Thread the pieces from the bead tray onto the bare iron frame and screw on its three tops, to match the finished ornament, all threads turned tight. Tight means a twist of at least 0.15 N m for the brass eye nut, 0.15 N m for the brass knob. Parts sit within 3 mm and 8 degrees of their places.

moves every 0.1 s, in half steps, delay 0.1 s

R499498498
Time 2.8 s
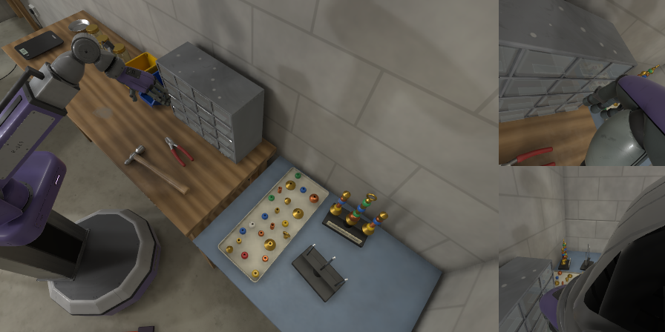C558 R414665419500600500600500501093t515490622i521603619m504605623r487605619l472601598e368626402

R499494498
R500482497e501484502
R500468497e500468500
R499452496e500454500
R498444497e500446500
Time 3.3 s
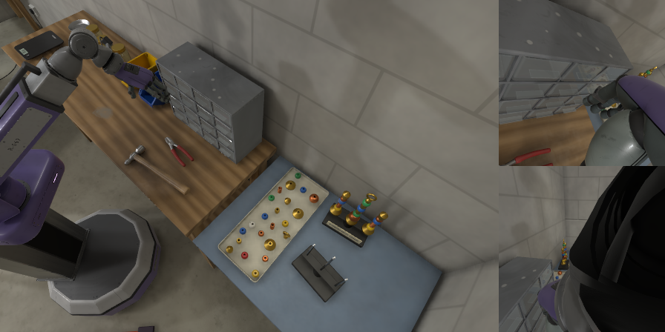C558 R414659419500600500600500501093t515490622i521603619m504605623r487605619l472601598e368620402

R499440498e500442500
R499446498e501448502
R499452498e500452503
R499452498e500452503
R500450497e500452503
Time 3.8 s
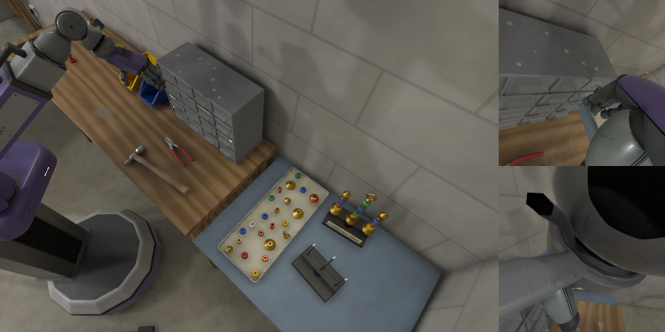C558 R414645419500600500600500501093t515490622i521603619m504605623r487605619l472601598e368607402

R500450497e501452502
R499460496e499460498
R498476497e499476498
hold
hold
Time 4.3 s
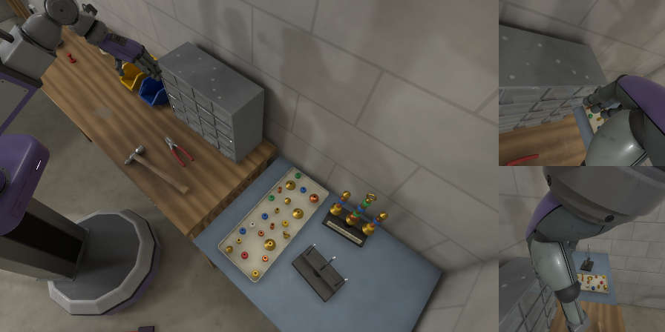C558 R414637419500600500600500501093t515490622i521603619m504605623r487605619l472601598e368599402

hold
hold
hold
R494494505
R484490512500498500500
R471482525500492500500
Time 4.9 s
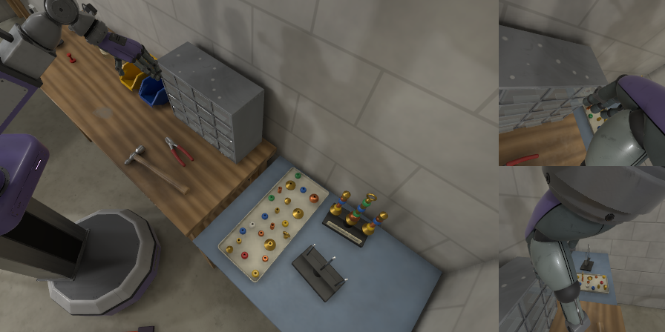C558 R413637420500600500600500501093t515490622i521603619m504605623r487605619l472601598e367599403

R458474538500484500500
R444466551500478500500
R434462559500474500500
R431460564501472502500
R429458565501472502500
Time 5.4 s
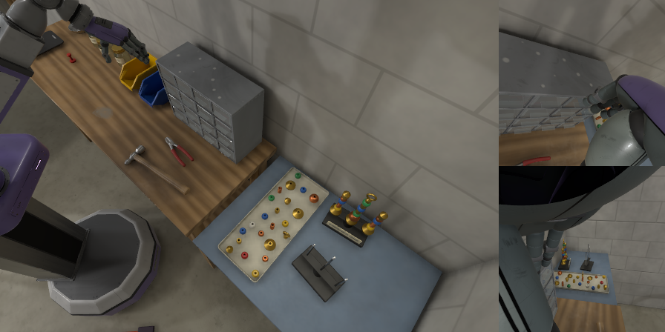C558 R400630432500600499598500517093t515490622i521603619m504605623r487605619l472601598e357592410

R429458568501472502500
R432460563501472502500
R440464557501476502500
R450470547503480500500
R465478533501488502500
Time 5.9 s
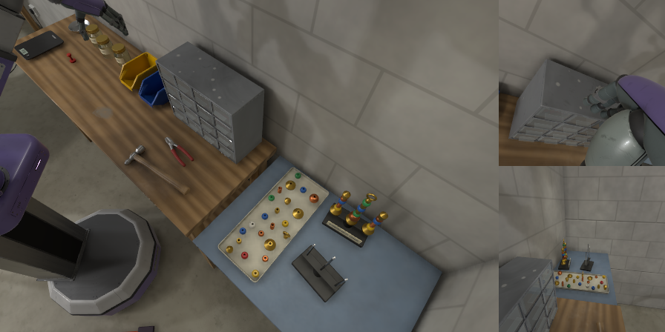C558 R384620448500600499592500539093t515490622i521603619m504605623r487605619l472601598e346584418

R478486520501494502500
R489492509
hold
hold
hold
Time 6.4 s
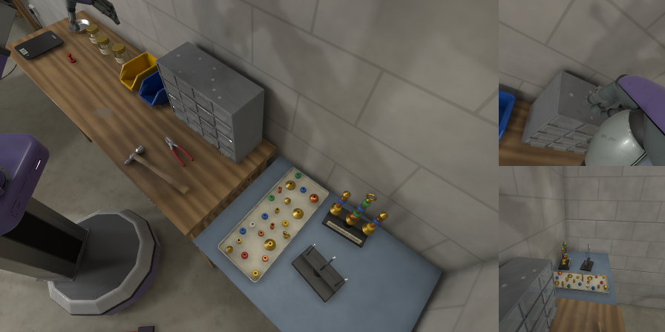C558 R380618452500600500590500543093t515490622i521603619m504605623r487605619l472601598e345583420

hold
hold
R501498494
R501496494
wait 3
B503500498
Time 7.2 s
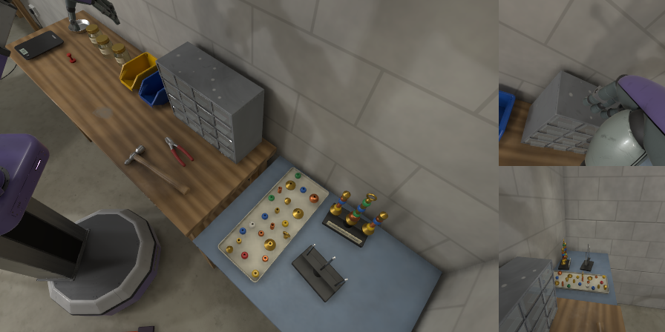C558 R380618452500600500590500543093t515490622i521603619m504605623r487605619l472601598e345582420

B512500494
R503500498 B525499488
B537498481
B547498475
B554498471
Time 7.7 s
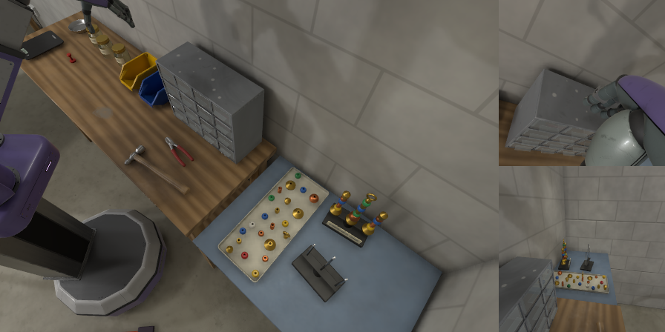C558 R400618446500600500592500538093t515490622i521603619m504605623r487605619l472601598e363583416

B559497469
B560497469
B558497470
B552497472
B545498476
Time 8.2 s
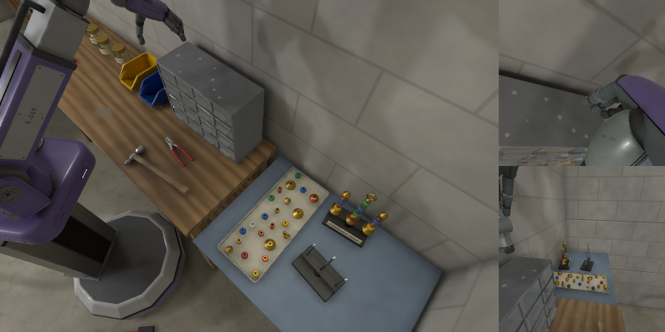C558 R440618430500600500596500528093t515490622i521603619m504605623r487605619l472601598e400583404

B534499482
B521499489
hold
hold
hold
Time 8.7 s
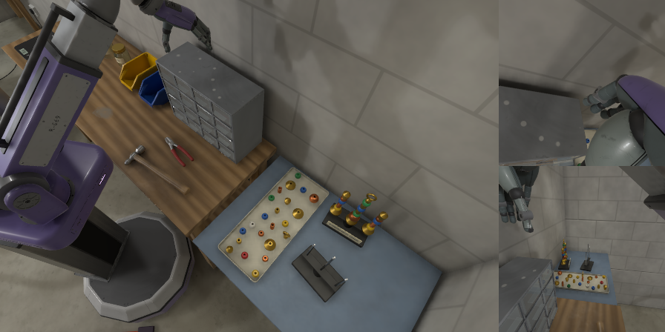C558 R452618424500600500597500524093t515490622i521603619m504605623r487605619l472601598e412582399

hold
hold
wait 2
E504501
E524507
E555517
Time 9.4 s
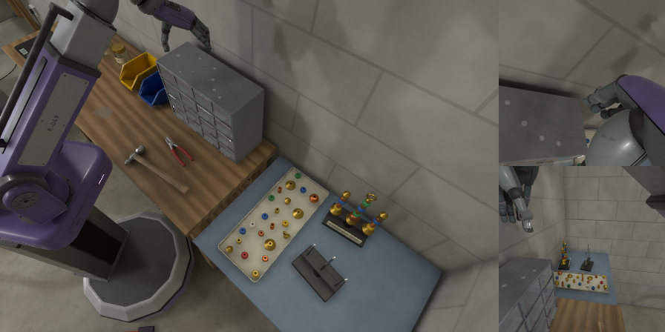C558 R453618424500600500597500524093t515490622i521603619m504605623r487605619l472601598e412583399

E588528
E610535
E613536
E595530
E560519
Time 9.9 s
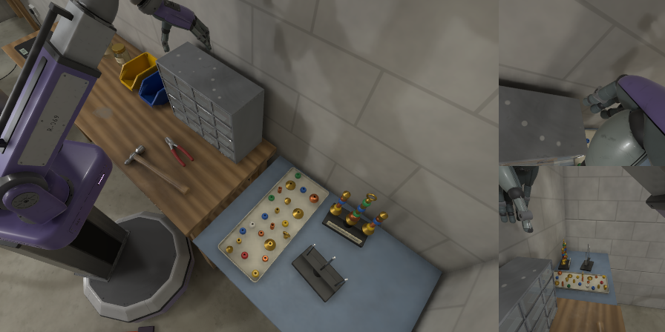C558 R453618424500600500597500525093t515490622i521603619m504605623r487605619l472601598e412583399

hold
hold
hold
hold
hold
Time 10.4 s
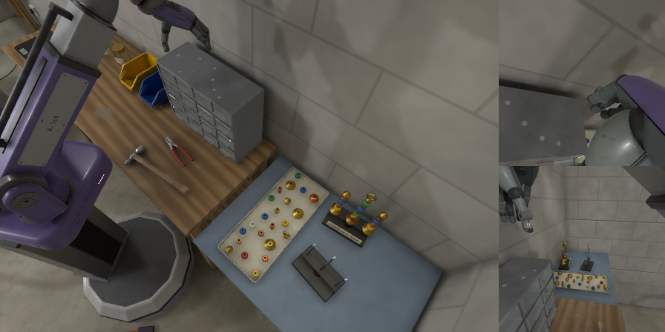C558 R453618424500600500597500525093t515490622i521603619m504605623r487605619l472601598e412583399

hold
R508504490
R518510481500502500500
R533522466502508500500
R548532452502516500500
R560538441504526501500
R565542436504534501500
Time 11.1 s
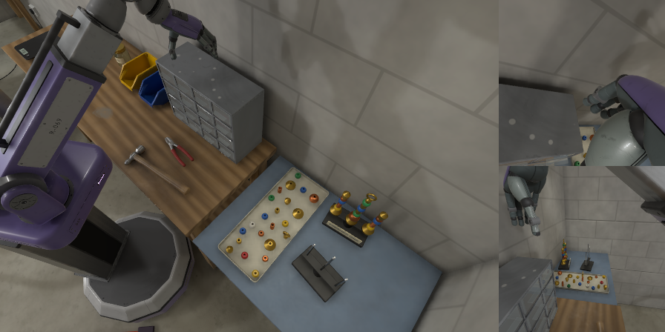C558 R460623417500600501599500517093t515490622i521603619m504605623r487605619l472602598e419588394

R564542438504538499500
R560540441504538499500
R555538444506538499500
R555540444505538497500
R558542441507540496500
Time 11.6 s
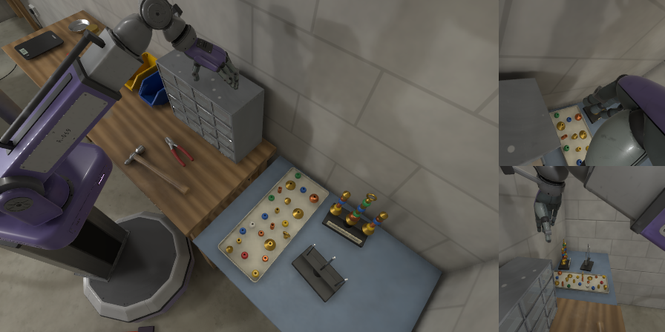C558 R476634403500600506599501485093t515490622i521603619m504605623r487605619l472602598e430597387

R558544441507540496500
R560546441507540496500
R562550440507538494500
R564554440507538494500
R564556440507538494500
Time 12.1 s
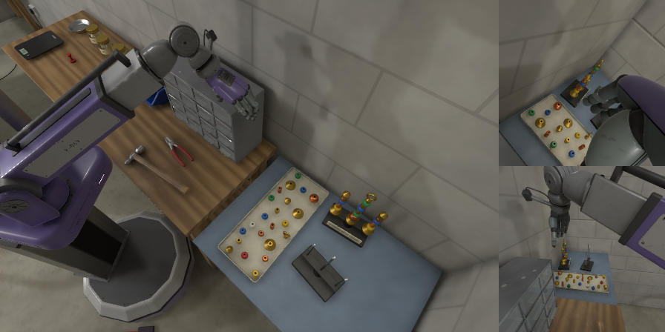C558 R492646388506599512588501453093t515490622i521603619m504605623r487605619l472602598e443608381

R564560440506538492500
R563562442506538492500
R561566445506538492500
R560566449506538490500
R559570451506540490500
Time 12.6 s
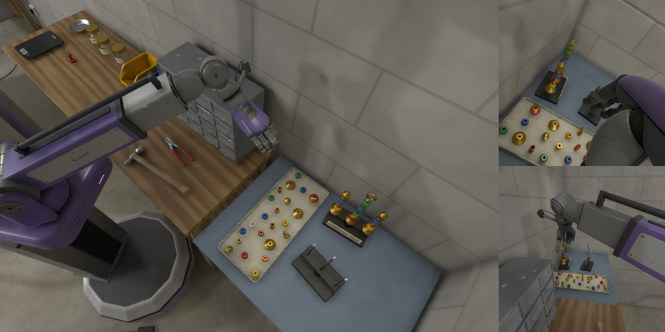C558 R508662374515598515568501427093t515490622i521603619m504605623r487605619l472602598e458622376

R556568456506540490500
R552570459504538491500
R549570464502538491500
R548568468502538491500
R545566471502538491500
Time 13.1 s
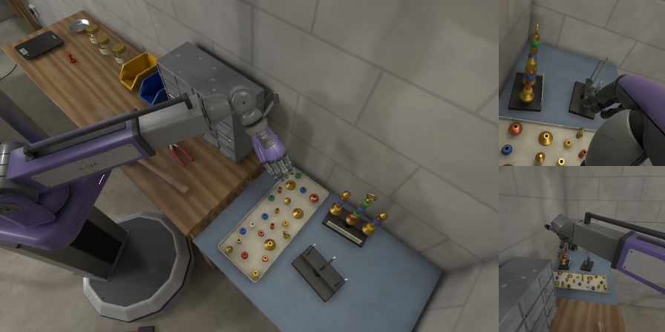C558 R523680364527596512540500408093t515490622i521603619m504605623r487605619l472602598e472638375

R543566474502540491500
R542566478501540494500
R544570479501538494500
R547572481501536494500
R545572481499530496500
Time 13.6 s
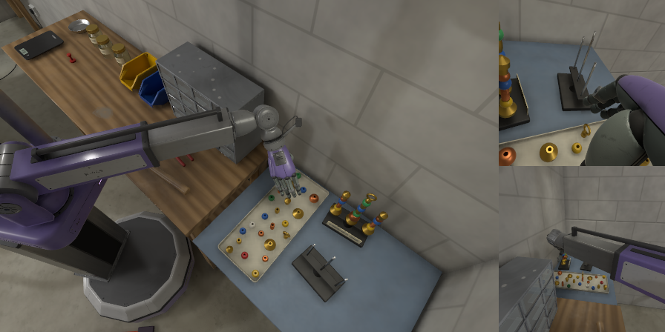C558 R535698358536593503507500400093t515490622i521603619m504605623r487605619l472602598e489654377

R542568484500522498500
R530552487500514498500
R519532492
R507512494
hold
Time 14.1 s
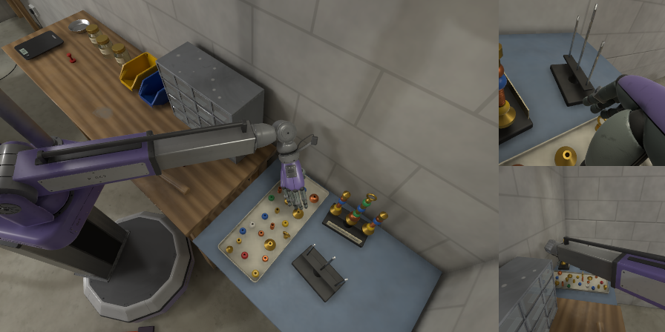C558 R543712355537593497492500400093t515490622i521603619m504605623r487605619l472602598e499665378

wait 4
R498496500
hold
R498496499
hold
hold
hold
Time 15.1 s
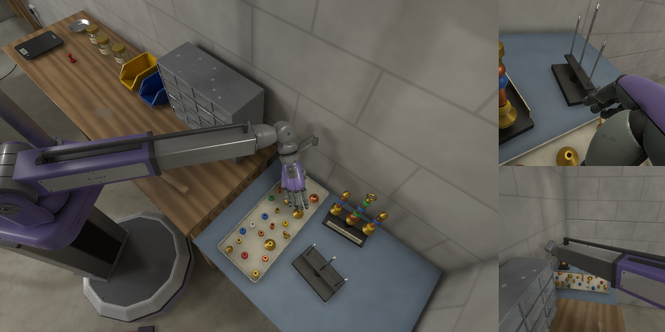C558 R544712355537593497493500400093t515490622i521603619m504605623r487605619l472602598e499665378

Rm500499500
Ri498500500m500488501r500493502l500499501
Ri496500500m500458493r500469502l501484506
Ri495500500m501444481r502439485l505455503
Rm502448469r503436461l508439485
Rm502471474r502456457l508450470
Ri499500500m501488485r501484473l505473472
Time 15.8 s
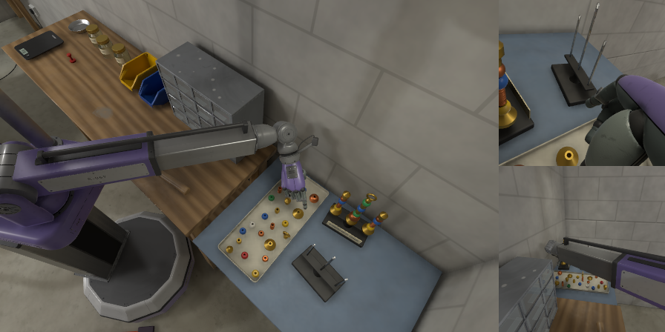C558 R544712355537593497493500400067t515490622i516603619m505542597r490535590l478542590e499665378

Rm501495492r501497492l503491483
Rm500497493r501499498l502498496
R498504499t500504500i500497501r501500497l502499495
R498516499t500507500i500494502m500499497l502499496
R497538497t500510500i500491503r500500497
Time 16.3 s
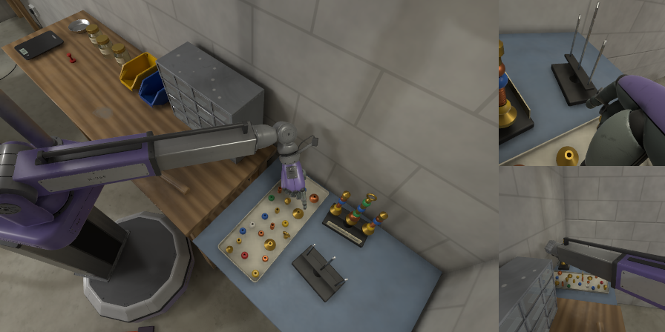C558 R544713355537593497493500400060t515493622i516601619m506537587r492532579l481533572e499666378

R498564492t500511500i500490503
R500582490t500510497i499490498
R500588492t500511489i499489491
R499578494t500510487i500489486
R497554495t500509488i501491486
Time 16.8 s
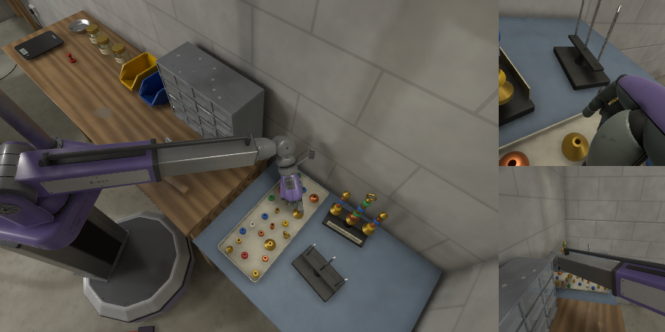C558 R544733353537593497493499400034t515511613i515584614m506536587r491532578l482532571e500683376

R497528497t501506493i501497493
Rt500501499i500501500
Rt500505498i500496499m500499498r500499498l501500499
R498498499t500502499i500499498m501500500r500500499l501500500
Rt500503499i500497499m500500499
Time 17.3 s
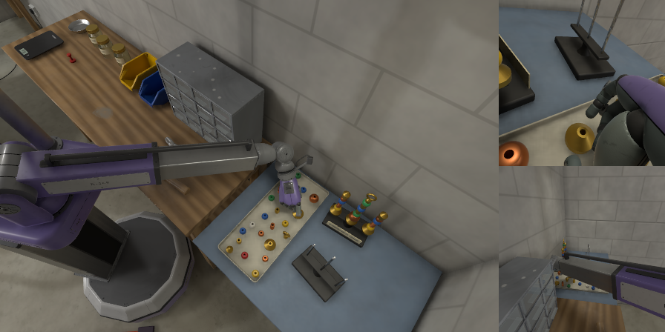C558 R544737353537593497493500400024t516518607i516578607m506536586r491531578l482532570e500686376

Rt501507499i501494498m500499497r500499496l501500497
Rt500499500i500500499m500500501r500500501l500501501
R497498495t500498500r500500501
R497500488500498500500
R496508482500492500500i500502500
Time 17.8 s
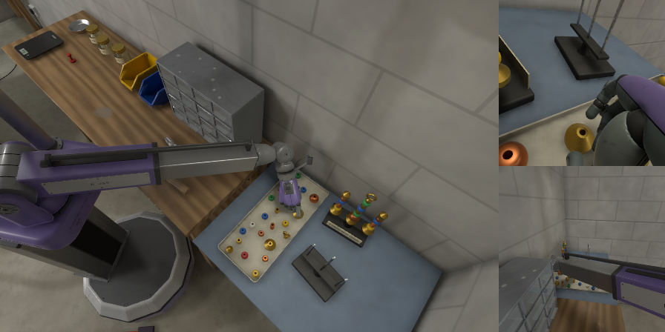C558 R544737352537593497493500400024t516518606i516578605m507536587r492531578l482533571e500687375

R495520477502488500500
R495532477502488500500
R496542482500492500500
R496540491
R497530497500498500500
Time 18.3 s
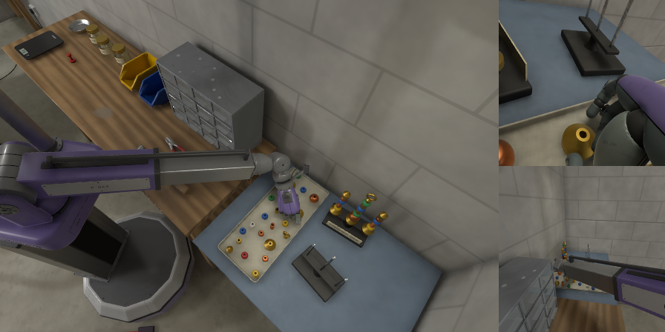C558 R543746348537593500501500400024t516518606i516579605m507536587r492531578l482533571e497694370

R497514497
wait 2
Rt499502499i500498500
Rt500505498i501495500
hold
R500502498t500505498i500495500
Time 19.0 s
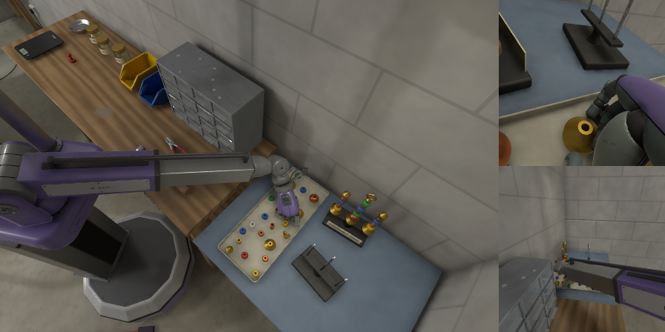C558 R543748348537593501501500400021t517520605i517576605m507536587r492531578l482533571e497695370

Rt500501500i500499500
Rt500501500i500498500m500500498r500499497l501499498
Rm500499496r500499496l501499497
Rt500502500m500498496l501499496
Rm500498496r500499496
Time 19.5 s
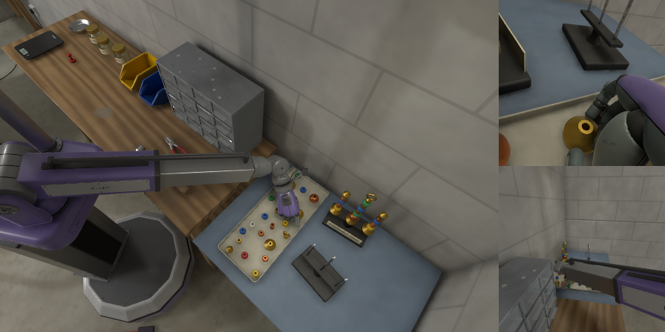C558 R543748348537593500501500400018t517522605i517575605m507535583r492530575l482531567e497696370

hold
Rm500500497r500500497l501500498
hold
R500494498
R501484496500496498500
R501464487500488498500
R502440475502480500500
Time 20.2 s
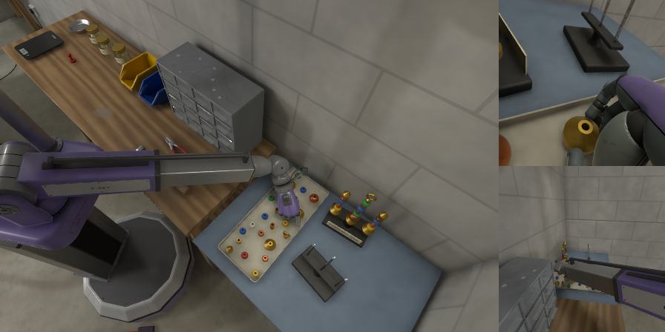C558 R544745347538593501505499400018t517522605i517575605m507534580r492530572l482531565e496693369

R505422462502472500500
R508414455500464500500
R509410451500460500500
R508410447500460500500
R510410444500460498500
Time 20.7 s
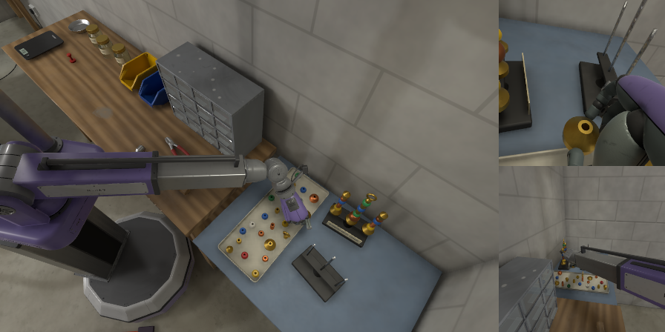C558 R546724337534593513534500406018t517522605i517575605m507534580r492530572l482531565e491675352

R511408442500460498500
R510408438501460498500
R509412434502462500500
R510416430500460500500
R512422427500460498500
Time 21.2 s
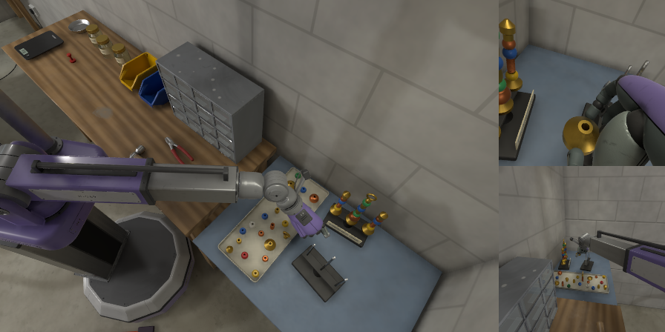C558 R549702322528593524564501423018t517522605i517575605m507534580r492530572l482531565e489656329

R511428422500460498500
R509434416501460498500
R510446409500460500500
R506458402500462500500
R505470406500464500500
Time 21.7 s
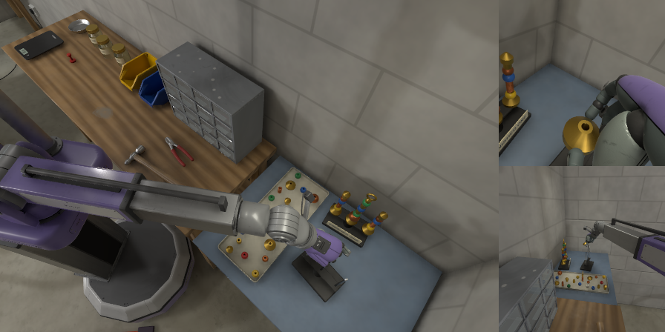C558 R552688300518593532587500450018t517522605i517575605m507534580r492530572l482531565e492644301

R504480419502470500500
R503490444500478500500
R503498470500488498500
R503500493500494498500
hold
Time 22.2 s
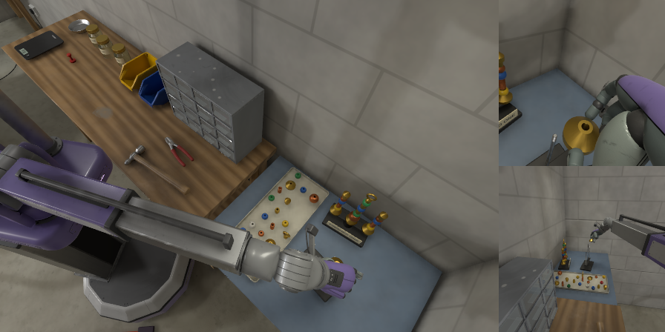C558 R553686288513593535594500466018t517522605i517575605m507534580r492530572l482531565e495642285

hold
hold
hold
Ri501497499r500500499
R498500500
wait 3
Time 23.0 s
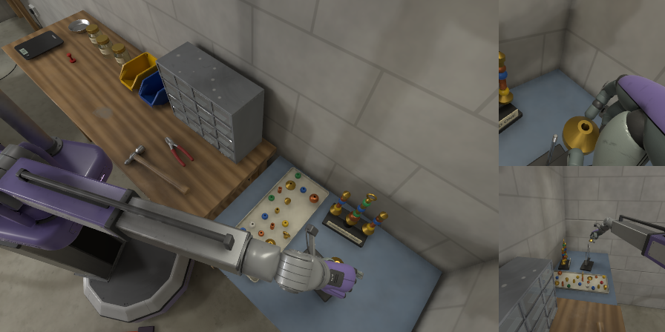C558 R553686289513593535594500466018t517521605i517575605m507534580r492530572l482531565e495642285

R501500512
R503504524
R505508530
R505508523
R504506516
R500508508
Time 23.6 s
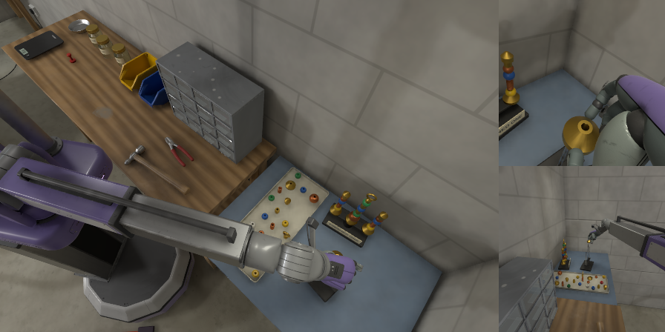C558 R554688294513593535594500466018t517521605i517575605m507534580r492530572l482531565e496644290

R499510502
R498510500
R498512500
R498514500
R498520499
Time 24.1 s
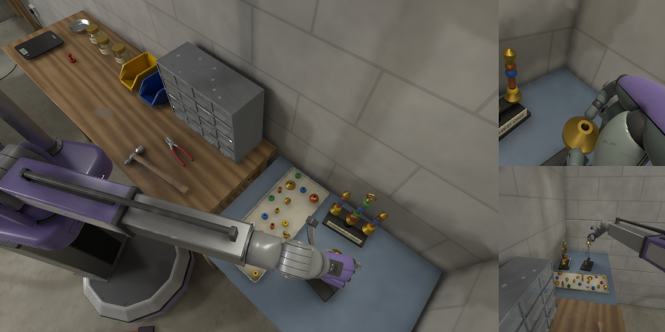C558 R555691295513593535594500466018t517521605i517575605m507534580r492530572l482531565e497647291

R498530499
R498544499
R498558500
R496576501
R498588499500500500500
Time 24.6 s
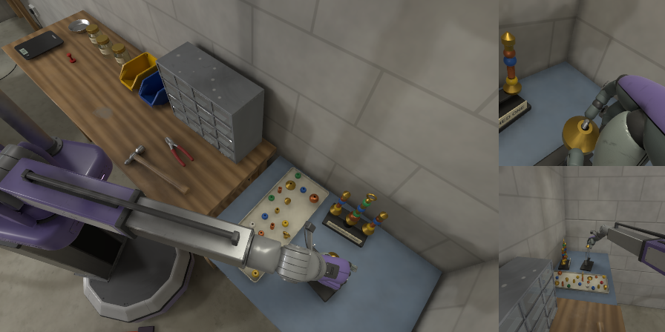C558 R555702295513593535594500466018t517521605i517575605m507534580r492530572l482531565e497658291

R498598499
R498596499
R496586501
R496570499
R498554499
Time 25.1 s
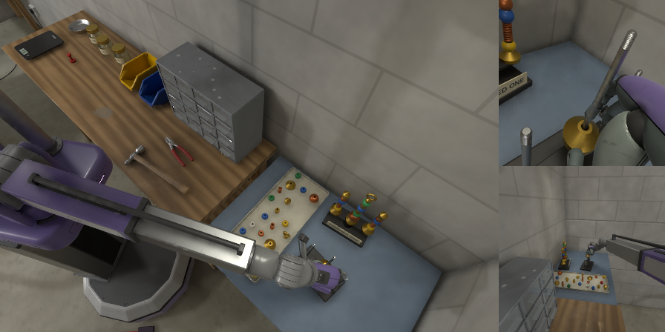C558 R555726295513593535594500466018t517521605i517575605m507534580r492530572l482531565e497678290

R498540499
R498524500
R498514500
Rt500501500i500499500
R498500499t500499500i500501500r500500501
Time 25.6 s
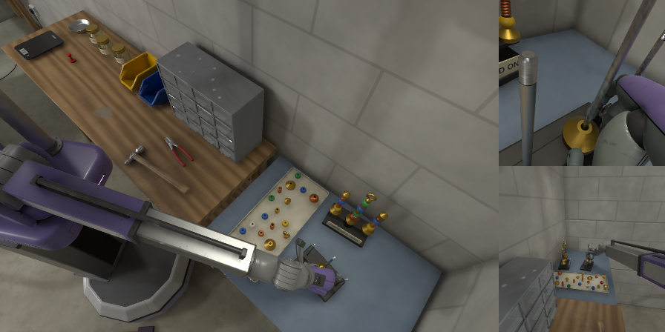C558 R555734295513593535594500466018t517522605i517575605m507534580r492530572l482531565e497684290

Rr500500501
Rt500499501i500501500r500500499
Rt500499501i500501500r500500499
Rt500498501i500502500
hold
Rt500498501
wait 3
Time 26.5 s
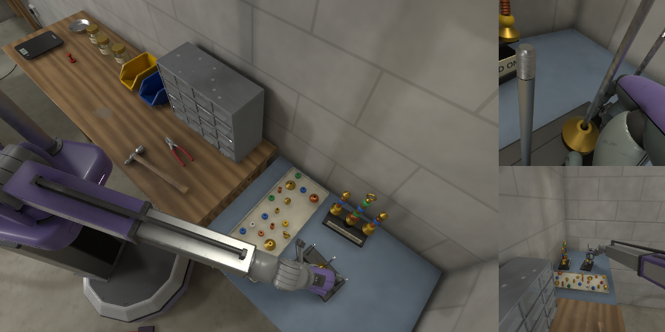C558 R555734295513593535594500466023t517518607i517578605m507534580r492530573l483531565e497684290

R496488499500498500500
R493478496500496500500t499499500
R492462494500492500500m500501502r500500501l500500502
R491452496500490500500i499500500m500501504r499501503l500500503
R491442496500486500500m500501505l500500504
R493438497502484500500t500501500m500501505r499501503
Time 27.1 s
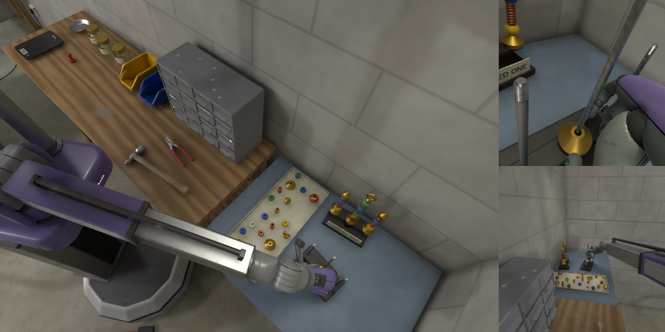C558 R553727294511593536596500471024t516517607i517578605m507535582r492531575l482531566e496676288

R493434497502482500500r500500502l500501502
R496432499502482500500r500500502l500501502
R496446501500486500500l500501502
R498462500500490500500
hold
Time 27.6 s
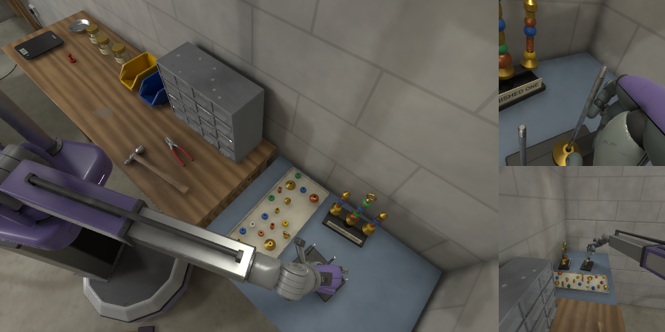C558 R552712294506593537599500485023t516518607i516578605m507536586r491531578l482532570e498665284

R498490499
hold
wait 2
Rt501499501i500501502
Rt501495506i499507508
Rt503486512i499516513
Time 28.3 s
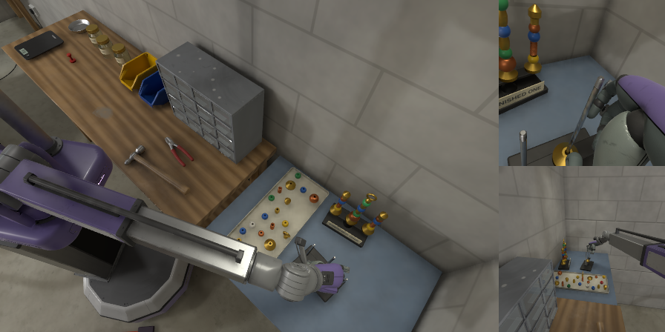C558 R552711294505593537599500486026t517517608i516580608m507536586r491531578l482532570e498664284

Rt499478513i499520511
Rt496478509i500515506
Rt499486504
Rt501492501i501505499
Ri500504499
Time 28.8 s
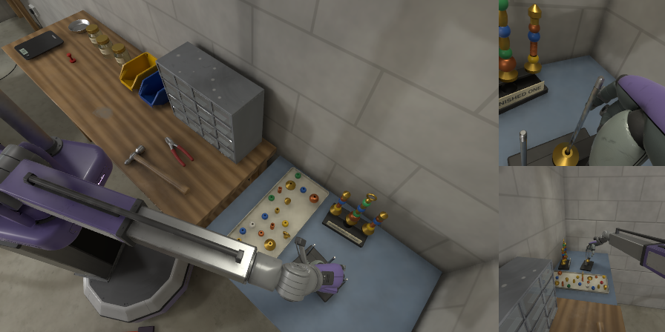C558 R552711294505593537599500486061t516492622i515601619m507536586r491531578l482532570e498664284

Rt499498500
R498492499t498505500i500498501
R496480499t498509500i500494502
R493458497500502500500t499512500i500491503
R491432498500504500500t500512500i500492502
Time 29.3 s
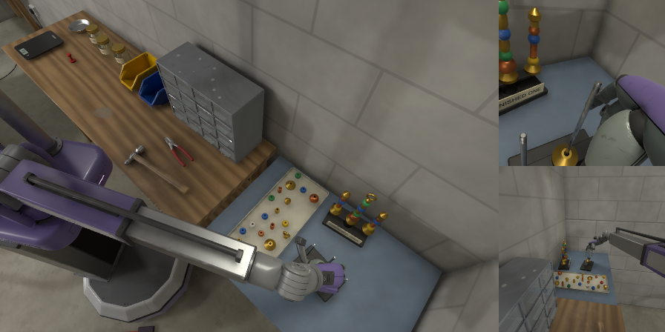C558 R552707294505593537599500486054t515498622i515598620m507536586r491531578l482532570e497660284

R489416505502506500500t500511500i500494502
R486414520502506500500t500511500i500493501
R485434542502504500500t500509500i500493501
R483460570t500507500i500491501
R482490590504498499500t500505500i500492501
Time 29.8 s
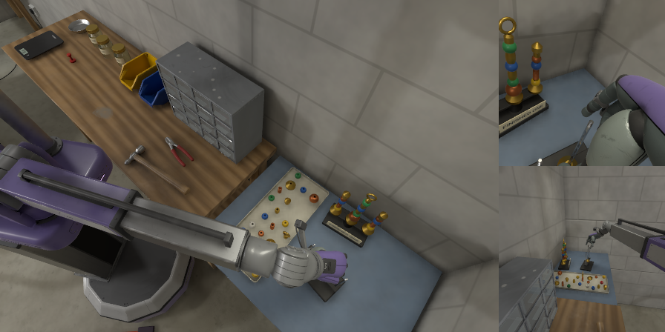C558 R549690302507592538598500482033t515513622i515587622m507536586r491531578l482532570e493646292

R482518601i500491501
R483542605504498499500t500503500i500493500
R484556600502498500500t500495500i500494500m500500499r500500498l501500500
R483562596502498500500i500501500m499501501r500500499l500500501
R483568594502498500500t500498500i499500500
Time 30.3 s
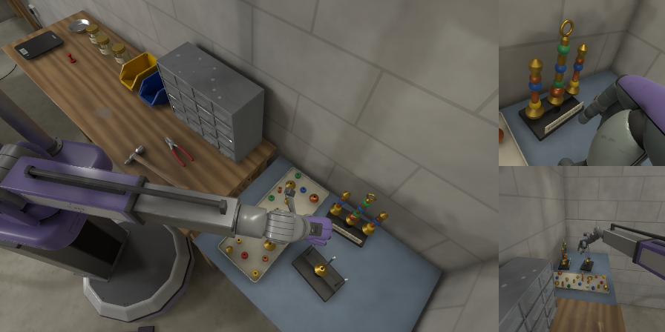C558 R545701327507591540599500483028t515513622i516577623m507536586r491532578l482532570e489656312

R485568594t500503500
R485568594502498500500t500505500
R485566594t500502500i500498500
R485564594502500500500t500503499i500496500m500499497r500499498l501500498
R486560591t500501500i500499500m501500500r500499500l501501500
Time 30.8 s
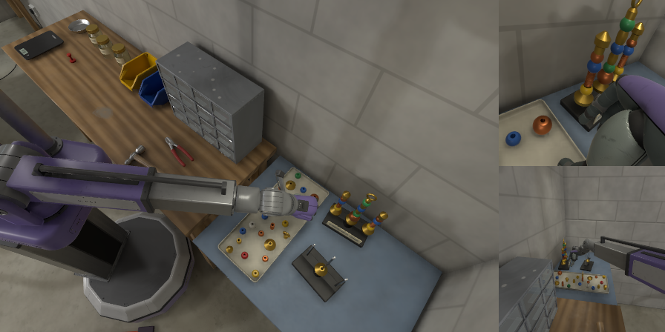C558 R542718351506591541599500484025t515516622i515576623m506536587r491531578l482532570e486671332

R485556586502500500500t500502500i500497500m500500499
R487542569i500502500m500500501r500500501
R492526545l500500501
R495514524m500500501
hold
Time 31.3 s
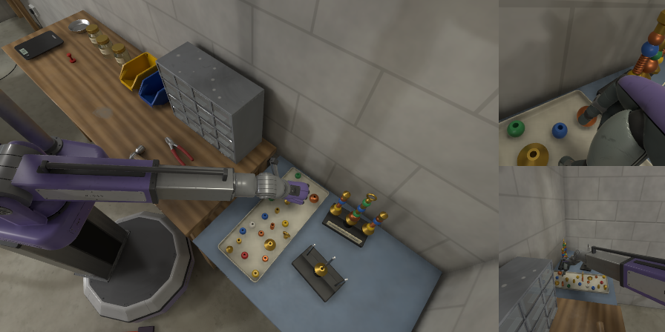C558 R540729367507591542599500484023t515518622i515577623m506536587r491531579l482532570e484680345

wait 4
R497496497
hold
hold
hold
B504499500
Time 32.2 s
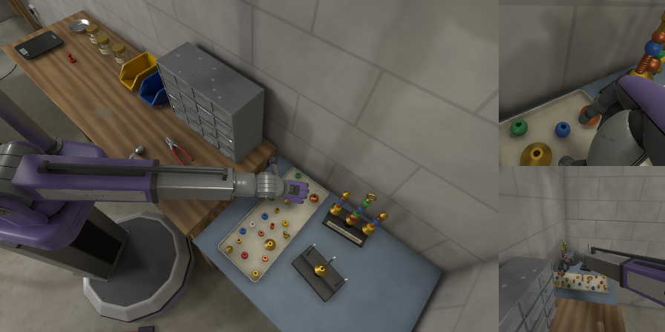C558 R540729367507591542599500484023t515518622i515577623m506536587r491531579l482532570e484680345

B515497500
B528494501
B534493501
B532494501
B520496500
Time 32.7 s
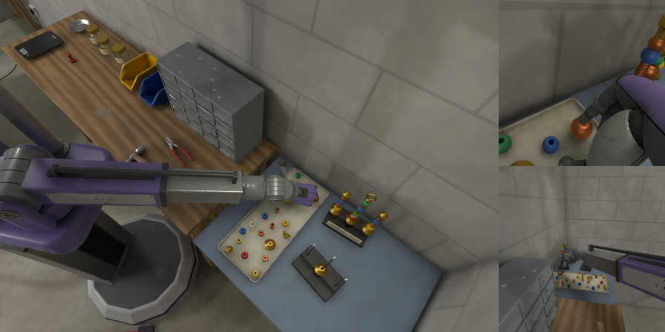C558 R551729363506591542599500484023t515518622i515577623m506536587r491531579l482532570e496680341

hold
hold
hold
hold
hold
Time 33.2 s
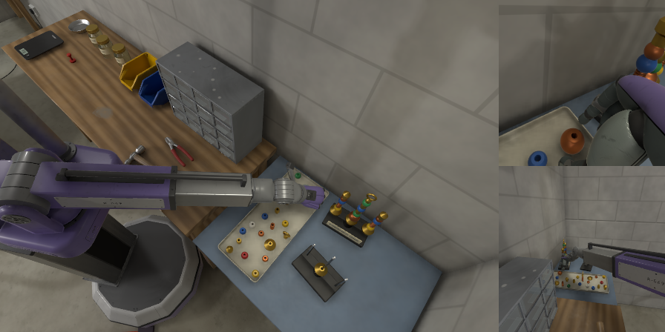C558 R553728362507591542599500484023t515518622i515577623m506536587r491531579l482532570e498680340

hold
hold
R498504499
R500512498
R499516496
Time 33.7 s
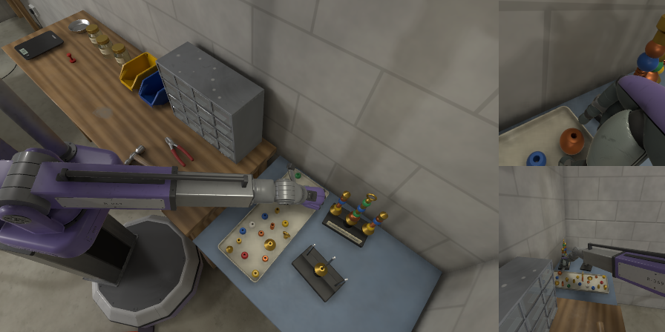C558 R554730362506591542599500484023t515518622i515577623m506536587r491531579l482532570e498681340

R499514496
R500508498
hold
hold
hold
R503500497
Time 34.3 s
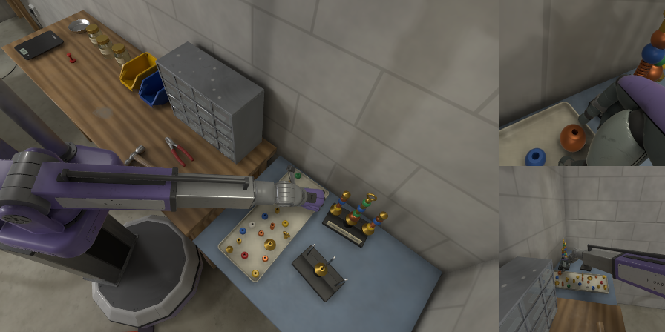C558 R554732362506591542599500484023t515518622i515577623m506536587r491531579l482532570e498683340

R510504498
R518512498
R520520499
R516530500
R510534500
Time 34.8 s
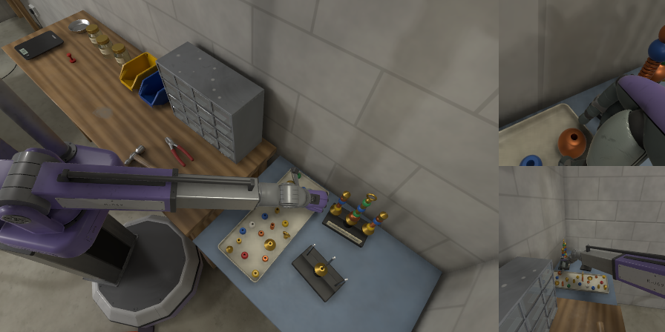C558 R558737362506591542599500484023t515518622i515577623m506536587r491531579l482532570e503687340

R502528498
R498518498
R498508498
hold
hold
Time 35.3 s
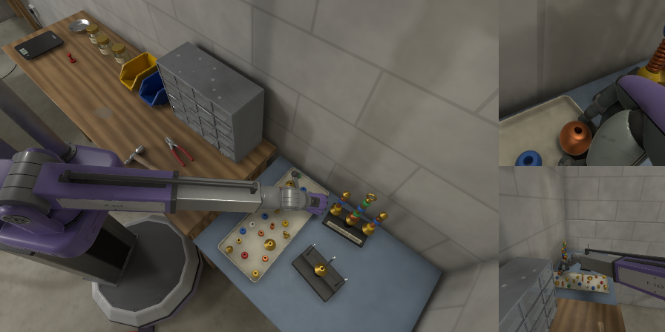C558 R559742362507591542599500484023t515518622i516575623m506536587r491531579l482532570e503691340

Rt500502500i500499500
Rt500505500i500495500
hold
Rt500505500i500495500
Rt499500500i500499500
Rt500506498i500493499m500500499r500500498l501500500
Rt501511497i501487498m500498496r500499496l501499497
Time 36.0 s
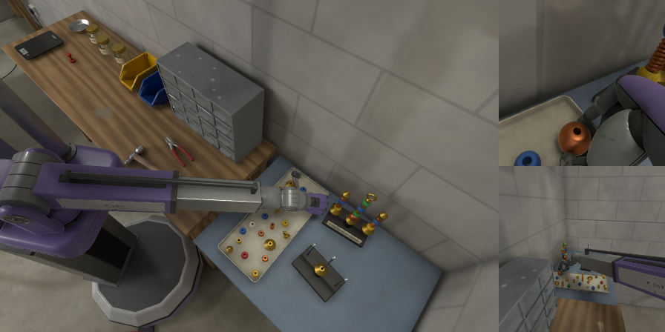C558 R559742362506591542599500484017t515522622i515571623m506536587r491531578l482532570e503691340

Rt502516496i502484497l502499496
Rm500498496r500499496
Rt501516496i502485497m500498496r500499496l502500496
Rm500498496r500499496l501499496
Rm500499496r500499496l501499496
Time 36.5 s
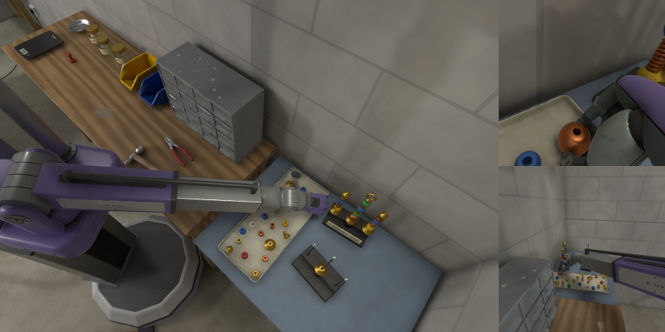C558 R559742362506591542599500484014t515522622i516569623m506533581r492530573l483531564e503691340

Rm500499496r500499496l501499496
Rt502516496m501499496r500499496l501500497
R497492497m501499496r500499496l500500497
R492482494500502500500m500499496r500499496
R486466483500504500500m500499496r500499496l500501498
R474450469500508500500
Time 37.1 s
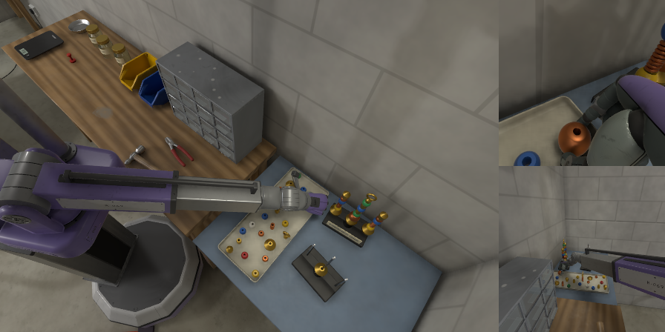C558 R558740361507591542599500484013t515522622i516569623m507532574r492528568l483530558e502688339

R464436451500510500500m500500497r500500497
R459424438500512500500
R463420427500514500500
R470420423500514500500
R477420417500514500500
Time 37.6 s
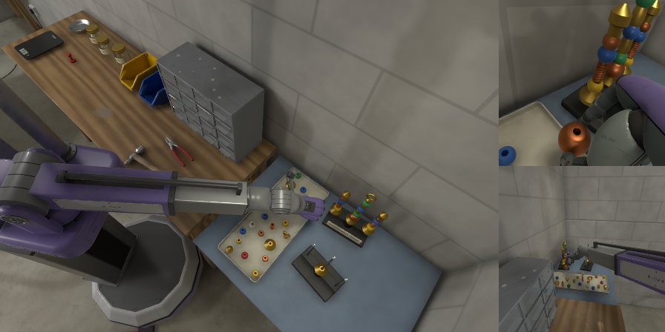C558 R550723347511591541596500474013t515522622i516569623m507532571r492528565l483531557e491673329

R485418415500512500500
R492418414500512500500
R497420415500512500500
R497422415500512500500
R496422413500510500500
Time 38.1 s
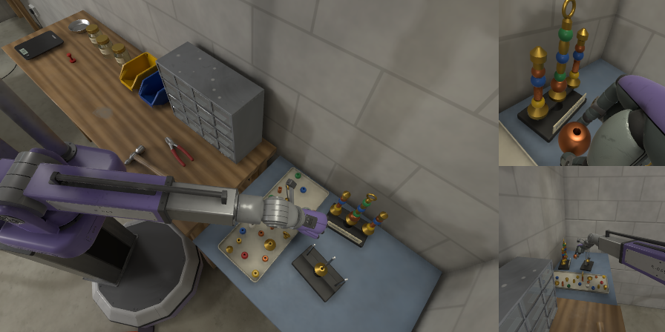C558 R548703326516591539593500463013t515522622i516569623m507532571r492528565l483531557e488656314

R496424411500510500500
R495426407500510500500
R496436404500510500500
R502444401500510500500
R508456410500510500500
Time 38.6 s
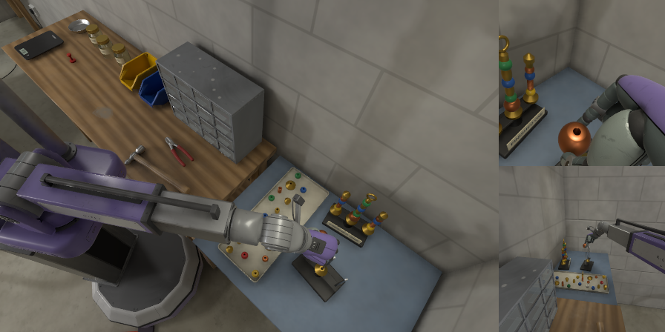C558 R548686303519590538589500455013t515522622i516569623m507532571r492528565l483531557e487642297

R511468424498508500500
R512480444498506500500
R512492473500504498500
R508496490
hold
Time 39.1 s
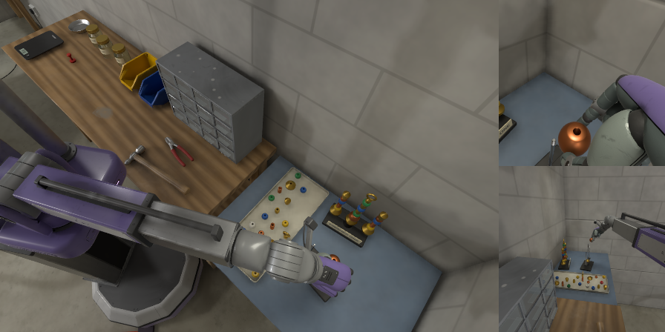C558 R551680288521591537587500450013t515522622i516569623m507532571r492528565l483531557e491639288

R498498500
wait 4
R498498500
hold
R496498501
R496498501
hold
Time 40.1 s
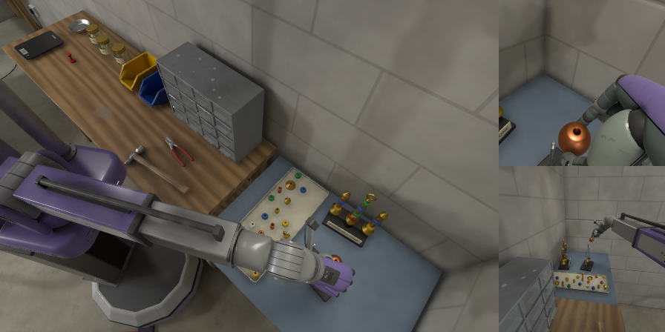C558 R551680289521591537587500450013t515522622i516569623m507532571r492528565l483531557e491639289

hold
R504502509
R512504518500500502500
R515508521
R512508518
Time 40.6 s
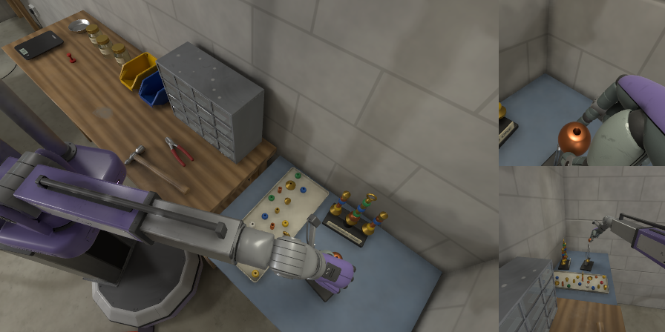C558 R553681292520591537587501450013t515522622i516569623m507532571r492528565l483531557e493639291

R505508513502500500500
R502506508
R500508502
R500510500
R498512498
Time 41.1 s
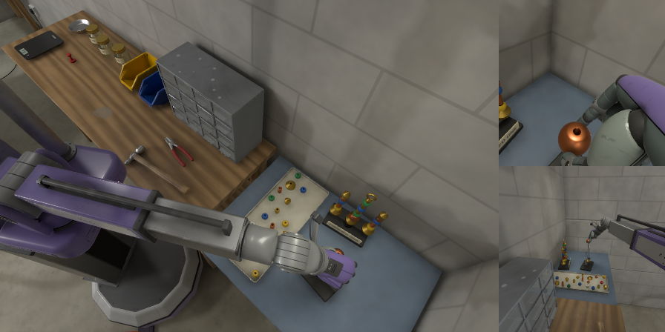C558 R555684294520590538587501450013t515522622i516569623m507532571r492528565l483531557e494642292

R496512499
R496518499
R498526498
R498540498
R498552498
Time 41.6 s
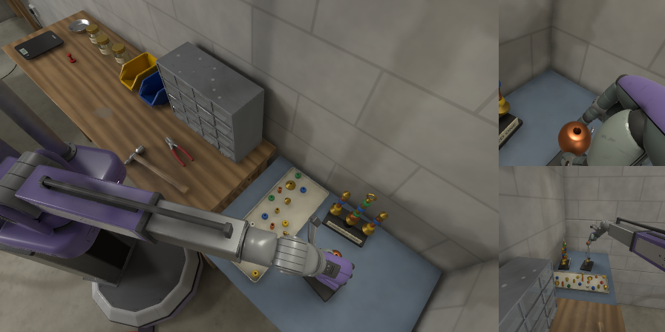C558 R555691294521590538587501450012t515523622i516569623m507532571r492528565l483531557e494647292

R498568500
R498578500
R498586498
R498586498
R498576498
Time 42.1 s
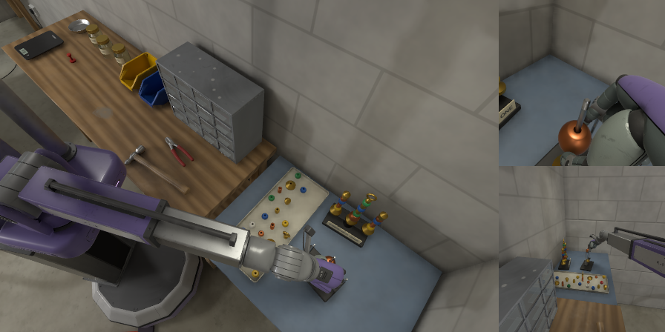C558 R555711294520590538587501450012t515523622i516569623m507532571r492528565l483531557e494664292

R498564498
R498546498
R496534499
R496520501
R498512500t502512497i501489498m500501499
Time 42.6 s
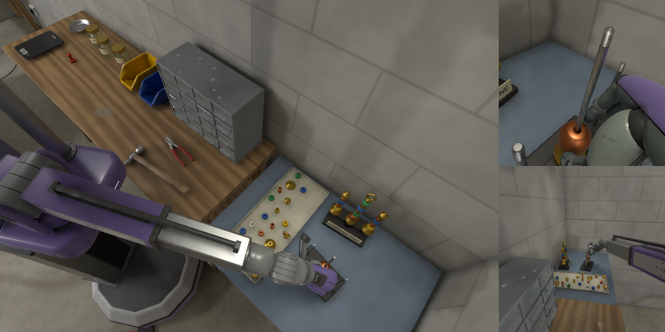C558 R555723294521590538587501450012t515523622i516569623m507532571r492528565l483531557e494675292

Rt500504499i500496499m500500499r500500499
R498500498t500499500i500501500m500500501r500500501
Rm500500501r499500500
Rt500499500r500500499
Rt500499500i500501500r500500499
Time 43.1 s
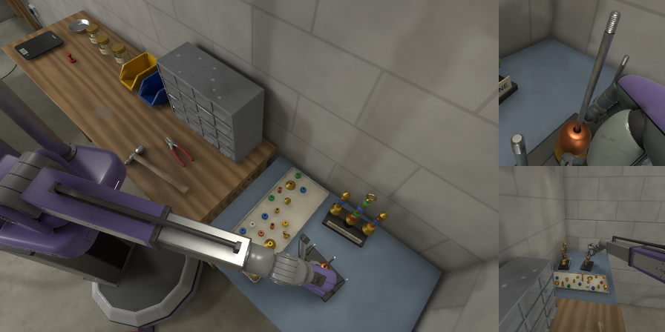C558 R555724294520590538587501450015t515521622i516571623m507532571r492528566l483531557e494676292

Rt500497500i500503500
Rt500496500i500504500
Rm500500501r500500501l500500501
Rt500498500i500502500m500501508r500502505l499500502
Ri500502500m499502511r500501505l499500509
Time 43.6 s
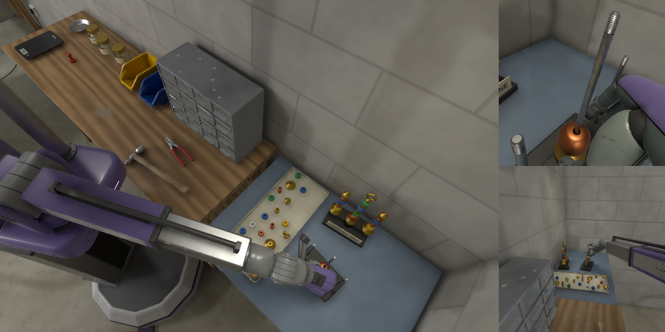C558 R555724294520590538587501450021t515517622i516575623m507532573r492528567l483531558e494676292

Rm499502511r499503509l499501507
Rm499503507r499502507l500501507
Rm500502504l500502504
Rm500501503r500501503l500501505
Rm500501503l500500504
R495492497m500501502l500500503
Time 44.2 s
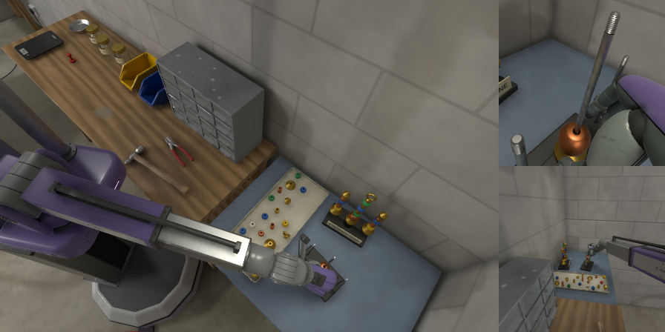C558 R555724294520590538587501450024t515517622i516577623m506535585r491531577l482532568e494676292

R490484492
R481474490l500500501
R471464490500502500500
R457454502500504500500
R443448519500508500500
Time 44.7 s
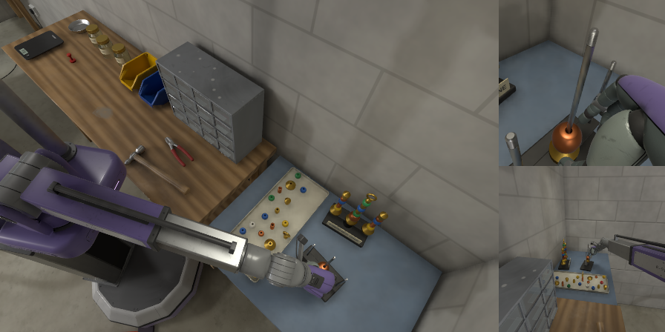C558 R550718292521590537586501449024t515517622i516577623m506536587r491531578l482532570e489670292

R432450542500510500500t500503500i500497500
R426454562500512500500t500505500i500495500
R428458580500512500500
R439462590500510500500t499504500i499497500
R453470601t499500500i500501500
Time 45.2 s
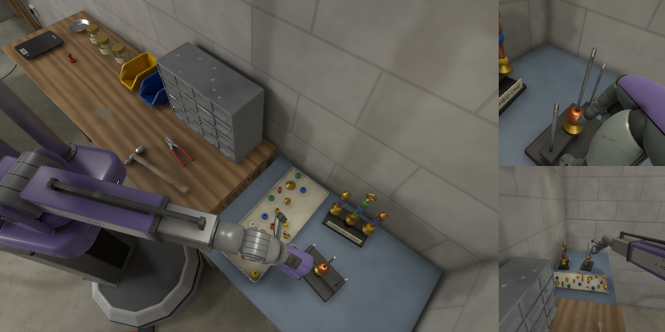C558 R534707306525590535581501441018t515521622i516572623m506536587r491531578l482532570e471660309

R471480607500500500500t500505499i500495500m500499499r500500498l501500499
R489498611500496500500t500501500i500499500m500501500r500500499l500500501
R504516614500492500500t501502500m500501500
R514532607500488500500m500500501
R518542607500486500500
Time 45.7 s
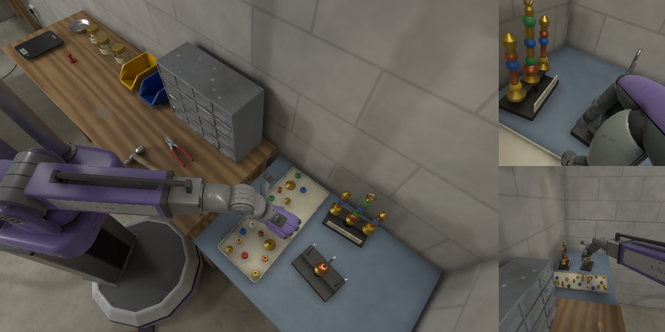C558 R530706333524591534582500443015t515524622i515571623m506537587r491531578l482532570e468661331

R519544602500486500500
R519548602502486500500
R519548602502486500500
R518550603502488500500
R517548601502490500500
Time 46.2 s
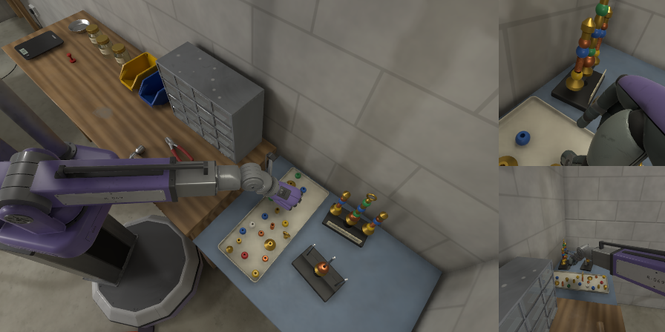C558 R535718360520591537588500452014t516524622i515571623m506536587r491531578l482532570e475672350

R515548601500490500500
R514544597500492500500
R514542589500494500500
R512532569502496500500
R506522544
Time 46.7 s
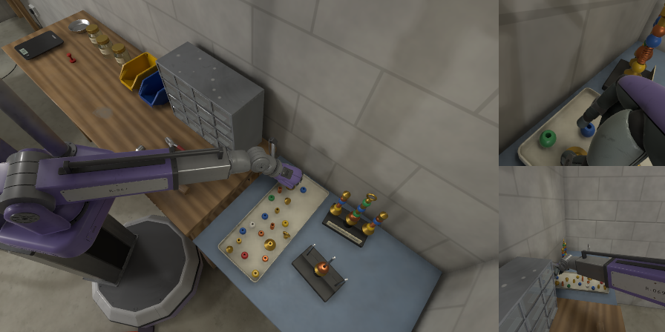C558 R539730385517591538591500458014t516524622i515571623m506536587r491531578l482532570e481681368

R501510522
R498502509
R499498502
hold
hold
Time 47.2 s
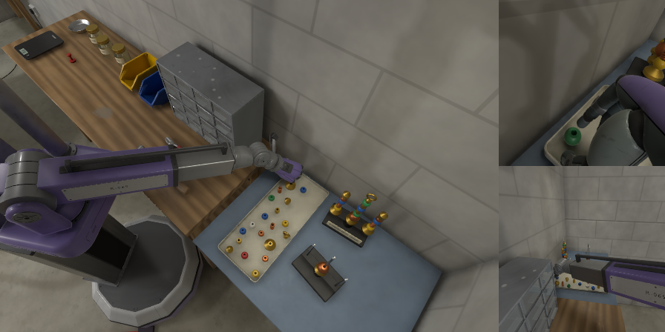C558 R540733389517591539591500459014t516524622i515571623m506536587r491531578l482532570e481683371

hold
hold
R500496498
R499496496
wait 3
R506500499500502500500
R514504497500504500500
R521514493500508500500
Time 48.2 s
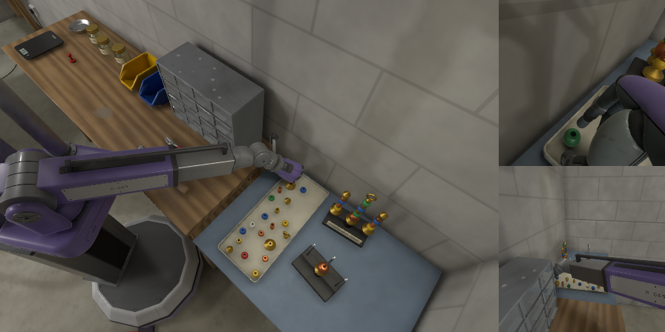C558 R541733389518591538591500458014t516524622i515571623m506536587r491531578l482532570e483683371

R523524493500512500500
R517534494500510500500
R510540498500508500500
R503534497
R500520498
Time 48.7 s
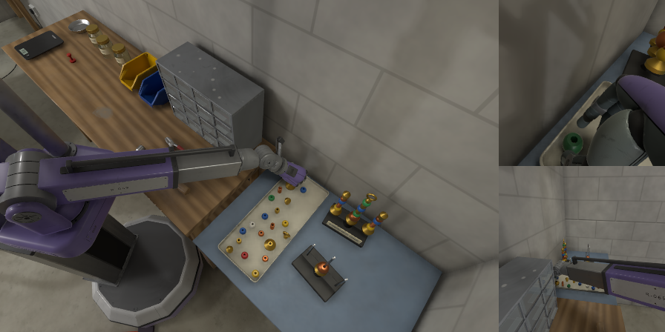C558 R546741388520591537587501451014t516524622i515571623m506536587r491531578l482532570e487691372

R497510497
R498502498
hold
Rt500501500i500499500
Rt500505500i500496500
hold
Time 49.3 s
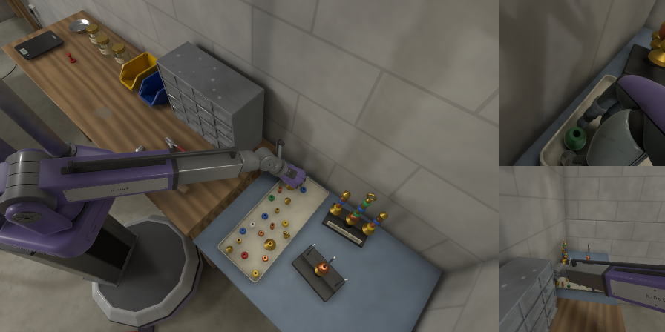C558 R546743388520591537587500451014t516525622i515570623m506536587r491531578l482532570e487692372

Rt499504500i500496500
Rt499504500i500495499
Rt499500500i500498500
Rt501505498i501494499m500500498l501500499
Rt501511496i502489498m500498496r500499496l501500497
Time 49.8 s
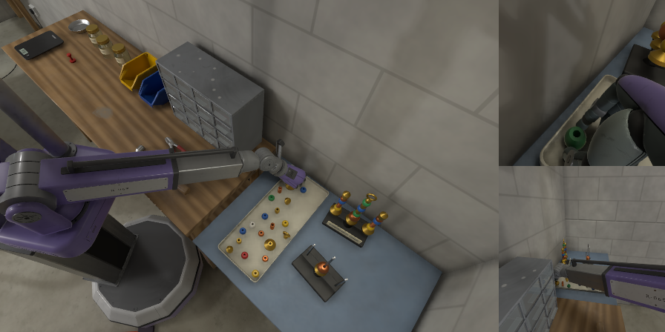C558 R546743388520591537587500451008t515528622i515567623m506536587r491531578l482532570e487692372

Rt501516495i502484497m500498496l502499496
Rt501510497i501490498m500498496r500499496l502499496
Rt500506499i500495499m500498496r500499496l502500496
Rt501506498m500498496r500499496l501500496
Rm500499496r500499496l501500497
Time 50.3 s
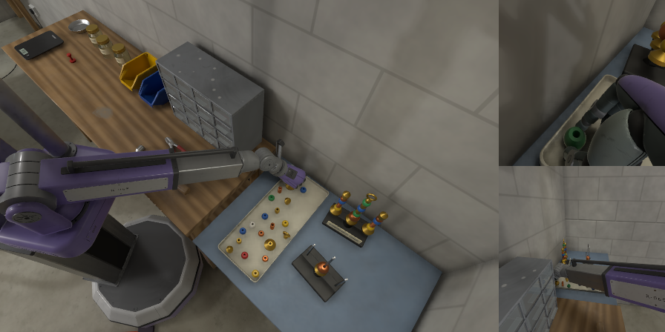C558 R546743388520591537587500451005t515528622i515565623m506533581r492530573l483531564e487692372

Rm500499496r500499496l501500497
R499494494r500499496
R497484488m500500497r500499496
R498468472
R500454449
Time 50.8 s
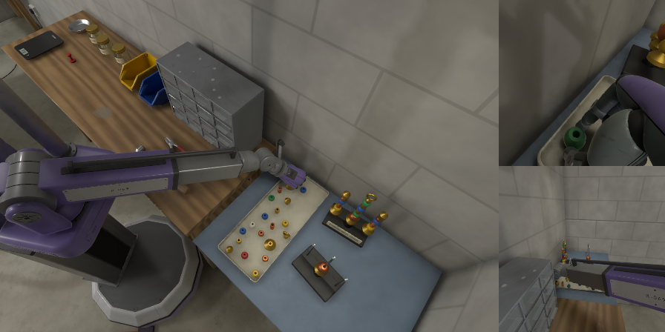C558 R546741387520591537587500451005t515528622i515565623m506532576r492529569l483531560e486690370

R503442425m500500498r500501498
R506434408
R504432403
R506430400
R506432400t501508498r499500497
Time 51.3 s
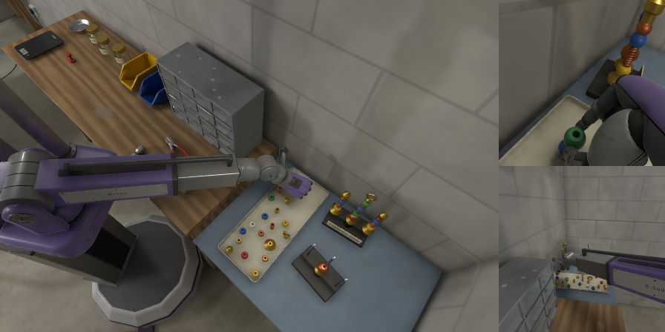C558 R547727366520591537587501451005t515528622i515565623m507533574r492529568l483531560e486676352

R506432400t501507498
R504430401
R506428400r500500498
R504428401500498498500l500500501
R506426400
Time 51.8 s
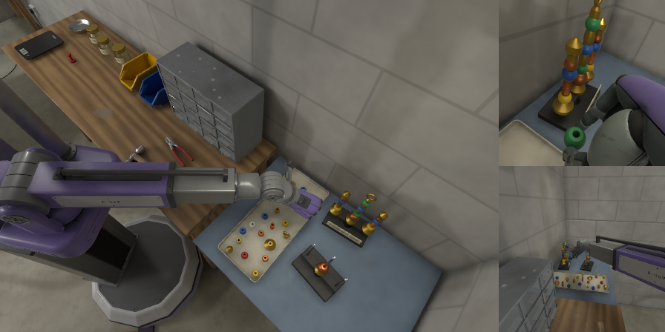C558 R549709342520591537587500451005t515528622i515565623m507533574r492529567l483531560e487662331

R504428401
R506430400t501508498
R504434401t501507498
R505434396
R502442393
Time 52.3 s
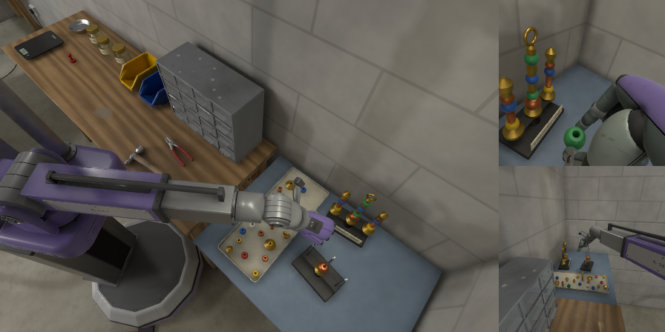C558 R550692317520590537588500452005t515528622i515565623m507533574r492529567l483531560e489648310

R502450391500502500500
R501460399
R503470413500504500500
R505482439
R505492468
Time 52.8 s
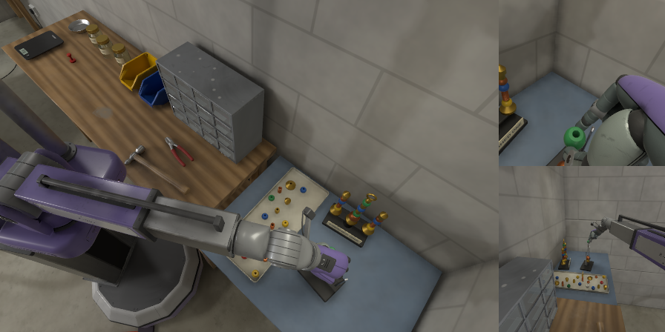C558 R551682292521590537587500451005t516528622i515565623m507533574r492529567l483531560e491640290

R504498489
R502498498498502500500
hold
hold
hold
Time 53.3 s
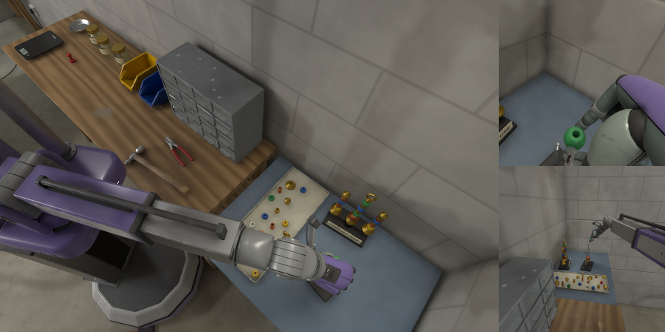C558 R552682290521591536587500450005t516528622i515565623m507533574r492529567l483531560e492640290

hold
hold
R496500501
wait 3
R501500506502500500500
R507504513502500502500
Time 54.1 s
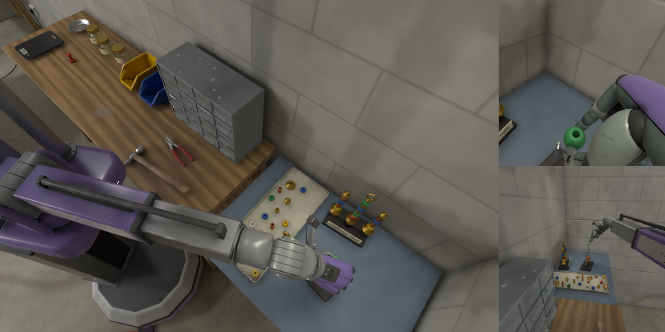C558 R552682291521591537587500450005t516528622i515565623m507533574r492529567l483531560e492640290

R510508516
R507508515
R504508509
R501506504
R498508500
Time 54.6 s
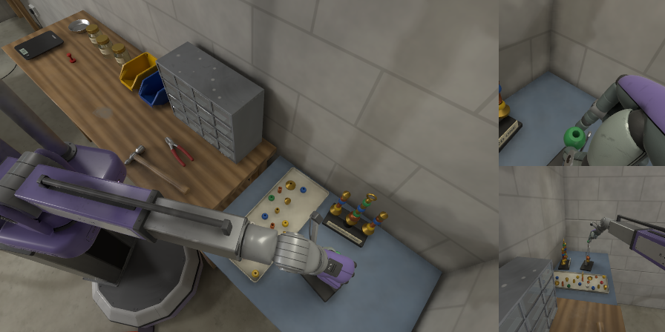C558 R554685294520591537587501450005t516528622i515565623m507533574r492529567l483531560e494642293

R498510498
R498512498
R498514498
R498520500
R498526500
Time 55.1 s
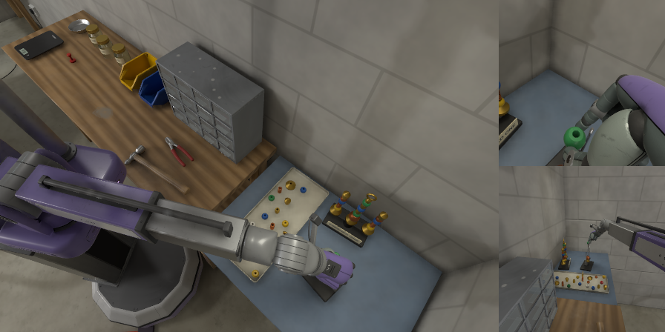C558 R554689294520591537587501450005t516528622i515565623m507533574r492529567l483531560e494645293

R498540498
R498554498
R496570499
R498578498
R498578498
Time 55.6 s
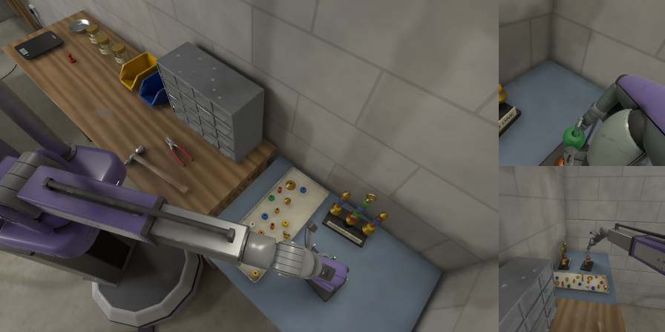C558 R554704294520591537587501450005t516529621i515565623m507533574r492529567l483531560e494658292

R498568500
R496550501l501500500
R498536498500500500500
R498522498
R498512498t501505499i501497499
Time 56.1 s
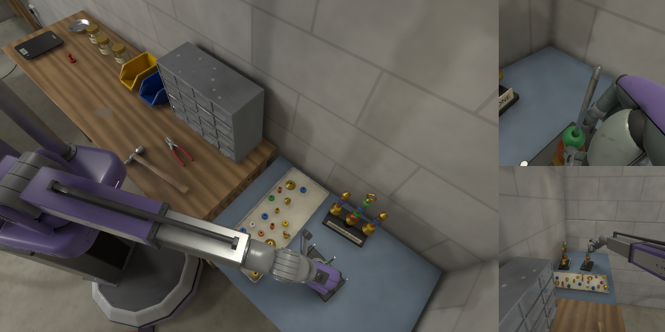C558 R554716294520591537587501450005t516529621i515565623m507533574r492529567l483531559e494669292

Rt500502500i500499500r500500499
R498500500t500499500i500499500r500500501l500500501
Ri499500500r500500501l500500501
Rt500499500i500501500r499500500l500500501
Rt500499500r500500499l500500499
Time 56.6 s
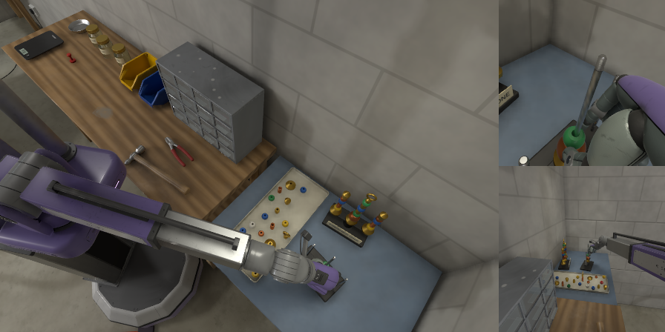C558 R554717294520591537587501450007t516528622i515566623m507533574r492529568l482531560e494670293

Rt500496500i500503500l500500499
Rt500496500i500504500
Ri500505500m500501503r500500502l500500502
Rt500499500i500503500r499500503l500501504
Rm500501503l500501505
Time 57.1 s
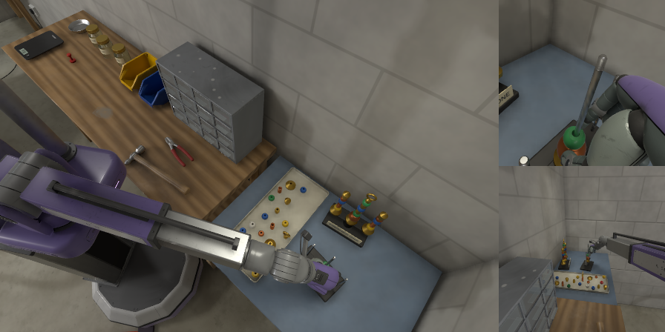C558 R554717294520591537587501450013t515524622i515571623m507533576r492529569l482531561e494670293

Rm500500507r499500503l500501505
Rm500501507r500501503l500501505
Rr500501503l500501503
Rm500501503r500501503l500501502
Rm500501503r500501503l500501502
Rm500501502r500501503l500501502
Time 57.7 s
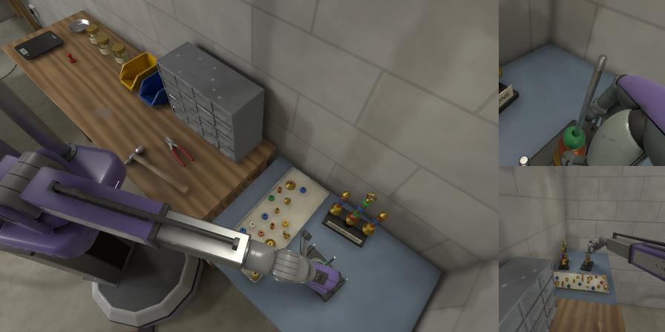C558 R554717294520591537587501450014t515524622i515571623m507535586r492531576l481533567e494670293

Rr500501503l501500504
R495492495m500502501
R492482492
R489462488500502500500l500500501
R491438486500506500500
R496414493500510500500
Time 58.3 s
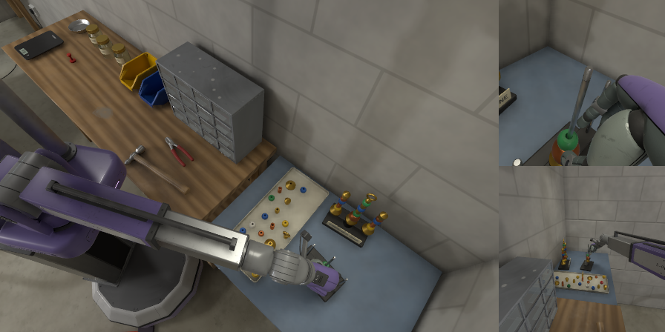C558 R553711292521591537586501448015t515524622i515571623m507537587r492532578l482532570e493664291

R506404507500516500500
R512408524500518500500
R511420540500520500500
R501444557500520498500
R487474569500520498500
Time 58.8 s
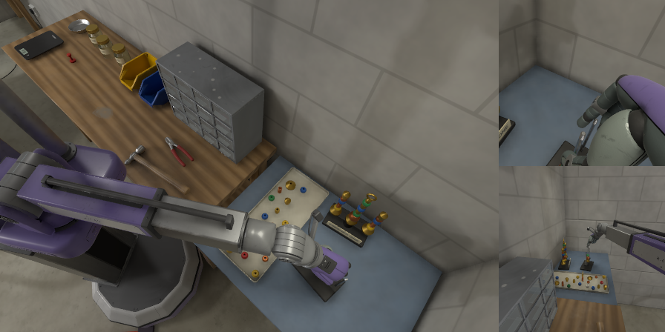C558 R555690299526591533577501436015t515524622i515571623m507537587r492532578l482532570e494647302

R471506579500520500500
R458534586500522500500
R446554588500524500500
R443564581500526500500
R442568577500526500500
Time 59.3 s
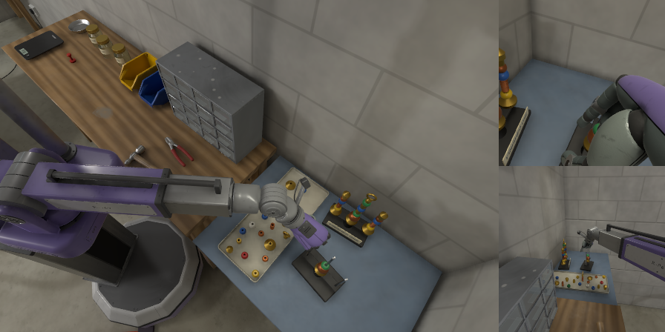C558 R545699319533591527562501422015t515524622i515571623m507537587r492532578l482532570e484655326

R441570575500528500500
R443570575500530500500
R443570575500530500500
R443572575500530500500
R443572575500528502500
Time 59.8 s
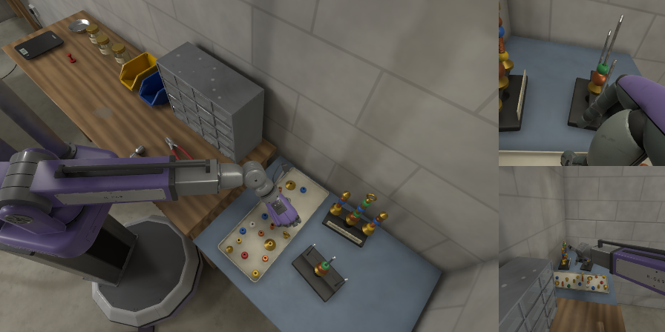C558 R531718338540590517540500408015t515524622i515571623m507537587r492532578l482532570e473670349

R447568572500524502500
R451562565500516502500
R462548550500510502500
R475532533
R486516518
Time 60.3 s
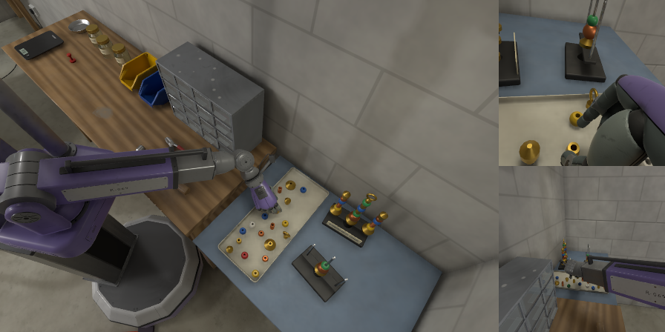C558 R521732353541590511527500404015t515524622i515571623m507537587r492532578l482532570e466682365

R491506506
hold
R500498498500500500500
hold
hold
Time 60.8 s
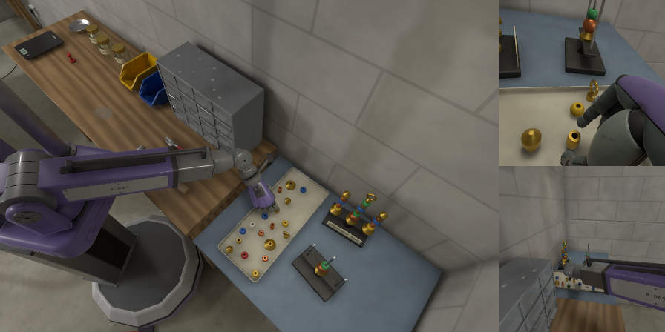C558 R520733354541591511527500404015t515524622i515571623m507537587r492532578l482532570e466682366

hold
hold
hold
R500498498
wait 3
R500500492
R503504487
R504514481
R506524480
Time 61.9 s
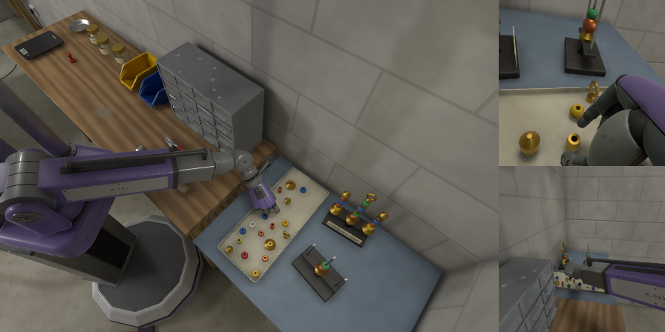C558 R521734352541591511527500404015t515524622i515571623m507537587r492532578l482532570e467684364

R504534483
R502538489
R499530496
R500518498
hold
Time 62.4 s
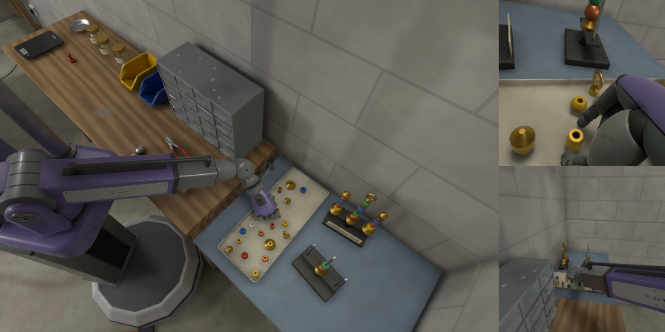C558 R522742350541591511527500404015t515524622i515571623m507537587r492532578l482532570e468690363

hold
R498498498t500501500i500498500
Rt500504501i500495500
Rt499508500i500492499
Rt499511500
Rt499505500
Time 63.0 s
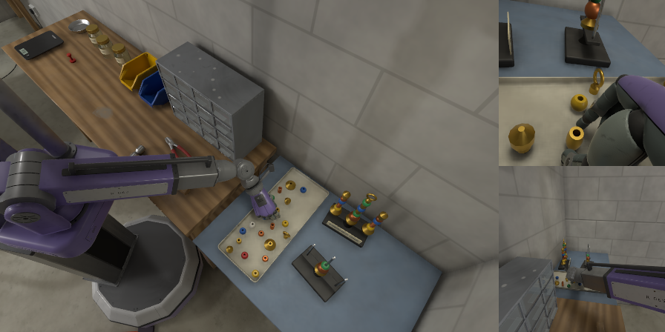C558 R522742350541591511527500404007t515529622i515565623m507537587r492532578l482532570e468690363

Rt500504500i500500501
Rt501502499i500501500m500499500
Rt502507497i501496499m500498497r500499496l501500498
Rt501505498i501497500m500498496l502499496
Rt501506498i501494499m500498496r500499496
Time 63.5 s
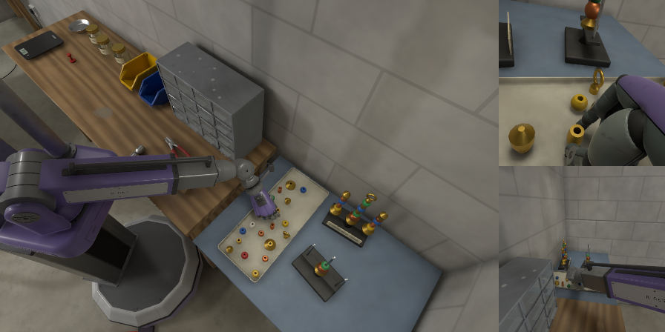C558 R522742350541591511527500404001t515534621i516565623m507535585r492531577l482532569e468690363

Rt500505499m500498496r500499496l501499496
Rm500498496r500499496l501499496
Rt500506499i500494499m500499496r500499496
Rt500507498m500499496r500499496l501500497
R499494496t501507498i501493499m500499496r500499496l501500497
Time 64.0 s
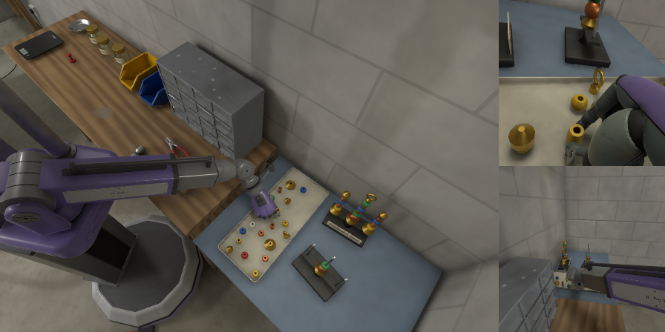C558 R522742350541591511527500404000t515534622i515565623m507533579r492530572l483530563e468690363

R500484492t501509497i501491498m500499496r500499496
R506466480500496500500m500499496r500499496l501500497
R512448464500490500500t501510497m500500496r500499496
R518432446500486500500i501491498r500500496
R524422433502484500500m500500497l500501499
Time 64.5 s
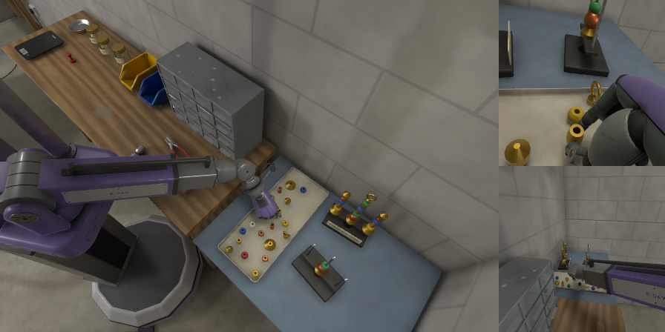C558 R524735345540591513532500405000t515535622i515564622m507532573r492528567l484530558e468682356

R526416426500482500500t501510497i501490498m500500497r500500497l500501499
R526412424500480498500t501511497
R526412424500482498500i502489497r499500497
R528414426500482498500t502512496i502487497
R530416425500482498500
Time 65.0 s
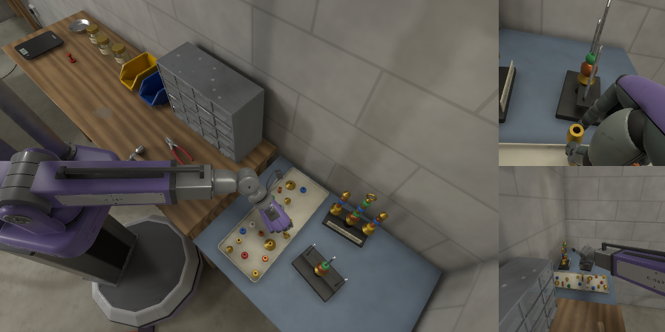C558 R530714327537591520546500411000t515535622i516564622m507532570r492528564l483531557e471665336

R533416423500482498500t502514495i502487497
R535420420500482500500
R539424419500482500500i502486497
R540428417500480498500t502514494
R544430414500480498500
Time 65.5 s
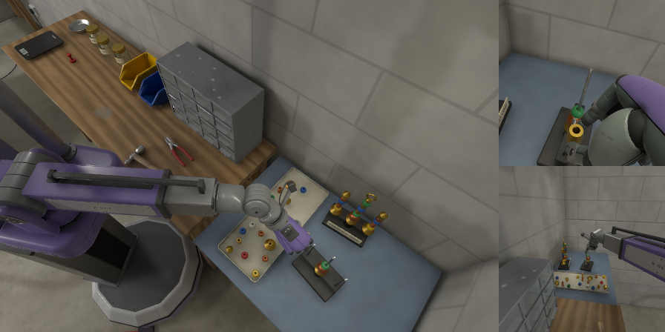C558 R540694308533591525560501420000t515535622i516564622m507532570r492528564l483531556e479649315

R543438418500482498500t502516494
R541448429500486498500
R534464451500490498500
R525478474500494500500
R515490493
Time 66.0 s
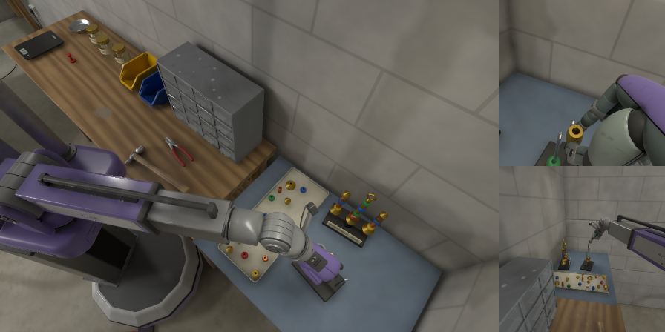C558 R550681291530591529570500429000t515534622i516563622m507532570r492528564l483531556e489639299

R506498499500498498500
R500498500
hold
hold
hold
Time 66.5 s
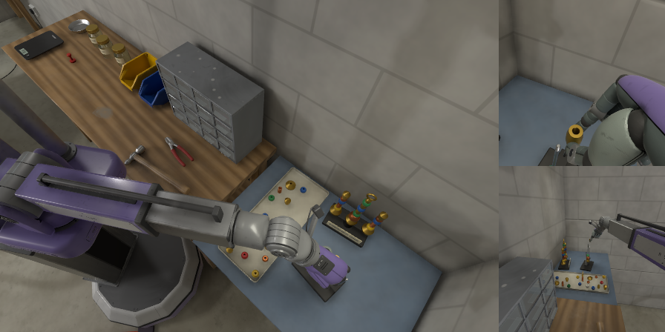C558 R551681291530591530571500430000t515534622i516563622m507532570r492528564l483531556e490639299

hold
hold
R496498501
hold
hold
R498498498
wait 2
R503502503502500500500
R506506509504500499500
R509508512504500499500
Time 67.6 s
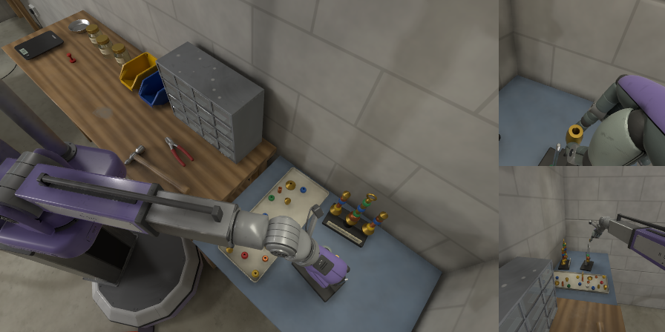C558 R552682292530590530571500430000t515534622i516563622m507532570r492528564l483531556e490640299

R509508510
R506506507502500500500
R501506504
R498508500
R498512500
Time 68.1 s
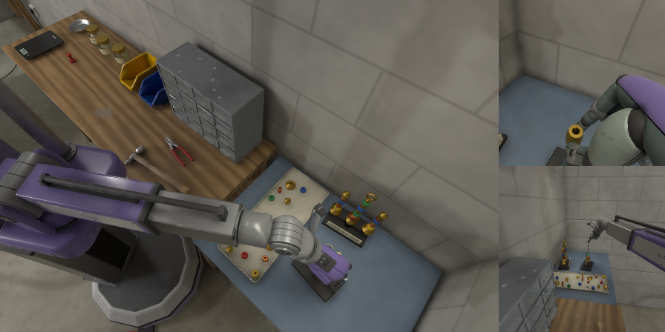C558 R554684294530590532571501430000t515534622i516563622m507532570r492528564l483531556e492642300

R498514498
R498516498
R498524498
R498532498
R498548498
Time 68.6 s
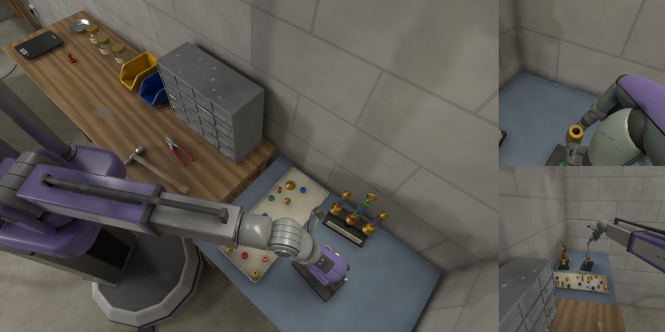C558 R554689294530590532571501430000t515534622i516563622m507532570r492528564l483531556e492647300

R498562498
R498572498
R496572499t503516494i501489498
R496560499
R498544498
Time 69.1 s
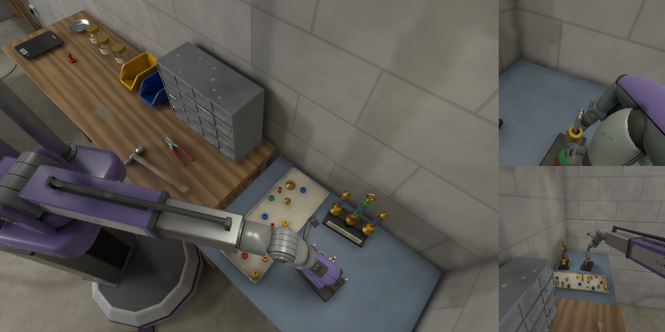C558 R554706294530590532571501430000t515534622i516563622m507532570r492528564l483531556e492662300

R498526498
R498512498t501513495i501491498r500500499
R498506498t500504499i500497500
Rt500499500i500501500r499500500l499500500
Rr499500500l499500500
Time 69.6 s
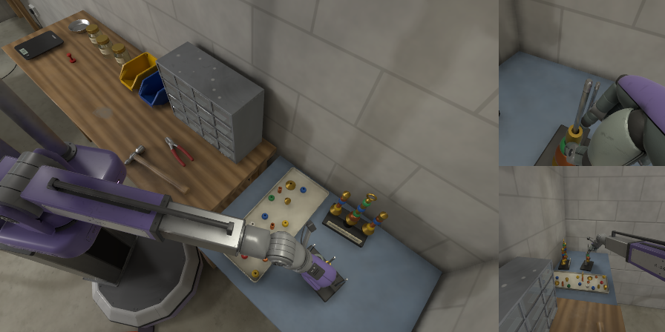C558 R554711294530590532571501430000t516533622i516563622m507532570r492528564l483531556e492665300

Rt500499500i500501500r500500499l501500500
R498498500i500501500r501500500l501500500
Rt500497499i499503500
Rt500493499i499507500m500500504r500500503l500500502
Rt500494499i500506500m500501507r499501506l500500508
Rt500497500i500502500m500500509l500500510
Rm499502510r499502509l500501510
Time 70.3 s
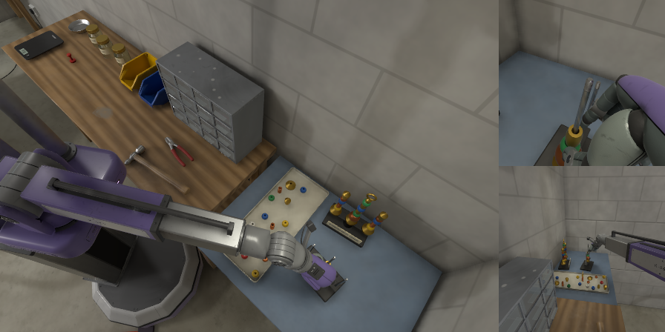C558 R554712294530590532571501430010t516526622i515570623m507533575r492529568l482531560e492665300

Rm499502506
Rm500503506r500502505l500502504
Rm500503504r500501503l500501502
Rm500501503l500501502
Rm500501502
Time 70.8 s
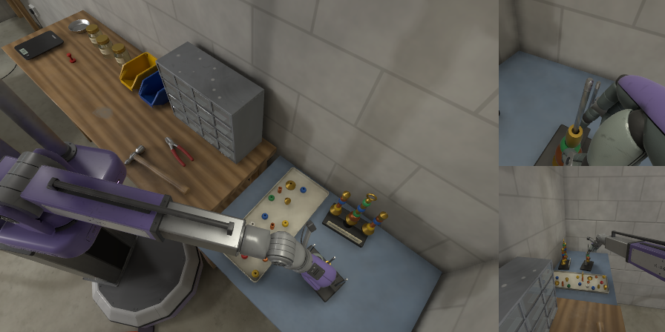C558 R554712294530590532571501430011t516527622i515569623m506536585r491531577l482532568e492665300

R495492497l500500502
R492482494500498500500
R494464491500494500500t500495500i500504500m500500501
R498444490500488500500i500505500
R503426497500480500500
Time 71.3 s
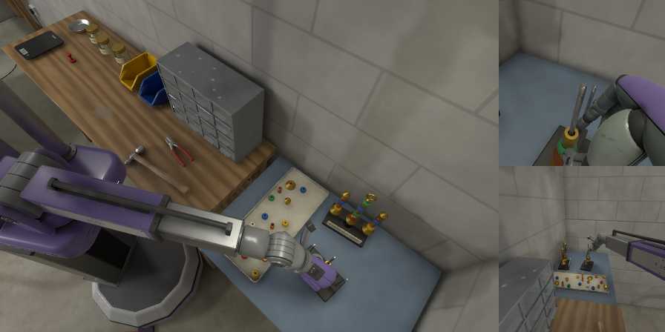C558 R553707293529590533573501432013t516525622i515570623m507536587r491531578l482532570e491660298

R509420510500476500500
R511424530500472500500
R508440552500472500500
R501466576500472500500
R495492595500470498500
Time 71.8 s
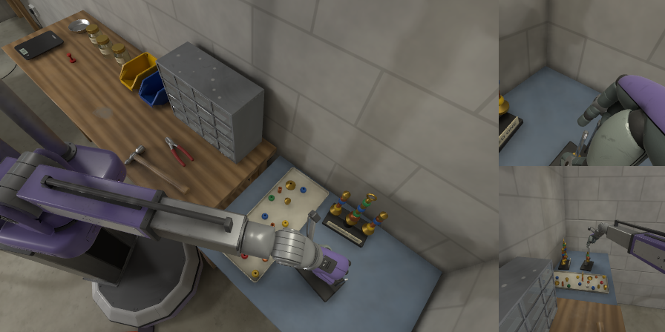C558 R555690300521590538586501449018t515522622i515574623m507536587r491531578l482532570e494647299

R489518605500468498500
R487538604500470500500
R486554600500468500500
R487562593500466500500
R486570589500464500500
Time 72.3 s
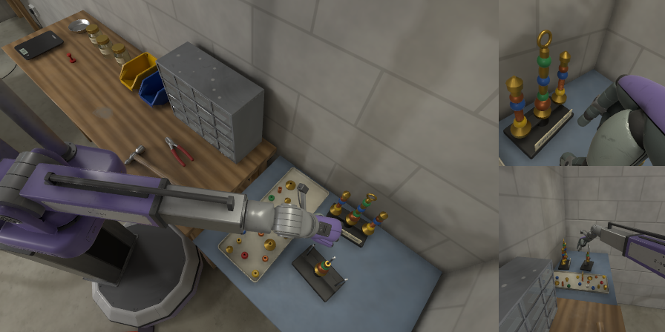C558 R552698326511591541597500474018t516522622i515574623m506536587r491531578l482532570e494655314

R486572589502464500500
R485572588502464500500
R485572588500462500500
R485570588500462500500
R484568590500464500500
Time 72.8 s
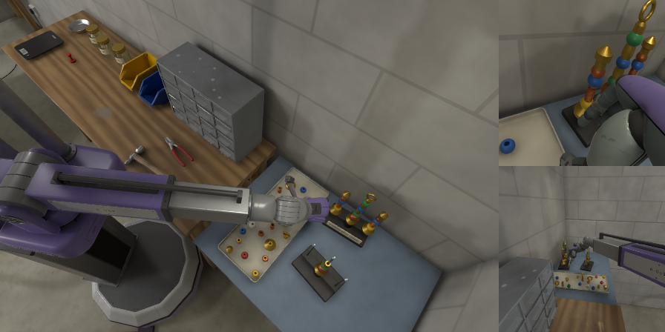C558 R549717349497591542600500506018t516522622i515574623m506536587r491531578l482532570e498671325

R483566586502468500500
R485558577502476500500
R488546562502486500500
R489530540500494500500
R493514522
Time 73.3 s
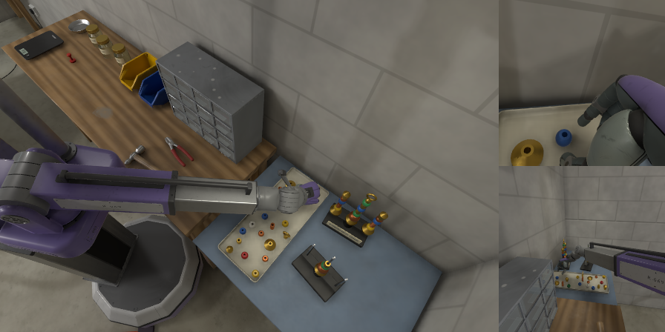C558 R545731369489591541596500527018t516522622i515574623m506536587r491531578l482532570e500683337

R496504507
hold
hold
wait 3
R499496496
hold
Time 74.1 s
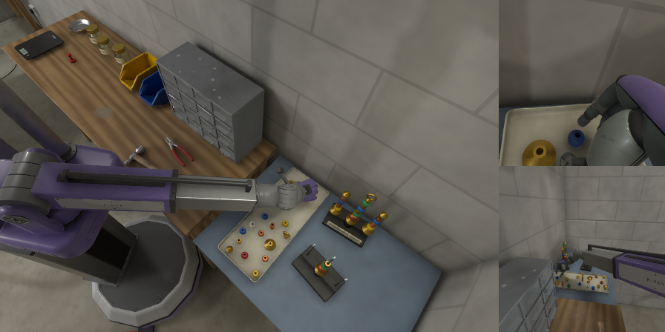C558 R545733370488591541596500527018t516522622i515574623m506536587r491531578l482532570e500683338

hold
hold
R504500501
R511504502
R519514504
R524524505
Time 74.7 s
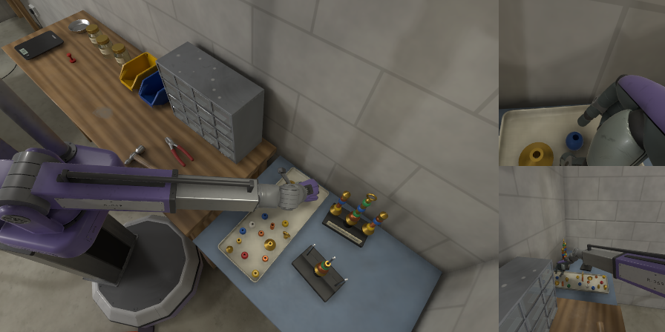C558 R547734371488591541596500527018t516522622i515574623m506536587r491531578l482532570e503685338

R517534504
R509540502
R502532500
R500522498
R498508498
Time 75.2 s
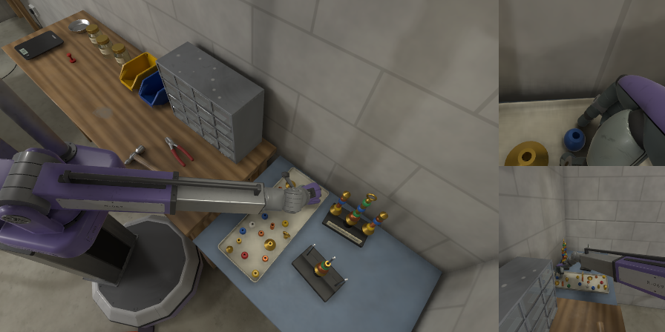C558 R550743372488591541596500527018t516522622i515574623m506536587r491531578l482532570e506692339

hold
Rt499500500
Rt500503500i500498500
Rt500507500i500494500
Rt500510500i500491500
Rt499501500i500496500
Rt500506498i501496499m500499498r500500498l501500499
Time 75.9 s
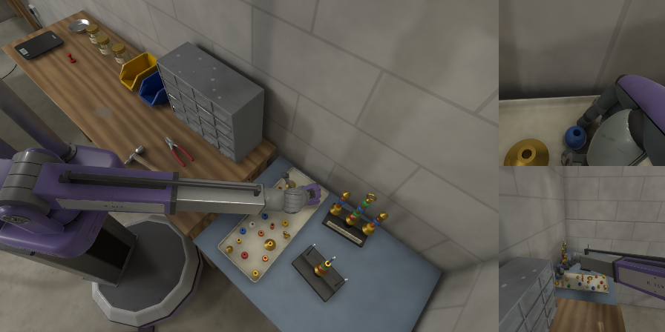C558 R550743372488591541596500527008t516528622i515567623m506536587r491531578l482532570e506692339

Rt500510497i501491499m500498496r500499496l501499496
Rt500510498i501492499m500498496l502499496
Rt500506499i500494499m500498496r500499496l502499496
Rm500498496r500499496l502500496
Rm500498496r500499496l501499496
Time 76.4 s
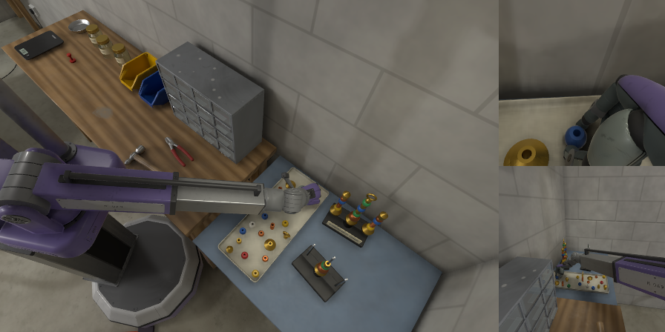C558 R550743372488591541596500527005t515530622i515566623m507534582r491530574l483531565e506692339

Ri501495499m500499496r500499496
Rm500499496r500499496l500500497
hold
Rm500500497r500500496
R498488492
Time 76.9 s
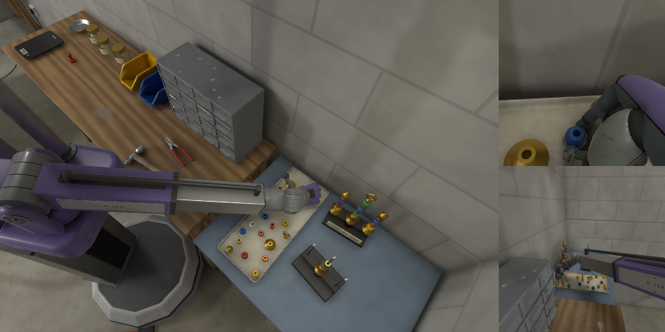C558 R550743372488591541596500527004t515530622i516566623m507532577r492529569l483531560e506692339

R498474484500502500500
R498454464500508500500
R495442442500512500500m500500499r500500497
R494430421500516500500
R494424413500516500500
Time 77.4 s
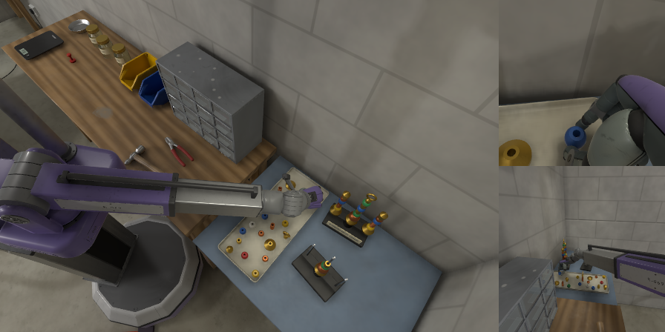C558 R550732361491591541598500520004t515530622i516566623m507533575r492529568l483531559e503683331

R495420407500518500500t501507498i501493499m500500498r500500497
R495418407500518500500t501509497i501492498m500500497l501500499
R495418409500518500500t501511497i501490498m500500497r500500496
R496420411500518500500t501512496i501489497m500500497l501500499
R494420411500518500500t502513496i502487497
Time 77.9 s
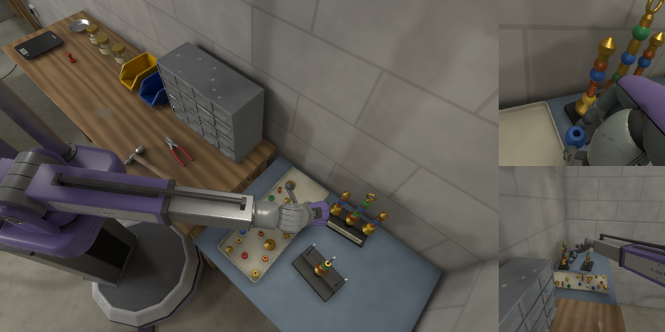C558 R549712338498591542600500504004t515530622i515566623m507533572r492529565l483531558e498666315

R494418411500518500500t502514495i502486497
R495420409500516500500i502487497
R497420406500518500500
R500424403500518500500i502486497m500500499l501500500
R502432403500518500500
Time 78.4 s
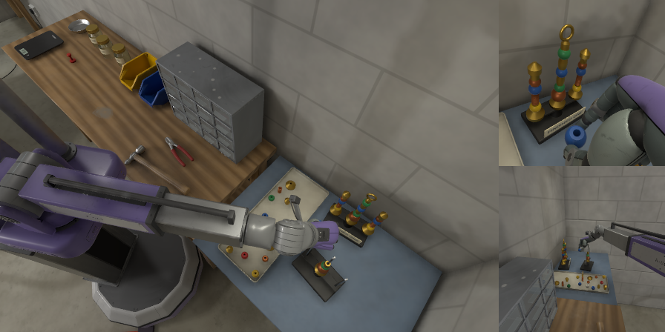C558 R549693315505591542599500488003t516531621i515566623m507533570r492529565l483531557e494649299

R505442398500516500500
R509452395500516498500
R513464407500514498500
R512478429498510500500t501511496i502488497
R511488458498506500500t501513496i502486497
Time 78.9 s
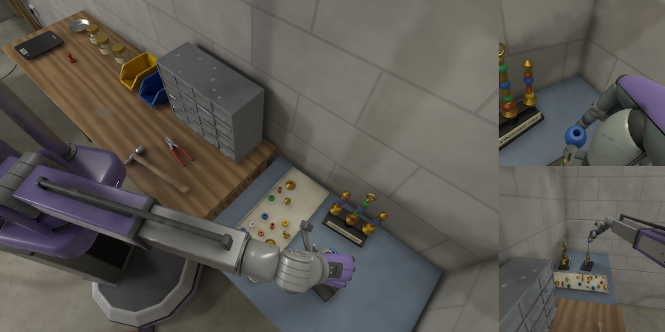C558 R552682292510590541597500476003t516531621i516566623m507533570r492529565l483531557e495640282

R508494482500504500500t501509497i501491498
R503498495t501505499i500495499m500500501l500500501
Rm500500502l500500502
Rm500500503r499501500l500500503
R498498500
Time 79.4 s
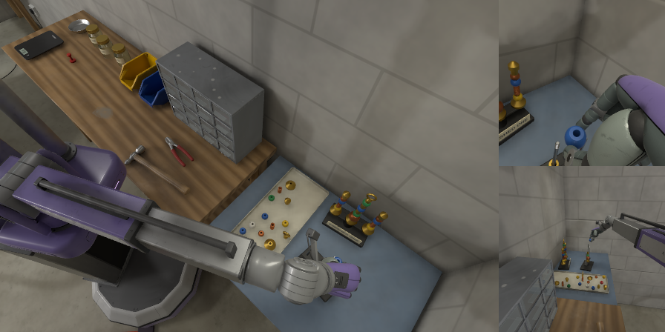C558 R553682289511591541597500475005t516529622i515566623m507533572r492529565l483531558e497640281

hold
hold
hold
R496498501
hold
R498498500
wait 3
R500500508502500502500
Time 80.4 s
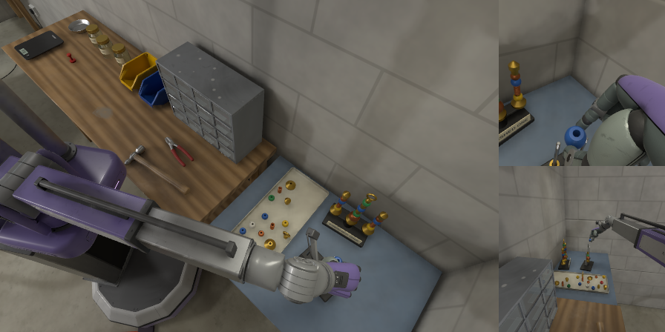C558 R554682289511591541597500475005t516529622i515566623m507533573r492530566l483531559e497640281

R502504516505500505500
R502508518506500507500
R503508514505500505500
R500508510
R499508506
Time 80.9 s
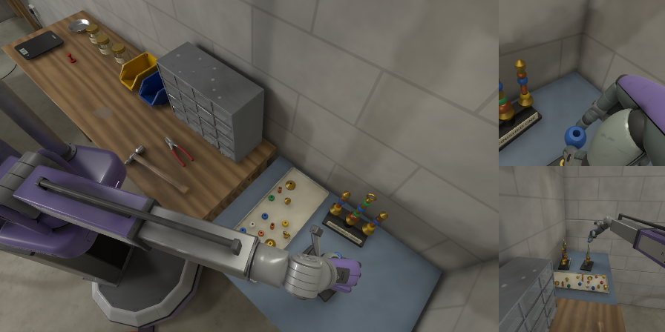C558 R555684293507589545597505475005t516529622i515566623m507533573r492530566l483531559e499641283

R498510502
R498512500
R496512501
R496512501t500506498m500500501r500500499l501500502
R498516498
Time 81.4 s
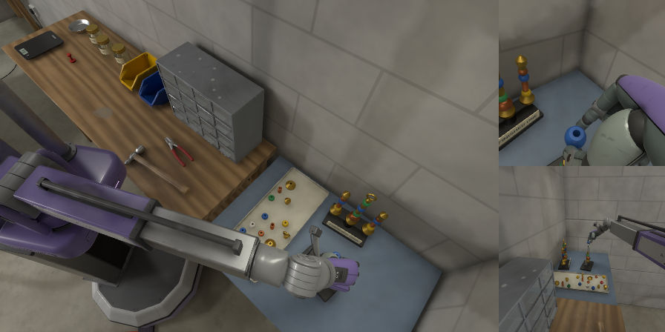C558 R554687294507589545597505475005t516529622i515566623m507533573r492530566l483531559e499644283

R498524498
R498536498
R498546500
R498552498
R498552498
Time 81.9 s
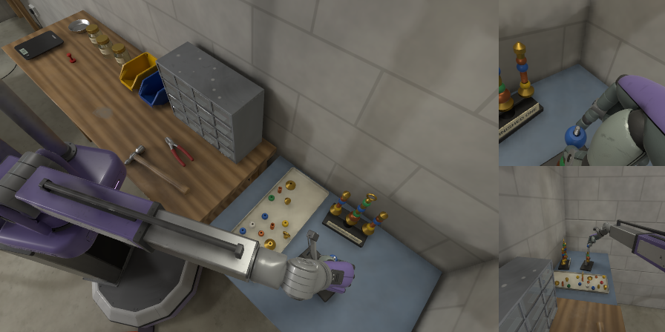C558 R555697294507589545597505475004t516530621i515566623m507533574r492529567l483531559e499653283

R498544498
R498532500
R496520501
R498510498t500504499i501496499r500500499l501500501
R498502498t500501500i500499500l500500501
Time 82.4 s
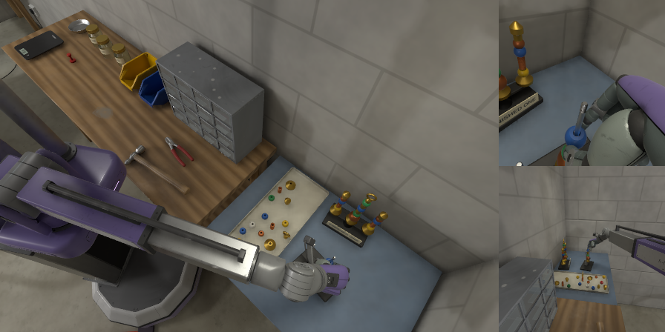C558 R554706294507589545597505475004t516530621i515566623m507533574r492529567l483531559e499660283

Rt500499500i500501500r500500499l499500500
Rr500500499l500501500
Rt500499500i500501500r499500500l501500500
Rt500499500r500500501l501500500
Rt500498500i500502500r500500501
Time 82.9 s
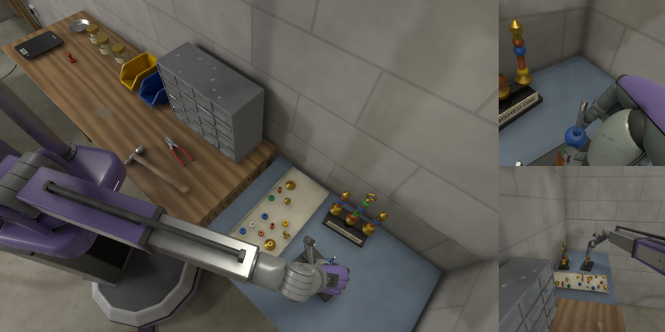C558 R554706294507589545597505475007t515528622i515568623m507533574r492529567l482531559e499660283

Rr500500499
Rt500497500m500501503r500500502l500500502
Rt500497500i500501500r499501504l500501504
Ri500501500m500500507r499501505l500501508
Ri500501500m500500507r499502505l500501505
Ri500501500m499501506r500501503l500501504
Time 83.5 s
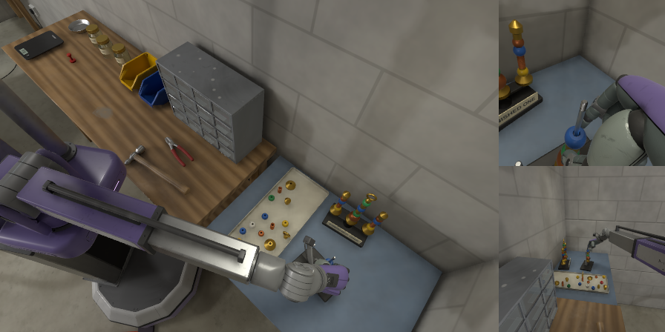C558 R554706294507589545597505475012t515524622i515570623m507533579r491530572l482531564e499660283

Rr500501503l500500505
Rm500501503l500500505
Rm500501503r500500502l500501504
R498496498m500501503r500500502
R495494497
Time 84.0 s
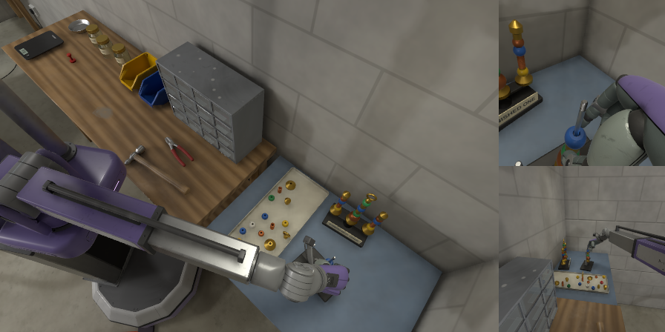C558 R554706294507589545597505475013t515524622i515571623m506535585r491532577l481532570e499660283

R495490495m500502501
R495488495500498500500m500502501
Rm500501501
R498494498
R498496498
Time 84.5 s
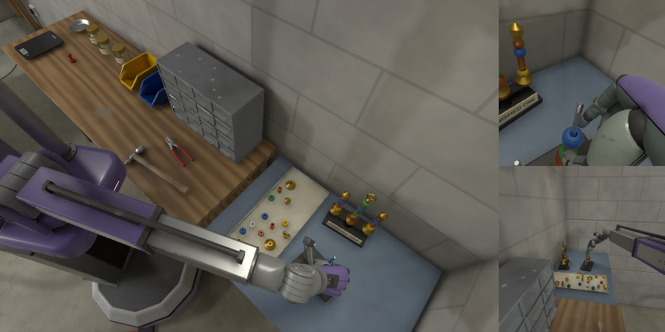C558 R554704293507589545597505475014t515524622i515571623m506536587r491532578l481532570e499658282

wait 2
Rt500498501i500502501
Rt499491502i499510500
Rt499480502i499521498
Rt500475501i500527496
Rt501476499i501523495
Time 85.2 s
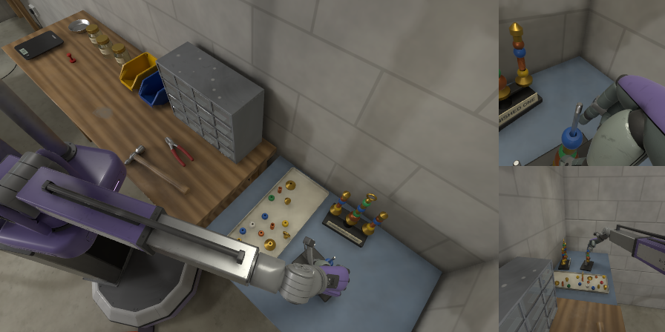C558 R554704293507589545597505475034t514512624i515585623m506536587r491532578l481532570e499658282

Rt501483498
hold
hold
hold
R496486501t500503500i500497501
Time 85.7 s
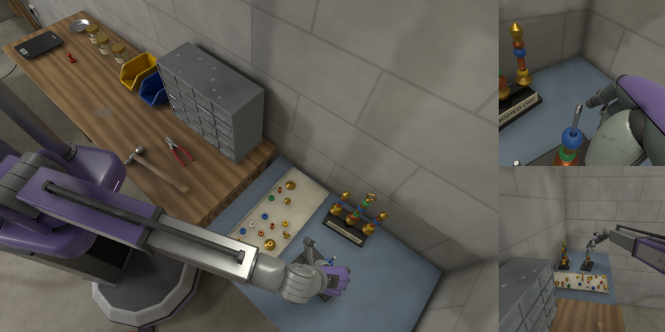C558 R554704293507589545597505475064t515490622i516603619m506536587r491532578l481532570e499658282

R492472502500498500500t500507500i500494502
R488448509498488500500t500510500i500491503
R484434518498478498500t500511500i500490503
R480434537498468498500t500510496i500490498
R478454556498464498500t499511489i499489491
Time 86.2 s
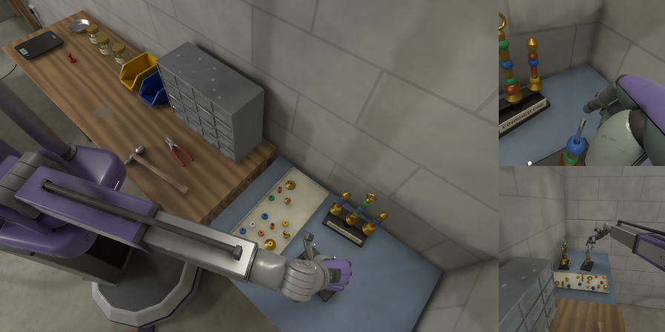C558 R551692297501590544599504488045t515503622i516591622m506536587r491532578l481533570e498648283

R478478581498462498500t500510487i500489486
R475504598498460498500t501509489i501491486
R475526606497460497500t501506493i501497493
R477542604499460496500t500501499i499500500
R478556600500460498500t500504498i500497499m500500498r500499499l501500499
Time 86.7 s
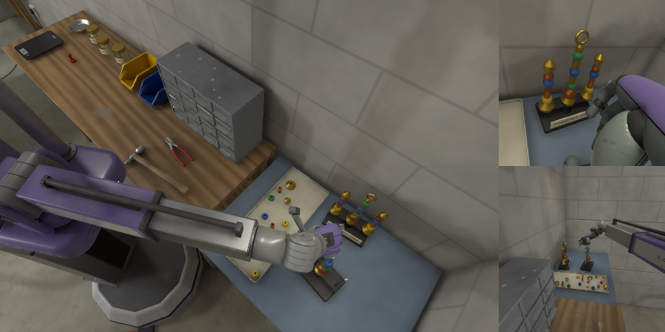C558 R545695321489591539597502522027t516516607i516580607m506536587r491532578l481533570e500650297

R478560593500460498500t500501499i500499498m499500500r500499500l501500501
R479564589500460498500t500503499i500498499m500500499l501500500
R480564585500460498500t501506499i501496499m500499498r500499497l501499498
R483564580500462498500t500499500i500500499m500500501r500501500l500500501
R485560575500462498500t500499500r500501500
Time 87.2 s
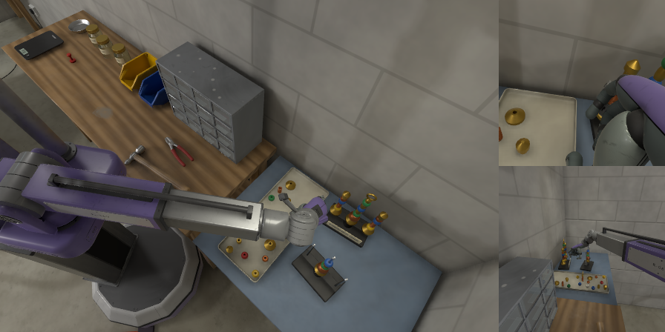C558 R540711343478592532584501554020t516520606i516576606m506536585r492531577l482532569e505664312

R484558573500460498500
R484558573500460498500
R483562578500460498500
R482566582502462500500
R483560578502470500500
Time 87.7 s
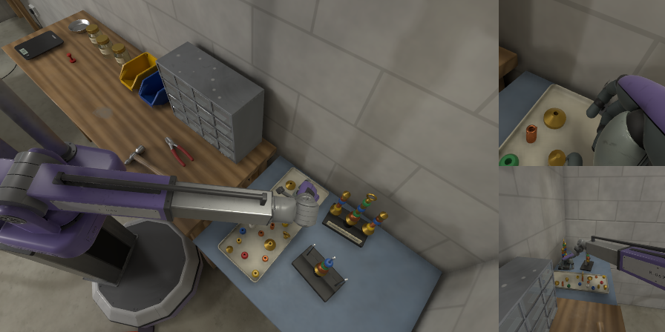C558 R536727363470593522560500580024t516518606i516579605m506536587r491532578l481532571e512678327

R483554570500480500500
R487540552500488498500
R491524531
R495508513
hold
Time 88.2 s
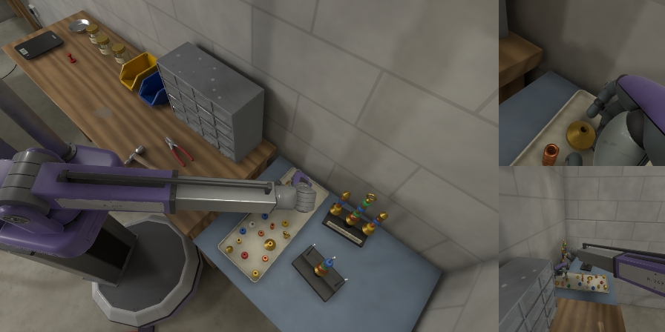C558 R534737374468593519552500586024t516518606i516579605m506536587r491532578l481532571e514686338

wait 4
R497498497
hold
R499496496
hold
hold
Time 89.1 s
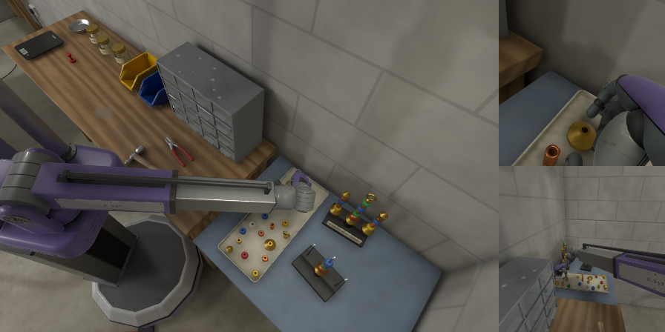C558 R534737374468593519552500586024t516518606i516579605m506536587r491532578l481532571e514686337

R498498498
R498500502
R504502507
R509508514
R515520519
R513534520
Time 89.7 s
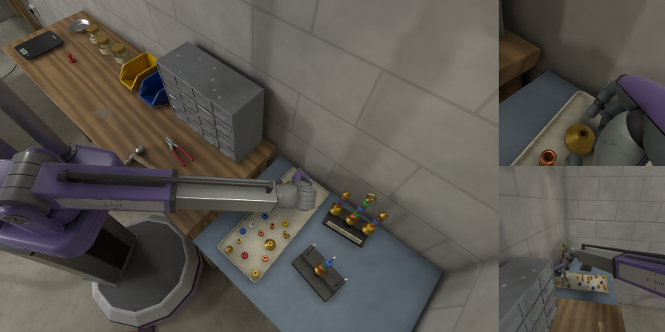C558 R536739377468593519552500586024t516518606i516579605m506536587r491532578l481532571e516688340

R507544513
R503540505
R500528500
R498516498
R498506499500500500500
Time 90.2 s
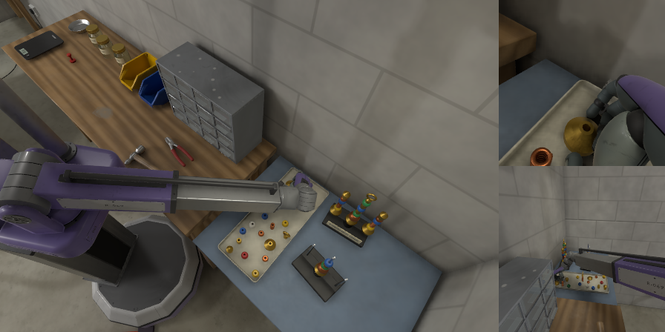C558 R537747379468593519552500586024t517518606i516579605m506536587r491532578l481532571e518696341

Rt500501499i500498500
Rt500504498i501495500
hold
Rt500505498
Rt499500500i500495500
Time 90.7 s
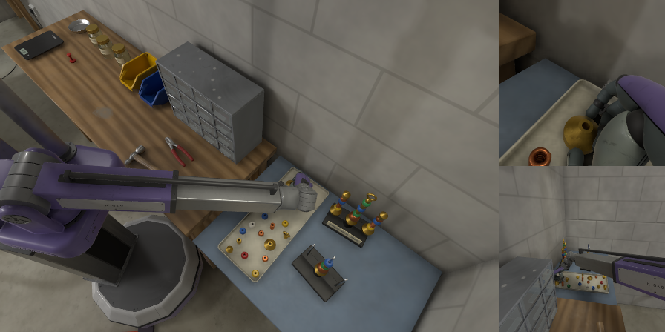C558 R538748379468593520552500586019t517522604i517577605m506536587r491532578l481532571e518696342

Rt500501500i500499500r500499499l501500500
Rt500502500i500498500m500499497r500499497l501500498
Rm501499496r500499496l501499497
Rm501498496r500499496l501499497
Rm500499496r500499496l501500497
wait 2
R497492495
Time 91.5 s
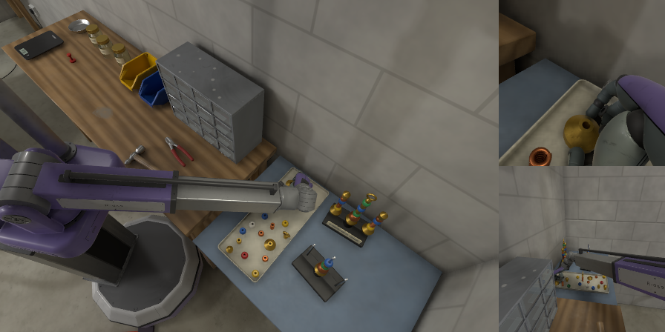C558 R537748379468593520552500586018t517523604i517577605m506534581r492530573l482531566e518696342

R498480492500502500500
R502458481500506500500m500500499r500500498l501500499
R505442470500510500500
R510432453500514500500
R514430437500518500500
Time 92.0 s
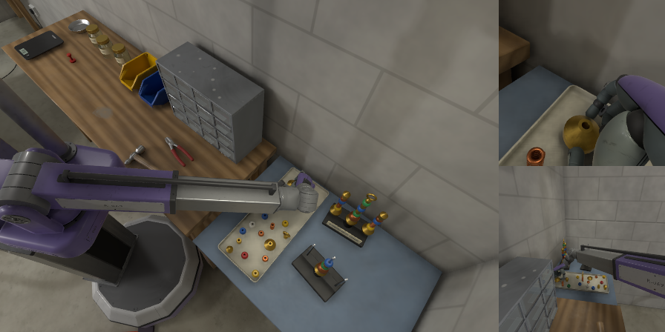C558 R539738373469593521557500582017t517523605i517576605m506534580r492530572l482531565e516687337

R517430422500522500500
R520428415500526500500
R522430409500528500500
R522432409500528500500
R520434409500526500500
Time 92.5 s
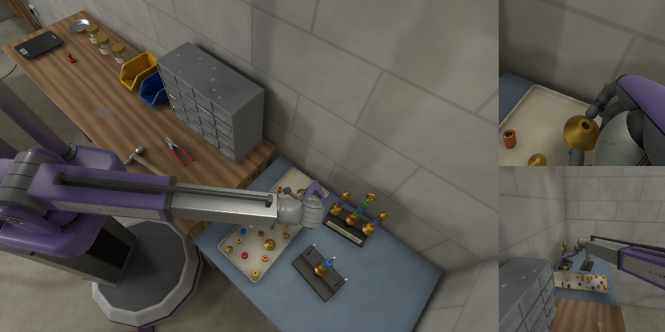C558 R545721352475593528574500567017t517523605i517576605m506534580r492530572l482531564e514672319

R520432409500526500500
R522432409500526500500
R522432409500526500500
R520432409500526500500
R520432407500524500500
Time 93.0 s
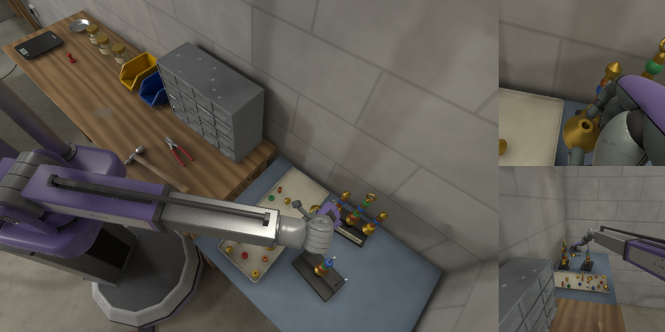C558 R551704330481592533587500549017t517523605i517576605m506534580r492530572l482531564e513658301

R520434407500524498500
R521438405500526498500
R521444403500526500500
R522452400498526500500
R523468396498526500500
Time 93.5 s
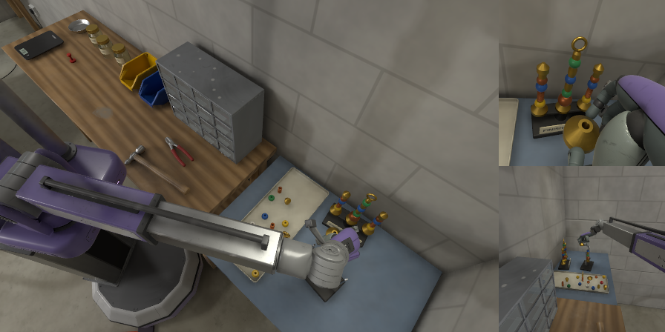C558 R557690306489593536596500528017t517523605i517576605m506534580r492530572l482531564e512645283

R525486394500528500500
R522510392500528500500
R520530401500526498500
R514540419500522498500
R511542440498516498500
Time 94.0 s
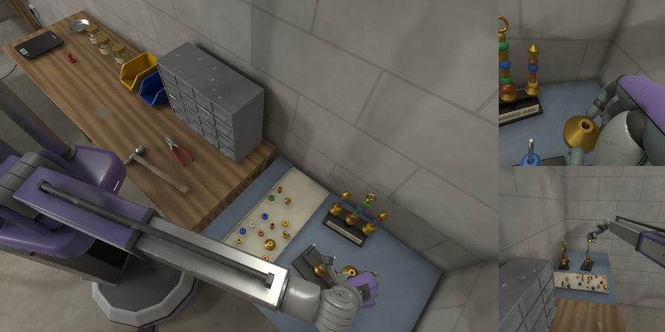C558 R563693280498592538600500506017t517523605i517576605m506534580r492530572l482531564e514648266

R507534468498512498500
R504522489
R500510500
hold
hold
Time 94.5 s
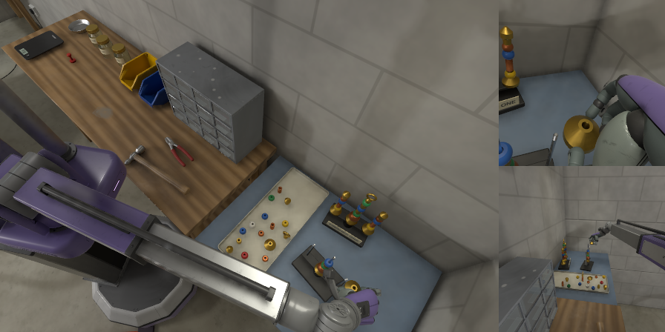C558 R565698276500593537600500501017t517523605i517576605m506534580r492530572l482531564e514653264

hold
hold
hold
R497498503
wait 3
R498502511
R497504523502500500500
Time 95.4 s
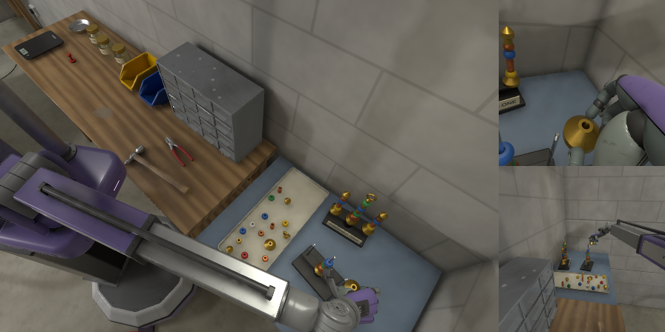C558 R565698277500593537600500501017t517523605i517576605m506534580r492530572l482531564e513653265

R497508530
R498508525502500498500
R498508517
R498508511
R497508505
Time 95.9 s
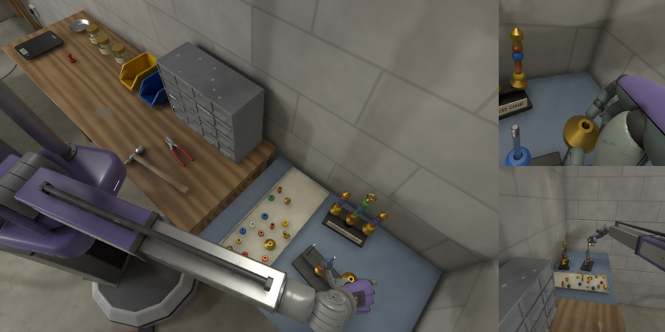C558 R564701282501592538600499501017t517523605i517576605m506534580r492530572l482531564e513656269

R499510502
R498512500
R498514498
R498520498
R498528498
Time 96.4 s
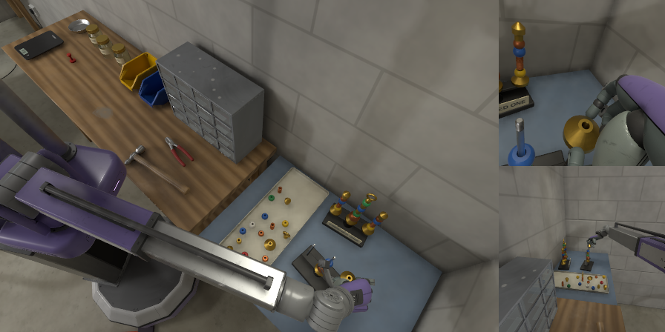C558 R564705283501592538600499501017t517523605i517576605m506534580r492530572l482531564e513659269

R498540500
R498554500
R498572500
R498582498
R498580498
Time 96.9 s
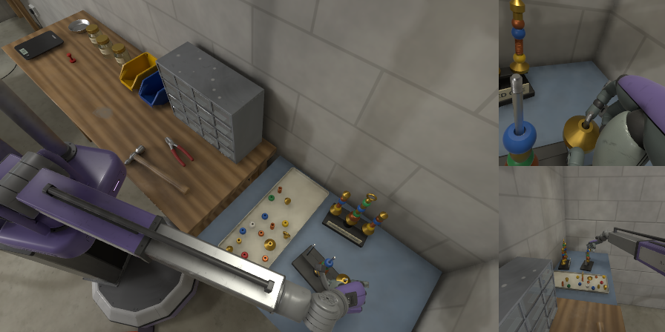C558 R564719283501592538600499501017t517523605i517576605m506534580r492530572l482531564e513673269

R498568498
R498550500
R498538500
R498520500
R498512498t500501500
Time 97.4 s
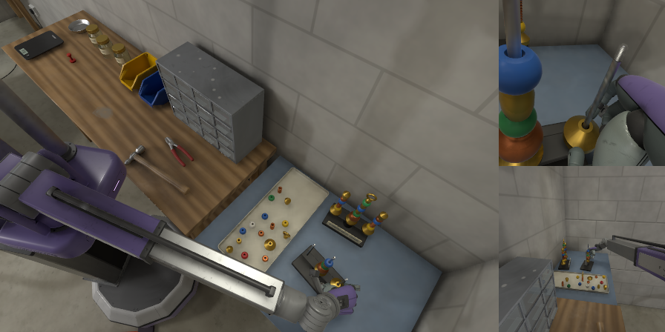C558 R565733283501592538600499501017t517523605i517576605m506534580r492530572l482531564e513684269

R498504498i500499500
Rt500499500i500501500l500500501
R498498500l501500500
Rt500499501i500501500l501500500
Rt500499501i500501500l501500500
Rt500498501i500502500
hold
Rt500498501i500501500m500501503r500500502l500500502
Rt499498501i500499500m500501505r500501503l500500504
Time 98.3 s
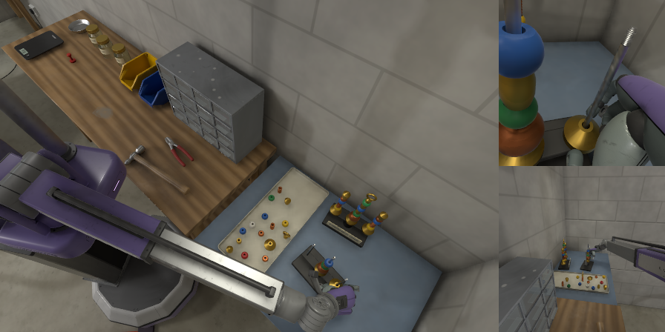C558 R564735283501592538600499501022t517520606i516579605m506535580r492530572l482531565e513685269

Ri500499500m500501505
Rm500501504r499501503l500501503
Rt500499500l500501502
Rr499500502l500501502
R495494497r500500502l501501502
R492488492500502500500
R490484490500506500500
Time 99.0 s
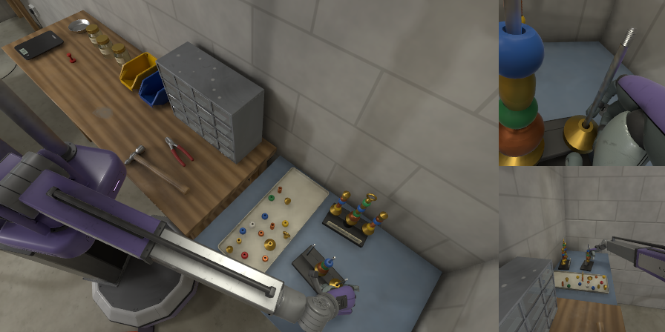C558 R564734283501592538600499501024t516518607i516578605m506536586r491531578l482532570e513684269

R488484491502510500500l500500501
R488488494500510500500
R493492495500506500500
hold
hold
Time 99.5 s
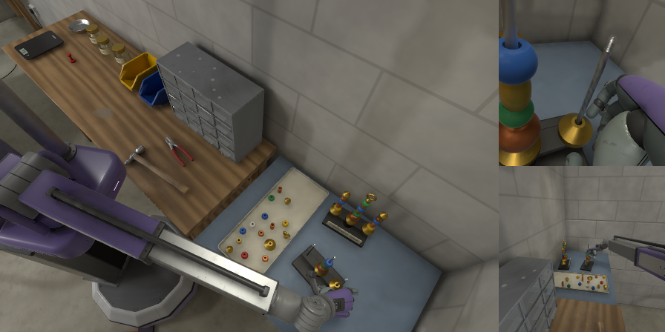C558 R562732281503592538600499494024t516518607i516578605m506536586r491531578l482532571e510682269

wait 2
Rt500498503i499503505
R498498500t501491510i498511512
Rt501482514i499520513
Rt499477512i500521508
Rt498481506
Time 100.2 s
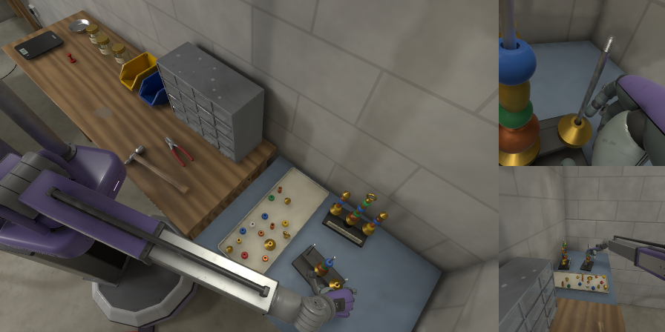C558 R562732281503592539600499494044t517506618i515593618m506536586r491531578l482532571e510683269

hold
Rt500495500
Rt500498500i500501500
R498498498t500502500i500499501
R494498491500504500500t499506500i500496502
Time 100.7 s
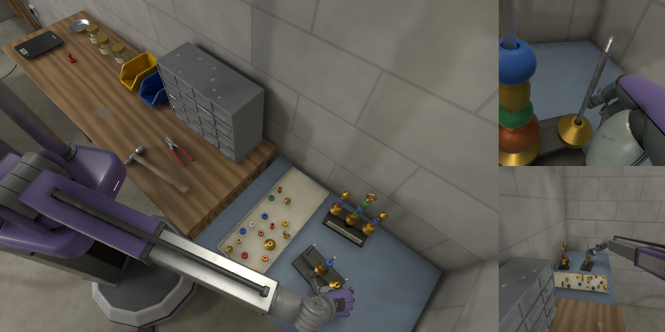C558 R562732281503592539600499494064t516490622i515603618m506536586r491531578l482532571e510683269

R488498482500512500500t500510500i500492502
R481498480500524500500t500511500i500491503
R473498482502534500500t500511500i500490502
R466496487502538500500t500511500
R460498495500540500500t500510500i500493501
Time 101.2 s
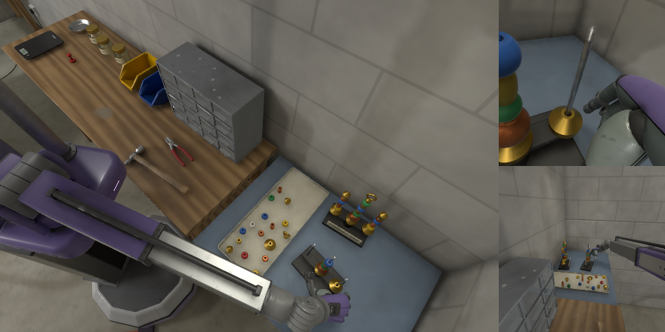C558 R559732277510592538597499476044t515504622i515592622m506536586r491531578l482532571e501682271

R454498504500540500500t500508500i500493501
R445498511500540500500t500506500i500490501
R439498518500538500500t500505500i500489501
R433498522500538500500t500504500i500488500
R432498526500540500500t500504500i500495500
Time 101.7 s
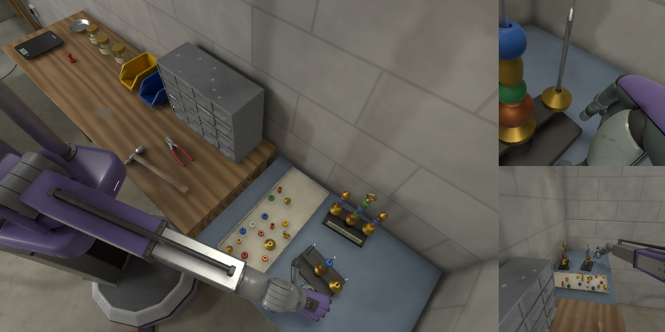C558 R546732279523592533583499445027t515515622i516579623m506536586r491531578l482532571e485682285

R431498528502540500500t500505500i500496500
R431500530502540500500t500506500i500496500
R433500530500540500500t500497500i500498500
R437500529500540500500t500501499i500493499m500499498r500499497l501500498
R439500528500540502500t499501500i499499500m500500501r500500499l501500500
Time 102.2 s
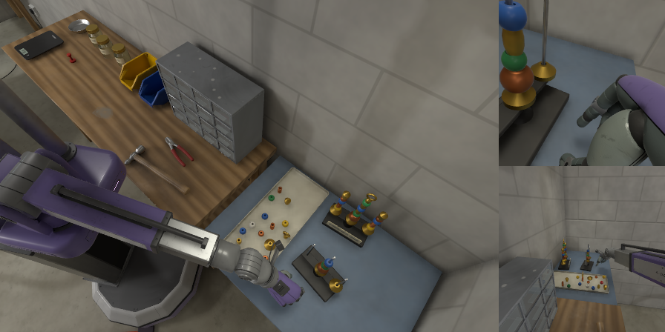C558 R530732285534591524559499419019t515519622i516572623m506536586r491531578l482532571e469682302

R443500528500538502500t500505500
R448500524500538500500t500501500
R450500524500540500500t500505499i500496499m500500498r500499498l500500499
R452498523500540500500t500502500i500501500m500501500r499500500l500501501
R452498523500542502500i500501500r499500500
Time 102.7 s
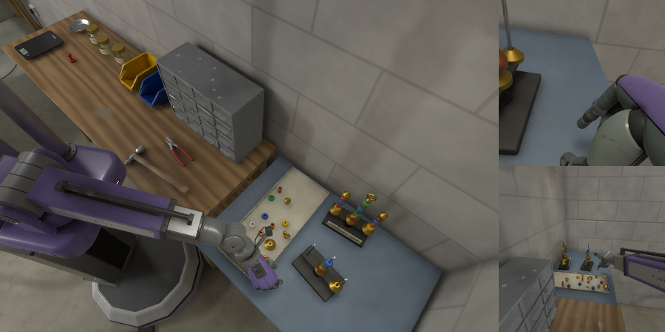C558 R517732292541590512529500404013t515523622i515568623m506536586r491531577l482532569e461681316

R452500523500540502500r500500501
R450500524500538502500
R448500524500536500500
R455500521498526500500
R466500514498514502500
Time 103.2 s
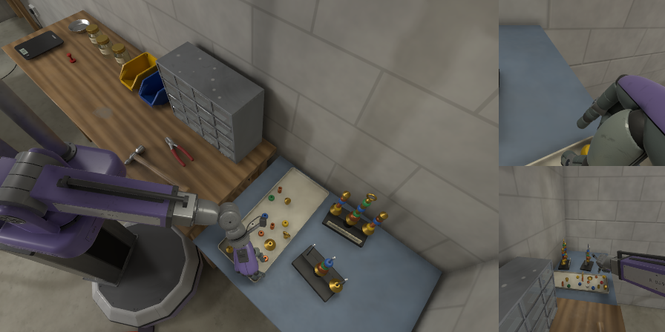C558 R505732297543590498496500400014t515524622i515570623m506537587r491531579l482532570e456681327

R481500506
hold
hold
hold
hold
hold
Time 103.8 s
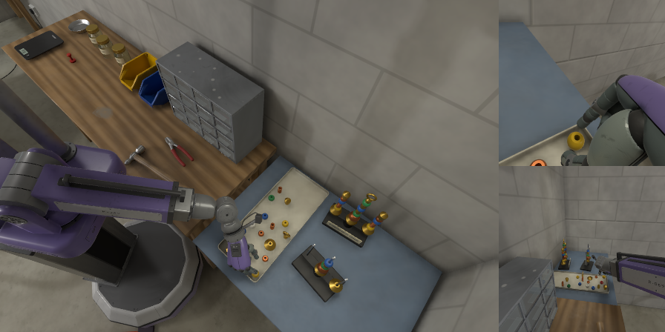C558 R501732299542591496493499400014t515524622i515570623m506537587r491531579l482532570e455681329

hold
R500500498
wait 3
R496500493
R497504486
R495516479
R495526477502500500500
R496536481
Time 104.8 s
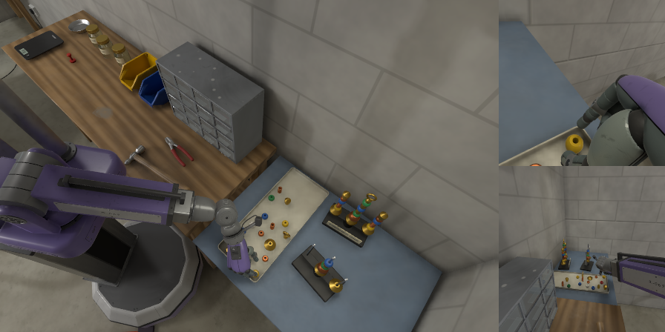C558 R501734296542591496493500400014t515524622i515570623m506537587r491531579l482532571e455683326

R497540488
R499534494
R498522498
Rt500503500i500499500
R500516500t500506500i499496500
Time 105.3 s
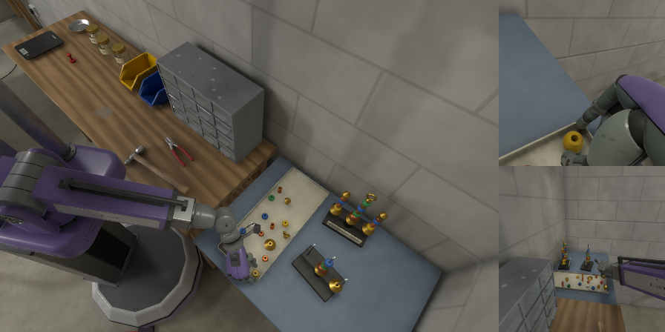C558 R500740294543590496493499400014t515524622i516570623m506537587r491531579l482532571e454688325

Ri499495500
Rt500505500i499495499
Rt500502499i499496499r500500499
Rt500506498i499491499m500499498r500500498l501500499
Rt501511496i500485497m500498496r500499496l501499496
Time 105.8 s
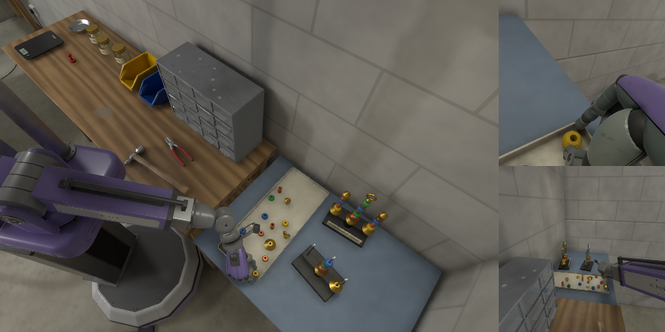C558 R500740293542590495493498400006t515531622i517568623m506537587r491531578l482532570e454688325

Rt501513495i501482496m500498496r500499496l502499496
Rt501509497m500498496r500499496l502499496
Rt500501500i500490498m500498496r500499496l502500496
Rt500500501i500494499m500498496r500499496l501499496
Rt500501500m500499496r500499496l500500497
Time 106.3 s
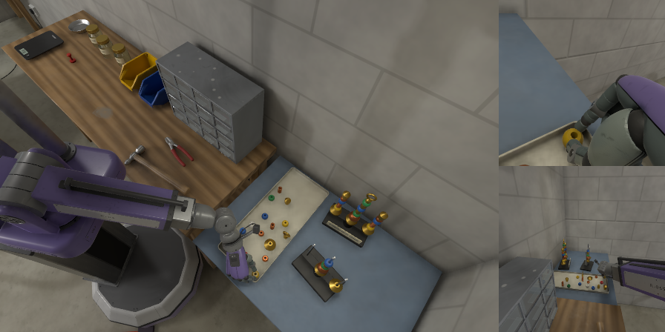C558 R500741293542590496492499400000t516536620i516564622m506534581r492530574l483531564e454689324

Rr500500496l500500499
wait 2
R503508503
R501506506
R502506508
R502506510
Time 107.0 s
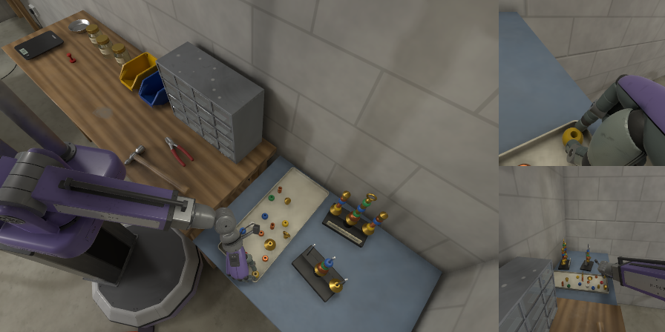C558 R500741294542591497492500400000t516536620i516565623m506533578r492530570l483531562e454688325

R503504512
R503504512
Rt498501500m500500501r500500499l500500502
R503504505t499501500i501495499
R503502503i500498500m500501500r500500499l500500501
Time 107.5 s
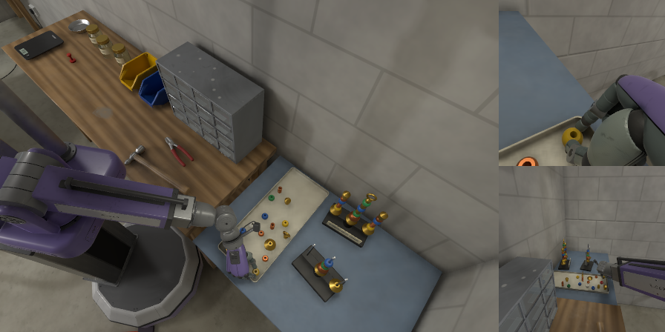C558 R500741295542591497492500400000t516536620i516565623m506533578r492530570l483531562e454688326

R503500503t501500500i500499500m500500499r500500499l500500499
Rt501499500i500501500m500500499r499500500
R502500500t500499500r499500500
Rt500498500i500501500r500500501
Rt500496500i500503500r501500500
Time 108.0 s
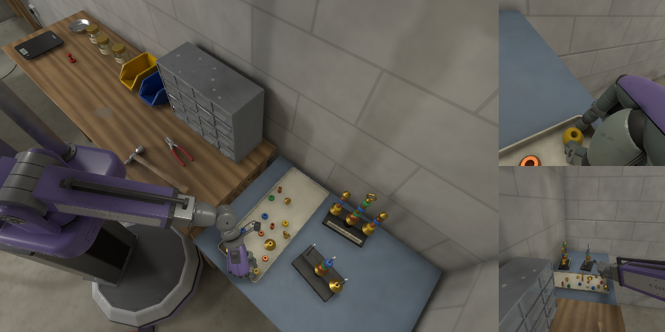C558 R501741296542591497492500400001t517534620i516567623m506533578r491530570l482531561e455688326

Rt499490501i499507500m500501503r500500502l500501502
Rt499490501i499507500m500501505r500501504l500501506
Rt499492501i500504500m500502507r499501506l500501507
Ri500501500m500501505r500501503l500500505
Rm500501503r500501503l500500504
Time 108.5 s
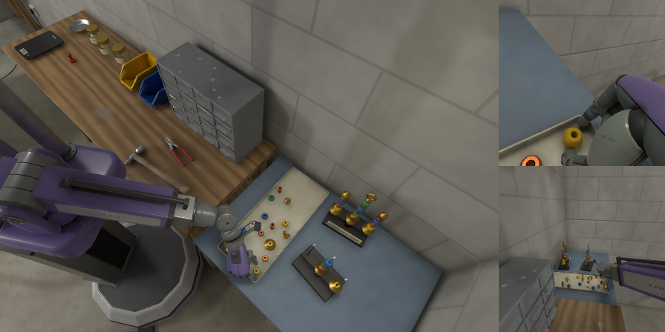C558 R501741296542591497492500400016t515523621i515574623m506535585r491531576l482532568e455688326

R500498498500502500500t500499501m500501502l500501502
R502500498500508500500m500501502l500501502
R502502498500514500500l500501502
R502506498500518500500
R500508498500514500500
R500508498500508500500
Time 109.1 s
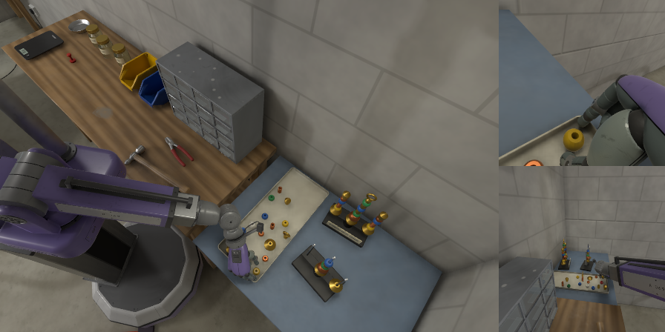C558 R501742295542591493483500401016t515523622i515572623m506536587r491532578l482532570e459689328

R500506498
hold
hold
Rt500503500i500495500
Rt500506500i500493500
Ri500492499
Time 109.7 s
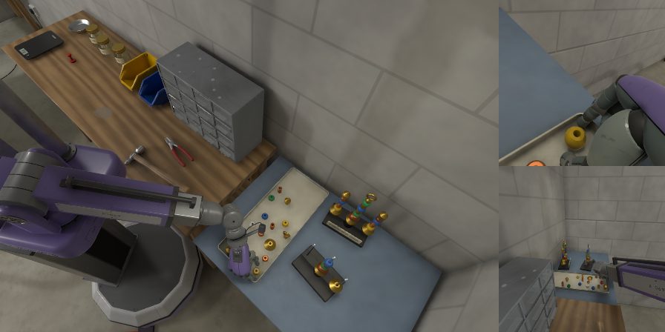C558 R501743295541591492481500402014t515524622i515570623m506536587r491532578l482532570e459690328

Rt499505499i500494499
Ri500499500
Rt500506498i500497499m500500499
Rt501511497i501490498m500499496r500499496l501499497
Rt502513496i502485497m500498496
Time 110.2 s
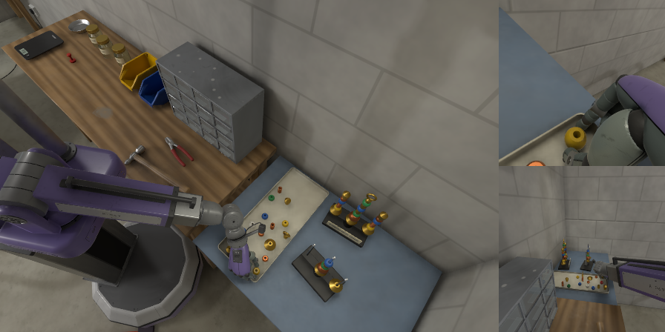C558 R501743295541591492481500402007t515528622i515566623m506536586r491532578l482532570e459690328

Rt501508498i501491499m500498496r500499496l502499496
Rt501505499i501495499m500498496r500499496l502500496
Rm500498496r500499496l502500496
Rm500499496r500499496l501499496
Rt501507498m500499496r500499496l500499497
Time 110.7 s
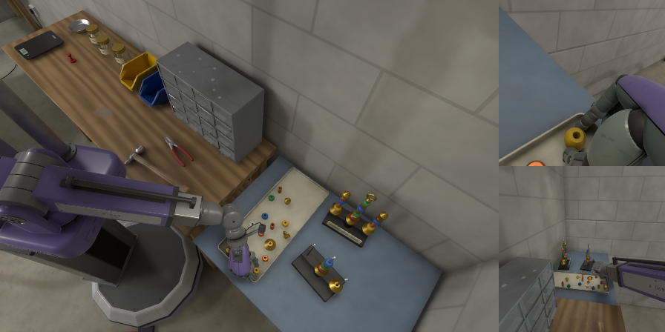C558 R501743295541591492481500402006t515528622i516564623m506533579r492530572l484531563e459690328

hold
R502494500500498500500m500500497r500499496l500500498
R504484499500496500500
R513472495500490500500
R526466490500482500500
R540460487500472498500t502507498m500500499r500501498
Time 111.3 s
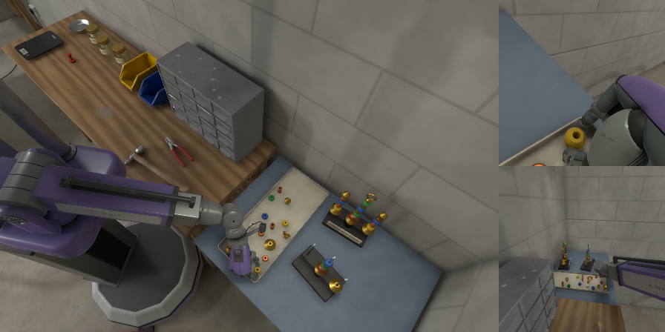C558 R503739295542591494486500401005t515528622i516564623m506533575r492529568l483530560e460686326

R549456482500466498500
R555454479500462500500t502508498i500495499
R557454479500462500500t501510497i500493498m500500498r500500497l501501500
R558452476500462498500t501511497i501491498m500500497r500500496l501501499
R560450476502462498500t501512497i501489498m500499496
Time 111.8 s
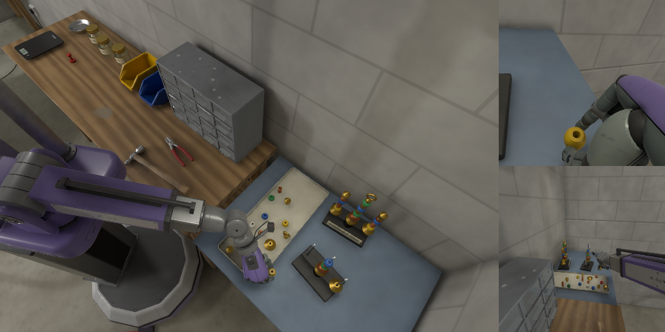C558 R517729291541591506516500401005t516529622i515565622m507533574r492529567l483531559e465678316

R563450477502462498500t501513496i502487497l500500499
R563450477500462498500t501513496i502486497
R563450477500460498500r499500498
R564448475500460498500l501500500
R562450475500462498500
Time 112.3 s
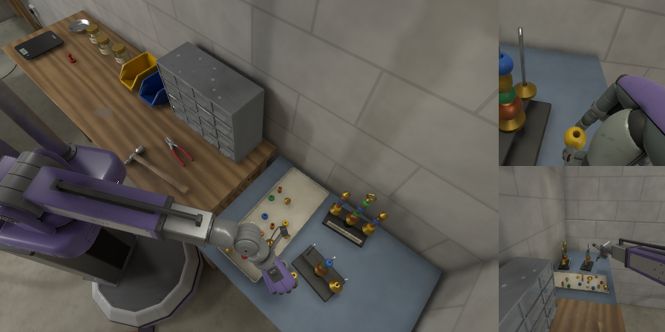C558 R532717286537591520547500412004t516529622i515564623m507532571r492529565l483531557e475668303

R563448477502462498500
R561450478502462500500
R560448476502462500500
R560450476500462498500
R560450476502460498500
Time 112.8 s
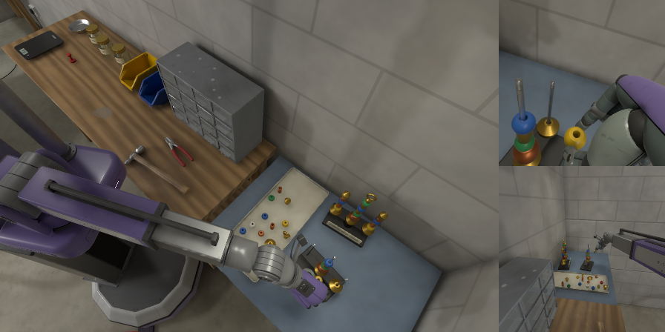C558 R548704281528591531573501432004t516529622i515564623m507532570r492529564l483531557e489658288

R557452479502462498500
R555456481502466500500
R545466490500474500500
R529482502500482498500
R513492505
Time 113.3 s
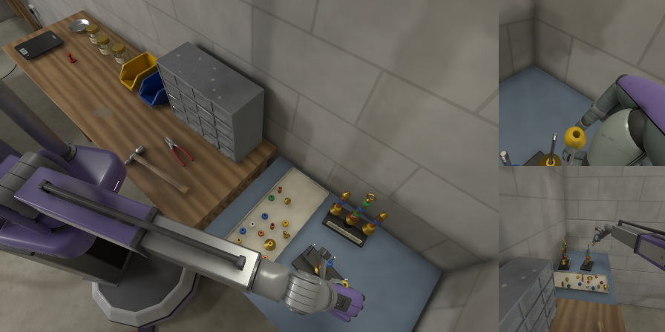C558 R561694277518591537589500455004t516529622i515564623m507532570r492529564l483531557e502650276

R503496503
R498496500502500500500
hold
hold
R498498500
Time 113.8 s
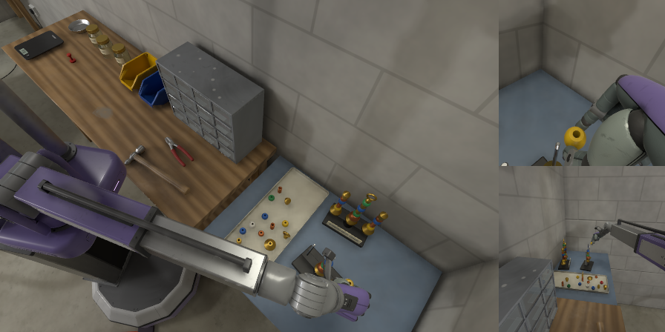C558 R563694278518590539590500457004t516529622i515564623m507532570r492529564l483531557e503650276

hold
R501500506500500502500
R505504513501500504500
R506506517501500504500
R506508517501500504500
R503508512
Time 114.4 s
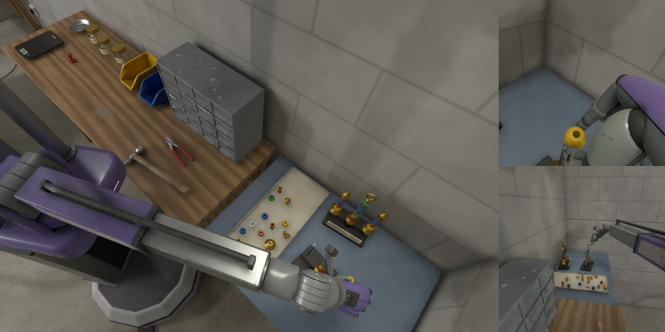C558 R564696281516591539590503457004t516529622i515564623m507532570r492529564l483531557e506651278

R501508506
R498508502
R498510500
R498512500
R498510498
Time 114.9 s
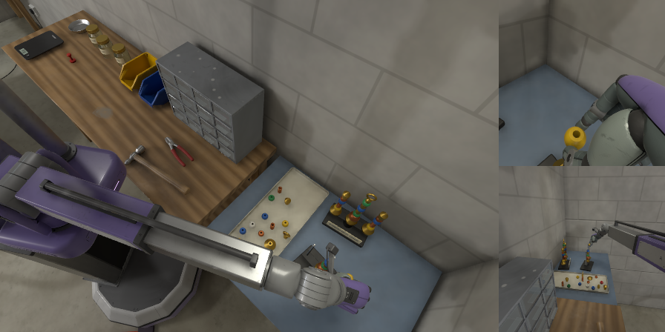C558 R564699282515591539590503457004t516529622i515564623m507532570r492529564l483531557e506654279

R498514498
R498520498
R498530500
R498540500
R498556498
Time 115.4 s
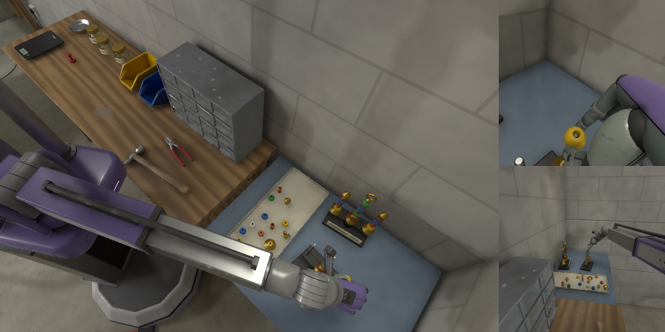C558 R565706282515591539590503457004t516529622i515564623m507532570r492529564l483531557e506659279

R496568499
R496570499
R498560500
R498546498
R498534498
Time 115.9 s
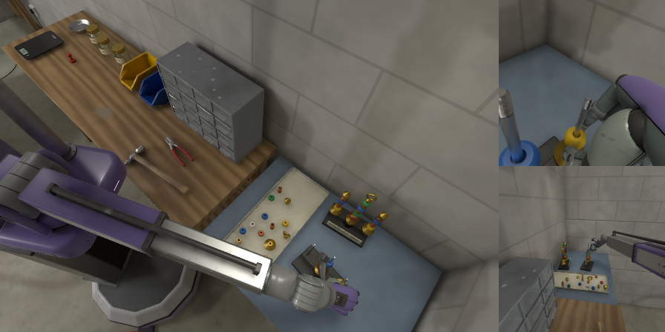C558 R564722282515591539590503457004t516529622i515564623m507532570r492529564l483531557e506673279

R498520498
R498512500t501511496i502487497
Rt500505499i501494499r500500499l501500500
R498502498t501500500i500501500r500500501l500500501
Rt500499500r499500500l500500501
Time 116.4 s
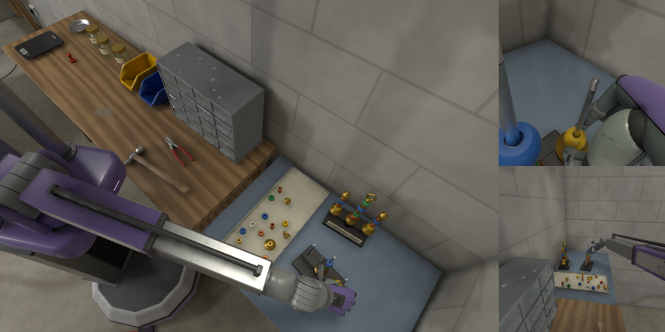C558 R565725282515591539590503457005t516528622i516565623m507532570r492529565l483531557e507676279

Ri500501500r499500500l500500501
R498498500t500499500i500501500r500500499l501500500
Rt500498500i500502500
Rt499495500i499506501m500500503r500500502l501500502
Rt499496500m500500506r500501505l500501505
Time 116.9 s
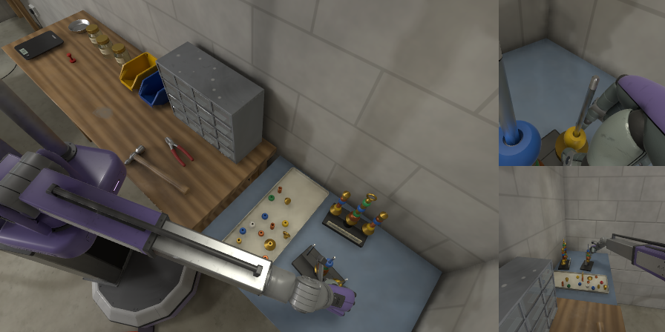C558 R564725282515591539590503457009t516525622i515568623m507532571r492529565l483531557e506677279

Rt499498500m500502510r500501506l500500506
Ri500501500m500502507l500501509
Ri500499500r500501503l500501506
Rm500501503r499501503
Rm500501503r499501503l500501502
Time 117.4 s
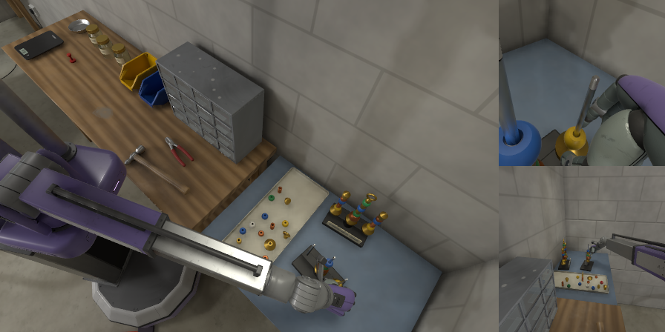C558 R564725282515591539590503457014t515523622i515571623m507534581r491531574l482532566e507677279

Rm500501503r499501503l500501502
Rm500501503l500501502
Rm500501503r500500502
Rm500501503
Rm499501503r500500501l500500501
Rr500500501
Rl501500502
Rl501500502
hold
R496496501
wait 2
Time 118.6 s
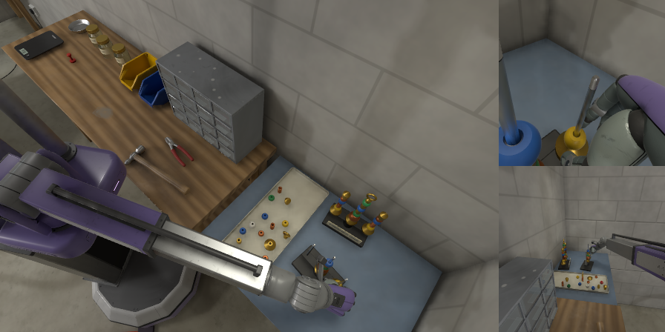C558 R564725282515591539590503457015t515523622i515571623m506536587r491532578l482533570e506676279

hold
R492488494
R487480489500502500500
R475474487500508500500
R464474494500514500500
R452480507500524500500
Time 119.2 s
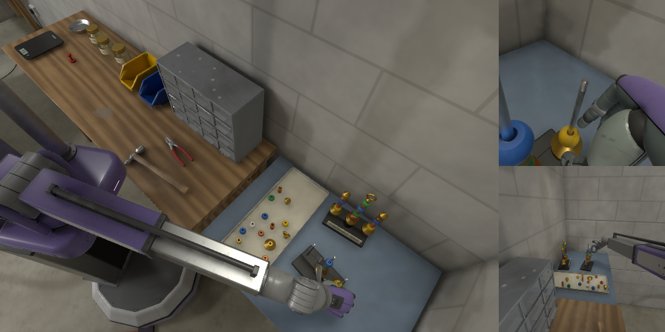C558 R561722280517591539589503454015t515523622i515571623m506536587r491532578l482533570e502673279

R446492523500534500500t500502500i500497500
R445504537500538498500t500503500
R445510547500538498500
R443512554500538500500
R442512561500540500500
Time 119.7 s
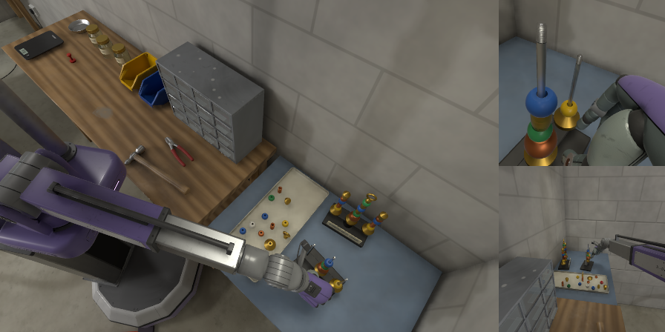C558 R548722287528590532572503430011t515526622i515569623m506536587r491532578l482533570e487673297

R442512569498540500500
R445512574498540500500
R446512576498538500500
R448512578498538500500
R451512581498538500500
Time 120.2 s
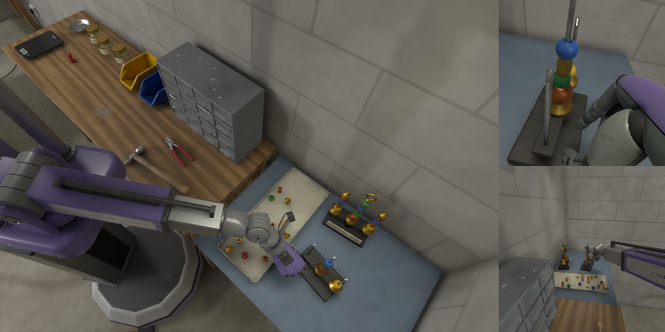C558 R535725304538590520544501410011t515526622i515568623m506536587r491532578l482533570e475676322

R455514582500540500500
R459512579500540500500
R464512574498540500500
R467512571499540502500
R469512569500538502500
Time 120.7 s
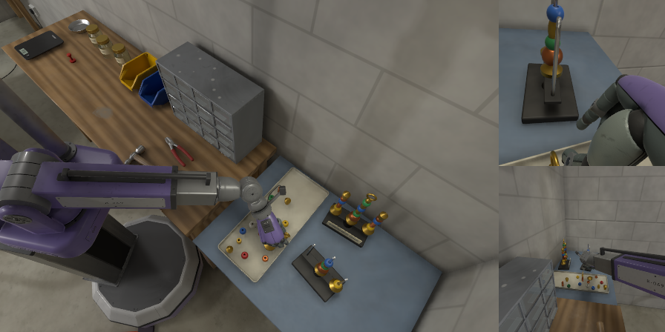C558 R525728324543590505511500401011t515526622i515568623m506536587r491532578l482533570e473679347

R468512567500536502500
R472512564500532502500
R477508551500522502500
R483506535
R491502516500504502500
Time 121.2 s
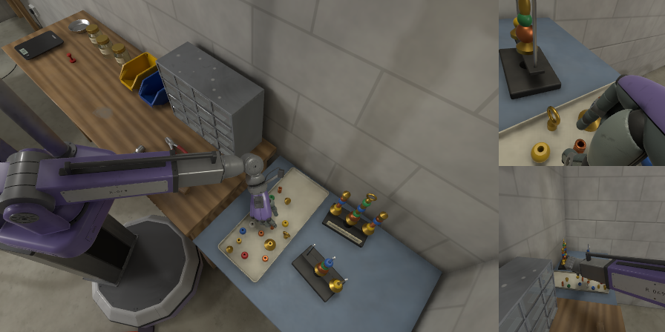C558 R518731338543590493485500401011t515526622i515568623m506536587r491532578l482533570e474681363

hold
hold
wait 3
R500500498
hold
hold
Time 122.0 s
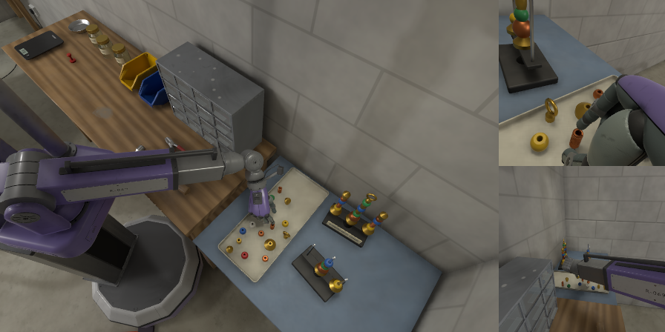C558 R518731340542591493484500401011t515526622i515568623m506536587r491532578l482533570e474681364

hold
R496502493
R494506485
R495516477
R494526473
R493540477
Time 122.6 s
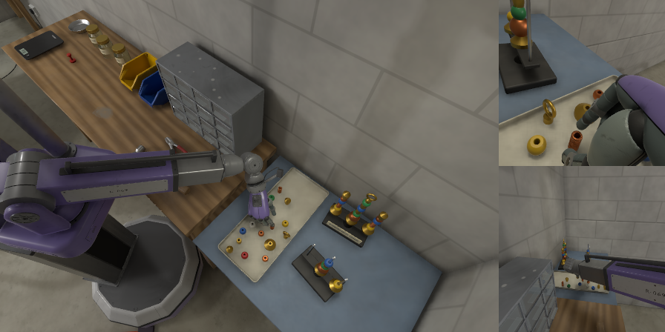C558 R517734337542591493484500401011t515526622i515568623m506536587r491532578l482533570e474684361

R495542487
R497536495
R500522498
R500510498
hold
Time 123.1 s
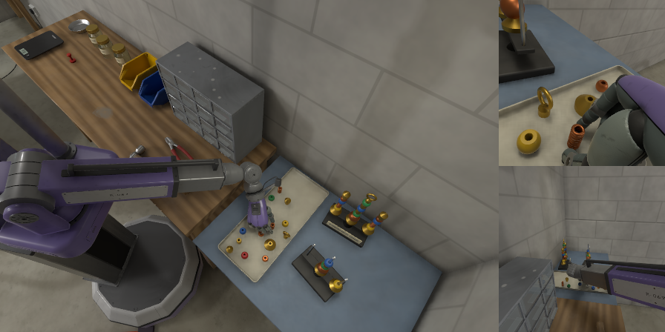C558 R516742334542591493484500401011t515526622i515568623m506536587r491532578l482533570e473691360

hold
R498498498t500503500i501495499
Rt500506500i501494499
Rt500509500
Rt500504500i501495499
Rt500504500
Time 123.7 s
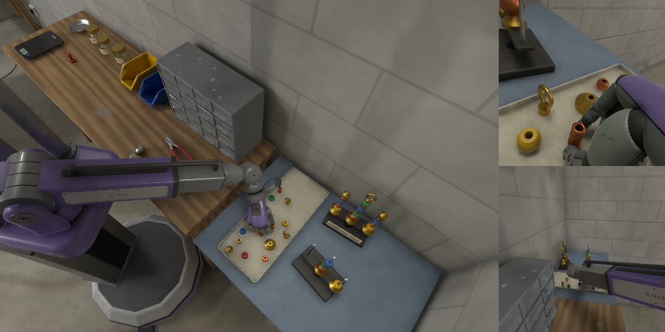C558 R516742334542591493484500401002t515533622i516563622m506536587r491532578l482533570e473691360

Rt500499500
Rt500505498i499504501m500500499r500499499
Rt501511496i500498500m501499496r500499496l501499497
Rt502515494i501492498m501498496l501499496
Rm501498496r500499496l502499496
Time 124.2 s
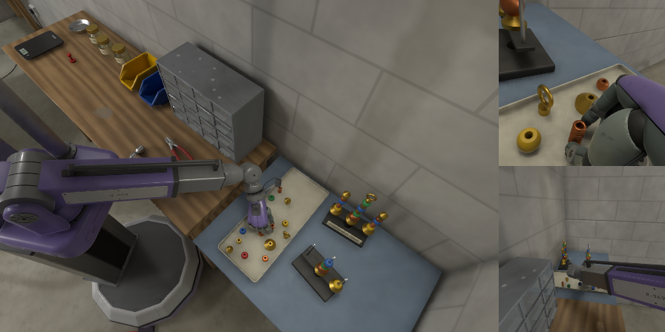C558 R516742334542591493484500401000t515537621i516564622m506536585r491531577l482532569e473691360

Rt501512496i502487497m500498496r500499496l502499496
Rm500498496r500499496l501500496
Rm500499496r500499496l501499496
Rm500499496r500499496l501499496
Rm500499496r500499496l501500496
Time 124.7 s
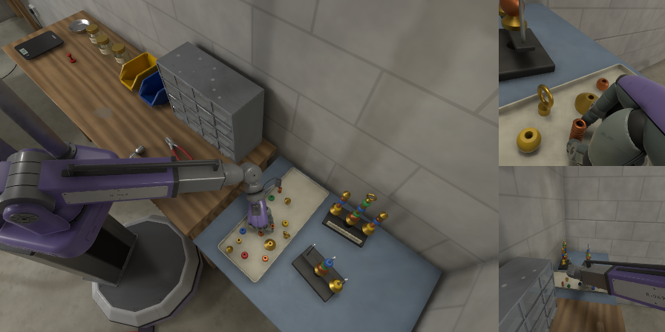C558 R516742334542591493484500401000t515538621i516563622m507533579r492530572l484531562e473691360

Rm500499496r500499496l500500497
R501488494502496500500m500499496r500499496
R505476485502492500500m500499496r500500496l500500498
R514462464500484500500
R525452447500474500500m500500497r500500497
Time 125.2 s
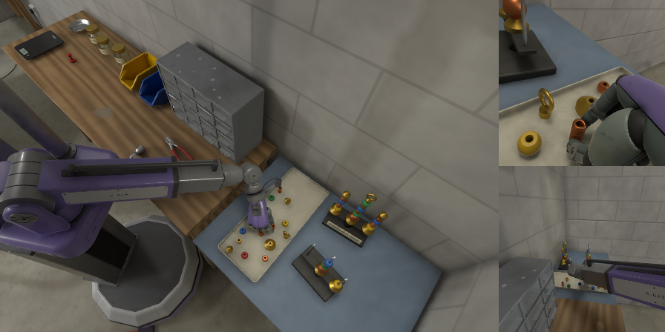C558 R517740333542591495488500401000t515538621i516563622m507532573r492528567l483530557e473687356

R532448433500468500500
R536446426500464498500m500501498r500500497
R543444420500462498500
R547440417500460498500
R551438417500460498500
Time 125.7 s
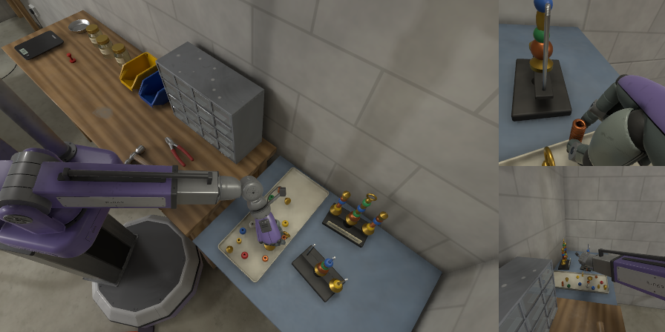C558 R527727316541591508517500401000t515538621i516563622m507532570r492528565l483531556e474676335

R553436416500460498500
R555436418500460498500
R559434417500458498500
R560436421500458498500
R560436423502460498500
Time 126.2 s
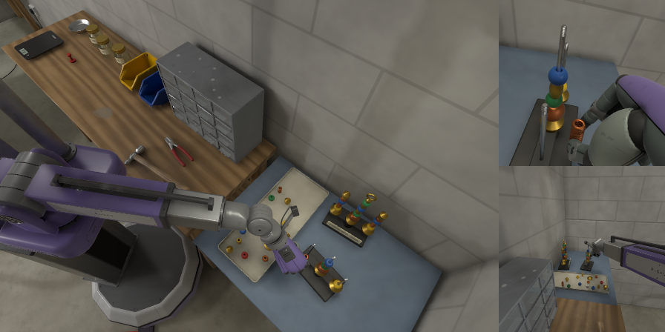C558 R541712296535591521550500414000t515538621i516563622m507532570r492528565l483531556e482663309

R561436428502460498500
R564434432502460498500
R563440442500462498500
R558448456500468498500
R546464475500478498500
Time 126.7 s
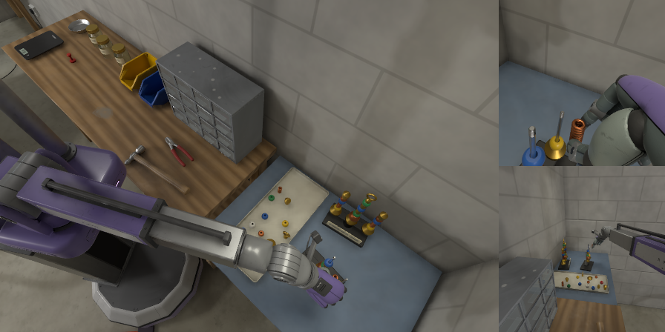C558 R556697280527591532576500435000t515538621i516563622m507532570r492528565l483531556e497651285

R529482491502488498500
R513492501
R504496501t503512496
hold
hold
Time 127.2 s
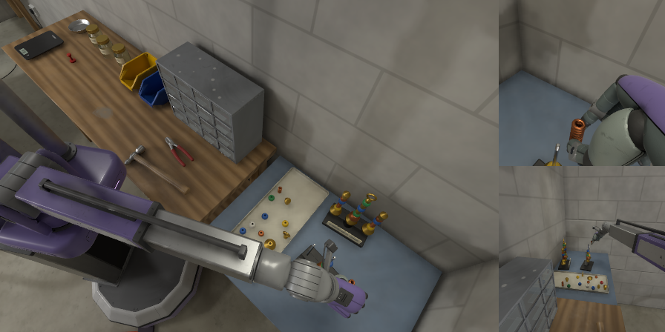C558 R562693278525591534581500442000t515538621i516563622m507532570r492528565l483531556e501650282

hold
hold
hold
R496496501
R496496501500498500500
hold
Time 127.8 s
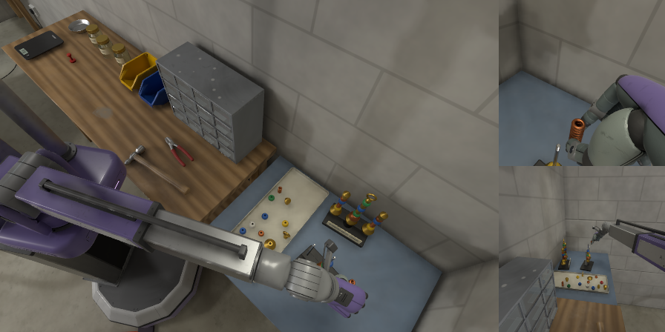C558 R562693279525591535581500442000t516538621i516563622m507532570r492528565l483531556e501650282

hold
R499502506503500497500
R503506512505500495500
R504508516505500495500
R503508514505500495500
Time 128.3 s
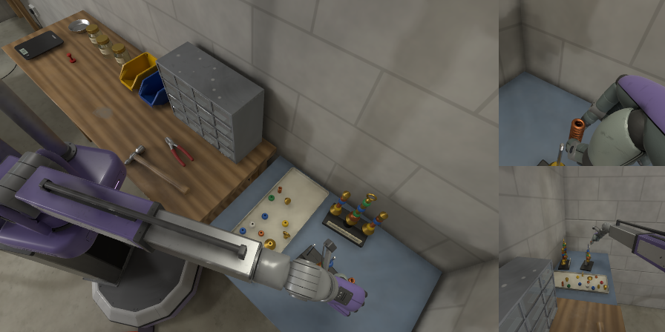C558 R562694280526589537582500442000t516538621i516563622m507532570r492528565l483531556e501652283

R502508510
R499508506502500498500
R498508502
R498510500
R498512498
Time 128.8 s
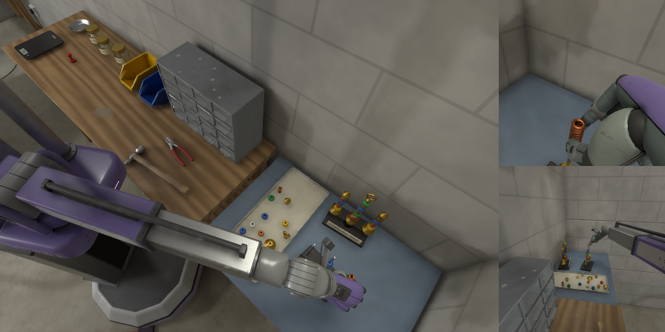C558 R563697282528588538582499442000t516538621i516563622m507532570r492528565l483531556e501655284

R498514498
R498518498
R498528498
R496540501
R496552501
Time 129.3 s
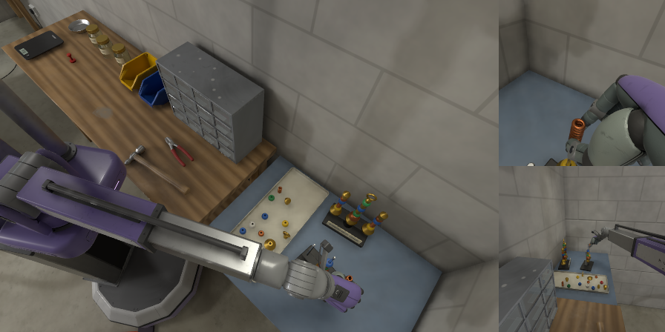C558 R563703282528588538582499442000t516538621i516563622m507532570r492528565l483531556e501661284

R498558498t500511496
R498560498
R496548499
R496534499
R498520498
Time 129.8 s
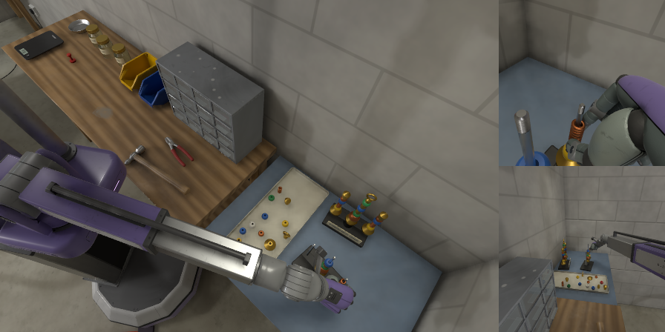C558 R563717282528588538582499442000t516538621i516563622m507532570r492528565l483531556e501672284

R498512498t501509497i501490498
R498504498t500503499i500497499r500500499
Rt500499500i500501500r500500501l500500501
Rr499500500l500500499
Rt500499500r500500499l500500499
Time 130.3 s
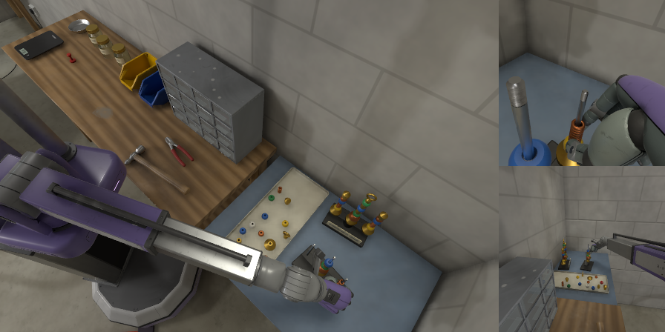C558 R563720282528588538582499442000t516536622i516565623m507532570r492528566l483531556e501674284

Rt500499500i500501500r500500499l501500500
Rt500497500i500503501l500500501
R498498500t500497500i500504501l500500501
Rt500496500i500502500m500500503r500500502l500500502
Rt499495500i499500500m500502506r500501506l500500508
Ri499498500m500501507l500500507
Rm500503511l499501510
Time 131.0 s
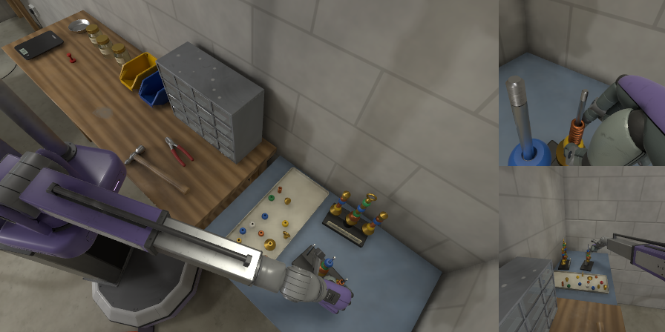C558 R563720282528588538582499442005t515531622i516568623m507533574r492529569l483530560e501674284

Rr500501503l499501507
Rt500499500m499502508r500501503
R495492497m499501505r499501503l500502505
R492484492r499501503l500501502
R489472488t500497500i500503500r499501503l500501502
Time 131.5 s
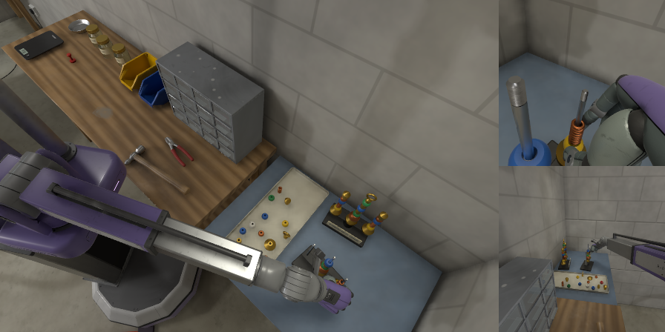C558 R563719282528588538582499442007t515529622i515567623m506536586r492530575l482532569e500673283

R489460488500502500500t500493500i500507500l501501502
R492444492500504500500
R497428497500508500500
R506414507500512500500
R513406520500514502500
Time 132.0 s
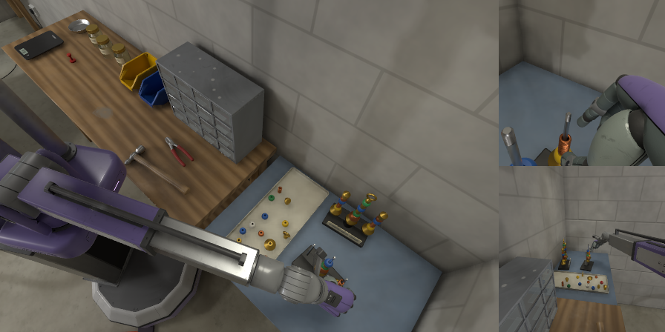C558 R562706280530588537579499439017t515522622i515573623m506536587r491531578l482532570e499660284

R512410536498516502500
R505418550498518500500
R489438566498520500500
R468464577498518502500
R450496585498518502500
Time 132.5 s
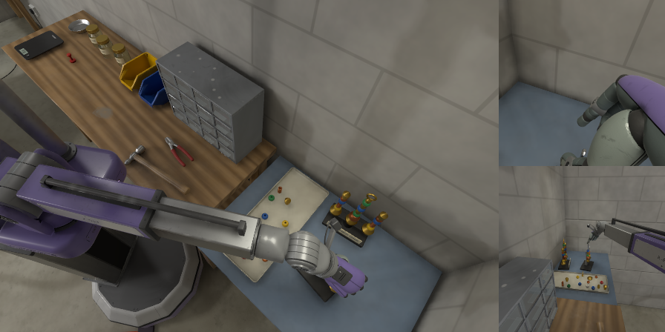C558 R563687292534589531569499427017t515522622i515573623m506536587r491531578l482532570e499645301

R435520585498516502500
R427538583498516502500
R421550578500516502500
R421556574500516502500
R422560571500516502500
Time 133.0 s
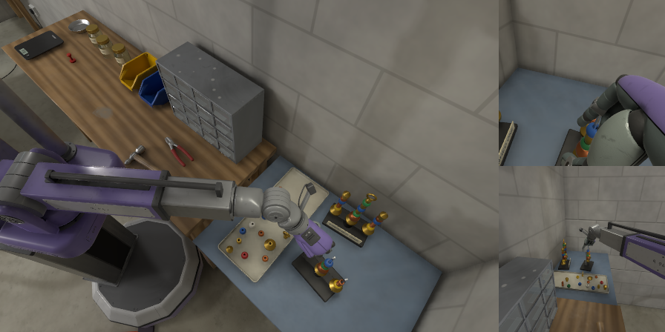C558 R546695312537590525557500418017t515522622i515573623m506536587r491531578l482532570e482653324

R425564568498516502500
R425566567498516502500
R425568568500516502500
R427568568500514502500
R431570565501514504500
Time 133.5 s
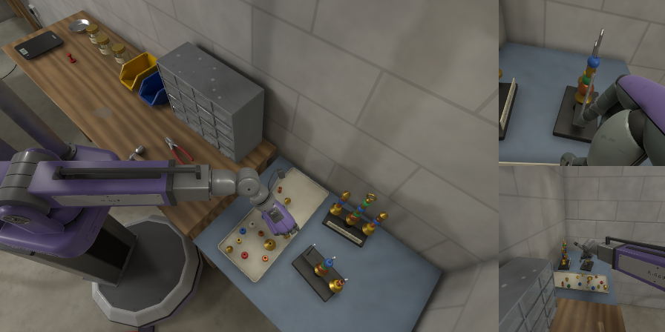C558 R527712330539590519545499411017t515522622i515573623m506536587r491531578l482532570e466667343

R429572566501514504500
R434566562500512502500
R437562558500508502500
R451550546
R466534530
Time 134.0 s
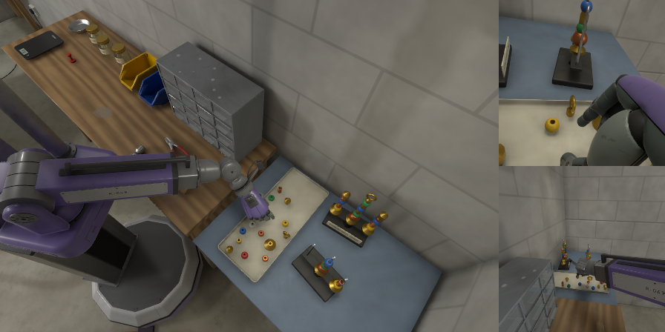C558 R511729346540590515536499407017t515522622i515573623m506536587r491531578l482532570e454680357

R481518515
hold
R498500500
hold
hold
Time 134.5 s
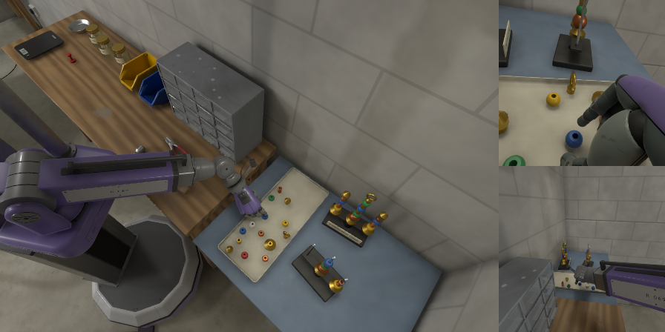C558 R508733349540591515536500407017t515522622i515573623m506536587r491531578l482532570e452681359

hold
hold
R499498496
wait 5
R502502491
R505506485
R507514478
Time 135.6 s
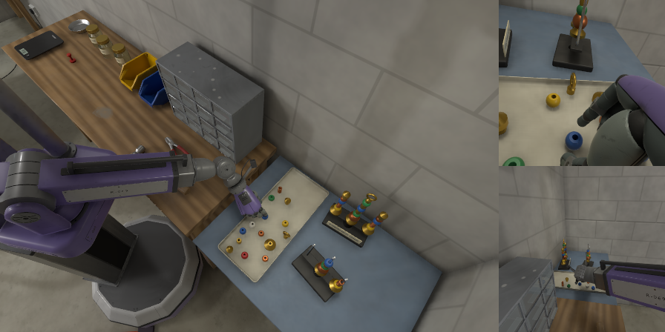C558 R508733347539591515536500407017t515522622i515573623m506536587r491531578l482532570e452682358

R509524475
R506536482500502500500
R503542487
R501534496
R499522496
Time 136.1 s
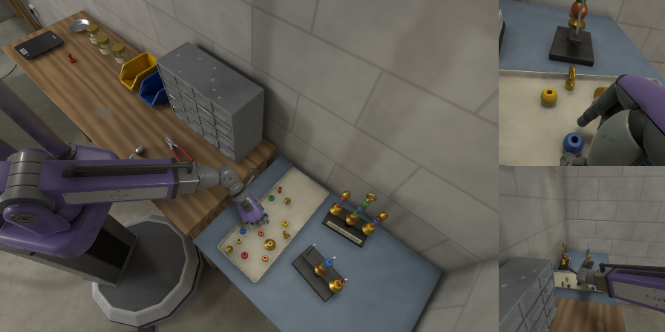C558 R510742344539591515535500406017t515522622i515573623m506536587r491531578l482532570e455689355

R498510498
hold
hold
Rt500503500i500491499
Rt500507500i500490499
Rt500510500
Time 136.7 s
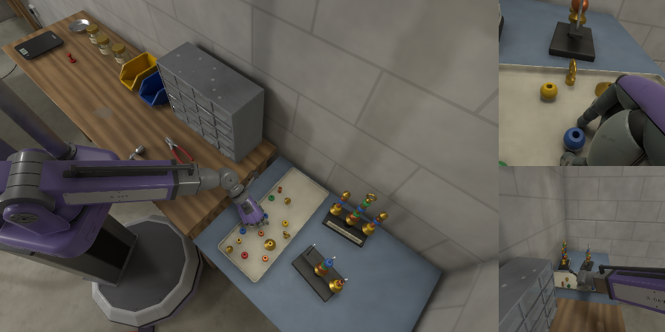C558 R510743344539591515535500406015t515523622i515569623m506536587r491531578l482532570e455690355

Rt499504500i500497500
Rt499500500i500502500
Rt500505498i501495499m500500499r500499498l501500499
Rt501511497i502489498m501498496r500499496l501499496
Rt501514496i502486497l502499496
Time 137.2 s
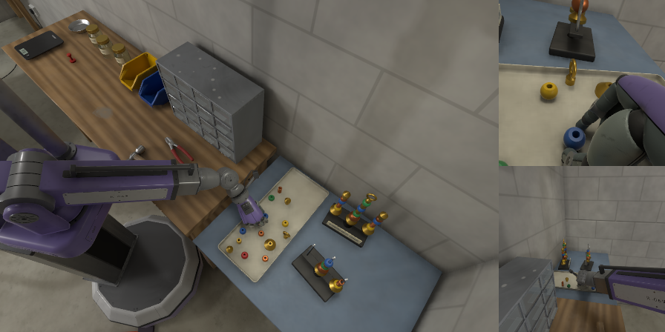C558 R510743344539591515535500406008t516527622i516565623m506536586r491531578l482532570e455690355

Rt500511497i501490498m501498496r500499496l502499496
Rt500507498i500494499m500498496r500499496l502500496
Rt500506498i500496499m500498496r500499496l501499496
Rm500499496r500499496l501499496
Rm500499496r500499496l501500497
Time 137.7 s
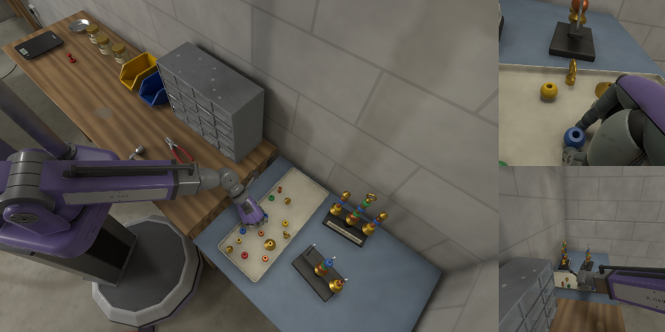C558 R510743344539591515535500406005t515528622i515564623m507533580r491530572l483531563e455690355

R500496498r500499496
R503490493500498500500m500500497r500500496
R507480486
R516468470502494500500
R526458451502488500500t501505499i501494499m500500498r500500497
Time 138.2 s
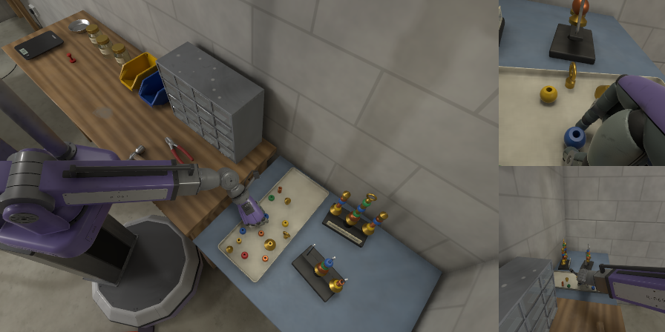C558 R511741342539591515536500407005t515528621i515565622m507532576r492529568l483531560e456687352

R537452430500484498500
R545448420500482498500
R550446415500480498500t501507498i501493499m500500499
R550444413500480500500t501509498i501492499m500500498r500500497l500500499
R548442415500482498500t501510497i501490498m500500497r500500496
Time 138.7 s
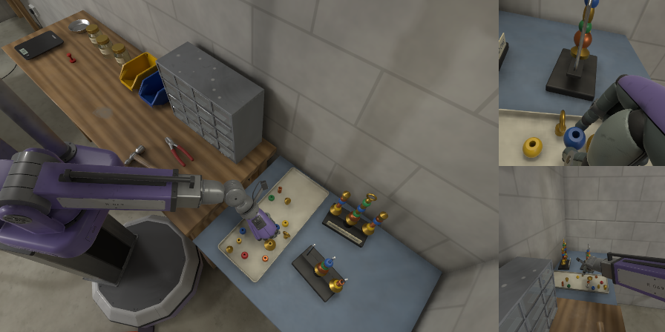C558 R522729325536591522550501414005t516528622i516564623m507533574r492529568l483531559e463677333

R548442415500482498500t501509498i501492499m500500497l500500499
R549440417500482498500t501507498i501494499r500500497
R549440417500482498500t500506498i500496499
R549440417500482498500m500500501l501500501
R551442418500482500500t500507498i500495499m500500502r500501499l501500502
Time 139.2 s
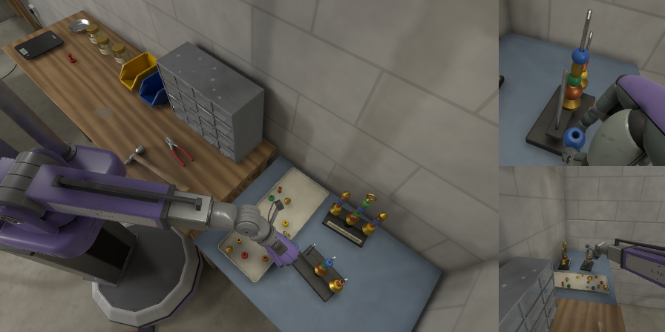C558 R534714304532591527563501423005t516527622i516564622m507533571r492529565l483531557e474666311

R555444420500482500500i501496499
R558444423500482498500t501506499m500500502r500501500
R563444428500482498500t501507499i501494499
R569446433500482498500t501505499i500495499
R565456444500482498500
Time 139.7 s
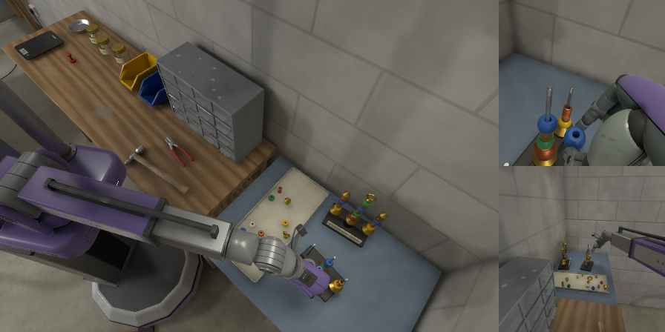C558 R549700285527591532575501434005t515528622i516565623m507533573r492530566l483531558e490654290

R560464457500486498500t501507498i501493499m500500499r499500498
R544476478500490498500t501508498i501491499m500500498l501500500
R527488494t501505499i501494499
R513496501m499500500l501500501
Rt500506498i500496499m500500501r500500499
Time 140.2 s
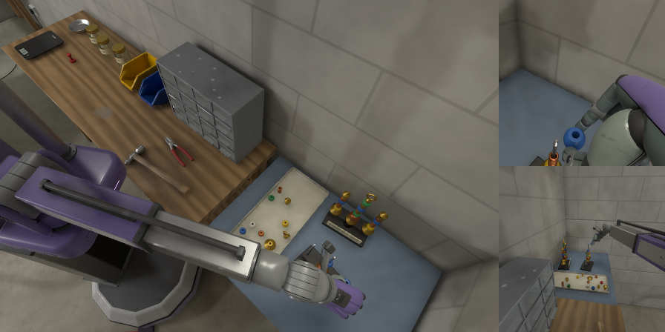C558 R561694278525591534581500442005t516528622i516564622m507533572r492529566l483531558e501650282

R498498500l500500502
hold
hold
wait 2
R496496501
hold
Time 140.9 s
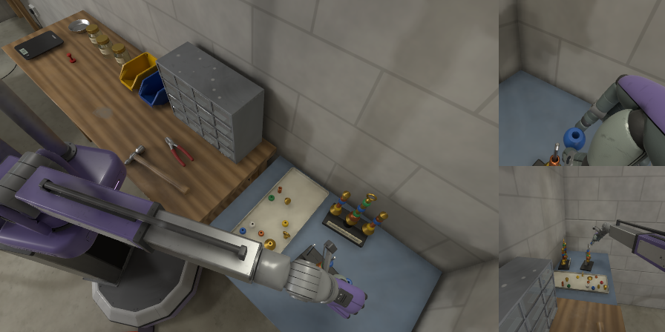C558 R562694278525591534581500441005t515527622i516564622m507533573r492529566l482531559e501650282

hold
hold
R504502507503500503500
R509504512503500505500
R512508516505500505500
R509508512
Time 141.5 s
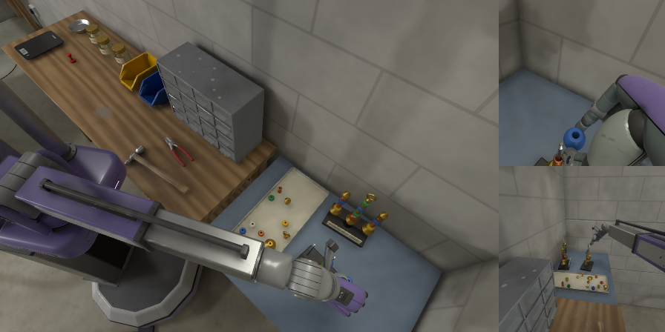C558 R563695280523591536581503441005t515527622i516564622m507533573r492529566l482531559e503651283

R504508509502500502500
R501508504
R498508500
R498510498
R498510498
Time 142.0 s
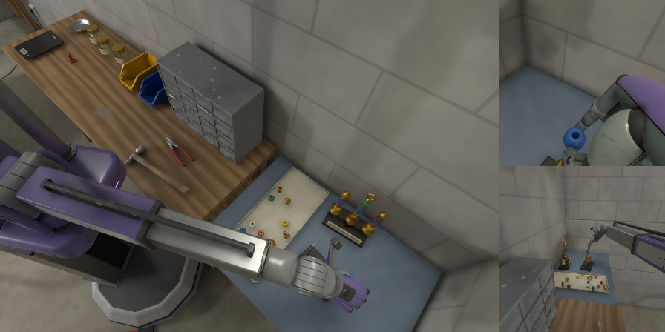C558 R564698282522590537581505441005t515527622i515564622m507533573r492529566l482531559e505653284

R498510498
R498514500
R498520500
R498532500
R496540499
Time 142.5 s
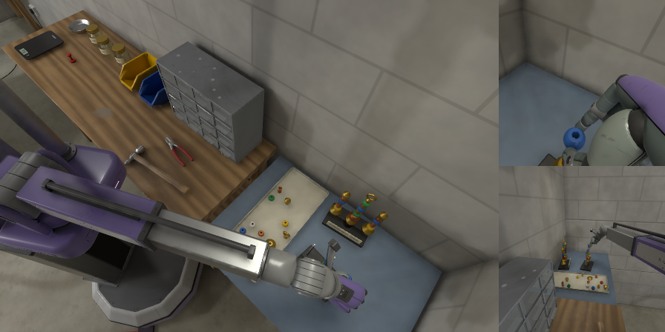C558 R564702282522590537581505441005t515527622i515564622m507533573r492529566l482531559e505657284

R496538499
R498526498
R498516498
R498510498t501504499i500497499m500500501r500500499
Rt500501500i500499500r500500499
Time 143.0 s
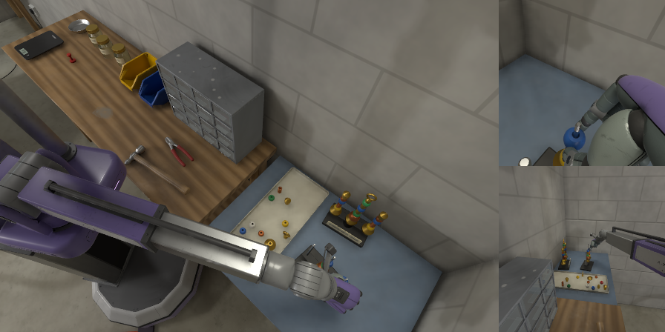C558 R564710282522590537581505441005t516528622i515564622m507533573r492529566l482531559e505663284

Rt500499500i500499500m500500499r499500500l500500499
Ri500501500m500500499r499500500l500500499
Rt500499500r500500499l501500500
Rt500499500i500501500r501500500l500500501
Rt500497500i500503500
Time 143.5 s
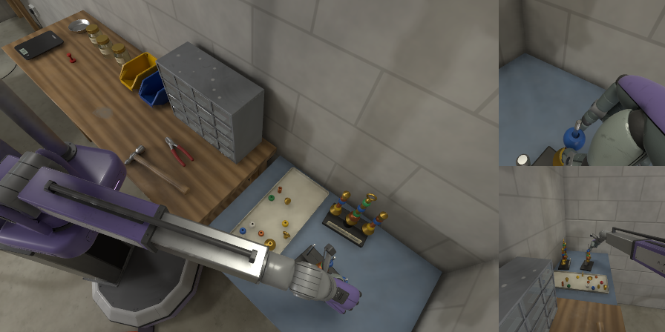C558 R564711282522590537581505441008t516526622i515566623m507533573r492529566l482531558e505664284

Rt500496500i500504500
Ri500505500m500501503r499500503l500500502
Rt500499500m499501508r499501507l500501506
Rm499502506r499501508l500501508
Rm499503505r499501507l500501505
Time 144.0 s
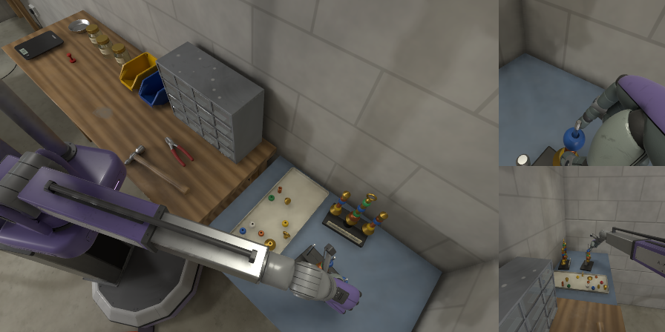C558 R564711282522590537581505441014t515523622i515571623m507533578r492530571l482531562e505664284

Rm500502507
Rr500501503l500501502
Rm500501505l500501505
Rr500501502
R493496497m500501501
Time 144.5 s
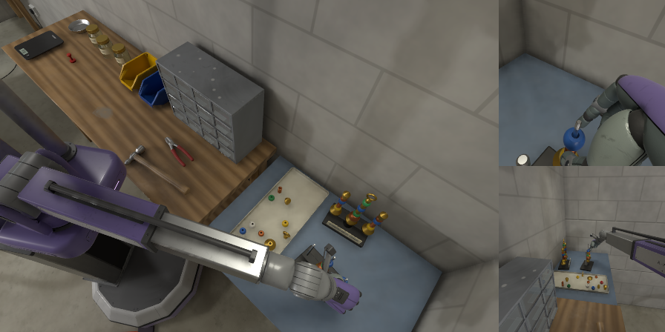C558 R564711282522590537581505441015t516523622i515571623m506536586r491531577l482532569e505664284

R488494491500496500500m500500501
R476498485500490498500
R465508481500480498500
R452520486500472498500
R439526495500466498500
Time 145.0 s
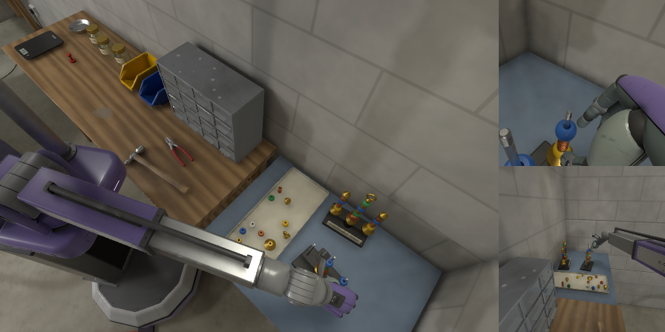C558 R559712279519590539586504449016t516523622i515571623m506536587r491532578l481532570e499665278

R433528511500462498500
R429526522500462498500
R429522531500462500500
R428522535500462500500
R432522534500462500500
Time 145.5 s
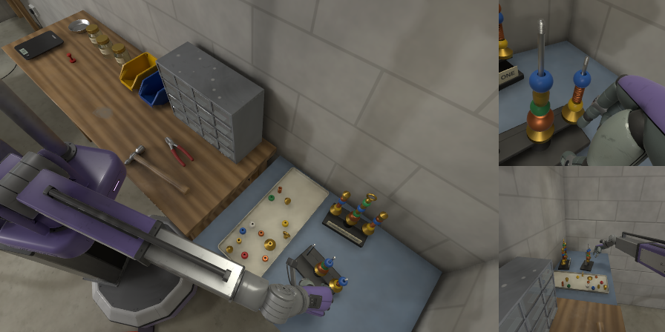C558 R542719283507591542598502479015t516523622i515571623m506536587r491532578l481532570e486671275

R436522533500462500500
R442522532500460500500
R444522531502460500500
R447520529502460500500
R449518526502462500500
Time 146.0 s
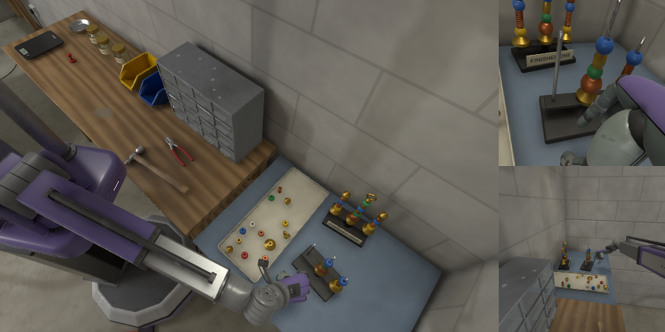C558 R527725292495591542599500512016t516523622i515571623m506536587r491532578l481532570e479676274

R449518526500462502500
R447520529500462502500
R445520529500462502500
R443522530500466500500
R447520529500476500500
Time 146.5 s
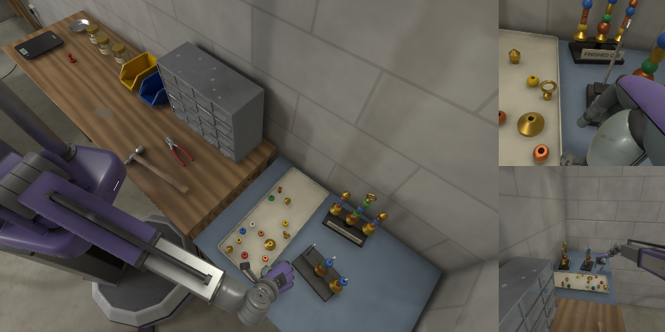C558 R513730298482591538590500543016t516523622i515571623m506536587r491532578l481532570e476681275

R460516522500486502500
R476508512
hold
R496498501
hold
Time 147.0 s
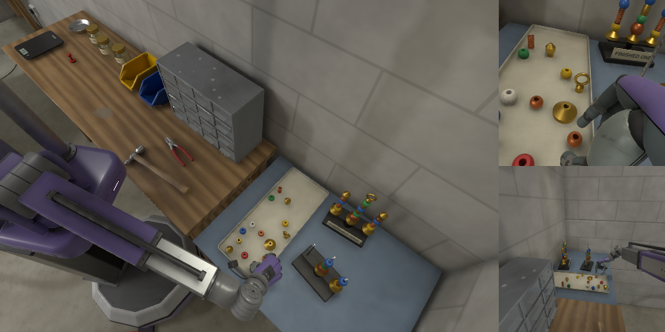C558 R506733302478591536586500551016t516523622i515571623m506536587r491532578l481532570e473683277

hold
R505502503
R510506506
R517516511
R519526512
R515536511
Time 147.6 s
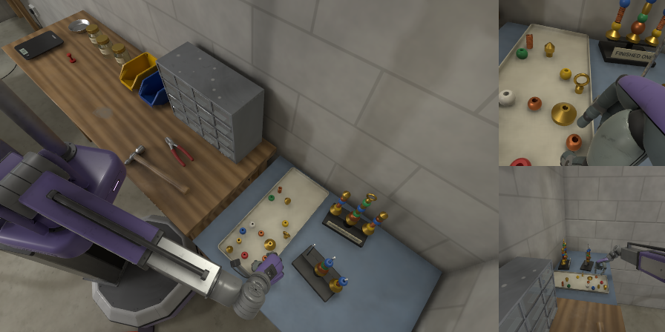C558 R509735304478591536586501551016t516523622i515571623m506536587r491532578l481532570e476685279

R508540506
R502534502
R500522500
R498510500
hold
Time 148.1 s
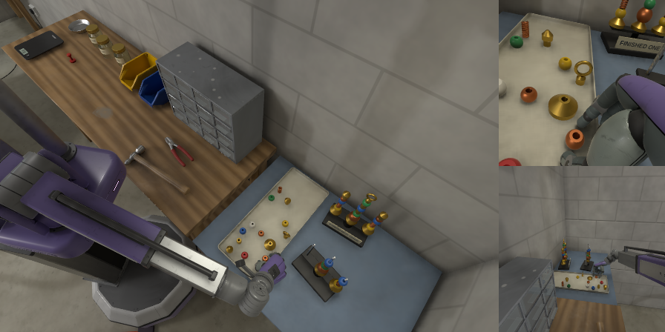C558 R511743305478590536586501551015t516523622i515571623m506536587r491532578l481532570e477692279

hold
Rt499503500
Rt499506500i499497500
Rt499510500i500493500
Rt500510500i501491499
Rt500504499i501499500l501500500
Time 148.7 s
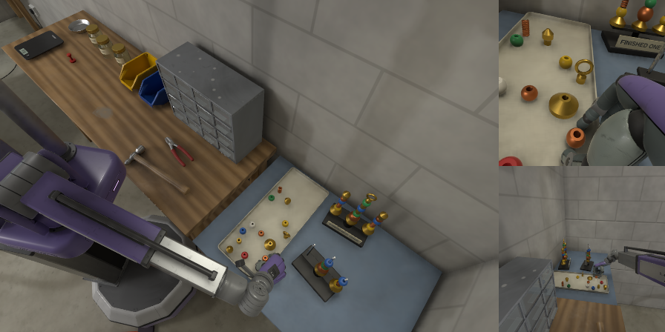C558 R510743305478591536586501551007t516529622i515566623m506536587r491532578l481532570e477692279

Rt500508497i501494499m500499497r500499497l501500498
Rt500514495i501489498m500498496r500499496l502499496
Rt501515495i502486497m500498496r500499496
Rt501508498i501492499m500498496r500499496l502499496
Rt500504499i500497499m500498496r500499496l501499496
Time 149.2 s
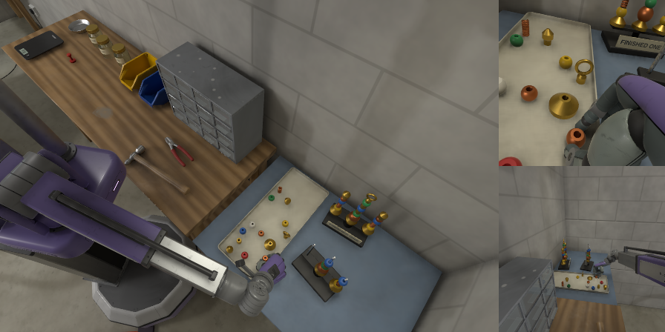C558 R511743305478591536586501551002t515532621i516564623m506534582r491531575l483531566e477692279

Rm500499496r500499496
Rm500499496r500499496l501500497
Rm500499496r500499496l501500497
R500498498
R503488495m500500497r500500496
R508476492500504500500
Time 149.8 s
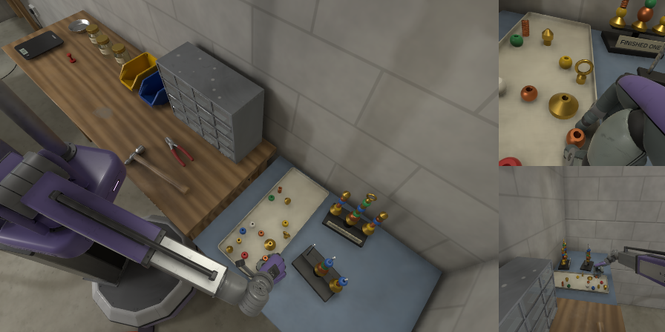C558 R511743305478591536586501551002t515531621i515564623m506532576r492529569l483531560e478691279

R523462484502508500500
R537452475502514500500
R555440463500518498500t501507499i501494499m500500499r500500497
R566432456500522498500
R573426450500524500500
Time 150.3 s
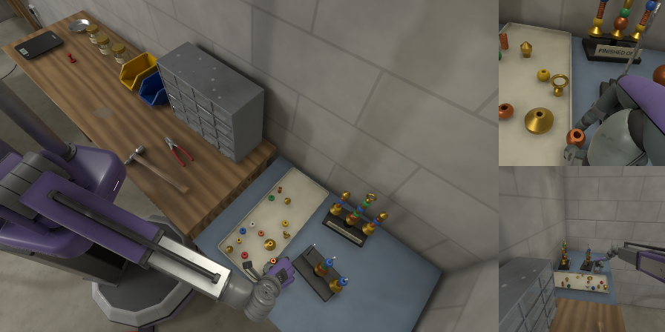C558 R520732299482591538591500542002t515531622i515564623m507533574r492529568l483531560e484681274

R575424450500524500500t501509498i501492499m500500499r500500497
R571422451500524500500t501510497i501490498m500500498l500500499
R569420453500524498500t501512496i501489498m500500497r500500496
R571420453500524498500t502513495i502488497l500501499
R573422452500524498500t502515495i502486497m500500498
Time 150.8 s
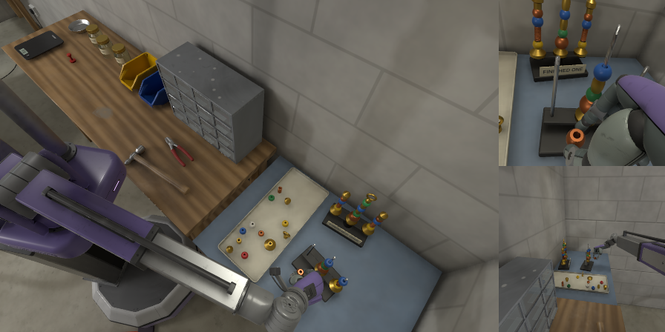C558 R539713287490591541597500522002t515532622i515564622m507533572r492529565l483530558e496664266

R578426455500524500500i502485497l501500500
R581432459500524498500l501500500
R577444470500520498500m500500499
R565458481500516498500
R544474496500512498500
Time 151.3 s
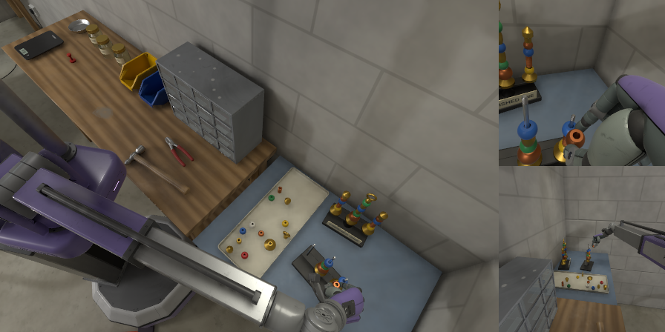C558 R560696277498590543600501503001t515531622i516563622m507533570r492529564l483531557e511651262

R524488507t502514495i502489497
R508496508t502516494i502487497
Rt501511496i501492498
R498498500t501506498i501494499
Rm500500502l501500502
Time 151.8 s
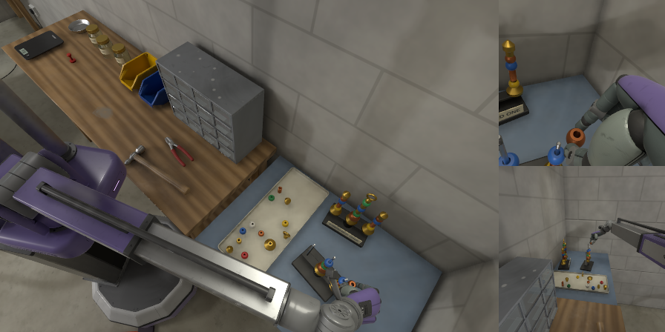C558 R565694277500591542600500499001t516532622i515565623m507533570r492529564l483531557e513650263

Rr499500500
R497500505m500500503l501500503
R497502513502500498500
R496506517
R496508517502500498500
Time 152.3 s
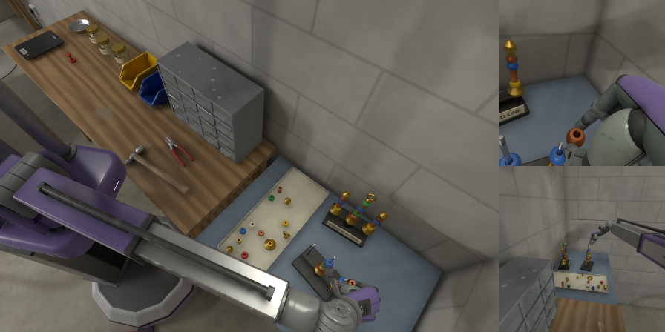C558 R565695279501590543600499499002t516532622i516565623m507533573r492529566l483531558e513651265

R497508513
R498508509
R497508505
R498510502
R498510500
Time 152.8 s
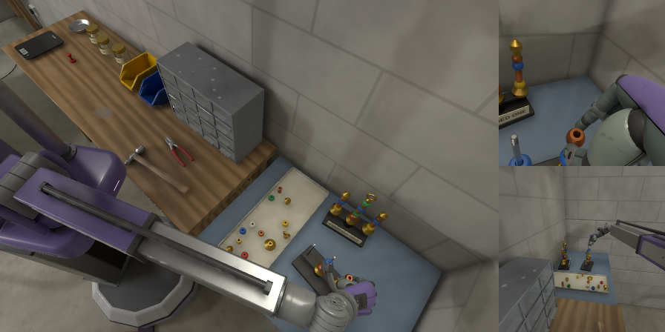C558 R564698282502590543600499499002t516532622i516565623m507533573r492529566l483531559e512654267

R498508498
R498510498
R498516498
R498522500
R498524500
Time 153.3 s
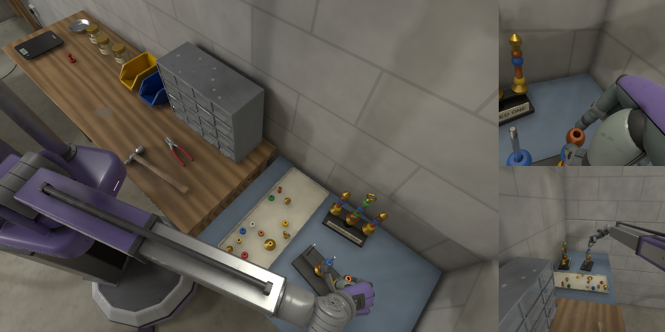C558 R564701282502590543600498499002t516532622i516565623m507533573r492529566l483531559e512658266

R498520500
R498512498
R498506498t500503499i500496499r500501500l500500501
Rt499500500i500501500r500500499l500500499
Rt500499500r500500499l501500500
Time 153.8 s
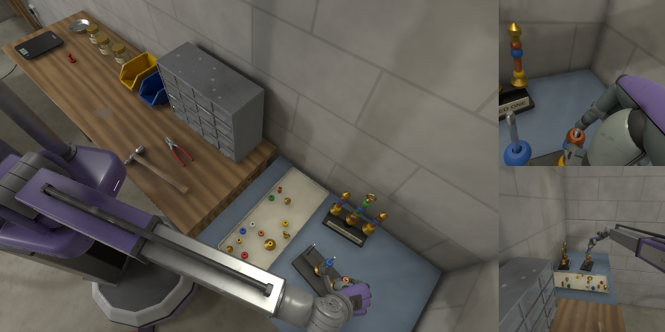C558 R564706282502590543600498499002t516532622i516565623m507533573r492529566l483531559e512661266

Rr500499500l501500500
Rt501499500i500501500
Rt501499500
Rt500496500i500504500r500500499
Rt500495500m500500501r500501501l500500502
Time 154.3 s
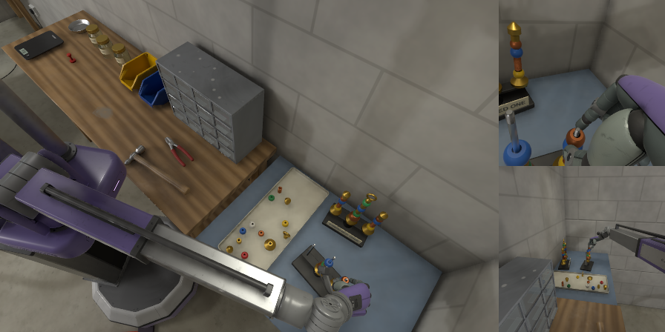C558 R564706282502590543600498499005t516530622i516567623m507533573r492529567l483531558e512661266

Rt499496500m500501507r500500503l500501504
Ri499501500m500502506r500500505l500500505
Ri499500500m500503506r500500506l500501509
Rm500503505
Rm500501503r499501503
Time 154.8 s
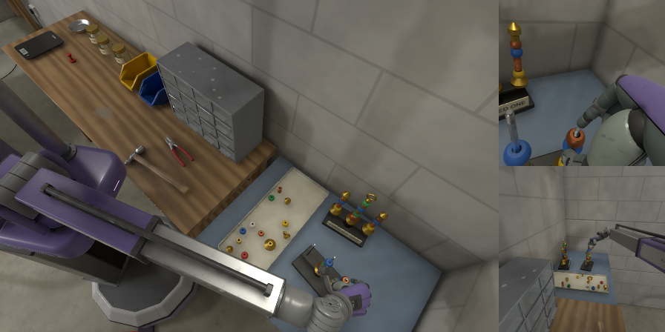C558 R564706282502590543600498499012t515526622i515571623m507535580r492529573l482531565e512661266

Rm500501503r499501502
Rr499501502l500501502
Rm500500502r500501502l500501502
Rt500496501i500505500
Rt500486502i500516500m499500502
Rt499474502i500526498
Rt500473500i500527496m500500502l500500501
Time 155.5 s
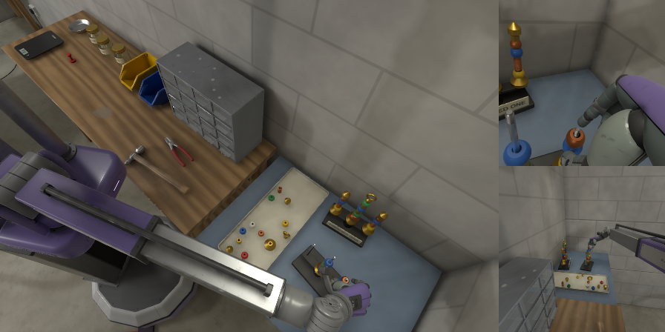C558 R564706282502590543600498499025t515518623i515580623m506536585r492531577l482532570e512661266

Rt500477498i501519496r500500501
Rm500500501
hold
hold
R488496494500502500500t500501500i500498501
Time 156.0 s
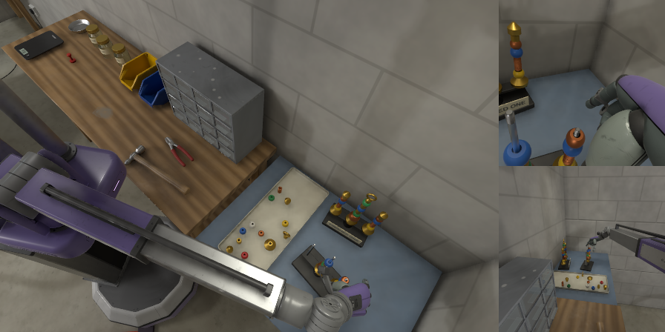C558 R564706282502590543600498499064t515491622i516603619m506536587r492531578l481532570e512661266

R477494491500506500500t500505500i499495502
R462490488500518500500t500508500i499492502
R454490488500528500500t500510500i499491503
R451494493500534500500t500510499i500491500
R453500501498538500500t500511493i500491496
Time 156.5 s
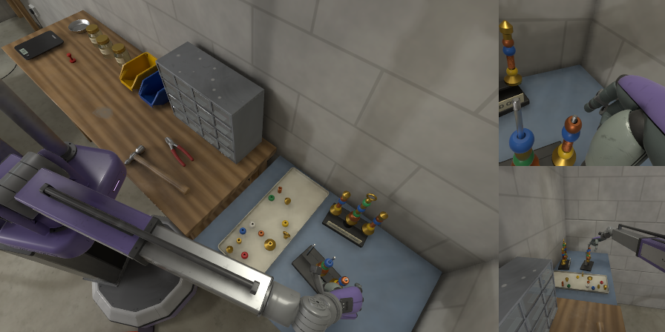C558 R557704279508590543599499485051t515499622i515594621m506536587r492531578l481532570e500660269

R452508515496538501500t500511487i500491490
R451514526496538501500t500509487i501490486
R451522536498538502500i500496493
R449526545498538502500t501506495i501496493
R448532551498538502500t500503499i500499500r500500499l501500500
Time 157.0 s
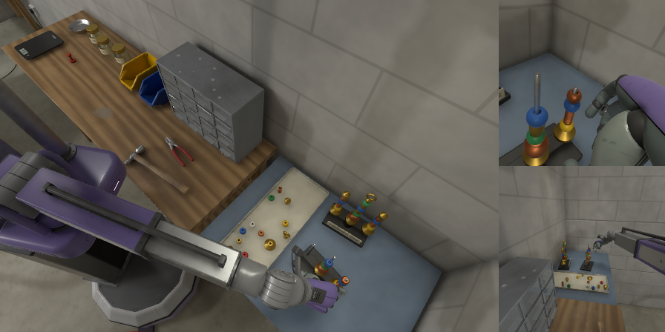C558 R546708284520591537588499453030t515513608i515581609m506536587r492531578l481532570e484663287

R449534555497538503500t500505499i500494499m500499497r500500497l501500498
R452538558498538502500t500501499i500499497m501500500r500501500l501500500
R454538560498538502500t500503499i500497499m500500499r500500499
R456538557498538502500t501500500i500502499m500501502r500500501
R457536555498538502500i500501499
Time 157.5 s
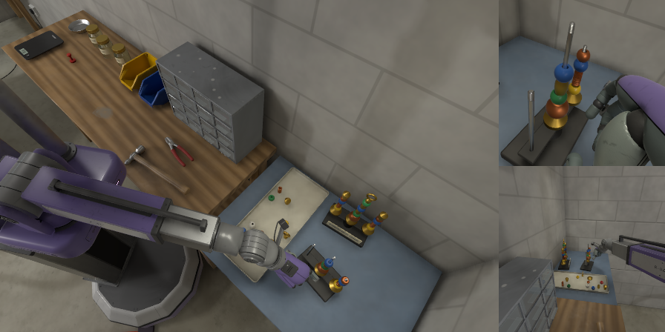C558 R534717298530592527568499427023t516518606i516578606m506536586r492531578l482532570e473670310

R461536552498538502500t500499500m500500501
R464532549500538502500
R465532545500538502500
R467532545500538502500
R467532545500540502500
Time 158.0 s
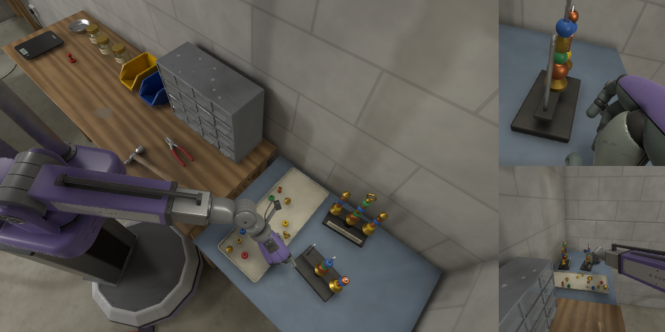C558 R525726310536592516541500409025t516518606i516579605m506536587r492531578l482532570e468677329

R467532545500538502500
R466534547500534502500
R465534545500530502500
R472528537500520502500
R481518525
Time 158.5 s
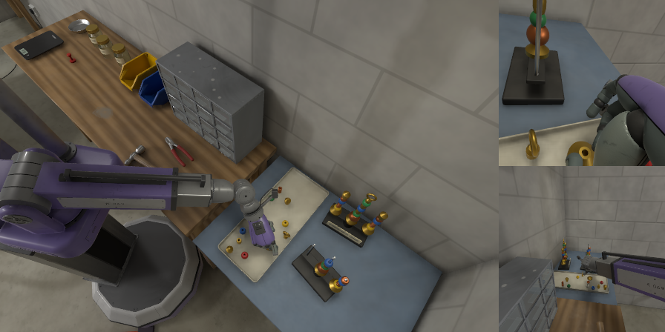C558 R517735322538592504512500401025t516518606i516579605m506536587r492531578l482532570e467684344

R490510510
hold
hold
hold
hold
hold
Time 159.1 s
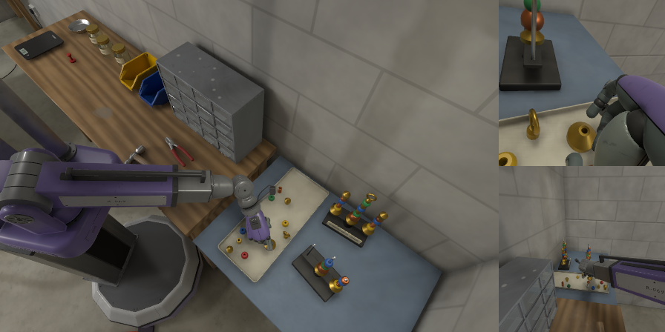C558 R516737324538593504511500401025t516518606i516579605m506536587r492531578l482532570e466685346

hold
R500498498
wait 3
R498502492
R498506484
R498516474500502500500
R497526470
R499540476
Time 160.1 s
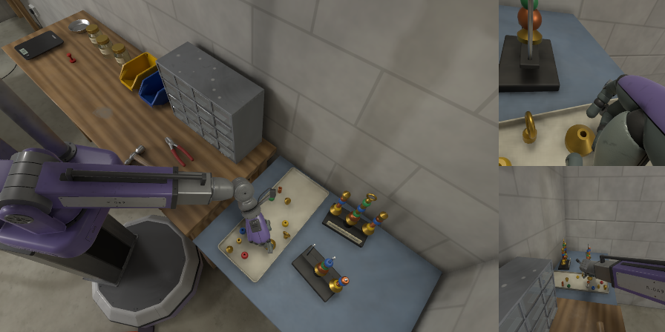C558 R516739321538593504510500400025t516518606i516579605m506536587r492531578l482532570e467687342

R499546486
R498538492
R497524497
R498510498
Rt500501500i500499500
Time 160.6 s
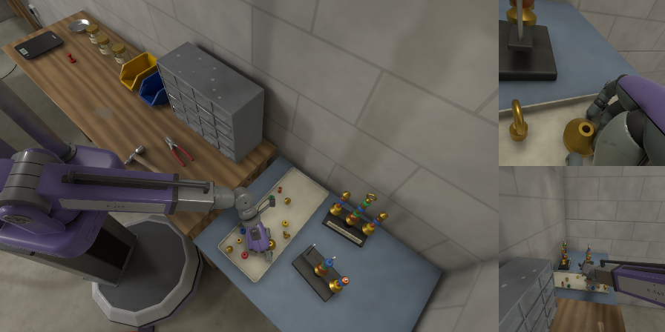C558 R515747318538593504510500400024t517518606i516579605m506536587r492531578l482532570e467694341

Rt500504498i501495500
hold
Rt499505498
Rt500504499i500495500
Rt499500500
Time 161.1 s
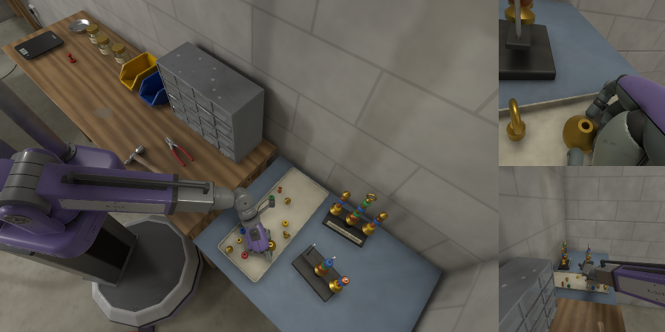C558 R515748318538593503510500400019t517522604i517577605m506536587r492531578l482532570e467694341

Rt500501500i500499500
Rt500502500i500498500m500499497r500499497l500500498
Rm500499496r500499496l501500497
Rm500498496r500499496
Rm500499496r500499496l501500497
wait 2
R502494500
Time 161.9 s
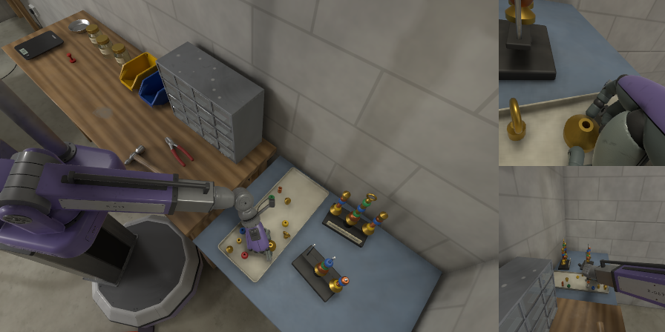C558 R515748318538593503510499400018t517523604i517577605m506534581r492530573l483532565e467694341

R505480497
R518454490m500499499r500500498
R527430484
R538412477
R541404474500502500500
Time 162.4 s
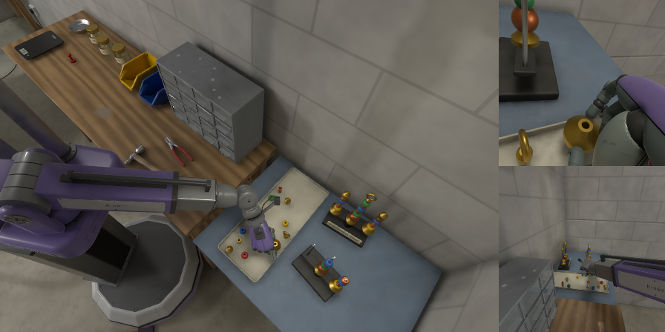C558 R520735315537593504510500400017t517523605i517576605m506534580r492530572l483532565e471684339

R547400473
R546400475
R543398474
R541396474500502500500
R535408475
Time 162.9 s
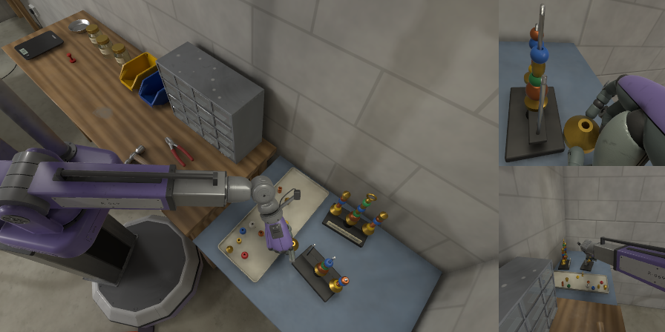C558 R532710309537593503508500400017t517523605i517576605m506534580r492530572l483532565e483663334

R532420480
R527448485
R523474493
R514490497500500498500
hold
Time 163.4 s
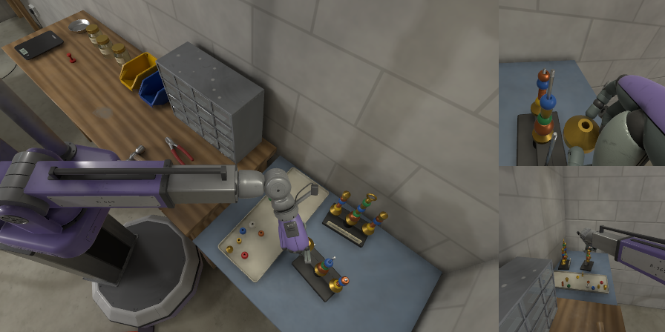C558 R539698306537593503508500400017t517523605i517576605m506534580r492530572l483532565e489653331

hold
hold
hold
R510502500500500498500
R523506503497500497500
R528508504497500495500
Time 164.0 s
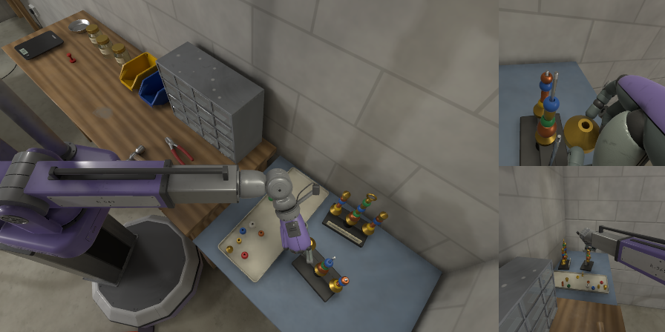C558 R541699306538592502508499400017t517523605i517576605m506534580r492530572l483532565e491654332

R521508503
R513508501
R506508501
R502510500
R500512500
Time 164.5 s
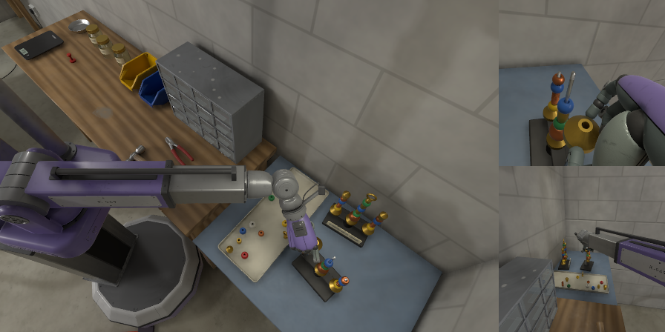C558 R545702307540592502508498400017t517523605i517576605m506534580r492530572l483532565e494657333

R498512498
R498512498
R498518498
R498528498
R498540498
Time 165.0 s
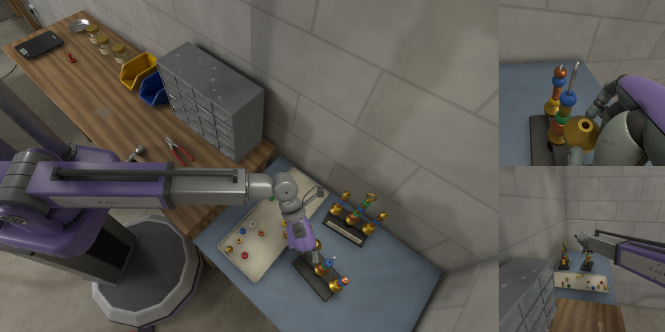C558 R545707307540592502508498400017t517523605i517576605m506534580r492530572l483532565e494661333

R498554498
R498570498
R498584498
R498580498
R498568498
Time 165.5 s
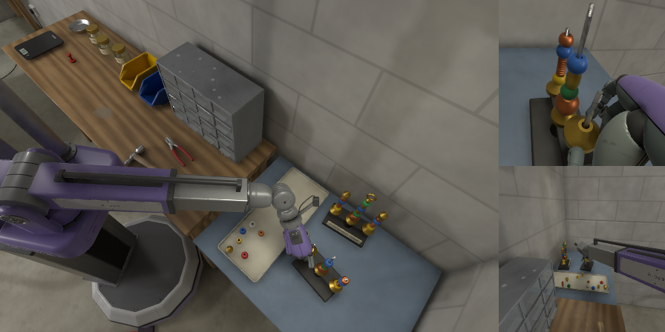C558 R545725307540592502508498400017t517523605i517576605m506534580r492530572l483532565e495677333

R498550498
R498536498
R498522498
R498512498t499501499
R498504498t500501500i500499500r500500499
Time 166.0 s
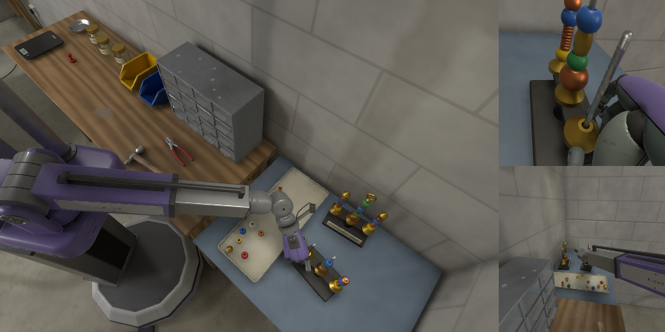C558 R545735307540592502508498400017t517523605i517576605m506534580r492530572l483532565e495685333

R498500498t500499500i500501500r500500501
Rt500499501r499500500
Ri500502500r500500499
Rt500499501r500500499
Rt500499501i500502501
Rt500498501i500501500
Rt500497501i500499500m500501504r500501502l500500502
Rt499498500i500499499m500502505r499501503
Rt499498500m500502505l500501502
Rm500502504r499501503l500501502
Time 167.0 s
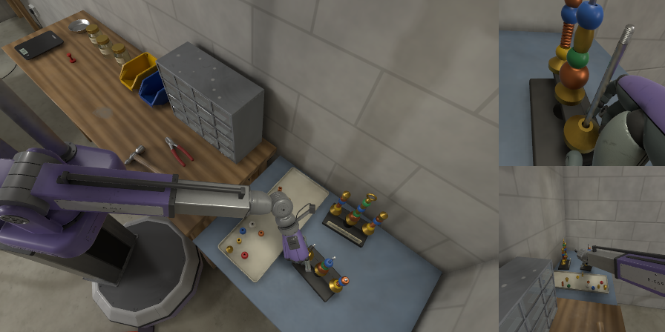C558 R545735307540592502508498400022t517519606i517578605m506535583r492531575l482532566e495685333

Rl500501502
Rr500500502
R494494499500502500500r500500501l500500502
R488490501500504500500
R485488506500508500500
R484490510500510498500l500500501
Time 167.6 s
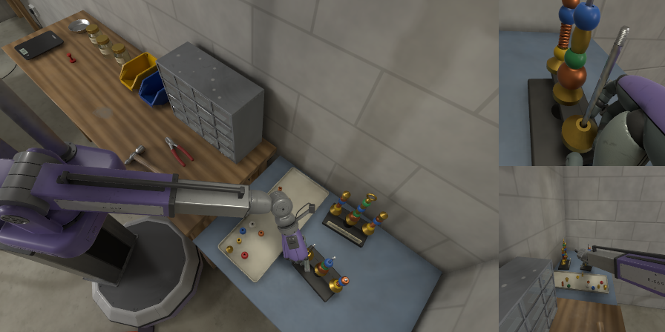C558 R544734307540592501506498400024t516518606i517578605m506536586r491531578l482532569e494684334

R486492509500510498500l500500501
hold
hold
hold
Rt500499501i499501502
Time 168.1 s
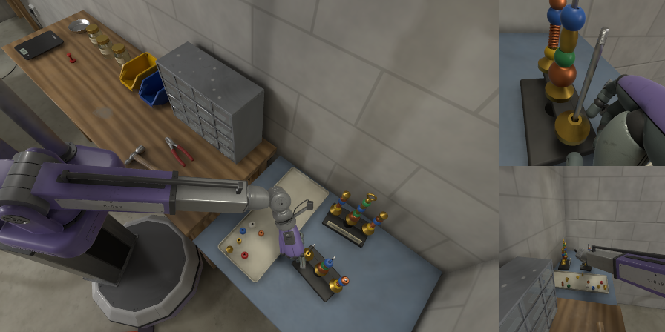C558 R542733309540592498501498400024t516518606i517578605m506536586r491531578l482532570e494683336

Rt501496506i499507509
Rt502487513i498516514
Rt500478514i500520512
Rt497477510
Rt499485504i501508501
Rt501492501i501505499
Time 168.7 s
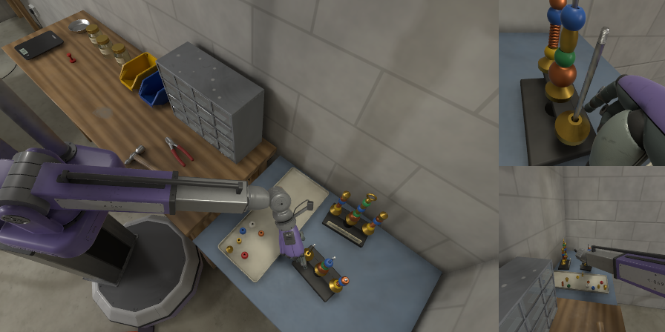C558 R542733309540592498501498400058t516495622i515599620m506536586r491531578l482532570e494683336

Rt501497500i500503499
Rt499499499
R494498501500502500500t498504499i499496501
R487496505500506500500t499507500i500493502
R479492515500514500500t499510500i499490503
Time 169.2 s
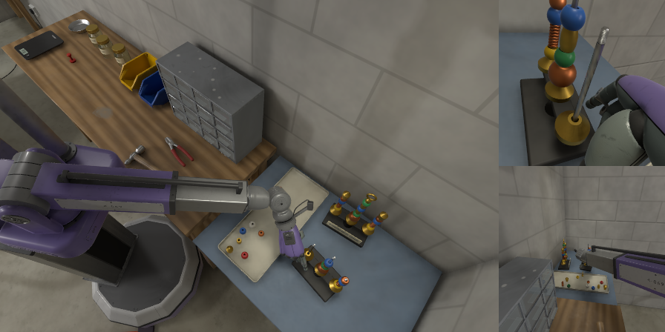C558 R541733309540592498500498400061t516493622i515601619m506536586r491531578l482532570e493683337

R472488529502524500500t500511500i500492502
R471488546502532500500t500511500i500493502
R474488557502536500500t500511500i500492501
R477486569500538498500t500510500i500490501
R478486575500538498500t500508500i500490501
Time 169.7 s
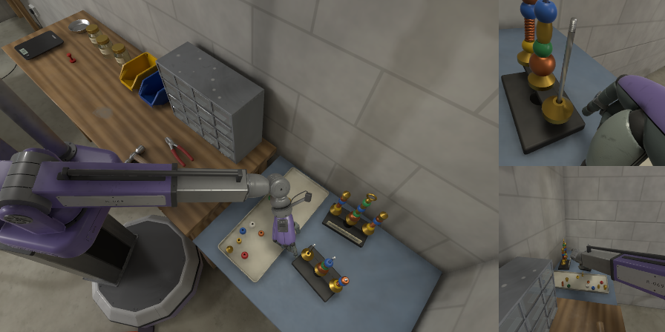C558 R535730319540591489476499403038t515508622i515588622m506536586r491531578l482532570e495681351

R482488574500538500500t500506500i500491501
R486494571502536500500t500504500i500492500
R490502564502536500500t500504500i500496500
R495512559502536500500t500505500i500500499
R502518543500530500500t500505500i500499500
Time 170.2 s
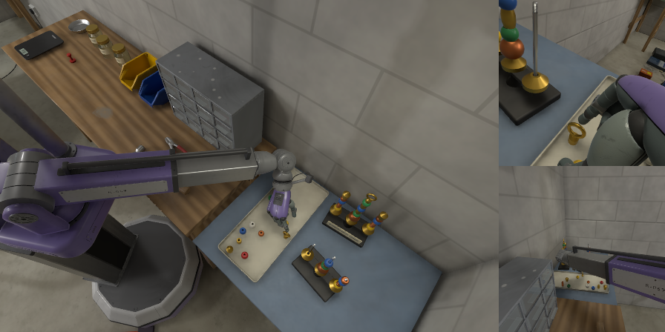C558 R532729336536591477447500415024t515517622i515576623m506536587r491531578l482532570e503681368

R505520530500520500500t500501500i500497500
R503514514t500501500
Ri500499500
Rt500504499i500497500m500499498r500499497l501500499
Rt500501500i499500500m500500501r500500499l501500501
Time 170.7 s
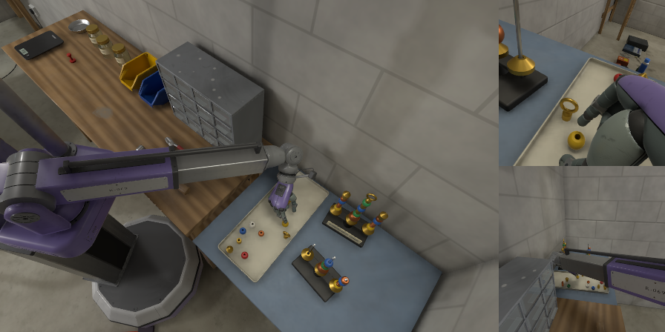C558 R532733342533591473437500422018t515522622i515573623m506536586r491531577l482532569e507684372

Rt500504499i500496500m500499498r500499498l501500499
Rt500499500i500501500m500501501r500500501l500500502
R495500495i500501500
R489504488
R483514481
R481524480
R486534483
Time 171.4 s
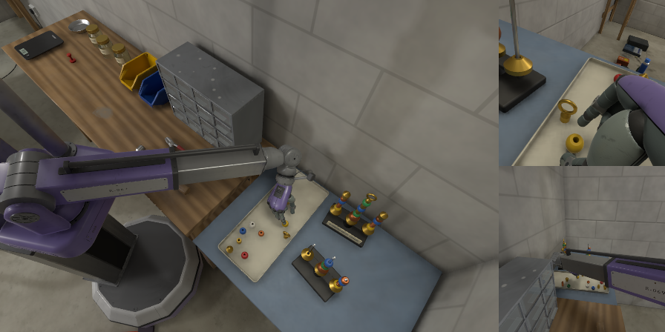C558 R530735340533591473437500422018t515521622i515573623m506537587r491531579l482532571e504686370

R491540490
R495532495
R498520498
R498508498502502500500
hold
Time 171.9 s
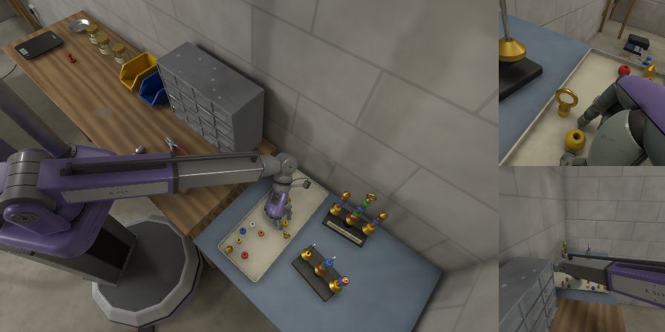C558 R529743338533591473437500422018t515521622i515573623m506537587r491531579l482532571e504693369

R498498498
Rt500501500i500498500
Rt500505500i500494500
Rt500508500i500491499
Rt500510500i500494499
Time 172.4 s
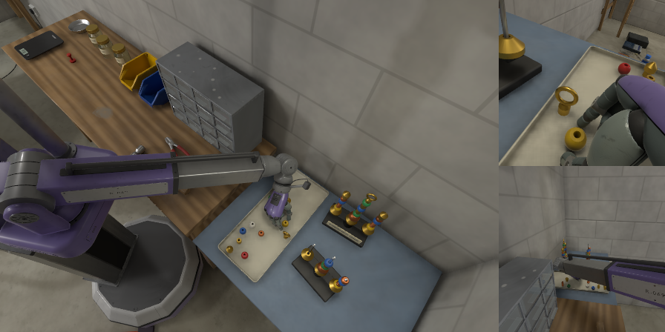C558 R529743338533591473436500423012t515525622i515568623m506537587r491531579l482532571e504693368

Rt500503500i501495499
Rt500499500i500502500
Rt500504498i501496499m500499499r500500498l501500499
Rt501511496i501491498m500498496r500499496l502500497
Rt501514496i502487498l502499496
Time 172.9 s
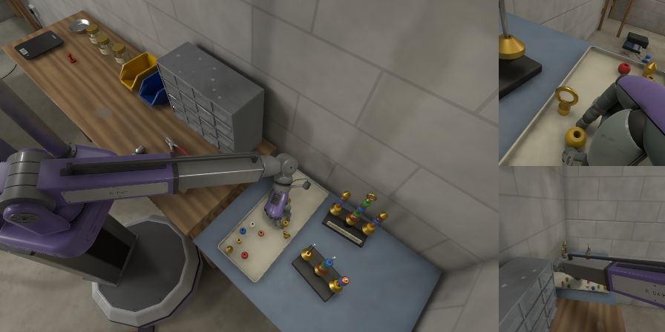C558 R529743338533591473436500423007t515529621i516565622m506536586r491531577l482532569e504693368

Rt501508498i501493499m500498496r500499496l502499496
Rt500503500i500497500m500498496r500499496l502499496
Rm500498496r500499496l501499496
Rt500503499m500499496r500499496
Rt501506499i501493499m500499496r500499496l500500498
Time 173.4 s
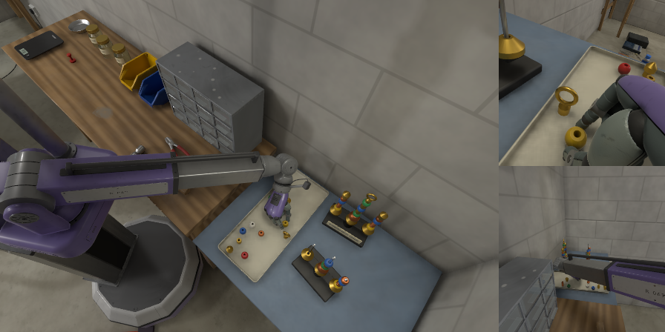C558 R529743338533591473436500423006t515529622i515566623m507533579r492529572l484530563e504692368

R498492498m500499496r500499496
R498480498
R499458494500498500500t500508498m500500497r500500497l500501499
R502434489500496500500
R506416474500490500500
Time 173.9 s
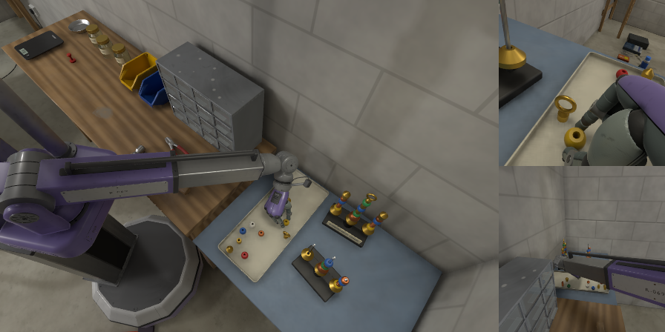C558 R529736337533591474437500422005t515528622i516565623m507533574r492529569l483531560e503686368

R512408454500484500500r500500497
R518406436500480500500t501510497i501493498m500500499l501500500
R522404427500480498500t502511497i501491498m500500498r500500496l501500499
R522404427500478498500t501512497i501489498m500500497l501500498
R520404428498478498500t502513496i502487497r500500496
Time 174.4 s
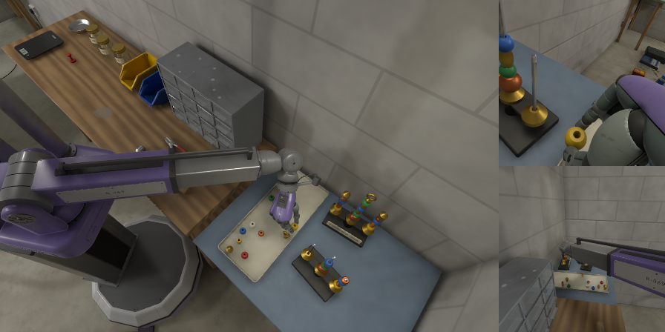C558 R534712323537591480451501413004t515529622i515565623m507533573r492529566l483531558e502666354

R519408430498478498500t501515496i502485497m500500498
R517416439500480498500t501515495r500500497
R515434451500486498500
R515462466498492500500m500500499
R512484483498496500500t502514495i502488497
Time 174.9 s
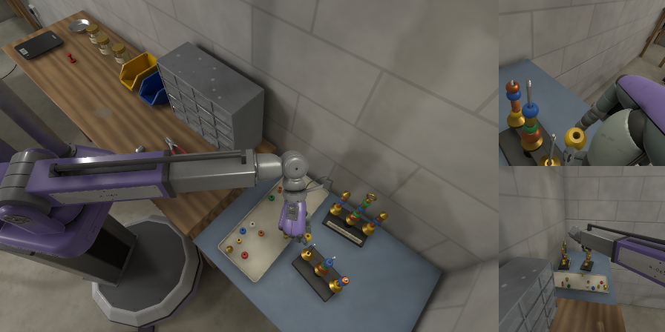C558 R539694309539591485464500407004t515529622i516563622m507533571r492529565l483531557e501651342

R506494492t501510497i501494499l501500500
R499496496500500498500t501507498i500496499m500500501l500500501
Rt501507498i501494499m500500502r499501500l501500502
Rm500500503l500500503
R500500498
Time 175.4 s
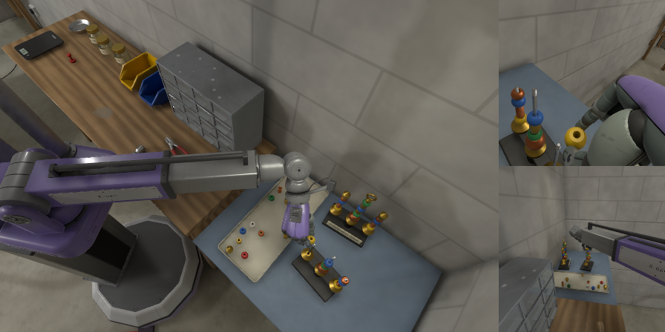C558 R540694308539591485465500406005t515529622i516565623m507533572r492529565l483531558e502650341

R505502495503500497500
R513504493505500497500
R514506491507500496500
R515508493505500497500
R509508494503500497500
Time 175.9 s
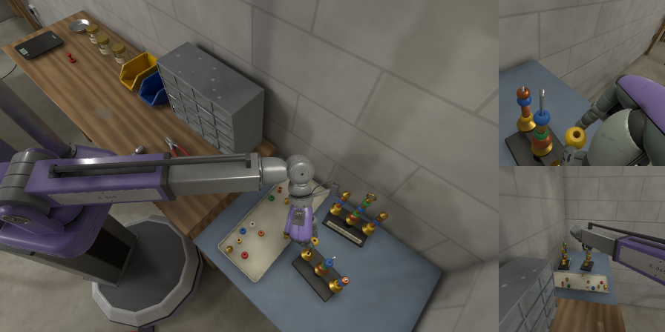C558 R543696307541590488465504407005t515529622i516565623m507533573r492529566l483531558e504651338

R503508497
R500510498
R498510498
R498510498
R498510498
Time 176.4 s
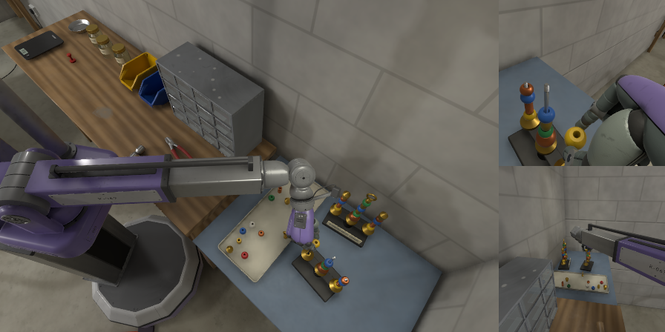C558 R544699307542590489465505407005t515529622i516565623m507533573r492529566l483531558e504653338

R498516498
R498522498
R498534498
R498546498
R498560498
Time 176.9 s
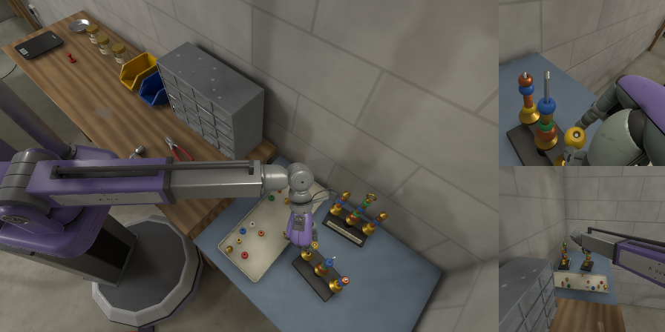C558 R544706307542590489465505407005t515529622i516565623m507533573r492529566l483531558e505660338

R498568498
R498568498
R498558498t501509498i501492499r500500499
R498542498t501510497i501490498m500500499r500500498l501500500
R498530498t501507498i500493499
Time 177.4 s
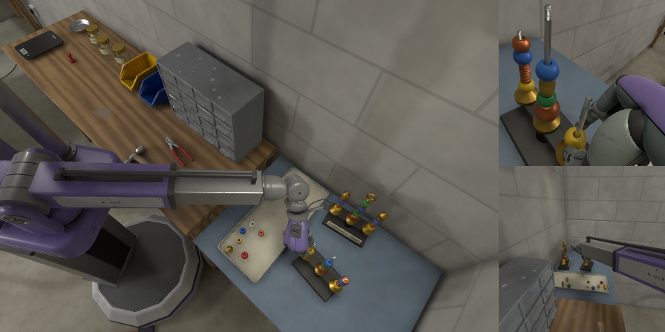C558 R544722307542590489465505407005t515529622i516565623m507533573r492529566l483531558e505673338

R498516498l501500501
R498510498t501505498i501495499m500500501r500500499
Rt500502500i500498500r500501500l500500501
R498500498t499500500i501500500m500500501r500500501l499500500
Rt500499500i500501500r499500500l499500500
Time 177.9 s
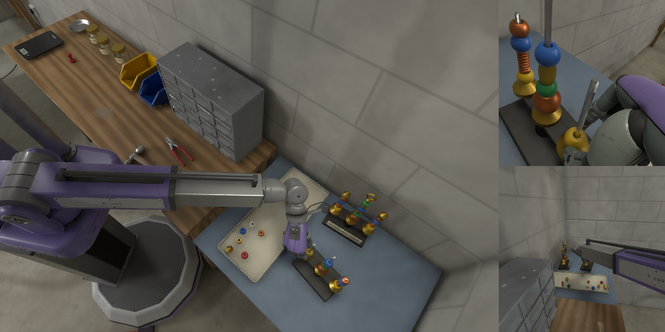C558 R544725307542590489465505407006t515528622i515566623m507533573r492530566l482531558e505676338

Ri500501500m500500499r500500499l501500500
Rt500499500r500500499l501500500
Rt500497500i500503500
Rt500496500i500505500m500501503r500500503l500500503
Rm500502505r499501505l500500505
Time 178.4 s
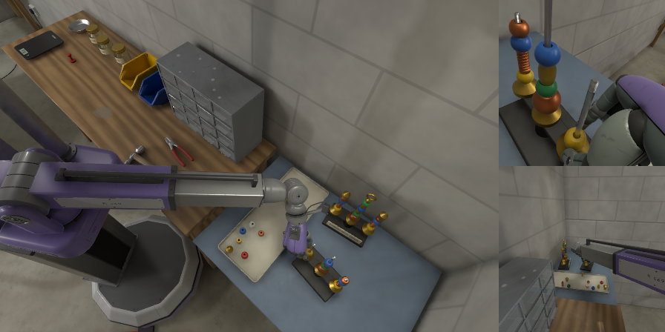C558 R544725307542590489465505407011t515525622i516569623m507533573r492529566l482531558e505676338

Rm500502509r499502506l500501509
Rm500502506r499502505l500501505
Rr500501503
Rm499501503r500500502l500501502
Rr500500502l500501502
Rr500500502l500501502
Rm500501502r500500502l500501502
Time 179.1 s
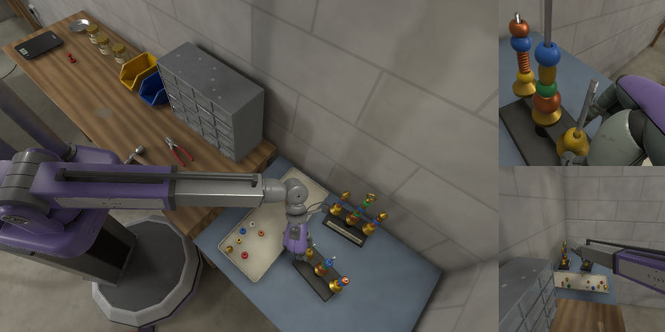C558 R544725307542590489465505407015t515523622i516572623m506536583r491531576l482532567e505676338

R492496500r500500502l500501502
R484492500500504500500m500500502r500500502l501500504
R470492505500510502500
R454498513501518504500m500500501
R439506520501526506500m500500502l500500501
R425514523504534507500
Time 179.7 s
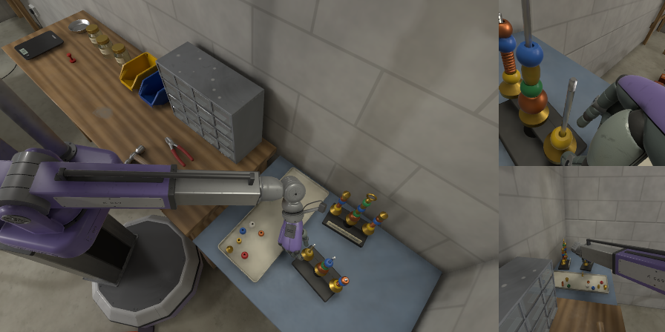C558 R537724309540591486457505410016t515523622i516572623m506536585r491532579l482532570e501675341

R419516525504538509500m500500501
R417514523505536511500
R417514523507536513500
R415512522507536513500
R415512522509536512500
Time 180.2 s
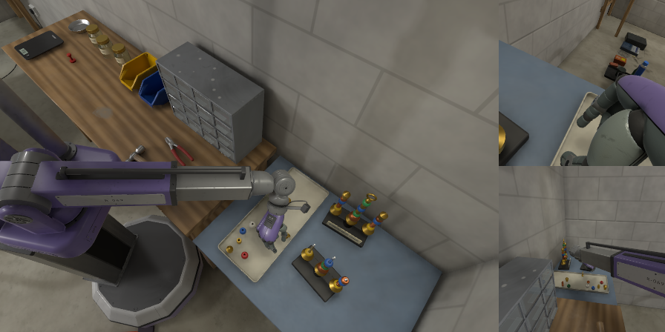C558 R517729315527594479431503428016t515523622i516572623m506536587r491532579l482532571e495677345

R412512520509538512500
R420512518509536512500
R428510517511534512500
R442508513508528508500
R457504510505518505500
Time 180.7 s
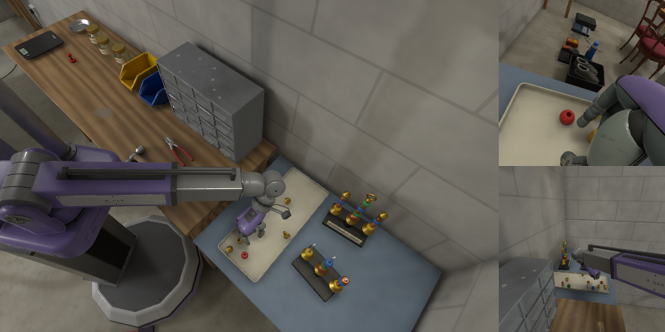C558 R497732320512597480413501451016t515523622i516572623m506536587r491532579l482532571e488679344

R475502506503508503500
R488500501
hold
hold
hold
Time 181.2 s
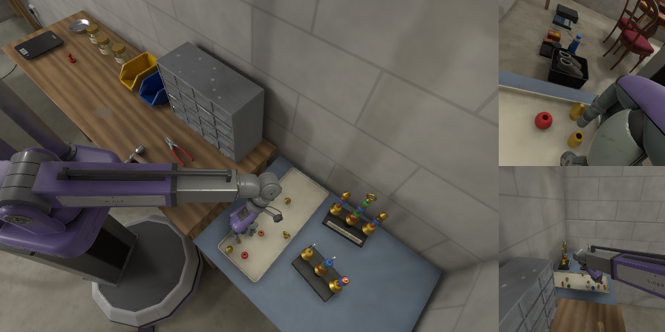C558 R492733321509598481410500456016t515523622i516572623m506536587r491532579l482532571e487679344

R491500498
R485504497
R475512498
R472522496
R477532497
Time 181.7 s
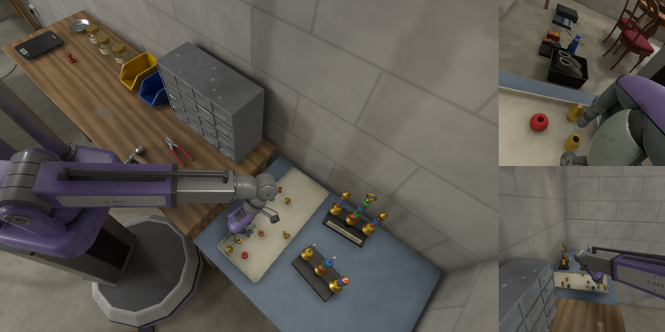C558 R488735321509598481410500456016t515523622i516572623m506536587r491532579l482532571e483681343

R485538497
R494532499
R498522498
hold
R498502498
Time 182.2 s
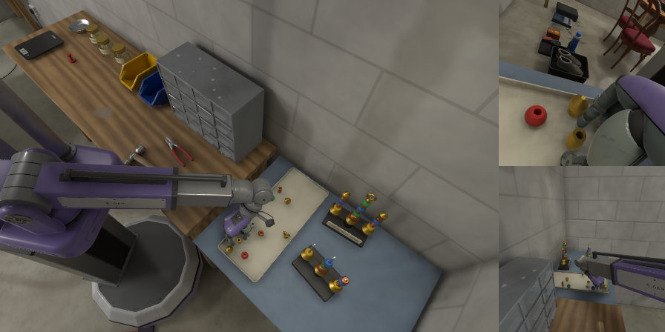C558 R487742321509598481410500456016t515523622i516572623m506536587r491532579l482532571e482687343

hold
Rt500504500i500499500
Rt500508500i500495500
Rt500511500i500492500
Rt500505500i501490499
Rt500505500i500496500
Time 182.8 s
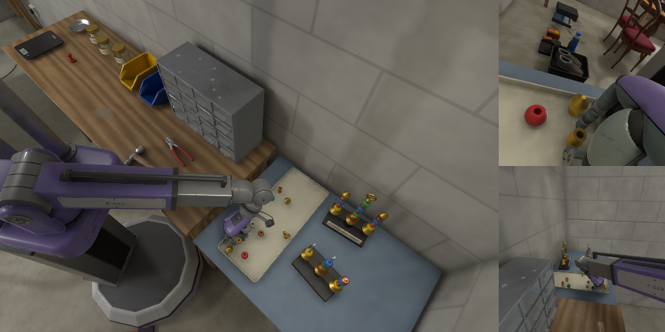C558 R487742321509598481410500456003t515532622i516565623m506536587r491532579l482532571e481687343

Rt500502500i500501500
Rt500507497i500497499m500500499r500499498l501500499
Rt501511496i501489498m500498496r500499496l501499497
Rt501514494i502484496l502499496
Rt501512495m500498496r500499496l502499496
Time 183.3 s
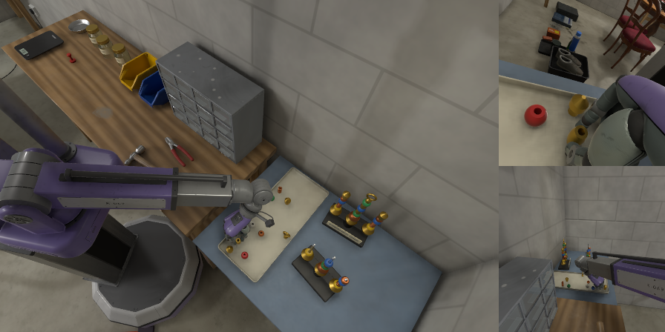C558 R487742321509598481410500456000t515534621i516564622m506535584r491531576l482531568e481687343

Rt501513495i502484496m500498496r500499496l502500496
Ri502485496m500498496r500499496l501499496
Rt501514495m501499496r500499496l501499496
Rm501499496r500499496l501499496
Rt502515495m500499496r500499496
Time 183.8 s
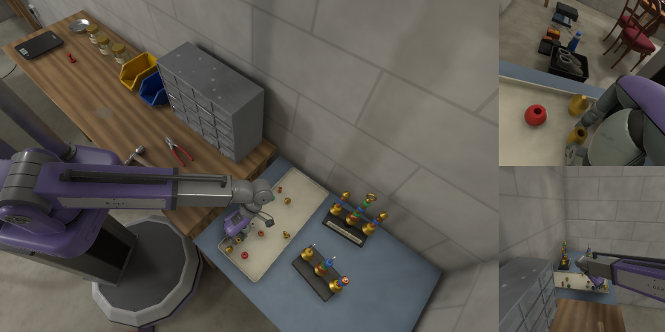C558 R487742321509598481410500456000t515534621i516562622m507533578r492529571l484530561e481687343

R500498498m500499496r500499496l500500498
R503488497m500499496r500499496
R509476494502498500500
R526460488502492500500m500500497r500500496l500501499
R545448479500486500500
R564436473500480500500
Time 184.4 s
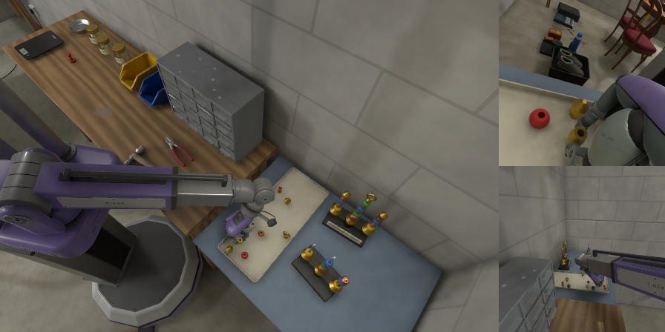C558 R490737320509598482412500453000t515534622i516563622m507532573r492528567l483530558e485681342

R575428468500476498500m500501497r500500497l501501499
R579426468500474498500
R579424468498474498500
R579424468498474498500
R579422468500474498500
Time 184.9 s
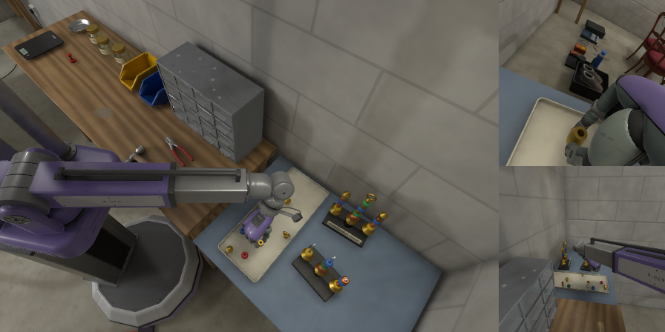C558 R510719312513598484423500436000t515534622i516563622m507533570r492528565l483531556e499666338

R577422468500476498500
R579420468500476498500
R578420466498476498500
R577420468500474498500
R575418468500474498500
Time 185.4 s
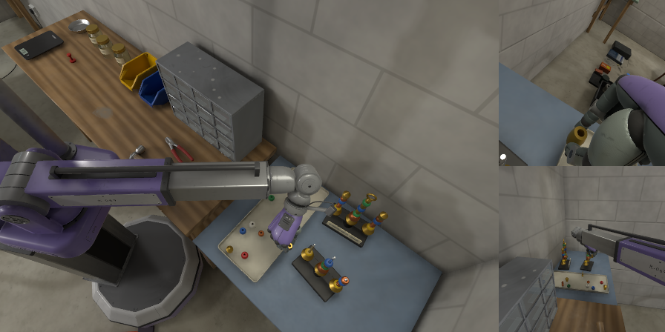C558 R530699304516598488438500421000t515534622i516563622m507533570r492528565l483531556e512649333

R571420471500474498500
R567428472498478498500
R558442474500480498500
R545462479500486498500
R527482485
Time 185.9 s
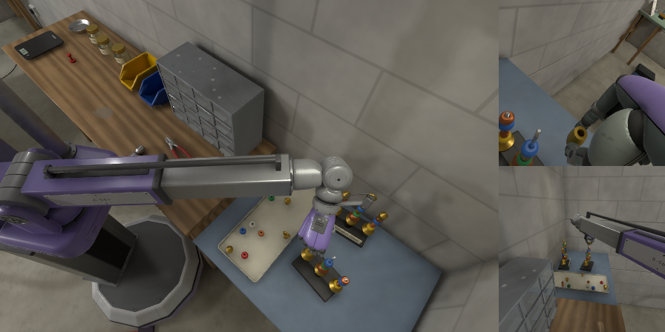C558 R548682298518598491455500411000t515534622i516563622m507533570r492528565l483531556e523635328

R513494493500498498500
hold
hold
hold
hold
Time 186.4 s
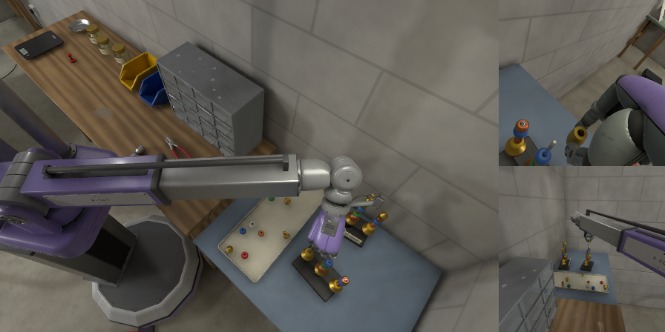C558 R550681297519598491457500410000t515534622i516563622m507533570r492528565l483531556e525635328

R507502494498500500500
R515504493
R517508492498500500500
R513508493
R507508494
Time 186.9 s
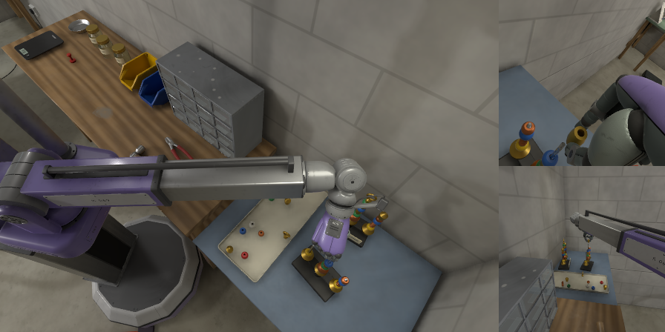C558 R554683295518598490457499410000t515534622i516563622m507533570r492528565l483531556e528637327

R503508495
R500508498
R500510498
R498510498
R498512498
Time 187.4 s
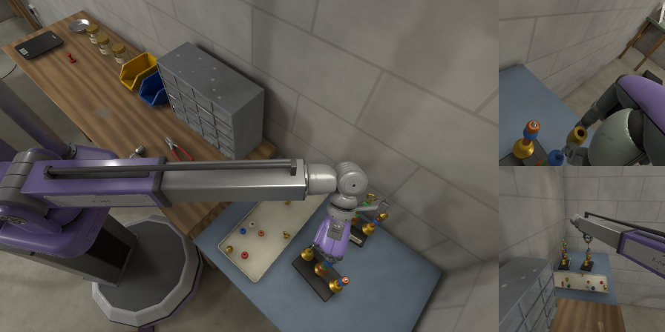C558 R555686295518598490457499410000t515534622i516563622m507533570r492528565l483531556e529639327

R498518498
R498526498
R498540498
R498548498
R498542498
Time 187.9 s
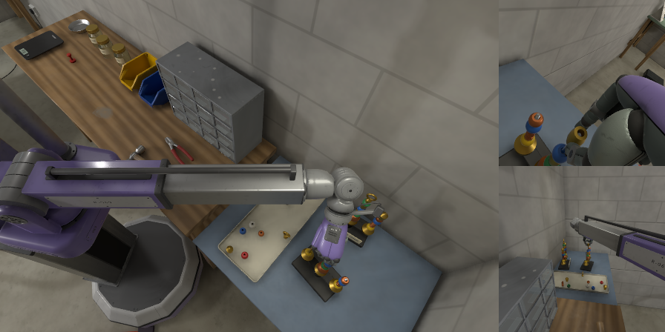C558 R555694295518598490457499410000t515534622i516563622m507533570r492528565l483531556e529647327

R498534498
R498520498
R498510498t502511497i502489498
R498504498t500504499i500496499r500500499
Rt500499500i500501500r500500499
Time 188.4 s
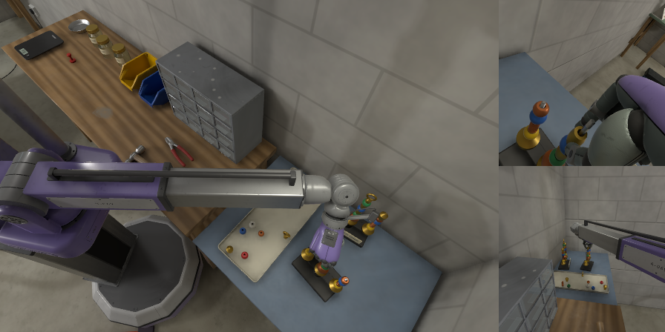C558 R555700295518598490457499410000t515533622i516563622m507533570r492528565l483531556e529652327

Rr499500500
Rt500500499i500501500r499500500
Rt500499500i500501500r500500499
Rt500497500i500503500r500500499
Rt500497500i500504500
Ri500503500m500500501r500500501l500500501
Rt500497500m500502505r500501506l499500502
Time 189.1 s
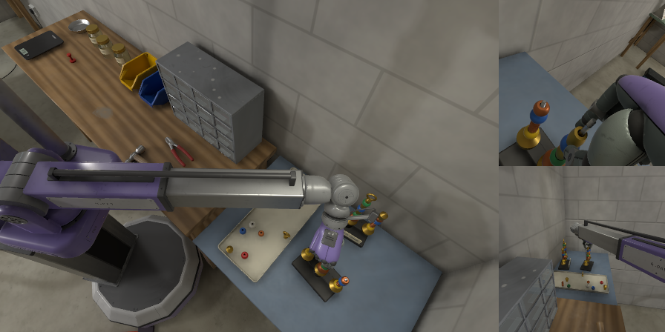C558 R555700295518598490457499410005t515529622i516567623m507533570r492528565l483531556e529652327

Rm500501510l499500508
Rm499502512r499502509l499501511
Rm499501507r499502507l500501508
Rm499502505r500501503
Rm500501503r500501503l500501502
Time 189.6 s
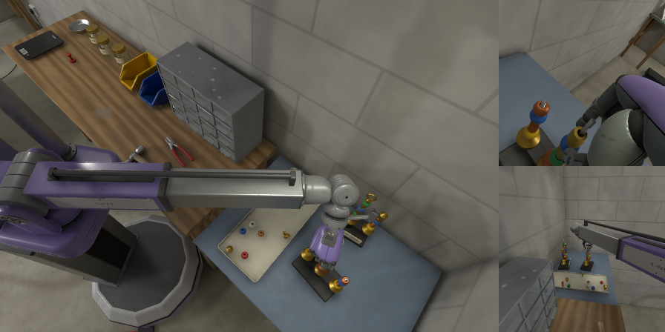C558 R555700295518598490457499410009t515527622i516568623m506535582r491530575l482532566e529652327

Rm500501503l500501502
R492494500500498500500m500501503l500501502
R484490504500496500500l500500503
R475488514500486498500m500501502
R465490527500476498500m500500501l500500501
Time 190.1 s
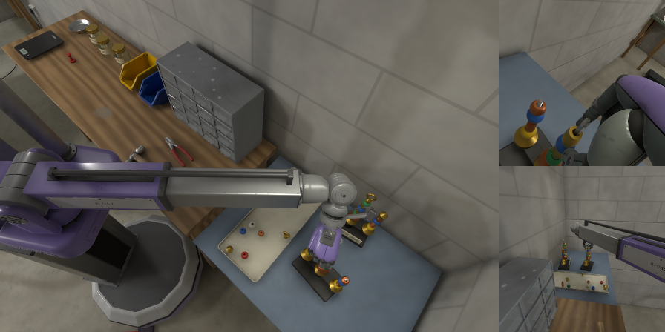C558 R552699296519598491460499408010t515527622i516568623m506536586r491531578l482532570e525651328

R457494537500466500500l500500501
R458498542500462500500
R461502544500462500500
R463504543500462500500
R465508545500462500500
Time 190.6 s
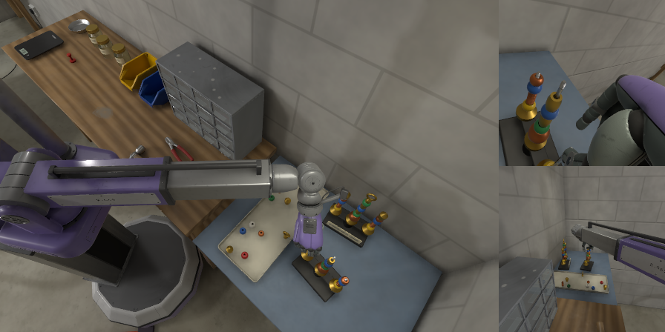C558 R543699307521598496491498400010t515527622i516568623m506536587r491531578l482532570e506651336

R467510545502462500500
R469512544502462500500
R471514546500460500500
R474518547500460500500
R476518547502462500500
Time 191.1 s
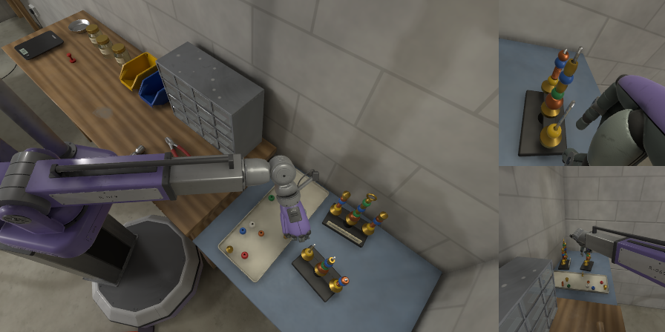C558 R536703319521598504525498403010t515527622i516568623m506536587r491531578l482532570e490654341

R476520547502462500500
R478522548502462500500
R480524548502462500500
R482524547502460500500
R482524545500460500500
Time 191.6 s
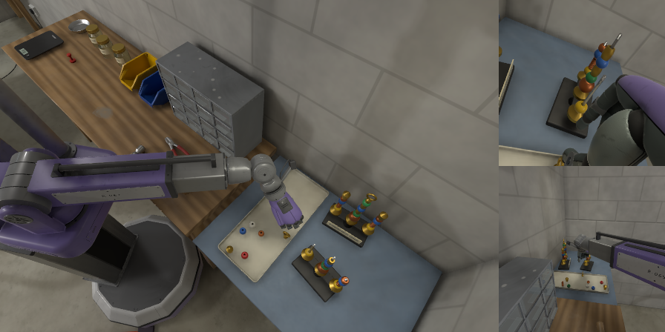C558 R531709332518598511556499417010t515527622i516568623m506536587r491531578l482532570e479659344

R482524547500462502500
R484524547502462502500
R486522544502462500500
R485524542502462500500
R485524542502462500500
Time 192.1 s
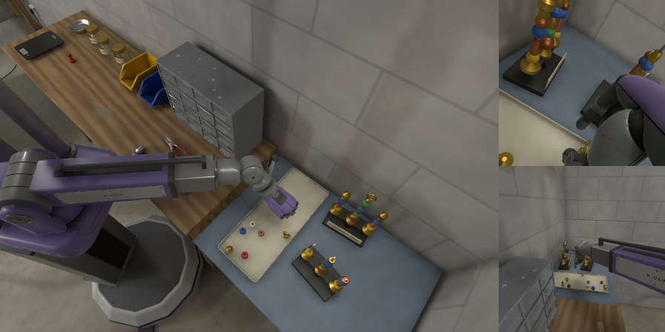C558 R527716344513598516580499440010t515527622i516568623m506536587r491531578l482532570e472665346

R487522542502460500500
R489520540500462500500
R488520538500462500500
R490520537502460500500
R490520535502460502500
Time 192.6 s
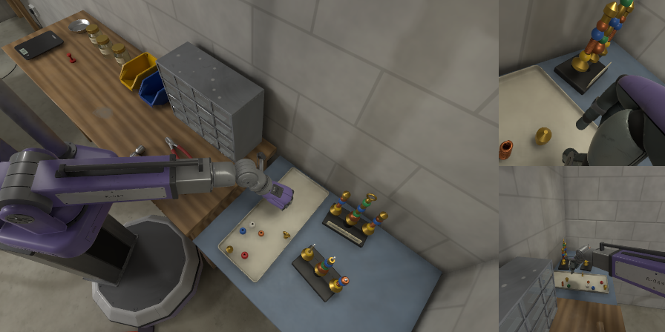C558 R525721355507598519596499471010t515527622i516568623m506536587r491531578l482532570e469669346

R490518535502460502500
R490518535502462500500
R490518535502462500500
R490522537500462502500
R487524542500464502500
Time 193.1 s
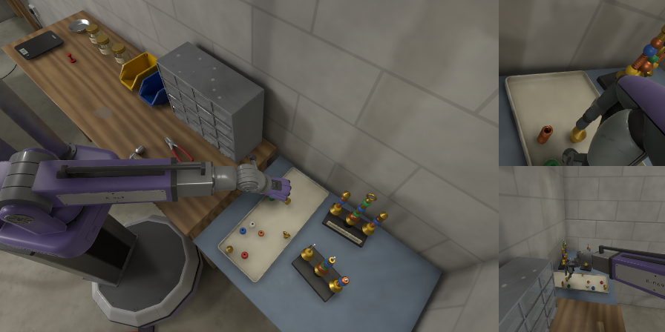C558 R522727365499598520600500504010t515527622i516568623m506536587r491531578l482532570e470674346

R487522542502472500500
R489516533502482500500
R494510520
hold
R498500500
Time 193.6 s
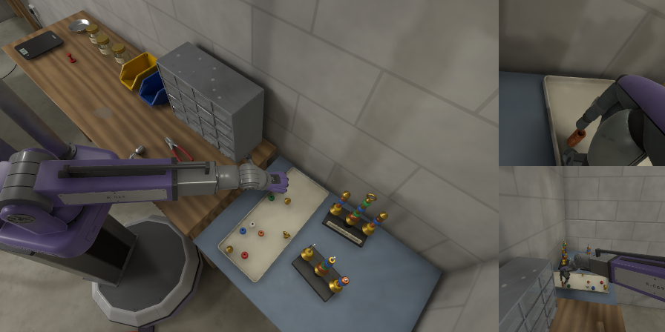C558 R520731372496598520598500518010t515527622i516568623m506536587r491531578l482532570e471677349

hold
R498498498
hold
R505500495
R513504493
R523514493
R527526492
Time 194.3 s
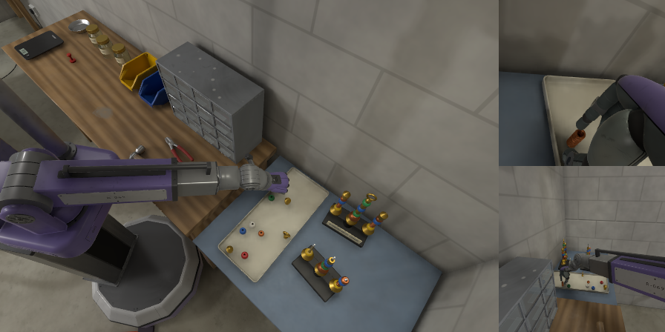C558 R522732372496598520598500518010t515527622i516568623m506536587r491531578l482532570e474679349

R523538493
R513544495
R503536497
R500524498
hold
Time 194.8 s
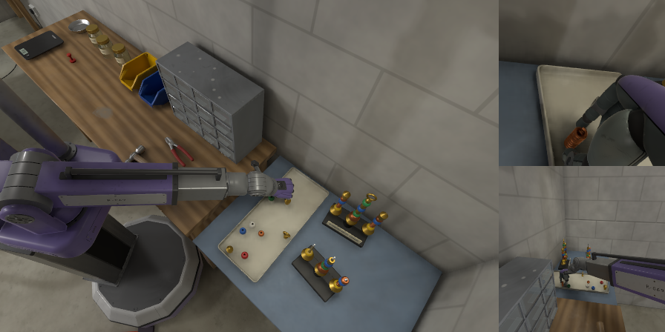C558 R526742371496598520598500518010t515527622i516568623m506536587r491531578l482532570e478687348

R498502498
hold
Rt500503500
Rt500507500i500497500
Rt500510500i500493499
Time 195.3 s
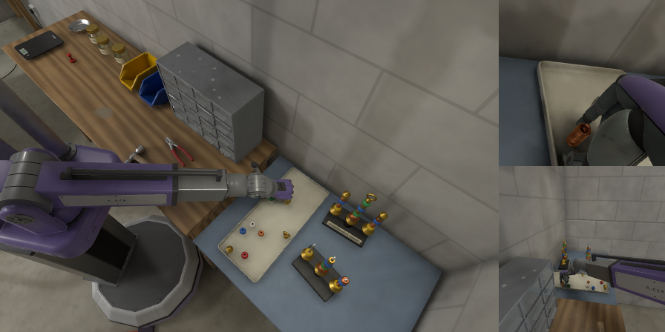C558 R526742371496598520598500518007t515529622i516568623m506536587r491531578l482532570e477687348

Rt500504500i501492499
Rt500504500i501493499
Rt501501499i500503500
Rt501507497i500499500m500499498r500499497l501500499
Rt501510496i500495499m500498496r500499496l501499496
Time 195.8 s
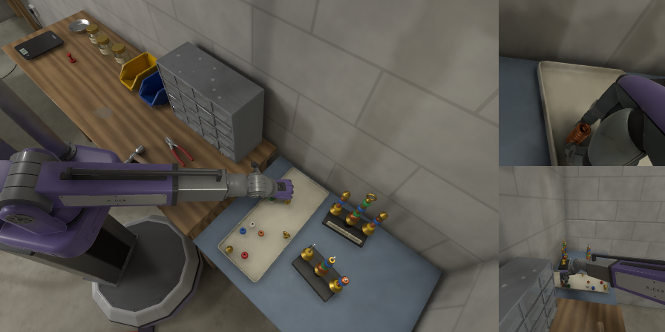C558 R526742371496598520598500518000t515535621i516564623m506536586r491531578l482532570e477687348

Ri501493499m500498496l502499496
Rt501510497i502489498m500498496r500499496l502499496
Rt501511497m500498496r500499496l502500496
Rt501509498i501493499m501499496r500499496l501499496
Rm501499496r500499496l501499496
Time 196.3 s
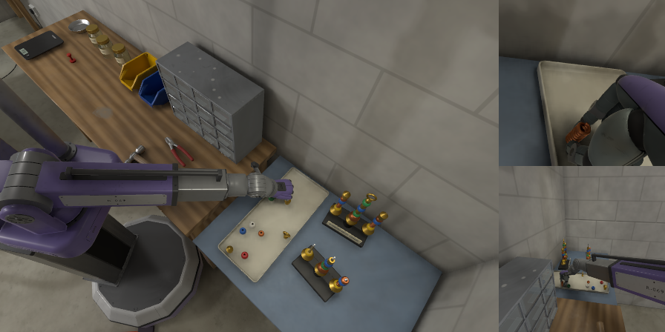C558 R526742371496598520598500518000t515536622i517562622m506533580r492530572l484531563e477687348

R500496498t501510497m500499496r500499496l500499496
R499488494m500499496r500499496
R499478488500504500500m500499496r500499496
R502462473500514500500m500499496r500499496l500501498
R504452456500524500500
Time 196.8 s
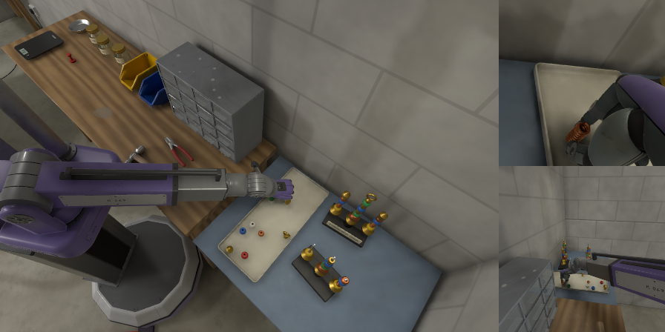C558 R527739369497598520599500514000t515536622i516562622m507532574r492528568l483530558e477684347

R505444441500532500500m500500497r500500497
R507444433500536500500t502510496
R510442428500538500500t502512496i501491498m500501498r500501498
R511442424500538500500t502513495i501490498m500501498r500501498
R511444422500538500500t502515494i501488497r500501498
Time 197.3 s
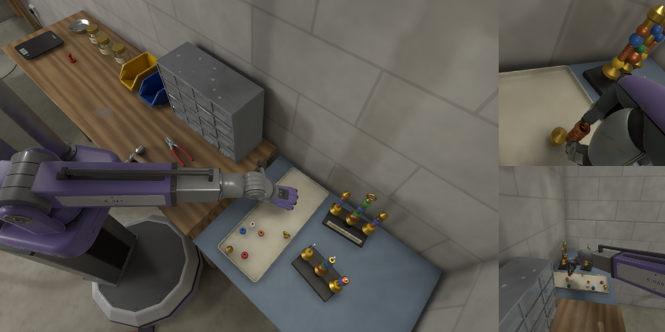C558 R529725352503598521599501484000t515537622i516562622m507532571r492528565l483531557e475672340

R513444421500538498500r500501497
R514444417498538500500t502515494i502487497
R514444419498538500500
R513446421498538500500
R512444419498538498500
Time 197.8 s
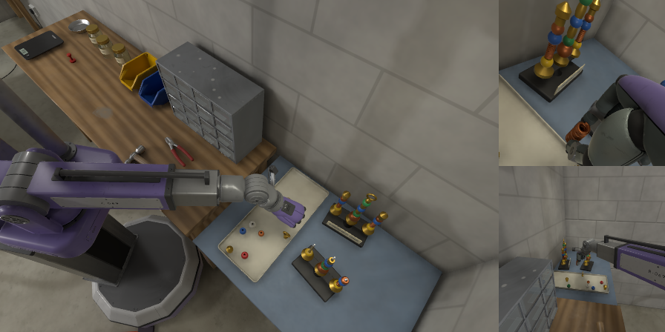C558 R533711332509598519588501453000t515537622i516562622m507533570r492529564l483531556e477661332

R515446421500538500500
R514448419500538500500
R514446419498538500500
R514448419498536500500
R517454430498532500500
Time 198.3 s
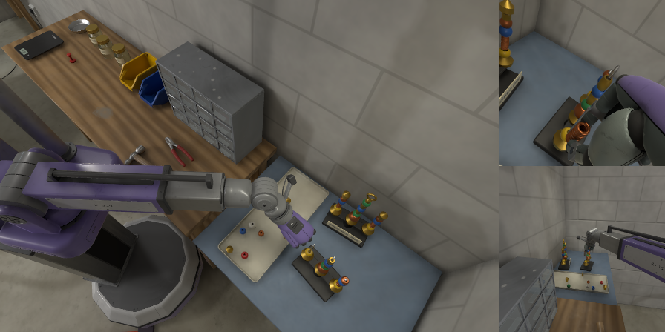C558 R537698312515598515568501427000t515537622i516561622m507533570r492529564l483531556e482650323

R518462443500528500500
R516476463500520500500
R514488482498512500500
hold
hold
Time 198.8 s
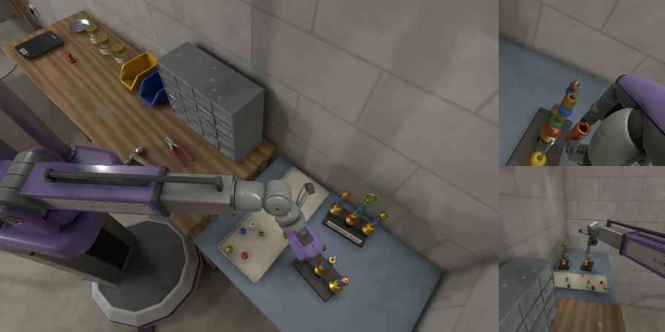C558 R541693304517598512556501417000t515537622i516561622m507533570r492529564l483531556e489646320

R498498498
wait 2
R505502505
R510504510498500502500
R513506511499500504500
R510508510499500504500
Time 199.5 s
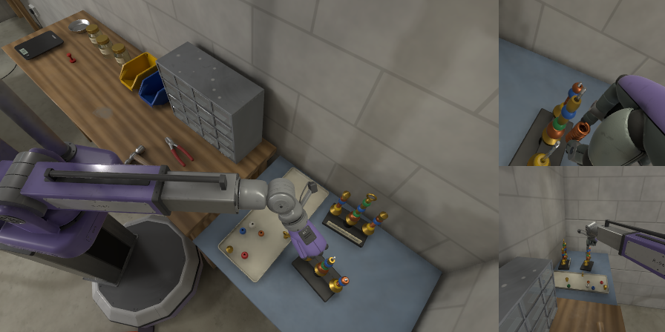C558 R543694305515598511556501417000t515537622i516561622m507533570r492529564l483531556e491646322

R506508507
R500508502
R498510498
R498512498
R498512498
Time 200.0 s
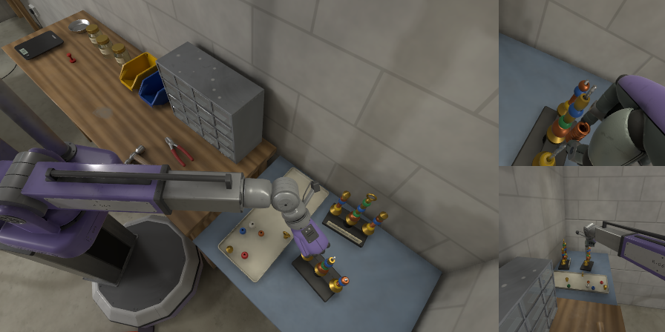C558 R544697306514598511556501417000t515537622i516561622m507533570r492529564l483531556e493649323

R498512498
R498518498
R498526498
R498540498
R498552498
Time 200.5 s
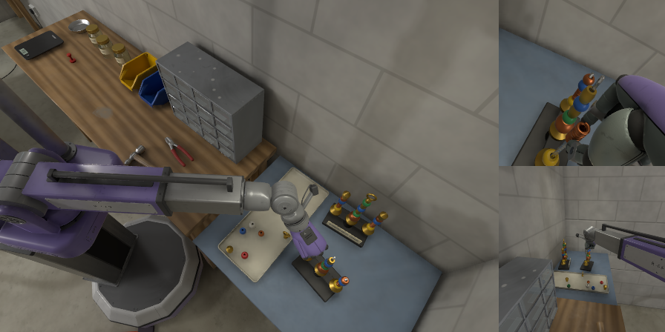C558 R544704306514598511556501417000t515537622i516561622m507533570r492529564l483531556e493654323

R498558498
R498558498
R498548498
R498536498
R498522498
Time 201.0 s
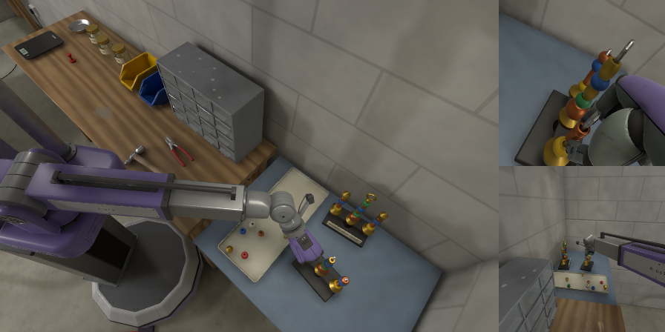C558 R544717306514598511556501417000t515537622i516561622m507533570r492529564l483531556e493666323

R498512498t502512496i501491498r500500499
R498504498t500504499i500497500
Rt500499500i500501500r499500500l500500499
Rr499500500l500500499
Rt500499499i500501500r500500499l500500501
Ri500501500r501500500l500500501
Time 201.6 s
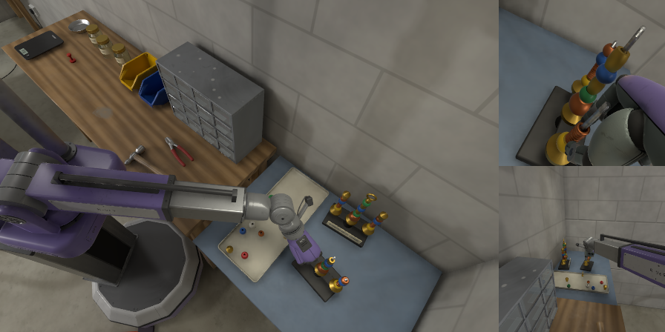C558 R544719306514598511556501417000t515534622i516563622m507533570r492529564l483531556e493667323

Rt500497500i499503501
Rt500494500i499505500m500500504r500500503l500500502
Ri499504500m500501505r499501506l500500508
Ri500501500m500502511l500499508
Rm500501506r499501508l500500506
Rm500501504r499501507l500500505
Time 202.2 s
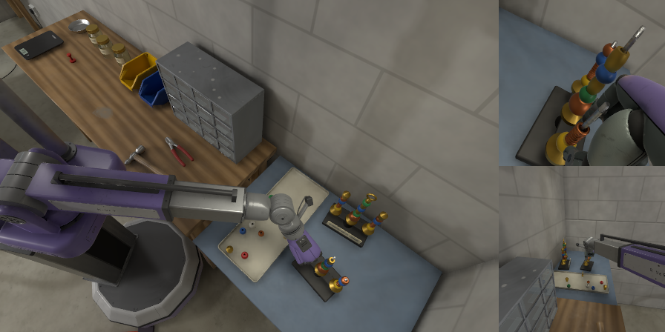C558 R544719306514598511556501417006t515529622i515567623m507534578r492530570l482530563e493667323

Rm499501506l501500504
Rl500501504
Rm500501505r500501502l500502504
Rm500501503
R494496499500502500500m500501502l500501502
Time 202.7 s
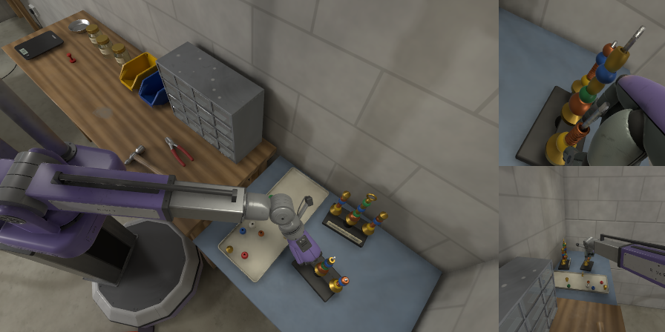C558 R544719306514598511556501417007t515528622i515566623m506535585r491531578l482532569e493667323

R483492498500506500500m500501502
R471494500502510498500t500495500i500505500
R458502506502516498500t500493500i500507500
R446512516503526495500
R434518525503534493500
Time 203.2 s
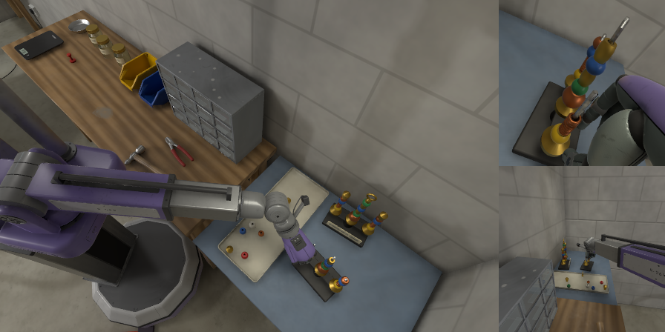C558 R538719307516598510549501413015t515524622i515571623m506536587r491532578l482532570e487668326

R426522535504538491500
R423522540504538491500
R422522545502538491500
R422522547502538489500
R423520549501538487500
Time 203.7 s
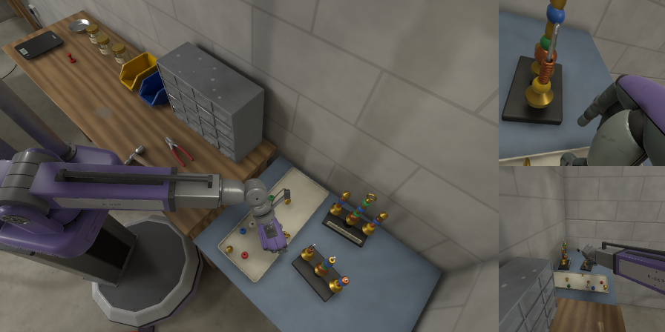C558 R520725317527596506518500402018t515522622i515573623m507536587r491532578l482532570e471674340

R419520551501538487500
R421518549500538490500
R426518546500540490500
R432518544500538492500
R438516541498536492500
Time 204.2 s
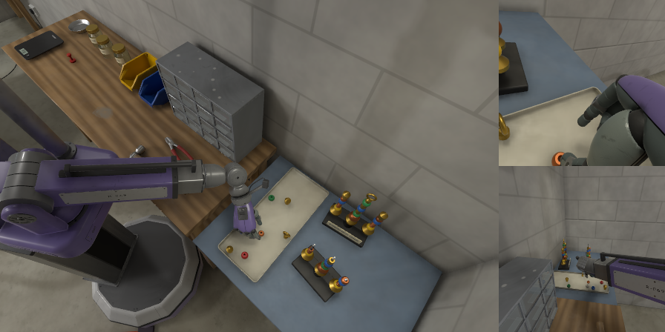C558 R501730329539592494484500401018t515522622i515573623m507536587r491532578l482532570e458679355

R446514535499530494500
R461510525500518498500
R476506514500508500500
R489502505
hold
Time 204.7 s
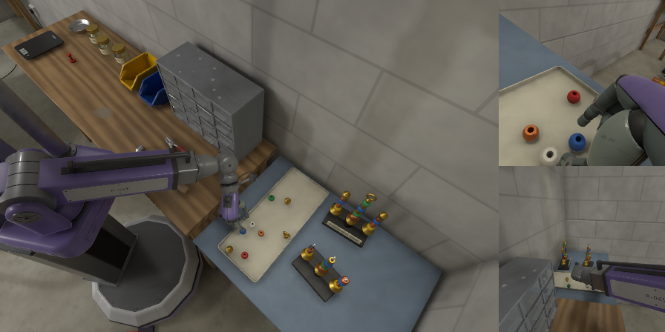C558 R491732335541590486467500405018t515522622i515573623m507536587r491532578l482532570e454682362

hold
hold
R496502493
R495506487
R491516478
R490524476
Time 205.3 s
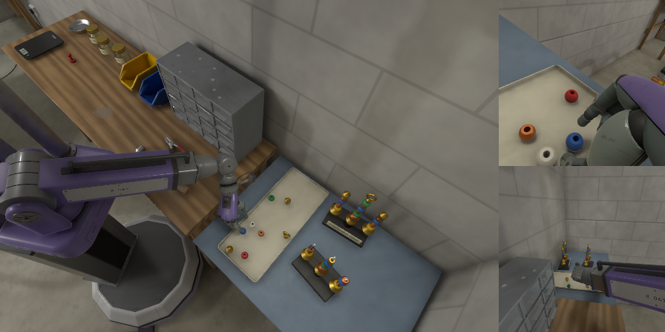C558 R490734334540590486467500405018t515522622i515573623m507536587r491532578l482532570e453683360

R491536479
R495542489502502502500
R499534494
R499522496500500500500
hold
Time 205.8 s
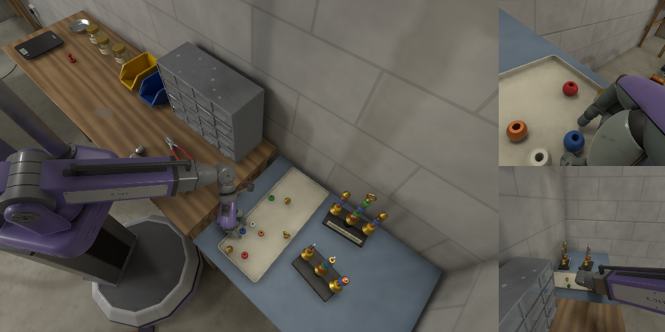C558 R489742330540591486467500406018t515522622i515573623m507536587r491532578l482532570e453690358

hold
hold
Rt500503500i500499500
Rt500506500i500496500
Rt500510500i500492500
Ri500491500
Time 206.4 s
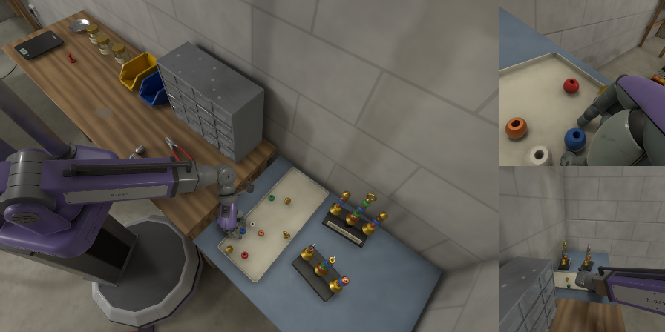C558 R489743330540591486467500406013t515525622i515571623m507536587r491532578l482532570e453690358

Rt500503501i500496500
Rt500500499i500499500
Rt501506498i501494499m500499498r500499498l501500499
Rt502512496i502488498m500498496r500499496l501499496
Rt501514495i502486497m500498496l502499496
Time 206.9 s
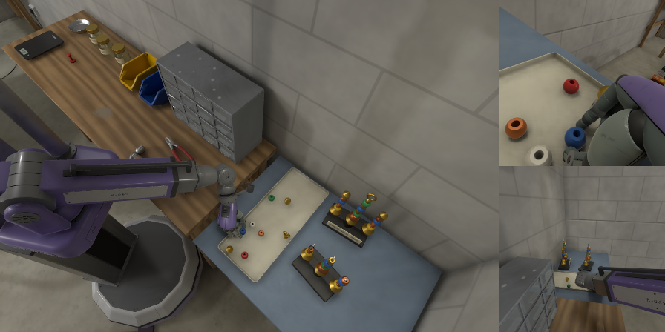C558 R489743330540591486467500406007t515529622i515566623m507536586r491531578l482532569e453690358

Rt501515495i502486497m500498496r500499496l502499496
Rt501515495i502485496m500498496r500499496l502500496
Rm500498496r500499496l501499496
Rm500499496r500499496l501499496
Ri502485497m500499496r500499496l500499497
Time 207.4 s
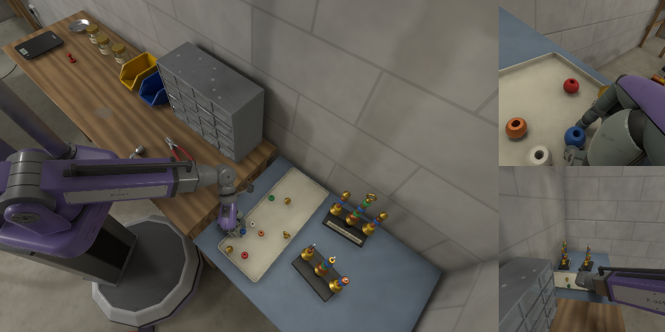C558 R489743330540591486467500406004t515530621i516565622m507533580r492530572l484530562e453690358

R502490498m500499496r500499496
R509480494500498500500m500499496r500499496l500500498
R522466487500494500500i502486497m500499496r500499496
R536458479500490500500
R551446472500488500500m500500497r500500496l500501499
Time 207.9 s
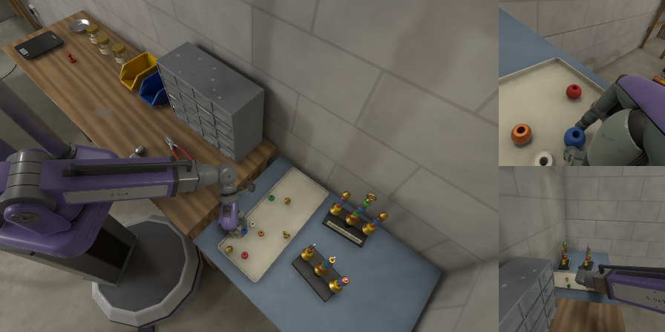C558 R492738329540591487469500405003t515529622i516564623m507531574r492528568l484530558e455685356

R564438465500484500500
R571432461500482500500
R575430458500482498500t502516495m500501498r500500497
R575426458500482498500
R573426461500482498500
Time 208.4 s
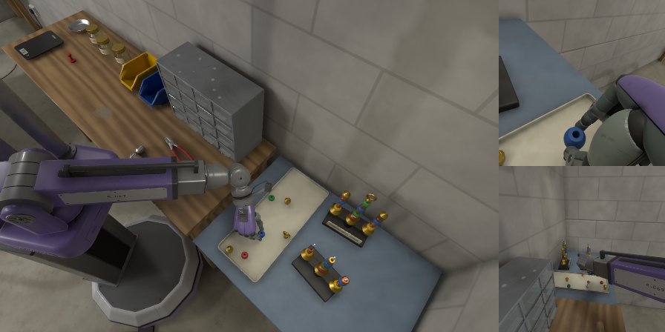C558 R509723320541591493483500401004t515529622i516564623m507532571r492528565l483531557e467672347

R573424461500482498500
R573426461500482498500
R569424462500482498500
R567426462500482498500
R561432463500484498500
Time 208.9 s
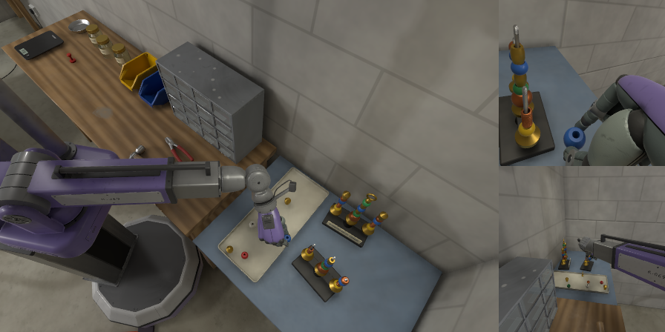C558 R528704311541591500499500400004t515529622i516564623m507532570r492528565l483531557e480656336

R555444471500486498500
R541464480500490498500
R528484489t503517495i501487497r500501498
R513494495
hold
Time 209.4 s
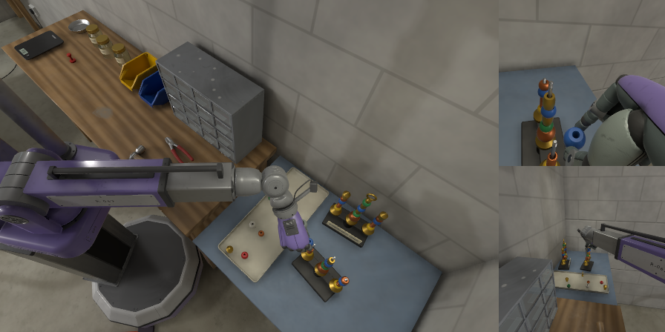C558 R540694306541591503508500400004t515529622i515564622m507532570r492528564l483531557e488650331

hold
R498498498500500498500
hold
hold
R506502499504500499500
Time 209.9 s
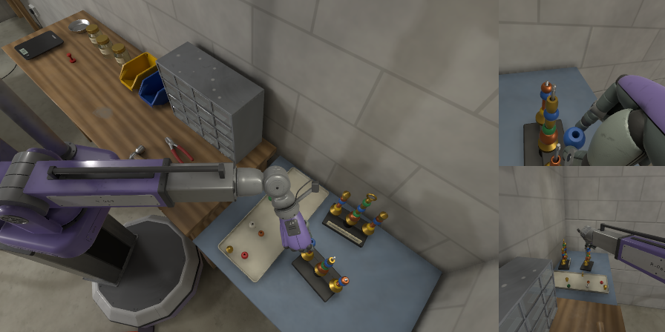C558 R540694306542591503508500400004t516529622i515564622m507532570r492529564l483531557e488650331

R515504501506500501500
R516508500
R515508501504500501500
R508508500
R504506499
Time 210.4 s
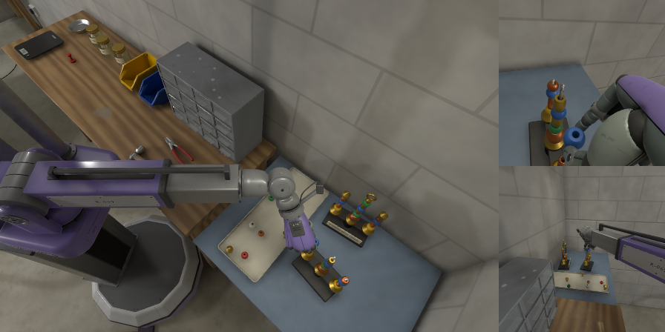C558 R544696306541591506507504400004t516529622i515564622m507532570r492529564l483531557e492651330

R500508498
R498510498
R498512498
R498512498
R498514498
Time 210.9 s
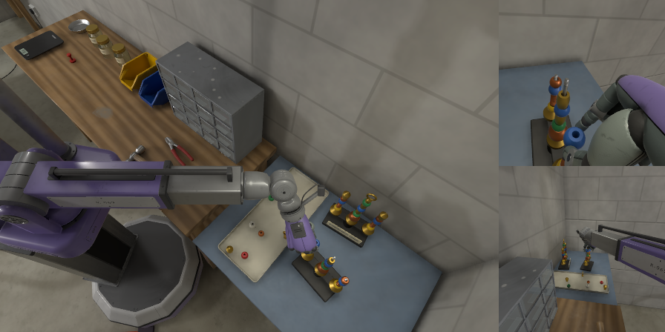C558 R544699306541591507507504400004t516529622i515564622m507532570r492529564l483531557e492654330

R498520498
R498532498
R498540498
R498536498
R498528498
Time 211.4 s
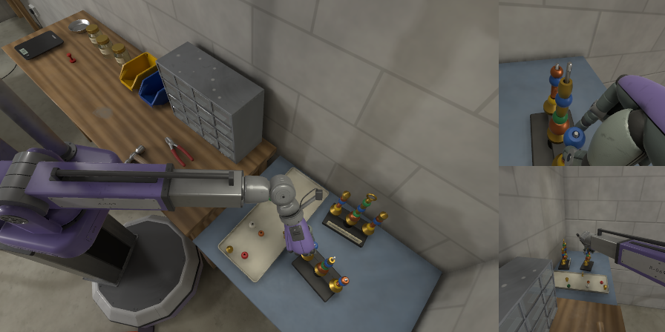C558 R544707306541591507507504400004t516529622i515564622m507532570r492529564l483531557e492661330

R498518498
R498510498t501513496i502491498
Rt500504499i500497500r500500499l501500500
Rt500499500i500499500r500500501l501500500
Ri499500500r499500500l500500501
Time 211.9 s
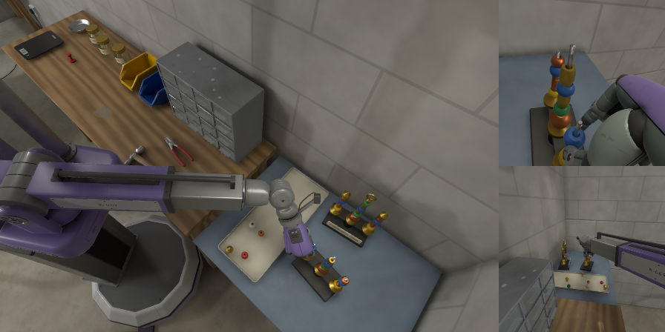C558 R544710306541591507508504400005t516529622i515566623m507533570r492529564l483531556e492663330

Rt500499500r500500499l500500501
Rt500499500i500501500r500500499
Rt500497500i500503500
Rt500494499i500507500m500500504r500500503l500500503
Rt500496499i500505500m500500507r499501507l500500505
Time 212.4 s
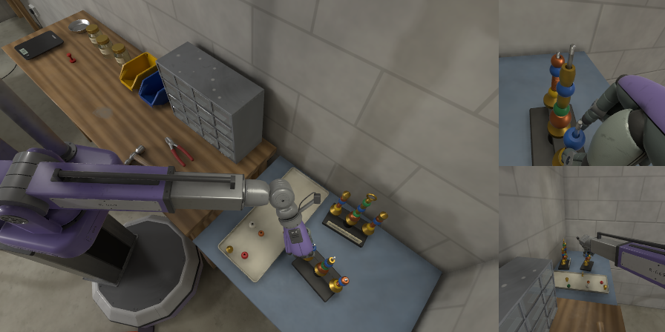C558 R544710306541591507508504400010t515525622i515569623m507533571r493529565l483531557e493663330

Rt500498500m500502511r499501506l500501510
Rm500502509l500501506
Rt500501500r500501503
Rm499503505r500501503l500501502
Rm499501503l500501503
Rm500501503r500501503
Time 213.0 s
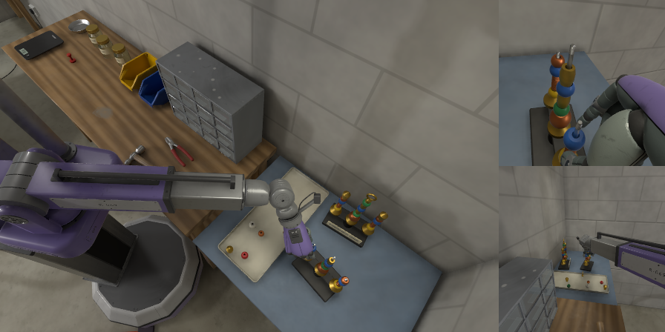C558 R544710306541591507508504400015t516524622i515572623m506536585r492531575l482532566e493663330

Rm500501502r499501503l500501502
R494498499m500501502l500501502
R484496502r500500502l500500502
R475498508500502500500r500500501
R467508516500504500500
R457524528498506500500l500500502
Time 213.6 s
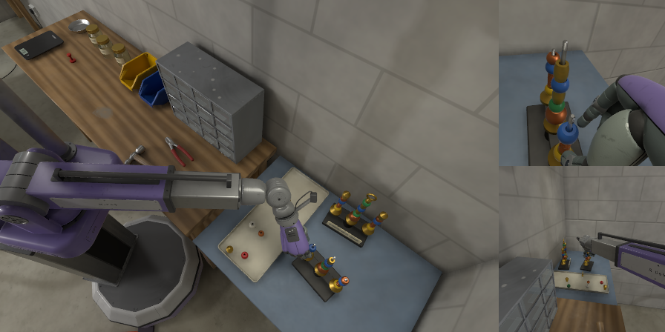C558 R540711308541591506506504400015t516524622i515572623m506536587r491531578l482532569e489664332

R445538539498508500500
R434544550498508500500
R422548555498510500500
R417548560498510500500
R416550562498510500500
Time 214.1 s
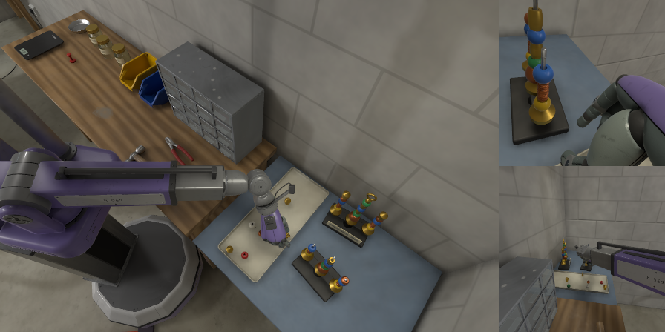C558 R523722321542591501499501400015t516524622i515572623m506536587r491532578l482532570e475673345

R421546557498508500500
R430542551498508500500
R443534540
R461524527500504502500
R478512513
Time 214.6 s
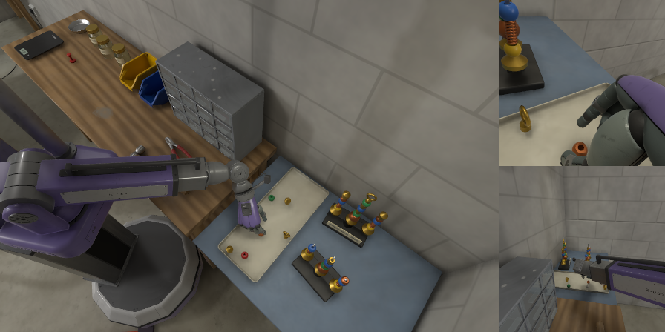C558 R507732332542590497493500400015t516524622i515572623m506536587r491532578l482532570e461682356

hold
R498500500
hold
hold
R498500492
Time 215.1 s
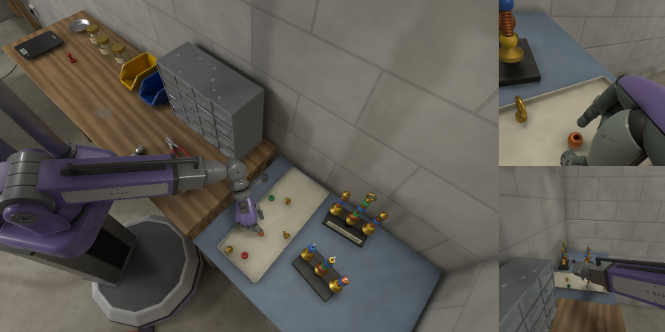C558 R507733333542591497492500400015t516524622i515572623m506536587r491532578l482532570e461682357

R496504484
R497514476
R496526472
R497536478
R497540486
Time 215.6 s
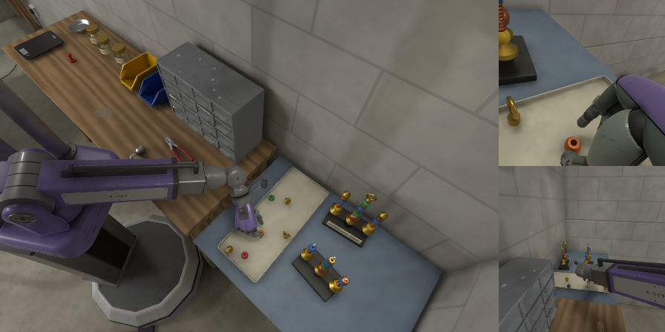C558 R506738329542591497492500400015t516524622i515572623m506536587r491532578l482532570e461686353

R499534494
R500522498
R498510498
hold
hold
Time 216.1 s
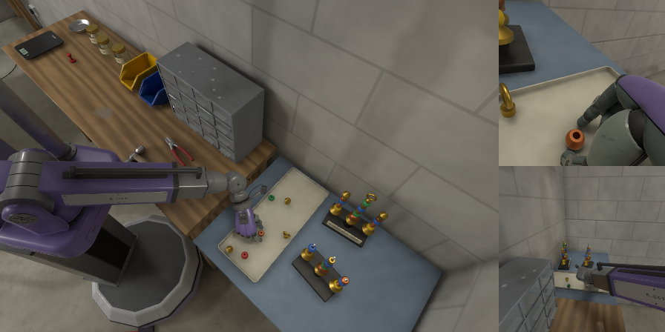C558 R506743328542591497492500400015t516524622i515572623m506536587r491532578l482532570e461691352

Rt499502500i500499500
Rt499506500i500495500
Rt499509500i500492499
R500500498t499504500i500494500
Rt500505499m500499499r500499498l501500500
R500500498t500509497i501493499m500498496r500499496l501500497
Rt501514495i502488497l502499496
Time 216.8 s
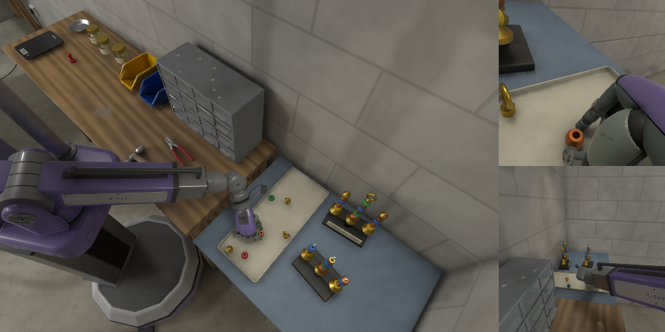C558 R506743328542591497492500400006t515529622i515565623m506536586r491531578l482532570e461691352

Rt501510497i502490498m500498496r500499496
Rt501506499i501494499m500498496r500499496l502499496
Rt500504499i500495499m500498496r500499496l501499496
Rm501499496r500499496
Rm501499496r500499496l500500497
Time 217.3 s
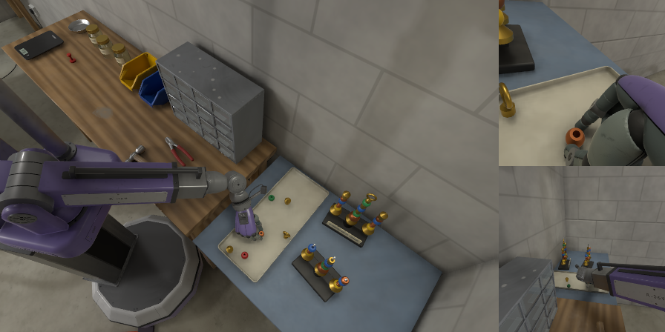C558 R506743328542591497492500400002t515531621i515565622m506533580r491530573l484530563e461691352

Rt501505499m500499496r500499496
R500498498
R501490498m500500497r500500496
R505478495
R517460486502498500500
R531444474502496498500
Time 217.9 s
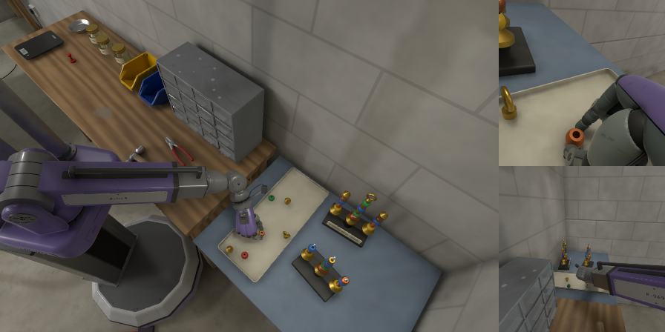C558 R507741328542591497493500400002t516531622i515564622m507532575r492529568l483531560e462687351

R545430465500494498500
R553422461500492500500t501506498r500500497
R556418458500492500500t501508498i501493499m500500498l501500499
R556416458500492498500t501509497i501491498m500500497r500500496
R557414460500492498500t501510497i502489498m500500497l501500498
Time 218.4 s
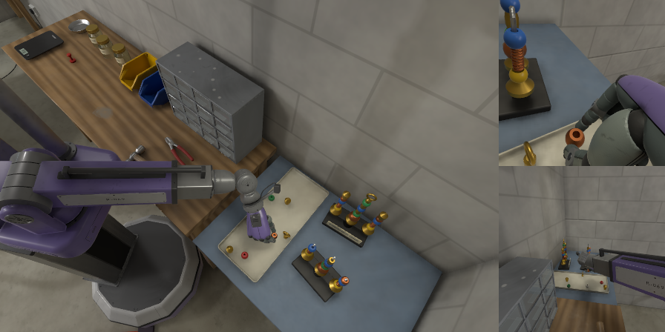C558 R519723319542591500498501400002t516531621i515565623m507533574r492529567l483531559e472672343

R557414460500492498500t501511496i502487497m500500497r500500496
R554412459500492498500t501513496i502486497
R550416460500492498500t501512496i502488497
R545422465t501513496i502487497
R540438470500494498500t501512496i501489497
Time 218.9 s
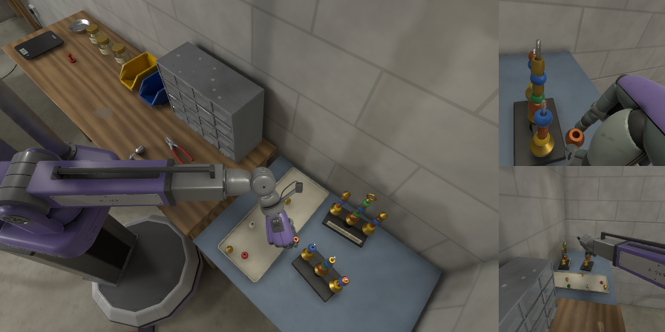C558 R533701309542591503506501400001t516531621i516564622m507533570r492529565l483531557e483654334

R532460480t501513495i501487497
R524480488t501509497i501492498
R511492495t501505499i501496500
Rm500500502r499501499l500500502
Rt500504499m500500503r499501500
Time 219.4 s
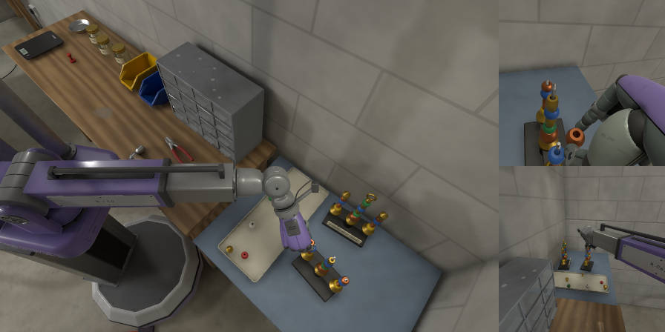C558 R540694306542591504508501400002t516531621i516565623m507533570r492529565l483531557e488650331

Rt500506499i500492499l501500503
hold
R502500500
R511504502498500500500t501509498i501495499m500500501r500500499
R515506503
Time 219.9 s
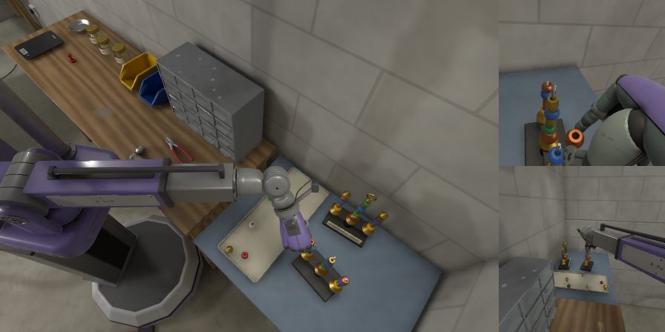C558 R540694306542591504508501400002t515530622i516563622m507533573r492529566l483530558e489651332

R515508503498500500500
R510508500
R506508499
R502508500
R498510500
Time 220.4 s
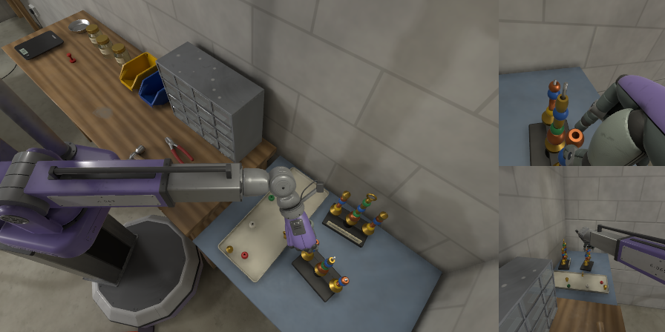C558 R544697307542591503508499400002t515531622i516564622m507533574r492529566l483530559e492653332

R498510498
R498508498
R498512498
R498518498
R498522498
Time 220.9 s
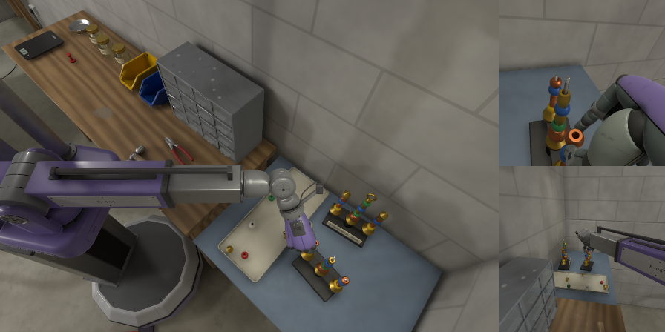C558 R544700307542591503508499400002t515531622i516564622m507533574r492529566l483530559e492656332

R498522498
R498520498
R498514498
R498506498t501504499i500497500r500500499l500500501
Rt500499500i500499500r500500501l500500499
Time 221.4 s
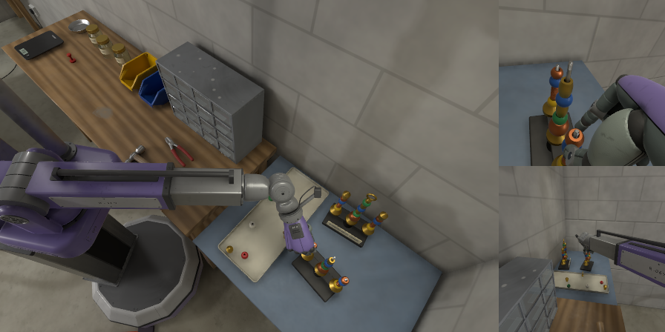C558 R544705307542591503508499400002t515531622i516564623m507533574r492529566l483530559e492660332

Ri500501500r499500500l501500500
Rt500499500r500500499l501500500
Rt500499500i500501500r500500499
Rt500499500i500501500
Rt500495500i500505501m500500501r500500501l500500501
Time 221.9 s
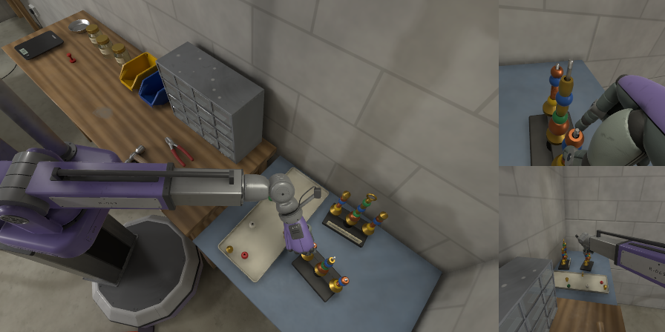C558 R544705307542591503508499400005t515529623i516566623m507533574r492529567l483530558e492660332

Rm500501506r500500504l500501505
Rm499502507r499501507l500500505
Ri499501500m499502506r499501507l500502509
Rm499503507r499502506
Rm500501503r500501503
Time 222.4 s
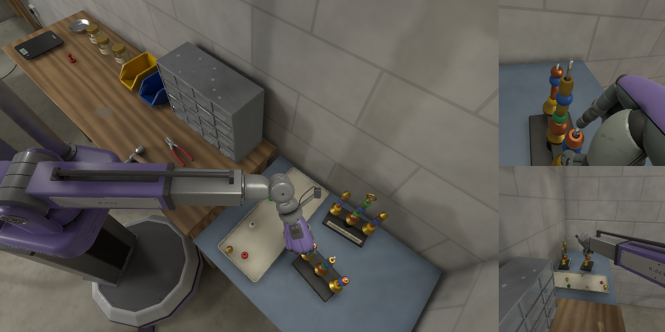C558 R544705307542591503508499400012t515525623i515570623m506534581r491530574l483531565e492660332

Rm500501503r500501502l500500503
Rm500501502r500500501l500501502
Rr500500501l500501502
Rm500501502l500501502
hold
Rm500500501
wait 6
R490496500500502500500
R482496504500506500500
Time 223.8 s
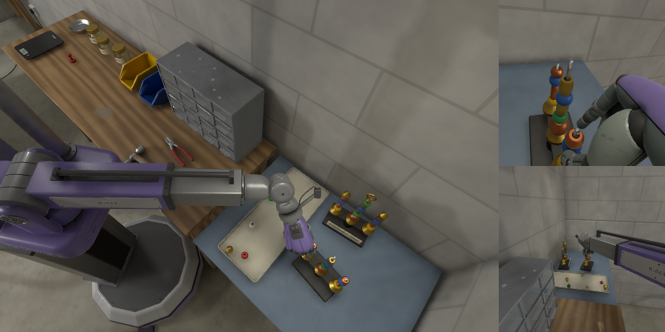C558 R543705307542591502507499400014t515525623i515570623m506536586r491531578l482532570e492660333

R474502512498512502500
R472510523499516504500t499501500
R471520535501520504500t499497500i500503500
R470530546501526506500
R471534560502532508500
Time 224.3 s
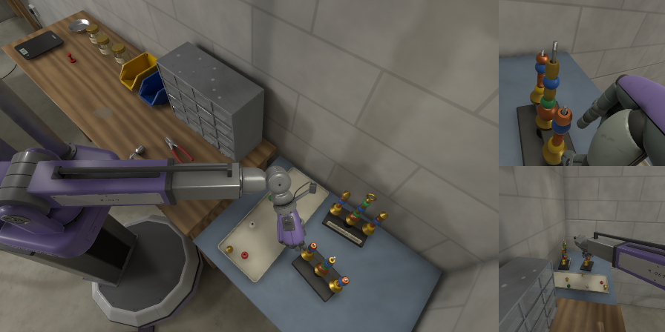C558 R537709314539592496492499400016t515523623i515572623m506536587r491531578l482532570e491663341

R473536572502536510500
R476538582502536510500
R479538587505536511500
R481534588505536511500
R482534590507538511500
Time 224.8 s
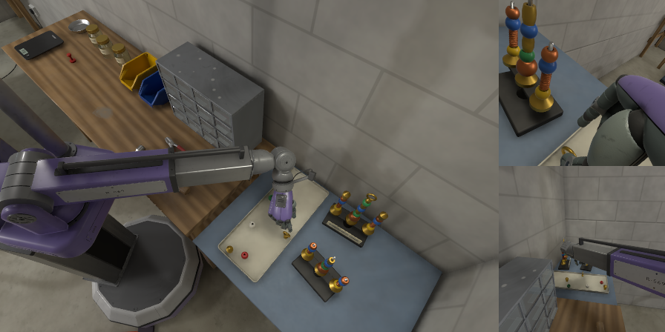C558 R531719334529595487462499408018t514522623i515573623m506536587r491531578l482532570e499670362

R481534586506538509500
R480534585506538509500
R482532580508536508500
R483530576508536508500
R483528570508534506500
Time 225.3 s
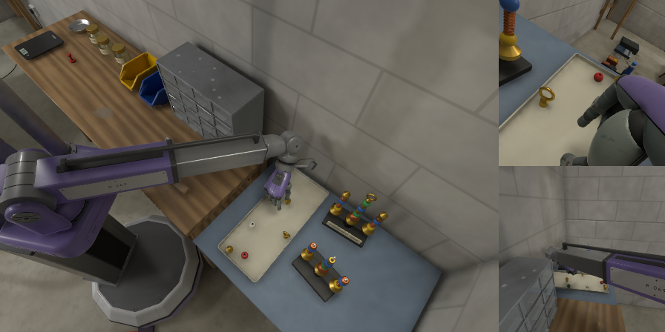C558 R526728355518597484434500425018t514522623i515573623m506536587r491531578l482532570e508676378

R484526565505528505500
R487520550505518503500
R491512533
R495504515502504500500
hold
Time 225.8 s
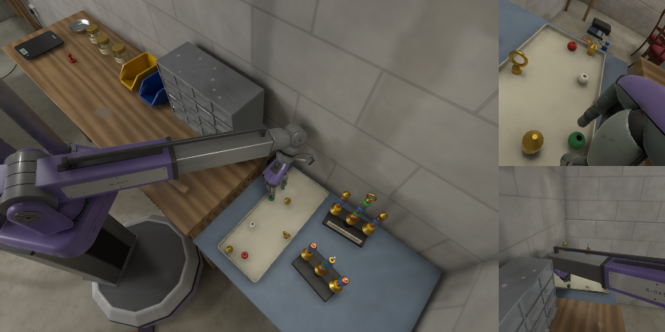C558 R523733366514598484424500435018t514522623i515573623m506536587r491531578l482532570e511680386

hold
hold
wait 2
R491500496
R484504493
R475512489
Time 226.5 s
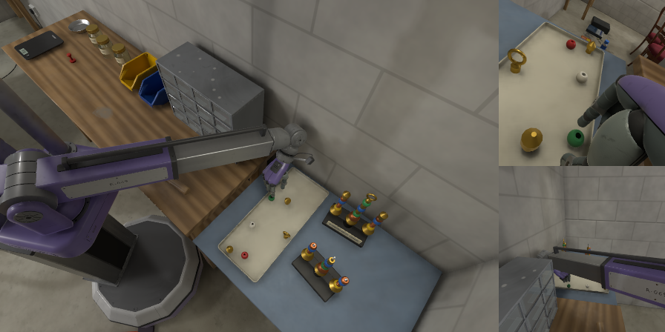C558 R522733366514598484424500435018t514522623i515573623m506536587r491531578l482532570e510680386

R471522488
R475534489
R484542493
R493534495500500502500
R498522498
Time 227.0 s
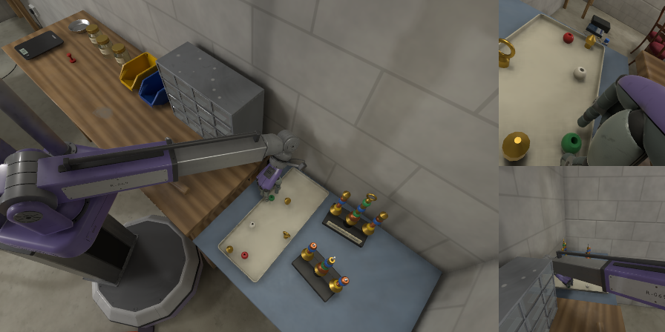C558 R517741364514598484424500435018t514522623i515573623m506536587r491531578l482532570e506687384

R498510498
hold
hold
Rt500506500i500494500
Rt500507499i500492499
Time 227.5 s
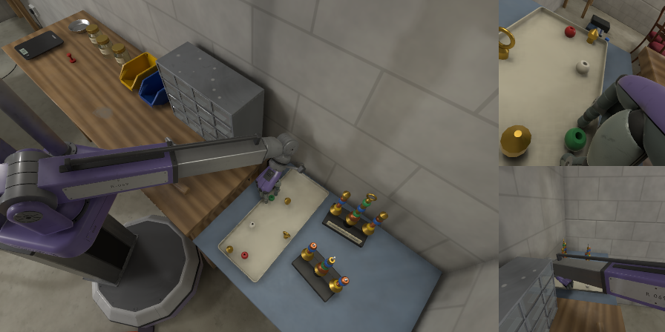C558 R517743364513598484424500435017t515522623i515572623m506536587r491531578l482532570e506689384

Rt500507499
Rt500506499i500495499
R500498498t501500500i500502500
Rt501505499i501498500m500499499r500500499
Rt501510497i501492499m500498496r500499496l501499497
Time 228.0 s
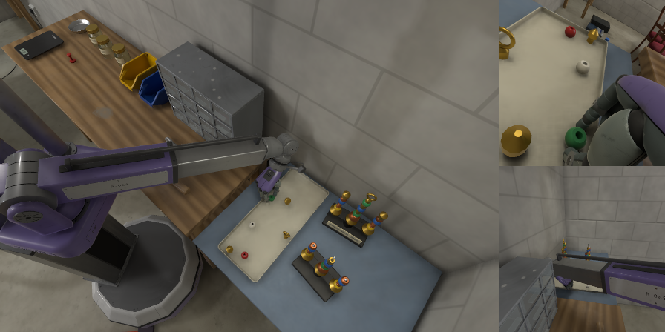C558 R517743364513598484424500435009t515528622i515567622m506536586r491531578l482532570e506689384

Rt501514495i502487497l501499496
Ri502487497m500498496r500499496l502499496
Rt501513496i502486497m500498496r500499496l502499496
Rm500498496r500499496l501500496
Rm500499496r500499496l501499496
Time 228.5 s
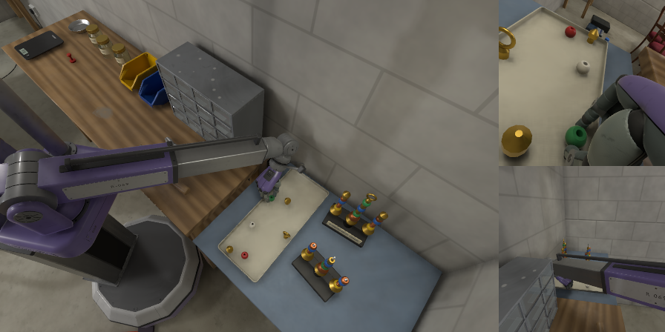C558 R517743364513598484424500435004t515530621i516565623m506533580r492530573l484531564e506689384

Rm500499496r500499496l501499496
Rm500499496r500499496l500500496
R501488494500498500500m501499496r500499496
R505474485500496500500t502513496m501499496r500499496
R513458466500492500500m500500496r500500496l500500498
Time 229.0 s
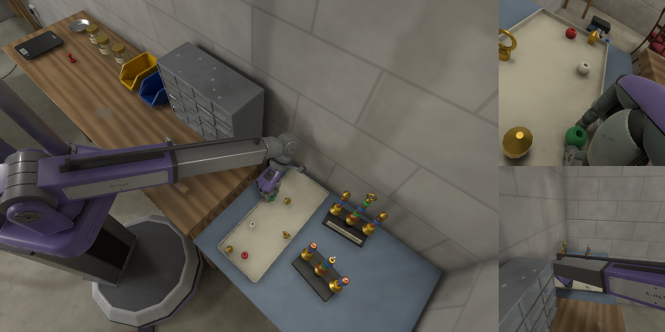C558 R518741363513598484425500434003t515530621i516565623m507532575r492528568l483531558e506687383

R522446446500486500500
R530434427500482498500
R536428416500480498500m500500497r500500497
R537426411500480500500
R537426411500478500500
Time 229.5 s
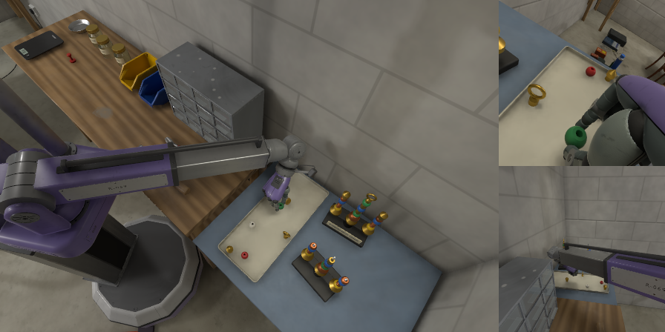C558 R526725345515598487436500424004t515530621i516565623m507532570r492528565l483531556e509673369

R537422411500478498500
R538422413500478498500
R538422415498480498500
R538422415498480498500
R538422413498478498500
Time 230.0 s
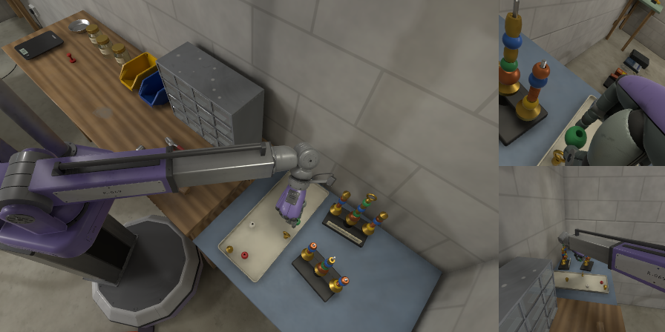C558 R536706324518598490451500413004t515530621i516565623m507532570r492528564l483531556e513657351

R536422414500478498500
R534420414500478498500
R532422415500480500500
R531428421498480500500
R529440432498484498500
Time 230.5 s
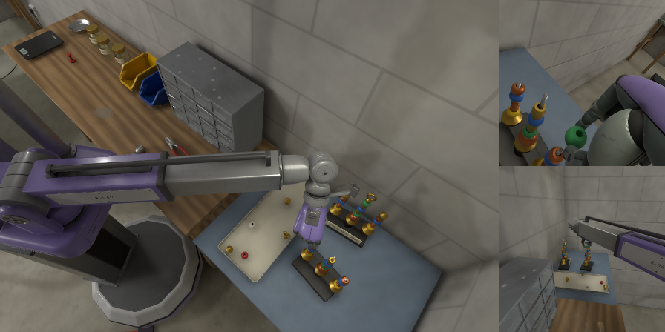C558 R545687303519598494468500405003t515530621i516565623m507532570r492528564l483531556e516640333

R526458451500488498500
R520478471500494498500
R511492485
hold
hold
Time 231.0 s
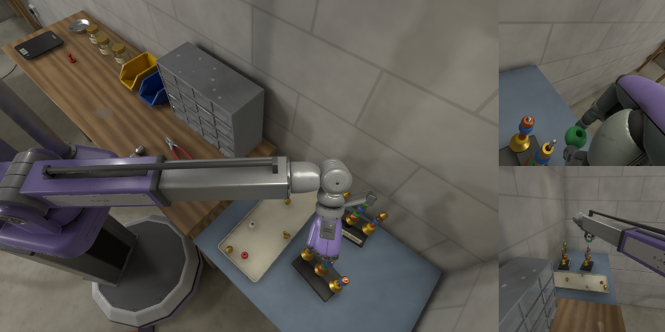C558 R550682296519598495473500404003t515530621i516565623m507532570r492528564l483531556e519636326

hold
hold
hold
R496498501
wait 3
R505500497496500501500
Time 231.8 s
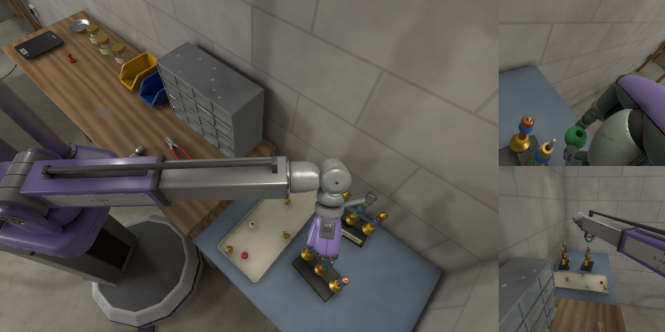C558 R550682296520598495473500404003t515530621i516565623m507532570r492528564l483531556e519636327

R516504496492500502500
R518508496490500502500
R516508496492500502500
R509508496
R503508497
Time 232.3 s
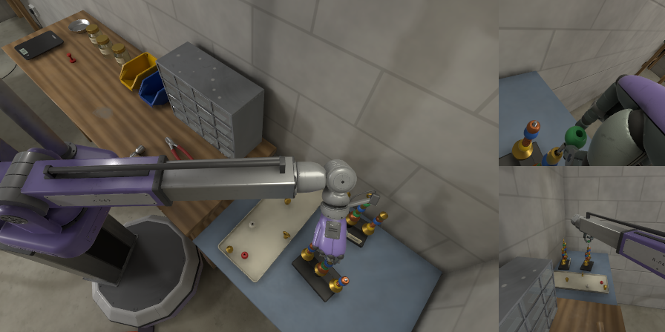C558 R554684295518598489473494404003t515530621i516565623m507532570r492528564l483531556e524639329

R500508498
R498510498
R498512498
R498512498
R498516498
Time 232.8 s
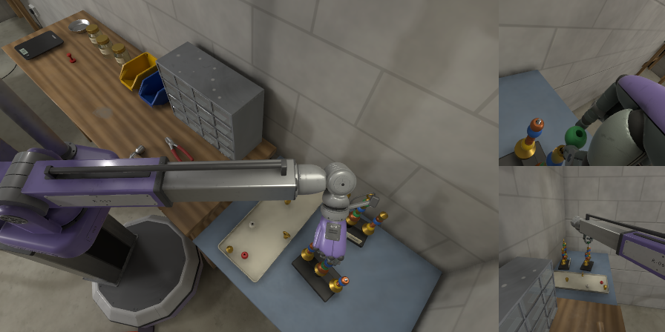C558 R554687295518598489473494404003t515530621i516565623m507532570r492528564l483531556e524642328

R498522498
R496526499
R496524499
R498518498
R498510498t501509498i501489498
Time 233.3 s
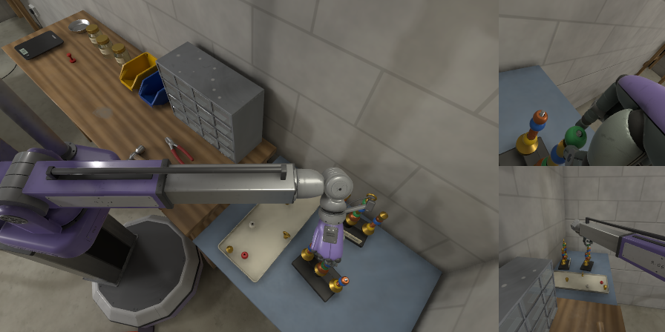C558 R554693295518598489473494404003t516530621i516565623m507532570r492528564l483531556e524647328

Rt500503499i500496499r500500499
Rt500499500i500501500r500500501
R498498498r499500500
Ri500501500r500500499
Rt500499500i500501500r500500499
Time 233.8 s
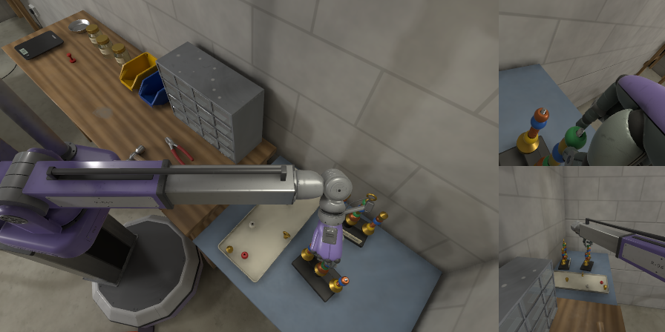C558 R554694295518598489473494404006t515528622i515567623m507532570r492528565l483531556e524648328

Rt500497500i500503500
hold
Rt500497500m500500503r500500502l500500502
Rm500499507r500501506l500500505
Ri500501500m500502508l499501510
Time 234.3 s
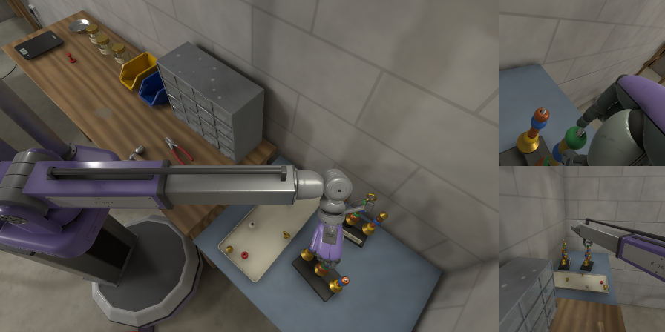C558 R554694295518598489473494404011t515525622i516570623m507532572r492528567l483530558e524648328

Rt500499500m500501506l500501507
Rm499504510r499502505
Rr499502505l500500505
Ri499501500l500500505
Rm500501503r500501503
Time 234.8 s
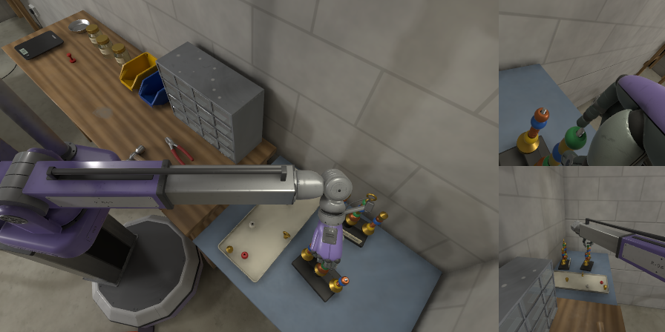C558 R554694295518598489473494404014t515524622i515571623m506535585r491531576l482531567e524648328

R492494502500498500500m500501502r500500502
R485490506500496500500l500501502
R475490514500492500500t500498500i500501500
R469496526500486502500
R464504541501478504500i500501500l500501501
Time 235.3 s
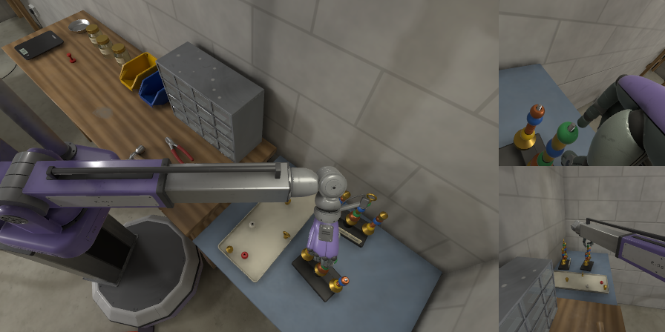C558 R550693298518598490479494403016t515523621i515572623m506536586r491531578l482532570e518647331

R460512558503472505500
R458520569504466507500
R460526577504464507500
R467532579504462507500
R472538582502462508500
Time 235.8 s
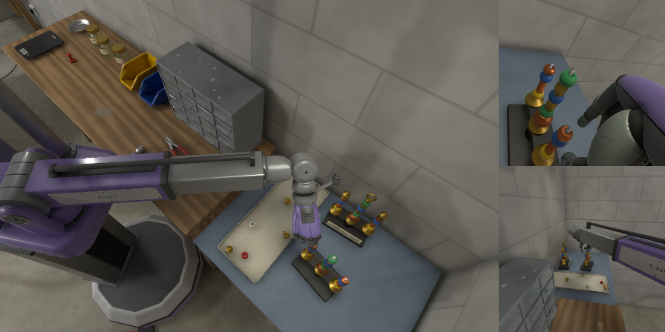C558 R541699316514599496507495400017t515522621i515573623m506536586r491531578l482532570e503651343

R474546584502460510500
R478548583502462510500
R482552582502460510500
R483552580502460508500
R483552578500460508500
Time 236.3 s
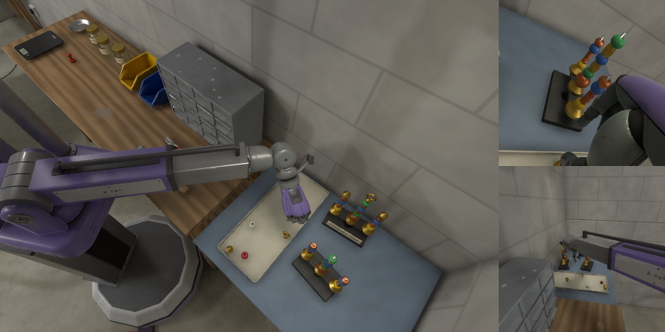C558 R536712337506600500541498409017t515522621i515573623m506536586r491531578l482532570e493661356

R484550573499462506500
R487548569499462506500
R487548569501460506500
R489544566501462504500
R486544565500468502500
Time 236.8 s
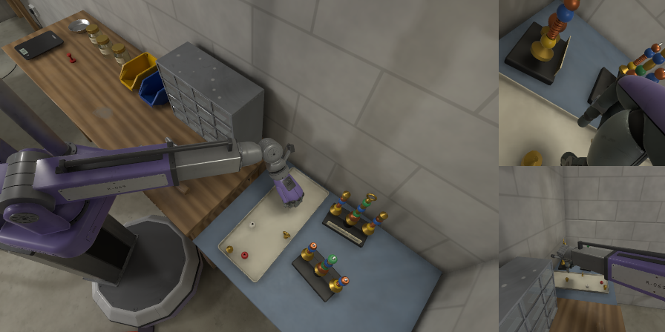C558 R533725356500600500569500428017t515522621i515573623m506536586r491531578l482532570e487671366

R488538556500476502500
R491528541500486502500
R495514524500494500500
hold
hold
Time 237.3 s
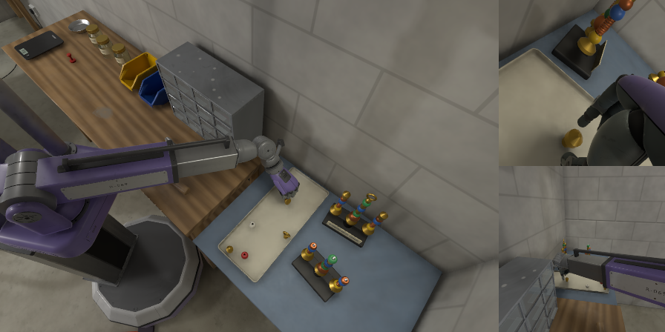C558 R531732366500600499578500437017t515522621i515573623m506536586r491531578l482532570e484677372

hold
hold
hold
R499498496
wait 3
R501500494
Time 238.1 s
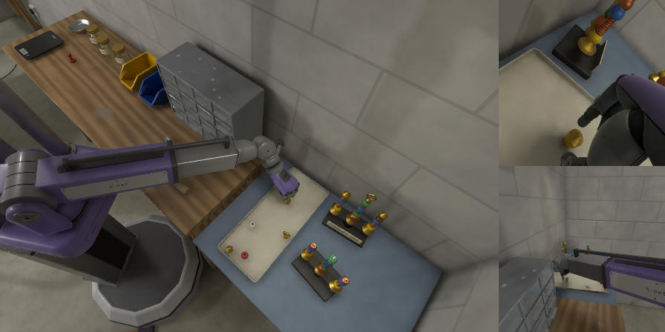C558 R531731365500600500577500437017t515522621i515573623m506536586r491531578l482532570e484677372

R503502485
R504510474
R505518470
R504528474
R502534483
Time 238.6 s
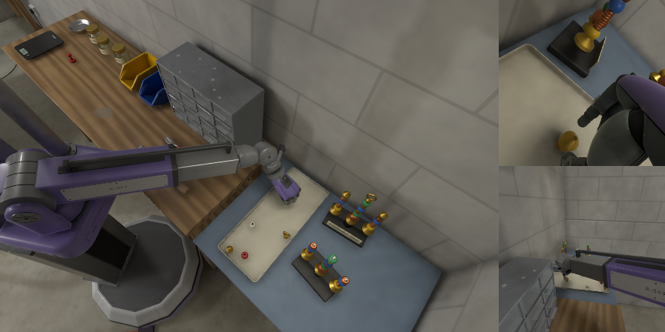C558 R533736360499600500578500437017t515522621i515573623m506536586r491531578l482532570e485680367

R500530492
R500520498
R498508498
hold
hold
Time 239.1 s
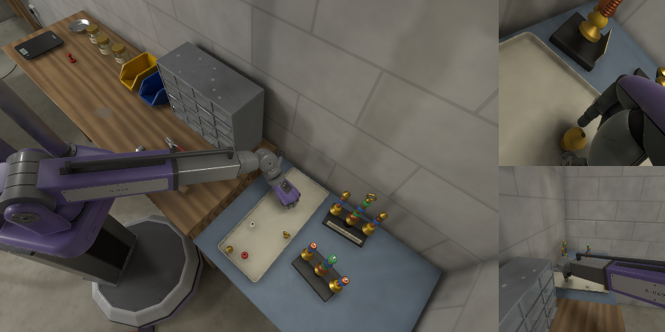C558 R533740359500600500578500437017t515522621i515573623m506536586r491531578l482532570e486684367

Rt500501500
Rt500505500i500497500
Rt500508501i500493500
Rt500510500i501490499
Rt500503500i500497500r500500499
Rt501506498i501494499m500499497r500499497l501500498
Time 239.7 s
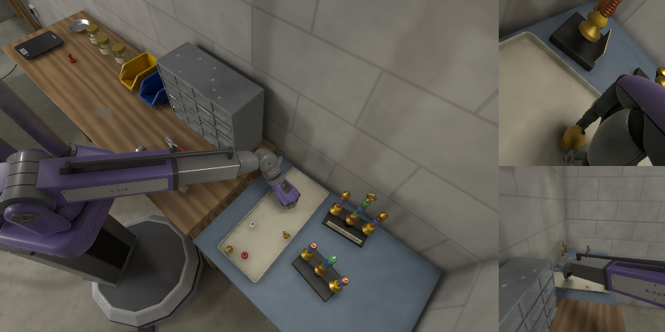C558 R533740359500600500577500437007t515529622i515566623m506536586r491531578l482532570e486684367

Rt502511496i502489498m500498496r500499496l502499496
Rt501513495i502487497m500498496r500499496
Rt501514496i502486497m500498496r500499496l502499496
Rt501513496m500498496r500499496l501499496
Rm501499496r500499496l501499496
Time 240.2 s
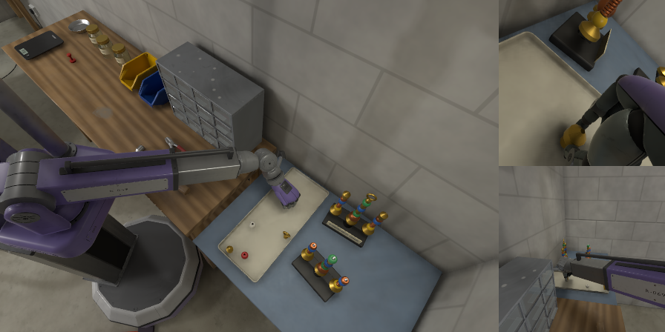C558 R533740359500600500577500437003t515531621i516565623m506534581r492530574l483531564e486684367

Rm501499496r500499496l501499496
Rm500499496r500499496l501500496
Rm500499496r500499496
R500494498m500499496r500499496
R503484493500498500500m500499496r500499496l500500498
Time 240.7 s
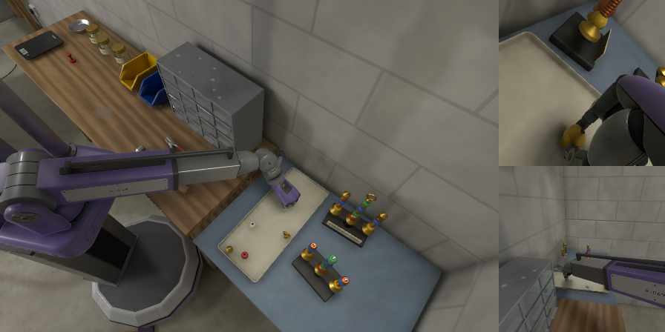C558 R533740359500600500577500437003t515531621i516565623m507532575r492528568l484530559e486684367

R512472481500492500500
R523460464500484500500m500500497r500500497l500501499
R535450447502478500500
R544442434502472500500
R550438425500468498500m500500498r500501498
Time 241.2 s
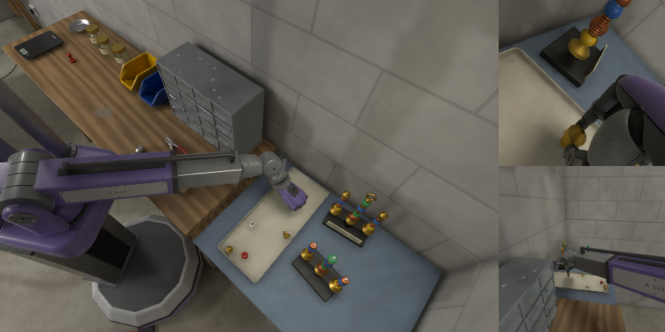C558 R540730350499600500586501449003t515531621i516565623m507532571r492528566l483531557e490676355

R552438422500466498500
R554436422500466500500
R554434422500466500500
R552436424500466498500
R550436423502468498500
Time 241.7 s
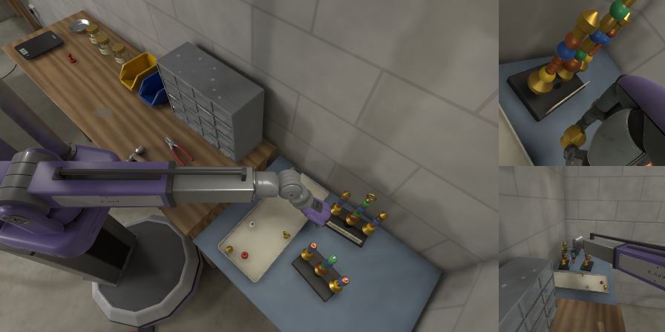C558 R554715331499600500597501476003t515531621i516565623m507532570r492529565l483531557e501663333

R551434420502468498500
R548438421500468500500
R545438420500468500500
R542440414500466498500
R535444410500466498500
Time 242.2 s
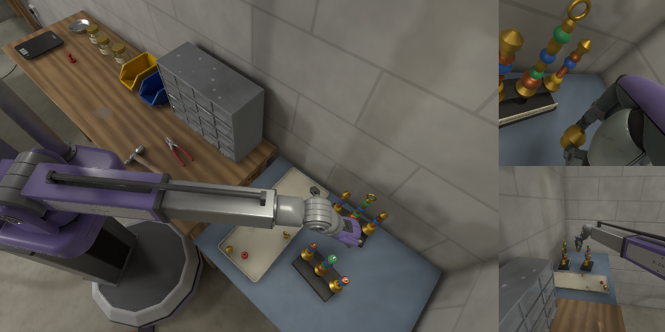C558 R566700310499600500600501505003t515531621i516565623m507532570r492529565l483531557e514650309

R527450402500466500500
R514460398502468500500
R500470395502468500500
R490480404500470498500
R484490420500476500500
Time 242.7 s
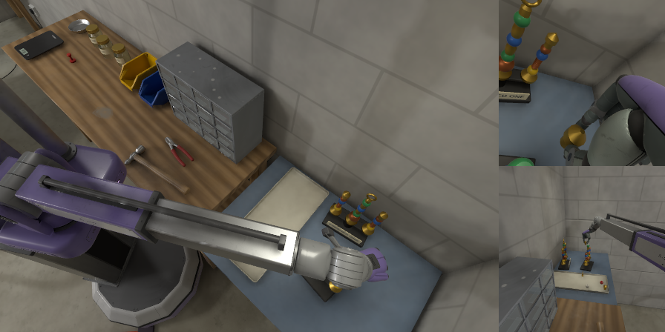C558 R570691285500600500594500533003t515531621i516565623m507532570r492529565l483531557e521642280

R480498447500484500500
R483500471500490500500
R488502492500494500500
R494500499
hold
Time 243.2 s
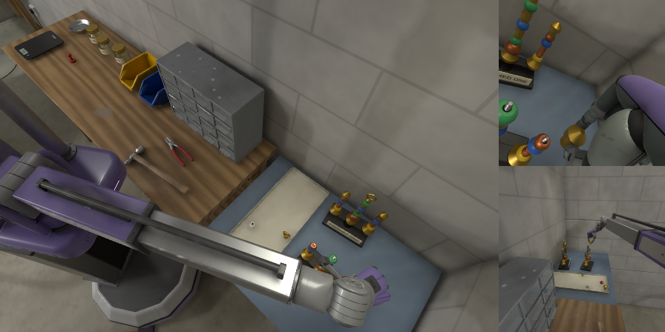C558 R567691278500600500591500541003t515531621i516565623m507532570r492529565l483531557e519642272

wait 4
R497498503
hold
hold
hold
R495500505503500497500
R490504510507500494500
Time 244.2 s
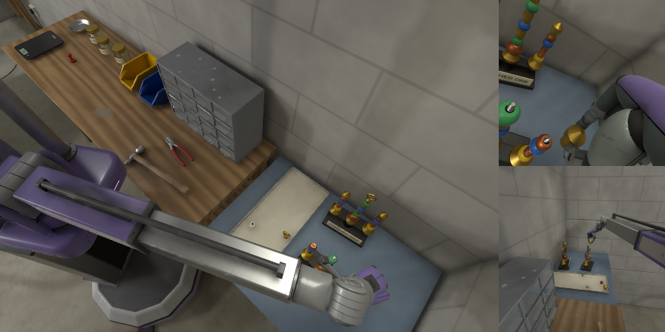C558 R567691279500600500591500541003t515531621i516565623m507532570r492529565l483531557e519643272

R489506513509500494500
R490508510507500494500
R494508508
R495508505
R497508503
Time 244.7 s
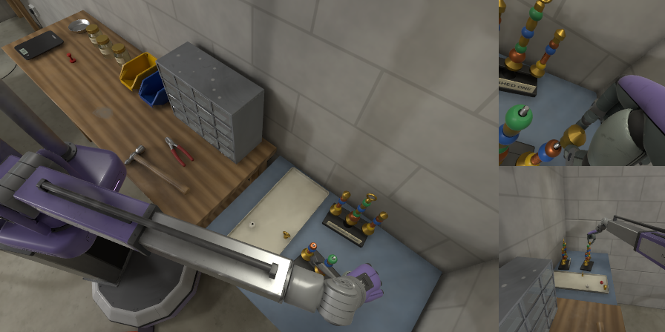C558 R565694282504600505591494541003t515531621i516565623m507532570r492529565l483531557e515646273

R498510500
R498510500
R498510500
R498508500
R498506498
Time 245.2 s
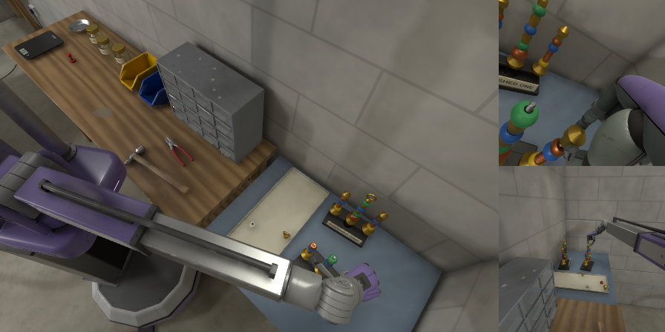C558 R565697282504600505591494541003t515531621i516565623m507532570r492529565l483531557e515649273

R498504498
R498502498t502512496r500500498
R498500500
hold
hold
R496500499500542500500
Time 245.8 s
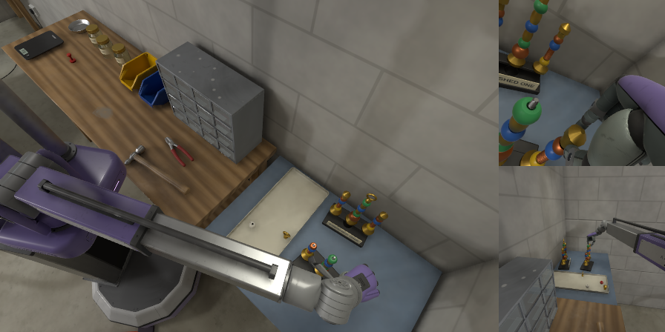C558 R565698282504600505591494541003t515531621i516565623m507532570r492529565l483531557e516650273

R494500499500584500500
R492500502500606500500
R495500503500608498500
R495500503498608498500
R495500503498608498500
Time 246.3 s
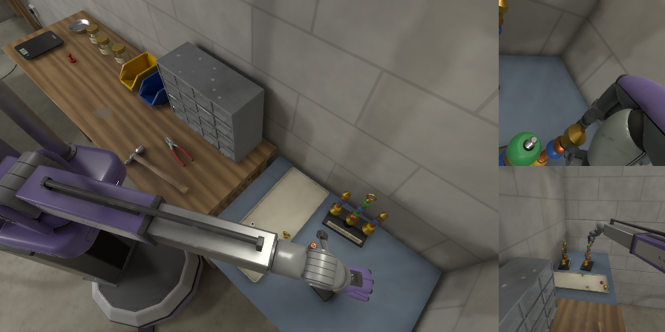C558 R564698282506600502595495470002t515531621i516565623m507532570r492529565l483531557e510650294

R497500505498610500500
R499500504498610500500
R499498504496608501500
R499498502499602502500t502508498i501489498
R502498500503566505500t500503499i500496499r500500499
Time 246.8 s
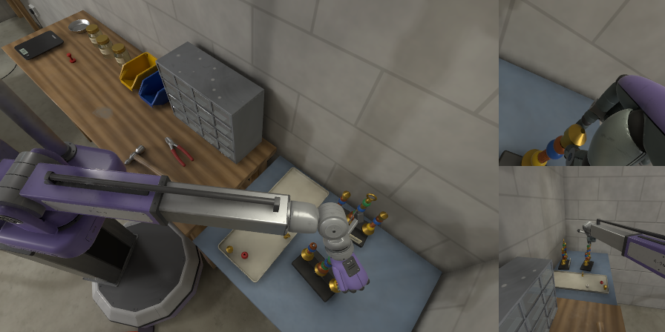C558 R564698283505600496532495406002t515531621i516565623m507532570r492529565l483531557e526650313

R505496497509518510500t500499500i500501500r500500501l499500500
R503496497508462508500r499500500l499500500
R501496498503424505500t501500500i500502500r500500499l501500500
R496496499500404500500t501500500r500500499l501500500
R495496497500398498500t500498500i500503500
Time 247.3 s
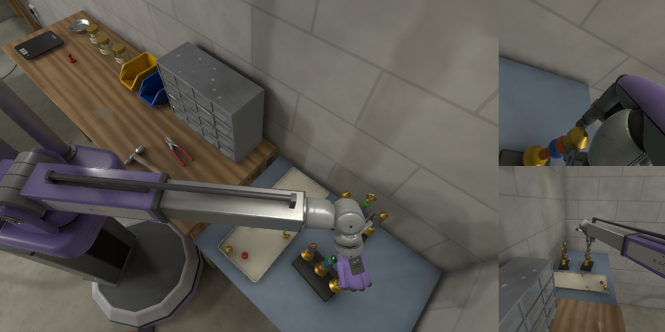C558 R565698283499600500546501411006t515529622i515567623m507532570r492528565l483531556e522648308

R498496498502398498500i500503500
R497496497502398498500t500498500
R497498497502398498500t500498500m500501507r500500503l500500502
R497498497502398498500t500498500m500501506r500499506l499500509
R500496498502398500500t500498500m499502511r499502509l499500511
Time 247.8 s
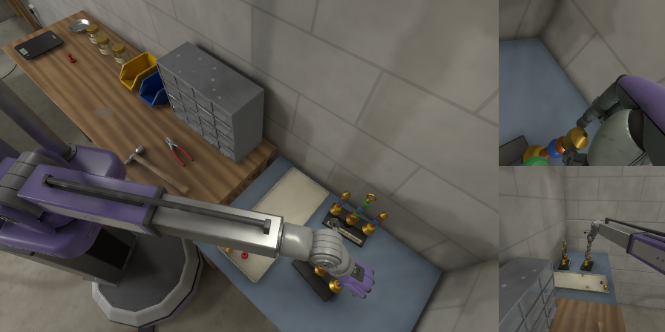C558 R565698283499600499598501480010t515526622i515570623m507532573r492528566l483531557e513648289

R500496498502398500500t500502500m499504513r499503510l499501512
R497496497504398499500t500504500i499496500r499503507
R497498497504404499500
R498496498504436499500t500504501i500496500
Rt501500500i500499500
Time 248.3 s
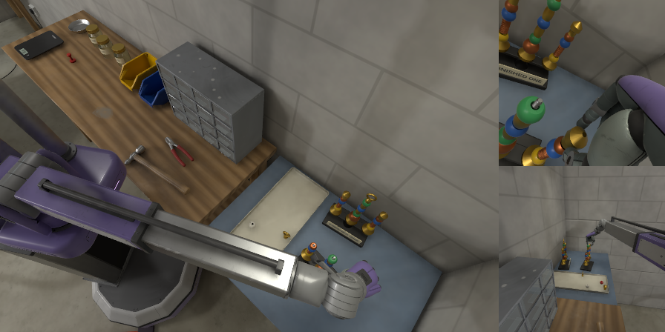C558 R565698283500600499580501560008t515528622i515567623m506536587r491531578l482532570e522648271

Rt501505498i501495499m500499498r500500499l501500500
Rt501510496i502489498m500498496r500499496l501500497
Rt501514495i502485497l502499496
R498498500500522500500m500498496r500499496
R498498500500560500500t501513496m501498496r500499496l502500496
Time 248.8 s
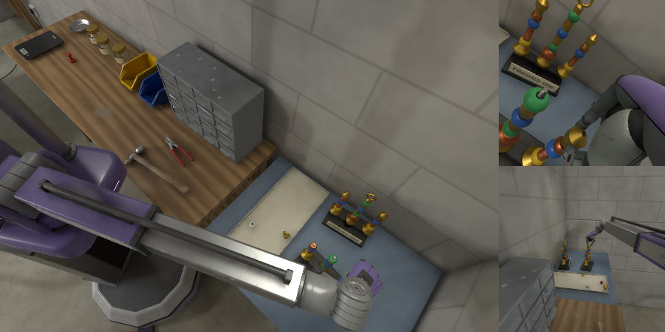C558 R565698283500600500580500560004t515530621i515565623m506534583r491530575l483531566e521648271

R498498498500588500500t501514496m501498496r500499496l501500496
R496498499498600500500t502514496m501499496r500499496
R496498499498604498500m500499496r500499496l501499496
R496498499498604498500m500499496r500499496l501500496
R498498500498604498500m500499496r500499496
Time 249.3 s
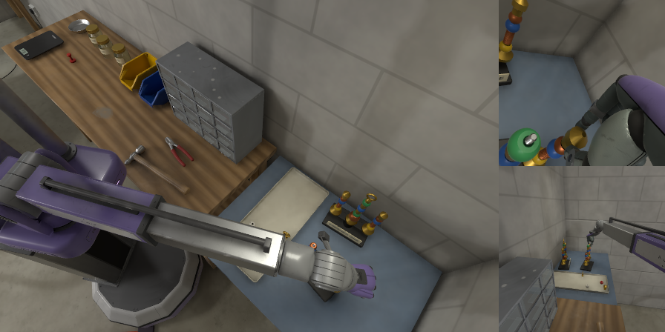C558 R565698283499600501598501481003t515530621i515565623m507532577r492529570l484530560e513648290

R498498500498602500500t503512496m500499496r500499496l500500498
R498498500498604500500i502488497m500500496r500500496l500500498
R498498499498604500500r500500496
R498498500498604500500t502512496m500500497
R498498500498604500500t502513496i502487497m500500497r500500497
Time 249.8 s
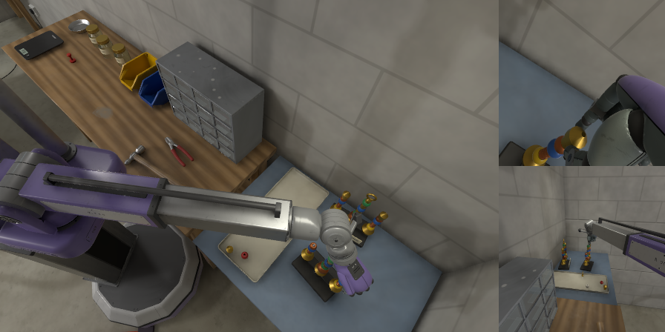C558 R565698283500600502548501412003t515530621i516565622m507532572r492528565l483531557e523648308

R498498500496582501500t501507498i501493499m500500499r500500499
Rt501500500i500499500m500500501r500500501
R498498499499488502500t501499500i499500500m500500502
R498498499500440502500t501499500i500501500
R498498499500410500500t501499500
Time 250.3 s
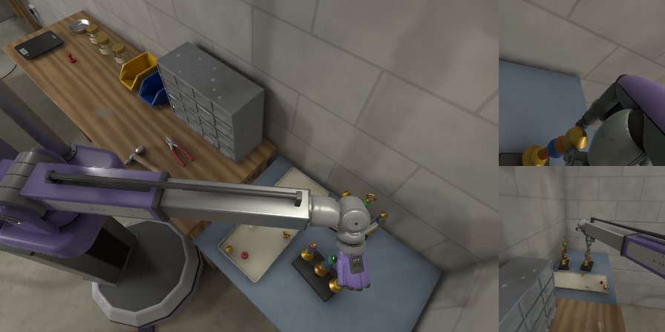C558 R565698283499600500531500405005t515529622i515567623m507532572r492528566l483531557e528648311

R498498499500402500500t500498500
R498496499501398498500t500497500i500502500
R497496497502398498500t500498500
R497496497502398498500i500502499
R499498496502398498500t500498500m500500503r500500502l500500502
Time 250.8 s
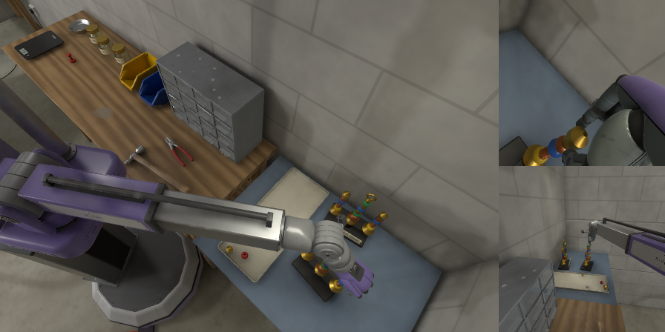C558 R565698283499600500593501463009t515526622i516569623m507532572r492528566l483531557e513648296

R499498496502398498500m500502505r500500503l499500505
R499496496502400500500i500501500m500501506r499502506l499501509
R498496498502398500500t500504500i500494499m499504512r499503510l499502512
R498496498504398499500
R498498498504418499500i500495499
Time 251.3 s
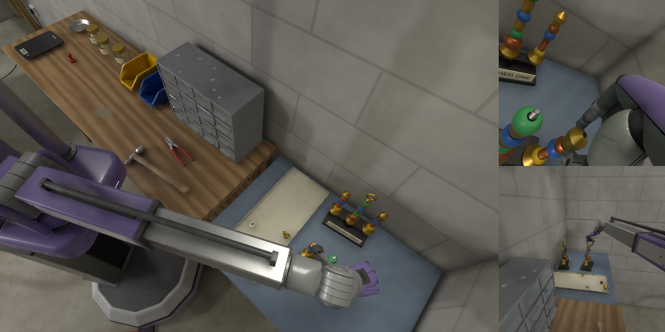C558 R565698283500600499588501548008t515527622i515566623m506535584r491531577l482532568e518648275

R500496498504456499500t500504500i500503500
Rt500502499i500501500
Rt501508498i501494499m500499497r500499497l501500498
Rt501513496i502487498m500498496r500499496l501499496
R498498500500506500500t501513496i502487498m500498496l502499496
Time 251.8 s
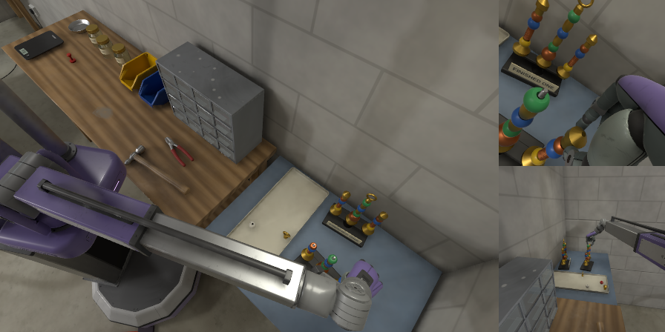C558 R565698283500600500577500564006t515530621i516565622m506535584r491531577l482532568e522648271

R498498500500540500500t501513496m500498496r500499496l502499496
R498500500500576500500t501514495i501487497m500498496r500499496l502500496
R496500499498598500500t502516495i501486497m500499496r500499496l501499496
R498500498498604500500m500499496r500499496l501499496
R498498500498604500500m501499496r500499496l500499496
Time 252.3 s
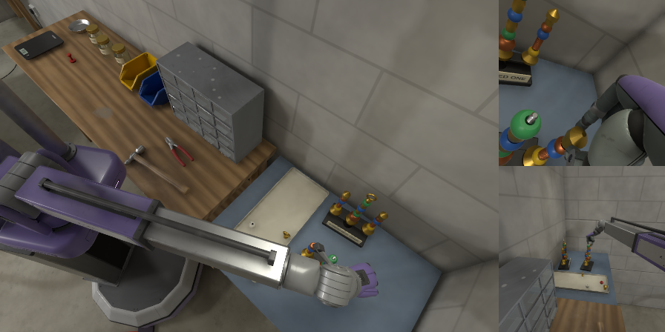C558 R565698283499600500600501508003t514530621i515565623m506533579r491529572l484531561e514648284

R498498498498602498500t503515495m501499496r500499496
R496498499498602498500t504514496i502488498m500499496r500499496
R496500501498602498500t503513496i501489498m500499496r500500496l500501498
R498500500498604500500i501490498m500500496r500500496
R498498500498604500500t502512497i501491498
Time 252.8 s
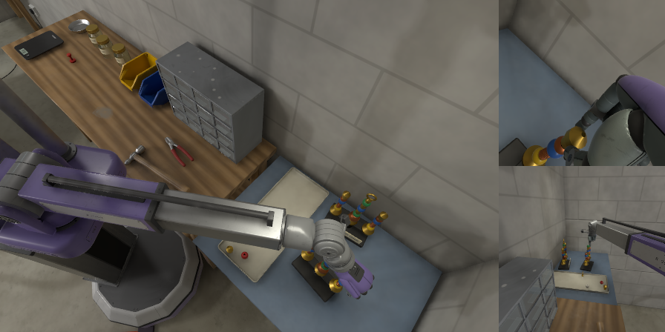C558 R565698283500600501569501428003t515530622i515564623m507532573r492528566l483531557e518648304

R498498500498604500500m500501498r500500497
R498498500498596500500t502509498i501493499
R498498500498562500500t501503499i500498500r500500499
R498498499499518502500t501500500i499500500m500499501r500500501
R498500499499462502500t501499500i500501500
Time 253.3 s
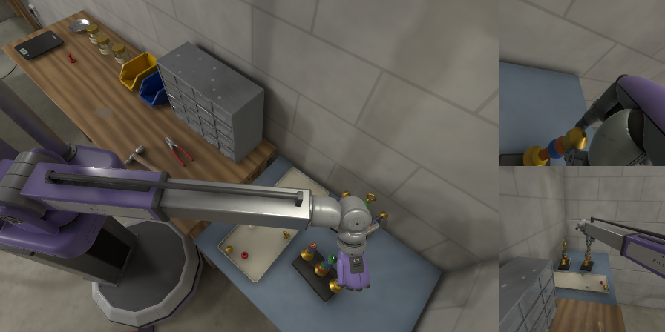C558 R565698283500600500515500401005t514529622i515565623m507533571r492528566l483531556e531648312

R498500499500422502500
R496498499500404500500t500499500i500501500
R497496497500400498500t500497499i500502500
R498496498500398498500t500495500i500505500m500501503r500500503l500499504
R497496497502398498500t500496500m500502506l499500505
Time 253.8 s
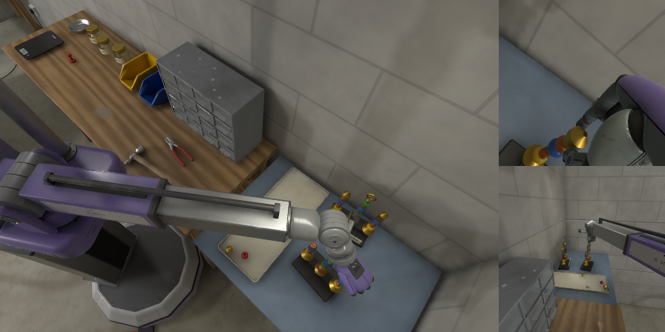C558 R565698283499600500580501440009t515526622i515569623m507532573r492528567l483531557e516648301

R497496497502398498500i500503500m500501505r500503506l499501510
R499498496502398498500m499503510r500502506l499501506
R500498498502398500500r500502506
R500496498504398499500t501502500m499503508r499501505l500501506
R498496498504396499500t501505500i500497500
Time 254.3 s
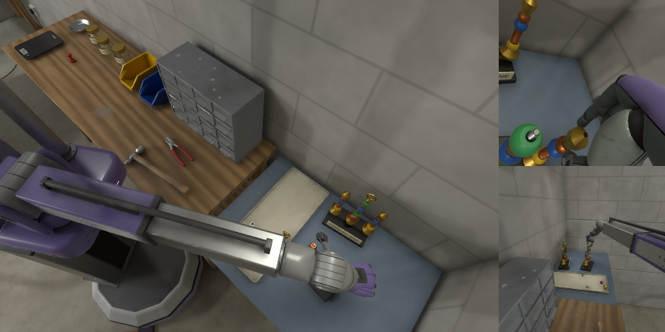C558 R565698283499600499597501523014t515524622i515572623m506535584r492531576l482531566e515648281

R498496498504404499500t500505500i500493500
R500496498504436499500t500504500i500497500
R499496496502472500500t500504500i500496500
Rt500501500i500499500
Rt500505498i500494499m500499499r500499498l501500500
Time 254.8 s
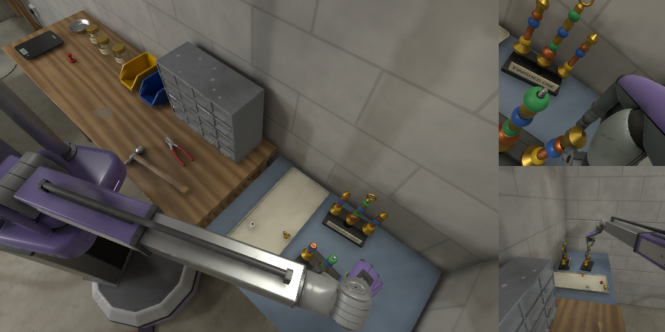C558 R565698283500600499577501564008t515529622i515567623m506536586r491531578l482532570e522648271

R498498500t501511496i502489498m500498496r501499496l501499497
R498498500502522500500t501514495i502485497l502499496
R498498500500560500500m501498496r500499496
R496498501500590500500t501514496m501498496r500499496l502500496
R496498499500602500500m501499496r500499496l501499496
R496498499498602498500t503515495m500499496r500499496l501499496
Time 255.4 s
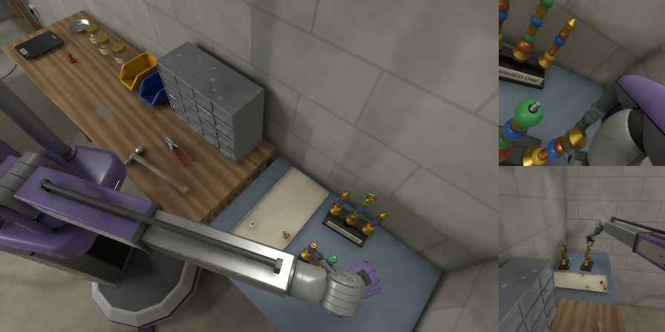C558 R565698283499600501597501526004t514530621i515564623m507533581r492530574l484531564e515648281

R496498499498604498500t503514495m500499496r500499496l500499496
R496498501498602498500t503513496i502488497m500499496r500499496
R498498500498602500500t503512496m500499496r500499496l500500498
R498498500498604500500m500499496r500499496l500501498
R498498500498606500500t503513496i502486497m500500496r500499496
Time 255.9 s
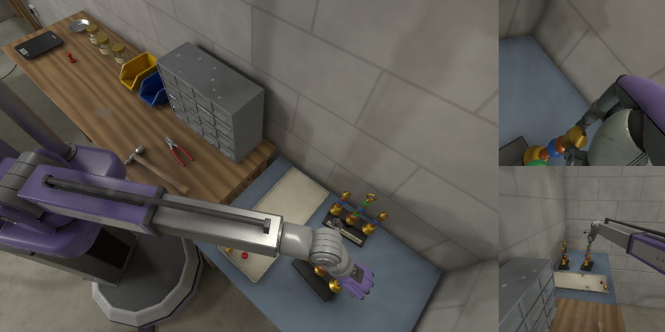C558 R565698283499600501581501441003t515530621i516565623m507532575r492528569l483530559e517648302

R498496500496604501500r500500496l500501499
R500496500496602501500m500500497l500501499
R500496500498580500500t501507498i501493499m500500499r500500499
R498496499498540500500t500500499i500501500m500500502r500500501l500500501
R498498499499488502500t501499500m500500502
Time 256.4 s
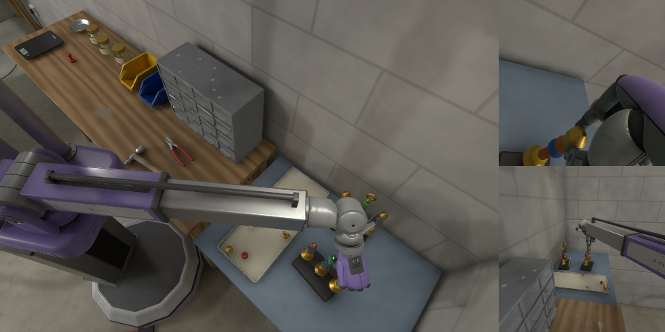C558 R565698283501600501515501401003t514530622i516566623m507532571r492528565l483531557e531648312

R498498499500440502500i500501500
R498498499500412500500t501499500i500501500
R497496497500400500500i500501500
R498496498500398498500t500498500i500502500
R499496496502398498500
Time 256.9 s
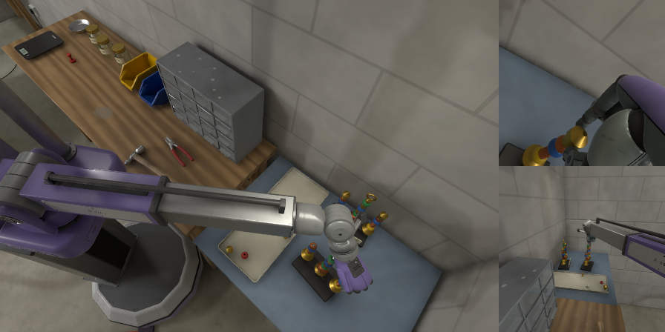C558 R565698283499600500568501427007t515528621i516568623m507532573r492528567l483531558e517648303

R498498498502398498500t500497500m500501503r500500503l500500502
R499498496502398498500t500497500m500500506r500502505l500500508
R497496497502398498500i499501500m499503510r500501505l500501506
R499496496502398500500i499501500r500501505l500500504
R498496498502398500500t500503501i499498500m499504509r499502506l499502508
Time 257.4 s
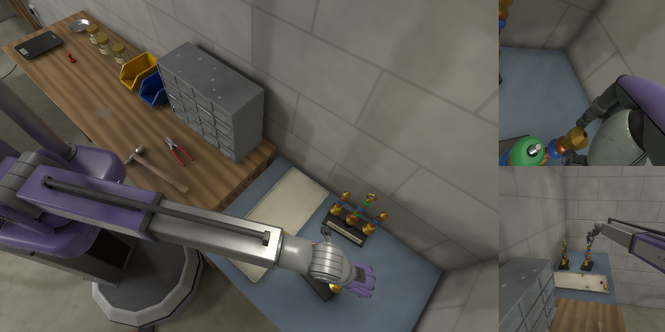C558 R565698283499600499600501506011t515525621i515570623m507533580r492529572l483531564e514648283

R500498498504396499500t500504501i500496500
R498496498504418499500i500495500r499502504
R500496498504456499500t500503500i500498500
Rt500506498i501494499m500500499r500500499l501500500
Rt501511496i502489498m500498496r500499496l501499497
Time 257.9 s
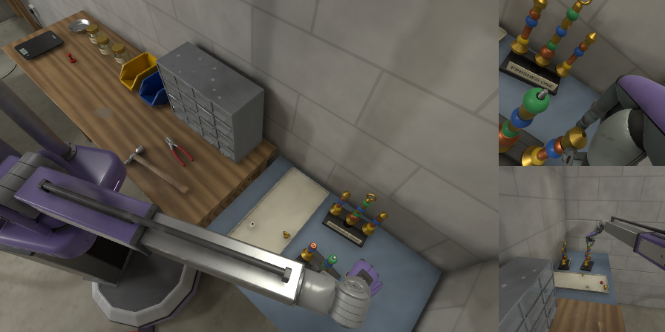C558 R565698283500600500577500564008t515528623i515566623m506536587r491532579l481533570e522648271

Rt501516494i502484496l502499496
R498498500500506500500t501515495m500498496r500499496
R496498501500540500500m501498496r500499496l502500496
R496498499500576502500i502486497m501498496r500499496l501499496
R496498499500598500500m500499496r500499496
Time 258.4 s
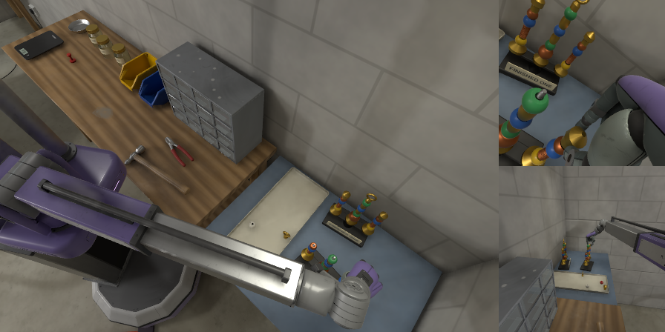C558 R565698283500600500587500550004t514530622i515564622m507534581r491530574l483531565e518648276

R498498498498602500500t503514496m500499496r500499496l501499496
R498498500498602498500m500499496r500499496l501500496
R498498498498602498500t504513496i502487497m500499496r500499496
R496498499498604498500t504512496i502489497m500499496r500499496l500500497
R496498501498604500500t503510497i501491498m500499496r500500496
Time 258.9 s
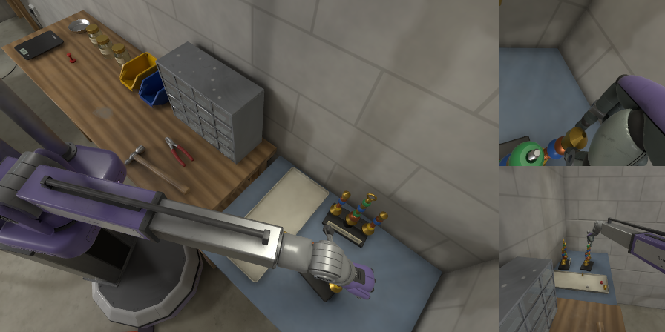C558 R565698283499600501594501465003t514530622i516564623m507532576r492529569l484531559e514648296

R498498500498604500500t502511497i501489498r500500496
R498496500498604500500t503513496i502486497m500500497r500500496
R498498500498604500500i502485497l501501500
R498498500498598500500t502511497i501488498r500500498
R498496500497560503500t500504499i500496499m500500501r500501500l500500501
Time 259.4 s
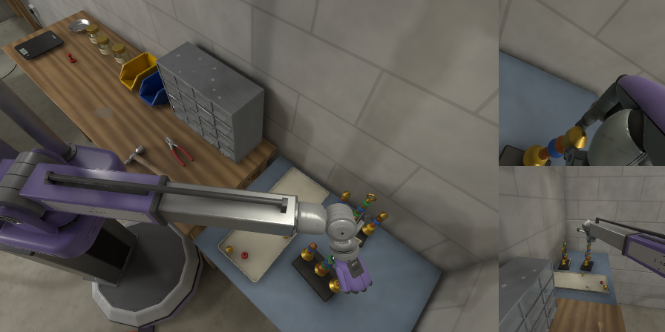C558 R565698283501600501531501405003t515530622i516564623m507532571r492528565l483531557e529648311

R498496500499516502500t500499500i500501500r500500501l500499501
R498498499500462502500
R498498499500422500500t501499500i500501500
R498498499500402500500t500499500i500501500
R498498499500398500500t500497500i500503500
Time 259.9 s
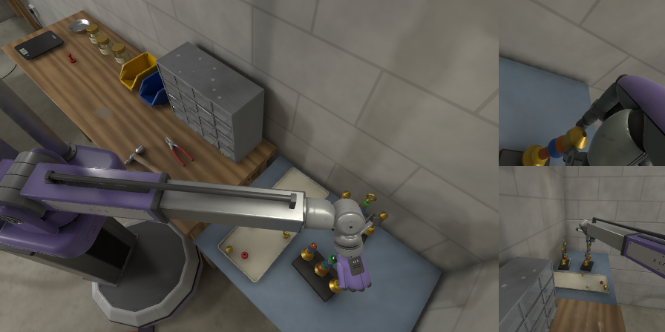C558 R565698283499600500546501411006t515528622i515567623m507532572r492529566l483530557e522648307

R498498498500398498500t500496500i500505500
R497496497502398498500
R497496497502398498500i500502500m500501503r500500503l500500503
R499496496502396498500m500503510r500501506l500501508
R500498498502398498500l500501507
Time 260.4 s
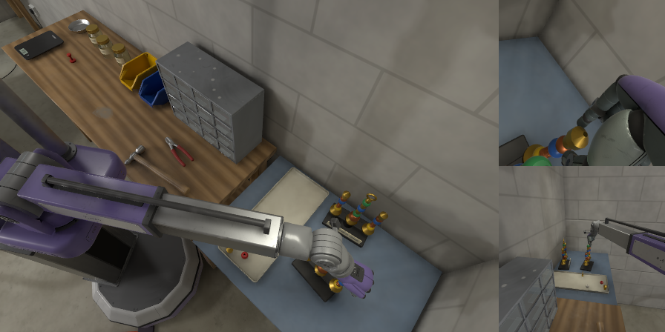C558 R565698283499600499598501479012t515524622i515571623m507532574r492528568l483530559e513648289

R500498498504396499500t501502500i500496500m499504511r499503509l499502511
R498498498504398499500t500505500i500495500
R497496497502404500500i500495499
R498496498502438500500t500505500i500496499
Rt500501500i500499500
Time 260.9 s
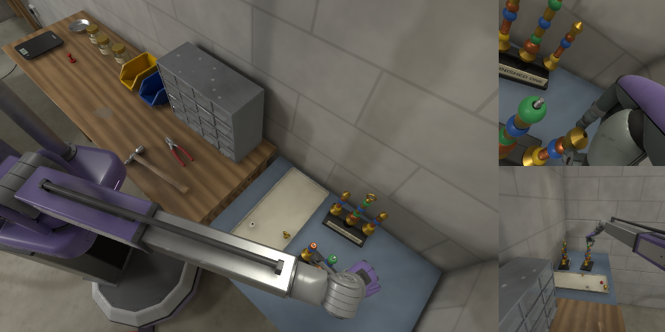C558 R565698283500600499580501559008t515528622i515566623m506536586r491532578l481532570e522648272

R498496498502494500500t501506498i501494499m500499499r500499498l501500499
Rt501511496i502488498m500498496r500499496l502500497
Rt501514495i502484497l502499496
R498498498500522502500m501498496r500499496l502499496
R498498498500560502500t501514496m501498496r500499496l502499496
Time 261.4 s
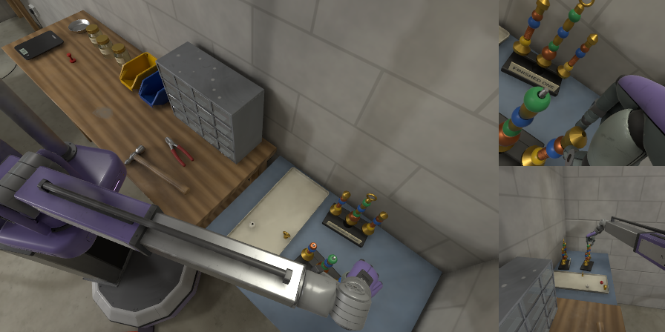C558 R565698283500600500578500563005t515530621i515565623m506535583r491531576l483531567e521648272

R498498498500590500500m501498496r500499496l501499496
R496498499500602498500m500499496r500499496l501499496
R496498499500602498500t502513496i502487497m500499496r500499496l501500496
R496498499498602498500t502512496i502489497m500499496r500499496
R496498501498602500500t501510497i501490498m500499496r500499496l501500498
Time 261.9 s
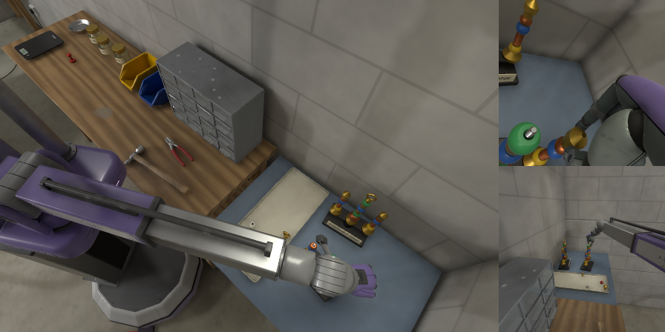C558 R565698283499600501600501490003t515530622i516564622m507533577r492529570l484530561e513648290

R496498501498604500500m500499496r500499496l500500498
R498498499498604500500t502512496i502485497m500500496r500500496
R498498499496604501500t502513496r500500496l500501499
R498498500496602501500m500500497r500500496l500501499
R498498500498602500500t501513496i501487497m500501498
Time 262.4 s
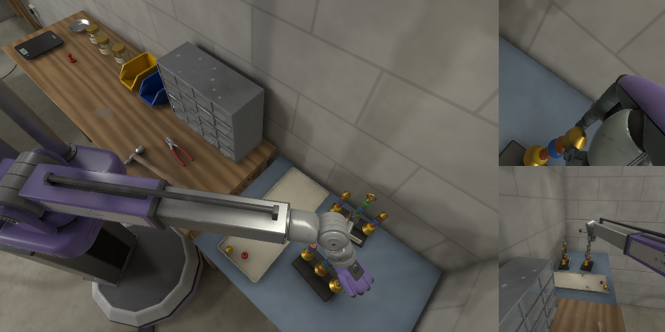C558 R565698283500600501554501416003t515530622i516564623m507532572r492529566l483530557e523648308

R498498500498580500500t501507498i501494499m500500499r500500499
Rt501500500i501500500m500500501r500500501l500499501
R498498500499488502500t501500500i500501500
R498498499500440502500t501499500r500500501
R498498499500412500500i499500500
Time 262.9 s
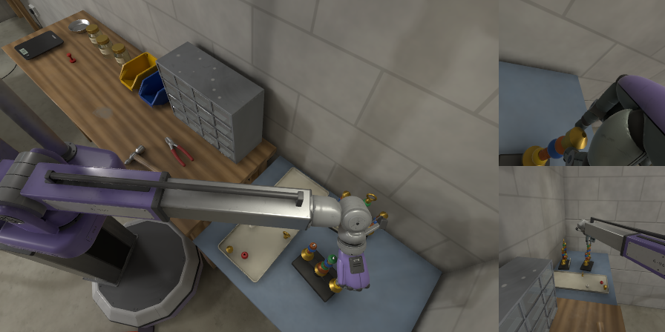C558 R565698283500600500524500403005t515528622i516566623m507532572r492528566l483530557e528648311

R498498499500400500500t500498500i500501500
R498498498500398498500t500495499i500505500m500500501r500500501l501500501
R498496498502398498500t500496500i500506500m500501507r500500503l500501505
R498496498502398498500i500504500r500500505
R497496497502398498500r499502508l499502509
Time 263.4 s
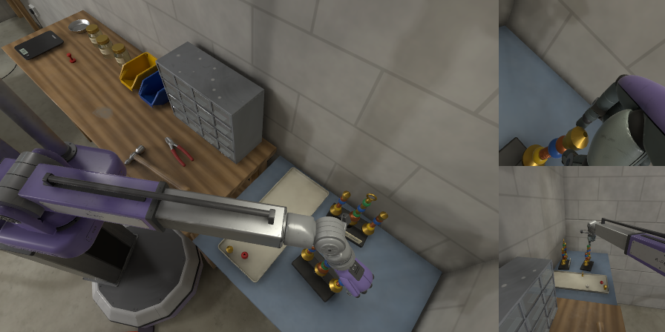C558 R565698283499600500589501455012t515524621i515571623m507532575r492528569l483530560e514648296

R497498497502398500500m499503508l500501506
R497498497502398500500m499503507r499502505
R500496498504398499500t500504500i500498500m499503507r500502503l500501505
R500496498504398499500t500505500i500496500r500501502
R500496498504418499500
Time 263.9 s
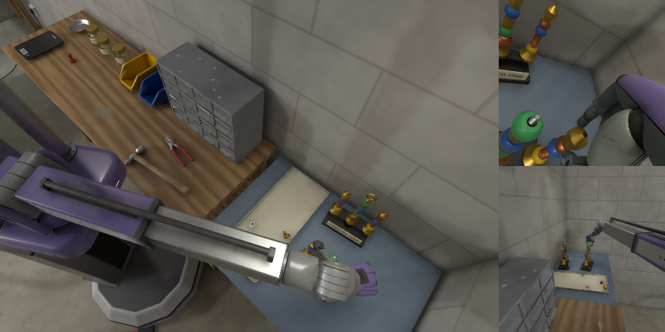C558 R565698283499600499592501540013t515525622i515571623m506536585r491531577l482531568e519648275

R498496498504458499500t500504500i500496500
R498496498502486500500t500504500i500495499
Rt500502499i500497499
Rt501506498i501493499m500499498r500499497l501500499
R498498500500506500500t501512496i502488498m500498496r500499496l501499496
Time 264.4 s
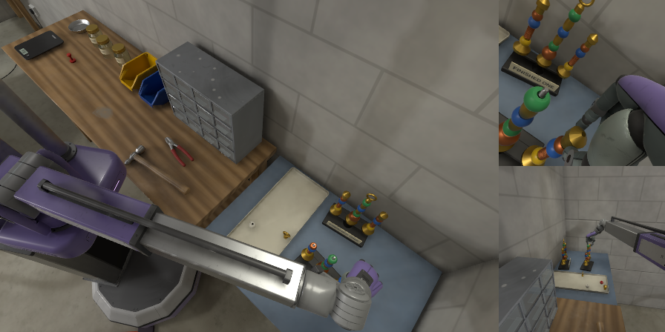C558 R565698283500600499577500564007t515529622i515566622m506536586r491531578l482532570e522648271

R498498500500540500500t501514495i502487497l502499496
R496498501500578500500t501514495i502486497m501498496r500499496l502499496
R496498499500598500500t501515495m501498496r500499496l502500496
R498498498500602500500m500499496r500499496l501499496
R498498500500602498500t503513496m500499496r500499496l501499496
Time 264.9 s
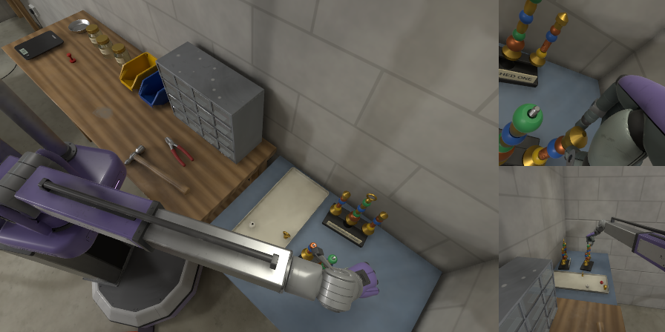C558 R565698283499600500599501517004t514530621i516565623m507533580r491530573l484531563e514648284

R498498500498602498500m500499496r500499496l500500497
R498498500498604500500t504514496m500499496r500499496
R498498500498604500500m500499496r500499496l500500498
R498498500498604500500m500499496r500499496l500500498
R498498500496604501500
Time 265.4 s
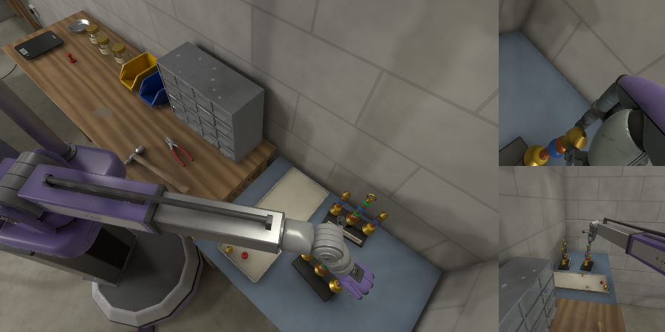C558 R565698283500600502575501434003t514530621i516565623m507532575r492528568l483530559e518648304

R498498500496602501500m500500497r500500496l500501499
R498498500498596500500t503511497i501490498r500500498
R498498500498562500500t501504499i500497499m500500501r500501500
R498498499499516502500t500499500i500501500r500500502l500499501
R498498499499462502500
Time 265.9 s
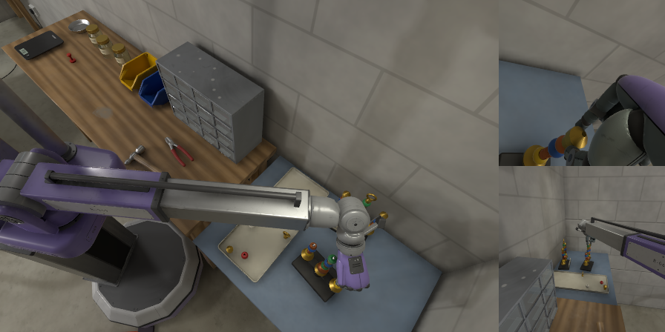C558 R565698283501600500514500401004t514530622i516566623m507532572r492528566l483531557e531648312

R498498499500424500500t500499500
R497498497500404500500t500499500i500501500
R497496497500400500500t500497500i500502500
R498496498502398498500t500496500i500504500
R498496498502396498500i500503500m500500501l500500501
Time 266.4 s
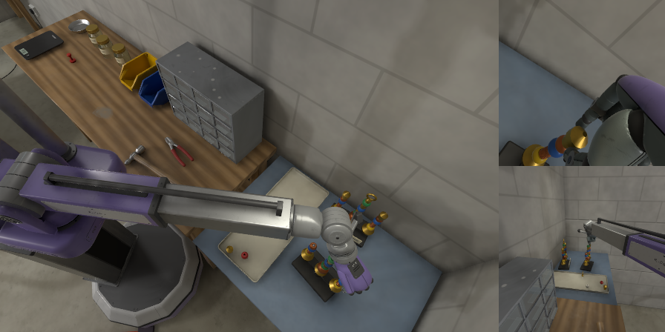C558 R565698283498600500574501433007t514527622i516568623m507532573r492528568l483530558e516648301

R497498497502398498500m500502505r500500503l500501505
R499498496502398498500i499501500m500502506
R499498496502398500500t501499500m500501505r499503506l500502509
R500496498502398500500t501502500i499501500m499503510r499503508l499502510
R498496498504396499500t501505500i500497500
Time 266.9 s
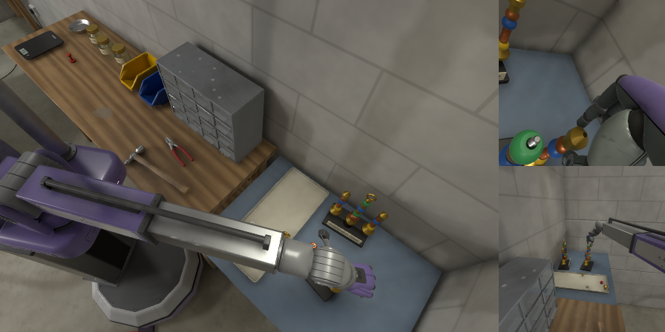C558 R565699283499600499599502514013t515524622i515571623m507533579r491530573l483531564e515648281

R498496498504404499500r500501503
R498496498504436499500t500504500
Rt500499500i500496500
R498496498502494500500
Ri500496500
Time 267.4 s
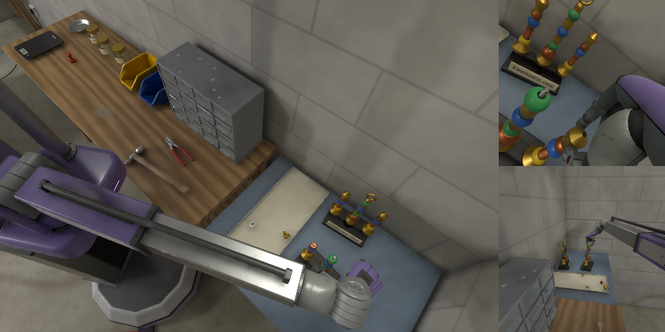C558 R565698283500600500577500564008t515528622i515567623m506536587r491531578l482532570e522648271

Rt500503500i500498500
Rt501509498i501493499m500499497r500499497l501500498
Rt501514496i502487497m501498496r500499496l502499496
R498498500500502500500t501514495i502486497m501498496r500499496
R498498500500532500500t501515495i502484496m501498496r500499496l502499496
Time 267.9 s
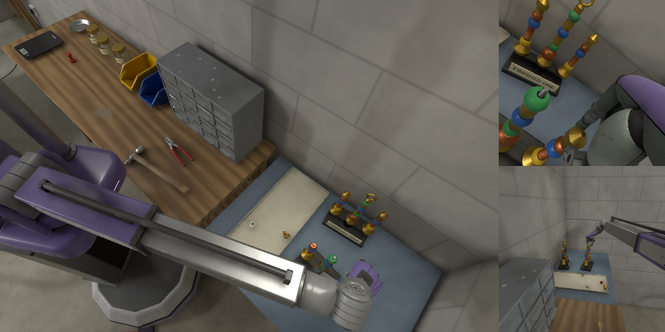C558 R565698283500600500577500564005t515530622i516565623m506535584r491531576l482532568e522648271

R498498500500570500500m500498496r500499496l502499496
R496498499500596500500m500498496r500499496
R496498499500602500500m500499496r500499496l501499496
R498498500498604498500i502485497m500499496r500499496l500500497
R498498500498602498500t503515496m500499496r500499496l500500497
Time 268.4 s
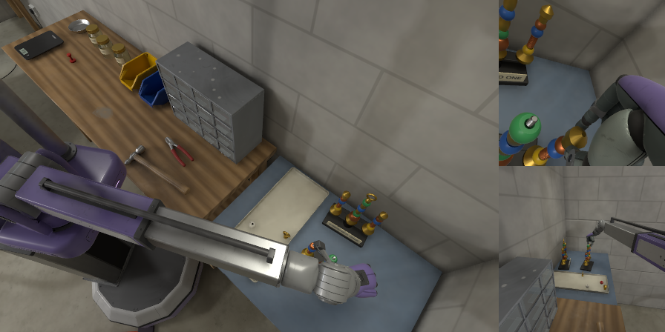C558 R565698283499600501600501503003t514530621i515565623m507532578r492529571l484530562e513648287

R498498500498602498500m500499496r500499496l500500498
R498498500498602500500i502486497m500499496r500499496l500500498
R496498501498602500500t503514496i502488498m500500497r500500496
R496498501498604500500t503512496i501490498m500500497l500501499
R498498500498604500500t503510497i501491498m500501498r500500497l501501499
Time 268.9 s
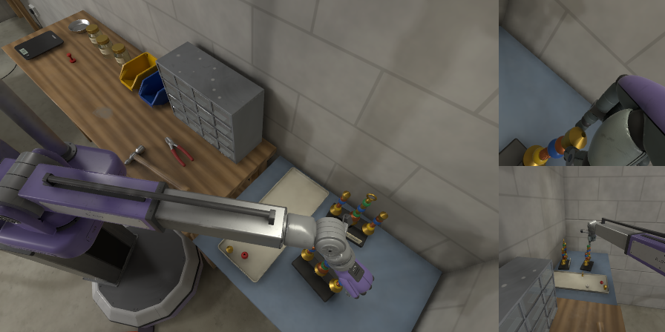C558 R565698283500600501565501424003t514530622i516564623m507531573r492528567l483530558e520648306

R498498500498600500500t502508498i500493499l500501499
R498498500496570501500t501504499i501497499m500500501r500500499l500500501
R498498500499526502500t499500500i501500500r500500501l500499501
R498498499499472502500t500499500
R498498499500430502500i500501500
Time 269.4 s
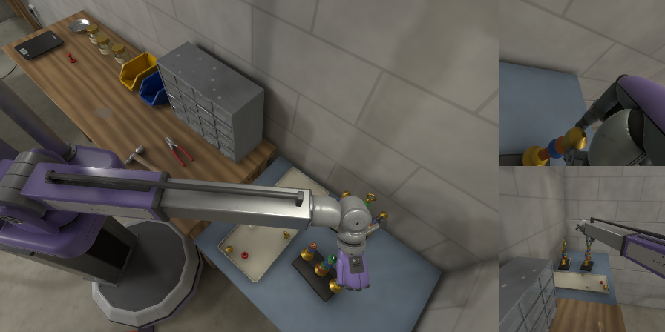C558 R565698283500600500516500401005t514529622i516566623m507532573r492528566l483530557e530648312

R498498499500406500500t501499500
R498498498500398500500t500498500i499502500
R498498498500398498500t500495500i499505500m500501503r500501502l500500502
R497498497502398498500t500496500i499506500r500502505l500501508
R497496497502398498500i500503500m499503509r500501505l500501507
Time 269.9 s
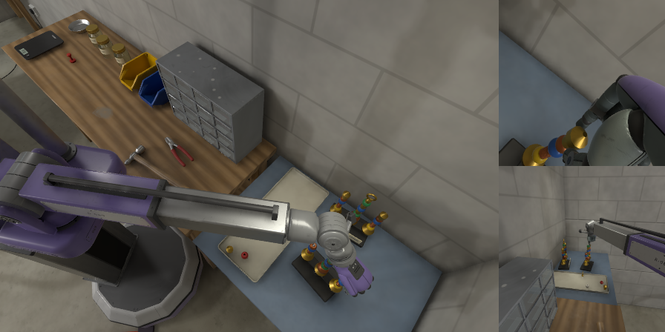C558 R565699283499600499583501444010t514525622i515569623m507532574r492528568l483530558e514649298

R500496498502398498500r500500505
R500496498502398498500m500501505r499500504l499502505
R499498496504398499500t501502500i500499500m500502506r499502506l499502507
R497496497504398499500t501506500i500496500m500502505r499502504
R498496498504400499500i500495500
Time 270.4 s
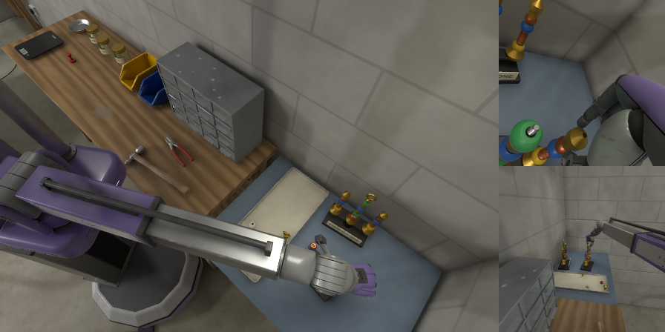C558 R565699283499600499596501528013t515525622i515571623m507535584r491530577l482532569e517648278

R498496498502428500500t500505500i500495500
R500498498502466500500t500501500i500498500
Rt500506498i500494499m500500499r500500498l501500499
Rt501511496i502489498m500498496r500499496l502499496
Rt501514495i502486497
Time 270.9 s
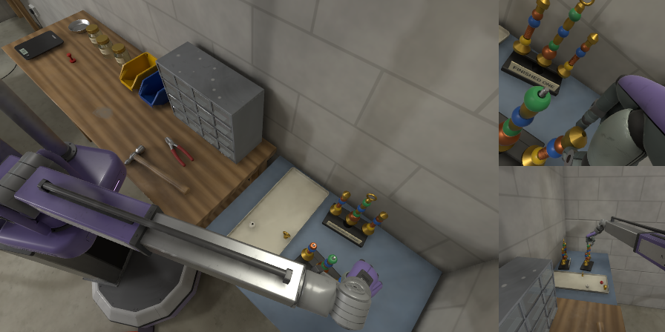C558 R565698283500600499577500564007t516529622i515566623m506536586r491531578l482532570e522649271

R498496500500514500500m500498496r500499496l502499496
R498496500500552500500t501514495i502486497m500498496r500499496l502499496
R496498499500584500500m500498496r500499496
R496496499500600500500t502515495m500499496r500499496l501499496
R498496498500602500500m500499496r500499496l501499496
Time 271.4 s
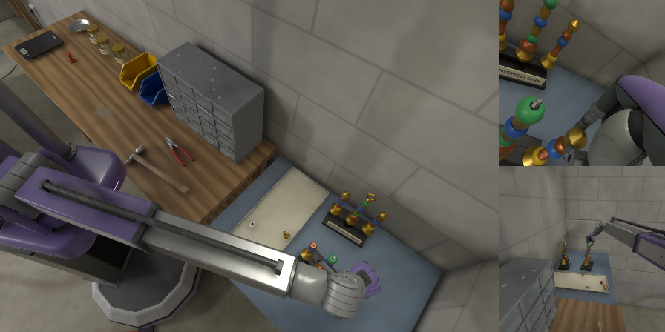C558 R565699283499600500596501530003t515530621i516565623m506533580r491530573l484531563e515648280

R498496500498604498500m501499496r500499496
R496498501498604498500t502513496i501487497m501499496r500499496l500500498
R496498501498604498500t503513496i501488497m500499496r500499496l500501499
R498496500498604500500t503512496m500500496r500500496l500501499
R498496500498604500500t503513496i502487497r500500496l500501499
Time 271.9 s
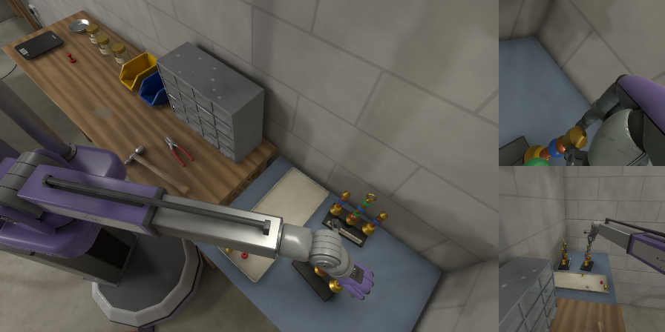C558 R565699283500600501583501444003t515530621i515565623m507532574r492528568l483530558e516649301

R498496500496602501500i502486497m500500497l500501499
R498496499496604501500m500501498r500500497
R498496499498588500500t502508498i501491499m500500499r500500499
R498496499499548502500t500501500i500499500m500500501r500500501l500500501
R498496499499500502500t500499500i500501500
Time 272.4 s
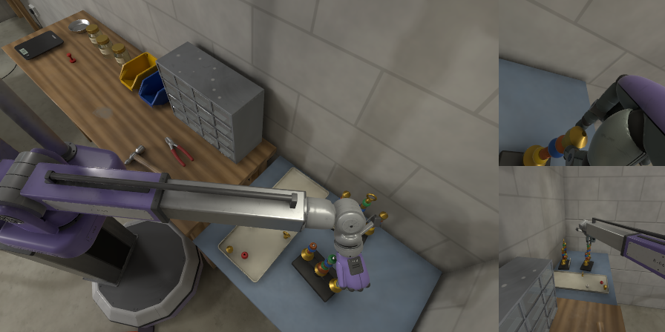C558 R565699283501600501516500401004t515530622i515565623m507532570r492528565l483531557e531649312

R498498499500450502500
R498498499500414500500t500500499i500501500
R498498499500398500500t500499500i500501500
R498498498500398498500t500497500i500503500
R500496498502398498500
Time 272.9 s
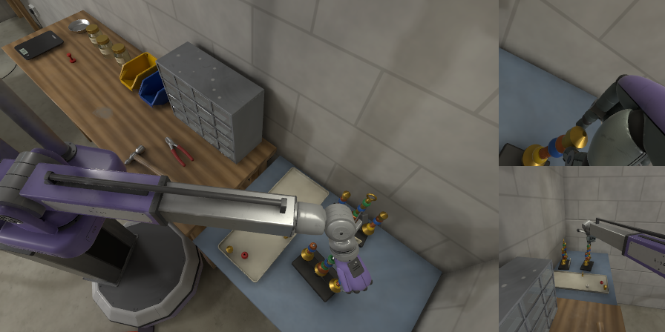C558 R565699283499600500566501425006t515528622i515568623m507532572r492528567l483531557e518649304

R497496497502398498500m500500501r500500501
R497496497502400498500t500498500m500501507r500501505l500500502
R497498497502400498500m500501506r500501506l500500505
R500498498502398500500i500501500m500500507r500502508l500500510
R500498498502398500500t500503500i500499500m499504510r500502507l499501512
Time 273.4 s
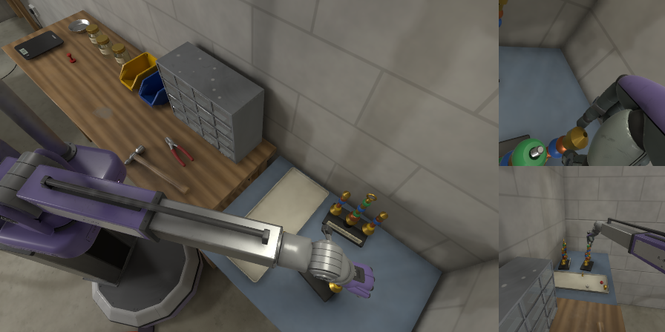C558 R565699283499600499600501502011t515525622i515570623m507533577r492529572l483531560e514649284

R500496498504396499500t500505500i500497500
R497496497504412499500
R498496498504448499500t500504500i500496500
R498496498502480500500t500499500
Rt500504499i500496500m500499499l501500499
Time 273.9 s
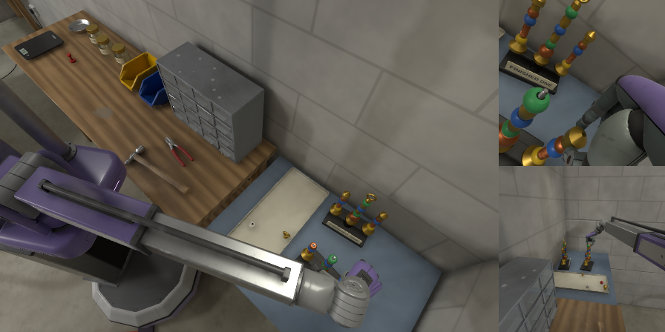C558 R565698283500600499577500563008t515529622i515567623m506536586r492531578l482532571e522648271

Rt501510497i501490498m500498496r500499496l501500497
R498498500500504500500t502515495i502486497l502499496
R498498500500532500500m500498496r500499496l502499496
R498498500500570500500t501514496i502486497m500498496r500499496l502500496
R496498499500596500500m500498496r500499496l501499496
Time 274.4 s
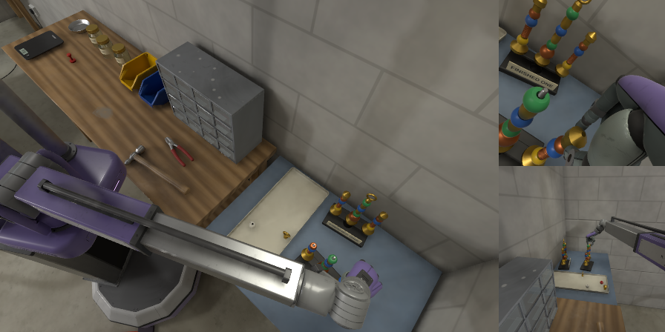C558 R565698283500600500585500553004t515530621i516565623m506534582r492530574l483531566e518648275

R496498499500602500500m500499496r500499496l501499496
R498498500500604500500t502514496m501499496r500499496l501499496
R498498500498604498500t503513496m501499496r500499496
R498498500498604498500m500499496r500499496l501500498
R498498500498604498500t503512496i502488497m500499496r500499496l500501498
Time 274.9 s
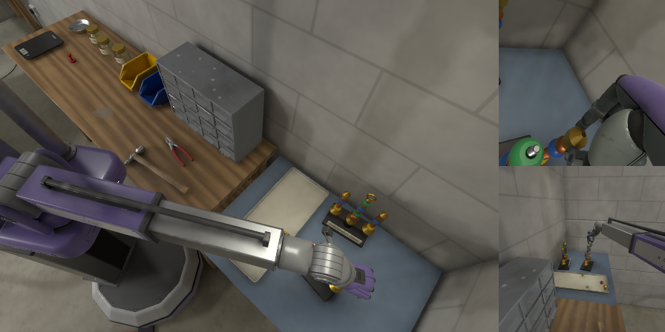C558 R565698283499600501595501468003t514530622i515565623m507532576r492528569l484530560e513648295

R498498500498604500500m500500496r500500496
R498498500498604500500l500501499
R498498500498606500500t503513496i502486497m500500497r499500497l500501499
R498498500496602501500t503512496i501488497m500500498
R498498500496570501500t501505499i500495499m500500499r500500499
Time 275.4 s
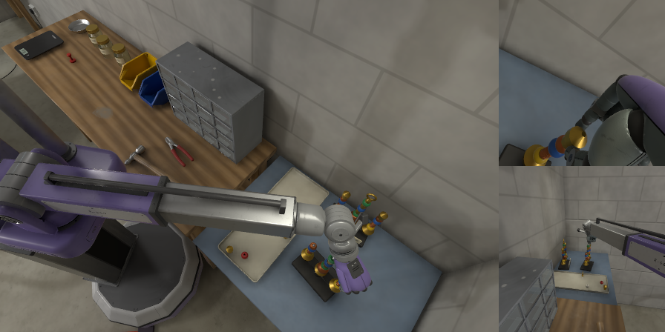C558 R565698283500600501534501406003t514530622i516565623m507532571r492528565l483531557e528648311

R500498498499526502500t500499500i501500500m500500502r501500501l500500501
R498498499500472502500i500501500m500500502
R498498499500428500500t500499500r500500501
R498498498500406500500t501499500i500501500
R497496497500398500500t500498500i500502500
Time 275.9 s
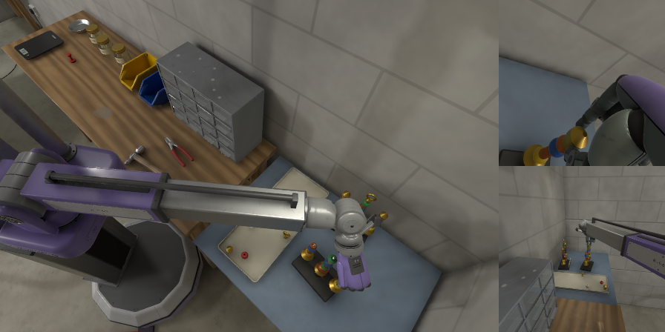C558 R565699283499600500543501410006t514529622i515567623m507532573r493528566l483531558e523649308

R498496498500398498500t500498500
R497496497502398498500
R497498497502398498500t501497500i500501500m500501503r500500503l500500502
R499498496502398498500i500501500m500500507r500500505l500500508
R498496498502398498500m499502510r499502508l500499508
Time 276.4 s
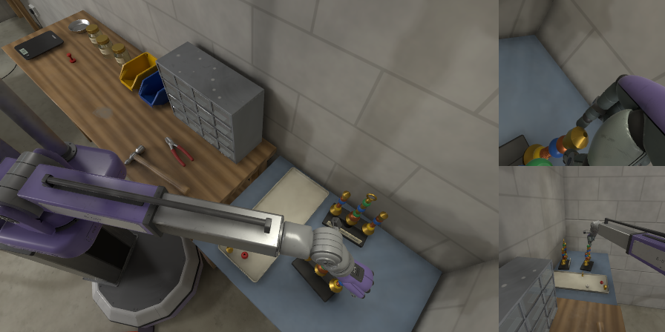C558 R565699283499600499597501477010t514526622i516569623m507532574r492528568l483531559e513649290

R498496498502400500500t500502500i499503500m499504512r499503509l499502511
R499496496504400499500t500505500i499499500m499504508
R500498498504400499500i499498500l500502505
R500496498504428499500t500505500i500494500
R498496498502466500500t500499500i500497500
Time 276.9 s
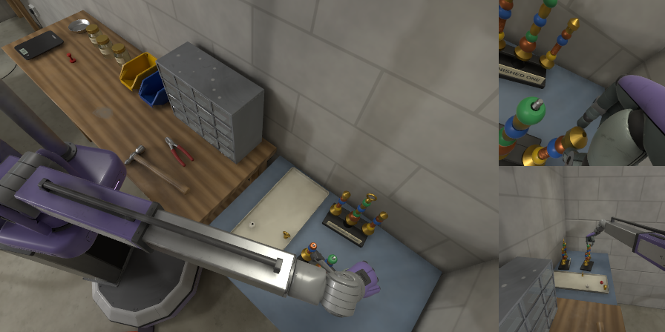C558 R565699283500600499582501558009t515528622i515569623m506536586r492531578l482532570e521649272

Ri500497500
Rt500503499
Rt501510498i501492499m500499498r500499497l501500498
R498498498502514500500t501515495i502487497m500498496r500499496l501499496
R498498500500552500500t501516495i502485497l502499496
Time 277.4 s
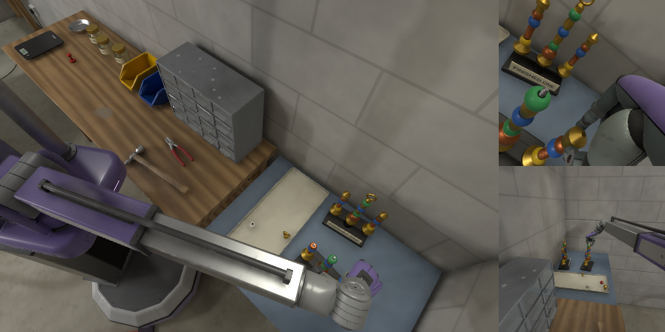C558 R565698283500600500579500561005t515530622i515565623m506536585r492531577l482532569e521649271

R498498500500584500500t501516495i502485497m501498496r500499496l502499496
R496498501500600500500t502516495m501498496r500499496l502500496
R498498498500604500500m500499496r500499496l501499496
R498498498498604498500t504514496i502488498m500499496r500499496l501499496
R496498501498604498500t504513496i502489498m500499496r500499496l500499496
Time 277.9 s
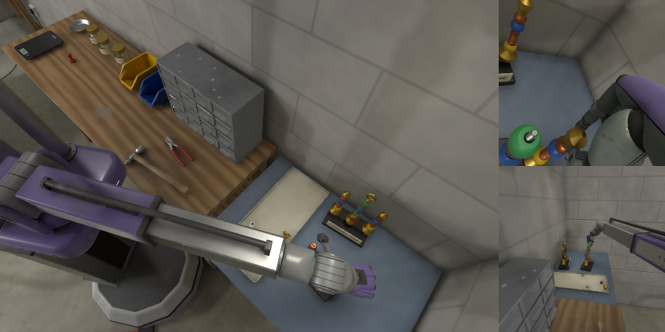C558 R565699283499600501599501485004t514530622i516564622m507533579r492529572l484530562e513649289

R496498501498602498500t503512496i501491498m500499496r500499496
R498498500498602500500t503511497i501492498m500499496r500499496l500500498
R498498500498604500500t503510497m500499496r500499496l500501498
R498498500496604501500m500500496r500500496
R498498500496604501500i500493498
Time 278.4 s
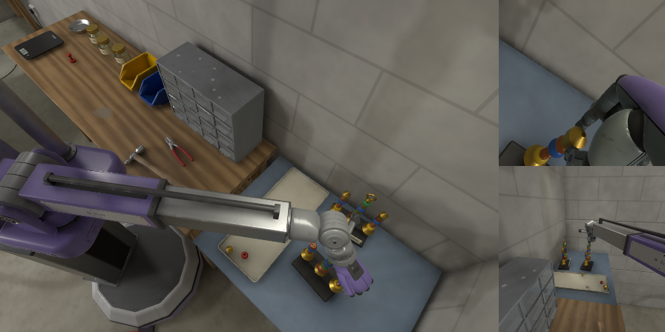C558 R565699283500600501550501414003t514530622i516565623m507532573r492528566l483531558e522649307

R498498500498588500500t502506498i500495499m500500499r500500499
R498498500499548502500t500501500i500499500m500500502r500500501l500500501
R498498499499500502500t500499500i501500500
R498498499500450502500i500501500r500500501
R498498499500416500500t500499500
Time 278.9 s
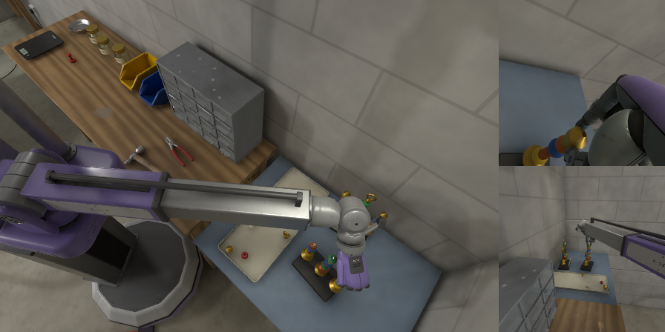C558 R565699283500600500528501404006t514528622i516566623m507532574r492528567l483531558e528649311

R498496499500400500500t500499500i500501500
R498496498500398498500t500496500i500504500
R498498498502398498500t501496500i500505500m500500505r500500503l500499504
R497498497502398498500m500500506r500501506l500500504
R499496496502400498500i500502500m500503509l500501509
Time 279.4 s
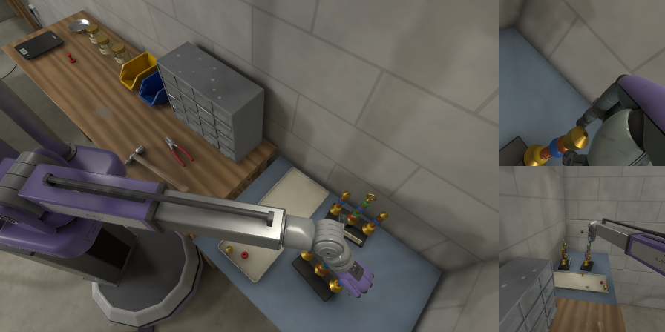C558 R565699283499600500592501460012t515524622i515571623m507532578r492528570l483530560e514649296

R499496496502398498500
R498496498502398500500m499503505r499502505l499502507
R498498498502398500500t500504500i499498500m499502504r499502505l499501505
R500496498504398499500t500505500i499494500
R499496496504414499500t500505500i500494500m500501502
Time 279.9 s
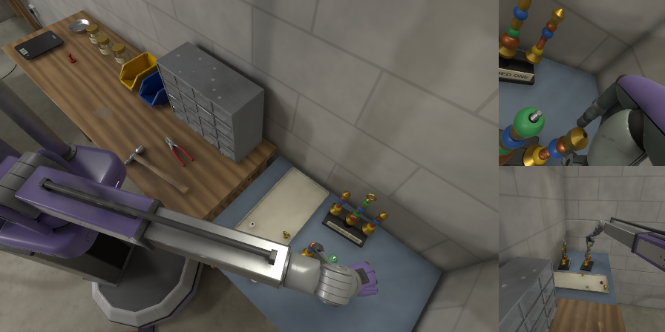C558 R565699283499600499589501545011t515527622i515570623m506536586r491531578l482532569e518649276

R498496498504448499500t500505500i501494499
Rt500503499r500500499
Rt501508497i501491498m500499497r500499497l501500498
Rt502513495i502486497m500498496r500499496l502499496
R498498498500502500500t502513495i502486497m500498496r500499496
R498496499500532500500m500498496r500499496l502500496
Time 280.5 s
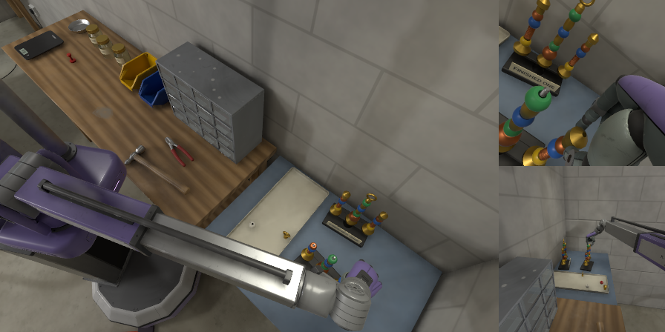C558 R565699283500600500577500564005t515530621i515565622m506535584r491530576l483531567e522649271

R498498499500570500500m500498496r500499496l501500496
R498498498500594500500m501499496r500499496
R498496498498602500500m501499496r500499496l501499496
R498496500498604500500m500499496r500499496l501500496
R496498501498604498500m500499496r500499496
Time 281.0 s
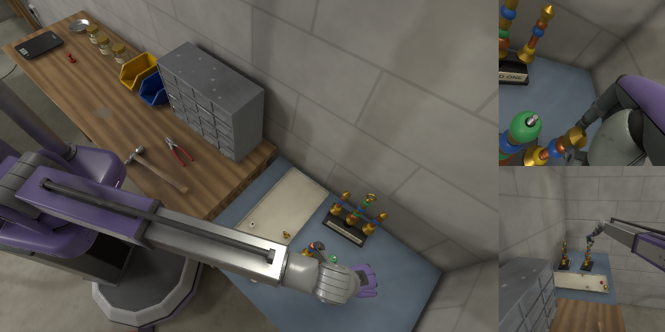C558 R565699283499600501600501503004t515530621i516565622m507533578r492529571l484531561e513649287

R496496501498604498500m500499496r500499496l500500497
R498496500498604500500t502512496m500499496r500500496l500500498
R498498500498602500500
R498496500498604500500i502486497m500500497r500500497
R498496499498604500500
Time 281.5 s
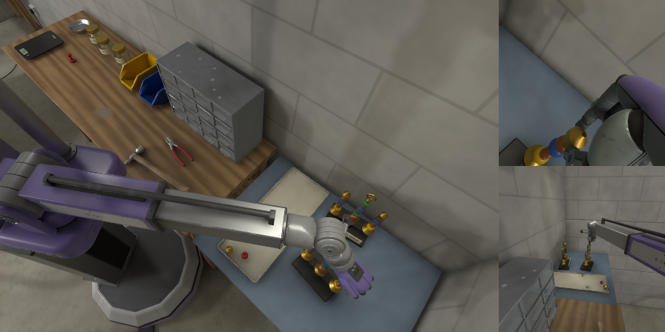C558 R565699283500600501565501424003t515530621i516565622m507532573r492528566l483531557e520649306

R498496500498602500500t501510497i501488497r500500498
R498496500497568503500t500505499i500496499r500500499
R498496500499526502500t500501500i500501500m500500501r500500501
R498498499500472502500t501500500
R498498499500430500500t501499500i500501500
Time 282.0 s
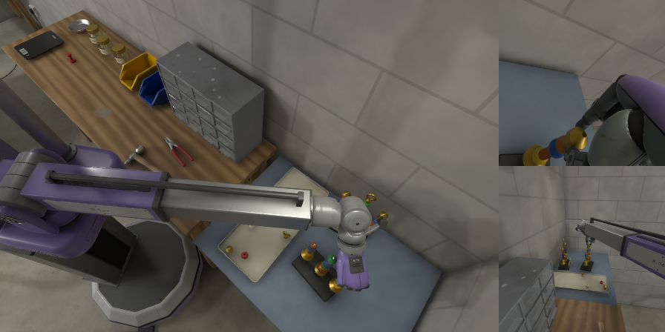C558 R565699283500600500516500401005t514529621i516566623m507532572r492528566l483531557e530649312

R498498499500406500500
R498498498500398500500t500498500i500501500
R498496498500396500500i500501500
R497496497502396498500
R497496497502398498500
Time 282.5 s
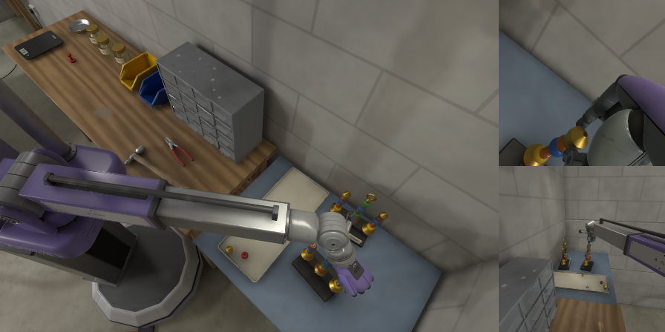C558 R565699283498600500583501444008t515527621i516568623m507532572r492528567l484531557e515649298

R499498496502398498500
R500498498502398498500t500498500i500501500m500500504r500501503l500500503
R499498496503398497500t500500501i500502500m499504515r499503511l499501512
R500496498504398499500t500504500i500499500l499502513
R498496498502400500500
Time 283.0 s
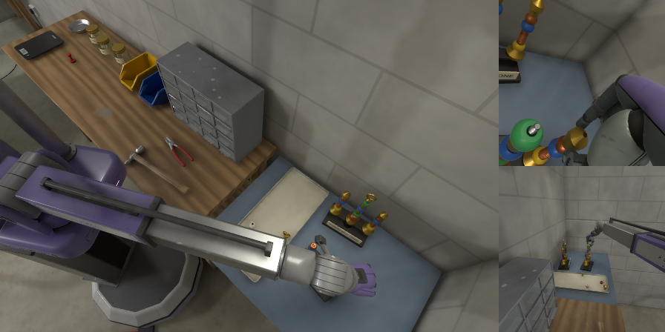C558 R565699283499600499596501528010t515526622i516569623m507534581r492529573l483531564e517649277

R498496498502430500500t500505500
R498496498504466499500t500499500i500498500
hold
Ri500498500
Ri500497500
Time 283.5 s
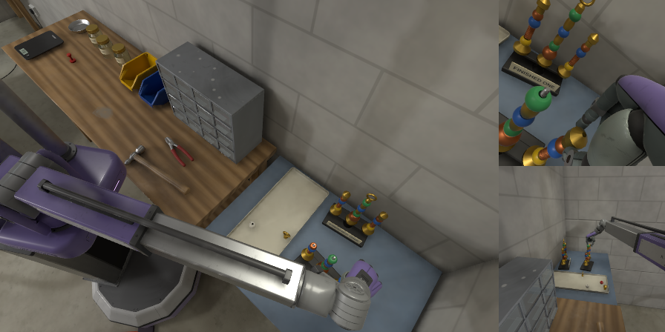C558 R565699283500600500577500564009t515527622i516567623m506536587r491531579l482533570e522649271

R498498498500514500500t500503500i500499500l500500501
R498498498500552500500t500509498i500494499m500499498r500500497l500499500
R498498498500584500500t501514496i501488498m500498496r501499496l501499496
R496498501500600500500t502515495i502486497
R498498500498604500500t503516495i502485496m501498496r500499496l502499496
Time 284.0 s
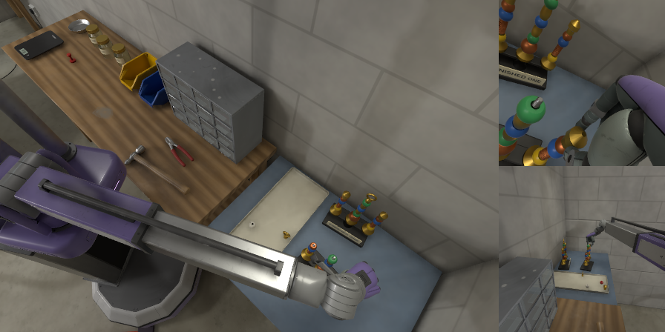C558 R565699283499600501596501529005t514530622i515565623m506535585r491531576l483532567e515649280

R498496500498604498500i502484496m501498496r500499496l501499496
R498496500498604498500m500498496r500499496
R498496500498602498500m500499496r500499496l501499496
R498496500498604500500m500499496r500499496l501500496
R498496500498604500500m500499496r500499496
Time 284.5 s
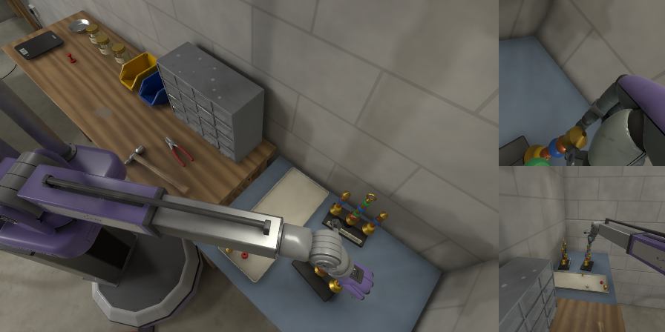C558 R565699283500600501583501444003t514530622i515565623m507533579r492529571l484530562e516649301

R498496500498604500500t504515495m500499496r500499496l500500498
R498496499496604501500t505515495m500499496r500499496l500500498
R498496499496588501500t503509497i501491498m500500498r500500498l500500499
R498496500498548500500t501502500i500499500m500500502r500500501l500500501
Rt501500500i500501500
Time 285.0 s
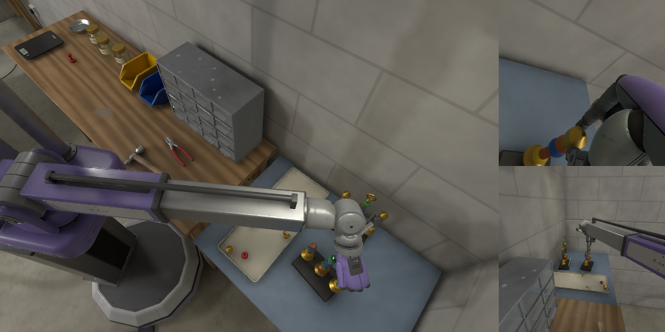C558 R565699283501600500516500401003t512530622i515565622m507532574r492528567l484530558e531649312

R498496499500500502500t502499500i500501500
Ri500501500
Rt501499500i500501500
Rt501497500i500504500
Rt501496500i500503500
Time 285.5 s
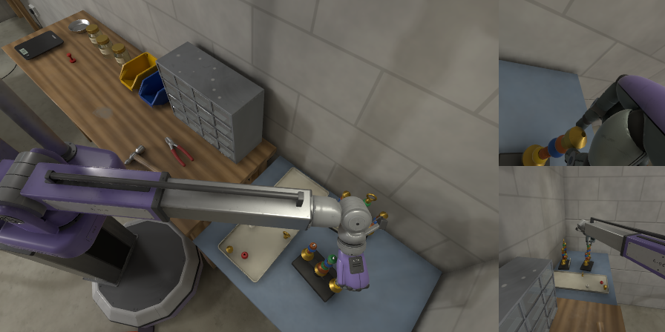C558 R565699283500600500514500401006t513528622i515567623m507532577r492528569l483530559e532649312

Rr500501501l500500501
Rt501497500m500502505r500502505l500500502
R498498498i500501500m500502506l499501508
Rt501499500r499502506l499502508
Ri500501500m500501503r499501505l499501507
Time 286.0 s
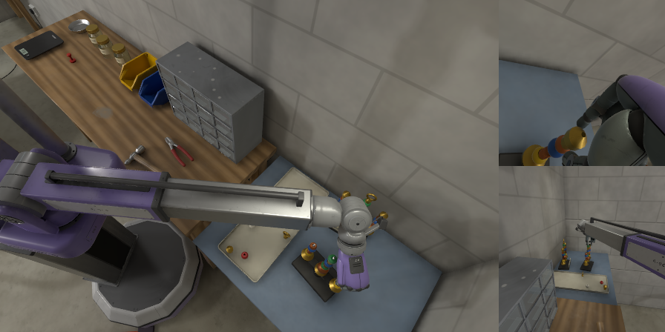C558 R565699283500600500514500401013t514524622i515570623m507533581r492530573l483530564e532649312

Rt501500500m500501503l500501505
R498498498l500501502
Rm499501502l500501502
R498498498503494497500m499501502l500501502
R497498497506488492500m500501502
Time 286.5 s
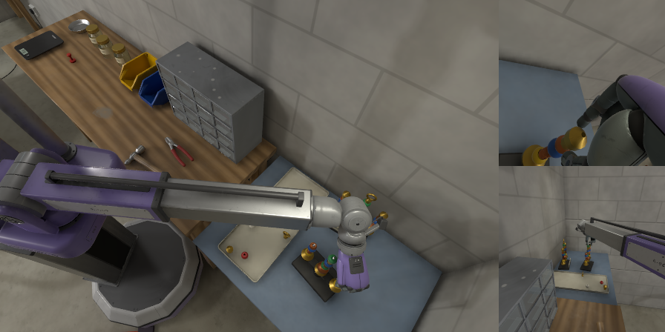C558 R565699283500600501516501401014t515524622i515571623m506535585r491531578l482532569e531649312

R495498495512480489500m500502502
R495498495515474486500
R495498495519472483500
R495498495518470481500
R494498493519470483500
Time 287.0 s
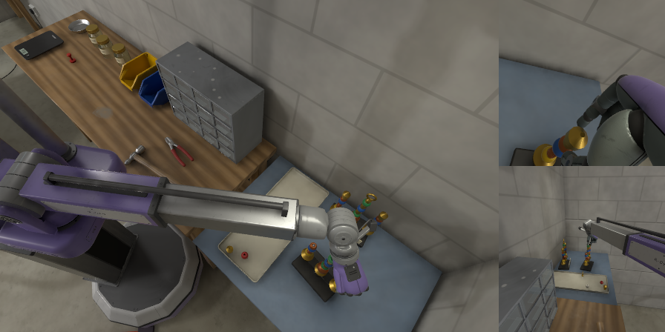C558 R565699282510598515537510408015t515524622i515571623m506537587r491531578l482532570e521648303

R495500495519470483500
R497500495521470483500
R497500495520470481500
R496498493518470481500
R497498495519470483500
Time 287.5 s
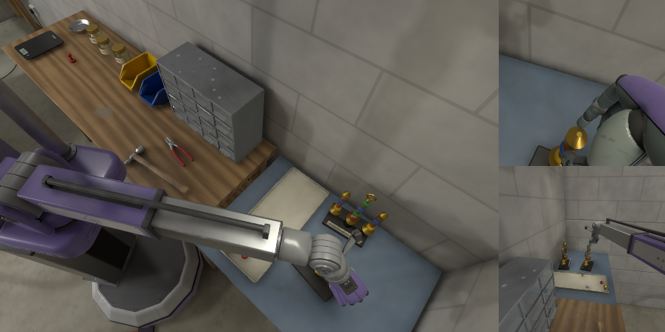C558 R564699282518592534561517423015t515524622i515571623m506537587r491531578l482532570e511650291

R497498495519470483500
R497500495519470483500
R497500495521470483500
R497502495521470483500
R499502496521470483500
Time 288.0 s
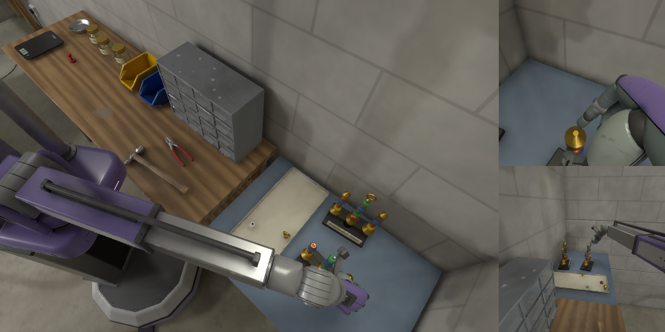C558 R564699282518583553581518444015t515524622i515571623m506537587r491531578l482532570e507654277

R499500496518470481500
R499500496519470483500
R497502497519470483500
R499502496521470483500
R499500496521470483500
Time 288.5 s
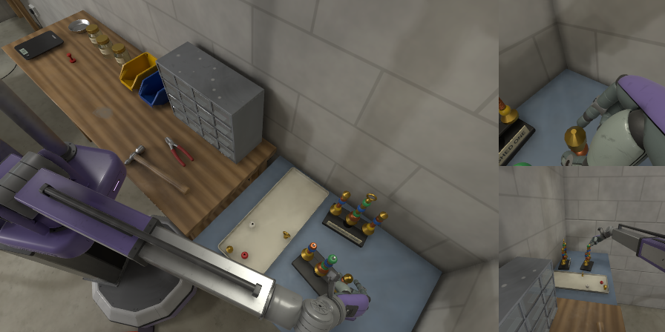C558 R565699282514571569595511470015t515524622i515571623m506537587r491531578l482532570e507662263

R499500496519470483500
R499502496519470483500
R502500498517474486500
R500500498514478489500
R498498498508486492500
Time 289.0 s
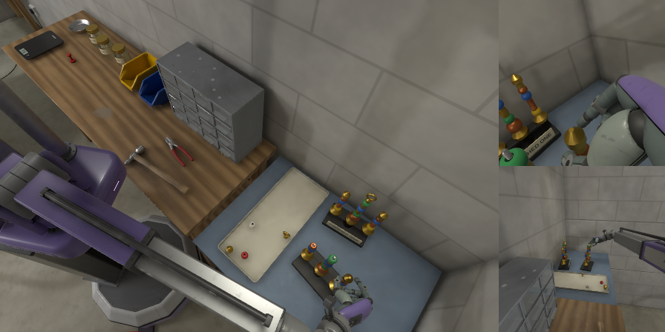C558 R565699281504559581600501494015t515524622i515571623m506537587r491531578l482532570e512670252

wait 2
Rt500501500i499502500
Rt500504500i499498500
Rt500505500i500498500
Ri500497500
Rt500504500i500497500
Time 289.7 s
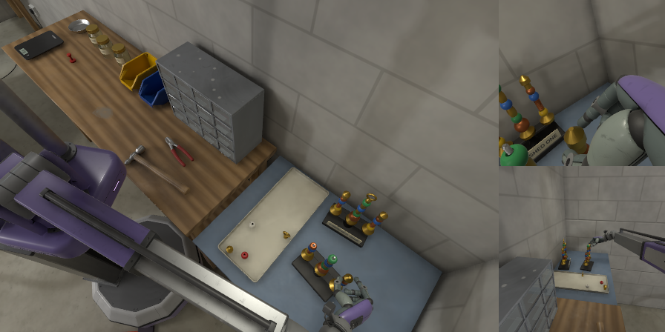C558 R565699281503558582600500496011t515527622i515570623m506537587r491531578l482532570e513671251

Rt500504500i500497500
Ri500496500
Rt500499500i501496500
Rt500501500i500499500
Rt501514496i502487498m500499498r500500498l500500499
R498498500t503529487i504473491m500498496r500499496l501499497
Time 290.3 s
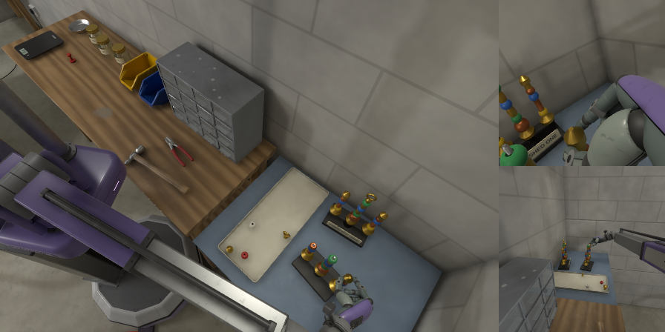C558 R565699281503558582600500496006t515530622i515566623m506536587r491531578l482532570e513671251

Rt506540478i508460482m500498496l502499496
Rm500498496r500499496l502499496
R496498501500512500500i508461482m500498496r500499496l502500496
R494498501500526500500m500498496r500499496l501499496
R492498502500534500500m500499496r500499496l501499496
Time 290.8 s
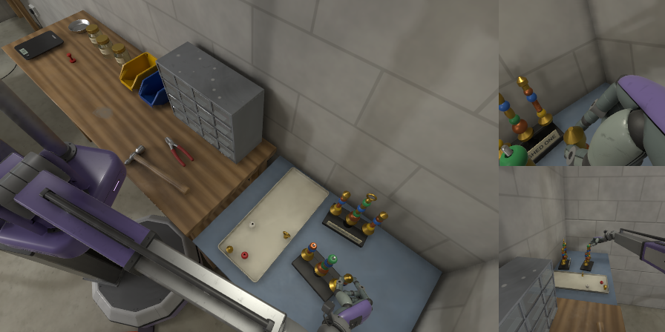C558 R565700281510558581599500488002t515532622i515564622m506533581r491530573l484531563e509671253

R494498501500536500500m501499496r500499496l500499496
R494498501500538500500m501499496r500499496
R494498501500538500500m500499496r500499496l500500498
R496498501500526500500m500499496r500499496l500501498
R498498500500512498500
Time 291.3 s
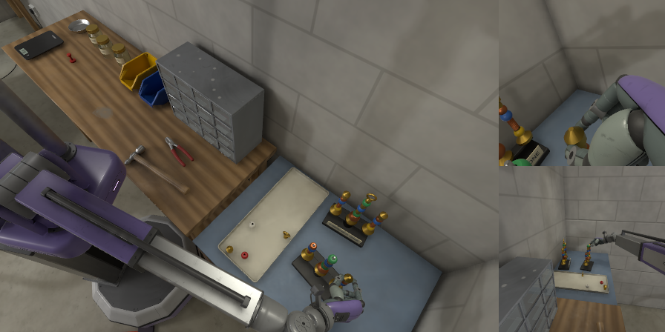C558 R564699282532557575592501460001t514532622i515564622m507532575r492528568l483530558e499671263

Rm500500496r500500496l500501499
hold
hold
R498498500500514500500
R496498501500528500500
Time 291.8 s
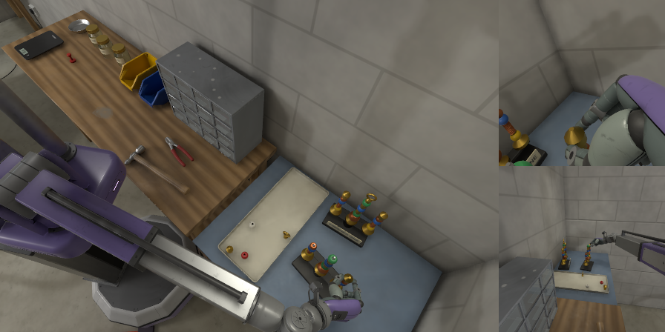C558 R564699282535557574590500457001t514531622i515564622m507532571r492528565l483531557e498671265

R494498501500536500500
R494500501500538500500
R494500501498538500500
R496498501498534498500
R498498500500522498500
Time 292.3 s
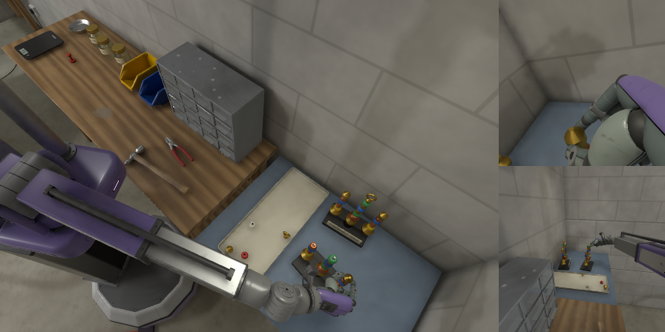C558 R564699282555558560573501432001t514532621i516564623m507532571r492528565l483531557e491670278

hold
Rt509538479m500500499r500501498
hold
hold
R498500499498514500500
R498500500498524500500
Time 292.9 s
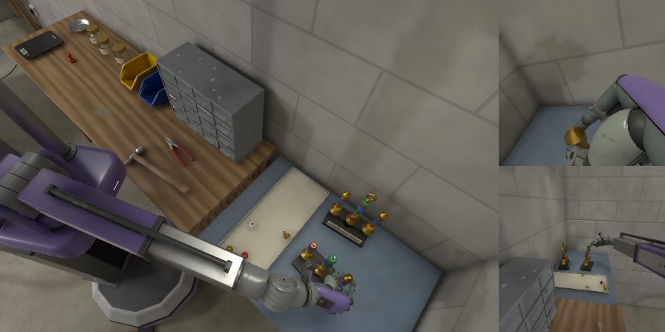C558 R564700282559558557569501427001t514532621i516564623m507532570r492529565l483531557e490670281

R496498501500530498500
R498498500500530498500
R498500500500532500500
R498498500500530500500
R498498500500520498500t510538478r500500498
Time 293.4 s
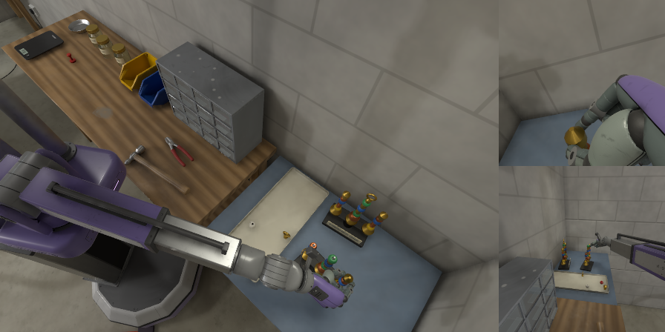C558 R564699282571557541549501413001t513532621i516564623m507532570r492529565l483531557e488670292

R500498498
R499498496498504500500
hold
hold
Rt511537479
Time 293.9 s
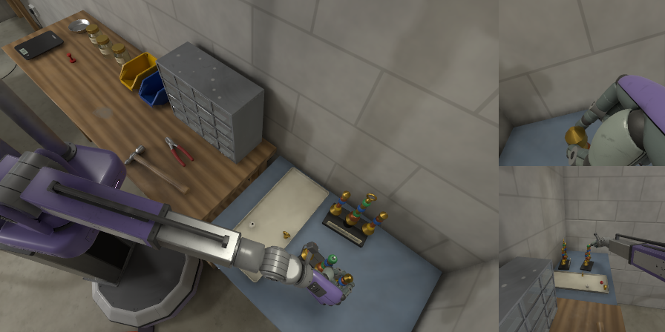C558 R564699283573557538546500411001t513533621i516565623m507532570r492529564l483531557e488670294

Rt506520492i503479494r500500499
Rt499500500i500499500r500500501l501500500
Rt500499500i500501500r499500500l500500499
Rr500500499l499500500
Rt501501500i500501500r500500499l499500500
R500500498t501501499i500501500l500500501
Rt501497499i500505500m500500501r500500501l501500501
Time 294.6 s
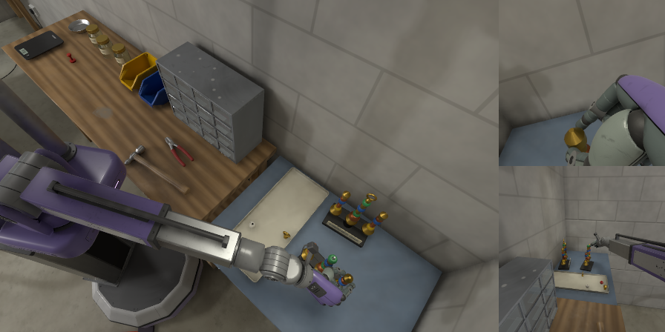C558 R564699282573557537545500411005t512529621i516567623m507532570r492528564l482531556e489670294

Rt502493500i500506500m500500506r500501506l501499505
Rt503493500m500502510l501499508
Rt502496501i499502500m500502507l500500507
R498498499500496500500t501499501i499499500m500501504r499502507l500501505
R500498498502488500500t500501501m499501503r499502507
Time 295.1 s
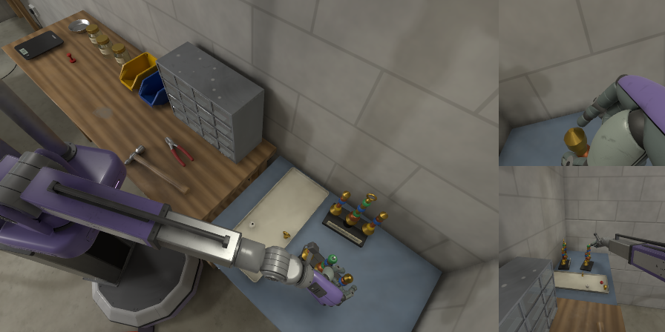C558 R564700282573558537545500411016t515522621i515573623m507534579r492530571l483530563e489670294

R499500496504478499500l499502505
R499500494503470497500m500501503l500501506
R501498494503464497500m500501503
R501496494503462495500m500501503
R501496496503460495500m500501503l500501501
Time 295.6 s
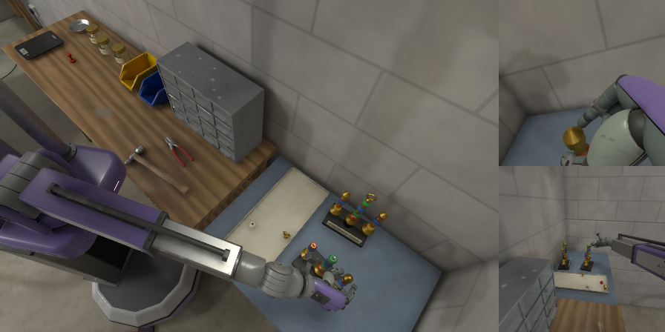C558 R564700282563556554564501423014t515523622i515571623m507535583r491532578l482532570e490671282

R501496496503462497500m500501503
R503496495503462497500m500501503
R503498495503462497500l500500501
R501498496503462497500
R502498498505462497500
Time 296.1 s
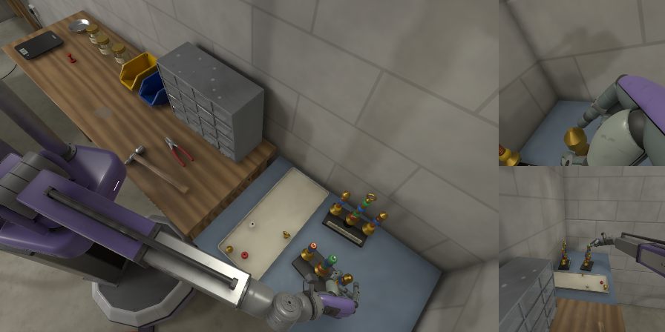C558 R564700282544553573585501448015t515523622i515571623m507536587r491532579l482532570e496673267

R501498496503464497500
R501498496503472497500
R500496498502480498500
hold
hold
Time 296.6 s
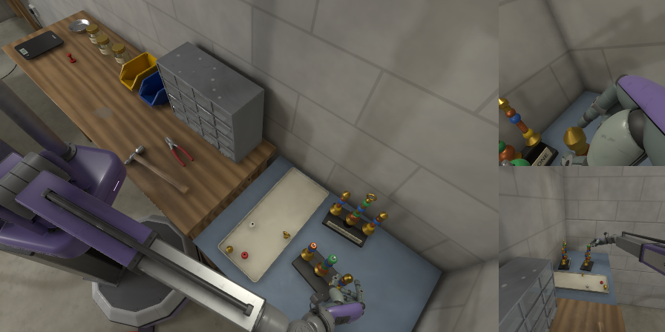C558 R564700281526550582595500470015t515523622i515571623m507536587r491532579l482532570e502674258

hold
Rt500504500i500497500
Rt500505500i500496500
Rt500505500i500495500
Rt500505500i501495500
Rt500504500i501495499
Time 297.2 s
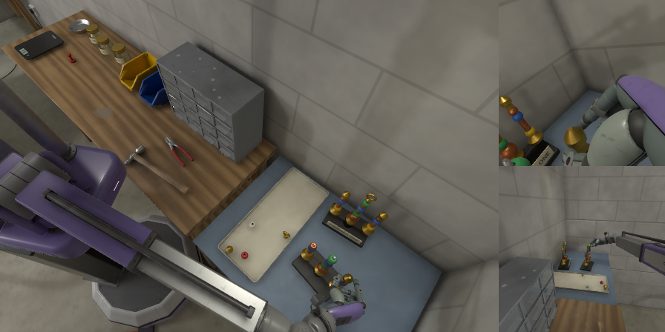C558 R564700281526550583596500470008t515528622i515567623m507536587r491532579l482532570e502674258

Rt500500499i500499500
Rt501515495i502484497m500500498r500499497l501500499
Rt503529487i505469490m500498496r500499496l501499497
Rt505538479i508459481m500498496l502499496
Ri508461482m500498496r500499496l502499496
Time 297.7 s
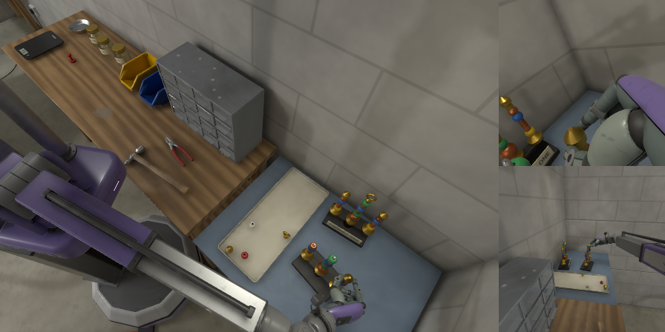C558 R565700281526550583595500470004t515530622i516564622m507535584r491531576l482531568e502674258

R496498499500506500500t506539479i508460481m500498496r500499496l502500496
R496498499500518500500m500498496r500499496l501499496
R494498501500526500500m500499496r500499496l501499496
R494498501500530500500m500499496r500499496l500499496
R494498501500530500500i508459480m500499496r500499496
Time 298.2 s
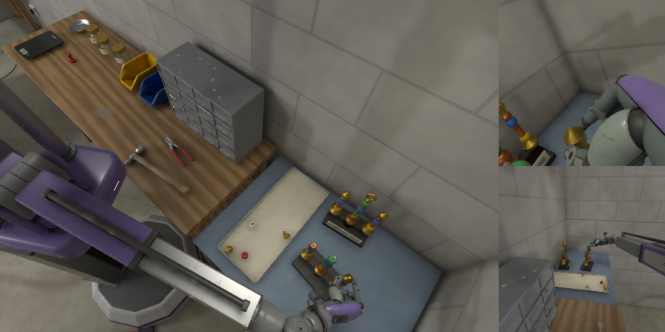C558 R564700282536550579591500459002t514531621i516564622m507533579r491529572l484530562e497674264

R494498501500530500500m500499496r500499496l500500498
R497498503500524498500m500499496r500499496l501501498
R499498502500514498500
Rm500500497r500500496l500501499
R500498500
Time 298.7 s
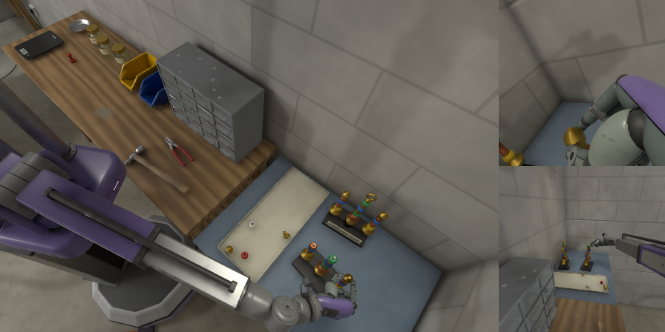C558 R564699281549550571582500443001t513532621i516564623m507531573r492528567l484531558e492674270

hold
Rt506529486i505468487m500500499
Rt502511497i501489498m501500500r500500499
Rt500499500i500501500m500500501r500500501
hold
Ri500501500
Rt501500500i500501500
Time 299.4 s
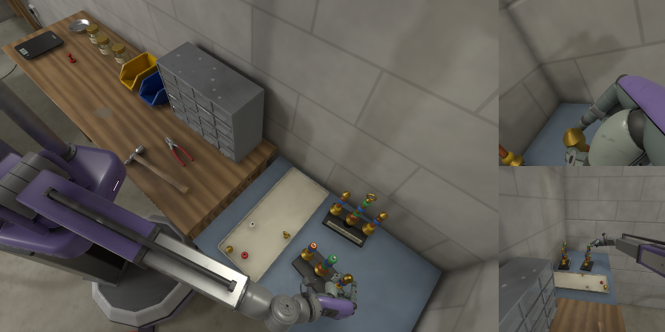C558 R564699281550550571582500442005t513529621i516566623m507532573r492528567l483531557e492674270

Rt501498499i500503500
Rt501494499i499507500m500501503r500500503l500500504
Rt502493500i499507500m500502507r500500505
R498498500t501495501i499504500m500501505r500502508l499501509
Rt501499501m499503510l500500505
Ri500499500r499502506l499501507
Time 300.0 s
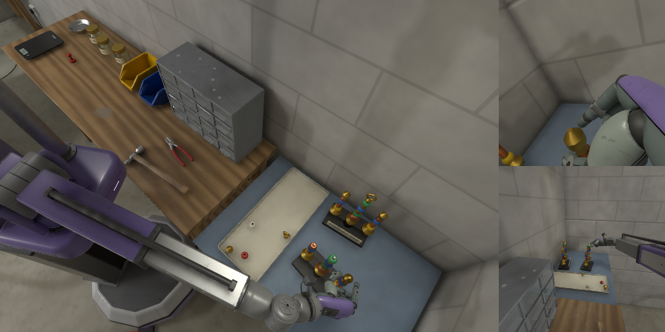C558 R564700282550550571582500442016t514522621i515572623m507533578r492529573l483531563e492674271

R496498499m500503507l500501506
R490496494498504502500r500501502
R481496490495508503500m500501502r500501501
R468504487490514509500
R457514489486522511500
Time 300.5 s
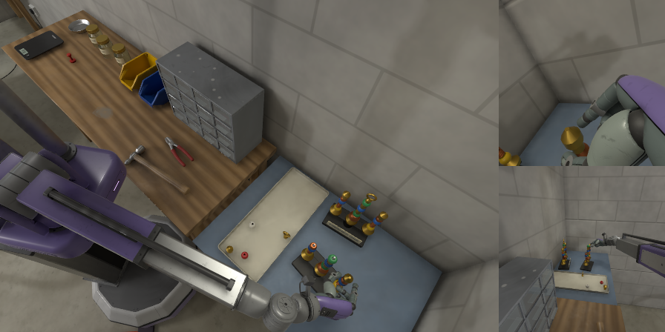C558 R562700280552553568580500439016t515523622i515572623m506536586r491531578l482532570e489673272

R450522497483528516500
R444526507481530517500
R442526515482530519500
R437524523484530520500
R435524529485530522500
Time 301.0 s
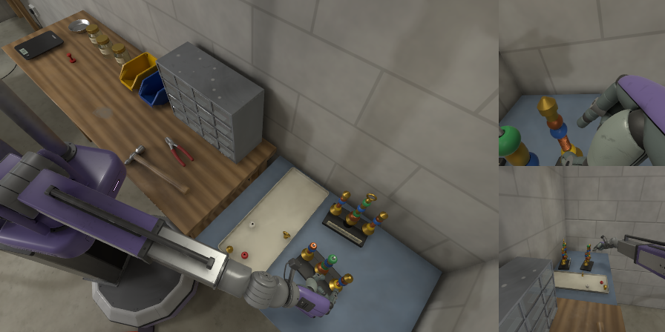C558 R549707280557568546563500422016t515523622i515572623m506536587r491532579l482532570e477671287

R434524534485530522500
R435522538485530524500
R433522538485530526500
R431522540487530525500
R431522540490530527500
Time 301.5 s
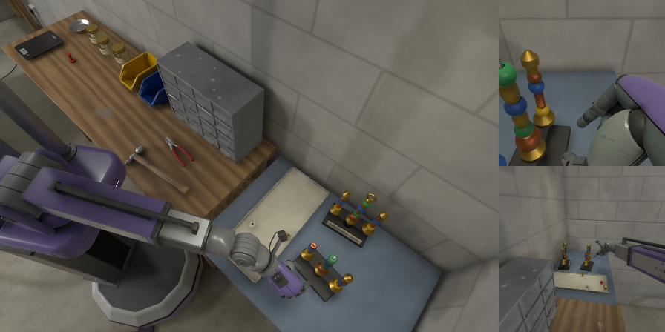C558 R533713288551583523541500409016t515523622i515571623m506536587r491532579l482532570e468669308

R431522540492530527500
R431522540492530527500
R431524540494532528500
R433524540494532528500
R433522540496532528500
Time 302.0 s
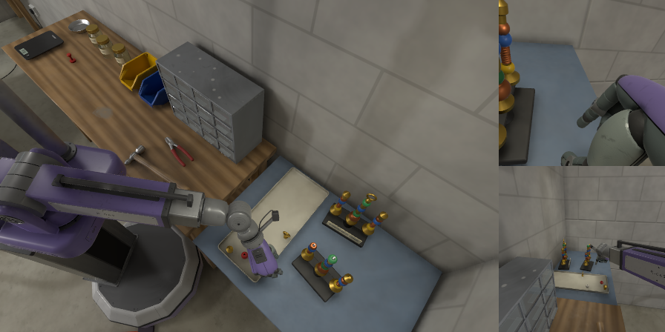C558 R515719298535593506516500401016t515523622i515571623m506536587r491532579l482532570e465670325

R435522540498530527500
R439522537502532526500
R440522534502532526500
R440522534504532526500
R440522534506532525500
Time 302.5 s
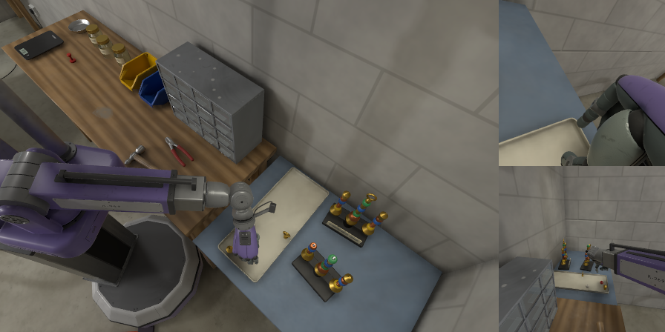C558 R499725307515599498489500401016t515523622i515571623m506536587r491532579l482532570e466672335

R438522535505530523500
R440522534504528519500
R451518526503518512500
R465510516504510507500
R479504509
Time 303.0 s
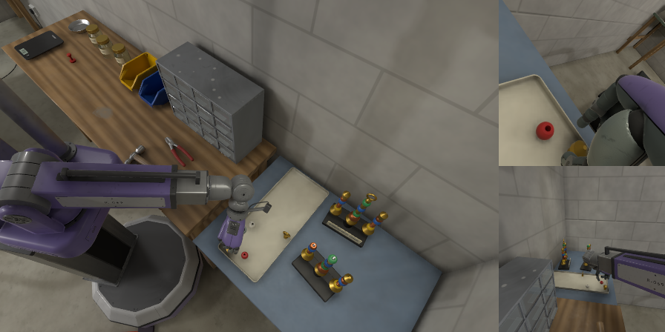C558 R485730315501600499468499405016t515523622i515571623m506536587r491532579l482532570e465675340

hold
hold
hold
hold
R495502495
R488504492
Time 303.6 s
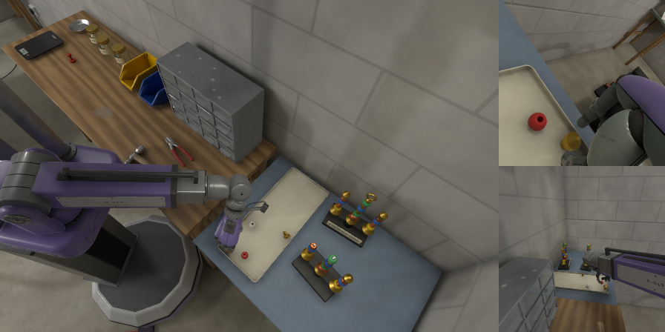C558 R483731315500600500467500406016t515523622i515571623m506536587r491532579l482532570e465675340

R480512486
R476520485
R480530486
R488534491
R495530495
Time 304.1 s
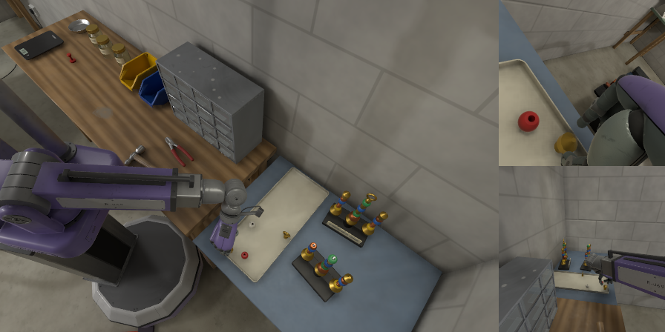C558 R479736313500600500467500406016t515523622i515571623m506536587r491532579l482532570e461680338

R498520498
R498510498
hold
hold
Rt500501500i500494499
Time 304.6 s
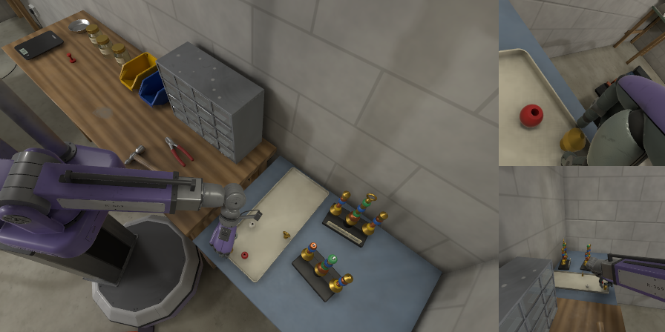C558 R479740312500600500467500406016t515523622i515571623m506536587r491532579l482532570e460682338

Rt500505500i500491499
Rt500508500i500493499
Rt500504500i500498500
Rt500499500i500502500
Rt501504498i501496499m500499499r500499498l500500499
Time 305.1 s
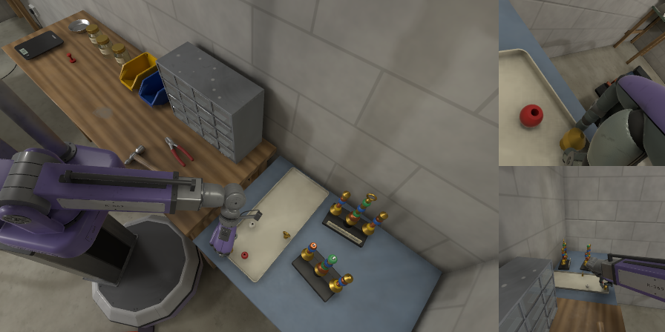C558 R479740313500600500467500406009t515527622i515566623m506536587r491532579l482532570e460682338

Rt501511497i501490498m500498496r500499496l501499497
Rt502516495i502485496l501499496
Ri502486497m500498496r500499496l502499496
Rt501513496m500498496r500499496l502500496
Rm501498496r500499496l501500496
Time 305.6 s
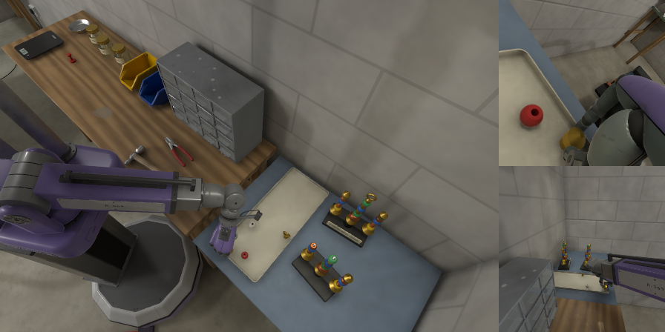C558 R479740312500600500467500406004t515529621i516564622m506534582r491530574l483531565e460682338

Rm501499496r500499496l501499496
Rm501499496r500499496l500499496
Rm500499496r500499496l500500497
Rm500499496r500499496l500500498
Rm500499496r500499496l500501498
R500500500m500500496r500500496
hold
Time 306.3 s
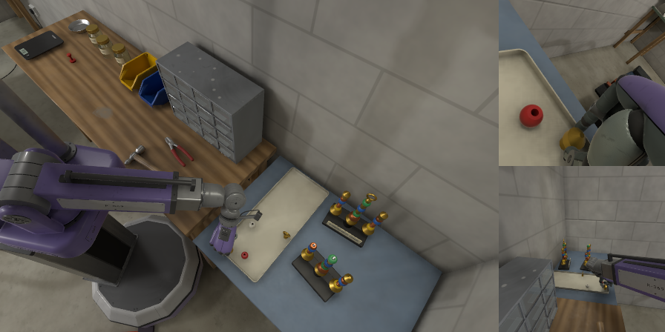C558 R479740312500600500467500406003t515529621i516564622m507532574r492528568l483531558e461683338

Rm500500497r500500497l500500499
hold
hold
R503490497500496500500m500501499r500501497
R512478497500490500500
R527466494500480500500
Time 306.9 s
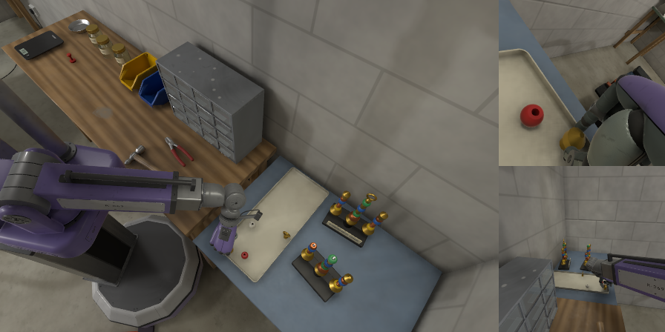C558 R479739312500600500468500405004t515529621i516564622m507532570r492529564l483531556e461681338

R543458490500470500500
R555456487500464498500
R557456489500460498500
R559456488500458498500
R559456488500460500500
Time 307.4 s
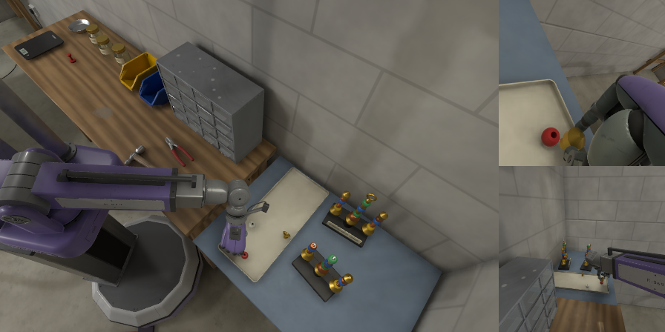C558 R491729310499600500496500400004t515529621i516564622m507533570r492529564l483531556e465673336

R561456488500460498500
R561454488500460498500
R561452488500458498500
R561450488502460498500
R561450488502460498500
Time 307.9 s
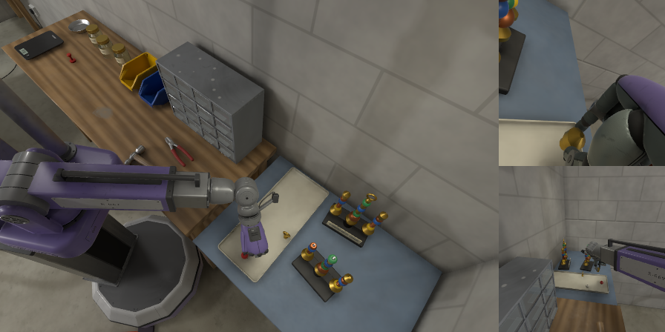C558 R507717308499600500531500405004t515529621i516564622m507533570r492529564l483531556e471663332

R563450488500460498500
R561452488500460498500
R559452488500460498500
R558450485502458498500
R558450485502458498500
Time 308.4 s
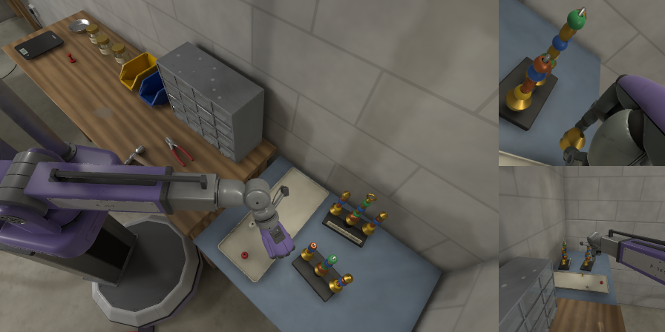C558 R523705305499600499562500422004t515529621i516564622m507533570r492529564l483531556e479653324

R558450485502460498500
R557452487500460500500
R557452487500460500500
R553458490502464498500
R541470499502474498500
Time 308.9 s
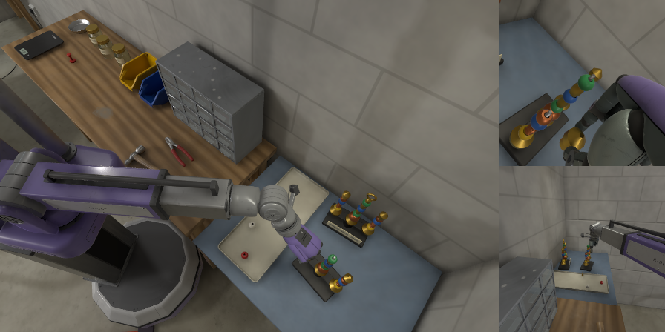C558 R538694302499600500585501448004t515529621i516564622m507533570r492529564l483531556e489644315

R526484506502484498500
R512492508500492498500
R502496502
hold
hold
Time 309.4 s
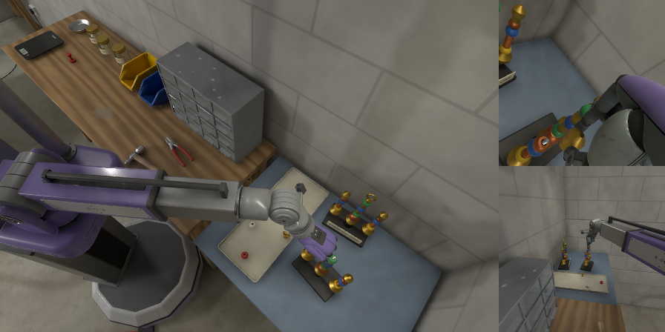C558 R543691302500600500590500457004t515529621i516564622m507533570r492529564l483531556e492642314

hold
hold
hold
R496498499
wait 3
R502500508
R506504515502500498500
R506506517
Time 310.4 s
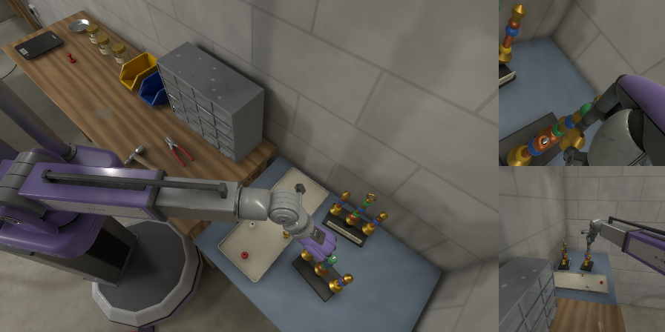C558 R544691304500600500590500457004t515529621i516564622m507533570r492529564l483531556e492643315

R505508513499500496500
R504508509
R501508506
R498508502
R498510498
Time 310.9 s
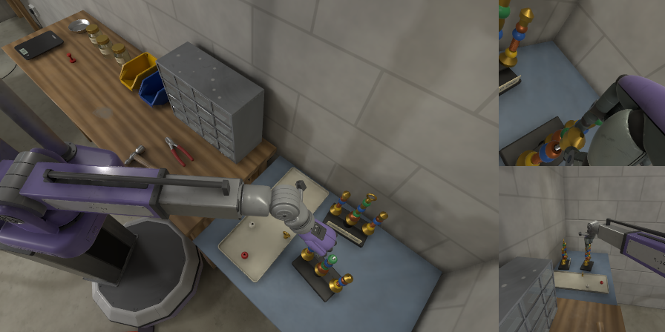C558 R545694306502600499590498457004t515529621i516564622m507533570r492529564l483531556e492646317

R498508498
R498508498
R498508498
R498508498
R498506498
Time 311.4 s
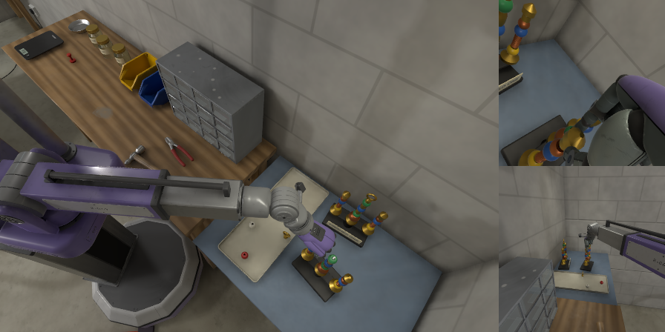C558 R545697306502600499590498457004t515529621i516564622m507533570r492529564l483531556e492648317

hold
R498502498
hold
hold
R498500498500538502500
R498502498500576502500
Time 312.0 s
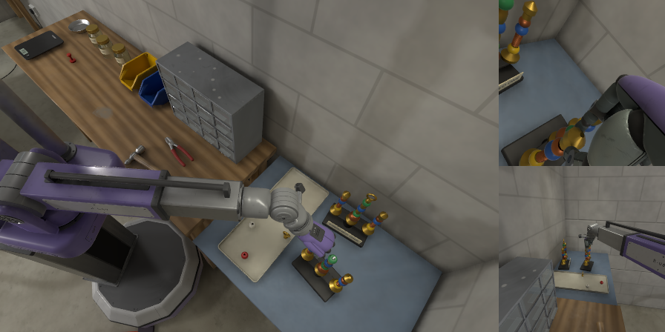C558 R545697306502600500590498456004t515529621i516564622m507533570r492529564l483531556e493648319

R498502498500596500500
R496500501498596500500
R496500499498598500500
R498502499498600500500
R498500499498598500500
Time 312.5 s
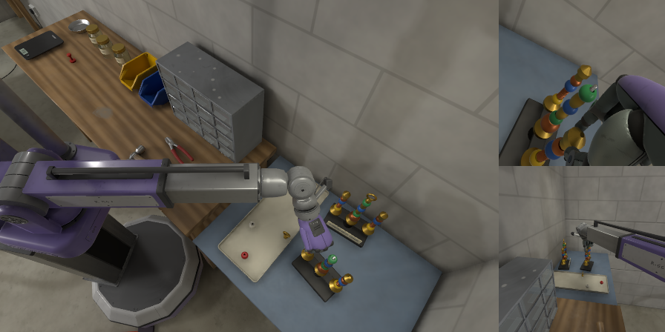C558 R545697306502600499530498405004t514529621i516564622m507533570r492529564l483531556e509648333

R498500499500600502500
R498502500500598502500t503513497
R498502500500592502500t502510498i501490498r500500499
R498502500500558502500t501503499i500497499
R500502498504514501500t500499500i500501500r499500500
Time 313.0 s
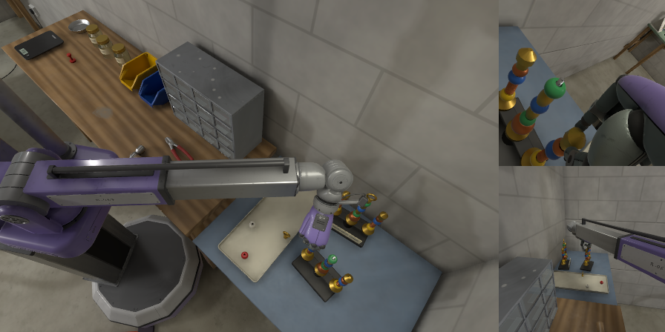C558 R545697307500600498452499413004t514529621i516564622m507533570r492529564l483531556e530648333

R500502498504458501500r499500500
R500500498502414501500t500499500r500500499
R496498499500392500500t500499500i500501500r500500499
R496496499500386498500t500497500i500502500
R498496498500384498500t500496500i500504500
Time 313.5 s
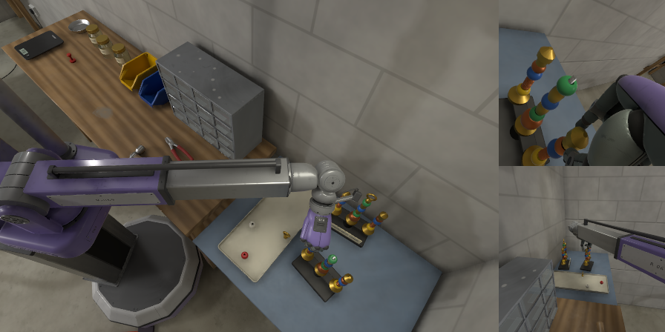C558 R545698307499600500503500400007t514527621i516566623m507533570r492529564l483531556e513648333

R498496499500384498500t500497500i500504500
R497496497502384498500t500499500m500500503r500500502l500500502
R495496497502384498500i500502500m500502505r500501507l500499505
R497496497502386498500m499502508r500501506l500500506
R497496497502388498500t501500501m499502511l500501510
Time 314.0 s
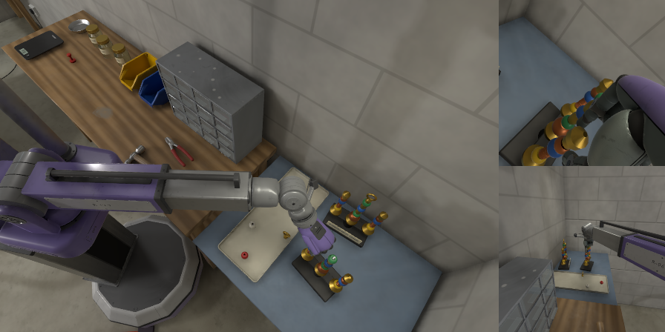C558 R545698307498600500586501449013t514524621i516571623m507534574r492529568l482530559e494648318

R499496496502386498500r499502508l500502510
R499496496503384497500m500501504
R499498496503386497500m500501503r500501504
R500498498504384499500t500502500i500495500m500501504r500500502l500501502
R500496498504388499500t500506500i500493499
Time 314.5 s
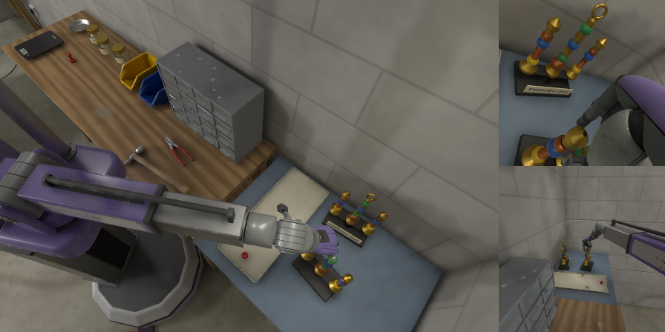C558 R545698307500600499590501544014t515524622i516571623m506535584r491531577l482532569e499648296

R500496498504394499500
R498496498504428499500t500505500
Rt500503499i500497500r500500499
Rt501509497i501491499m500499497r500499496l501499497
R498496498500500502500t501514495i502485497m500498496l502499496
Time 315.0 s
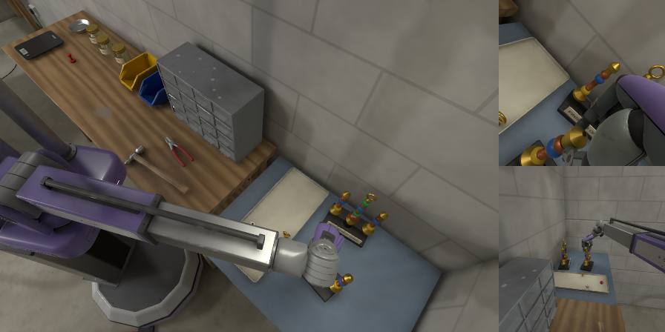C558 R545698307501600500549500587007t515529622i515566623m506536587r491531578l482532570e510648287

Rm500498496r500499496
Rt501515495i503483496m500498496r500499496l502500496
R498498498500524500500m500498496r500499496l501499496
R498498498500566500500t500514495i502485496m500499496r500499496
R496498499500600500500t501513496i502486497m500499496r500499496l501499496
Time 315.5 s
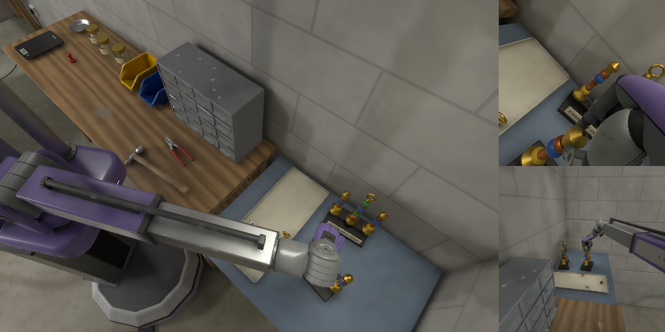C558 R545698307500600500558500581003t515530622i516564623m506533580r492530573l483531563e506648290

R496498499500614498500t501512496i501487497m501499496r500499496l501500496
R498498498498614498500t503514495i502484496m501499496r500499496
R498498498498614498500i502485497m500499496r500499496l500500498
R496498499498614498500t503512496i502487497m500499496r500500496l500500498
R496498499498614498500i502488498r500500496
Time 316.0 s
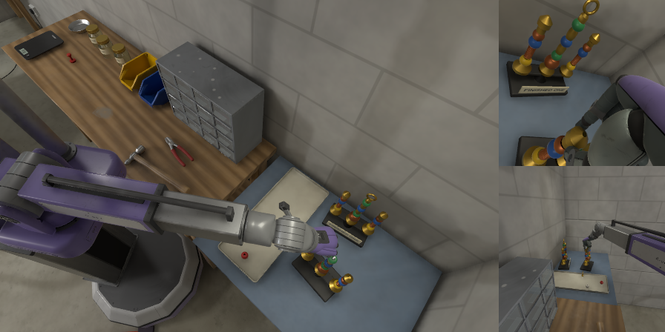C558 R545698307499600501600501498003t515530622i516564623m507532575r492528568l483530558e492648309

R496498501498614500500t502511497i501489498m500500497l500501499
R498498500498614500500t502510497r500500497
R498498500496616501500i501490498m500501498
R498498500496616501500t502510497m500501498r500501498
R498498500496618501500t502509497i500492498
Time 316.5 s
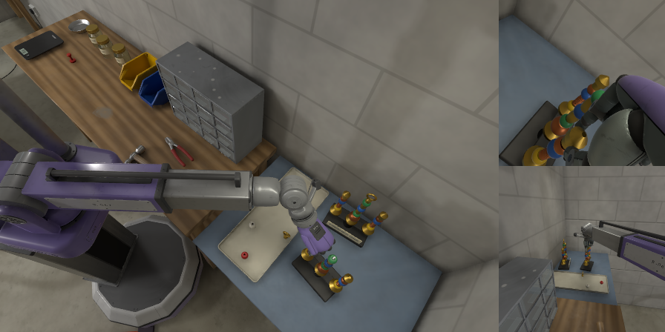C558 R545698306500600501553501415003t515529622i516564623m507532571r492528565l483531556e504648329

R498498500498618500500t502509498l501500501
R498498500499616502500i500493499m500500501l501500502
R498498500500616502500
R498498500499590502500t501505499i500496500l500500501
R498496500499544504500t500500499i500499500m500500499r500500499l500500499
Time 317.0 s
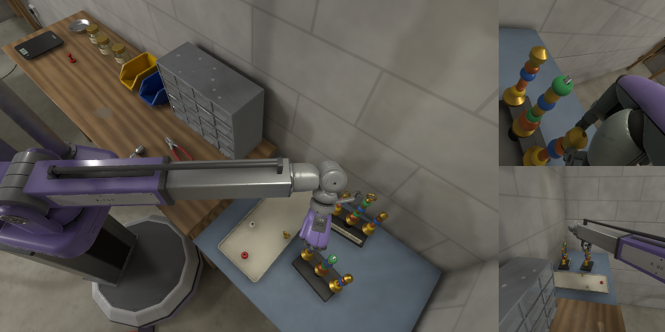C558 R545698307502600500458501409004t515529622i515564622m507532571r492529564l483531557e529648333

R498498499501486504500t500499500i500501500r500500499
R498498498502434502500
R498498498500400500500t500499500
R498496498500388500500t500499500i500501500
R498498498500384498500t500495500i499505500m500500501r500500501l500500501
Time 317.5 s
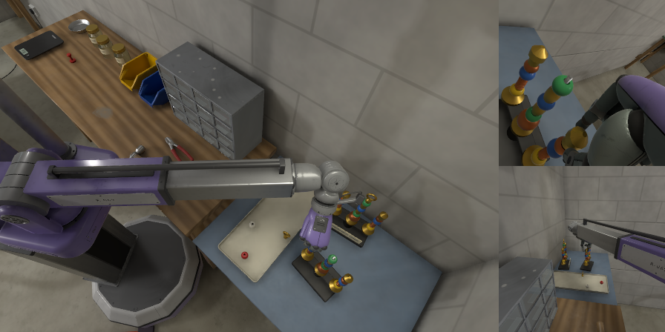C558 R545698307499600500494500400007t514527622i515566623m507532570r492529564l483531556e515648333

R498496498500386498500i500507500m500500503r499501505l500500506
R496498499500386498500t501497500i500505500m500502511r499500506l500500510
R498496498502386498500t501500500i500502500m500501507l500500506
R498498498502386498500m499503511r500500506l500501508
R498496498502386498500i500499500m499502507r500500505l500501505
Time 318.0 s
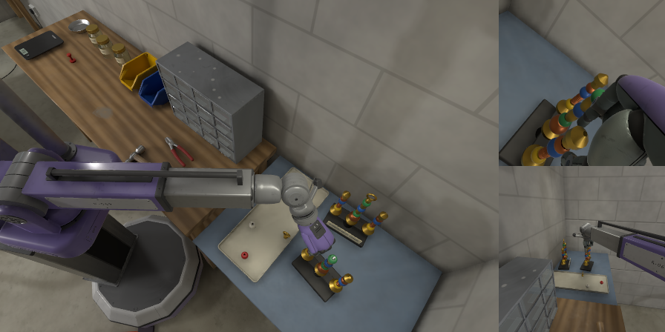C558 R545698307498600500580501440014t515523622i515572623m507534578r492529571l482531563e495648320

R498498498502386498500m499502507r500501503
R499496496503384497500r500501502l500501502
R499498496504386499500m500501502r500501502l500501502
R500496498504388499500l500501502
R500498500504386499500t500504500i500496500r499501502l500501503
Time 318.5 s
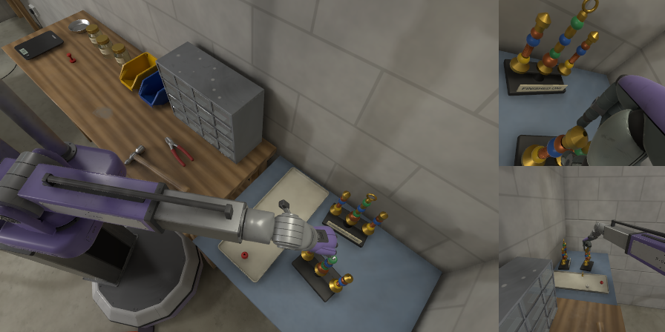C558 R545698307499600499594501534014t515524622i515571623m506536586r492530577l482532568e497648298

R500498500504384499500t500505500i500494500l500500502
R500498498504408499500t500505500
R500496498504450499500t500505500i500496500
R498496498502484502500t500505498i500495499r500500499l501500500
Rt501510497i502490498m500499496r501499496l501499497
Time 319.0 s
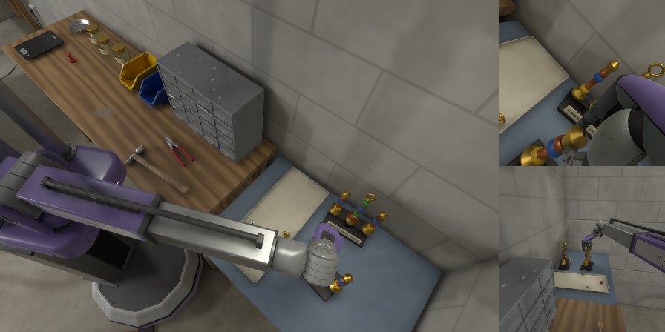C558 R545698307501600500549500587007t515529622i515566623m506536586r491531579l482532570e510648287

Rt501514495i502484497m500498496l502499496
R498496498500508500500m500498496r500499496
R498496499500544500500m500498496r500499496l502500496
R496498499500586500500t501514495m500499496r500499496l501499496
R495498497500610500500t501513496i502488497m500499496r500499496
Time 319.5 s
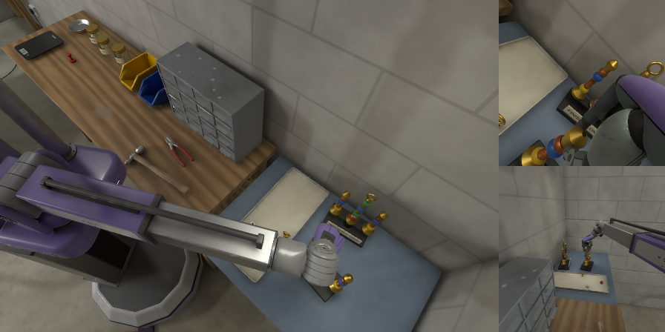C558 R545698307499600500565500576004t515529622i516564622m506534581r492530574l483531565e504648291

R495498497498614498500t502512496i502489497m501499496r500499496l501499496
R498498498498616498500t503511497i502489498m501499496r500499496l501500496
R498496498498616498500t503512496i502486497m500499496r500499496
R496496501500614498500t502513496i502485497m500499496r500499496l500500498
R496498501498614499500i502484496m500499496r500499496l500500498
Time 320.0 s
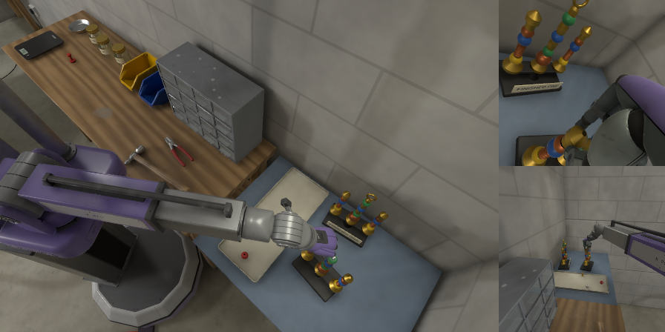C558 R545698306499600501599501487003t515530622i516565623m507533575r492528569l484530559e492648312

R498498500498614499500i502486497m500500496r500500496
R498496500496616501500
R498498500498614500500t503512496i501488497l500501500
R498498500498614500500t503511497i500489498m500500499r500501497
R498498500498616500500t503510497i500491498
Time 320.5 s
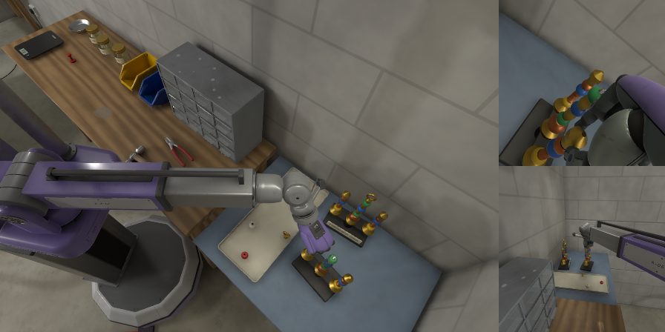C558 R545698306501600501544501410003t514530622i516564623m507532571r492528565l483531557e506648330

R498498500499616502500t502509497i500492498
R498498500499618502500i501493499
R498496500499610502500t502506498i501495499
R500496500499568504500t500502500i500498500r500500499
R500496498501518504500t500500501i499500500r500500501l500499500
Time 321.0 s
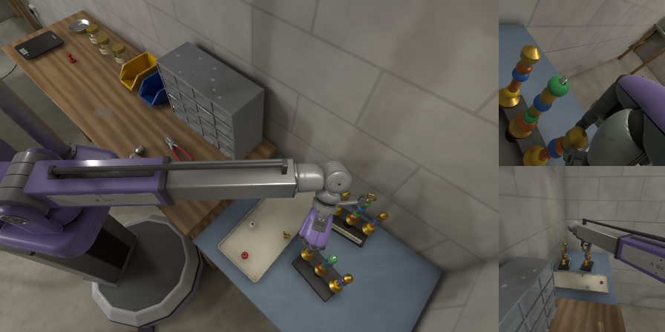C558 R545698307501600500452500412004t515529622i516564623m507532570r492529564l483531557e530648332

R498498498500458502500t501499500r500500501l500499500
R498498498500414500500t501499500i500501500r499500500l501500500
R496498499500390500500r500500499l500501500
R498496498500386500500t500497499i500503500
R498498498500384498500t500495499i500506500m500500504r500500503l500501504
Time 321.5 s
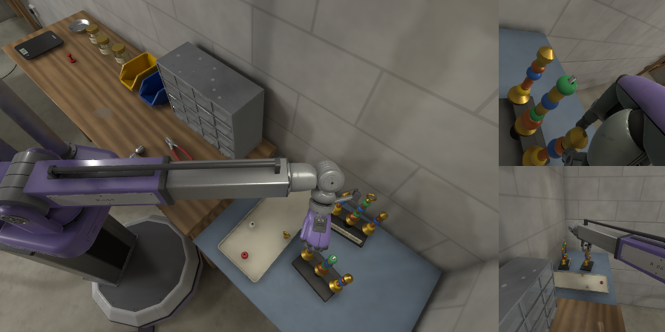C558 R545698307499600500503500400007t515527622i515566623m507532570r492529565l483531556e513648333

R498498498500384498500t500496500m500501507r500499505l500501505
R496498499502384498500t500499500i500503500m499503512r499501509l500500506
R498496498502386498500r499502507l500500509
R498496498502386498500r499502507l499501507
R497496497502386498500m500501503r500501503l500500504
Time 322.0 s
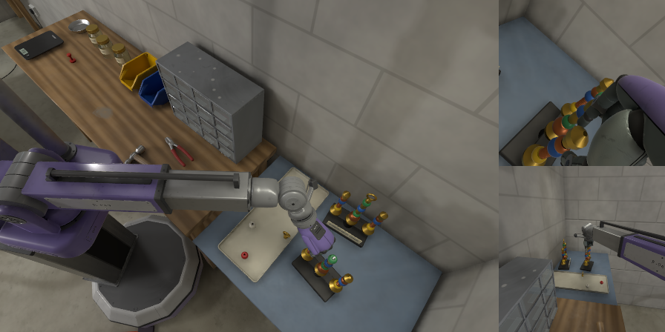C558 R545698307499600500586501449014t515524622i515572623m506535582r492530574l483531565e494648318

R499498496502386498500m500501503r500501503l500501502
R499498496503388497500m500501503l500500504
R500498498504386499500
R500496498504386499500t500501500i500501500m500501502
R500496498504384499500t500504500i500498500
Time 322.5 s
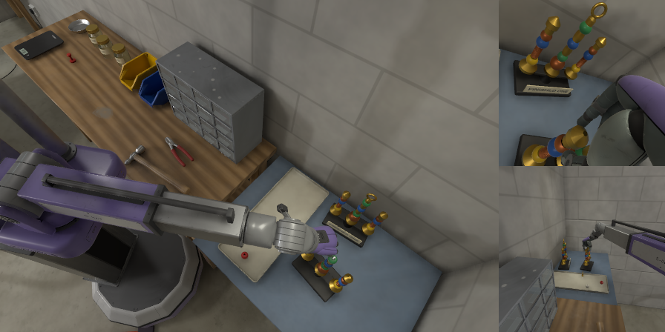C558 R545698307499600499590501543014t515524622i515572623m506536585r491531578l482532570e499648296

R500498498504392499500i500494500
R500498500504428499500t499504501i500492500
Rt500503500i500497500
Rt500504500i500497499
Rt500504498i500496499m500499500r500500499l501501500
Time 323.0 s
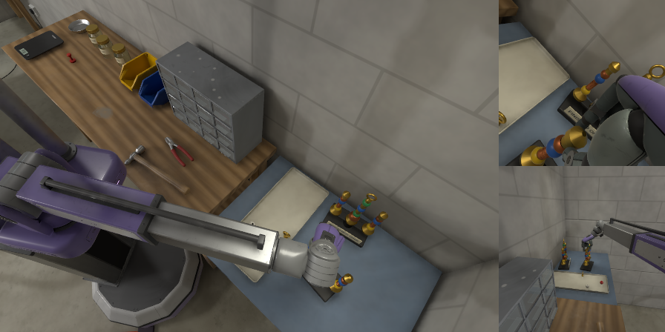C558 R545698307501600500549500587008t515528622i515566623m506537586r491531578l482532570e510649287

Rt501509497i501490498m500498496r500499496l501500497
R498498499500524500500t501514495i502485497l502499496
R498496499498566500500m500498496r500499496l502499496
R496496499498600500500m500498496r500499496l502500496
R496498499500614500500t502513496m500498496r500499496l501499496
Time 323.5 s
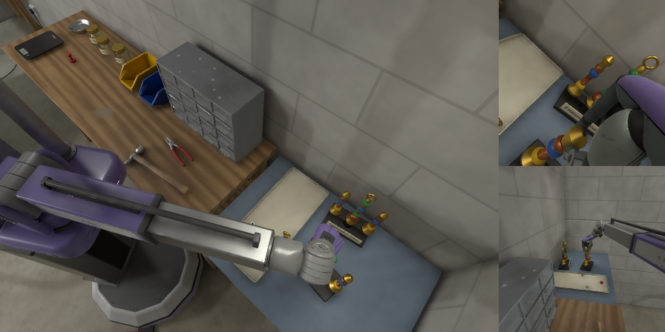C558 R545698307499600500572501570004t515530621i515564623m506534582r492530575l483531566e502648293

R496498499500614498500m500499496r500499496l501499496
R498498498500614498500m501499496r500499496l501499496
R496496501498614498500m501499496r500499496l501500497
R496496501498614498500m500499496r500499496l501500497
R498498500498616498500m500499496r500499496l500500498
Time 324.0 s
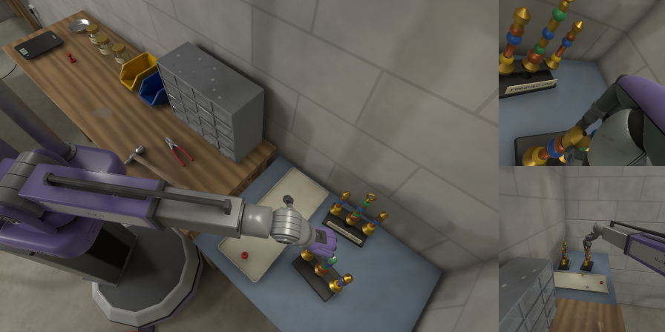C558 R545698307499600501598501478003t515530621i515565623m507532576r492529569l484530560e493648314

R498498500498616500500
R498496500496614501500m500500496r500500496l500501499
R498498500496614501500
R498498500498616500500
R498496499499616502500
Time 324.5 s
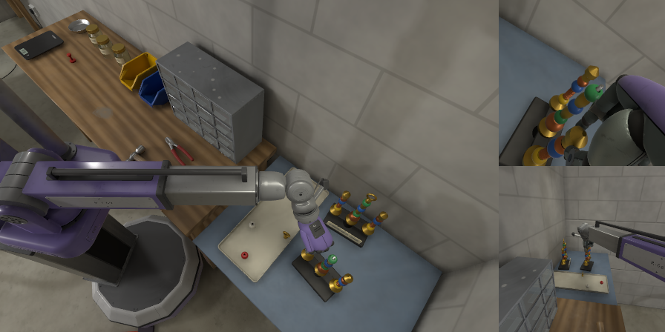C558 R545698307501600501535501406003t515530622i515565623m507532571r492528565l483531557e508649332

R498496499499616502500m500500499r500501497
R500498500499616502500
R500496500498590502500t501507498i501493499r500500499
Rt501500500i500501500m500500501r500499501
R498496498500486502500t501499500
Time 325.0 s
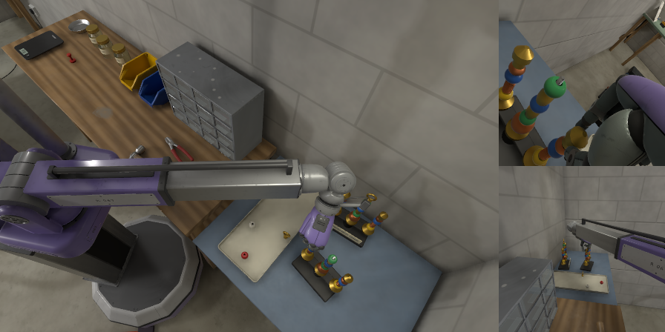C558 R545698307501600499450500414004t514530622i515565623m507532570r492529565l483531557e530649332

R498498498502434502500t501499500
R498498498500400502500t501499500i500501500
R498498498500388500500t500499500
R498498498500386498500t500496500i500504500
R498496498500386498500i500504500
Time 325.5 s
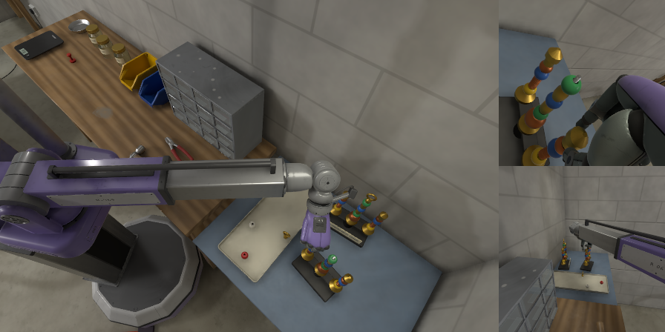C558 R545699307499600500514500401007t515528622i515567623m507532572r492528566l483531557e510649332

R496496499500386498500t500497500i500503500m500500503r500501502l500500502
R496498499501386498500m500502505r499500503
R497498497502384498500m500501506r499502506l499500508
R497496497502384498500r499501506l499500506
R499496496502386498500m499500507l499501509
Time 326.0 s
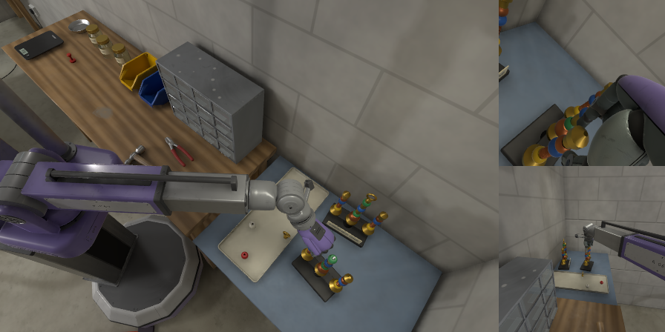C558 R545699307499600499590501457012t515524622i515570623m507533577r492529570l483531562e493649315

R500498498503386497500m499501506r500501503
R500498498504384499500m500501506r500501503l500502506
R500498498504386499500m500501503r500501503l501501502
R500496498504386499500t500503500i499498500m500502504r500501503l501501503
R500496500504386499500t500505500i500496500
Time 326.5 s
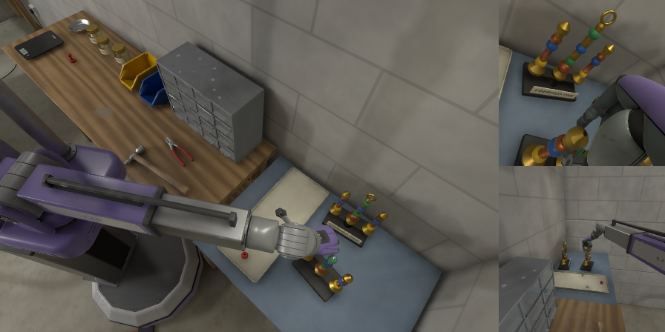C558 R545699307500600499585501552013t515524622i515570623m507534584r492531577l482532569e501649294

R500496498504408499500i500496500
R500498498502450502500t500504500i501495499m500501501
R498498498502484502500t500499500i500499500
Rt501505499i501493499m500500499r500500498l500500499
Rt501511497i501488498m500498496r500499496l501499496
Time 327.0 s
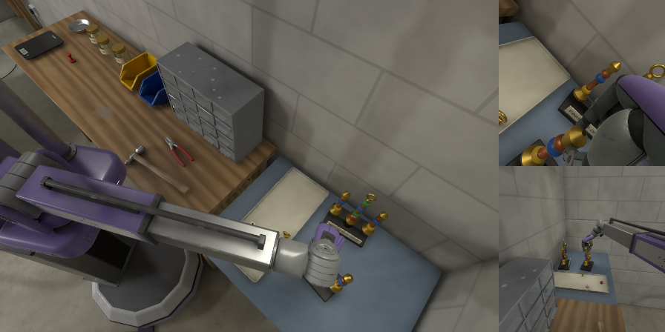C558 R545698307500600500549500587008t515528622i515567623m506536587r492531579l482532571e510649287

R498498498500508500500t501515495i502484496
R498498498500544500500m500498496r500499496l502499496
R496498499500586500500t502515495i503484496m500498496r500499496l502500496
R496498499500610500500m500498496r500499496l502500496
R496498499500614500500m500499496r500499496l501499496
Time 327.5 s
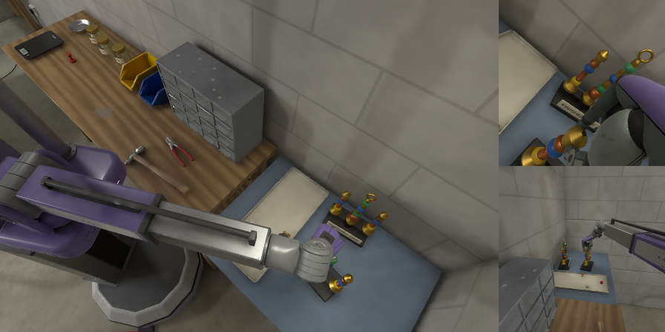C558 R545698307499600500578500563004t514530621i516565623m506534581r492530573l483531565e500649294

R496498501498614498500m500499496r500499496l500499496
R496498501498616498500m500499496r500499496l500499496
R496498501498616498500m500499496r500499496
R498498500498616499500t504514496m501499496r500499496l501500498
R498498500498614499500m501500496r500500496
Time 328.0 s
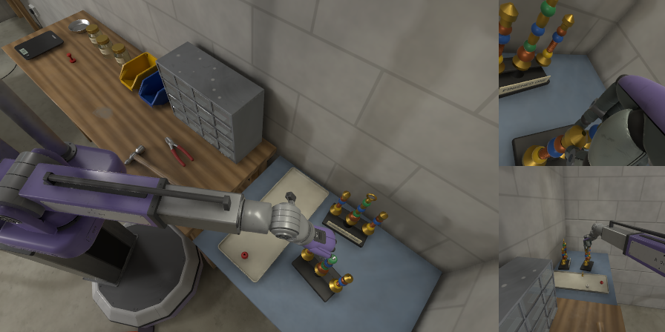C558 R545698306499600501595501469003t514531621i517565623m506532575r492529568l483530559e493649316

R498498500498616500500
R498498500498616500500i501484496m500500497r500500497l500501499
R500498500496616501500
R500498500497614503500
R500498500499614502500t504515495m500501499r499501498
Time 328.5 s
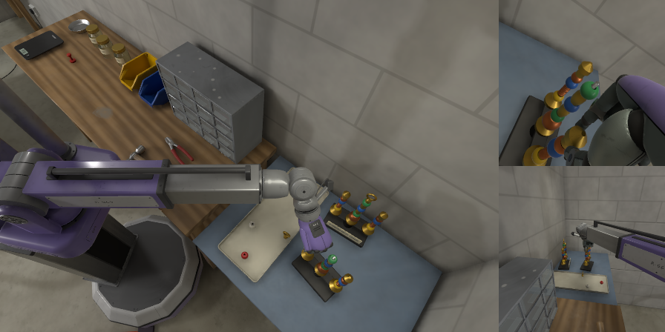C558 R545698307501600501525500403003t514530622i515564622m507532571r492528565l483531557e511649332

R500498500500618502500
R500498500499608502500t503512496i501489497
R500498498498568502500t501504499i500496499m500499500r500499500
R500498498500518502500t500499500i500501500
R498498498500458502500
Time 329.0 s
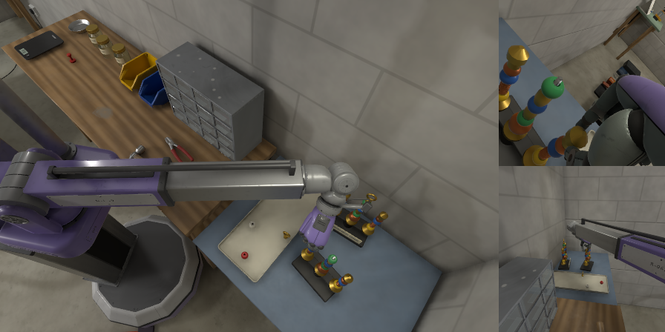C558 R545699307501600500449500414004t514530622i515565622m507532570r492529565l483531556e530649332

R498498498500414502500t501499500
R496496499500392500500t500499500i500501500
R496496499500386500500t500497500i500503500
R498496498500384498500t500497500
R498498499500386498500t500497500m500500502r500501501l500500502
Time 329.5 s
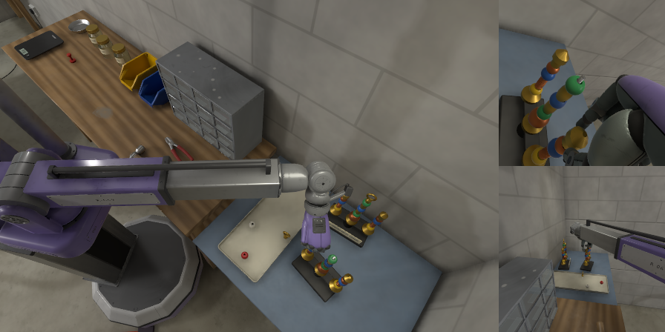C558 R545699307499600500524501403008t514527622i515568623m507532570r492528565l483531556e508649331

R497498497501386498500m500500503r500501505l500500506
R498498499501386498500i500501500m499502510l500499507
R497496497501384498500t501499500m499502508r499502509l499501507
R497496497501386498500i500501500l500500504
R497496497502386498500m500503508r499502506l500501503
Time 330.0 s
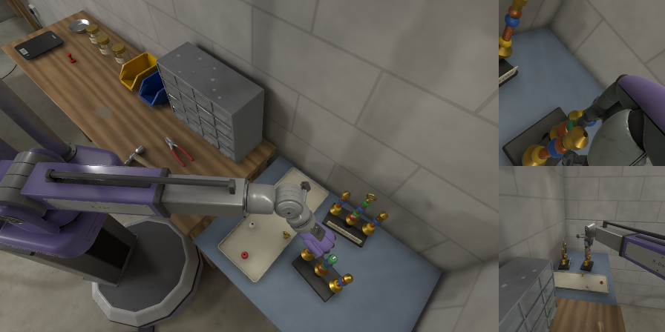C558 R545699307498600499594501466012t515524622i515570623m507533579r492530573l482531564e493649313

R500498498503386497500l500501506
R500498498504384499500m500503506r500501502
R500496498504384499500t500502500i500502500
R500496498504384499500t500505500i500498500l500501502
R500496500504394499500i500495500
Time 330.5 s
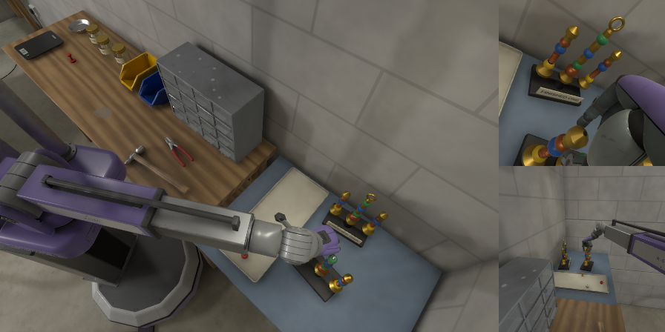C558 R545699307500600499580501560014t515525622i515571623m507536586r491532578l482532570e503649292

R500498500504430499500t500504500i500492500
Rt500504500i500498500
R496498499502494502500t500499500i500497500
Rt500503499
Rt501508498i501492499m500498496r500499496l501500498
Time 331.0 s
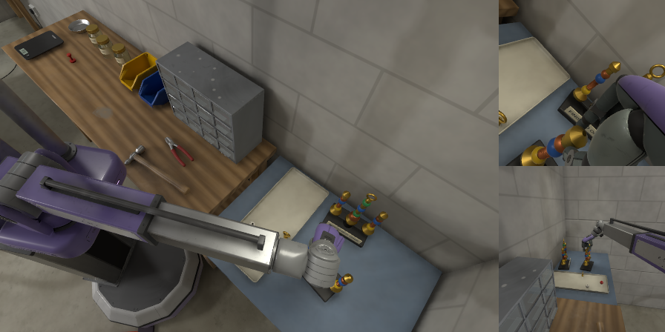C558 R545699307500600500549500587008t515528622i515567623m507536587r491532578l482532570e510649287

R498496499500524500500t501507498i501495499l501499496
R498498498498566500500t501508498i501493499m500498496r500499496
R496498499498600500500i501493499m500498496r500499496l501499496
R496496499500614498500t501509497i501491498m500498496r500499496l501500496
R498496498500614498500t501511497i501490498m500499496r500499496
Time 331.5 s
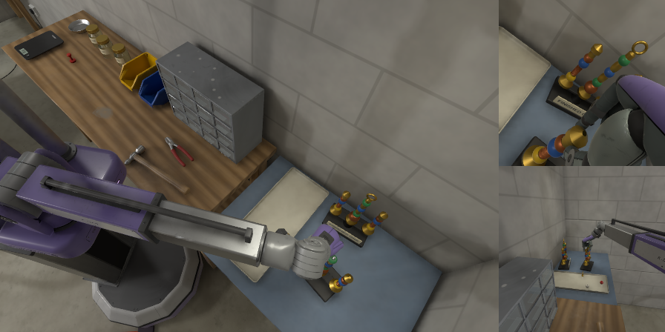C558 R545699307499600500584501554004t515530622i516565623m507534581r491530574l483531565e498649296

R498498498500614498500t502512496i501488497m500499496r500499496l501500496
R496498501498616498500t502513496i502486497m500499496r500499496l501500496
R496496501498614498500t502515495i502485496m500499496r500499496
R498496500498616498500m500499496r500499496l500500497
R498496500496614499500i502484496m500499496r500500496
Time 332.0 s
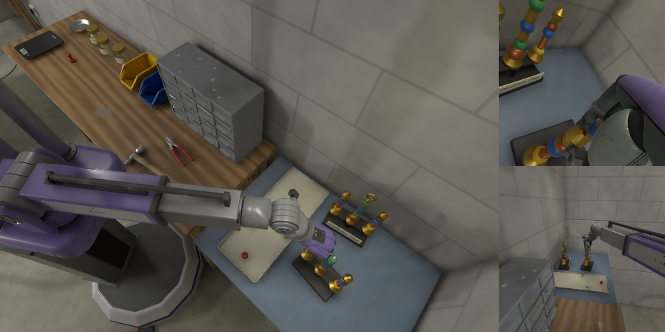C558 R545699307499600502591501459003t514531622i515565623m507532575r492529568l483531559e494649318

R498496500496616501500t503515495m500500496r500500496
R498496500498614500500
R500496498498616500500
R500496498499616502500
R500496498499616502500i502485497m500500499r500500497l501500500
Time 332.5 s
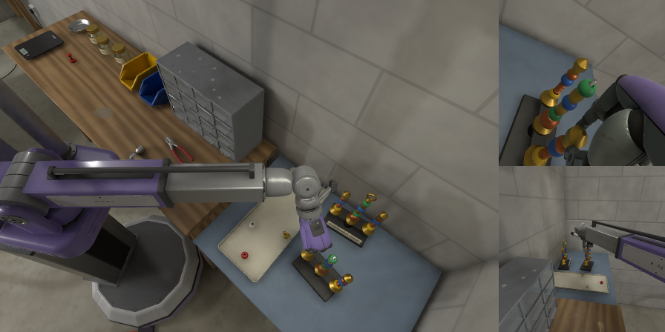C558 R545699307501600501515501401003t515530622i515565622m507532571r492529565l483531557e514649333

R500496498498616502500
R500496498498592502500t502508498i501493499r500500499
Rt501500500i500501500m500500501r500500501l500500501
R498496498500486502500t501500500
R498498498500434502500t501500500i500501500
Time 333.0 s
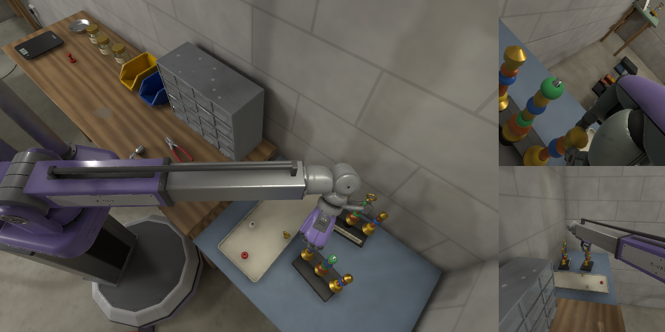C558 R545699307501600500449500414005t514529622i515565623m507532571r492529565l483531557e529649332

R498498498500400500500t500499500i500501500
R496498499500388500500i500501500
R496496499500384500500t500498500i500503500
R498496499500384498500
R498496499500386498500t500498500m500500501r500500501l500500502
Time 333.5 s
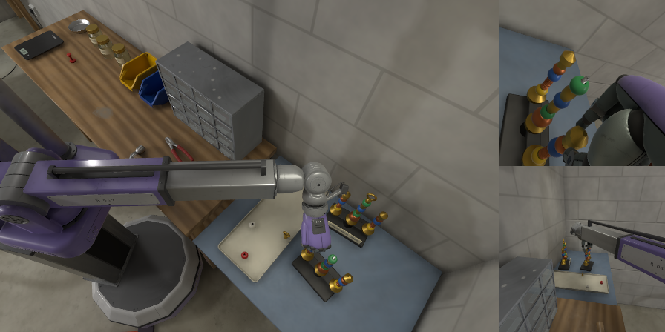C558 R545699307499600500534501406008t514527622i515568623m507532571r492529566l483531557e505649330

R498498499501386498500t501497500m500501503r499501505l500500506
R497498497501384498500i500501500m500502511r500501506l500500505
R497498497501386498500l500501508
R498496498502388498500i500501500m500501505r500501503l500500504
R500496498503388497500m499501503r500501503l500500505
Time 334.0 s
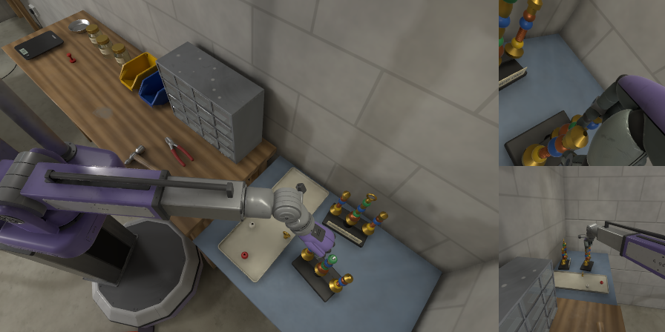C558 R545699307498600499597501476013t515524622i515570623m507534581r492530572l483531564e493649311

R500496498503386497500m499501503r499501503l500500505
R500498498504384499500m499501504r499501503
R500498498504386499500t500504500i500499500m500502504r500501503l500502504
R500498500504386501500t500506500i500497500
R500496498504408499500r500500501l500501502
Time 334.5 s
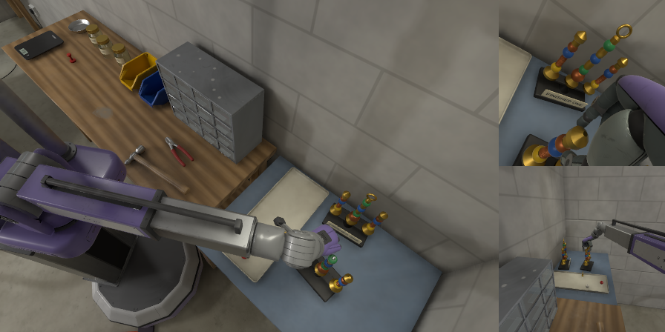C558 R545699307500600499574501568012t515526622i516570623m506535585r491531578l482532569e505649291

R500496500504450499500t500505500i500497500
R498496498502484502500t499500500i500497500
Ri500496500
Rt500504499i500497500r500500499
R498498500500508500500t501511497i501492499m500499497r500499496l501500498
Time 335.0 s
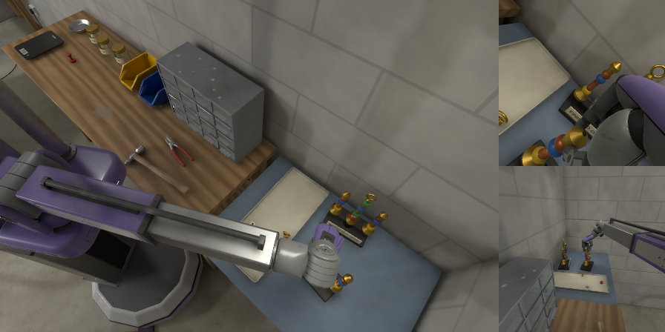C558 R545698307500600500549500587008t515528622i515566623m506536586r491531579l482532571e511649287

R498498498500544500500t502516495i502487497m500498496l502499496
R498498498500584500500t502516495i502486497m500498496r500499496
R496498499500608500500t502517495i502485497m500498496r500499496l502499496
R496498499500614498500m500498496r500499496l502499496
R498498500498614498500i502484496m500499496r500499496
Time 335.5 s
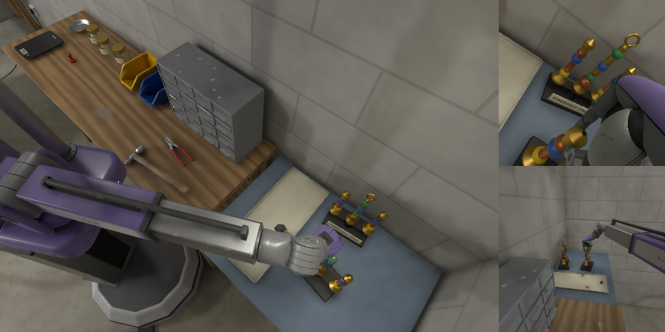C558 R545699307499600501589501546003t514531622i516565623m506534581r492530574l483531565e497649298

R498498500498616498500t502514495i501487497m500499496r500499496l501499496
R498498500498614498500t502511496i501490498m500499496r500499496l501500497
R498498500498614498500t502510497i500492498m501499496r500499496l500500497
R498498498498616498500t503513496i502488498m501499496r500499496
R498498498496614499500t503516495i502485497m500499496r500499496l500500498
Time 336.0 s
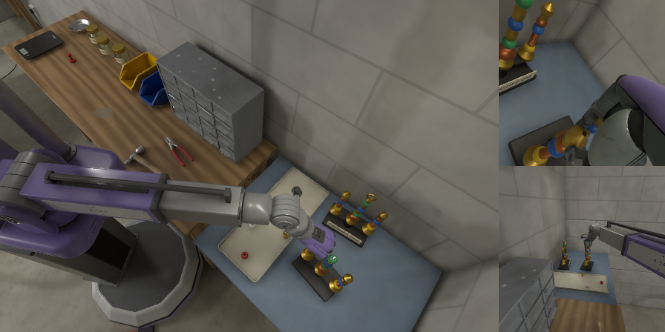C558 R545699307499600501587501451003t514531622i515565623m507532575r492529569l484530560e495649320

R498498499496616501500i502484497m500500496r500500496l500501498
R500498498498616500500t502515495i501486497
R500498498498616500500t502513496i501490498m500501498r500500497
R498498500499614502500t502511497i501493499r500500497
R498498500499616502500t502509497i500495499r500501498l501500501
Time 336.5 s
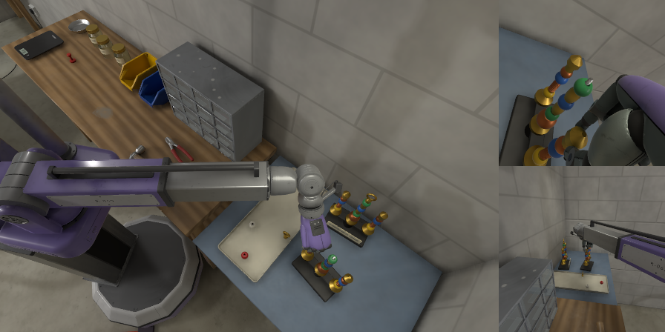C558 R545699307501600501506501400003t514530622i515564623m507532571r492528565l483531557e516649333

R498498500499610502500t501506499i500497500m500500501r500501499
R498498499499568502500t500502500i500499500r500500501l500500501
R500498498501518504500t500499500i500499500m500499500l499500500
R497498497500458502500i500499500m500500499l499500500
R498498498500414502500t501499500i500501500m500500499l500500499
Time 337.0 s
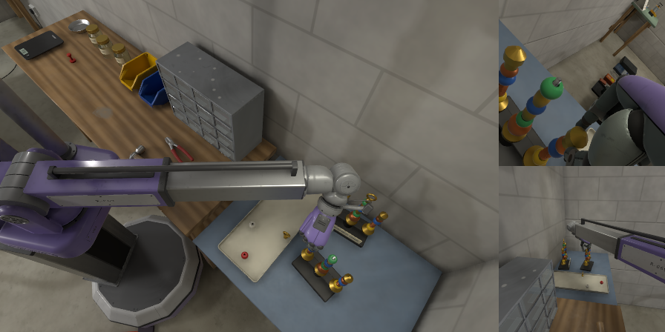C558 R545699307500600500452500412005t514529623i515566623m507532571r492529566l482531557e528649333

R496498499500392500500t500499500l501500500
R498496498500388500500t500497499i500503500
R498496498500386498500t500495499i500506500m500500504r500500503l500500502
R498496498500384498500i500505500m500500507l500500508
R496498499501384498500t501498500i500503500m499502512r499502506l500500506
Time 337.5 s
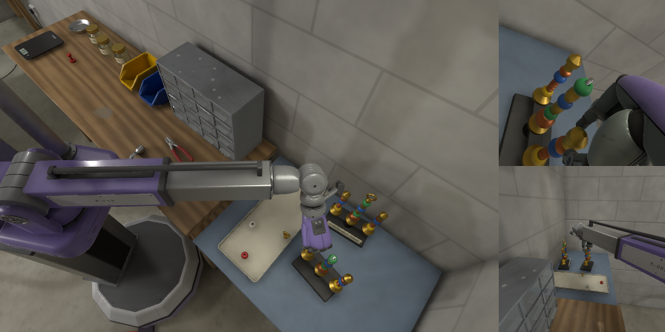C558 R545699307499600500542500409011t514525622i515570623m507532572r492528567l483531558e503649329

R498498499501386498500r499501504l500501506
R497496497501388498500r500501503
R497496497502388498500m500502504r500501503
R499496496503388497500r500501503l500501502
R500498498503386497500m500501503r500501503l500501502
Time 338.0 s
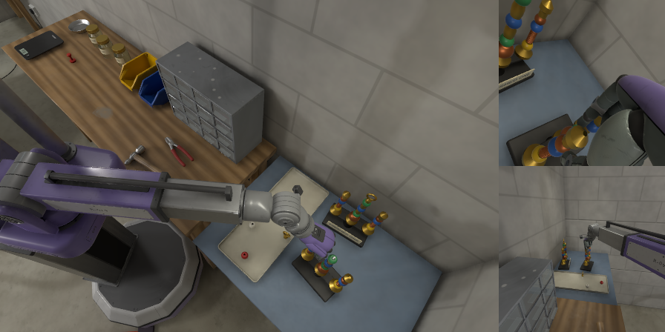C558 R545699307499600499599501485015t515523622i515572623m506535584r492530574l482532565e493649309

R500496498503386497500m500501502r500501503l500501502
R500496498502384500500t500502500i500498500m500501502r500501503l500500505
R500496498502384500500t500505500i500495500
R500498498504392499500
R500498500504430501500t500505500i500495500
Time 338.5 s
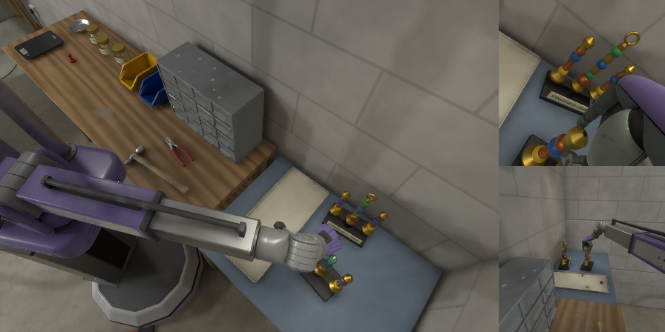C558 R545699307500600498567501574011t515526622i515569623m506536587r492532578l482532570e507649289

R500496498502470502500t500504500i500496499
Rt500503499i500495499r500500499
Rt500509497i501490498m500499497r500499496l501500498
Rt501514495i502484497m500498496l501499496
R498498498502522500500m500498496r500499496l502499496
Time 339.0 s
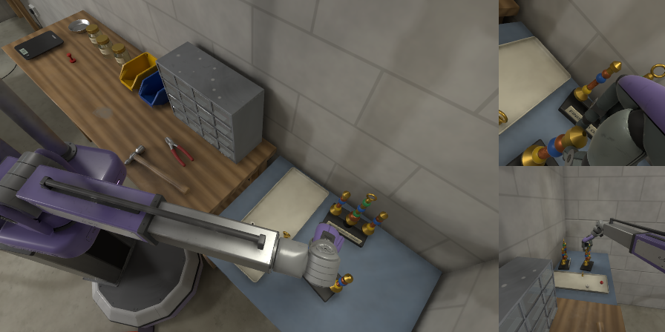C558 R545699307500600499549500587006t515530622i515565622m506536586r492531577l482532569e510649287

R498498498500566500500m500498496r500499496l502499496
R496498499500600500500m500498496r500499496l502500496
R496498499500614500500i502487497m500498496r500499496l501499496
R496498499500614498500m500499496r500499496l501499496
R496498499498616498500t502512496i502488497m500499496r500499496l500499497
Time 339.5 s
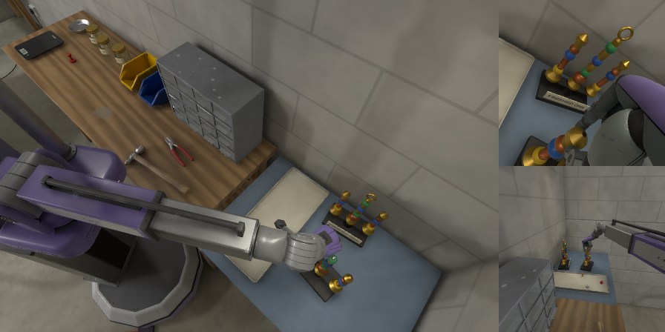C558 R545699307499600501593501537004t515530622i515564623m506533579r492530572l484530562e495649300

R496498499498614498500t502512496i502486497m500499496r500499496
R498498500498614498500t502513496m500499496r500499496l500501498
R498498500498616498500i502485497m500499496r500499496
R498498500498616500500m500500496r500500496l500501499
R498498500496616501500i502487497r500500496l500501499
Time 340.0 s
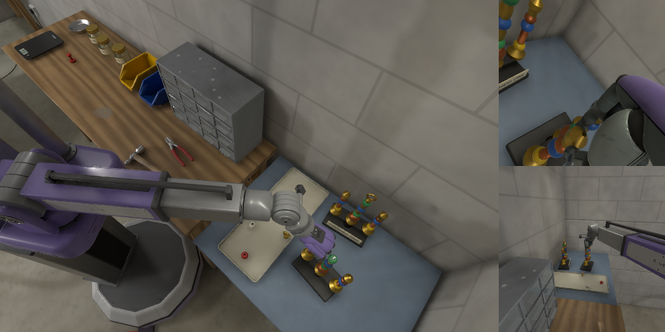C558 R545699306500600502581501442003t515530622i516564623m507532574r492528567l483530558e497649322

R498498500496616501500t502512496i501488497m500501498
R498498500496616501500t503511497i501490498m500501498
R498498500498614500500t503510497i501491498r499500498
R498498500499616502500i501492498l501500500
R498498500499616502500t502509497
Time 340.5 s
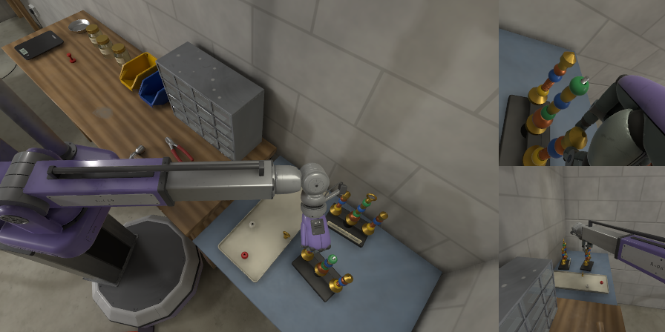C558 R545699306501600501495501400004t515529622i516564622m507533570r492528564l483531557e519649333

R500498500499590502500t501505499i500496500r500500499
Rt499500500i500499500r501500500l500500501
R498498500500486502500t500499500i500501500
R498498498500434502500t501499500
R498498498500402500500t501499500
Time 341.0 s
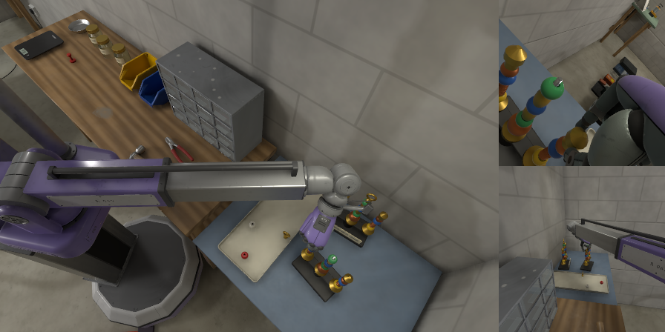C558 R545699307500600500458500409006t514528622i515566623m507533570r493528565l483531557e526649333

R498496498500390500500t500499500i500501500r499500500
R498496500500388498500t500495500i500505500m500500501r499500501
R498496498502388498500i500507500m500502505r499501505l500501504
R496496499502388498500t500497500i499505500m500501510l500500508
R498496498502388498500m500500510l500499508
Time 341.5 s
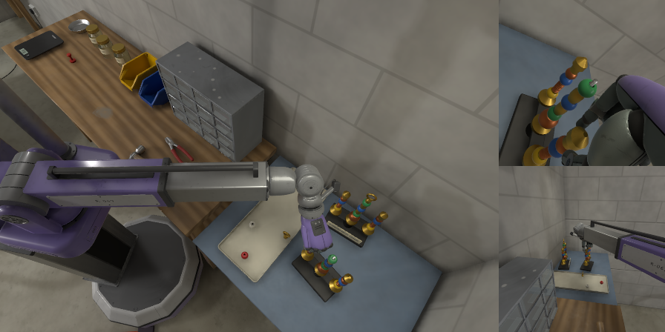C558 R545699307499600500549501413014t515523622i515571623m507534573r492529567l483531559e502649327

R498498498502388498500t500505500i500496500m499502512r499502509l500501510
R497498497502388498500t500506500
R497496497501410496500i500495500
R499494496501452496500t500505500i500495499m500501502
Rt500501500i500497500
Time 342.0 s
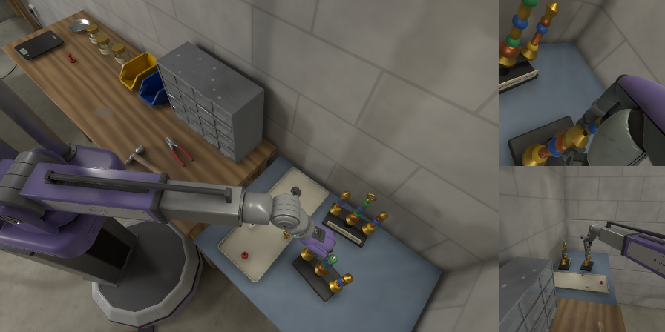C558 R545699307499600499598501481008t515528622i515567623m506536587r491531578l482532570e492649311

Rt501507498i501492499m501500498r500500498l501500499
Rt501513495i502487497m501498496r500499496l501499496
R498498498502506500500t501515495i502485497m500498496l502499496
R498498500500542500500t501515495i502485496m500498496r500499496l502499496
R496498501500584500500m500498496r500499496l502500496
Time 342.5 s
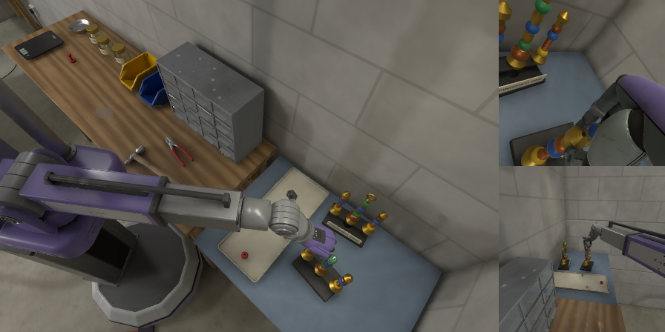C558 R545699306500600500598500479004t515530622i515565623m507534583r491530575l483531566e492649313

R496498501500608500500t502515495m500498496r500499496l501499496
R498498500500612500500m500499496r500499496l501499496
R498498500498614500500m500499496r500499496l501500496
R498498500498614500500m500499496r500499496
R498498499498614500500t504514496m500499496r500499496
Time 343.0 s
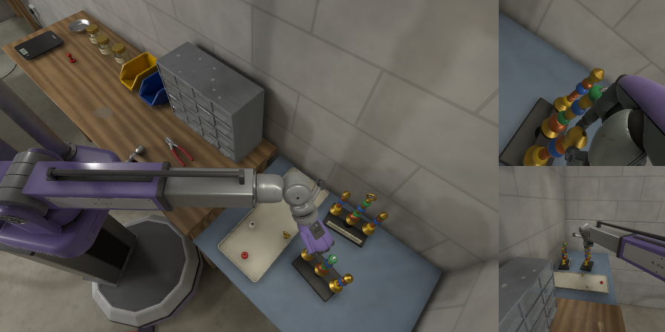C558 R545699307500600501543501410003t514530621i515565622m507533578r491529570l484530560e506649331

R498498500499614502500m500499496r500500496l500500498
R500498500499614502500m500500496r500500496
R500498500499606502500t503511497i502489498m500500498r500500497l500501499
R500498498500566502500t501504499i501496499m500500501r500500501l500500501
R498498499500518502500t500499500i500500499m500500502r500500502
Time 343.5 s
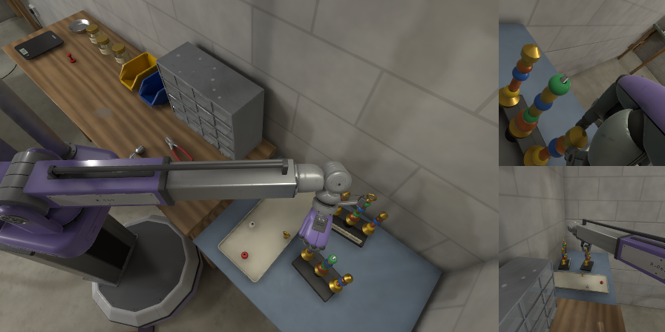C558 R545699307501600500452500412003t514530622i516565623m507532573r492528566l483531557e530649332

R498498498500462502500i499500500m500500502
R498498498500420502500t501499500i500501500
R498496498500398500500t501499500
R496496499500392500500t500498500i500501500
R498498498500392498500t500498500
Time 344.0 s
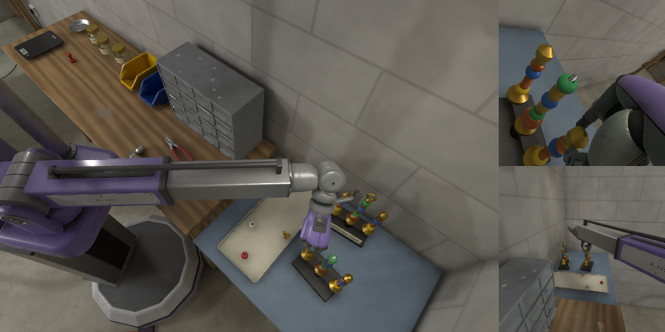C558 R545699307500600500500500400006t514528622i516567623m507532575r492528568l483530558e514649333

R497498497500394498500
R497498497501392498500t500498500i500501500m500501503r500500502l500500502
R496496499501392498500t501498500i500502500m500502505r500501503l500500506
R498496499501392498500t501498500m500502505l500500507
R498496498502394498500i500502500r500501503l499501508
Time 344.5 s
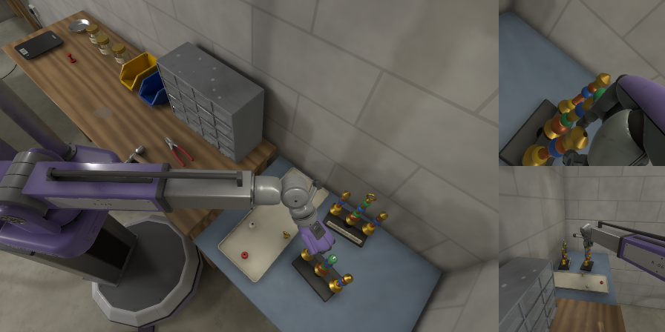C558 R545699307499600500580501440010t514525622i515569623m507533578r492529571l483530561e495649320

R497496497502394498500m500501503r500501503
R497496497502394498500t500502500i500497500m499503507r500502505l499502507
R500496498503392497500t500505500i500495499
R500496498504400499500
R500496498504432499500t500504500i500496499
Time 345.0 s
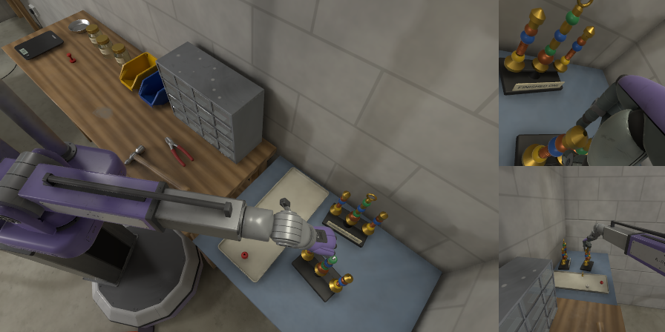C558 R545699307499600499596501527009t515527622i515567623m506536586r492531578l482532570e496649299

Rt501500500i500502500
R498498500502494500500t501505498i501497500m500499499r500499498l501500499
Rt501510497i501493499m501498496r500499496l502499496
R498498498t500506499i500496500
R498498499500520500500t500506499m500498496r500499496l502499496
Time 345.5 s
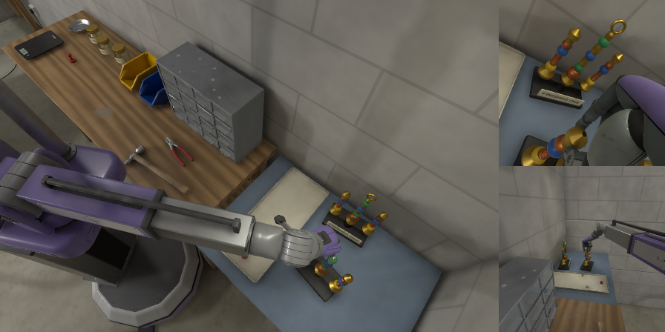C558 R545699307500600500589500547006t515529621i516565622m506536585r492531576l482531568e498649296

R498498499500558500500i501496499m500498496r500499496l501499496
R496498501500586500500t501508498i501493499m500498496r500499496l501499496
R496498501500598498500t502509497i501491498m500499496r500499496l501500496
R498496500498600498500t503510497i501489498m500499496r500499496l501500497
R498496500498600498500t504511497i502488498m500499496r500499496l501500497
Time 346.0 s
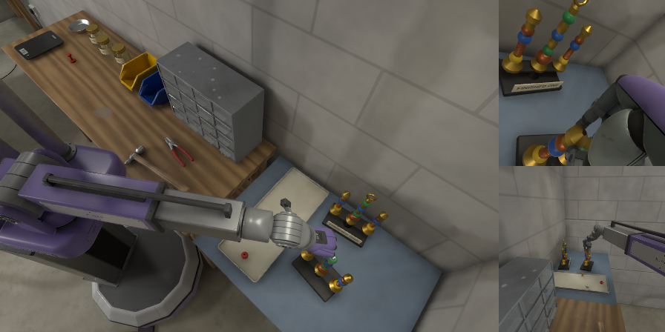C558 R545699306499600501599501489003t514531621i515566623m507533579r492530571l483530562e492649311

R499496502498600499500t504512496i502487497m500499496r500499496l501500497
R498496500498600500500t505514496i502486497m500499496r500499496
R500496502498600500500i501487497m500499496r500500496
R500496502498598500500l500501499
R498496500498578499500t503507498i500494499m500500499r500500499
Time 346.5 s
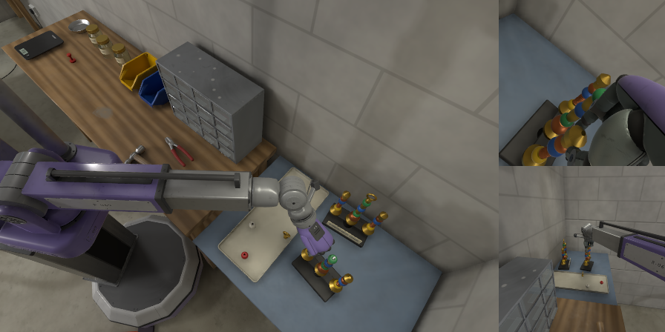C558 R545699306500600501557501418002t512531622i516564623m507532573r493528566l484530558e502649328

Rt501500500i501500500m500501502r500500501l500500501
Rt502500500i500501500
R500498500t502499500i500501500
R500498500500498502500i500501500m500500501
Rt501499500i500501500
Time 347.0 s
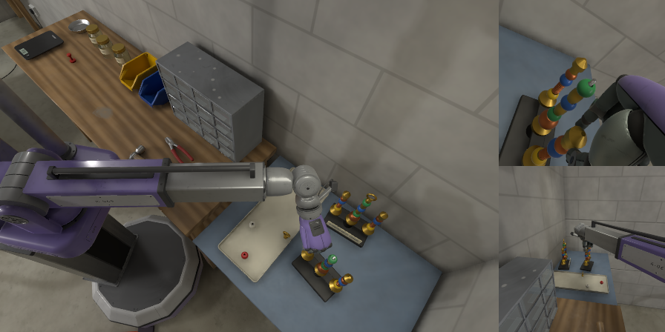C558 R545699307500600500534500406006t512529622i516567623m507533574r493529567l483530558e506649331

Rt501496499i500504500
hold
Rt501496500m500500502r500500502l500500502
R498498498500500498500t501498501m500502505r499502505l500501506
R495498497502502491500t501499501m500502506r499501506l500500504
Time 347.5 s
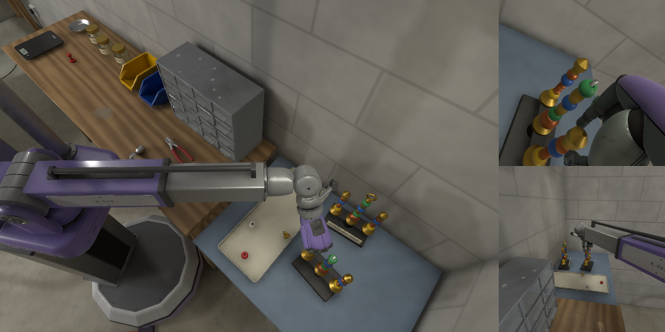C558 R545699307500600500535500406012t513525621i516570623m507532576r493529568l483530559e506649331

R493498497506502482500t501499500i499501500m500502506r499501505l499502508
R491498496508502473500t501500500m500502505
R491498498511504467500r500501503
R491498498512504464500t501500500m499501503r500501503l500501504
R491498496510504465500m499501503r500501503
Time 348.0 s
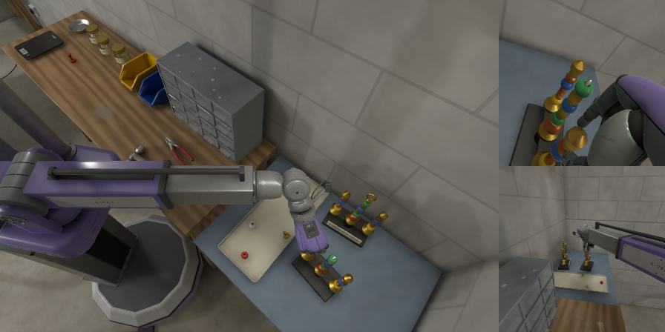C558 R545699307520598506532499405014t514524622i515571623m507535583r492530575l482532568e496651328

R491500496510504465500
R491502496510504465500m500501502
R491502496510504463500
R493502497510504463500
R493502497510502465500
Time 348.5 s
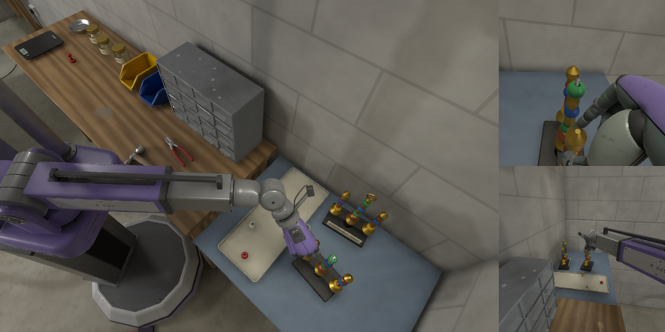C558 R544699306549586513529498404015t515524622i515572623m506536586r492531578l482532570e482658326

R493502497510502465500
R493502497512504464500
R493502497512504464500
R493504497510504465500
R493504497511504467500
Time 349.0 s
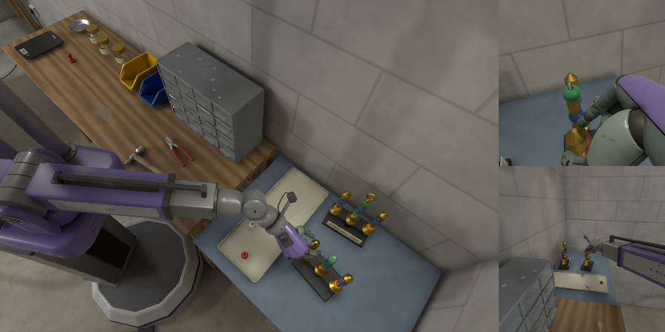C558 R544699306573566519526499403015t515524622i515572623m506537586r492531578l482532570e472667324

R494504499508502472500
R496502499507502478500
hold
hold
hold
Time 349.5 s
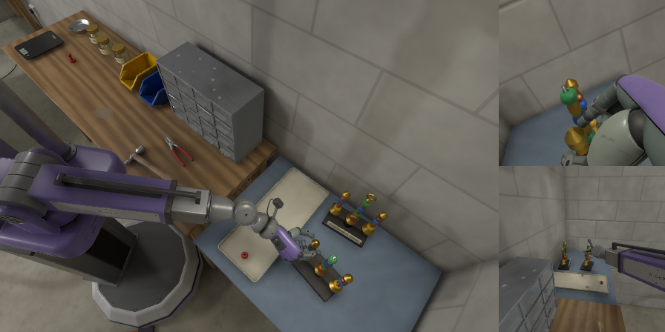C558 R544700306584550521524500403015t515524622i515572623m506537586r492531578l482532570e469673324

Rt500502500i500499500
Rt500505500i500497500
hold
Rt500504500i500497500
Rt500504500i500496500
Rt500499500
Ri500496500
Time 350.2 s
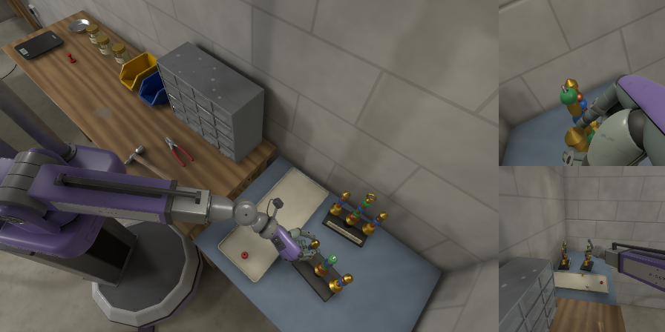C558 R544700306584550521524500403008t515528622i515567623m506537586r492531578l482532570e469673324

Ri500499500
Rt501512497i502489498m500499499r500500499l501500500
Rt503528490i504474492m500498496r500499496l501500497
Rt505539480i507461483l502499496
Rt505538480i508461482m500498496r500499496
R498498498500504500500t505538479i508460481m500498496r500499496l502499496
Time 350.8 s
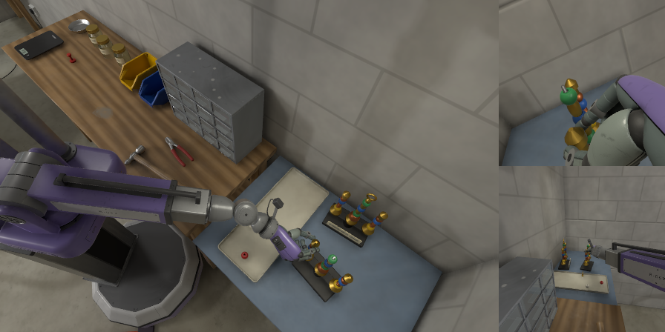C558 R544700306584550521524500403003t515531622i515564622m506535583r492530575l483531567e469673324

R498498500500516500500m501498496r500499496l501499496
R498498502500530500500m501499496r500499496
R498498502500536500500m500499496r500499496l501499496
R498498502500538500500m500499496r500499496
R498498502500536500500m500499496r500499496l501500497
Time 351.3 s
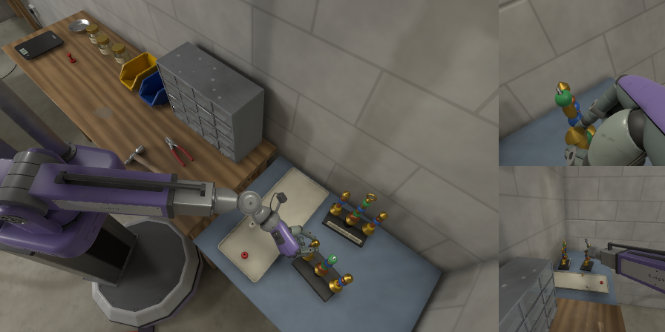C558 R544700307586550504504500400002t514531621i516564622m507533577r492529570l484530561e474673333

R498498502500534500500t506537480m500499496r500499496
hold
R498498498498508500500m500500497r500500497l500501499
hold
hold
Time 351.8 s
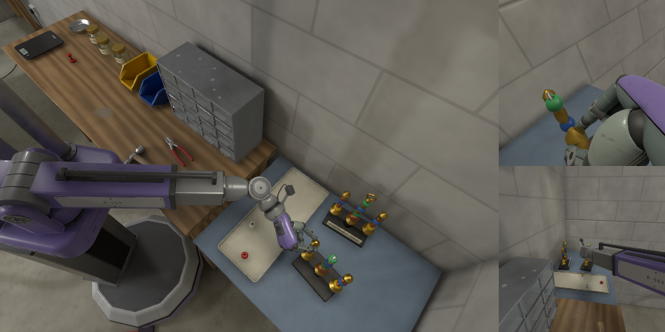C558 R544700307586550488486500401001t514531621i516564623m507532572r492528566l484530558e478673339

R498498498500512498500t507537480m500501498r499500497l500501499
R498498500500524498500
R498498500500530500500
R498498500500530500500
R498498500500520500500
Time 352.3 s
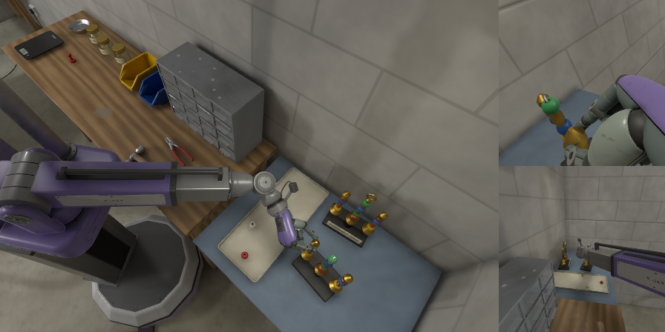C558 R544700307583550475472500404002t515531621i516564623m507533570r492528564l483531556e485673344

hold
R497498497
hold
hold
R498498498500512500500
R500498500500524500500
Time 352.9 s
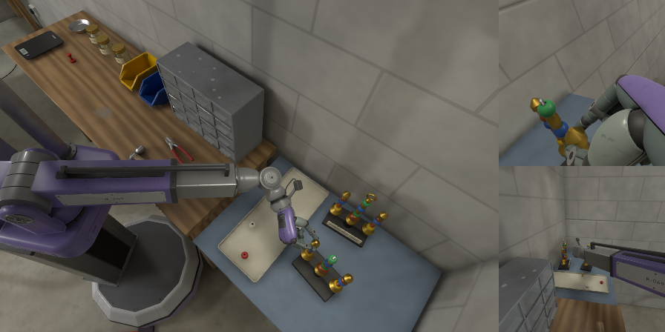C558 R544700307581550470466500406002t514531621i516564623m507533570r492528564l483531556e487674346

R500498500500532500500
R500498500500530500500
R500498498498520500500
hold
R497498497
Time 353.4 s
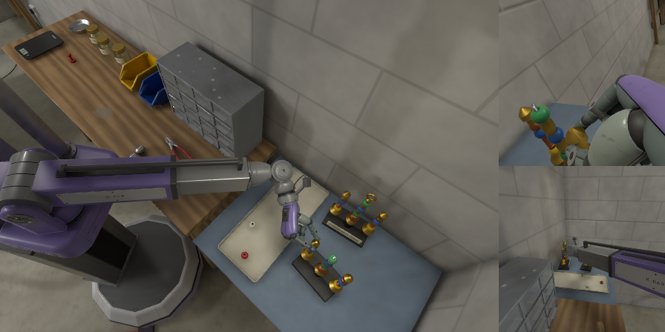C558 R544700307574550454447500415002t514532621i516564623m507533570r492528564l483531556e495674351

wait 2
Rt504520492i503478493
Rt500499500i500501500r500500499
Rr500500501
Rr499500500
Rt500501500i500501500r500500499
Rt501500499m500500501r500500501l500500501
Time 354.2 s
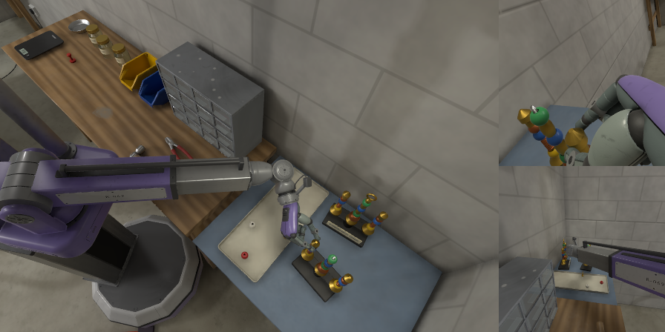C558 R544700307573549454447500415006t513528622i516566623m507533570r492528565l483531556e496674351

Rt501497499i500505500m500500502
Rt502493500i500507501m500500506r500500503l500500507
Rm500500508r500502507l500500505
Rt501497501i499502500m500502508r500502507l500500507
R498498499502496500500t500500501m500501505r500501505l500499507
R497498497502488500500m500501503r499502506l500501508
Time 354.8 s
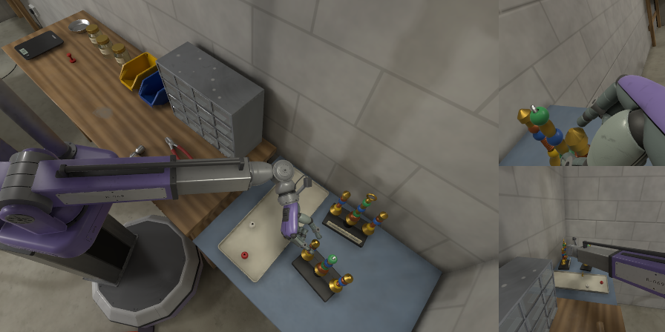C558 R544700307574550454447500415016t515522622i515572623m507534580r492530573l482531564e495674351

R495498495500478500500t500501500m499501503r500501503
R494498493500470500500t500501500m499501503r500501503l500502504
R494498491500466500500m500501503
R496498491500464500500m500501503
R496498493500464500500m500501503
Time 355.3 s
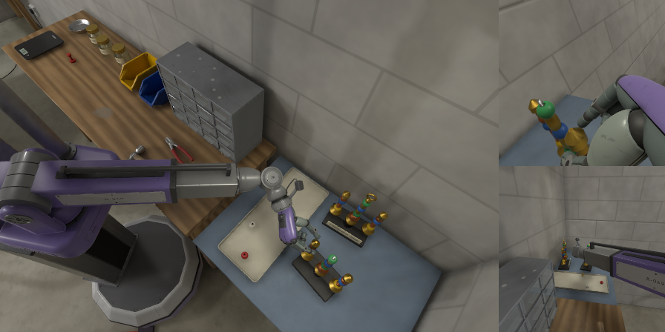C558 R544700307583550474470500405015t515523622i515572623m507535584r492531578l482532570e484674344

R496496493500462500500m500501503
R497496495500462500500
R496498493502462500500
R496498493502462500500
R496498493500464500500
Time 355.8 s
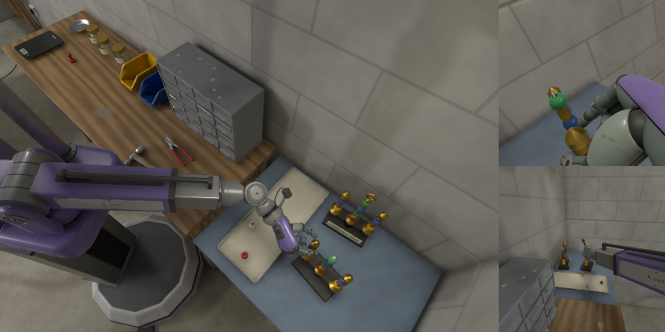C558 R544700306586550502502500400015t515523622i515572623m507536587r492531578l482532570e473673332

R497496495500466500500
R499496494500472498500
R499496494500482498500
hold
hold
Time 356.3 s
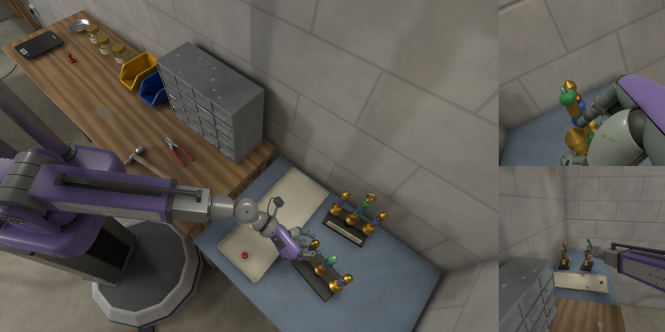C558 R544700306585550519522499402015t515523622i515572623m507536587r492531578l482532570e469673325

hold
Rt500504500i500497500
Rt500505500i500496500
Rt500505500i500496500
Rt500505500i500495500
Rt500500499i501495500
Rt500499499i501495499
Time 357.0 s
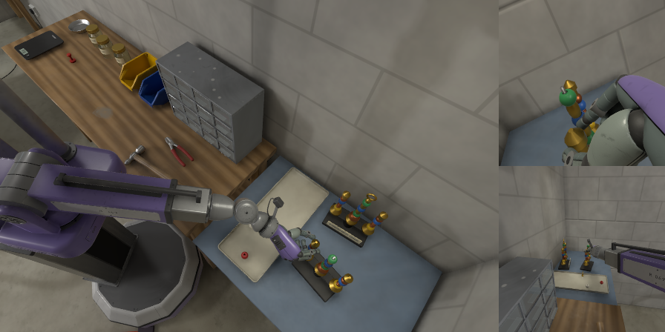C558 R544700306585550519522499402008t515528622i515566623m507536587r492531578l482532570e469673325

Rt500501500i500499500
Rt502517495i502485497m500500498r500500498l501500499
Rt503531487i505470489m500498496r500499496l501499496
Rt505540479i508460481m500498496
R498498500502506500500m500498496r500499496l502499496
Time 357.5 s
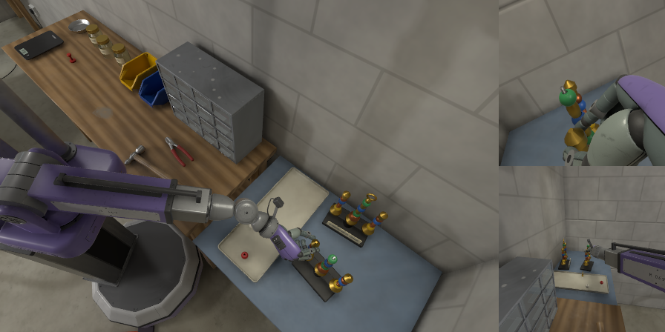C558 R544700306585550518522500402004t515529622i516563622m507535584r492531576l482532568e469673325

R496498501502516500500t505539479i508460481m500498496r500499496l502500496
R497500503500526500500m500498496r500499496l501500496
R497500505500530500500t506539479m500499496r500499496l501499496
R498498500500524500500i508459480m500499496r500499496l500499496
R498498498500514500500t506537480m500499496r500499496l500500496
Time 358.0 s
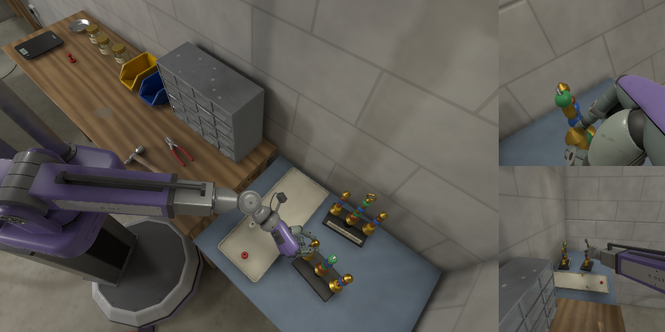C558 R544700307587550504505500400002t514531621i516564623m507533578r492529571l484531561e473673332

Rm500499496r500499496
Rm500499496r500499496
hold
Rt508537480m500500497r500500497l501500499
R498500498498512500500
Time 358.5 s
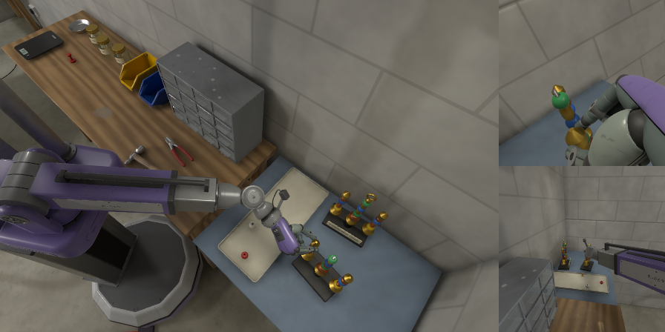C558 R544700307587550502502501400001t514531621i516564623m507531573r492528566l483531557e473673333

R498500500498522500500
R498498500500528500500m500501498
R498498500500528500500
R498498500500520500500
hold
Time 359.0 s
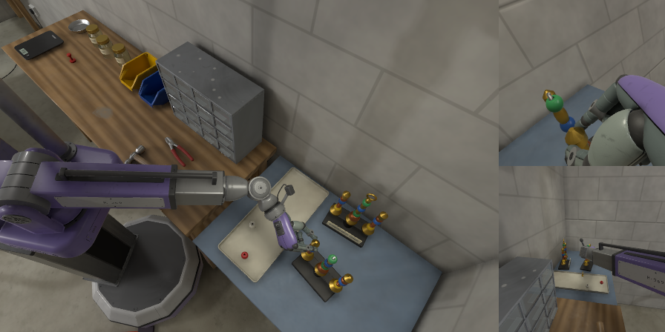C558 R544700307585550486484500401001t514532621i516564623m507532570r492528565l484531556e479673340

hold
Rt506528487i505468487
Rt502510497i501489498
Rt500499500i500501500r500499500
Rr500499500
Ri500501500r500501500
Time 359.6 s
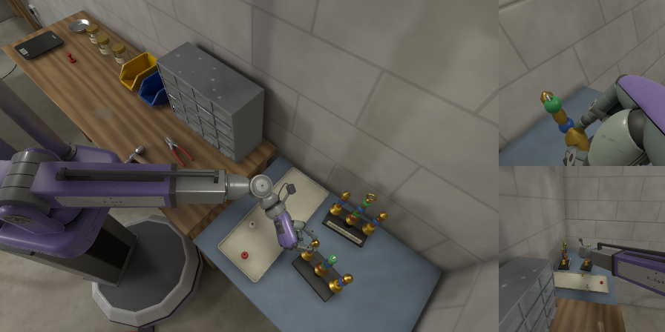C558 R544700307585550485483500402005t513529621i516566623m507532570r493527565l484531557e479673340

Rt500500499r500501500
Rt501498499i500503500
Rt501494500i500507500m500500504r500500503l500499503
Rt501493501i499507500m500501507r499501506l499500508
Rt501496501i499503500m500502512l499500507
Rm500502507r499500505l499502510
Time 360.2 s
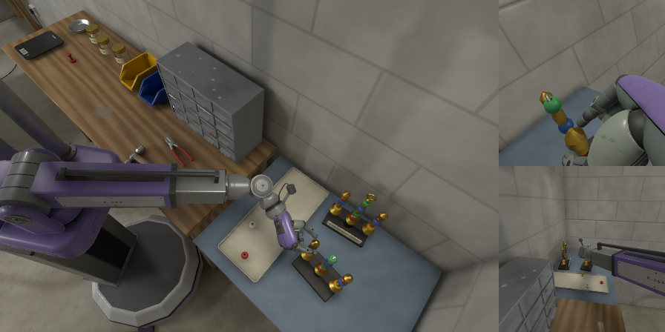C558 R544700307585550485482500402015t514522621i516573623m507533577r492529571l483530562e479673340

R491496498500502500500t500501501m500502506r499502505
R484498502500504502500m499502504r500502505
R480510511502508508500t500501500r500502503
R480528521503512512500m500501503l500501502
R480542531504518516500m500501502
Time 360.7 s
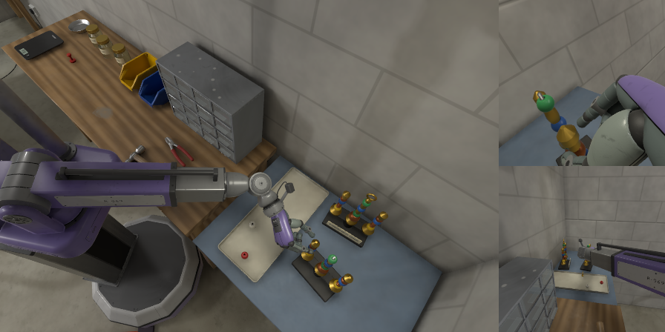C558 R540702309582554481477500403015t515524622i515572623m506536584r492531578l482532569e479674343

R480548539504520518500t500502500i499497500m500501503l500500502
R481554550507522523500t501503500i500495500m500500502l500500501
R480558558510524526500t501509498i501489498m500499499r500499497l501500499
R479560562513526528500t500501500i500499500m500500501r499500500l500500501
R480560564513526528500
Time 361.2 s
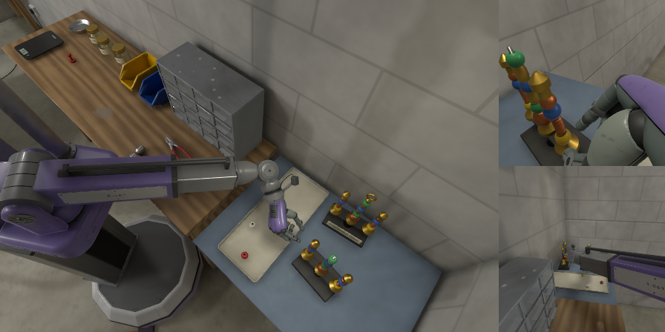C558 R535717322565570470459500409005t516529621i516563622m506536586r491531577l482532569e487679357

R482554557514526525500i499506501r500500501
R483548551514524524500
R488536536510516516500i500501500
R491524525506508509500
R494512512
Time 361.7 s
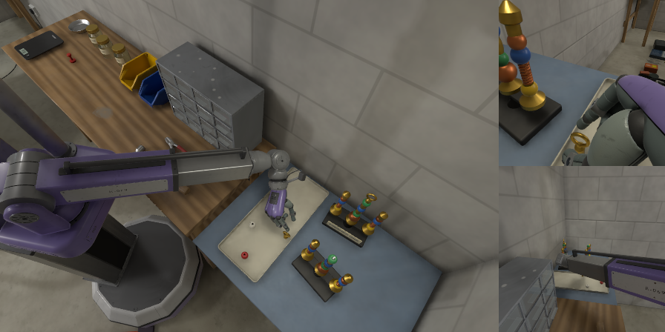C558 R531728333548581467444500417011t515526622i515569623m506536587r491531578l481532571e496684367

R497504503502502502500
hold
hold
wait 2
R495502489
R491508479
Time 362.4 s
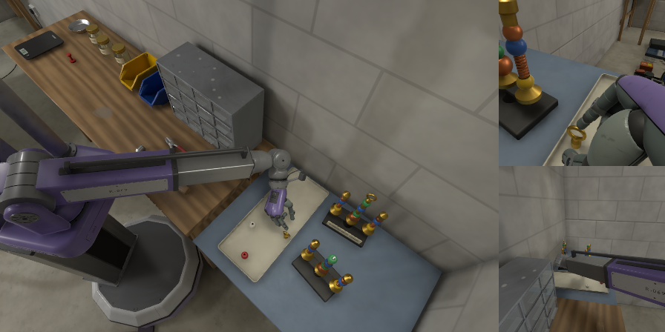C558 R531729333548582468444500417011t515526622i515569623m506536587r491531578l481532571e496685367

R488520468
R488534464
R489550472
R493556485
R496546493
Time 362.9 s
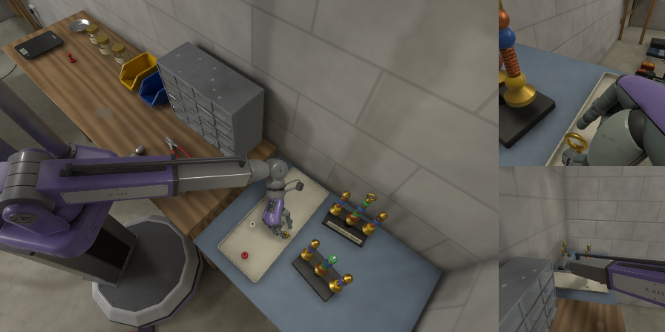C558 R529738326548582468444500417011t515526622i515569623m506536587r491531578l481532571e494693362

R497530497
R498514498
hold
hold
Rt499503500i500497500
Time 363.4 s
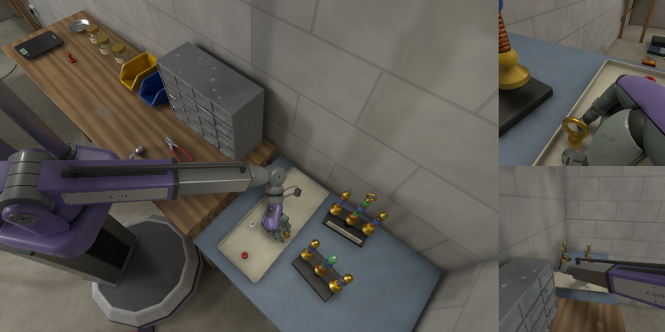C558 R528743326548582468444500417011t516526622i515569623m506536587r491531578l481532571e494697361

Rt499506500i501493499
Rt499510500i501490499
Rt499502500i500498500m500500499r500500499l501500500
Rt500506498i501496499m500499496r500499497l501500497
Rt500506497i501496499m500498496r500499496l502499496
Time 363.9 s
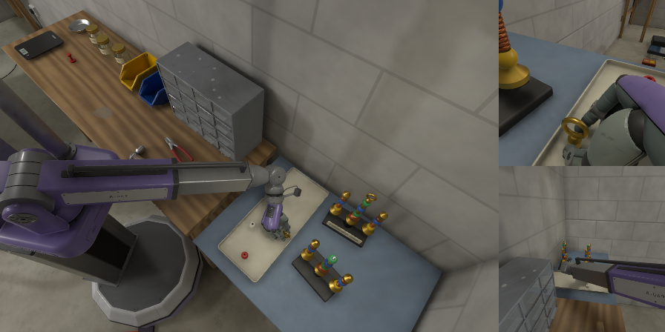C558 R528743326548582468444500417004t516530622i516562622m506536586r491531578l482532570e494697361

Rt500509498i501493499m500498496r500499496
Rt499506499i500495499m500498496r500499496l502499496
Rt499503500i500497500m500498496r500499496l501499496
Rm500499496r500499496l501500497
hold
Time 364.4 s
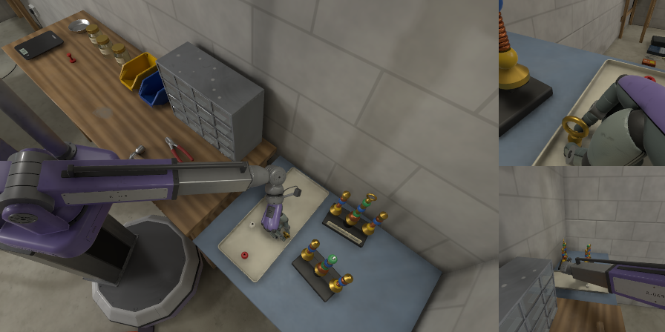C558 R528743326548582468444500417000t516533622i516561622m506533580r492529572l483530563e494697361

R500498498r500500497
R499490496500496500500
R498478490500492500500
R499464480500482500500
R502454471500470500500
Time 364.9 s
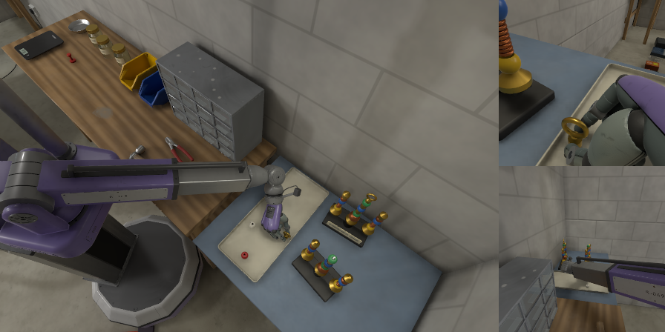C558 R529740324549582471449500414000t515532622i516561622m506533578r492529571l483531563e492694359

R501450467500464500500t501506499i501495499
R500452465500462500500
R500454463500462498500
R502452463500462498500t501506498i501494499
R501452461500462500500t501507498m500500499r500500498
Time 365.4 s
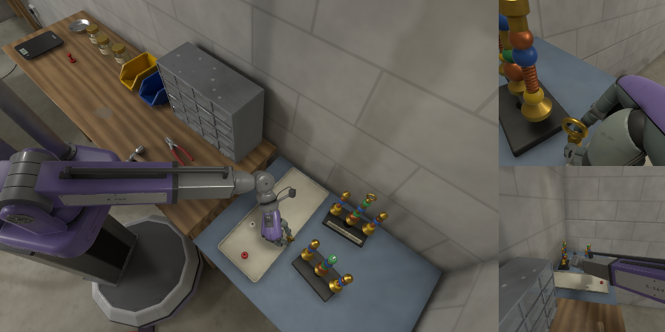C558 R530728317556582488479500402000t516533622i516561622m506533578r492529571l483531563e480683347

R503452460500460500500i501493498m500500498r500500497l500500499
R504452462502460498500t501509497i501493498m501500496r500500496
R504450462502462498500l501500498
R506448462500462498500m500499497r500500496
R508448461500462498500t501508497m500499498l501500499
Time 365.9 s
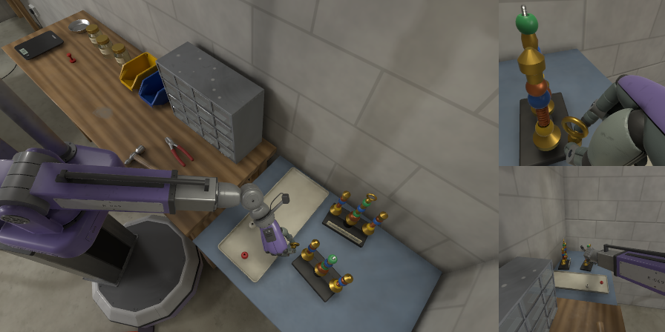C558 R531716308556582508513500401000t516534622i516561622m507533575r492529568l483531560e472673331

R509450461500462500500
R512450462500462500500
R514450464500462498500
R515450466502462498500
R519450465502462500500
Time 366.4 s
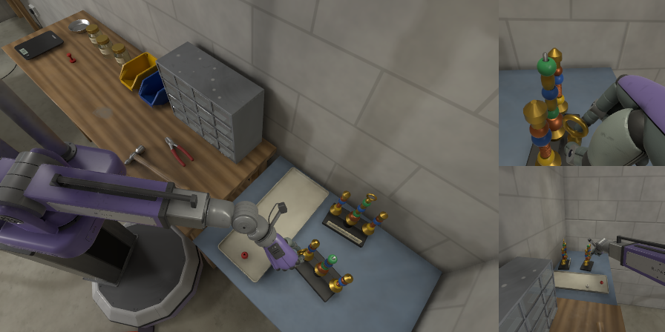C558 R535704300551582526545500411000t516534622i516561622m507533573r492529567l483531559e469663314

R521454466500462500500
R525454467500462498500t501506499i500494499r499500498
R526456469500460498500t501507498i500493498
R528456471500462500500i501492498
R531458472500462500500
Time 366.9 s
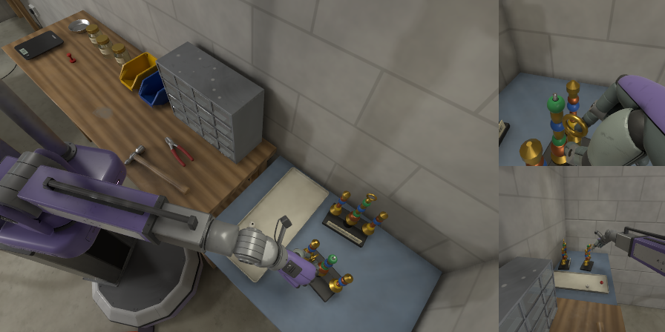C558 R541693293539582541572500430000t516534622i516561622m507533573r492529567l483531559e475653296

R533460476502462500500
R535460475502460500500i501493499
R536462479500460498500
R535466484500464498500i501492498
R530476495500472500500t501506498i501493498
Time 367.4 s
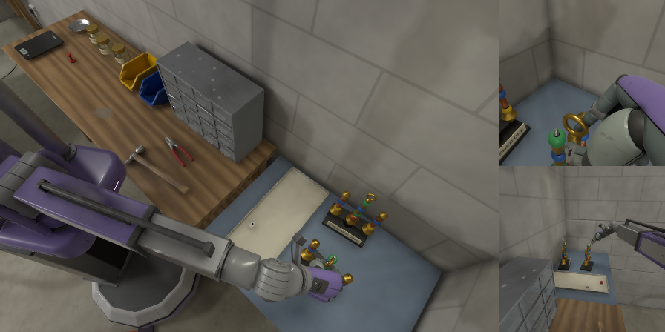C558 R550684288524582552591500458000t516534622i516561622m507533573r492529567l483531559e488646280

R521486503502482500500i501494499m500500501
R510492506t500505498i500496499m500501502r500501500l501500502
Rm500501503r500501501l501501503
Rt500504499i501495499m500501503r500500502l501501504
Rm500500503
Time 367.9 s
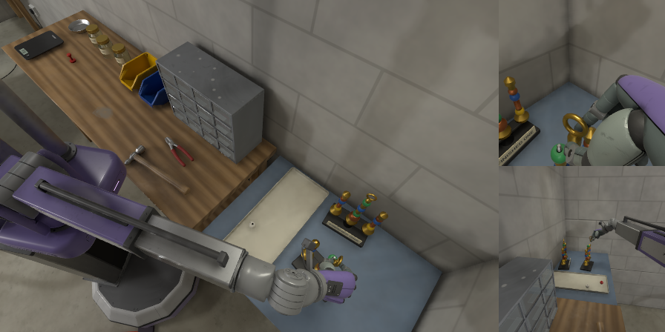C558 R553682288520582554594500465000t516533622i516561622m507533576r492530569l483531561e492644277

hold
R499500504500500498500
R501504514498500492500
R503506520498500490500
R503508520500500490500
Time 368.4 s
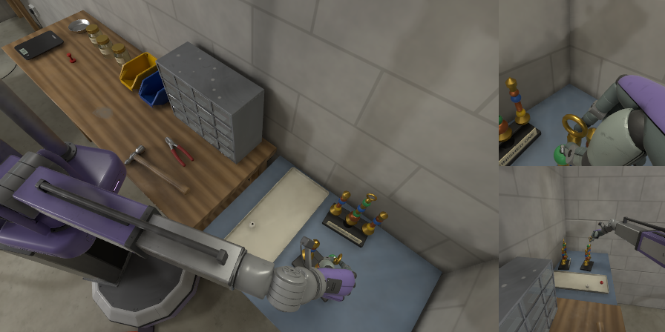C558 R553683291523582553594496465000t516533622i516561622m507533578r492529570l483531562e491646280

R504510516500500492500
R502510510
R501510504
R498510502
R498510500
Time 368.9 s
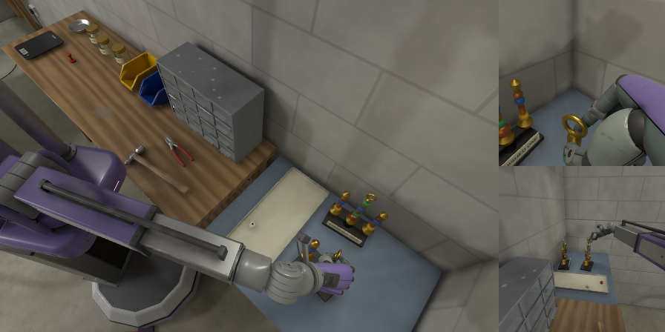C558 R555686293526581553594493465000t516533622i516561622m507533578r492529570l483531562e491650282

R496508501
R498508498
R498508498
R498508498
R498504500
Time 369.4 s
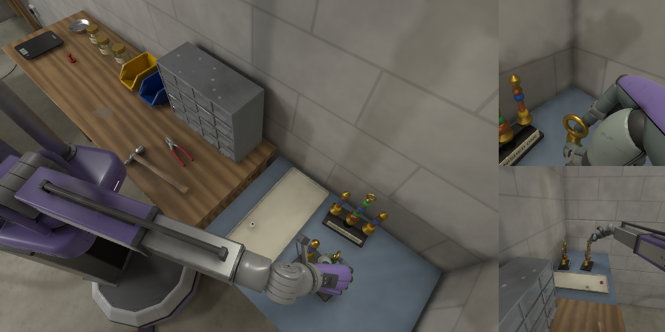C558 R555689293526581553594493465000t517533622i516561622m507533578r492529570l483531562e491652282

R498502498
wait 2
R498500500t499506498
Rt500507498i501494499m500500499
R498500500500502500500t500508497i501493498m500500498r500500497l501500500
R496500501500516500500t500508497i501492498m500500497l501500499
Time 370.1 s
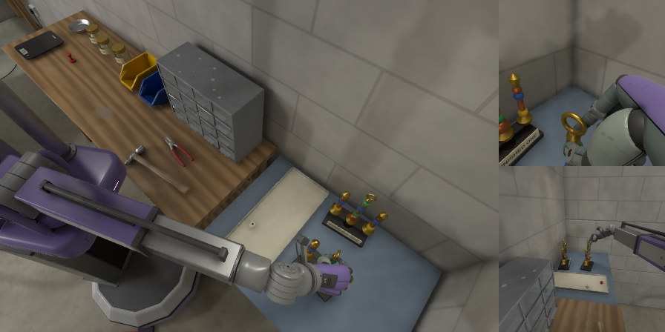C558 R554689293526581553593493465000t517534622i516560622m507533577r492529570l483531562e491653282

R494500501500530500500m500500497r500500496l501500498
R495498503500538500500m500500497
R495498503500538500500t500506499i500495499
R497498503500524500500t500502500i500499500m500500501r500500501l500500501
Rt501499500i500501500
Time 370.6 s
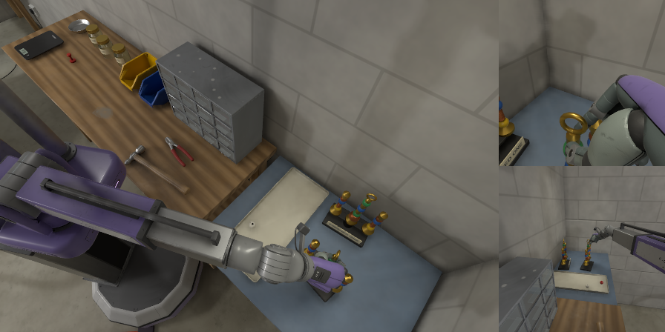C558 R554689293539581545581493442000t515535622i516561622m507533574r492529567l483531560e486653292

hold
Rt501498500i500501500
Ri500501500
Rt501497500i500503500
Rt501492500i500507501m500501504r500500503l500500502
Rt500488500i500511501m499502507r499501506l499501504
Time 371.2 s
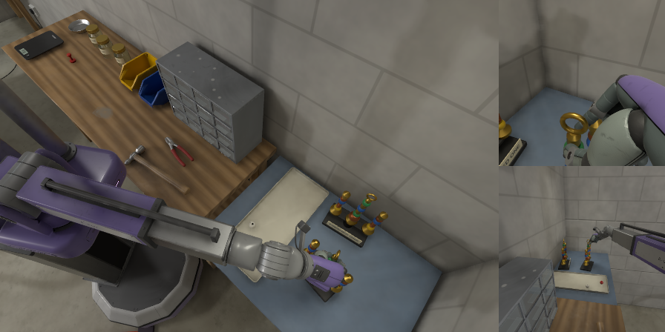C558 R554689293539581545581493441004t517530622i516564622m507533576r492529569l483531561e486653292

Rt499489500i499511500m499502507r499501507l500501507
Rm499502507r499502506l500501508
Rt499497500i499504500m500501503
Rm500501503r500501502
hold
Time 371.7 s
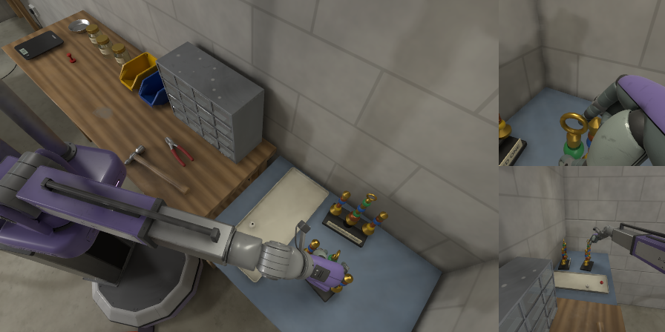C558 R554689293539581544581493441022t515519622i515576623m506536585r491531578l482532569e486653292

R498496498498502500500m500500502
R498494500495502503500l500501501
R497488503490500509500m500500501
R495484507481500517500
R495480507476500522500l500500501
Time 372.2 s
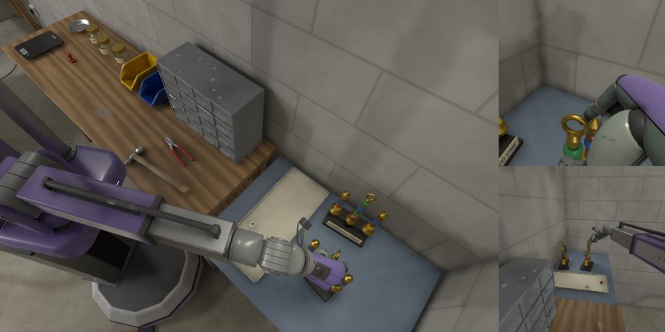C558 R554688294534586538581494441022t515519622i515576623m506536587r491532578l482532570e488649295

R495478507475502524500
R495480507475502524500
R496482509473502525500
R496486509473500525500
R496488509473500525500
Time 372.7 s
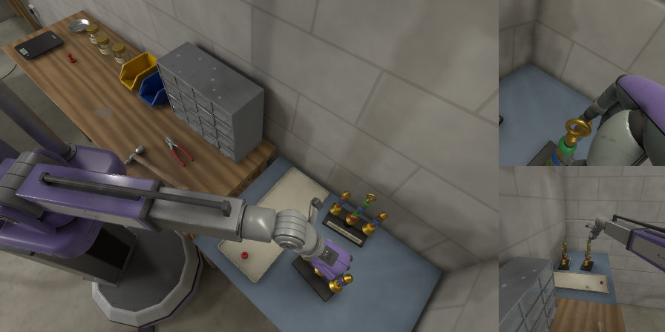C558 R552684295515597517581498441022t515519622i515576623m506536587r491531578l482532570e495639304

R496490509474502522500
R495494507478502519500
R495494503483498514500
R487496495490484509500
R477496489497470503500
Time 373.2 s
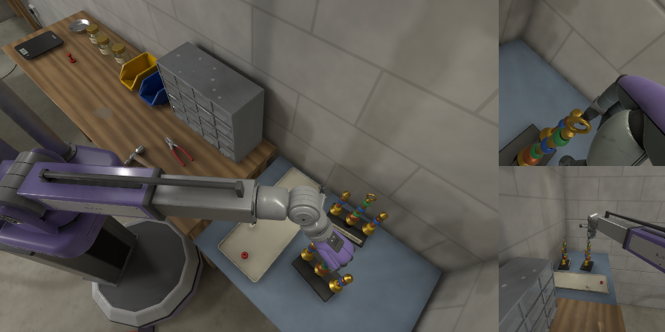C558 R551683296500600500583500444022t515519622i515576623m506536587r491531578l482532570e500636311

R473498488500466500500
R472498494500468500500
R477498507500480500500
R483498516i501496499
R493500522502498500500i501495499
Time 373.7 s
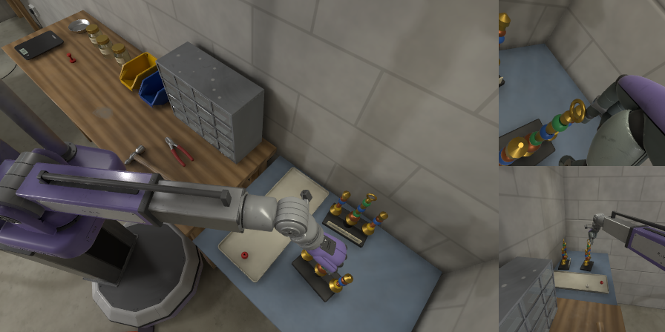C558 R546683296500600499593500462024t515519622i514579623m506536587r491531578l482532570e494636307

R501500522
R509500522i502496500
R517500519
R520500508i501502501
R522500497i500504501
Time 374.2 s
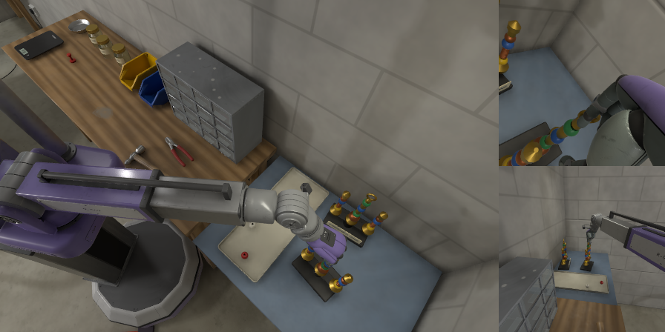C558 R548683300500600500593500463019t515519622i516570622m506536587r491531578l482532570e496636310

R520500487i500506501
R514500480i499507500
R505500476i499508500
R498500474i498508500
R490498476
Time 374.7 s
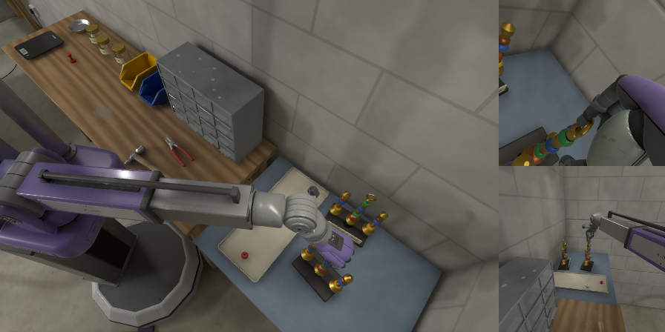C558 R551683297500600500593500463022t515519622i516575623m506536587r491531578l482532570e499636307

R483498479i498505500
R477498489i498501499
R475498498
R477498507i499496500
R481498515i500494500
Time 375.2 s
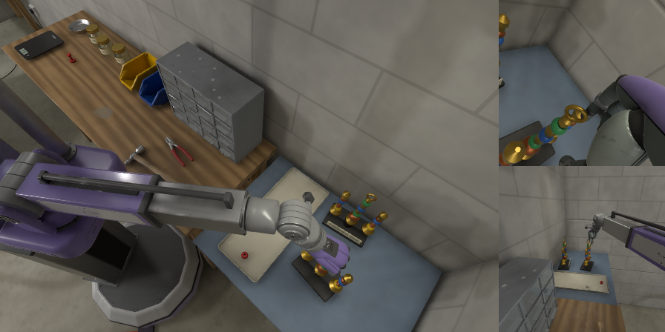C558 R547684294500600500593500463026t515519622i514583622m506536587r491531578l482532570e494636306

R488498519i501493500
R495498522i501491500
R505498523i502491500
R514498524i502492501
R520500516
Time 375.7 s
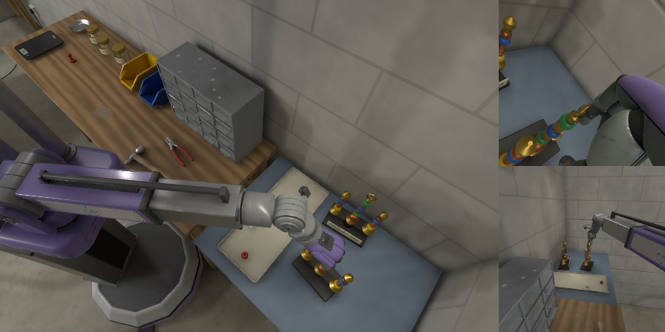C558 R546683299500600500593500462020t515519622i515571622m506536587r491531578l482532570e494636310

R522500505
R521500493i500504500
R517500486i500506500
R509500477i500508500
R502500475i499510500
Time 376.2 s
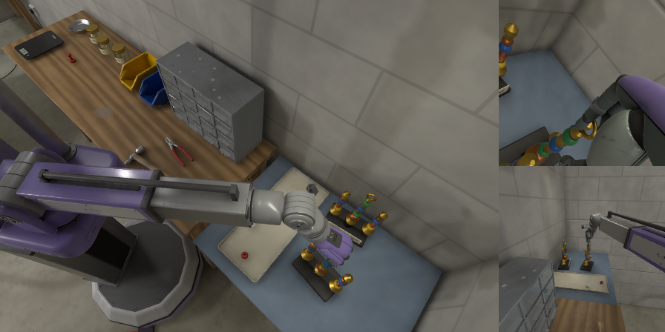C558 R551683298500600500593500463019t515519622i517569623m506536587r491531578l482532570e499636309

R494500473i498510500
R486500476i498509500
R478498485i498506500
R476498493
R476496501i499498500
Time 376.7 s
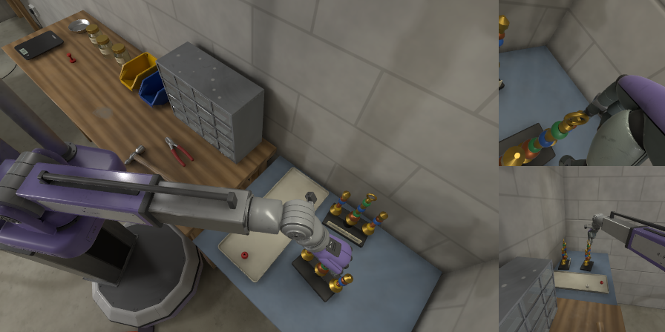C558 R548684294500600500593500463026t515519622i515583623m506536587r491531578l482532570e496636305

R478498509i499495500
R483498516i500493500
R490498521i500492500
R501498522i501491500
R507498523i502492500
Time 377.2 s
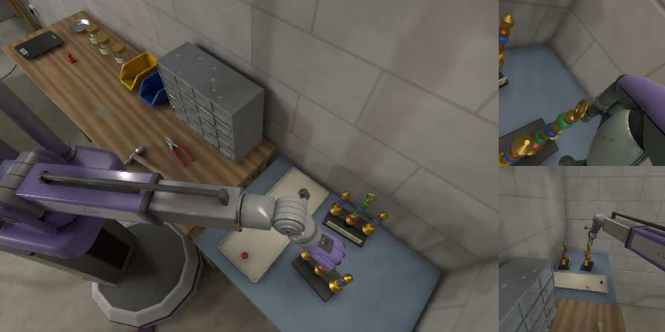C558 R545684297500600500593500462024t515519622i514579623m506536587r491531578l482532570e493636308

R508498519i502493500
hold
hold
R500500500i500503501
Ri500505501
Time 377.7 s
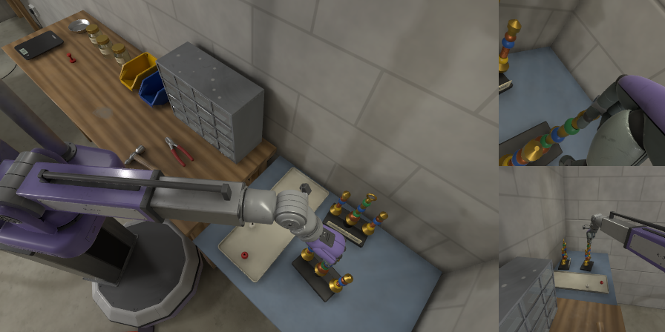C558 R546683300500600500593500463019t515519622i516570623m506536587r491531578l482532570e494636310

R504500501i500506500
R513500501i500506500
R518500498i500507500
R521500491i499508500
R517498484i499508500
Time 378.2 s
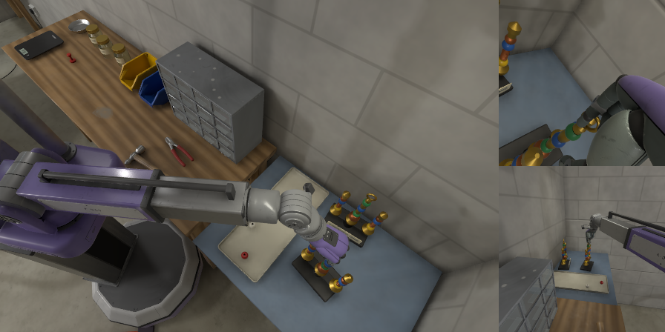C558 R550684300500600500593500463020t515519622i516573623m506536587r491531578l482532570e497636310

R511498477i499508500
R500498475
R492500475i499506500
R485498479i498504499
R480498486i498501499
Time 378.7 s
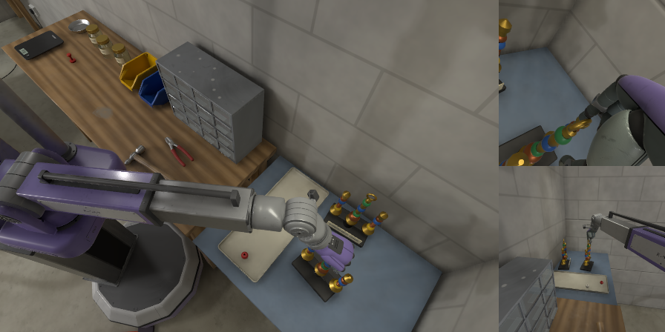C558 R550684295500600500593500463025t515519622i515582623m506536587r491531578l482532570e498636306

R476498493i499498500
R476498501i500495500
R478496509i500493500
R484498518i500491500
R493498522i501491500
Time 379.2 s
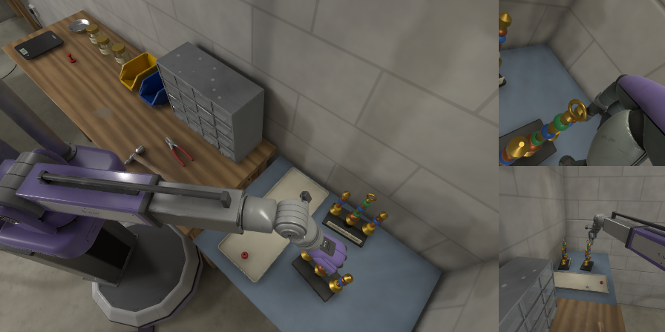C558 R545684295500600500593500463025t515519622i513582622m506536587r491531578l482532570e493636307

R501498524i502491501
R509498522i502491501
R515500519
R521500510
R522500499i500503500
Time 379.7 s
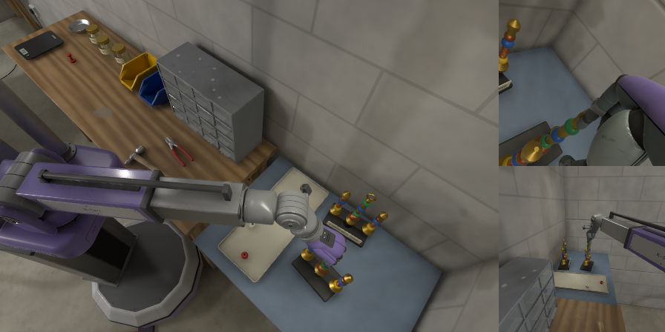C558 R548684300500600500593500463018t515519622i515568623m506536587r491531578l482532570e496637310

R520498489i500505500
R514500480i500508500
R507500476i500509500
R498500474i499511499
R488500476i498511499
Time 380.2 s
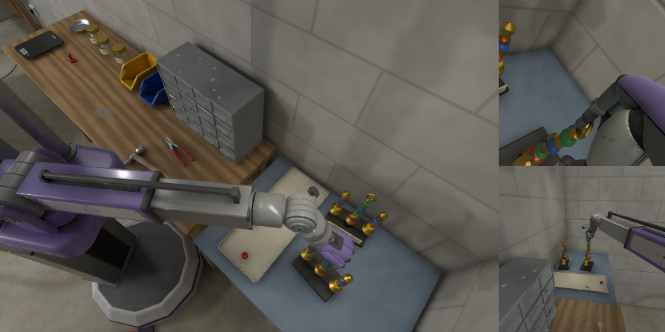C558 R551684297500600500593500463021t515519622i517573623m506536587r491531578l482532570e499636307

R481498480i498508498
R478498486i498503498
R482498492i499499498
R487498497i499496499
Ri500493500
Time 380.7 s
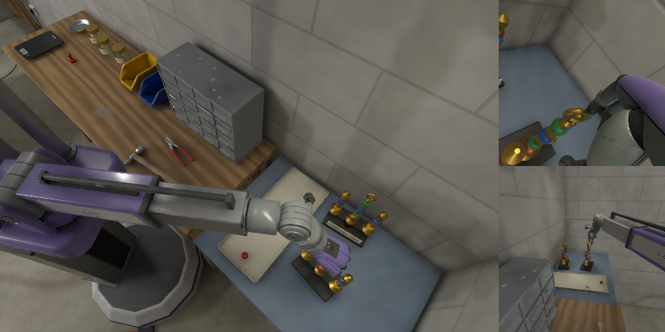C558 R548684294500600500593500463026t515519622i514584621m506536587r491531578l482532570e496637305

R496494499i500492501
R500490498i501491501
R502482500i501490501
R500476500i501490501
R498472500504500499500i501491500
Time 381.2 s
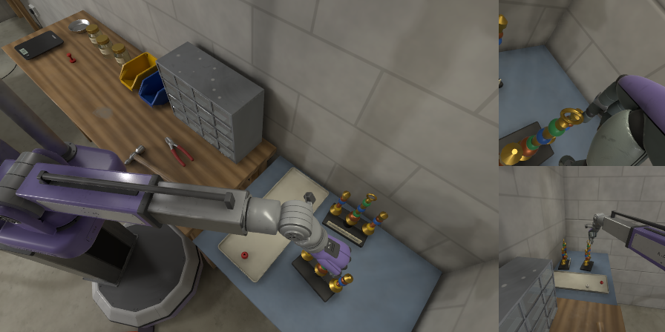C558 R548682294500600500593500463023t515519622i514578623m506536587r491531578l482532570e496634305

R500474500511500495500i501492500
R502480500521500491500
R503486497528500489500i500499500
R503488497534500486500i500504500
R505490497536500486500i500505500
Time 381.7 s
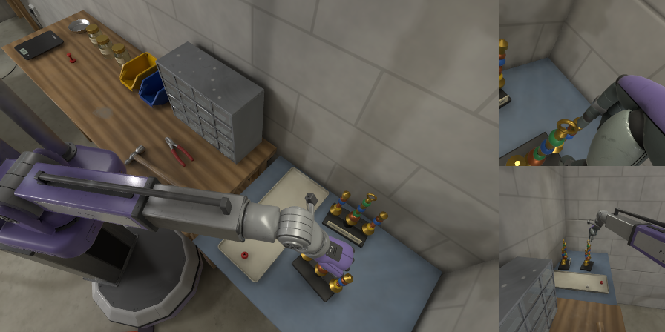C558 R549677294507598518593500463020t515519622i515572623m506536587r491531578l482532570e494632298

R508490498536500486500
R510492498536500486500
R512494499536500486500
R515496501536500486500
R515496501530500487500
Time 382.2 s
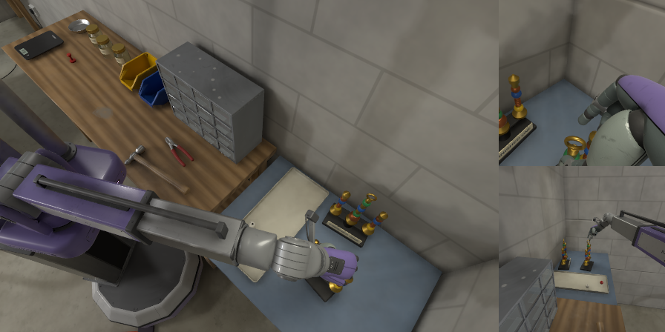C558 R553676296518586547593501463022t515519622i515575623m506536587r491531578l482532570e493637287

R511496502524500488500
R506496501517500492500
R502498500
hold
hold
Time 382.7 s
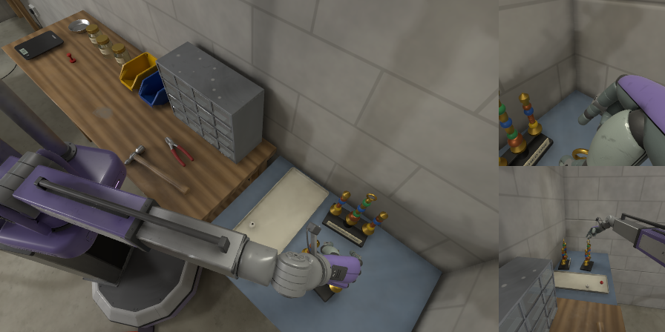C558 R556675296523579557593500463022t515519622i515575623m506536587r491531578l482532570e493640283

hold
Ri500502500m500500501
Rt500493501i501509500m499505508r499501503l500500502
Rt500483502i501519499m498525528r498508523l498505514
Rt500476501i504523497m498544534r495536541l494524531
Rt500479499i503519496m499556526r497561538l490552531
Rt500486498i504511497m500543511r498561521l491559516
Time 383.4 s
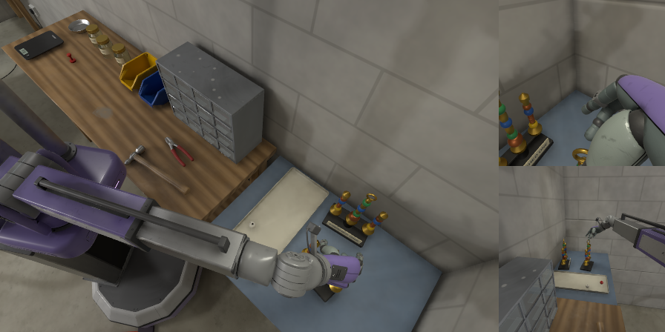C558 R556675296523579557593500463075t515497623i519599620m504576621r488561618l477553600e493640283

Rm500528502r500542503l494544501
Rm500514500r500520496l500522494
Rl501508496
R498500500500496500500t500504500i500497501m500494499r500500498l501500500
R498506500500490500500t500508500i500494502m500489500r500494499l500495502
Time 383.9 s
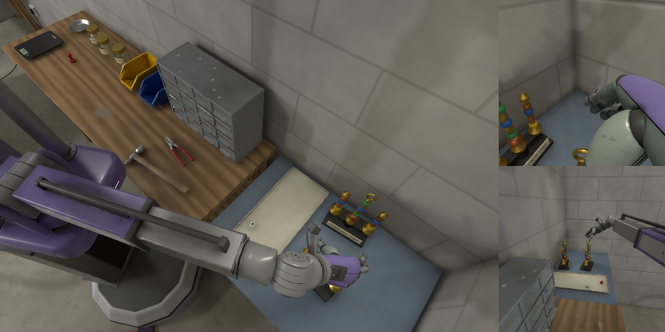C558 R555675296522579557593500464093t515491622i521603619m504603623r487604620l472598600e494640283

R498514498500486500500t500510500i500491503m500489500r500491499
R498524498500484500500t500511500i500490503m500491500r500490500l500495502
R498528500500486500500t500511500i500489502m500491500r500490500l500496502
R498526500t500511500i500489501m500490500r500489500
R496518499t500510500i500489501m500489500r500489500l500496502
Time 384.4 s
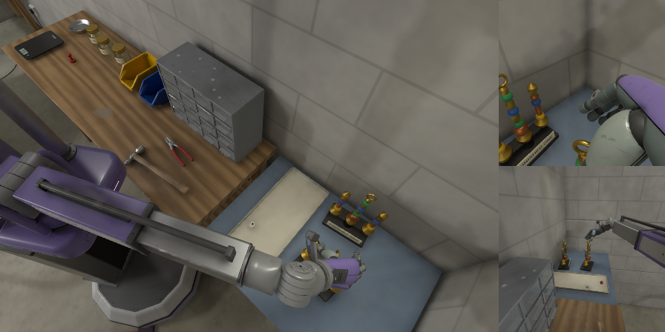C558 R555681296516579559597500474064t515507622i521587623m504587623r487589620l472591604e496645280

R496508499t500507500i500490500m500489500r500489500l500494502
Rt500506500i500489500m500488500r500489500l501491503
Rt500505500i500490500m500488500r500489500l501490503
Rt500505500i500490500m500494500r500489500l501489502
Rt500506500i500495500m500495500r500495500l500489501
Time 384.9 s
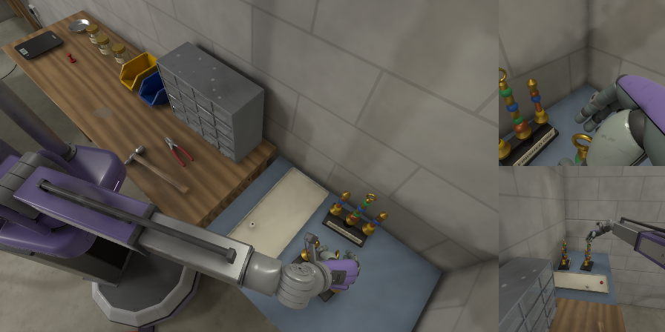C558 R555683296516579559597500474038t515517622i521572623m504570623r487572620l473578607e496646279

Rt500507500i500495500r500495500l500495501
Rt500508500r500498500l500496500
Rt500504500l500497500
Rt500505500
Rt500504498i500498499m500498499
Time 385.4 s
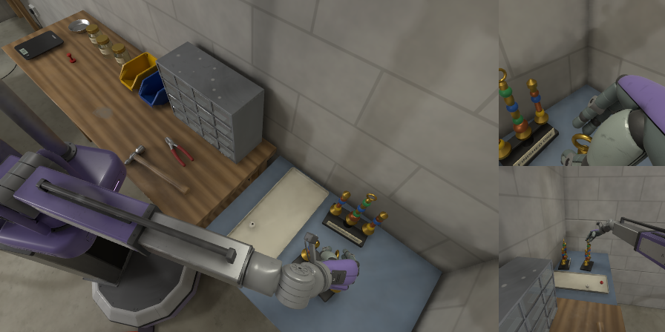C558 R555682296516579559597500474026t516525622i521567623m504567623r487568620l472570608e496646279

Rt499503500i501500500m500500499
Rt499502500i500496500m500496500r500496500l500496500
Rt500503500i500497500m500496500r500494500l500494500
Rt500504500i500495499
Rt500504500i500495499m500495500r500494500l500496500
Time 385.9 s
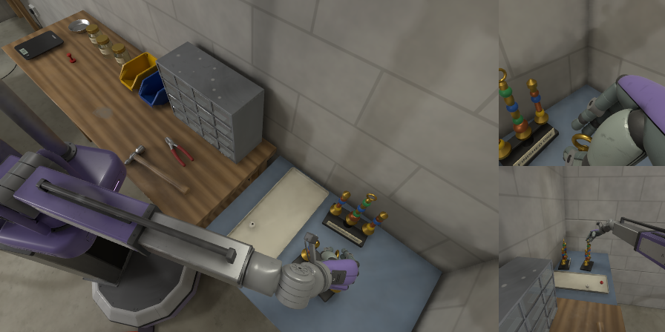C558 R555682296516579559597500474017t515531622i521563623m504563623r487563620l472565608e496646279

Rt500504500m500496500r500494500l500496500
Rt500504500i500499500m500496500r500494500
Rt500504500m500495500r500494500l500496500
Rt500504500r500494500l500496500
Rt500504500i500499500m500495500r500499500l500496500
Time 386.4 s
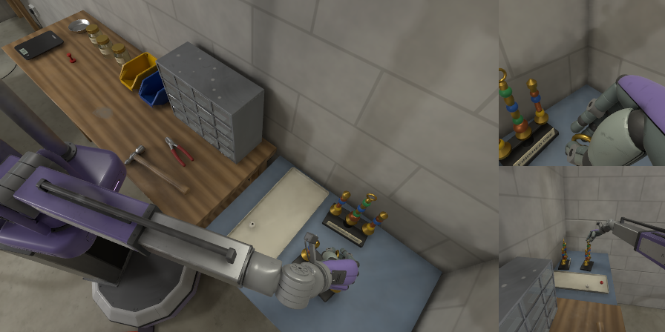C558 R555682296516579559597500474007t515536622i521560622m504556623r487556620l472559608e496646279

Rt500504500m500495500l500496499
Rt500504500i500497499l500496499
Rt499500500i500496499
Rt500499500l501500500
Ri500502501
Rt501512496i500502501m500497499r501496499
Rt503524489i499494498m500494497r501495498l500499500
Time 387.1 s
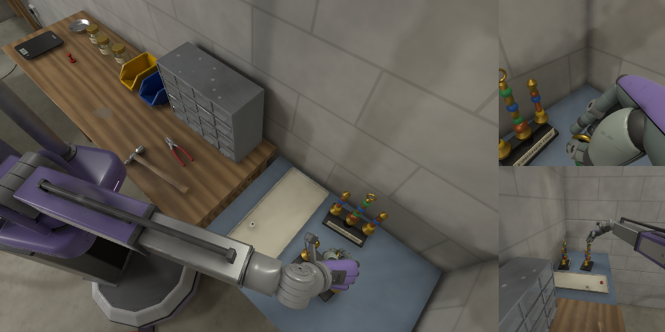C558 R555682296516579559597500474001t515538622i521558622m504551623r487556620l473555607e496646279

Rt503524489i499492498m500493497
Rm500492496r500495498
R498498500500508500500t504524487i500491497m501491495
R498498500500524500500t504526486i500490497m501490495
R498498500500534500500t505528484i500489496
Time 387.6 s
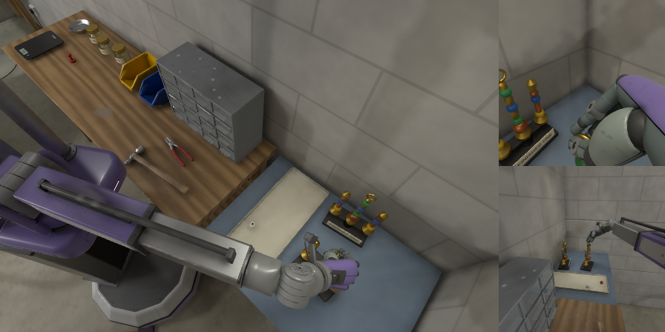C558 R555683296518579558595500470000t515542621i521557622m504550622r487553619l472554607e494646282

R498496500500540500500t504525487m501493497l500499500
R497496497500540500500t502517492i499490497m502496499r501499500l500498500
R497496497500540500500t502517491i499492497m502496498r501499500
R499496494500540500500t503519489i499492497m502494497r501498499
R497496497500542500500t503522487i499491497m501492496
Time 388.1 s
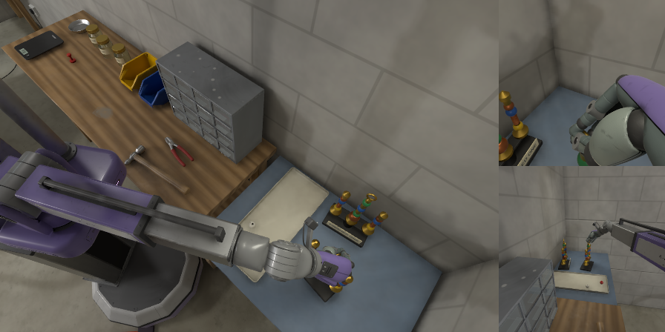C558 R556683297536579550580501441000t516548620i521554621m505547622r488551619l472552607e489646294

R497494497500542500500i499492497m500493496r500499500
R497494497500540500500t503524486i499491497m499493496r500501500
R497494495500540500500t502517491i499495498m500495497r499501501
R497496497500540498500t503519490i499494498m500495497
R497496495498542500500t504522487i499493497r500499500
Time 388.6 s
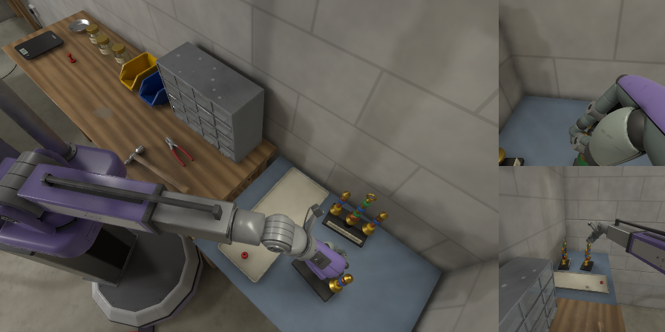C558 R556683296551579535555501417000t515547620i521553621m504546621r488552619l472552607e488646306

R495496495498542500500t504524485i499491497m501493496r501498499
R497496495500540500500r501497499
R497496495500540500500t505526485i499489496m502491496l500498500
R497496497500542500500r500498499
R495496495500542500500t505527485i499490496
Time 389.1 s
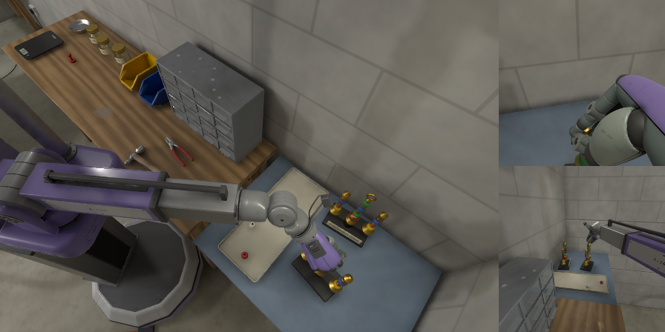C558 R557683296560579515524500403000t515547620i521552620m503546622r488552619l472551606e493646318

R495496497500542502500t505528484i499490496m502491495
R495498495500542502500
R497498497500542502500m502490494
R495496495499540502500m501488493
R495496497498540502500
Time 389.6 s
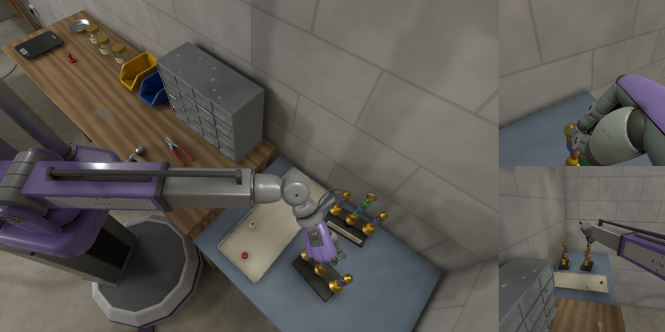C558 R557682295562578493489501401000t514547621i520551620m504548623r487553619l472550606e502646327

R495496495500542500500t506529483r500498499
R495498497500542500500
R495498497500542502500i500491496
R497498497500542502500r501497499
R495498497500542502500t506530482
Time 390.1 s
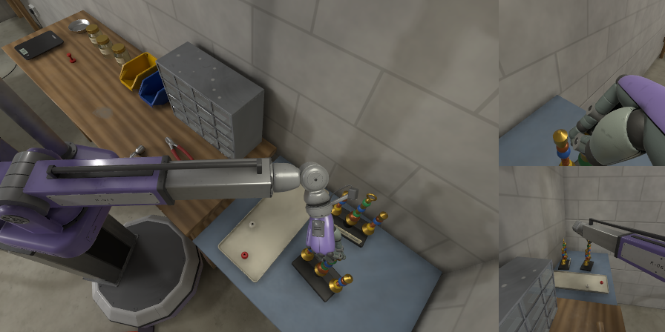C558 R557682294556578473456500410000t514546622i522549619m504548623r487554620l472550606e514646334

R495496495500534502500
hold
hold
hold
R495498497500516502500
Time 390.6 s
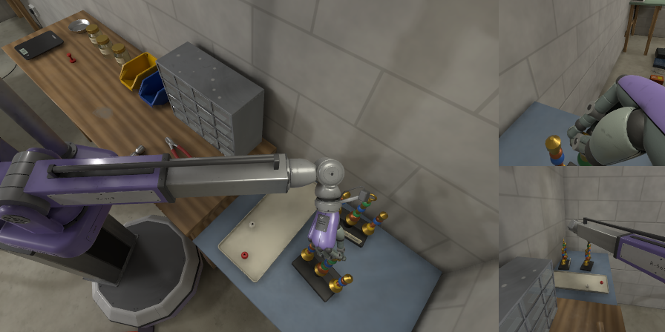C558 R557682294550578463441500419000t514546622i523549619m504548623r488555620l472550606e520646335

R497498497500530502500
R497498497500538502500m501486492
R495496495500536502500
R495496495500524502500
hold
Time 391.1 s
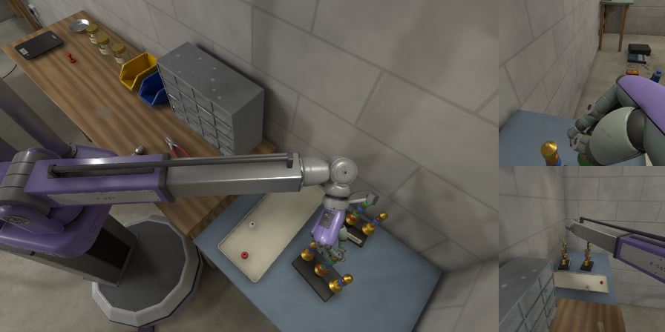C558 R556682294541578453424500435000t515546622i522547619m504548623r487555620l472550606e530646336

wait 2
Rt503517492i499496498m501493496r500498499
Rt501500500i500499500m500499500r500499500
Rt501499500i499500500m500501500r500501500l500501500
Ri500501501
Rt500500499i500502500m500502500r500501500l500502500
Rt500500499m500503500r500502500l500502500
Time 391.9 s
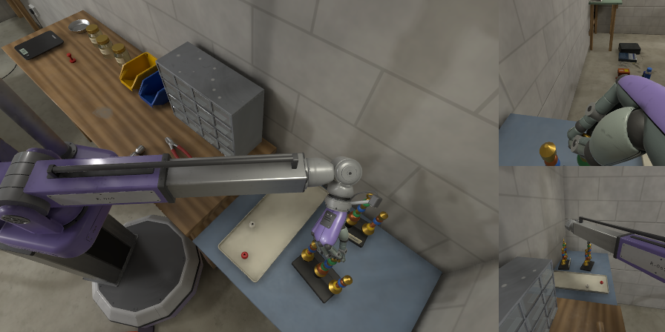C558 R556682293540578452423500437000t514543622i522548619m504548623r487557620l472551606e531646336

Rt500496500i501505502m500507501r500505500l500505501
Rt500492500i501510503m500509500r500507499l500508501
Rt501489500i501514504m500516501r500509499l500511501
Rt501488500i500517504m500520500r500510499l500512501
R495500497t501488500i499518502m500524500r500510500l499512500
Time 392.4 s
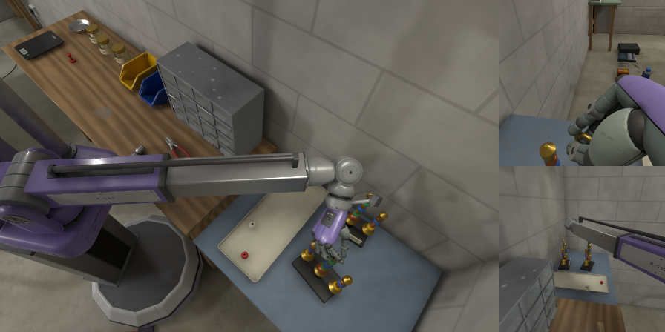C558 R556682293539578452422500437014t514533622i523560622m504563623r487567619l472563608e531646336

Rt501489500i498514501m500512500r500510500l500511500
Rt501494500i498507500m500503501r500506500
Rr500502500l501504500
Rr500498500
Rm500499500l500501500
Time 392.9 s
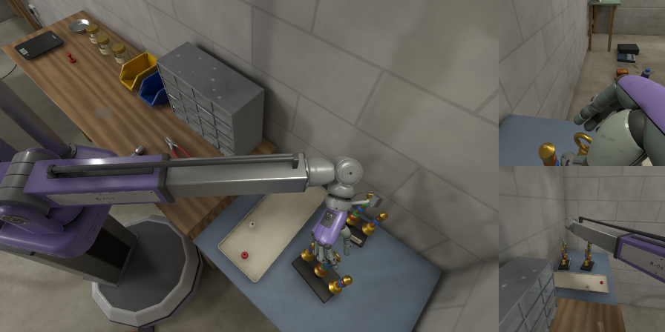C558 R556682293539578452422500437034t515523622i521572623m504573623r487575619l473574608e531646336

R498494499t500498500i500501500m500501500r500499500l500502500
R498486499t500495500i500505500m500504500r500504500l500506499
R498476498t500491500i500508500m500508500r500508500l500508498
R498468498t500489500i500511500m500510500r500511500l500509498
R498466498t500488500i500511500m500511500r500511500l500509498
R498470498m500508500l500508498
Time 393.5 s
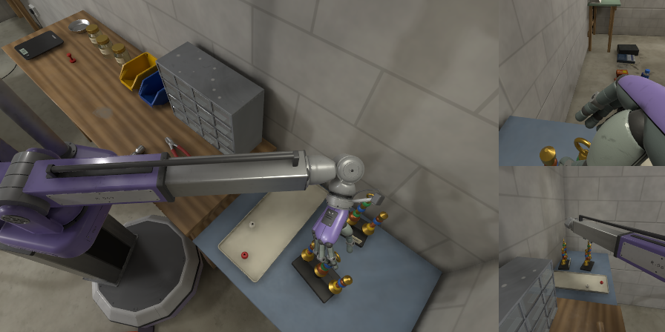C558 R556678293539579452422500437053t515514622i521582623m504582623r487583620l472583606e531641336

R497478497
Ri500502500
hold
hold
R496496499500492502500
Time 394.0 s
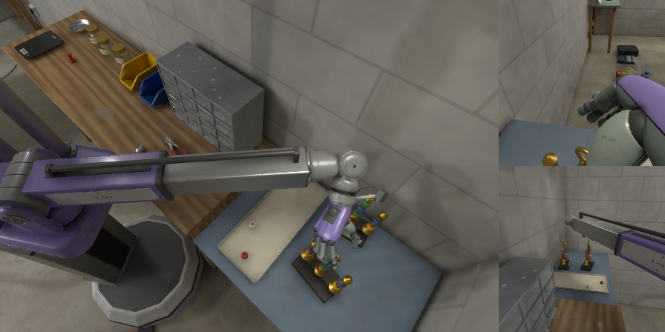C558 R556675293539579452422500437065t515507622i521588623m504588623r487588620l472589604e531639336

R496496499497484505500
R496498499495474507500
R496500499494468510500
R494498499494464510500
R494498499492464510500
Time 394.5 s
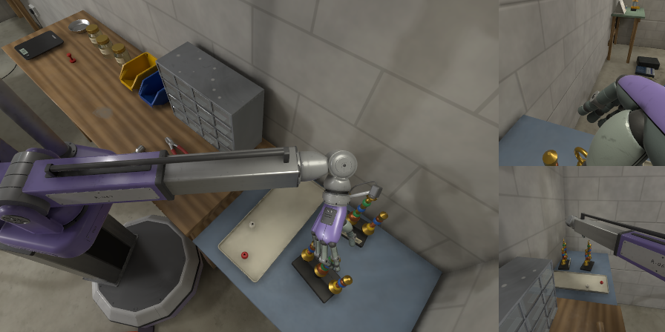C558 R556675293543580458439492421065t515507622i521588623m504588623r487588620l472589604e523640337

R494498499494464510500
R496498499494464510500
R495498497492462510500
R495498497492462510500
R494498499494462512500
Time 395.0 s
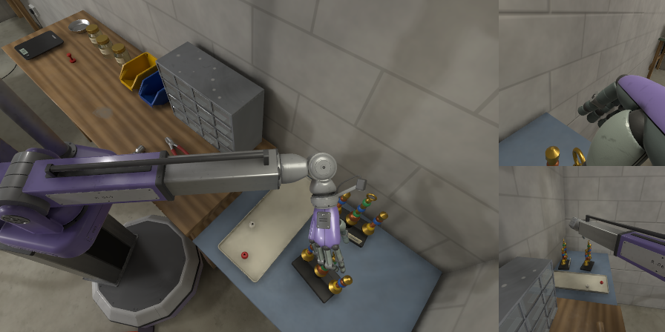C558 R555675294548582468468482407065t515507622i521588623m504588623r487588620l472589604e512642335

R494498499494462512500
R494498499494464510500
R496498499494464510500
R496498499494464510500
R495498497494462510500
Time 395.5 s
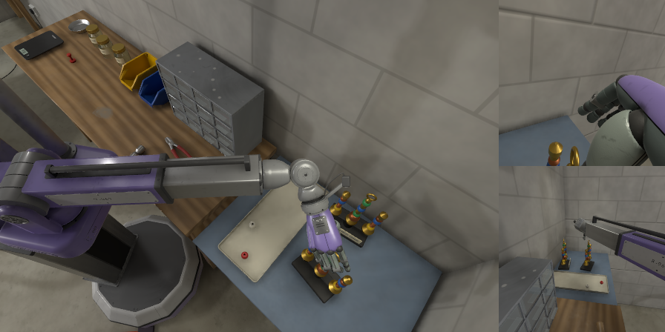C558 R555675295548585479501476403065t515507622i521588623m504588623r487588620l472589604e502642331

R495496497492462510500
R496496499492462510500
R498498498494464510500
R498498498494464510500
R496498499494462510500
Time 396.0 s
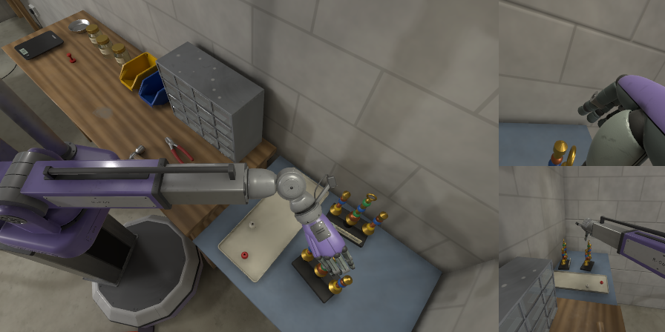C558 R555675295545589489534471411065t515507622i521588623m504588623r487588620l472589604e494642324

R496496499494462510500
R495496497494464510500
R498498498494462512500
R498498498494462512500
R498498498494464510500
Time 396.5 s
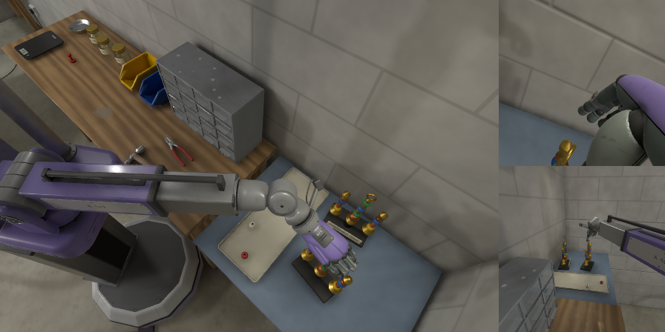C558 R554675295538593498564472429066t515507622i521588623m504588623r487588620l472589604e490640316

R498498498494464510500
R498498498494462512500
R498498500494462510500
R498498500494462510500
R496498501494464510500
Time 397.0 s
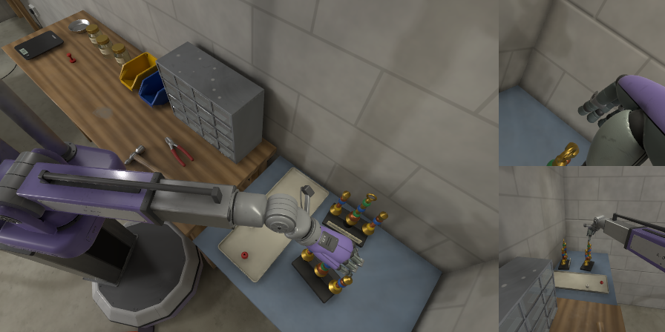C558 R554676296529596503586475455066t515507622i521588623m504588623r487588620l472589604e489638307

R498496498494462512500
R498496498494462512500
R498498500494462512500
R498500500492464510500
R498498500492462510500
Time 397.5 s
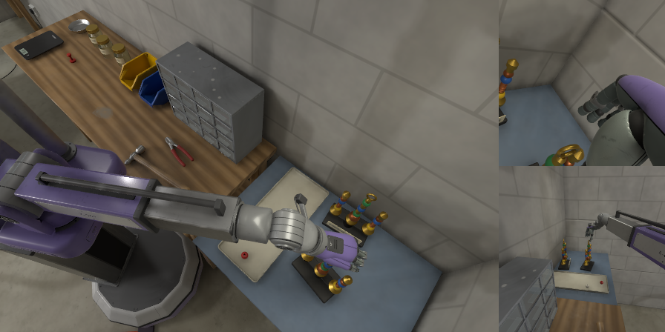C558 R554676296518598505598482487066t515507622i521588623m504588623r487588620l472589604e492635299

R498498500494462512500
R498498500494464512500
R498498500494464512500
R498498502494464512500
R498498502494464512500
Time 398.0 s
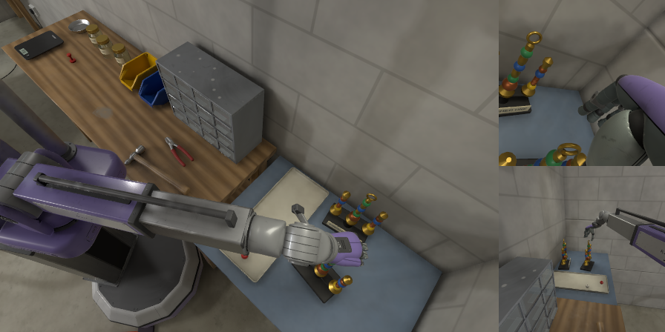C558 R553676297507600503598493520066t515507622i521588623m504588623r487588620l472589604e499631292

R498498500494464510500
R498498500495470507500
R498498500497480507500
R498498500499490504500
hold
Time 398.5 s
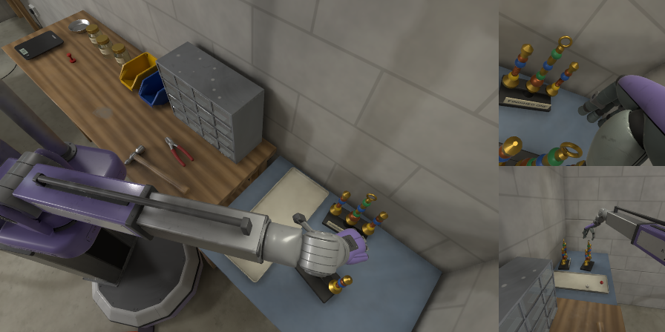C558 R553676297500600500591500541066t515507622i521588623m504588623r487588620l472589604e505629289

hold
R496504499500500500500t500503500i500499500m500498500r500499500l500499500
R496512499t500506500i500496500m500495500r500495500l500496501
R498526498t500509500i500492500m500492500r500492500l500493502
R498534498t500510500i500490500m500490500r500489500
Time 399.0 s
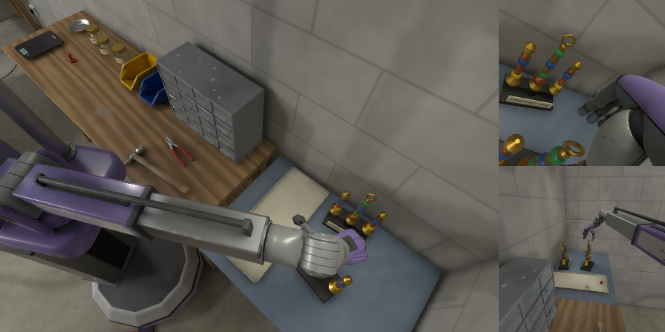C558 R553679297500600500591500542056t515512622i521584623m504583623r487584620l472586605e505632289

R498530498t500508500i500489500m500489500r500489500l500494502
R498520498i500489500m500488500r500488500l500493501
R498508500t500504500i500495500m500494500r500495500l500491501
Rt500504500i500495500m500495500r500495500l500491501
Rt500505500i500496500l500494501
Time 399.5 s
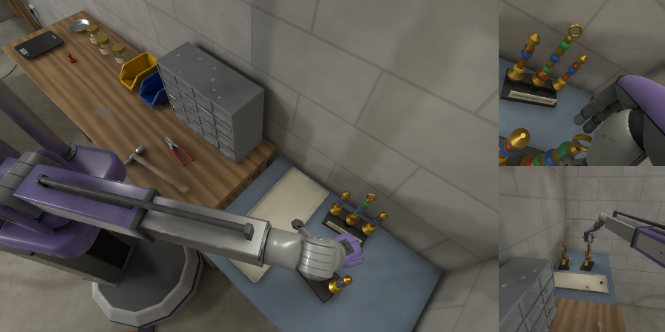C558 R553684297500600500591500542034t515521622i521571623m504570623r487571620l472574607e505636289

Rt500501500i500494500m500494500r500494500l500493500
Rt500503500i500494500m500494500r500494500l500494500
Rt500505500i500494500m500494500r500494500l500497500
Rt500506499i500494499m500494499r500494500l500496500
Rt500506500i500494499m500494500r500494500l501495500
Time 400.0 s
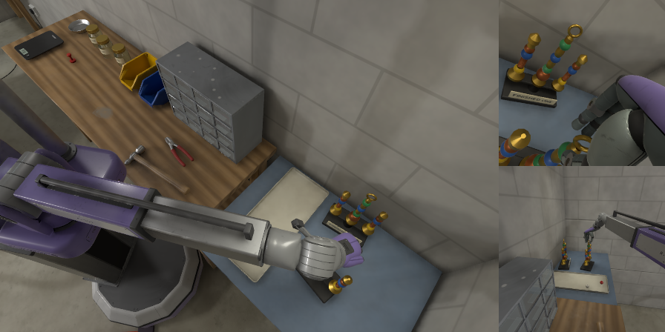C558 R553684297500600500591500542020t515527622i521563623m504562623r487563620l472567608e505636289

Rt500506500m500495500r500494500l501494500
Ri500498500m500495500r500494500l500495500
Rt500506500i500498500m500495500r500494500l500494500
Rt499506500i500496499m500495500r500496500l500493499
Rt499506500m500496500r501499499l500494499
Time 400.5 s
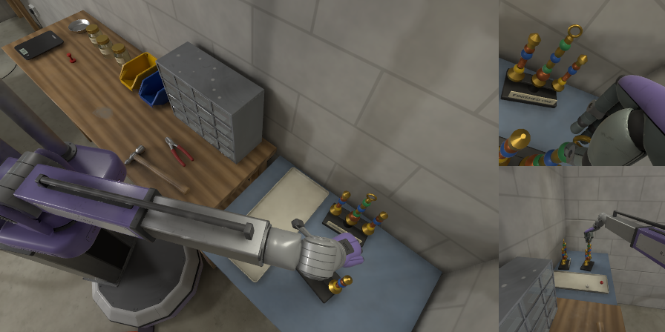C558 R553684297500600500591500542005t515535622i521557622m504554623r487556620l472557608e505636289

Rt500506500i500496499r501500499
Rt500506500
R498498498500508500500t500502499i500501500r500498499
R498498500500520500500t501512495i500496499m500497499r500497499l500497499
R500498500500530500500t503523488i499489496m500494497r500495498
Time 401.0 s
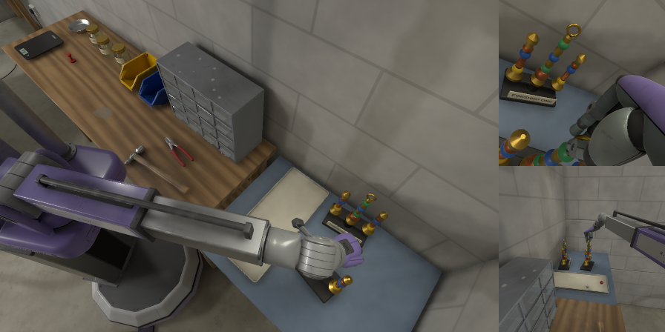C558 R553684297500600500593500536000t515539623i521555621m504551623r487557620l472553607e505636290

R502498500500534498500t505531483i499484494m501491496r501493497
R502498500500528498500t505530483i499487495m501492495r501492497
Rt505532482m501491495l500499500
R500498498500506500500i500490496m500491496
Ri500491496
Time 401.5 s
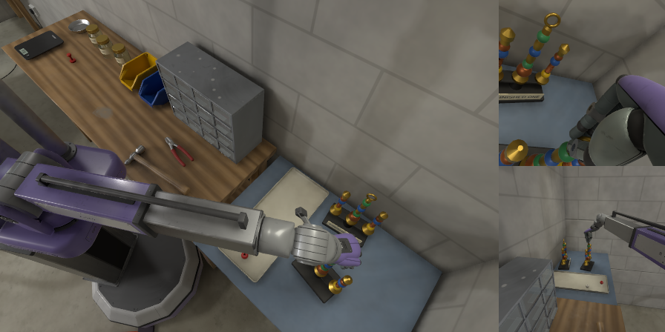C558 R554684297500600500598500519000t514539623i520551620m506550622r487559620l472550606e503636294

Rr502490496
Rt504525488i499495498m499493496r501493497
Rt501509497i500499500m499498499r500497499
Rt500499500i500501500m500501500r499500500
Ri500501500r500501500l500501500
Ri500501501m501502500l500502500
Rt500500499r500501500
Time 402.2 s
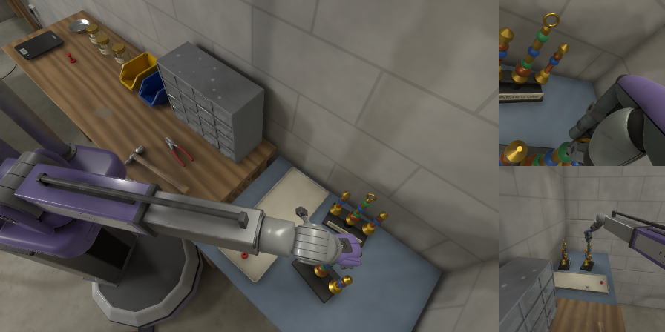C558 R554684297500600500598500518000t514536623i521551620m506551623r487561620l472551606e503636294

Rt500498499i500503501m501504500r500503500l500504501
Rt501495499i500509502m501509500r500505500l499508502
Rt501492499i500514503m499511500r501507499l501510501
Rt501491500i500515502m498512500r501508499l500511501
Rt501491500i500512501m498511500r501509499l500511500
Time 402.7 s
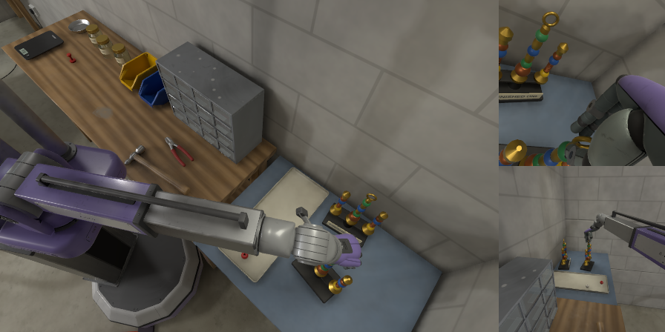C558 R554684297500600500598500518019t515529622i521564623m506563623r487568620l472561608e503636294

Rt500493500i500508500m499509500r500508500l499513500
Rt500497500i500504500m499506500r500504500l501510500
Rt500499500r500501500l501506500
Rr500498500
hold
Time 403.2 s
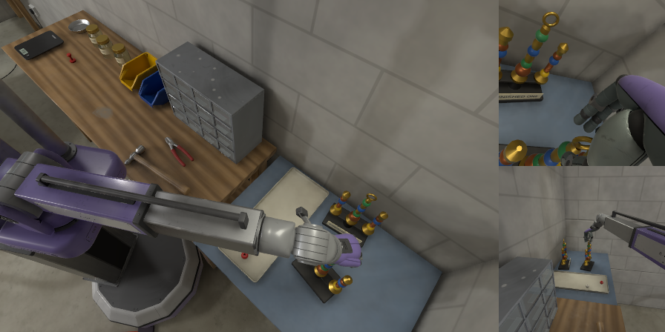C558 R554684297500600500598500518034t515523622i521572623m504572623r488573620l472575608e503636294

R498496500t500499500i500501500m500501500r500499500
R498490500t500496500i500504500m500504500r500503500l500504499
R498482498t500492500i500507500m500508500r500507500l500507499
R496472499t500490500i500510500m500510500r500510500l500510498
R496466499t500488500i500511500m500511500r500511500l500510498
R498468498t500490500i500509500m500509500r500509500l500508498
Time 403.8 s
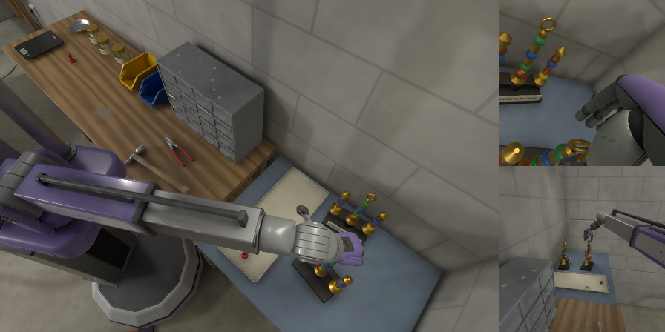C558 R554679297500600500598500518054t515513622i521582623m504582623r488583620l472584606e503632294

R498472498t500494500
R498482498
Ri500501500
hold
hold
R495490497500502500500
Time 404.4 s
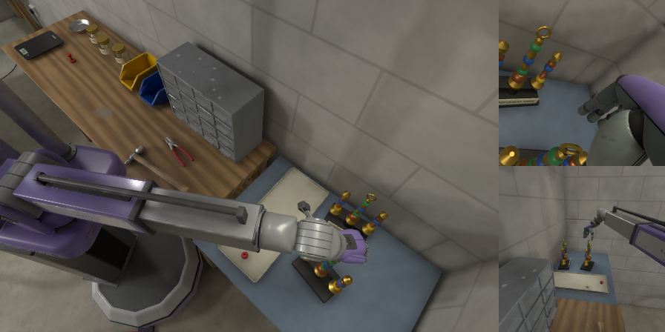C558 R554676297500600500598500518065t515507622i521588623m504588623r487588620l472589604e503629294

R494480491500504500500
R484468475500514500500
R475462461500522500500t500498500i500502500m500502500r500502500l500502499
R465452446500530500500t500494500i500505499m500505500r500506500l500505498
R464448441500534500500t500491500i500508498m500509500r500509500l500507497
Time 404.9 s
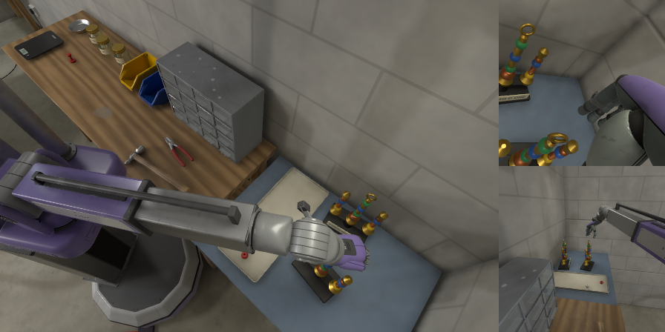C558 R550668290500600500600500504069t515506622i521590623m504590623r487590620l472591604e498623292

R464450443500532500500t500489500i500510498m500511500r500510500l500508496
R468454450500528500500t500489500i500510497m500511500r500511500l500508496
R477466464500520500500t500491500i500508498m500509500r500509500l500506497
R486476476498512500500
R493488487
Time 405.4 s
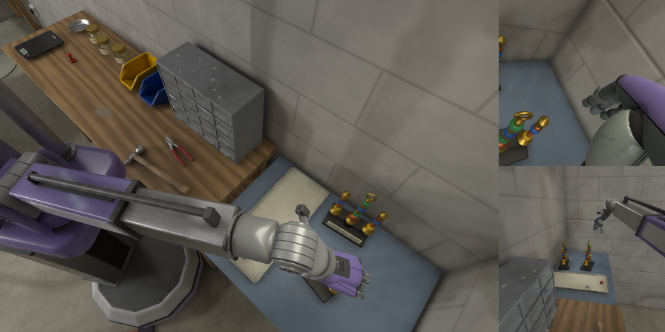C558 R543659279500600500599500483093t515491622i521603619m504604623r487605620l472601599e492615287

hold
R498498498500500500500
hold
hold
hold
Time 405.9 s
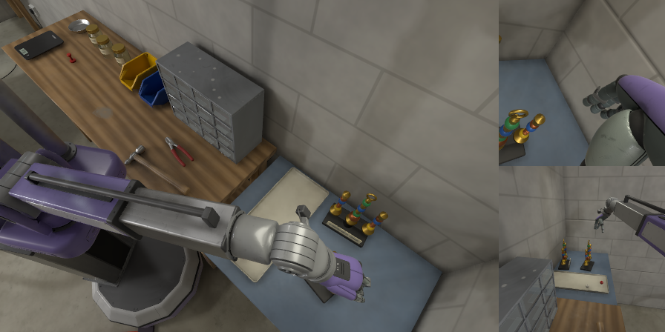C558 R543658279500600500598500482093t515490622i521603619m504605623r487606620l472601599e492615287

hold
hold
hold
hold
hold
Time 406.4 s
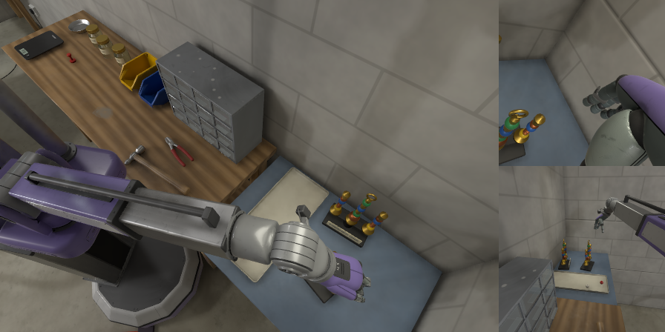C558 R543659279500600500598500482093t515490622i521603619m504605623r487606620l472601599e492615287

done
